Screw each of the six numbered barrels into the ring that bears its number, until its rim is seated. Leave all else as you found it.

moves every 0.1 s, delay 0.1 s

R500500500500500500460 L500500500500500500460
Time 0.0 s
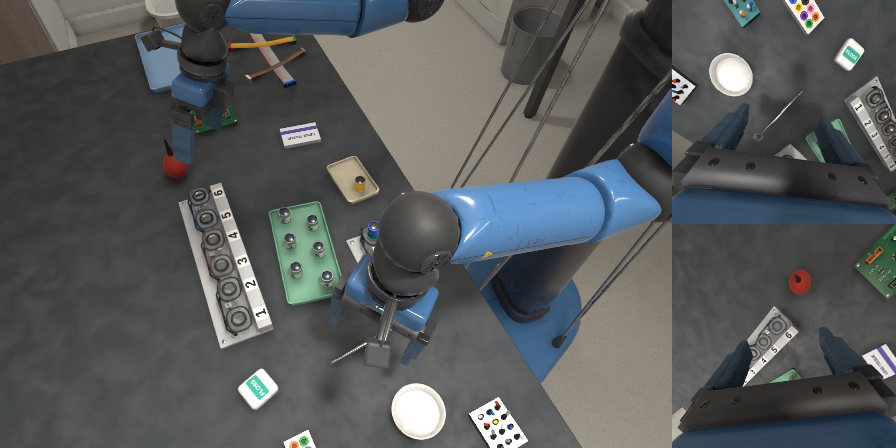C555 R442649392476596487525519595094e529605431 L510657312486599495412490546094e592613342

R503500497500499500460 L499499498500499500460
R508500493500498501460 L499498494500498501460
R517502484499496503460 L497495488499497503500
R526503475497493506464 L495493482497496507460
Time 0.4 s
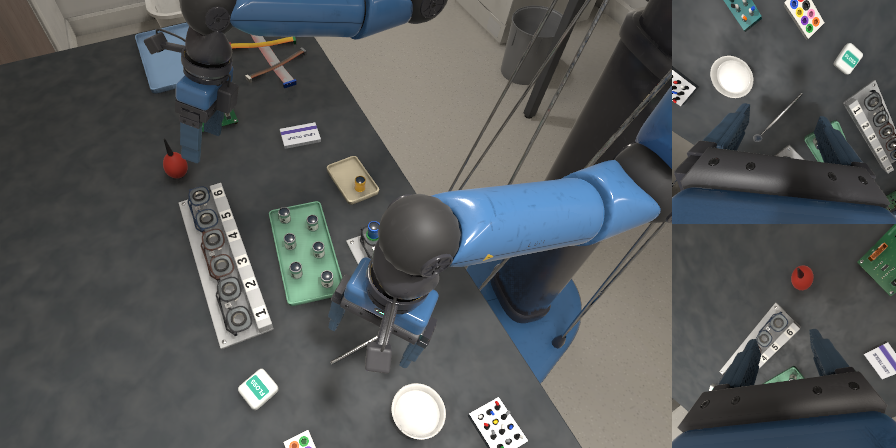C555 R444649390475596486523520595063e530605431 L510656310485599495411489544084e592613342

R531503469495491510500 L493491477494494512460
R533503467493490514500 L492490475492494516472
R534502466490489516500 L491490474491494519500
R533502465489489516500 L490489474490494521500
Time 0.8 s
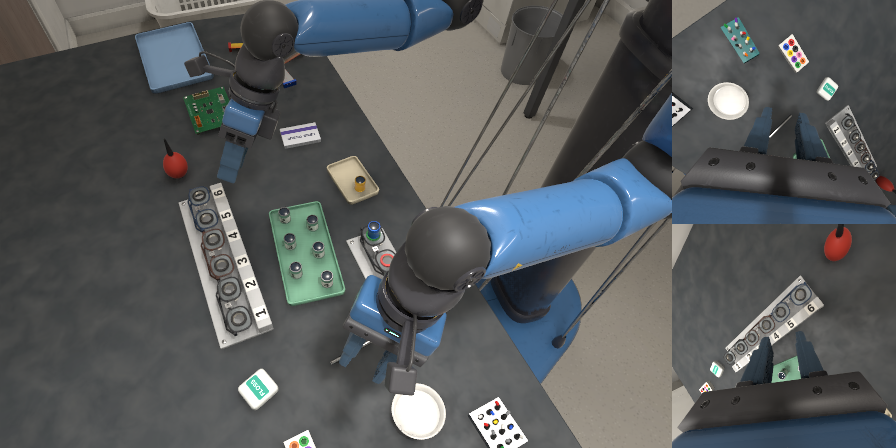C555 R458650376462589474505530595034e544610434 L507652299467593484411475538035e595613344

R533502464488489516500 L490488474489494521500
R534502464488489515500 L491488473488495519500
R534502466489489512500 L492488474490495516500
R533502467491489509500 L493489476492495513500
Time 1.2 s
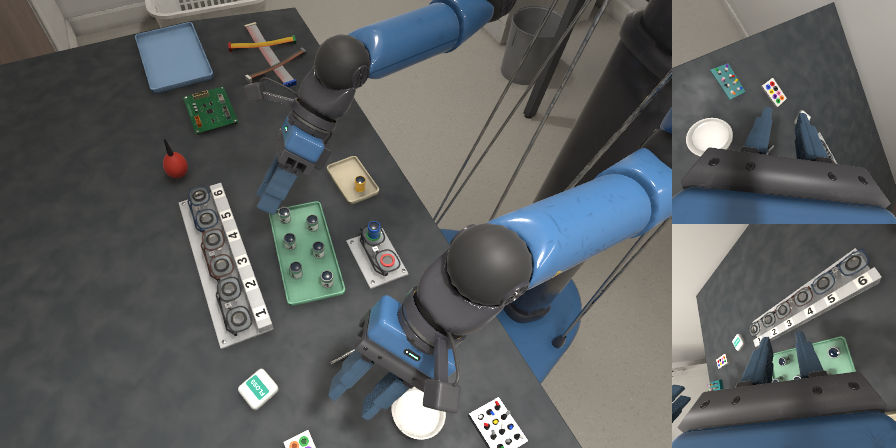C555 R473651361449572452481544588034e560613443 L503647288444576466418456537035e602612349

R527503473494491505500 L495492481495496508500
R519502482497494502500 L497495487497497503500
R510501490499496501500 L498498493
L499500497
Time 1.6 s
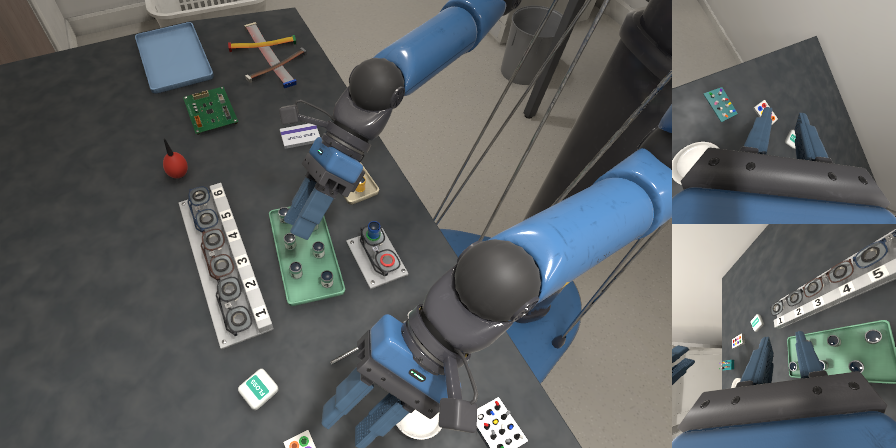C555 R484652351451564442468549581034e564613447 L501644280439568458421451536035e602612349

hold
hold
hold
L500499501
Re500503500 Le500503500
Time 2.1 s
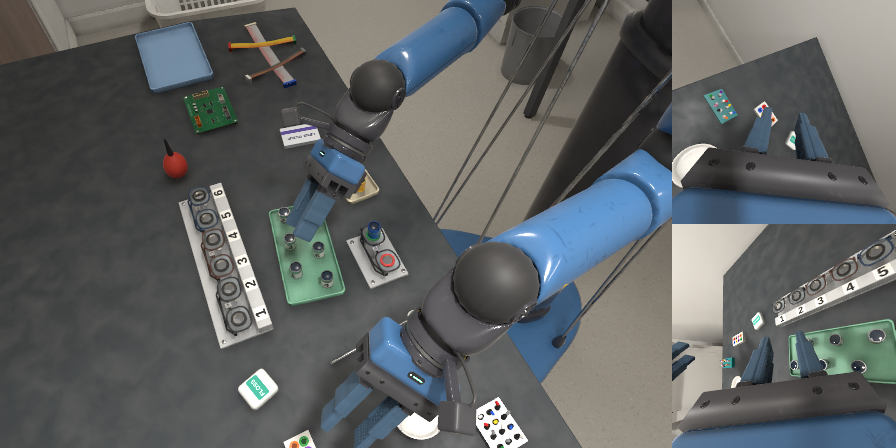C555 R484652350451564441467549581034e564613447 L501644280439568458421451536035e602612349

R500499500e500507500 L500499500e500507500
Re500510500 Le499510500
Re500512500 Le498513499
Re500515499 Le498515499
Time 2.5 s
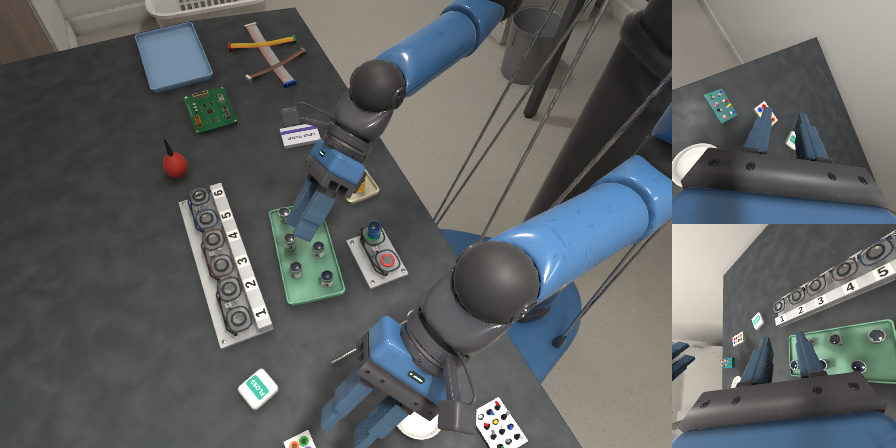C555 R484652350451564441467549581034e564616447 L501644280439568458421451536035e602615349

Re499517499 Le497517498
Re499519498 Le497519498
Re498520498 L500499500e496520497
Re498520498 Le495521497
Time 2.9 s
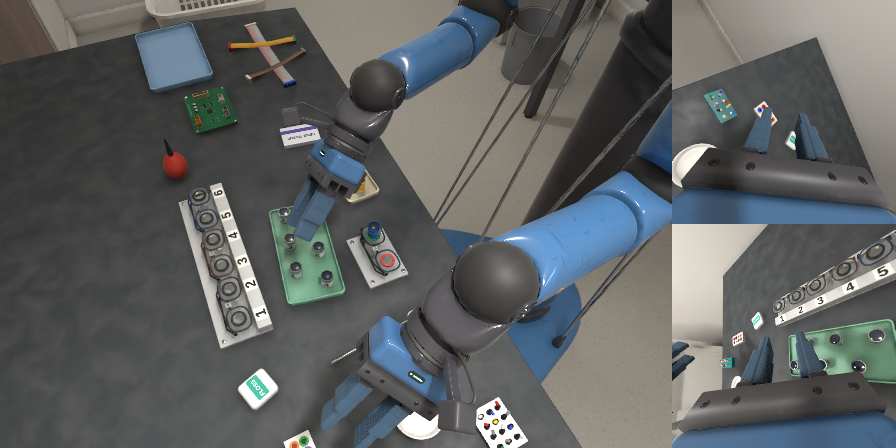C555 R484652350451564441467549581034e563623446 L501644280439568458421451536035e601622348

Re498520497 Le495521497
Re497520497 Le494521496
Re497520496 Le493521496
Re496520496 Le493520495
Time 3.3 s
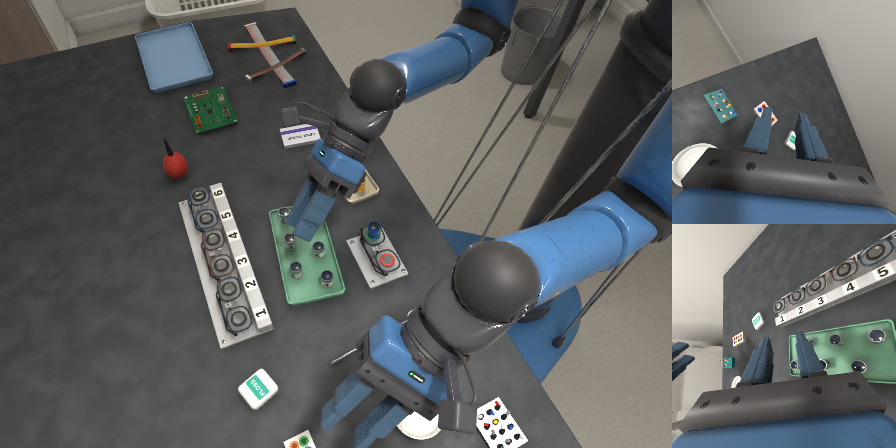C555 R484652350451564441467549581034e562632445 L501644280439568458421451536035e598632347

Re496518496 L500500500e493518496
R500500499e497515496 Le494516496
Re497512497 Le495513497
Re498510498 Le496510498
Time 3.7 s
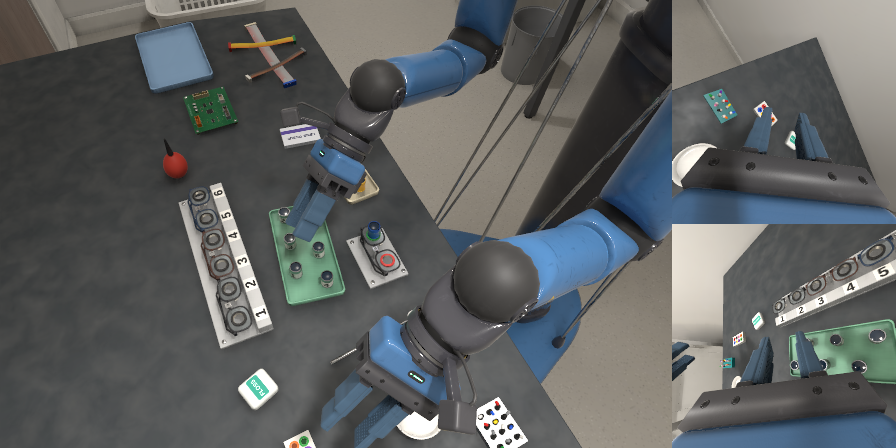C555 R484652350451564441467549581034e561640444 L501644280439568458421451536035e595640345

L500501500
R500501500
hold
hold
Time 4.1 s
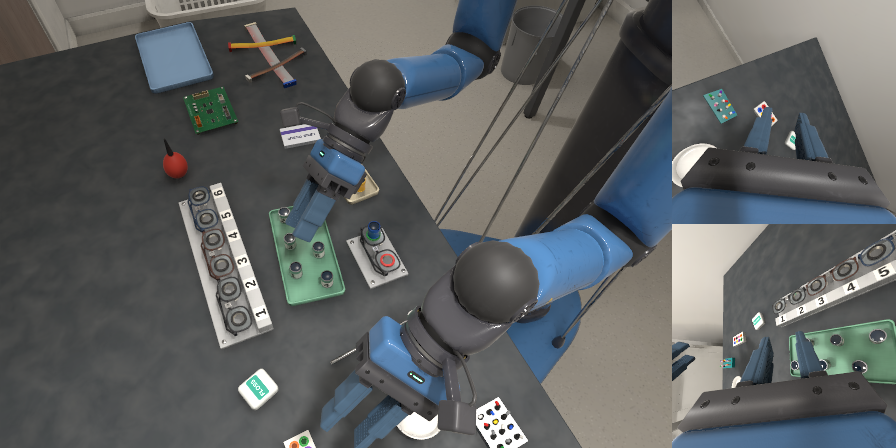C555 R484652350451564441467549581034e560642443 L500644280439568458421451536035e594642344

L500500500
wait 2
R499501500
R499504499501500499500
R498508498505500496500
R498511497509500492500
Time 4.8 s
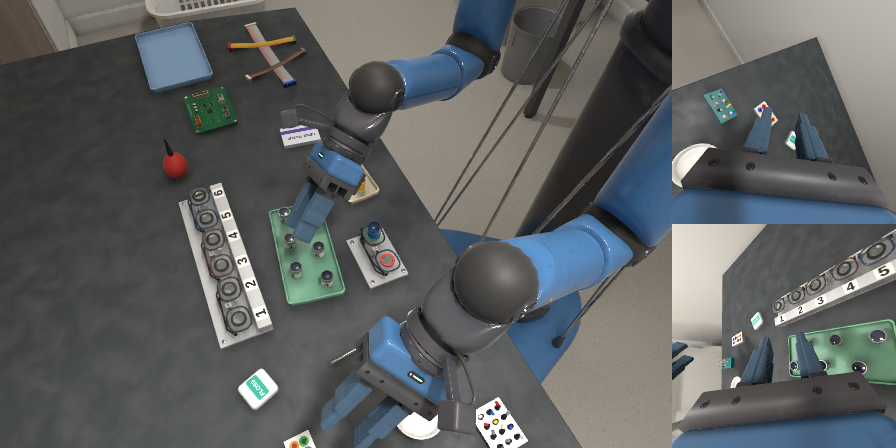C555 R484653350452565442467548581034e560642443 L501644280439568458421451536035e594642344

R498514497514500487500
R498515497519500484500
R499515499522500482500
R500515500523500481500
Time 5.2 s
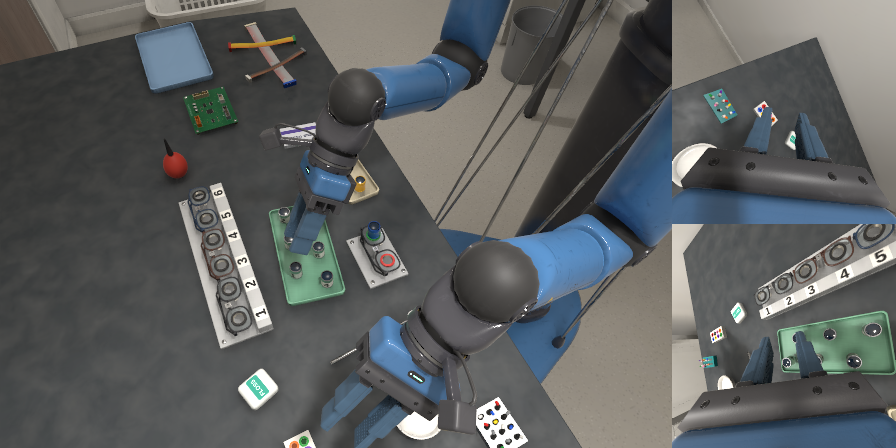C555 R483658349462580454473539588034e551640431 L501644280439568458421451536035e594642344

R500513500522500481500
R500511500520500483500
R499511499516500486500
R499510498512500490500
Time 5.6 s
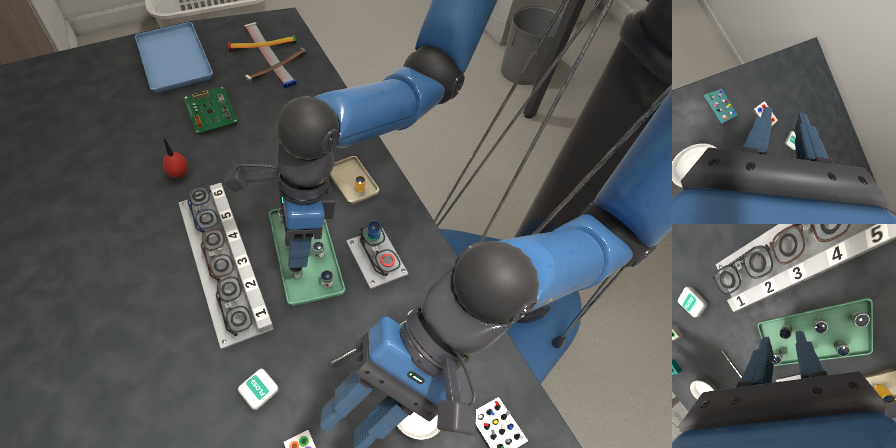C555 R483665349487598484481513597034e537632415 L500644280439568458421451536035e594642344

R498507499507500495500
R499504499502500498500
hold
R500500500500500500500
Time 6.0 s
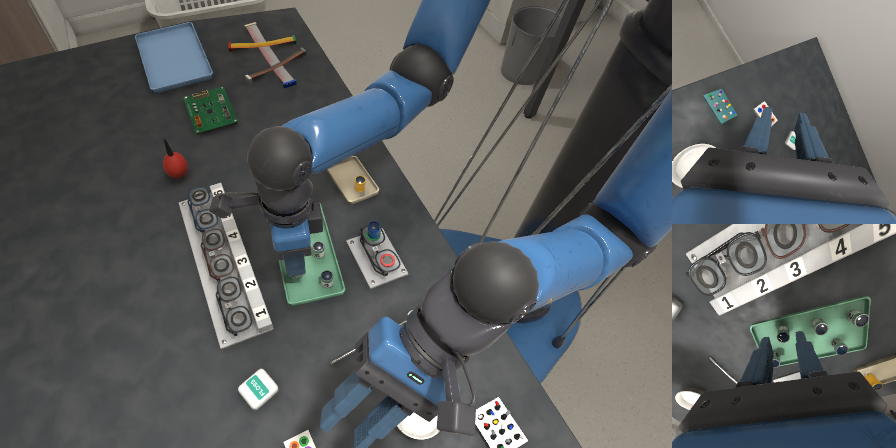C555 R482669348500600500481500598034e532628408 L500644280439568458421451536035e594642344

hold
hold
R500503500
R500507500
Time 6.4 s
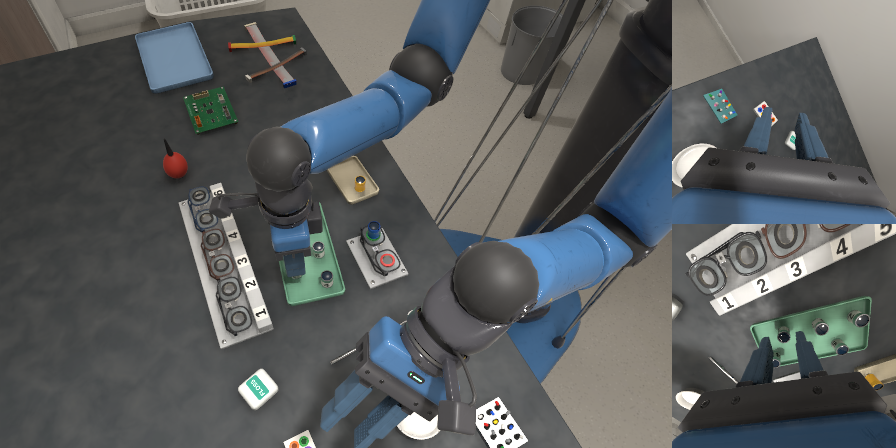C555 R482669348500600500481500598034e532628408 L500644280439568458421451536035e594642344

R500513500
R500516499
R500514499
R500509500
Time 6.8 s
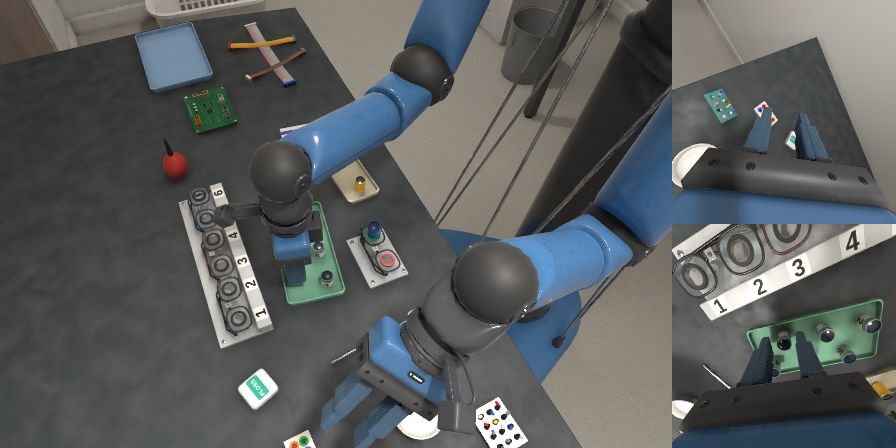C555 R482675348500600500481500598034e532628409 L500644280439568458421451536035e594642344

R500504500
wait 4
R500500500500500500482
hold
hold
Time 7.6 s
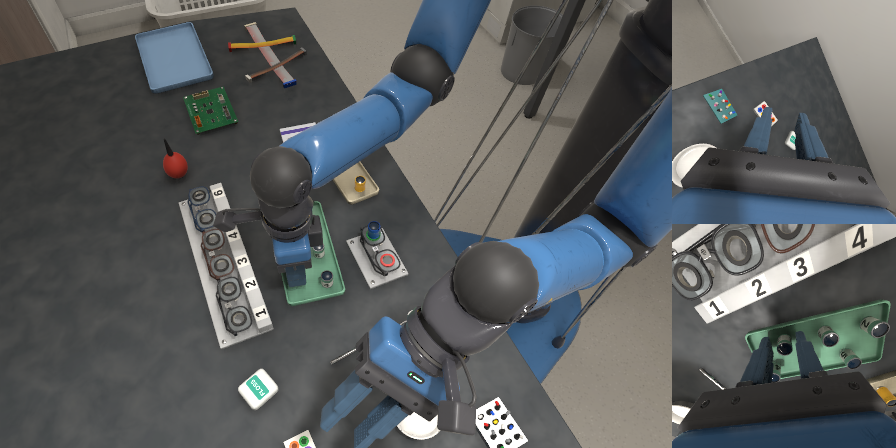C555 R482677348500600500481500598034e532628409 L500644280439568458421451536035e594642344

hold
hold
hold
R500496500500498500500
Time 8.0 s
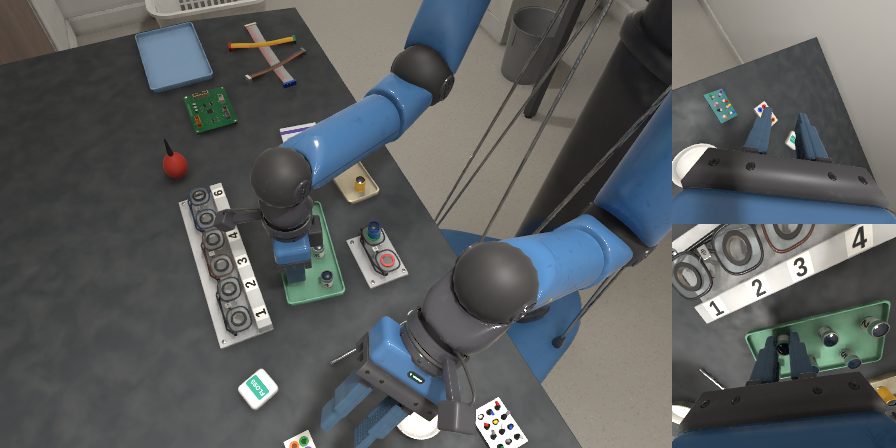C555 R482677348500600500481500598019e532628409 L500644280439568458421451536035e594642344

R500489500500495500495
R499478498497492504500
R496466495491490509500
R488466487489489510500
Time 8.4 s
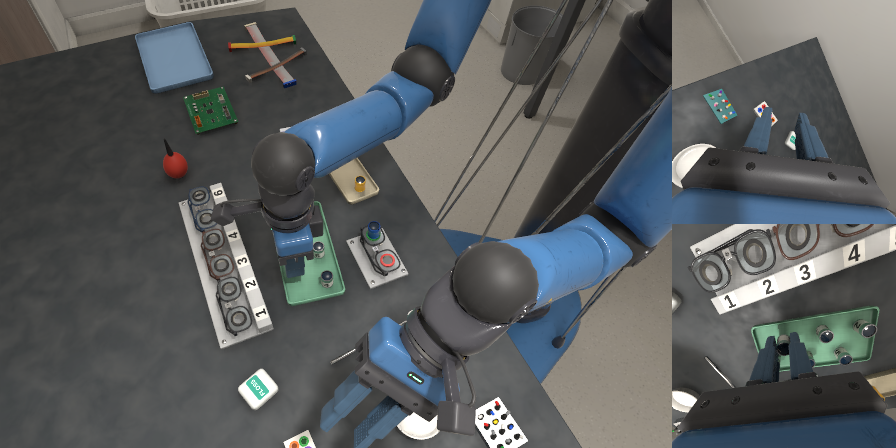C555 R481670347496600496472503596019e533629409 L500644280439568458421451536035e594642344

R477478475491488509500
R471488468497489505500
R472495469505490499500
R475497473509491494500
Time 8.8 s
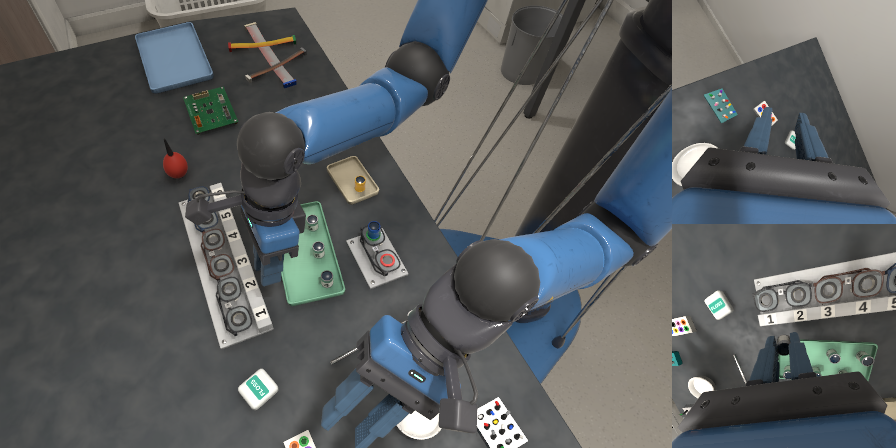C555 R472661336488598486456508589019e530625406 L501644280439568458421451536035e594642344

R481501479508492494500
R486505485506493495500
R488508487506493496500
R491509491504493497500
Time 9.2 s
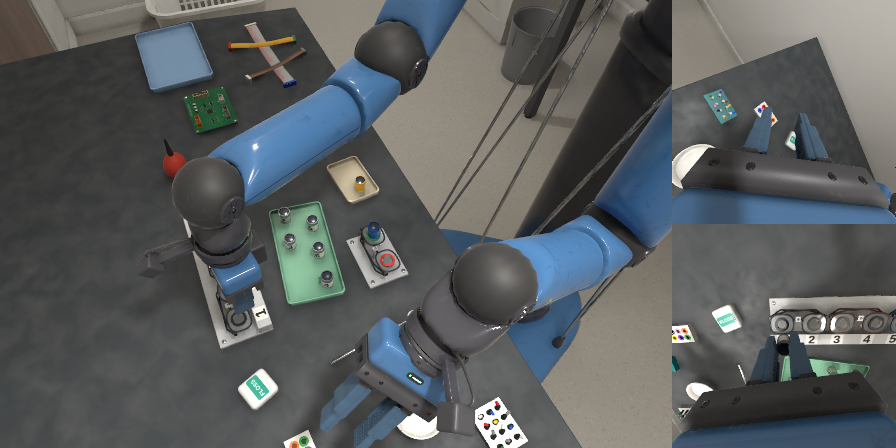C555 R464662327498600497445501584019e517608391 L500644280439568458421451536035e594642344

R496512496502493499500
R499512499500495500500
hold
R501501501
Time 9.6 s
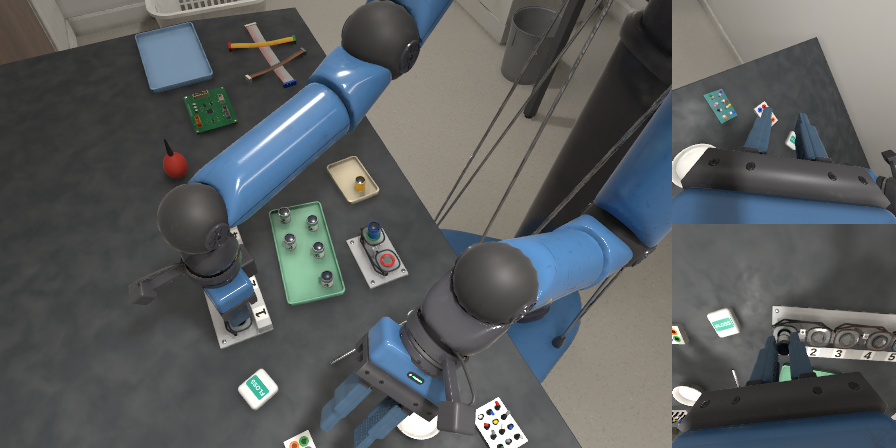C555 R462667325500600500439500579019e513597386 L500644280439568458421451536035e594642344

hold
hold
R500502500
R500505501
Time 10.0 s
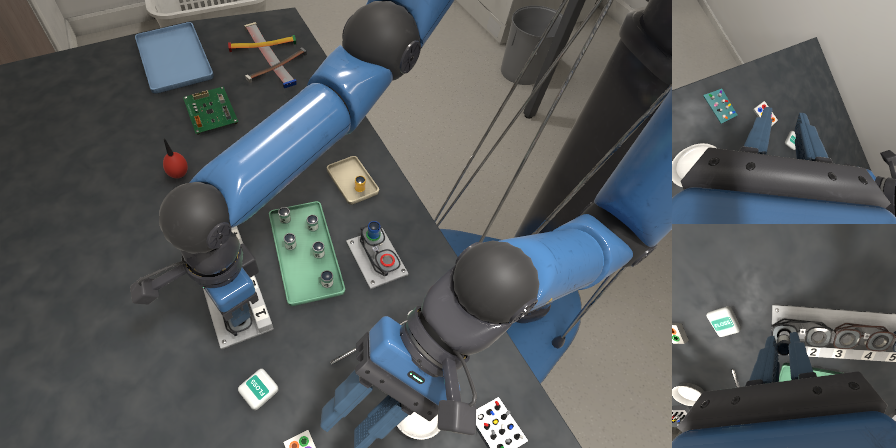C555 R462667325500600500438500579019e513598386 L501644280439568458421451536035e594642344

R500505501e500503499
R500505501
R500504500
R500503500500503500500
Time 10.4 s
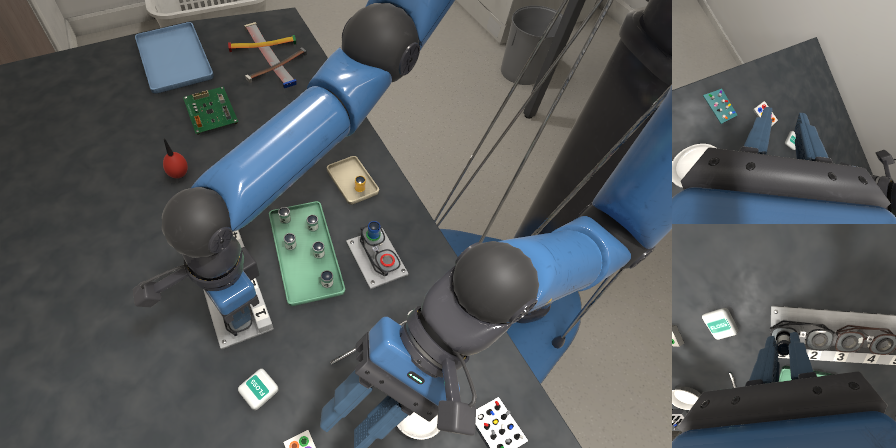C555 R462670325500600500438500579019e513598386 L500644280439568458421451536035e594643344

R500502500500523500500
R500502500500544500500
R500502500500553500500
R501502500500555500500
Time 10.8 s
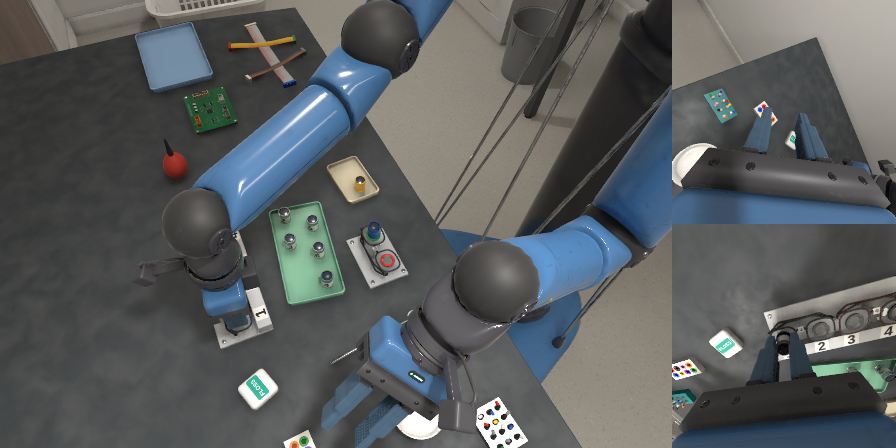C555 R462670325500600500469500595019e512597386 L501644280439568458421451536035e594643344

R501502500500555500500
R501502500500555500500
R500502500500555500500
R500502500500555500500
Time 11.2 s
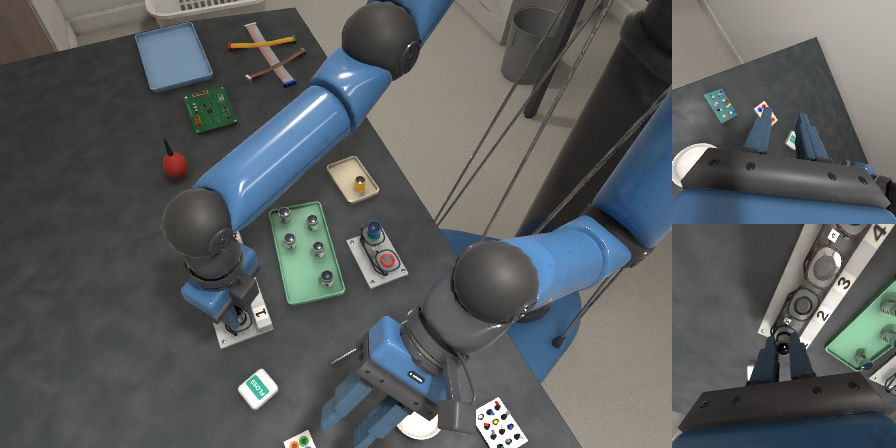C555 R462670325500600500558500581019e513598386 L501644280439568458421451536035e594643344

R500502499500555500500
R500502499500555500500
R500502499499555500500
R500502499500555500500
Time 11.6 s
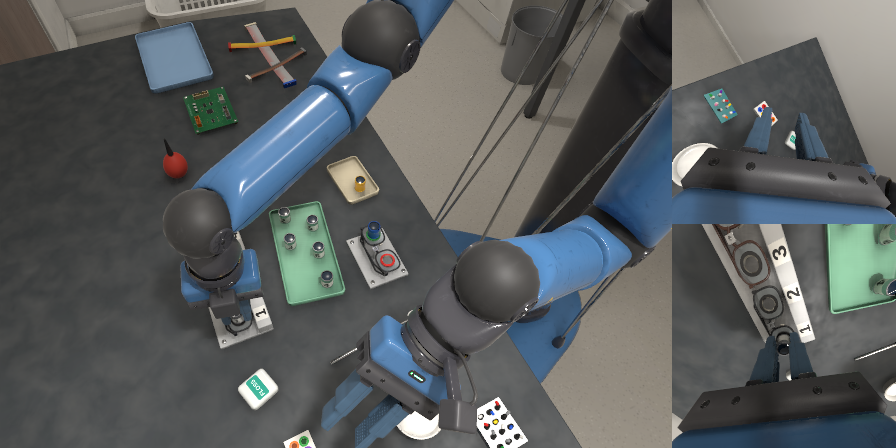C555 R462670326500600500599500512019e513597386 L501644280439568458421451536035e594643344

R500502499500555500500
R500502499499555500500
R499502499499555500500
R499502499500555500500
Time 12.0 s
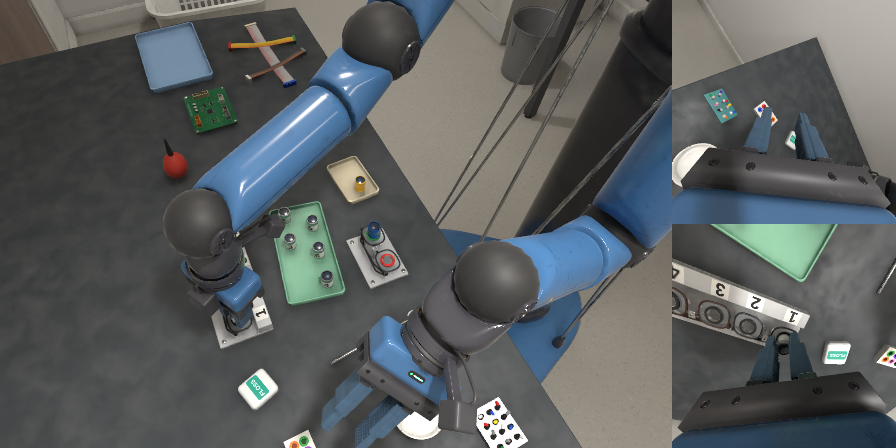C555 R462670326500600500575500434019e513598386 L501644280439568458421451536035e594643344

R499502499500556500500
R499502499499556500500
R499502499499555500500
R499502500500555500500
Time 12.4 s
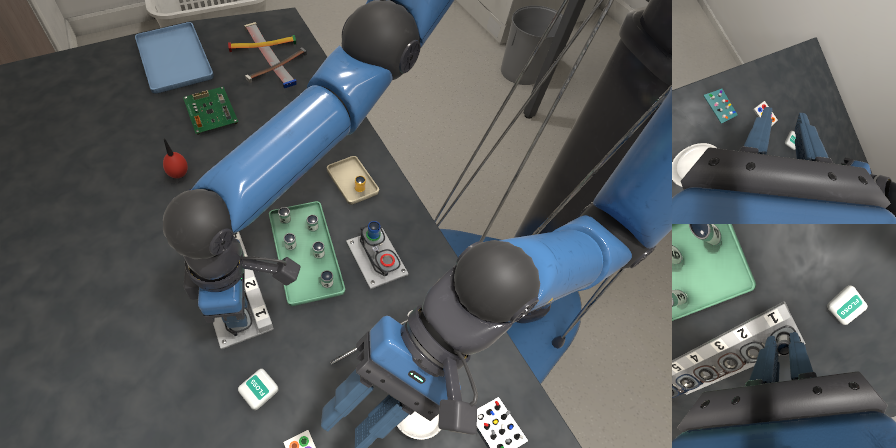C555 R462670325500600500501500400019e513597386 L501644280439568458421451536035e594643344

R499502500500555500500
R499502500500555500500
R499502500500555500500
R499501500500556500500
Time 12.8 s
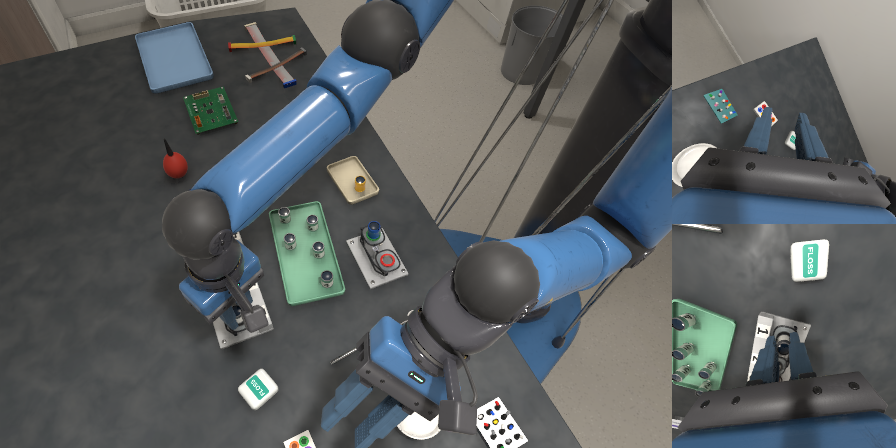C555 R462670325500600500427500432019e512597385 L501644280439568458421451536035e594643344

R499501500500556500500
R499501501500555500500
R499501501500555500500
R500501501500551500500
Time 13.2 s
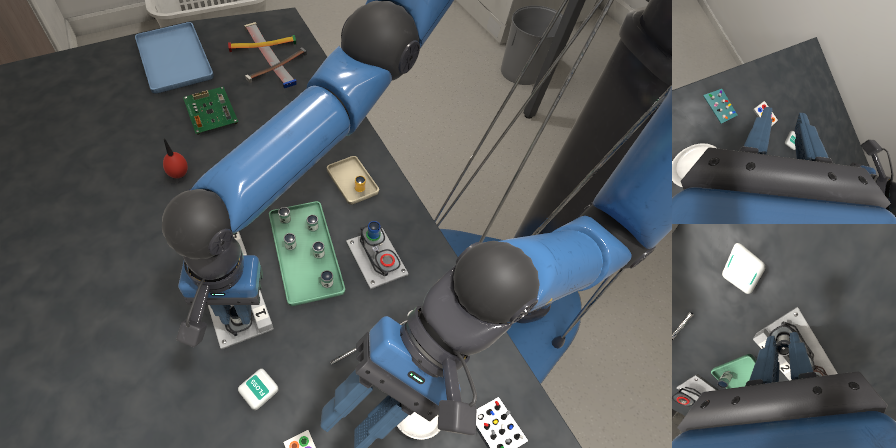C555 R462670325500600500400500510019e513597386 L501644280439568458421451536035e594643344

R500501501500531500500
R500501501500510500500
R500501501500502500500
hold
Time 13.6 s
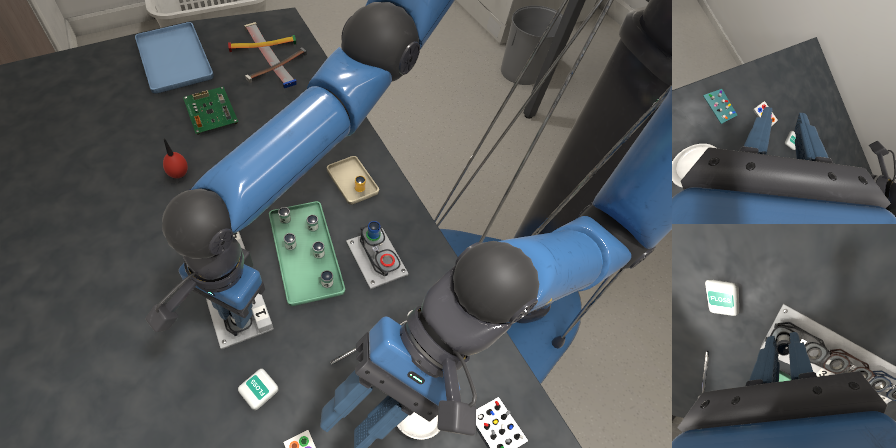C555 R462670325500600500411500546019e513598386 L501644280439568458421451536035e594643344

hold
R500501501500500500510
R500501501500500500509
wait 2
R500500499500495500500
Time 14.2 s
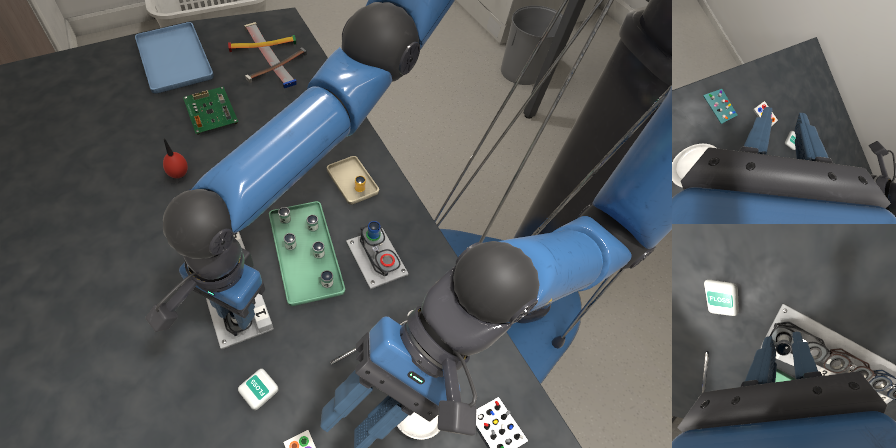C555 R462670325500600500412500547029e513598386 L501644280439568458421451536035e594643344

R500498499500476500500
R501497500500456500500
R501498500500448500500
R500499500500446500500
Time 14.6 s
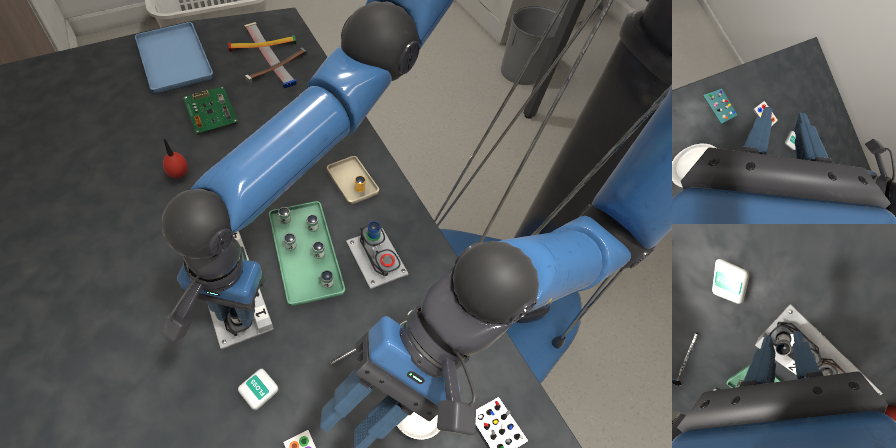C555 R462670325500600500401500513028e513598386 L500644280439568458421451536035e594643344

R500500500500445500500
R500500500500445500500
R500500500500446500500
R500499500500446500500
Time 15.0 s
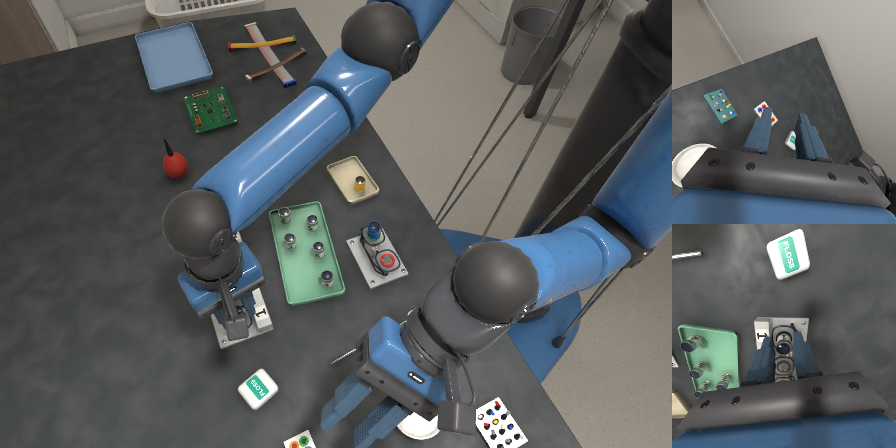C555 R462670325500600500417500444028e513597386 L500644280439568458421451536035e594643344

R500499500500446500500
R500500500500445500500
R500500500500445500500
R500499500500446500500
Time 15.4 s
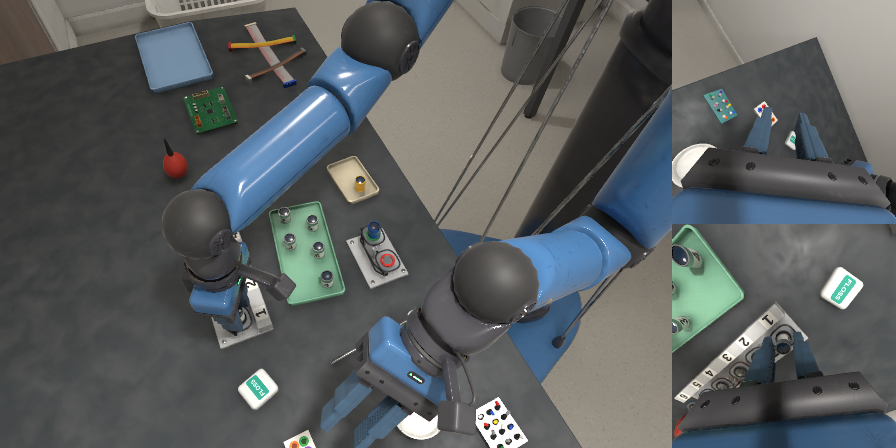C555 R462670325500600500497500400028e513597386 L500644280439568458421451536035e594643344

R500499500500446500500
R501500501500445500500
R501500501500445500500
R500500500500446500500
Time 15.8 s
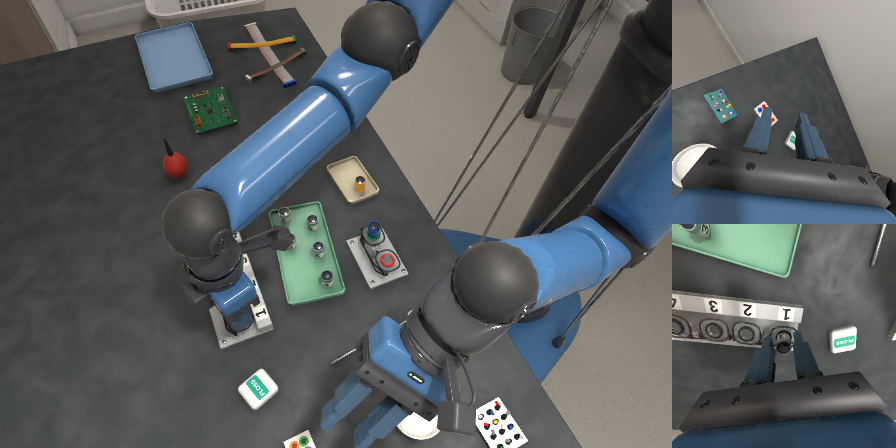C555 R462669325500600500572500431028e513598386 L500644280439568458421451536035e594643344

R500500500500446500500
R500500500500445500500
R500500500500445500500
R500499500500446500500
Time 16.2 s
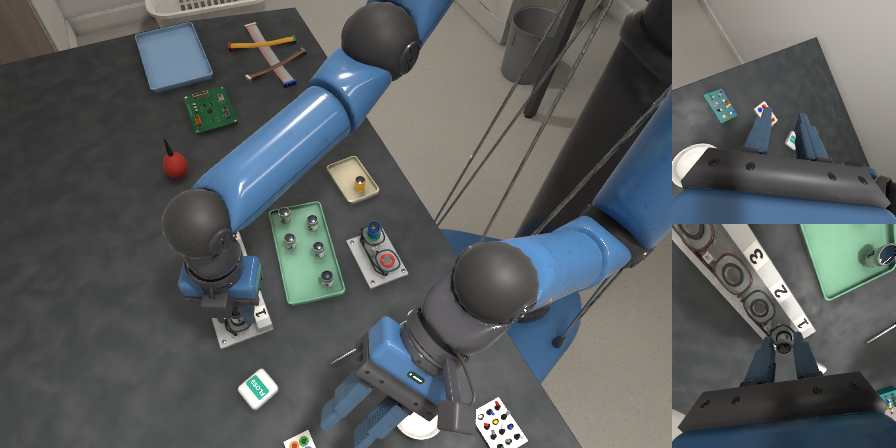C555 R462670325500600500600500497028e513598386 L500644280439568458421451536035e594643344

R500499500500446500500
R500500500500449500500
R500500500500469500500
R500499500500490500500
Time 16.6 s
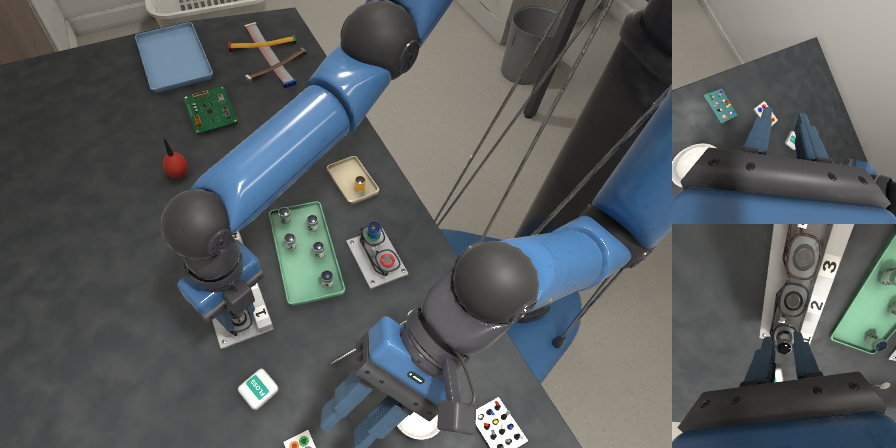C555 R462670325500600500570500572028e512597385 L500644280439568458421451536035e594643344

hold
hold
R501500501500500500488
hold
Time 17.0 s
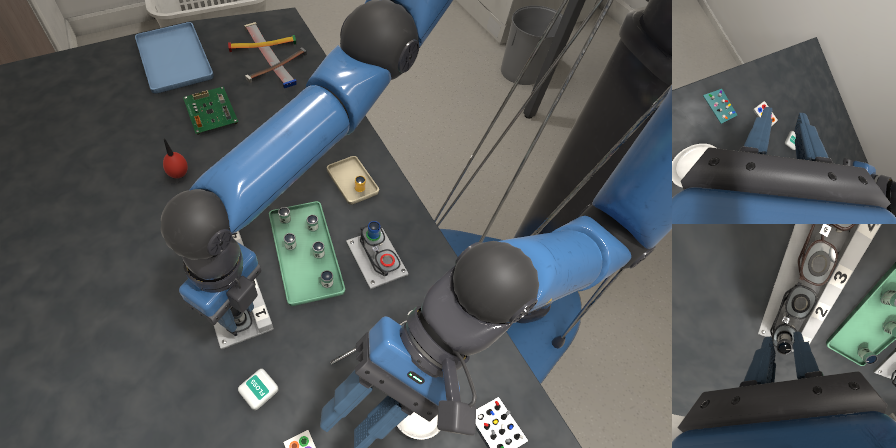C555 R462669325500600500556499583028e512597385 L500644280439568458421451536035e594643344

R500500500
hold
R500500500500504501500
R500500500500523501495
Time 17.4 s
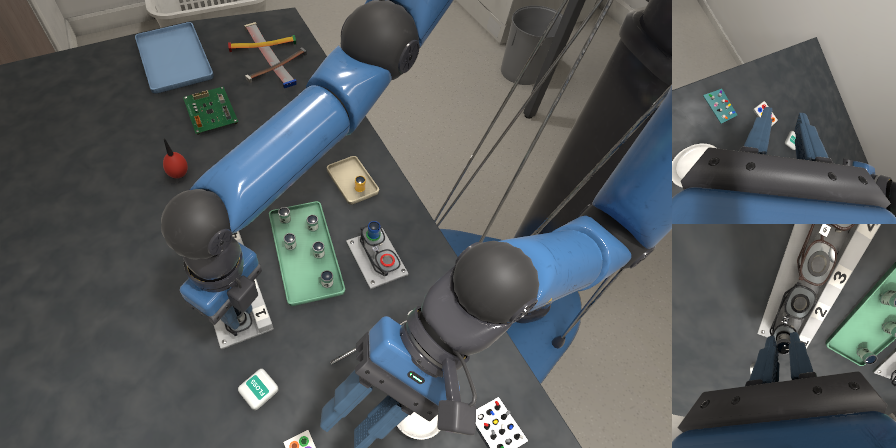C555 R462670325500600500556499583019e512597385 L500644280439568458421451536035e594643344

R500500500499544500500
R500500500499553500500
R500500500500554500500
R500500500500554500500
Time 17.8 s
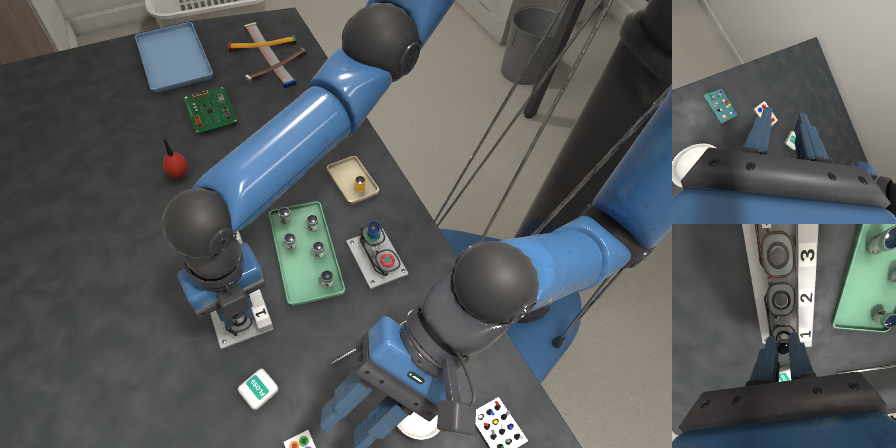C555 R462670325500600500591500541019e513598386 L500644280439568458421451536035e594643344

R500500500500555500500
R500500500500555500500
R500500500500555500500
R500500500500554500500
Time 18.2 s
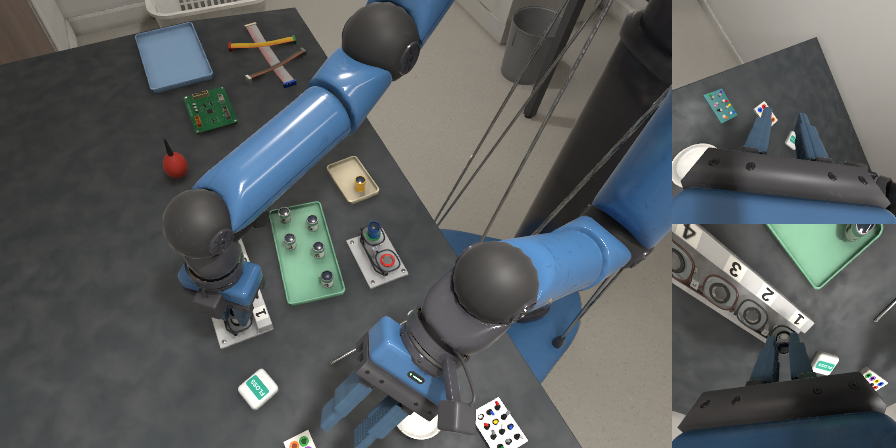C555 R462670325500600500592500460019e513598386 L500644280439568458421451536035e594643344

R500500500500554500500
R500500500500555500500
R500500500500555500500
R500500500500555500500
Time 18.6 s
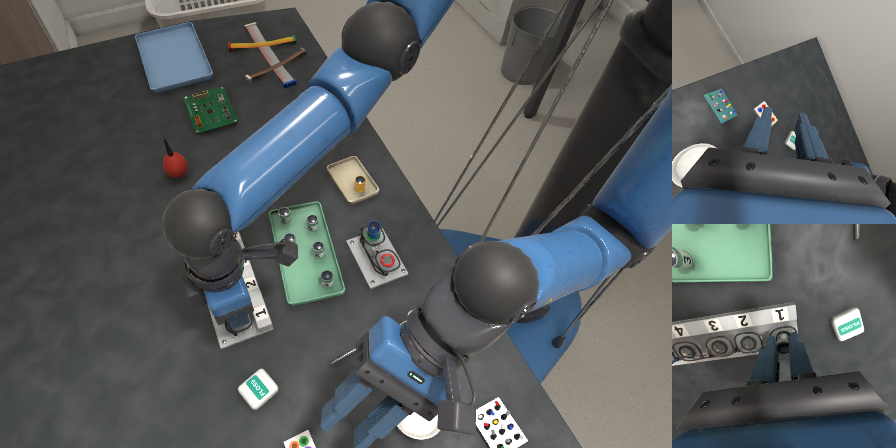C555 R462670325500600500532500405019e513598386 L501644280439568458421451536035e594643344

R500500500500555500500
R500500500500554500500
R500500500500554500500
R500500500500555500500
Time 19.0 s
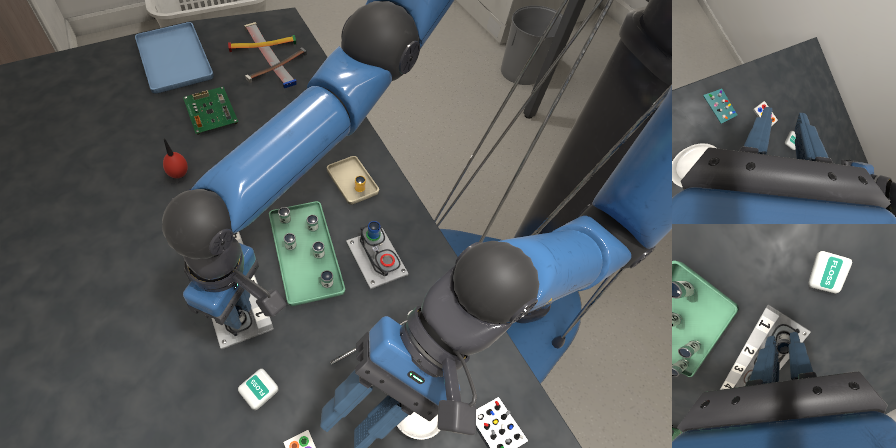C555 R462670325500600500451500413019e513597386 L501644280439568458421451536035e594643344

R500500500500555500500
R500500500500555500500
R500501500500555500500
R500501500500554500500
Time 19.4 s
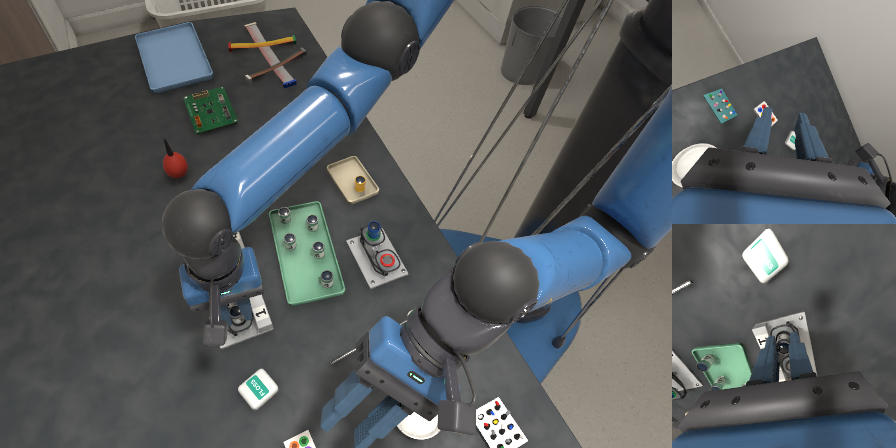C555 R462670325500600500402500479019e513597386 L501644280439568458421451536035e594643344

R500501500500550500500
R500501500500531500500
R500501500500511500500
hold
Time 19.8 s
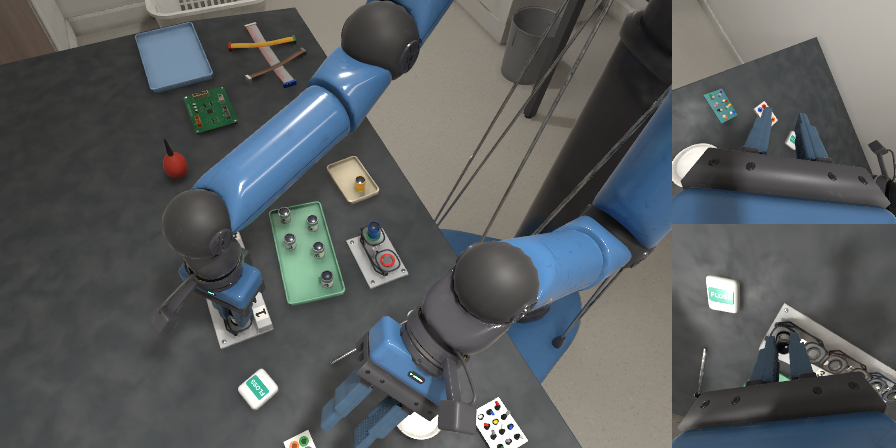C555 R462670325500600500411500545019e513597386 L501644280439568458421451536035e594643344

hold
R500500500500499500510
R500500500500499500509
hold
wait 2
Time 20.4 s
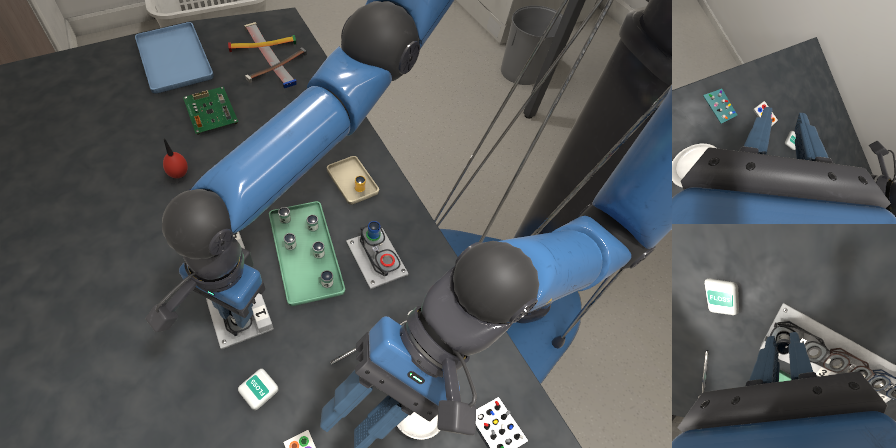C555 R462670325500600500412500547025e513597386 L501644280439568458421451536035e594643344

R500500500
R500500500500496500500
R500500500500477500500
R500500500499457500500
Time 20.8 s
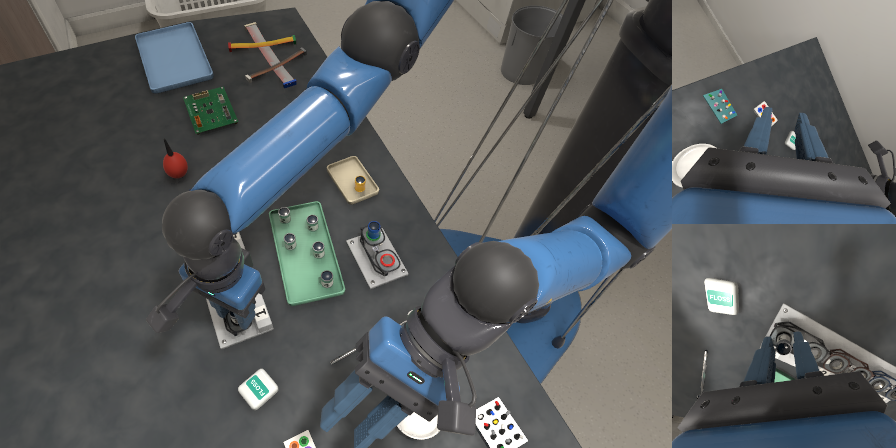C555 R462670325500600500410500544028e513597386 L500644280439568458421451536035e594643344

R501500500499447500500
R501500501500445501500
R500500501500446501500
R500500500500446500500
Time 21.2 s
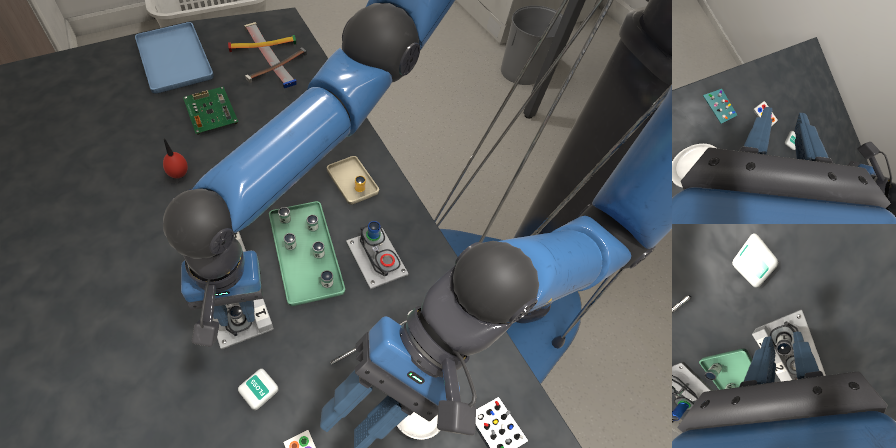C555 R462670325500600500402500482028e513599386 L500644280439568458421451536035e594643344

R500499500500446500500
R500499500500445500500
R500500500501445500500
R500499500500446500500
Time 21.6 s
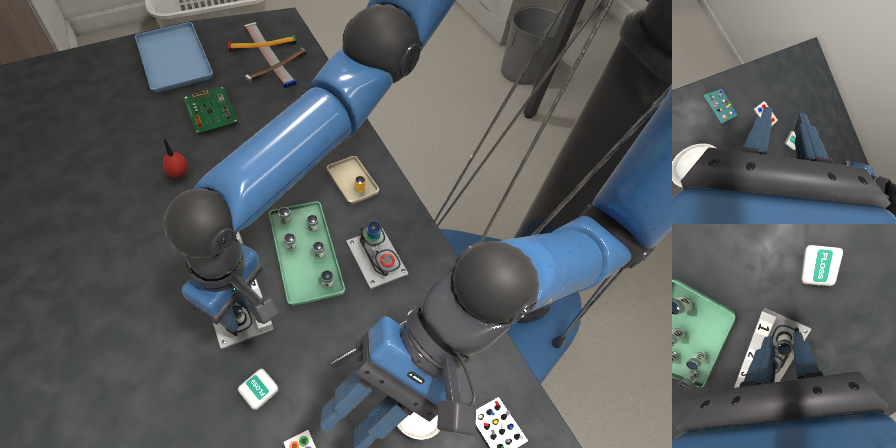C555 R462670325500600500457500410028e513599386 L500644280439568458421451536035e594643344

R501500500500445500500
R500500501500445500500
R500499500500446500500
R500500500500446501500
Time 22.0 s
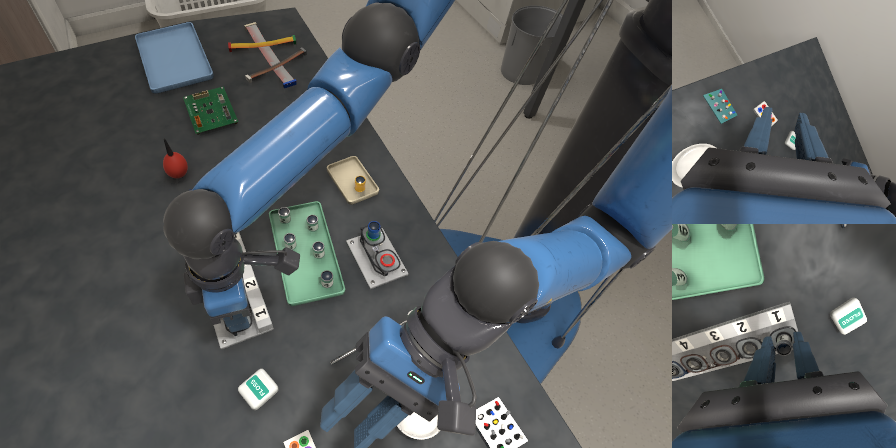C555 R462670325500600500528500404028e513598386 L500644280439568458421451536035e594643344

R500500500500445501500
R501500500500445500500
R500499500500446500500
R500500501500446500500
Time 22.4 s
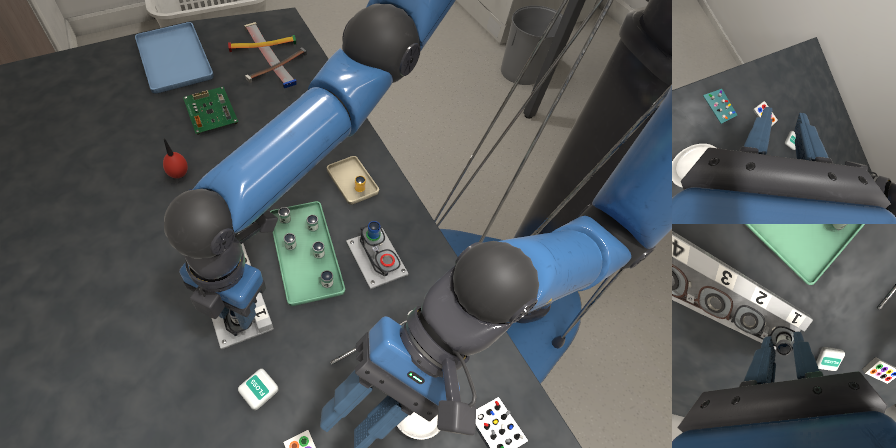C555 R462670325500600500594500466028e513598386 L500644280439568458421451536035e594643344

R500500500500445500500
R500500500500445501500
R500499500500446501500
R501500500501450500500
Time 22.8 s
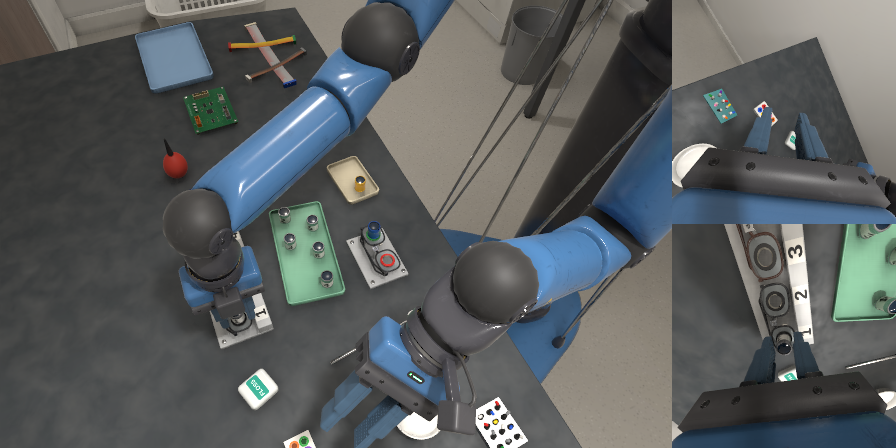C555 R462670325500600499588500547028e513598386 L500644280439568458421451536035e594643344

R500499500500468500500
hold
hold
hold
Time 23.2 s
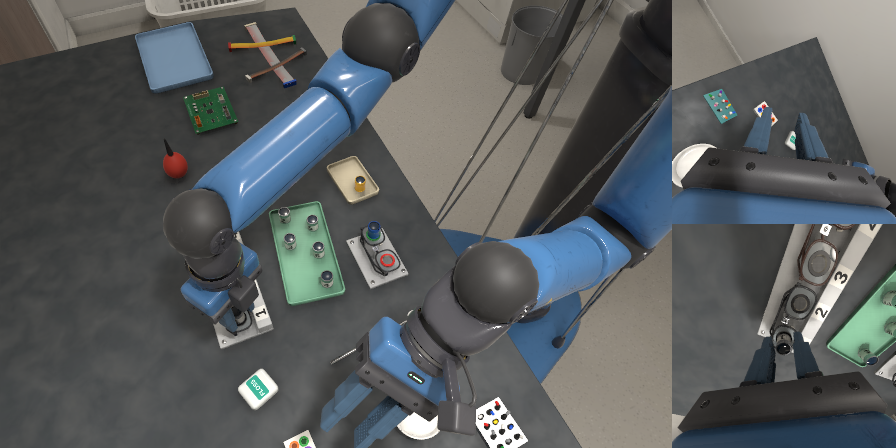C555 R462670325500600500555500583028e513598386 L500644280439568458421451536035e594643344

R500500500500500500488
hold
hold
hold
hold
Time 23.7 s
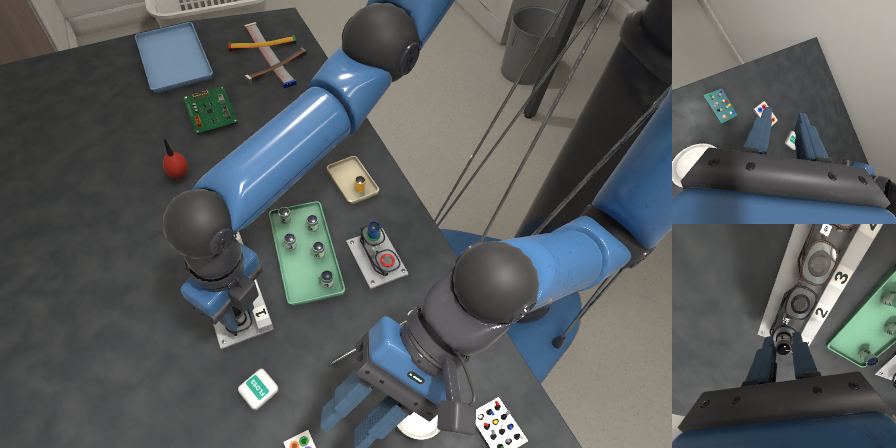C555 R462670325500600500556500583020e513598386 L500644280439568458421451536035e594643344

hold
R500499500500513500495
R500499500500535500500
R500499500500549500500
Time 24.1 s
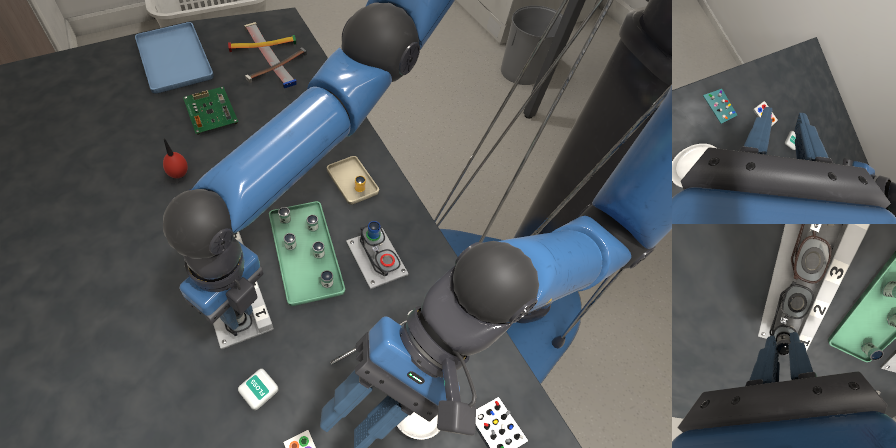C555 R462670325500600500568500573019e513598386 L500644280439568458421451536035e594643344

R500499500500554500500
R500500500500555500500
R500500500500554500500
R500500500500554500500
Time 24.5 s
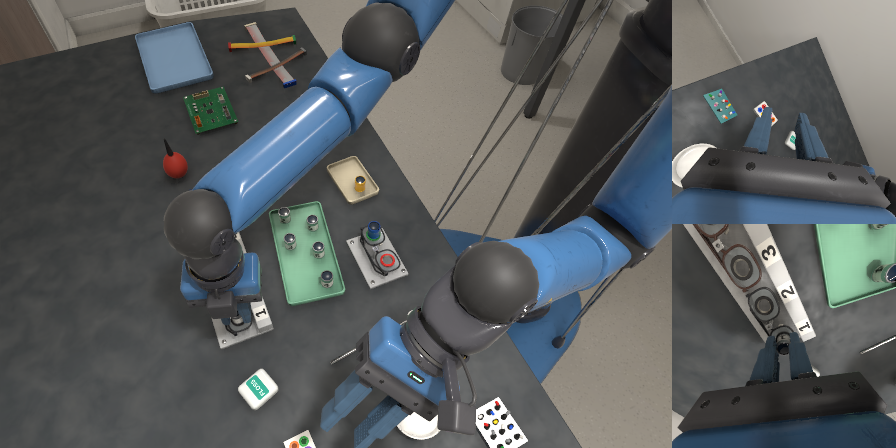C555 R462670325500600500600500500019e513598386 L501644280439568458421451536035e594643344

R500500500500555500500
R500500500500555500500
R500500500500555500500
R500500500499555500500
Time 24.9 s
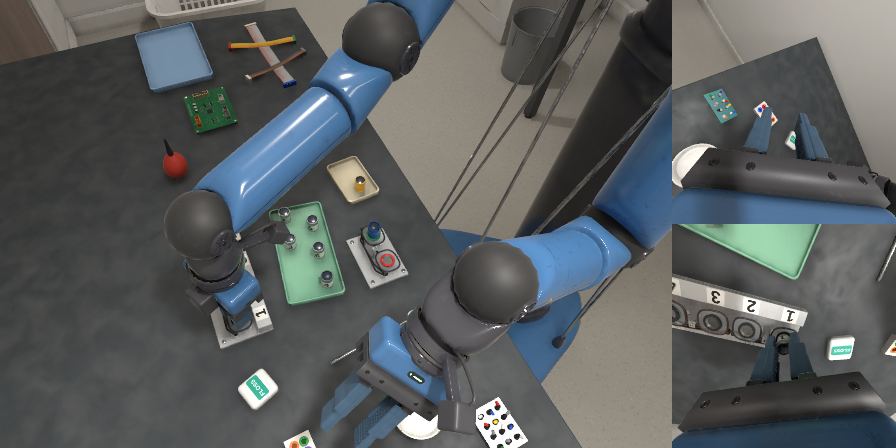C555 R462670325500600500567500426019e513598386 L501644280439568458421451536035e594643344

R500500500499555500500
R500500500500554499500
R500500500500554500500
R500500500499555500500
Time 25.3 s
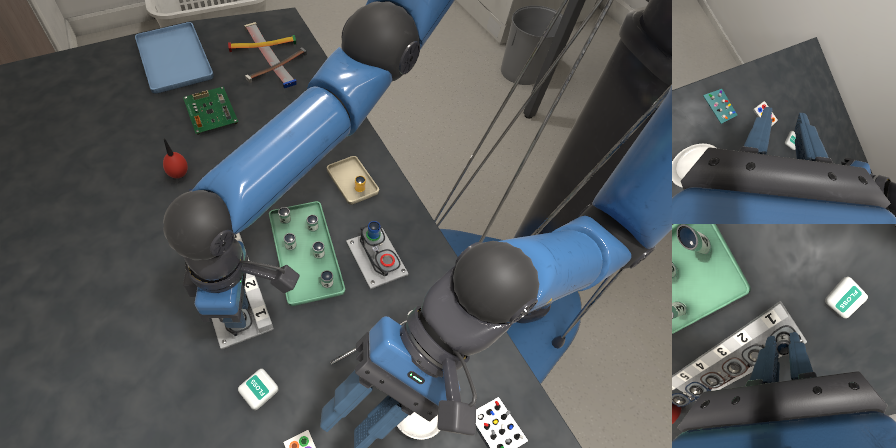C555 R462670325500600500490500400019e513598386 L501644280439568458421451536035e594643344

R500500500499555500500
R500500500500554500500
R500500500500554500500
R500500500500555500500
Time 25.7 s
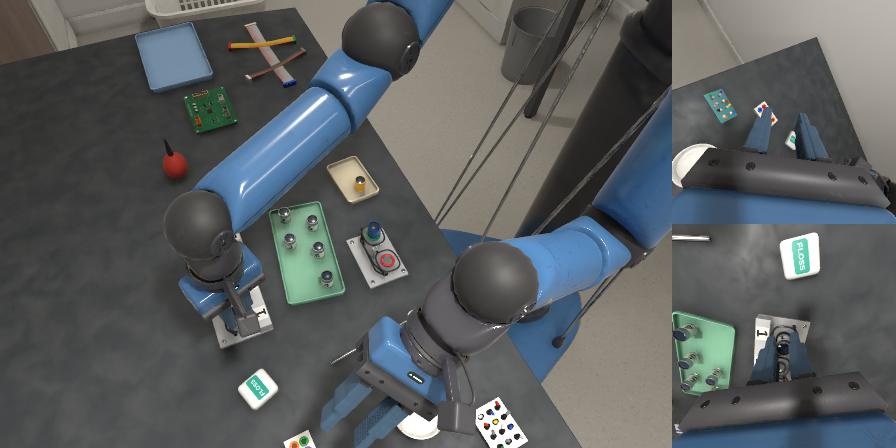C555 R462670325500600500419500441019e513598386 L500644280439568458421451536035e594643344

R500500500499555500500
R500500500499555500500
R500500501500554500500
R500500500500542500500
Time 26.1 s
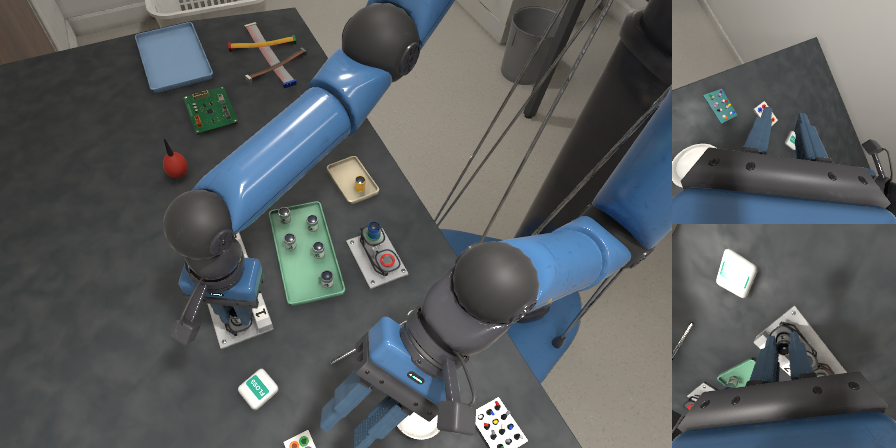C555 R462670325500600500402500521019e513598386 L500644280439568458421451536035e594643344

R500500500500520500500
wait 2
R500500500500500500510
R500500500500500500509
hold
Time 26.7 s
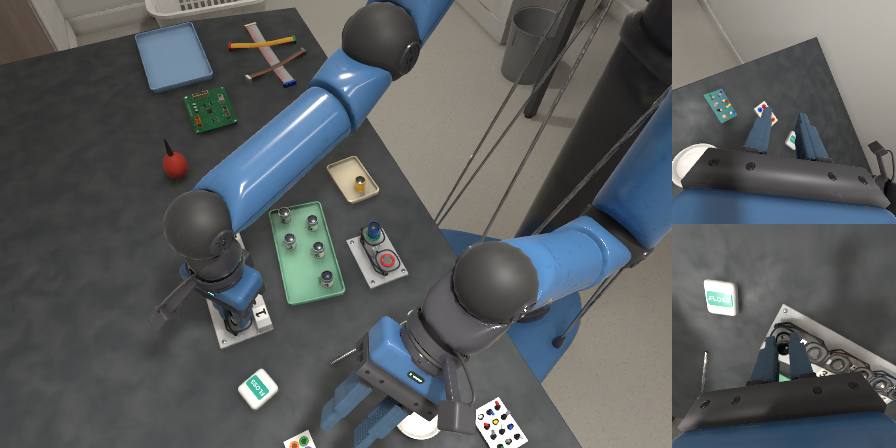C555 R462670325500600500412500547019e513598386 L500644280439568458421451536035e594643344

hold
hold
hold
R501499501500496500500
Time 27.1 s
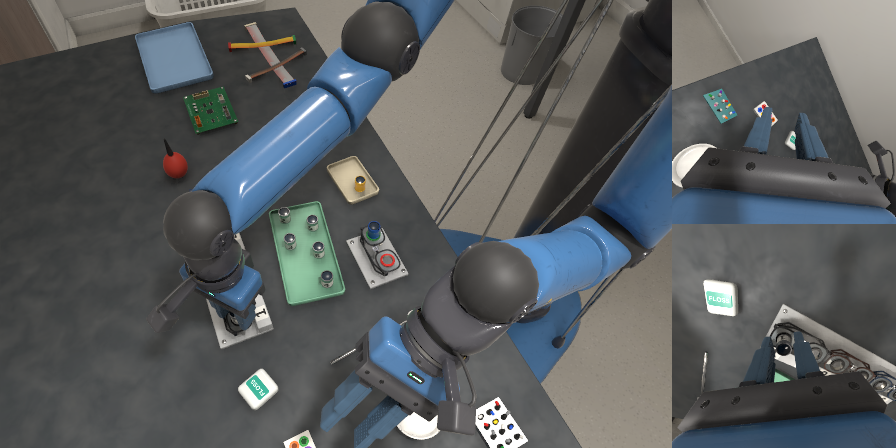C555 R462670325500600500412500547029e513598386 L500644280439568458421451536035e594643344

R501499500500477500500
R500500500500456500500
R500499500500447500500
R500499500500446500500
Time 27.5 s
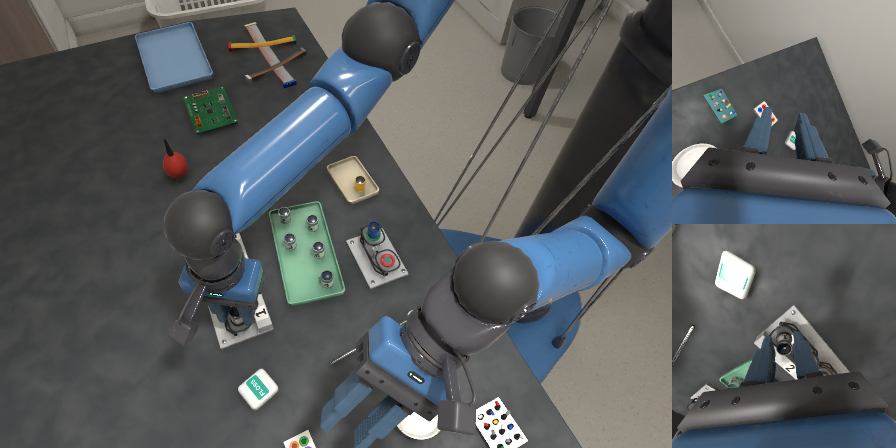C555 R462670325500600500400500503028e513598386 L500644280439568458421451536035e594643344

R500500500500446500500
R500500500500446500500
R500500500500445500500
R500499500500445500500
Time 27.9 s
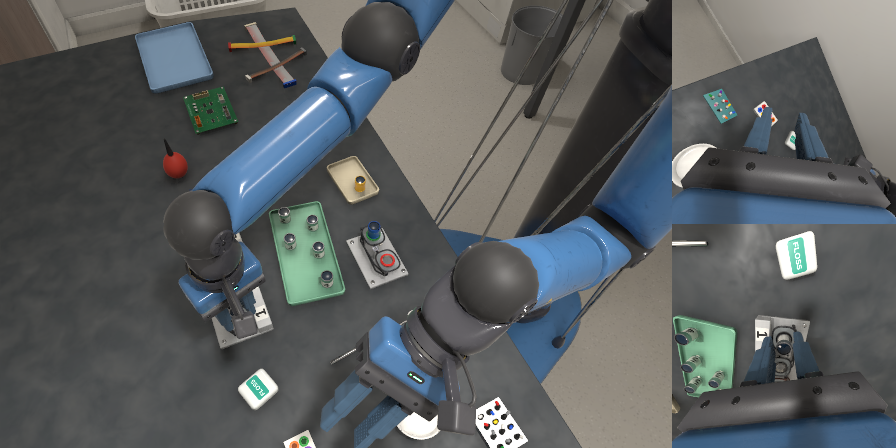C555 R462670325500600500430500428028e513598386 L500644280439568458421451536035e594643344

R500499500500446500500
R500500500500446500500
R500500500500445500500
R500500501500445500500
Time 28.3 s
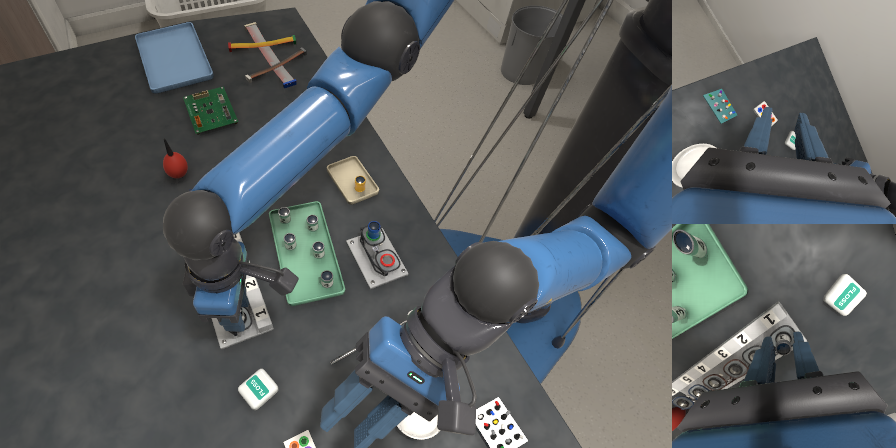C555 R462670325500600500507500400028e513597386 L500644280439568458421451536035e594643344

R500500501500446500500
R500500500500446500500
R500499500500445500500
R501499500500445501500
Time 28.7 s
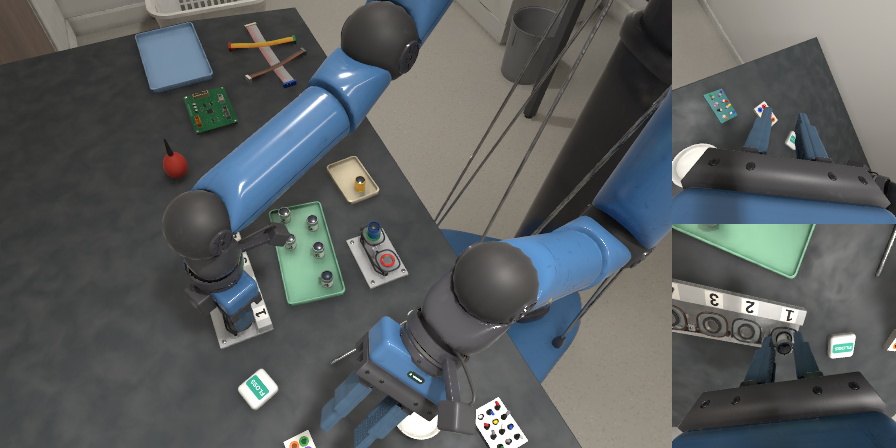C555 R462670325500600500572500430028e513597386 L500644280439568458421451536035e594643344

R501500500500446501500
R500500500500446500500
R500499500500445500500
R500500500500446500500
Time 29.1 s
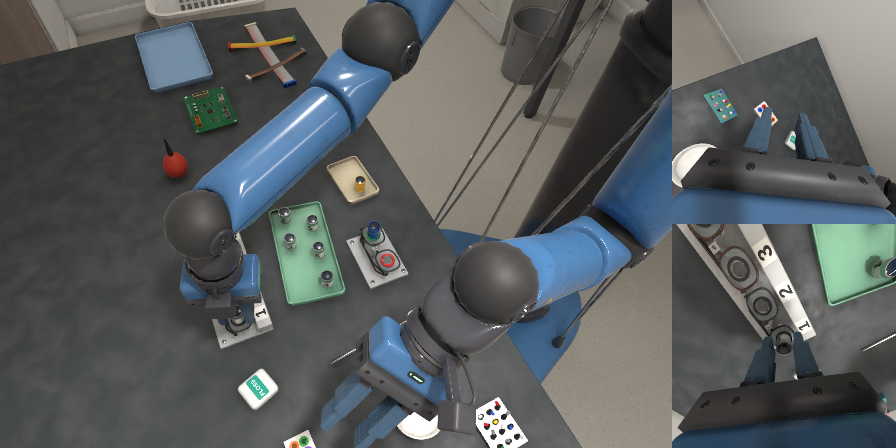C555 R462670325500600500598500517028e513598386 L501644280439568458421451536035e594643344

R500500500500446500500
R500499500500449501500
R500500501500468501500
hold
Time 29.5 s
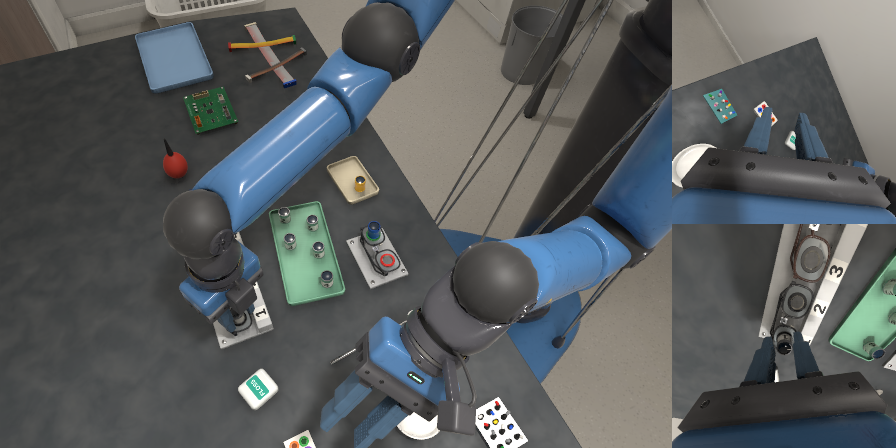C555 R462670325500600500563500577028e513598386 L500644280439568458421451536035e594643344

R500499500500499500500
hold
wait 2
R500500500500500500488
hold
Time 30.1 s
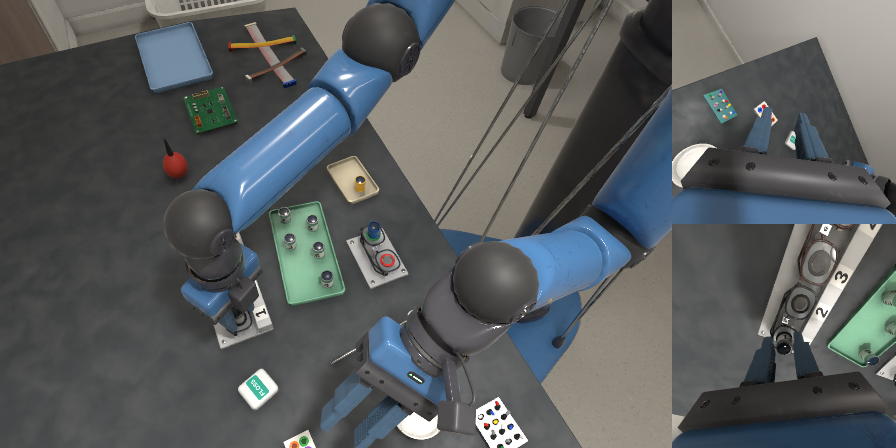C555 R462670325500600500556500583028e513598386 L500644280439568458421451536035e594643344

hold
hold
hold
hold
R500500500500513500495
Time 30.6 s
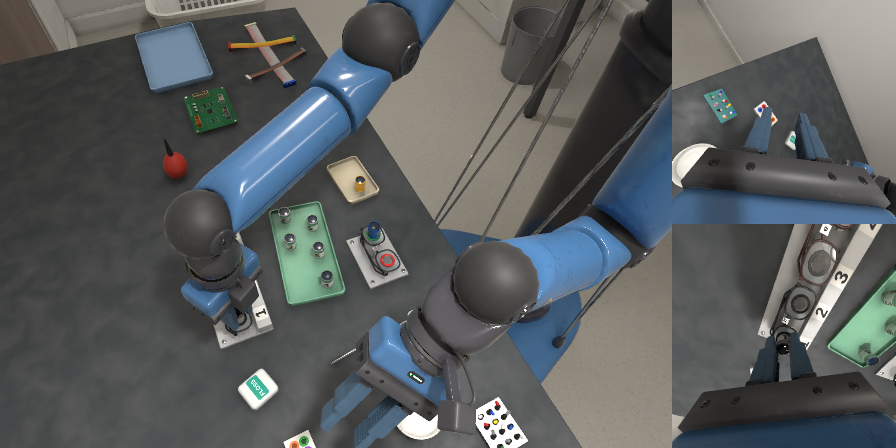C555 R462670325500600500556500583019e513598386 L501644280439568458421451536035e594643344

R500500500500535500500
R500500500500549500500
R500500500500554500500
R500500500500555500500
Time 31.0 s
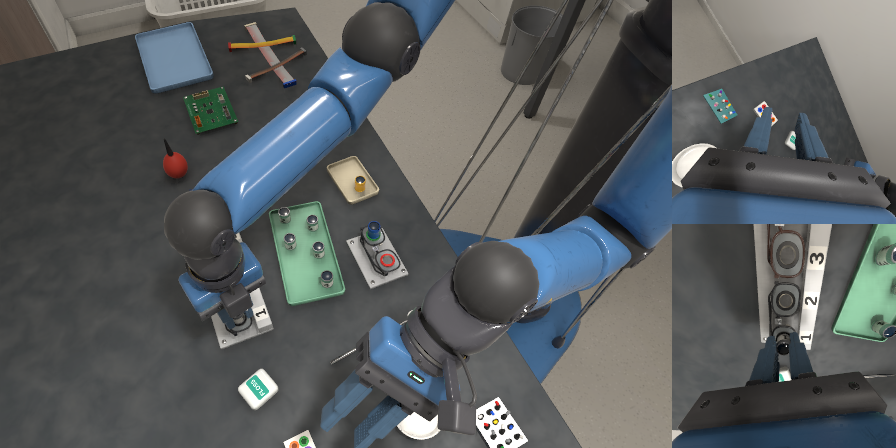C555 R462670325500600500587500550019e513598386 L501644280439568458421451536035e594643344

R500499500500554500500
R500499500500554500500
R500499500499555500500
R500499500499555500500
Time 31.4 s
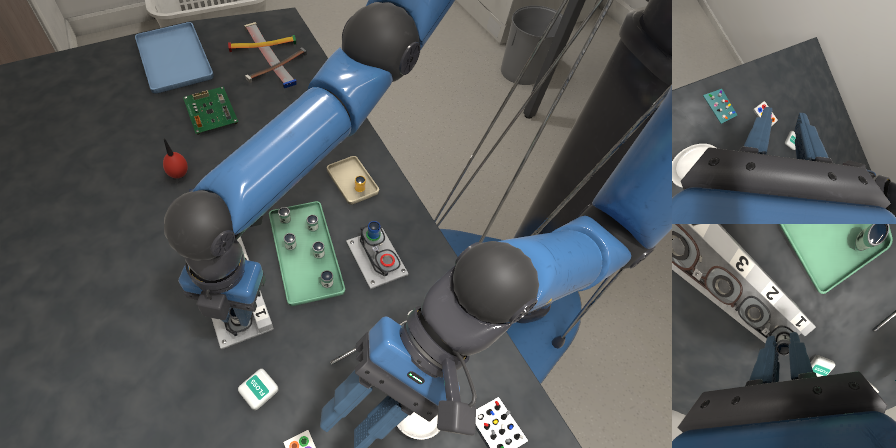C555 R462670325500600501595501470019e513598386 L500644280439568458421451536035e594643344

R500499500500554500500
R500499500500555500500
R500499500499554500500
R500499500499554500500
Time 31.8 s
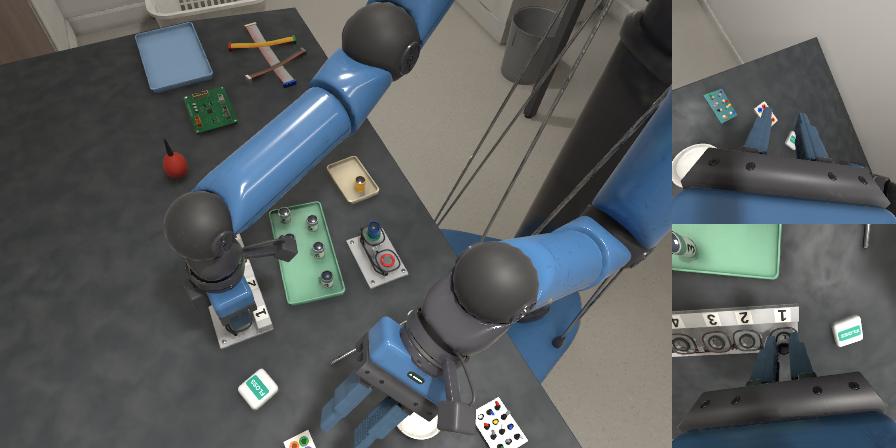C555 R462670325500600501541501409019e513598386 L500644280439568458421451536035e594643344

R500499500500555500500
R500499500500555500500
R500499500499555500500
R500499500499555500500
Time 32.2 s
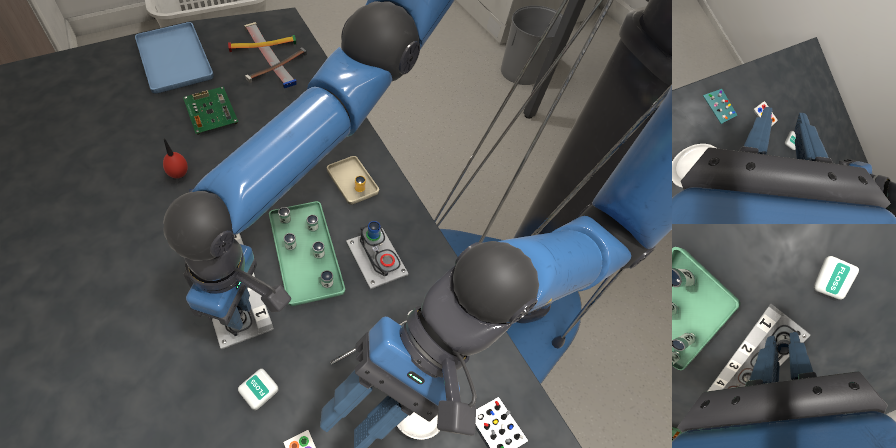C555 R462670325500600501460500409019e513597386 L500644280439568458421451536035e594643344

R500499500500554500500
R500499500500554500500
R500499500499555500500
R500499500500555500500
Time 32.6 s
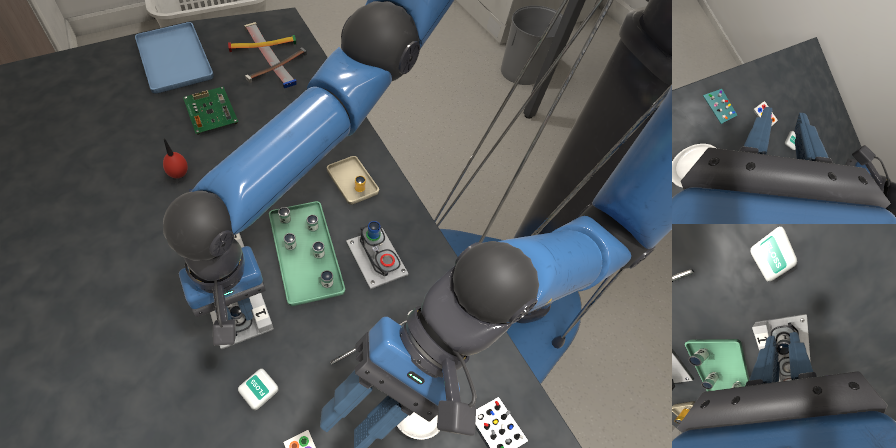C555 R462670325500600500405500468019e513597386 L500644280439568458421451536035e594643344

R500499500500555500500
R500499500500543500500
R500500500500521500500
hold
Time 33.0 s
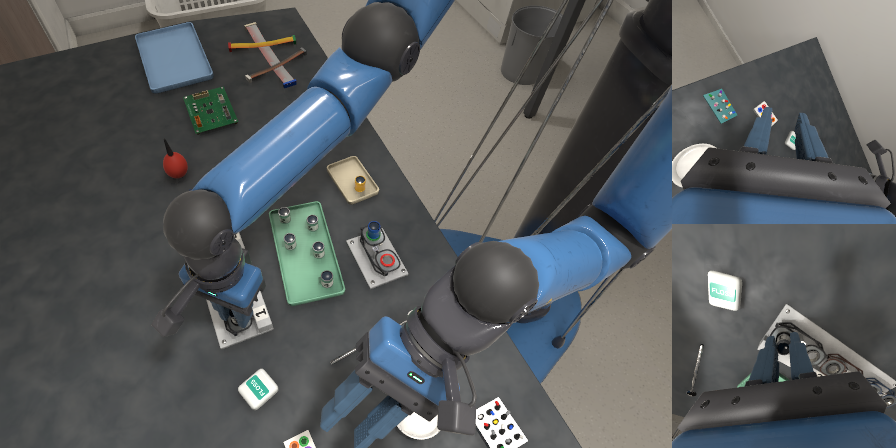C555 R462670325500600500409500542020e513598386 L500644280439568458421451536035e594643344

hold
R500500500500501500515
hold
hold
hold
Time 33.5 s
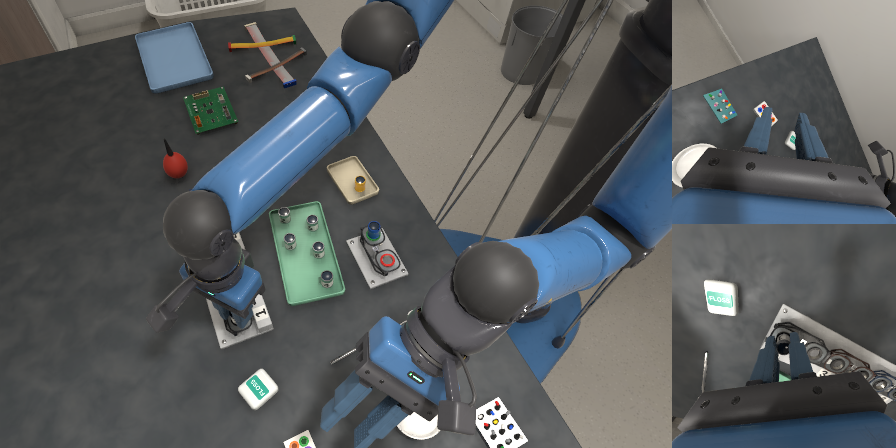C555 R462670325500600500412500547019e513597386 L500644280439568458421451536035e594643344

R500500500500500500500
hold
R500498500500498500500
R501494500500488500500
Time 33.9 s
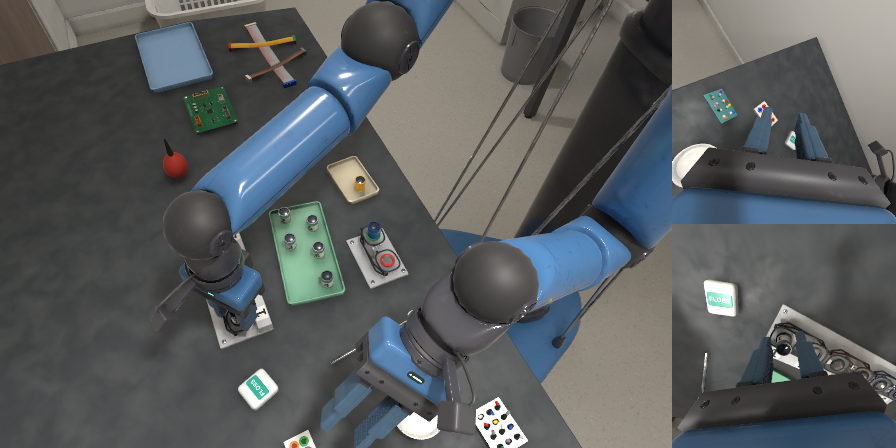C555 R462670325500600500412500547034e513597386 L500644280439568458421451536035e594643344

R501489501500476501500
R500483502498468504500
R499478502495464506500
R500480505494465509500
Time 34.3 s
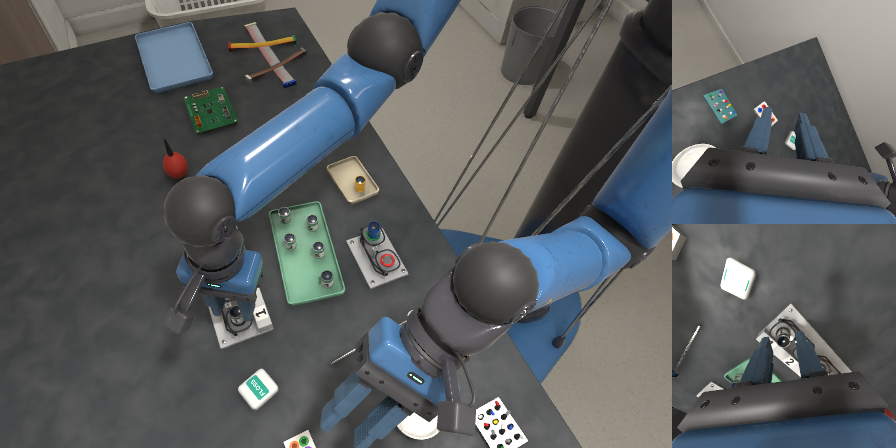C555 R462664325496600497401497509034e515602388 L500644280439568458421451536035e594643344

R501488511493469513500
R503495516492472515500
R503497519491471518500
R504497523492466524500
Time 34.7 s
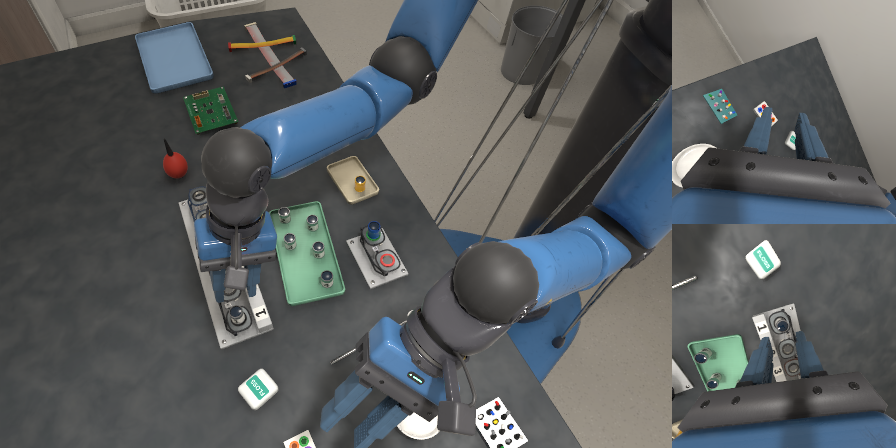C555 R463659331481596480410475465034e523619399 L500644280439568458421451536035e594643344

R505498528495461530500
R506499532501461531500
R508499533508462528500
R509500534516463522500
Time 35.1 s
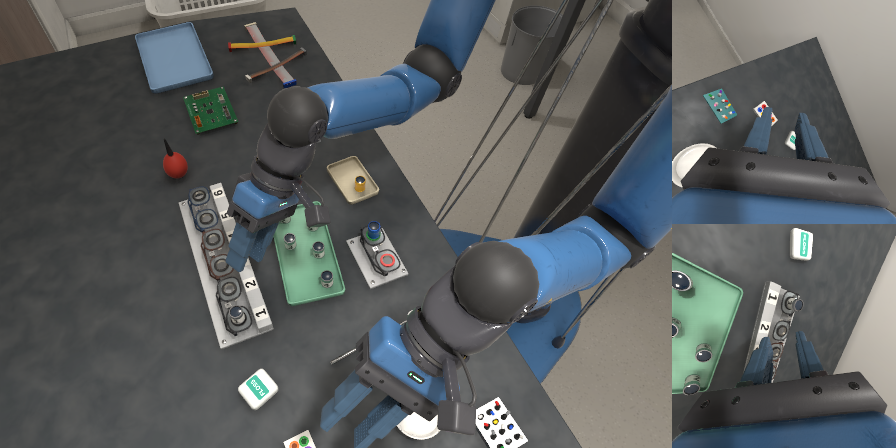C555 R465658342462584461453446430034e538635420 L500644280439568458421451536035e594643344

R510502535523463515500
R511504536528462507500
R512505537531461500500
R514505539532460493500
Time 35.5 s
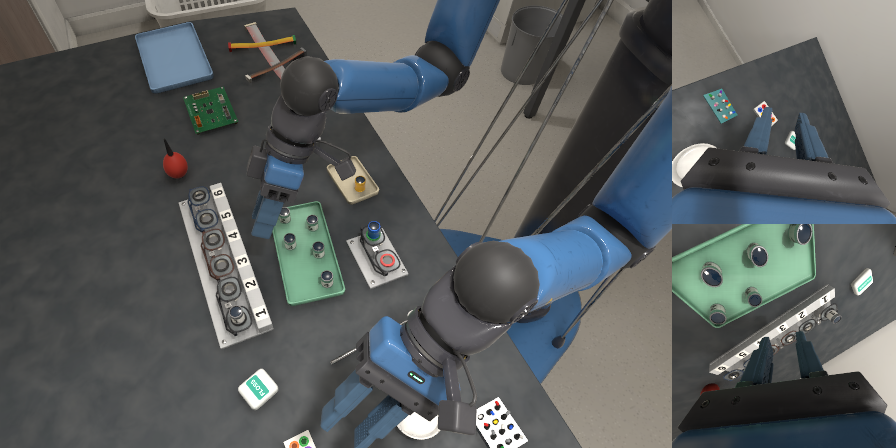C555 R469659357464587465514468406034e544639428 L501644280439568458421451536035e594643344

R514506538530458489500
R511513529523456491500
R508520519516457494500
R505519511510462495500
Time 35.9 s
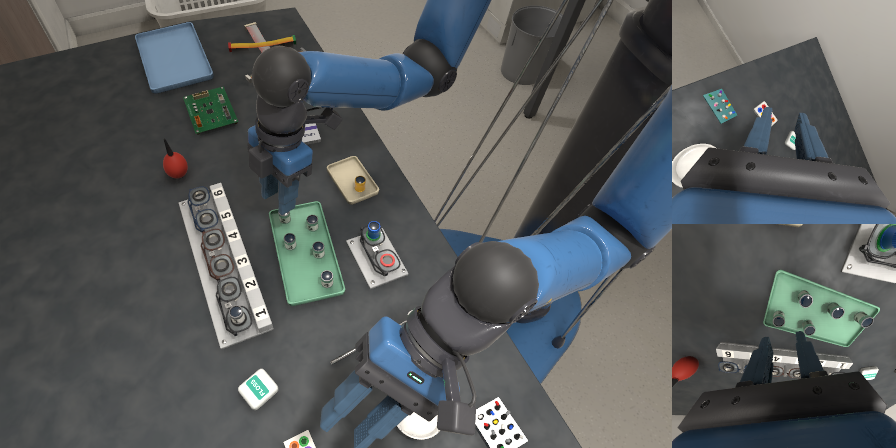C555 R475664373490599491575501433034e538637425 L500644280439568458421451536035e594643344

R502513504506471496500
R501506501503484498500
hold
R500500500
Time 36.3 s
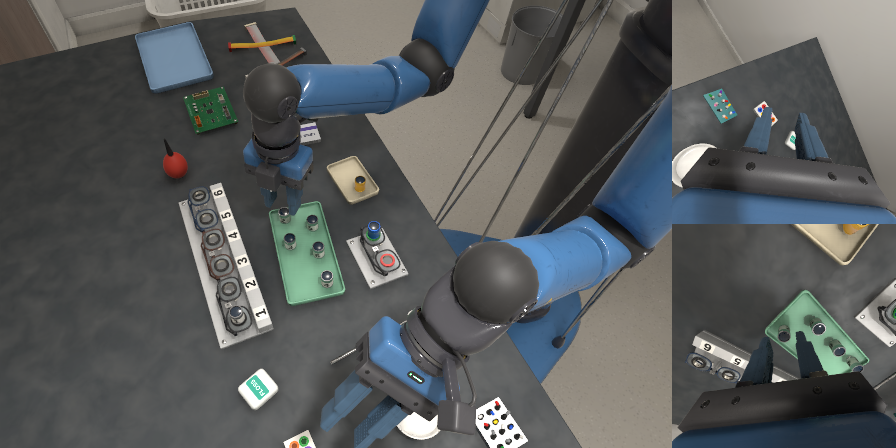C555 R476669375497600497593502464034e536636425 L500644280439568458421451536035e594643344

hold
R500500500
R500503500501500500500
R500508500501500499500
R500513500502500498500
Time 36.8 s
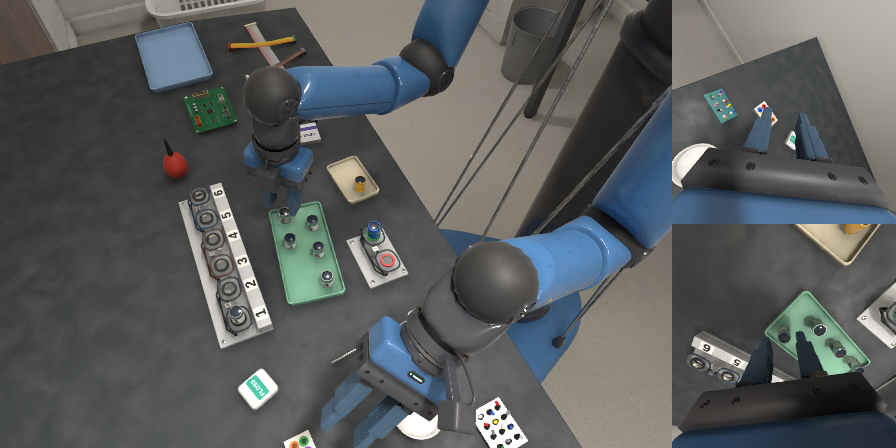C555 R476670375497600498593502464034e536636424 L501644280439568458421451536035e594643344

R500516500502500497500
R500513500
R500508500
R500504500
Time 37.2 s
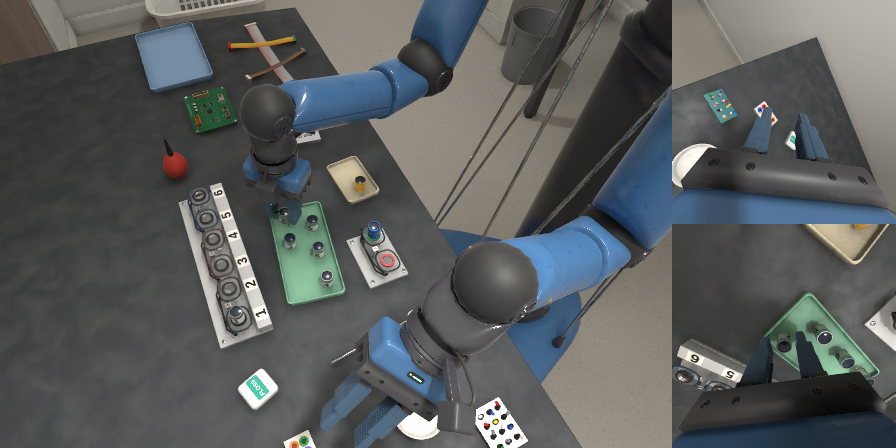C555 R476676375500600500593500464034e536636424 L500644280439568458421451536035e594643344

hold
hold
R500499500500500500482
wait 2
R501500500
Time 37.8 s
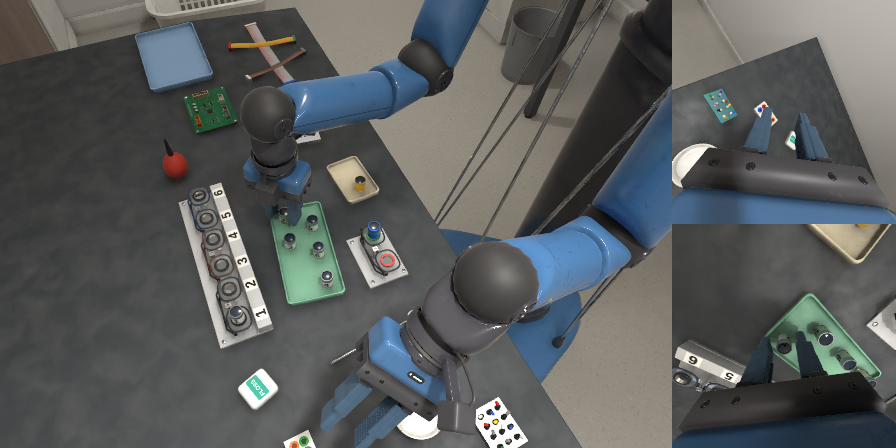C555 R476677375500600500593500464034e536636424 L500644280439568458421451536035e594643344

hold
R500500500
hold
R500496500500493500495
R500490500500482500500
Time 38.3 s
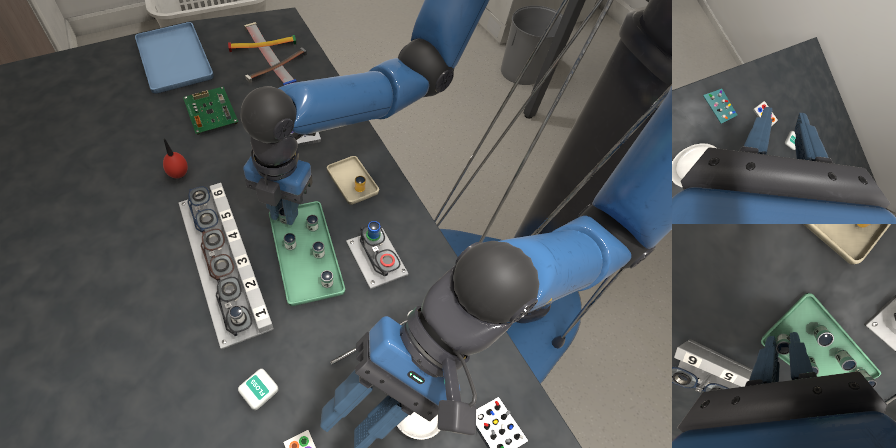C555 R476677375500600500593500464019e536636424 L501644280439568458421451536035e594643344

R499480499498471504500
R497469497496463510500
R493469488495458515500
R486477476494455517500
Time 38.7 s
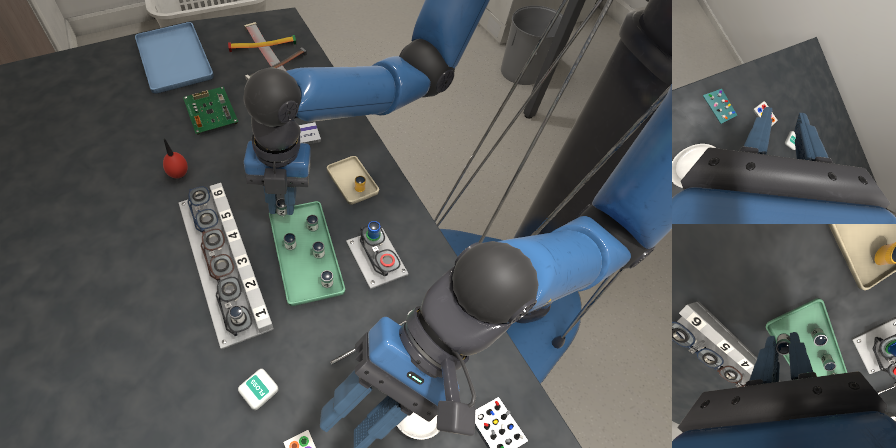C555 R475668375493600496600507505019e537637425 L500644280439568458421451536035e594643344

R481485467497454517500
R479492462501454516500
R481497462507454510500
R482498463512455504500
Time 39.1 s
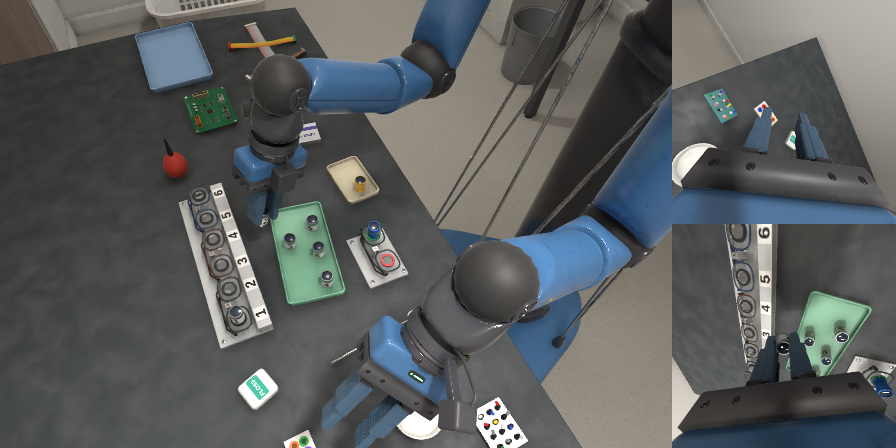C555 R469661363479596482576528559019e536635422 L501644280439568458421451536035e594643344

R484497466514457498500
R486497470515460493500
R488500473515461492500
R489507476511459494500
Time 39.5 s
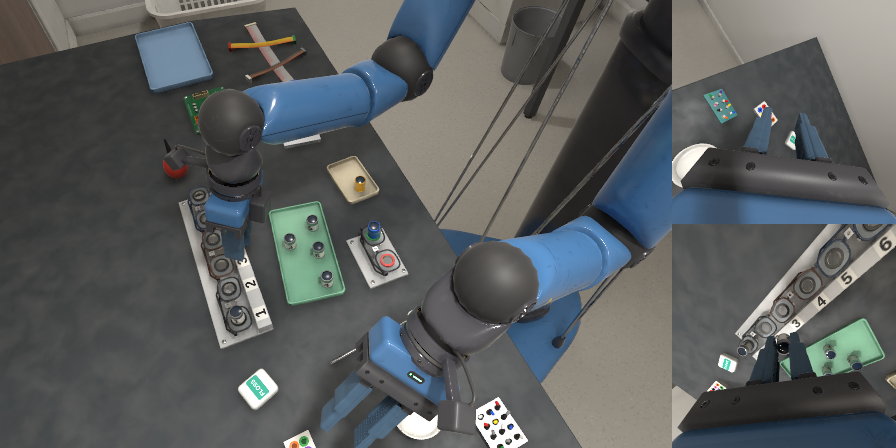C555 R461660346490599490513511599019e522622406 L500644280439568458421451536035e594643344

R491513481507459496500
R495515490503465498500
R499513497501474500500
R501507500500486501500
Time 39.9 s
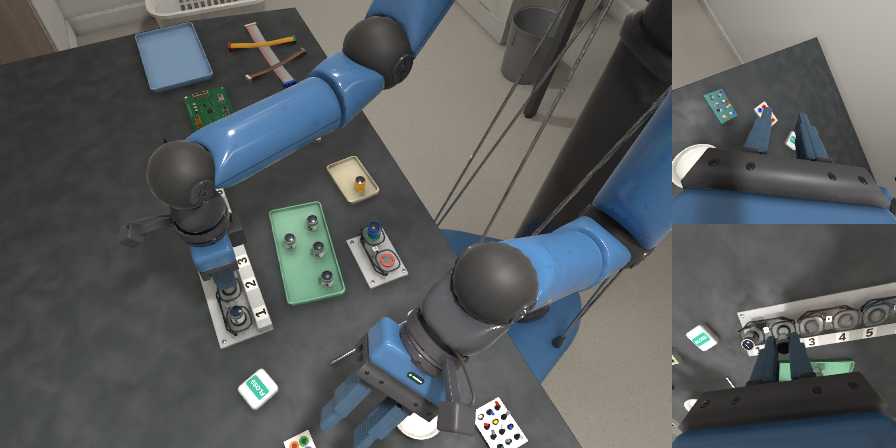C555 R457664338500600500461500592019e513608395 L500644280439568458421451535035e594643344

R501502501
hold
hold
R499502500
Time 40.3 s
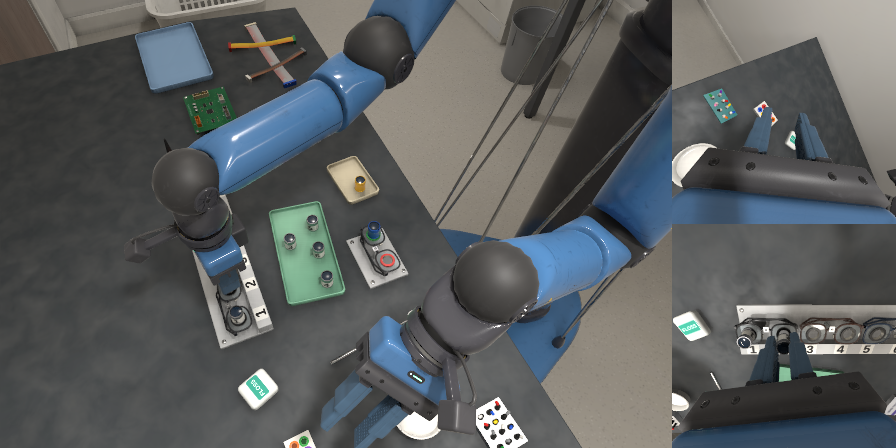C555 R457667338499600501445499583019e513608395 L501644280439568458421451536035e594643344

R499505500499500499500
R499505500
R500505500
R500504500
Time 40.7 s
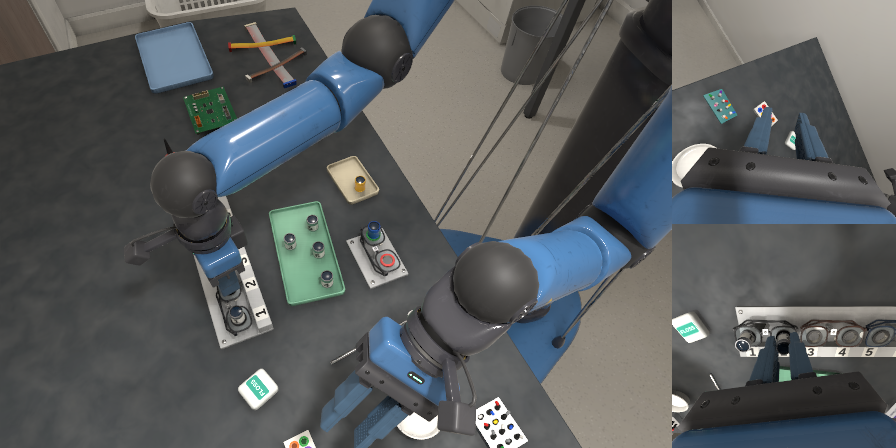C555 R457669338500600500445500583019e513608395 L500644280439568458421451536035e594643344

R500503500500504501500
R500502500500523500500
R500502500500544500500
R500502500500553500500
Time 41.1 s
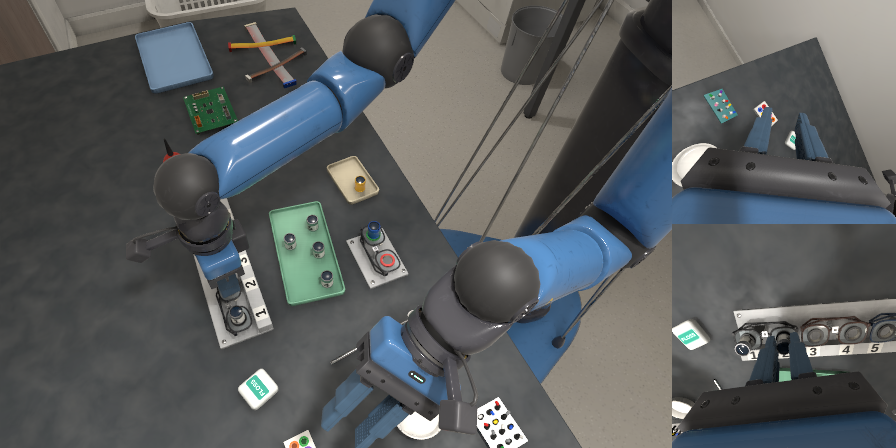C555 R457670338500600500451500587019e513608395 L501644280439568458421451536035e594643344

R500502500500555499500
R500502500500555499500
R500502500500555500500
R500502500500555500500
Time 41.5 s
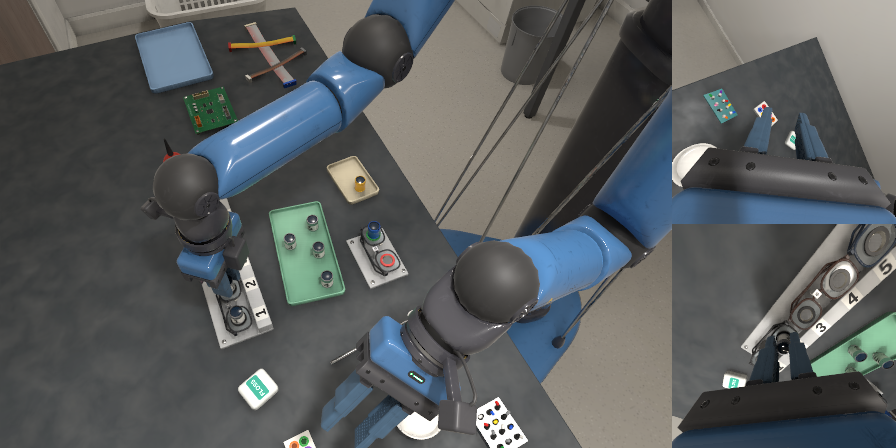C555 R457670338500600500537500593019e513608395 L501644280439568458421451536035e594643344

R500502500500555499500
R500502500500555499500
R500502500500556500500
R500502500500555500500
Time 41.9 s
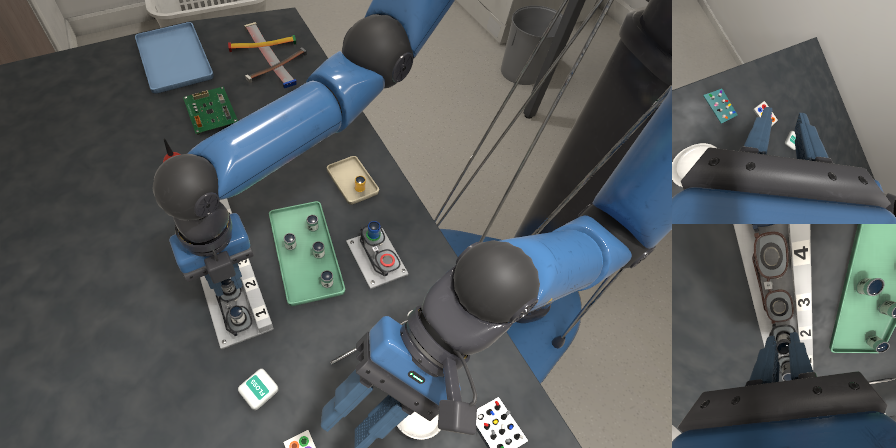C555 R457670338500600500594500534019e513608395 L501644280439568458421451536035e594643344

R500502500500555500500
R500502500500555500500
R500502500500556500500
R500502500500556499500
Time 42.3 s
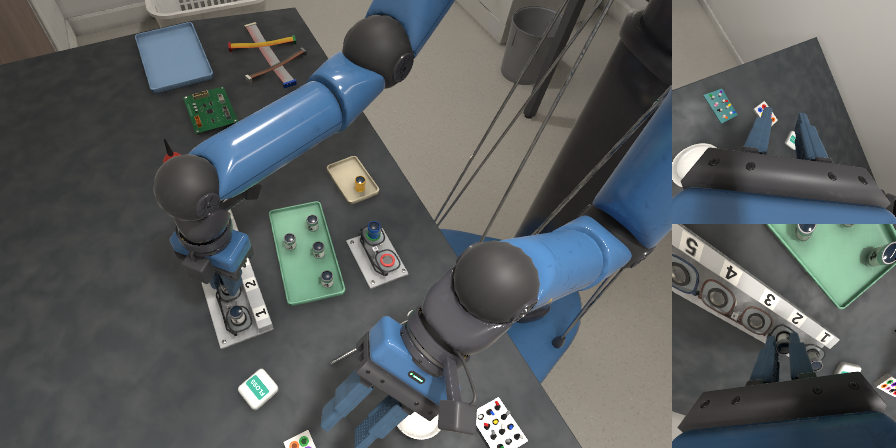C555 R457670338500600500588500453019e513608395 L501644280439568458421451536035e594643344

R500502500499555500500
R500502500500555500500
R500502500500555499500
R500502500500555500500
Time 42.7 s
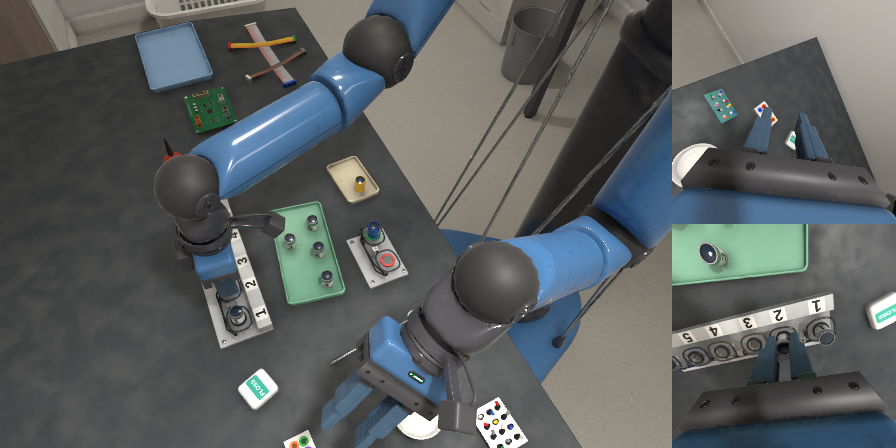C555 R457670338500600500534500406019e513608395 L501644280439568458421451536035e594643344

R500502500500555500500
R500502500499555500500
R500502500500555500500
R500502500500556500500
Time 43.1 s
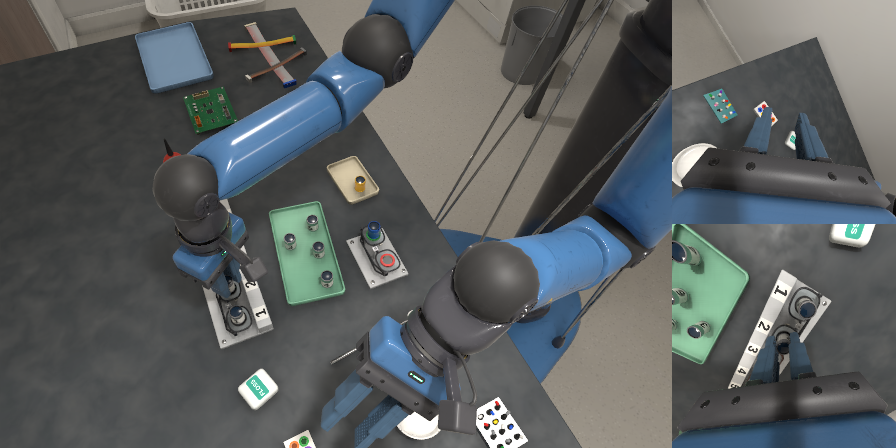C555 R457670338500600500444500417019e513608395 L501644280439568458421451536035e594643344

R500502500500556500500
R500502500500555500500
R500502500500555500500
R500501500500555500500
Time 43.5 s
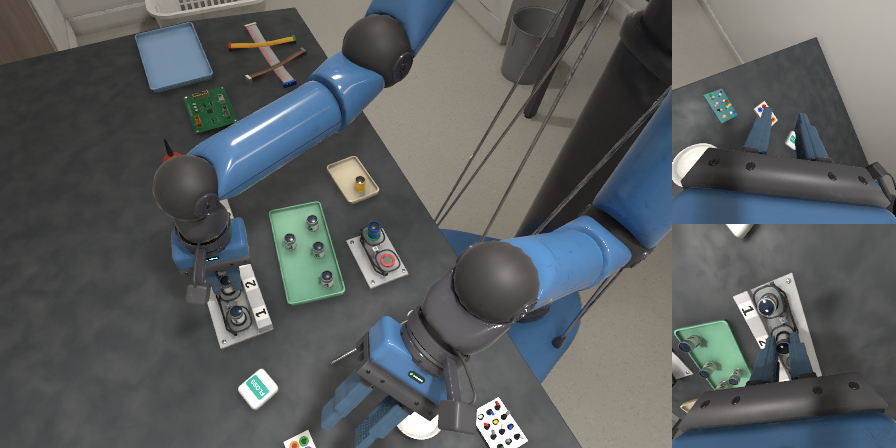C555 R457670338500600500401500486019e513608395 L501644280439568458421451536035e594643344

R500501500500551500500
R500501500500532500500
hold
hold
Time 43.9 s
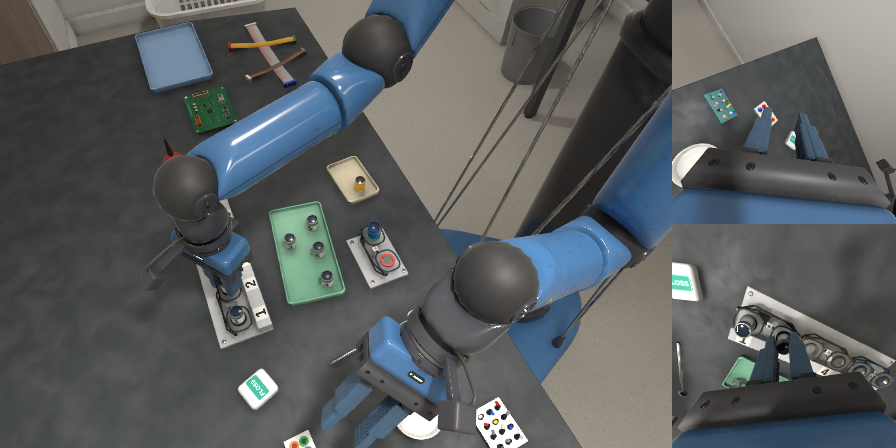C555 R457670338500600500415500552019e513608395 L501644280439568458421451536035e594643344

hold
R500501500500500500510
R500501500500500500509
hold
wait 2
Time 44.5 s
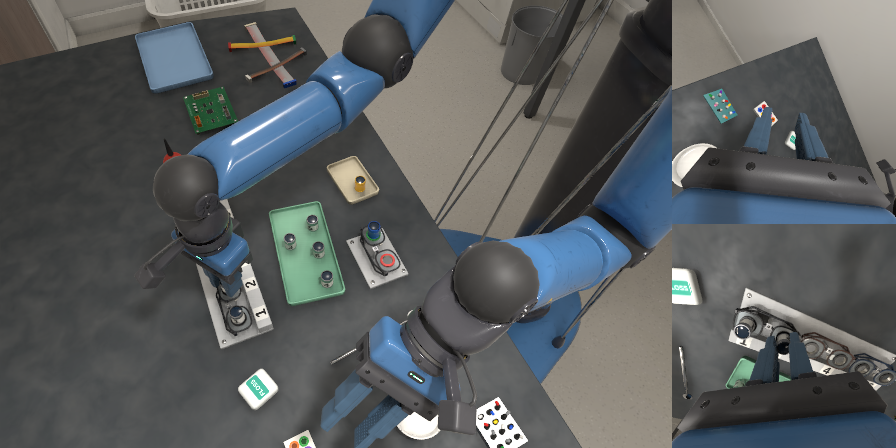C555 R457670338500600500416500554026e513608395 L501644280439568458421451536035e594643344

hold
R500499500500488500500
R500498500500465500500
R500497500500450500500
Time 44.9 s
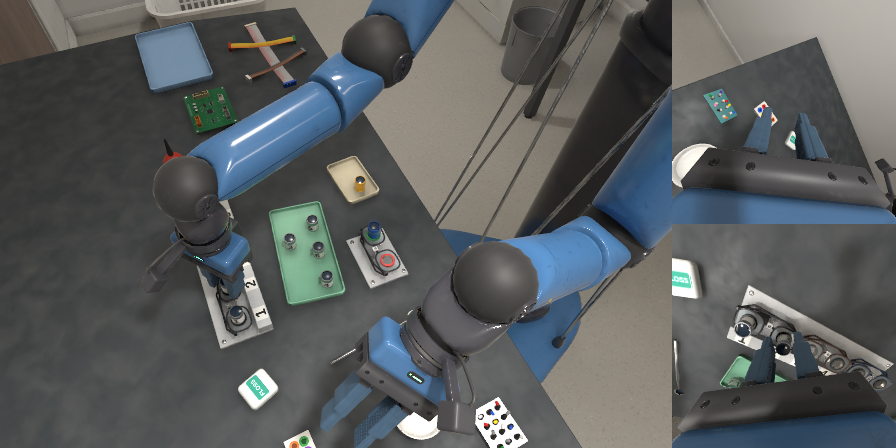C555 R457670338500600500409500540028e513608395 L500644280439568458421451536035e594643344

R500498500499446500500
R500499500500446500500
R500500500500446500500
R500500500500445500500
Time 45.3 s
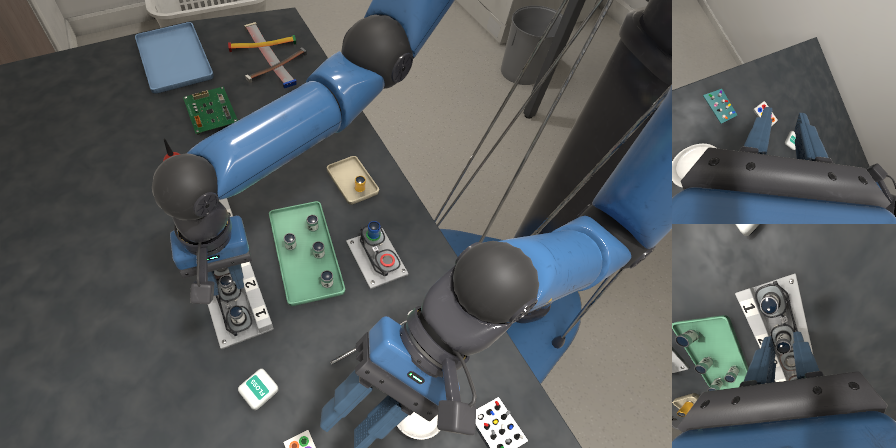C555 R457669338500600500405500470028e513608395 L500644280439568458421451536035e594643344

R500500501500445500500
R501500500500446500500
R501500500500446500500
R500500500500445500500
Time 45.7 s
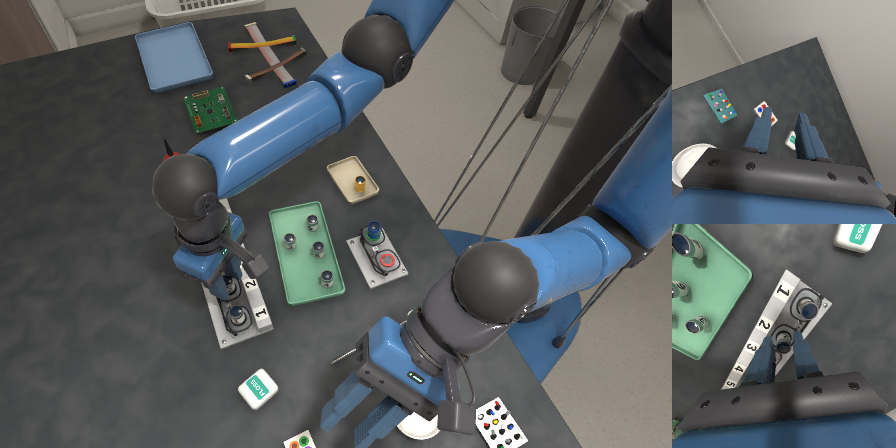C555 R457669338500600500468500405028e513608395 L500644280439568458421451536035e594643344

R500499500500445500500
R500499500500446500500
R500500500500446500500
R500500500500445500500
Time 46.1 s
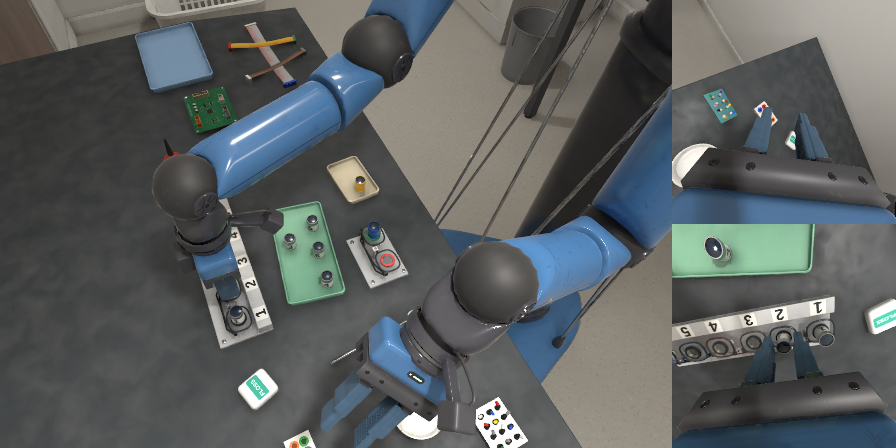C555 R457669338500600500549500413028e513608395 L500644280439568458421451536035e594643344

R500500500500445500500
R500500500500446500500
R500499500500446500500
R500499500500446500500
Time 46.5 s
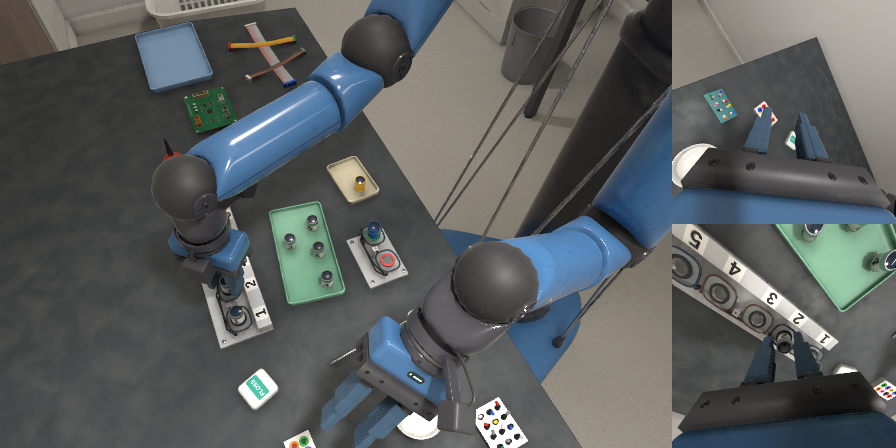C555 R457669338500600500598500478028e513607395 L500644280439568458421451536035e594643344

R501500500500446501500
R501500501499445501500
R500500501500445500500
R499499500500458500500
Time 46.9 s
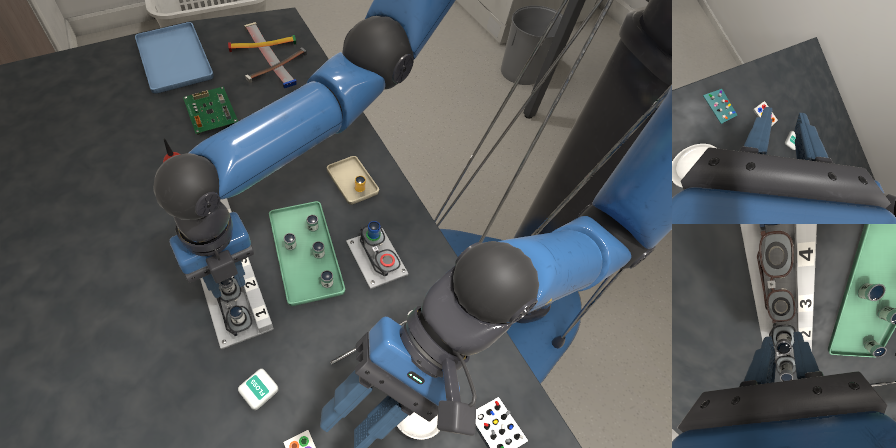C555 R457669338500600500587500549028e513608395 L500644280439568458421451536035e594643344

R500499499500480500500
hold
hold
hold
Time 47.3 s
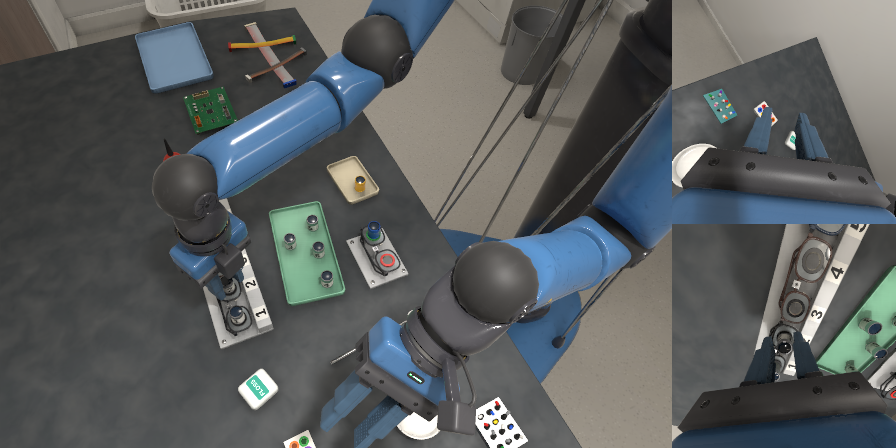C555 R457669338500600500562500578028e513608395 L500644280439568458421451536035e594643344

R500500501500501500488
hold
R500500500500500500500
hold
hold
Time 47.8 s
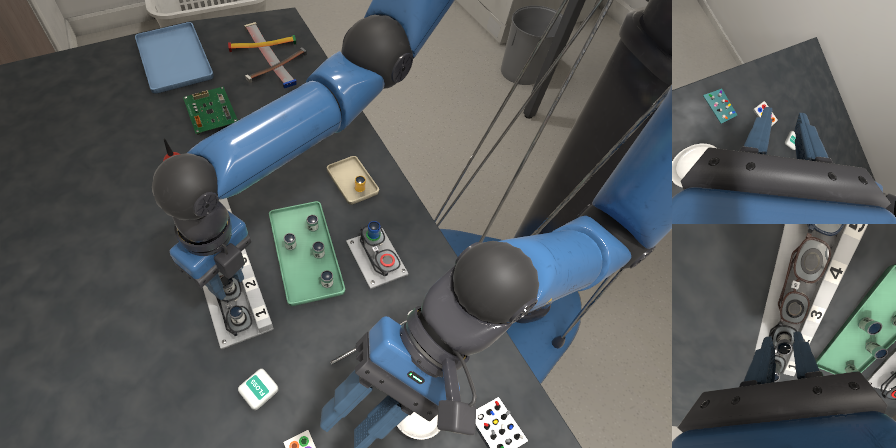C555 R457669338500600500563500578025e513608395 L500644280439568458421451536035e594643344

hold
R500499500500512500500
R500499500500535500495
R500499500500550500500
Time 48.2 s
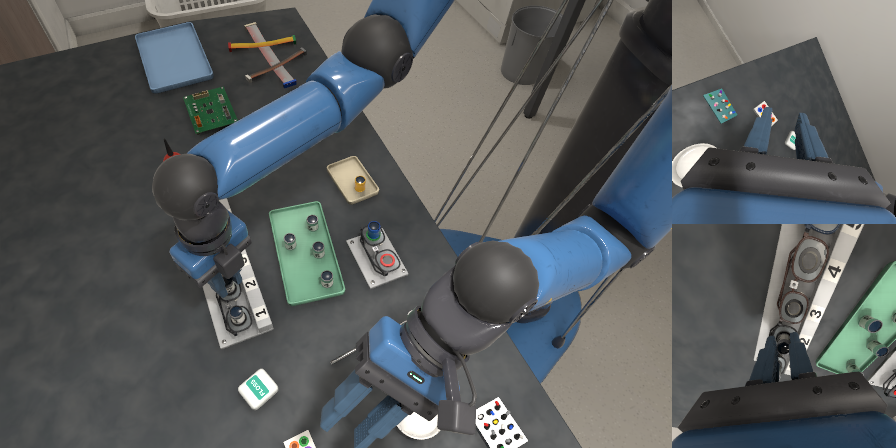C555 R457669338500600500568500573019e513608395 L500644280439568458421451536035e594643344

R500499500500554500500
R500499499500554500500
R500499499500554500500
R500499499500555500500
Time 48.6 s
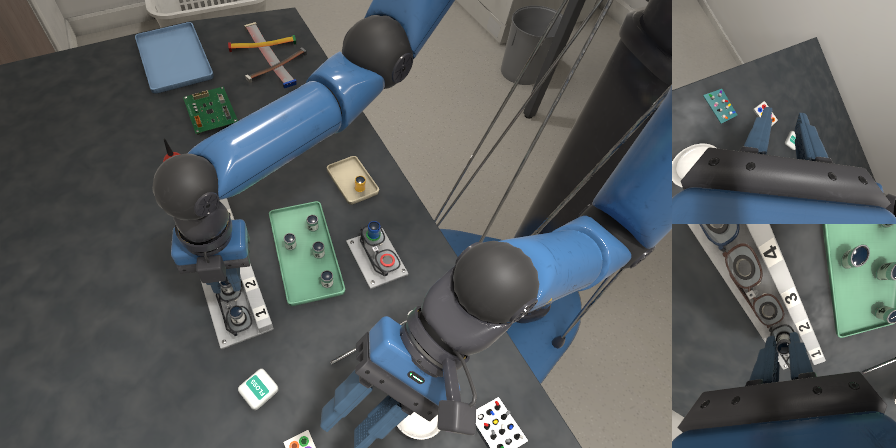C555 R457670338500600500600500503019e513608395 L501644280439568458421451536035e594643344

R500499499500555500500
R500499499500555500500
R499499500500554500500
R499499500499554500500
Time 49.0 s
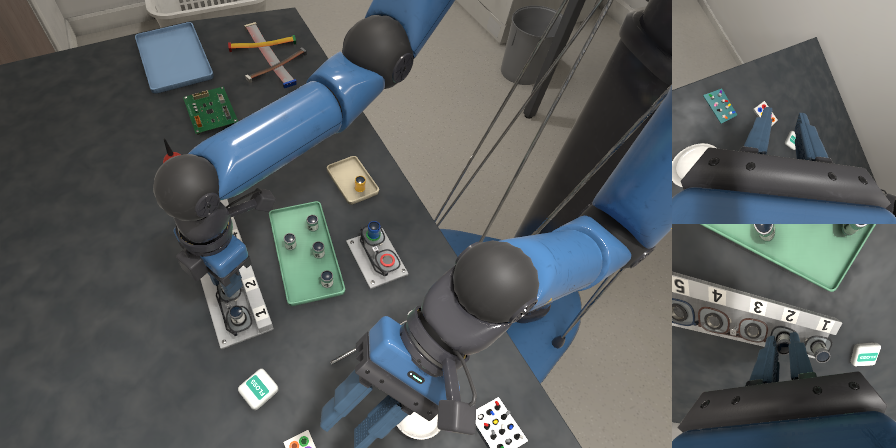C555 R457670338500600500568500427019e513608395 L500644280439568458421451536035e594643344

R499500500500555500500
R499500500500555500500
R499500500499554500500
R499500500500554500500
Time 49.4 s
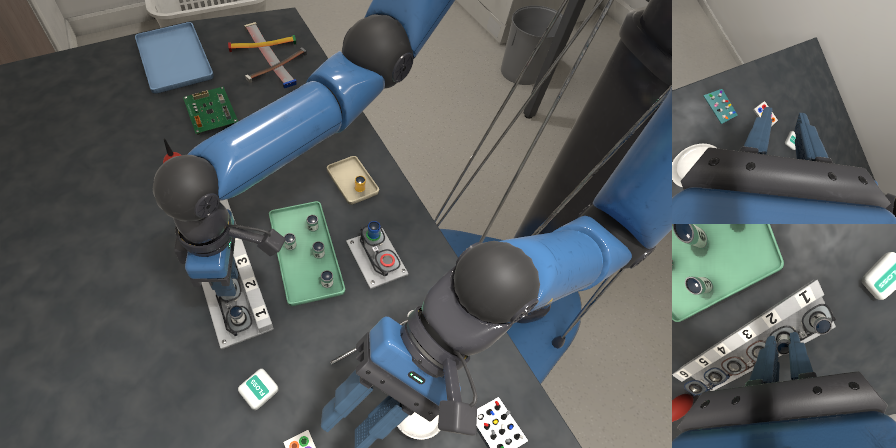C555 R457670338500600500492500400019e513608395 L501644280439568458421451536035e594643344

R499500500500555500500
R499500500500555500500
R499500500500554500500
R499500500500554500500
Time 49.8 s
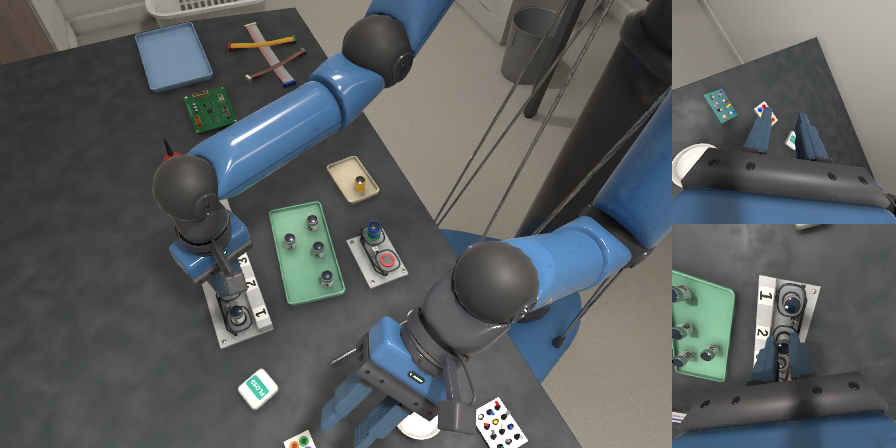C555 R457670338500600500427500431019e513607395 L501644280439568458421451536035e594643344

R500500500500555500500
R500500500500555500500
R500500500500554500500
R500500501500542500500
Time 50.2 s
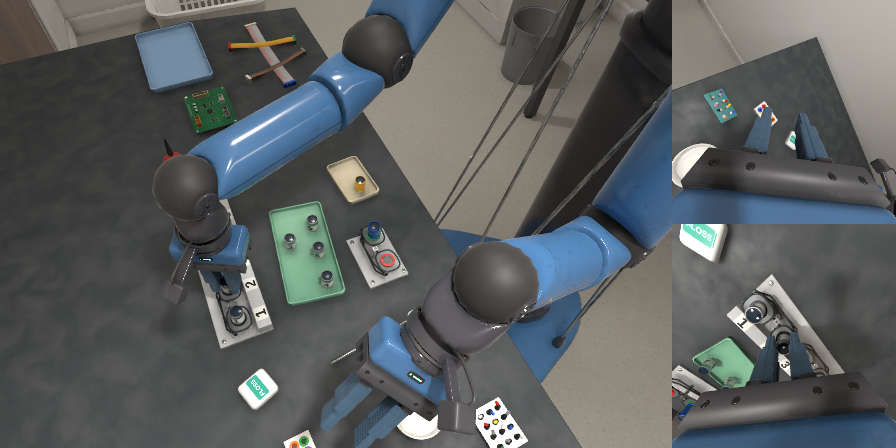C555 R457670338500600500402500518019e513608395 L500644280439568458421451536035e594643344

R500500500500520500500
hold
hold
R500500500500500500510
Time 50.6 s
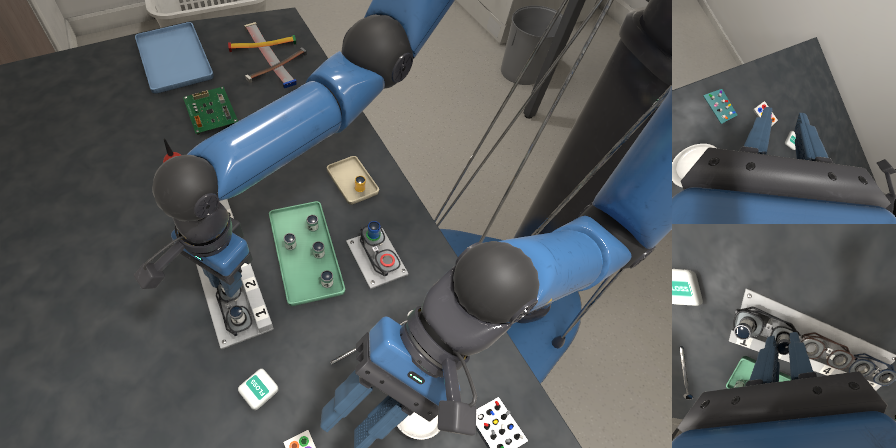C555 R457670338500600500416500554019e513608395 L501644280439568458421451536035e594643344

R500500500500500500509
hold
hold
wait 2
R500499501500496500500
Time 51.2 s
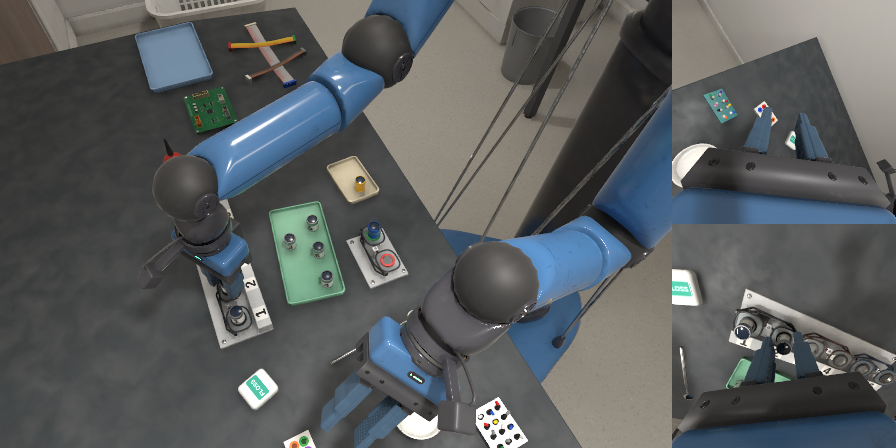C555 R457670338500600500416500554028e513608395 L501644280439568458421451536035e594643344

R500499501500477500500
R501500500500456500500
R501500500500447500500
R500500500500446500500
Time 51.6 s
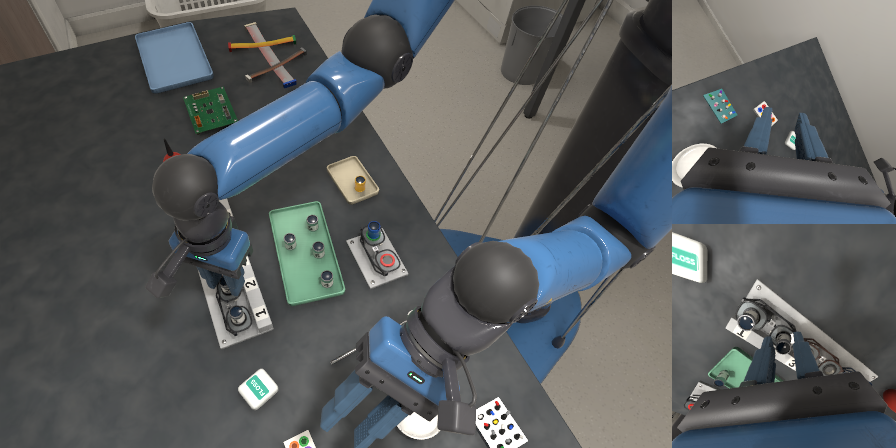C555 R457670338500600500402500522028e513608395 L500644280439568458421451536035e594643344

R500500500500446500500
R500500500500445500500
R500500500500445500500
R500499500500445500500
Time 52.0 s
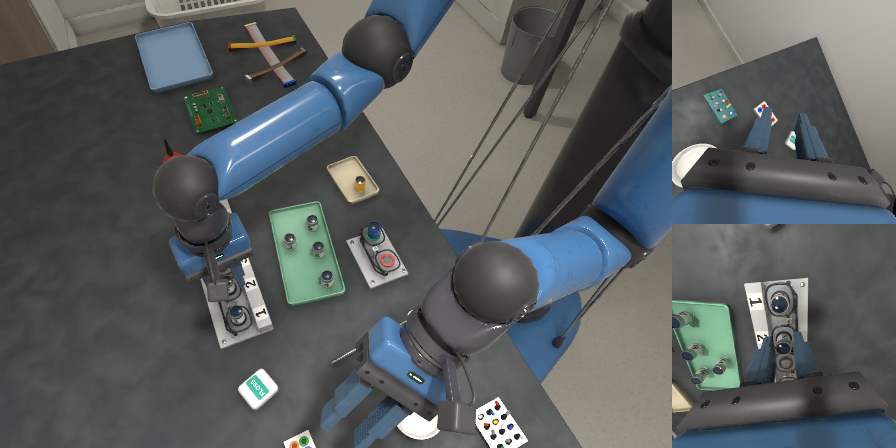C555 R457670338500600500418500442028e513608395 L500644280439568458421451536035e594643344

R500499500500446500500
R500500500500446500500
R500500500500445500500
R500499500500445500500
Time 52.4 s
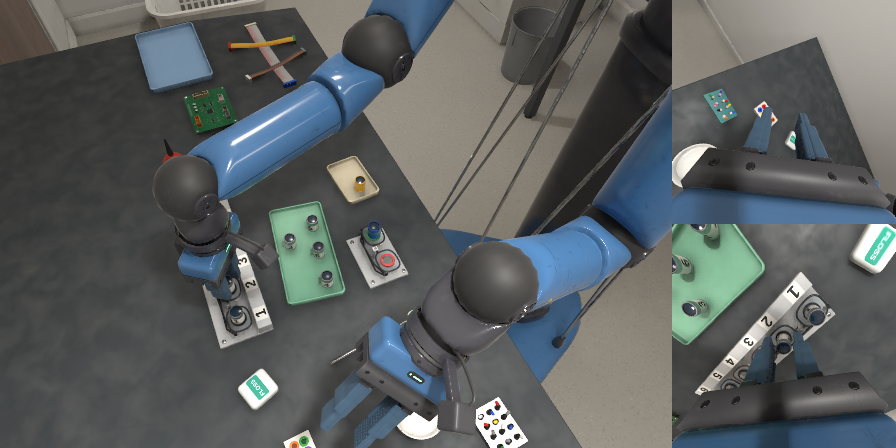C555 R457670338500600500488500401028e513608395 L500644280439568458421451536035e594643344

R500499500500445500500
R501500500500445500500
R501500501500446500500
R500500501500446500500
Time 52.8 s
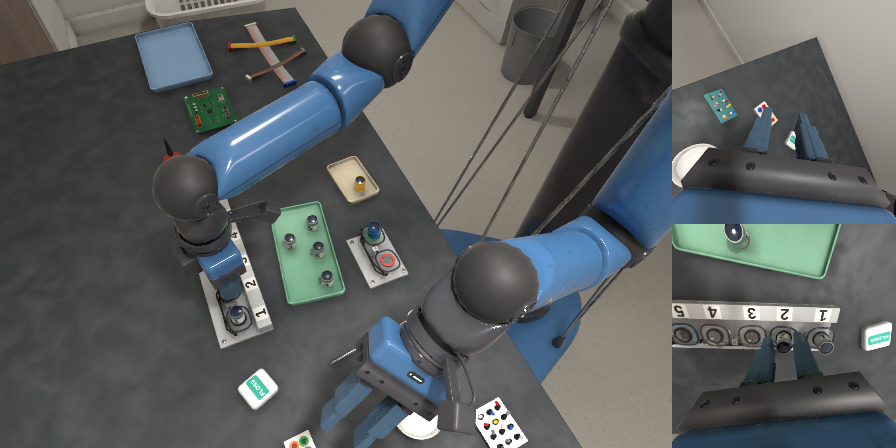C555 R457670338500600500566500425028e513608395 L500644280439568458421451536035e594643344

R500500500500446500500
R500500500500446500500
R500499500500445500500
R500499500500445500500
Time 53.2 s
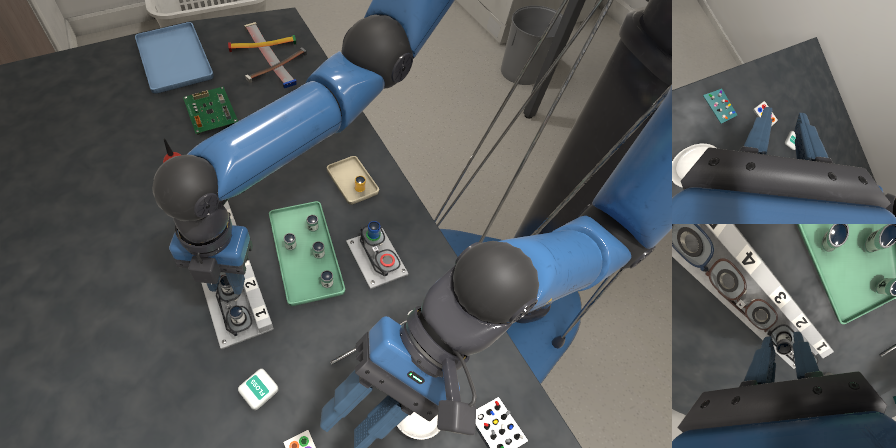C555 R457670338500600500600500498028e513608395 L500644280439568458421451536035e594643344

R500500500500446501500
R500500500500450501500
R501500500500468500500
hold
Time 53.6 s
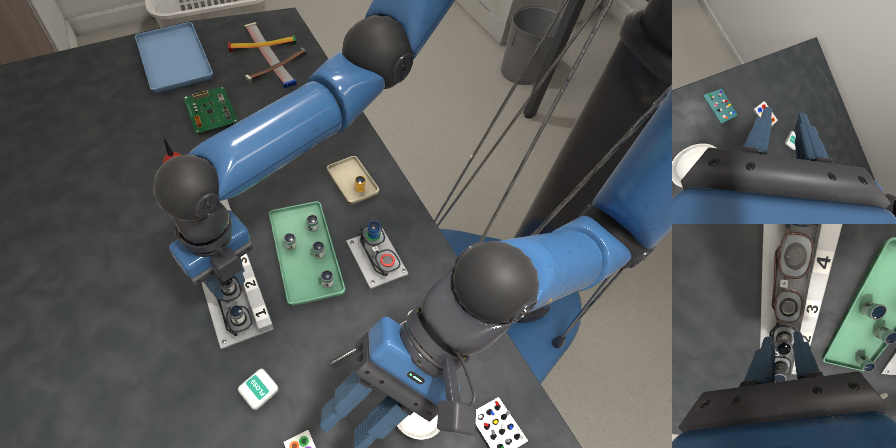C555 R457670338500600500570500571028e513608395 L500644280439568458421451536035e594643344

hold
hold
R500499500500500500488
hold
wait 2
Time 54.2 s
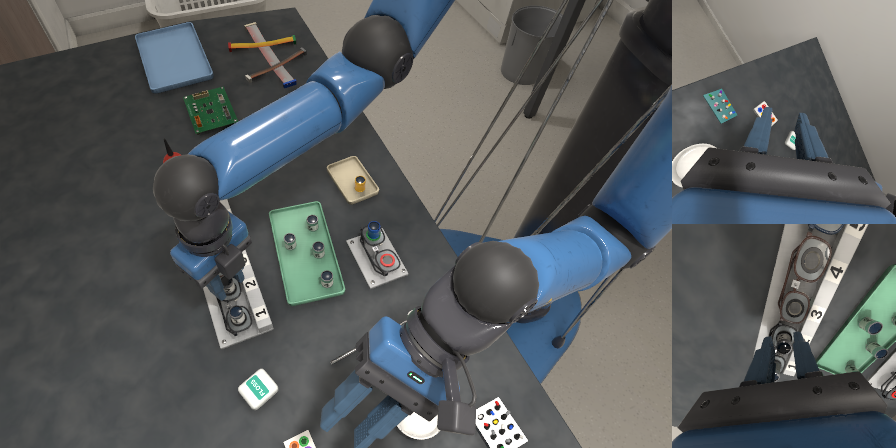C555 R457670338500600500562500578028e513608395 L500644280439568458421451536035e594643344

hold
R500500500
R500500500500513500500
R500500500500535500495
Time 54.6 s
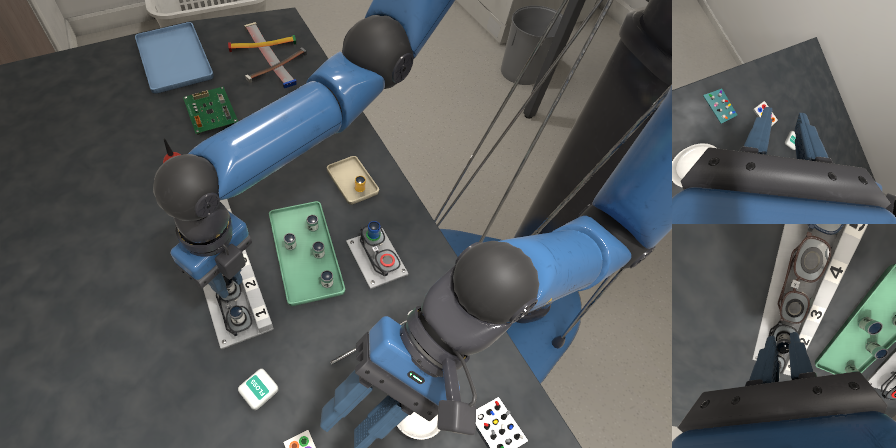C555 R457670338500600500562500578019e513608395 L501644280439568458421451536035e594643344

R500500500500549500500
R500500500500553500500
R500500500500555500500
R500500500500555500500
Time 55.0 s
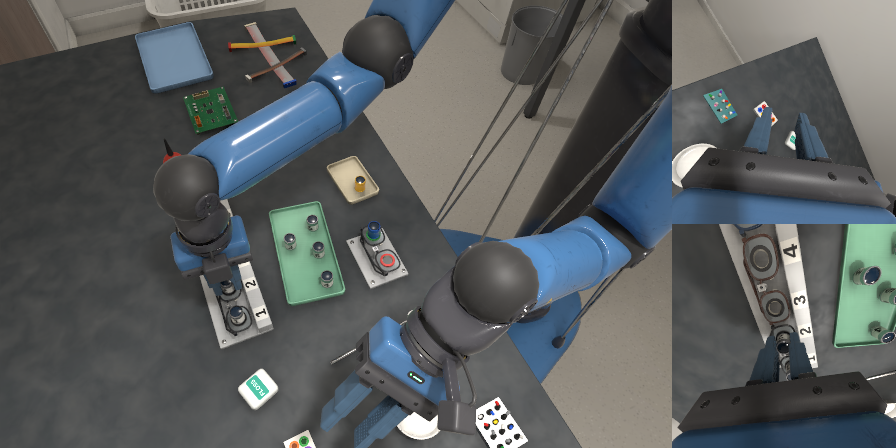C555 R457670338500600500597500523019e513608395 L500644280439568458421451536035e594643344

R500500500500555500500
R500500500500554500500
R500500500500554500500
R500500500499555500500
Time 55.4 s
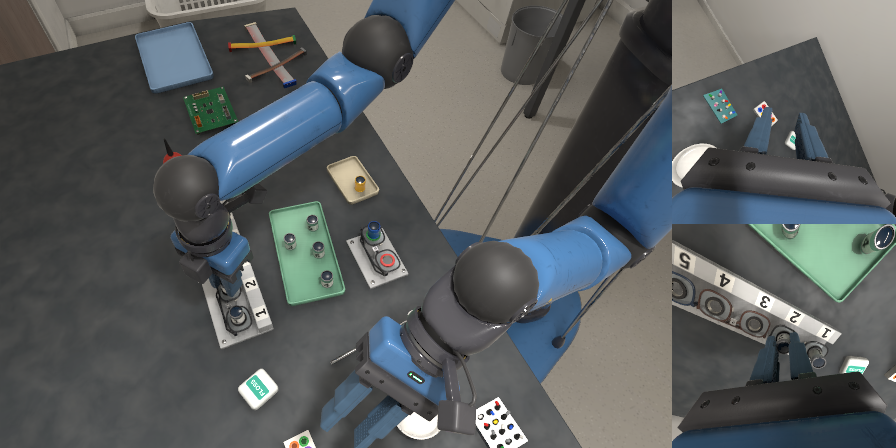C555 R457670338500600500582500443019e513608395 L500644280439568458421451536035e594643344

R500500500499555500500
R500500500500554500500
R500500500500554500500
R500500500500555500500
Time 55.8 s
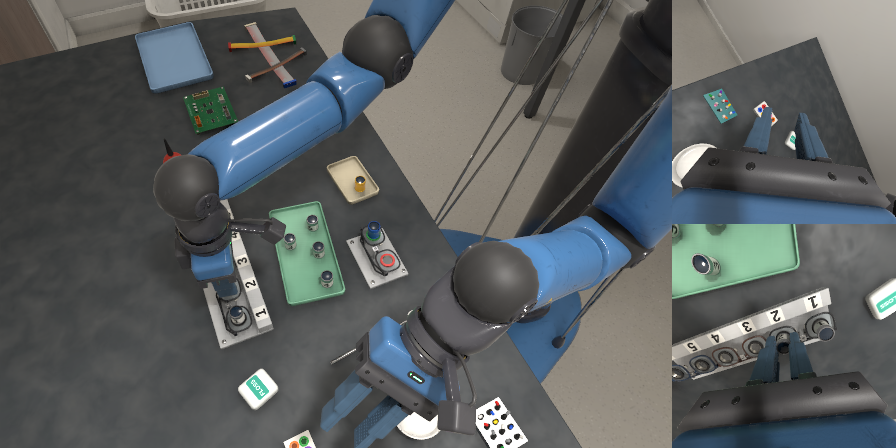C555 R457670338500600500513500401019e513608395 L501644280439568458421451536035e594643344

R500501500499555500500
R500501500499554500500
R500501500500554500500
R500501500500555500500
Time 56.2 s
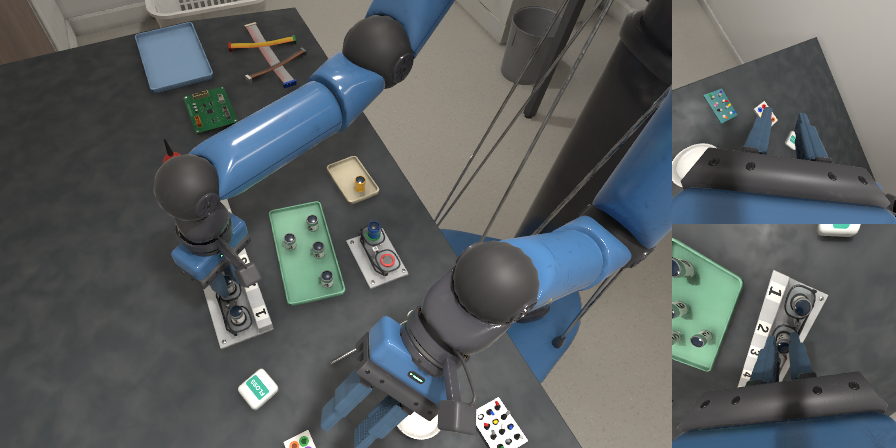C555 R457670338500600500435500424019e513608395 L501644280439568458421451536035e594643344

R500501500500555500500
R500501500499554500500
R500501500499554500500
R500501500500555500500
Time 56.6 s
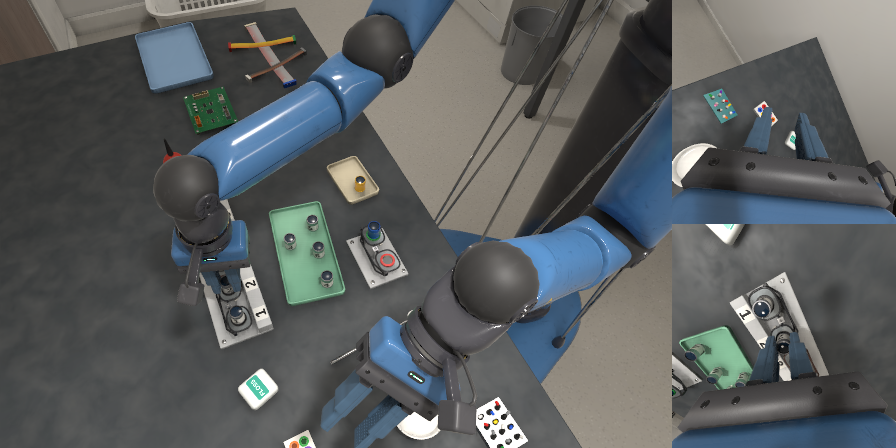C555 R457670338500600500401500487019e513608395 L501644280439568458421451536035e594643344

R500501500500543500500
R500501500500520500500
hold
hold
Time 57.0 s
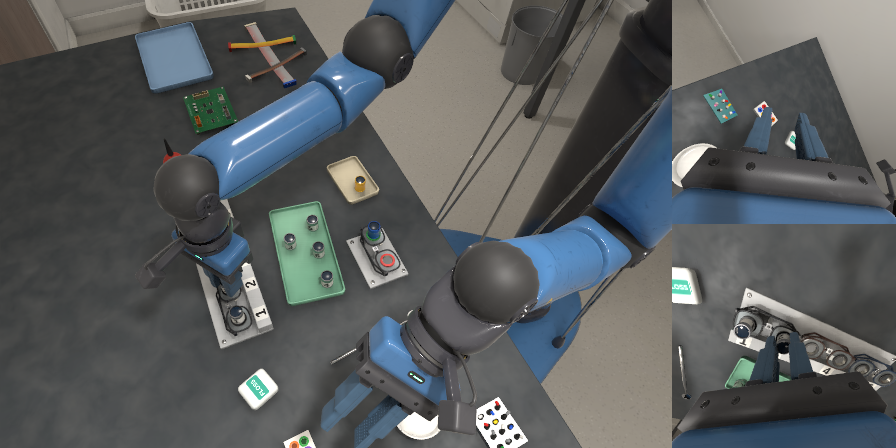C555 R457670338500600500416500554019e513608395 L501644280439568458421451536035e594643344

R500501500500500500510
R500501500500500500509
hold
hold
hold
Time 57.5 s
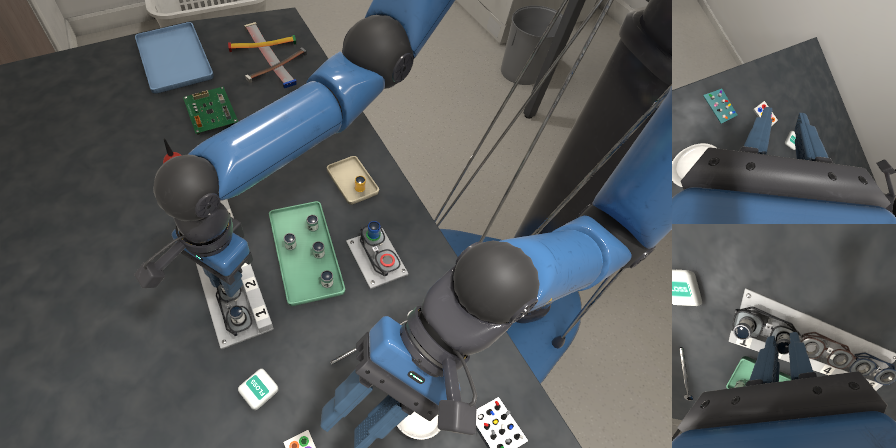C555 R457670338500600500416500555019e513608395 L501644280439568458421451536035e594643344

hold
R500499500500495500500
R500499500500476500500
R500499500500456500500
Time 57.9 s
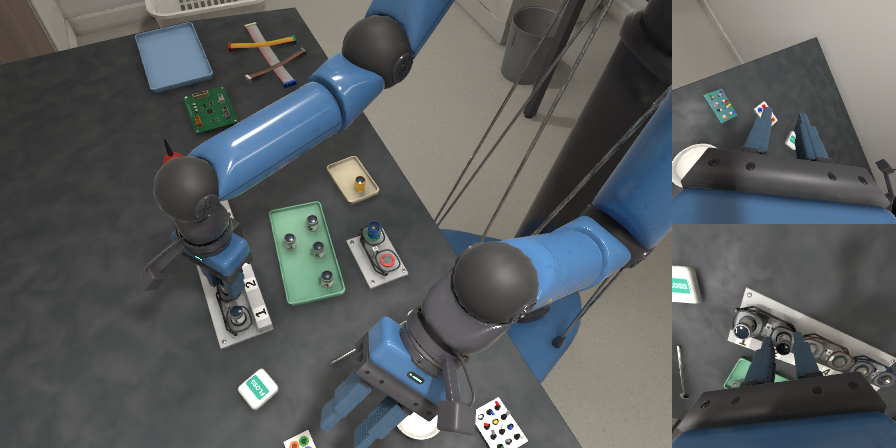C555 R457670338500600500412500548028e513608395 L500644280439568458421451536035e594643344

R500499500500447500500
R500499500500446500500
R500500500500446500500
R500500501500445500500
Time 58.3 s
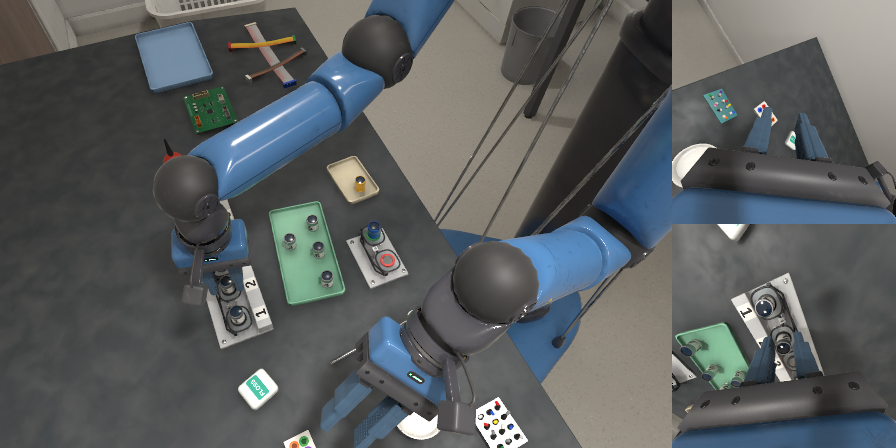C555 R457670338500600500404500471028e513608395 L500644280439568458421451536035e594643344

R500500501500445500500
R500500500500446500500
R501500500500446500500
R501499500500445500500
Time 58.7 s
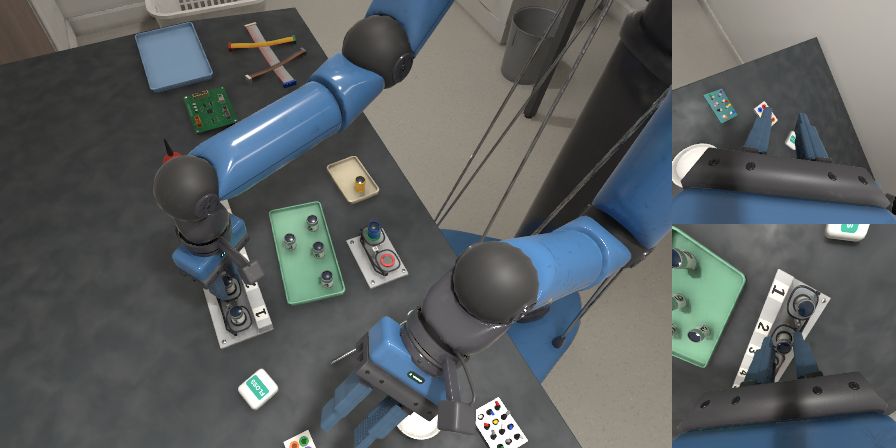C555 R457670338500600500458500409028e513608395 L500644280439568458421451536035e594643344

R500500500500445500500
R500499500500446500500
R500499500500446500500
R500500500500445500500
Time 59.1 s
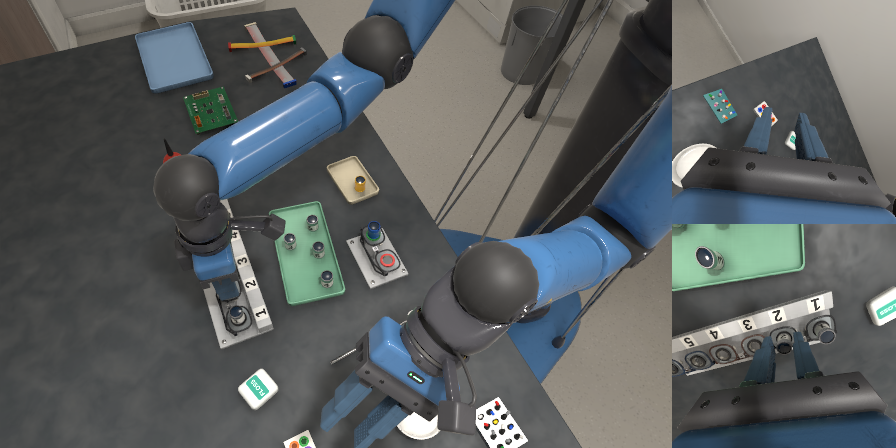C555 R457670338500600500539500408028e513608395 L500644280439568458421451536035e594643344

R500500500500445500500
R500500500500445500500
R500500500500446500500
R500499500500446501500
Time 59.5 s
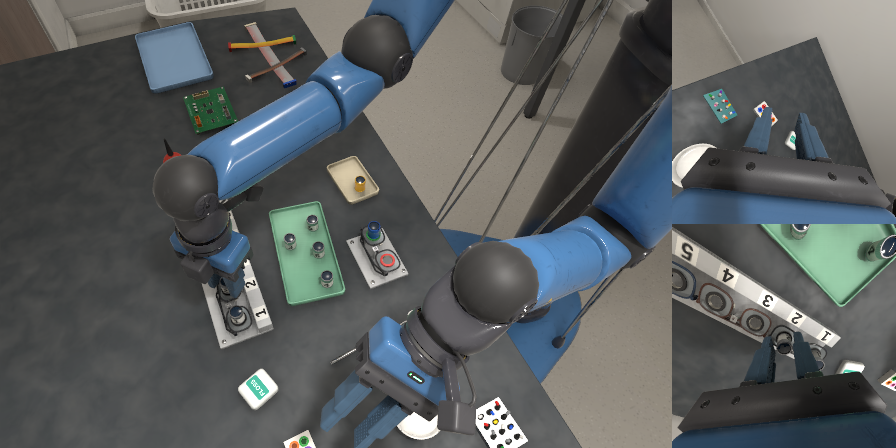C555 R457670338500600500591500458028e513608395 L500644280439568458421451536035e594643344

R500499500500445501500
R501500501500446500500
R500500500500446500500
R500500500500449500500
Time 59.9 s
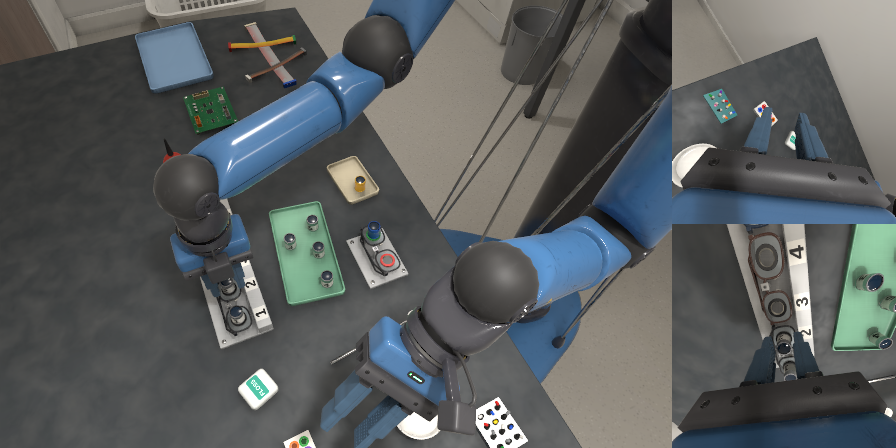C555 R457670338500600500587500549028e513608395 L500644280439568458421451536035e594643344

R500499500500469500500
R500500500500490500500
R500500500
hold
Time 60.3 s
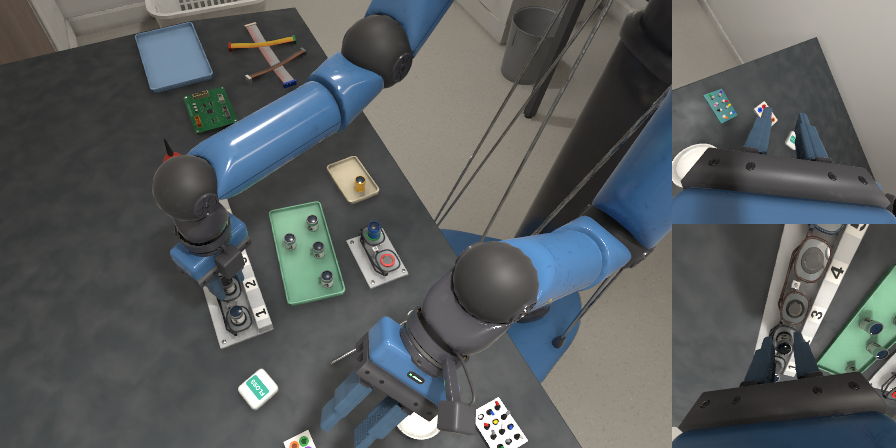C555 R457670338500600500563500578028e513608395 L500644280439568458421451536035e594643344

R500499500500500500488
hold
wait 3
R500500500
R500500500500504501500
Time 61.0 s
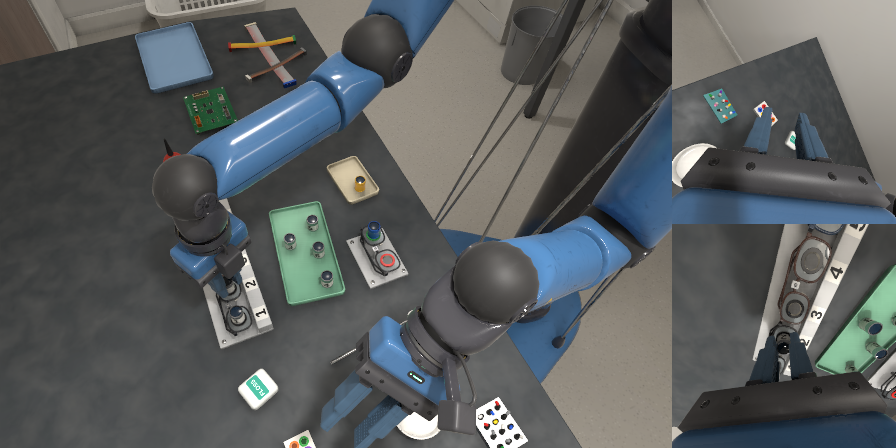C555 R457670338500600500563500578019e513608395 L501644280439568458421451536035e594643344

R500500500500523500495
R500500500500544500500
R500500500500553500500
R500500500500554500500
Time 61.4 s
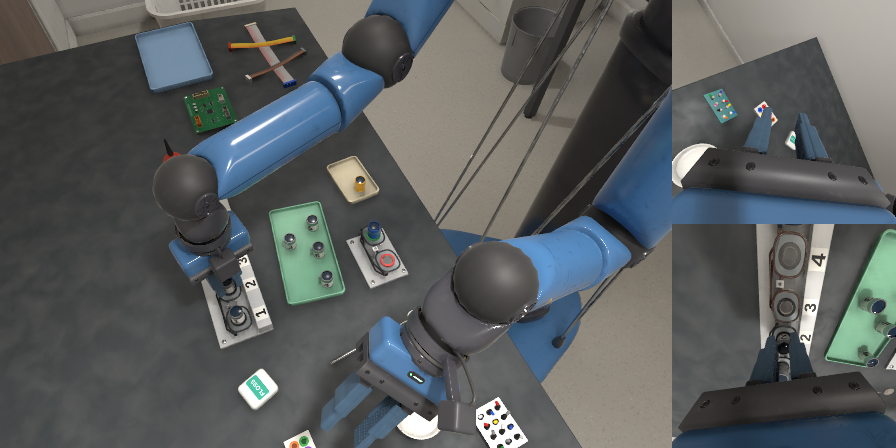C555 R457670338500600500580500560019e513608395 L501644280439568458421451536035e594643344

R500500500500554500500
R500500500500555500500
R500500500500555500500
R500500500500554500500
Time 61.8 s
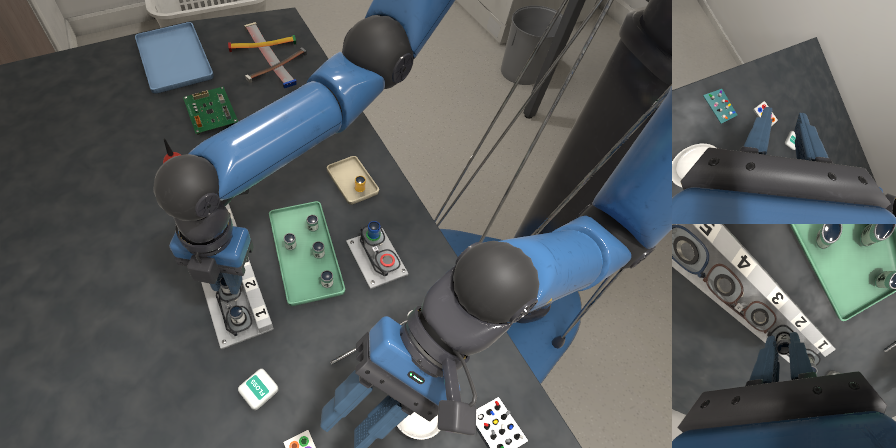C555 R457670338500600500596500471019e513608395 L501644280439568458421451536035e594643344

R500500500500554500500
R500500500500555500500
R500500500500555500500
R499500500500554500500
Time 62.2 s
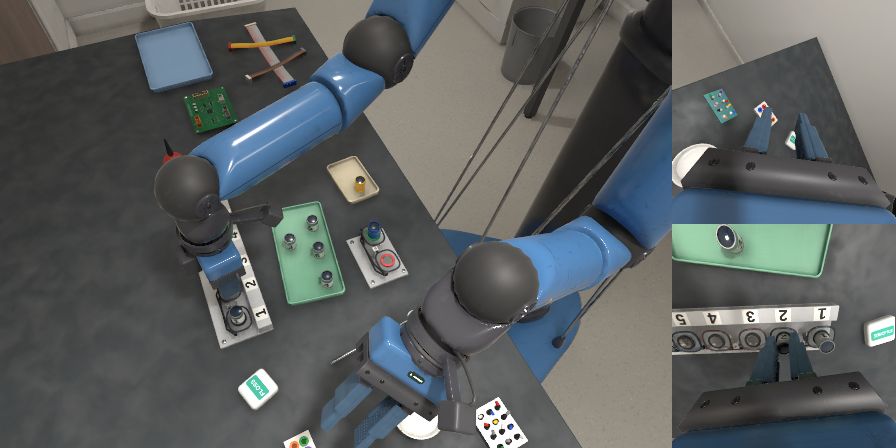C555 R457670338500600500552500415019e513608395 L501644280439568458421451536035e594643344

R499500500500554500500
R499500500499555500500
R499500500500555500500
R499500501500555500500
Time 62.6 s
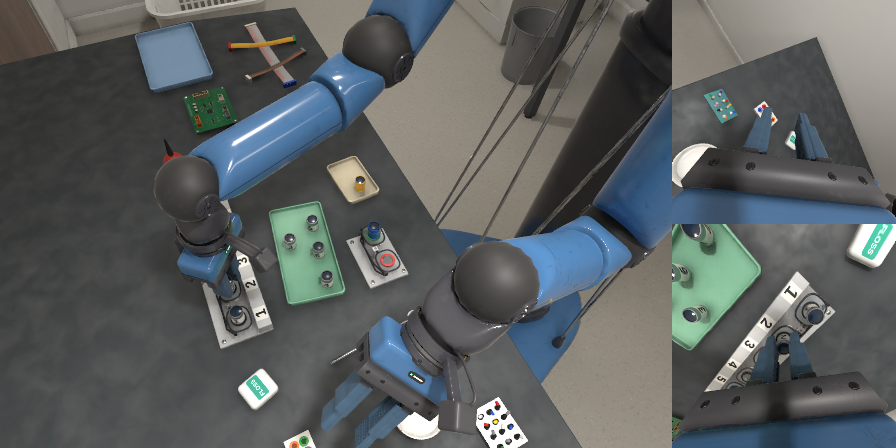C555 R457670338500600500472500404019e513608395 L501644280439568458421451536035e594643344

R500500501500555500500
R500500501500555500500
R500500501500554500500
R500500501500555500500
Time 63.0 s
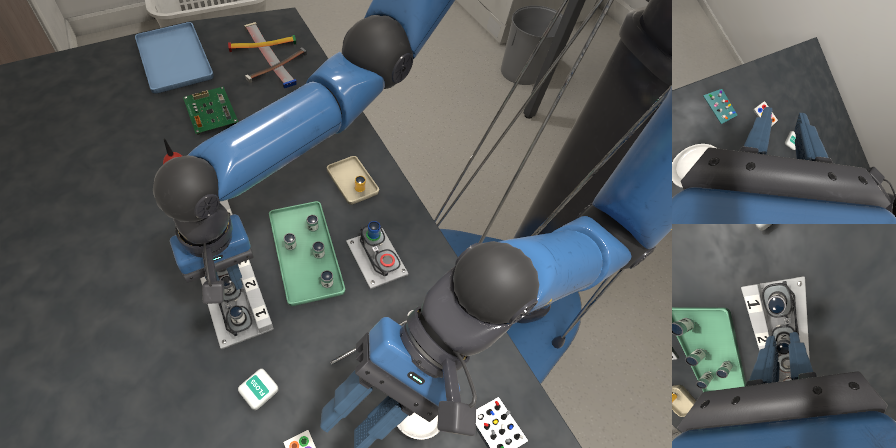C555 R457670338500600500406500467019e513608395 L500644280439568458421451535035e594643344

R500500500500555500500
R500500500500551500500
R499499500500532500500
R499499500500512500500
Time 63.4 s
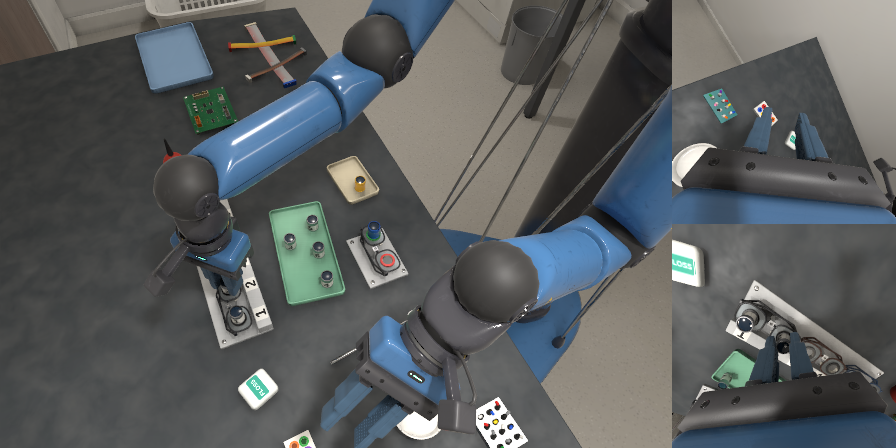C555 R457670338500600500411500545020e513608395 L501644280439568458421451536035e594643344

hold
hold
R500500500500500501515
hold
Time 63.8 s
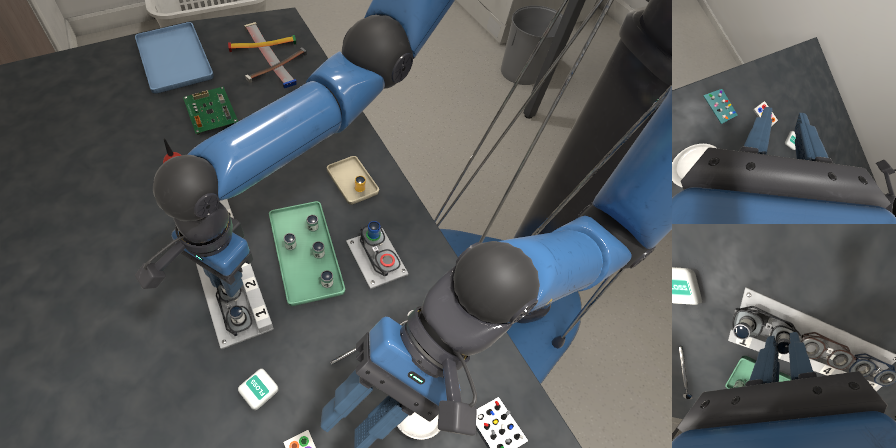C555 R457670338500600500416500554019e513608395 L501644280439568458421451535035e594643344

hold
hold
R500499500
hold
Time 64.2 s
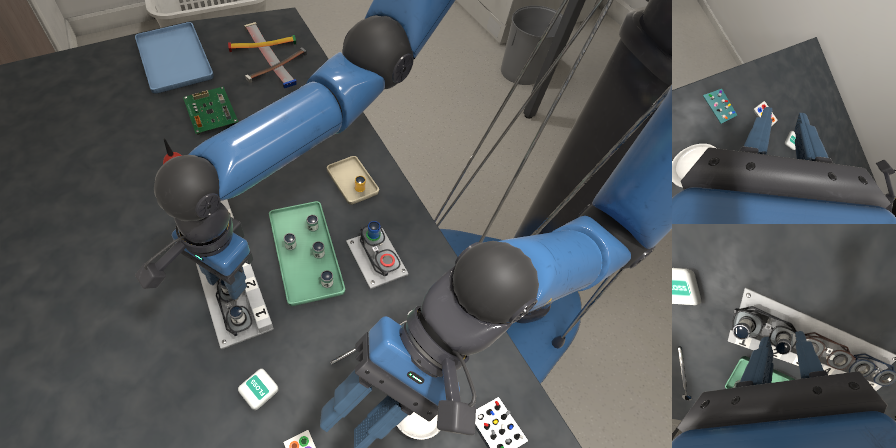C555 R457670338500600500416500554034e513608395 L500644280439568458421451536035e594643344

R500499500500498500500
R500496500500488500500
R500492500500475500500
R500485500499463502500
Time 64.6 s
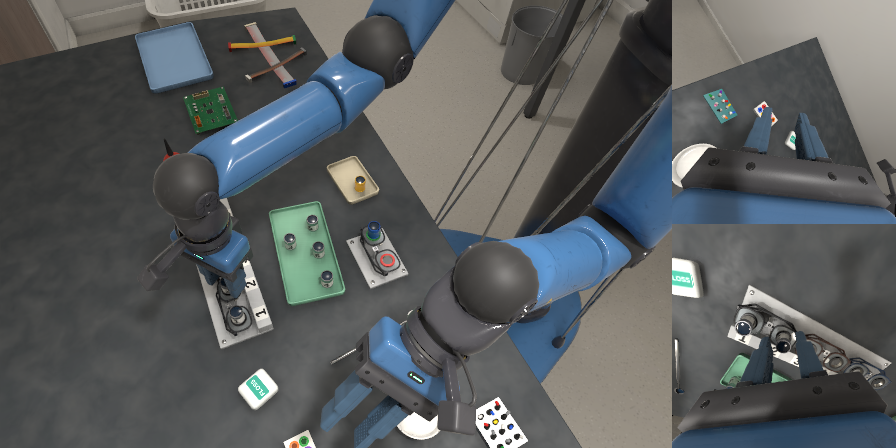C555 R457669338500600500412500547034e513608395 L500644280439568458421451536035e594643344

R500480500497455504500
R504480503496453509500
R507484508494454513500
R511491512494453517500
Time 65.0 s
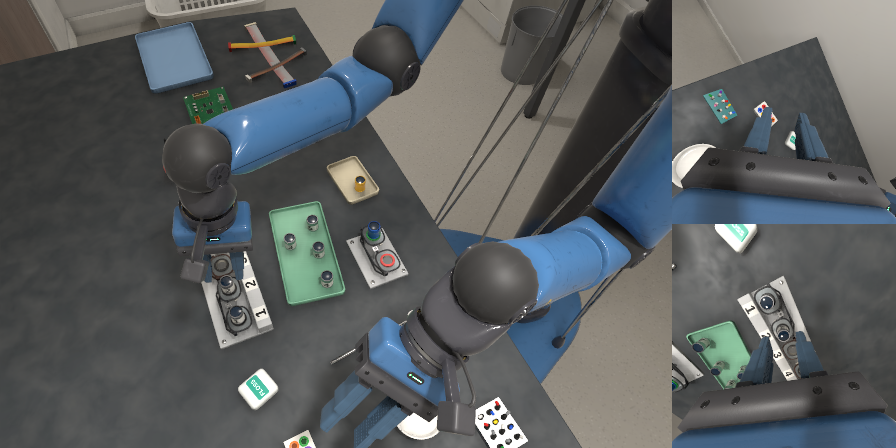C555 R457661338493600494401493485034e517614398 L500644280439568458421451536035e594643344

R513497514495453520500
R515500516500454519500
R516501517504454518500
R517502517509454515500
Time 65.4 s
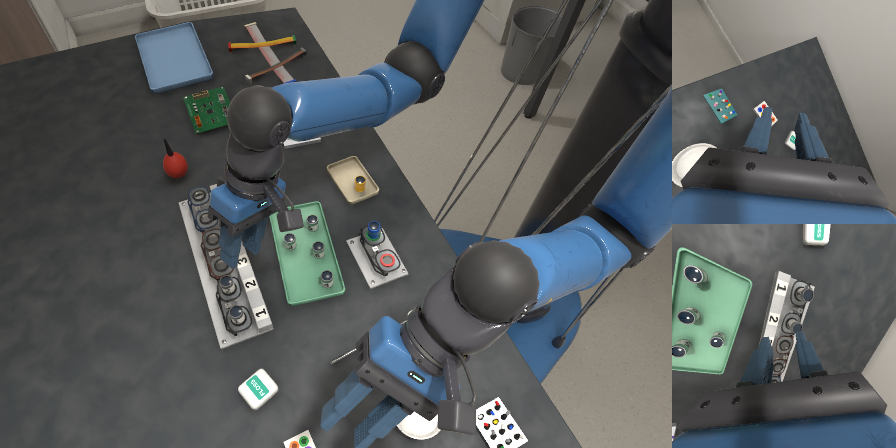C555 R464659345475594476448466421034e529629412 L501644280439568458421451536035e594643344

R518502518514454511500
R519502519517454505500
R519503521520454500500
R519505521520453496500
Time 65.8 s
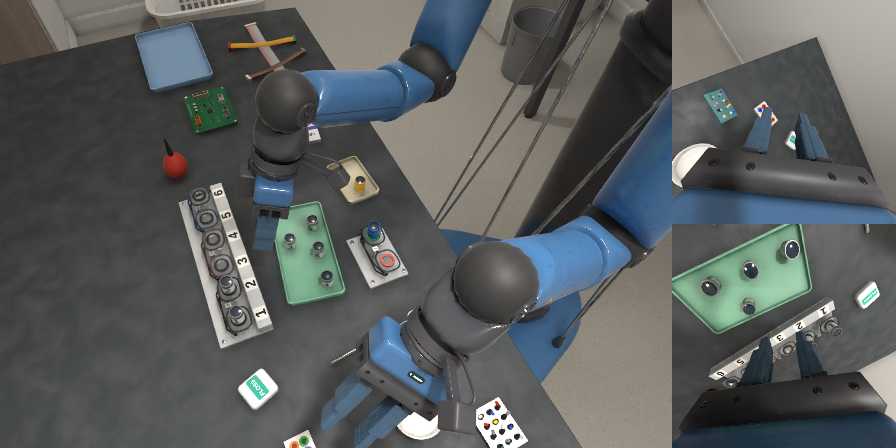C555 R472660354480596479518483403034e536634418 L501644280439568458421451536035e594643344

R519508519519452494500
R514514514515451495500
R508519508511452495500
R504516504507459496500
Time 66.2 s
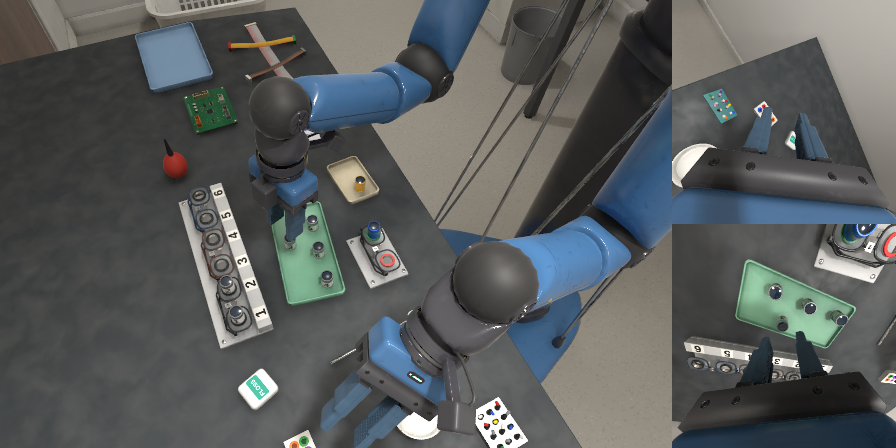C555 R478664361494600494573500431034e534633417 L500644280439568458421451536035e594643344

R501510502504468497500
R500505501502482499500
R500502500501494500500
R501500500500499500500
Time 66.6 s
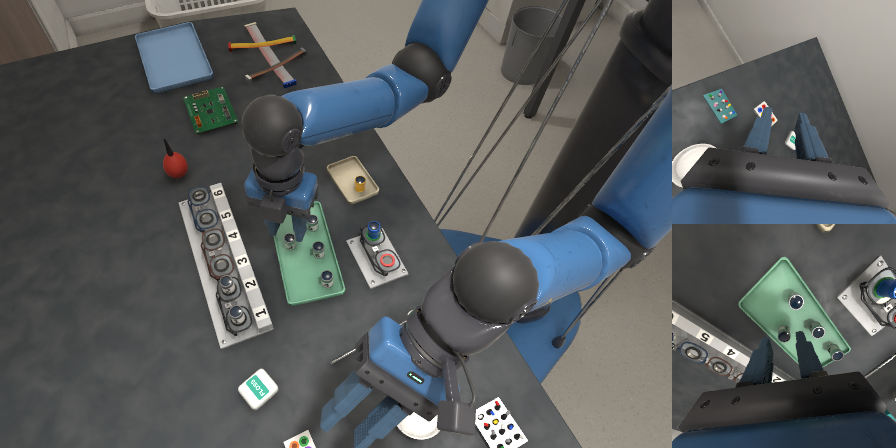C555 R479669362500600500596500473034e533632416 L500644280439568458421451536035e594643344

hold
R500500500
R500503500
R500506500
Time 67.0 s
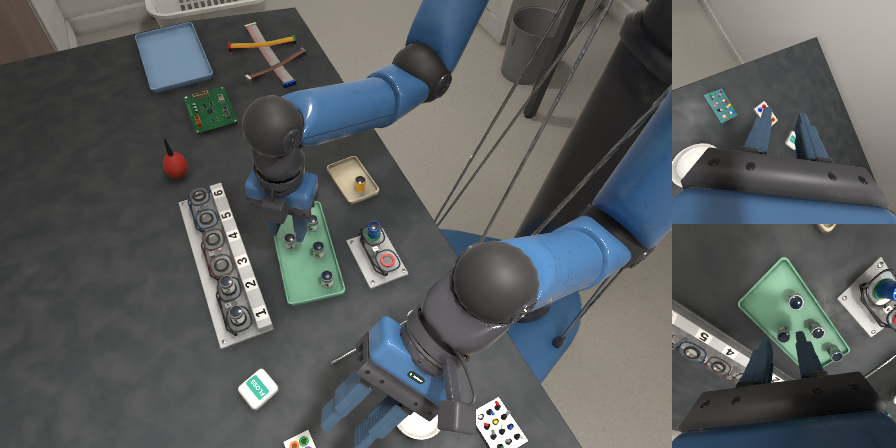C555 R479669362500600500597500474034e533632416 L501644280439568458421451536035e594643344

R500512500
R500516500
R500514501
R500510500
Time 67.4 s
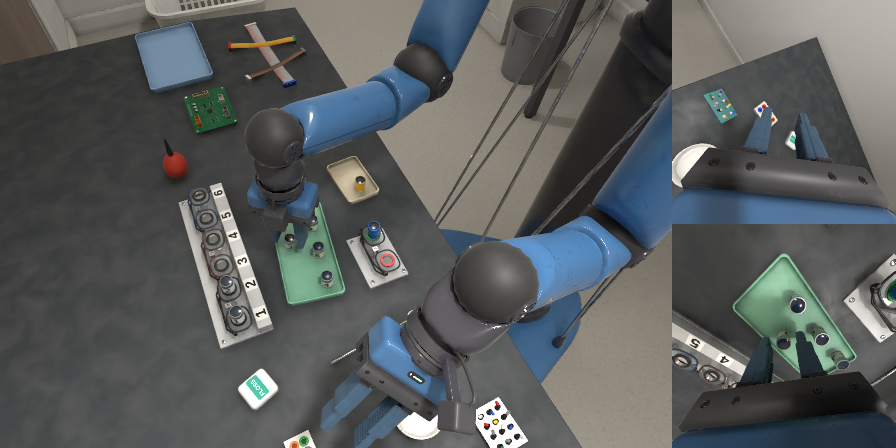C555 R479675362500600500597500474034e534633417 L500644280439568458421451536035e594643344

R500505500
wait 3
R500500500500500500482
hold
hold
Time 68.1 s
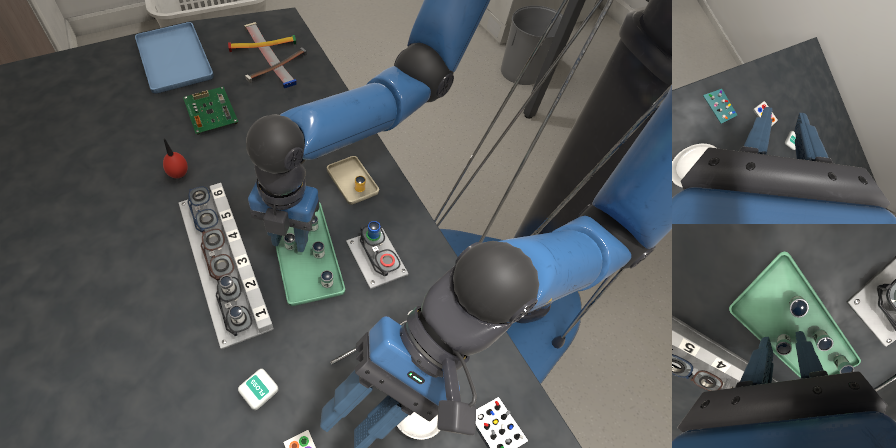C555 R479677362500600500597500474034e534633417 L500644280439568458421451536035e594643344

hold
hold
hold
R501499500500499500500
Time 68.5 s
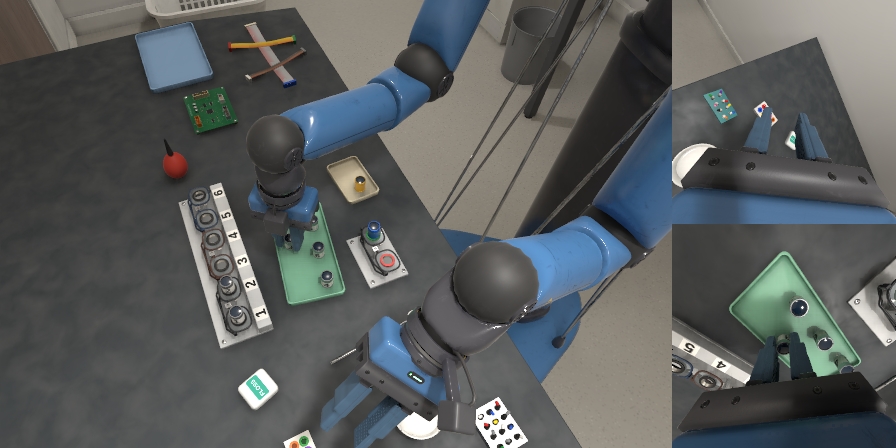C555 R479677362500600500597500474019e534633417 L500644280439568458421451536035e594643344

R500494500500488500495
R500488500500475501500
R499478499497463505500
R496470497494454509500
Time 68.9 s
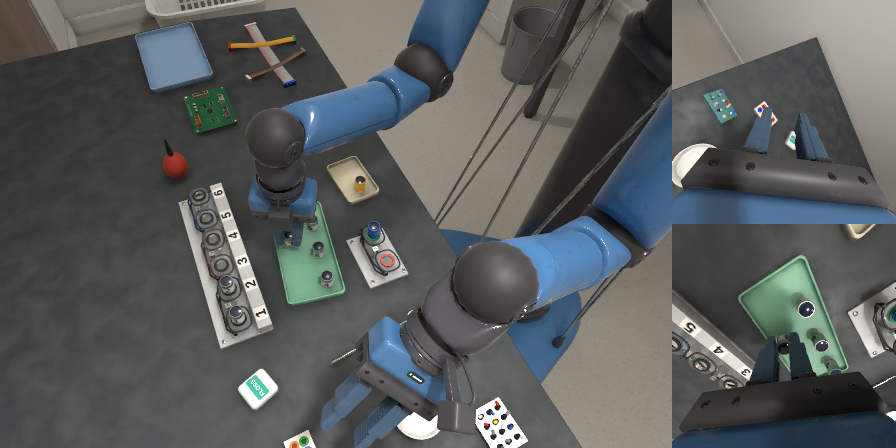C555 R479674362499600500600501493019e534633417 L500644280439568458421451536035e594643344

R487471493495452513500
R476477488497452514500
R469486484501453511500
R466493483506453507500
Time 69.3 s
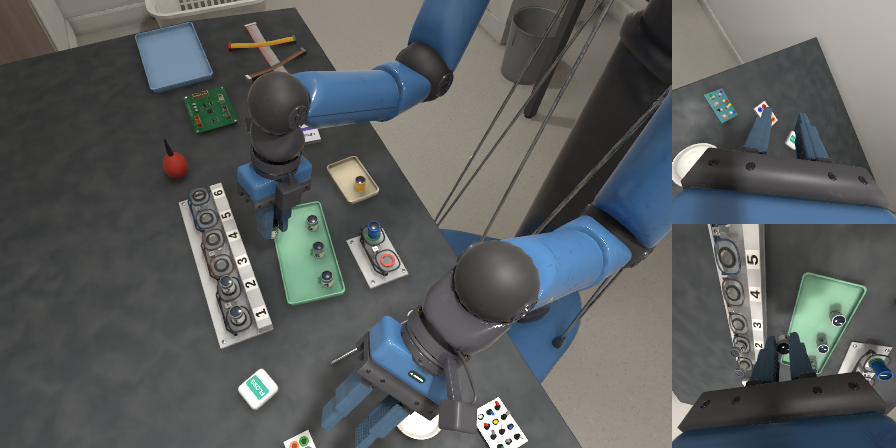C555 R471661358486598486572520566019e534633418 L501644280439568458421451536035e594643344

R466496484511452500500
R468497486514452495500
R473504488512452494500
R479513490508452495500
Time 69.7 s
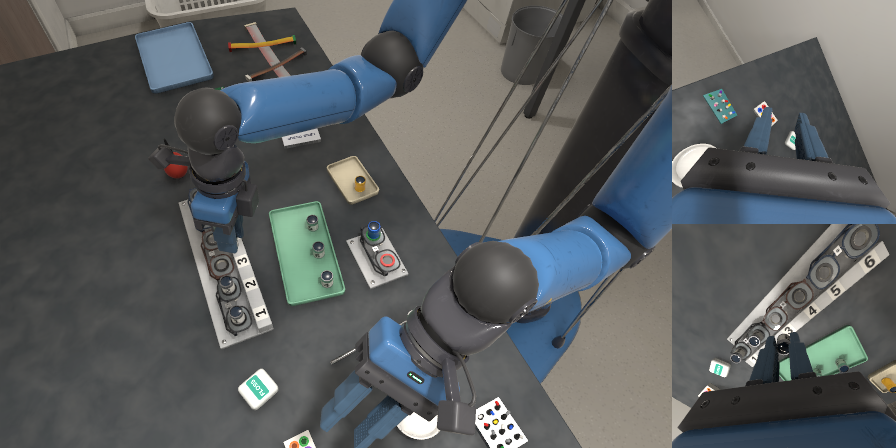C555 R457660350495600496509505600019e520622407 L500644280439568458421451535035e594643344

R488515495504458498500
R496513499501467500500
R500508500499481500500
R501502500499493500500
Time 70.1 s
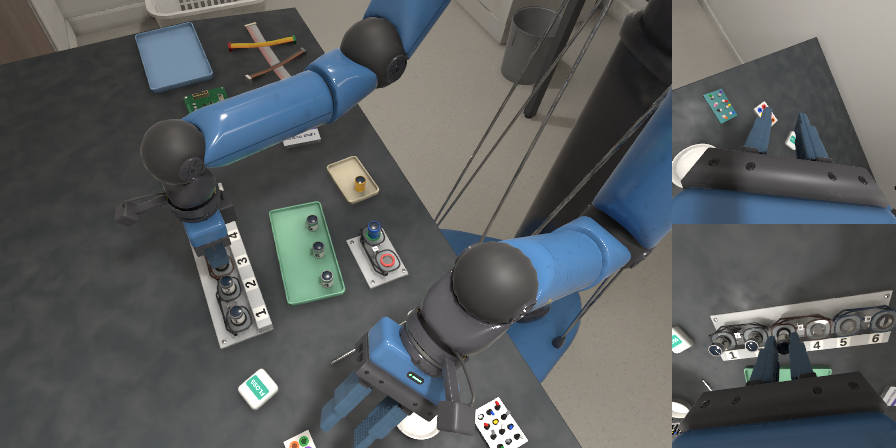C555 R452666348500600500456500590019e512612401 L500644280439568458421451536035e594643344

hold
R500500500
hold
R500502500
R500505501
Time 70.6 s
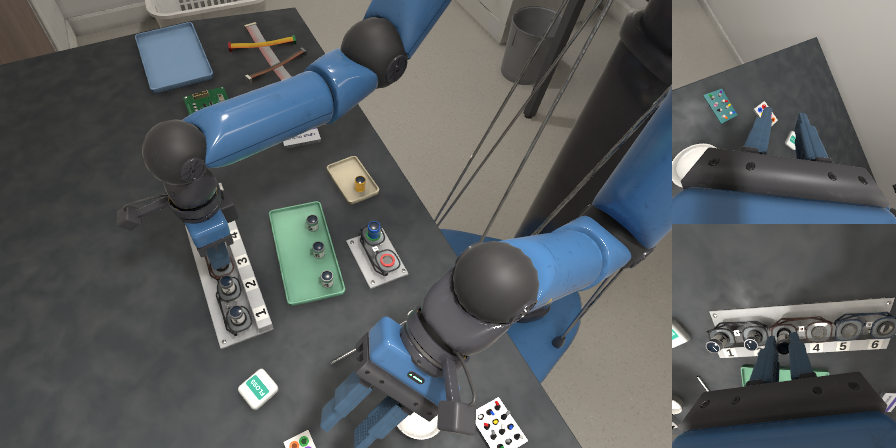C555 R452667348500600500451500587019e512613401 L500644280439568458421451536035e594643344

R500506501
R500506500
R500504500
R500503500501503501500
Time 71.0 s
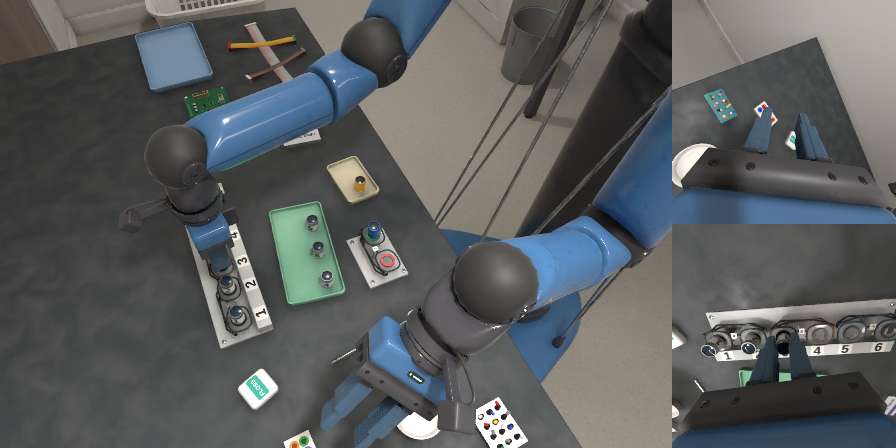C555 R452669348500600500451501587019e512613401 L500644280439568458421451536035e594643344

R500502500501521501500
R500502500500542500500
R500502500500552500500
R500502500500555500500
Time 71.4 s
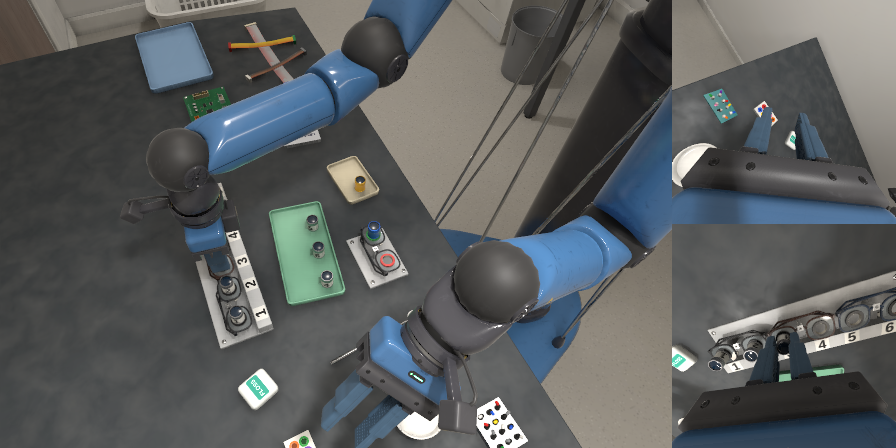C555 R452670348500600500481500598019e512613401 L501644280439568458421451536035e594643344

R500502500500555500500
R500502500500555500500
R500502500500556500500
R500502500500556500500
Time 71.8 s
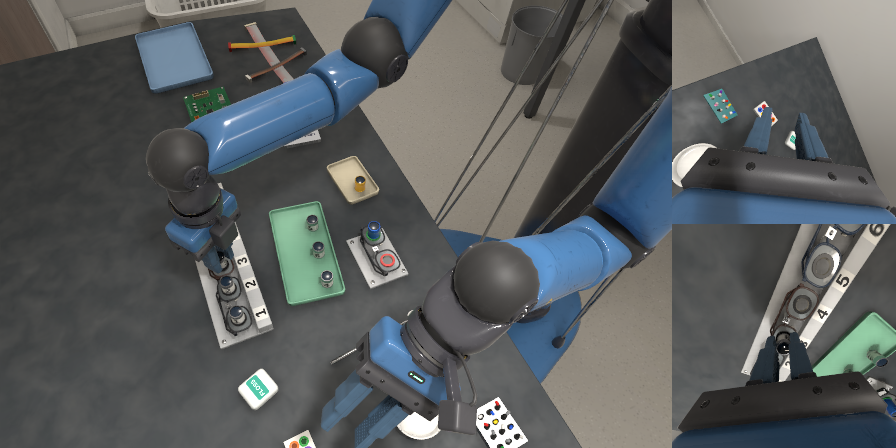C555 R452670348500600500560500580019e512613401 L501644280439568458421451536035e594643344

R500501500500555500500
R500501500500555500500
R500501500500555500500
R500501500500555500500
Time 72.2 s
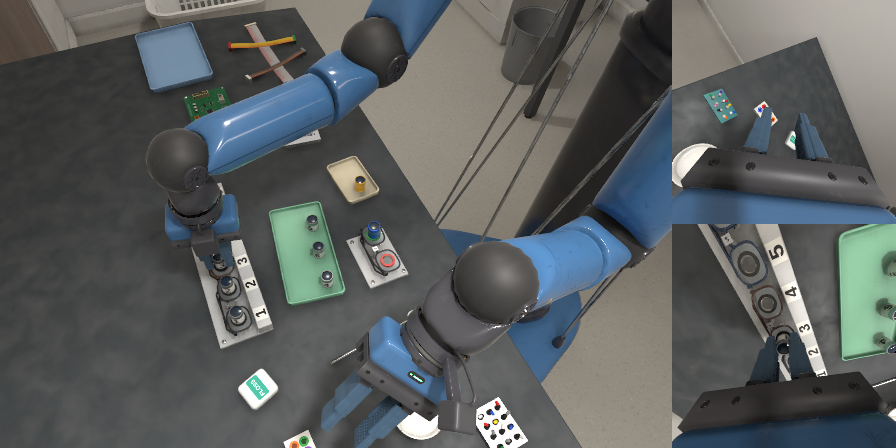C555 R452670348500600500600500509019e512613401 L501644280439568458421451536035e594643344

R500501500500555500500
R500501500500555500500
R500501500500554500500
R500501500500555500500
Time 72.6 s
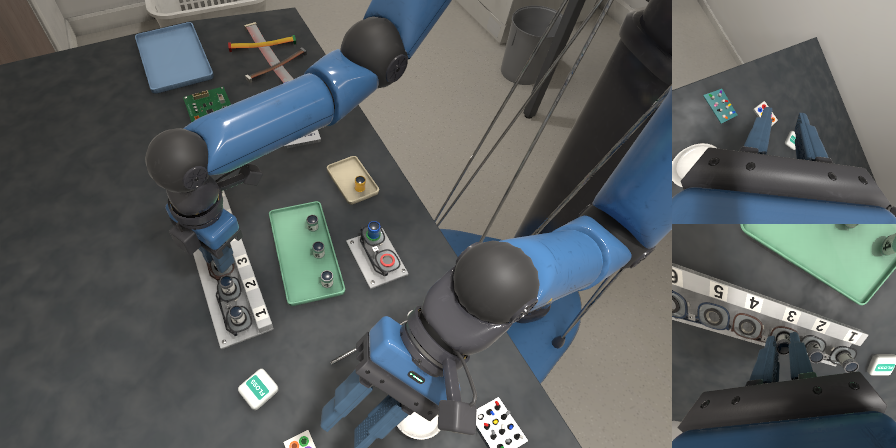C555 R452670348500600500580500439019e512612401 L501644280439568458421451536035e594643344

R500501500500555500500
R500501500500555500500
R500501500500555500500
R500501500500554500500
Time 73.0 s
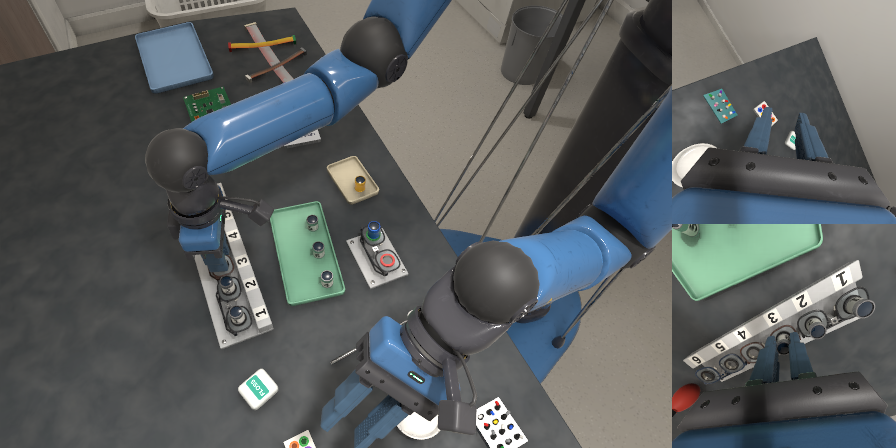C555 R452670348500600500508500400019e512612401 L501644280439568458421451536035e594643344

R500501500500554500500
R500501500500555500500
R500501500500555500500
R500501500500555500500
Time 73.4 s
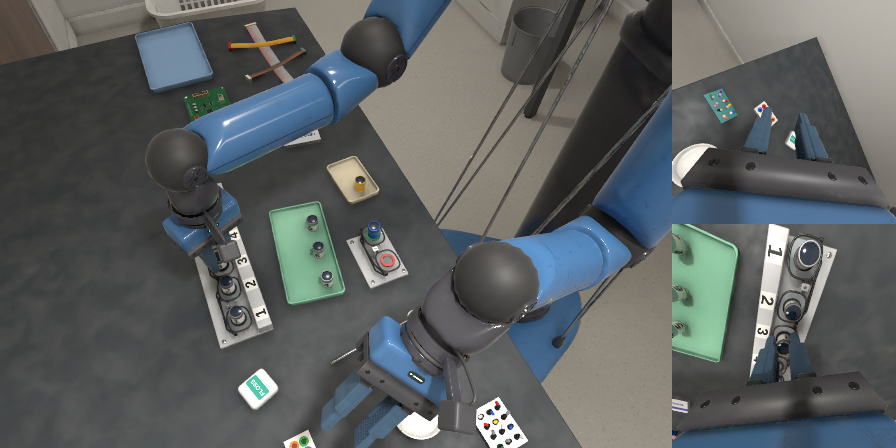C555 R452670348500600500431500427019e512612401 L501644280439568458421451536035e594643344

R500501500500554500500
R500501500500554500500
R500501500500554500500
R500501500500552500500
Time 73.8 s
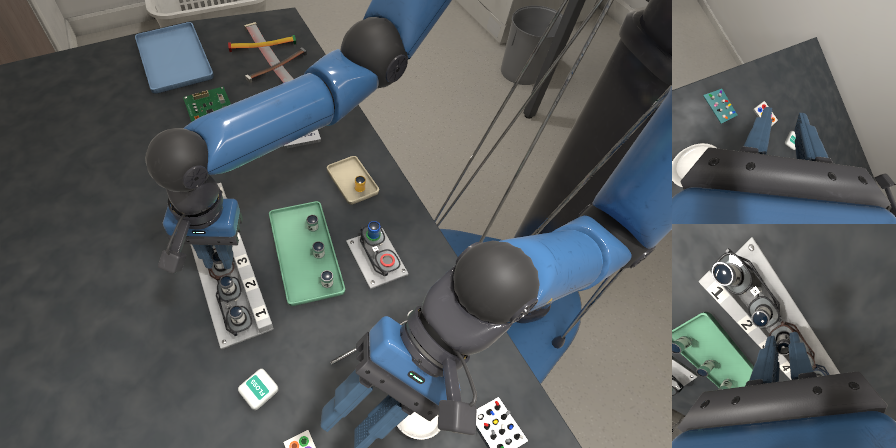C555 R452670348500600500401500513019e512613401 L501644280439568458421451536035e594643344

R500501500500534500500
R500501500500512500500
hold
hold
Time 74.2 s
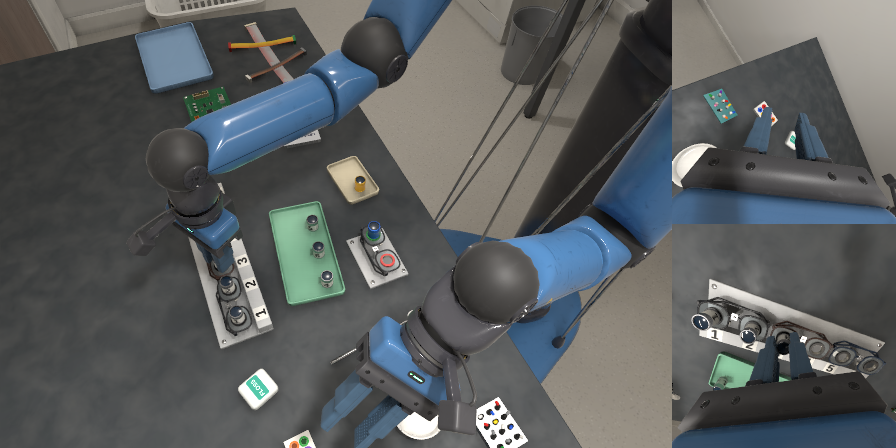C555 R452670348500600500420500560019e512613401 L501644280439568458421451536035e594643344

R500501500500500500510
R500501500500500500509
hold
R500501500500499500500
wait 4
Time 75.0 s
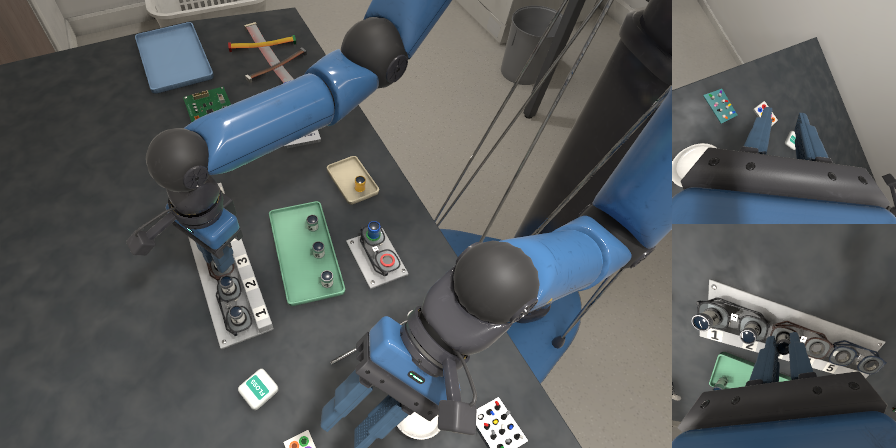C555 R452670348500600500420500560025e512613401 L501644280439568458421451536035e594643344

R500499500500489500500
R500498500500467500500
R500498500500451500500
R501499501500447500500
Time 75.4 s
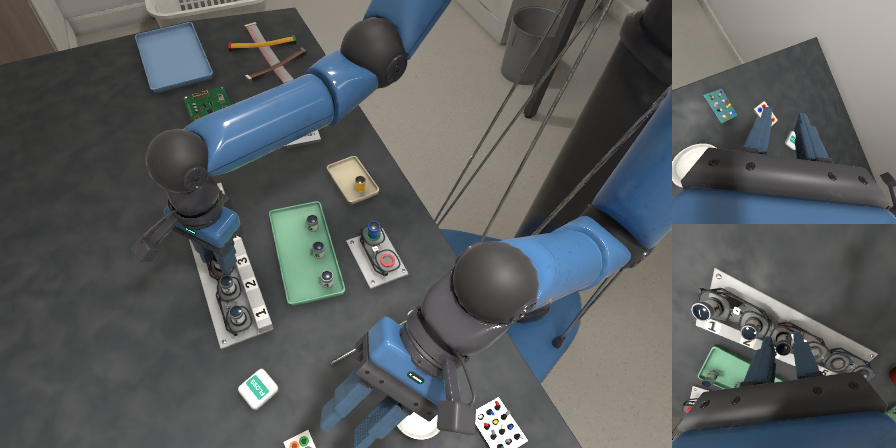C555 R452670348500600500408500540028e512613401 L500644280439568458421451536035e594643344

R501499501500446500500
R500500500500445500500
R500500500500445500500
R500500500500446500500
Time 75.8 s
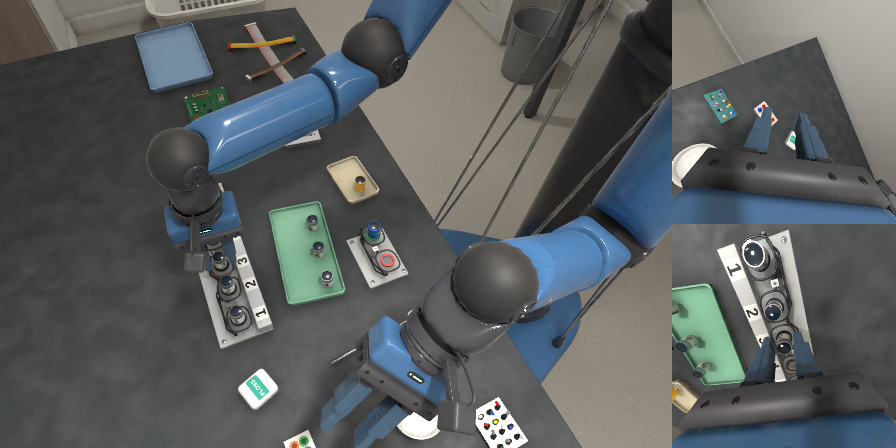C555 R452670349500600500409500459028e512613401 L500644280439568458421451536035e594643344

R500500500500446500500
R500499500500446500500
R500499500500445500500
R500500500500445500500
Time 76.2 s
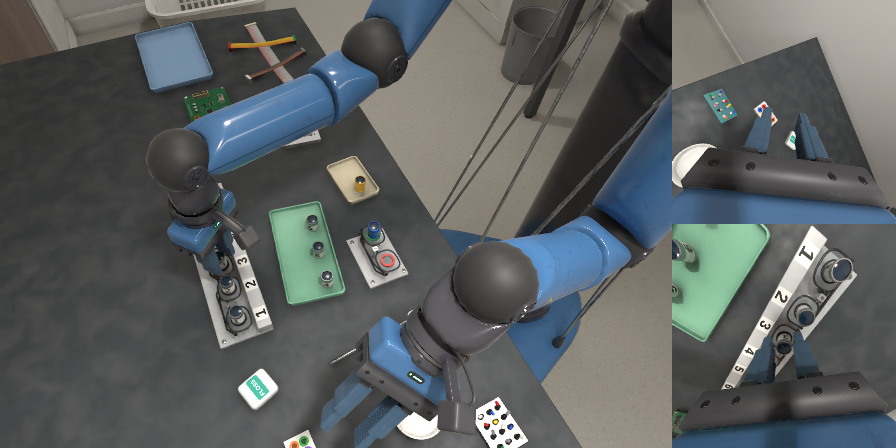C555 R452670348500600500469500405028e512613401 L500644280439568458421451536035e594643344

R500500500500446500500
R500500500500446500500
R500499500500445500500
R500499500500445500500
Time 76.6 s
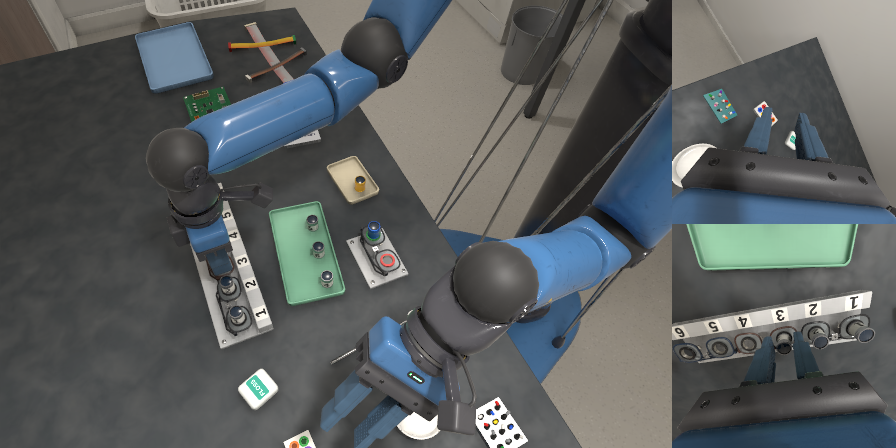C555 R452670348500600500550500413028e512613401 L500644280439568458421451536035e594643344

R500500500500446500500
R501500500500446500500
R501500500500445500500
R500500500500445500500
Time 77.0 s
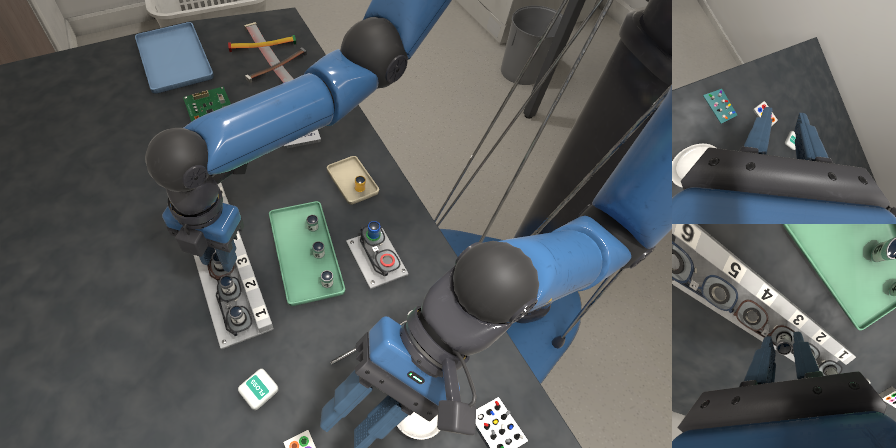C555 R452670348500600500595500469028e512613401 L500644280439568458421451536035e594643344

R500499500500446501500
R500499501500446501500
R500500501500456500500
R500500500500478500500
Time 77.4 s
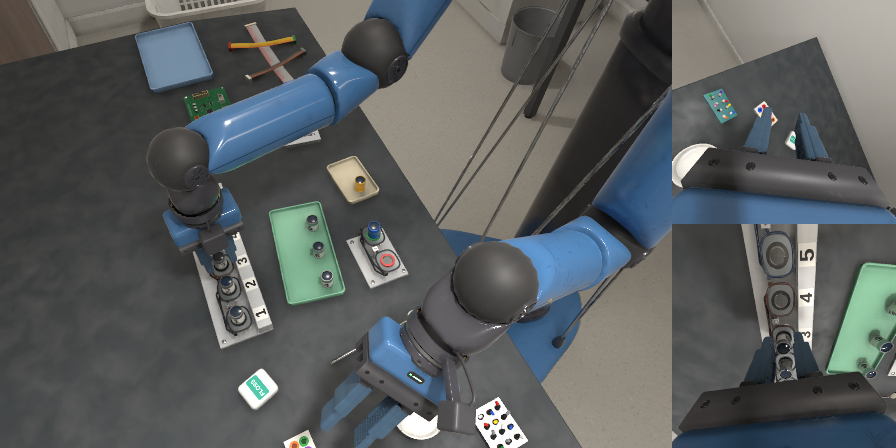C555 R452670348500600500581500559028e513613401 L500644280439568458421451536035e594643344

R500500500500494500500
hold
hold
R500499500500500500488
hold
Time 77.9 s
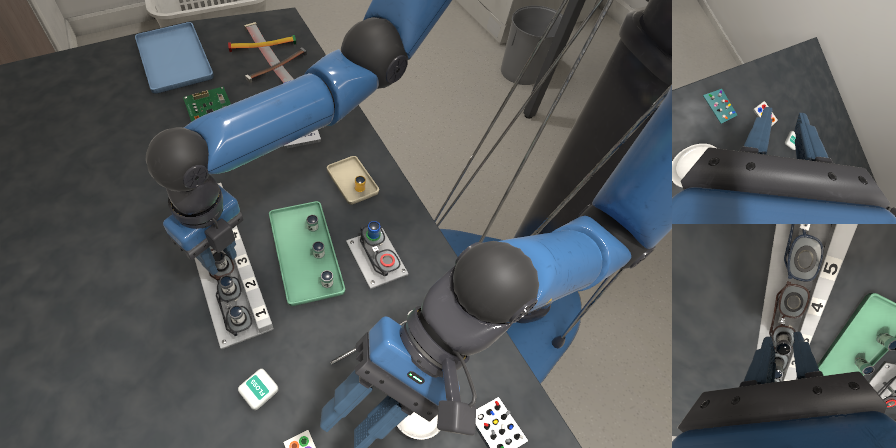C555 R452670349500600500568500573028e512613401 L500644280439568458421451536035e594643344

hold
hold
hold
hold
R501500500500511500495
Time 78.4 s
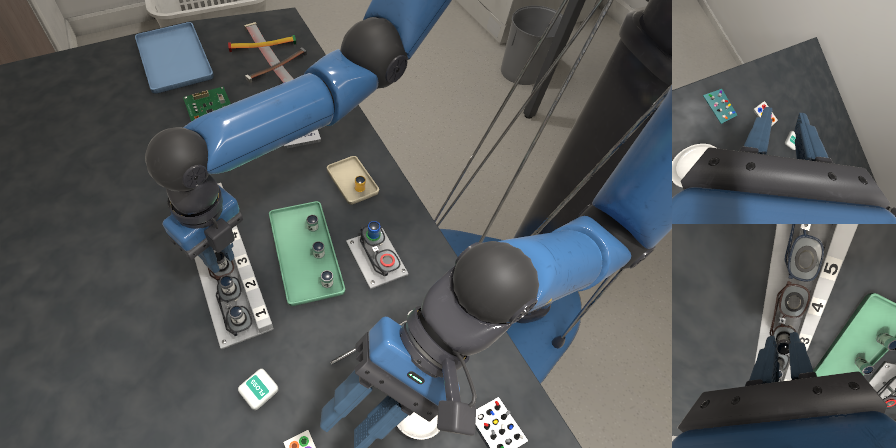C555 R452670348500600500568500574019e512613401 L500644280439568458421451536035e594643344

R501500500500533500500
R501500500500548500500
R501500500500553500500
R500500500500554500500
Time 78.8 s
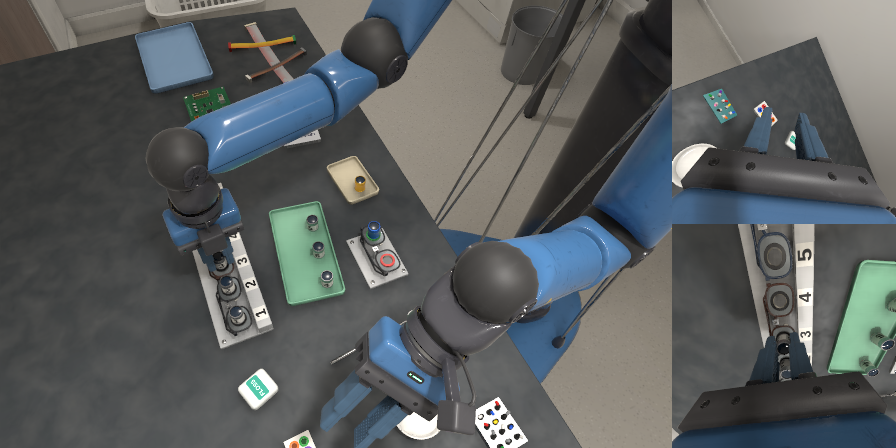C555 R452670349500600500592500538019e512613401 L500644280439568458421451536035e594643344

R500500500500554500500
R500500500500555500500
R500500500500555500500
R500500500500554500500
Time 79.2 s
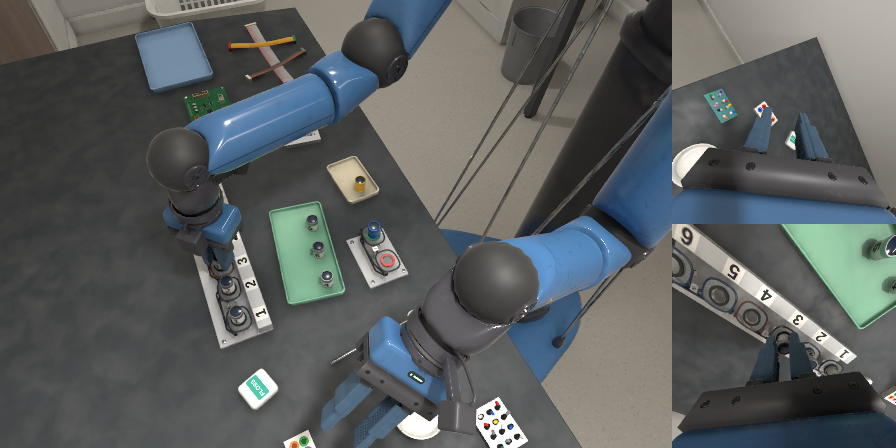C555 R452670348500600500590500457019e512613401 L501644280439568458421451536035e594643344

R500500500500554500500
R500500500500555500500
R500500500500555500500
R500500500500555500500
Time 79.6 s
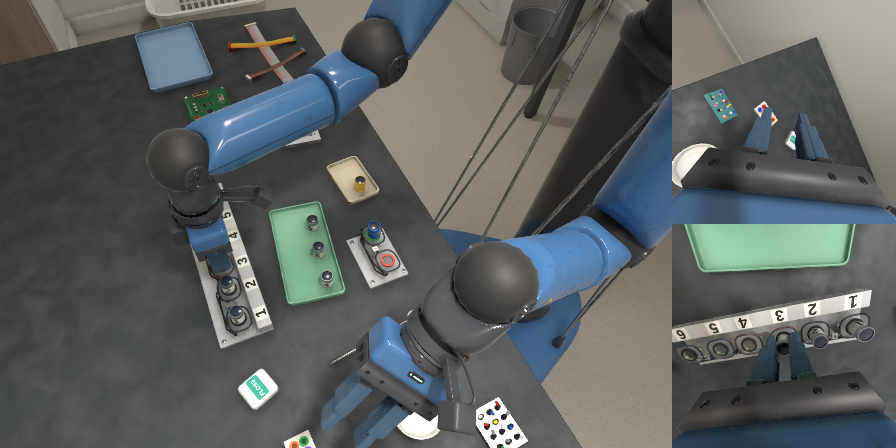C555 R453670348500600500539500408019e513613401 L501644280439568458421451536035e594643344

R500500500500555500500
R500500501500554500500
R500500501500554500500
R500500501500555500500
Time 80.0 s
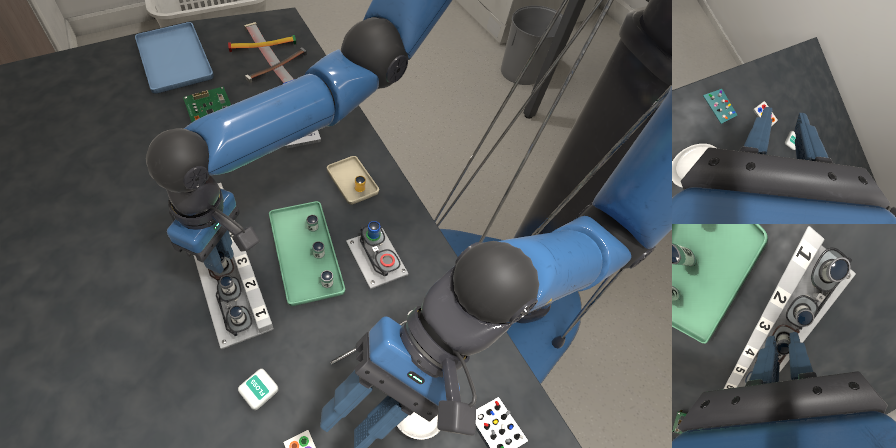C555 R453670348500600500457500410019e512613401 L500644280439568458421451536035e594643344

R500500501500555500500
R500501501500555500500
R500501501500554500500
R500501501500554500500
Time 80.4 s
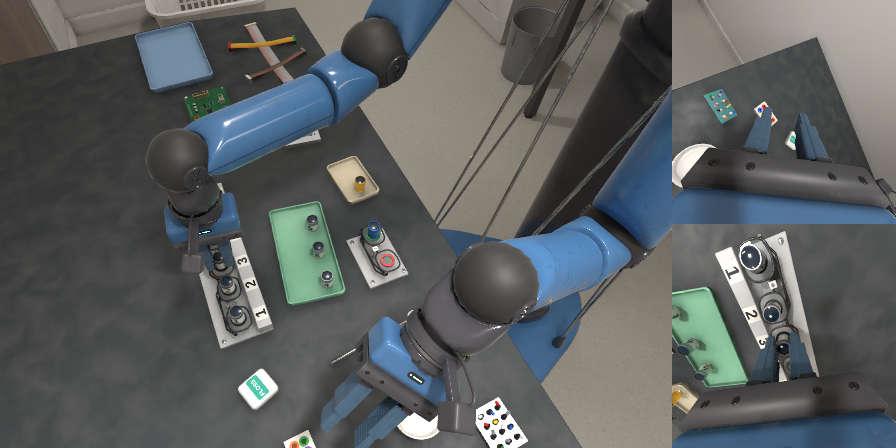C555 R452670348500600500402500482019e512613401 L500644280439568458421451536035e594643344

R500501501500555500500
R500501501500545500500
R501501501500522500500
R501501501500506500500
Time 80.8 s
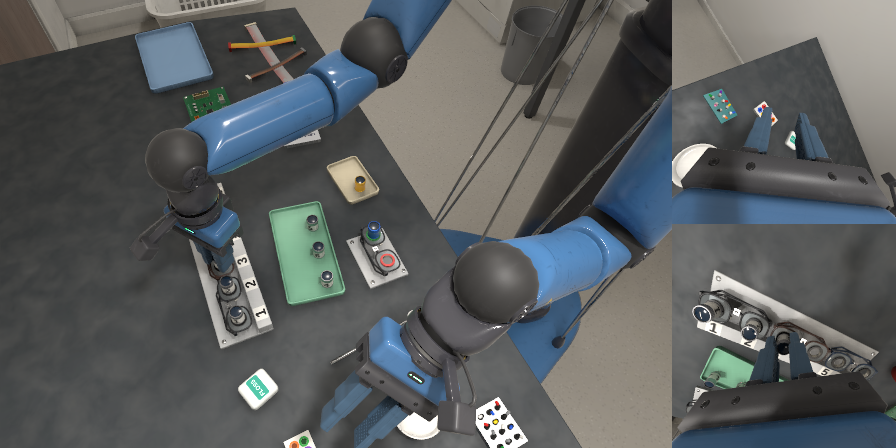C555 R452670348500600500417500556019e512612401 L500644280439568458421451536035e594643344

hold
hold
R501501501500499500510
R501501501500499500509
hold
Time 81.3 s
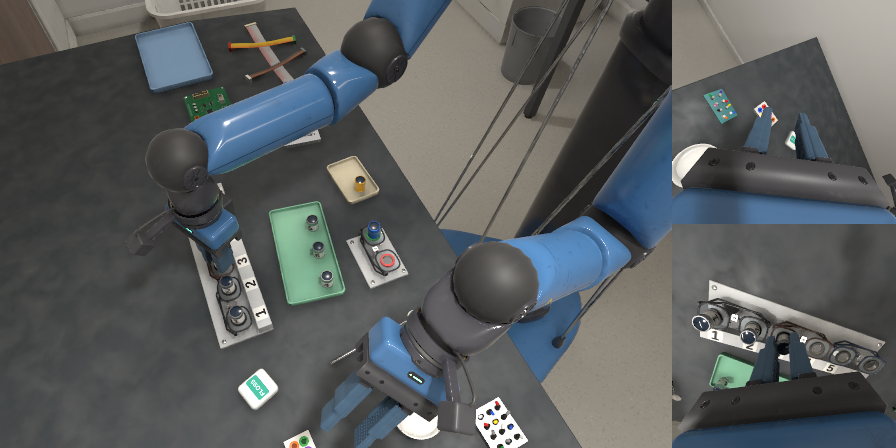C555 R452670348500600500420500560019e512613401 L500644280439568458421451536035e594643344

hold
R500499500
hold
R500499500500489500500
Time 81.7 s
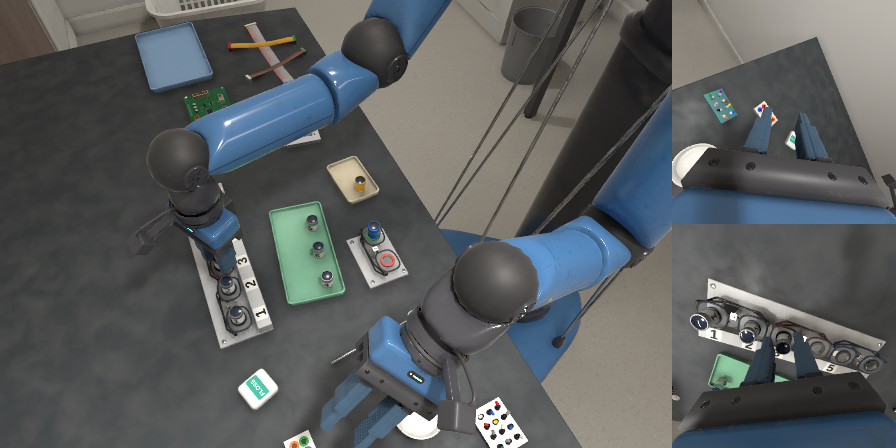C555 R453670349500600500420500560028e512613401 L500644280439568458421451536035e594643344

R500500499500468500500
R500500499500452500500
R500499500500446500500
R500499500500445500500
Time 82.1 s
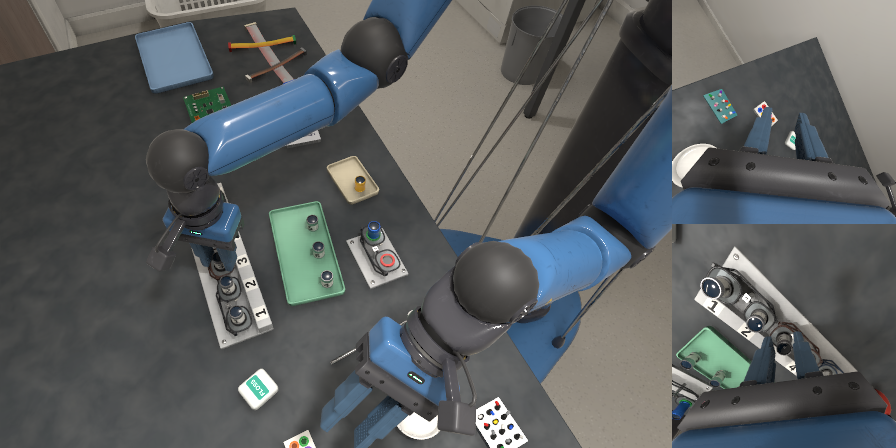C555 R452670348500600500401500511028e512613401 L500644280439568458421451536035e594643344

R500500500500445500500
R500500500500445500500
R500500500500446500500
R500500500500446500500
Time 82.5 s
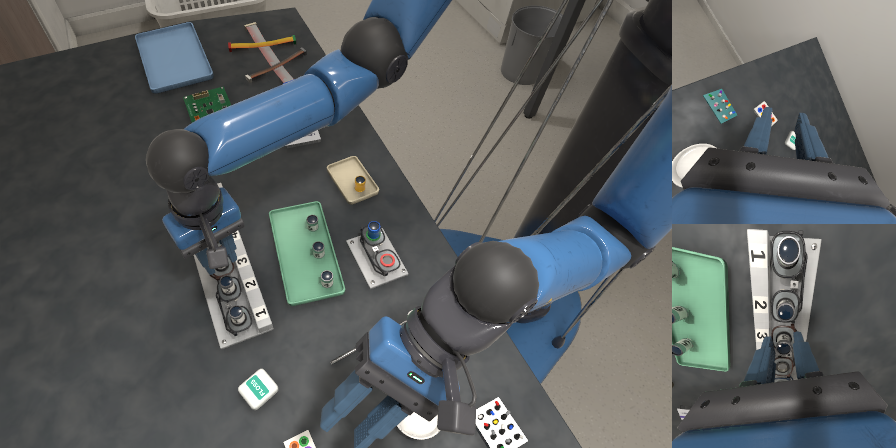C555 R452670348500600500426500433028e512613401 L500644280439568458421451536035e594643344

R500500500500445500500
R500499500500445500500
R500499500500446500500
R501500501500446500500
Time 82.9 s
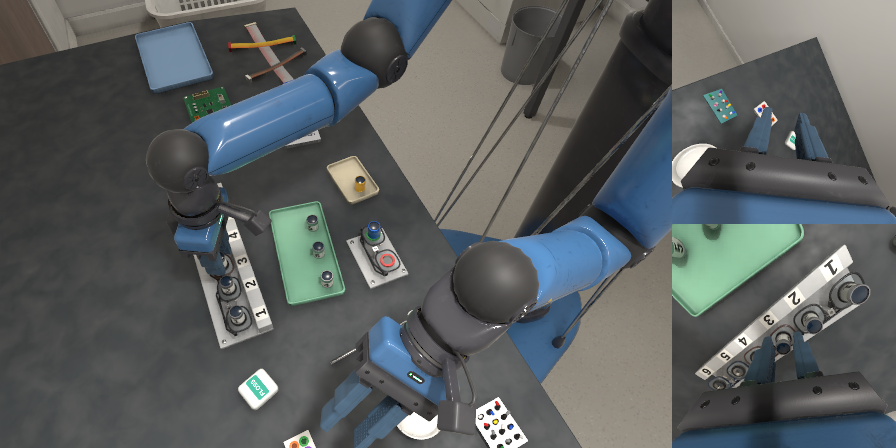C555 R452670348500600500490500400028e512613401 L500644280439568458421451536035e594643344

R501500501500446500500
R500500500500446500500
R500499500500445500500
R500499500500445500500
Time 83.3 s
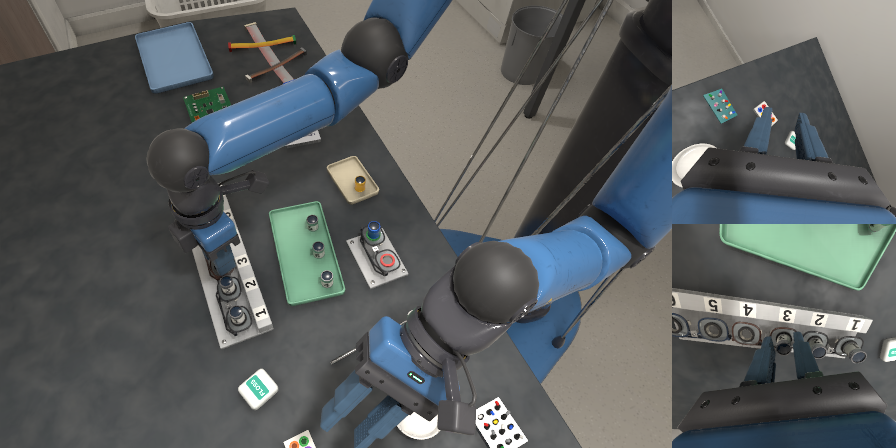C555 R452670348500600500567500425028e513613401 L500644280439568458421451536035e594643344

R500500500500446500500
R500500500500446500500
R500500500500445500500
R500499500500445501500
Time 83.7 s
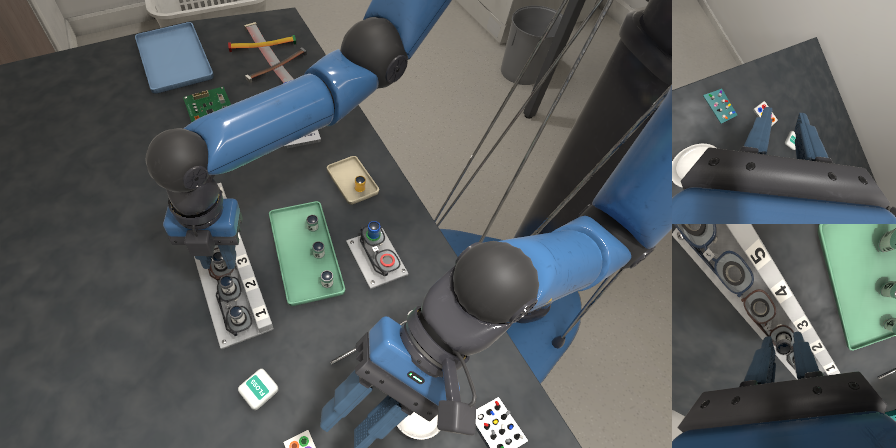C555 R452670348500600500599500510028e512613401 L500644280439568458421451536035e594643344

R500499500500446501500
R500500500500456500500
R500500500500478500500
R500500500500494500500
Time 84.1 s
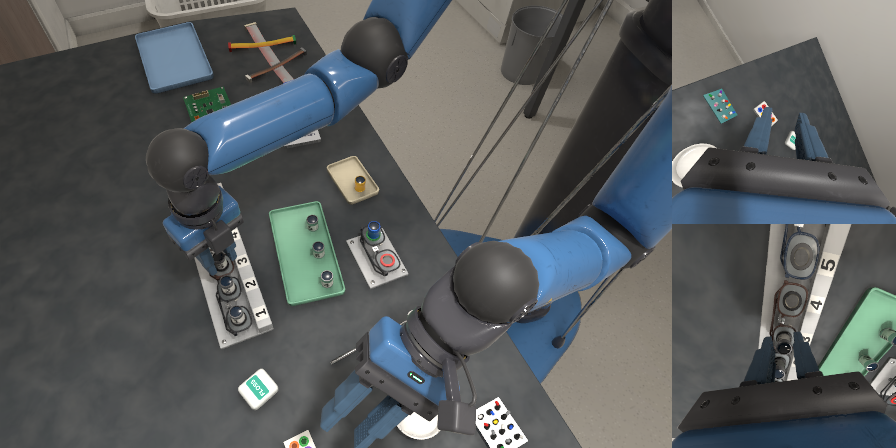C555 R452670348500600500569500572028e512613401 L500644280439568458421451536035e594643344

hold
hold
R500499500500501500488
hold
hold
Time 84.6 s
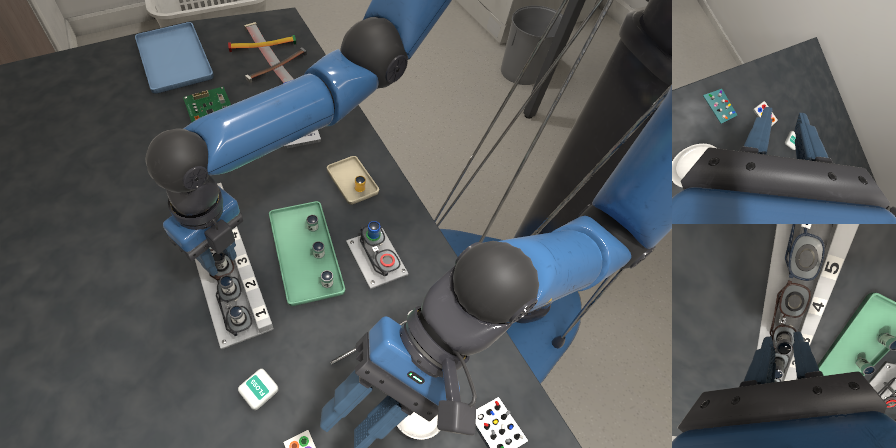C555 R452670348500600500568500573028e512613401 L500644280439568458421451536035e594643344

hold
R500500500
hold
R500500500500510500495
R500500500500532500500
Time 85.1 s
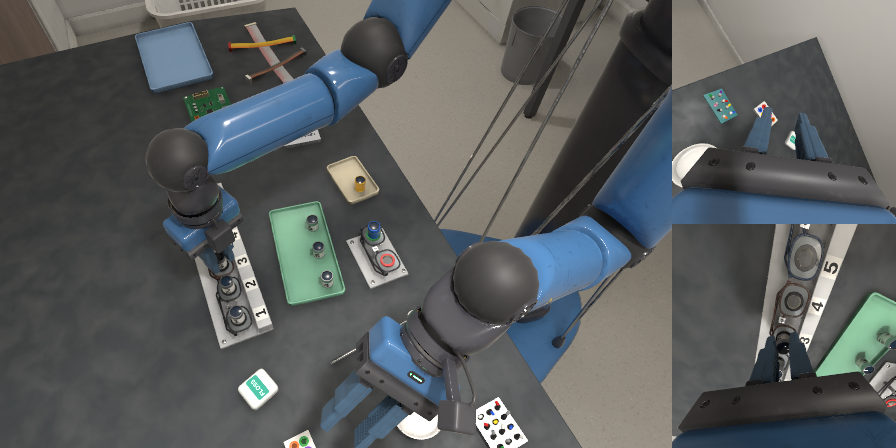C555 R452670348500600500568500573019e512613401 L501644280439568458421451536035e594643344

R500500500500549500500
R500500500500554500500
R500500500500554500500
R500500500500554500500
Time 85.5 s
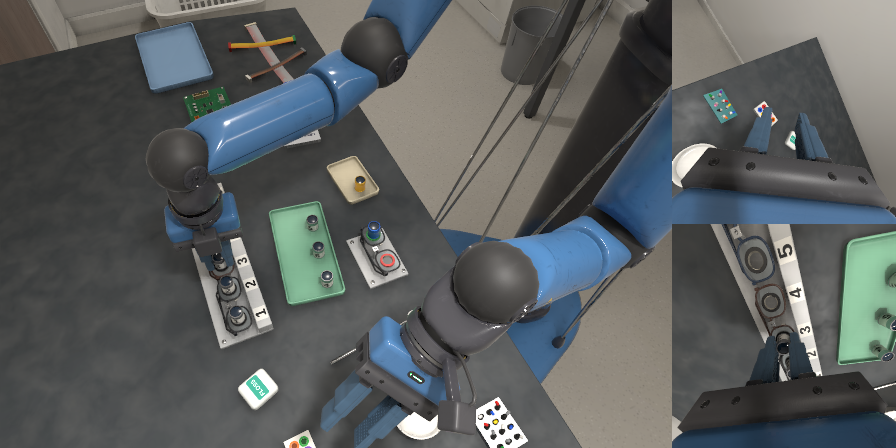C555 R452670348500600500596500528019e512613401 L501644280439568458421451536035e594643344

R500500500500555500500
R500500500500555500500
R500500500500554500500
R500500500500554500500
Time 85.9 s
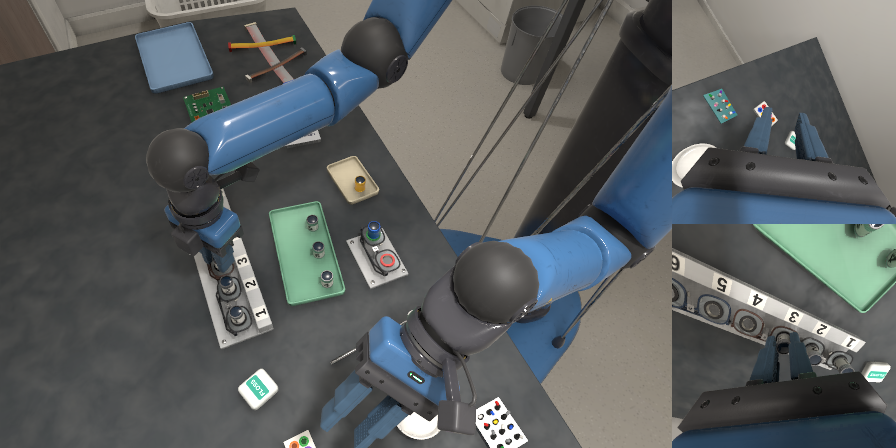C555 R452670348500600500579500439019e512613401 L500644280439568458421451536035e594643344

R500500500500554500500
R500500500500555500500
R500501500500555500500
R500501500500554500500
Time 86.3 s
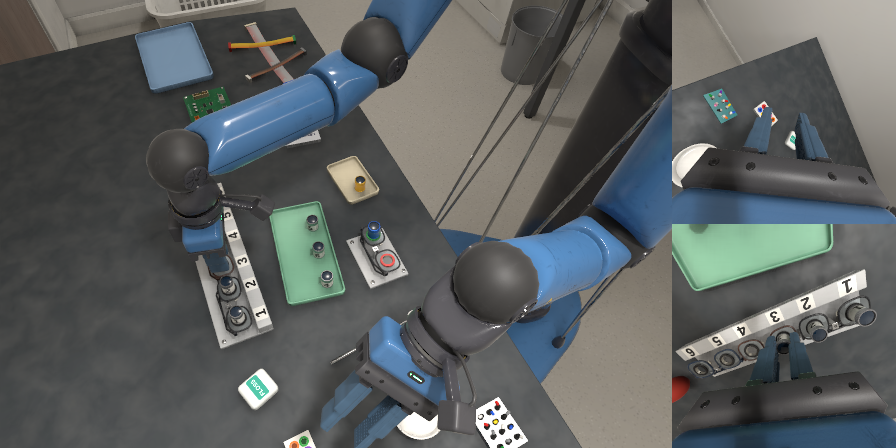C555 R452670348500600500508500400019e512613401 L501644280439568458421451536035e594643344

R500501500500555500500
R500501500500555500500
R500501500500554500500
R500501500499554500500
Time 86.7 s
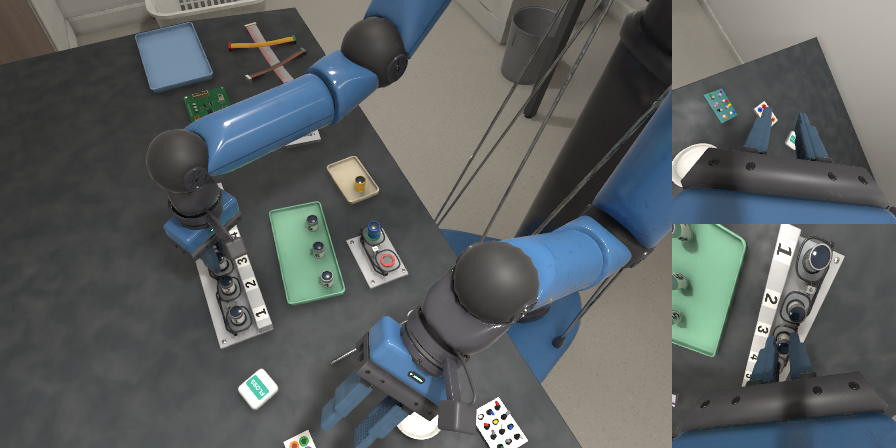C555 R452670348500600501431500428019e512612401 L501644280439568458421451536035e594643344

R500501500499555500500
R500501500500555500500
R500501500500555500500
R500501500500554500500
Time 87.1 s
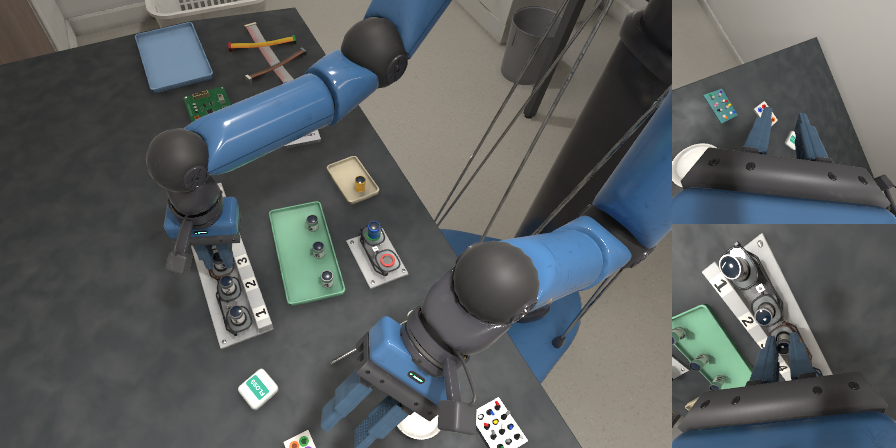C555 R452670348500600500400500503019e512613401 L501644280439568458421451536035e594643344

R500501500500544500500
R500501500500522500500
hold
hold
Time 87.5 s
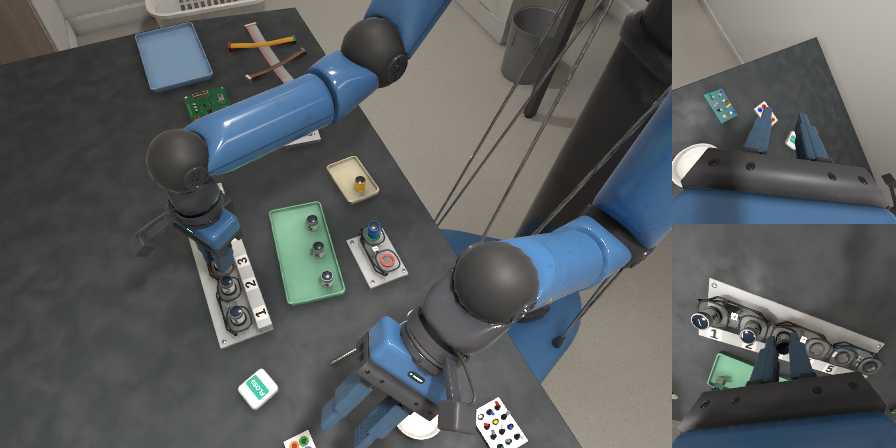C555 R452670348500600500420500560019e512613401 L501644280439568458421451536035e594643344

R500501500500500500510
R500501500500500500509
hold
hold
hold
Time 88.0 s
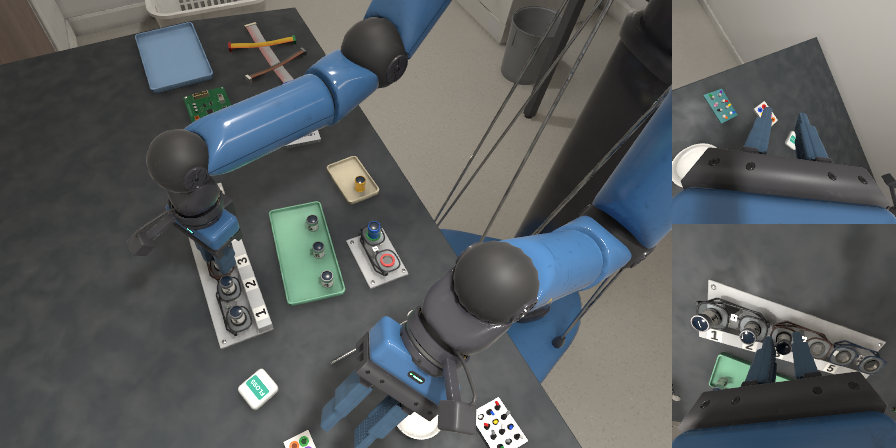C555 R452670348500600500420500560029e512613401 L501644280439568458421451536035e594643344

hold
R500499500500497500500
R500499500500479500500
R501499500500458500500
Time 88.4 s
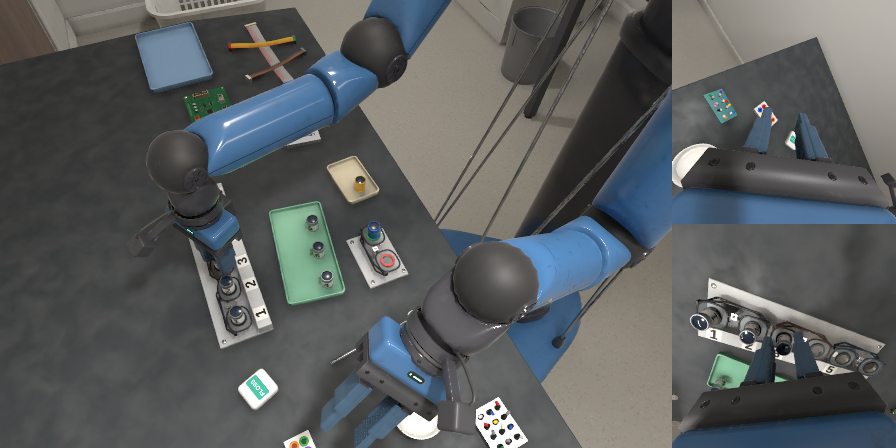C555 R452670348500600500416500555028e512613401 L500644280439568458421451536035e594643344

R501499500500448500500
R500500500500445500500
R500500500500445500500
R500500500500446500500
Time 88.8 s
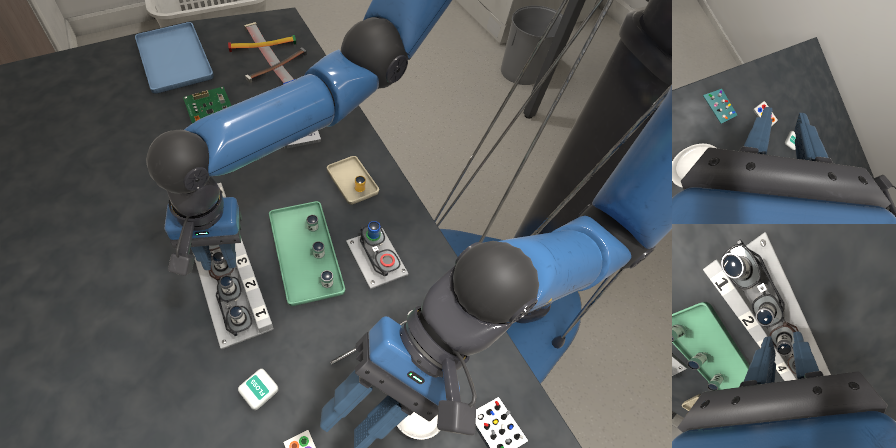C555 R452670348500600500402500479028e512613401 L500644280439568458421451536035e594643344

R500500501500445500500
R500500501500445500500
R500499500500446500500
R500499500500446500500
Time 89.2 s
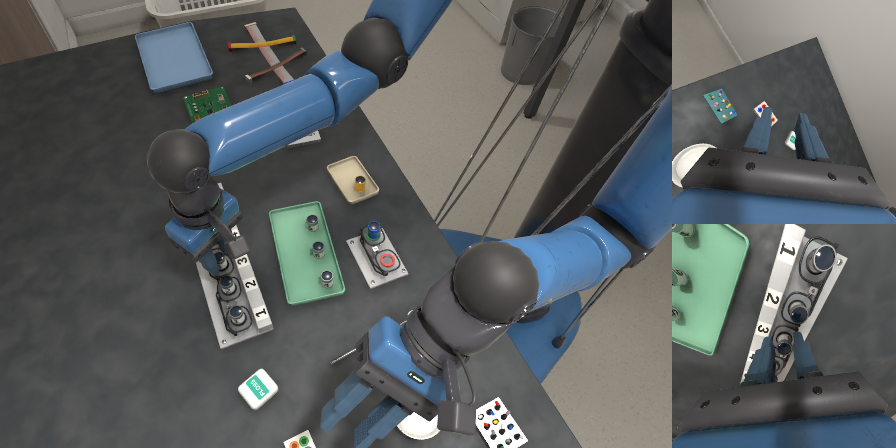C555 R452670348500600500450500413028e513613401 L500644280439568458421451536035e594643344

R500499500500445500500
R500500500500446500500
R500500500500446500500
R500500500500445500500
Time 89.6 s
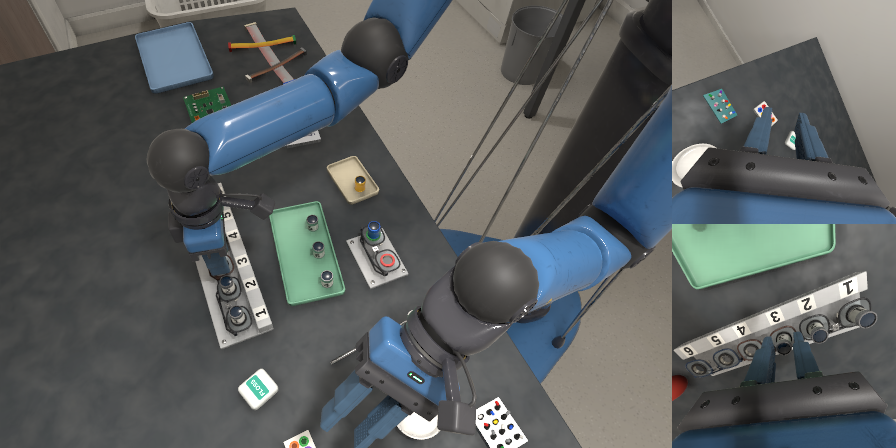C555 R452670348500600500521500402028e513613401 L500644280439568458421451536035e594643344

R500500500500446500500
R501500500500446500500
R501499500501445500500
R500499500501445500500
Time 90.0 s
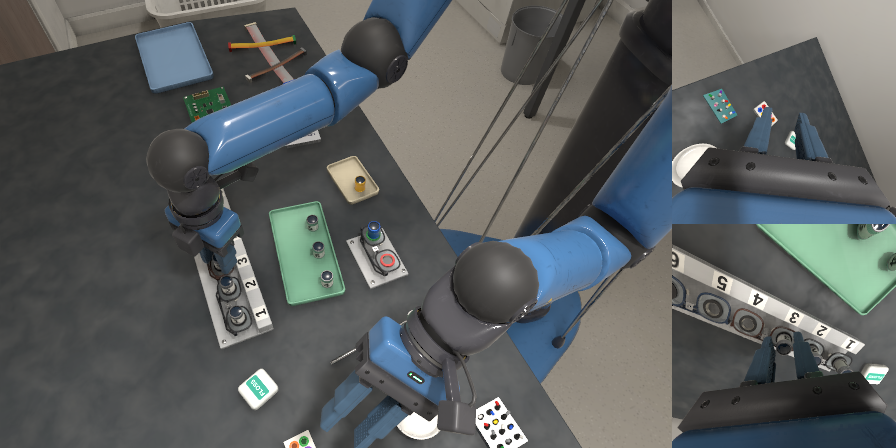C555 R453670348500600500591500459028e512613401 L500644280439568458421451536035e594643344

R500500500500446500500
R500500500500446500500
R500500500500445500500
R500499500500448500500
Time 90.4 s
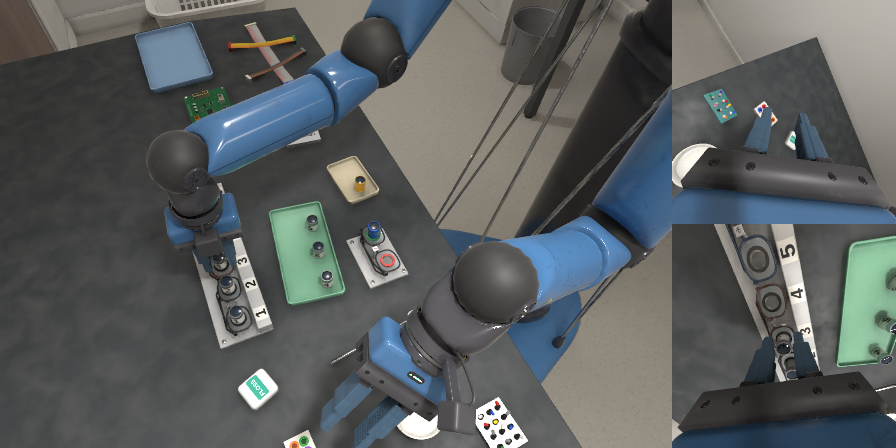C555 R452670348500600501591500541028e512613401 L500644280439568458421451536035e594643344

R500499501500467500500
R500500500500488500500
hold
hold
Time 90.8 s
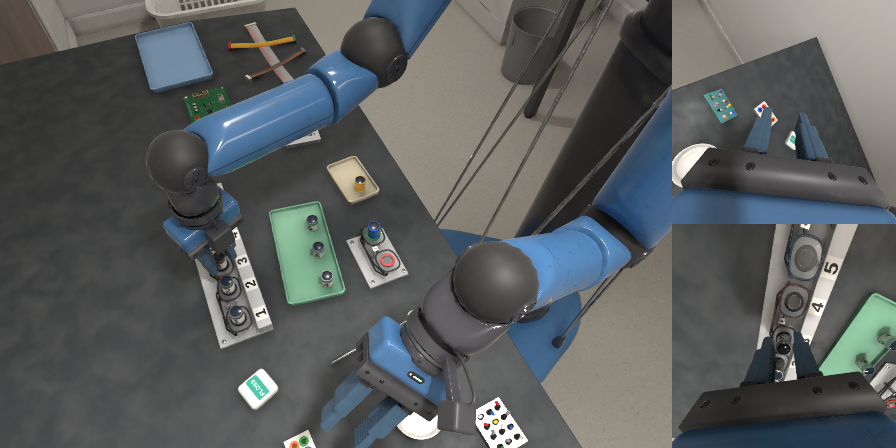C555 R452670348500600501568499574028e512612401 L500644280439568458421451536035e594643344

R500499500500500500488
hold
hold
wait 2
R500500500
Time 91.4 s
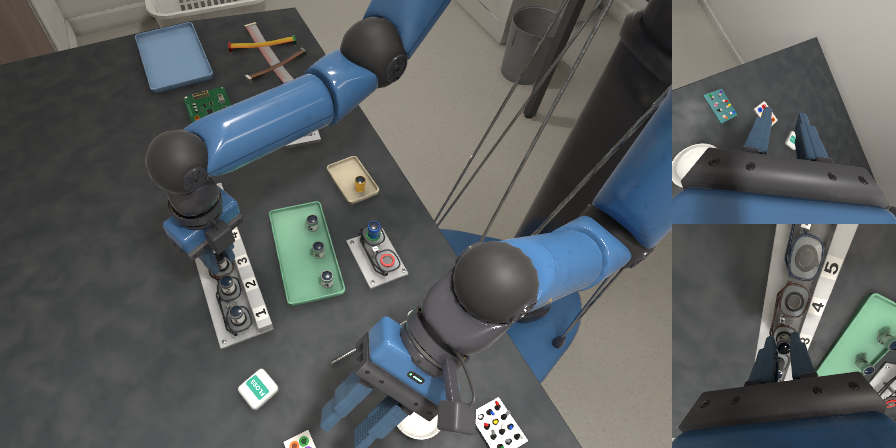C555 R452670348500600501568499574020e512612401 L500644280439568458421451536035e594643344

R500500500500503500500
R500500500500521500495
R500500500500542500500
R500500500500553501500
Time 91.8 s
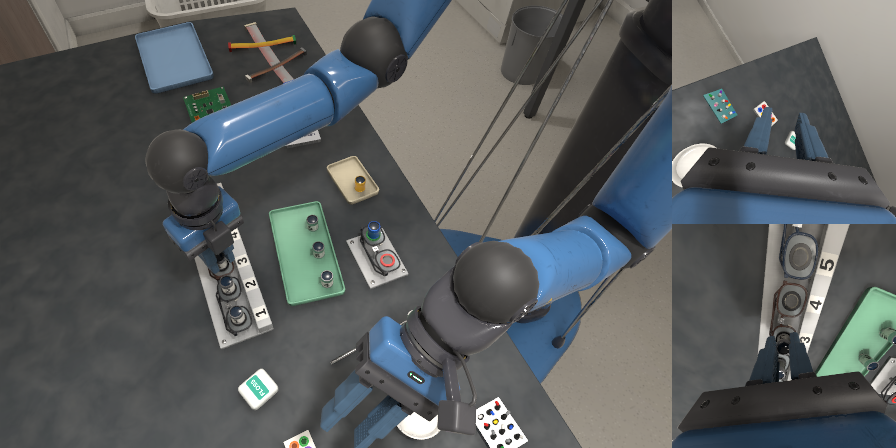C555 R452670348500600501577499564019e512612401 L501644280439568458421451536035e594643344

R500500500500555501500
R500500500500554500500
R500500500499554500500
R500500500500555500500
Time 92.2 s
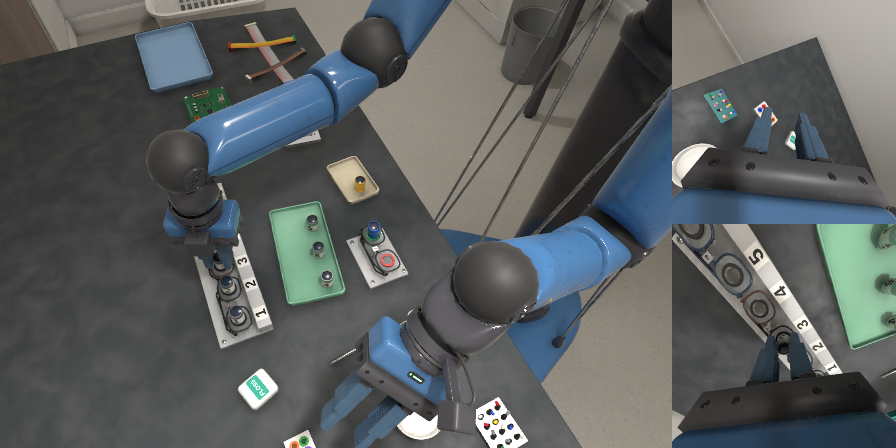C555 R452670348500600501600500497019e512612401 L500644280439568458421451536035e594643344

R500500500500555500500
R500500500500554500500
R500500500500555500500
R500500500500555500500
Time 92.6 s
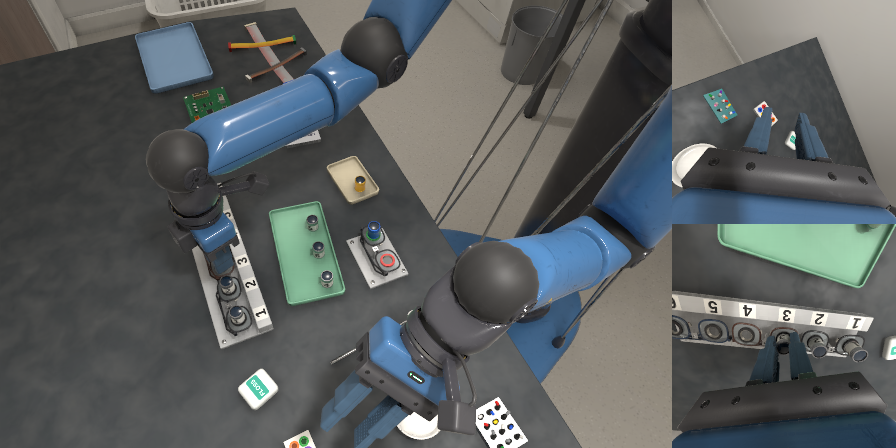C555 R452670348500600500557500418019e512612401 L501644280439568458421451536035e594643344

R500500500500554500500
R500500500500554500500
R500500500500555500500
R500500500500555500500
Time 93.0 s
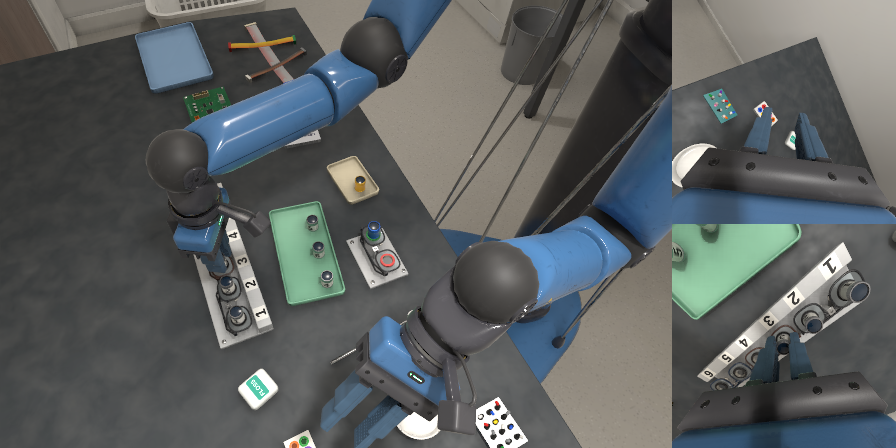C555 R452670348500600500487500401019e512612401 L501644280439568458421451536035e594643344

R500500500500555500500
R500500500500555500500
R500500500500554500500
R500500500500554500500
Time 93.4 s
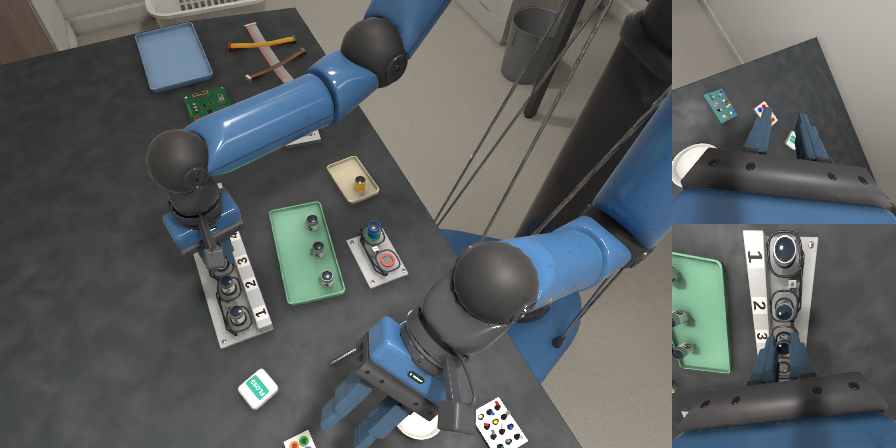C555 R452670348500600500412500453019e512613401 L501644280439568458421451536035e594643344

R500500500500555500500
R500499500500556500500
R500499500500553500500
R500500500500534500500
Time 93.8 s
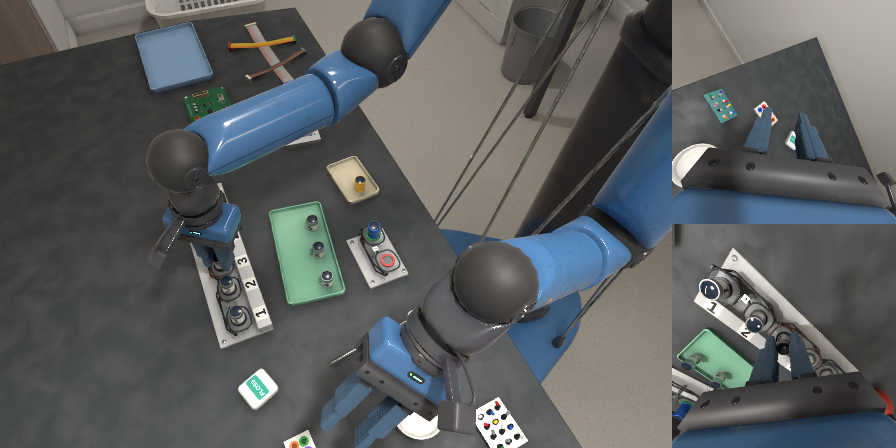C555 R452670348500600500403500523020e512613401 L500644280439568458421451536035e594643344

R501500500500513500500
hold
hold
R501500501500500500515
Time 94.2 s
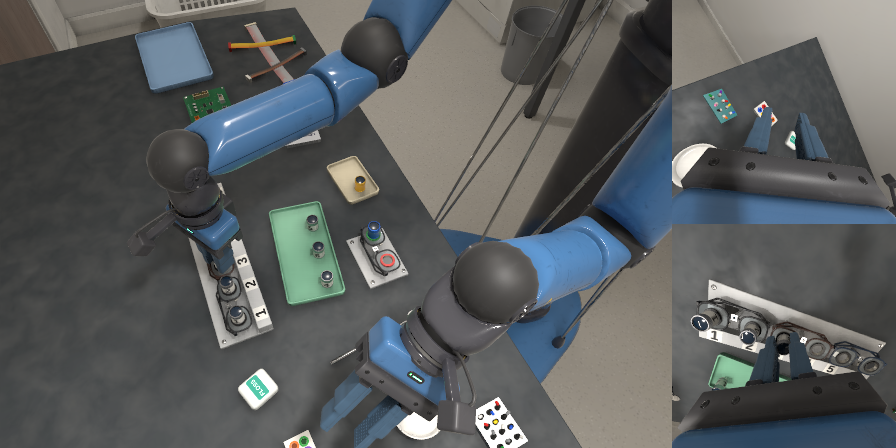C555 R452670348500600500420500560019e512613401 L500644280439568458421451536035e594643344

hold
hold
R500499500
R500499500500499500500
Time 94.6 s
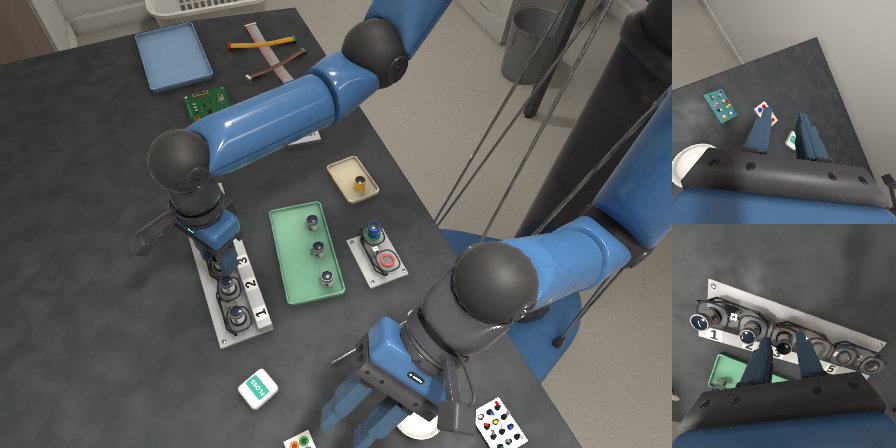C555 R453670348500600500420500560034e513613401 L500644280439568458421451536035e594643344

R500496500500490500500
R500492500500479501500
R499484499499468503500
R501478499498459505500
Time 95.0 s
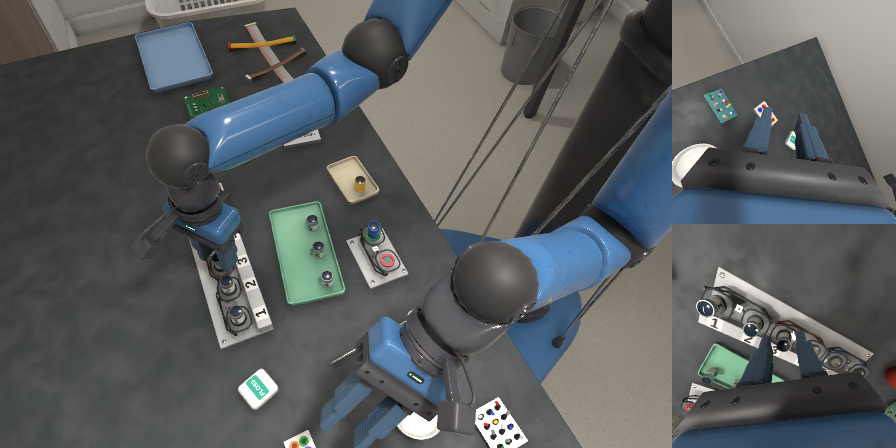C555 R452668348499600500411499546034e513613402 L500644280439568458421451536035e594643344

R506479497496455510500
R513484495493454515500
R520491494493454520500
R523496493494454524500
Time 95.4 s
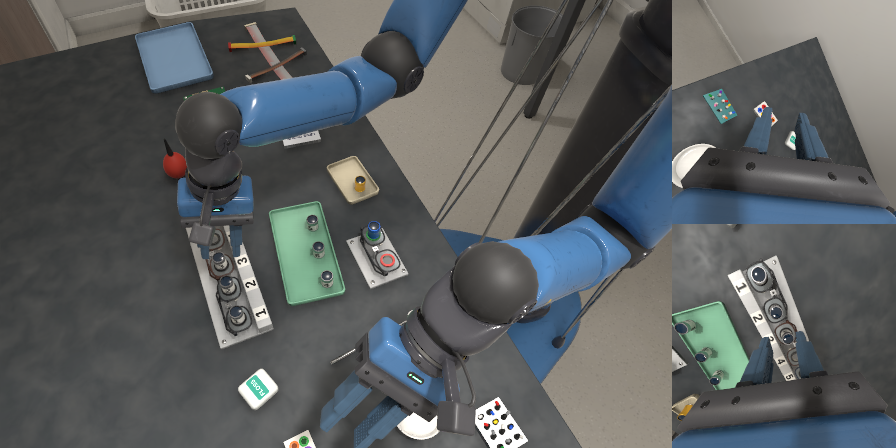C555 R456659347484598486405481474034e520621406 L500644280439568458421451536035e594643344

R524499493497454524500
R525500494501455523500
R526500495506456521500
R528501495511456518500
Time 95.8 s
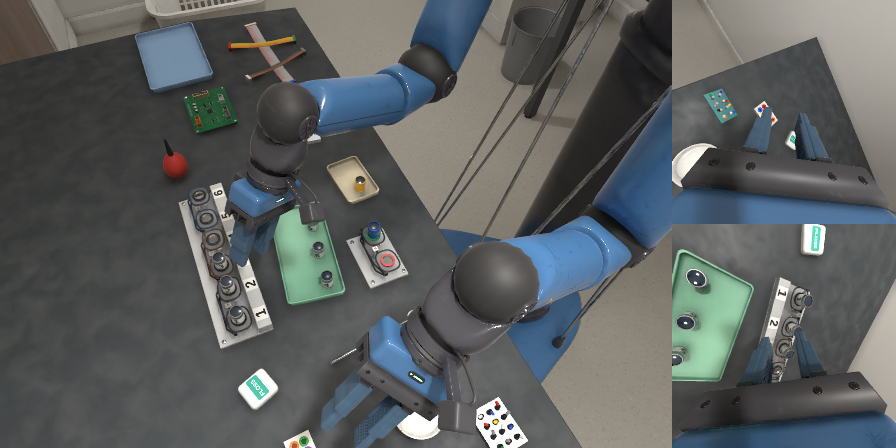C555 R467659344468589466455455423034e536634417 L501644280439568458421451536035e594643344

R528502496515456513500
R529502497519456509500
R530503498523454504500
R530503500525453500500
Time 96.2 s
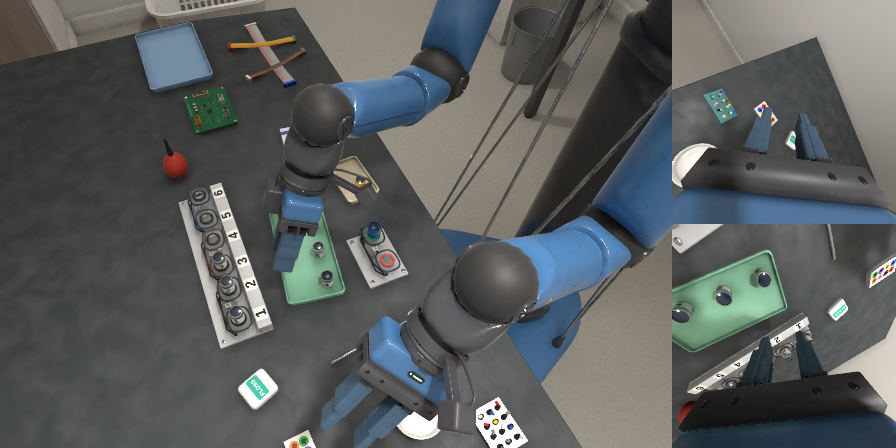C555 R478659343472590467515470406034e542636420 L501644280439568458421451536035e594643344

R531505501524452496500
R530507501523452494500
R521512501519453494500
R513518502514455495500
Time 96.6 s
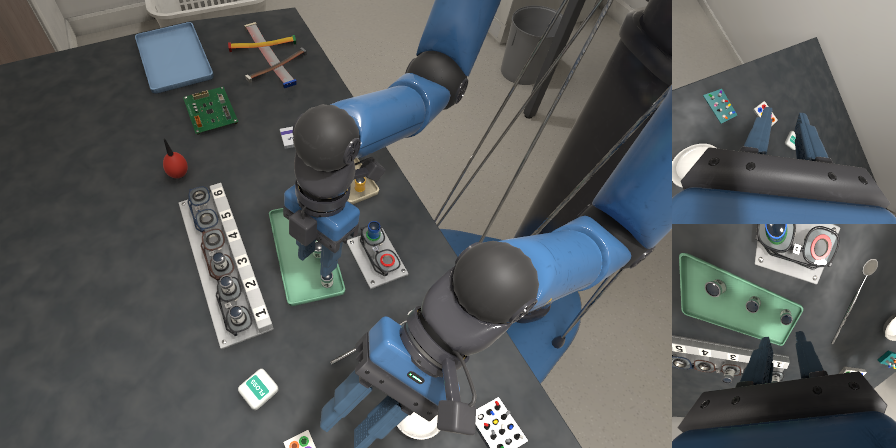C555 R492662343492599488576498435034e539632411 L500644280439568458421451536035e594643344

R506517502507462497500
R502512501502470499500
R500505500500483500500
R500501500
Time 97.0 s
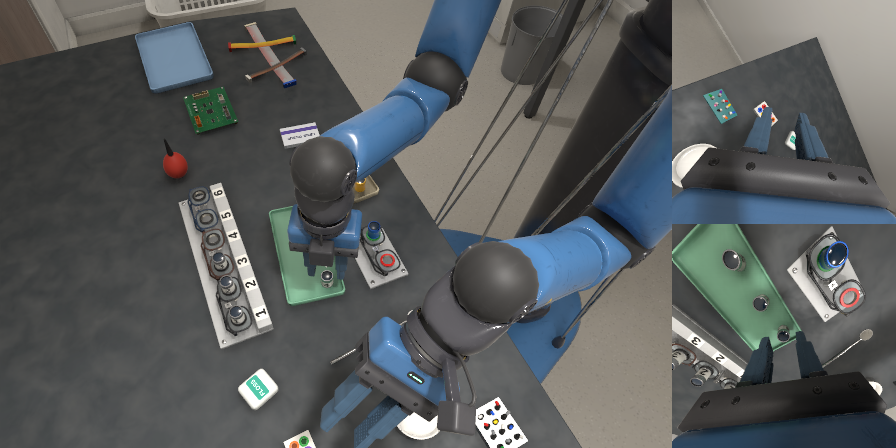C555 R495669344500600500600500491034e538631408 L500644280439568458421451536035e594643344

hold
hold
R500503500
R500507500
R500513501
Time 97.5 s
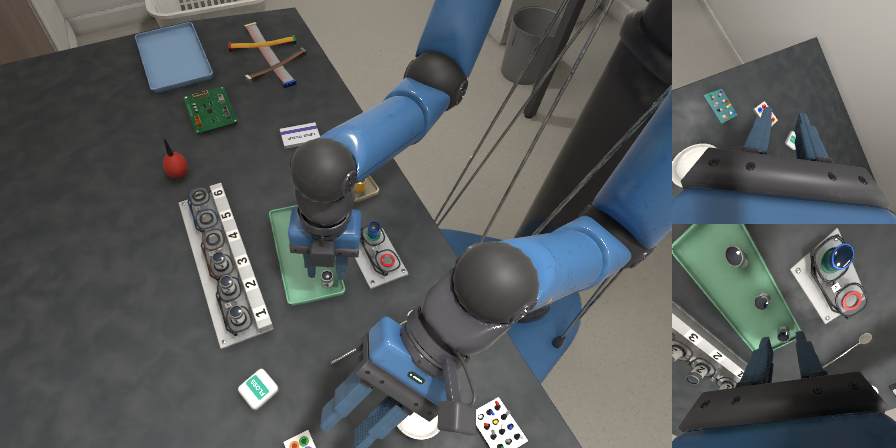C555 R495669344500600500600500493034e538631408 L501644280439568458421451536035e594643344

R500516500
R500514500
R500509500
R500505501
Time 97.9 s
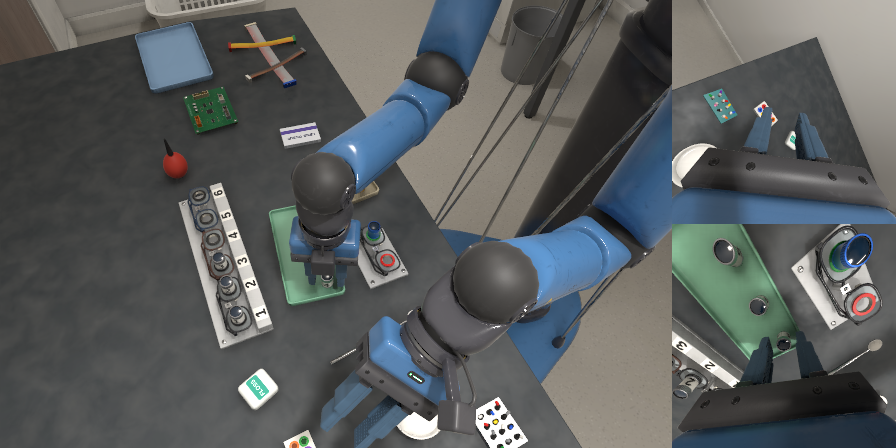C555 R495675344500600500600500493034e539631409 L500644280439568458421451536035e594643344

hold
hold
hold
R500499500500500500482
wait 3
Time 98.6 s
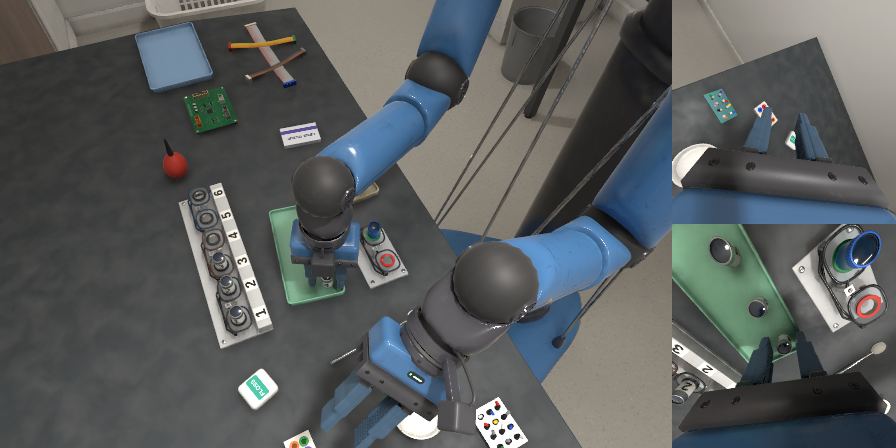C555 R495677344500600500600500493034e539632410 L500644280439568458421451536035e594643344

hold
hold
hold
hold
R500496500500494500495
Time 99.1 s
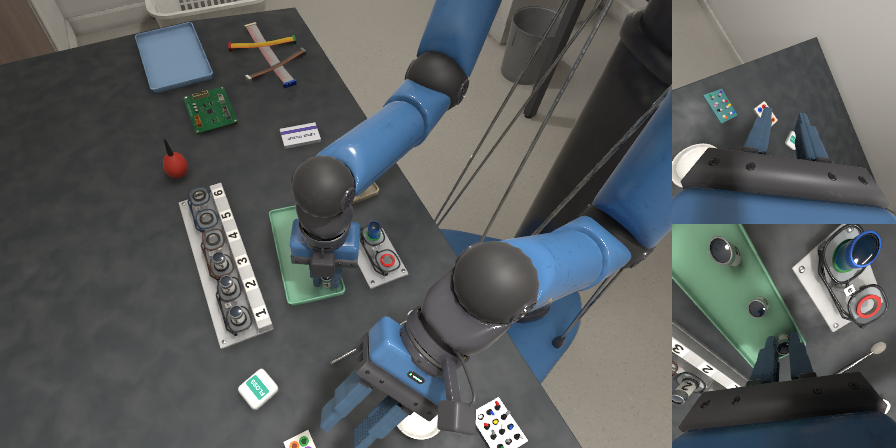C555 R495677344500600500600500493019e539632410 L500644280439568458421451536035e594643344

R500490500500483500500
R498479499498472503500
R496466499493464508500
R485466502490462513500
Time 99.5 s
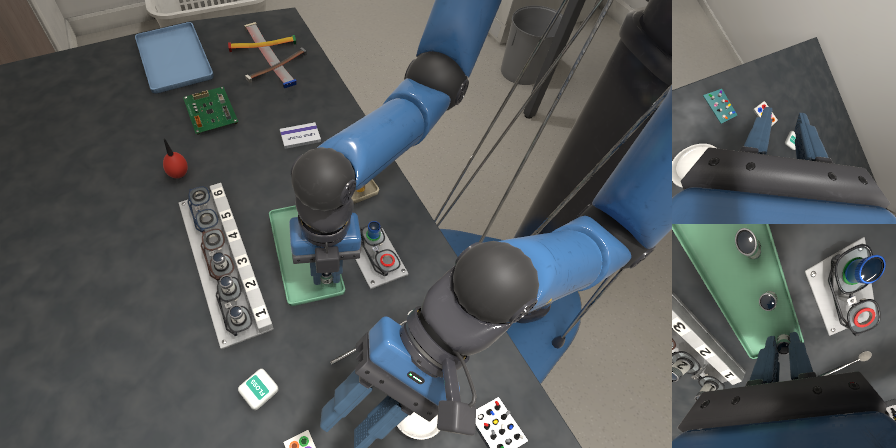C555 R494672344498600498598502517019e539632409 L500644280439568458421451536035e594643344

R468478508490464517500
R456488512493467517500
R453494514498468516500
R453497516505468512500
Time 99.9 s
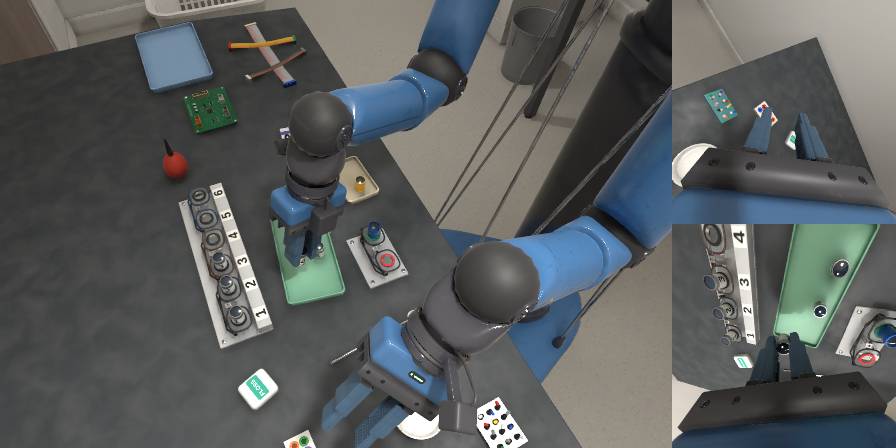C555 R485662345484597481576524560019e539634416 L501644280439568458421451536035e594643344

R456498518512468506500
R458497519516467499500
R459497520519466493500
R461502519517465491500
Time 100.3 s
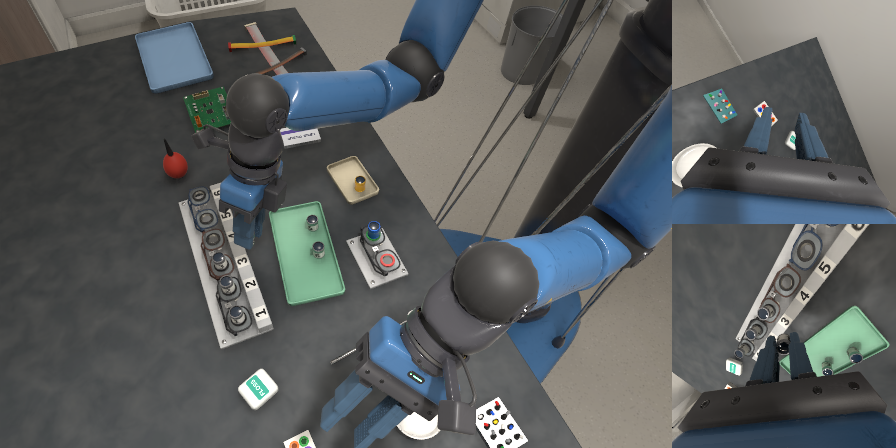C555 R465660353482597482535524591019e528629414 L501644280439568458421451536035e594643344

R466510516512464492500
R477515512507466495500
R490515506503470498500
R499511501500479500500
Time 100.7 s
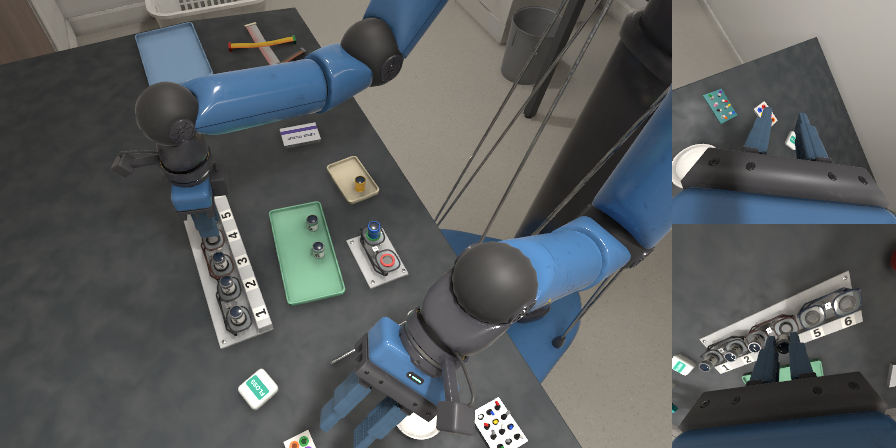C555 R447664361500600500477500597019e511616408 L500644280439568458421451536035e594643344

R501505499500491501500
R501501499
hold
hold
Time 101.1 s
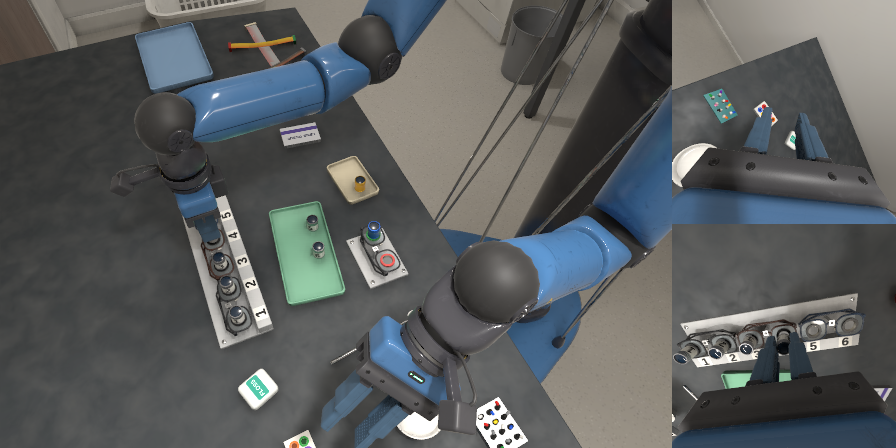C555 R447667361500600500459500591019e511616408 L501644280439568458421451536035e594643344

R500503500
R501505501
R501505501499499500500
R500505500
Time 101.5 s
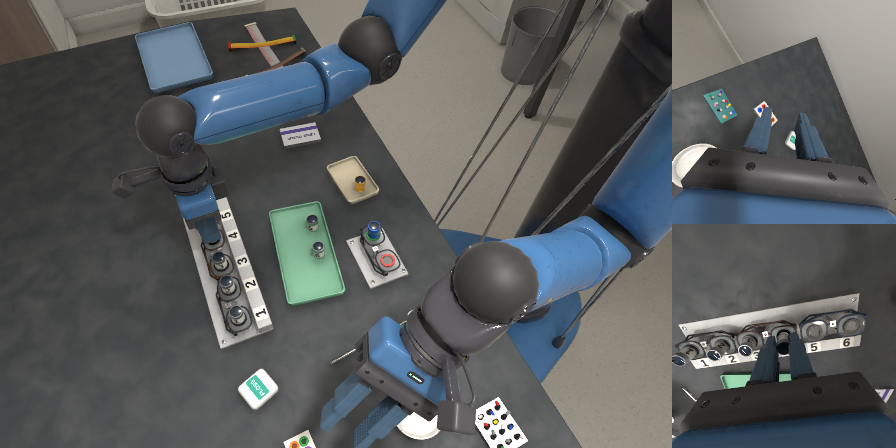C555 R447668361500600500459500591019e511616408 L500644280439568458421451536035e594643344

R500504500500500500500
R500503500500504500500
R500502500500524500500
R500503500500544500500
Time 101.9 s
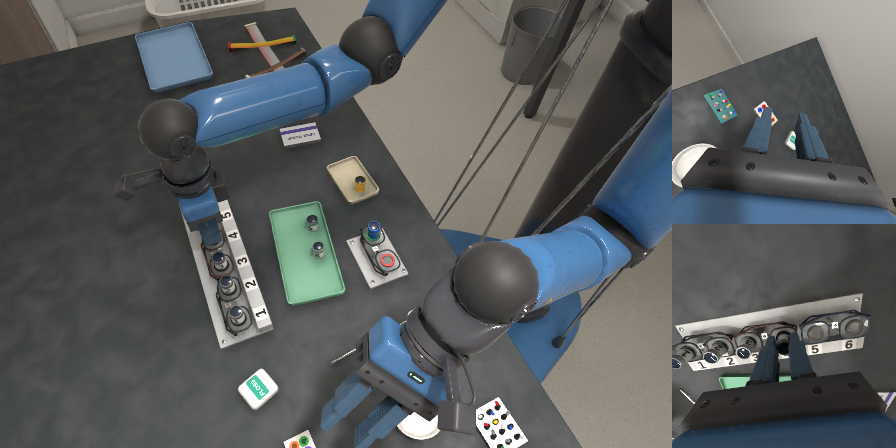C555 R447670361500600500461500592019e511617408 L501644280439568458421451536035e594643344

R500503500500553499500
R500502500500555499500
R500502500500555500500
R500502500500555500500
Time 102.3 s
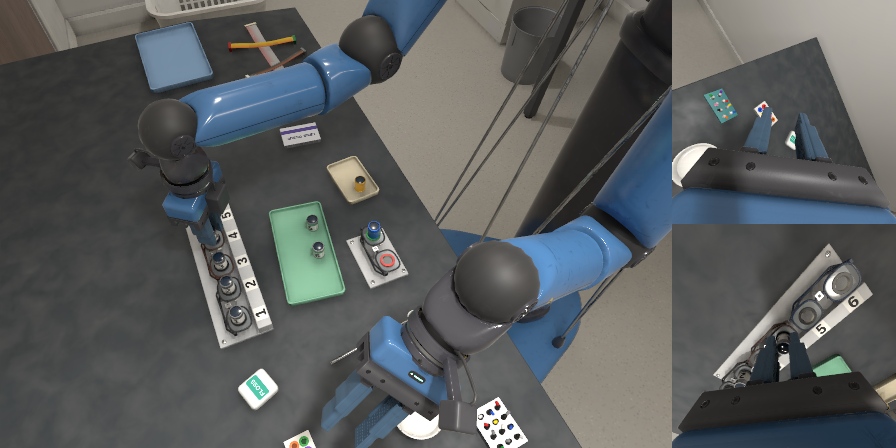C555 R447670361500600500533500594019e511616408 L501644280439568458421451536035e594643344

R500502500500555499500
R500502500500555499500
R500502500500555500500
R500502500500556500500
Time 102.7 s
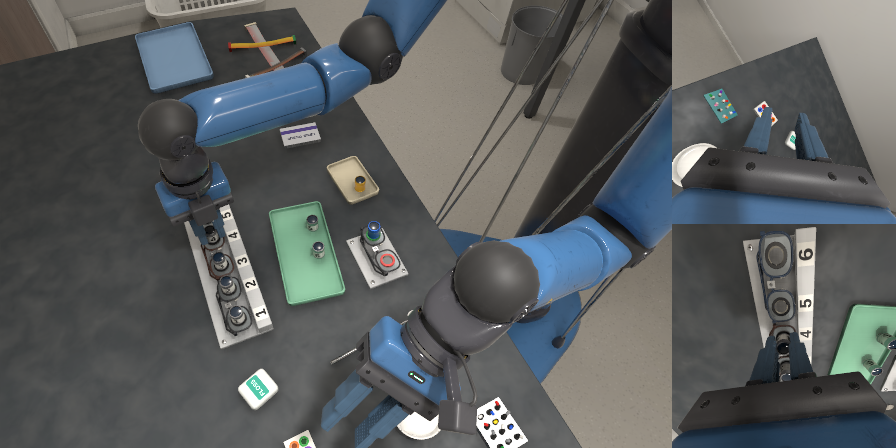C555 R447670361500600500592500539019e511616408 L501644280439568458421451536035e594643344

R500502500500556499500
R500502500500555499500
R500502500500555500500
R500502500500555500500
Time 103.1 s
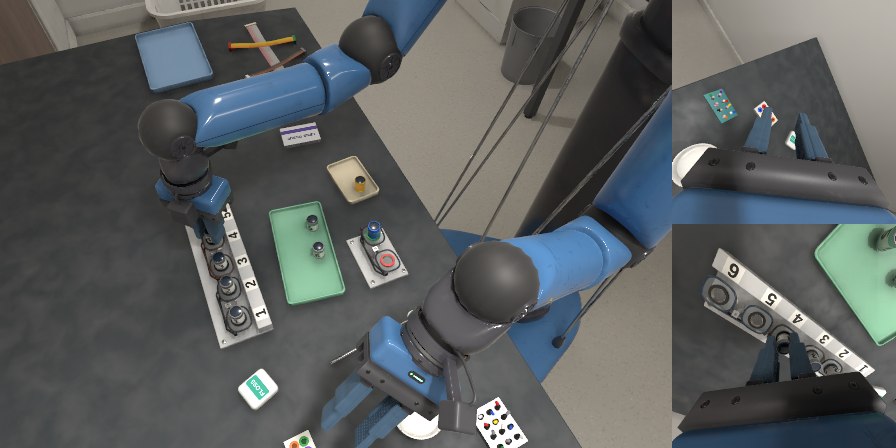C555 R447670361500600500594500467019e511616408 L501644280439568458421451536035e594643344

R500502500500556499500
R500502500500555499500
R500502500500555500500
R500502500500555500500
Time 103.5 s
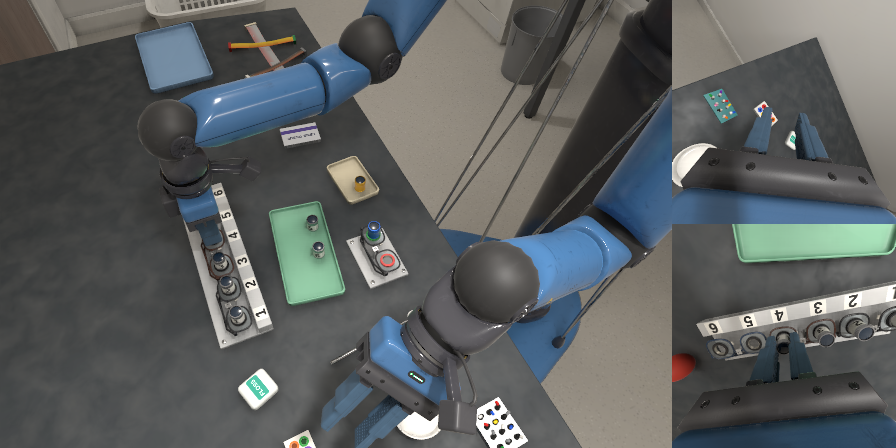C555 R447670361500600500529500404019e511616408 L501644280439568458421451536035e594643344

R500502500500555500500
R500502500500556500500
R500502500500555500500
R500502500500555500500
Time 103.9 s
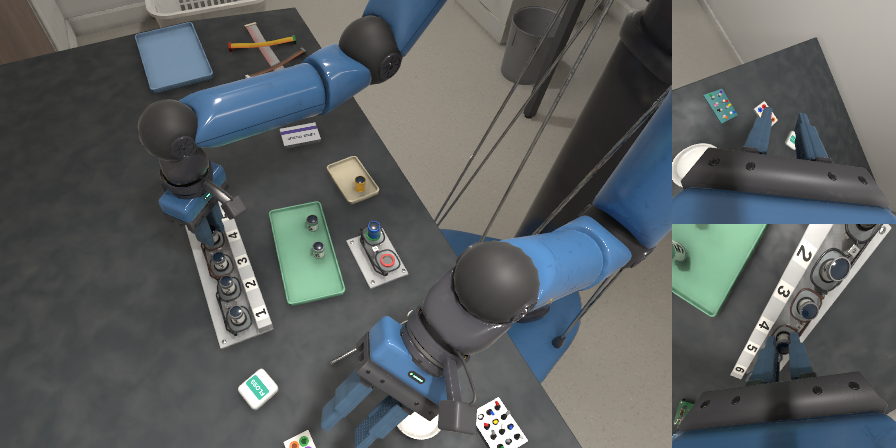C555 R447670361500600500448500415019e511616408 L501644280439568458421451536035e594643344

R500502500500555500500
R500502500500555500500
R500502500500555500500
R500502500500556500500
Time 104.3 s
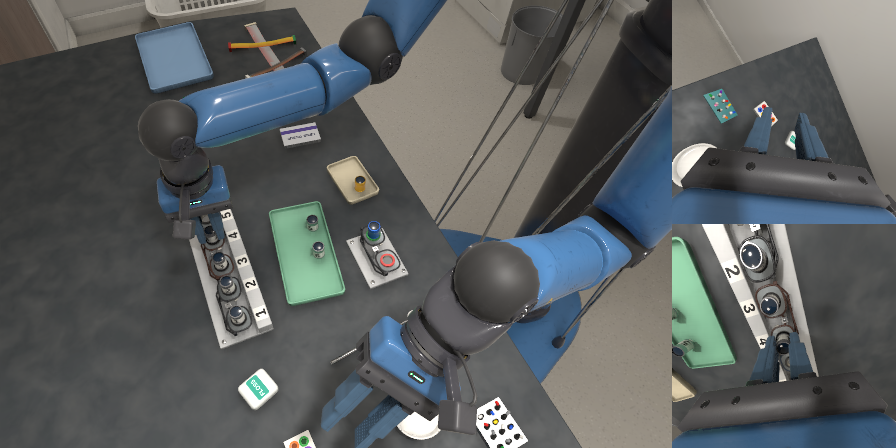C555 R447670361500600500404500471019e511616408 L501644280439568458421451536035e594643344

R500502500500556500500
R500502500500551500500
R500502500500532500500
hold
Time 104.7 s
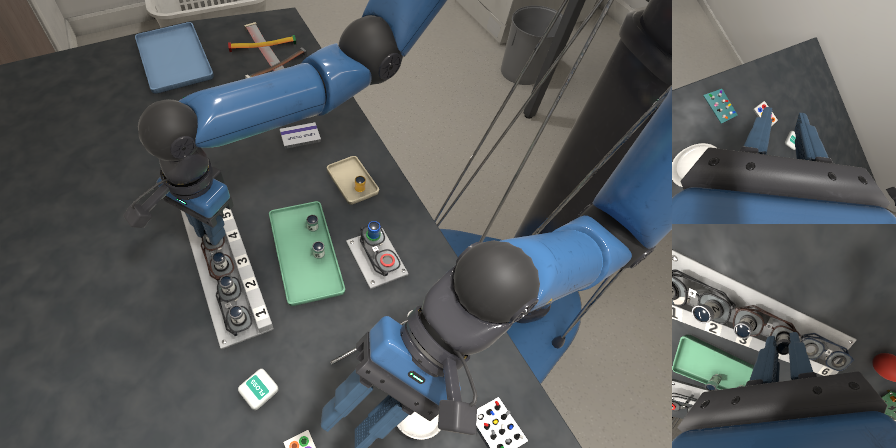C555 R447670361500600500419500558019e511616408 L501644280439568458421451536035e594643344

hold
hold
R500500500
hold
hold
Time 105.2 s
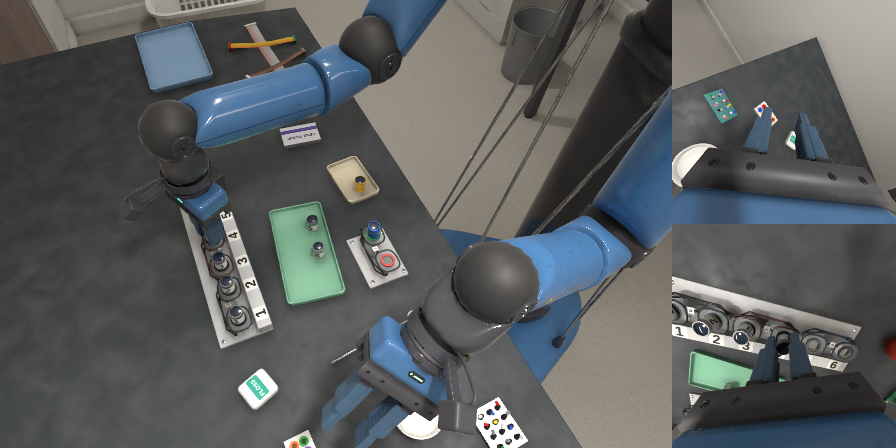C555 R447670361500600500425500566019e511616408 L501644280439568458421451536035e594643344

hold
R500500500500500500510
R500500500500500500509
hold
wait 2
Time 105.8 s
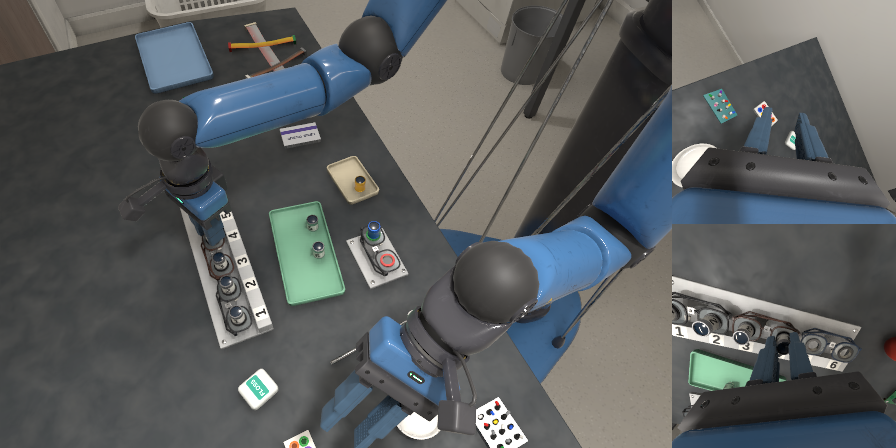C555 R447670361500600500425500566022e511616408 L500644280439568458421451536035e594643344

hold
R500499500500492500500
R500498500500470500500
R500498500499453500500
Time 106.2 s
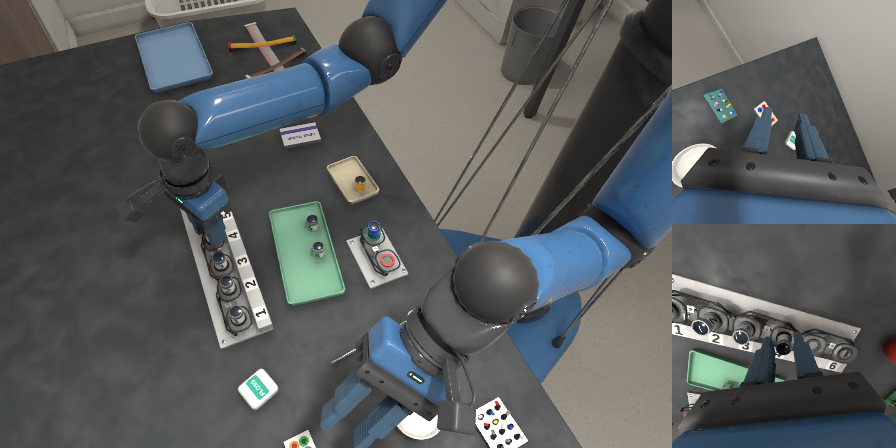C555 R447670361500600500424500565028e511616408 L500644280439568458421451536035e594643344

R501499500499447500500
R501500501500445500500
R500500500500445500500
R500500500500446500500
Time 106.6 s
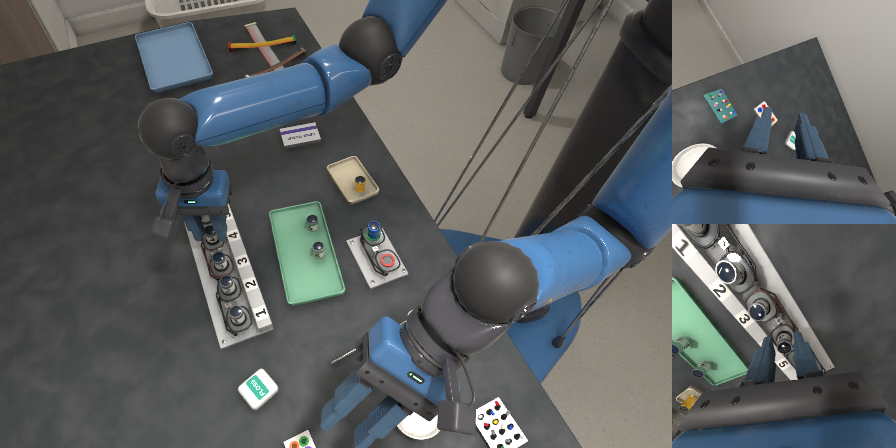C555 R447669361500600500401500489028e512617408 L500644280439568458421451536035e594643344

R500499500500446500500
R500499500500445500500
R500500500500445501500
R500500500500446500500
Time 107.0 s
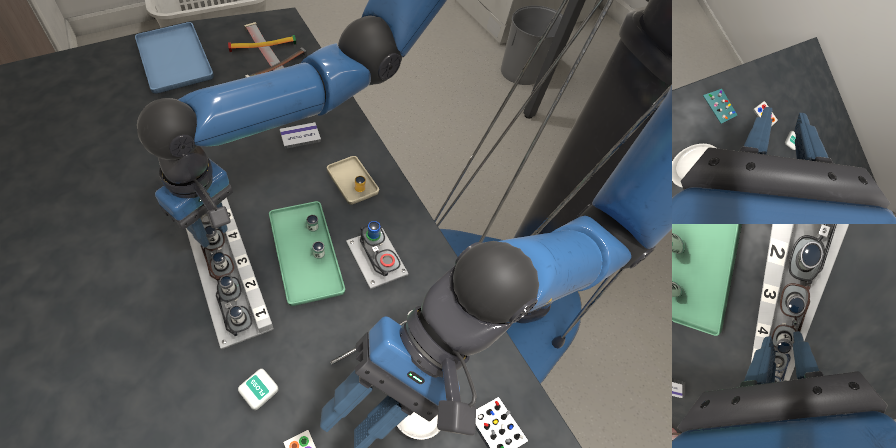C555 R447669361501600500441500419028e511616408 L500644280439568458421451536035e594643344

R500500500500446500500
R500499500500446500500
R501500500500445500500
R500500500500445500500
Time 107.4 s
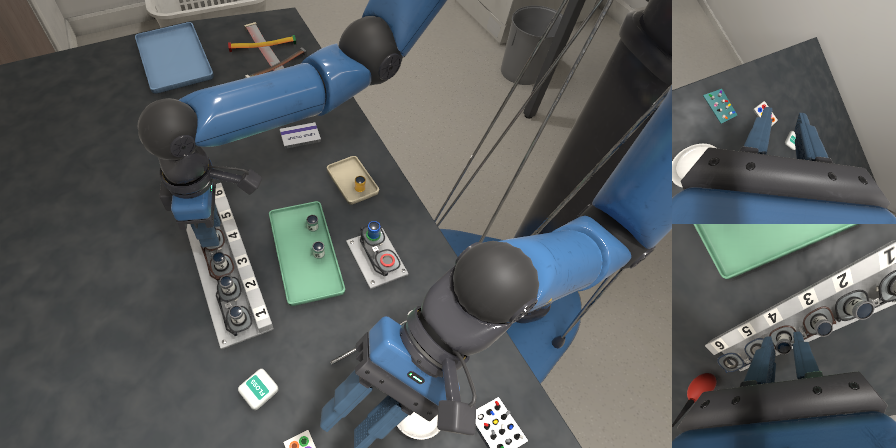C555 R447669361500600500521500402028e511616408 L500644280439568458421451536035e594643344

R500500500500446500500
R500499500500446500500
R500499500500445500500
R500500500500445500500
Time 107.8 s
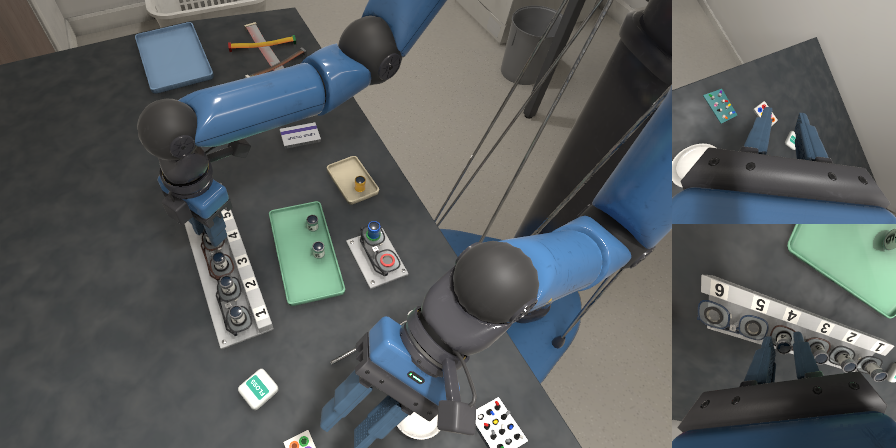C555 R447669361500600500586500450028e511616408 L500644280439568458421451536035e594643344

R500500500500446500500
R500500500500445500500
R500500500499445500500
R501500501499454500500
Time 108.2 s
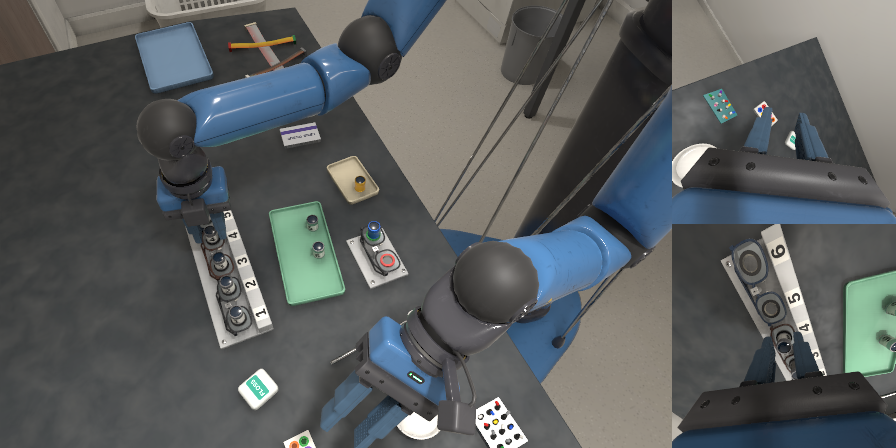C555 R447669361500600500595500531028e511616408 L500644280439568458421451536035e594643344

R501500501500476501500
R500499500
hold
hold
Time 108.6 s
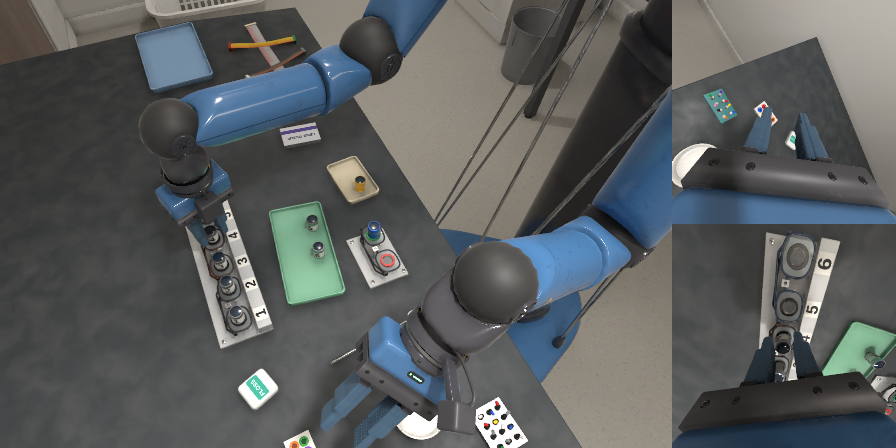C555 R447670361500600500574500568028e512617408 L500644280439568458421451536035e594643344

R500500500500500500488
hold
hold
hold
hold
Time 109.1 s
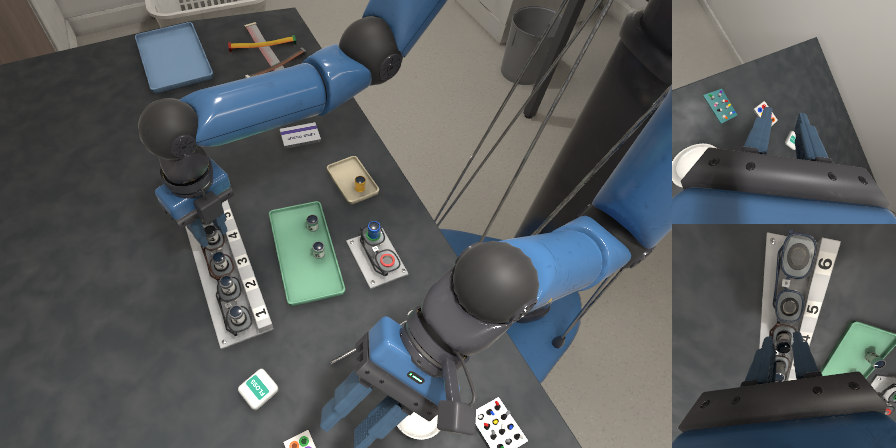C555 R447669361500600500574500568020e512617408 L500644280439568458421451536035e594643344

hold
R500500500500509499495
R500500500500530499500
R500500500500547500500
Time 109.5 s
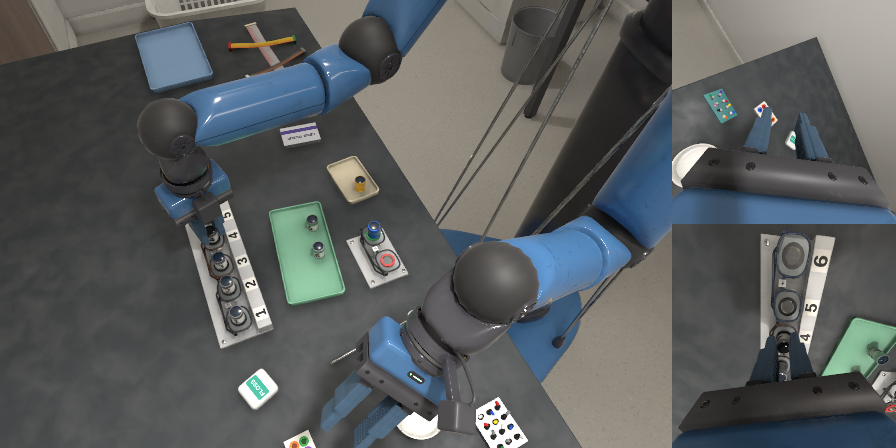C555 R447669361500600500581500558019e511616408 L501644280439568458421451536035e594643344

R500500500500554500500
R500500500500555500500
R500500500500555499500
R500500500500554499500
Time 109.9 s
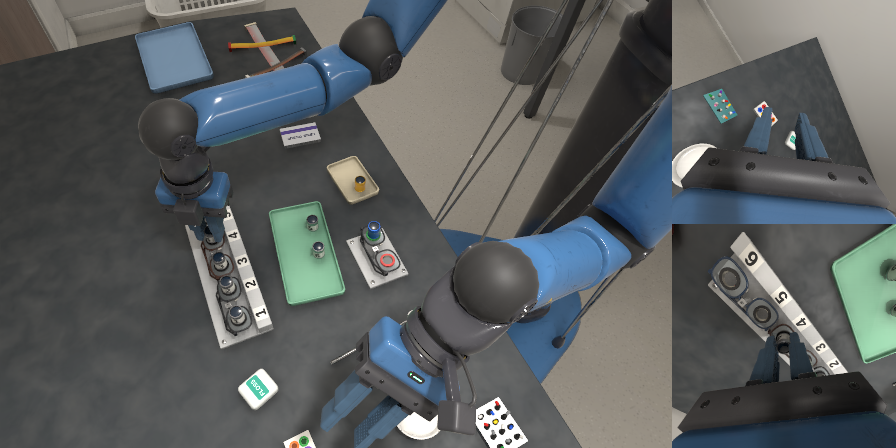C555 R447669361500600500600500491019e512617408 L500644280439568458421451536035e594643344

R500500500500554500500
R500500500500554500500
R500500500500555499500
R500500500500555499500
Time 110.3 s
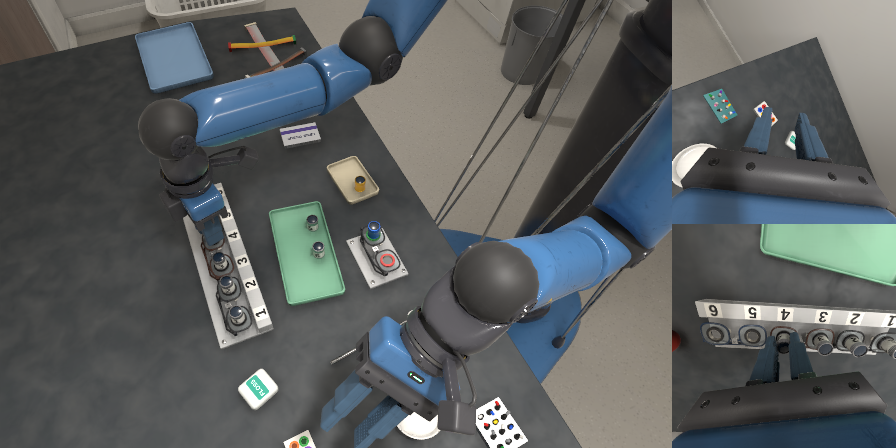C555 R447669361500600500560500420019e512616408 L501644280439568458421451536035e594643344

R500500500500555500500
R500500500500555500500
R500500500500554500500
R500500500500554500500
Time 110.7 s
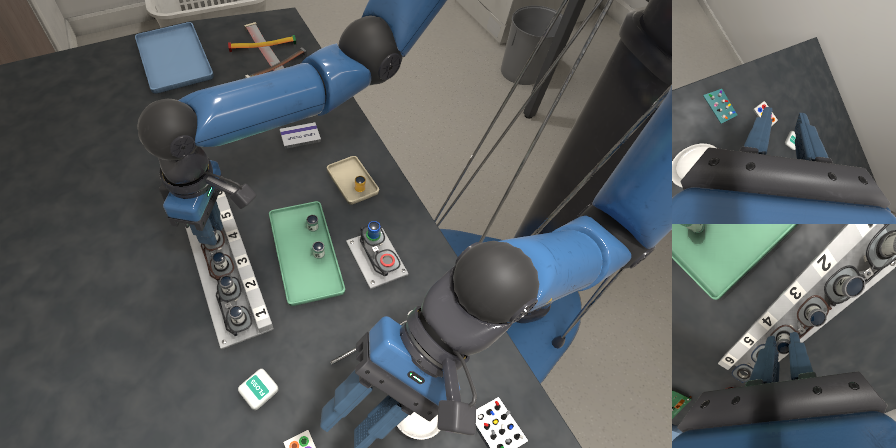C555 R447669361500600500470500405019e511616408 L500644280439568458421451536035e594643344

R500500500500555500500
R500500500500555500500
R500500500500554500500
R500500500500554500500
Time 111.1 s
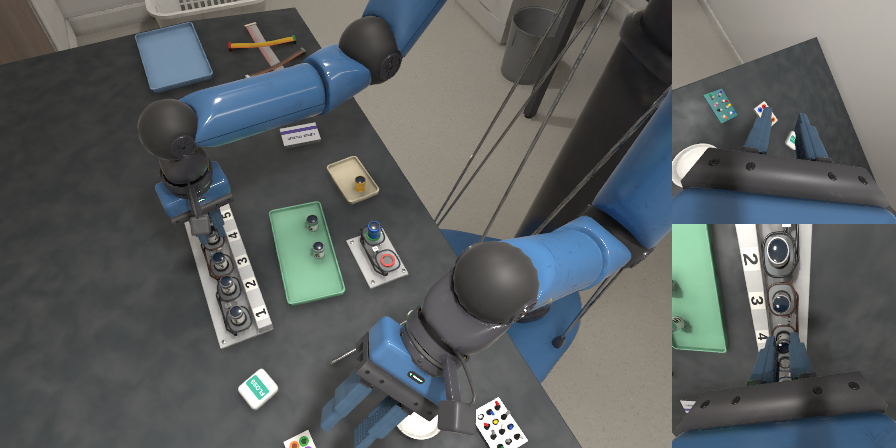C555 R447669361500600500409500458019e511616408 L501644280439568458421451536035e594643344

R500500500500554500500
R500500500500555500500
R500500500500555500500
R500500500500546500500
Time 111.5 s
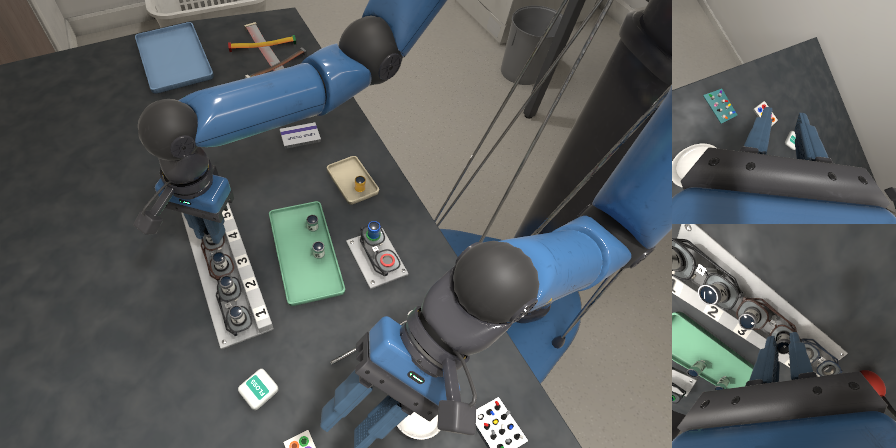C555 R447670361500600500408500539019e511616408 L501644280439568458421451536035e594643344

R500500500500525500500
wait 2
R500500500500500500510
R500500500500500500509
hold
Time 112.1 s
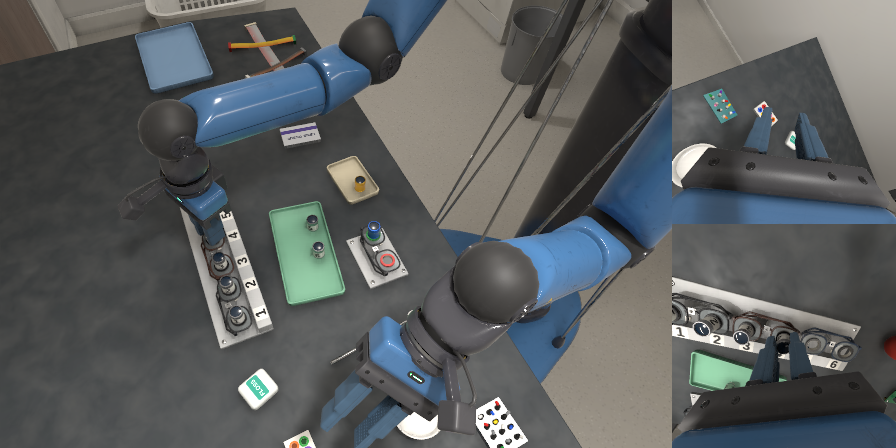C555 R447670361500600500425500567019e511616408 L501644280439568458421451536035e594643344

hold
hold
hold
R501500500500498500500
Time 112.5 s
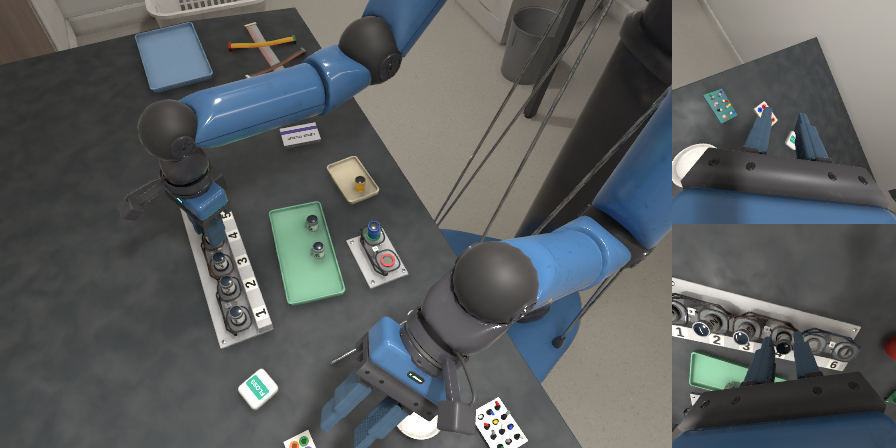C555 R447670361500600500425500566028e511616408 L500644280439568458421451536035e594643344

R501500500500481500500
R500500500500459500500
R500500500500448500500
R500500500500446500500
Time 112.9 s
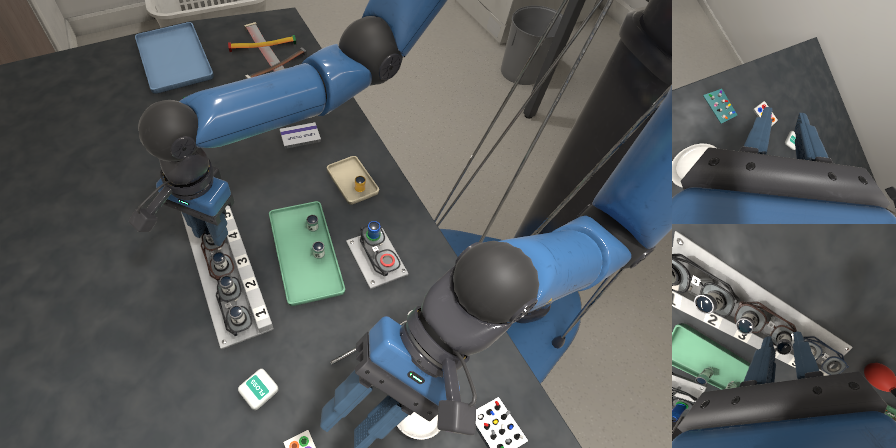C555 R447670361500600500405500531028e511616408 L500644280439568458421451536035e594643344

R500500500500446500500
R500499500500446500500
R500499500500445500500
R500500500500445500500
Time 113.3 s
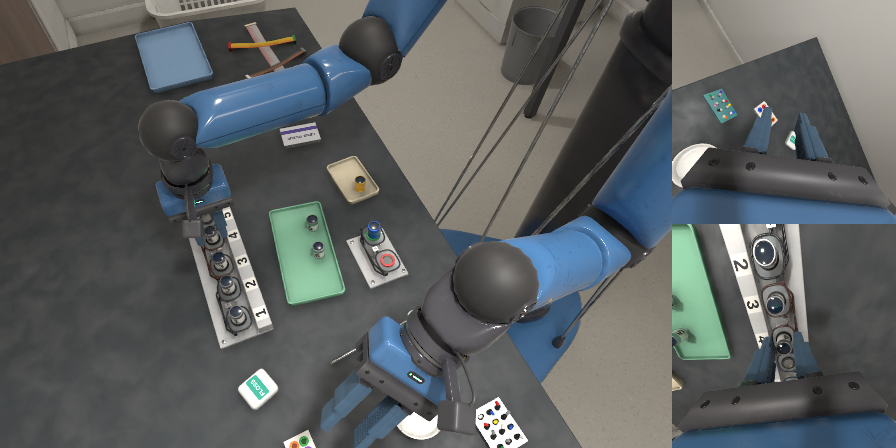C555 R447670361500600500413500450028e512616408 L500644280439568458421451536035e594643344

R500500501500446499500
R500500501500446499500
R500499500499446500500
R501500500500445500500
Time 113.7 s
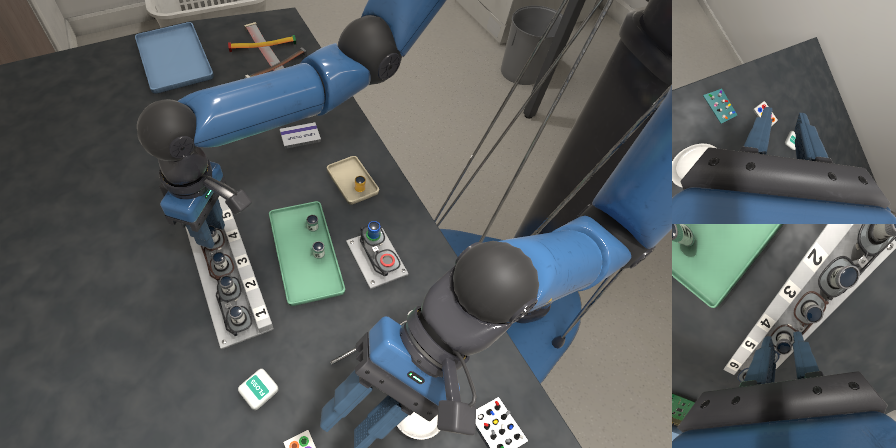C555 R447670361501600500479500402028e511616408 L500644280439568458421451536035e594643344

R501500500500445500500
R500499500500446500500
R500499500500446500500
R500500500500446500500
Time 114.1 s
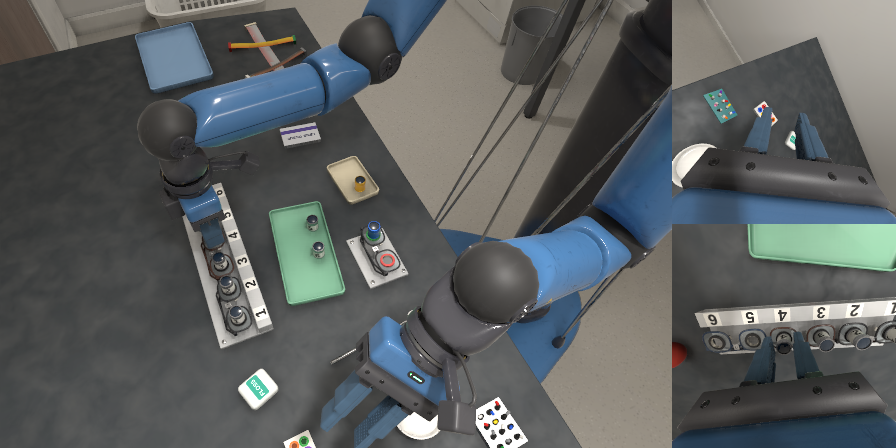C555 R447670361500600500559500419028e511616408 L500644280439568458421451536035e594643344

R500500500499445500500
R500500500499445500500
R500500500500445501500
R500500500500446501500
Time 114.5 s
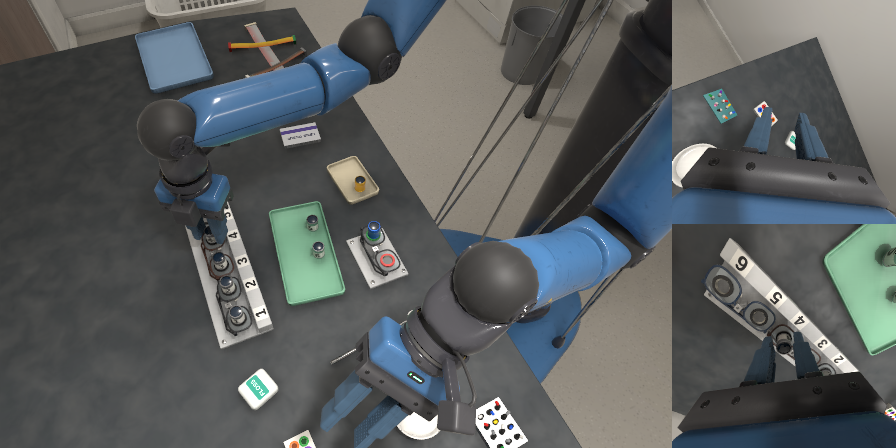C555 R447670361501600500599499490028e511616408 L500644280439568458421451536035e594643344

R500499500500446500500
R500499500500447500500
R500500500500464500500
R501500501500486500500
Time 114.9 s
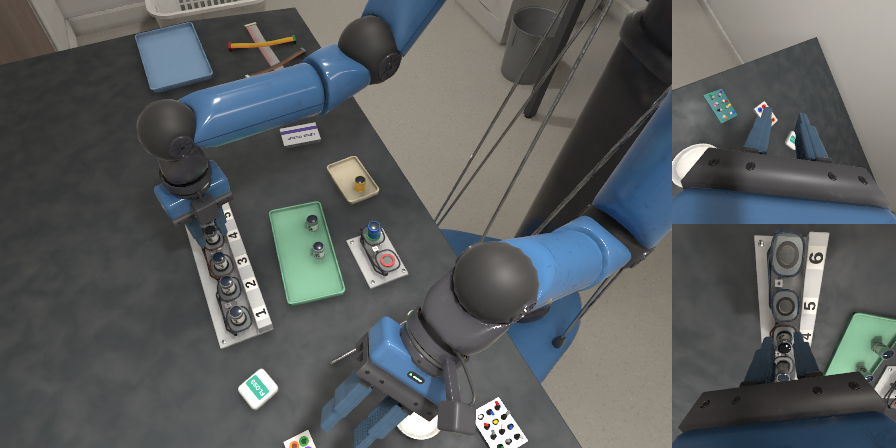C555 R447670361500600500577500563028e511616408 L500644280439568458421451536035e594643344

hold
R500500500
hold
R500499500500501500488
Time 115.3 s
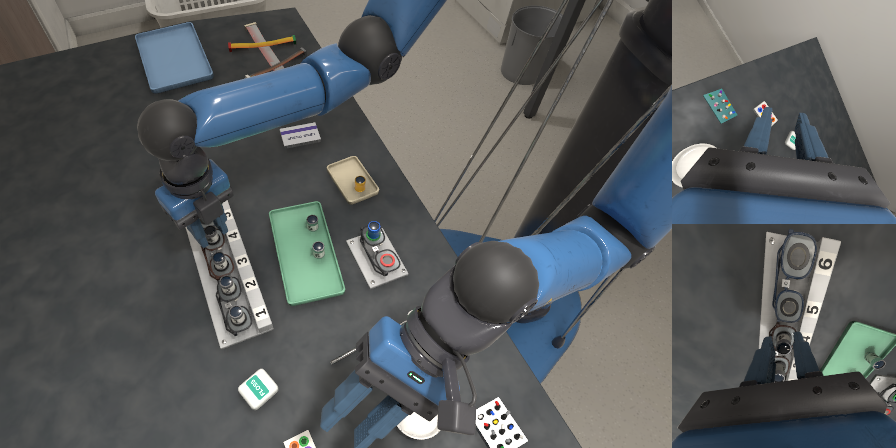C555 R447670361501600500574500568028e511616408 L500644280439568458421451536035e594643344

hold
R500500500500500500500
hold
R500500500500501500500
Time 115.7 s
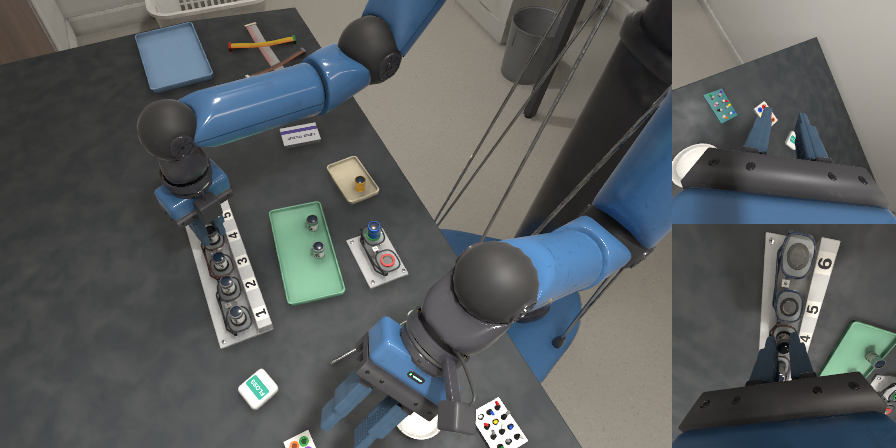C555 R447670361501600500574500567019e511616408 L501644280439568458421451536035e594643344

R500500500500519500500
R500500500500541500495
R500500500500552500500
R500500500500554500500
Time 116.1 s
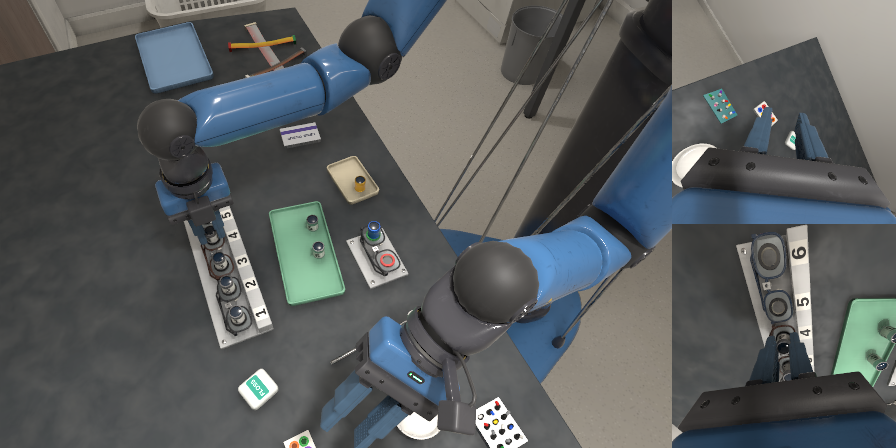C555 R447670361500600500595500532019e511616408 L500644280439568458421451536035e594643344

R500500500500554500500
R500500500500554500500
R500500500500555500500
R500500500500555499500
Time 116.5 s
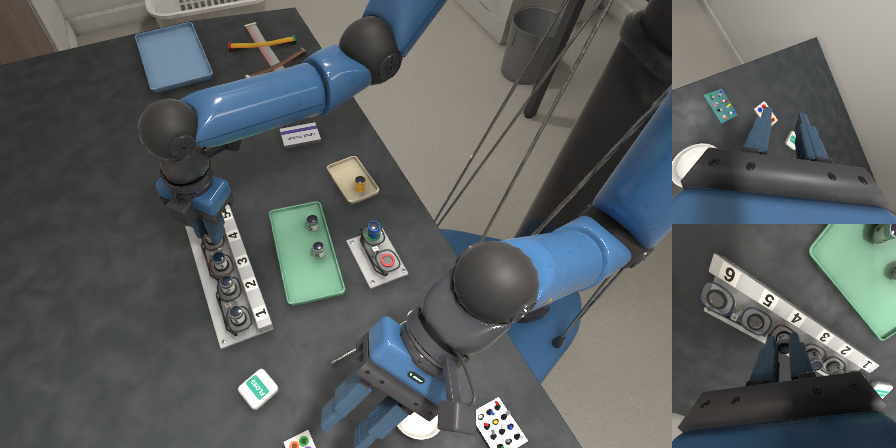C555 R447670361500600500587500451019e511617408 L501644280439568458421451536035e594643344

R500500500500554499500
R500500500500554500500
R500500500500555500500
R500501500500555499500
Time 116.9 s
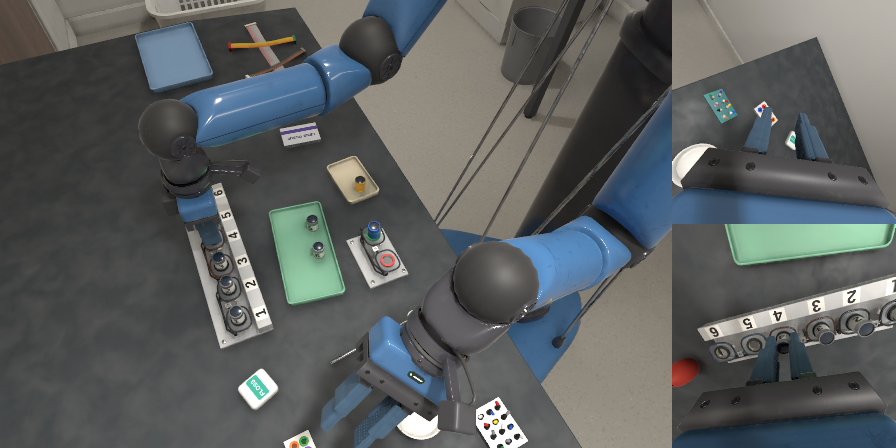C555 R447670361500600500523500403019e512617408 L501644280439568458421451536035e594643344

R500501500500555499500
R500501500500555500500
R500501500500554500500
R500501500500554500500
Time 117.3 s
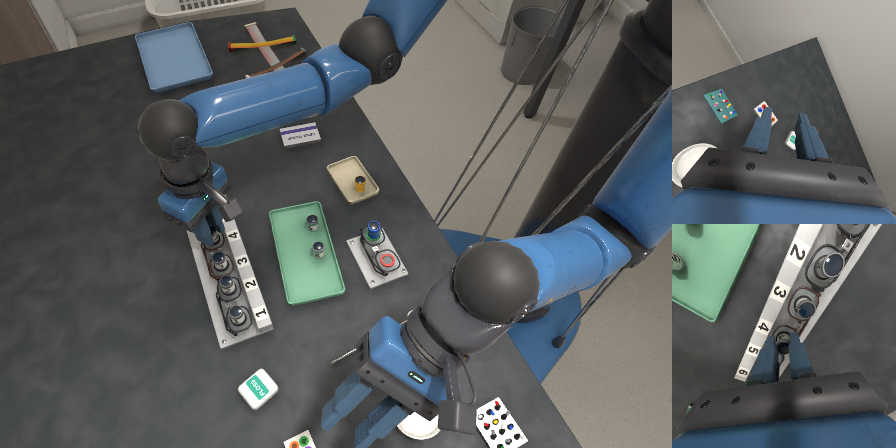C555 R447670361500600500443500418019e511616408 L501644280439568458421451536035e594643344

R500501500500555500500
R500501500500555500500
R500501500500555499500
R500501500500554499500
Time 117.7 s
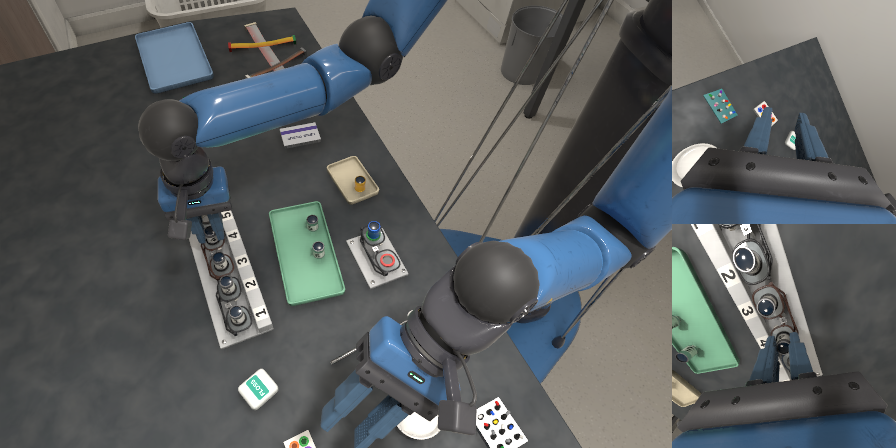C555 R447670361500600500401500488019e511616408 L501644280439568458421451536035e594643344

R500501500500554500500
R500501500500553500500
R500501500500536500500
R500501500500514500500
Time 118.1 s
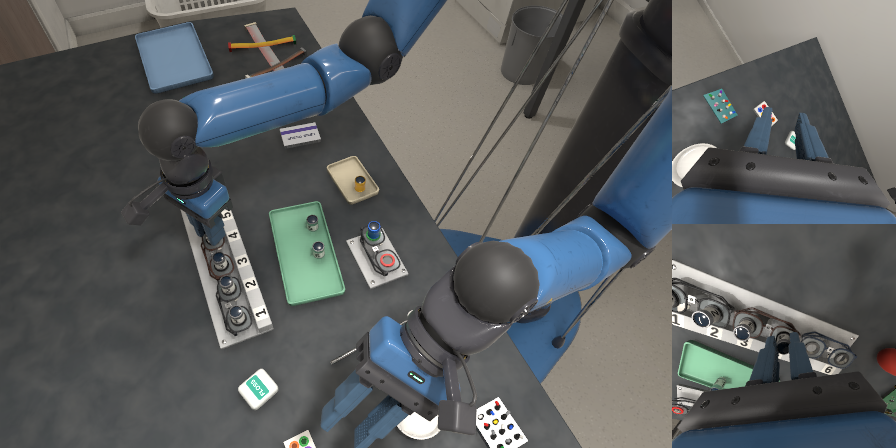C555 R447670361500600500421500562019e511616408 L501644280439568458421451536035e594643344

hold
hold
R500501500500500500510
R500501500500500500509
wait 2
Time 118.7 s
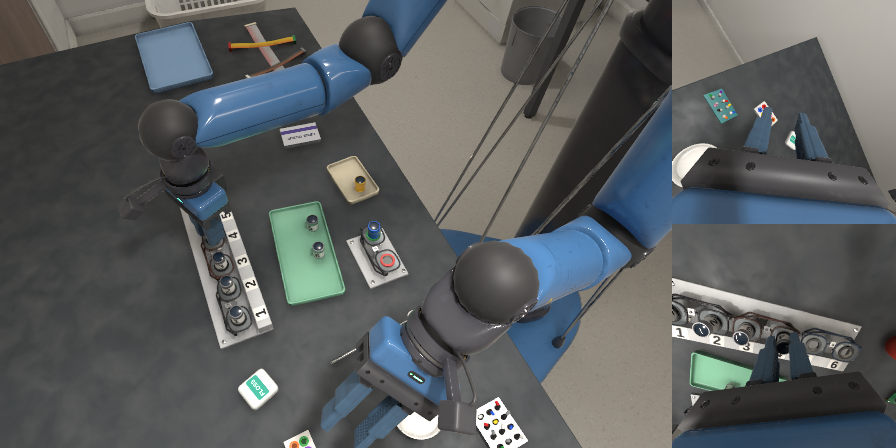C555 R447670361500600500426500567019e511616408 L501644280439568458421451536035e594643344

hold
hold
R501499500500491500500
R500499500500470500500
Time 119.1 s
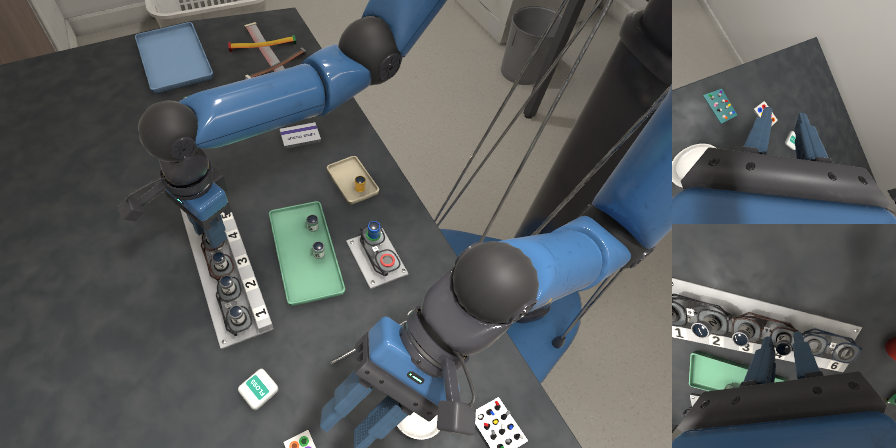C555 R447670361500600500425500567028e511616408 L500644280439568458421451536035e594643344

R500499500500452500500
R500499500500446500500
R500500500500445500500
R500500500500446500500
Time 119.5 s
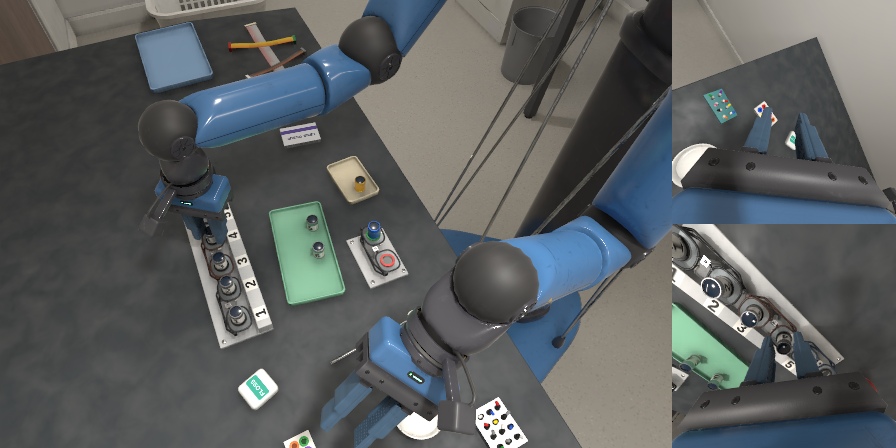C555 R447670361500600500402500521028e511616408 L500644280439568458421451536035e594643344

R500499500500446500500
R500499500500445500500
R500500500500445500500
R501500500500446500500
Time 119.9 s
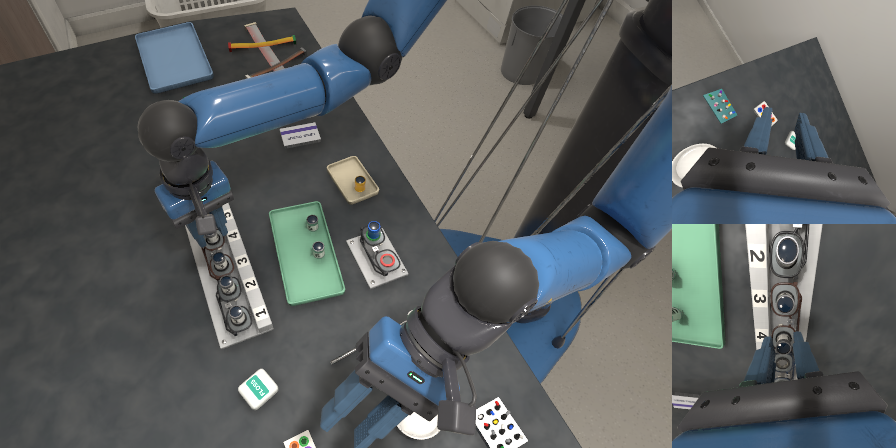C555 R447670361500600500426500433028e511616408 L500644280439568458421451536035e594643344

R501500500500446500500
R500500500500445500500
R500500500500445500500
R500499501500446500500
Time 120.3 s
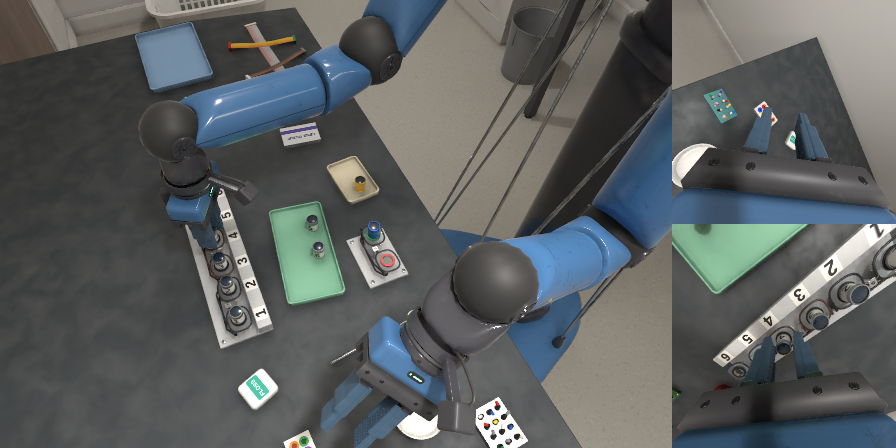C555 R447670361500600500489500401028e511616408 L500644280439568458421451536035e594643344

R500499501500446500500
R500500500500445500500
R500500500500445500500
R500499500500446500500
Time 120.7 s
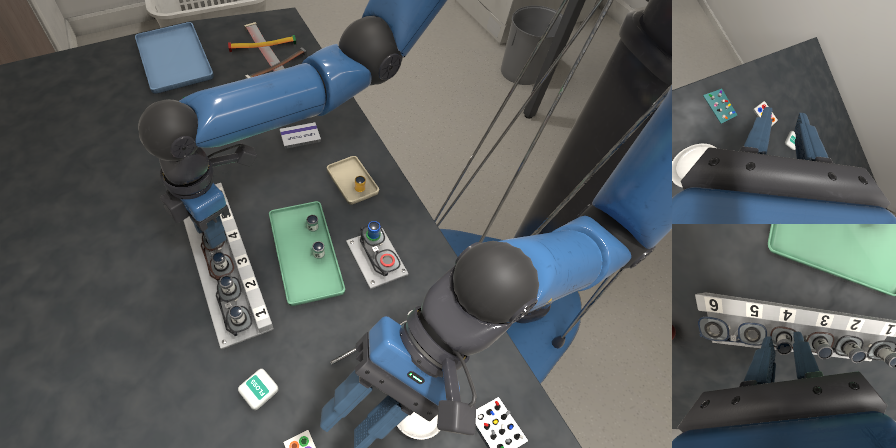C555 R447670361500600500567500426028e511616408 L500644280439568458421451536035e594643344

R500499500500446500500
R500500500500446500500
R500500500500445500500
R500500500500445500500
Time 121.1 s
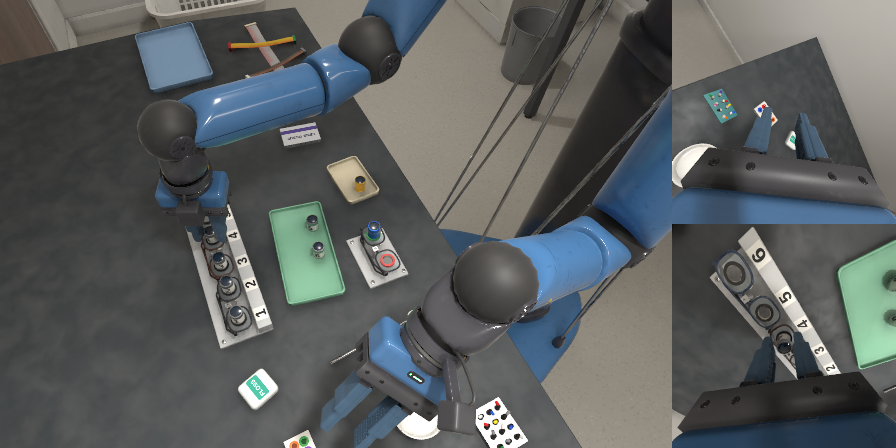C555 R447670361500600500600500510028e511616408 L500644280439568458421451536035e594643344

R501500500500454500500
R501500500500476500500
hold
hold
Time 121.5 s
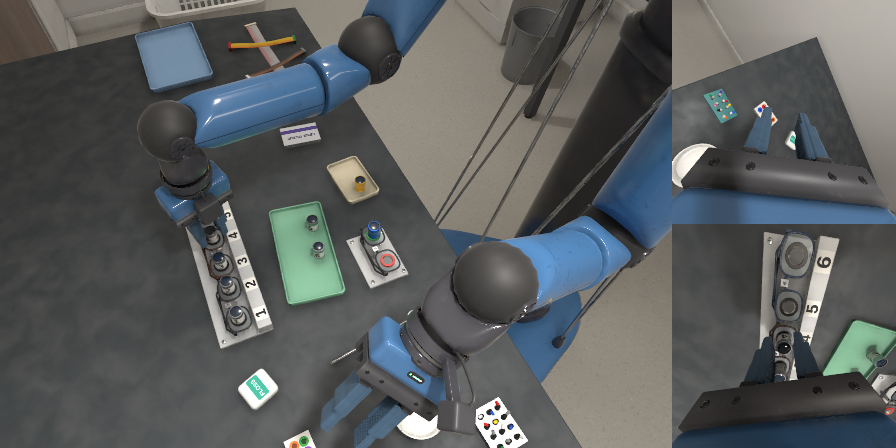C555 R447670361501600500574499567028e511616408 L500644280439568458421451536035e594643344

R500500500500500501488
hold
hold
R500499500
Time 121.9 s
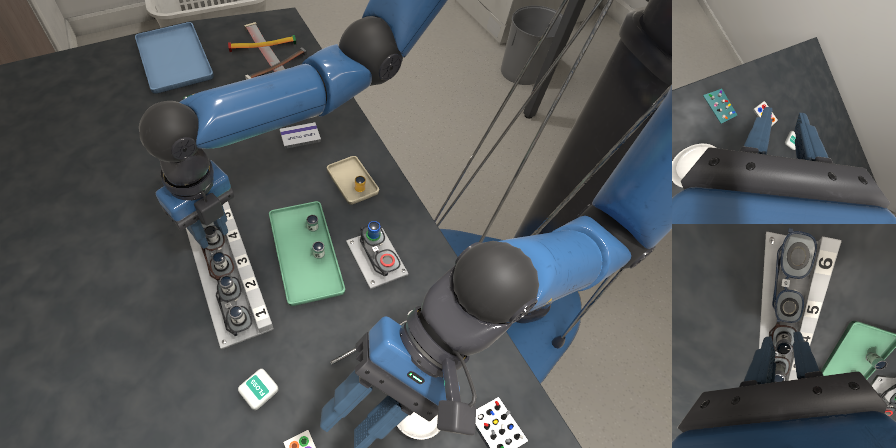C555 R447670361500600500574500567028e512617408 L500644280439568458421451536035e594643344

hold
hold
R500499500500502500495
R500499500500519500500
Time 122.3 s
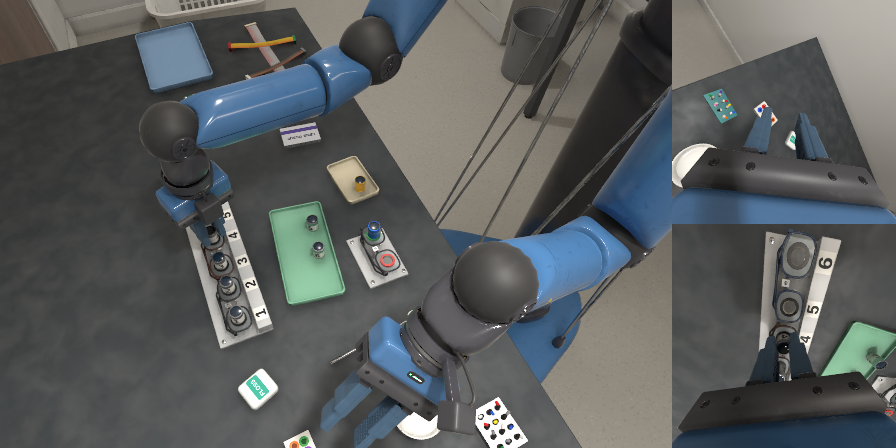C555 R447670361500600500574500567019e512617408 L500644280439568458421451536035e594643344

R500499500500540500500
R500499500500552500500
R500499500500554500500
R500499500499554500500
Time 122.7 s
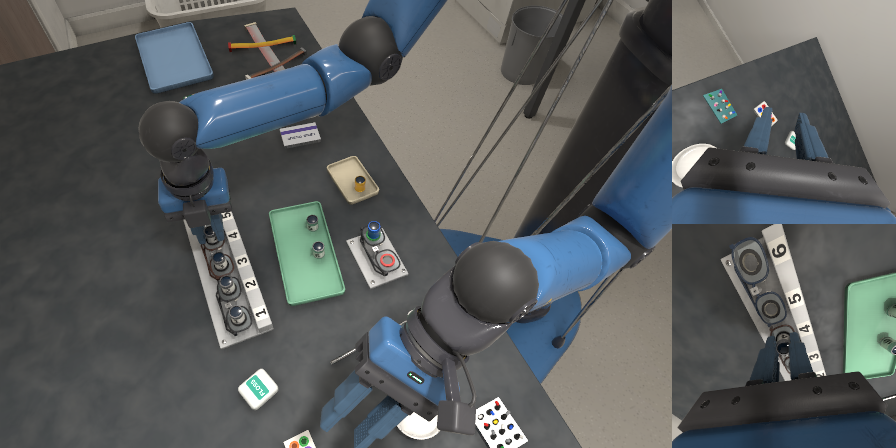C555 R447670361500600500598500522019e512616408 L500644280439568458421451536035e594643344

R500499500499555500500
R500499500500555500500
R500499500500555500500
R500499500500555500500
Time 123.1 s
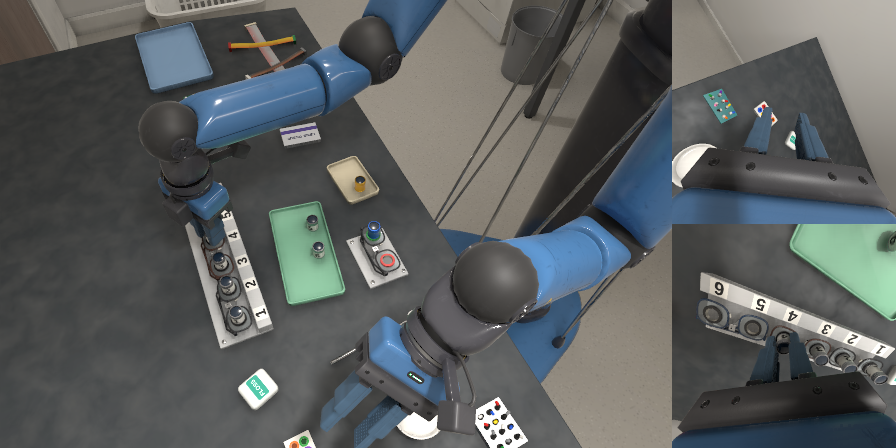C555 R447670361500600500575500434019e511616408 L500644280439568458421451536035e594643344

R500499500500554500500
R500499500500554500500
R501499500499555500500
R501499500499555500500
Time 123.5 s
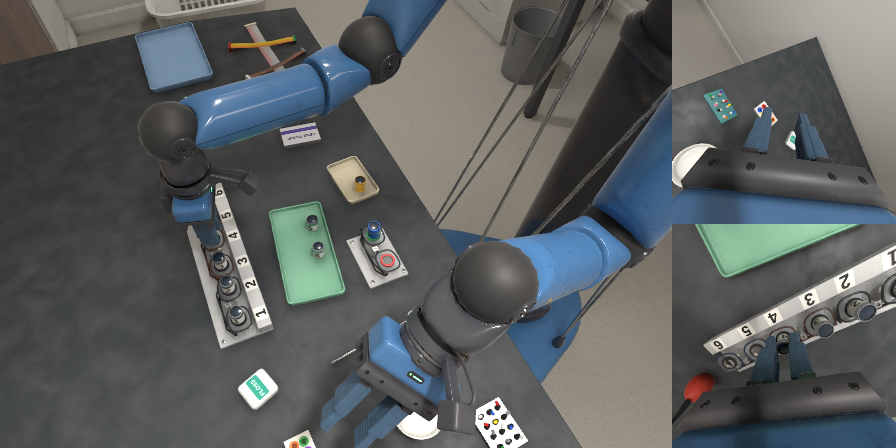C555 R447670361500600500501500400019e511616408 L500644280439568458421451536035e594643344

R501499500500554500500
R500499500500554500500
R500499500500555500500
R500499500500555500500
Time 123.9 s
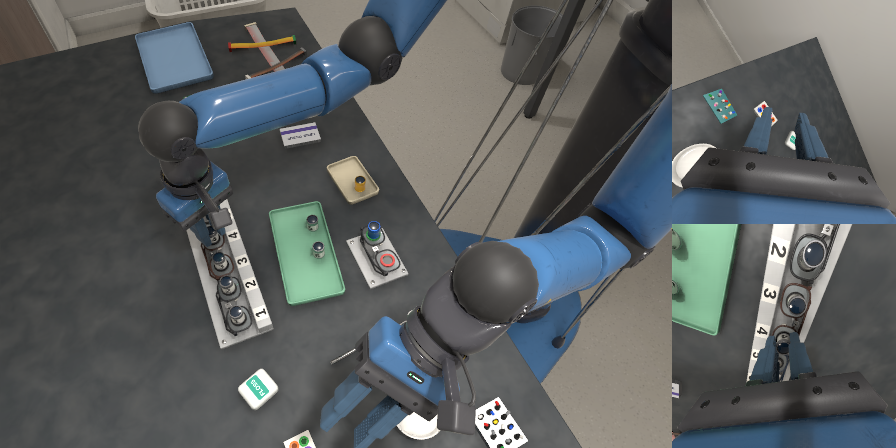C555 R447670361500600500427500432019e511616408 L500644280439568458421451536035e594643344

R500499500500555500500
R500499500500555500500
R500499500500554500500
R500499500500555500500
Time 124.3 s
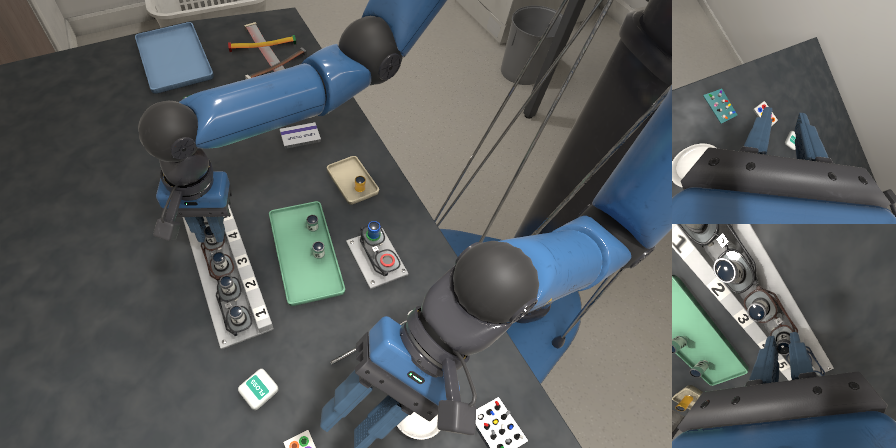C555 R447670361500600500400500508020e511616408 L501644280439568458421451536035e594643344

R500499500500554500500
R500499500500537500500
R500499500500515500500
hold
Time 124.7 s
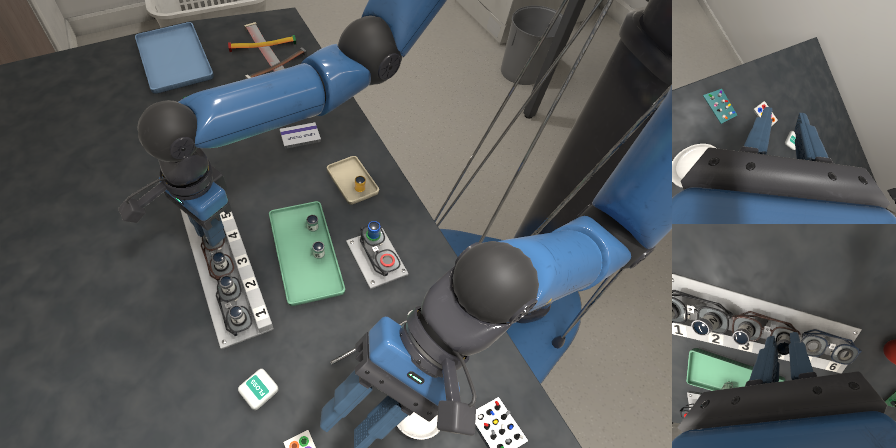C555 R447670361500600500425500566019e511616408 L500644280439568458421451536035e594643344

hold
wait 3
R501498501
hold
hold
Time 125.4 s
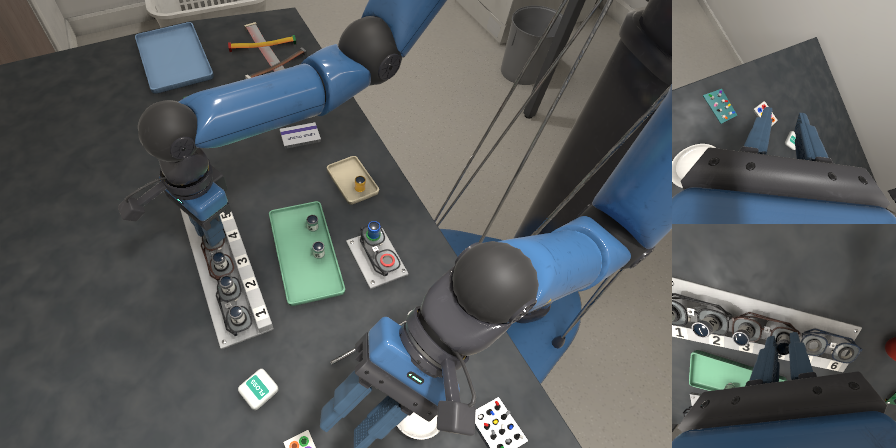C555 R447670361500600500425500566019e511616408 L500644280439568458421451536035e594643344

hold
R501498500500500500515
hold
hold
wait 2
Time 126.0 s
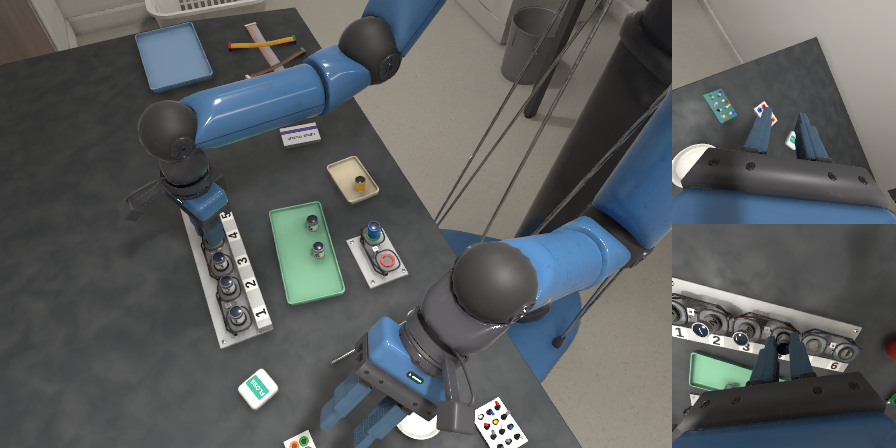C555 R447670361500600500425500566019e511616408 L500644280439568458421451536035e594643344

hold
R500499500500496500500
R499495500500486500500
R499489500499474501500
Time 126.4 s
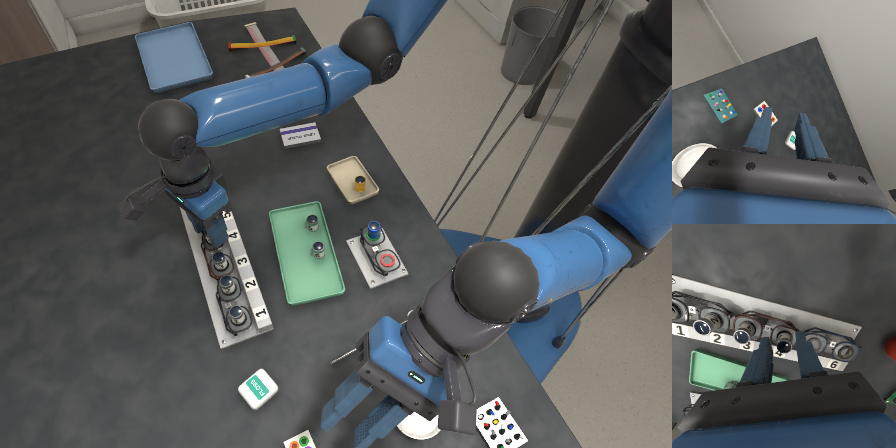C555 R447669361500600500424500565034e511616408 L501644280439568458421451536035e594643344

R500482500498464503500
R504479501498458507500
R510481501496456513500
R516487502495455518500
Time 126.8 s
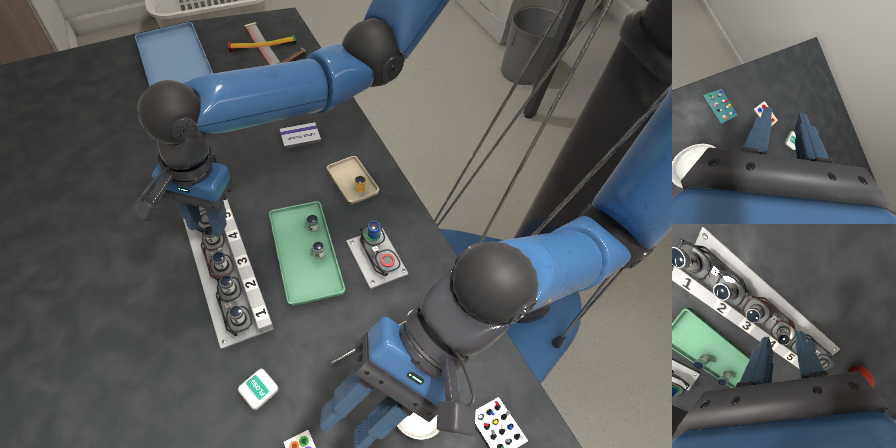C555 R447662361495600497402496519034e514619409 L500644280439568458421451536035e594643344

R520494503496455521500
R523498504498455523500
R524500505501456524500
R525500505504457522500
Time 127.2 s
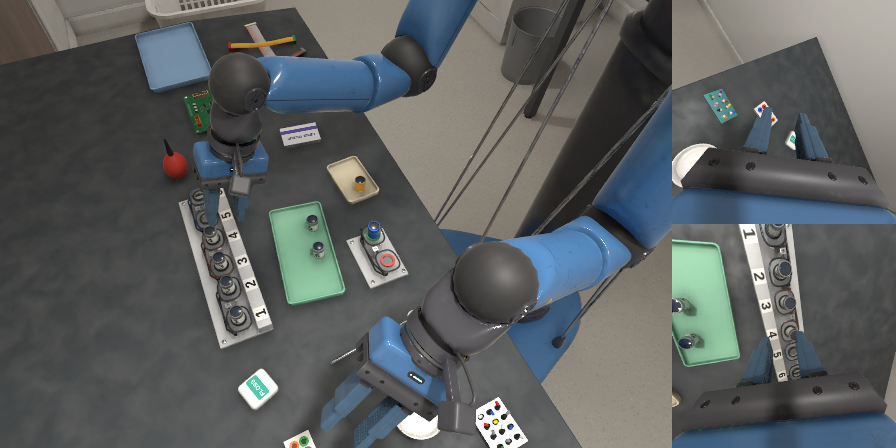C555 R456659362473594479418466454034e530633420 L501644280439568458421451536035e594643344

R525500505509458519500
R526501505514458516500
R528502506517458511500
R529503508520458506500
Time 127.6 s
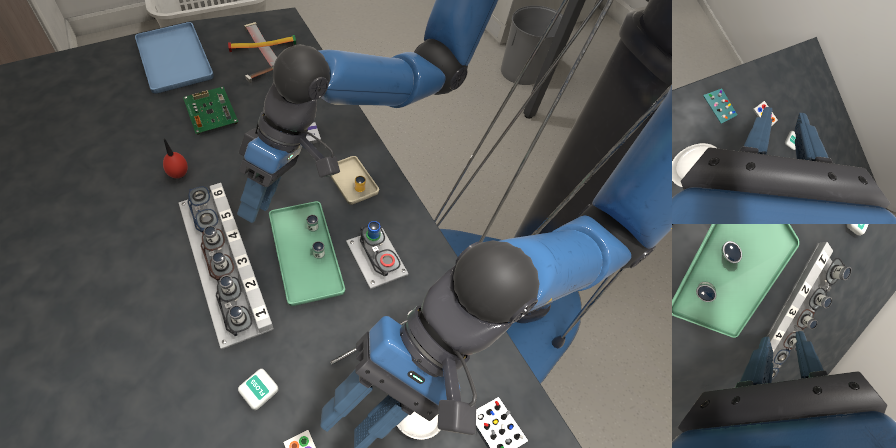C555 R467659365463588469475458412034e544640430 L501644280439568458421451536035e594643344

R529503509523457501500
R529504509523456498500
R529505509522455496500
R526509508520454495500
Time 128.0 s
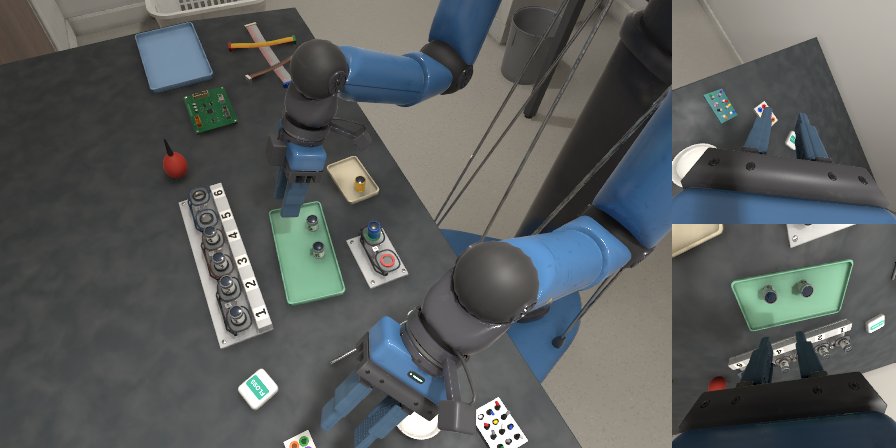C555 R480660368477595478539488409034e546640430 L500644280439568458421451536035e594643344

R517516506515455497500
R510519504511458498500
R505515502508466498500
R501509501505476498500
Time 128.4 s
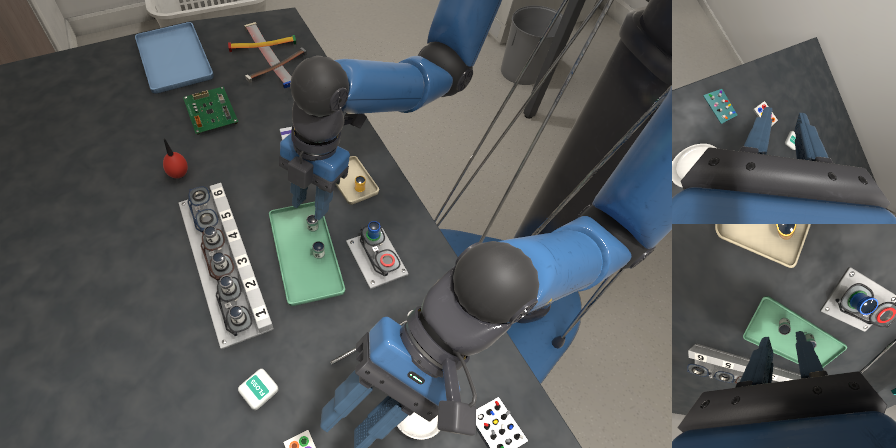C555 R488666371491599492588504453034e545639428 L501644280439568458421451536035e594643344

R500504501502488499500
hold
hold
R500503500
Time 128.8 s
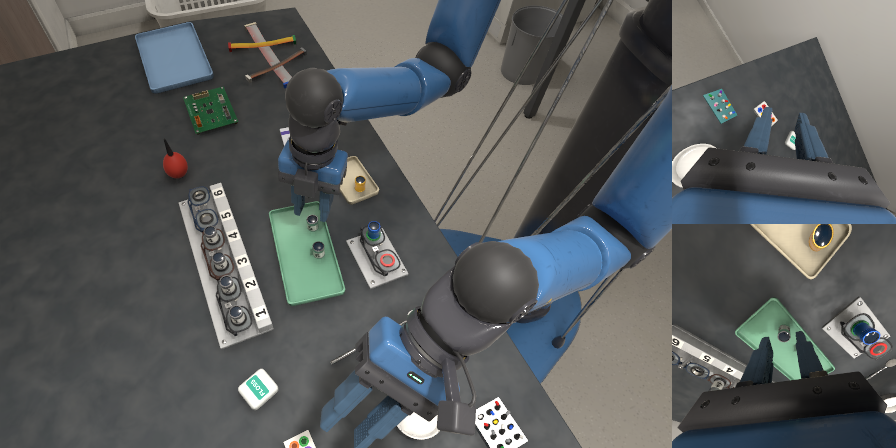C555 R488669371495600494597504474034e544639427 L500644280439568458421451536035e594643344

R500507500502500498500
R500513500504500496500
R499516499504500496500
R499514499503500497500
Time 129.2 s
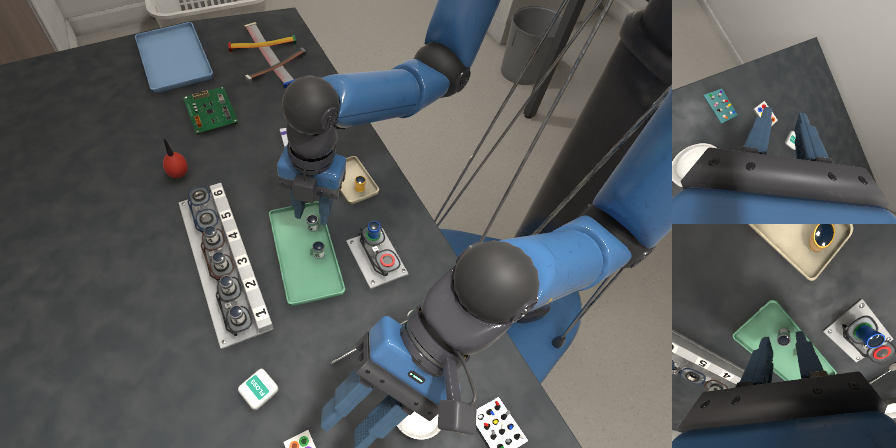C555 R488672372497600497597502474034e544639427 L501644280439568458421451536035e594643344

R500509500
R500504500
hold
hold
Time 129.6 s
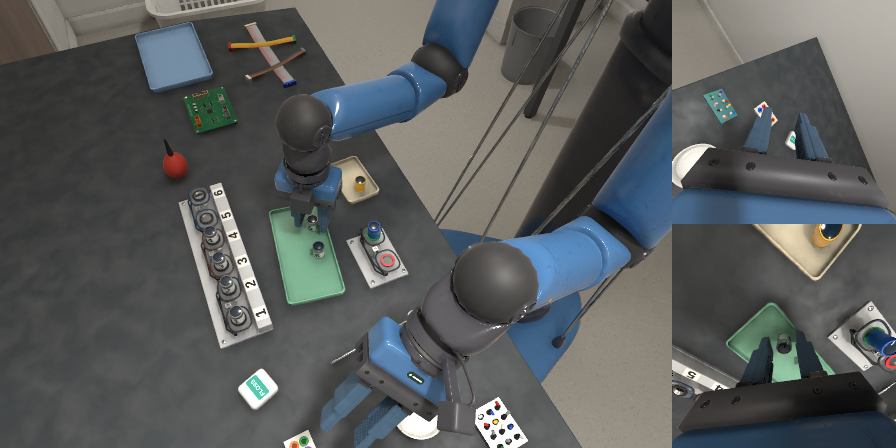C555 R488676371500600500597500474034e543638426 L500644280439568458421451536035e594643344

hold
R500500500500500500482
hold
hold
hold
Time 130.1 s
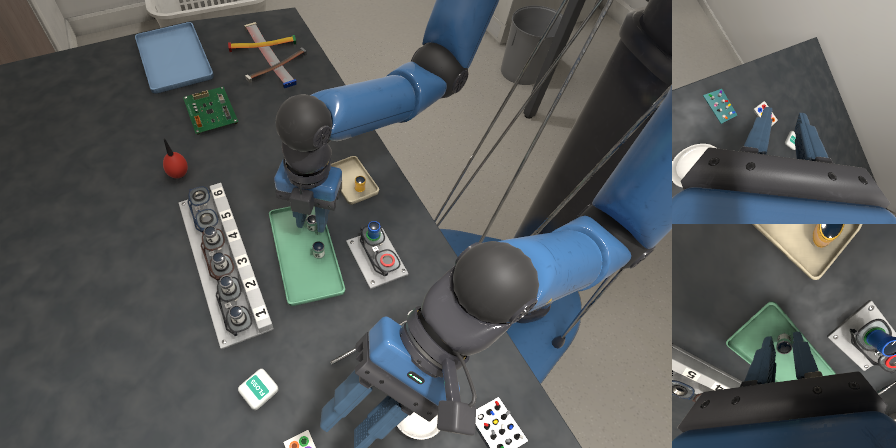C555 R488676371500600500597500474020e543638426 L500644280439568458421451536035e594643344

hold
hold
R500496500499493501495
R500489500498481502500
R497477499497469506500
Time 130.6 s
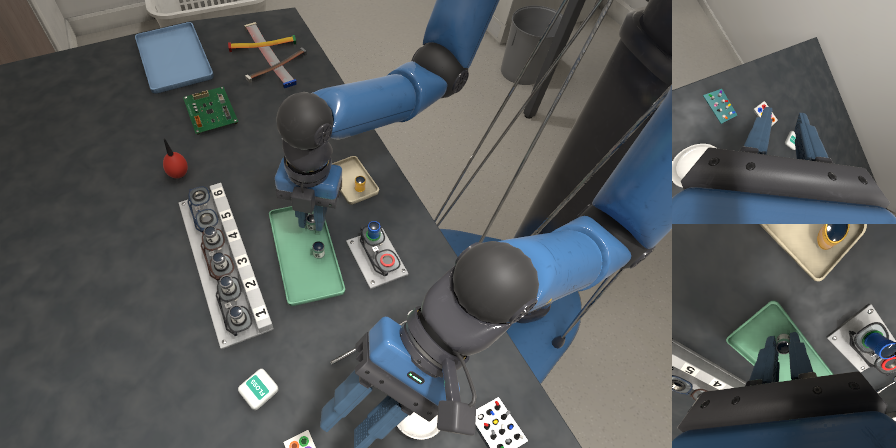C555 R488675371499600499598501483019e543638426 L500644280439568458421451536035e594643344

R492464498495459511500
R479466498494455517500
R460479498494457521500
R449490498499459519500
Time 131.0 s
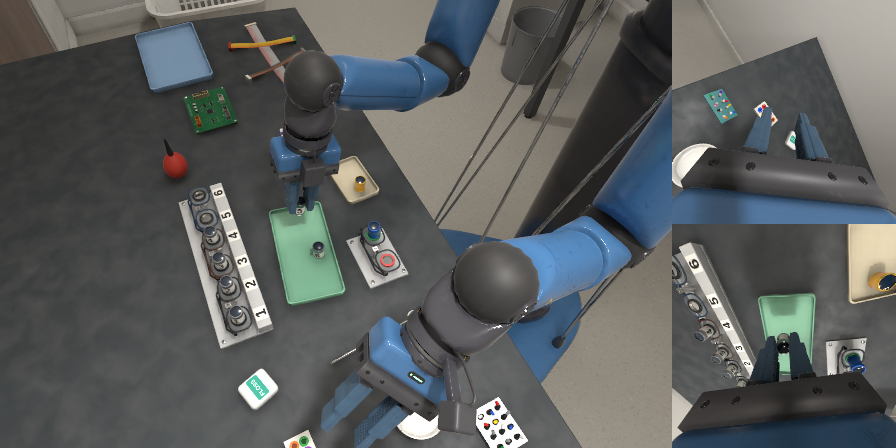C555 R481662370483598486588521542019e544639428 L501644280439568458421451536035e594643344

R447495500507460514500
R449497502513460505500
R452498503518459494500
R456500503519458489500
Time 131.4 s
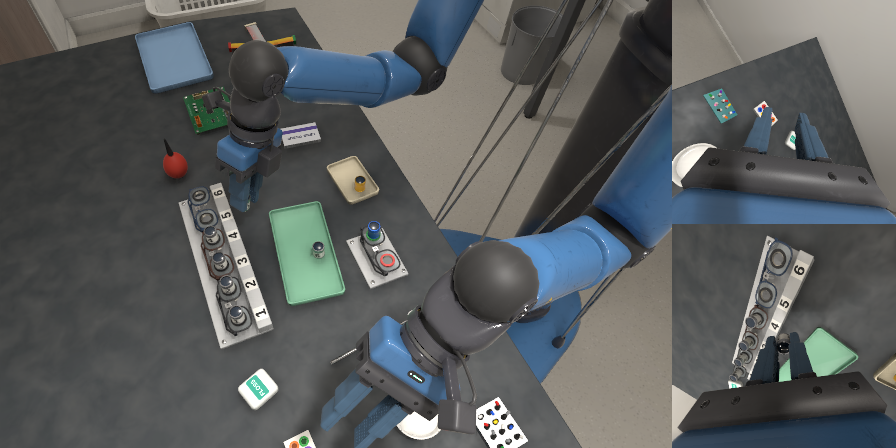C555 R458660370481597485544522587019e533635424 L501644280439568458421451536035e594643344

R461505503515457489500
R470511504509459492500
R484514503504464497500
R496513501501473500500
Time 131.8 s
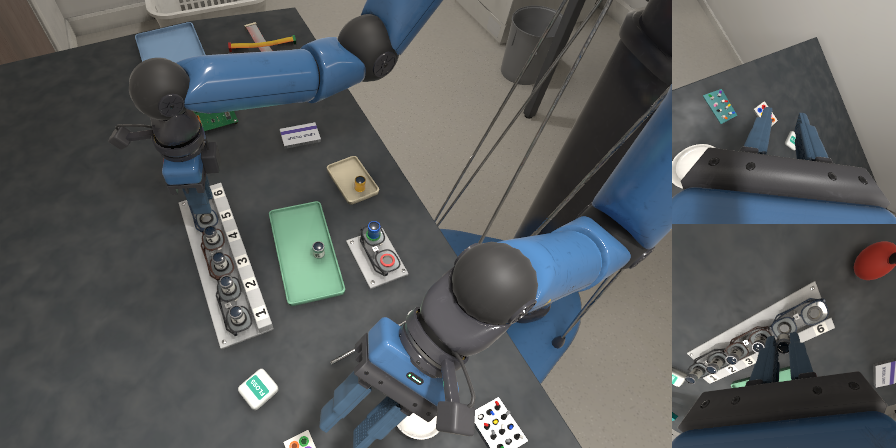C555 R443664372500600499484501599019e511619414 L500644280439568458421451536035e594643344

R501507500500486501500
hold
hold
hold
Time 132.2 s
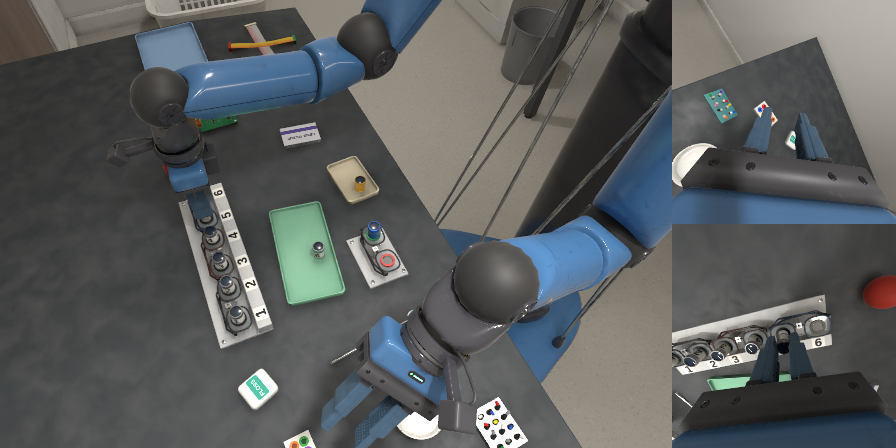C555 R443666372499600500466500594019e510618413 L501644280439568458421451536035e594643344

hold
R501503500
R501505500
R500506500
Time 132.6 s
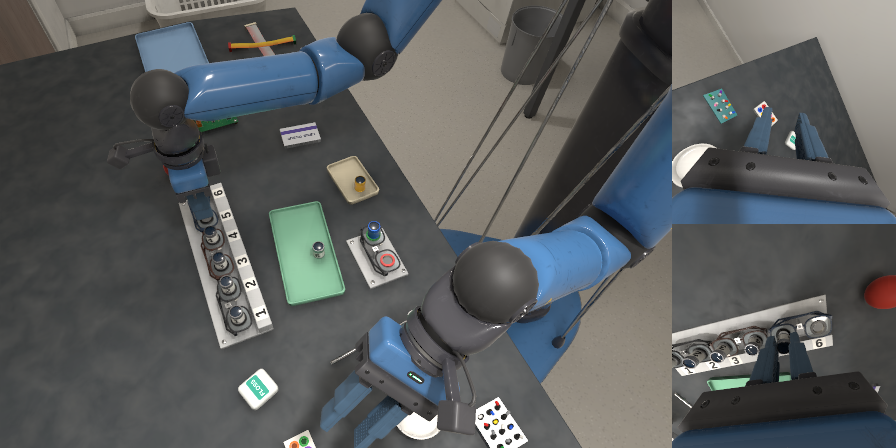C555 R443667372500600500466500594019e510619413 L500644280439568458421451536035e594643344

R500505499
R500504500
R500503500500504500500
R500502500500523500500
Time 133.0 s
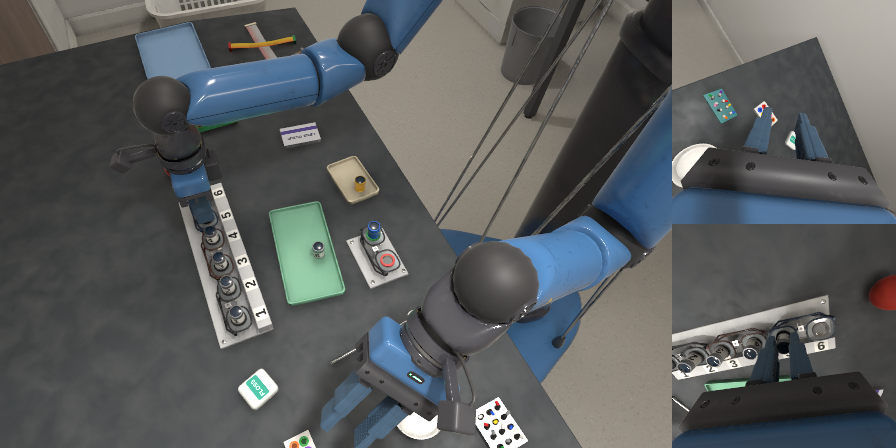C555 R443669371500600500466500594019e511619414 L500644280439568458421451536035e594643344

R500502500500544500500
R500502500500553499500
R500502500500555499500
R500502500500555500500
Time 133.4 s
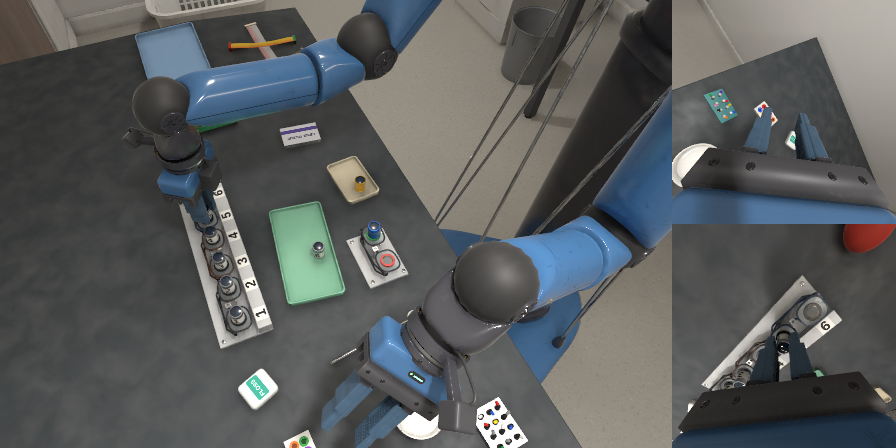C555 R443669371500600500531500595019e510618413 L501644280439568458421451536035e594643344

R500502500500555500500
R500502501500555500500
R500502501500556500500
R500502501500556500500
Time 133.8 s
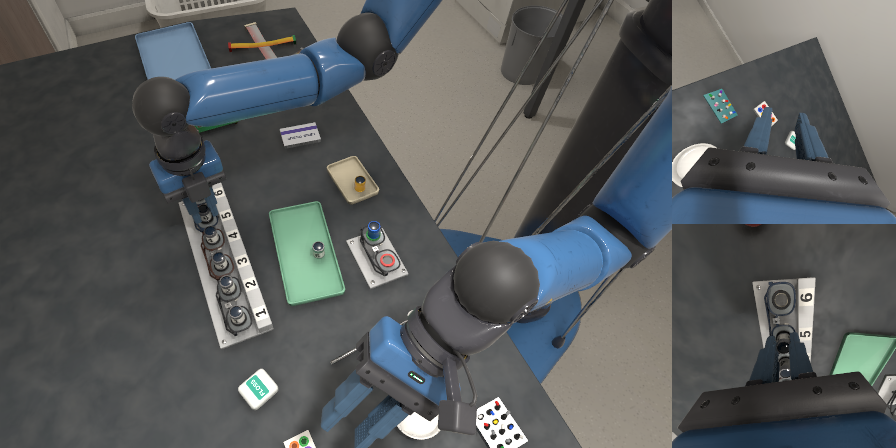C555 R443669371500600500586500550019e510618413 L501644280439568458421451536035e594643344

R500501501499555500500
R500501501499555500500
R500501501500555500500
R501501500500555499500
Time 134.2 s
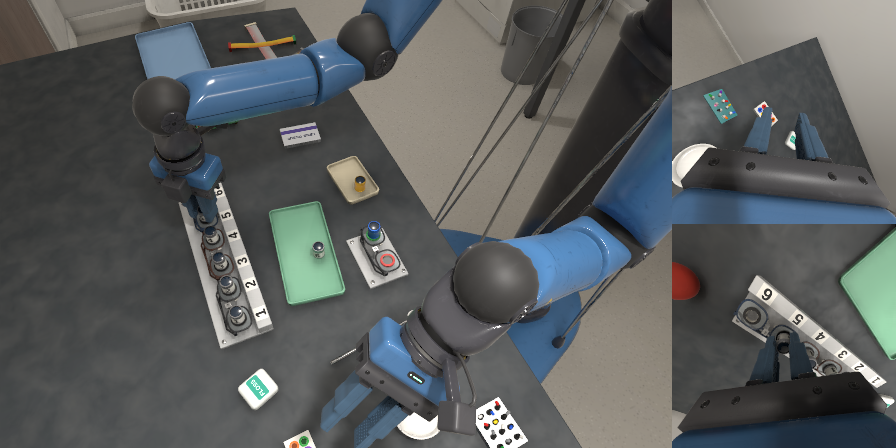C555 R443669371500600500595500469019e510619413 L501644280439568458421451536035e594643344

R501501500500555499500
R501501501500554500500
R501501501500554500500
R501501500500555499500
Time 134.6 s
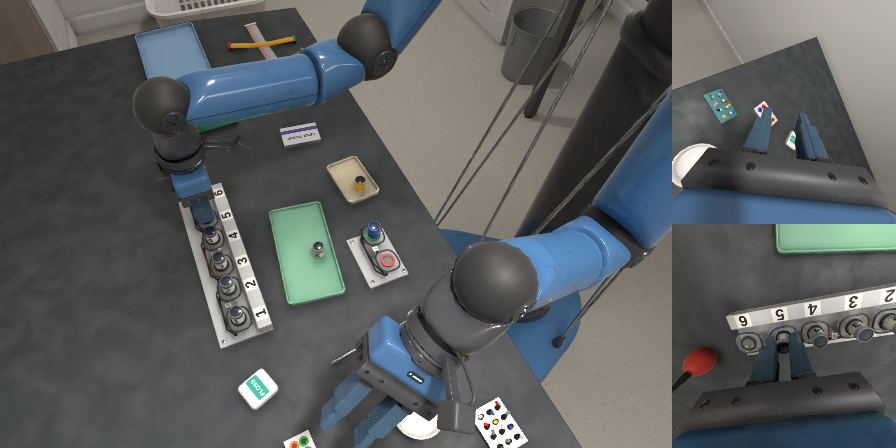C555 R443669371499600500540500408019e511619413 L500644280439568458421451536035e594643344

R501501500500555499500
R501501500499554500500
R501501500499554500500
R501501500500554499500
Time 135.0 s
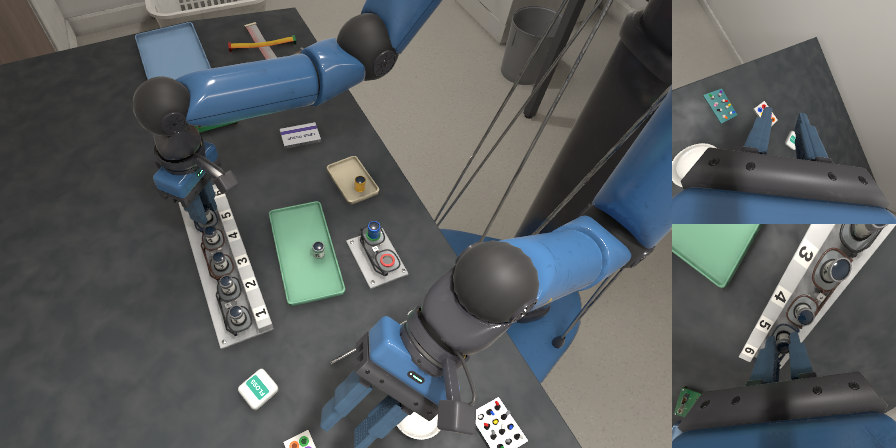C555 R443670371499600500459500409019e511619413 L500644280439568458421451536035e594643344

R501501500500555499500
R501501500499555500500
R501501500499554500500
R500501500500554499500
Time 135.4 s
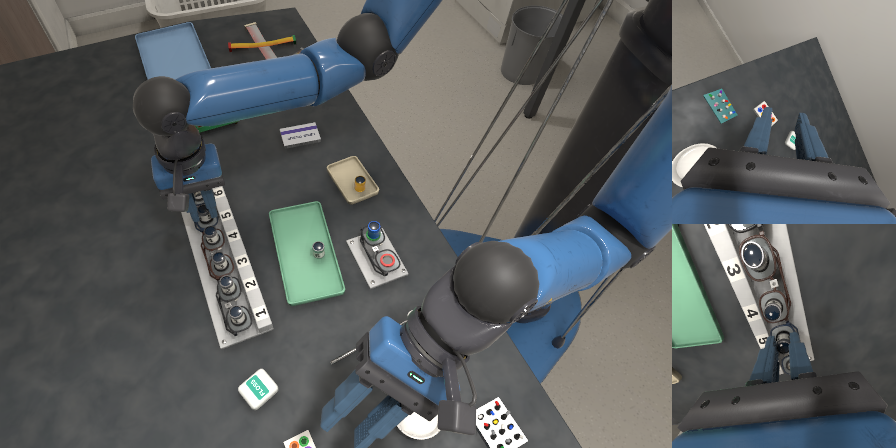C555 R443670372500600500402500480019e511619413 L501644280439568458421451536035e594643344

R500501500500555499500
R500501500500555500500
R500501500500551500500
R500501500500531500500
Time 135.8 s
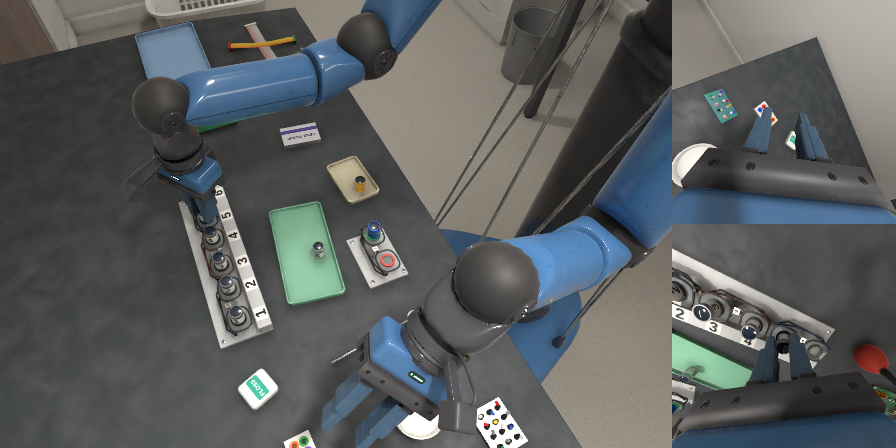C555 R443670371500600500419500559019e510618413 L501644280439568458421451536035e594643344

R500501500500510500500
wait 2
R500501500500500500510
R500501500500500500509
hold
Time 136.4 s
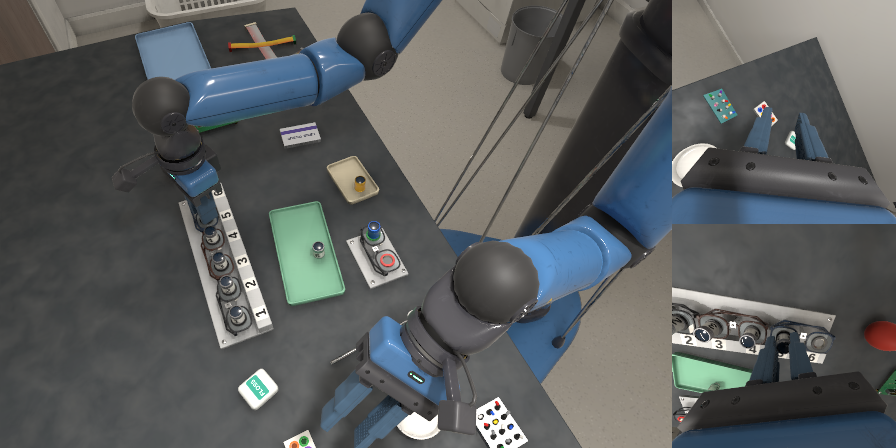C555 R443670371500600500431500573019e510618413 L501644280439568458421451536035e594643344

hold
hold
hold
R500499500500487500500
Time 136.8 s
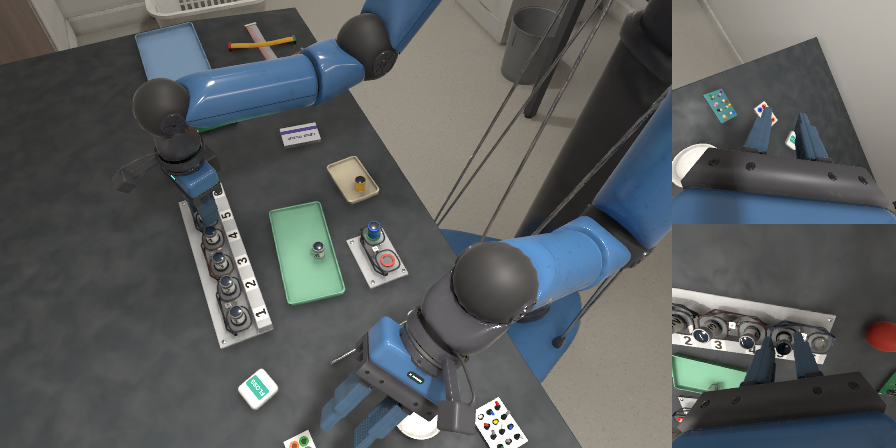C555 R443670371500600500431500573028e510618413 L500644280439568458421451536035e594643344

R501498500500465500500
R501498500500450500500
R500499500500446500500
R500500500499446500500
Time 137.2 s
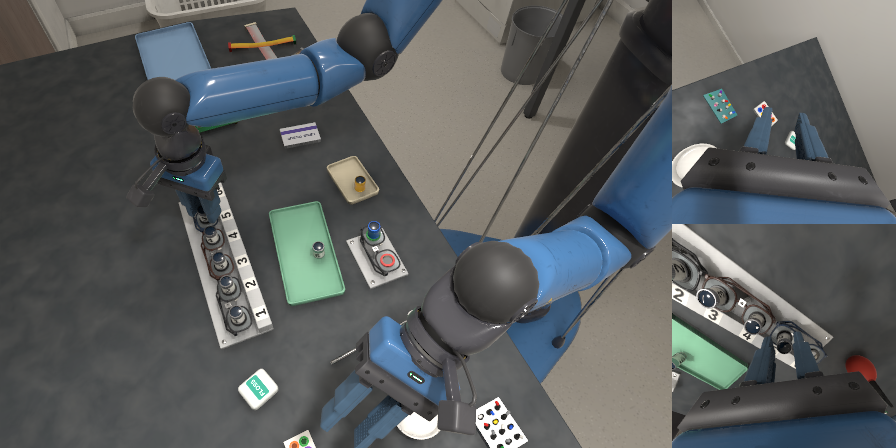C555 R443670371500600500403500525028e511619413 L501644280439568458421451536035e594643344

R500500500499445500500
R500500501500445500500
R500499500500446500500
R500499500500446500500
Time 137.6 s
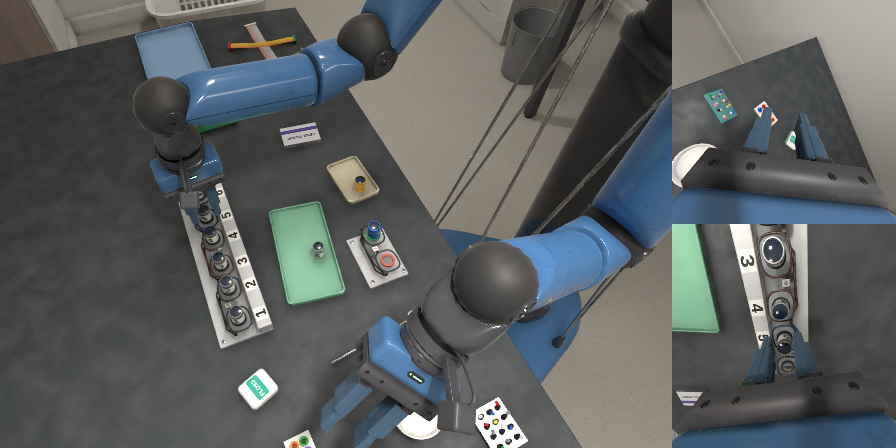C555 R443670372500600500417500444028e510619414 L500644280439568458421451536035e594643344

R500500500500446501500
R500500500500445501500
R500500500500445500500
R500499500500445500500
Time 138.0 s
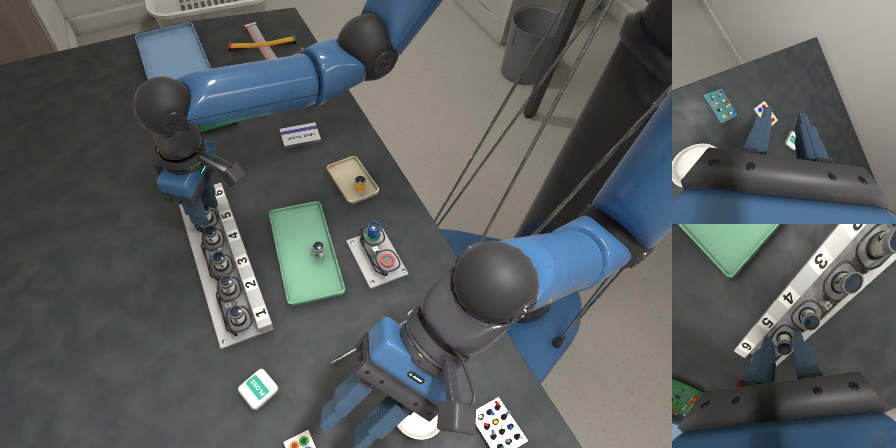C555 R443670371500600500475500403028e511619414 L500644280439568458421451536035e594643344

R500500500500446500500
R501500500500446500500
R500499500500446500500
R500500500500446500500
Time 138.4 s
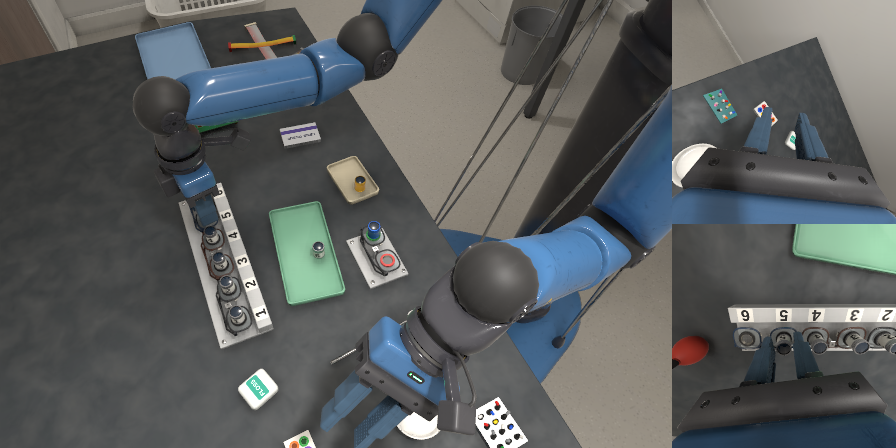C555 R443670371500600500555500417028e511619414 L500644280439568458421451536035e594643344

R500500500500446501500
R500500501500445501500
R501499500500445500500
R500499500500446500500
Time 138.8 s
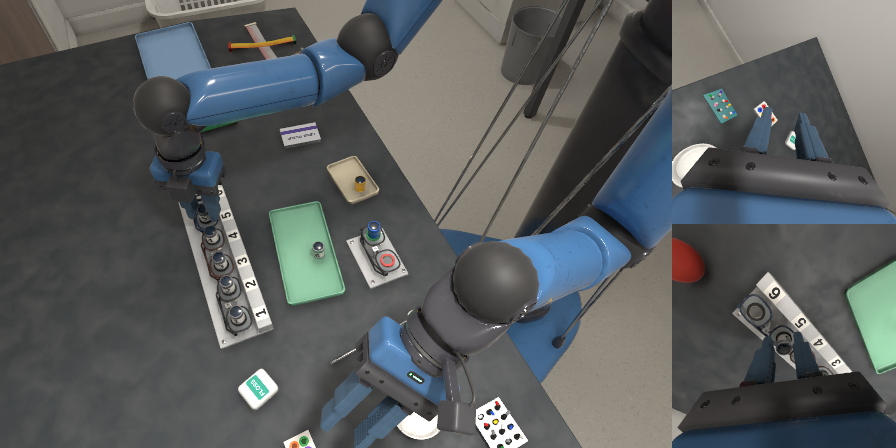C555 R443670372500600500600500496028e511619414 L500644280439568458421451536035e594643344

R500500500500446501500
R500500500500458501500
R500500500500480500500
hold
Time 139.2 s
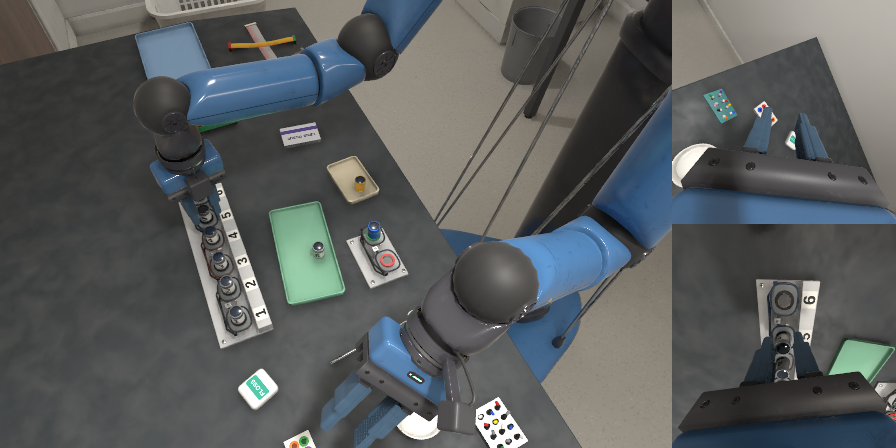C555 R443670371500600500580500560028e511619414 L500644280439568458421451536035e594643344

hold
R501499500500500500500
hold
R500500500
R500500500500500500488
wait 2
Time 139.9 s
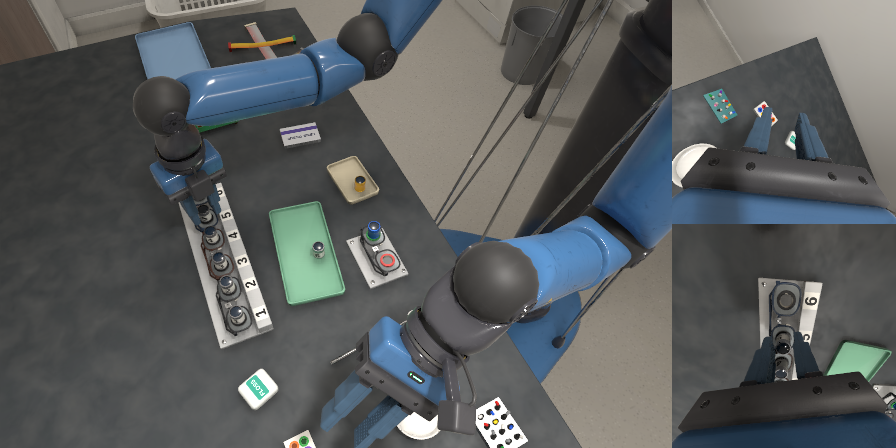C555 R443670371500600500579500561028e511619414 L500644280439568458421451536035e594643344

hold
hold
hold
R501500501500513500495
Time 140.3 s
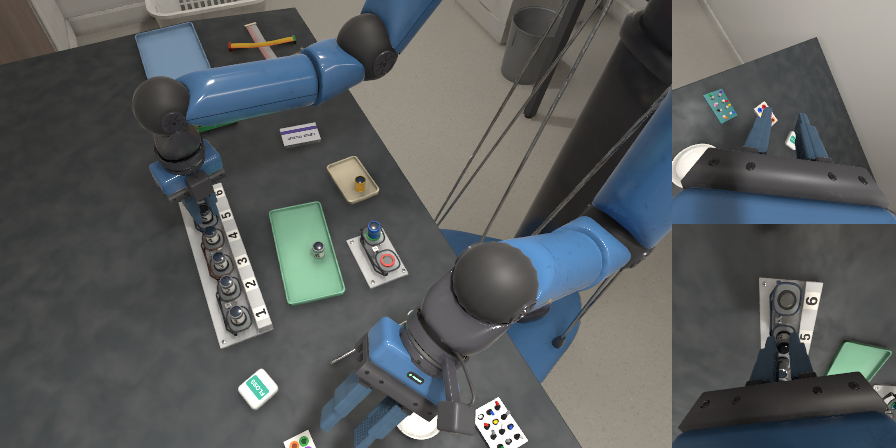C555 R443670371500600500579500561019e511619414 L500644280439568458421451536035e594643344

R501500501500535500500
R501500501501550500500
R501500501500554499500
R501500501500555499500
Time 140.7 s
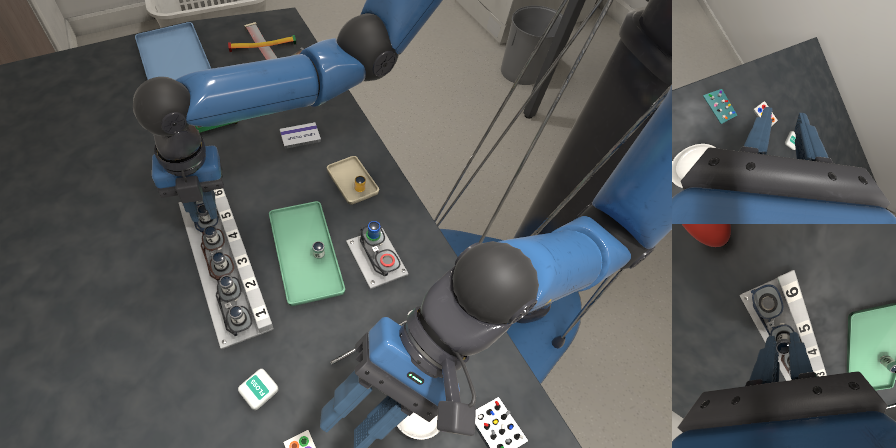C555 R443670371500600500599500510019e511619414 L500644280439568458421451536035e594643344

R501500501500555499500
R501500501500555499500
R501500501500555499500
R501500501500555499500
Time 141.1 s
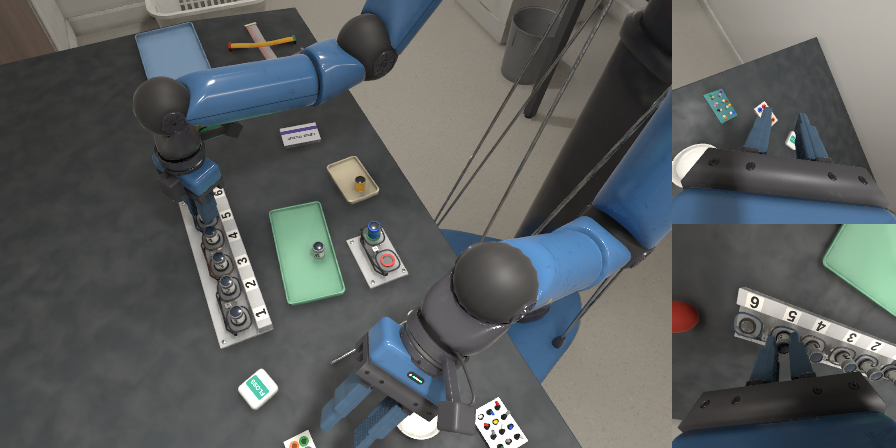C555 R443670371500600500575500433019e511619414 L500644280439568458421451536035e594643344

R501500501500556499500
R501500501500555499500
R501500501500555499500
R501500501500555499500
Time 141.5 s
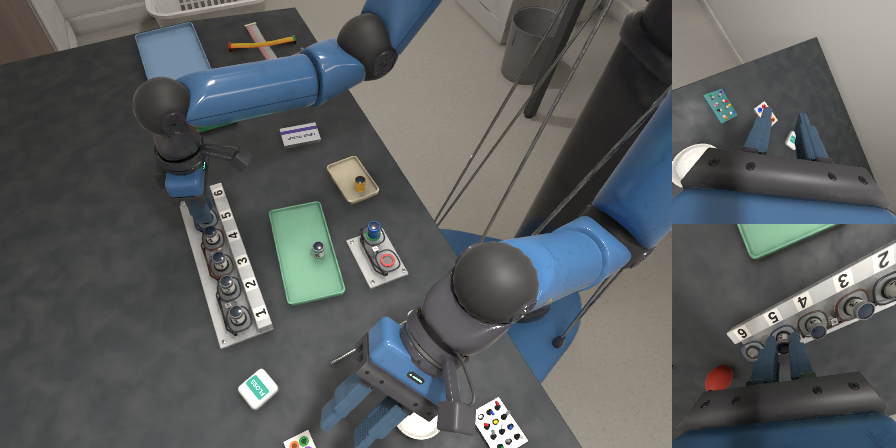C555 R443670371500600500500500400019e511619413 L500644280439568458421451536035e594643344

R501500501500555499500
R501500500500555500500
R501500500500555500500
R501500500499555500500
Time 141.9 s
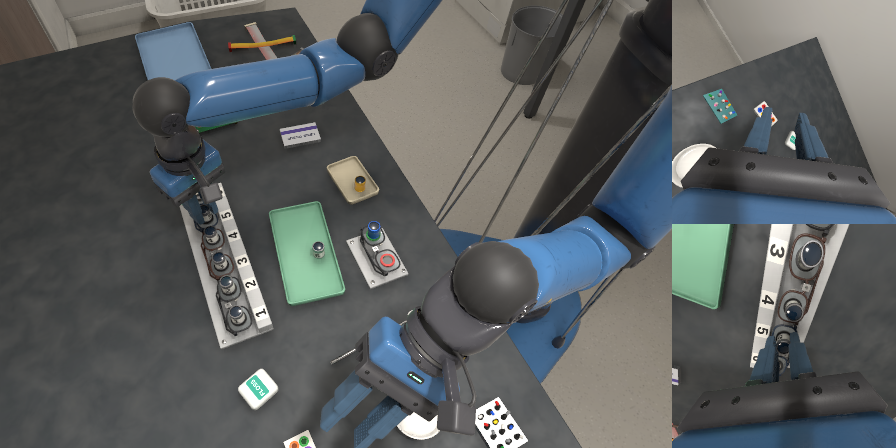C555 R443670371500600500426500433019e511619413 L500644280439568458421451536035e594643344

R501500501499555500500
R501500501500555500500
R501500500500555500500
R501500500500554500500
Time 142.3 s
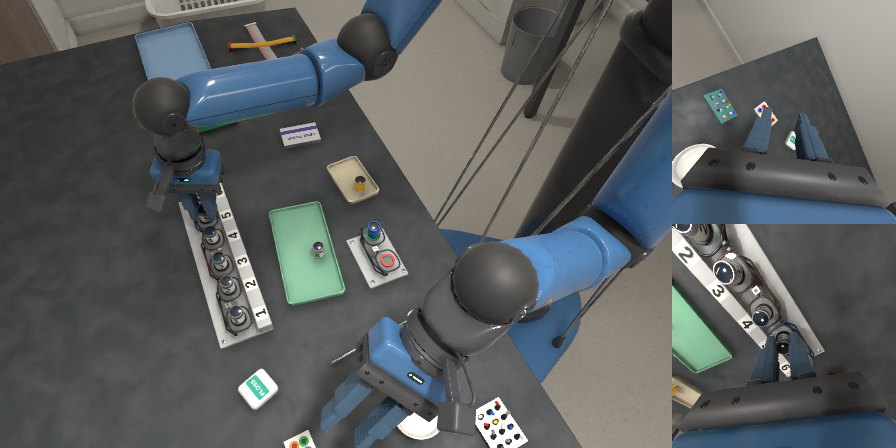C555 R443670371500600500401500511019e511619413 L500644280439568458421451535035e594643344

R501500500500554500500
R501500500500542500500
R501500500500520500500
hold
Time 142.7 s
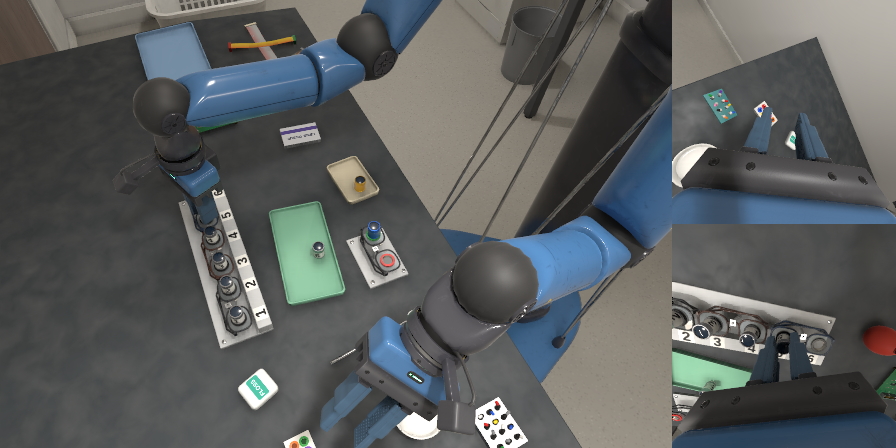C555 R443670371500600500428500569019e511619413 L500644280439568458421451536035e594643344

hold
R501500500499500500510
R501500500500500500509
hold
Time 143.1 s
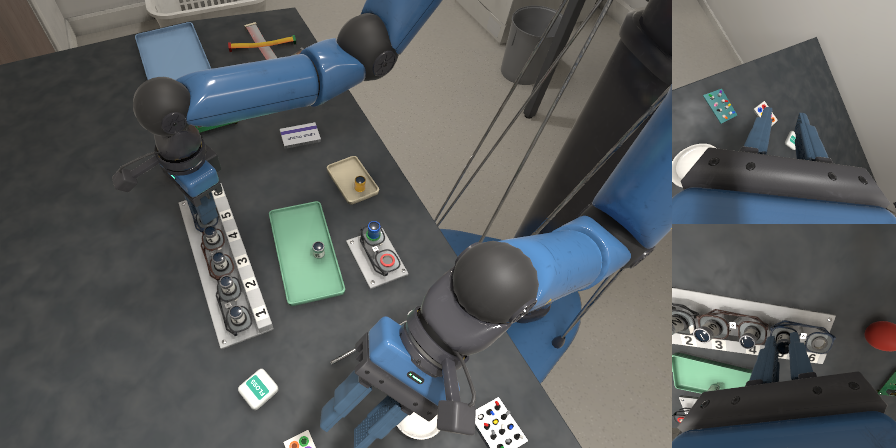C555 R443670371500600500432500573019e511619414 L500644280439568458421451536035e594643344

hold
R500500500499495500500
R499500500500476500500
R499500501500456500500
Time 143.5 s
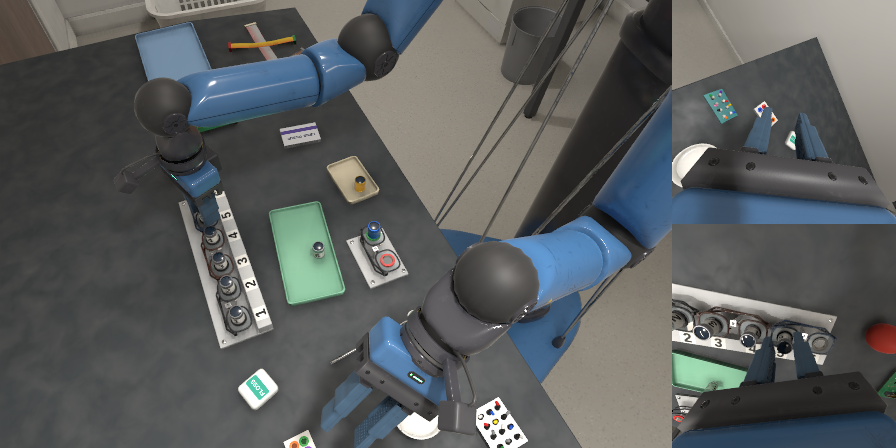C555 R443670371500600500426500567028e511619414 L501644280439568458421451536035e594643344

R500499500500447500500
R500500500500446500500
R500500500500445500500
R500499500500445500500
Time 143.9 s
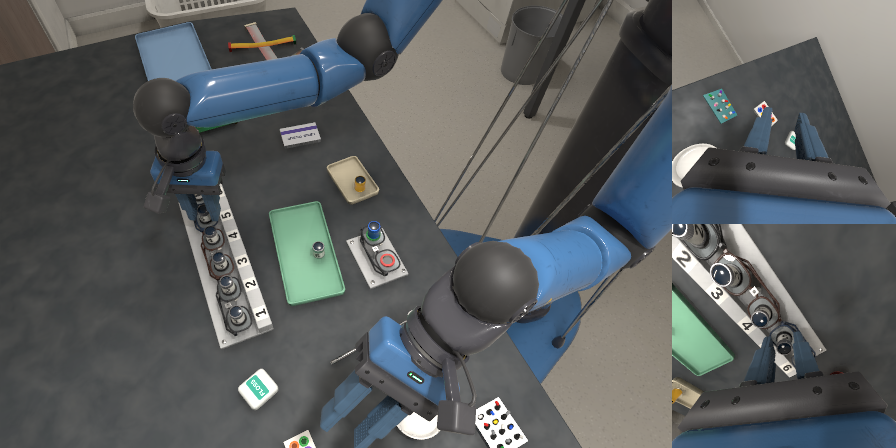C555 R443670371500600500400500494028e511619413 L500644280439568458421451536035e594643344

R500499500500446500500
R500500500500446500500
R500500500500445500500
R500500500500445500500
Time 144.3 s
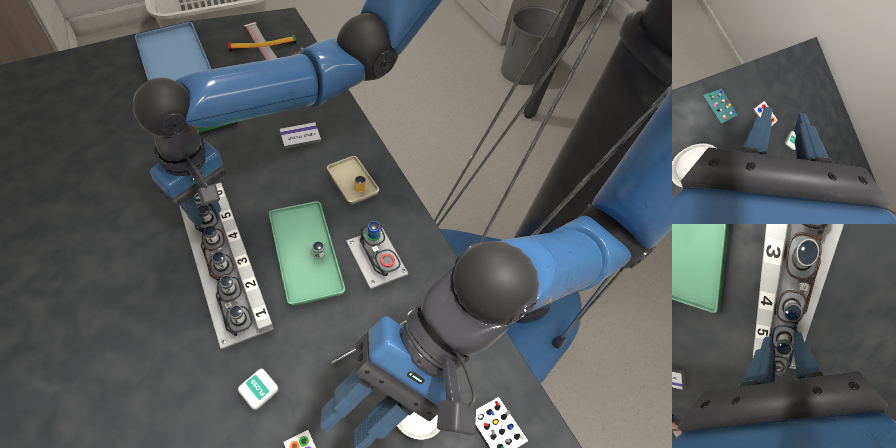C555 R443670371500600500438500422028e510619413 L500644280439568458421451536035e594643344

R501500500500446500500
R501499500500446500500
R500499500500445500500
R500500500500445500500
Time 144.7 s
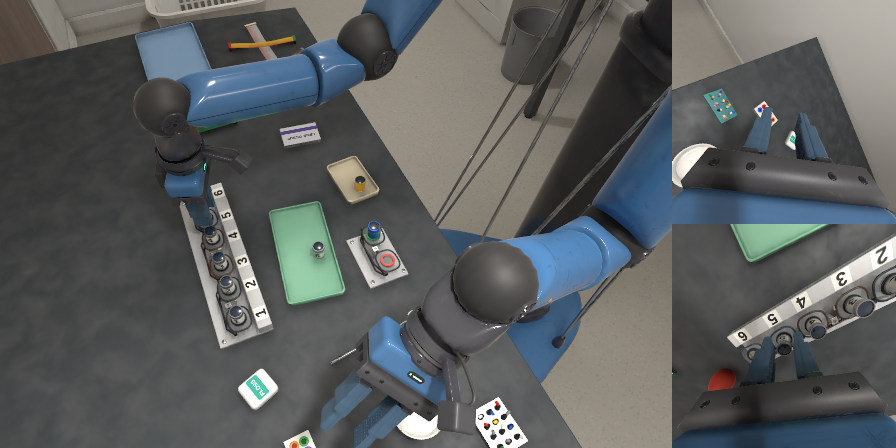C555 R443670371500600500506500400028e511619414 L500644280439568458421451536035e594643344

R500500500500446500500
R500500500500446500500
R500499500500445500500
R500500501500445500500
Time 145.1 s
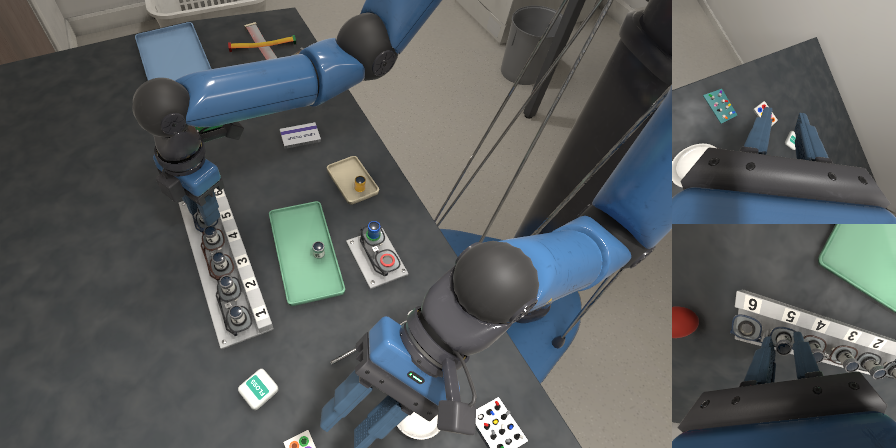C555 R443670371500600500578500438028e510618413 L500644280439568458421451536035e594643344

R500500500500446501500
R500500500500446501500
R501499500500445500500
R500499500500449500500
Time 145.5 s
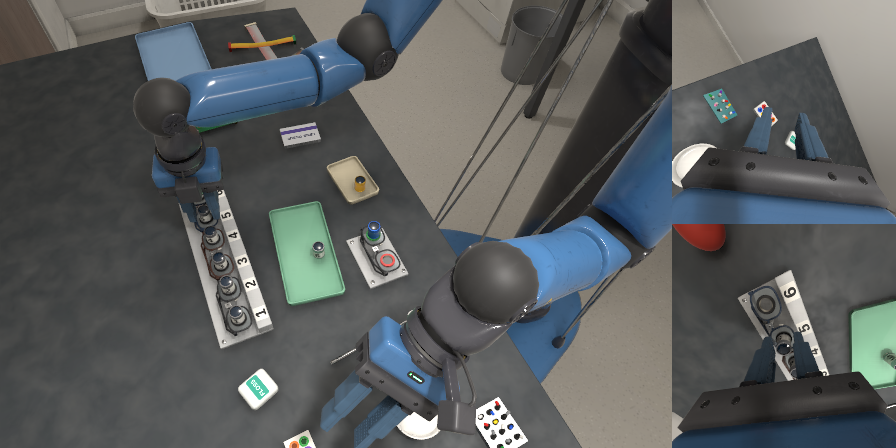C555 R443670371500600500599500516028e511619414 L500644280439568458421451536035e594643344

R500500500500469500500
R500500500500490500500
hold
hold
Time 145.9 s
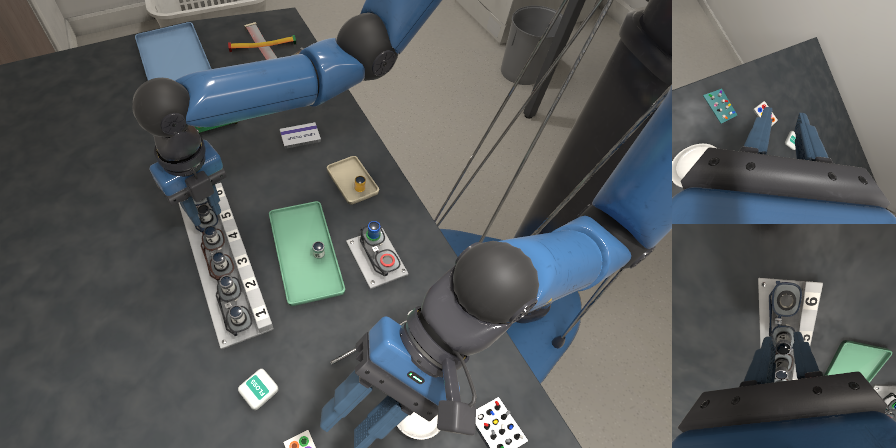C555 R443670371500600500579500561028e510619413 L500644280439568458421451536035e594643344

R500500500500500500488
hold
hold
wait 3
R501499501500512500495
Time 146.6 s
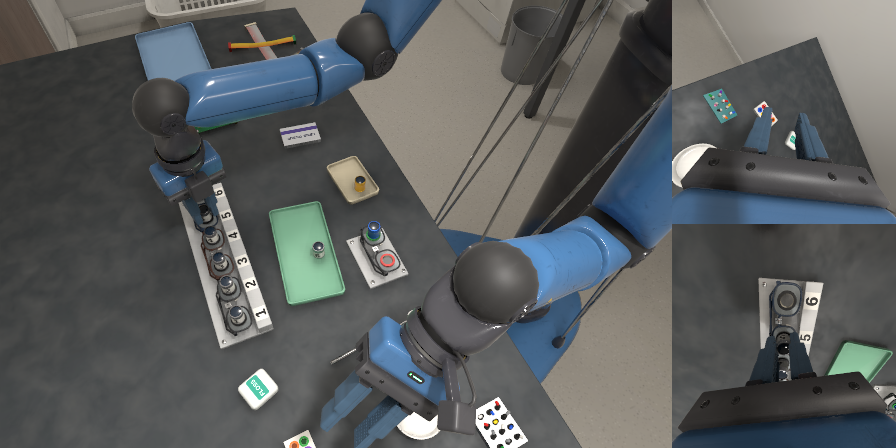C555 R443670371500600500579500561019e510618413 L500644280439568458421451536035e594643344

R501499501500535500500
R501499500500550500500
R501499500500554500500
R501500500500554500500
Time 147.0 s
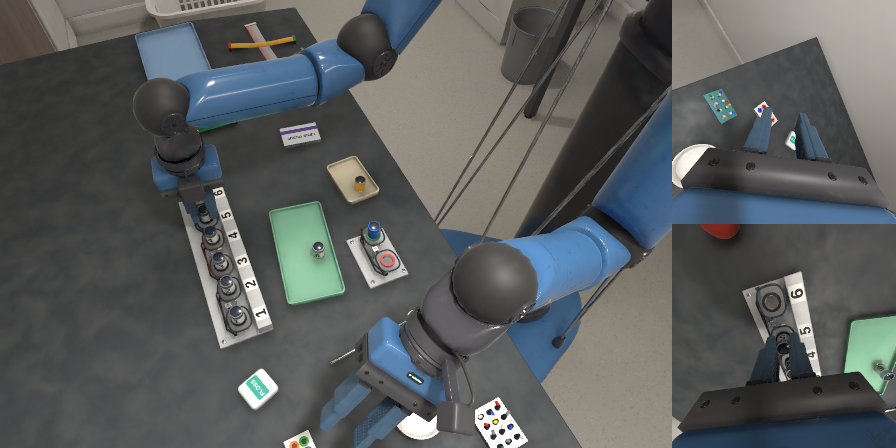C555 R443670371500600500595500530019e511619414 L500644280439568458421451535035e594643344

R501500501500555500500
R501500501500555500500
R501500501500554499500
R501500500500554499500
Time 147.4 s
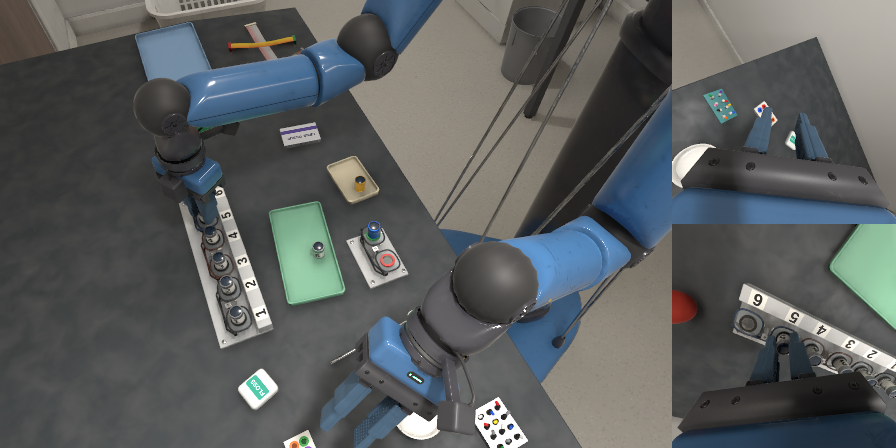C555 R443670371500600500580500441019e511619414 L500644280439568458421451536035e594643344

R501500500500555500500
R501500500500555500500
R501500501500554499500
R501500501500554500500
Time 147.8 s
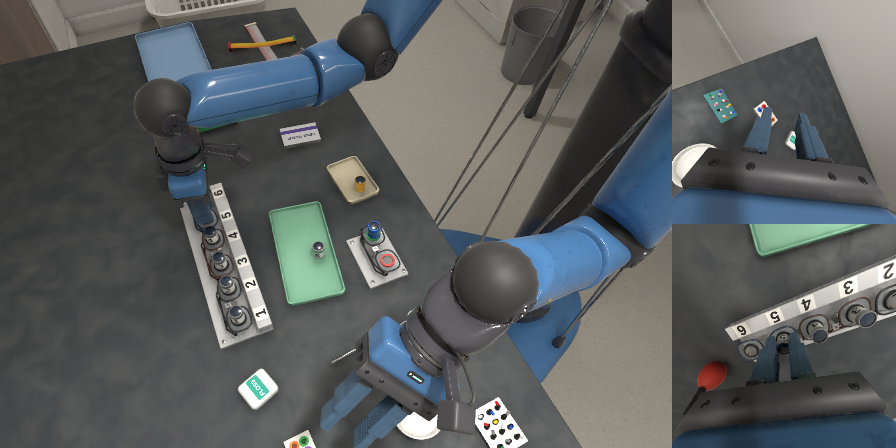C555 R443670371499600500520500402019e511619413 L500644280439568458421451536035e594643344

R501500500500555500500
R501500500500555500500
R501500500500554500500
R501500500499555500500
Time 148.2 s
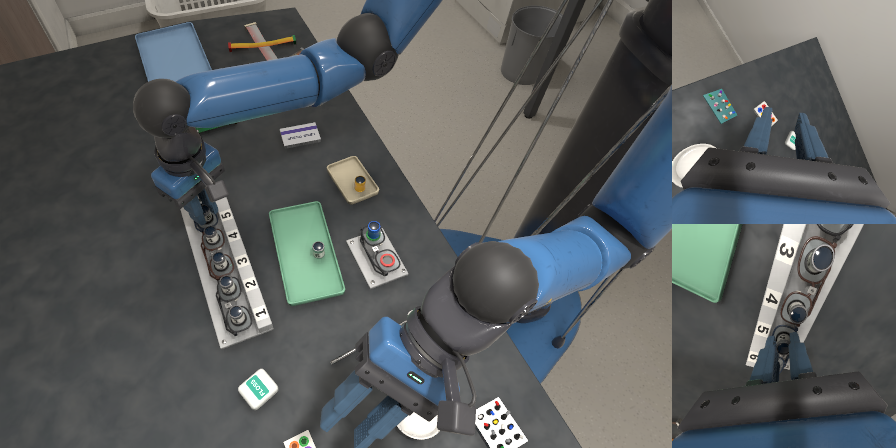C555 R443670371500600500441500419019e511619413 L500644280439568458421451536035e594643344

R501500500499555500500
R501500500500555500500
R501500500500554500500
R501500500499554500500
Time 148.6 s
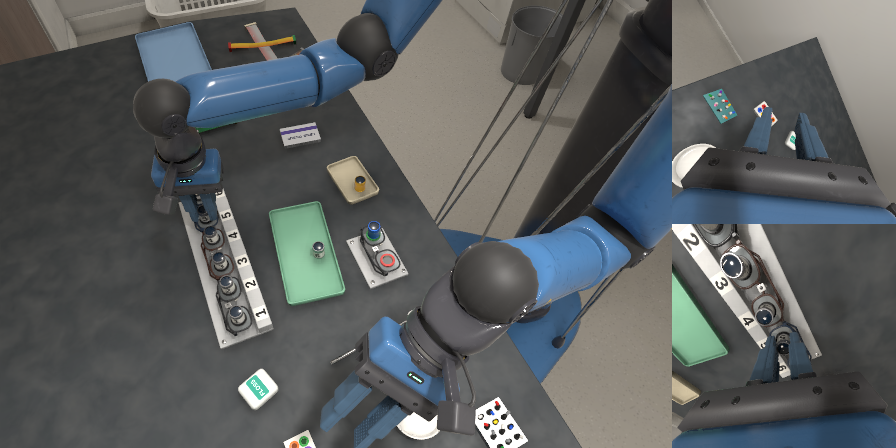C555 R443670371500600501400500501019e511619413 L500644280439568458421451536035e594643344

R501500500500555500500
R501500500500542500500
R501500500500520500500
hold
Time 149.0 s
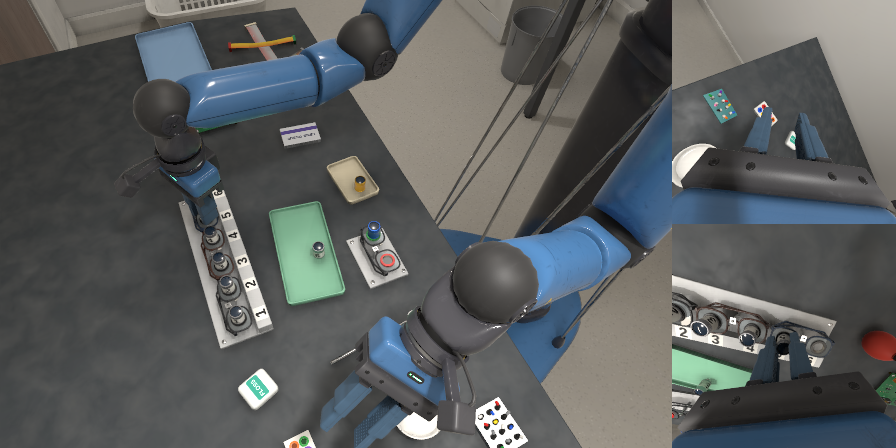C555 R443670371500600500428500569019e511619413 L500644280439568458421451536035e594643344

hold
R501500500500500500510
R501500500500500500509
hold
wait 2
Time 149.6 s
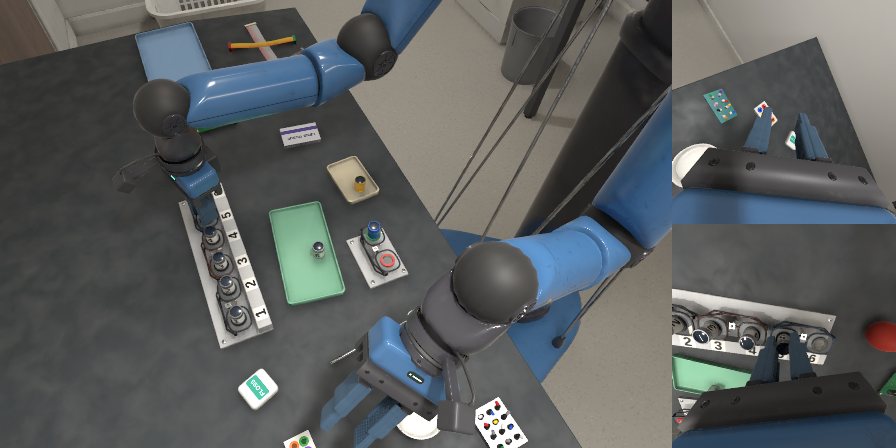C555 R443670371500600500432500573022e511619413 L500644280439568458421451536035e594643344

hold
R499499501500496500500
R499499501500476500500
R500499500500456500500
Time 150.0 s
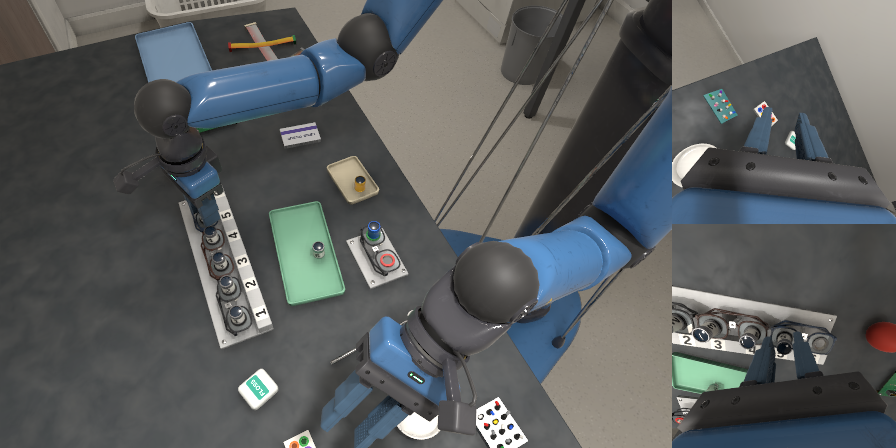C555 R443670371500600500430500571028e511619413 L501644280439568458421451536035e594643344

R500500500500447500500
R500500500500445500500
R500499500500446500500
R500499500500446500500
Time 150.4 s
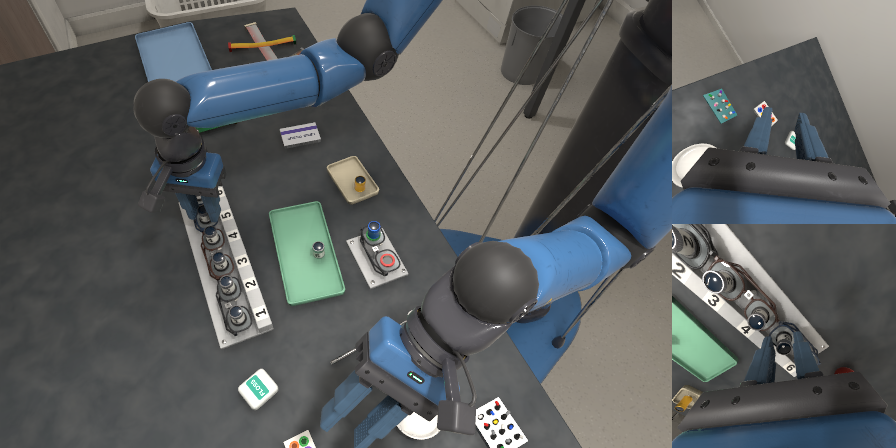C555 R443670372500600500401500514028e511619413 L500644280439568458421451536035e594643344

R500500500500445500500
R500500500500445500500
R501500500500446500500
R501500500500446500500
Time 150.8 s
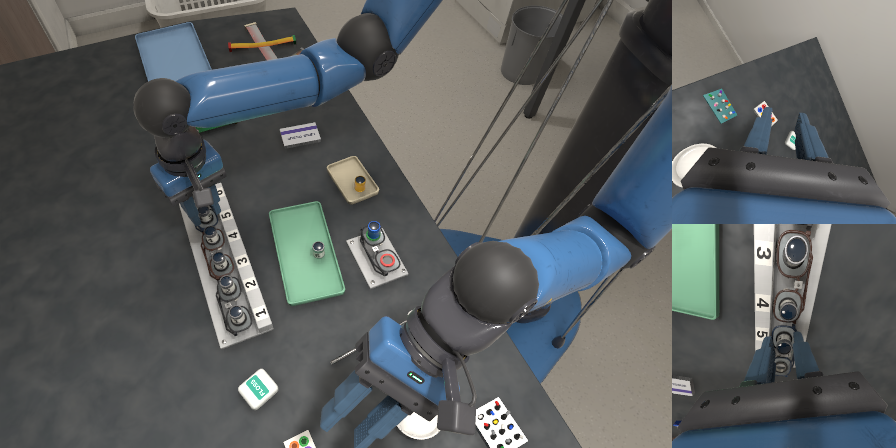C555 R443670371500600500430500428028e511619413 L500644280439568458421451536035e594643344

R500499500500445500500
R500499500500445500500
R500500500501446500500
R500500500501445500500
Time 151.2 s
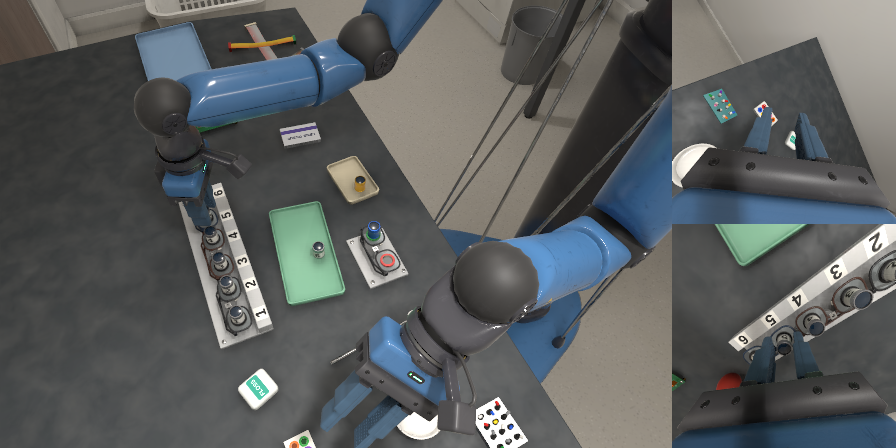C555 R443670371500600500506500400028e511619414 L500644280439568458421451536035e594643344

R500499500500445500500
R500499500500446500500
R500500500500446500500
R500500500500445500500
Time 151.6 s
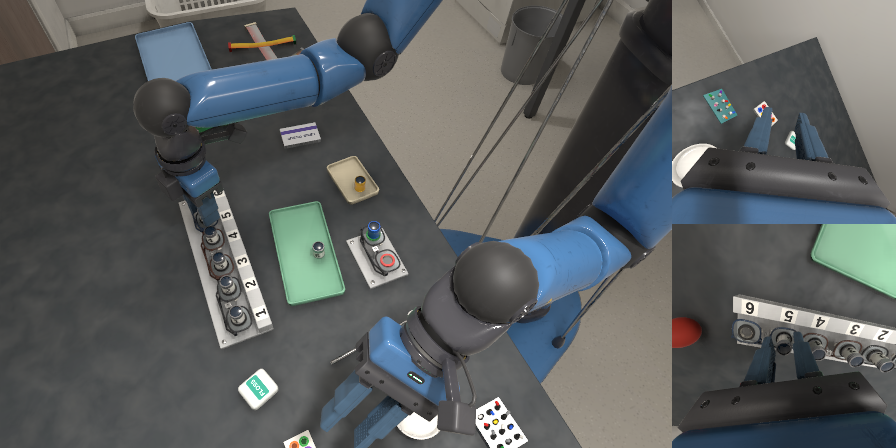C555 R443670371500600500571500430028e511619413 L500644280439568458421451536035e594643344

R500500501500446500500
R500500500500445500500
R501500500500445500500
R501499500500450500500
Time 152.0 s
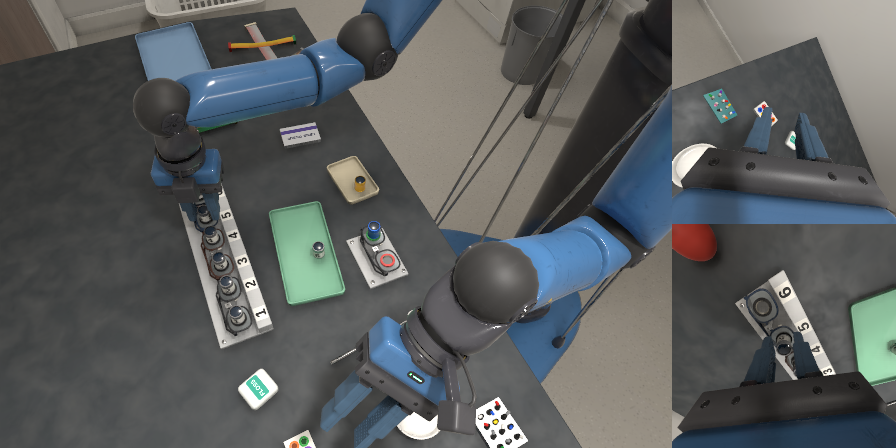C555 R443670372500600500599500517028e510619413 L500644280439568458421451536035e594643344

R500499500500469500500
hold
R500500500
R500500500500500501500
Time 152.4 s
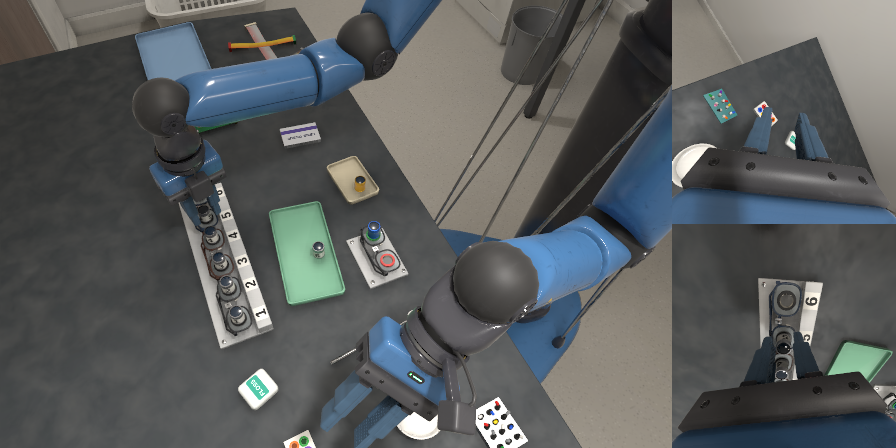C555 R443670371500600500579500561028e510618413 L500644280439568458421451536035e594643344

hold
R501500500500500500500
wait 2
R500500500500500500488
hold
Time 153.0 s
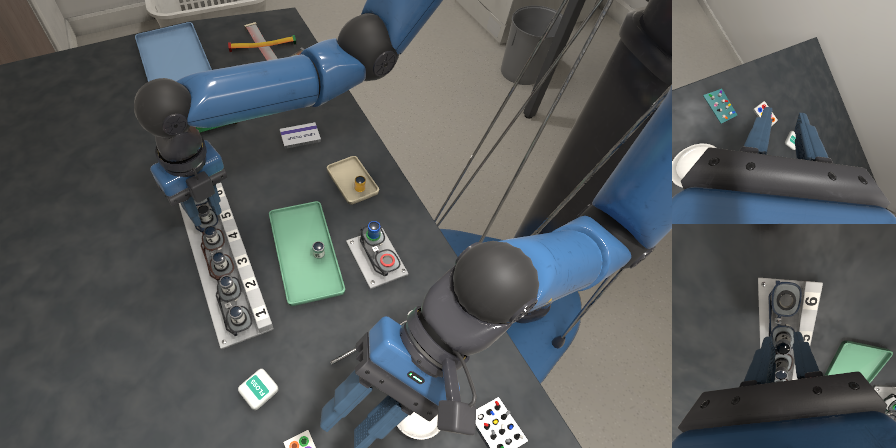C555 R443670371500600500579500561028e511619414 L500644280439568458421451536035e594643344

hold
hold
R500499501
hold
R500499501500513500495
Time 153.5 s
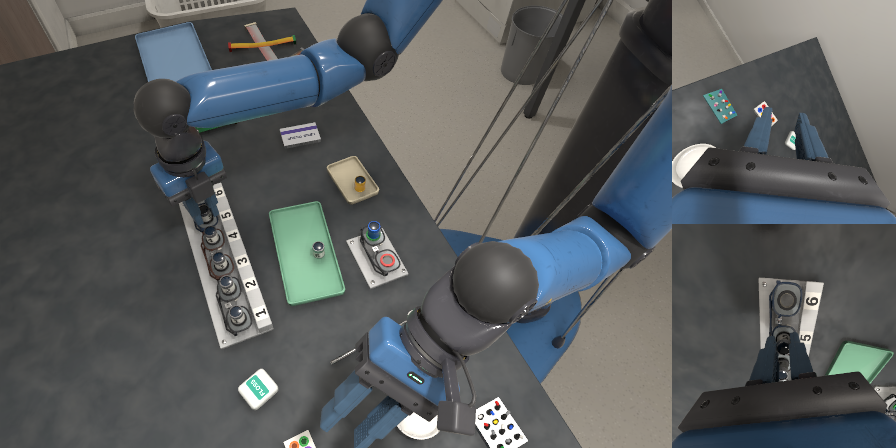C555 R443670371500600500579500561019e511619413 L500644280439568458421451536035e594643344

R500499501500535500500
R500499501500549500500
R500499501500554500500
R501499501500555500500
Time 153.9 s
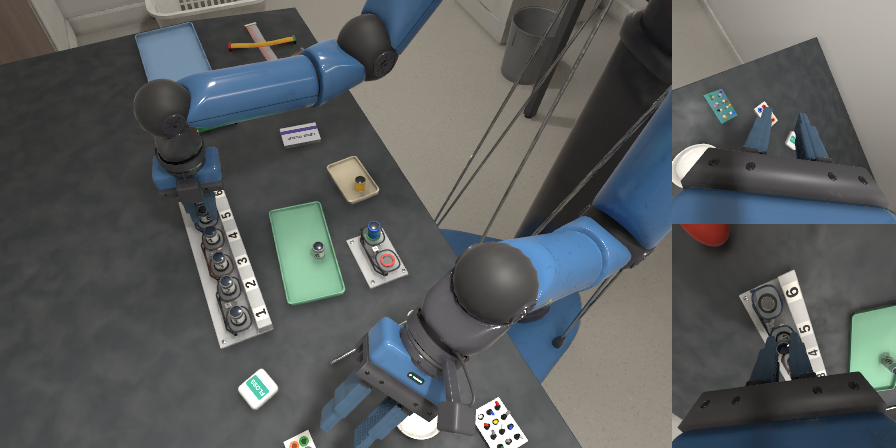C555 R443670371500600500598500521019e511619413 L500644280439568458421451535035e594643344

R501499501500555500500
R501499501500555500500
R501499501500555500500
R501499501500554500500
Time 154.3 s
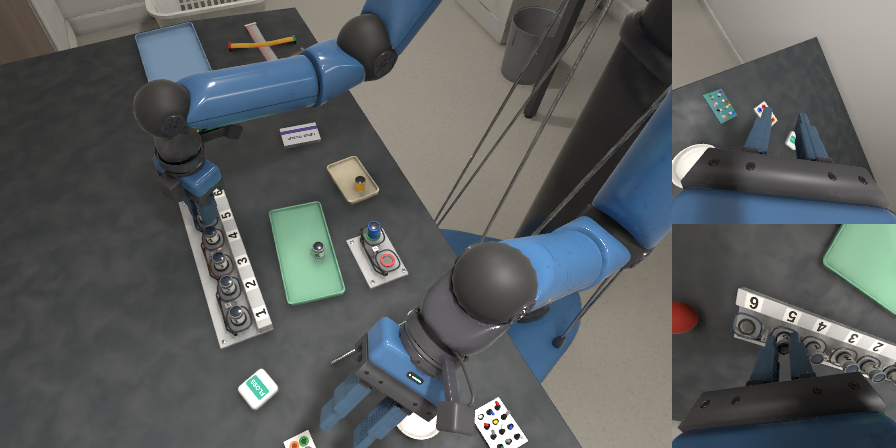C555 R443670371500600500574501433019e511619413 L500644280439568458421451536035e594643344

R501499501500554500500
R501499501500555500500
R501499501500555500500
R501499501500555500500
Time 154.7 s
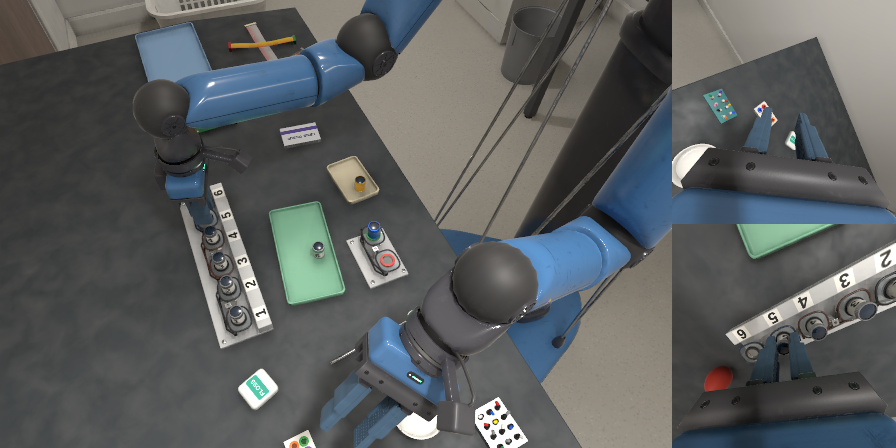C555 R443670371500600500500500400019e510618413 L500644280439568458421451536035e594643344

R501499500500555500500
R501499500500555500500
R501499500500555500500
R501499500500555500500
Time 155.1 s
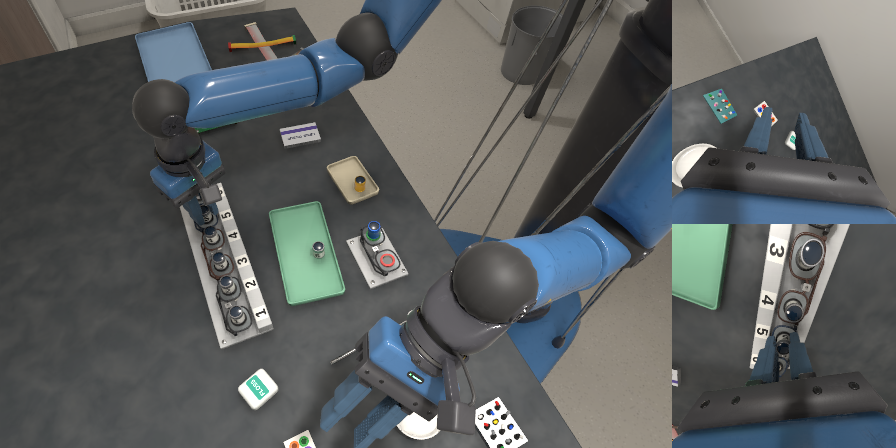C555 R443670371500600501433500426019e510618413 L500644280439568458421451536035e594643344

R501499500500554501500
R501499500500554501500
R501499500500555500500
R501499500500555500500
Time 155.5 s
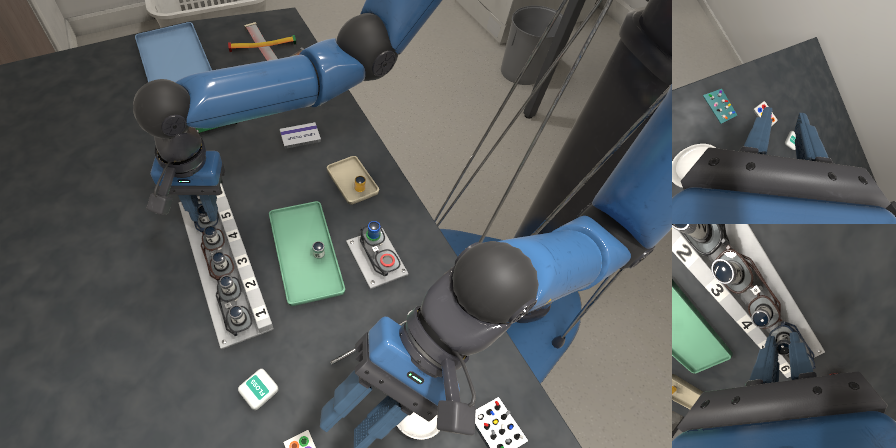C555 R443670371500600500401500510020e511619413 L500644280439568458421451536035e594643344

R501499501500555500500
R501499501500543500500
R500499500500521500500
hold
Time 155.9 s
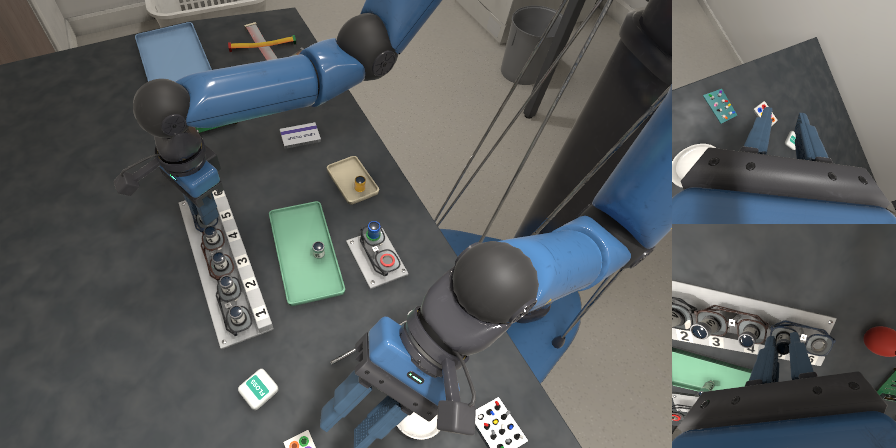C555 R443670372500600500427500569020e510619413 L500644280439568458421451536035e594643344

hold
R500499500
hold
R500499500500501501515
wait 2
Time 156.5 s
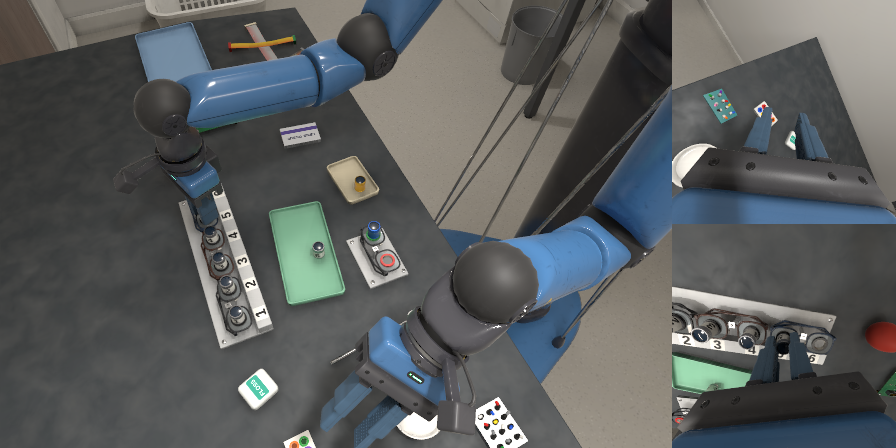C555 R443670372500600500431500572019e511619413 L500644280439568458421451536035e594643344

R500499500500500500500
hold
hold
R500498500500495500500
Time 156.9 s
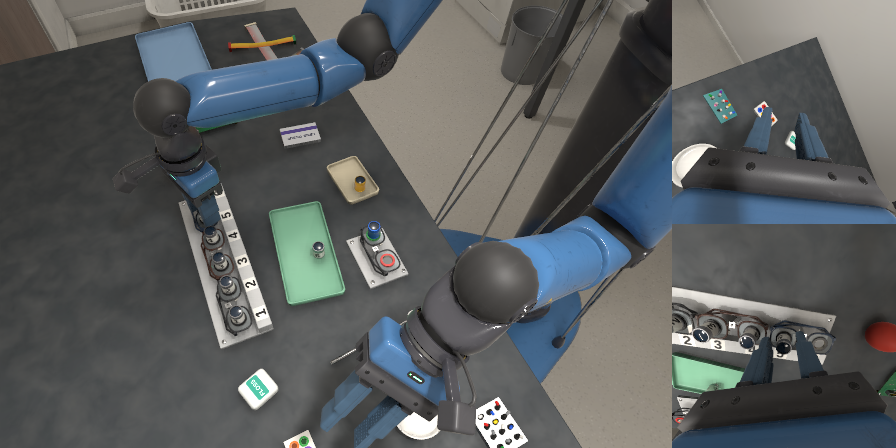C555 R443670372500600500431500572034e511619413 L500644280439568458421451536035e594643344

R500494500500485500500
R500487500499474501500
R500479499498466504500
R504478497497461509500
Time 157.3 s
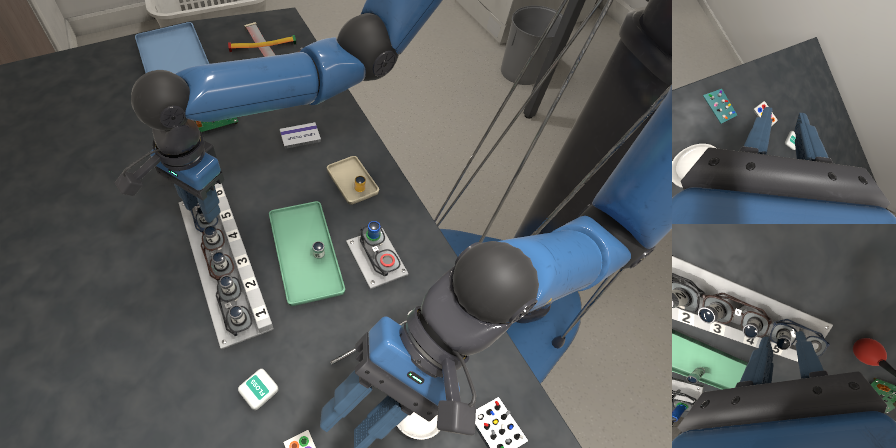C555 R443666371498600499413499549034e511619414 L500644280439568458421451536035e594643344

R511482494496458515500
R517488491496457520500
R521494489496457524500
R523498489498457526500
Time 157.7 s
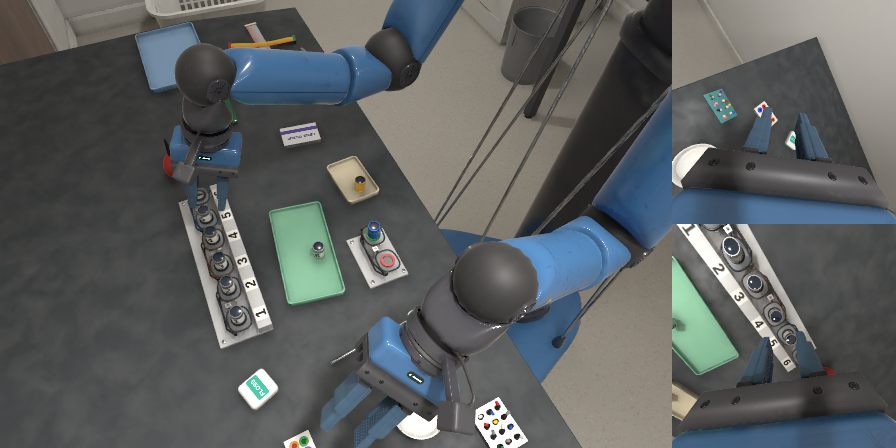C555 R448659368478596486404476488034e521628418 L500644280439568458421451536035e594643344

R524500489501458527500
R524500489504460525500
R525500489508461522500
R527500490513461519500
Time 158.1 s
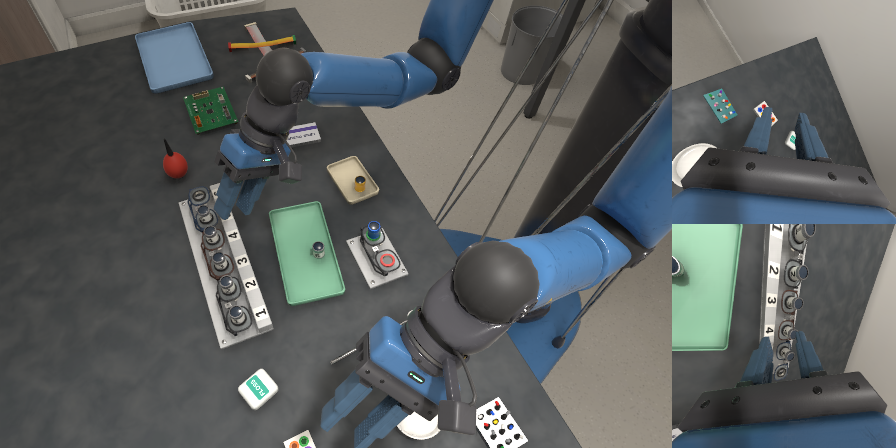C555 R459658364457584467444447436034e540638428 L501644280439568458421451536035e594643344

R528501491517461515500
R528502492520460510500
R529503493523460505500
R530503494525459501500
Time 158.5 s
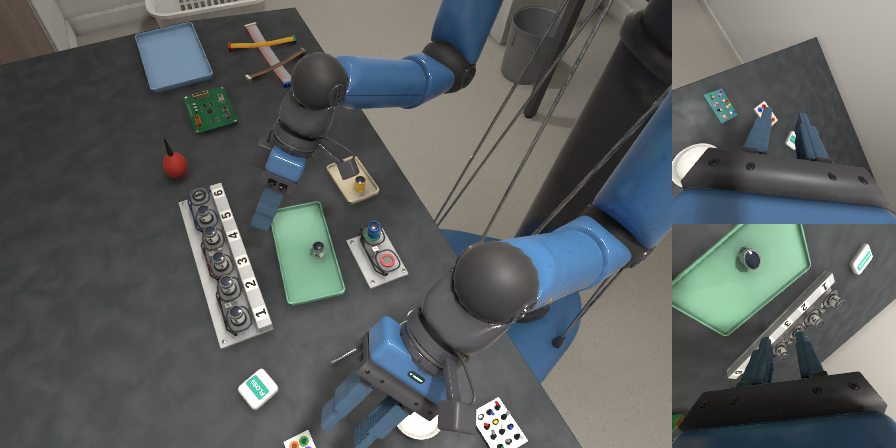C555 R471659360462585464504463407034e547640432 L501644280439568458421451536035e594643344

R531503495526458497500
R531504495525457495500
R531505495523455493500
R525510497520455493500
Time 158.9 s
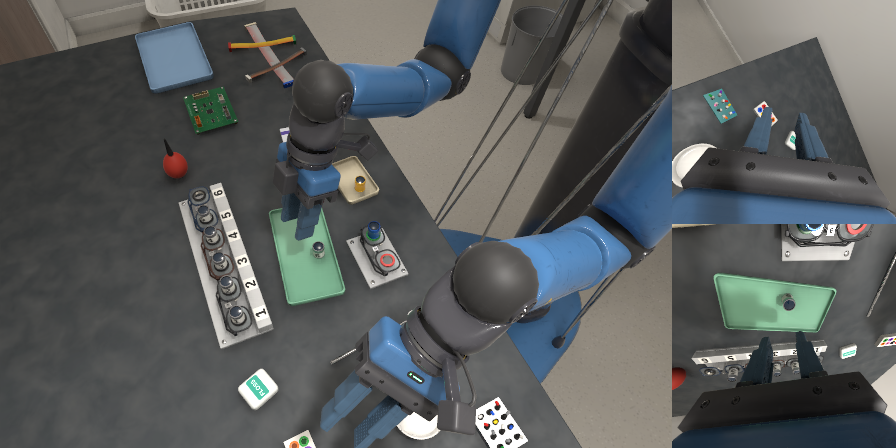C555 R483660358480596479555493417034e543638424 L500644280439568458421451536035e594643344

R516517499515457495500
R509518500509463497500
R504514501506470498500
R501508501504480498500
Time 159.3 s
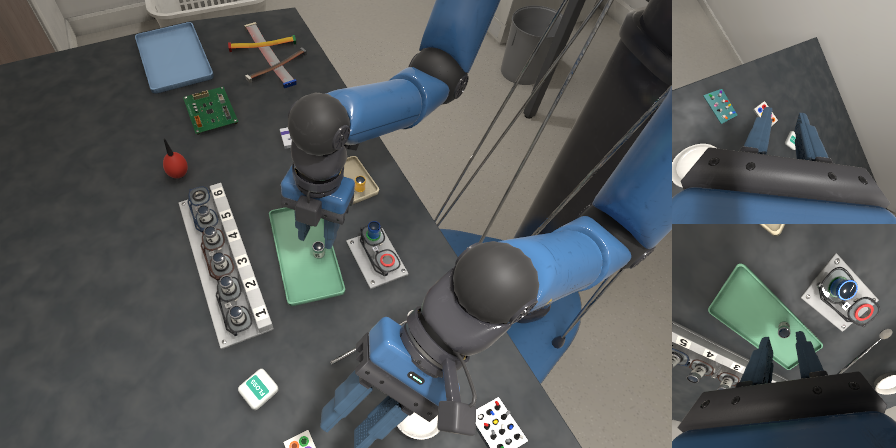C555 R491668357496600496596502471034e541636419 L500644280439568458421451536035e594643344

R500503501501491499500
R500500500500498500500
hold
hold
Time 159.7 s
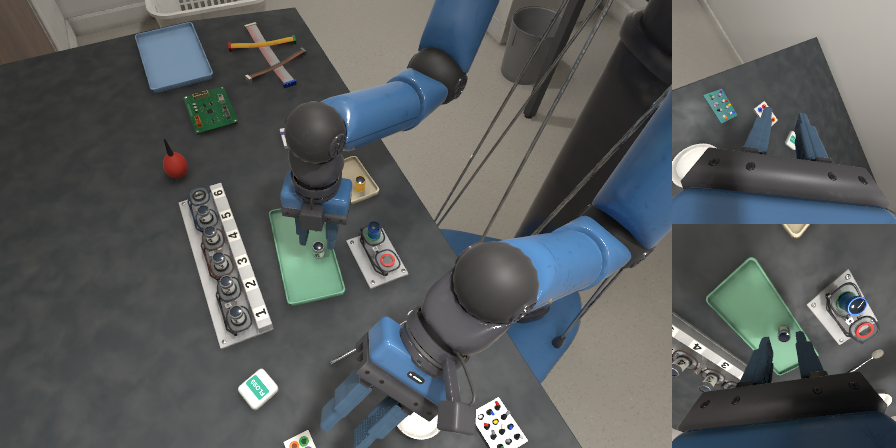C555 R491669358498600498599502484034e540635418 L500644280439568458421451536035e594643344

R500503500
R500507500501500499500
R500513500
R500516500502500499500
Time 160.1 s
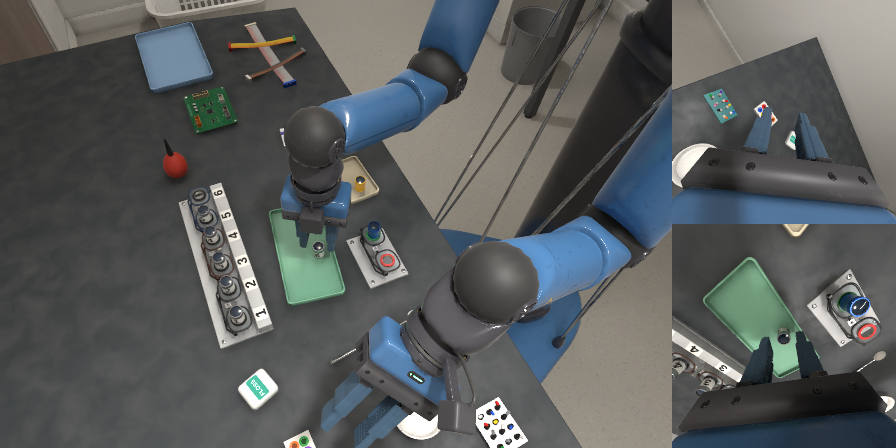C555 R491671357499600499599501484034e540635418 L501644280439568458421451536035e594643344

R500514500
R500509500
R500504500
R500501500
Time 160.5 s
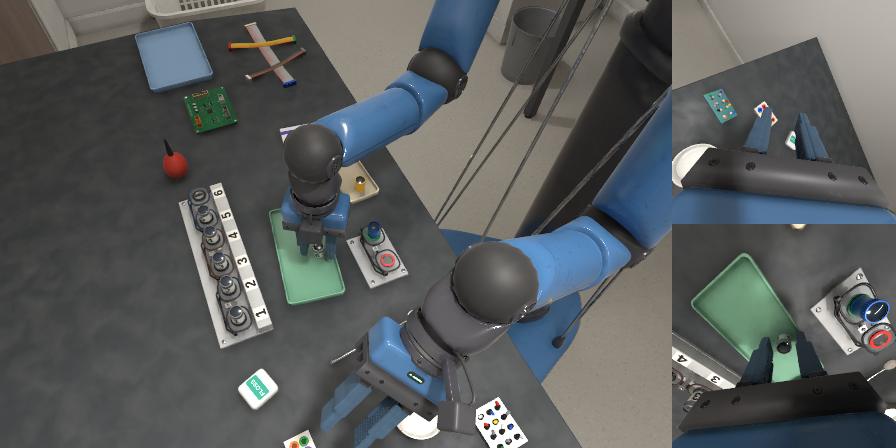C555 R491677357500600500599501484034e540635418 L500644280439568458421451536035e594643344

hold
R500500500500500499500
hold
hold
R500499500500500500482
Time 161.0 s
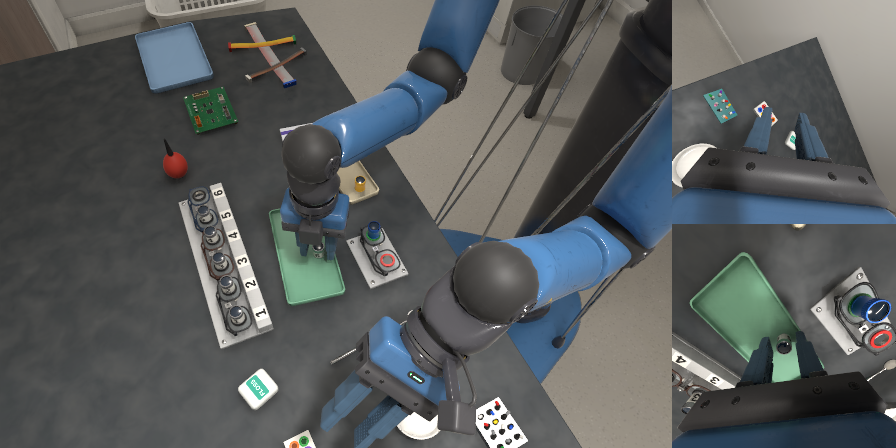C555 R491677357500600500599500484034e540635418 L500644280439568458421451536035e594643344

hold
hold
R501500501
R501499501500498500500
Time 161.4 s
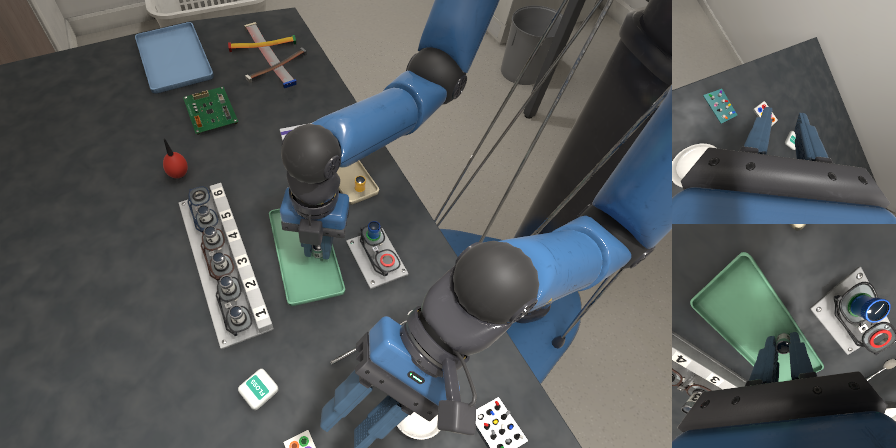C555 R491677357500600500599500484019e540635418 L500644280439568458421451536035e594643344

R500492500500489500500
R499483500499478502495
R494470500495469506500
R487462503492463511500
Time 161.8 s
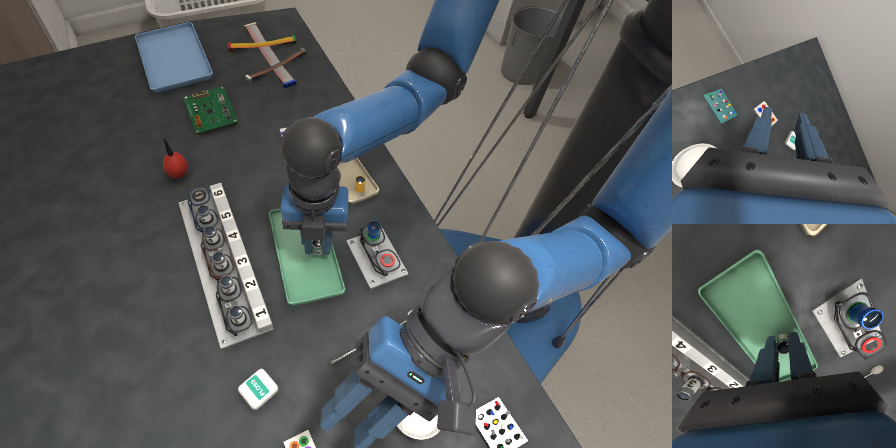C555 R491673357499600499600501502019e540635418 L500644280439568458421451536035e594643344

R471472511492464516500
R456487518493469519500
R449494522497471518500
R449496524503470515500
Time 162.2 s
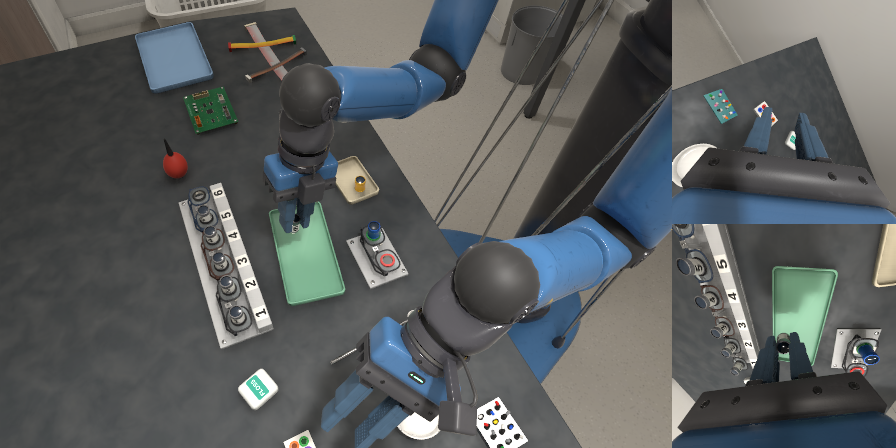C555 R479661362482597483583524550019e541637423 L501644280439568458421451536035e594643344

R451497525510470508500
R453498526515470501500
R454498527517469494500
R456499527517467489500
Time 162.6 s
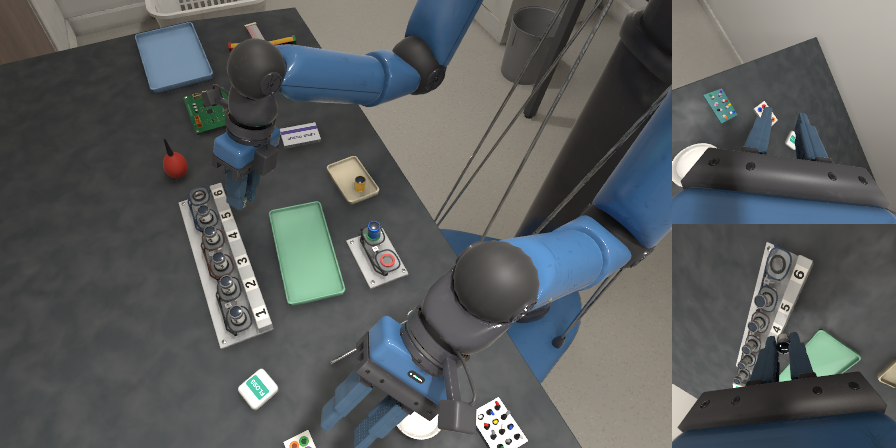C555 R457660372479596485548524585019e530634423 L501644280439568458421451536035e594643344

R460504525513465488500
R467511522509465491500
R481515513504469496500
R494515504501474499500
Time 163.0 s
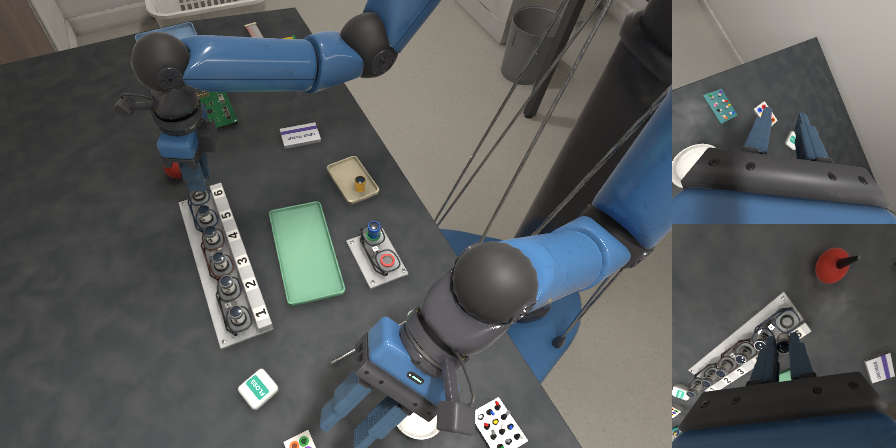C555 R439662383499600499500501600019e510620419 L500644280439568458421451536035e594643344

R500510500500485501500
R501503499500495501500
hold
hold
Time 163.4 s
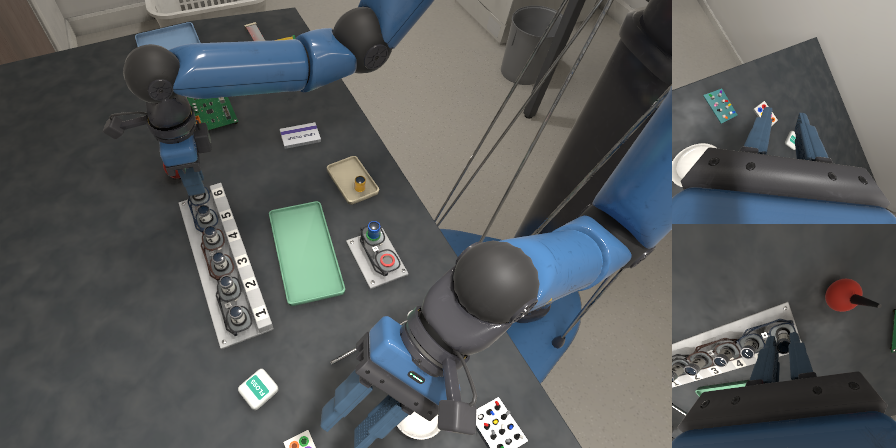C555 R438667384500600500476500597019e509620419 L501644280439568458421451536035e594643344

hold
hold
R500502500
R500505500
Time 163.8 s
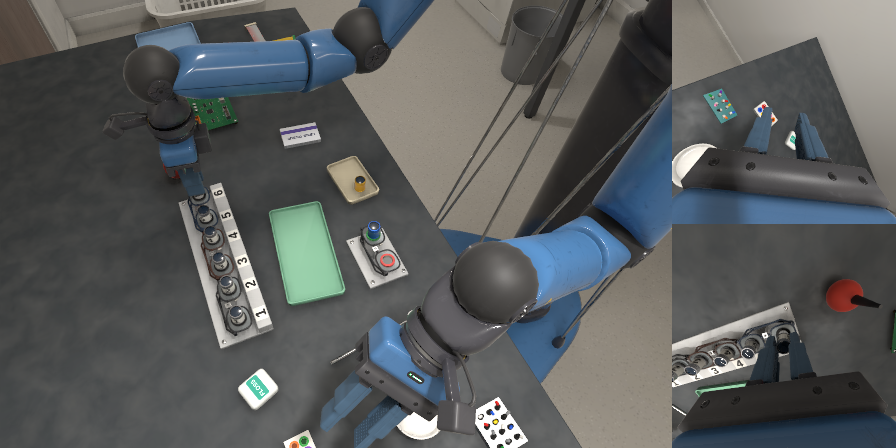C555 R437667384500600500475500597019e509620419 L500644280439568458421451536035e594643344

R500506500
R501505500
R501504500
R500503500500504500500
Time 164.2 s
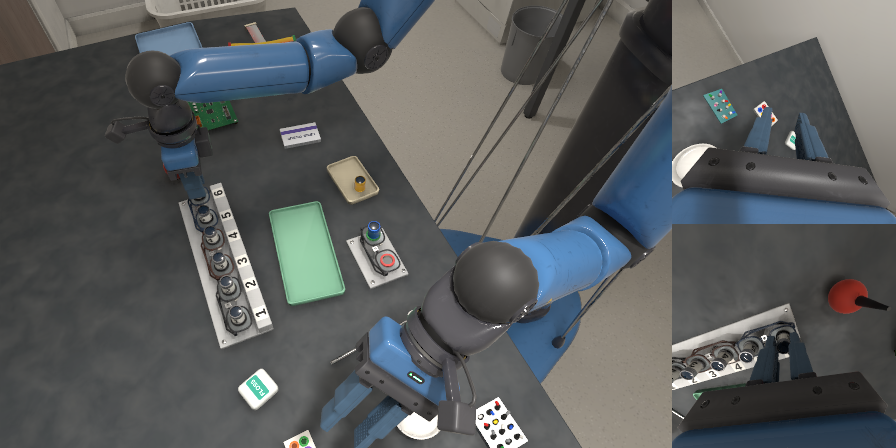C555 R438669384500600500475500597019e509620419 L500644280439568458421451536035e594643344

R500502500500523500500
R500502500500544500500
R500502500500553499500
R500502500500555499500
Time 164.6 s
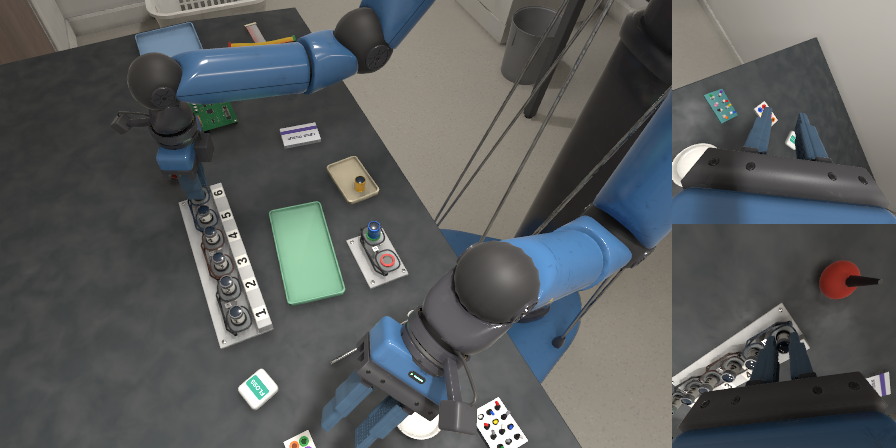C555 R438669384500600500510500600019e509620419 L501644280439568458421451536035e594643344

R500502501500555500500
R500502501500555500500
R500502501500555500500
R500502501500555500500
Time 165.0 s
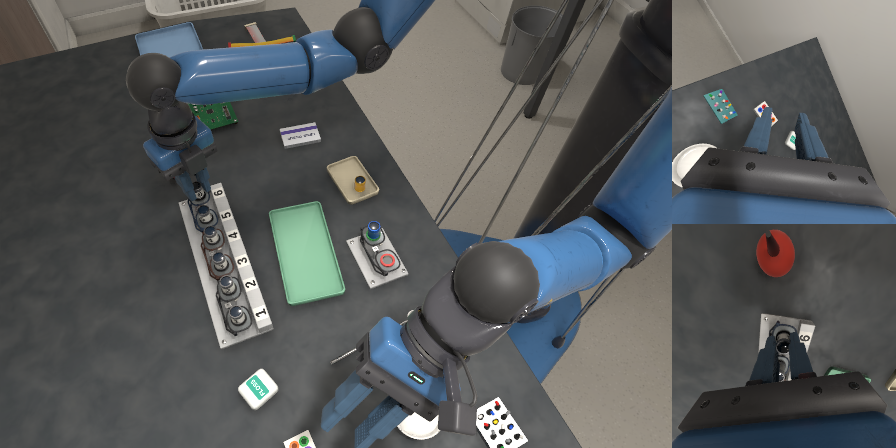C555 R438669384500600500573500568019e509620419 L501644280439568458421451535035e594643344

R500502501500556500500
R500502501500556500500
R501502501500555500500
R501502501500555500500
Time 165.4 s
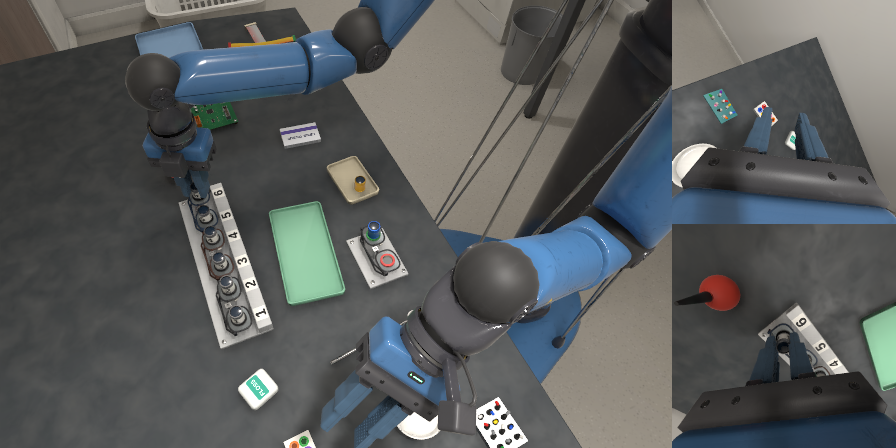C555 R437670384500600500600500490019e509619419 L501644280439568458421451536035e594643344

R501502501500555500500
R501502501500555500500
R501502501500555500500
R501502501500556500500
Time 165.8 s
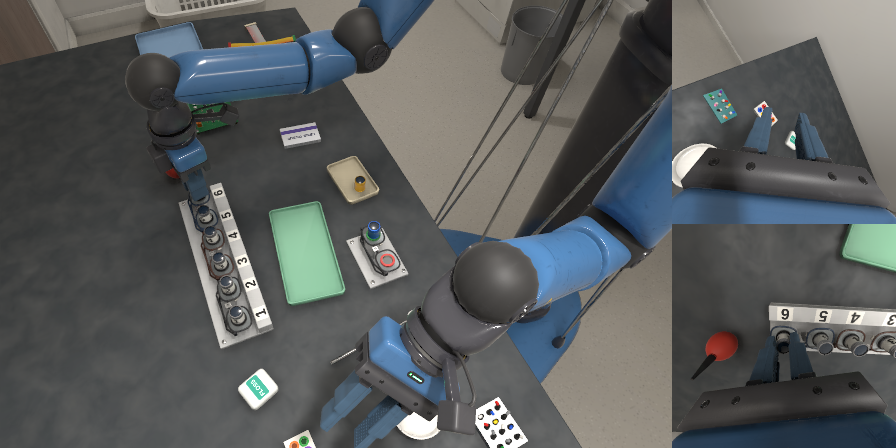C555 R437670384500600500560500420019e509620419 L500644280439568458421451536035e594643344

R501502501500556500500
R502502501500555500500
R502502500500555500500
R501502500500555500500
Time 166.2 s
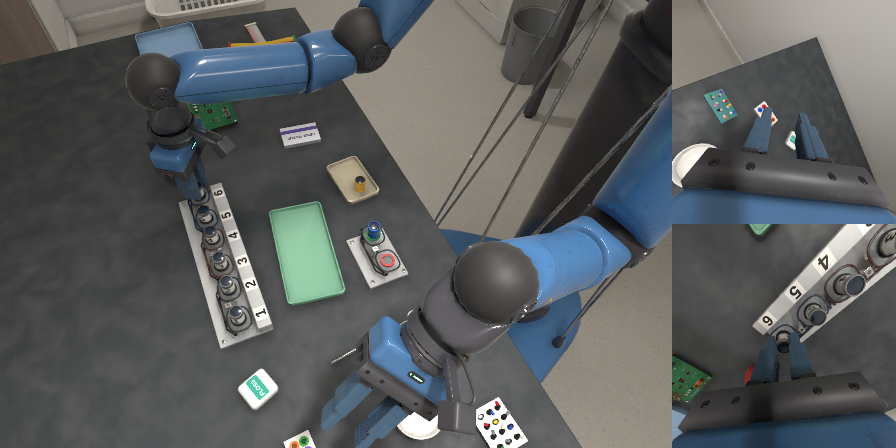C555 R437670384500600500470500405019e509620419 L501644280439568458421451536035e594643344

R501502500499555500500
R501502500499555500500
R501502500500555500500
R501502500500556500500
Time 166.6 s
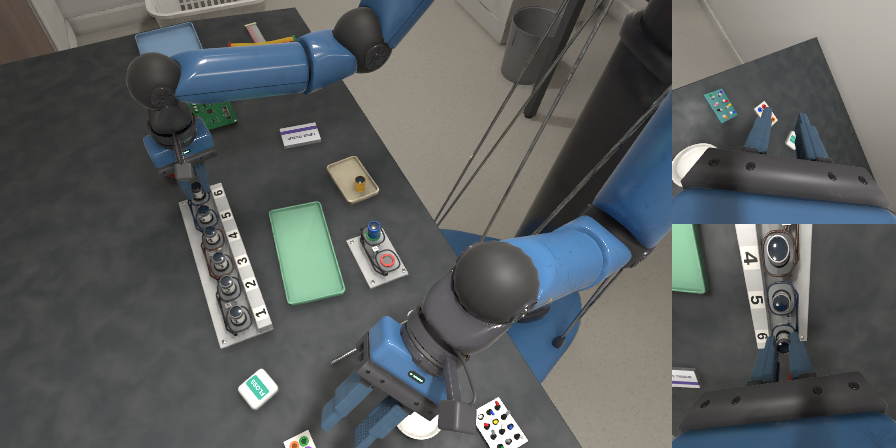C555 R437670384500600500409500458019e509620419 L501644280439568458421451536035e594643344

R501502500499555500500
R501502500499555500500
R500502499500555500500
R500502499500552500500
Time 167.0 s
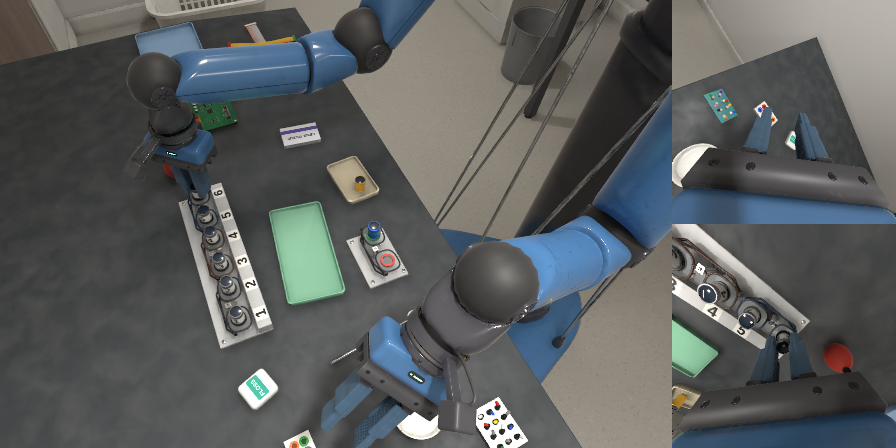C555 R437670384500600500404500529019e509620419 L501644280439568458421451536035e594643344

R500502500499532500500
R500502500500511500500
hold
hold
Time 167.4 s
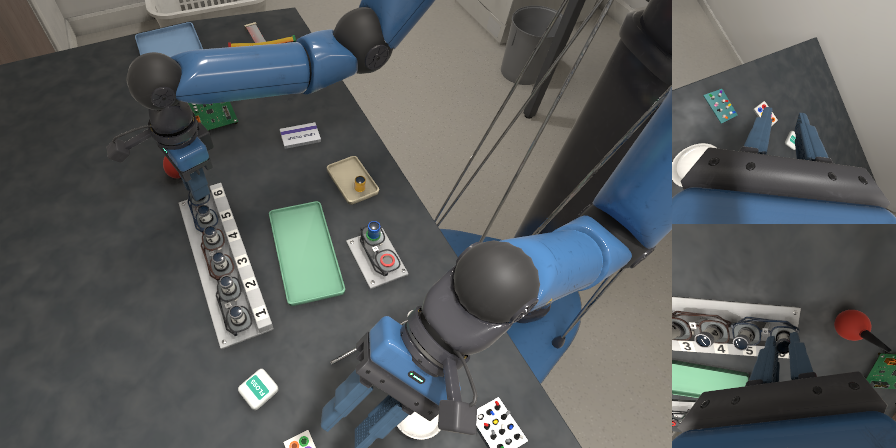C555 R438670384500600500438500578019e509620419 L501644280439568458421451536035e594643344

R500500500
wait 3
R500500500500500500510
R500500500500500500509
hold
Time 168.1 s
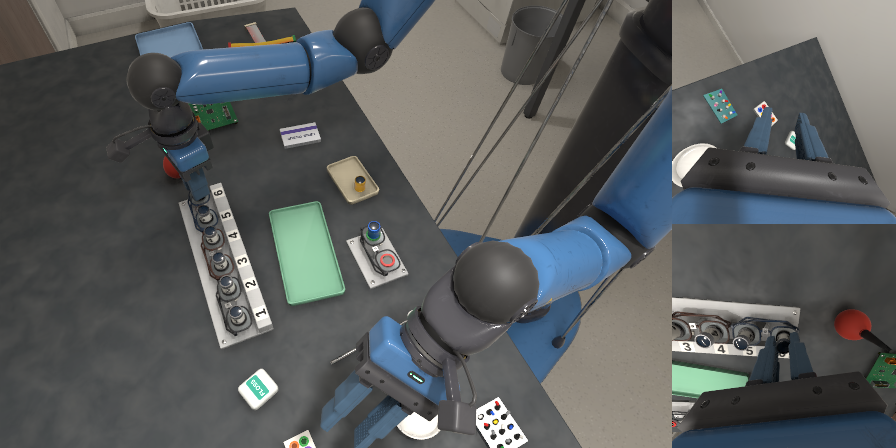C555 R438670384500600500438500578019e509620419 L501644280439568458421451536035e594643344

hold
R500500500500499500500
R500499500500481500500
R500498500500459500500
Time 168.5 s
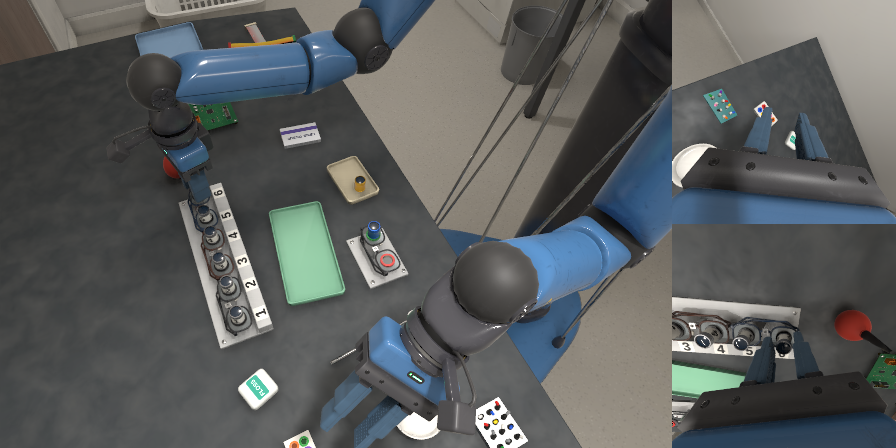C555 R438670384500600500437500578028e509620419 L500644280439568458421451536035e594643344

R500498500500449500500
R500499500500446500500
R501500500500445500500
R501500500500445500500
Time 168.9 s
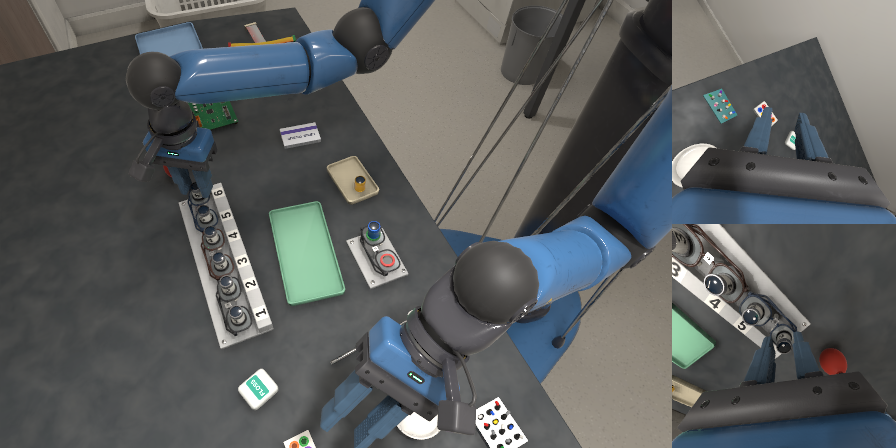C555 R437669384500600500402500518028e509620419 L500644280439568458421451536035e594643344

R500500500500446500500
R500499500500446500500
R500499501500446500500
R500500501500445500500
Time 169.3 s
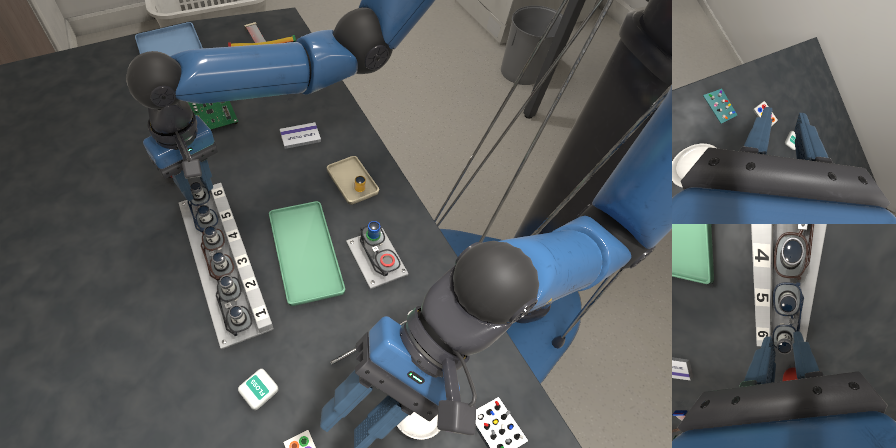C555 R438669384500600500421500439028e509620419 L500644280439568458421451536035e594643344

R500500500500445500500
R500500500500446500500
R500500500501446500500
R501500500501446500500
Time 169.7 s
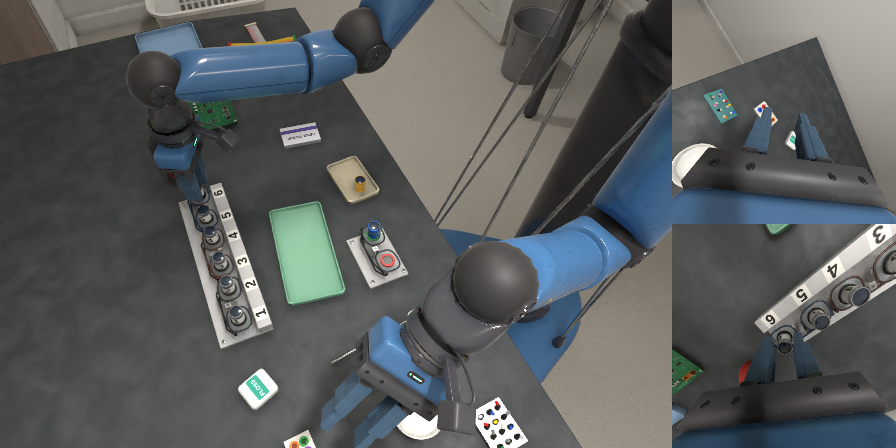C555 R437669384500600500503500400028e509620419 L500644280439568458421451536035e594643344

R501499500500445500500
R500499500500445500500
R500500500500446500500
R500500500500446500500
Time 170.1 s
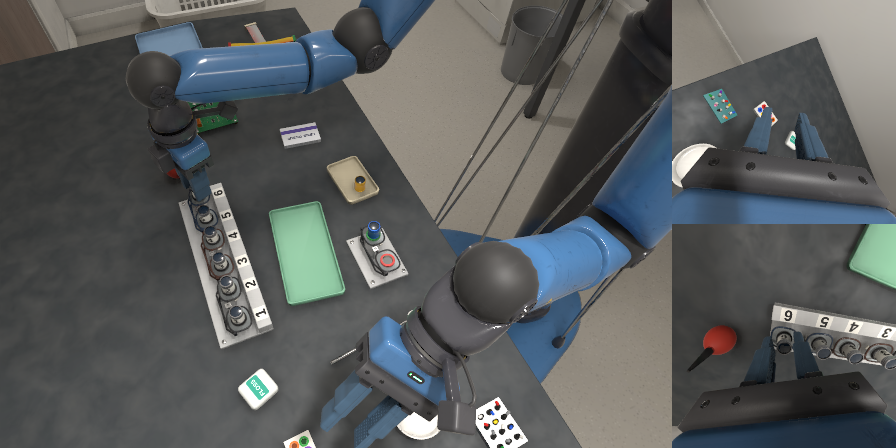C555 R438669384500600500576500435028e509620419 L500644280439568458421451536035e594643344

R500500500500445500500
R500500500500445500500
R500500500500445500500
R500499500500447500500
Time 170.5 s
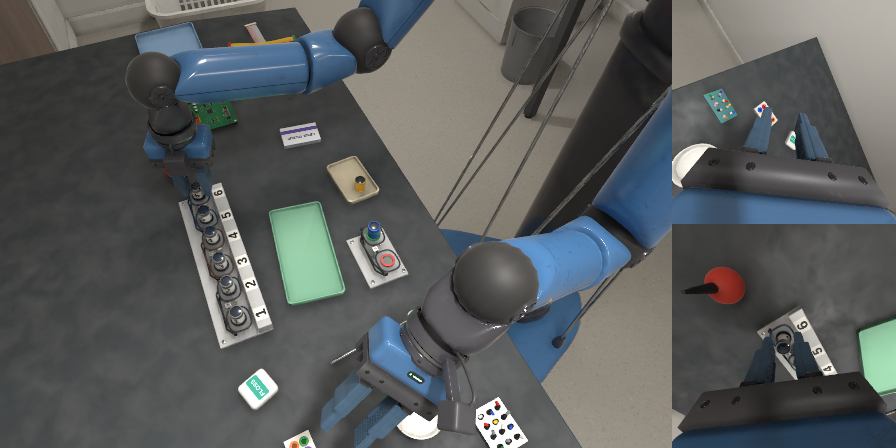C555 R438669384500600500599500514028e509620419 L500644280439568458421451536035e594643344

R500499500500465500500
R500500500500486500500
hold
hold
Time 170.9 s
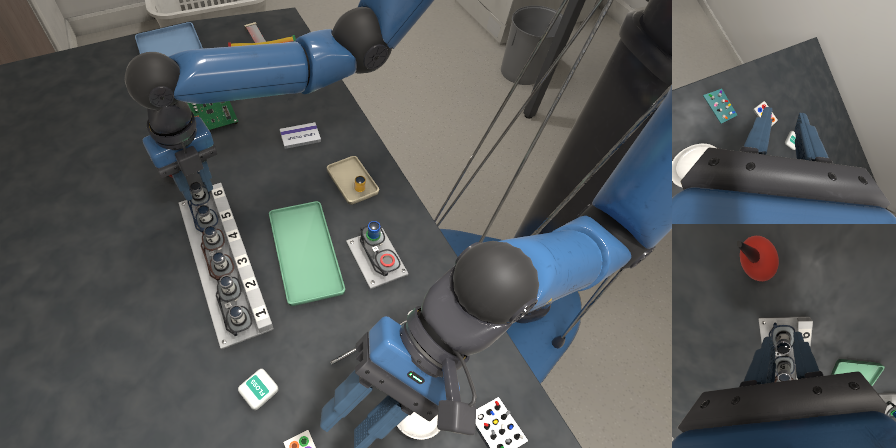C555 R438669384501600500584499554028e509620419 L500644280439568458421451536035e594643344

R500499500500501501488
hold
R501500500
hold
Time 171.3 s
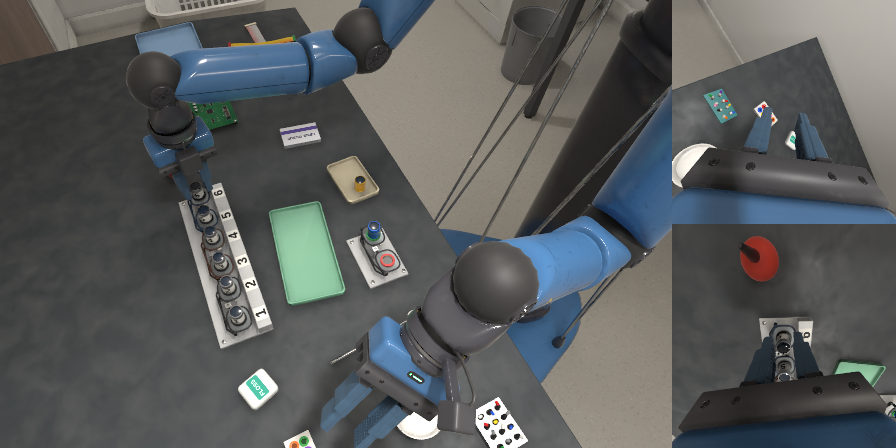C555 R437669384500600500585500553028e509620419 L500644280439568458421451536035e594643344

hold
hold
R501500501500501499500
R501500501500519499495
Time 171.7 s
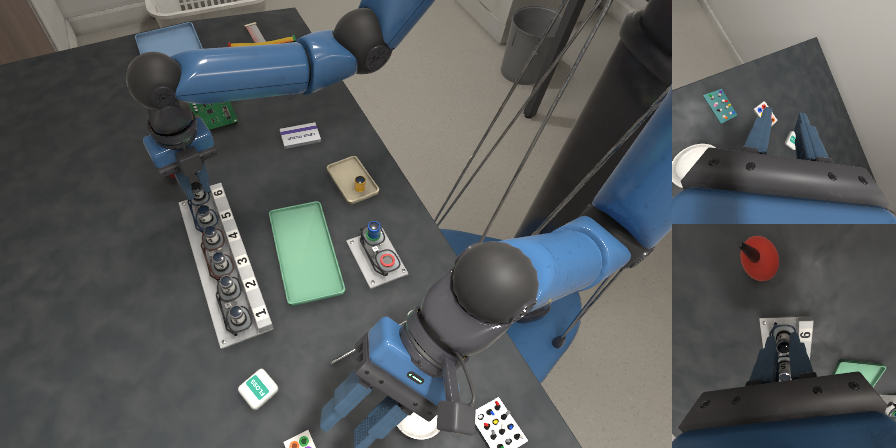C555 R437669384499600500585500553019e509620419 L500644280439568458421451536035e594643344

R501500501500541500500
R501500501500552500500
R501500501500554499500
R501500501500555500500
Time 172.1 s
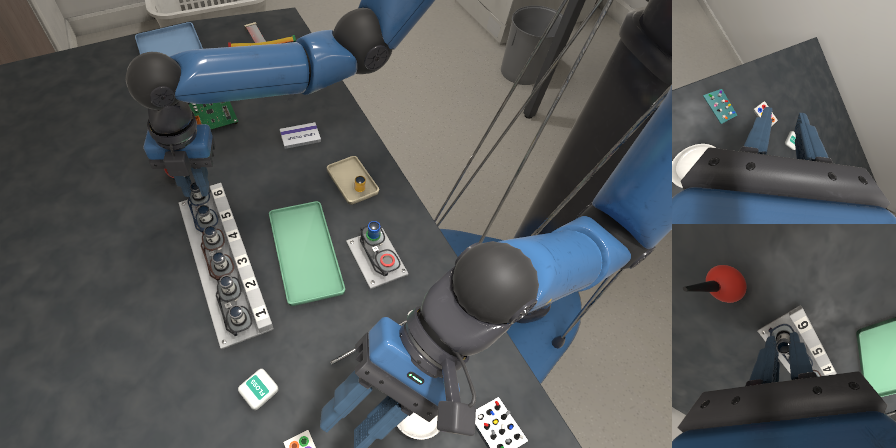C555 R437669384500600500600500495019e509620419 L500644280439568458421451536035e594643344

R501500501500555500500
R501500501500555499500
R501500501500555500500
R501500501500555500500
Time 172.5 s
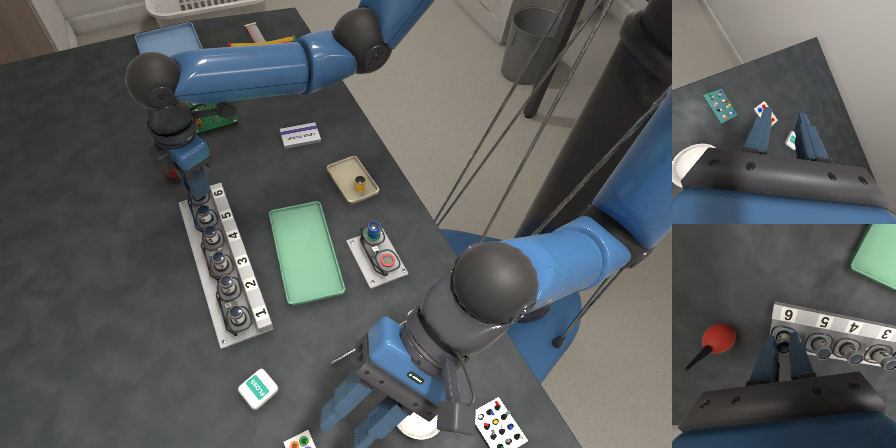C555 R437669384500600500563500422019e509620419 L500644280439568458421451536035e594643344

R501500501500555499500
R501500501500555500500
R501500501500555500500
R501500501499555500500
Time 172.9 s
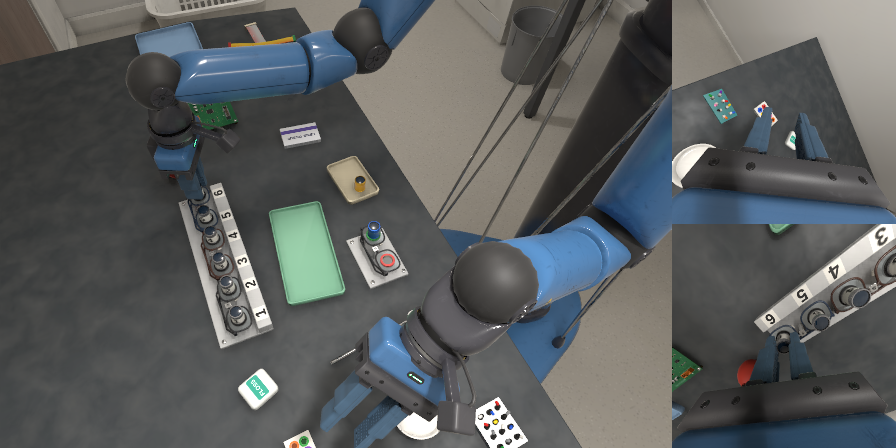C555 R437669384500600500485500401019e509620419 L500644280439568458421451536035e594643344

R501500501499555500500
R501500501500555499500
R501500501500555499500
R501500501500556500500
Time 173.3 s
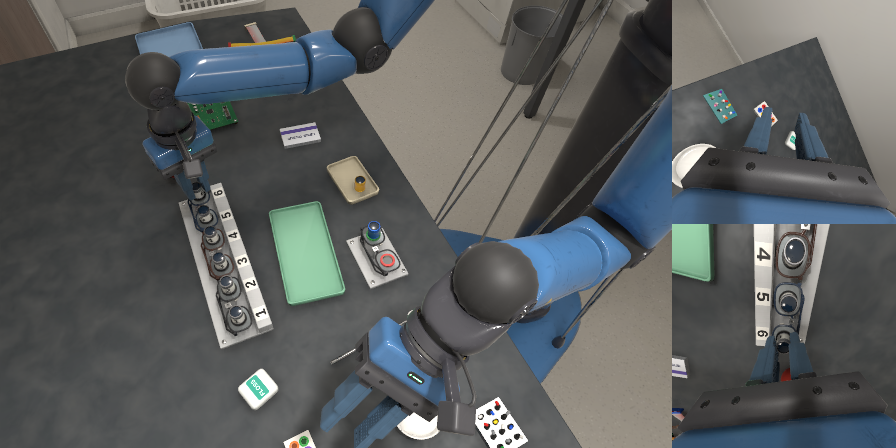C555 R437669384500600500416500445019e509620419 L500644280439568458421451536035e594643344

R501500501500555500500
R501500501500555500500
R501500501500555500500
R501500501500555500500
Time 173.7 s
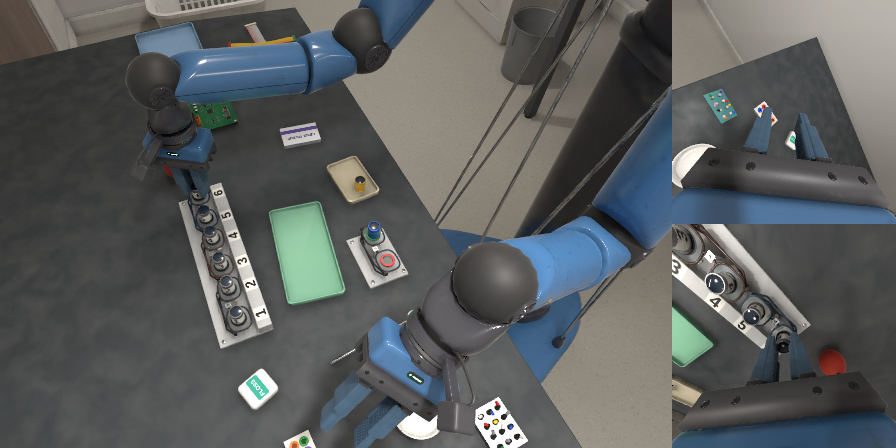C555 R437669384500600500401500516019e509620419 L500644280439568458421451536035e594643344

R501500501500554500500
R501500501500537500500
hold
R501500501500503500500
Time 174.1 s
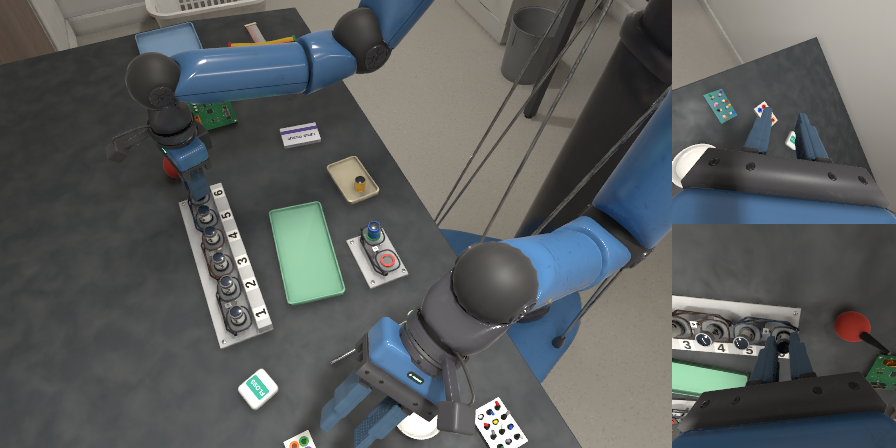C555 R437669384500600500437500578019e509620419 L500644280439568458421451536035e594643344

hold
hold
R501500501500500500510
R501500501500500500509
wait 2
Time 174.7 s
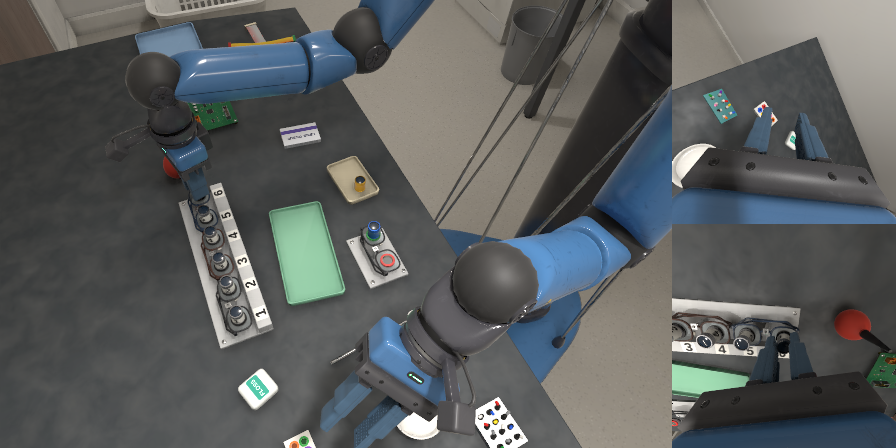C555 R437669384500600500438500579019e509620419 L500644280439568458421451536035e594643344

hold
hold
R500500500500498500500
R500500499500481500500
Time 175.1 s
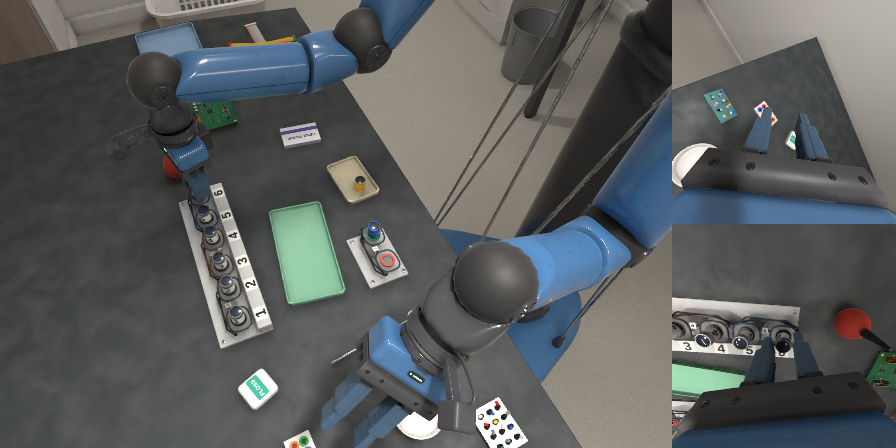C555 R438669384500600500438500579028e509620419 L501644280439568458421451536035e594643344

R500500499500459500500
R500500500500448500500
R500500500500446501500
R500499500500445501500
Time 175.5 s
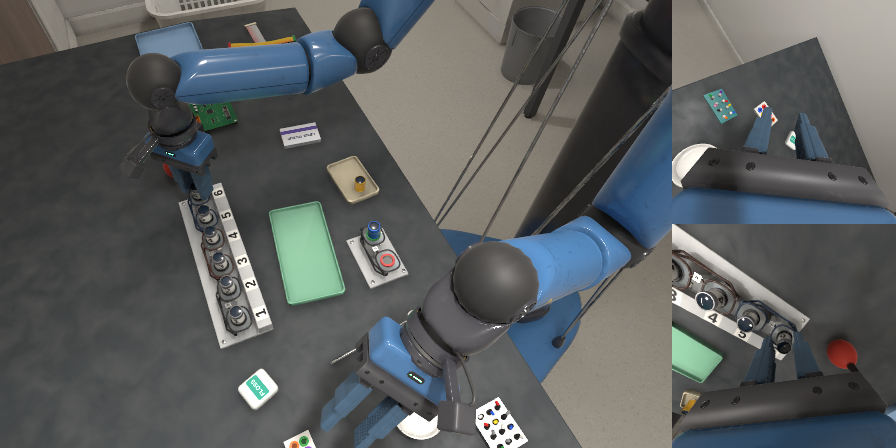C555 R438670384500600500404500528028e509620419 L500644280439568458421451536035e594643344

R500499500500446500500
R500500500500446500500
R500500500500445500500
R500500500501445500500
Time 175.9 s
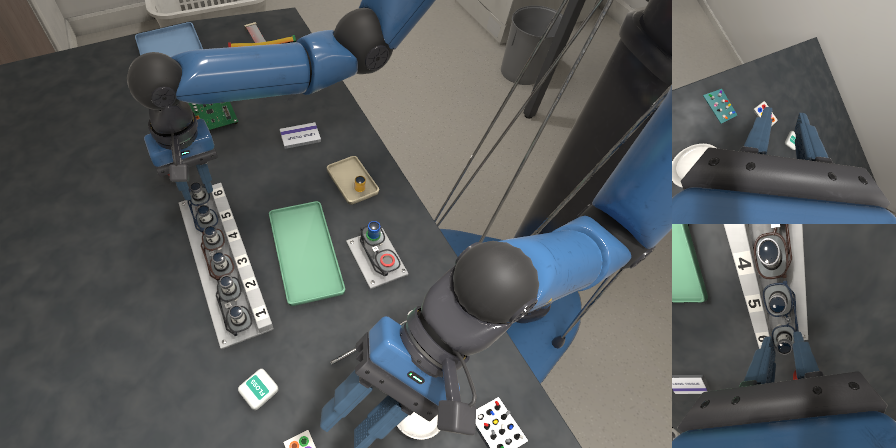C555 R438670384499600500415499447028e509620419 L500644280439568458421451536035e594643344

R500499500501446500500
R500499500500446500500
R500500500500445500500
R500500501500445500500
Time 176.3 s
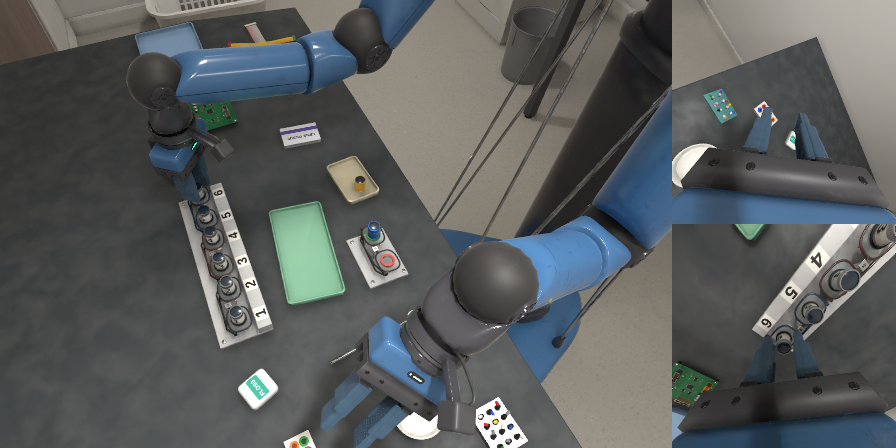C555 R437669384500600500482500402028e509620419 L500644280439568458421451536035e594643344

R501500500500446500500
R501500500500446500500
R500500500501445500500
R500499500501445500500
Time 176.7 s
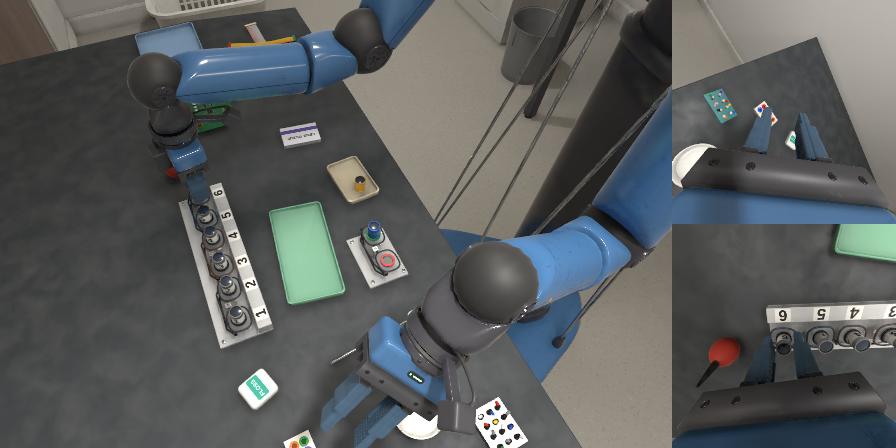C555 R438670384500600500552500415028e509620419 L500644280439568458421451536035e594643344

R500499500500446500500
R500500500500446500500
R500500500500445500500
R500499500500446500500
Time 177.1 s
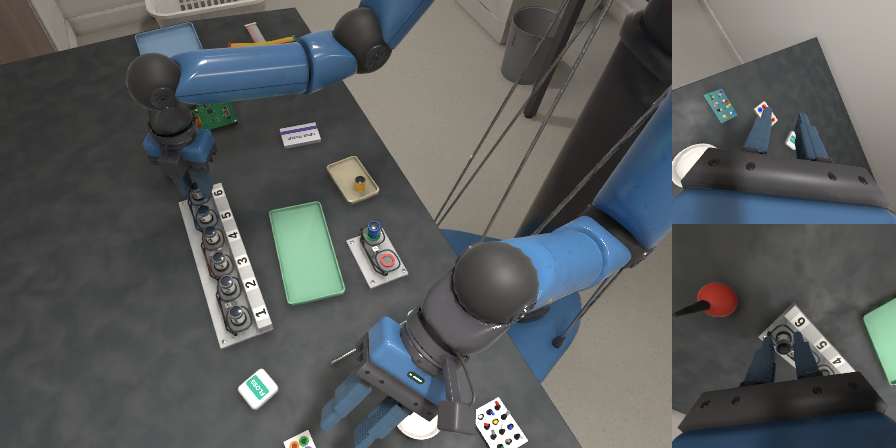C555 R438670384500600500598500482028e509620419 L500644280439568458421451536035e594643344

R500499500500447500500
R500500500500464501500
R500500500500486501500
R501500500500498500500
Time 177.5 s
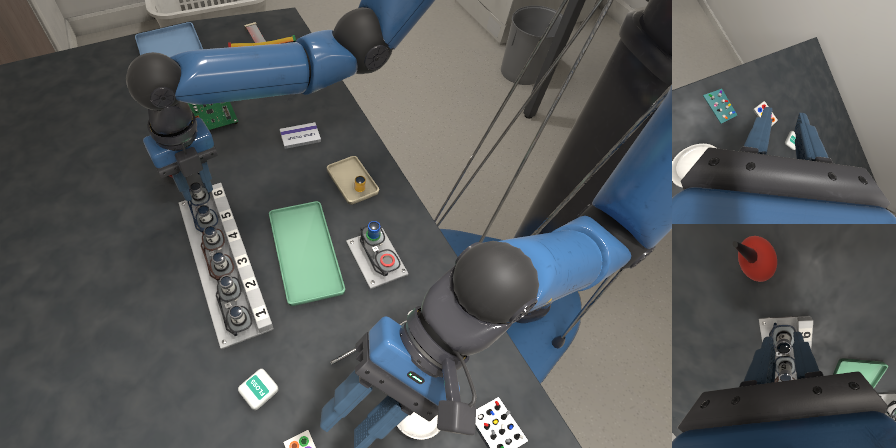C555 R437670384500600500585500553028e509620419 L500644280439568458421451536035e594643344

hold
hold
hold
R500500501500500500488
hold
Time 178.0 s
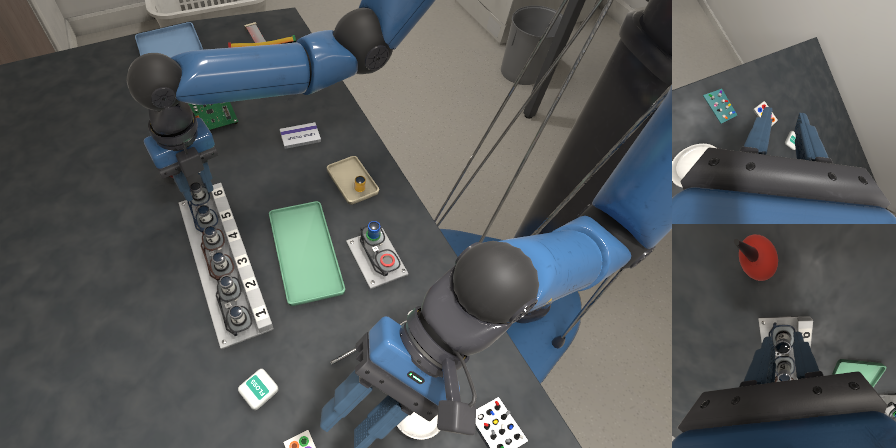C555 R438670384500600500585500553028e509620419 L500644280439568458421451536035e594643344

R500499500
hold
hold
hold
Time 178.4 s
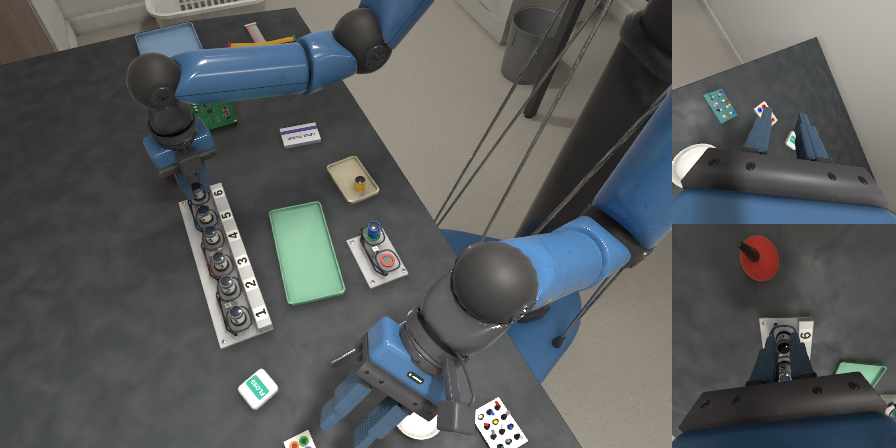C555 R437670384500600500585500553019e509620419 L500644280439568458421451536035e594643344

R501500500500509500500
R501500500500530500495
R501500500500547500500
R501500500500554500500
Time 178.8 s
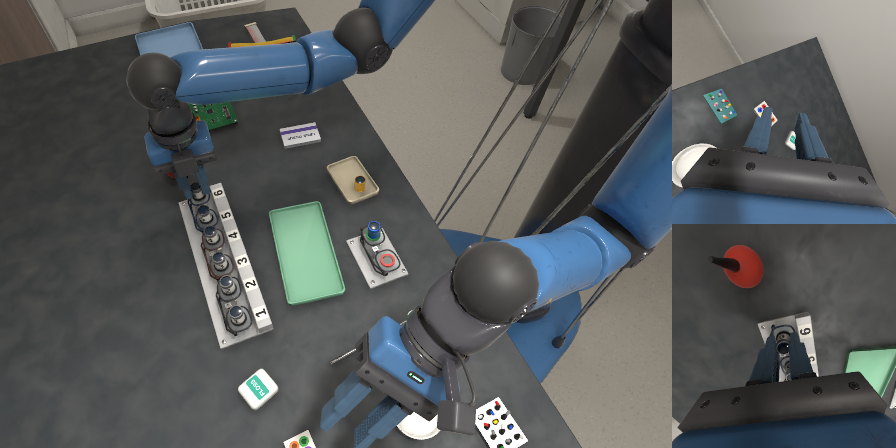C555 R437670384499600500597501525019e509620419 L500644280439568458421451536035e594643344

R501500500500555500500
R501500500499554500500
R501500500499554500500
R501500500500555500500
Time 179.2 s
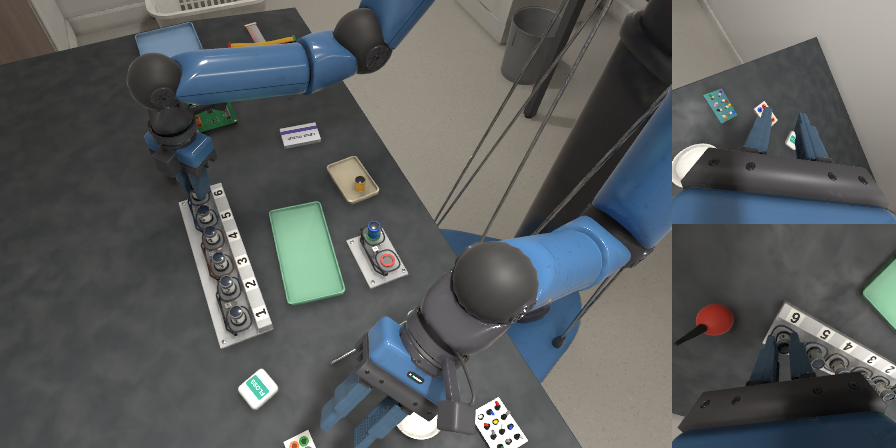C555 R437670384499600500589501454019e509620419 L500644280439568458421451536035e594643344

R501500500500555499500
R501500500499554500500
R501500500499554500500
R501500500499554499500
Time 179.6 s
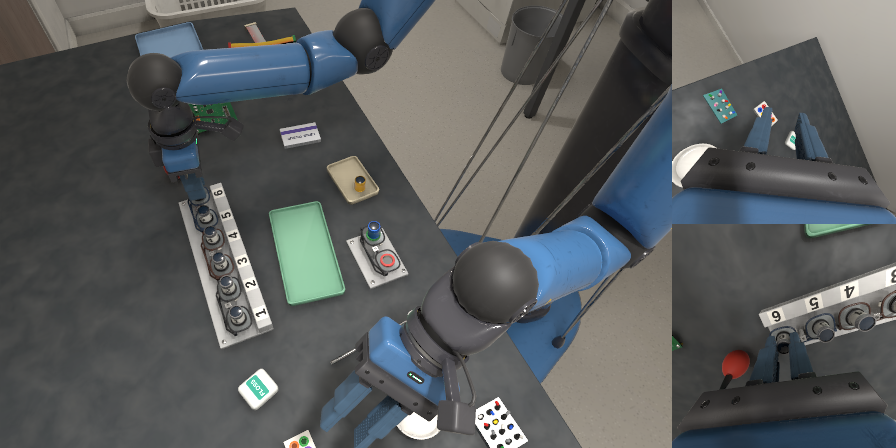C555 R437670384499600500515500401019e509620419 L500644280439568458421451536035e594643344

R501500500499555500500
R501500500500555500500
R501500500499555499500
R501500500499555500500
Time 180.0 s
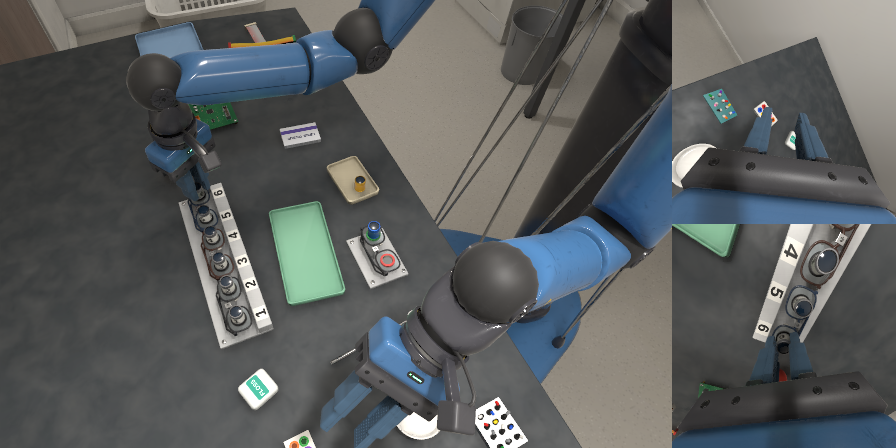C555 R437670384499600500445500416019e509620419 L500644280439568458421451536035e594643344

R501500500500555500500
R501500500500554500500
R501500501500554500500
R501500501499554500500
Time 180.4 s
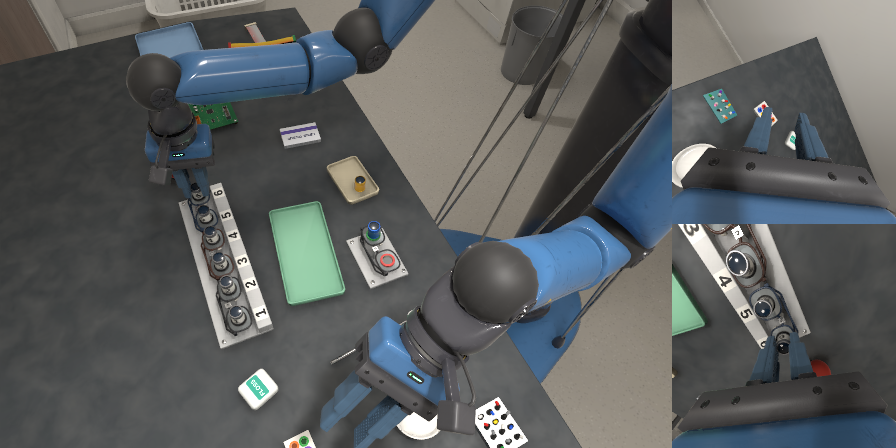C555 R437670384500600500400500495019e509620419 L500644280439568458421451536035e594643344

R501500500500555500500
R501500500500555500500
R501500500499546500500
R501500501500525500500
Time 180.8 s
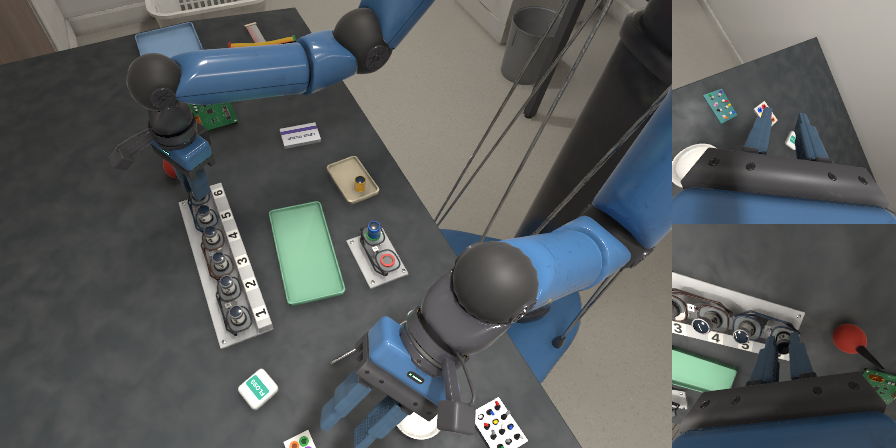C555 R437670384500600500429500570019e509620419 L500644280439568458421451536035e594643344

hold
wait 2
R501500500500499500510
R501500500500499500509
hold
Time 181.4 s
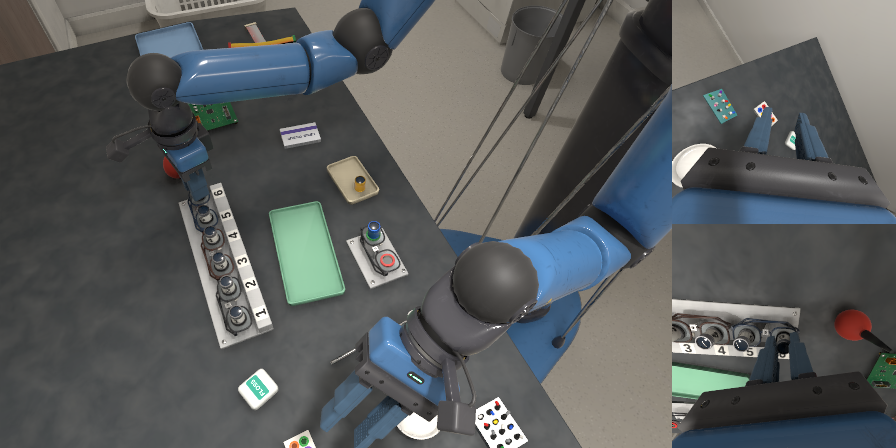C555 R437670384499600500438500579019e509620419 L500644280439568458421451536035e594643344

hold
R500499500500491500500
R499500501500470500500
R499500501500453500500
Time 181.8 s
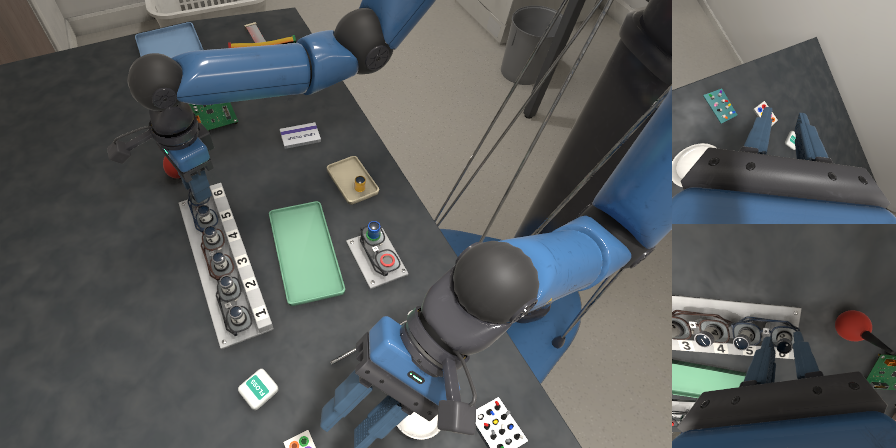C555 R438670384499600500437500577028e509620419 L501644280439568458421451536035e594643344

R500499500500446500500
R500499500500445500500
R500500500500445500500
R500500500500446500500
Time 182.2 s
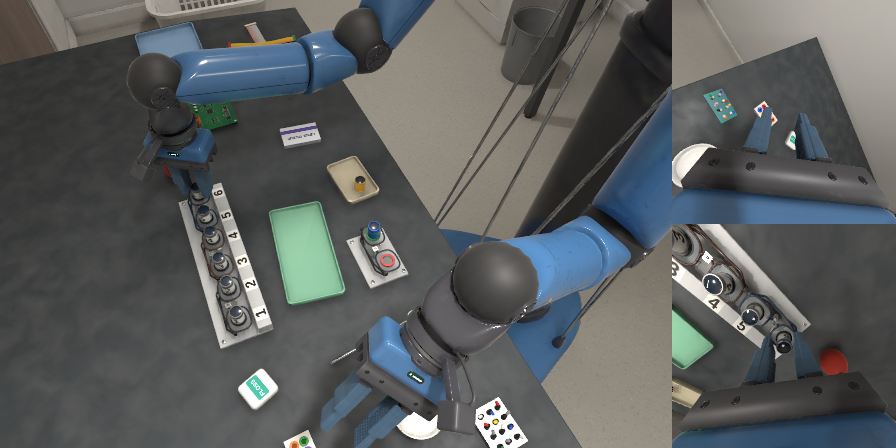C555 R437670384500600500402500518028e509620419 L500644280439568458421451536035e594643344

R500499500500446500500
R500499500500445500500
R500500500500446500500
R500500500500446500500
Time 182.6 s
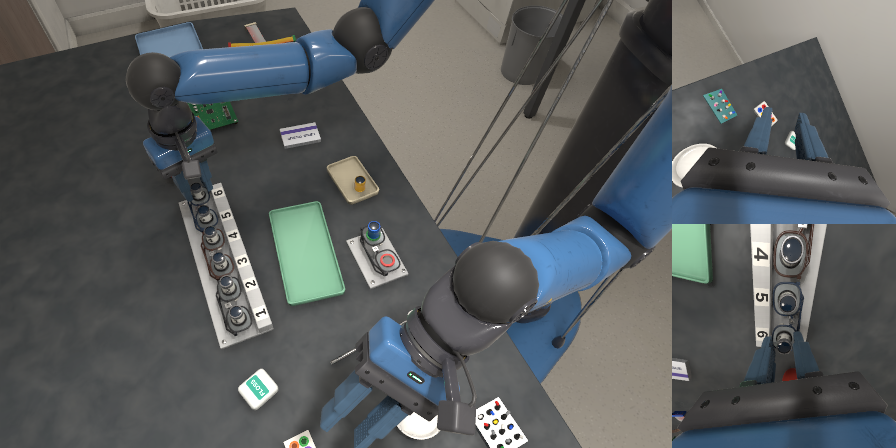C555 R437670384500600500421500439028e509620419 L500644280439568458421451536035e594643344

R500500500500445501500
R501500500500445501500
R501500500501446500500
R500499500501446500500
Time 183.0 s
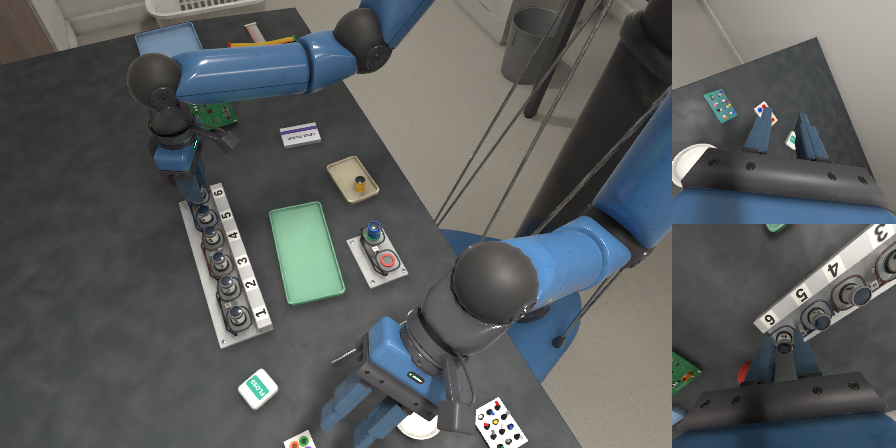C555 R437670384499600500503500400028e509620419 L500644280439568458421451536035e594643344

R500499500500445500500
R500500500500445500500
R500500500500446500500
R500500500500446500500
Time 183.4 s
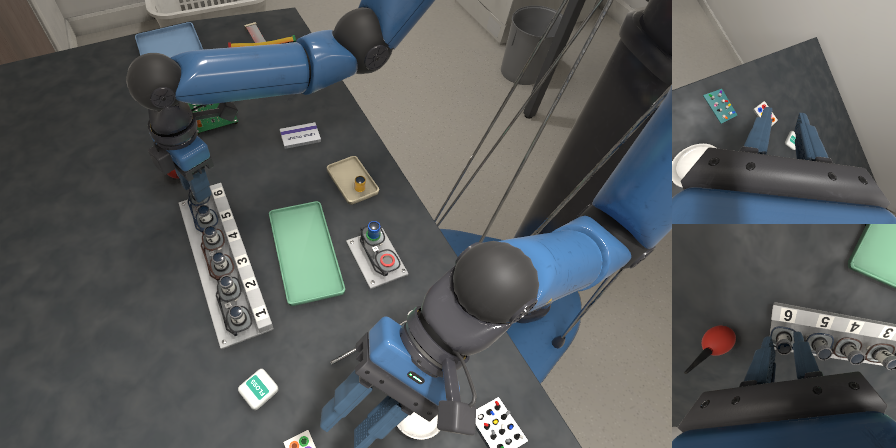C555 R437670384500600500569500428028e509620419 L500644280439568458421451536035e594643344

R500500501500446500500
R500499500500445500500
R500499500500445500500
R501500500500454501500
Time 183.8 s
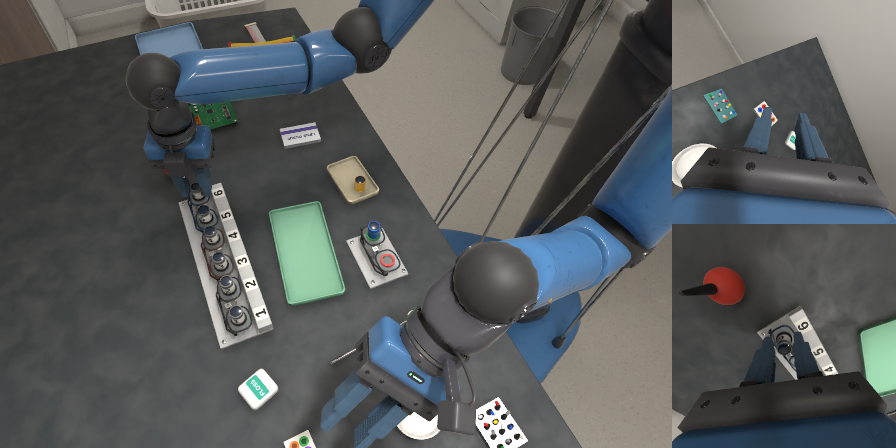C555 R437670384500600500599500514028e509620419 L500644280439568458421451536035e594643344

R501500500500476501500
hold
R500499500500499500500
hold
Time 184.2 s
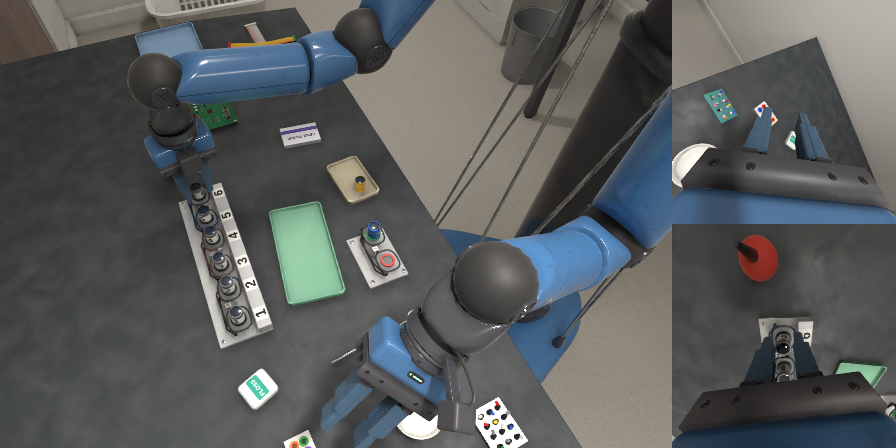C555 R438670384500600500585500553028e509620419 L500644280439568458421451536035e594643344

hold
R500500500500501500488
hold
hold
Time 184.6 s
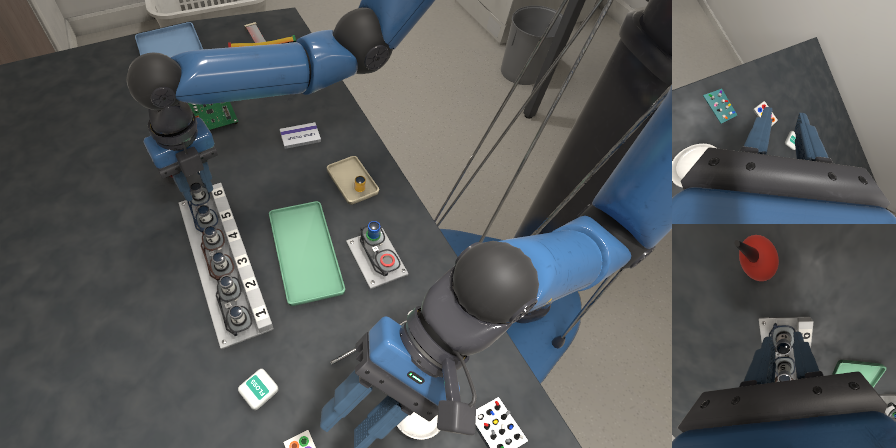C555 R438670384500600500585500553028e509620419 L500644280439568458421451536035e594643344

hold
hold
hold
R500500501500508500495
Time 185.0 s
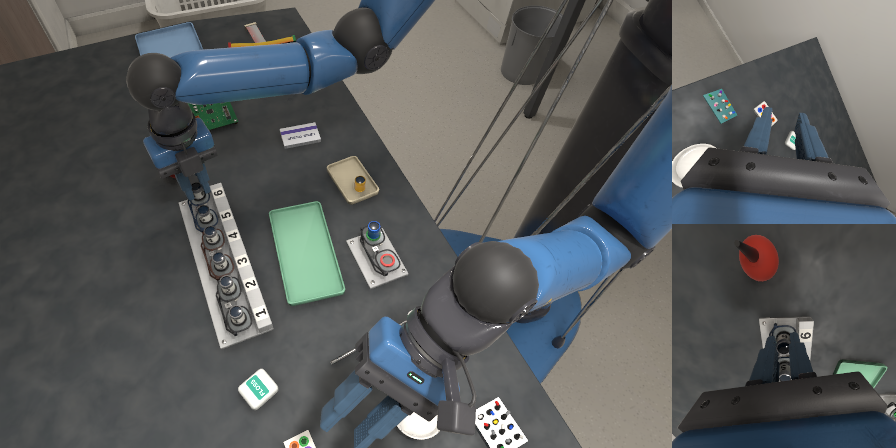C555 R437670384500600500585500553019e509620419 L500644280439568458421451536035e594643344

R500500501500530500500
R500500500500548500500
R500500500500554500500
R500500500500554499500
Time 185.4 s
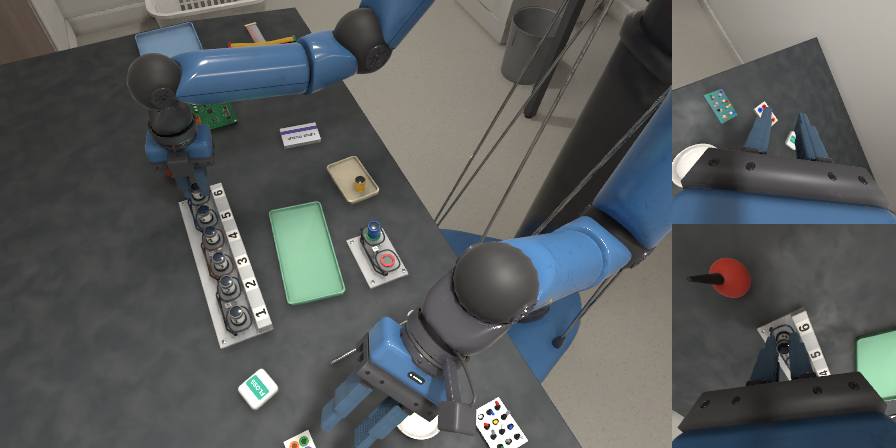C555 R437670384500600500599501515019e509620419 L501644280439568458421451536035e594643344

R500500500500554499500
R500500501500555500500
R500500501500555500500
R500500501500555500500
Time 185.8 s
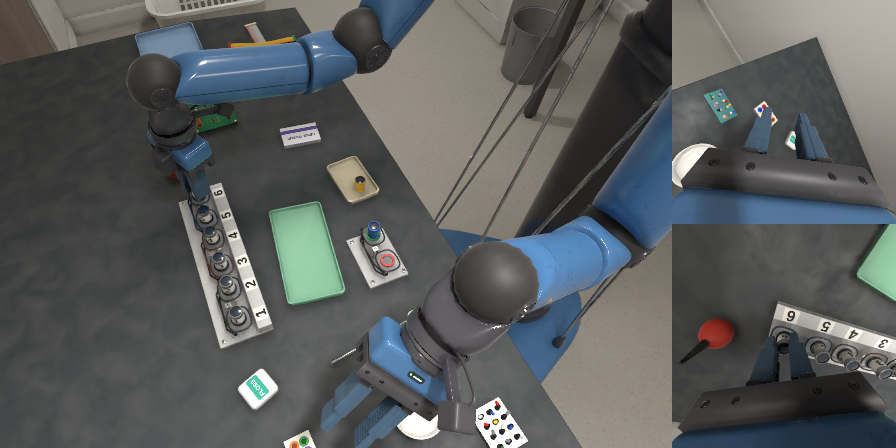C555 R437670384500600500570500429019e509620419 L501644280439568458421451536035e594643344

R500500500500554500500
R500500500500554500500
R500500500500555500500
R500500501499555500500
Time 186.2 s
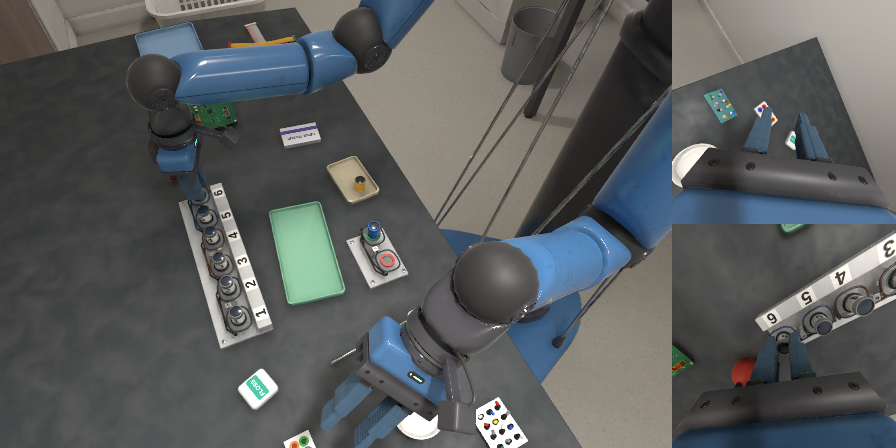C555 R437670384500600500494500400019e509620419 L500644280439568458421451536035e594643344

R500499501499555500500
R500499501500555500500
R500499500500554500500
R500499500500554500500
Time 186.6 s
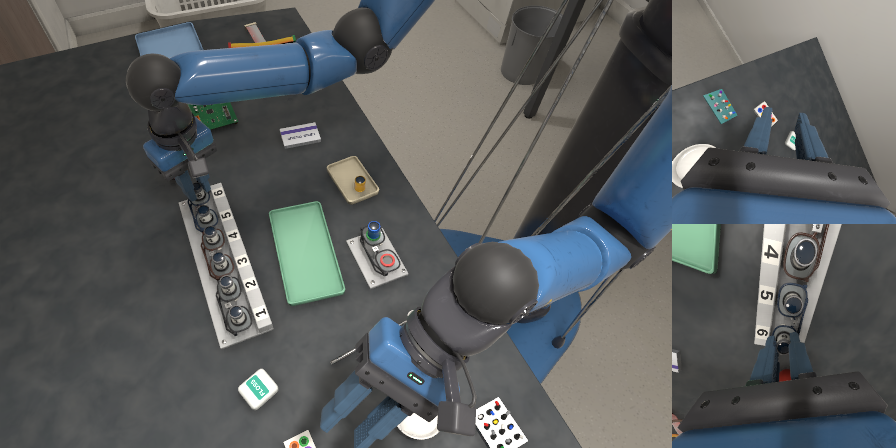C555 R437670384500600500429500430019e509620419 L500644280439568458421451535035e594643344

R500499501500555500500
R500499501500555500500
R500499501500554500500
R500499501500555500500
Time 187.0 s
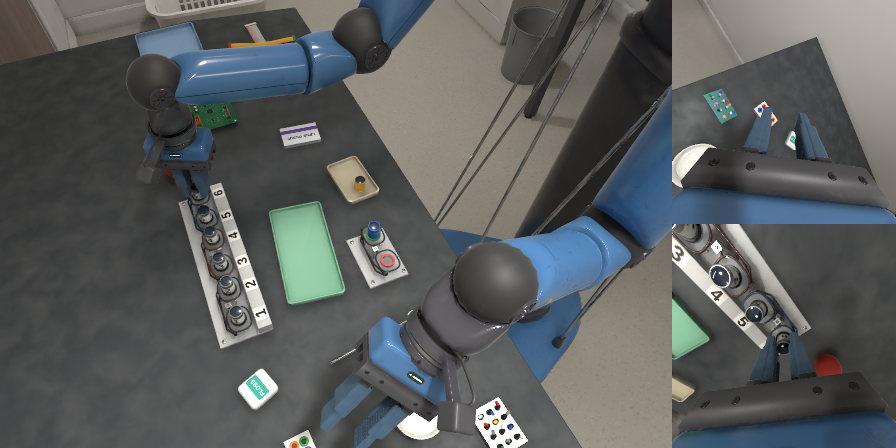C555 R437670384500600500401500516019e509620419 L500644280439568458421451536035e594643344

R500499500500555500500
R500499500500547501500
R499500500500526501500
hold
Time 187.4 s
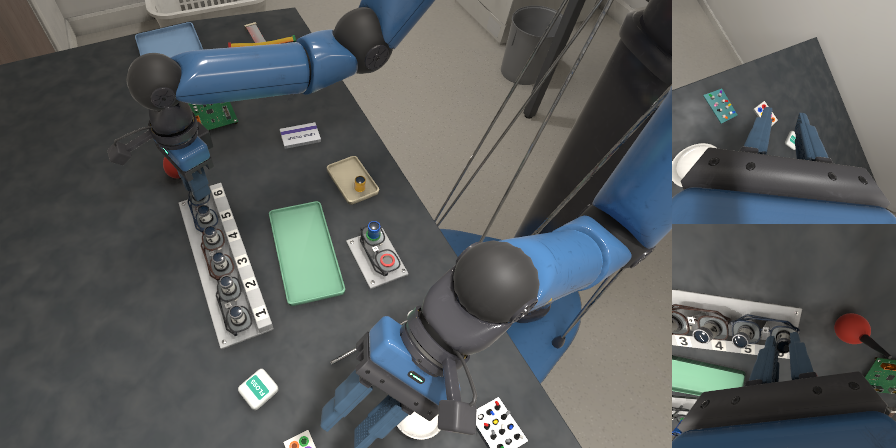C555 R438670384500600500436500577019e509620419 L501644280439568458421451536035e594643344

R499500500
hold
R499500500500500500515
hold
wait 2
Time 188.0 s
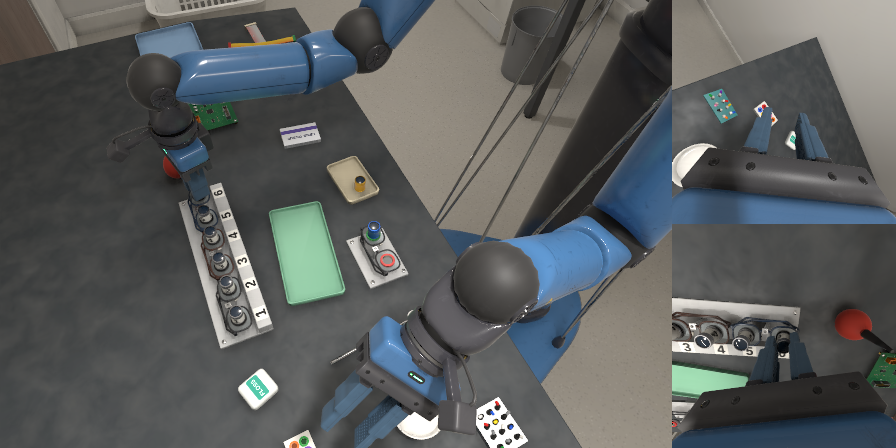C555 R438670384500600500438500579019e509620419 L501644280439568458421451536035e594643344

hold
hold
R501498500
R501494500
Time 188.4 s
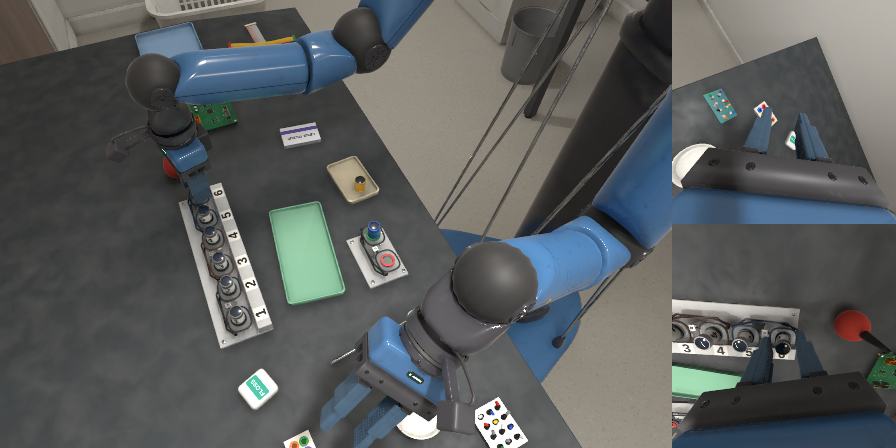C555 R437670384500600500438500579034e509620419 L500644280439568458421451536035e594643344

R501488500
R501479501499500501500
R503475503498500504500
R507476508496501509500
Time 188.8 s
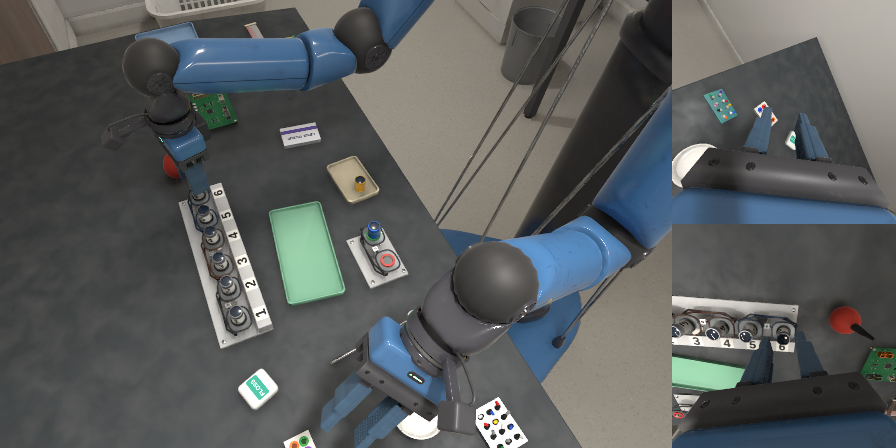C555 R438663384498600499438500579034e509620419 L500644280439568458421451536035e594643344

R511479512494501514500
R513482515491502519500
R514484516489502523500
R514484517489502526500
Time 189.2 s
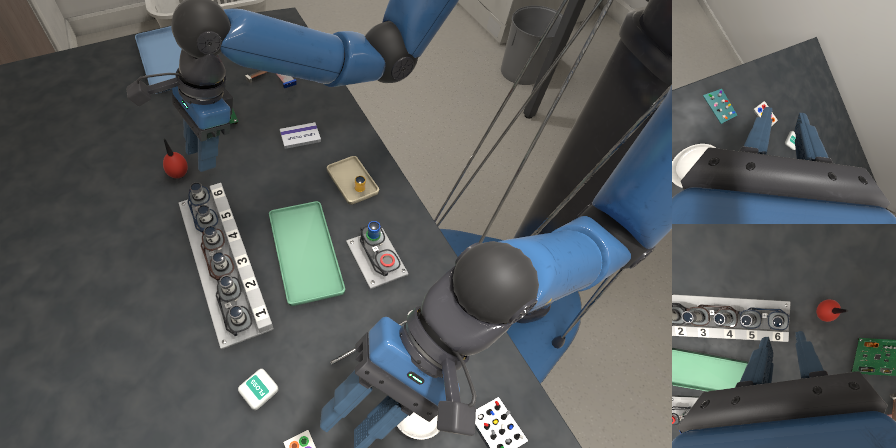C555 R441655389478597490440495580034e521630426 L500644280439568458421451536035e594643344

R514483517489502526500
R514483517489502525500
R514483517491502522500
R515483518493503517500
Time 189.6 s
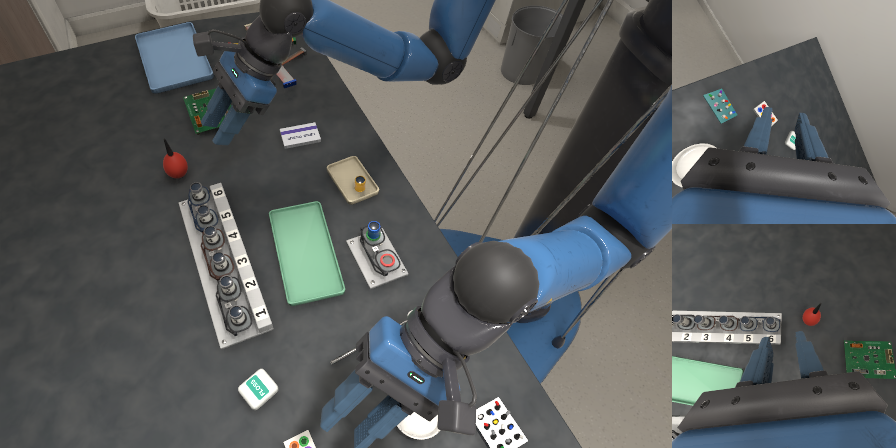C555 R449647397440576475447487584034e545641438 L500644280439568458421451536035e594643344

R514486516495503512500
R511491511498502507500
R506495506
R502498502
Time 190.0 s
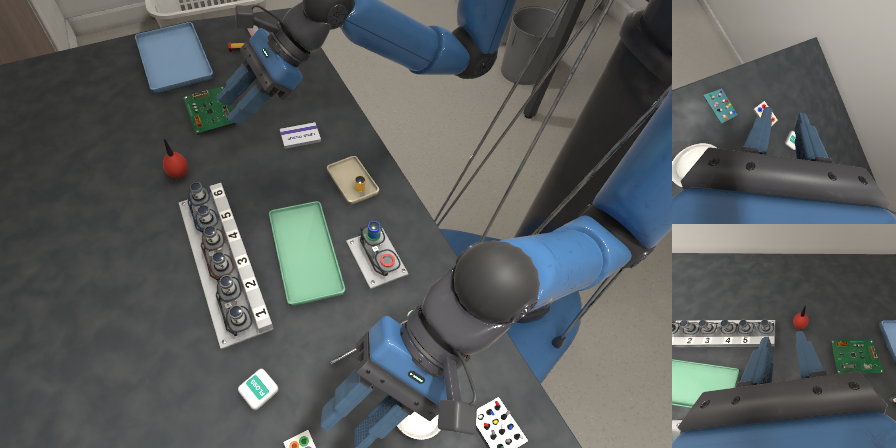C555 R454641403429564473452484586034e560643445 L501644280439568458421451536035e594643344

R500500501500500500500
hold
hold
hold
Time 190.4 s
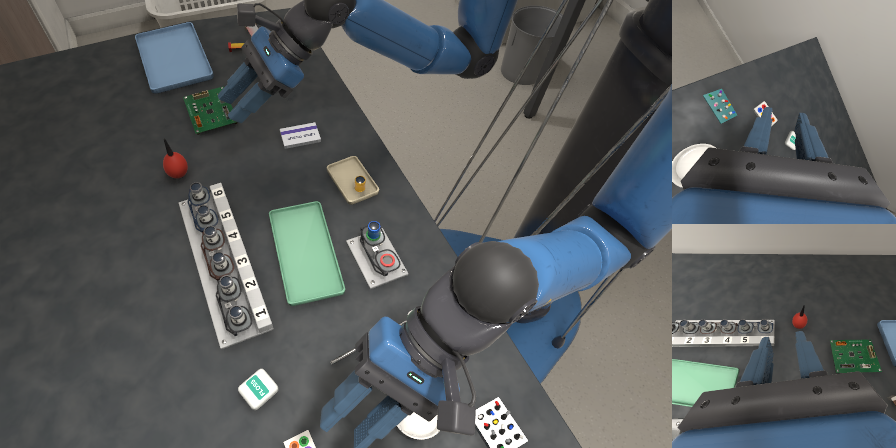C555 R454641404429564473452484586034e561643445 L500644280439568458421451536035e594643344

hold
hold
hold
hold
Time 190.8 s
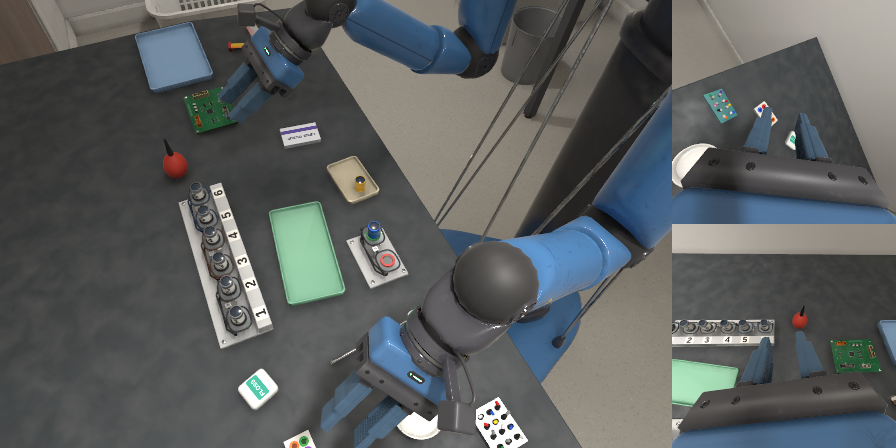C555 R454641404429564473452484586034e561643445 L500644280439568458421451536035e594643344

hold
hold
hold
hold
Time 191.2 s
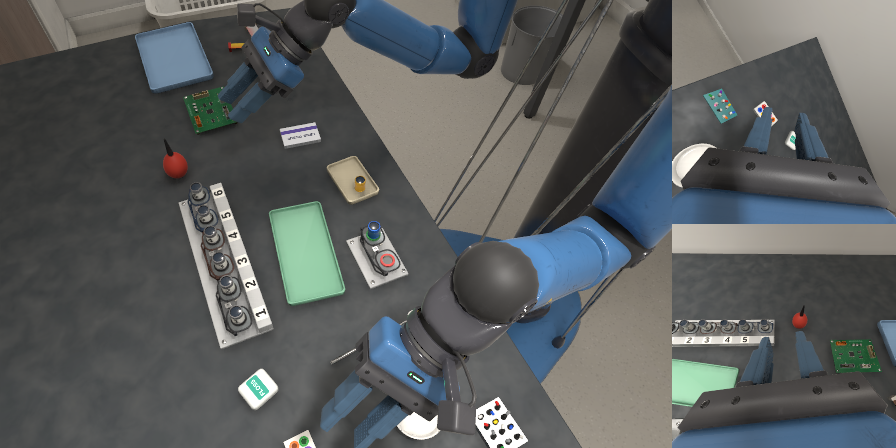C555 R454641404429564473452484586034e561643445 L500644280439568458421451536035e594643344

done
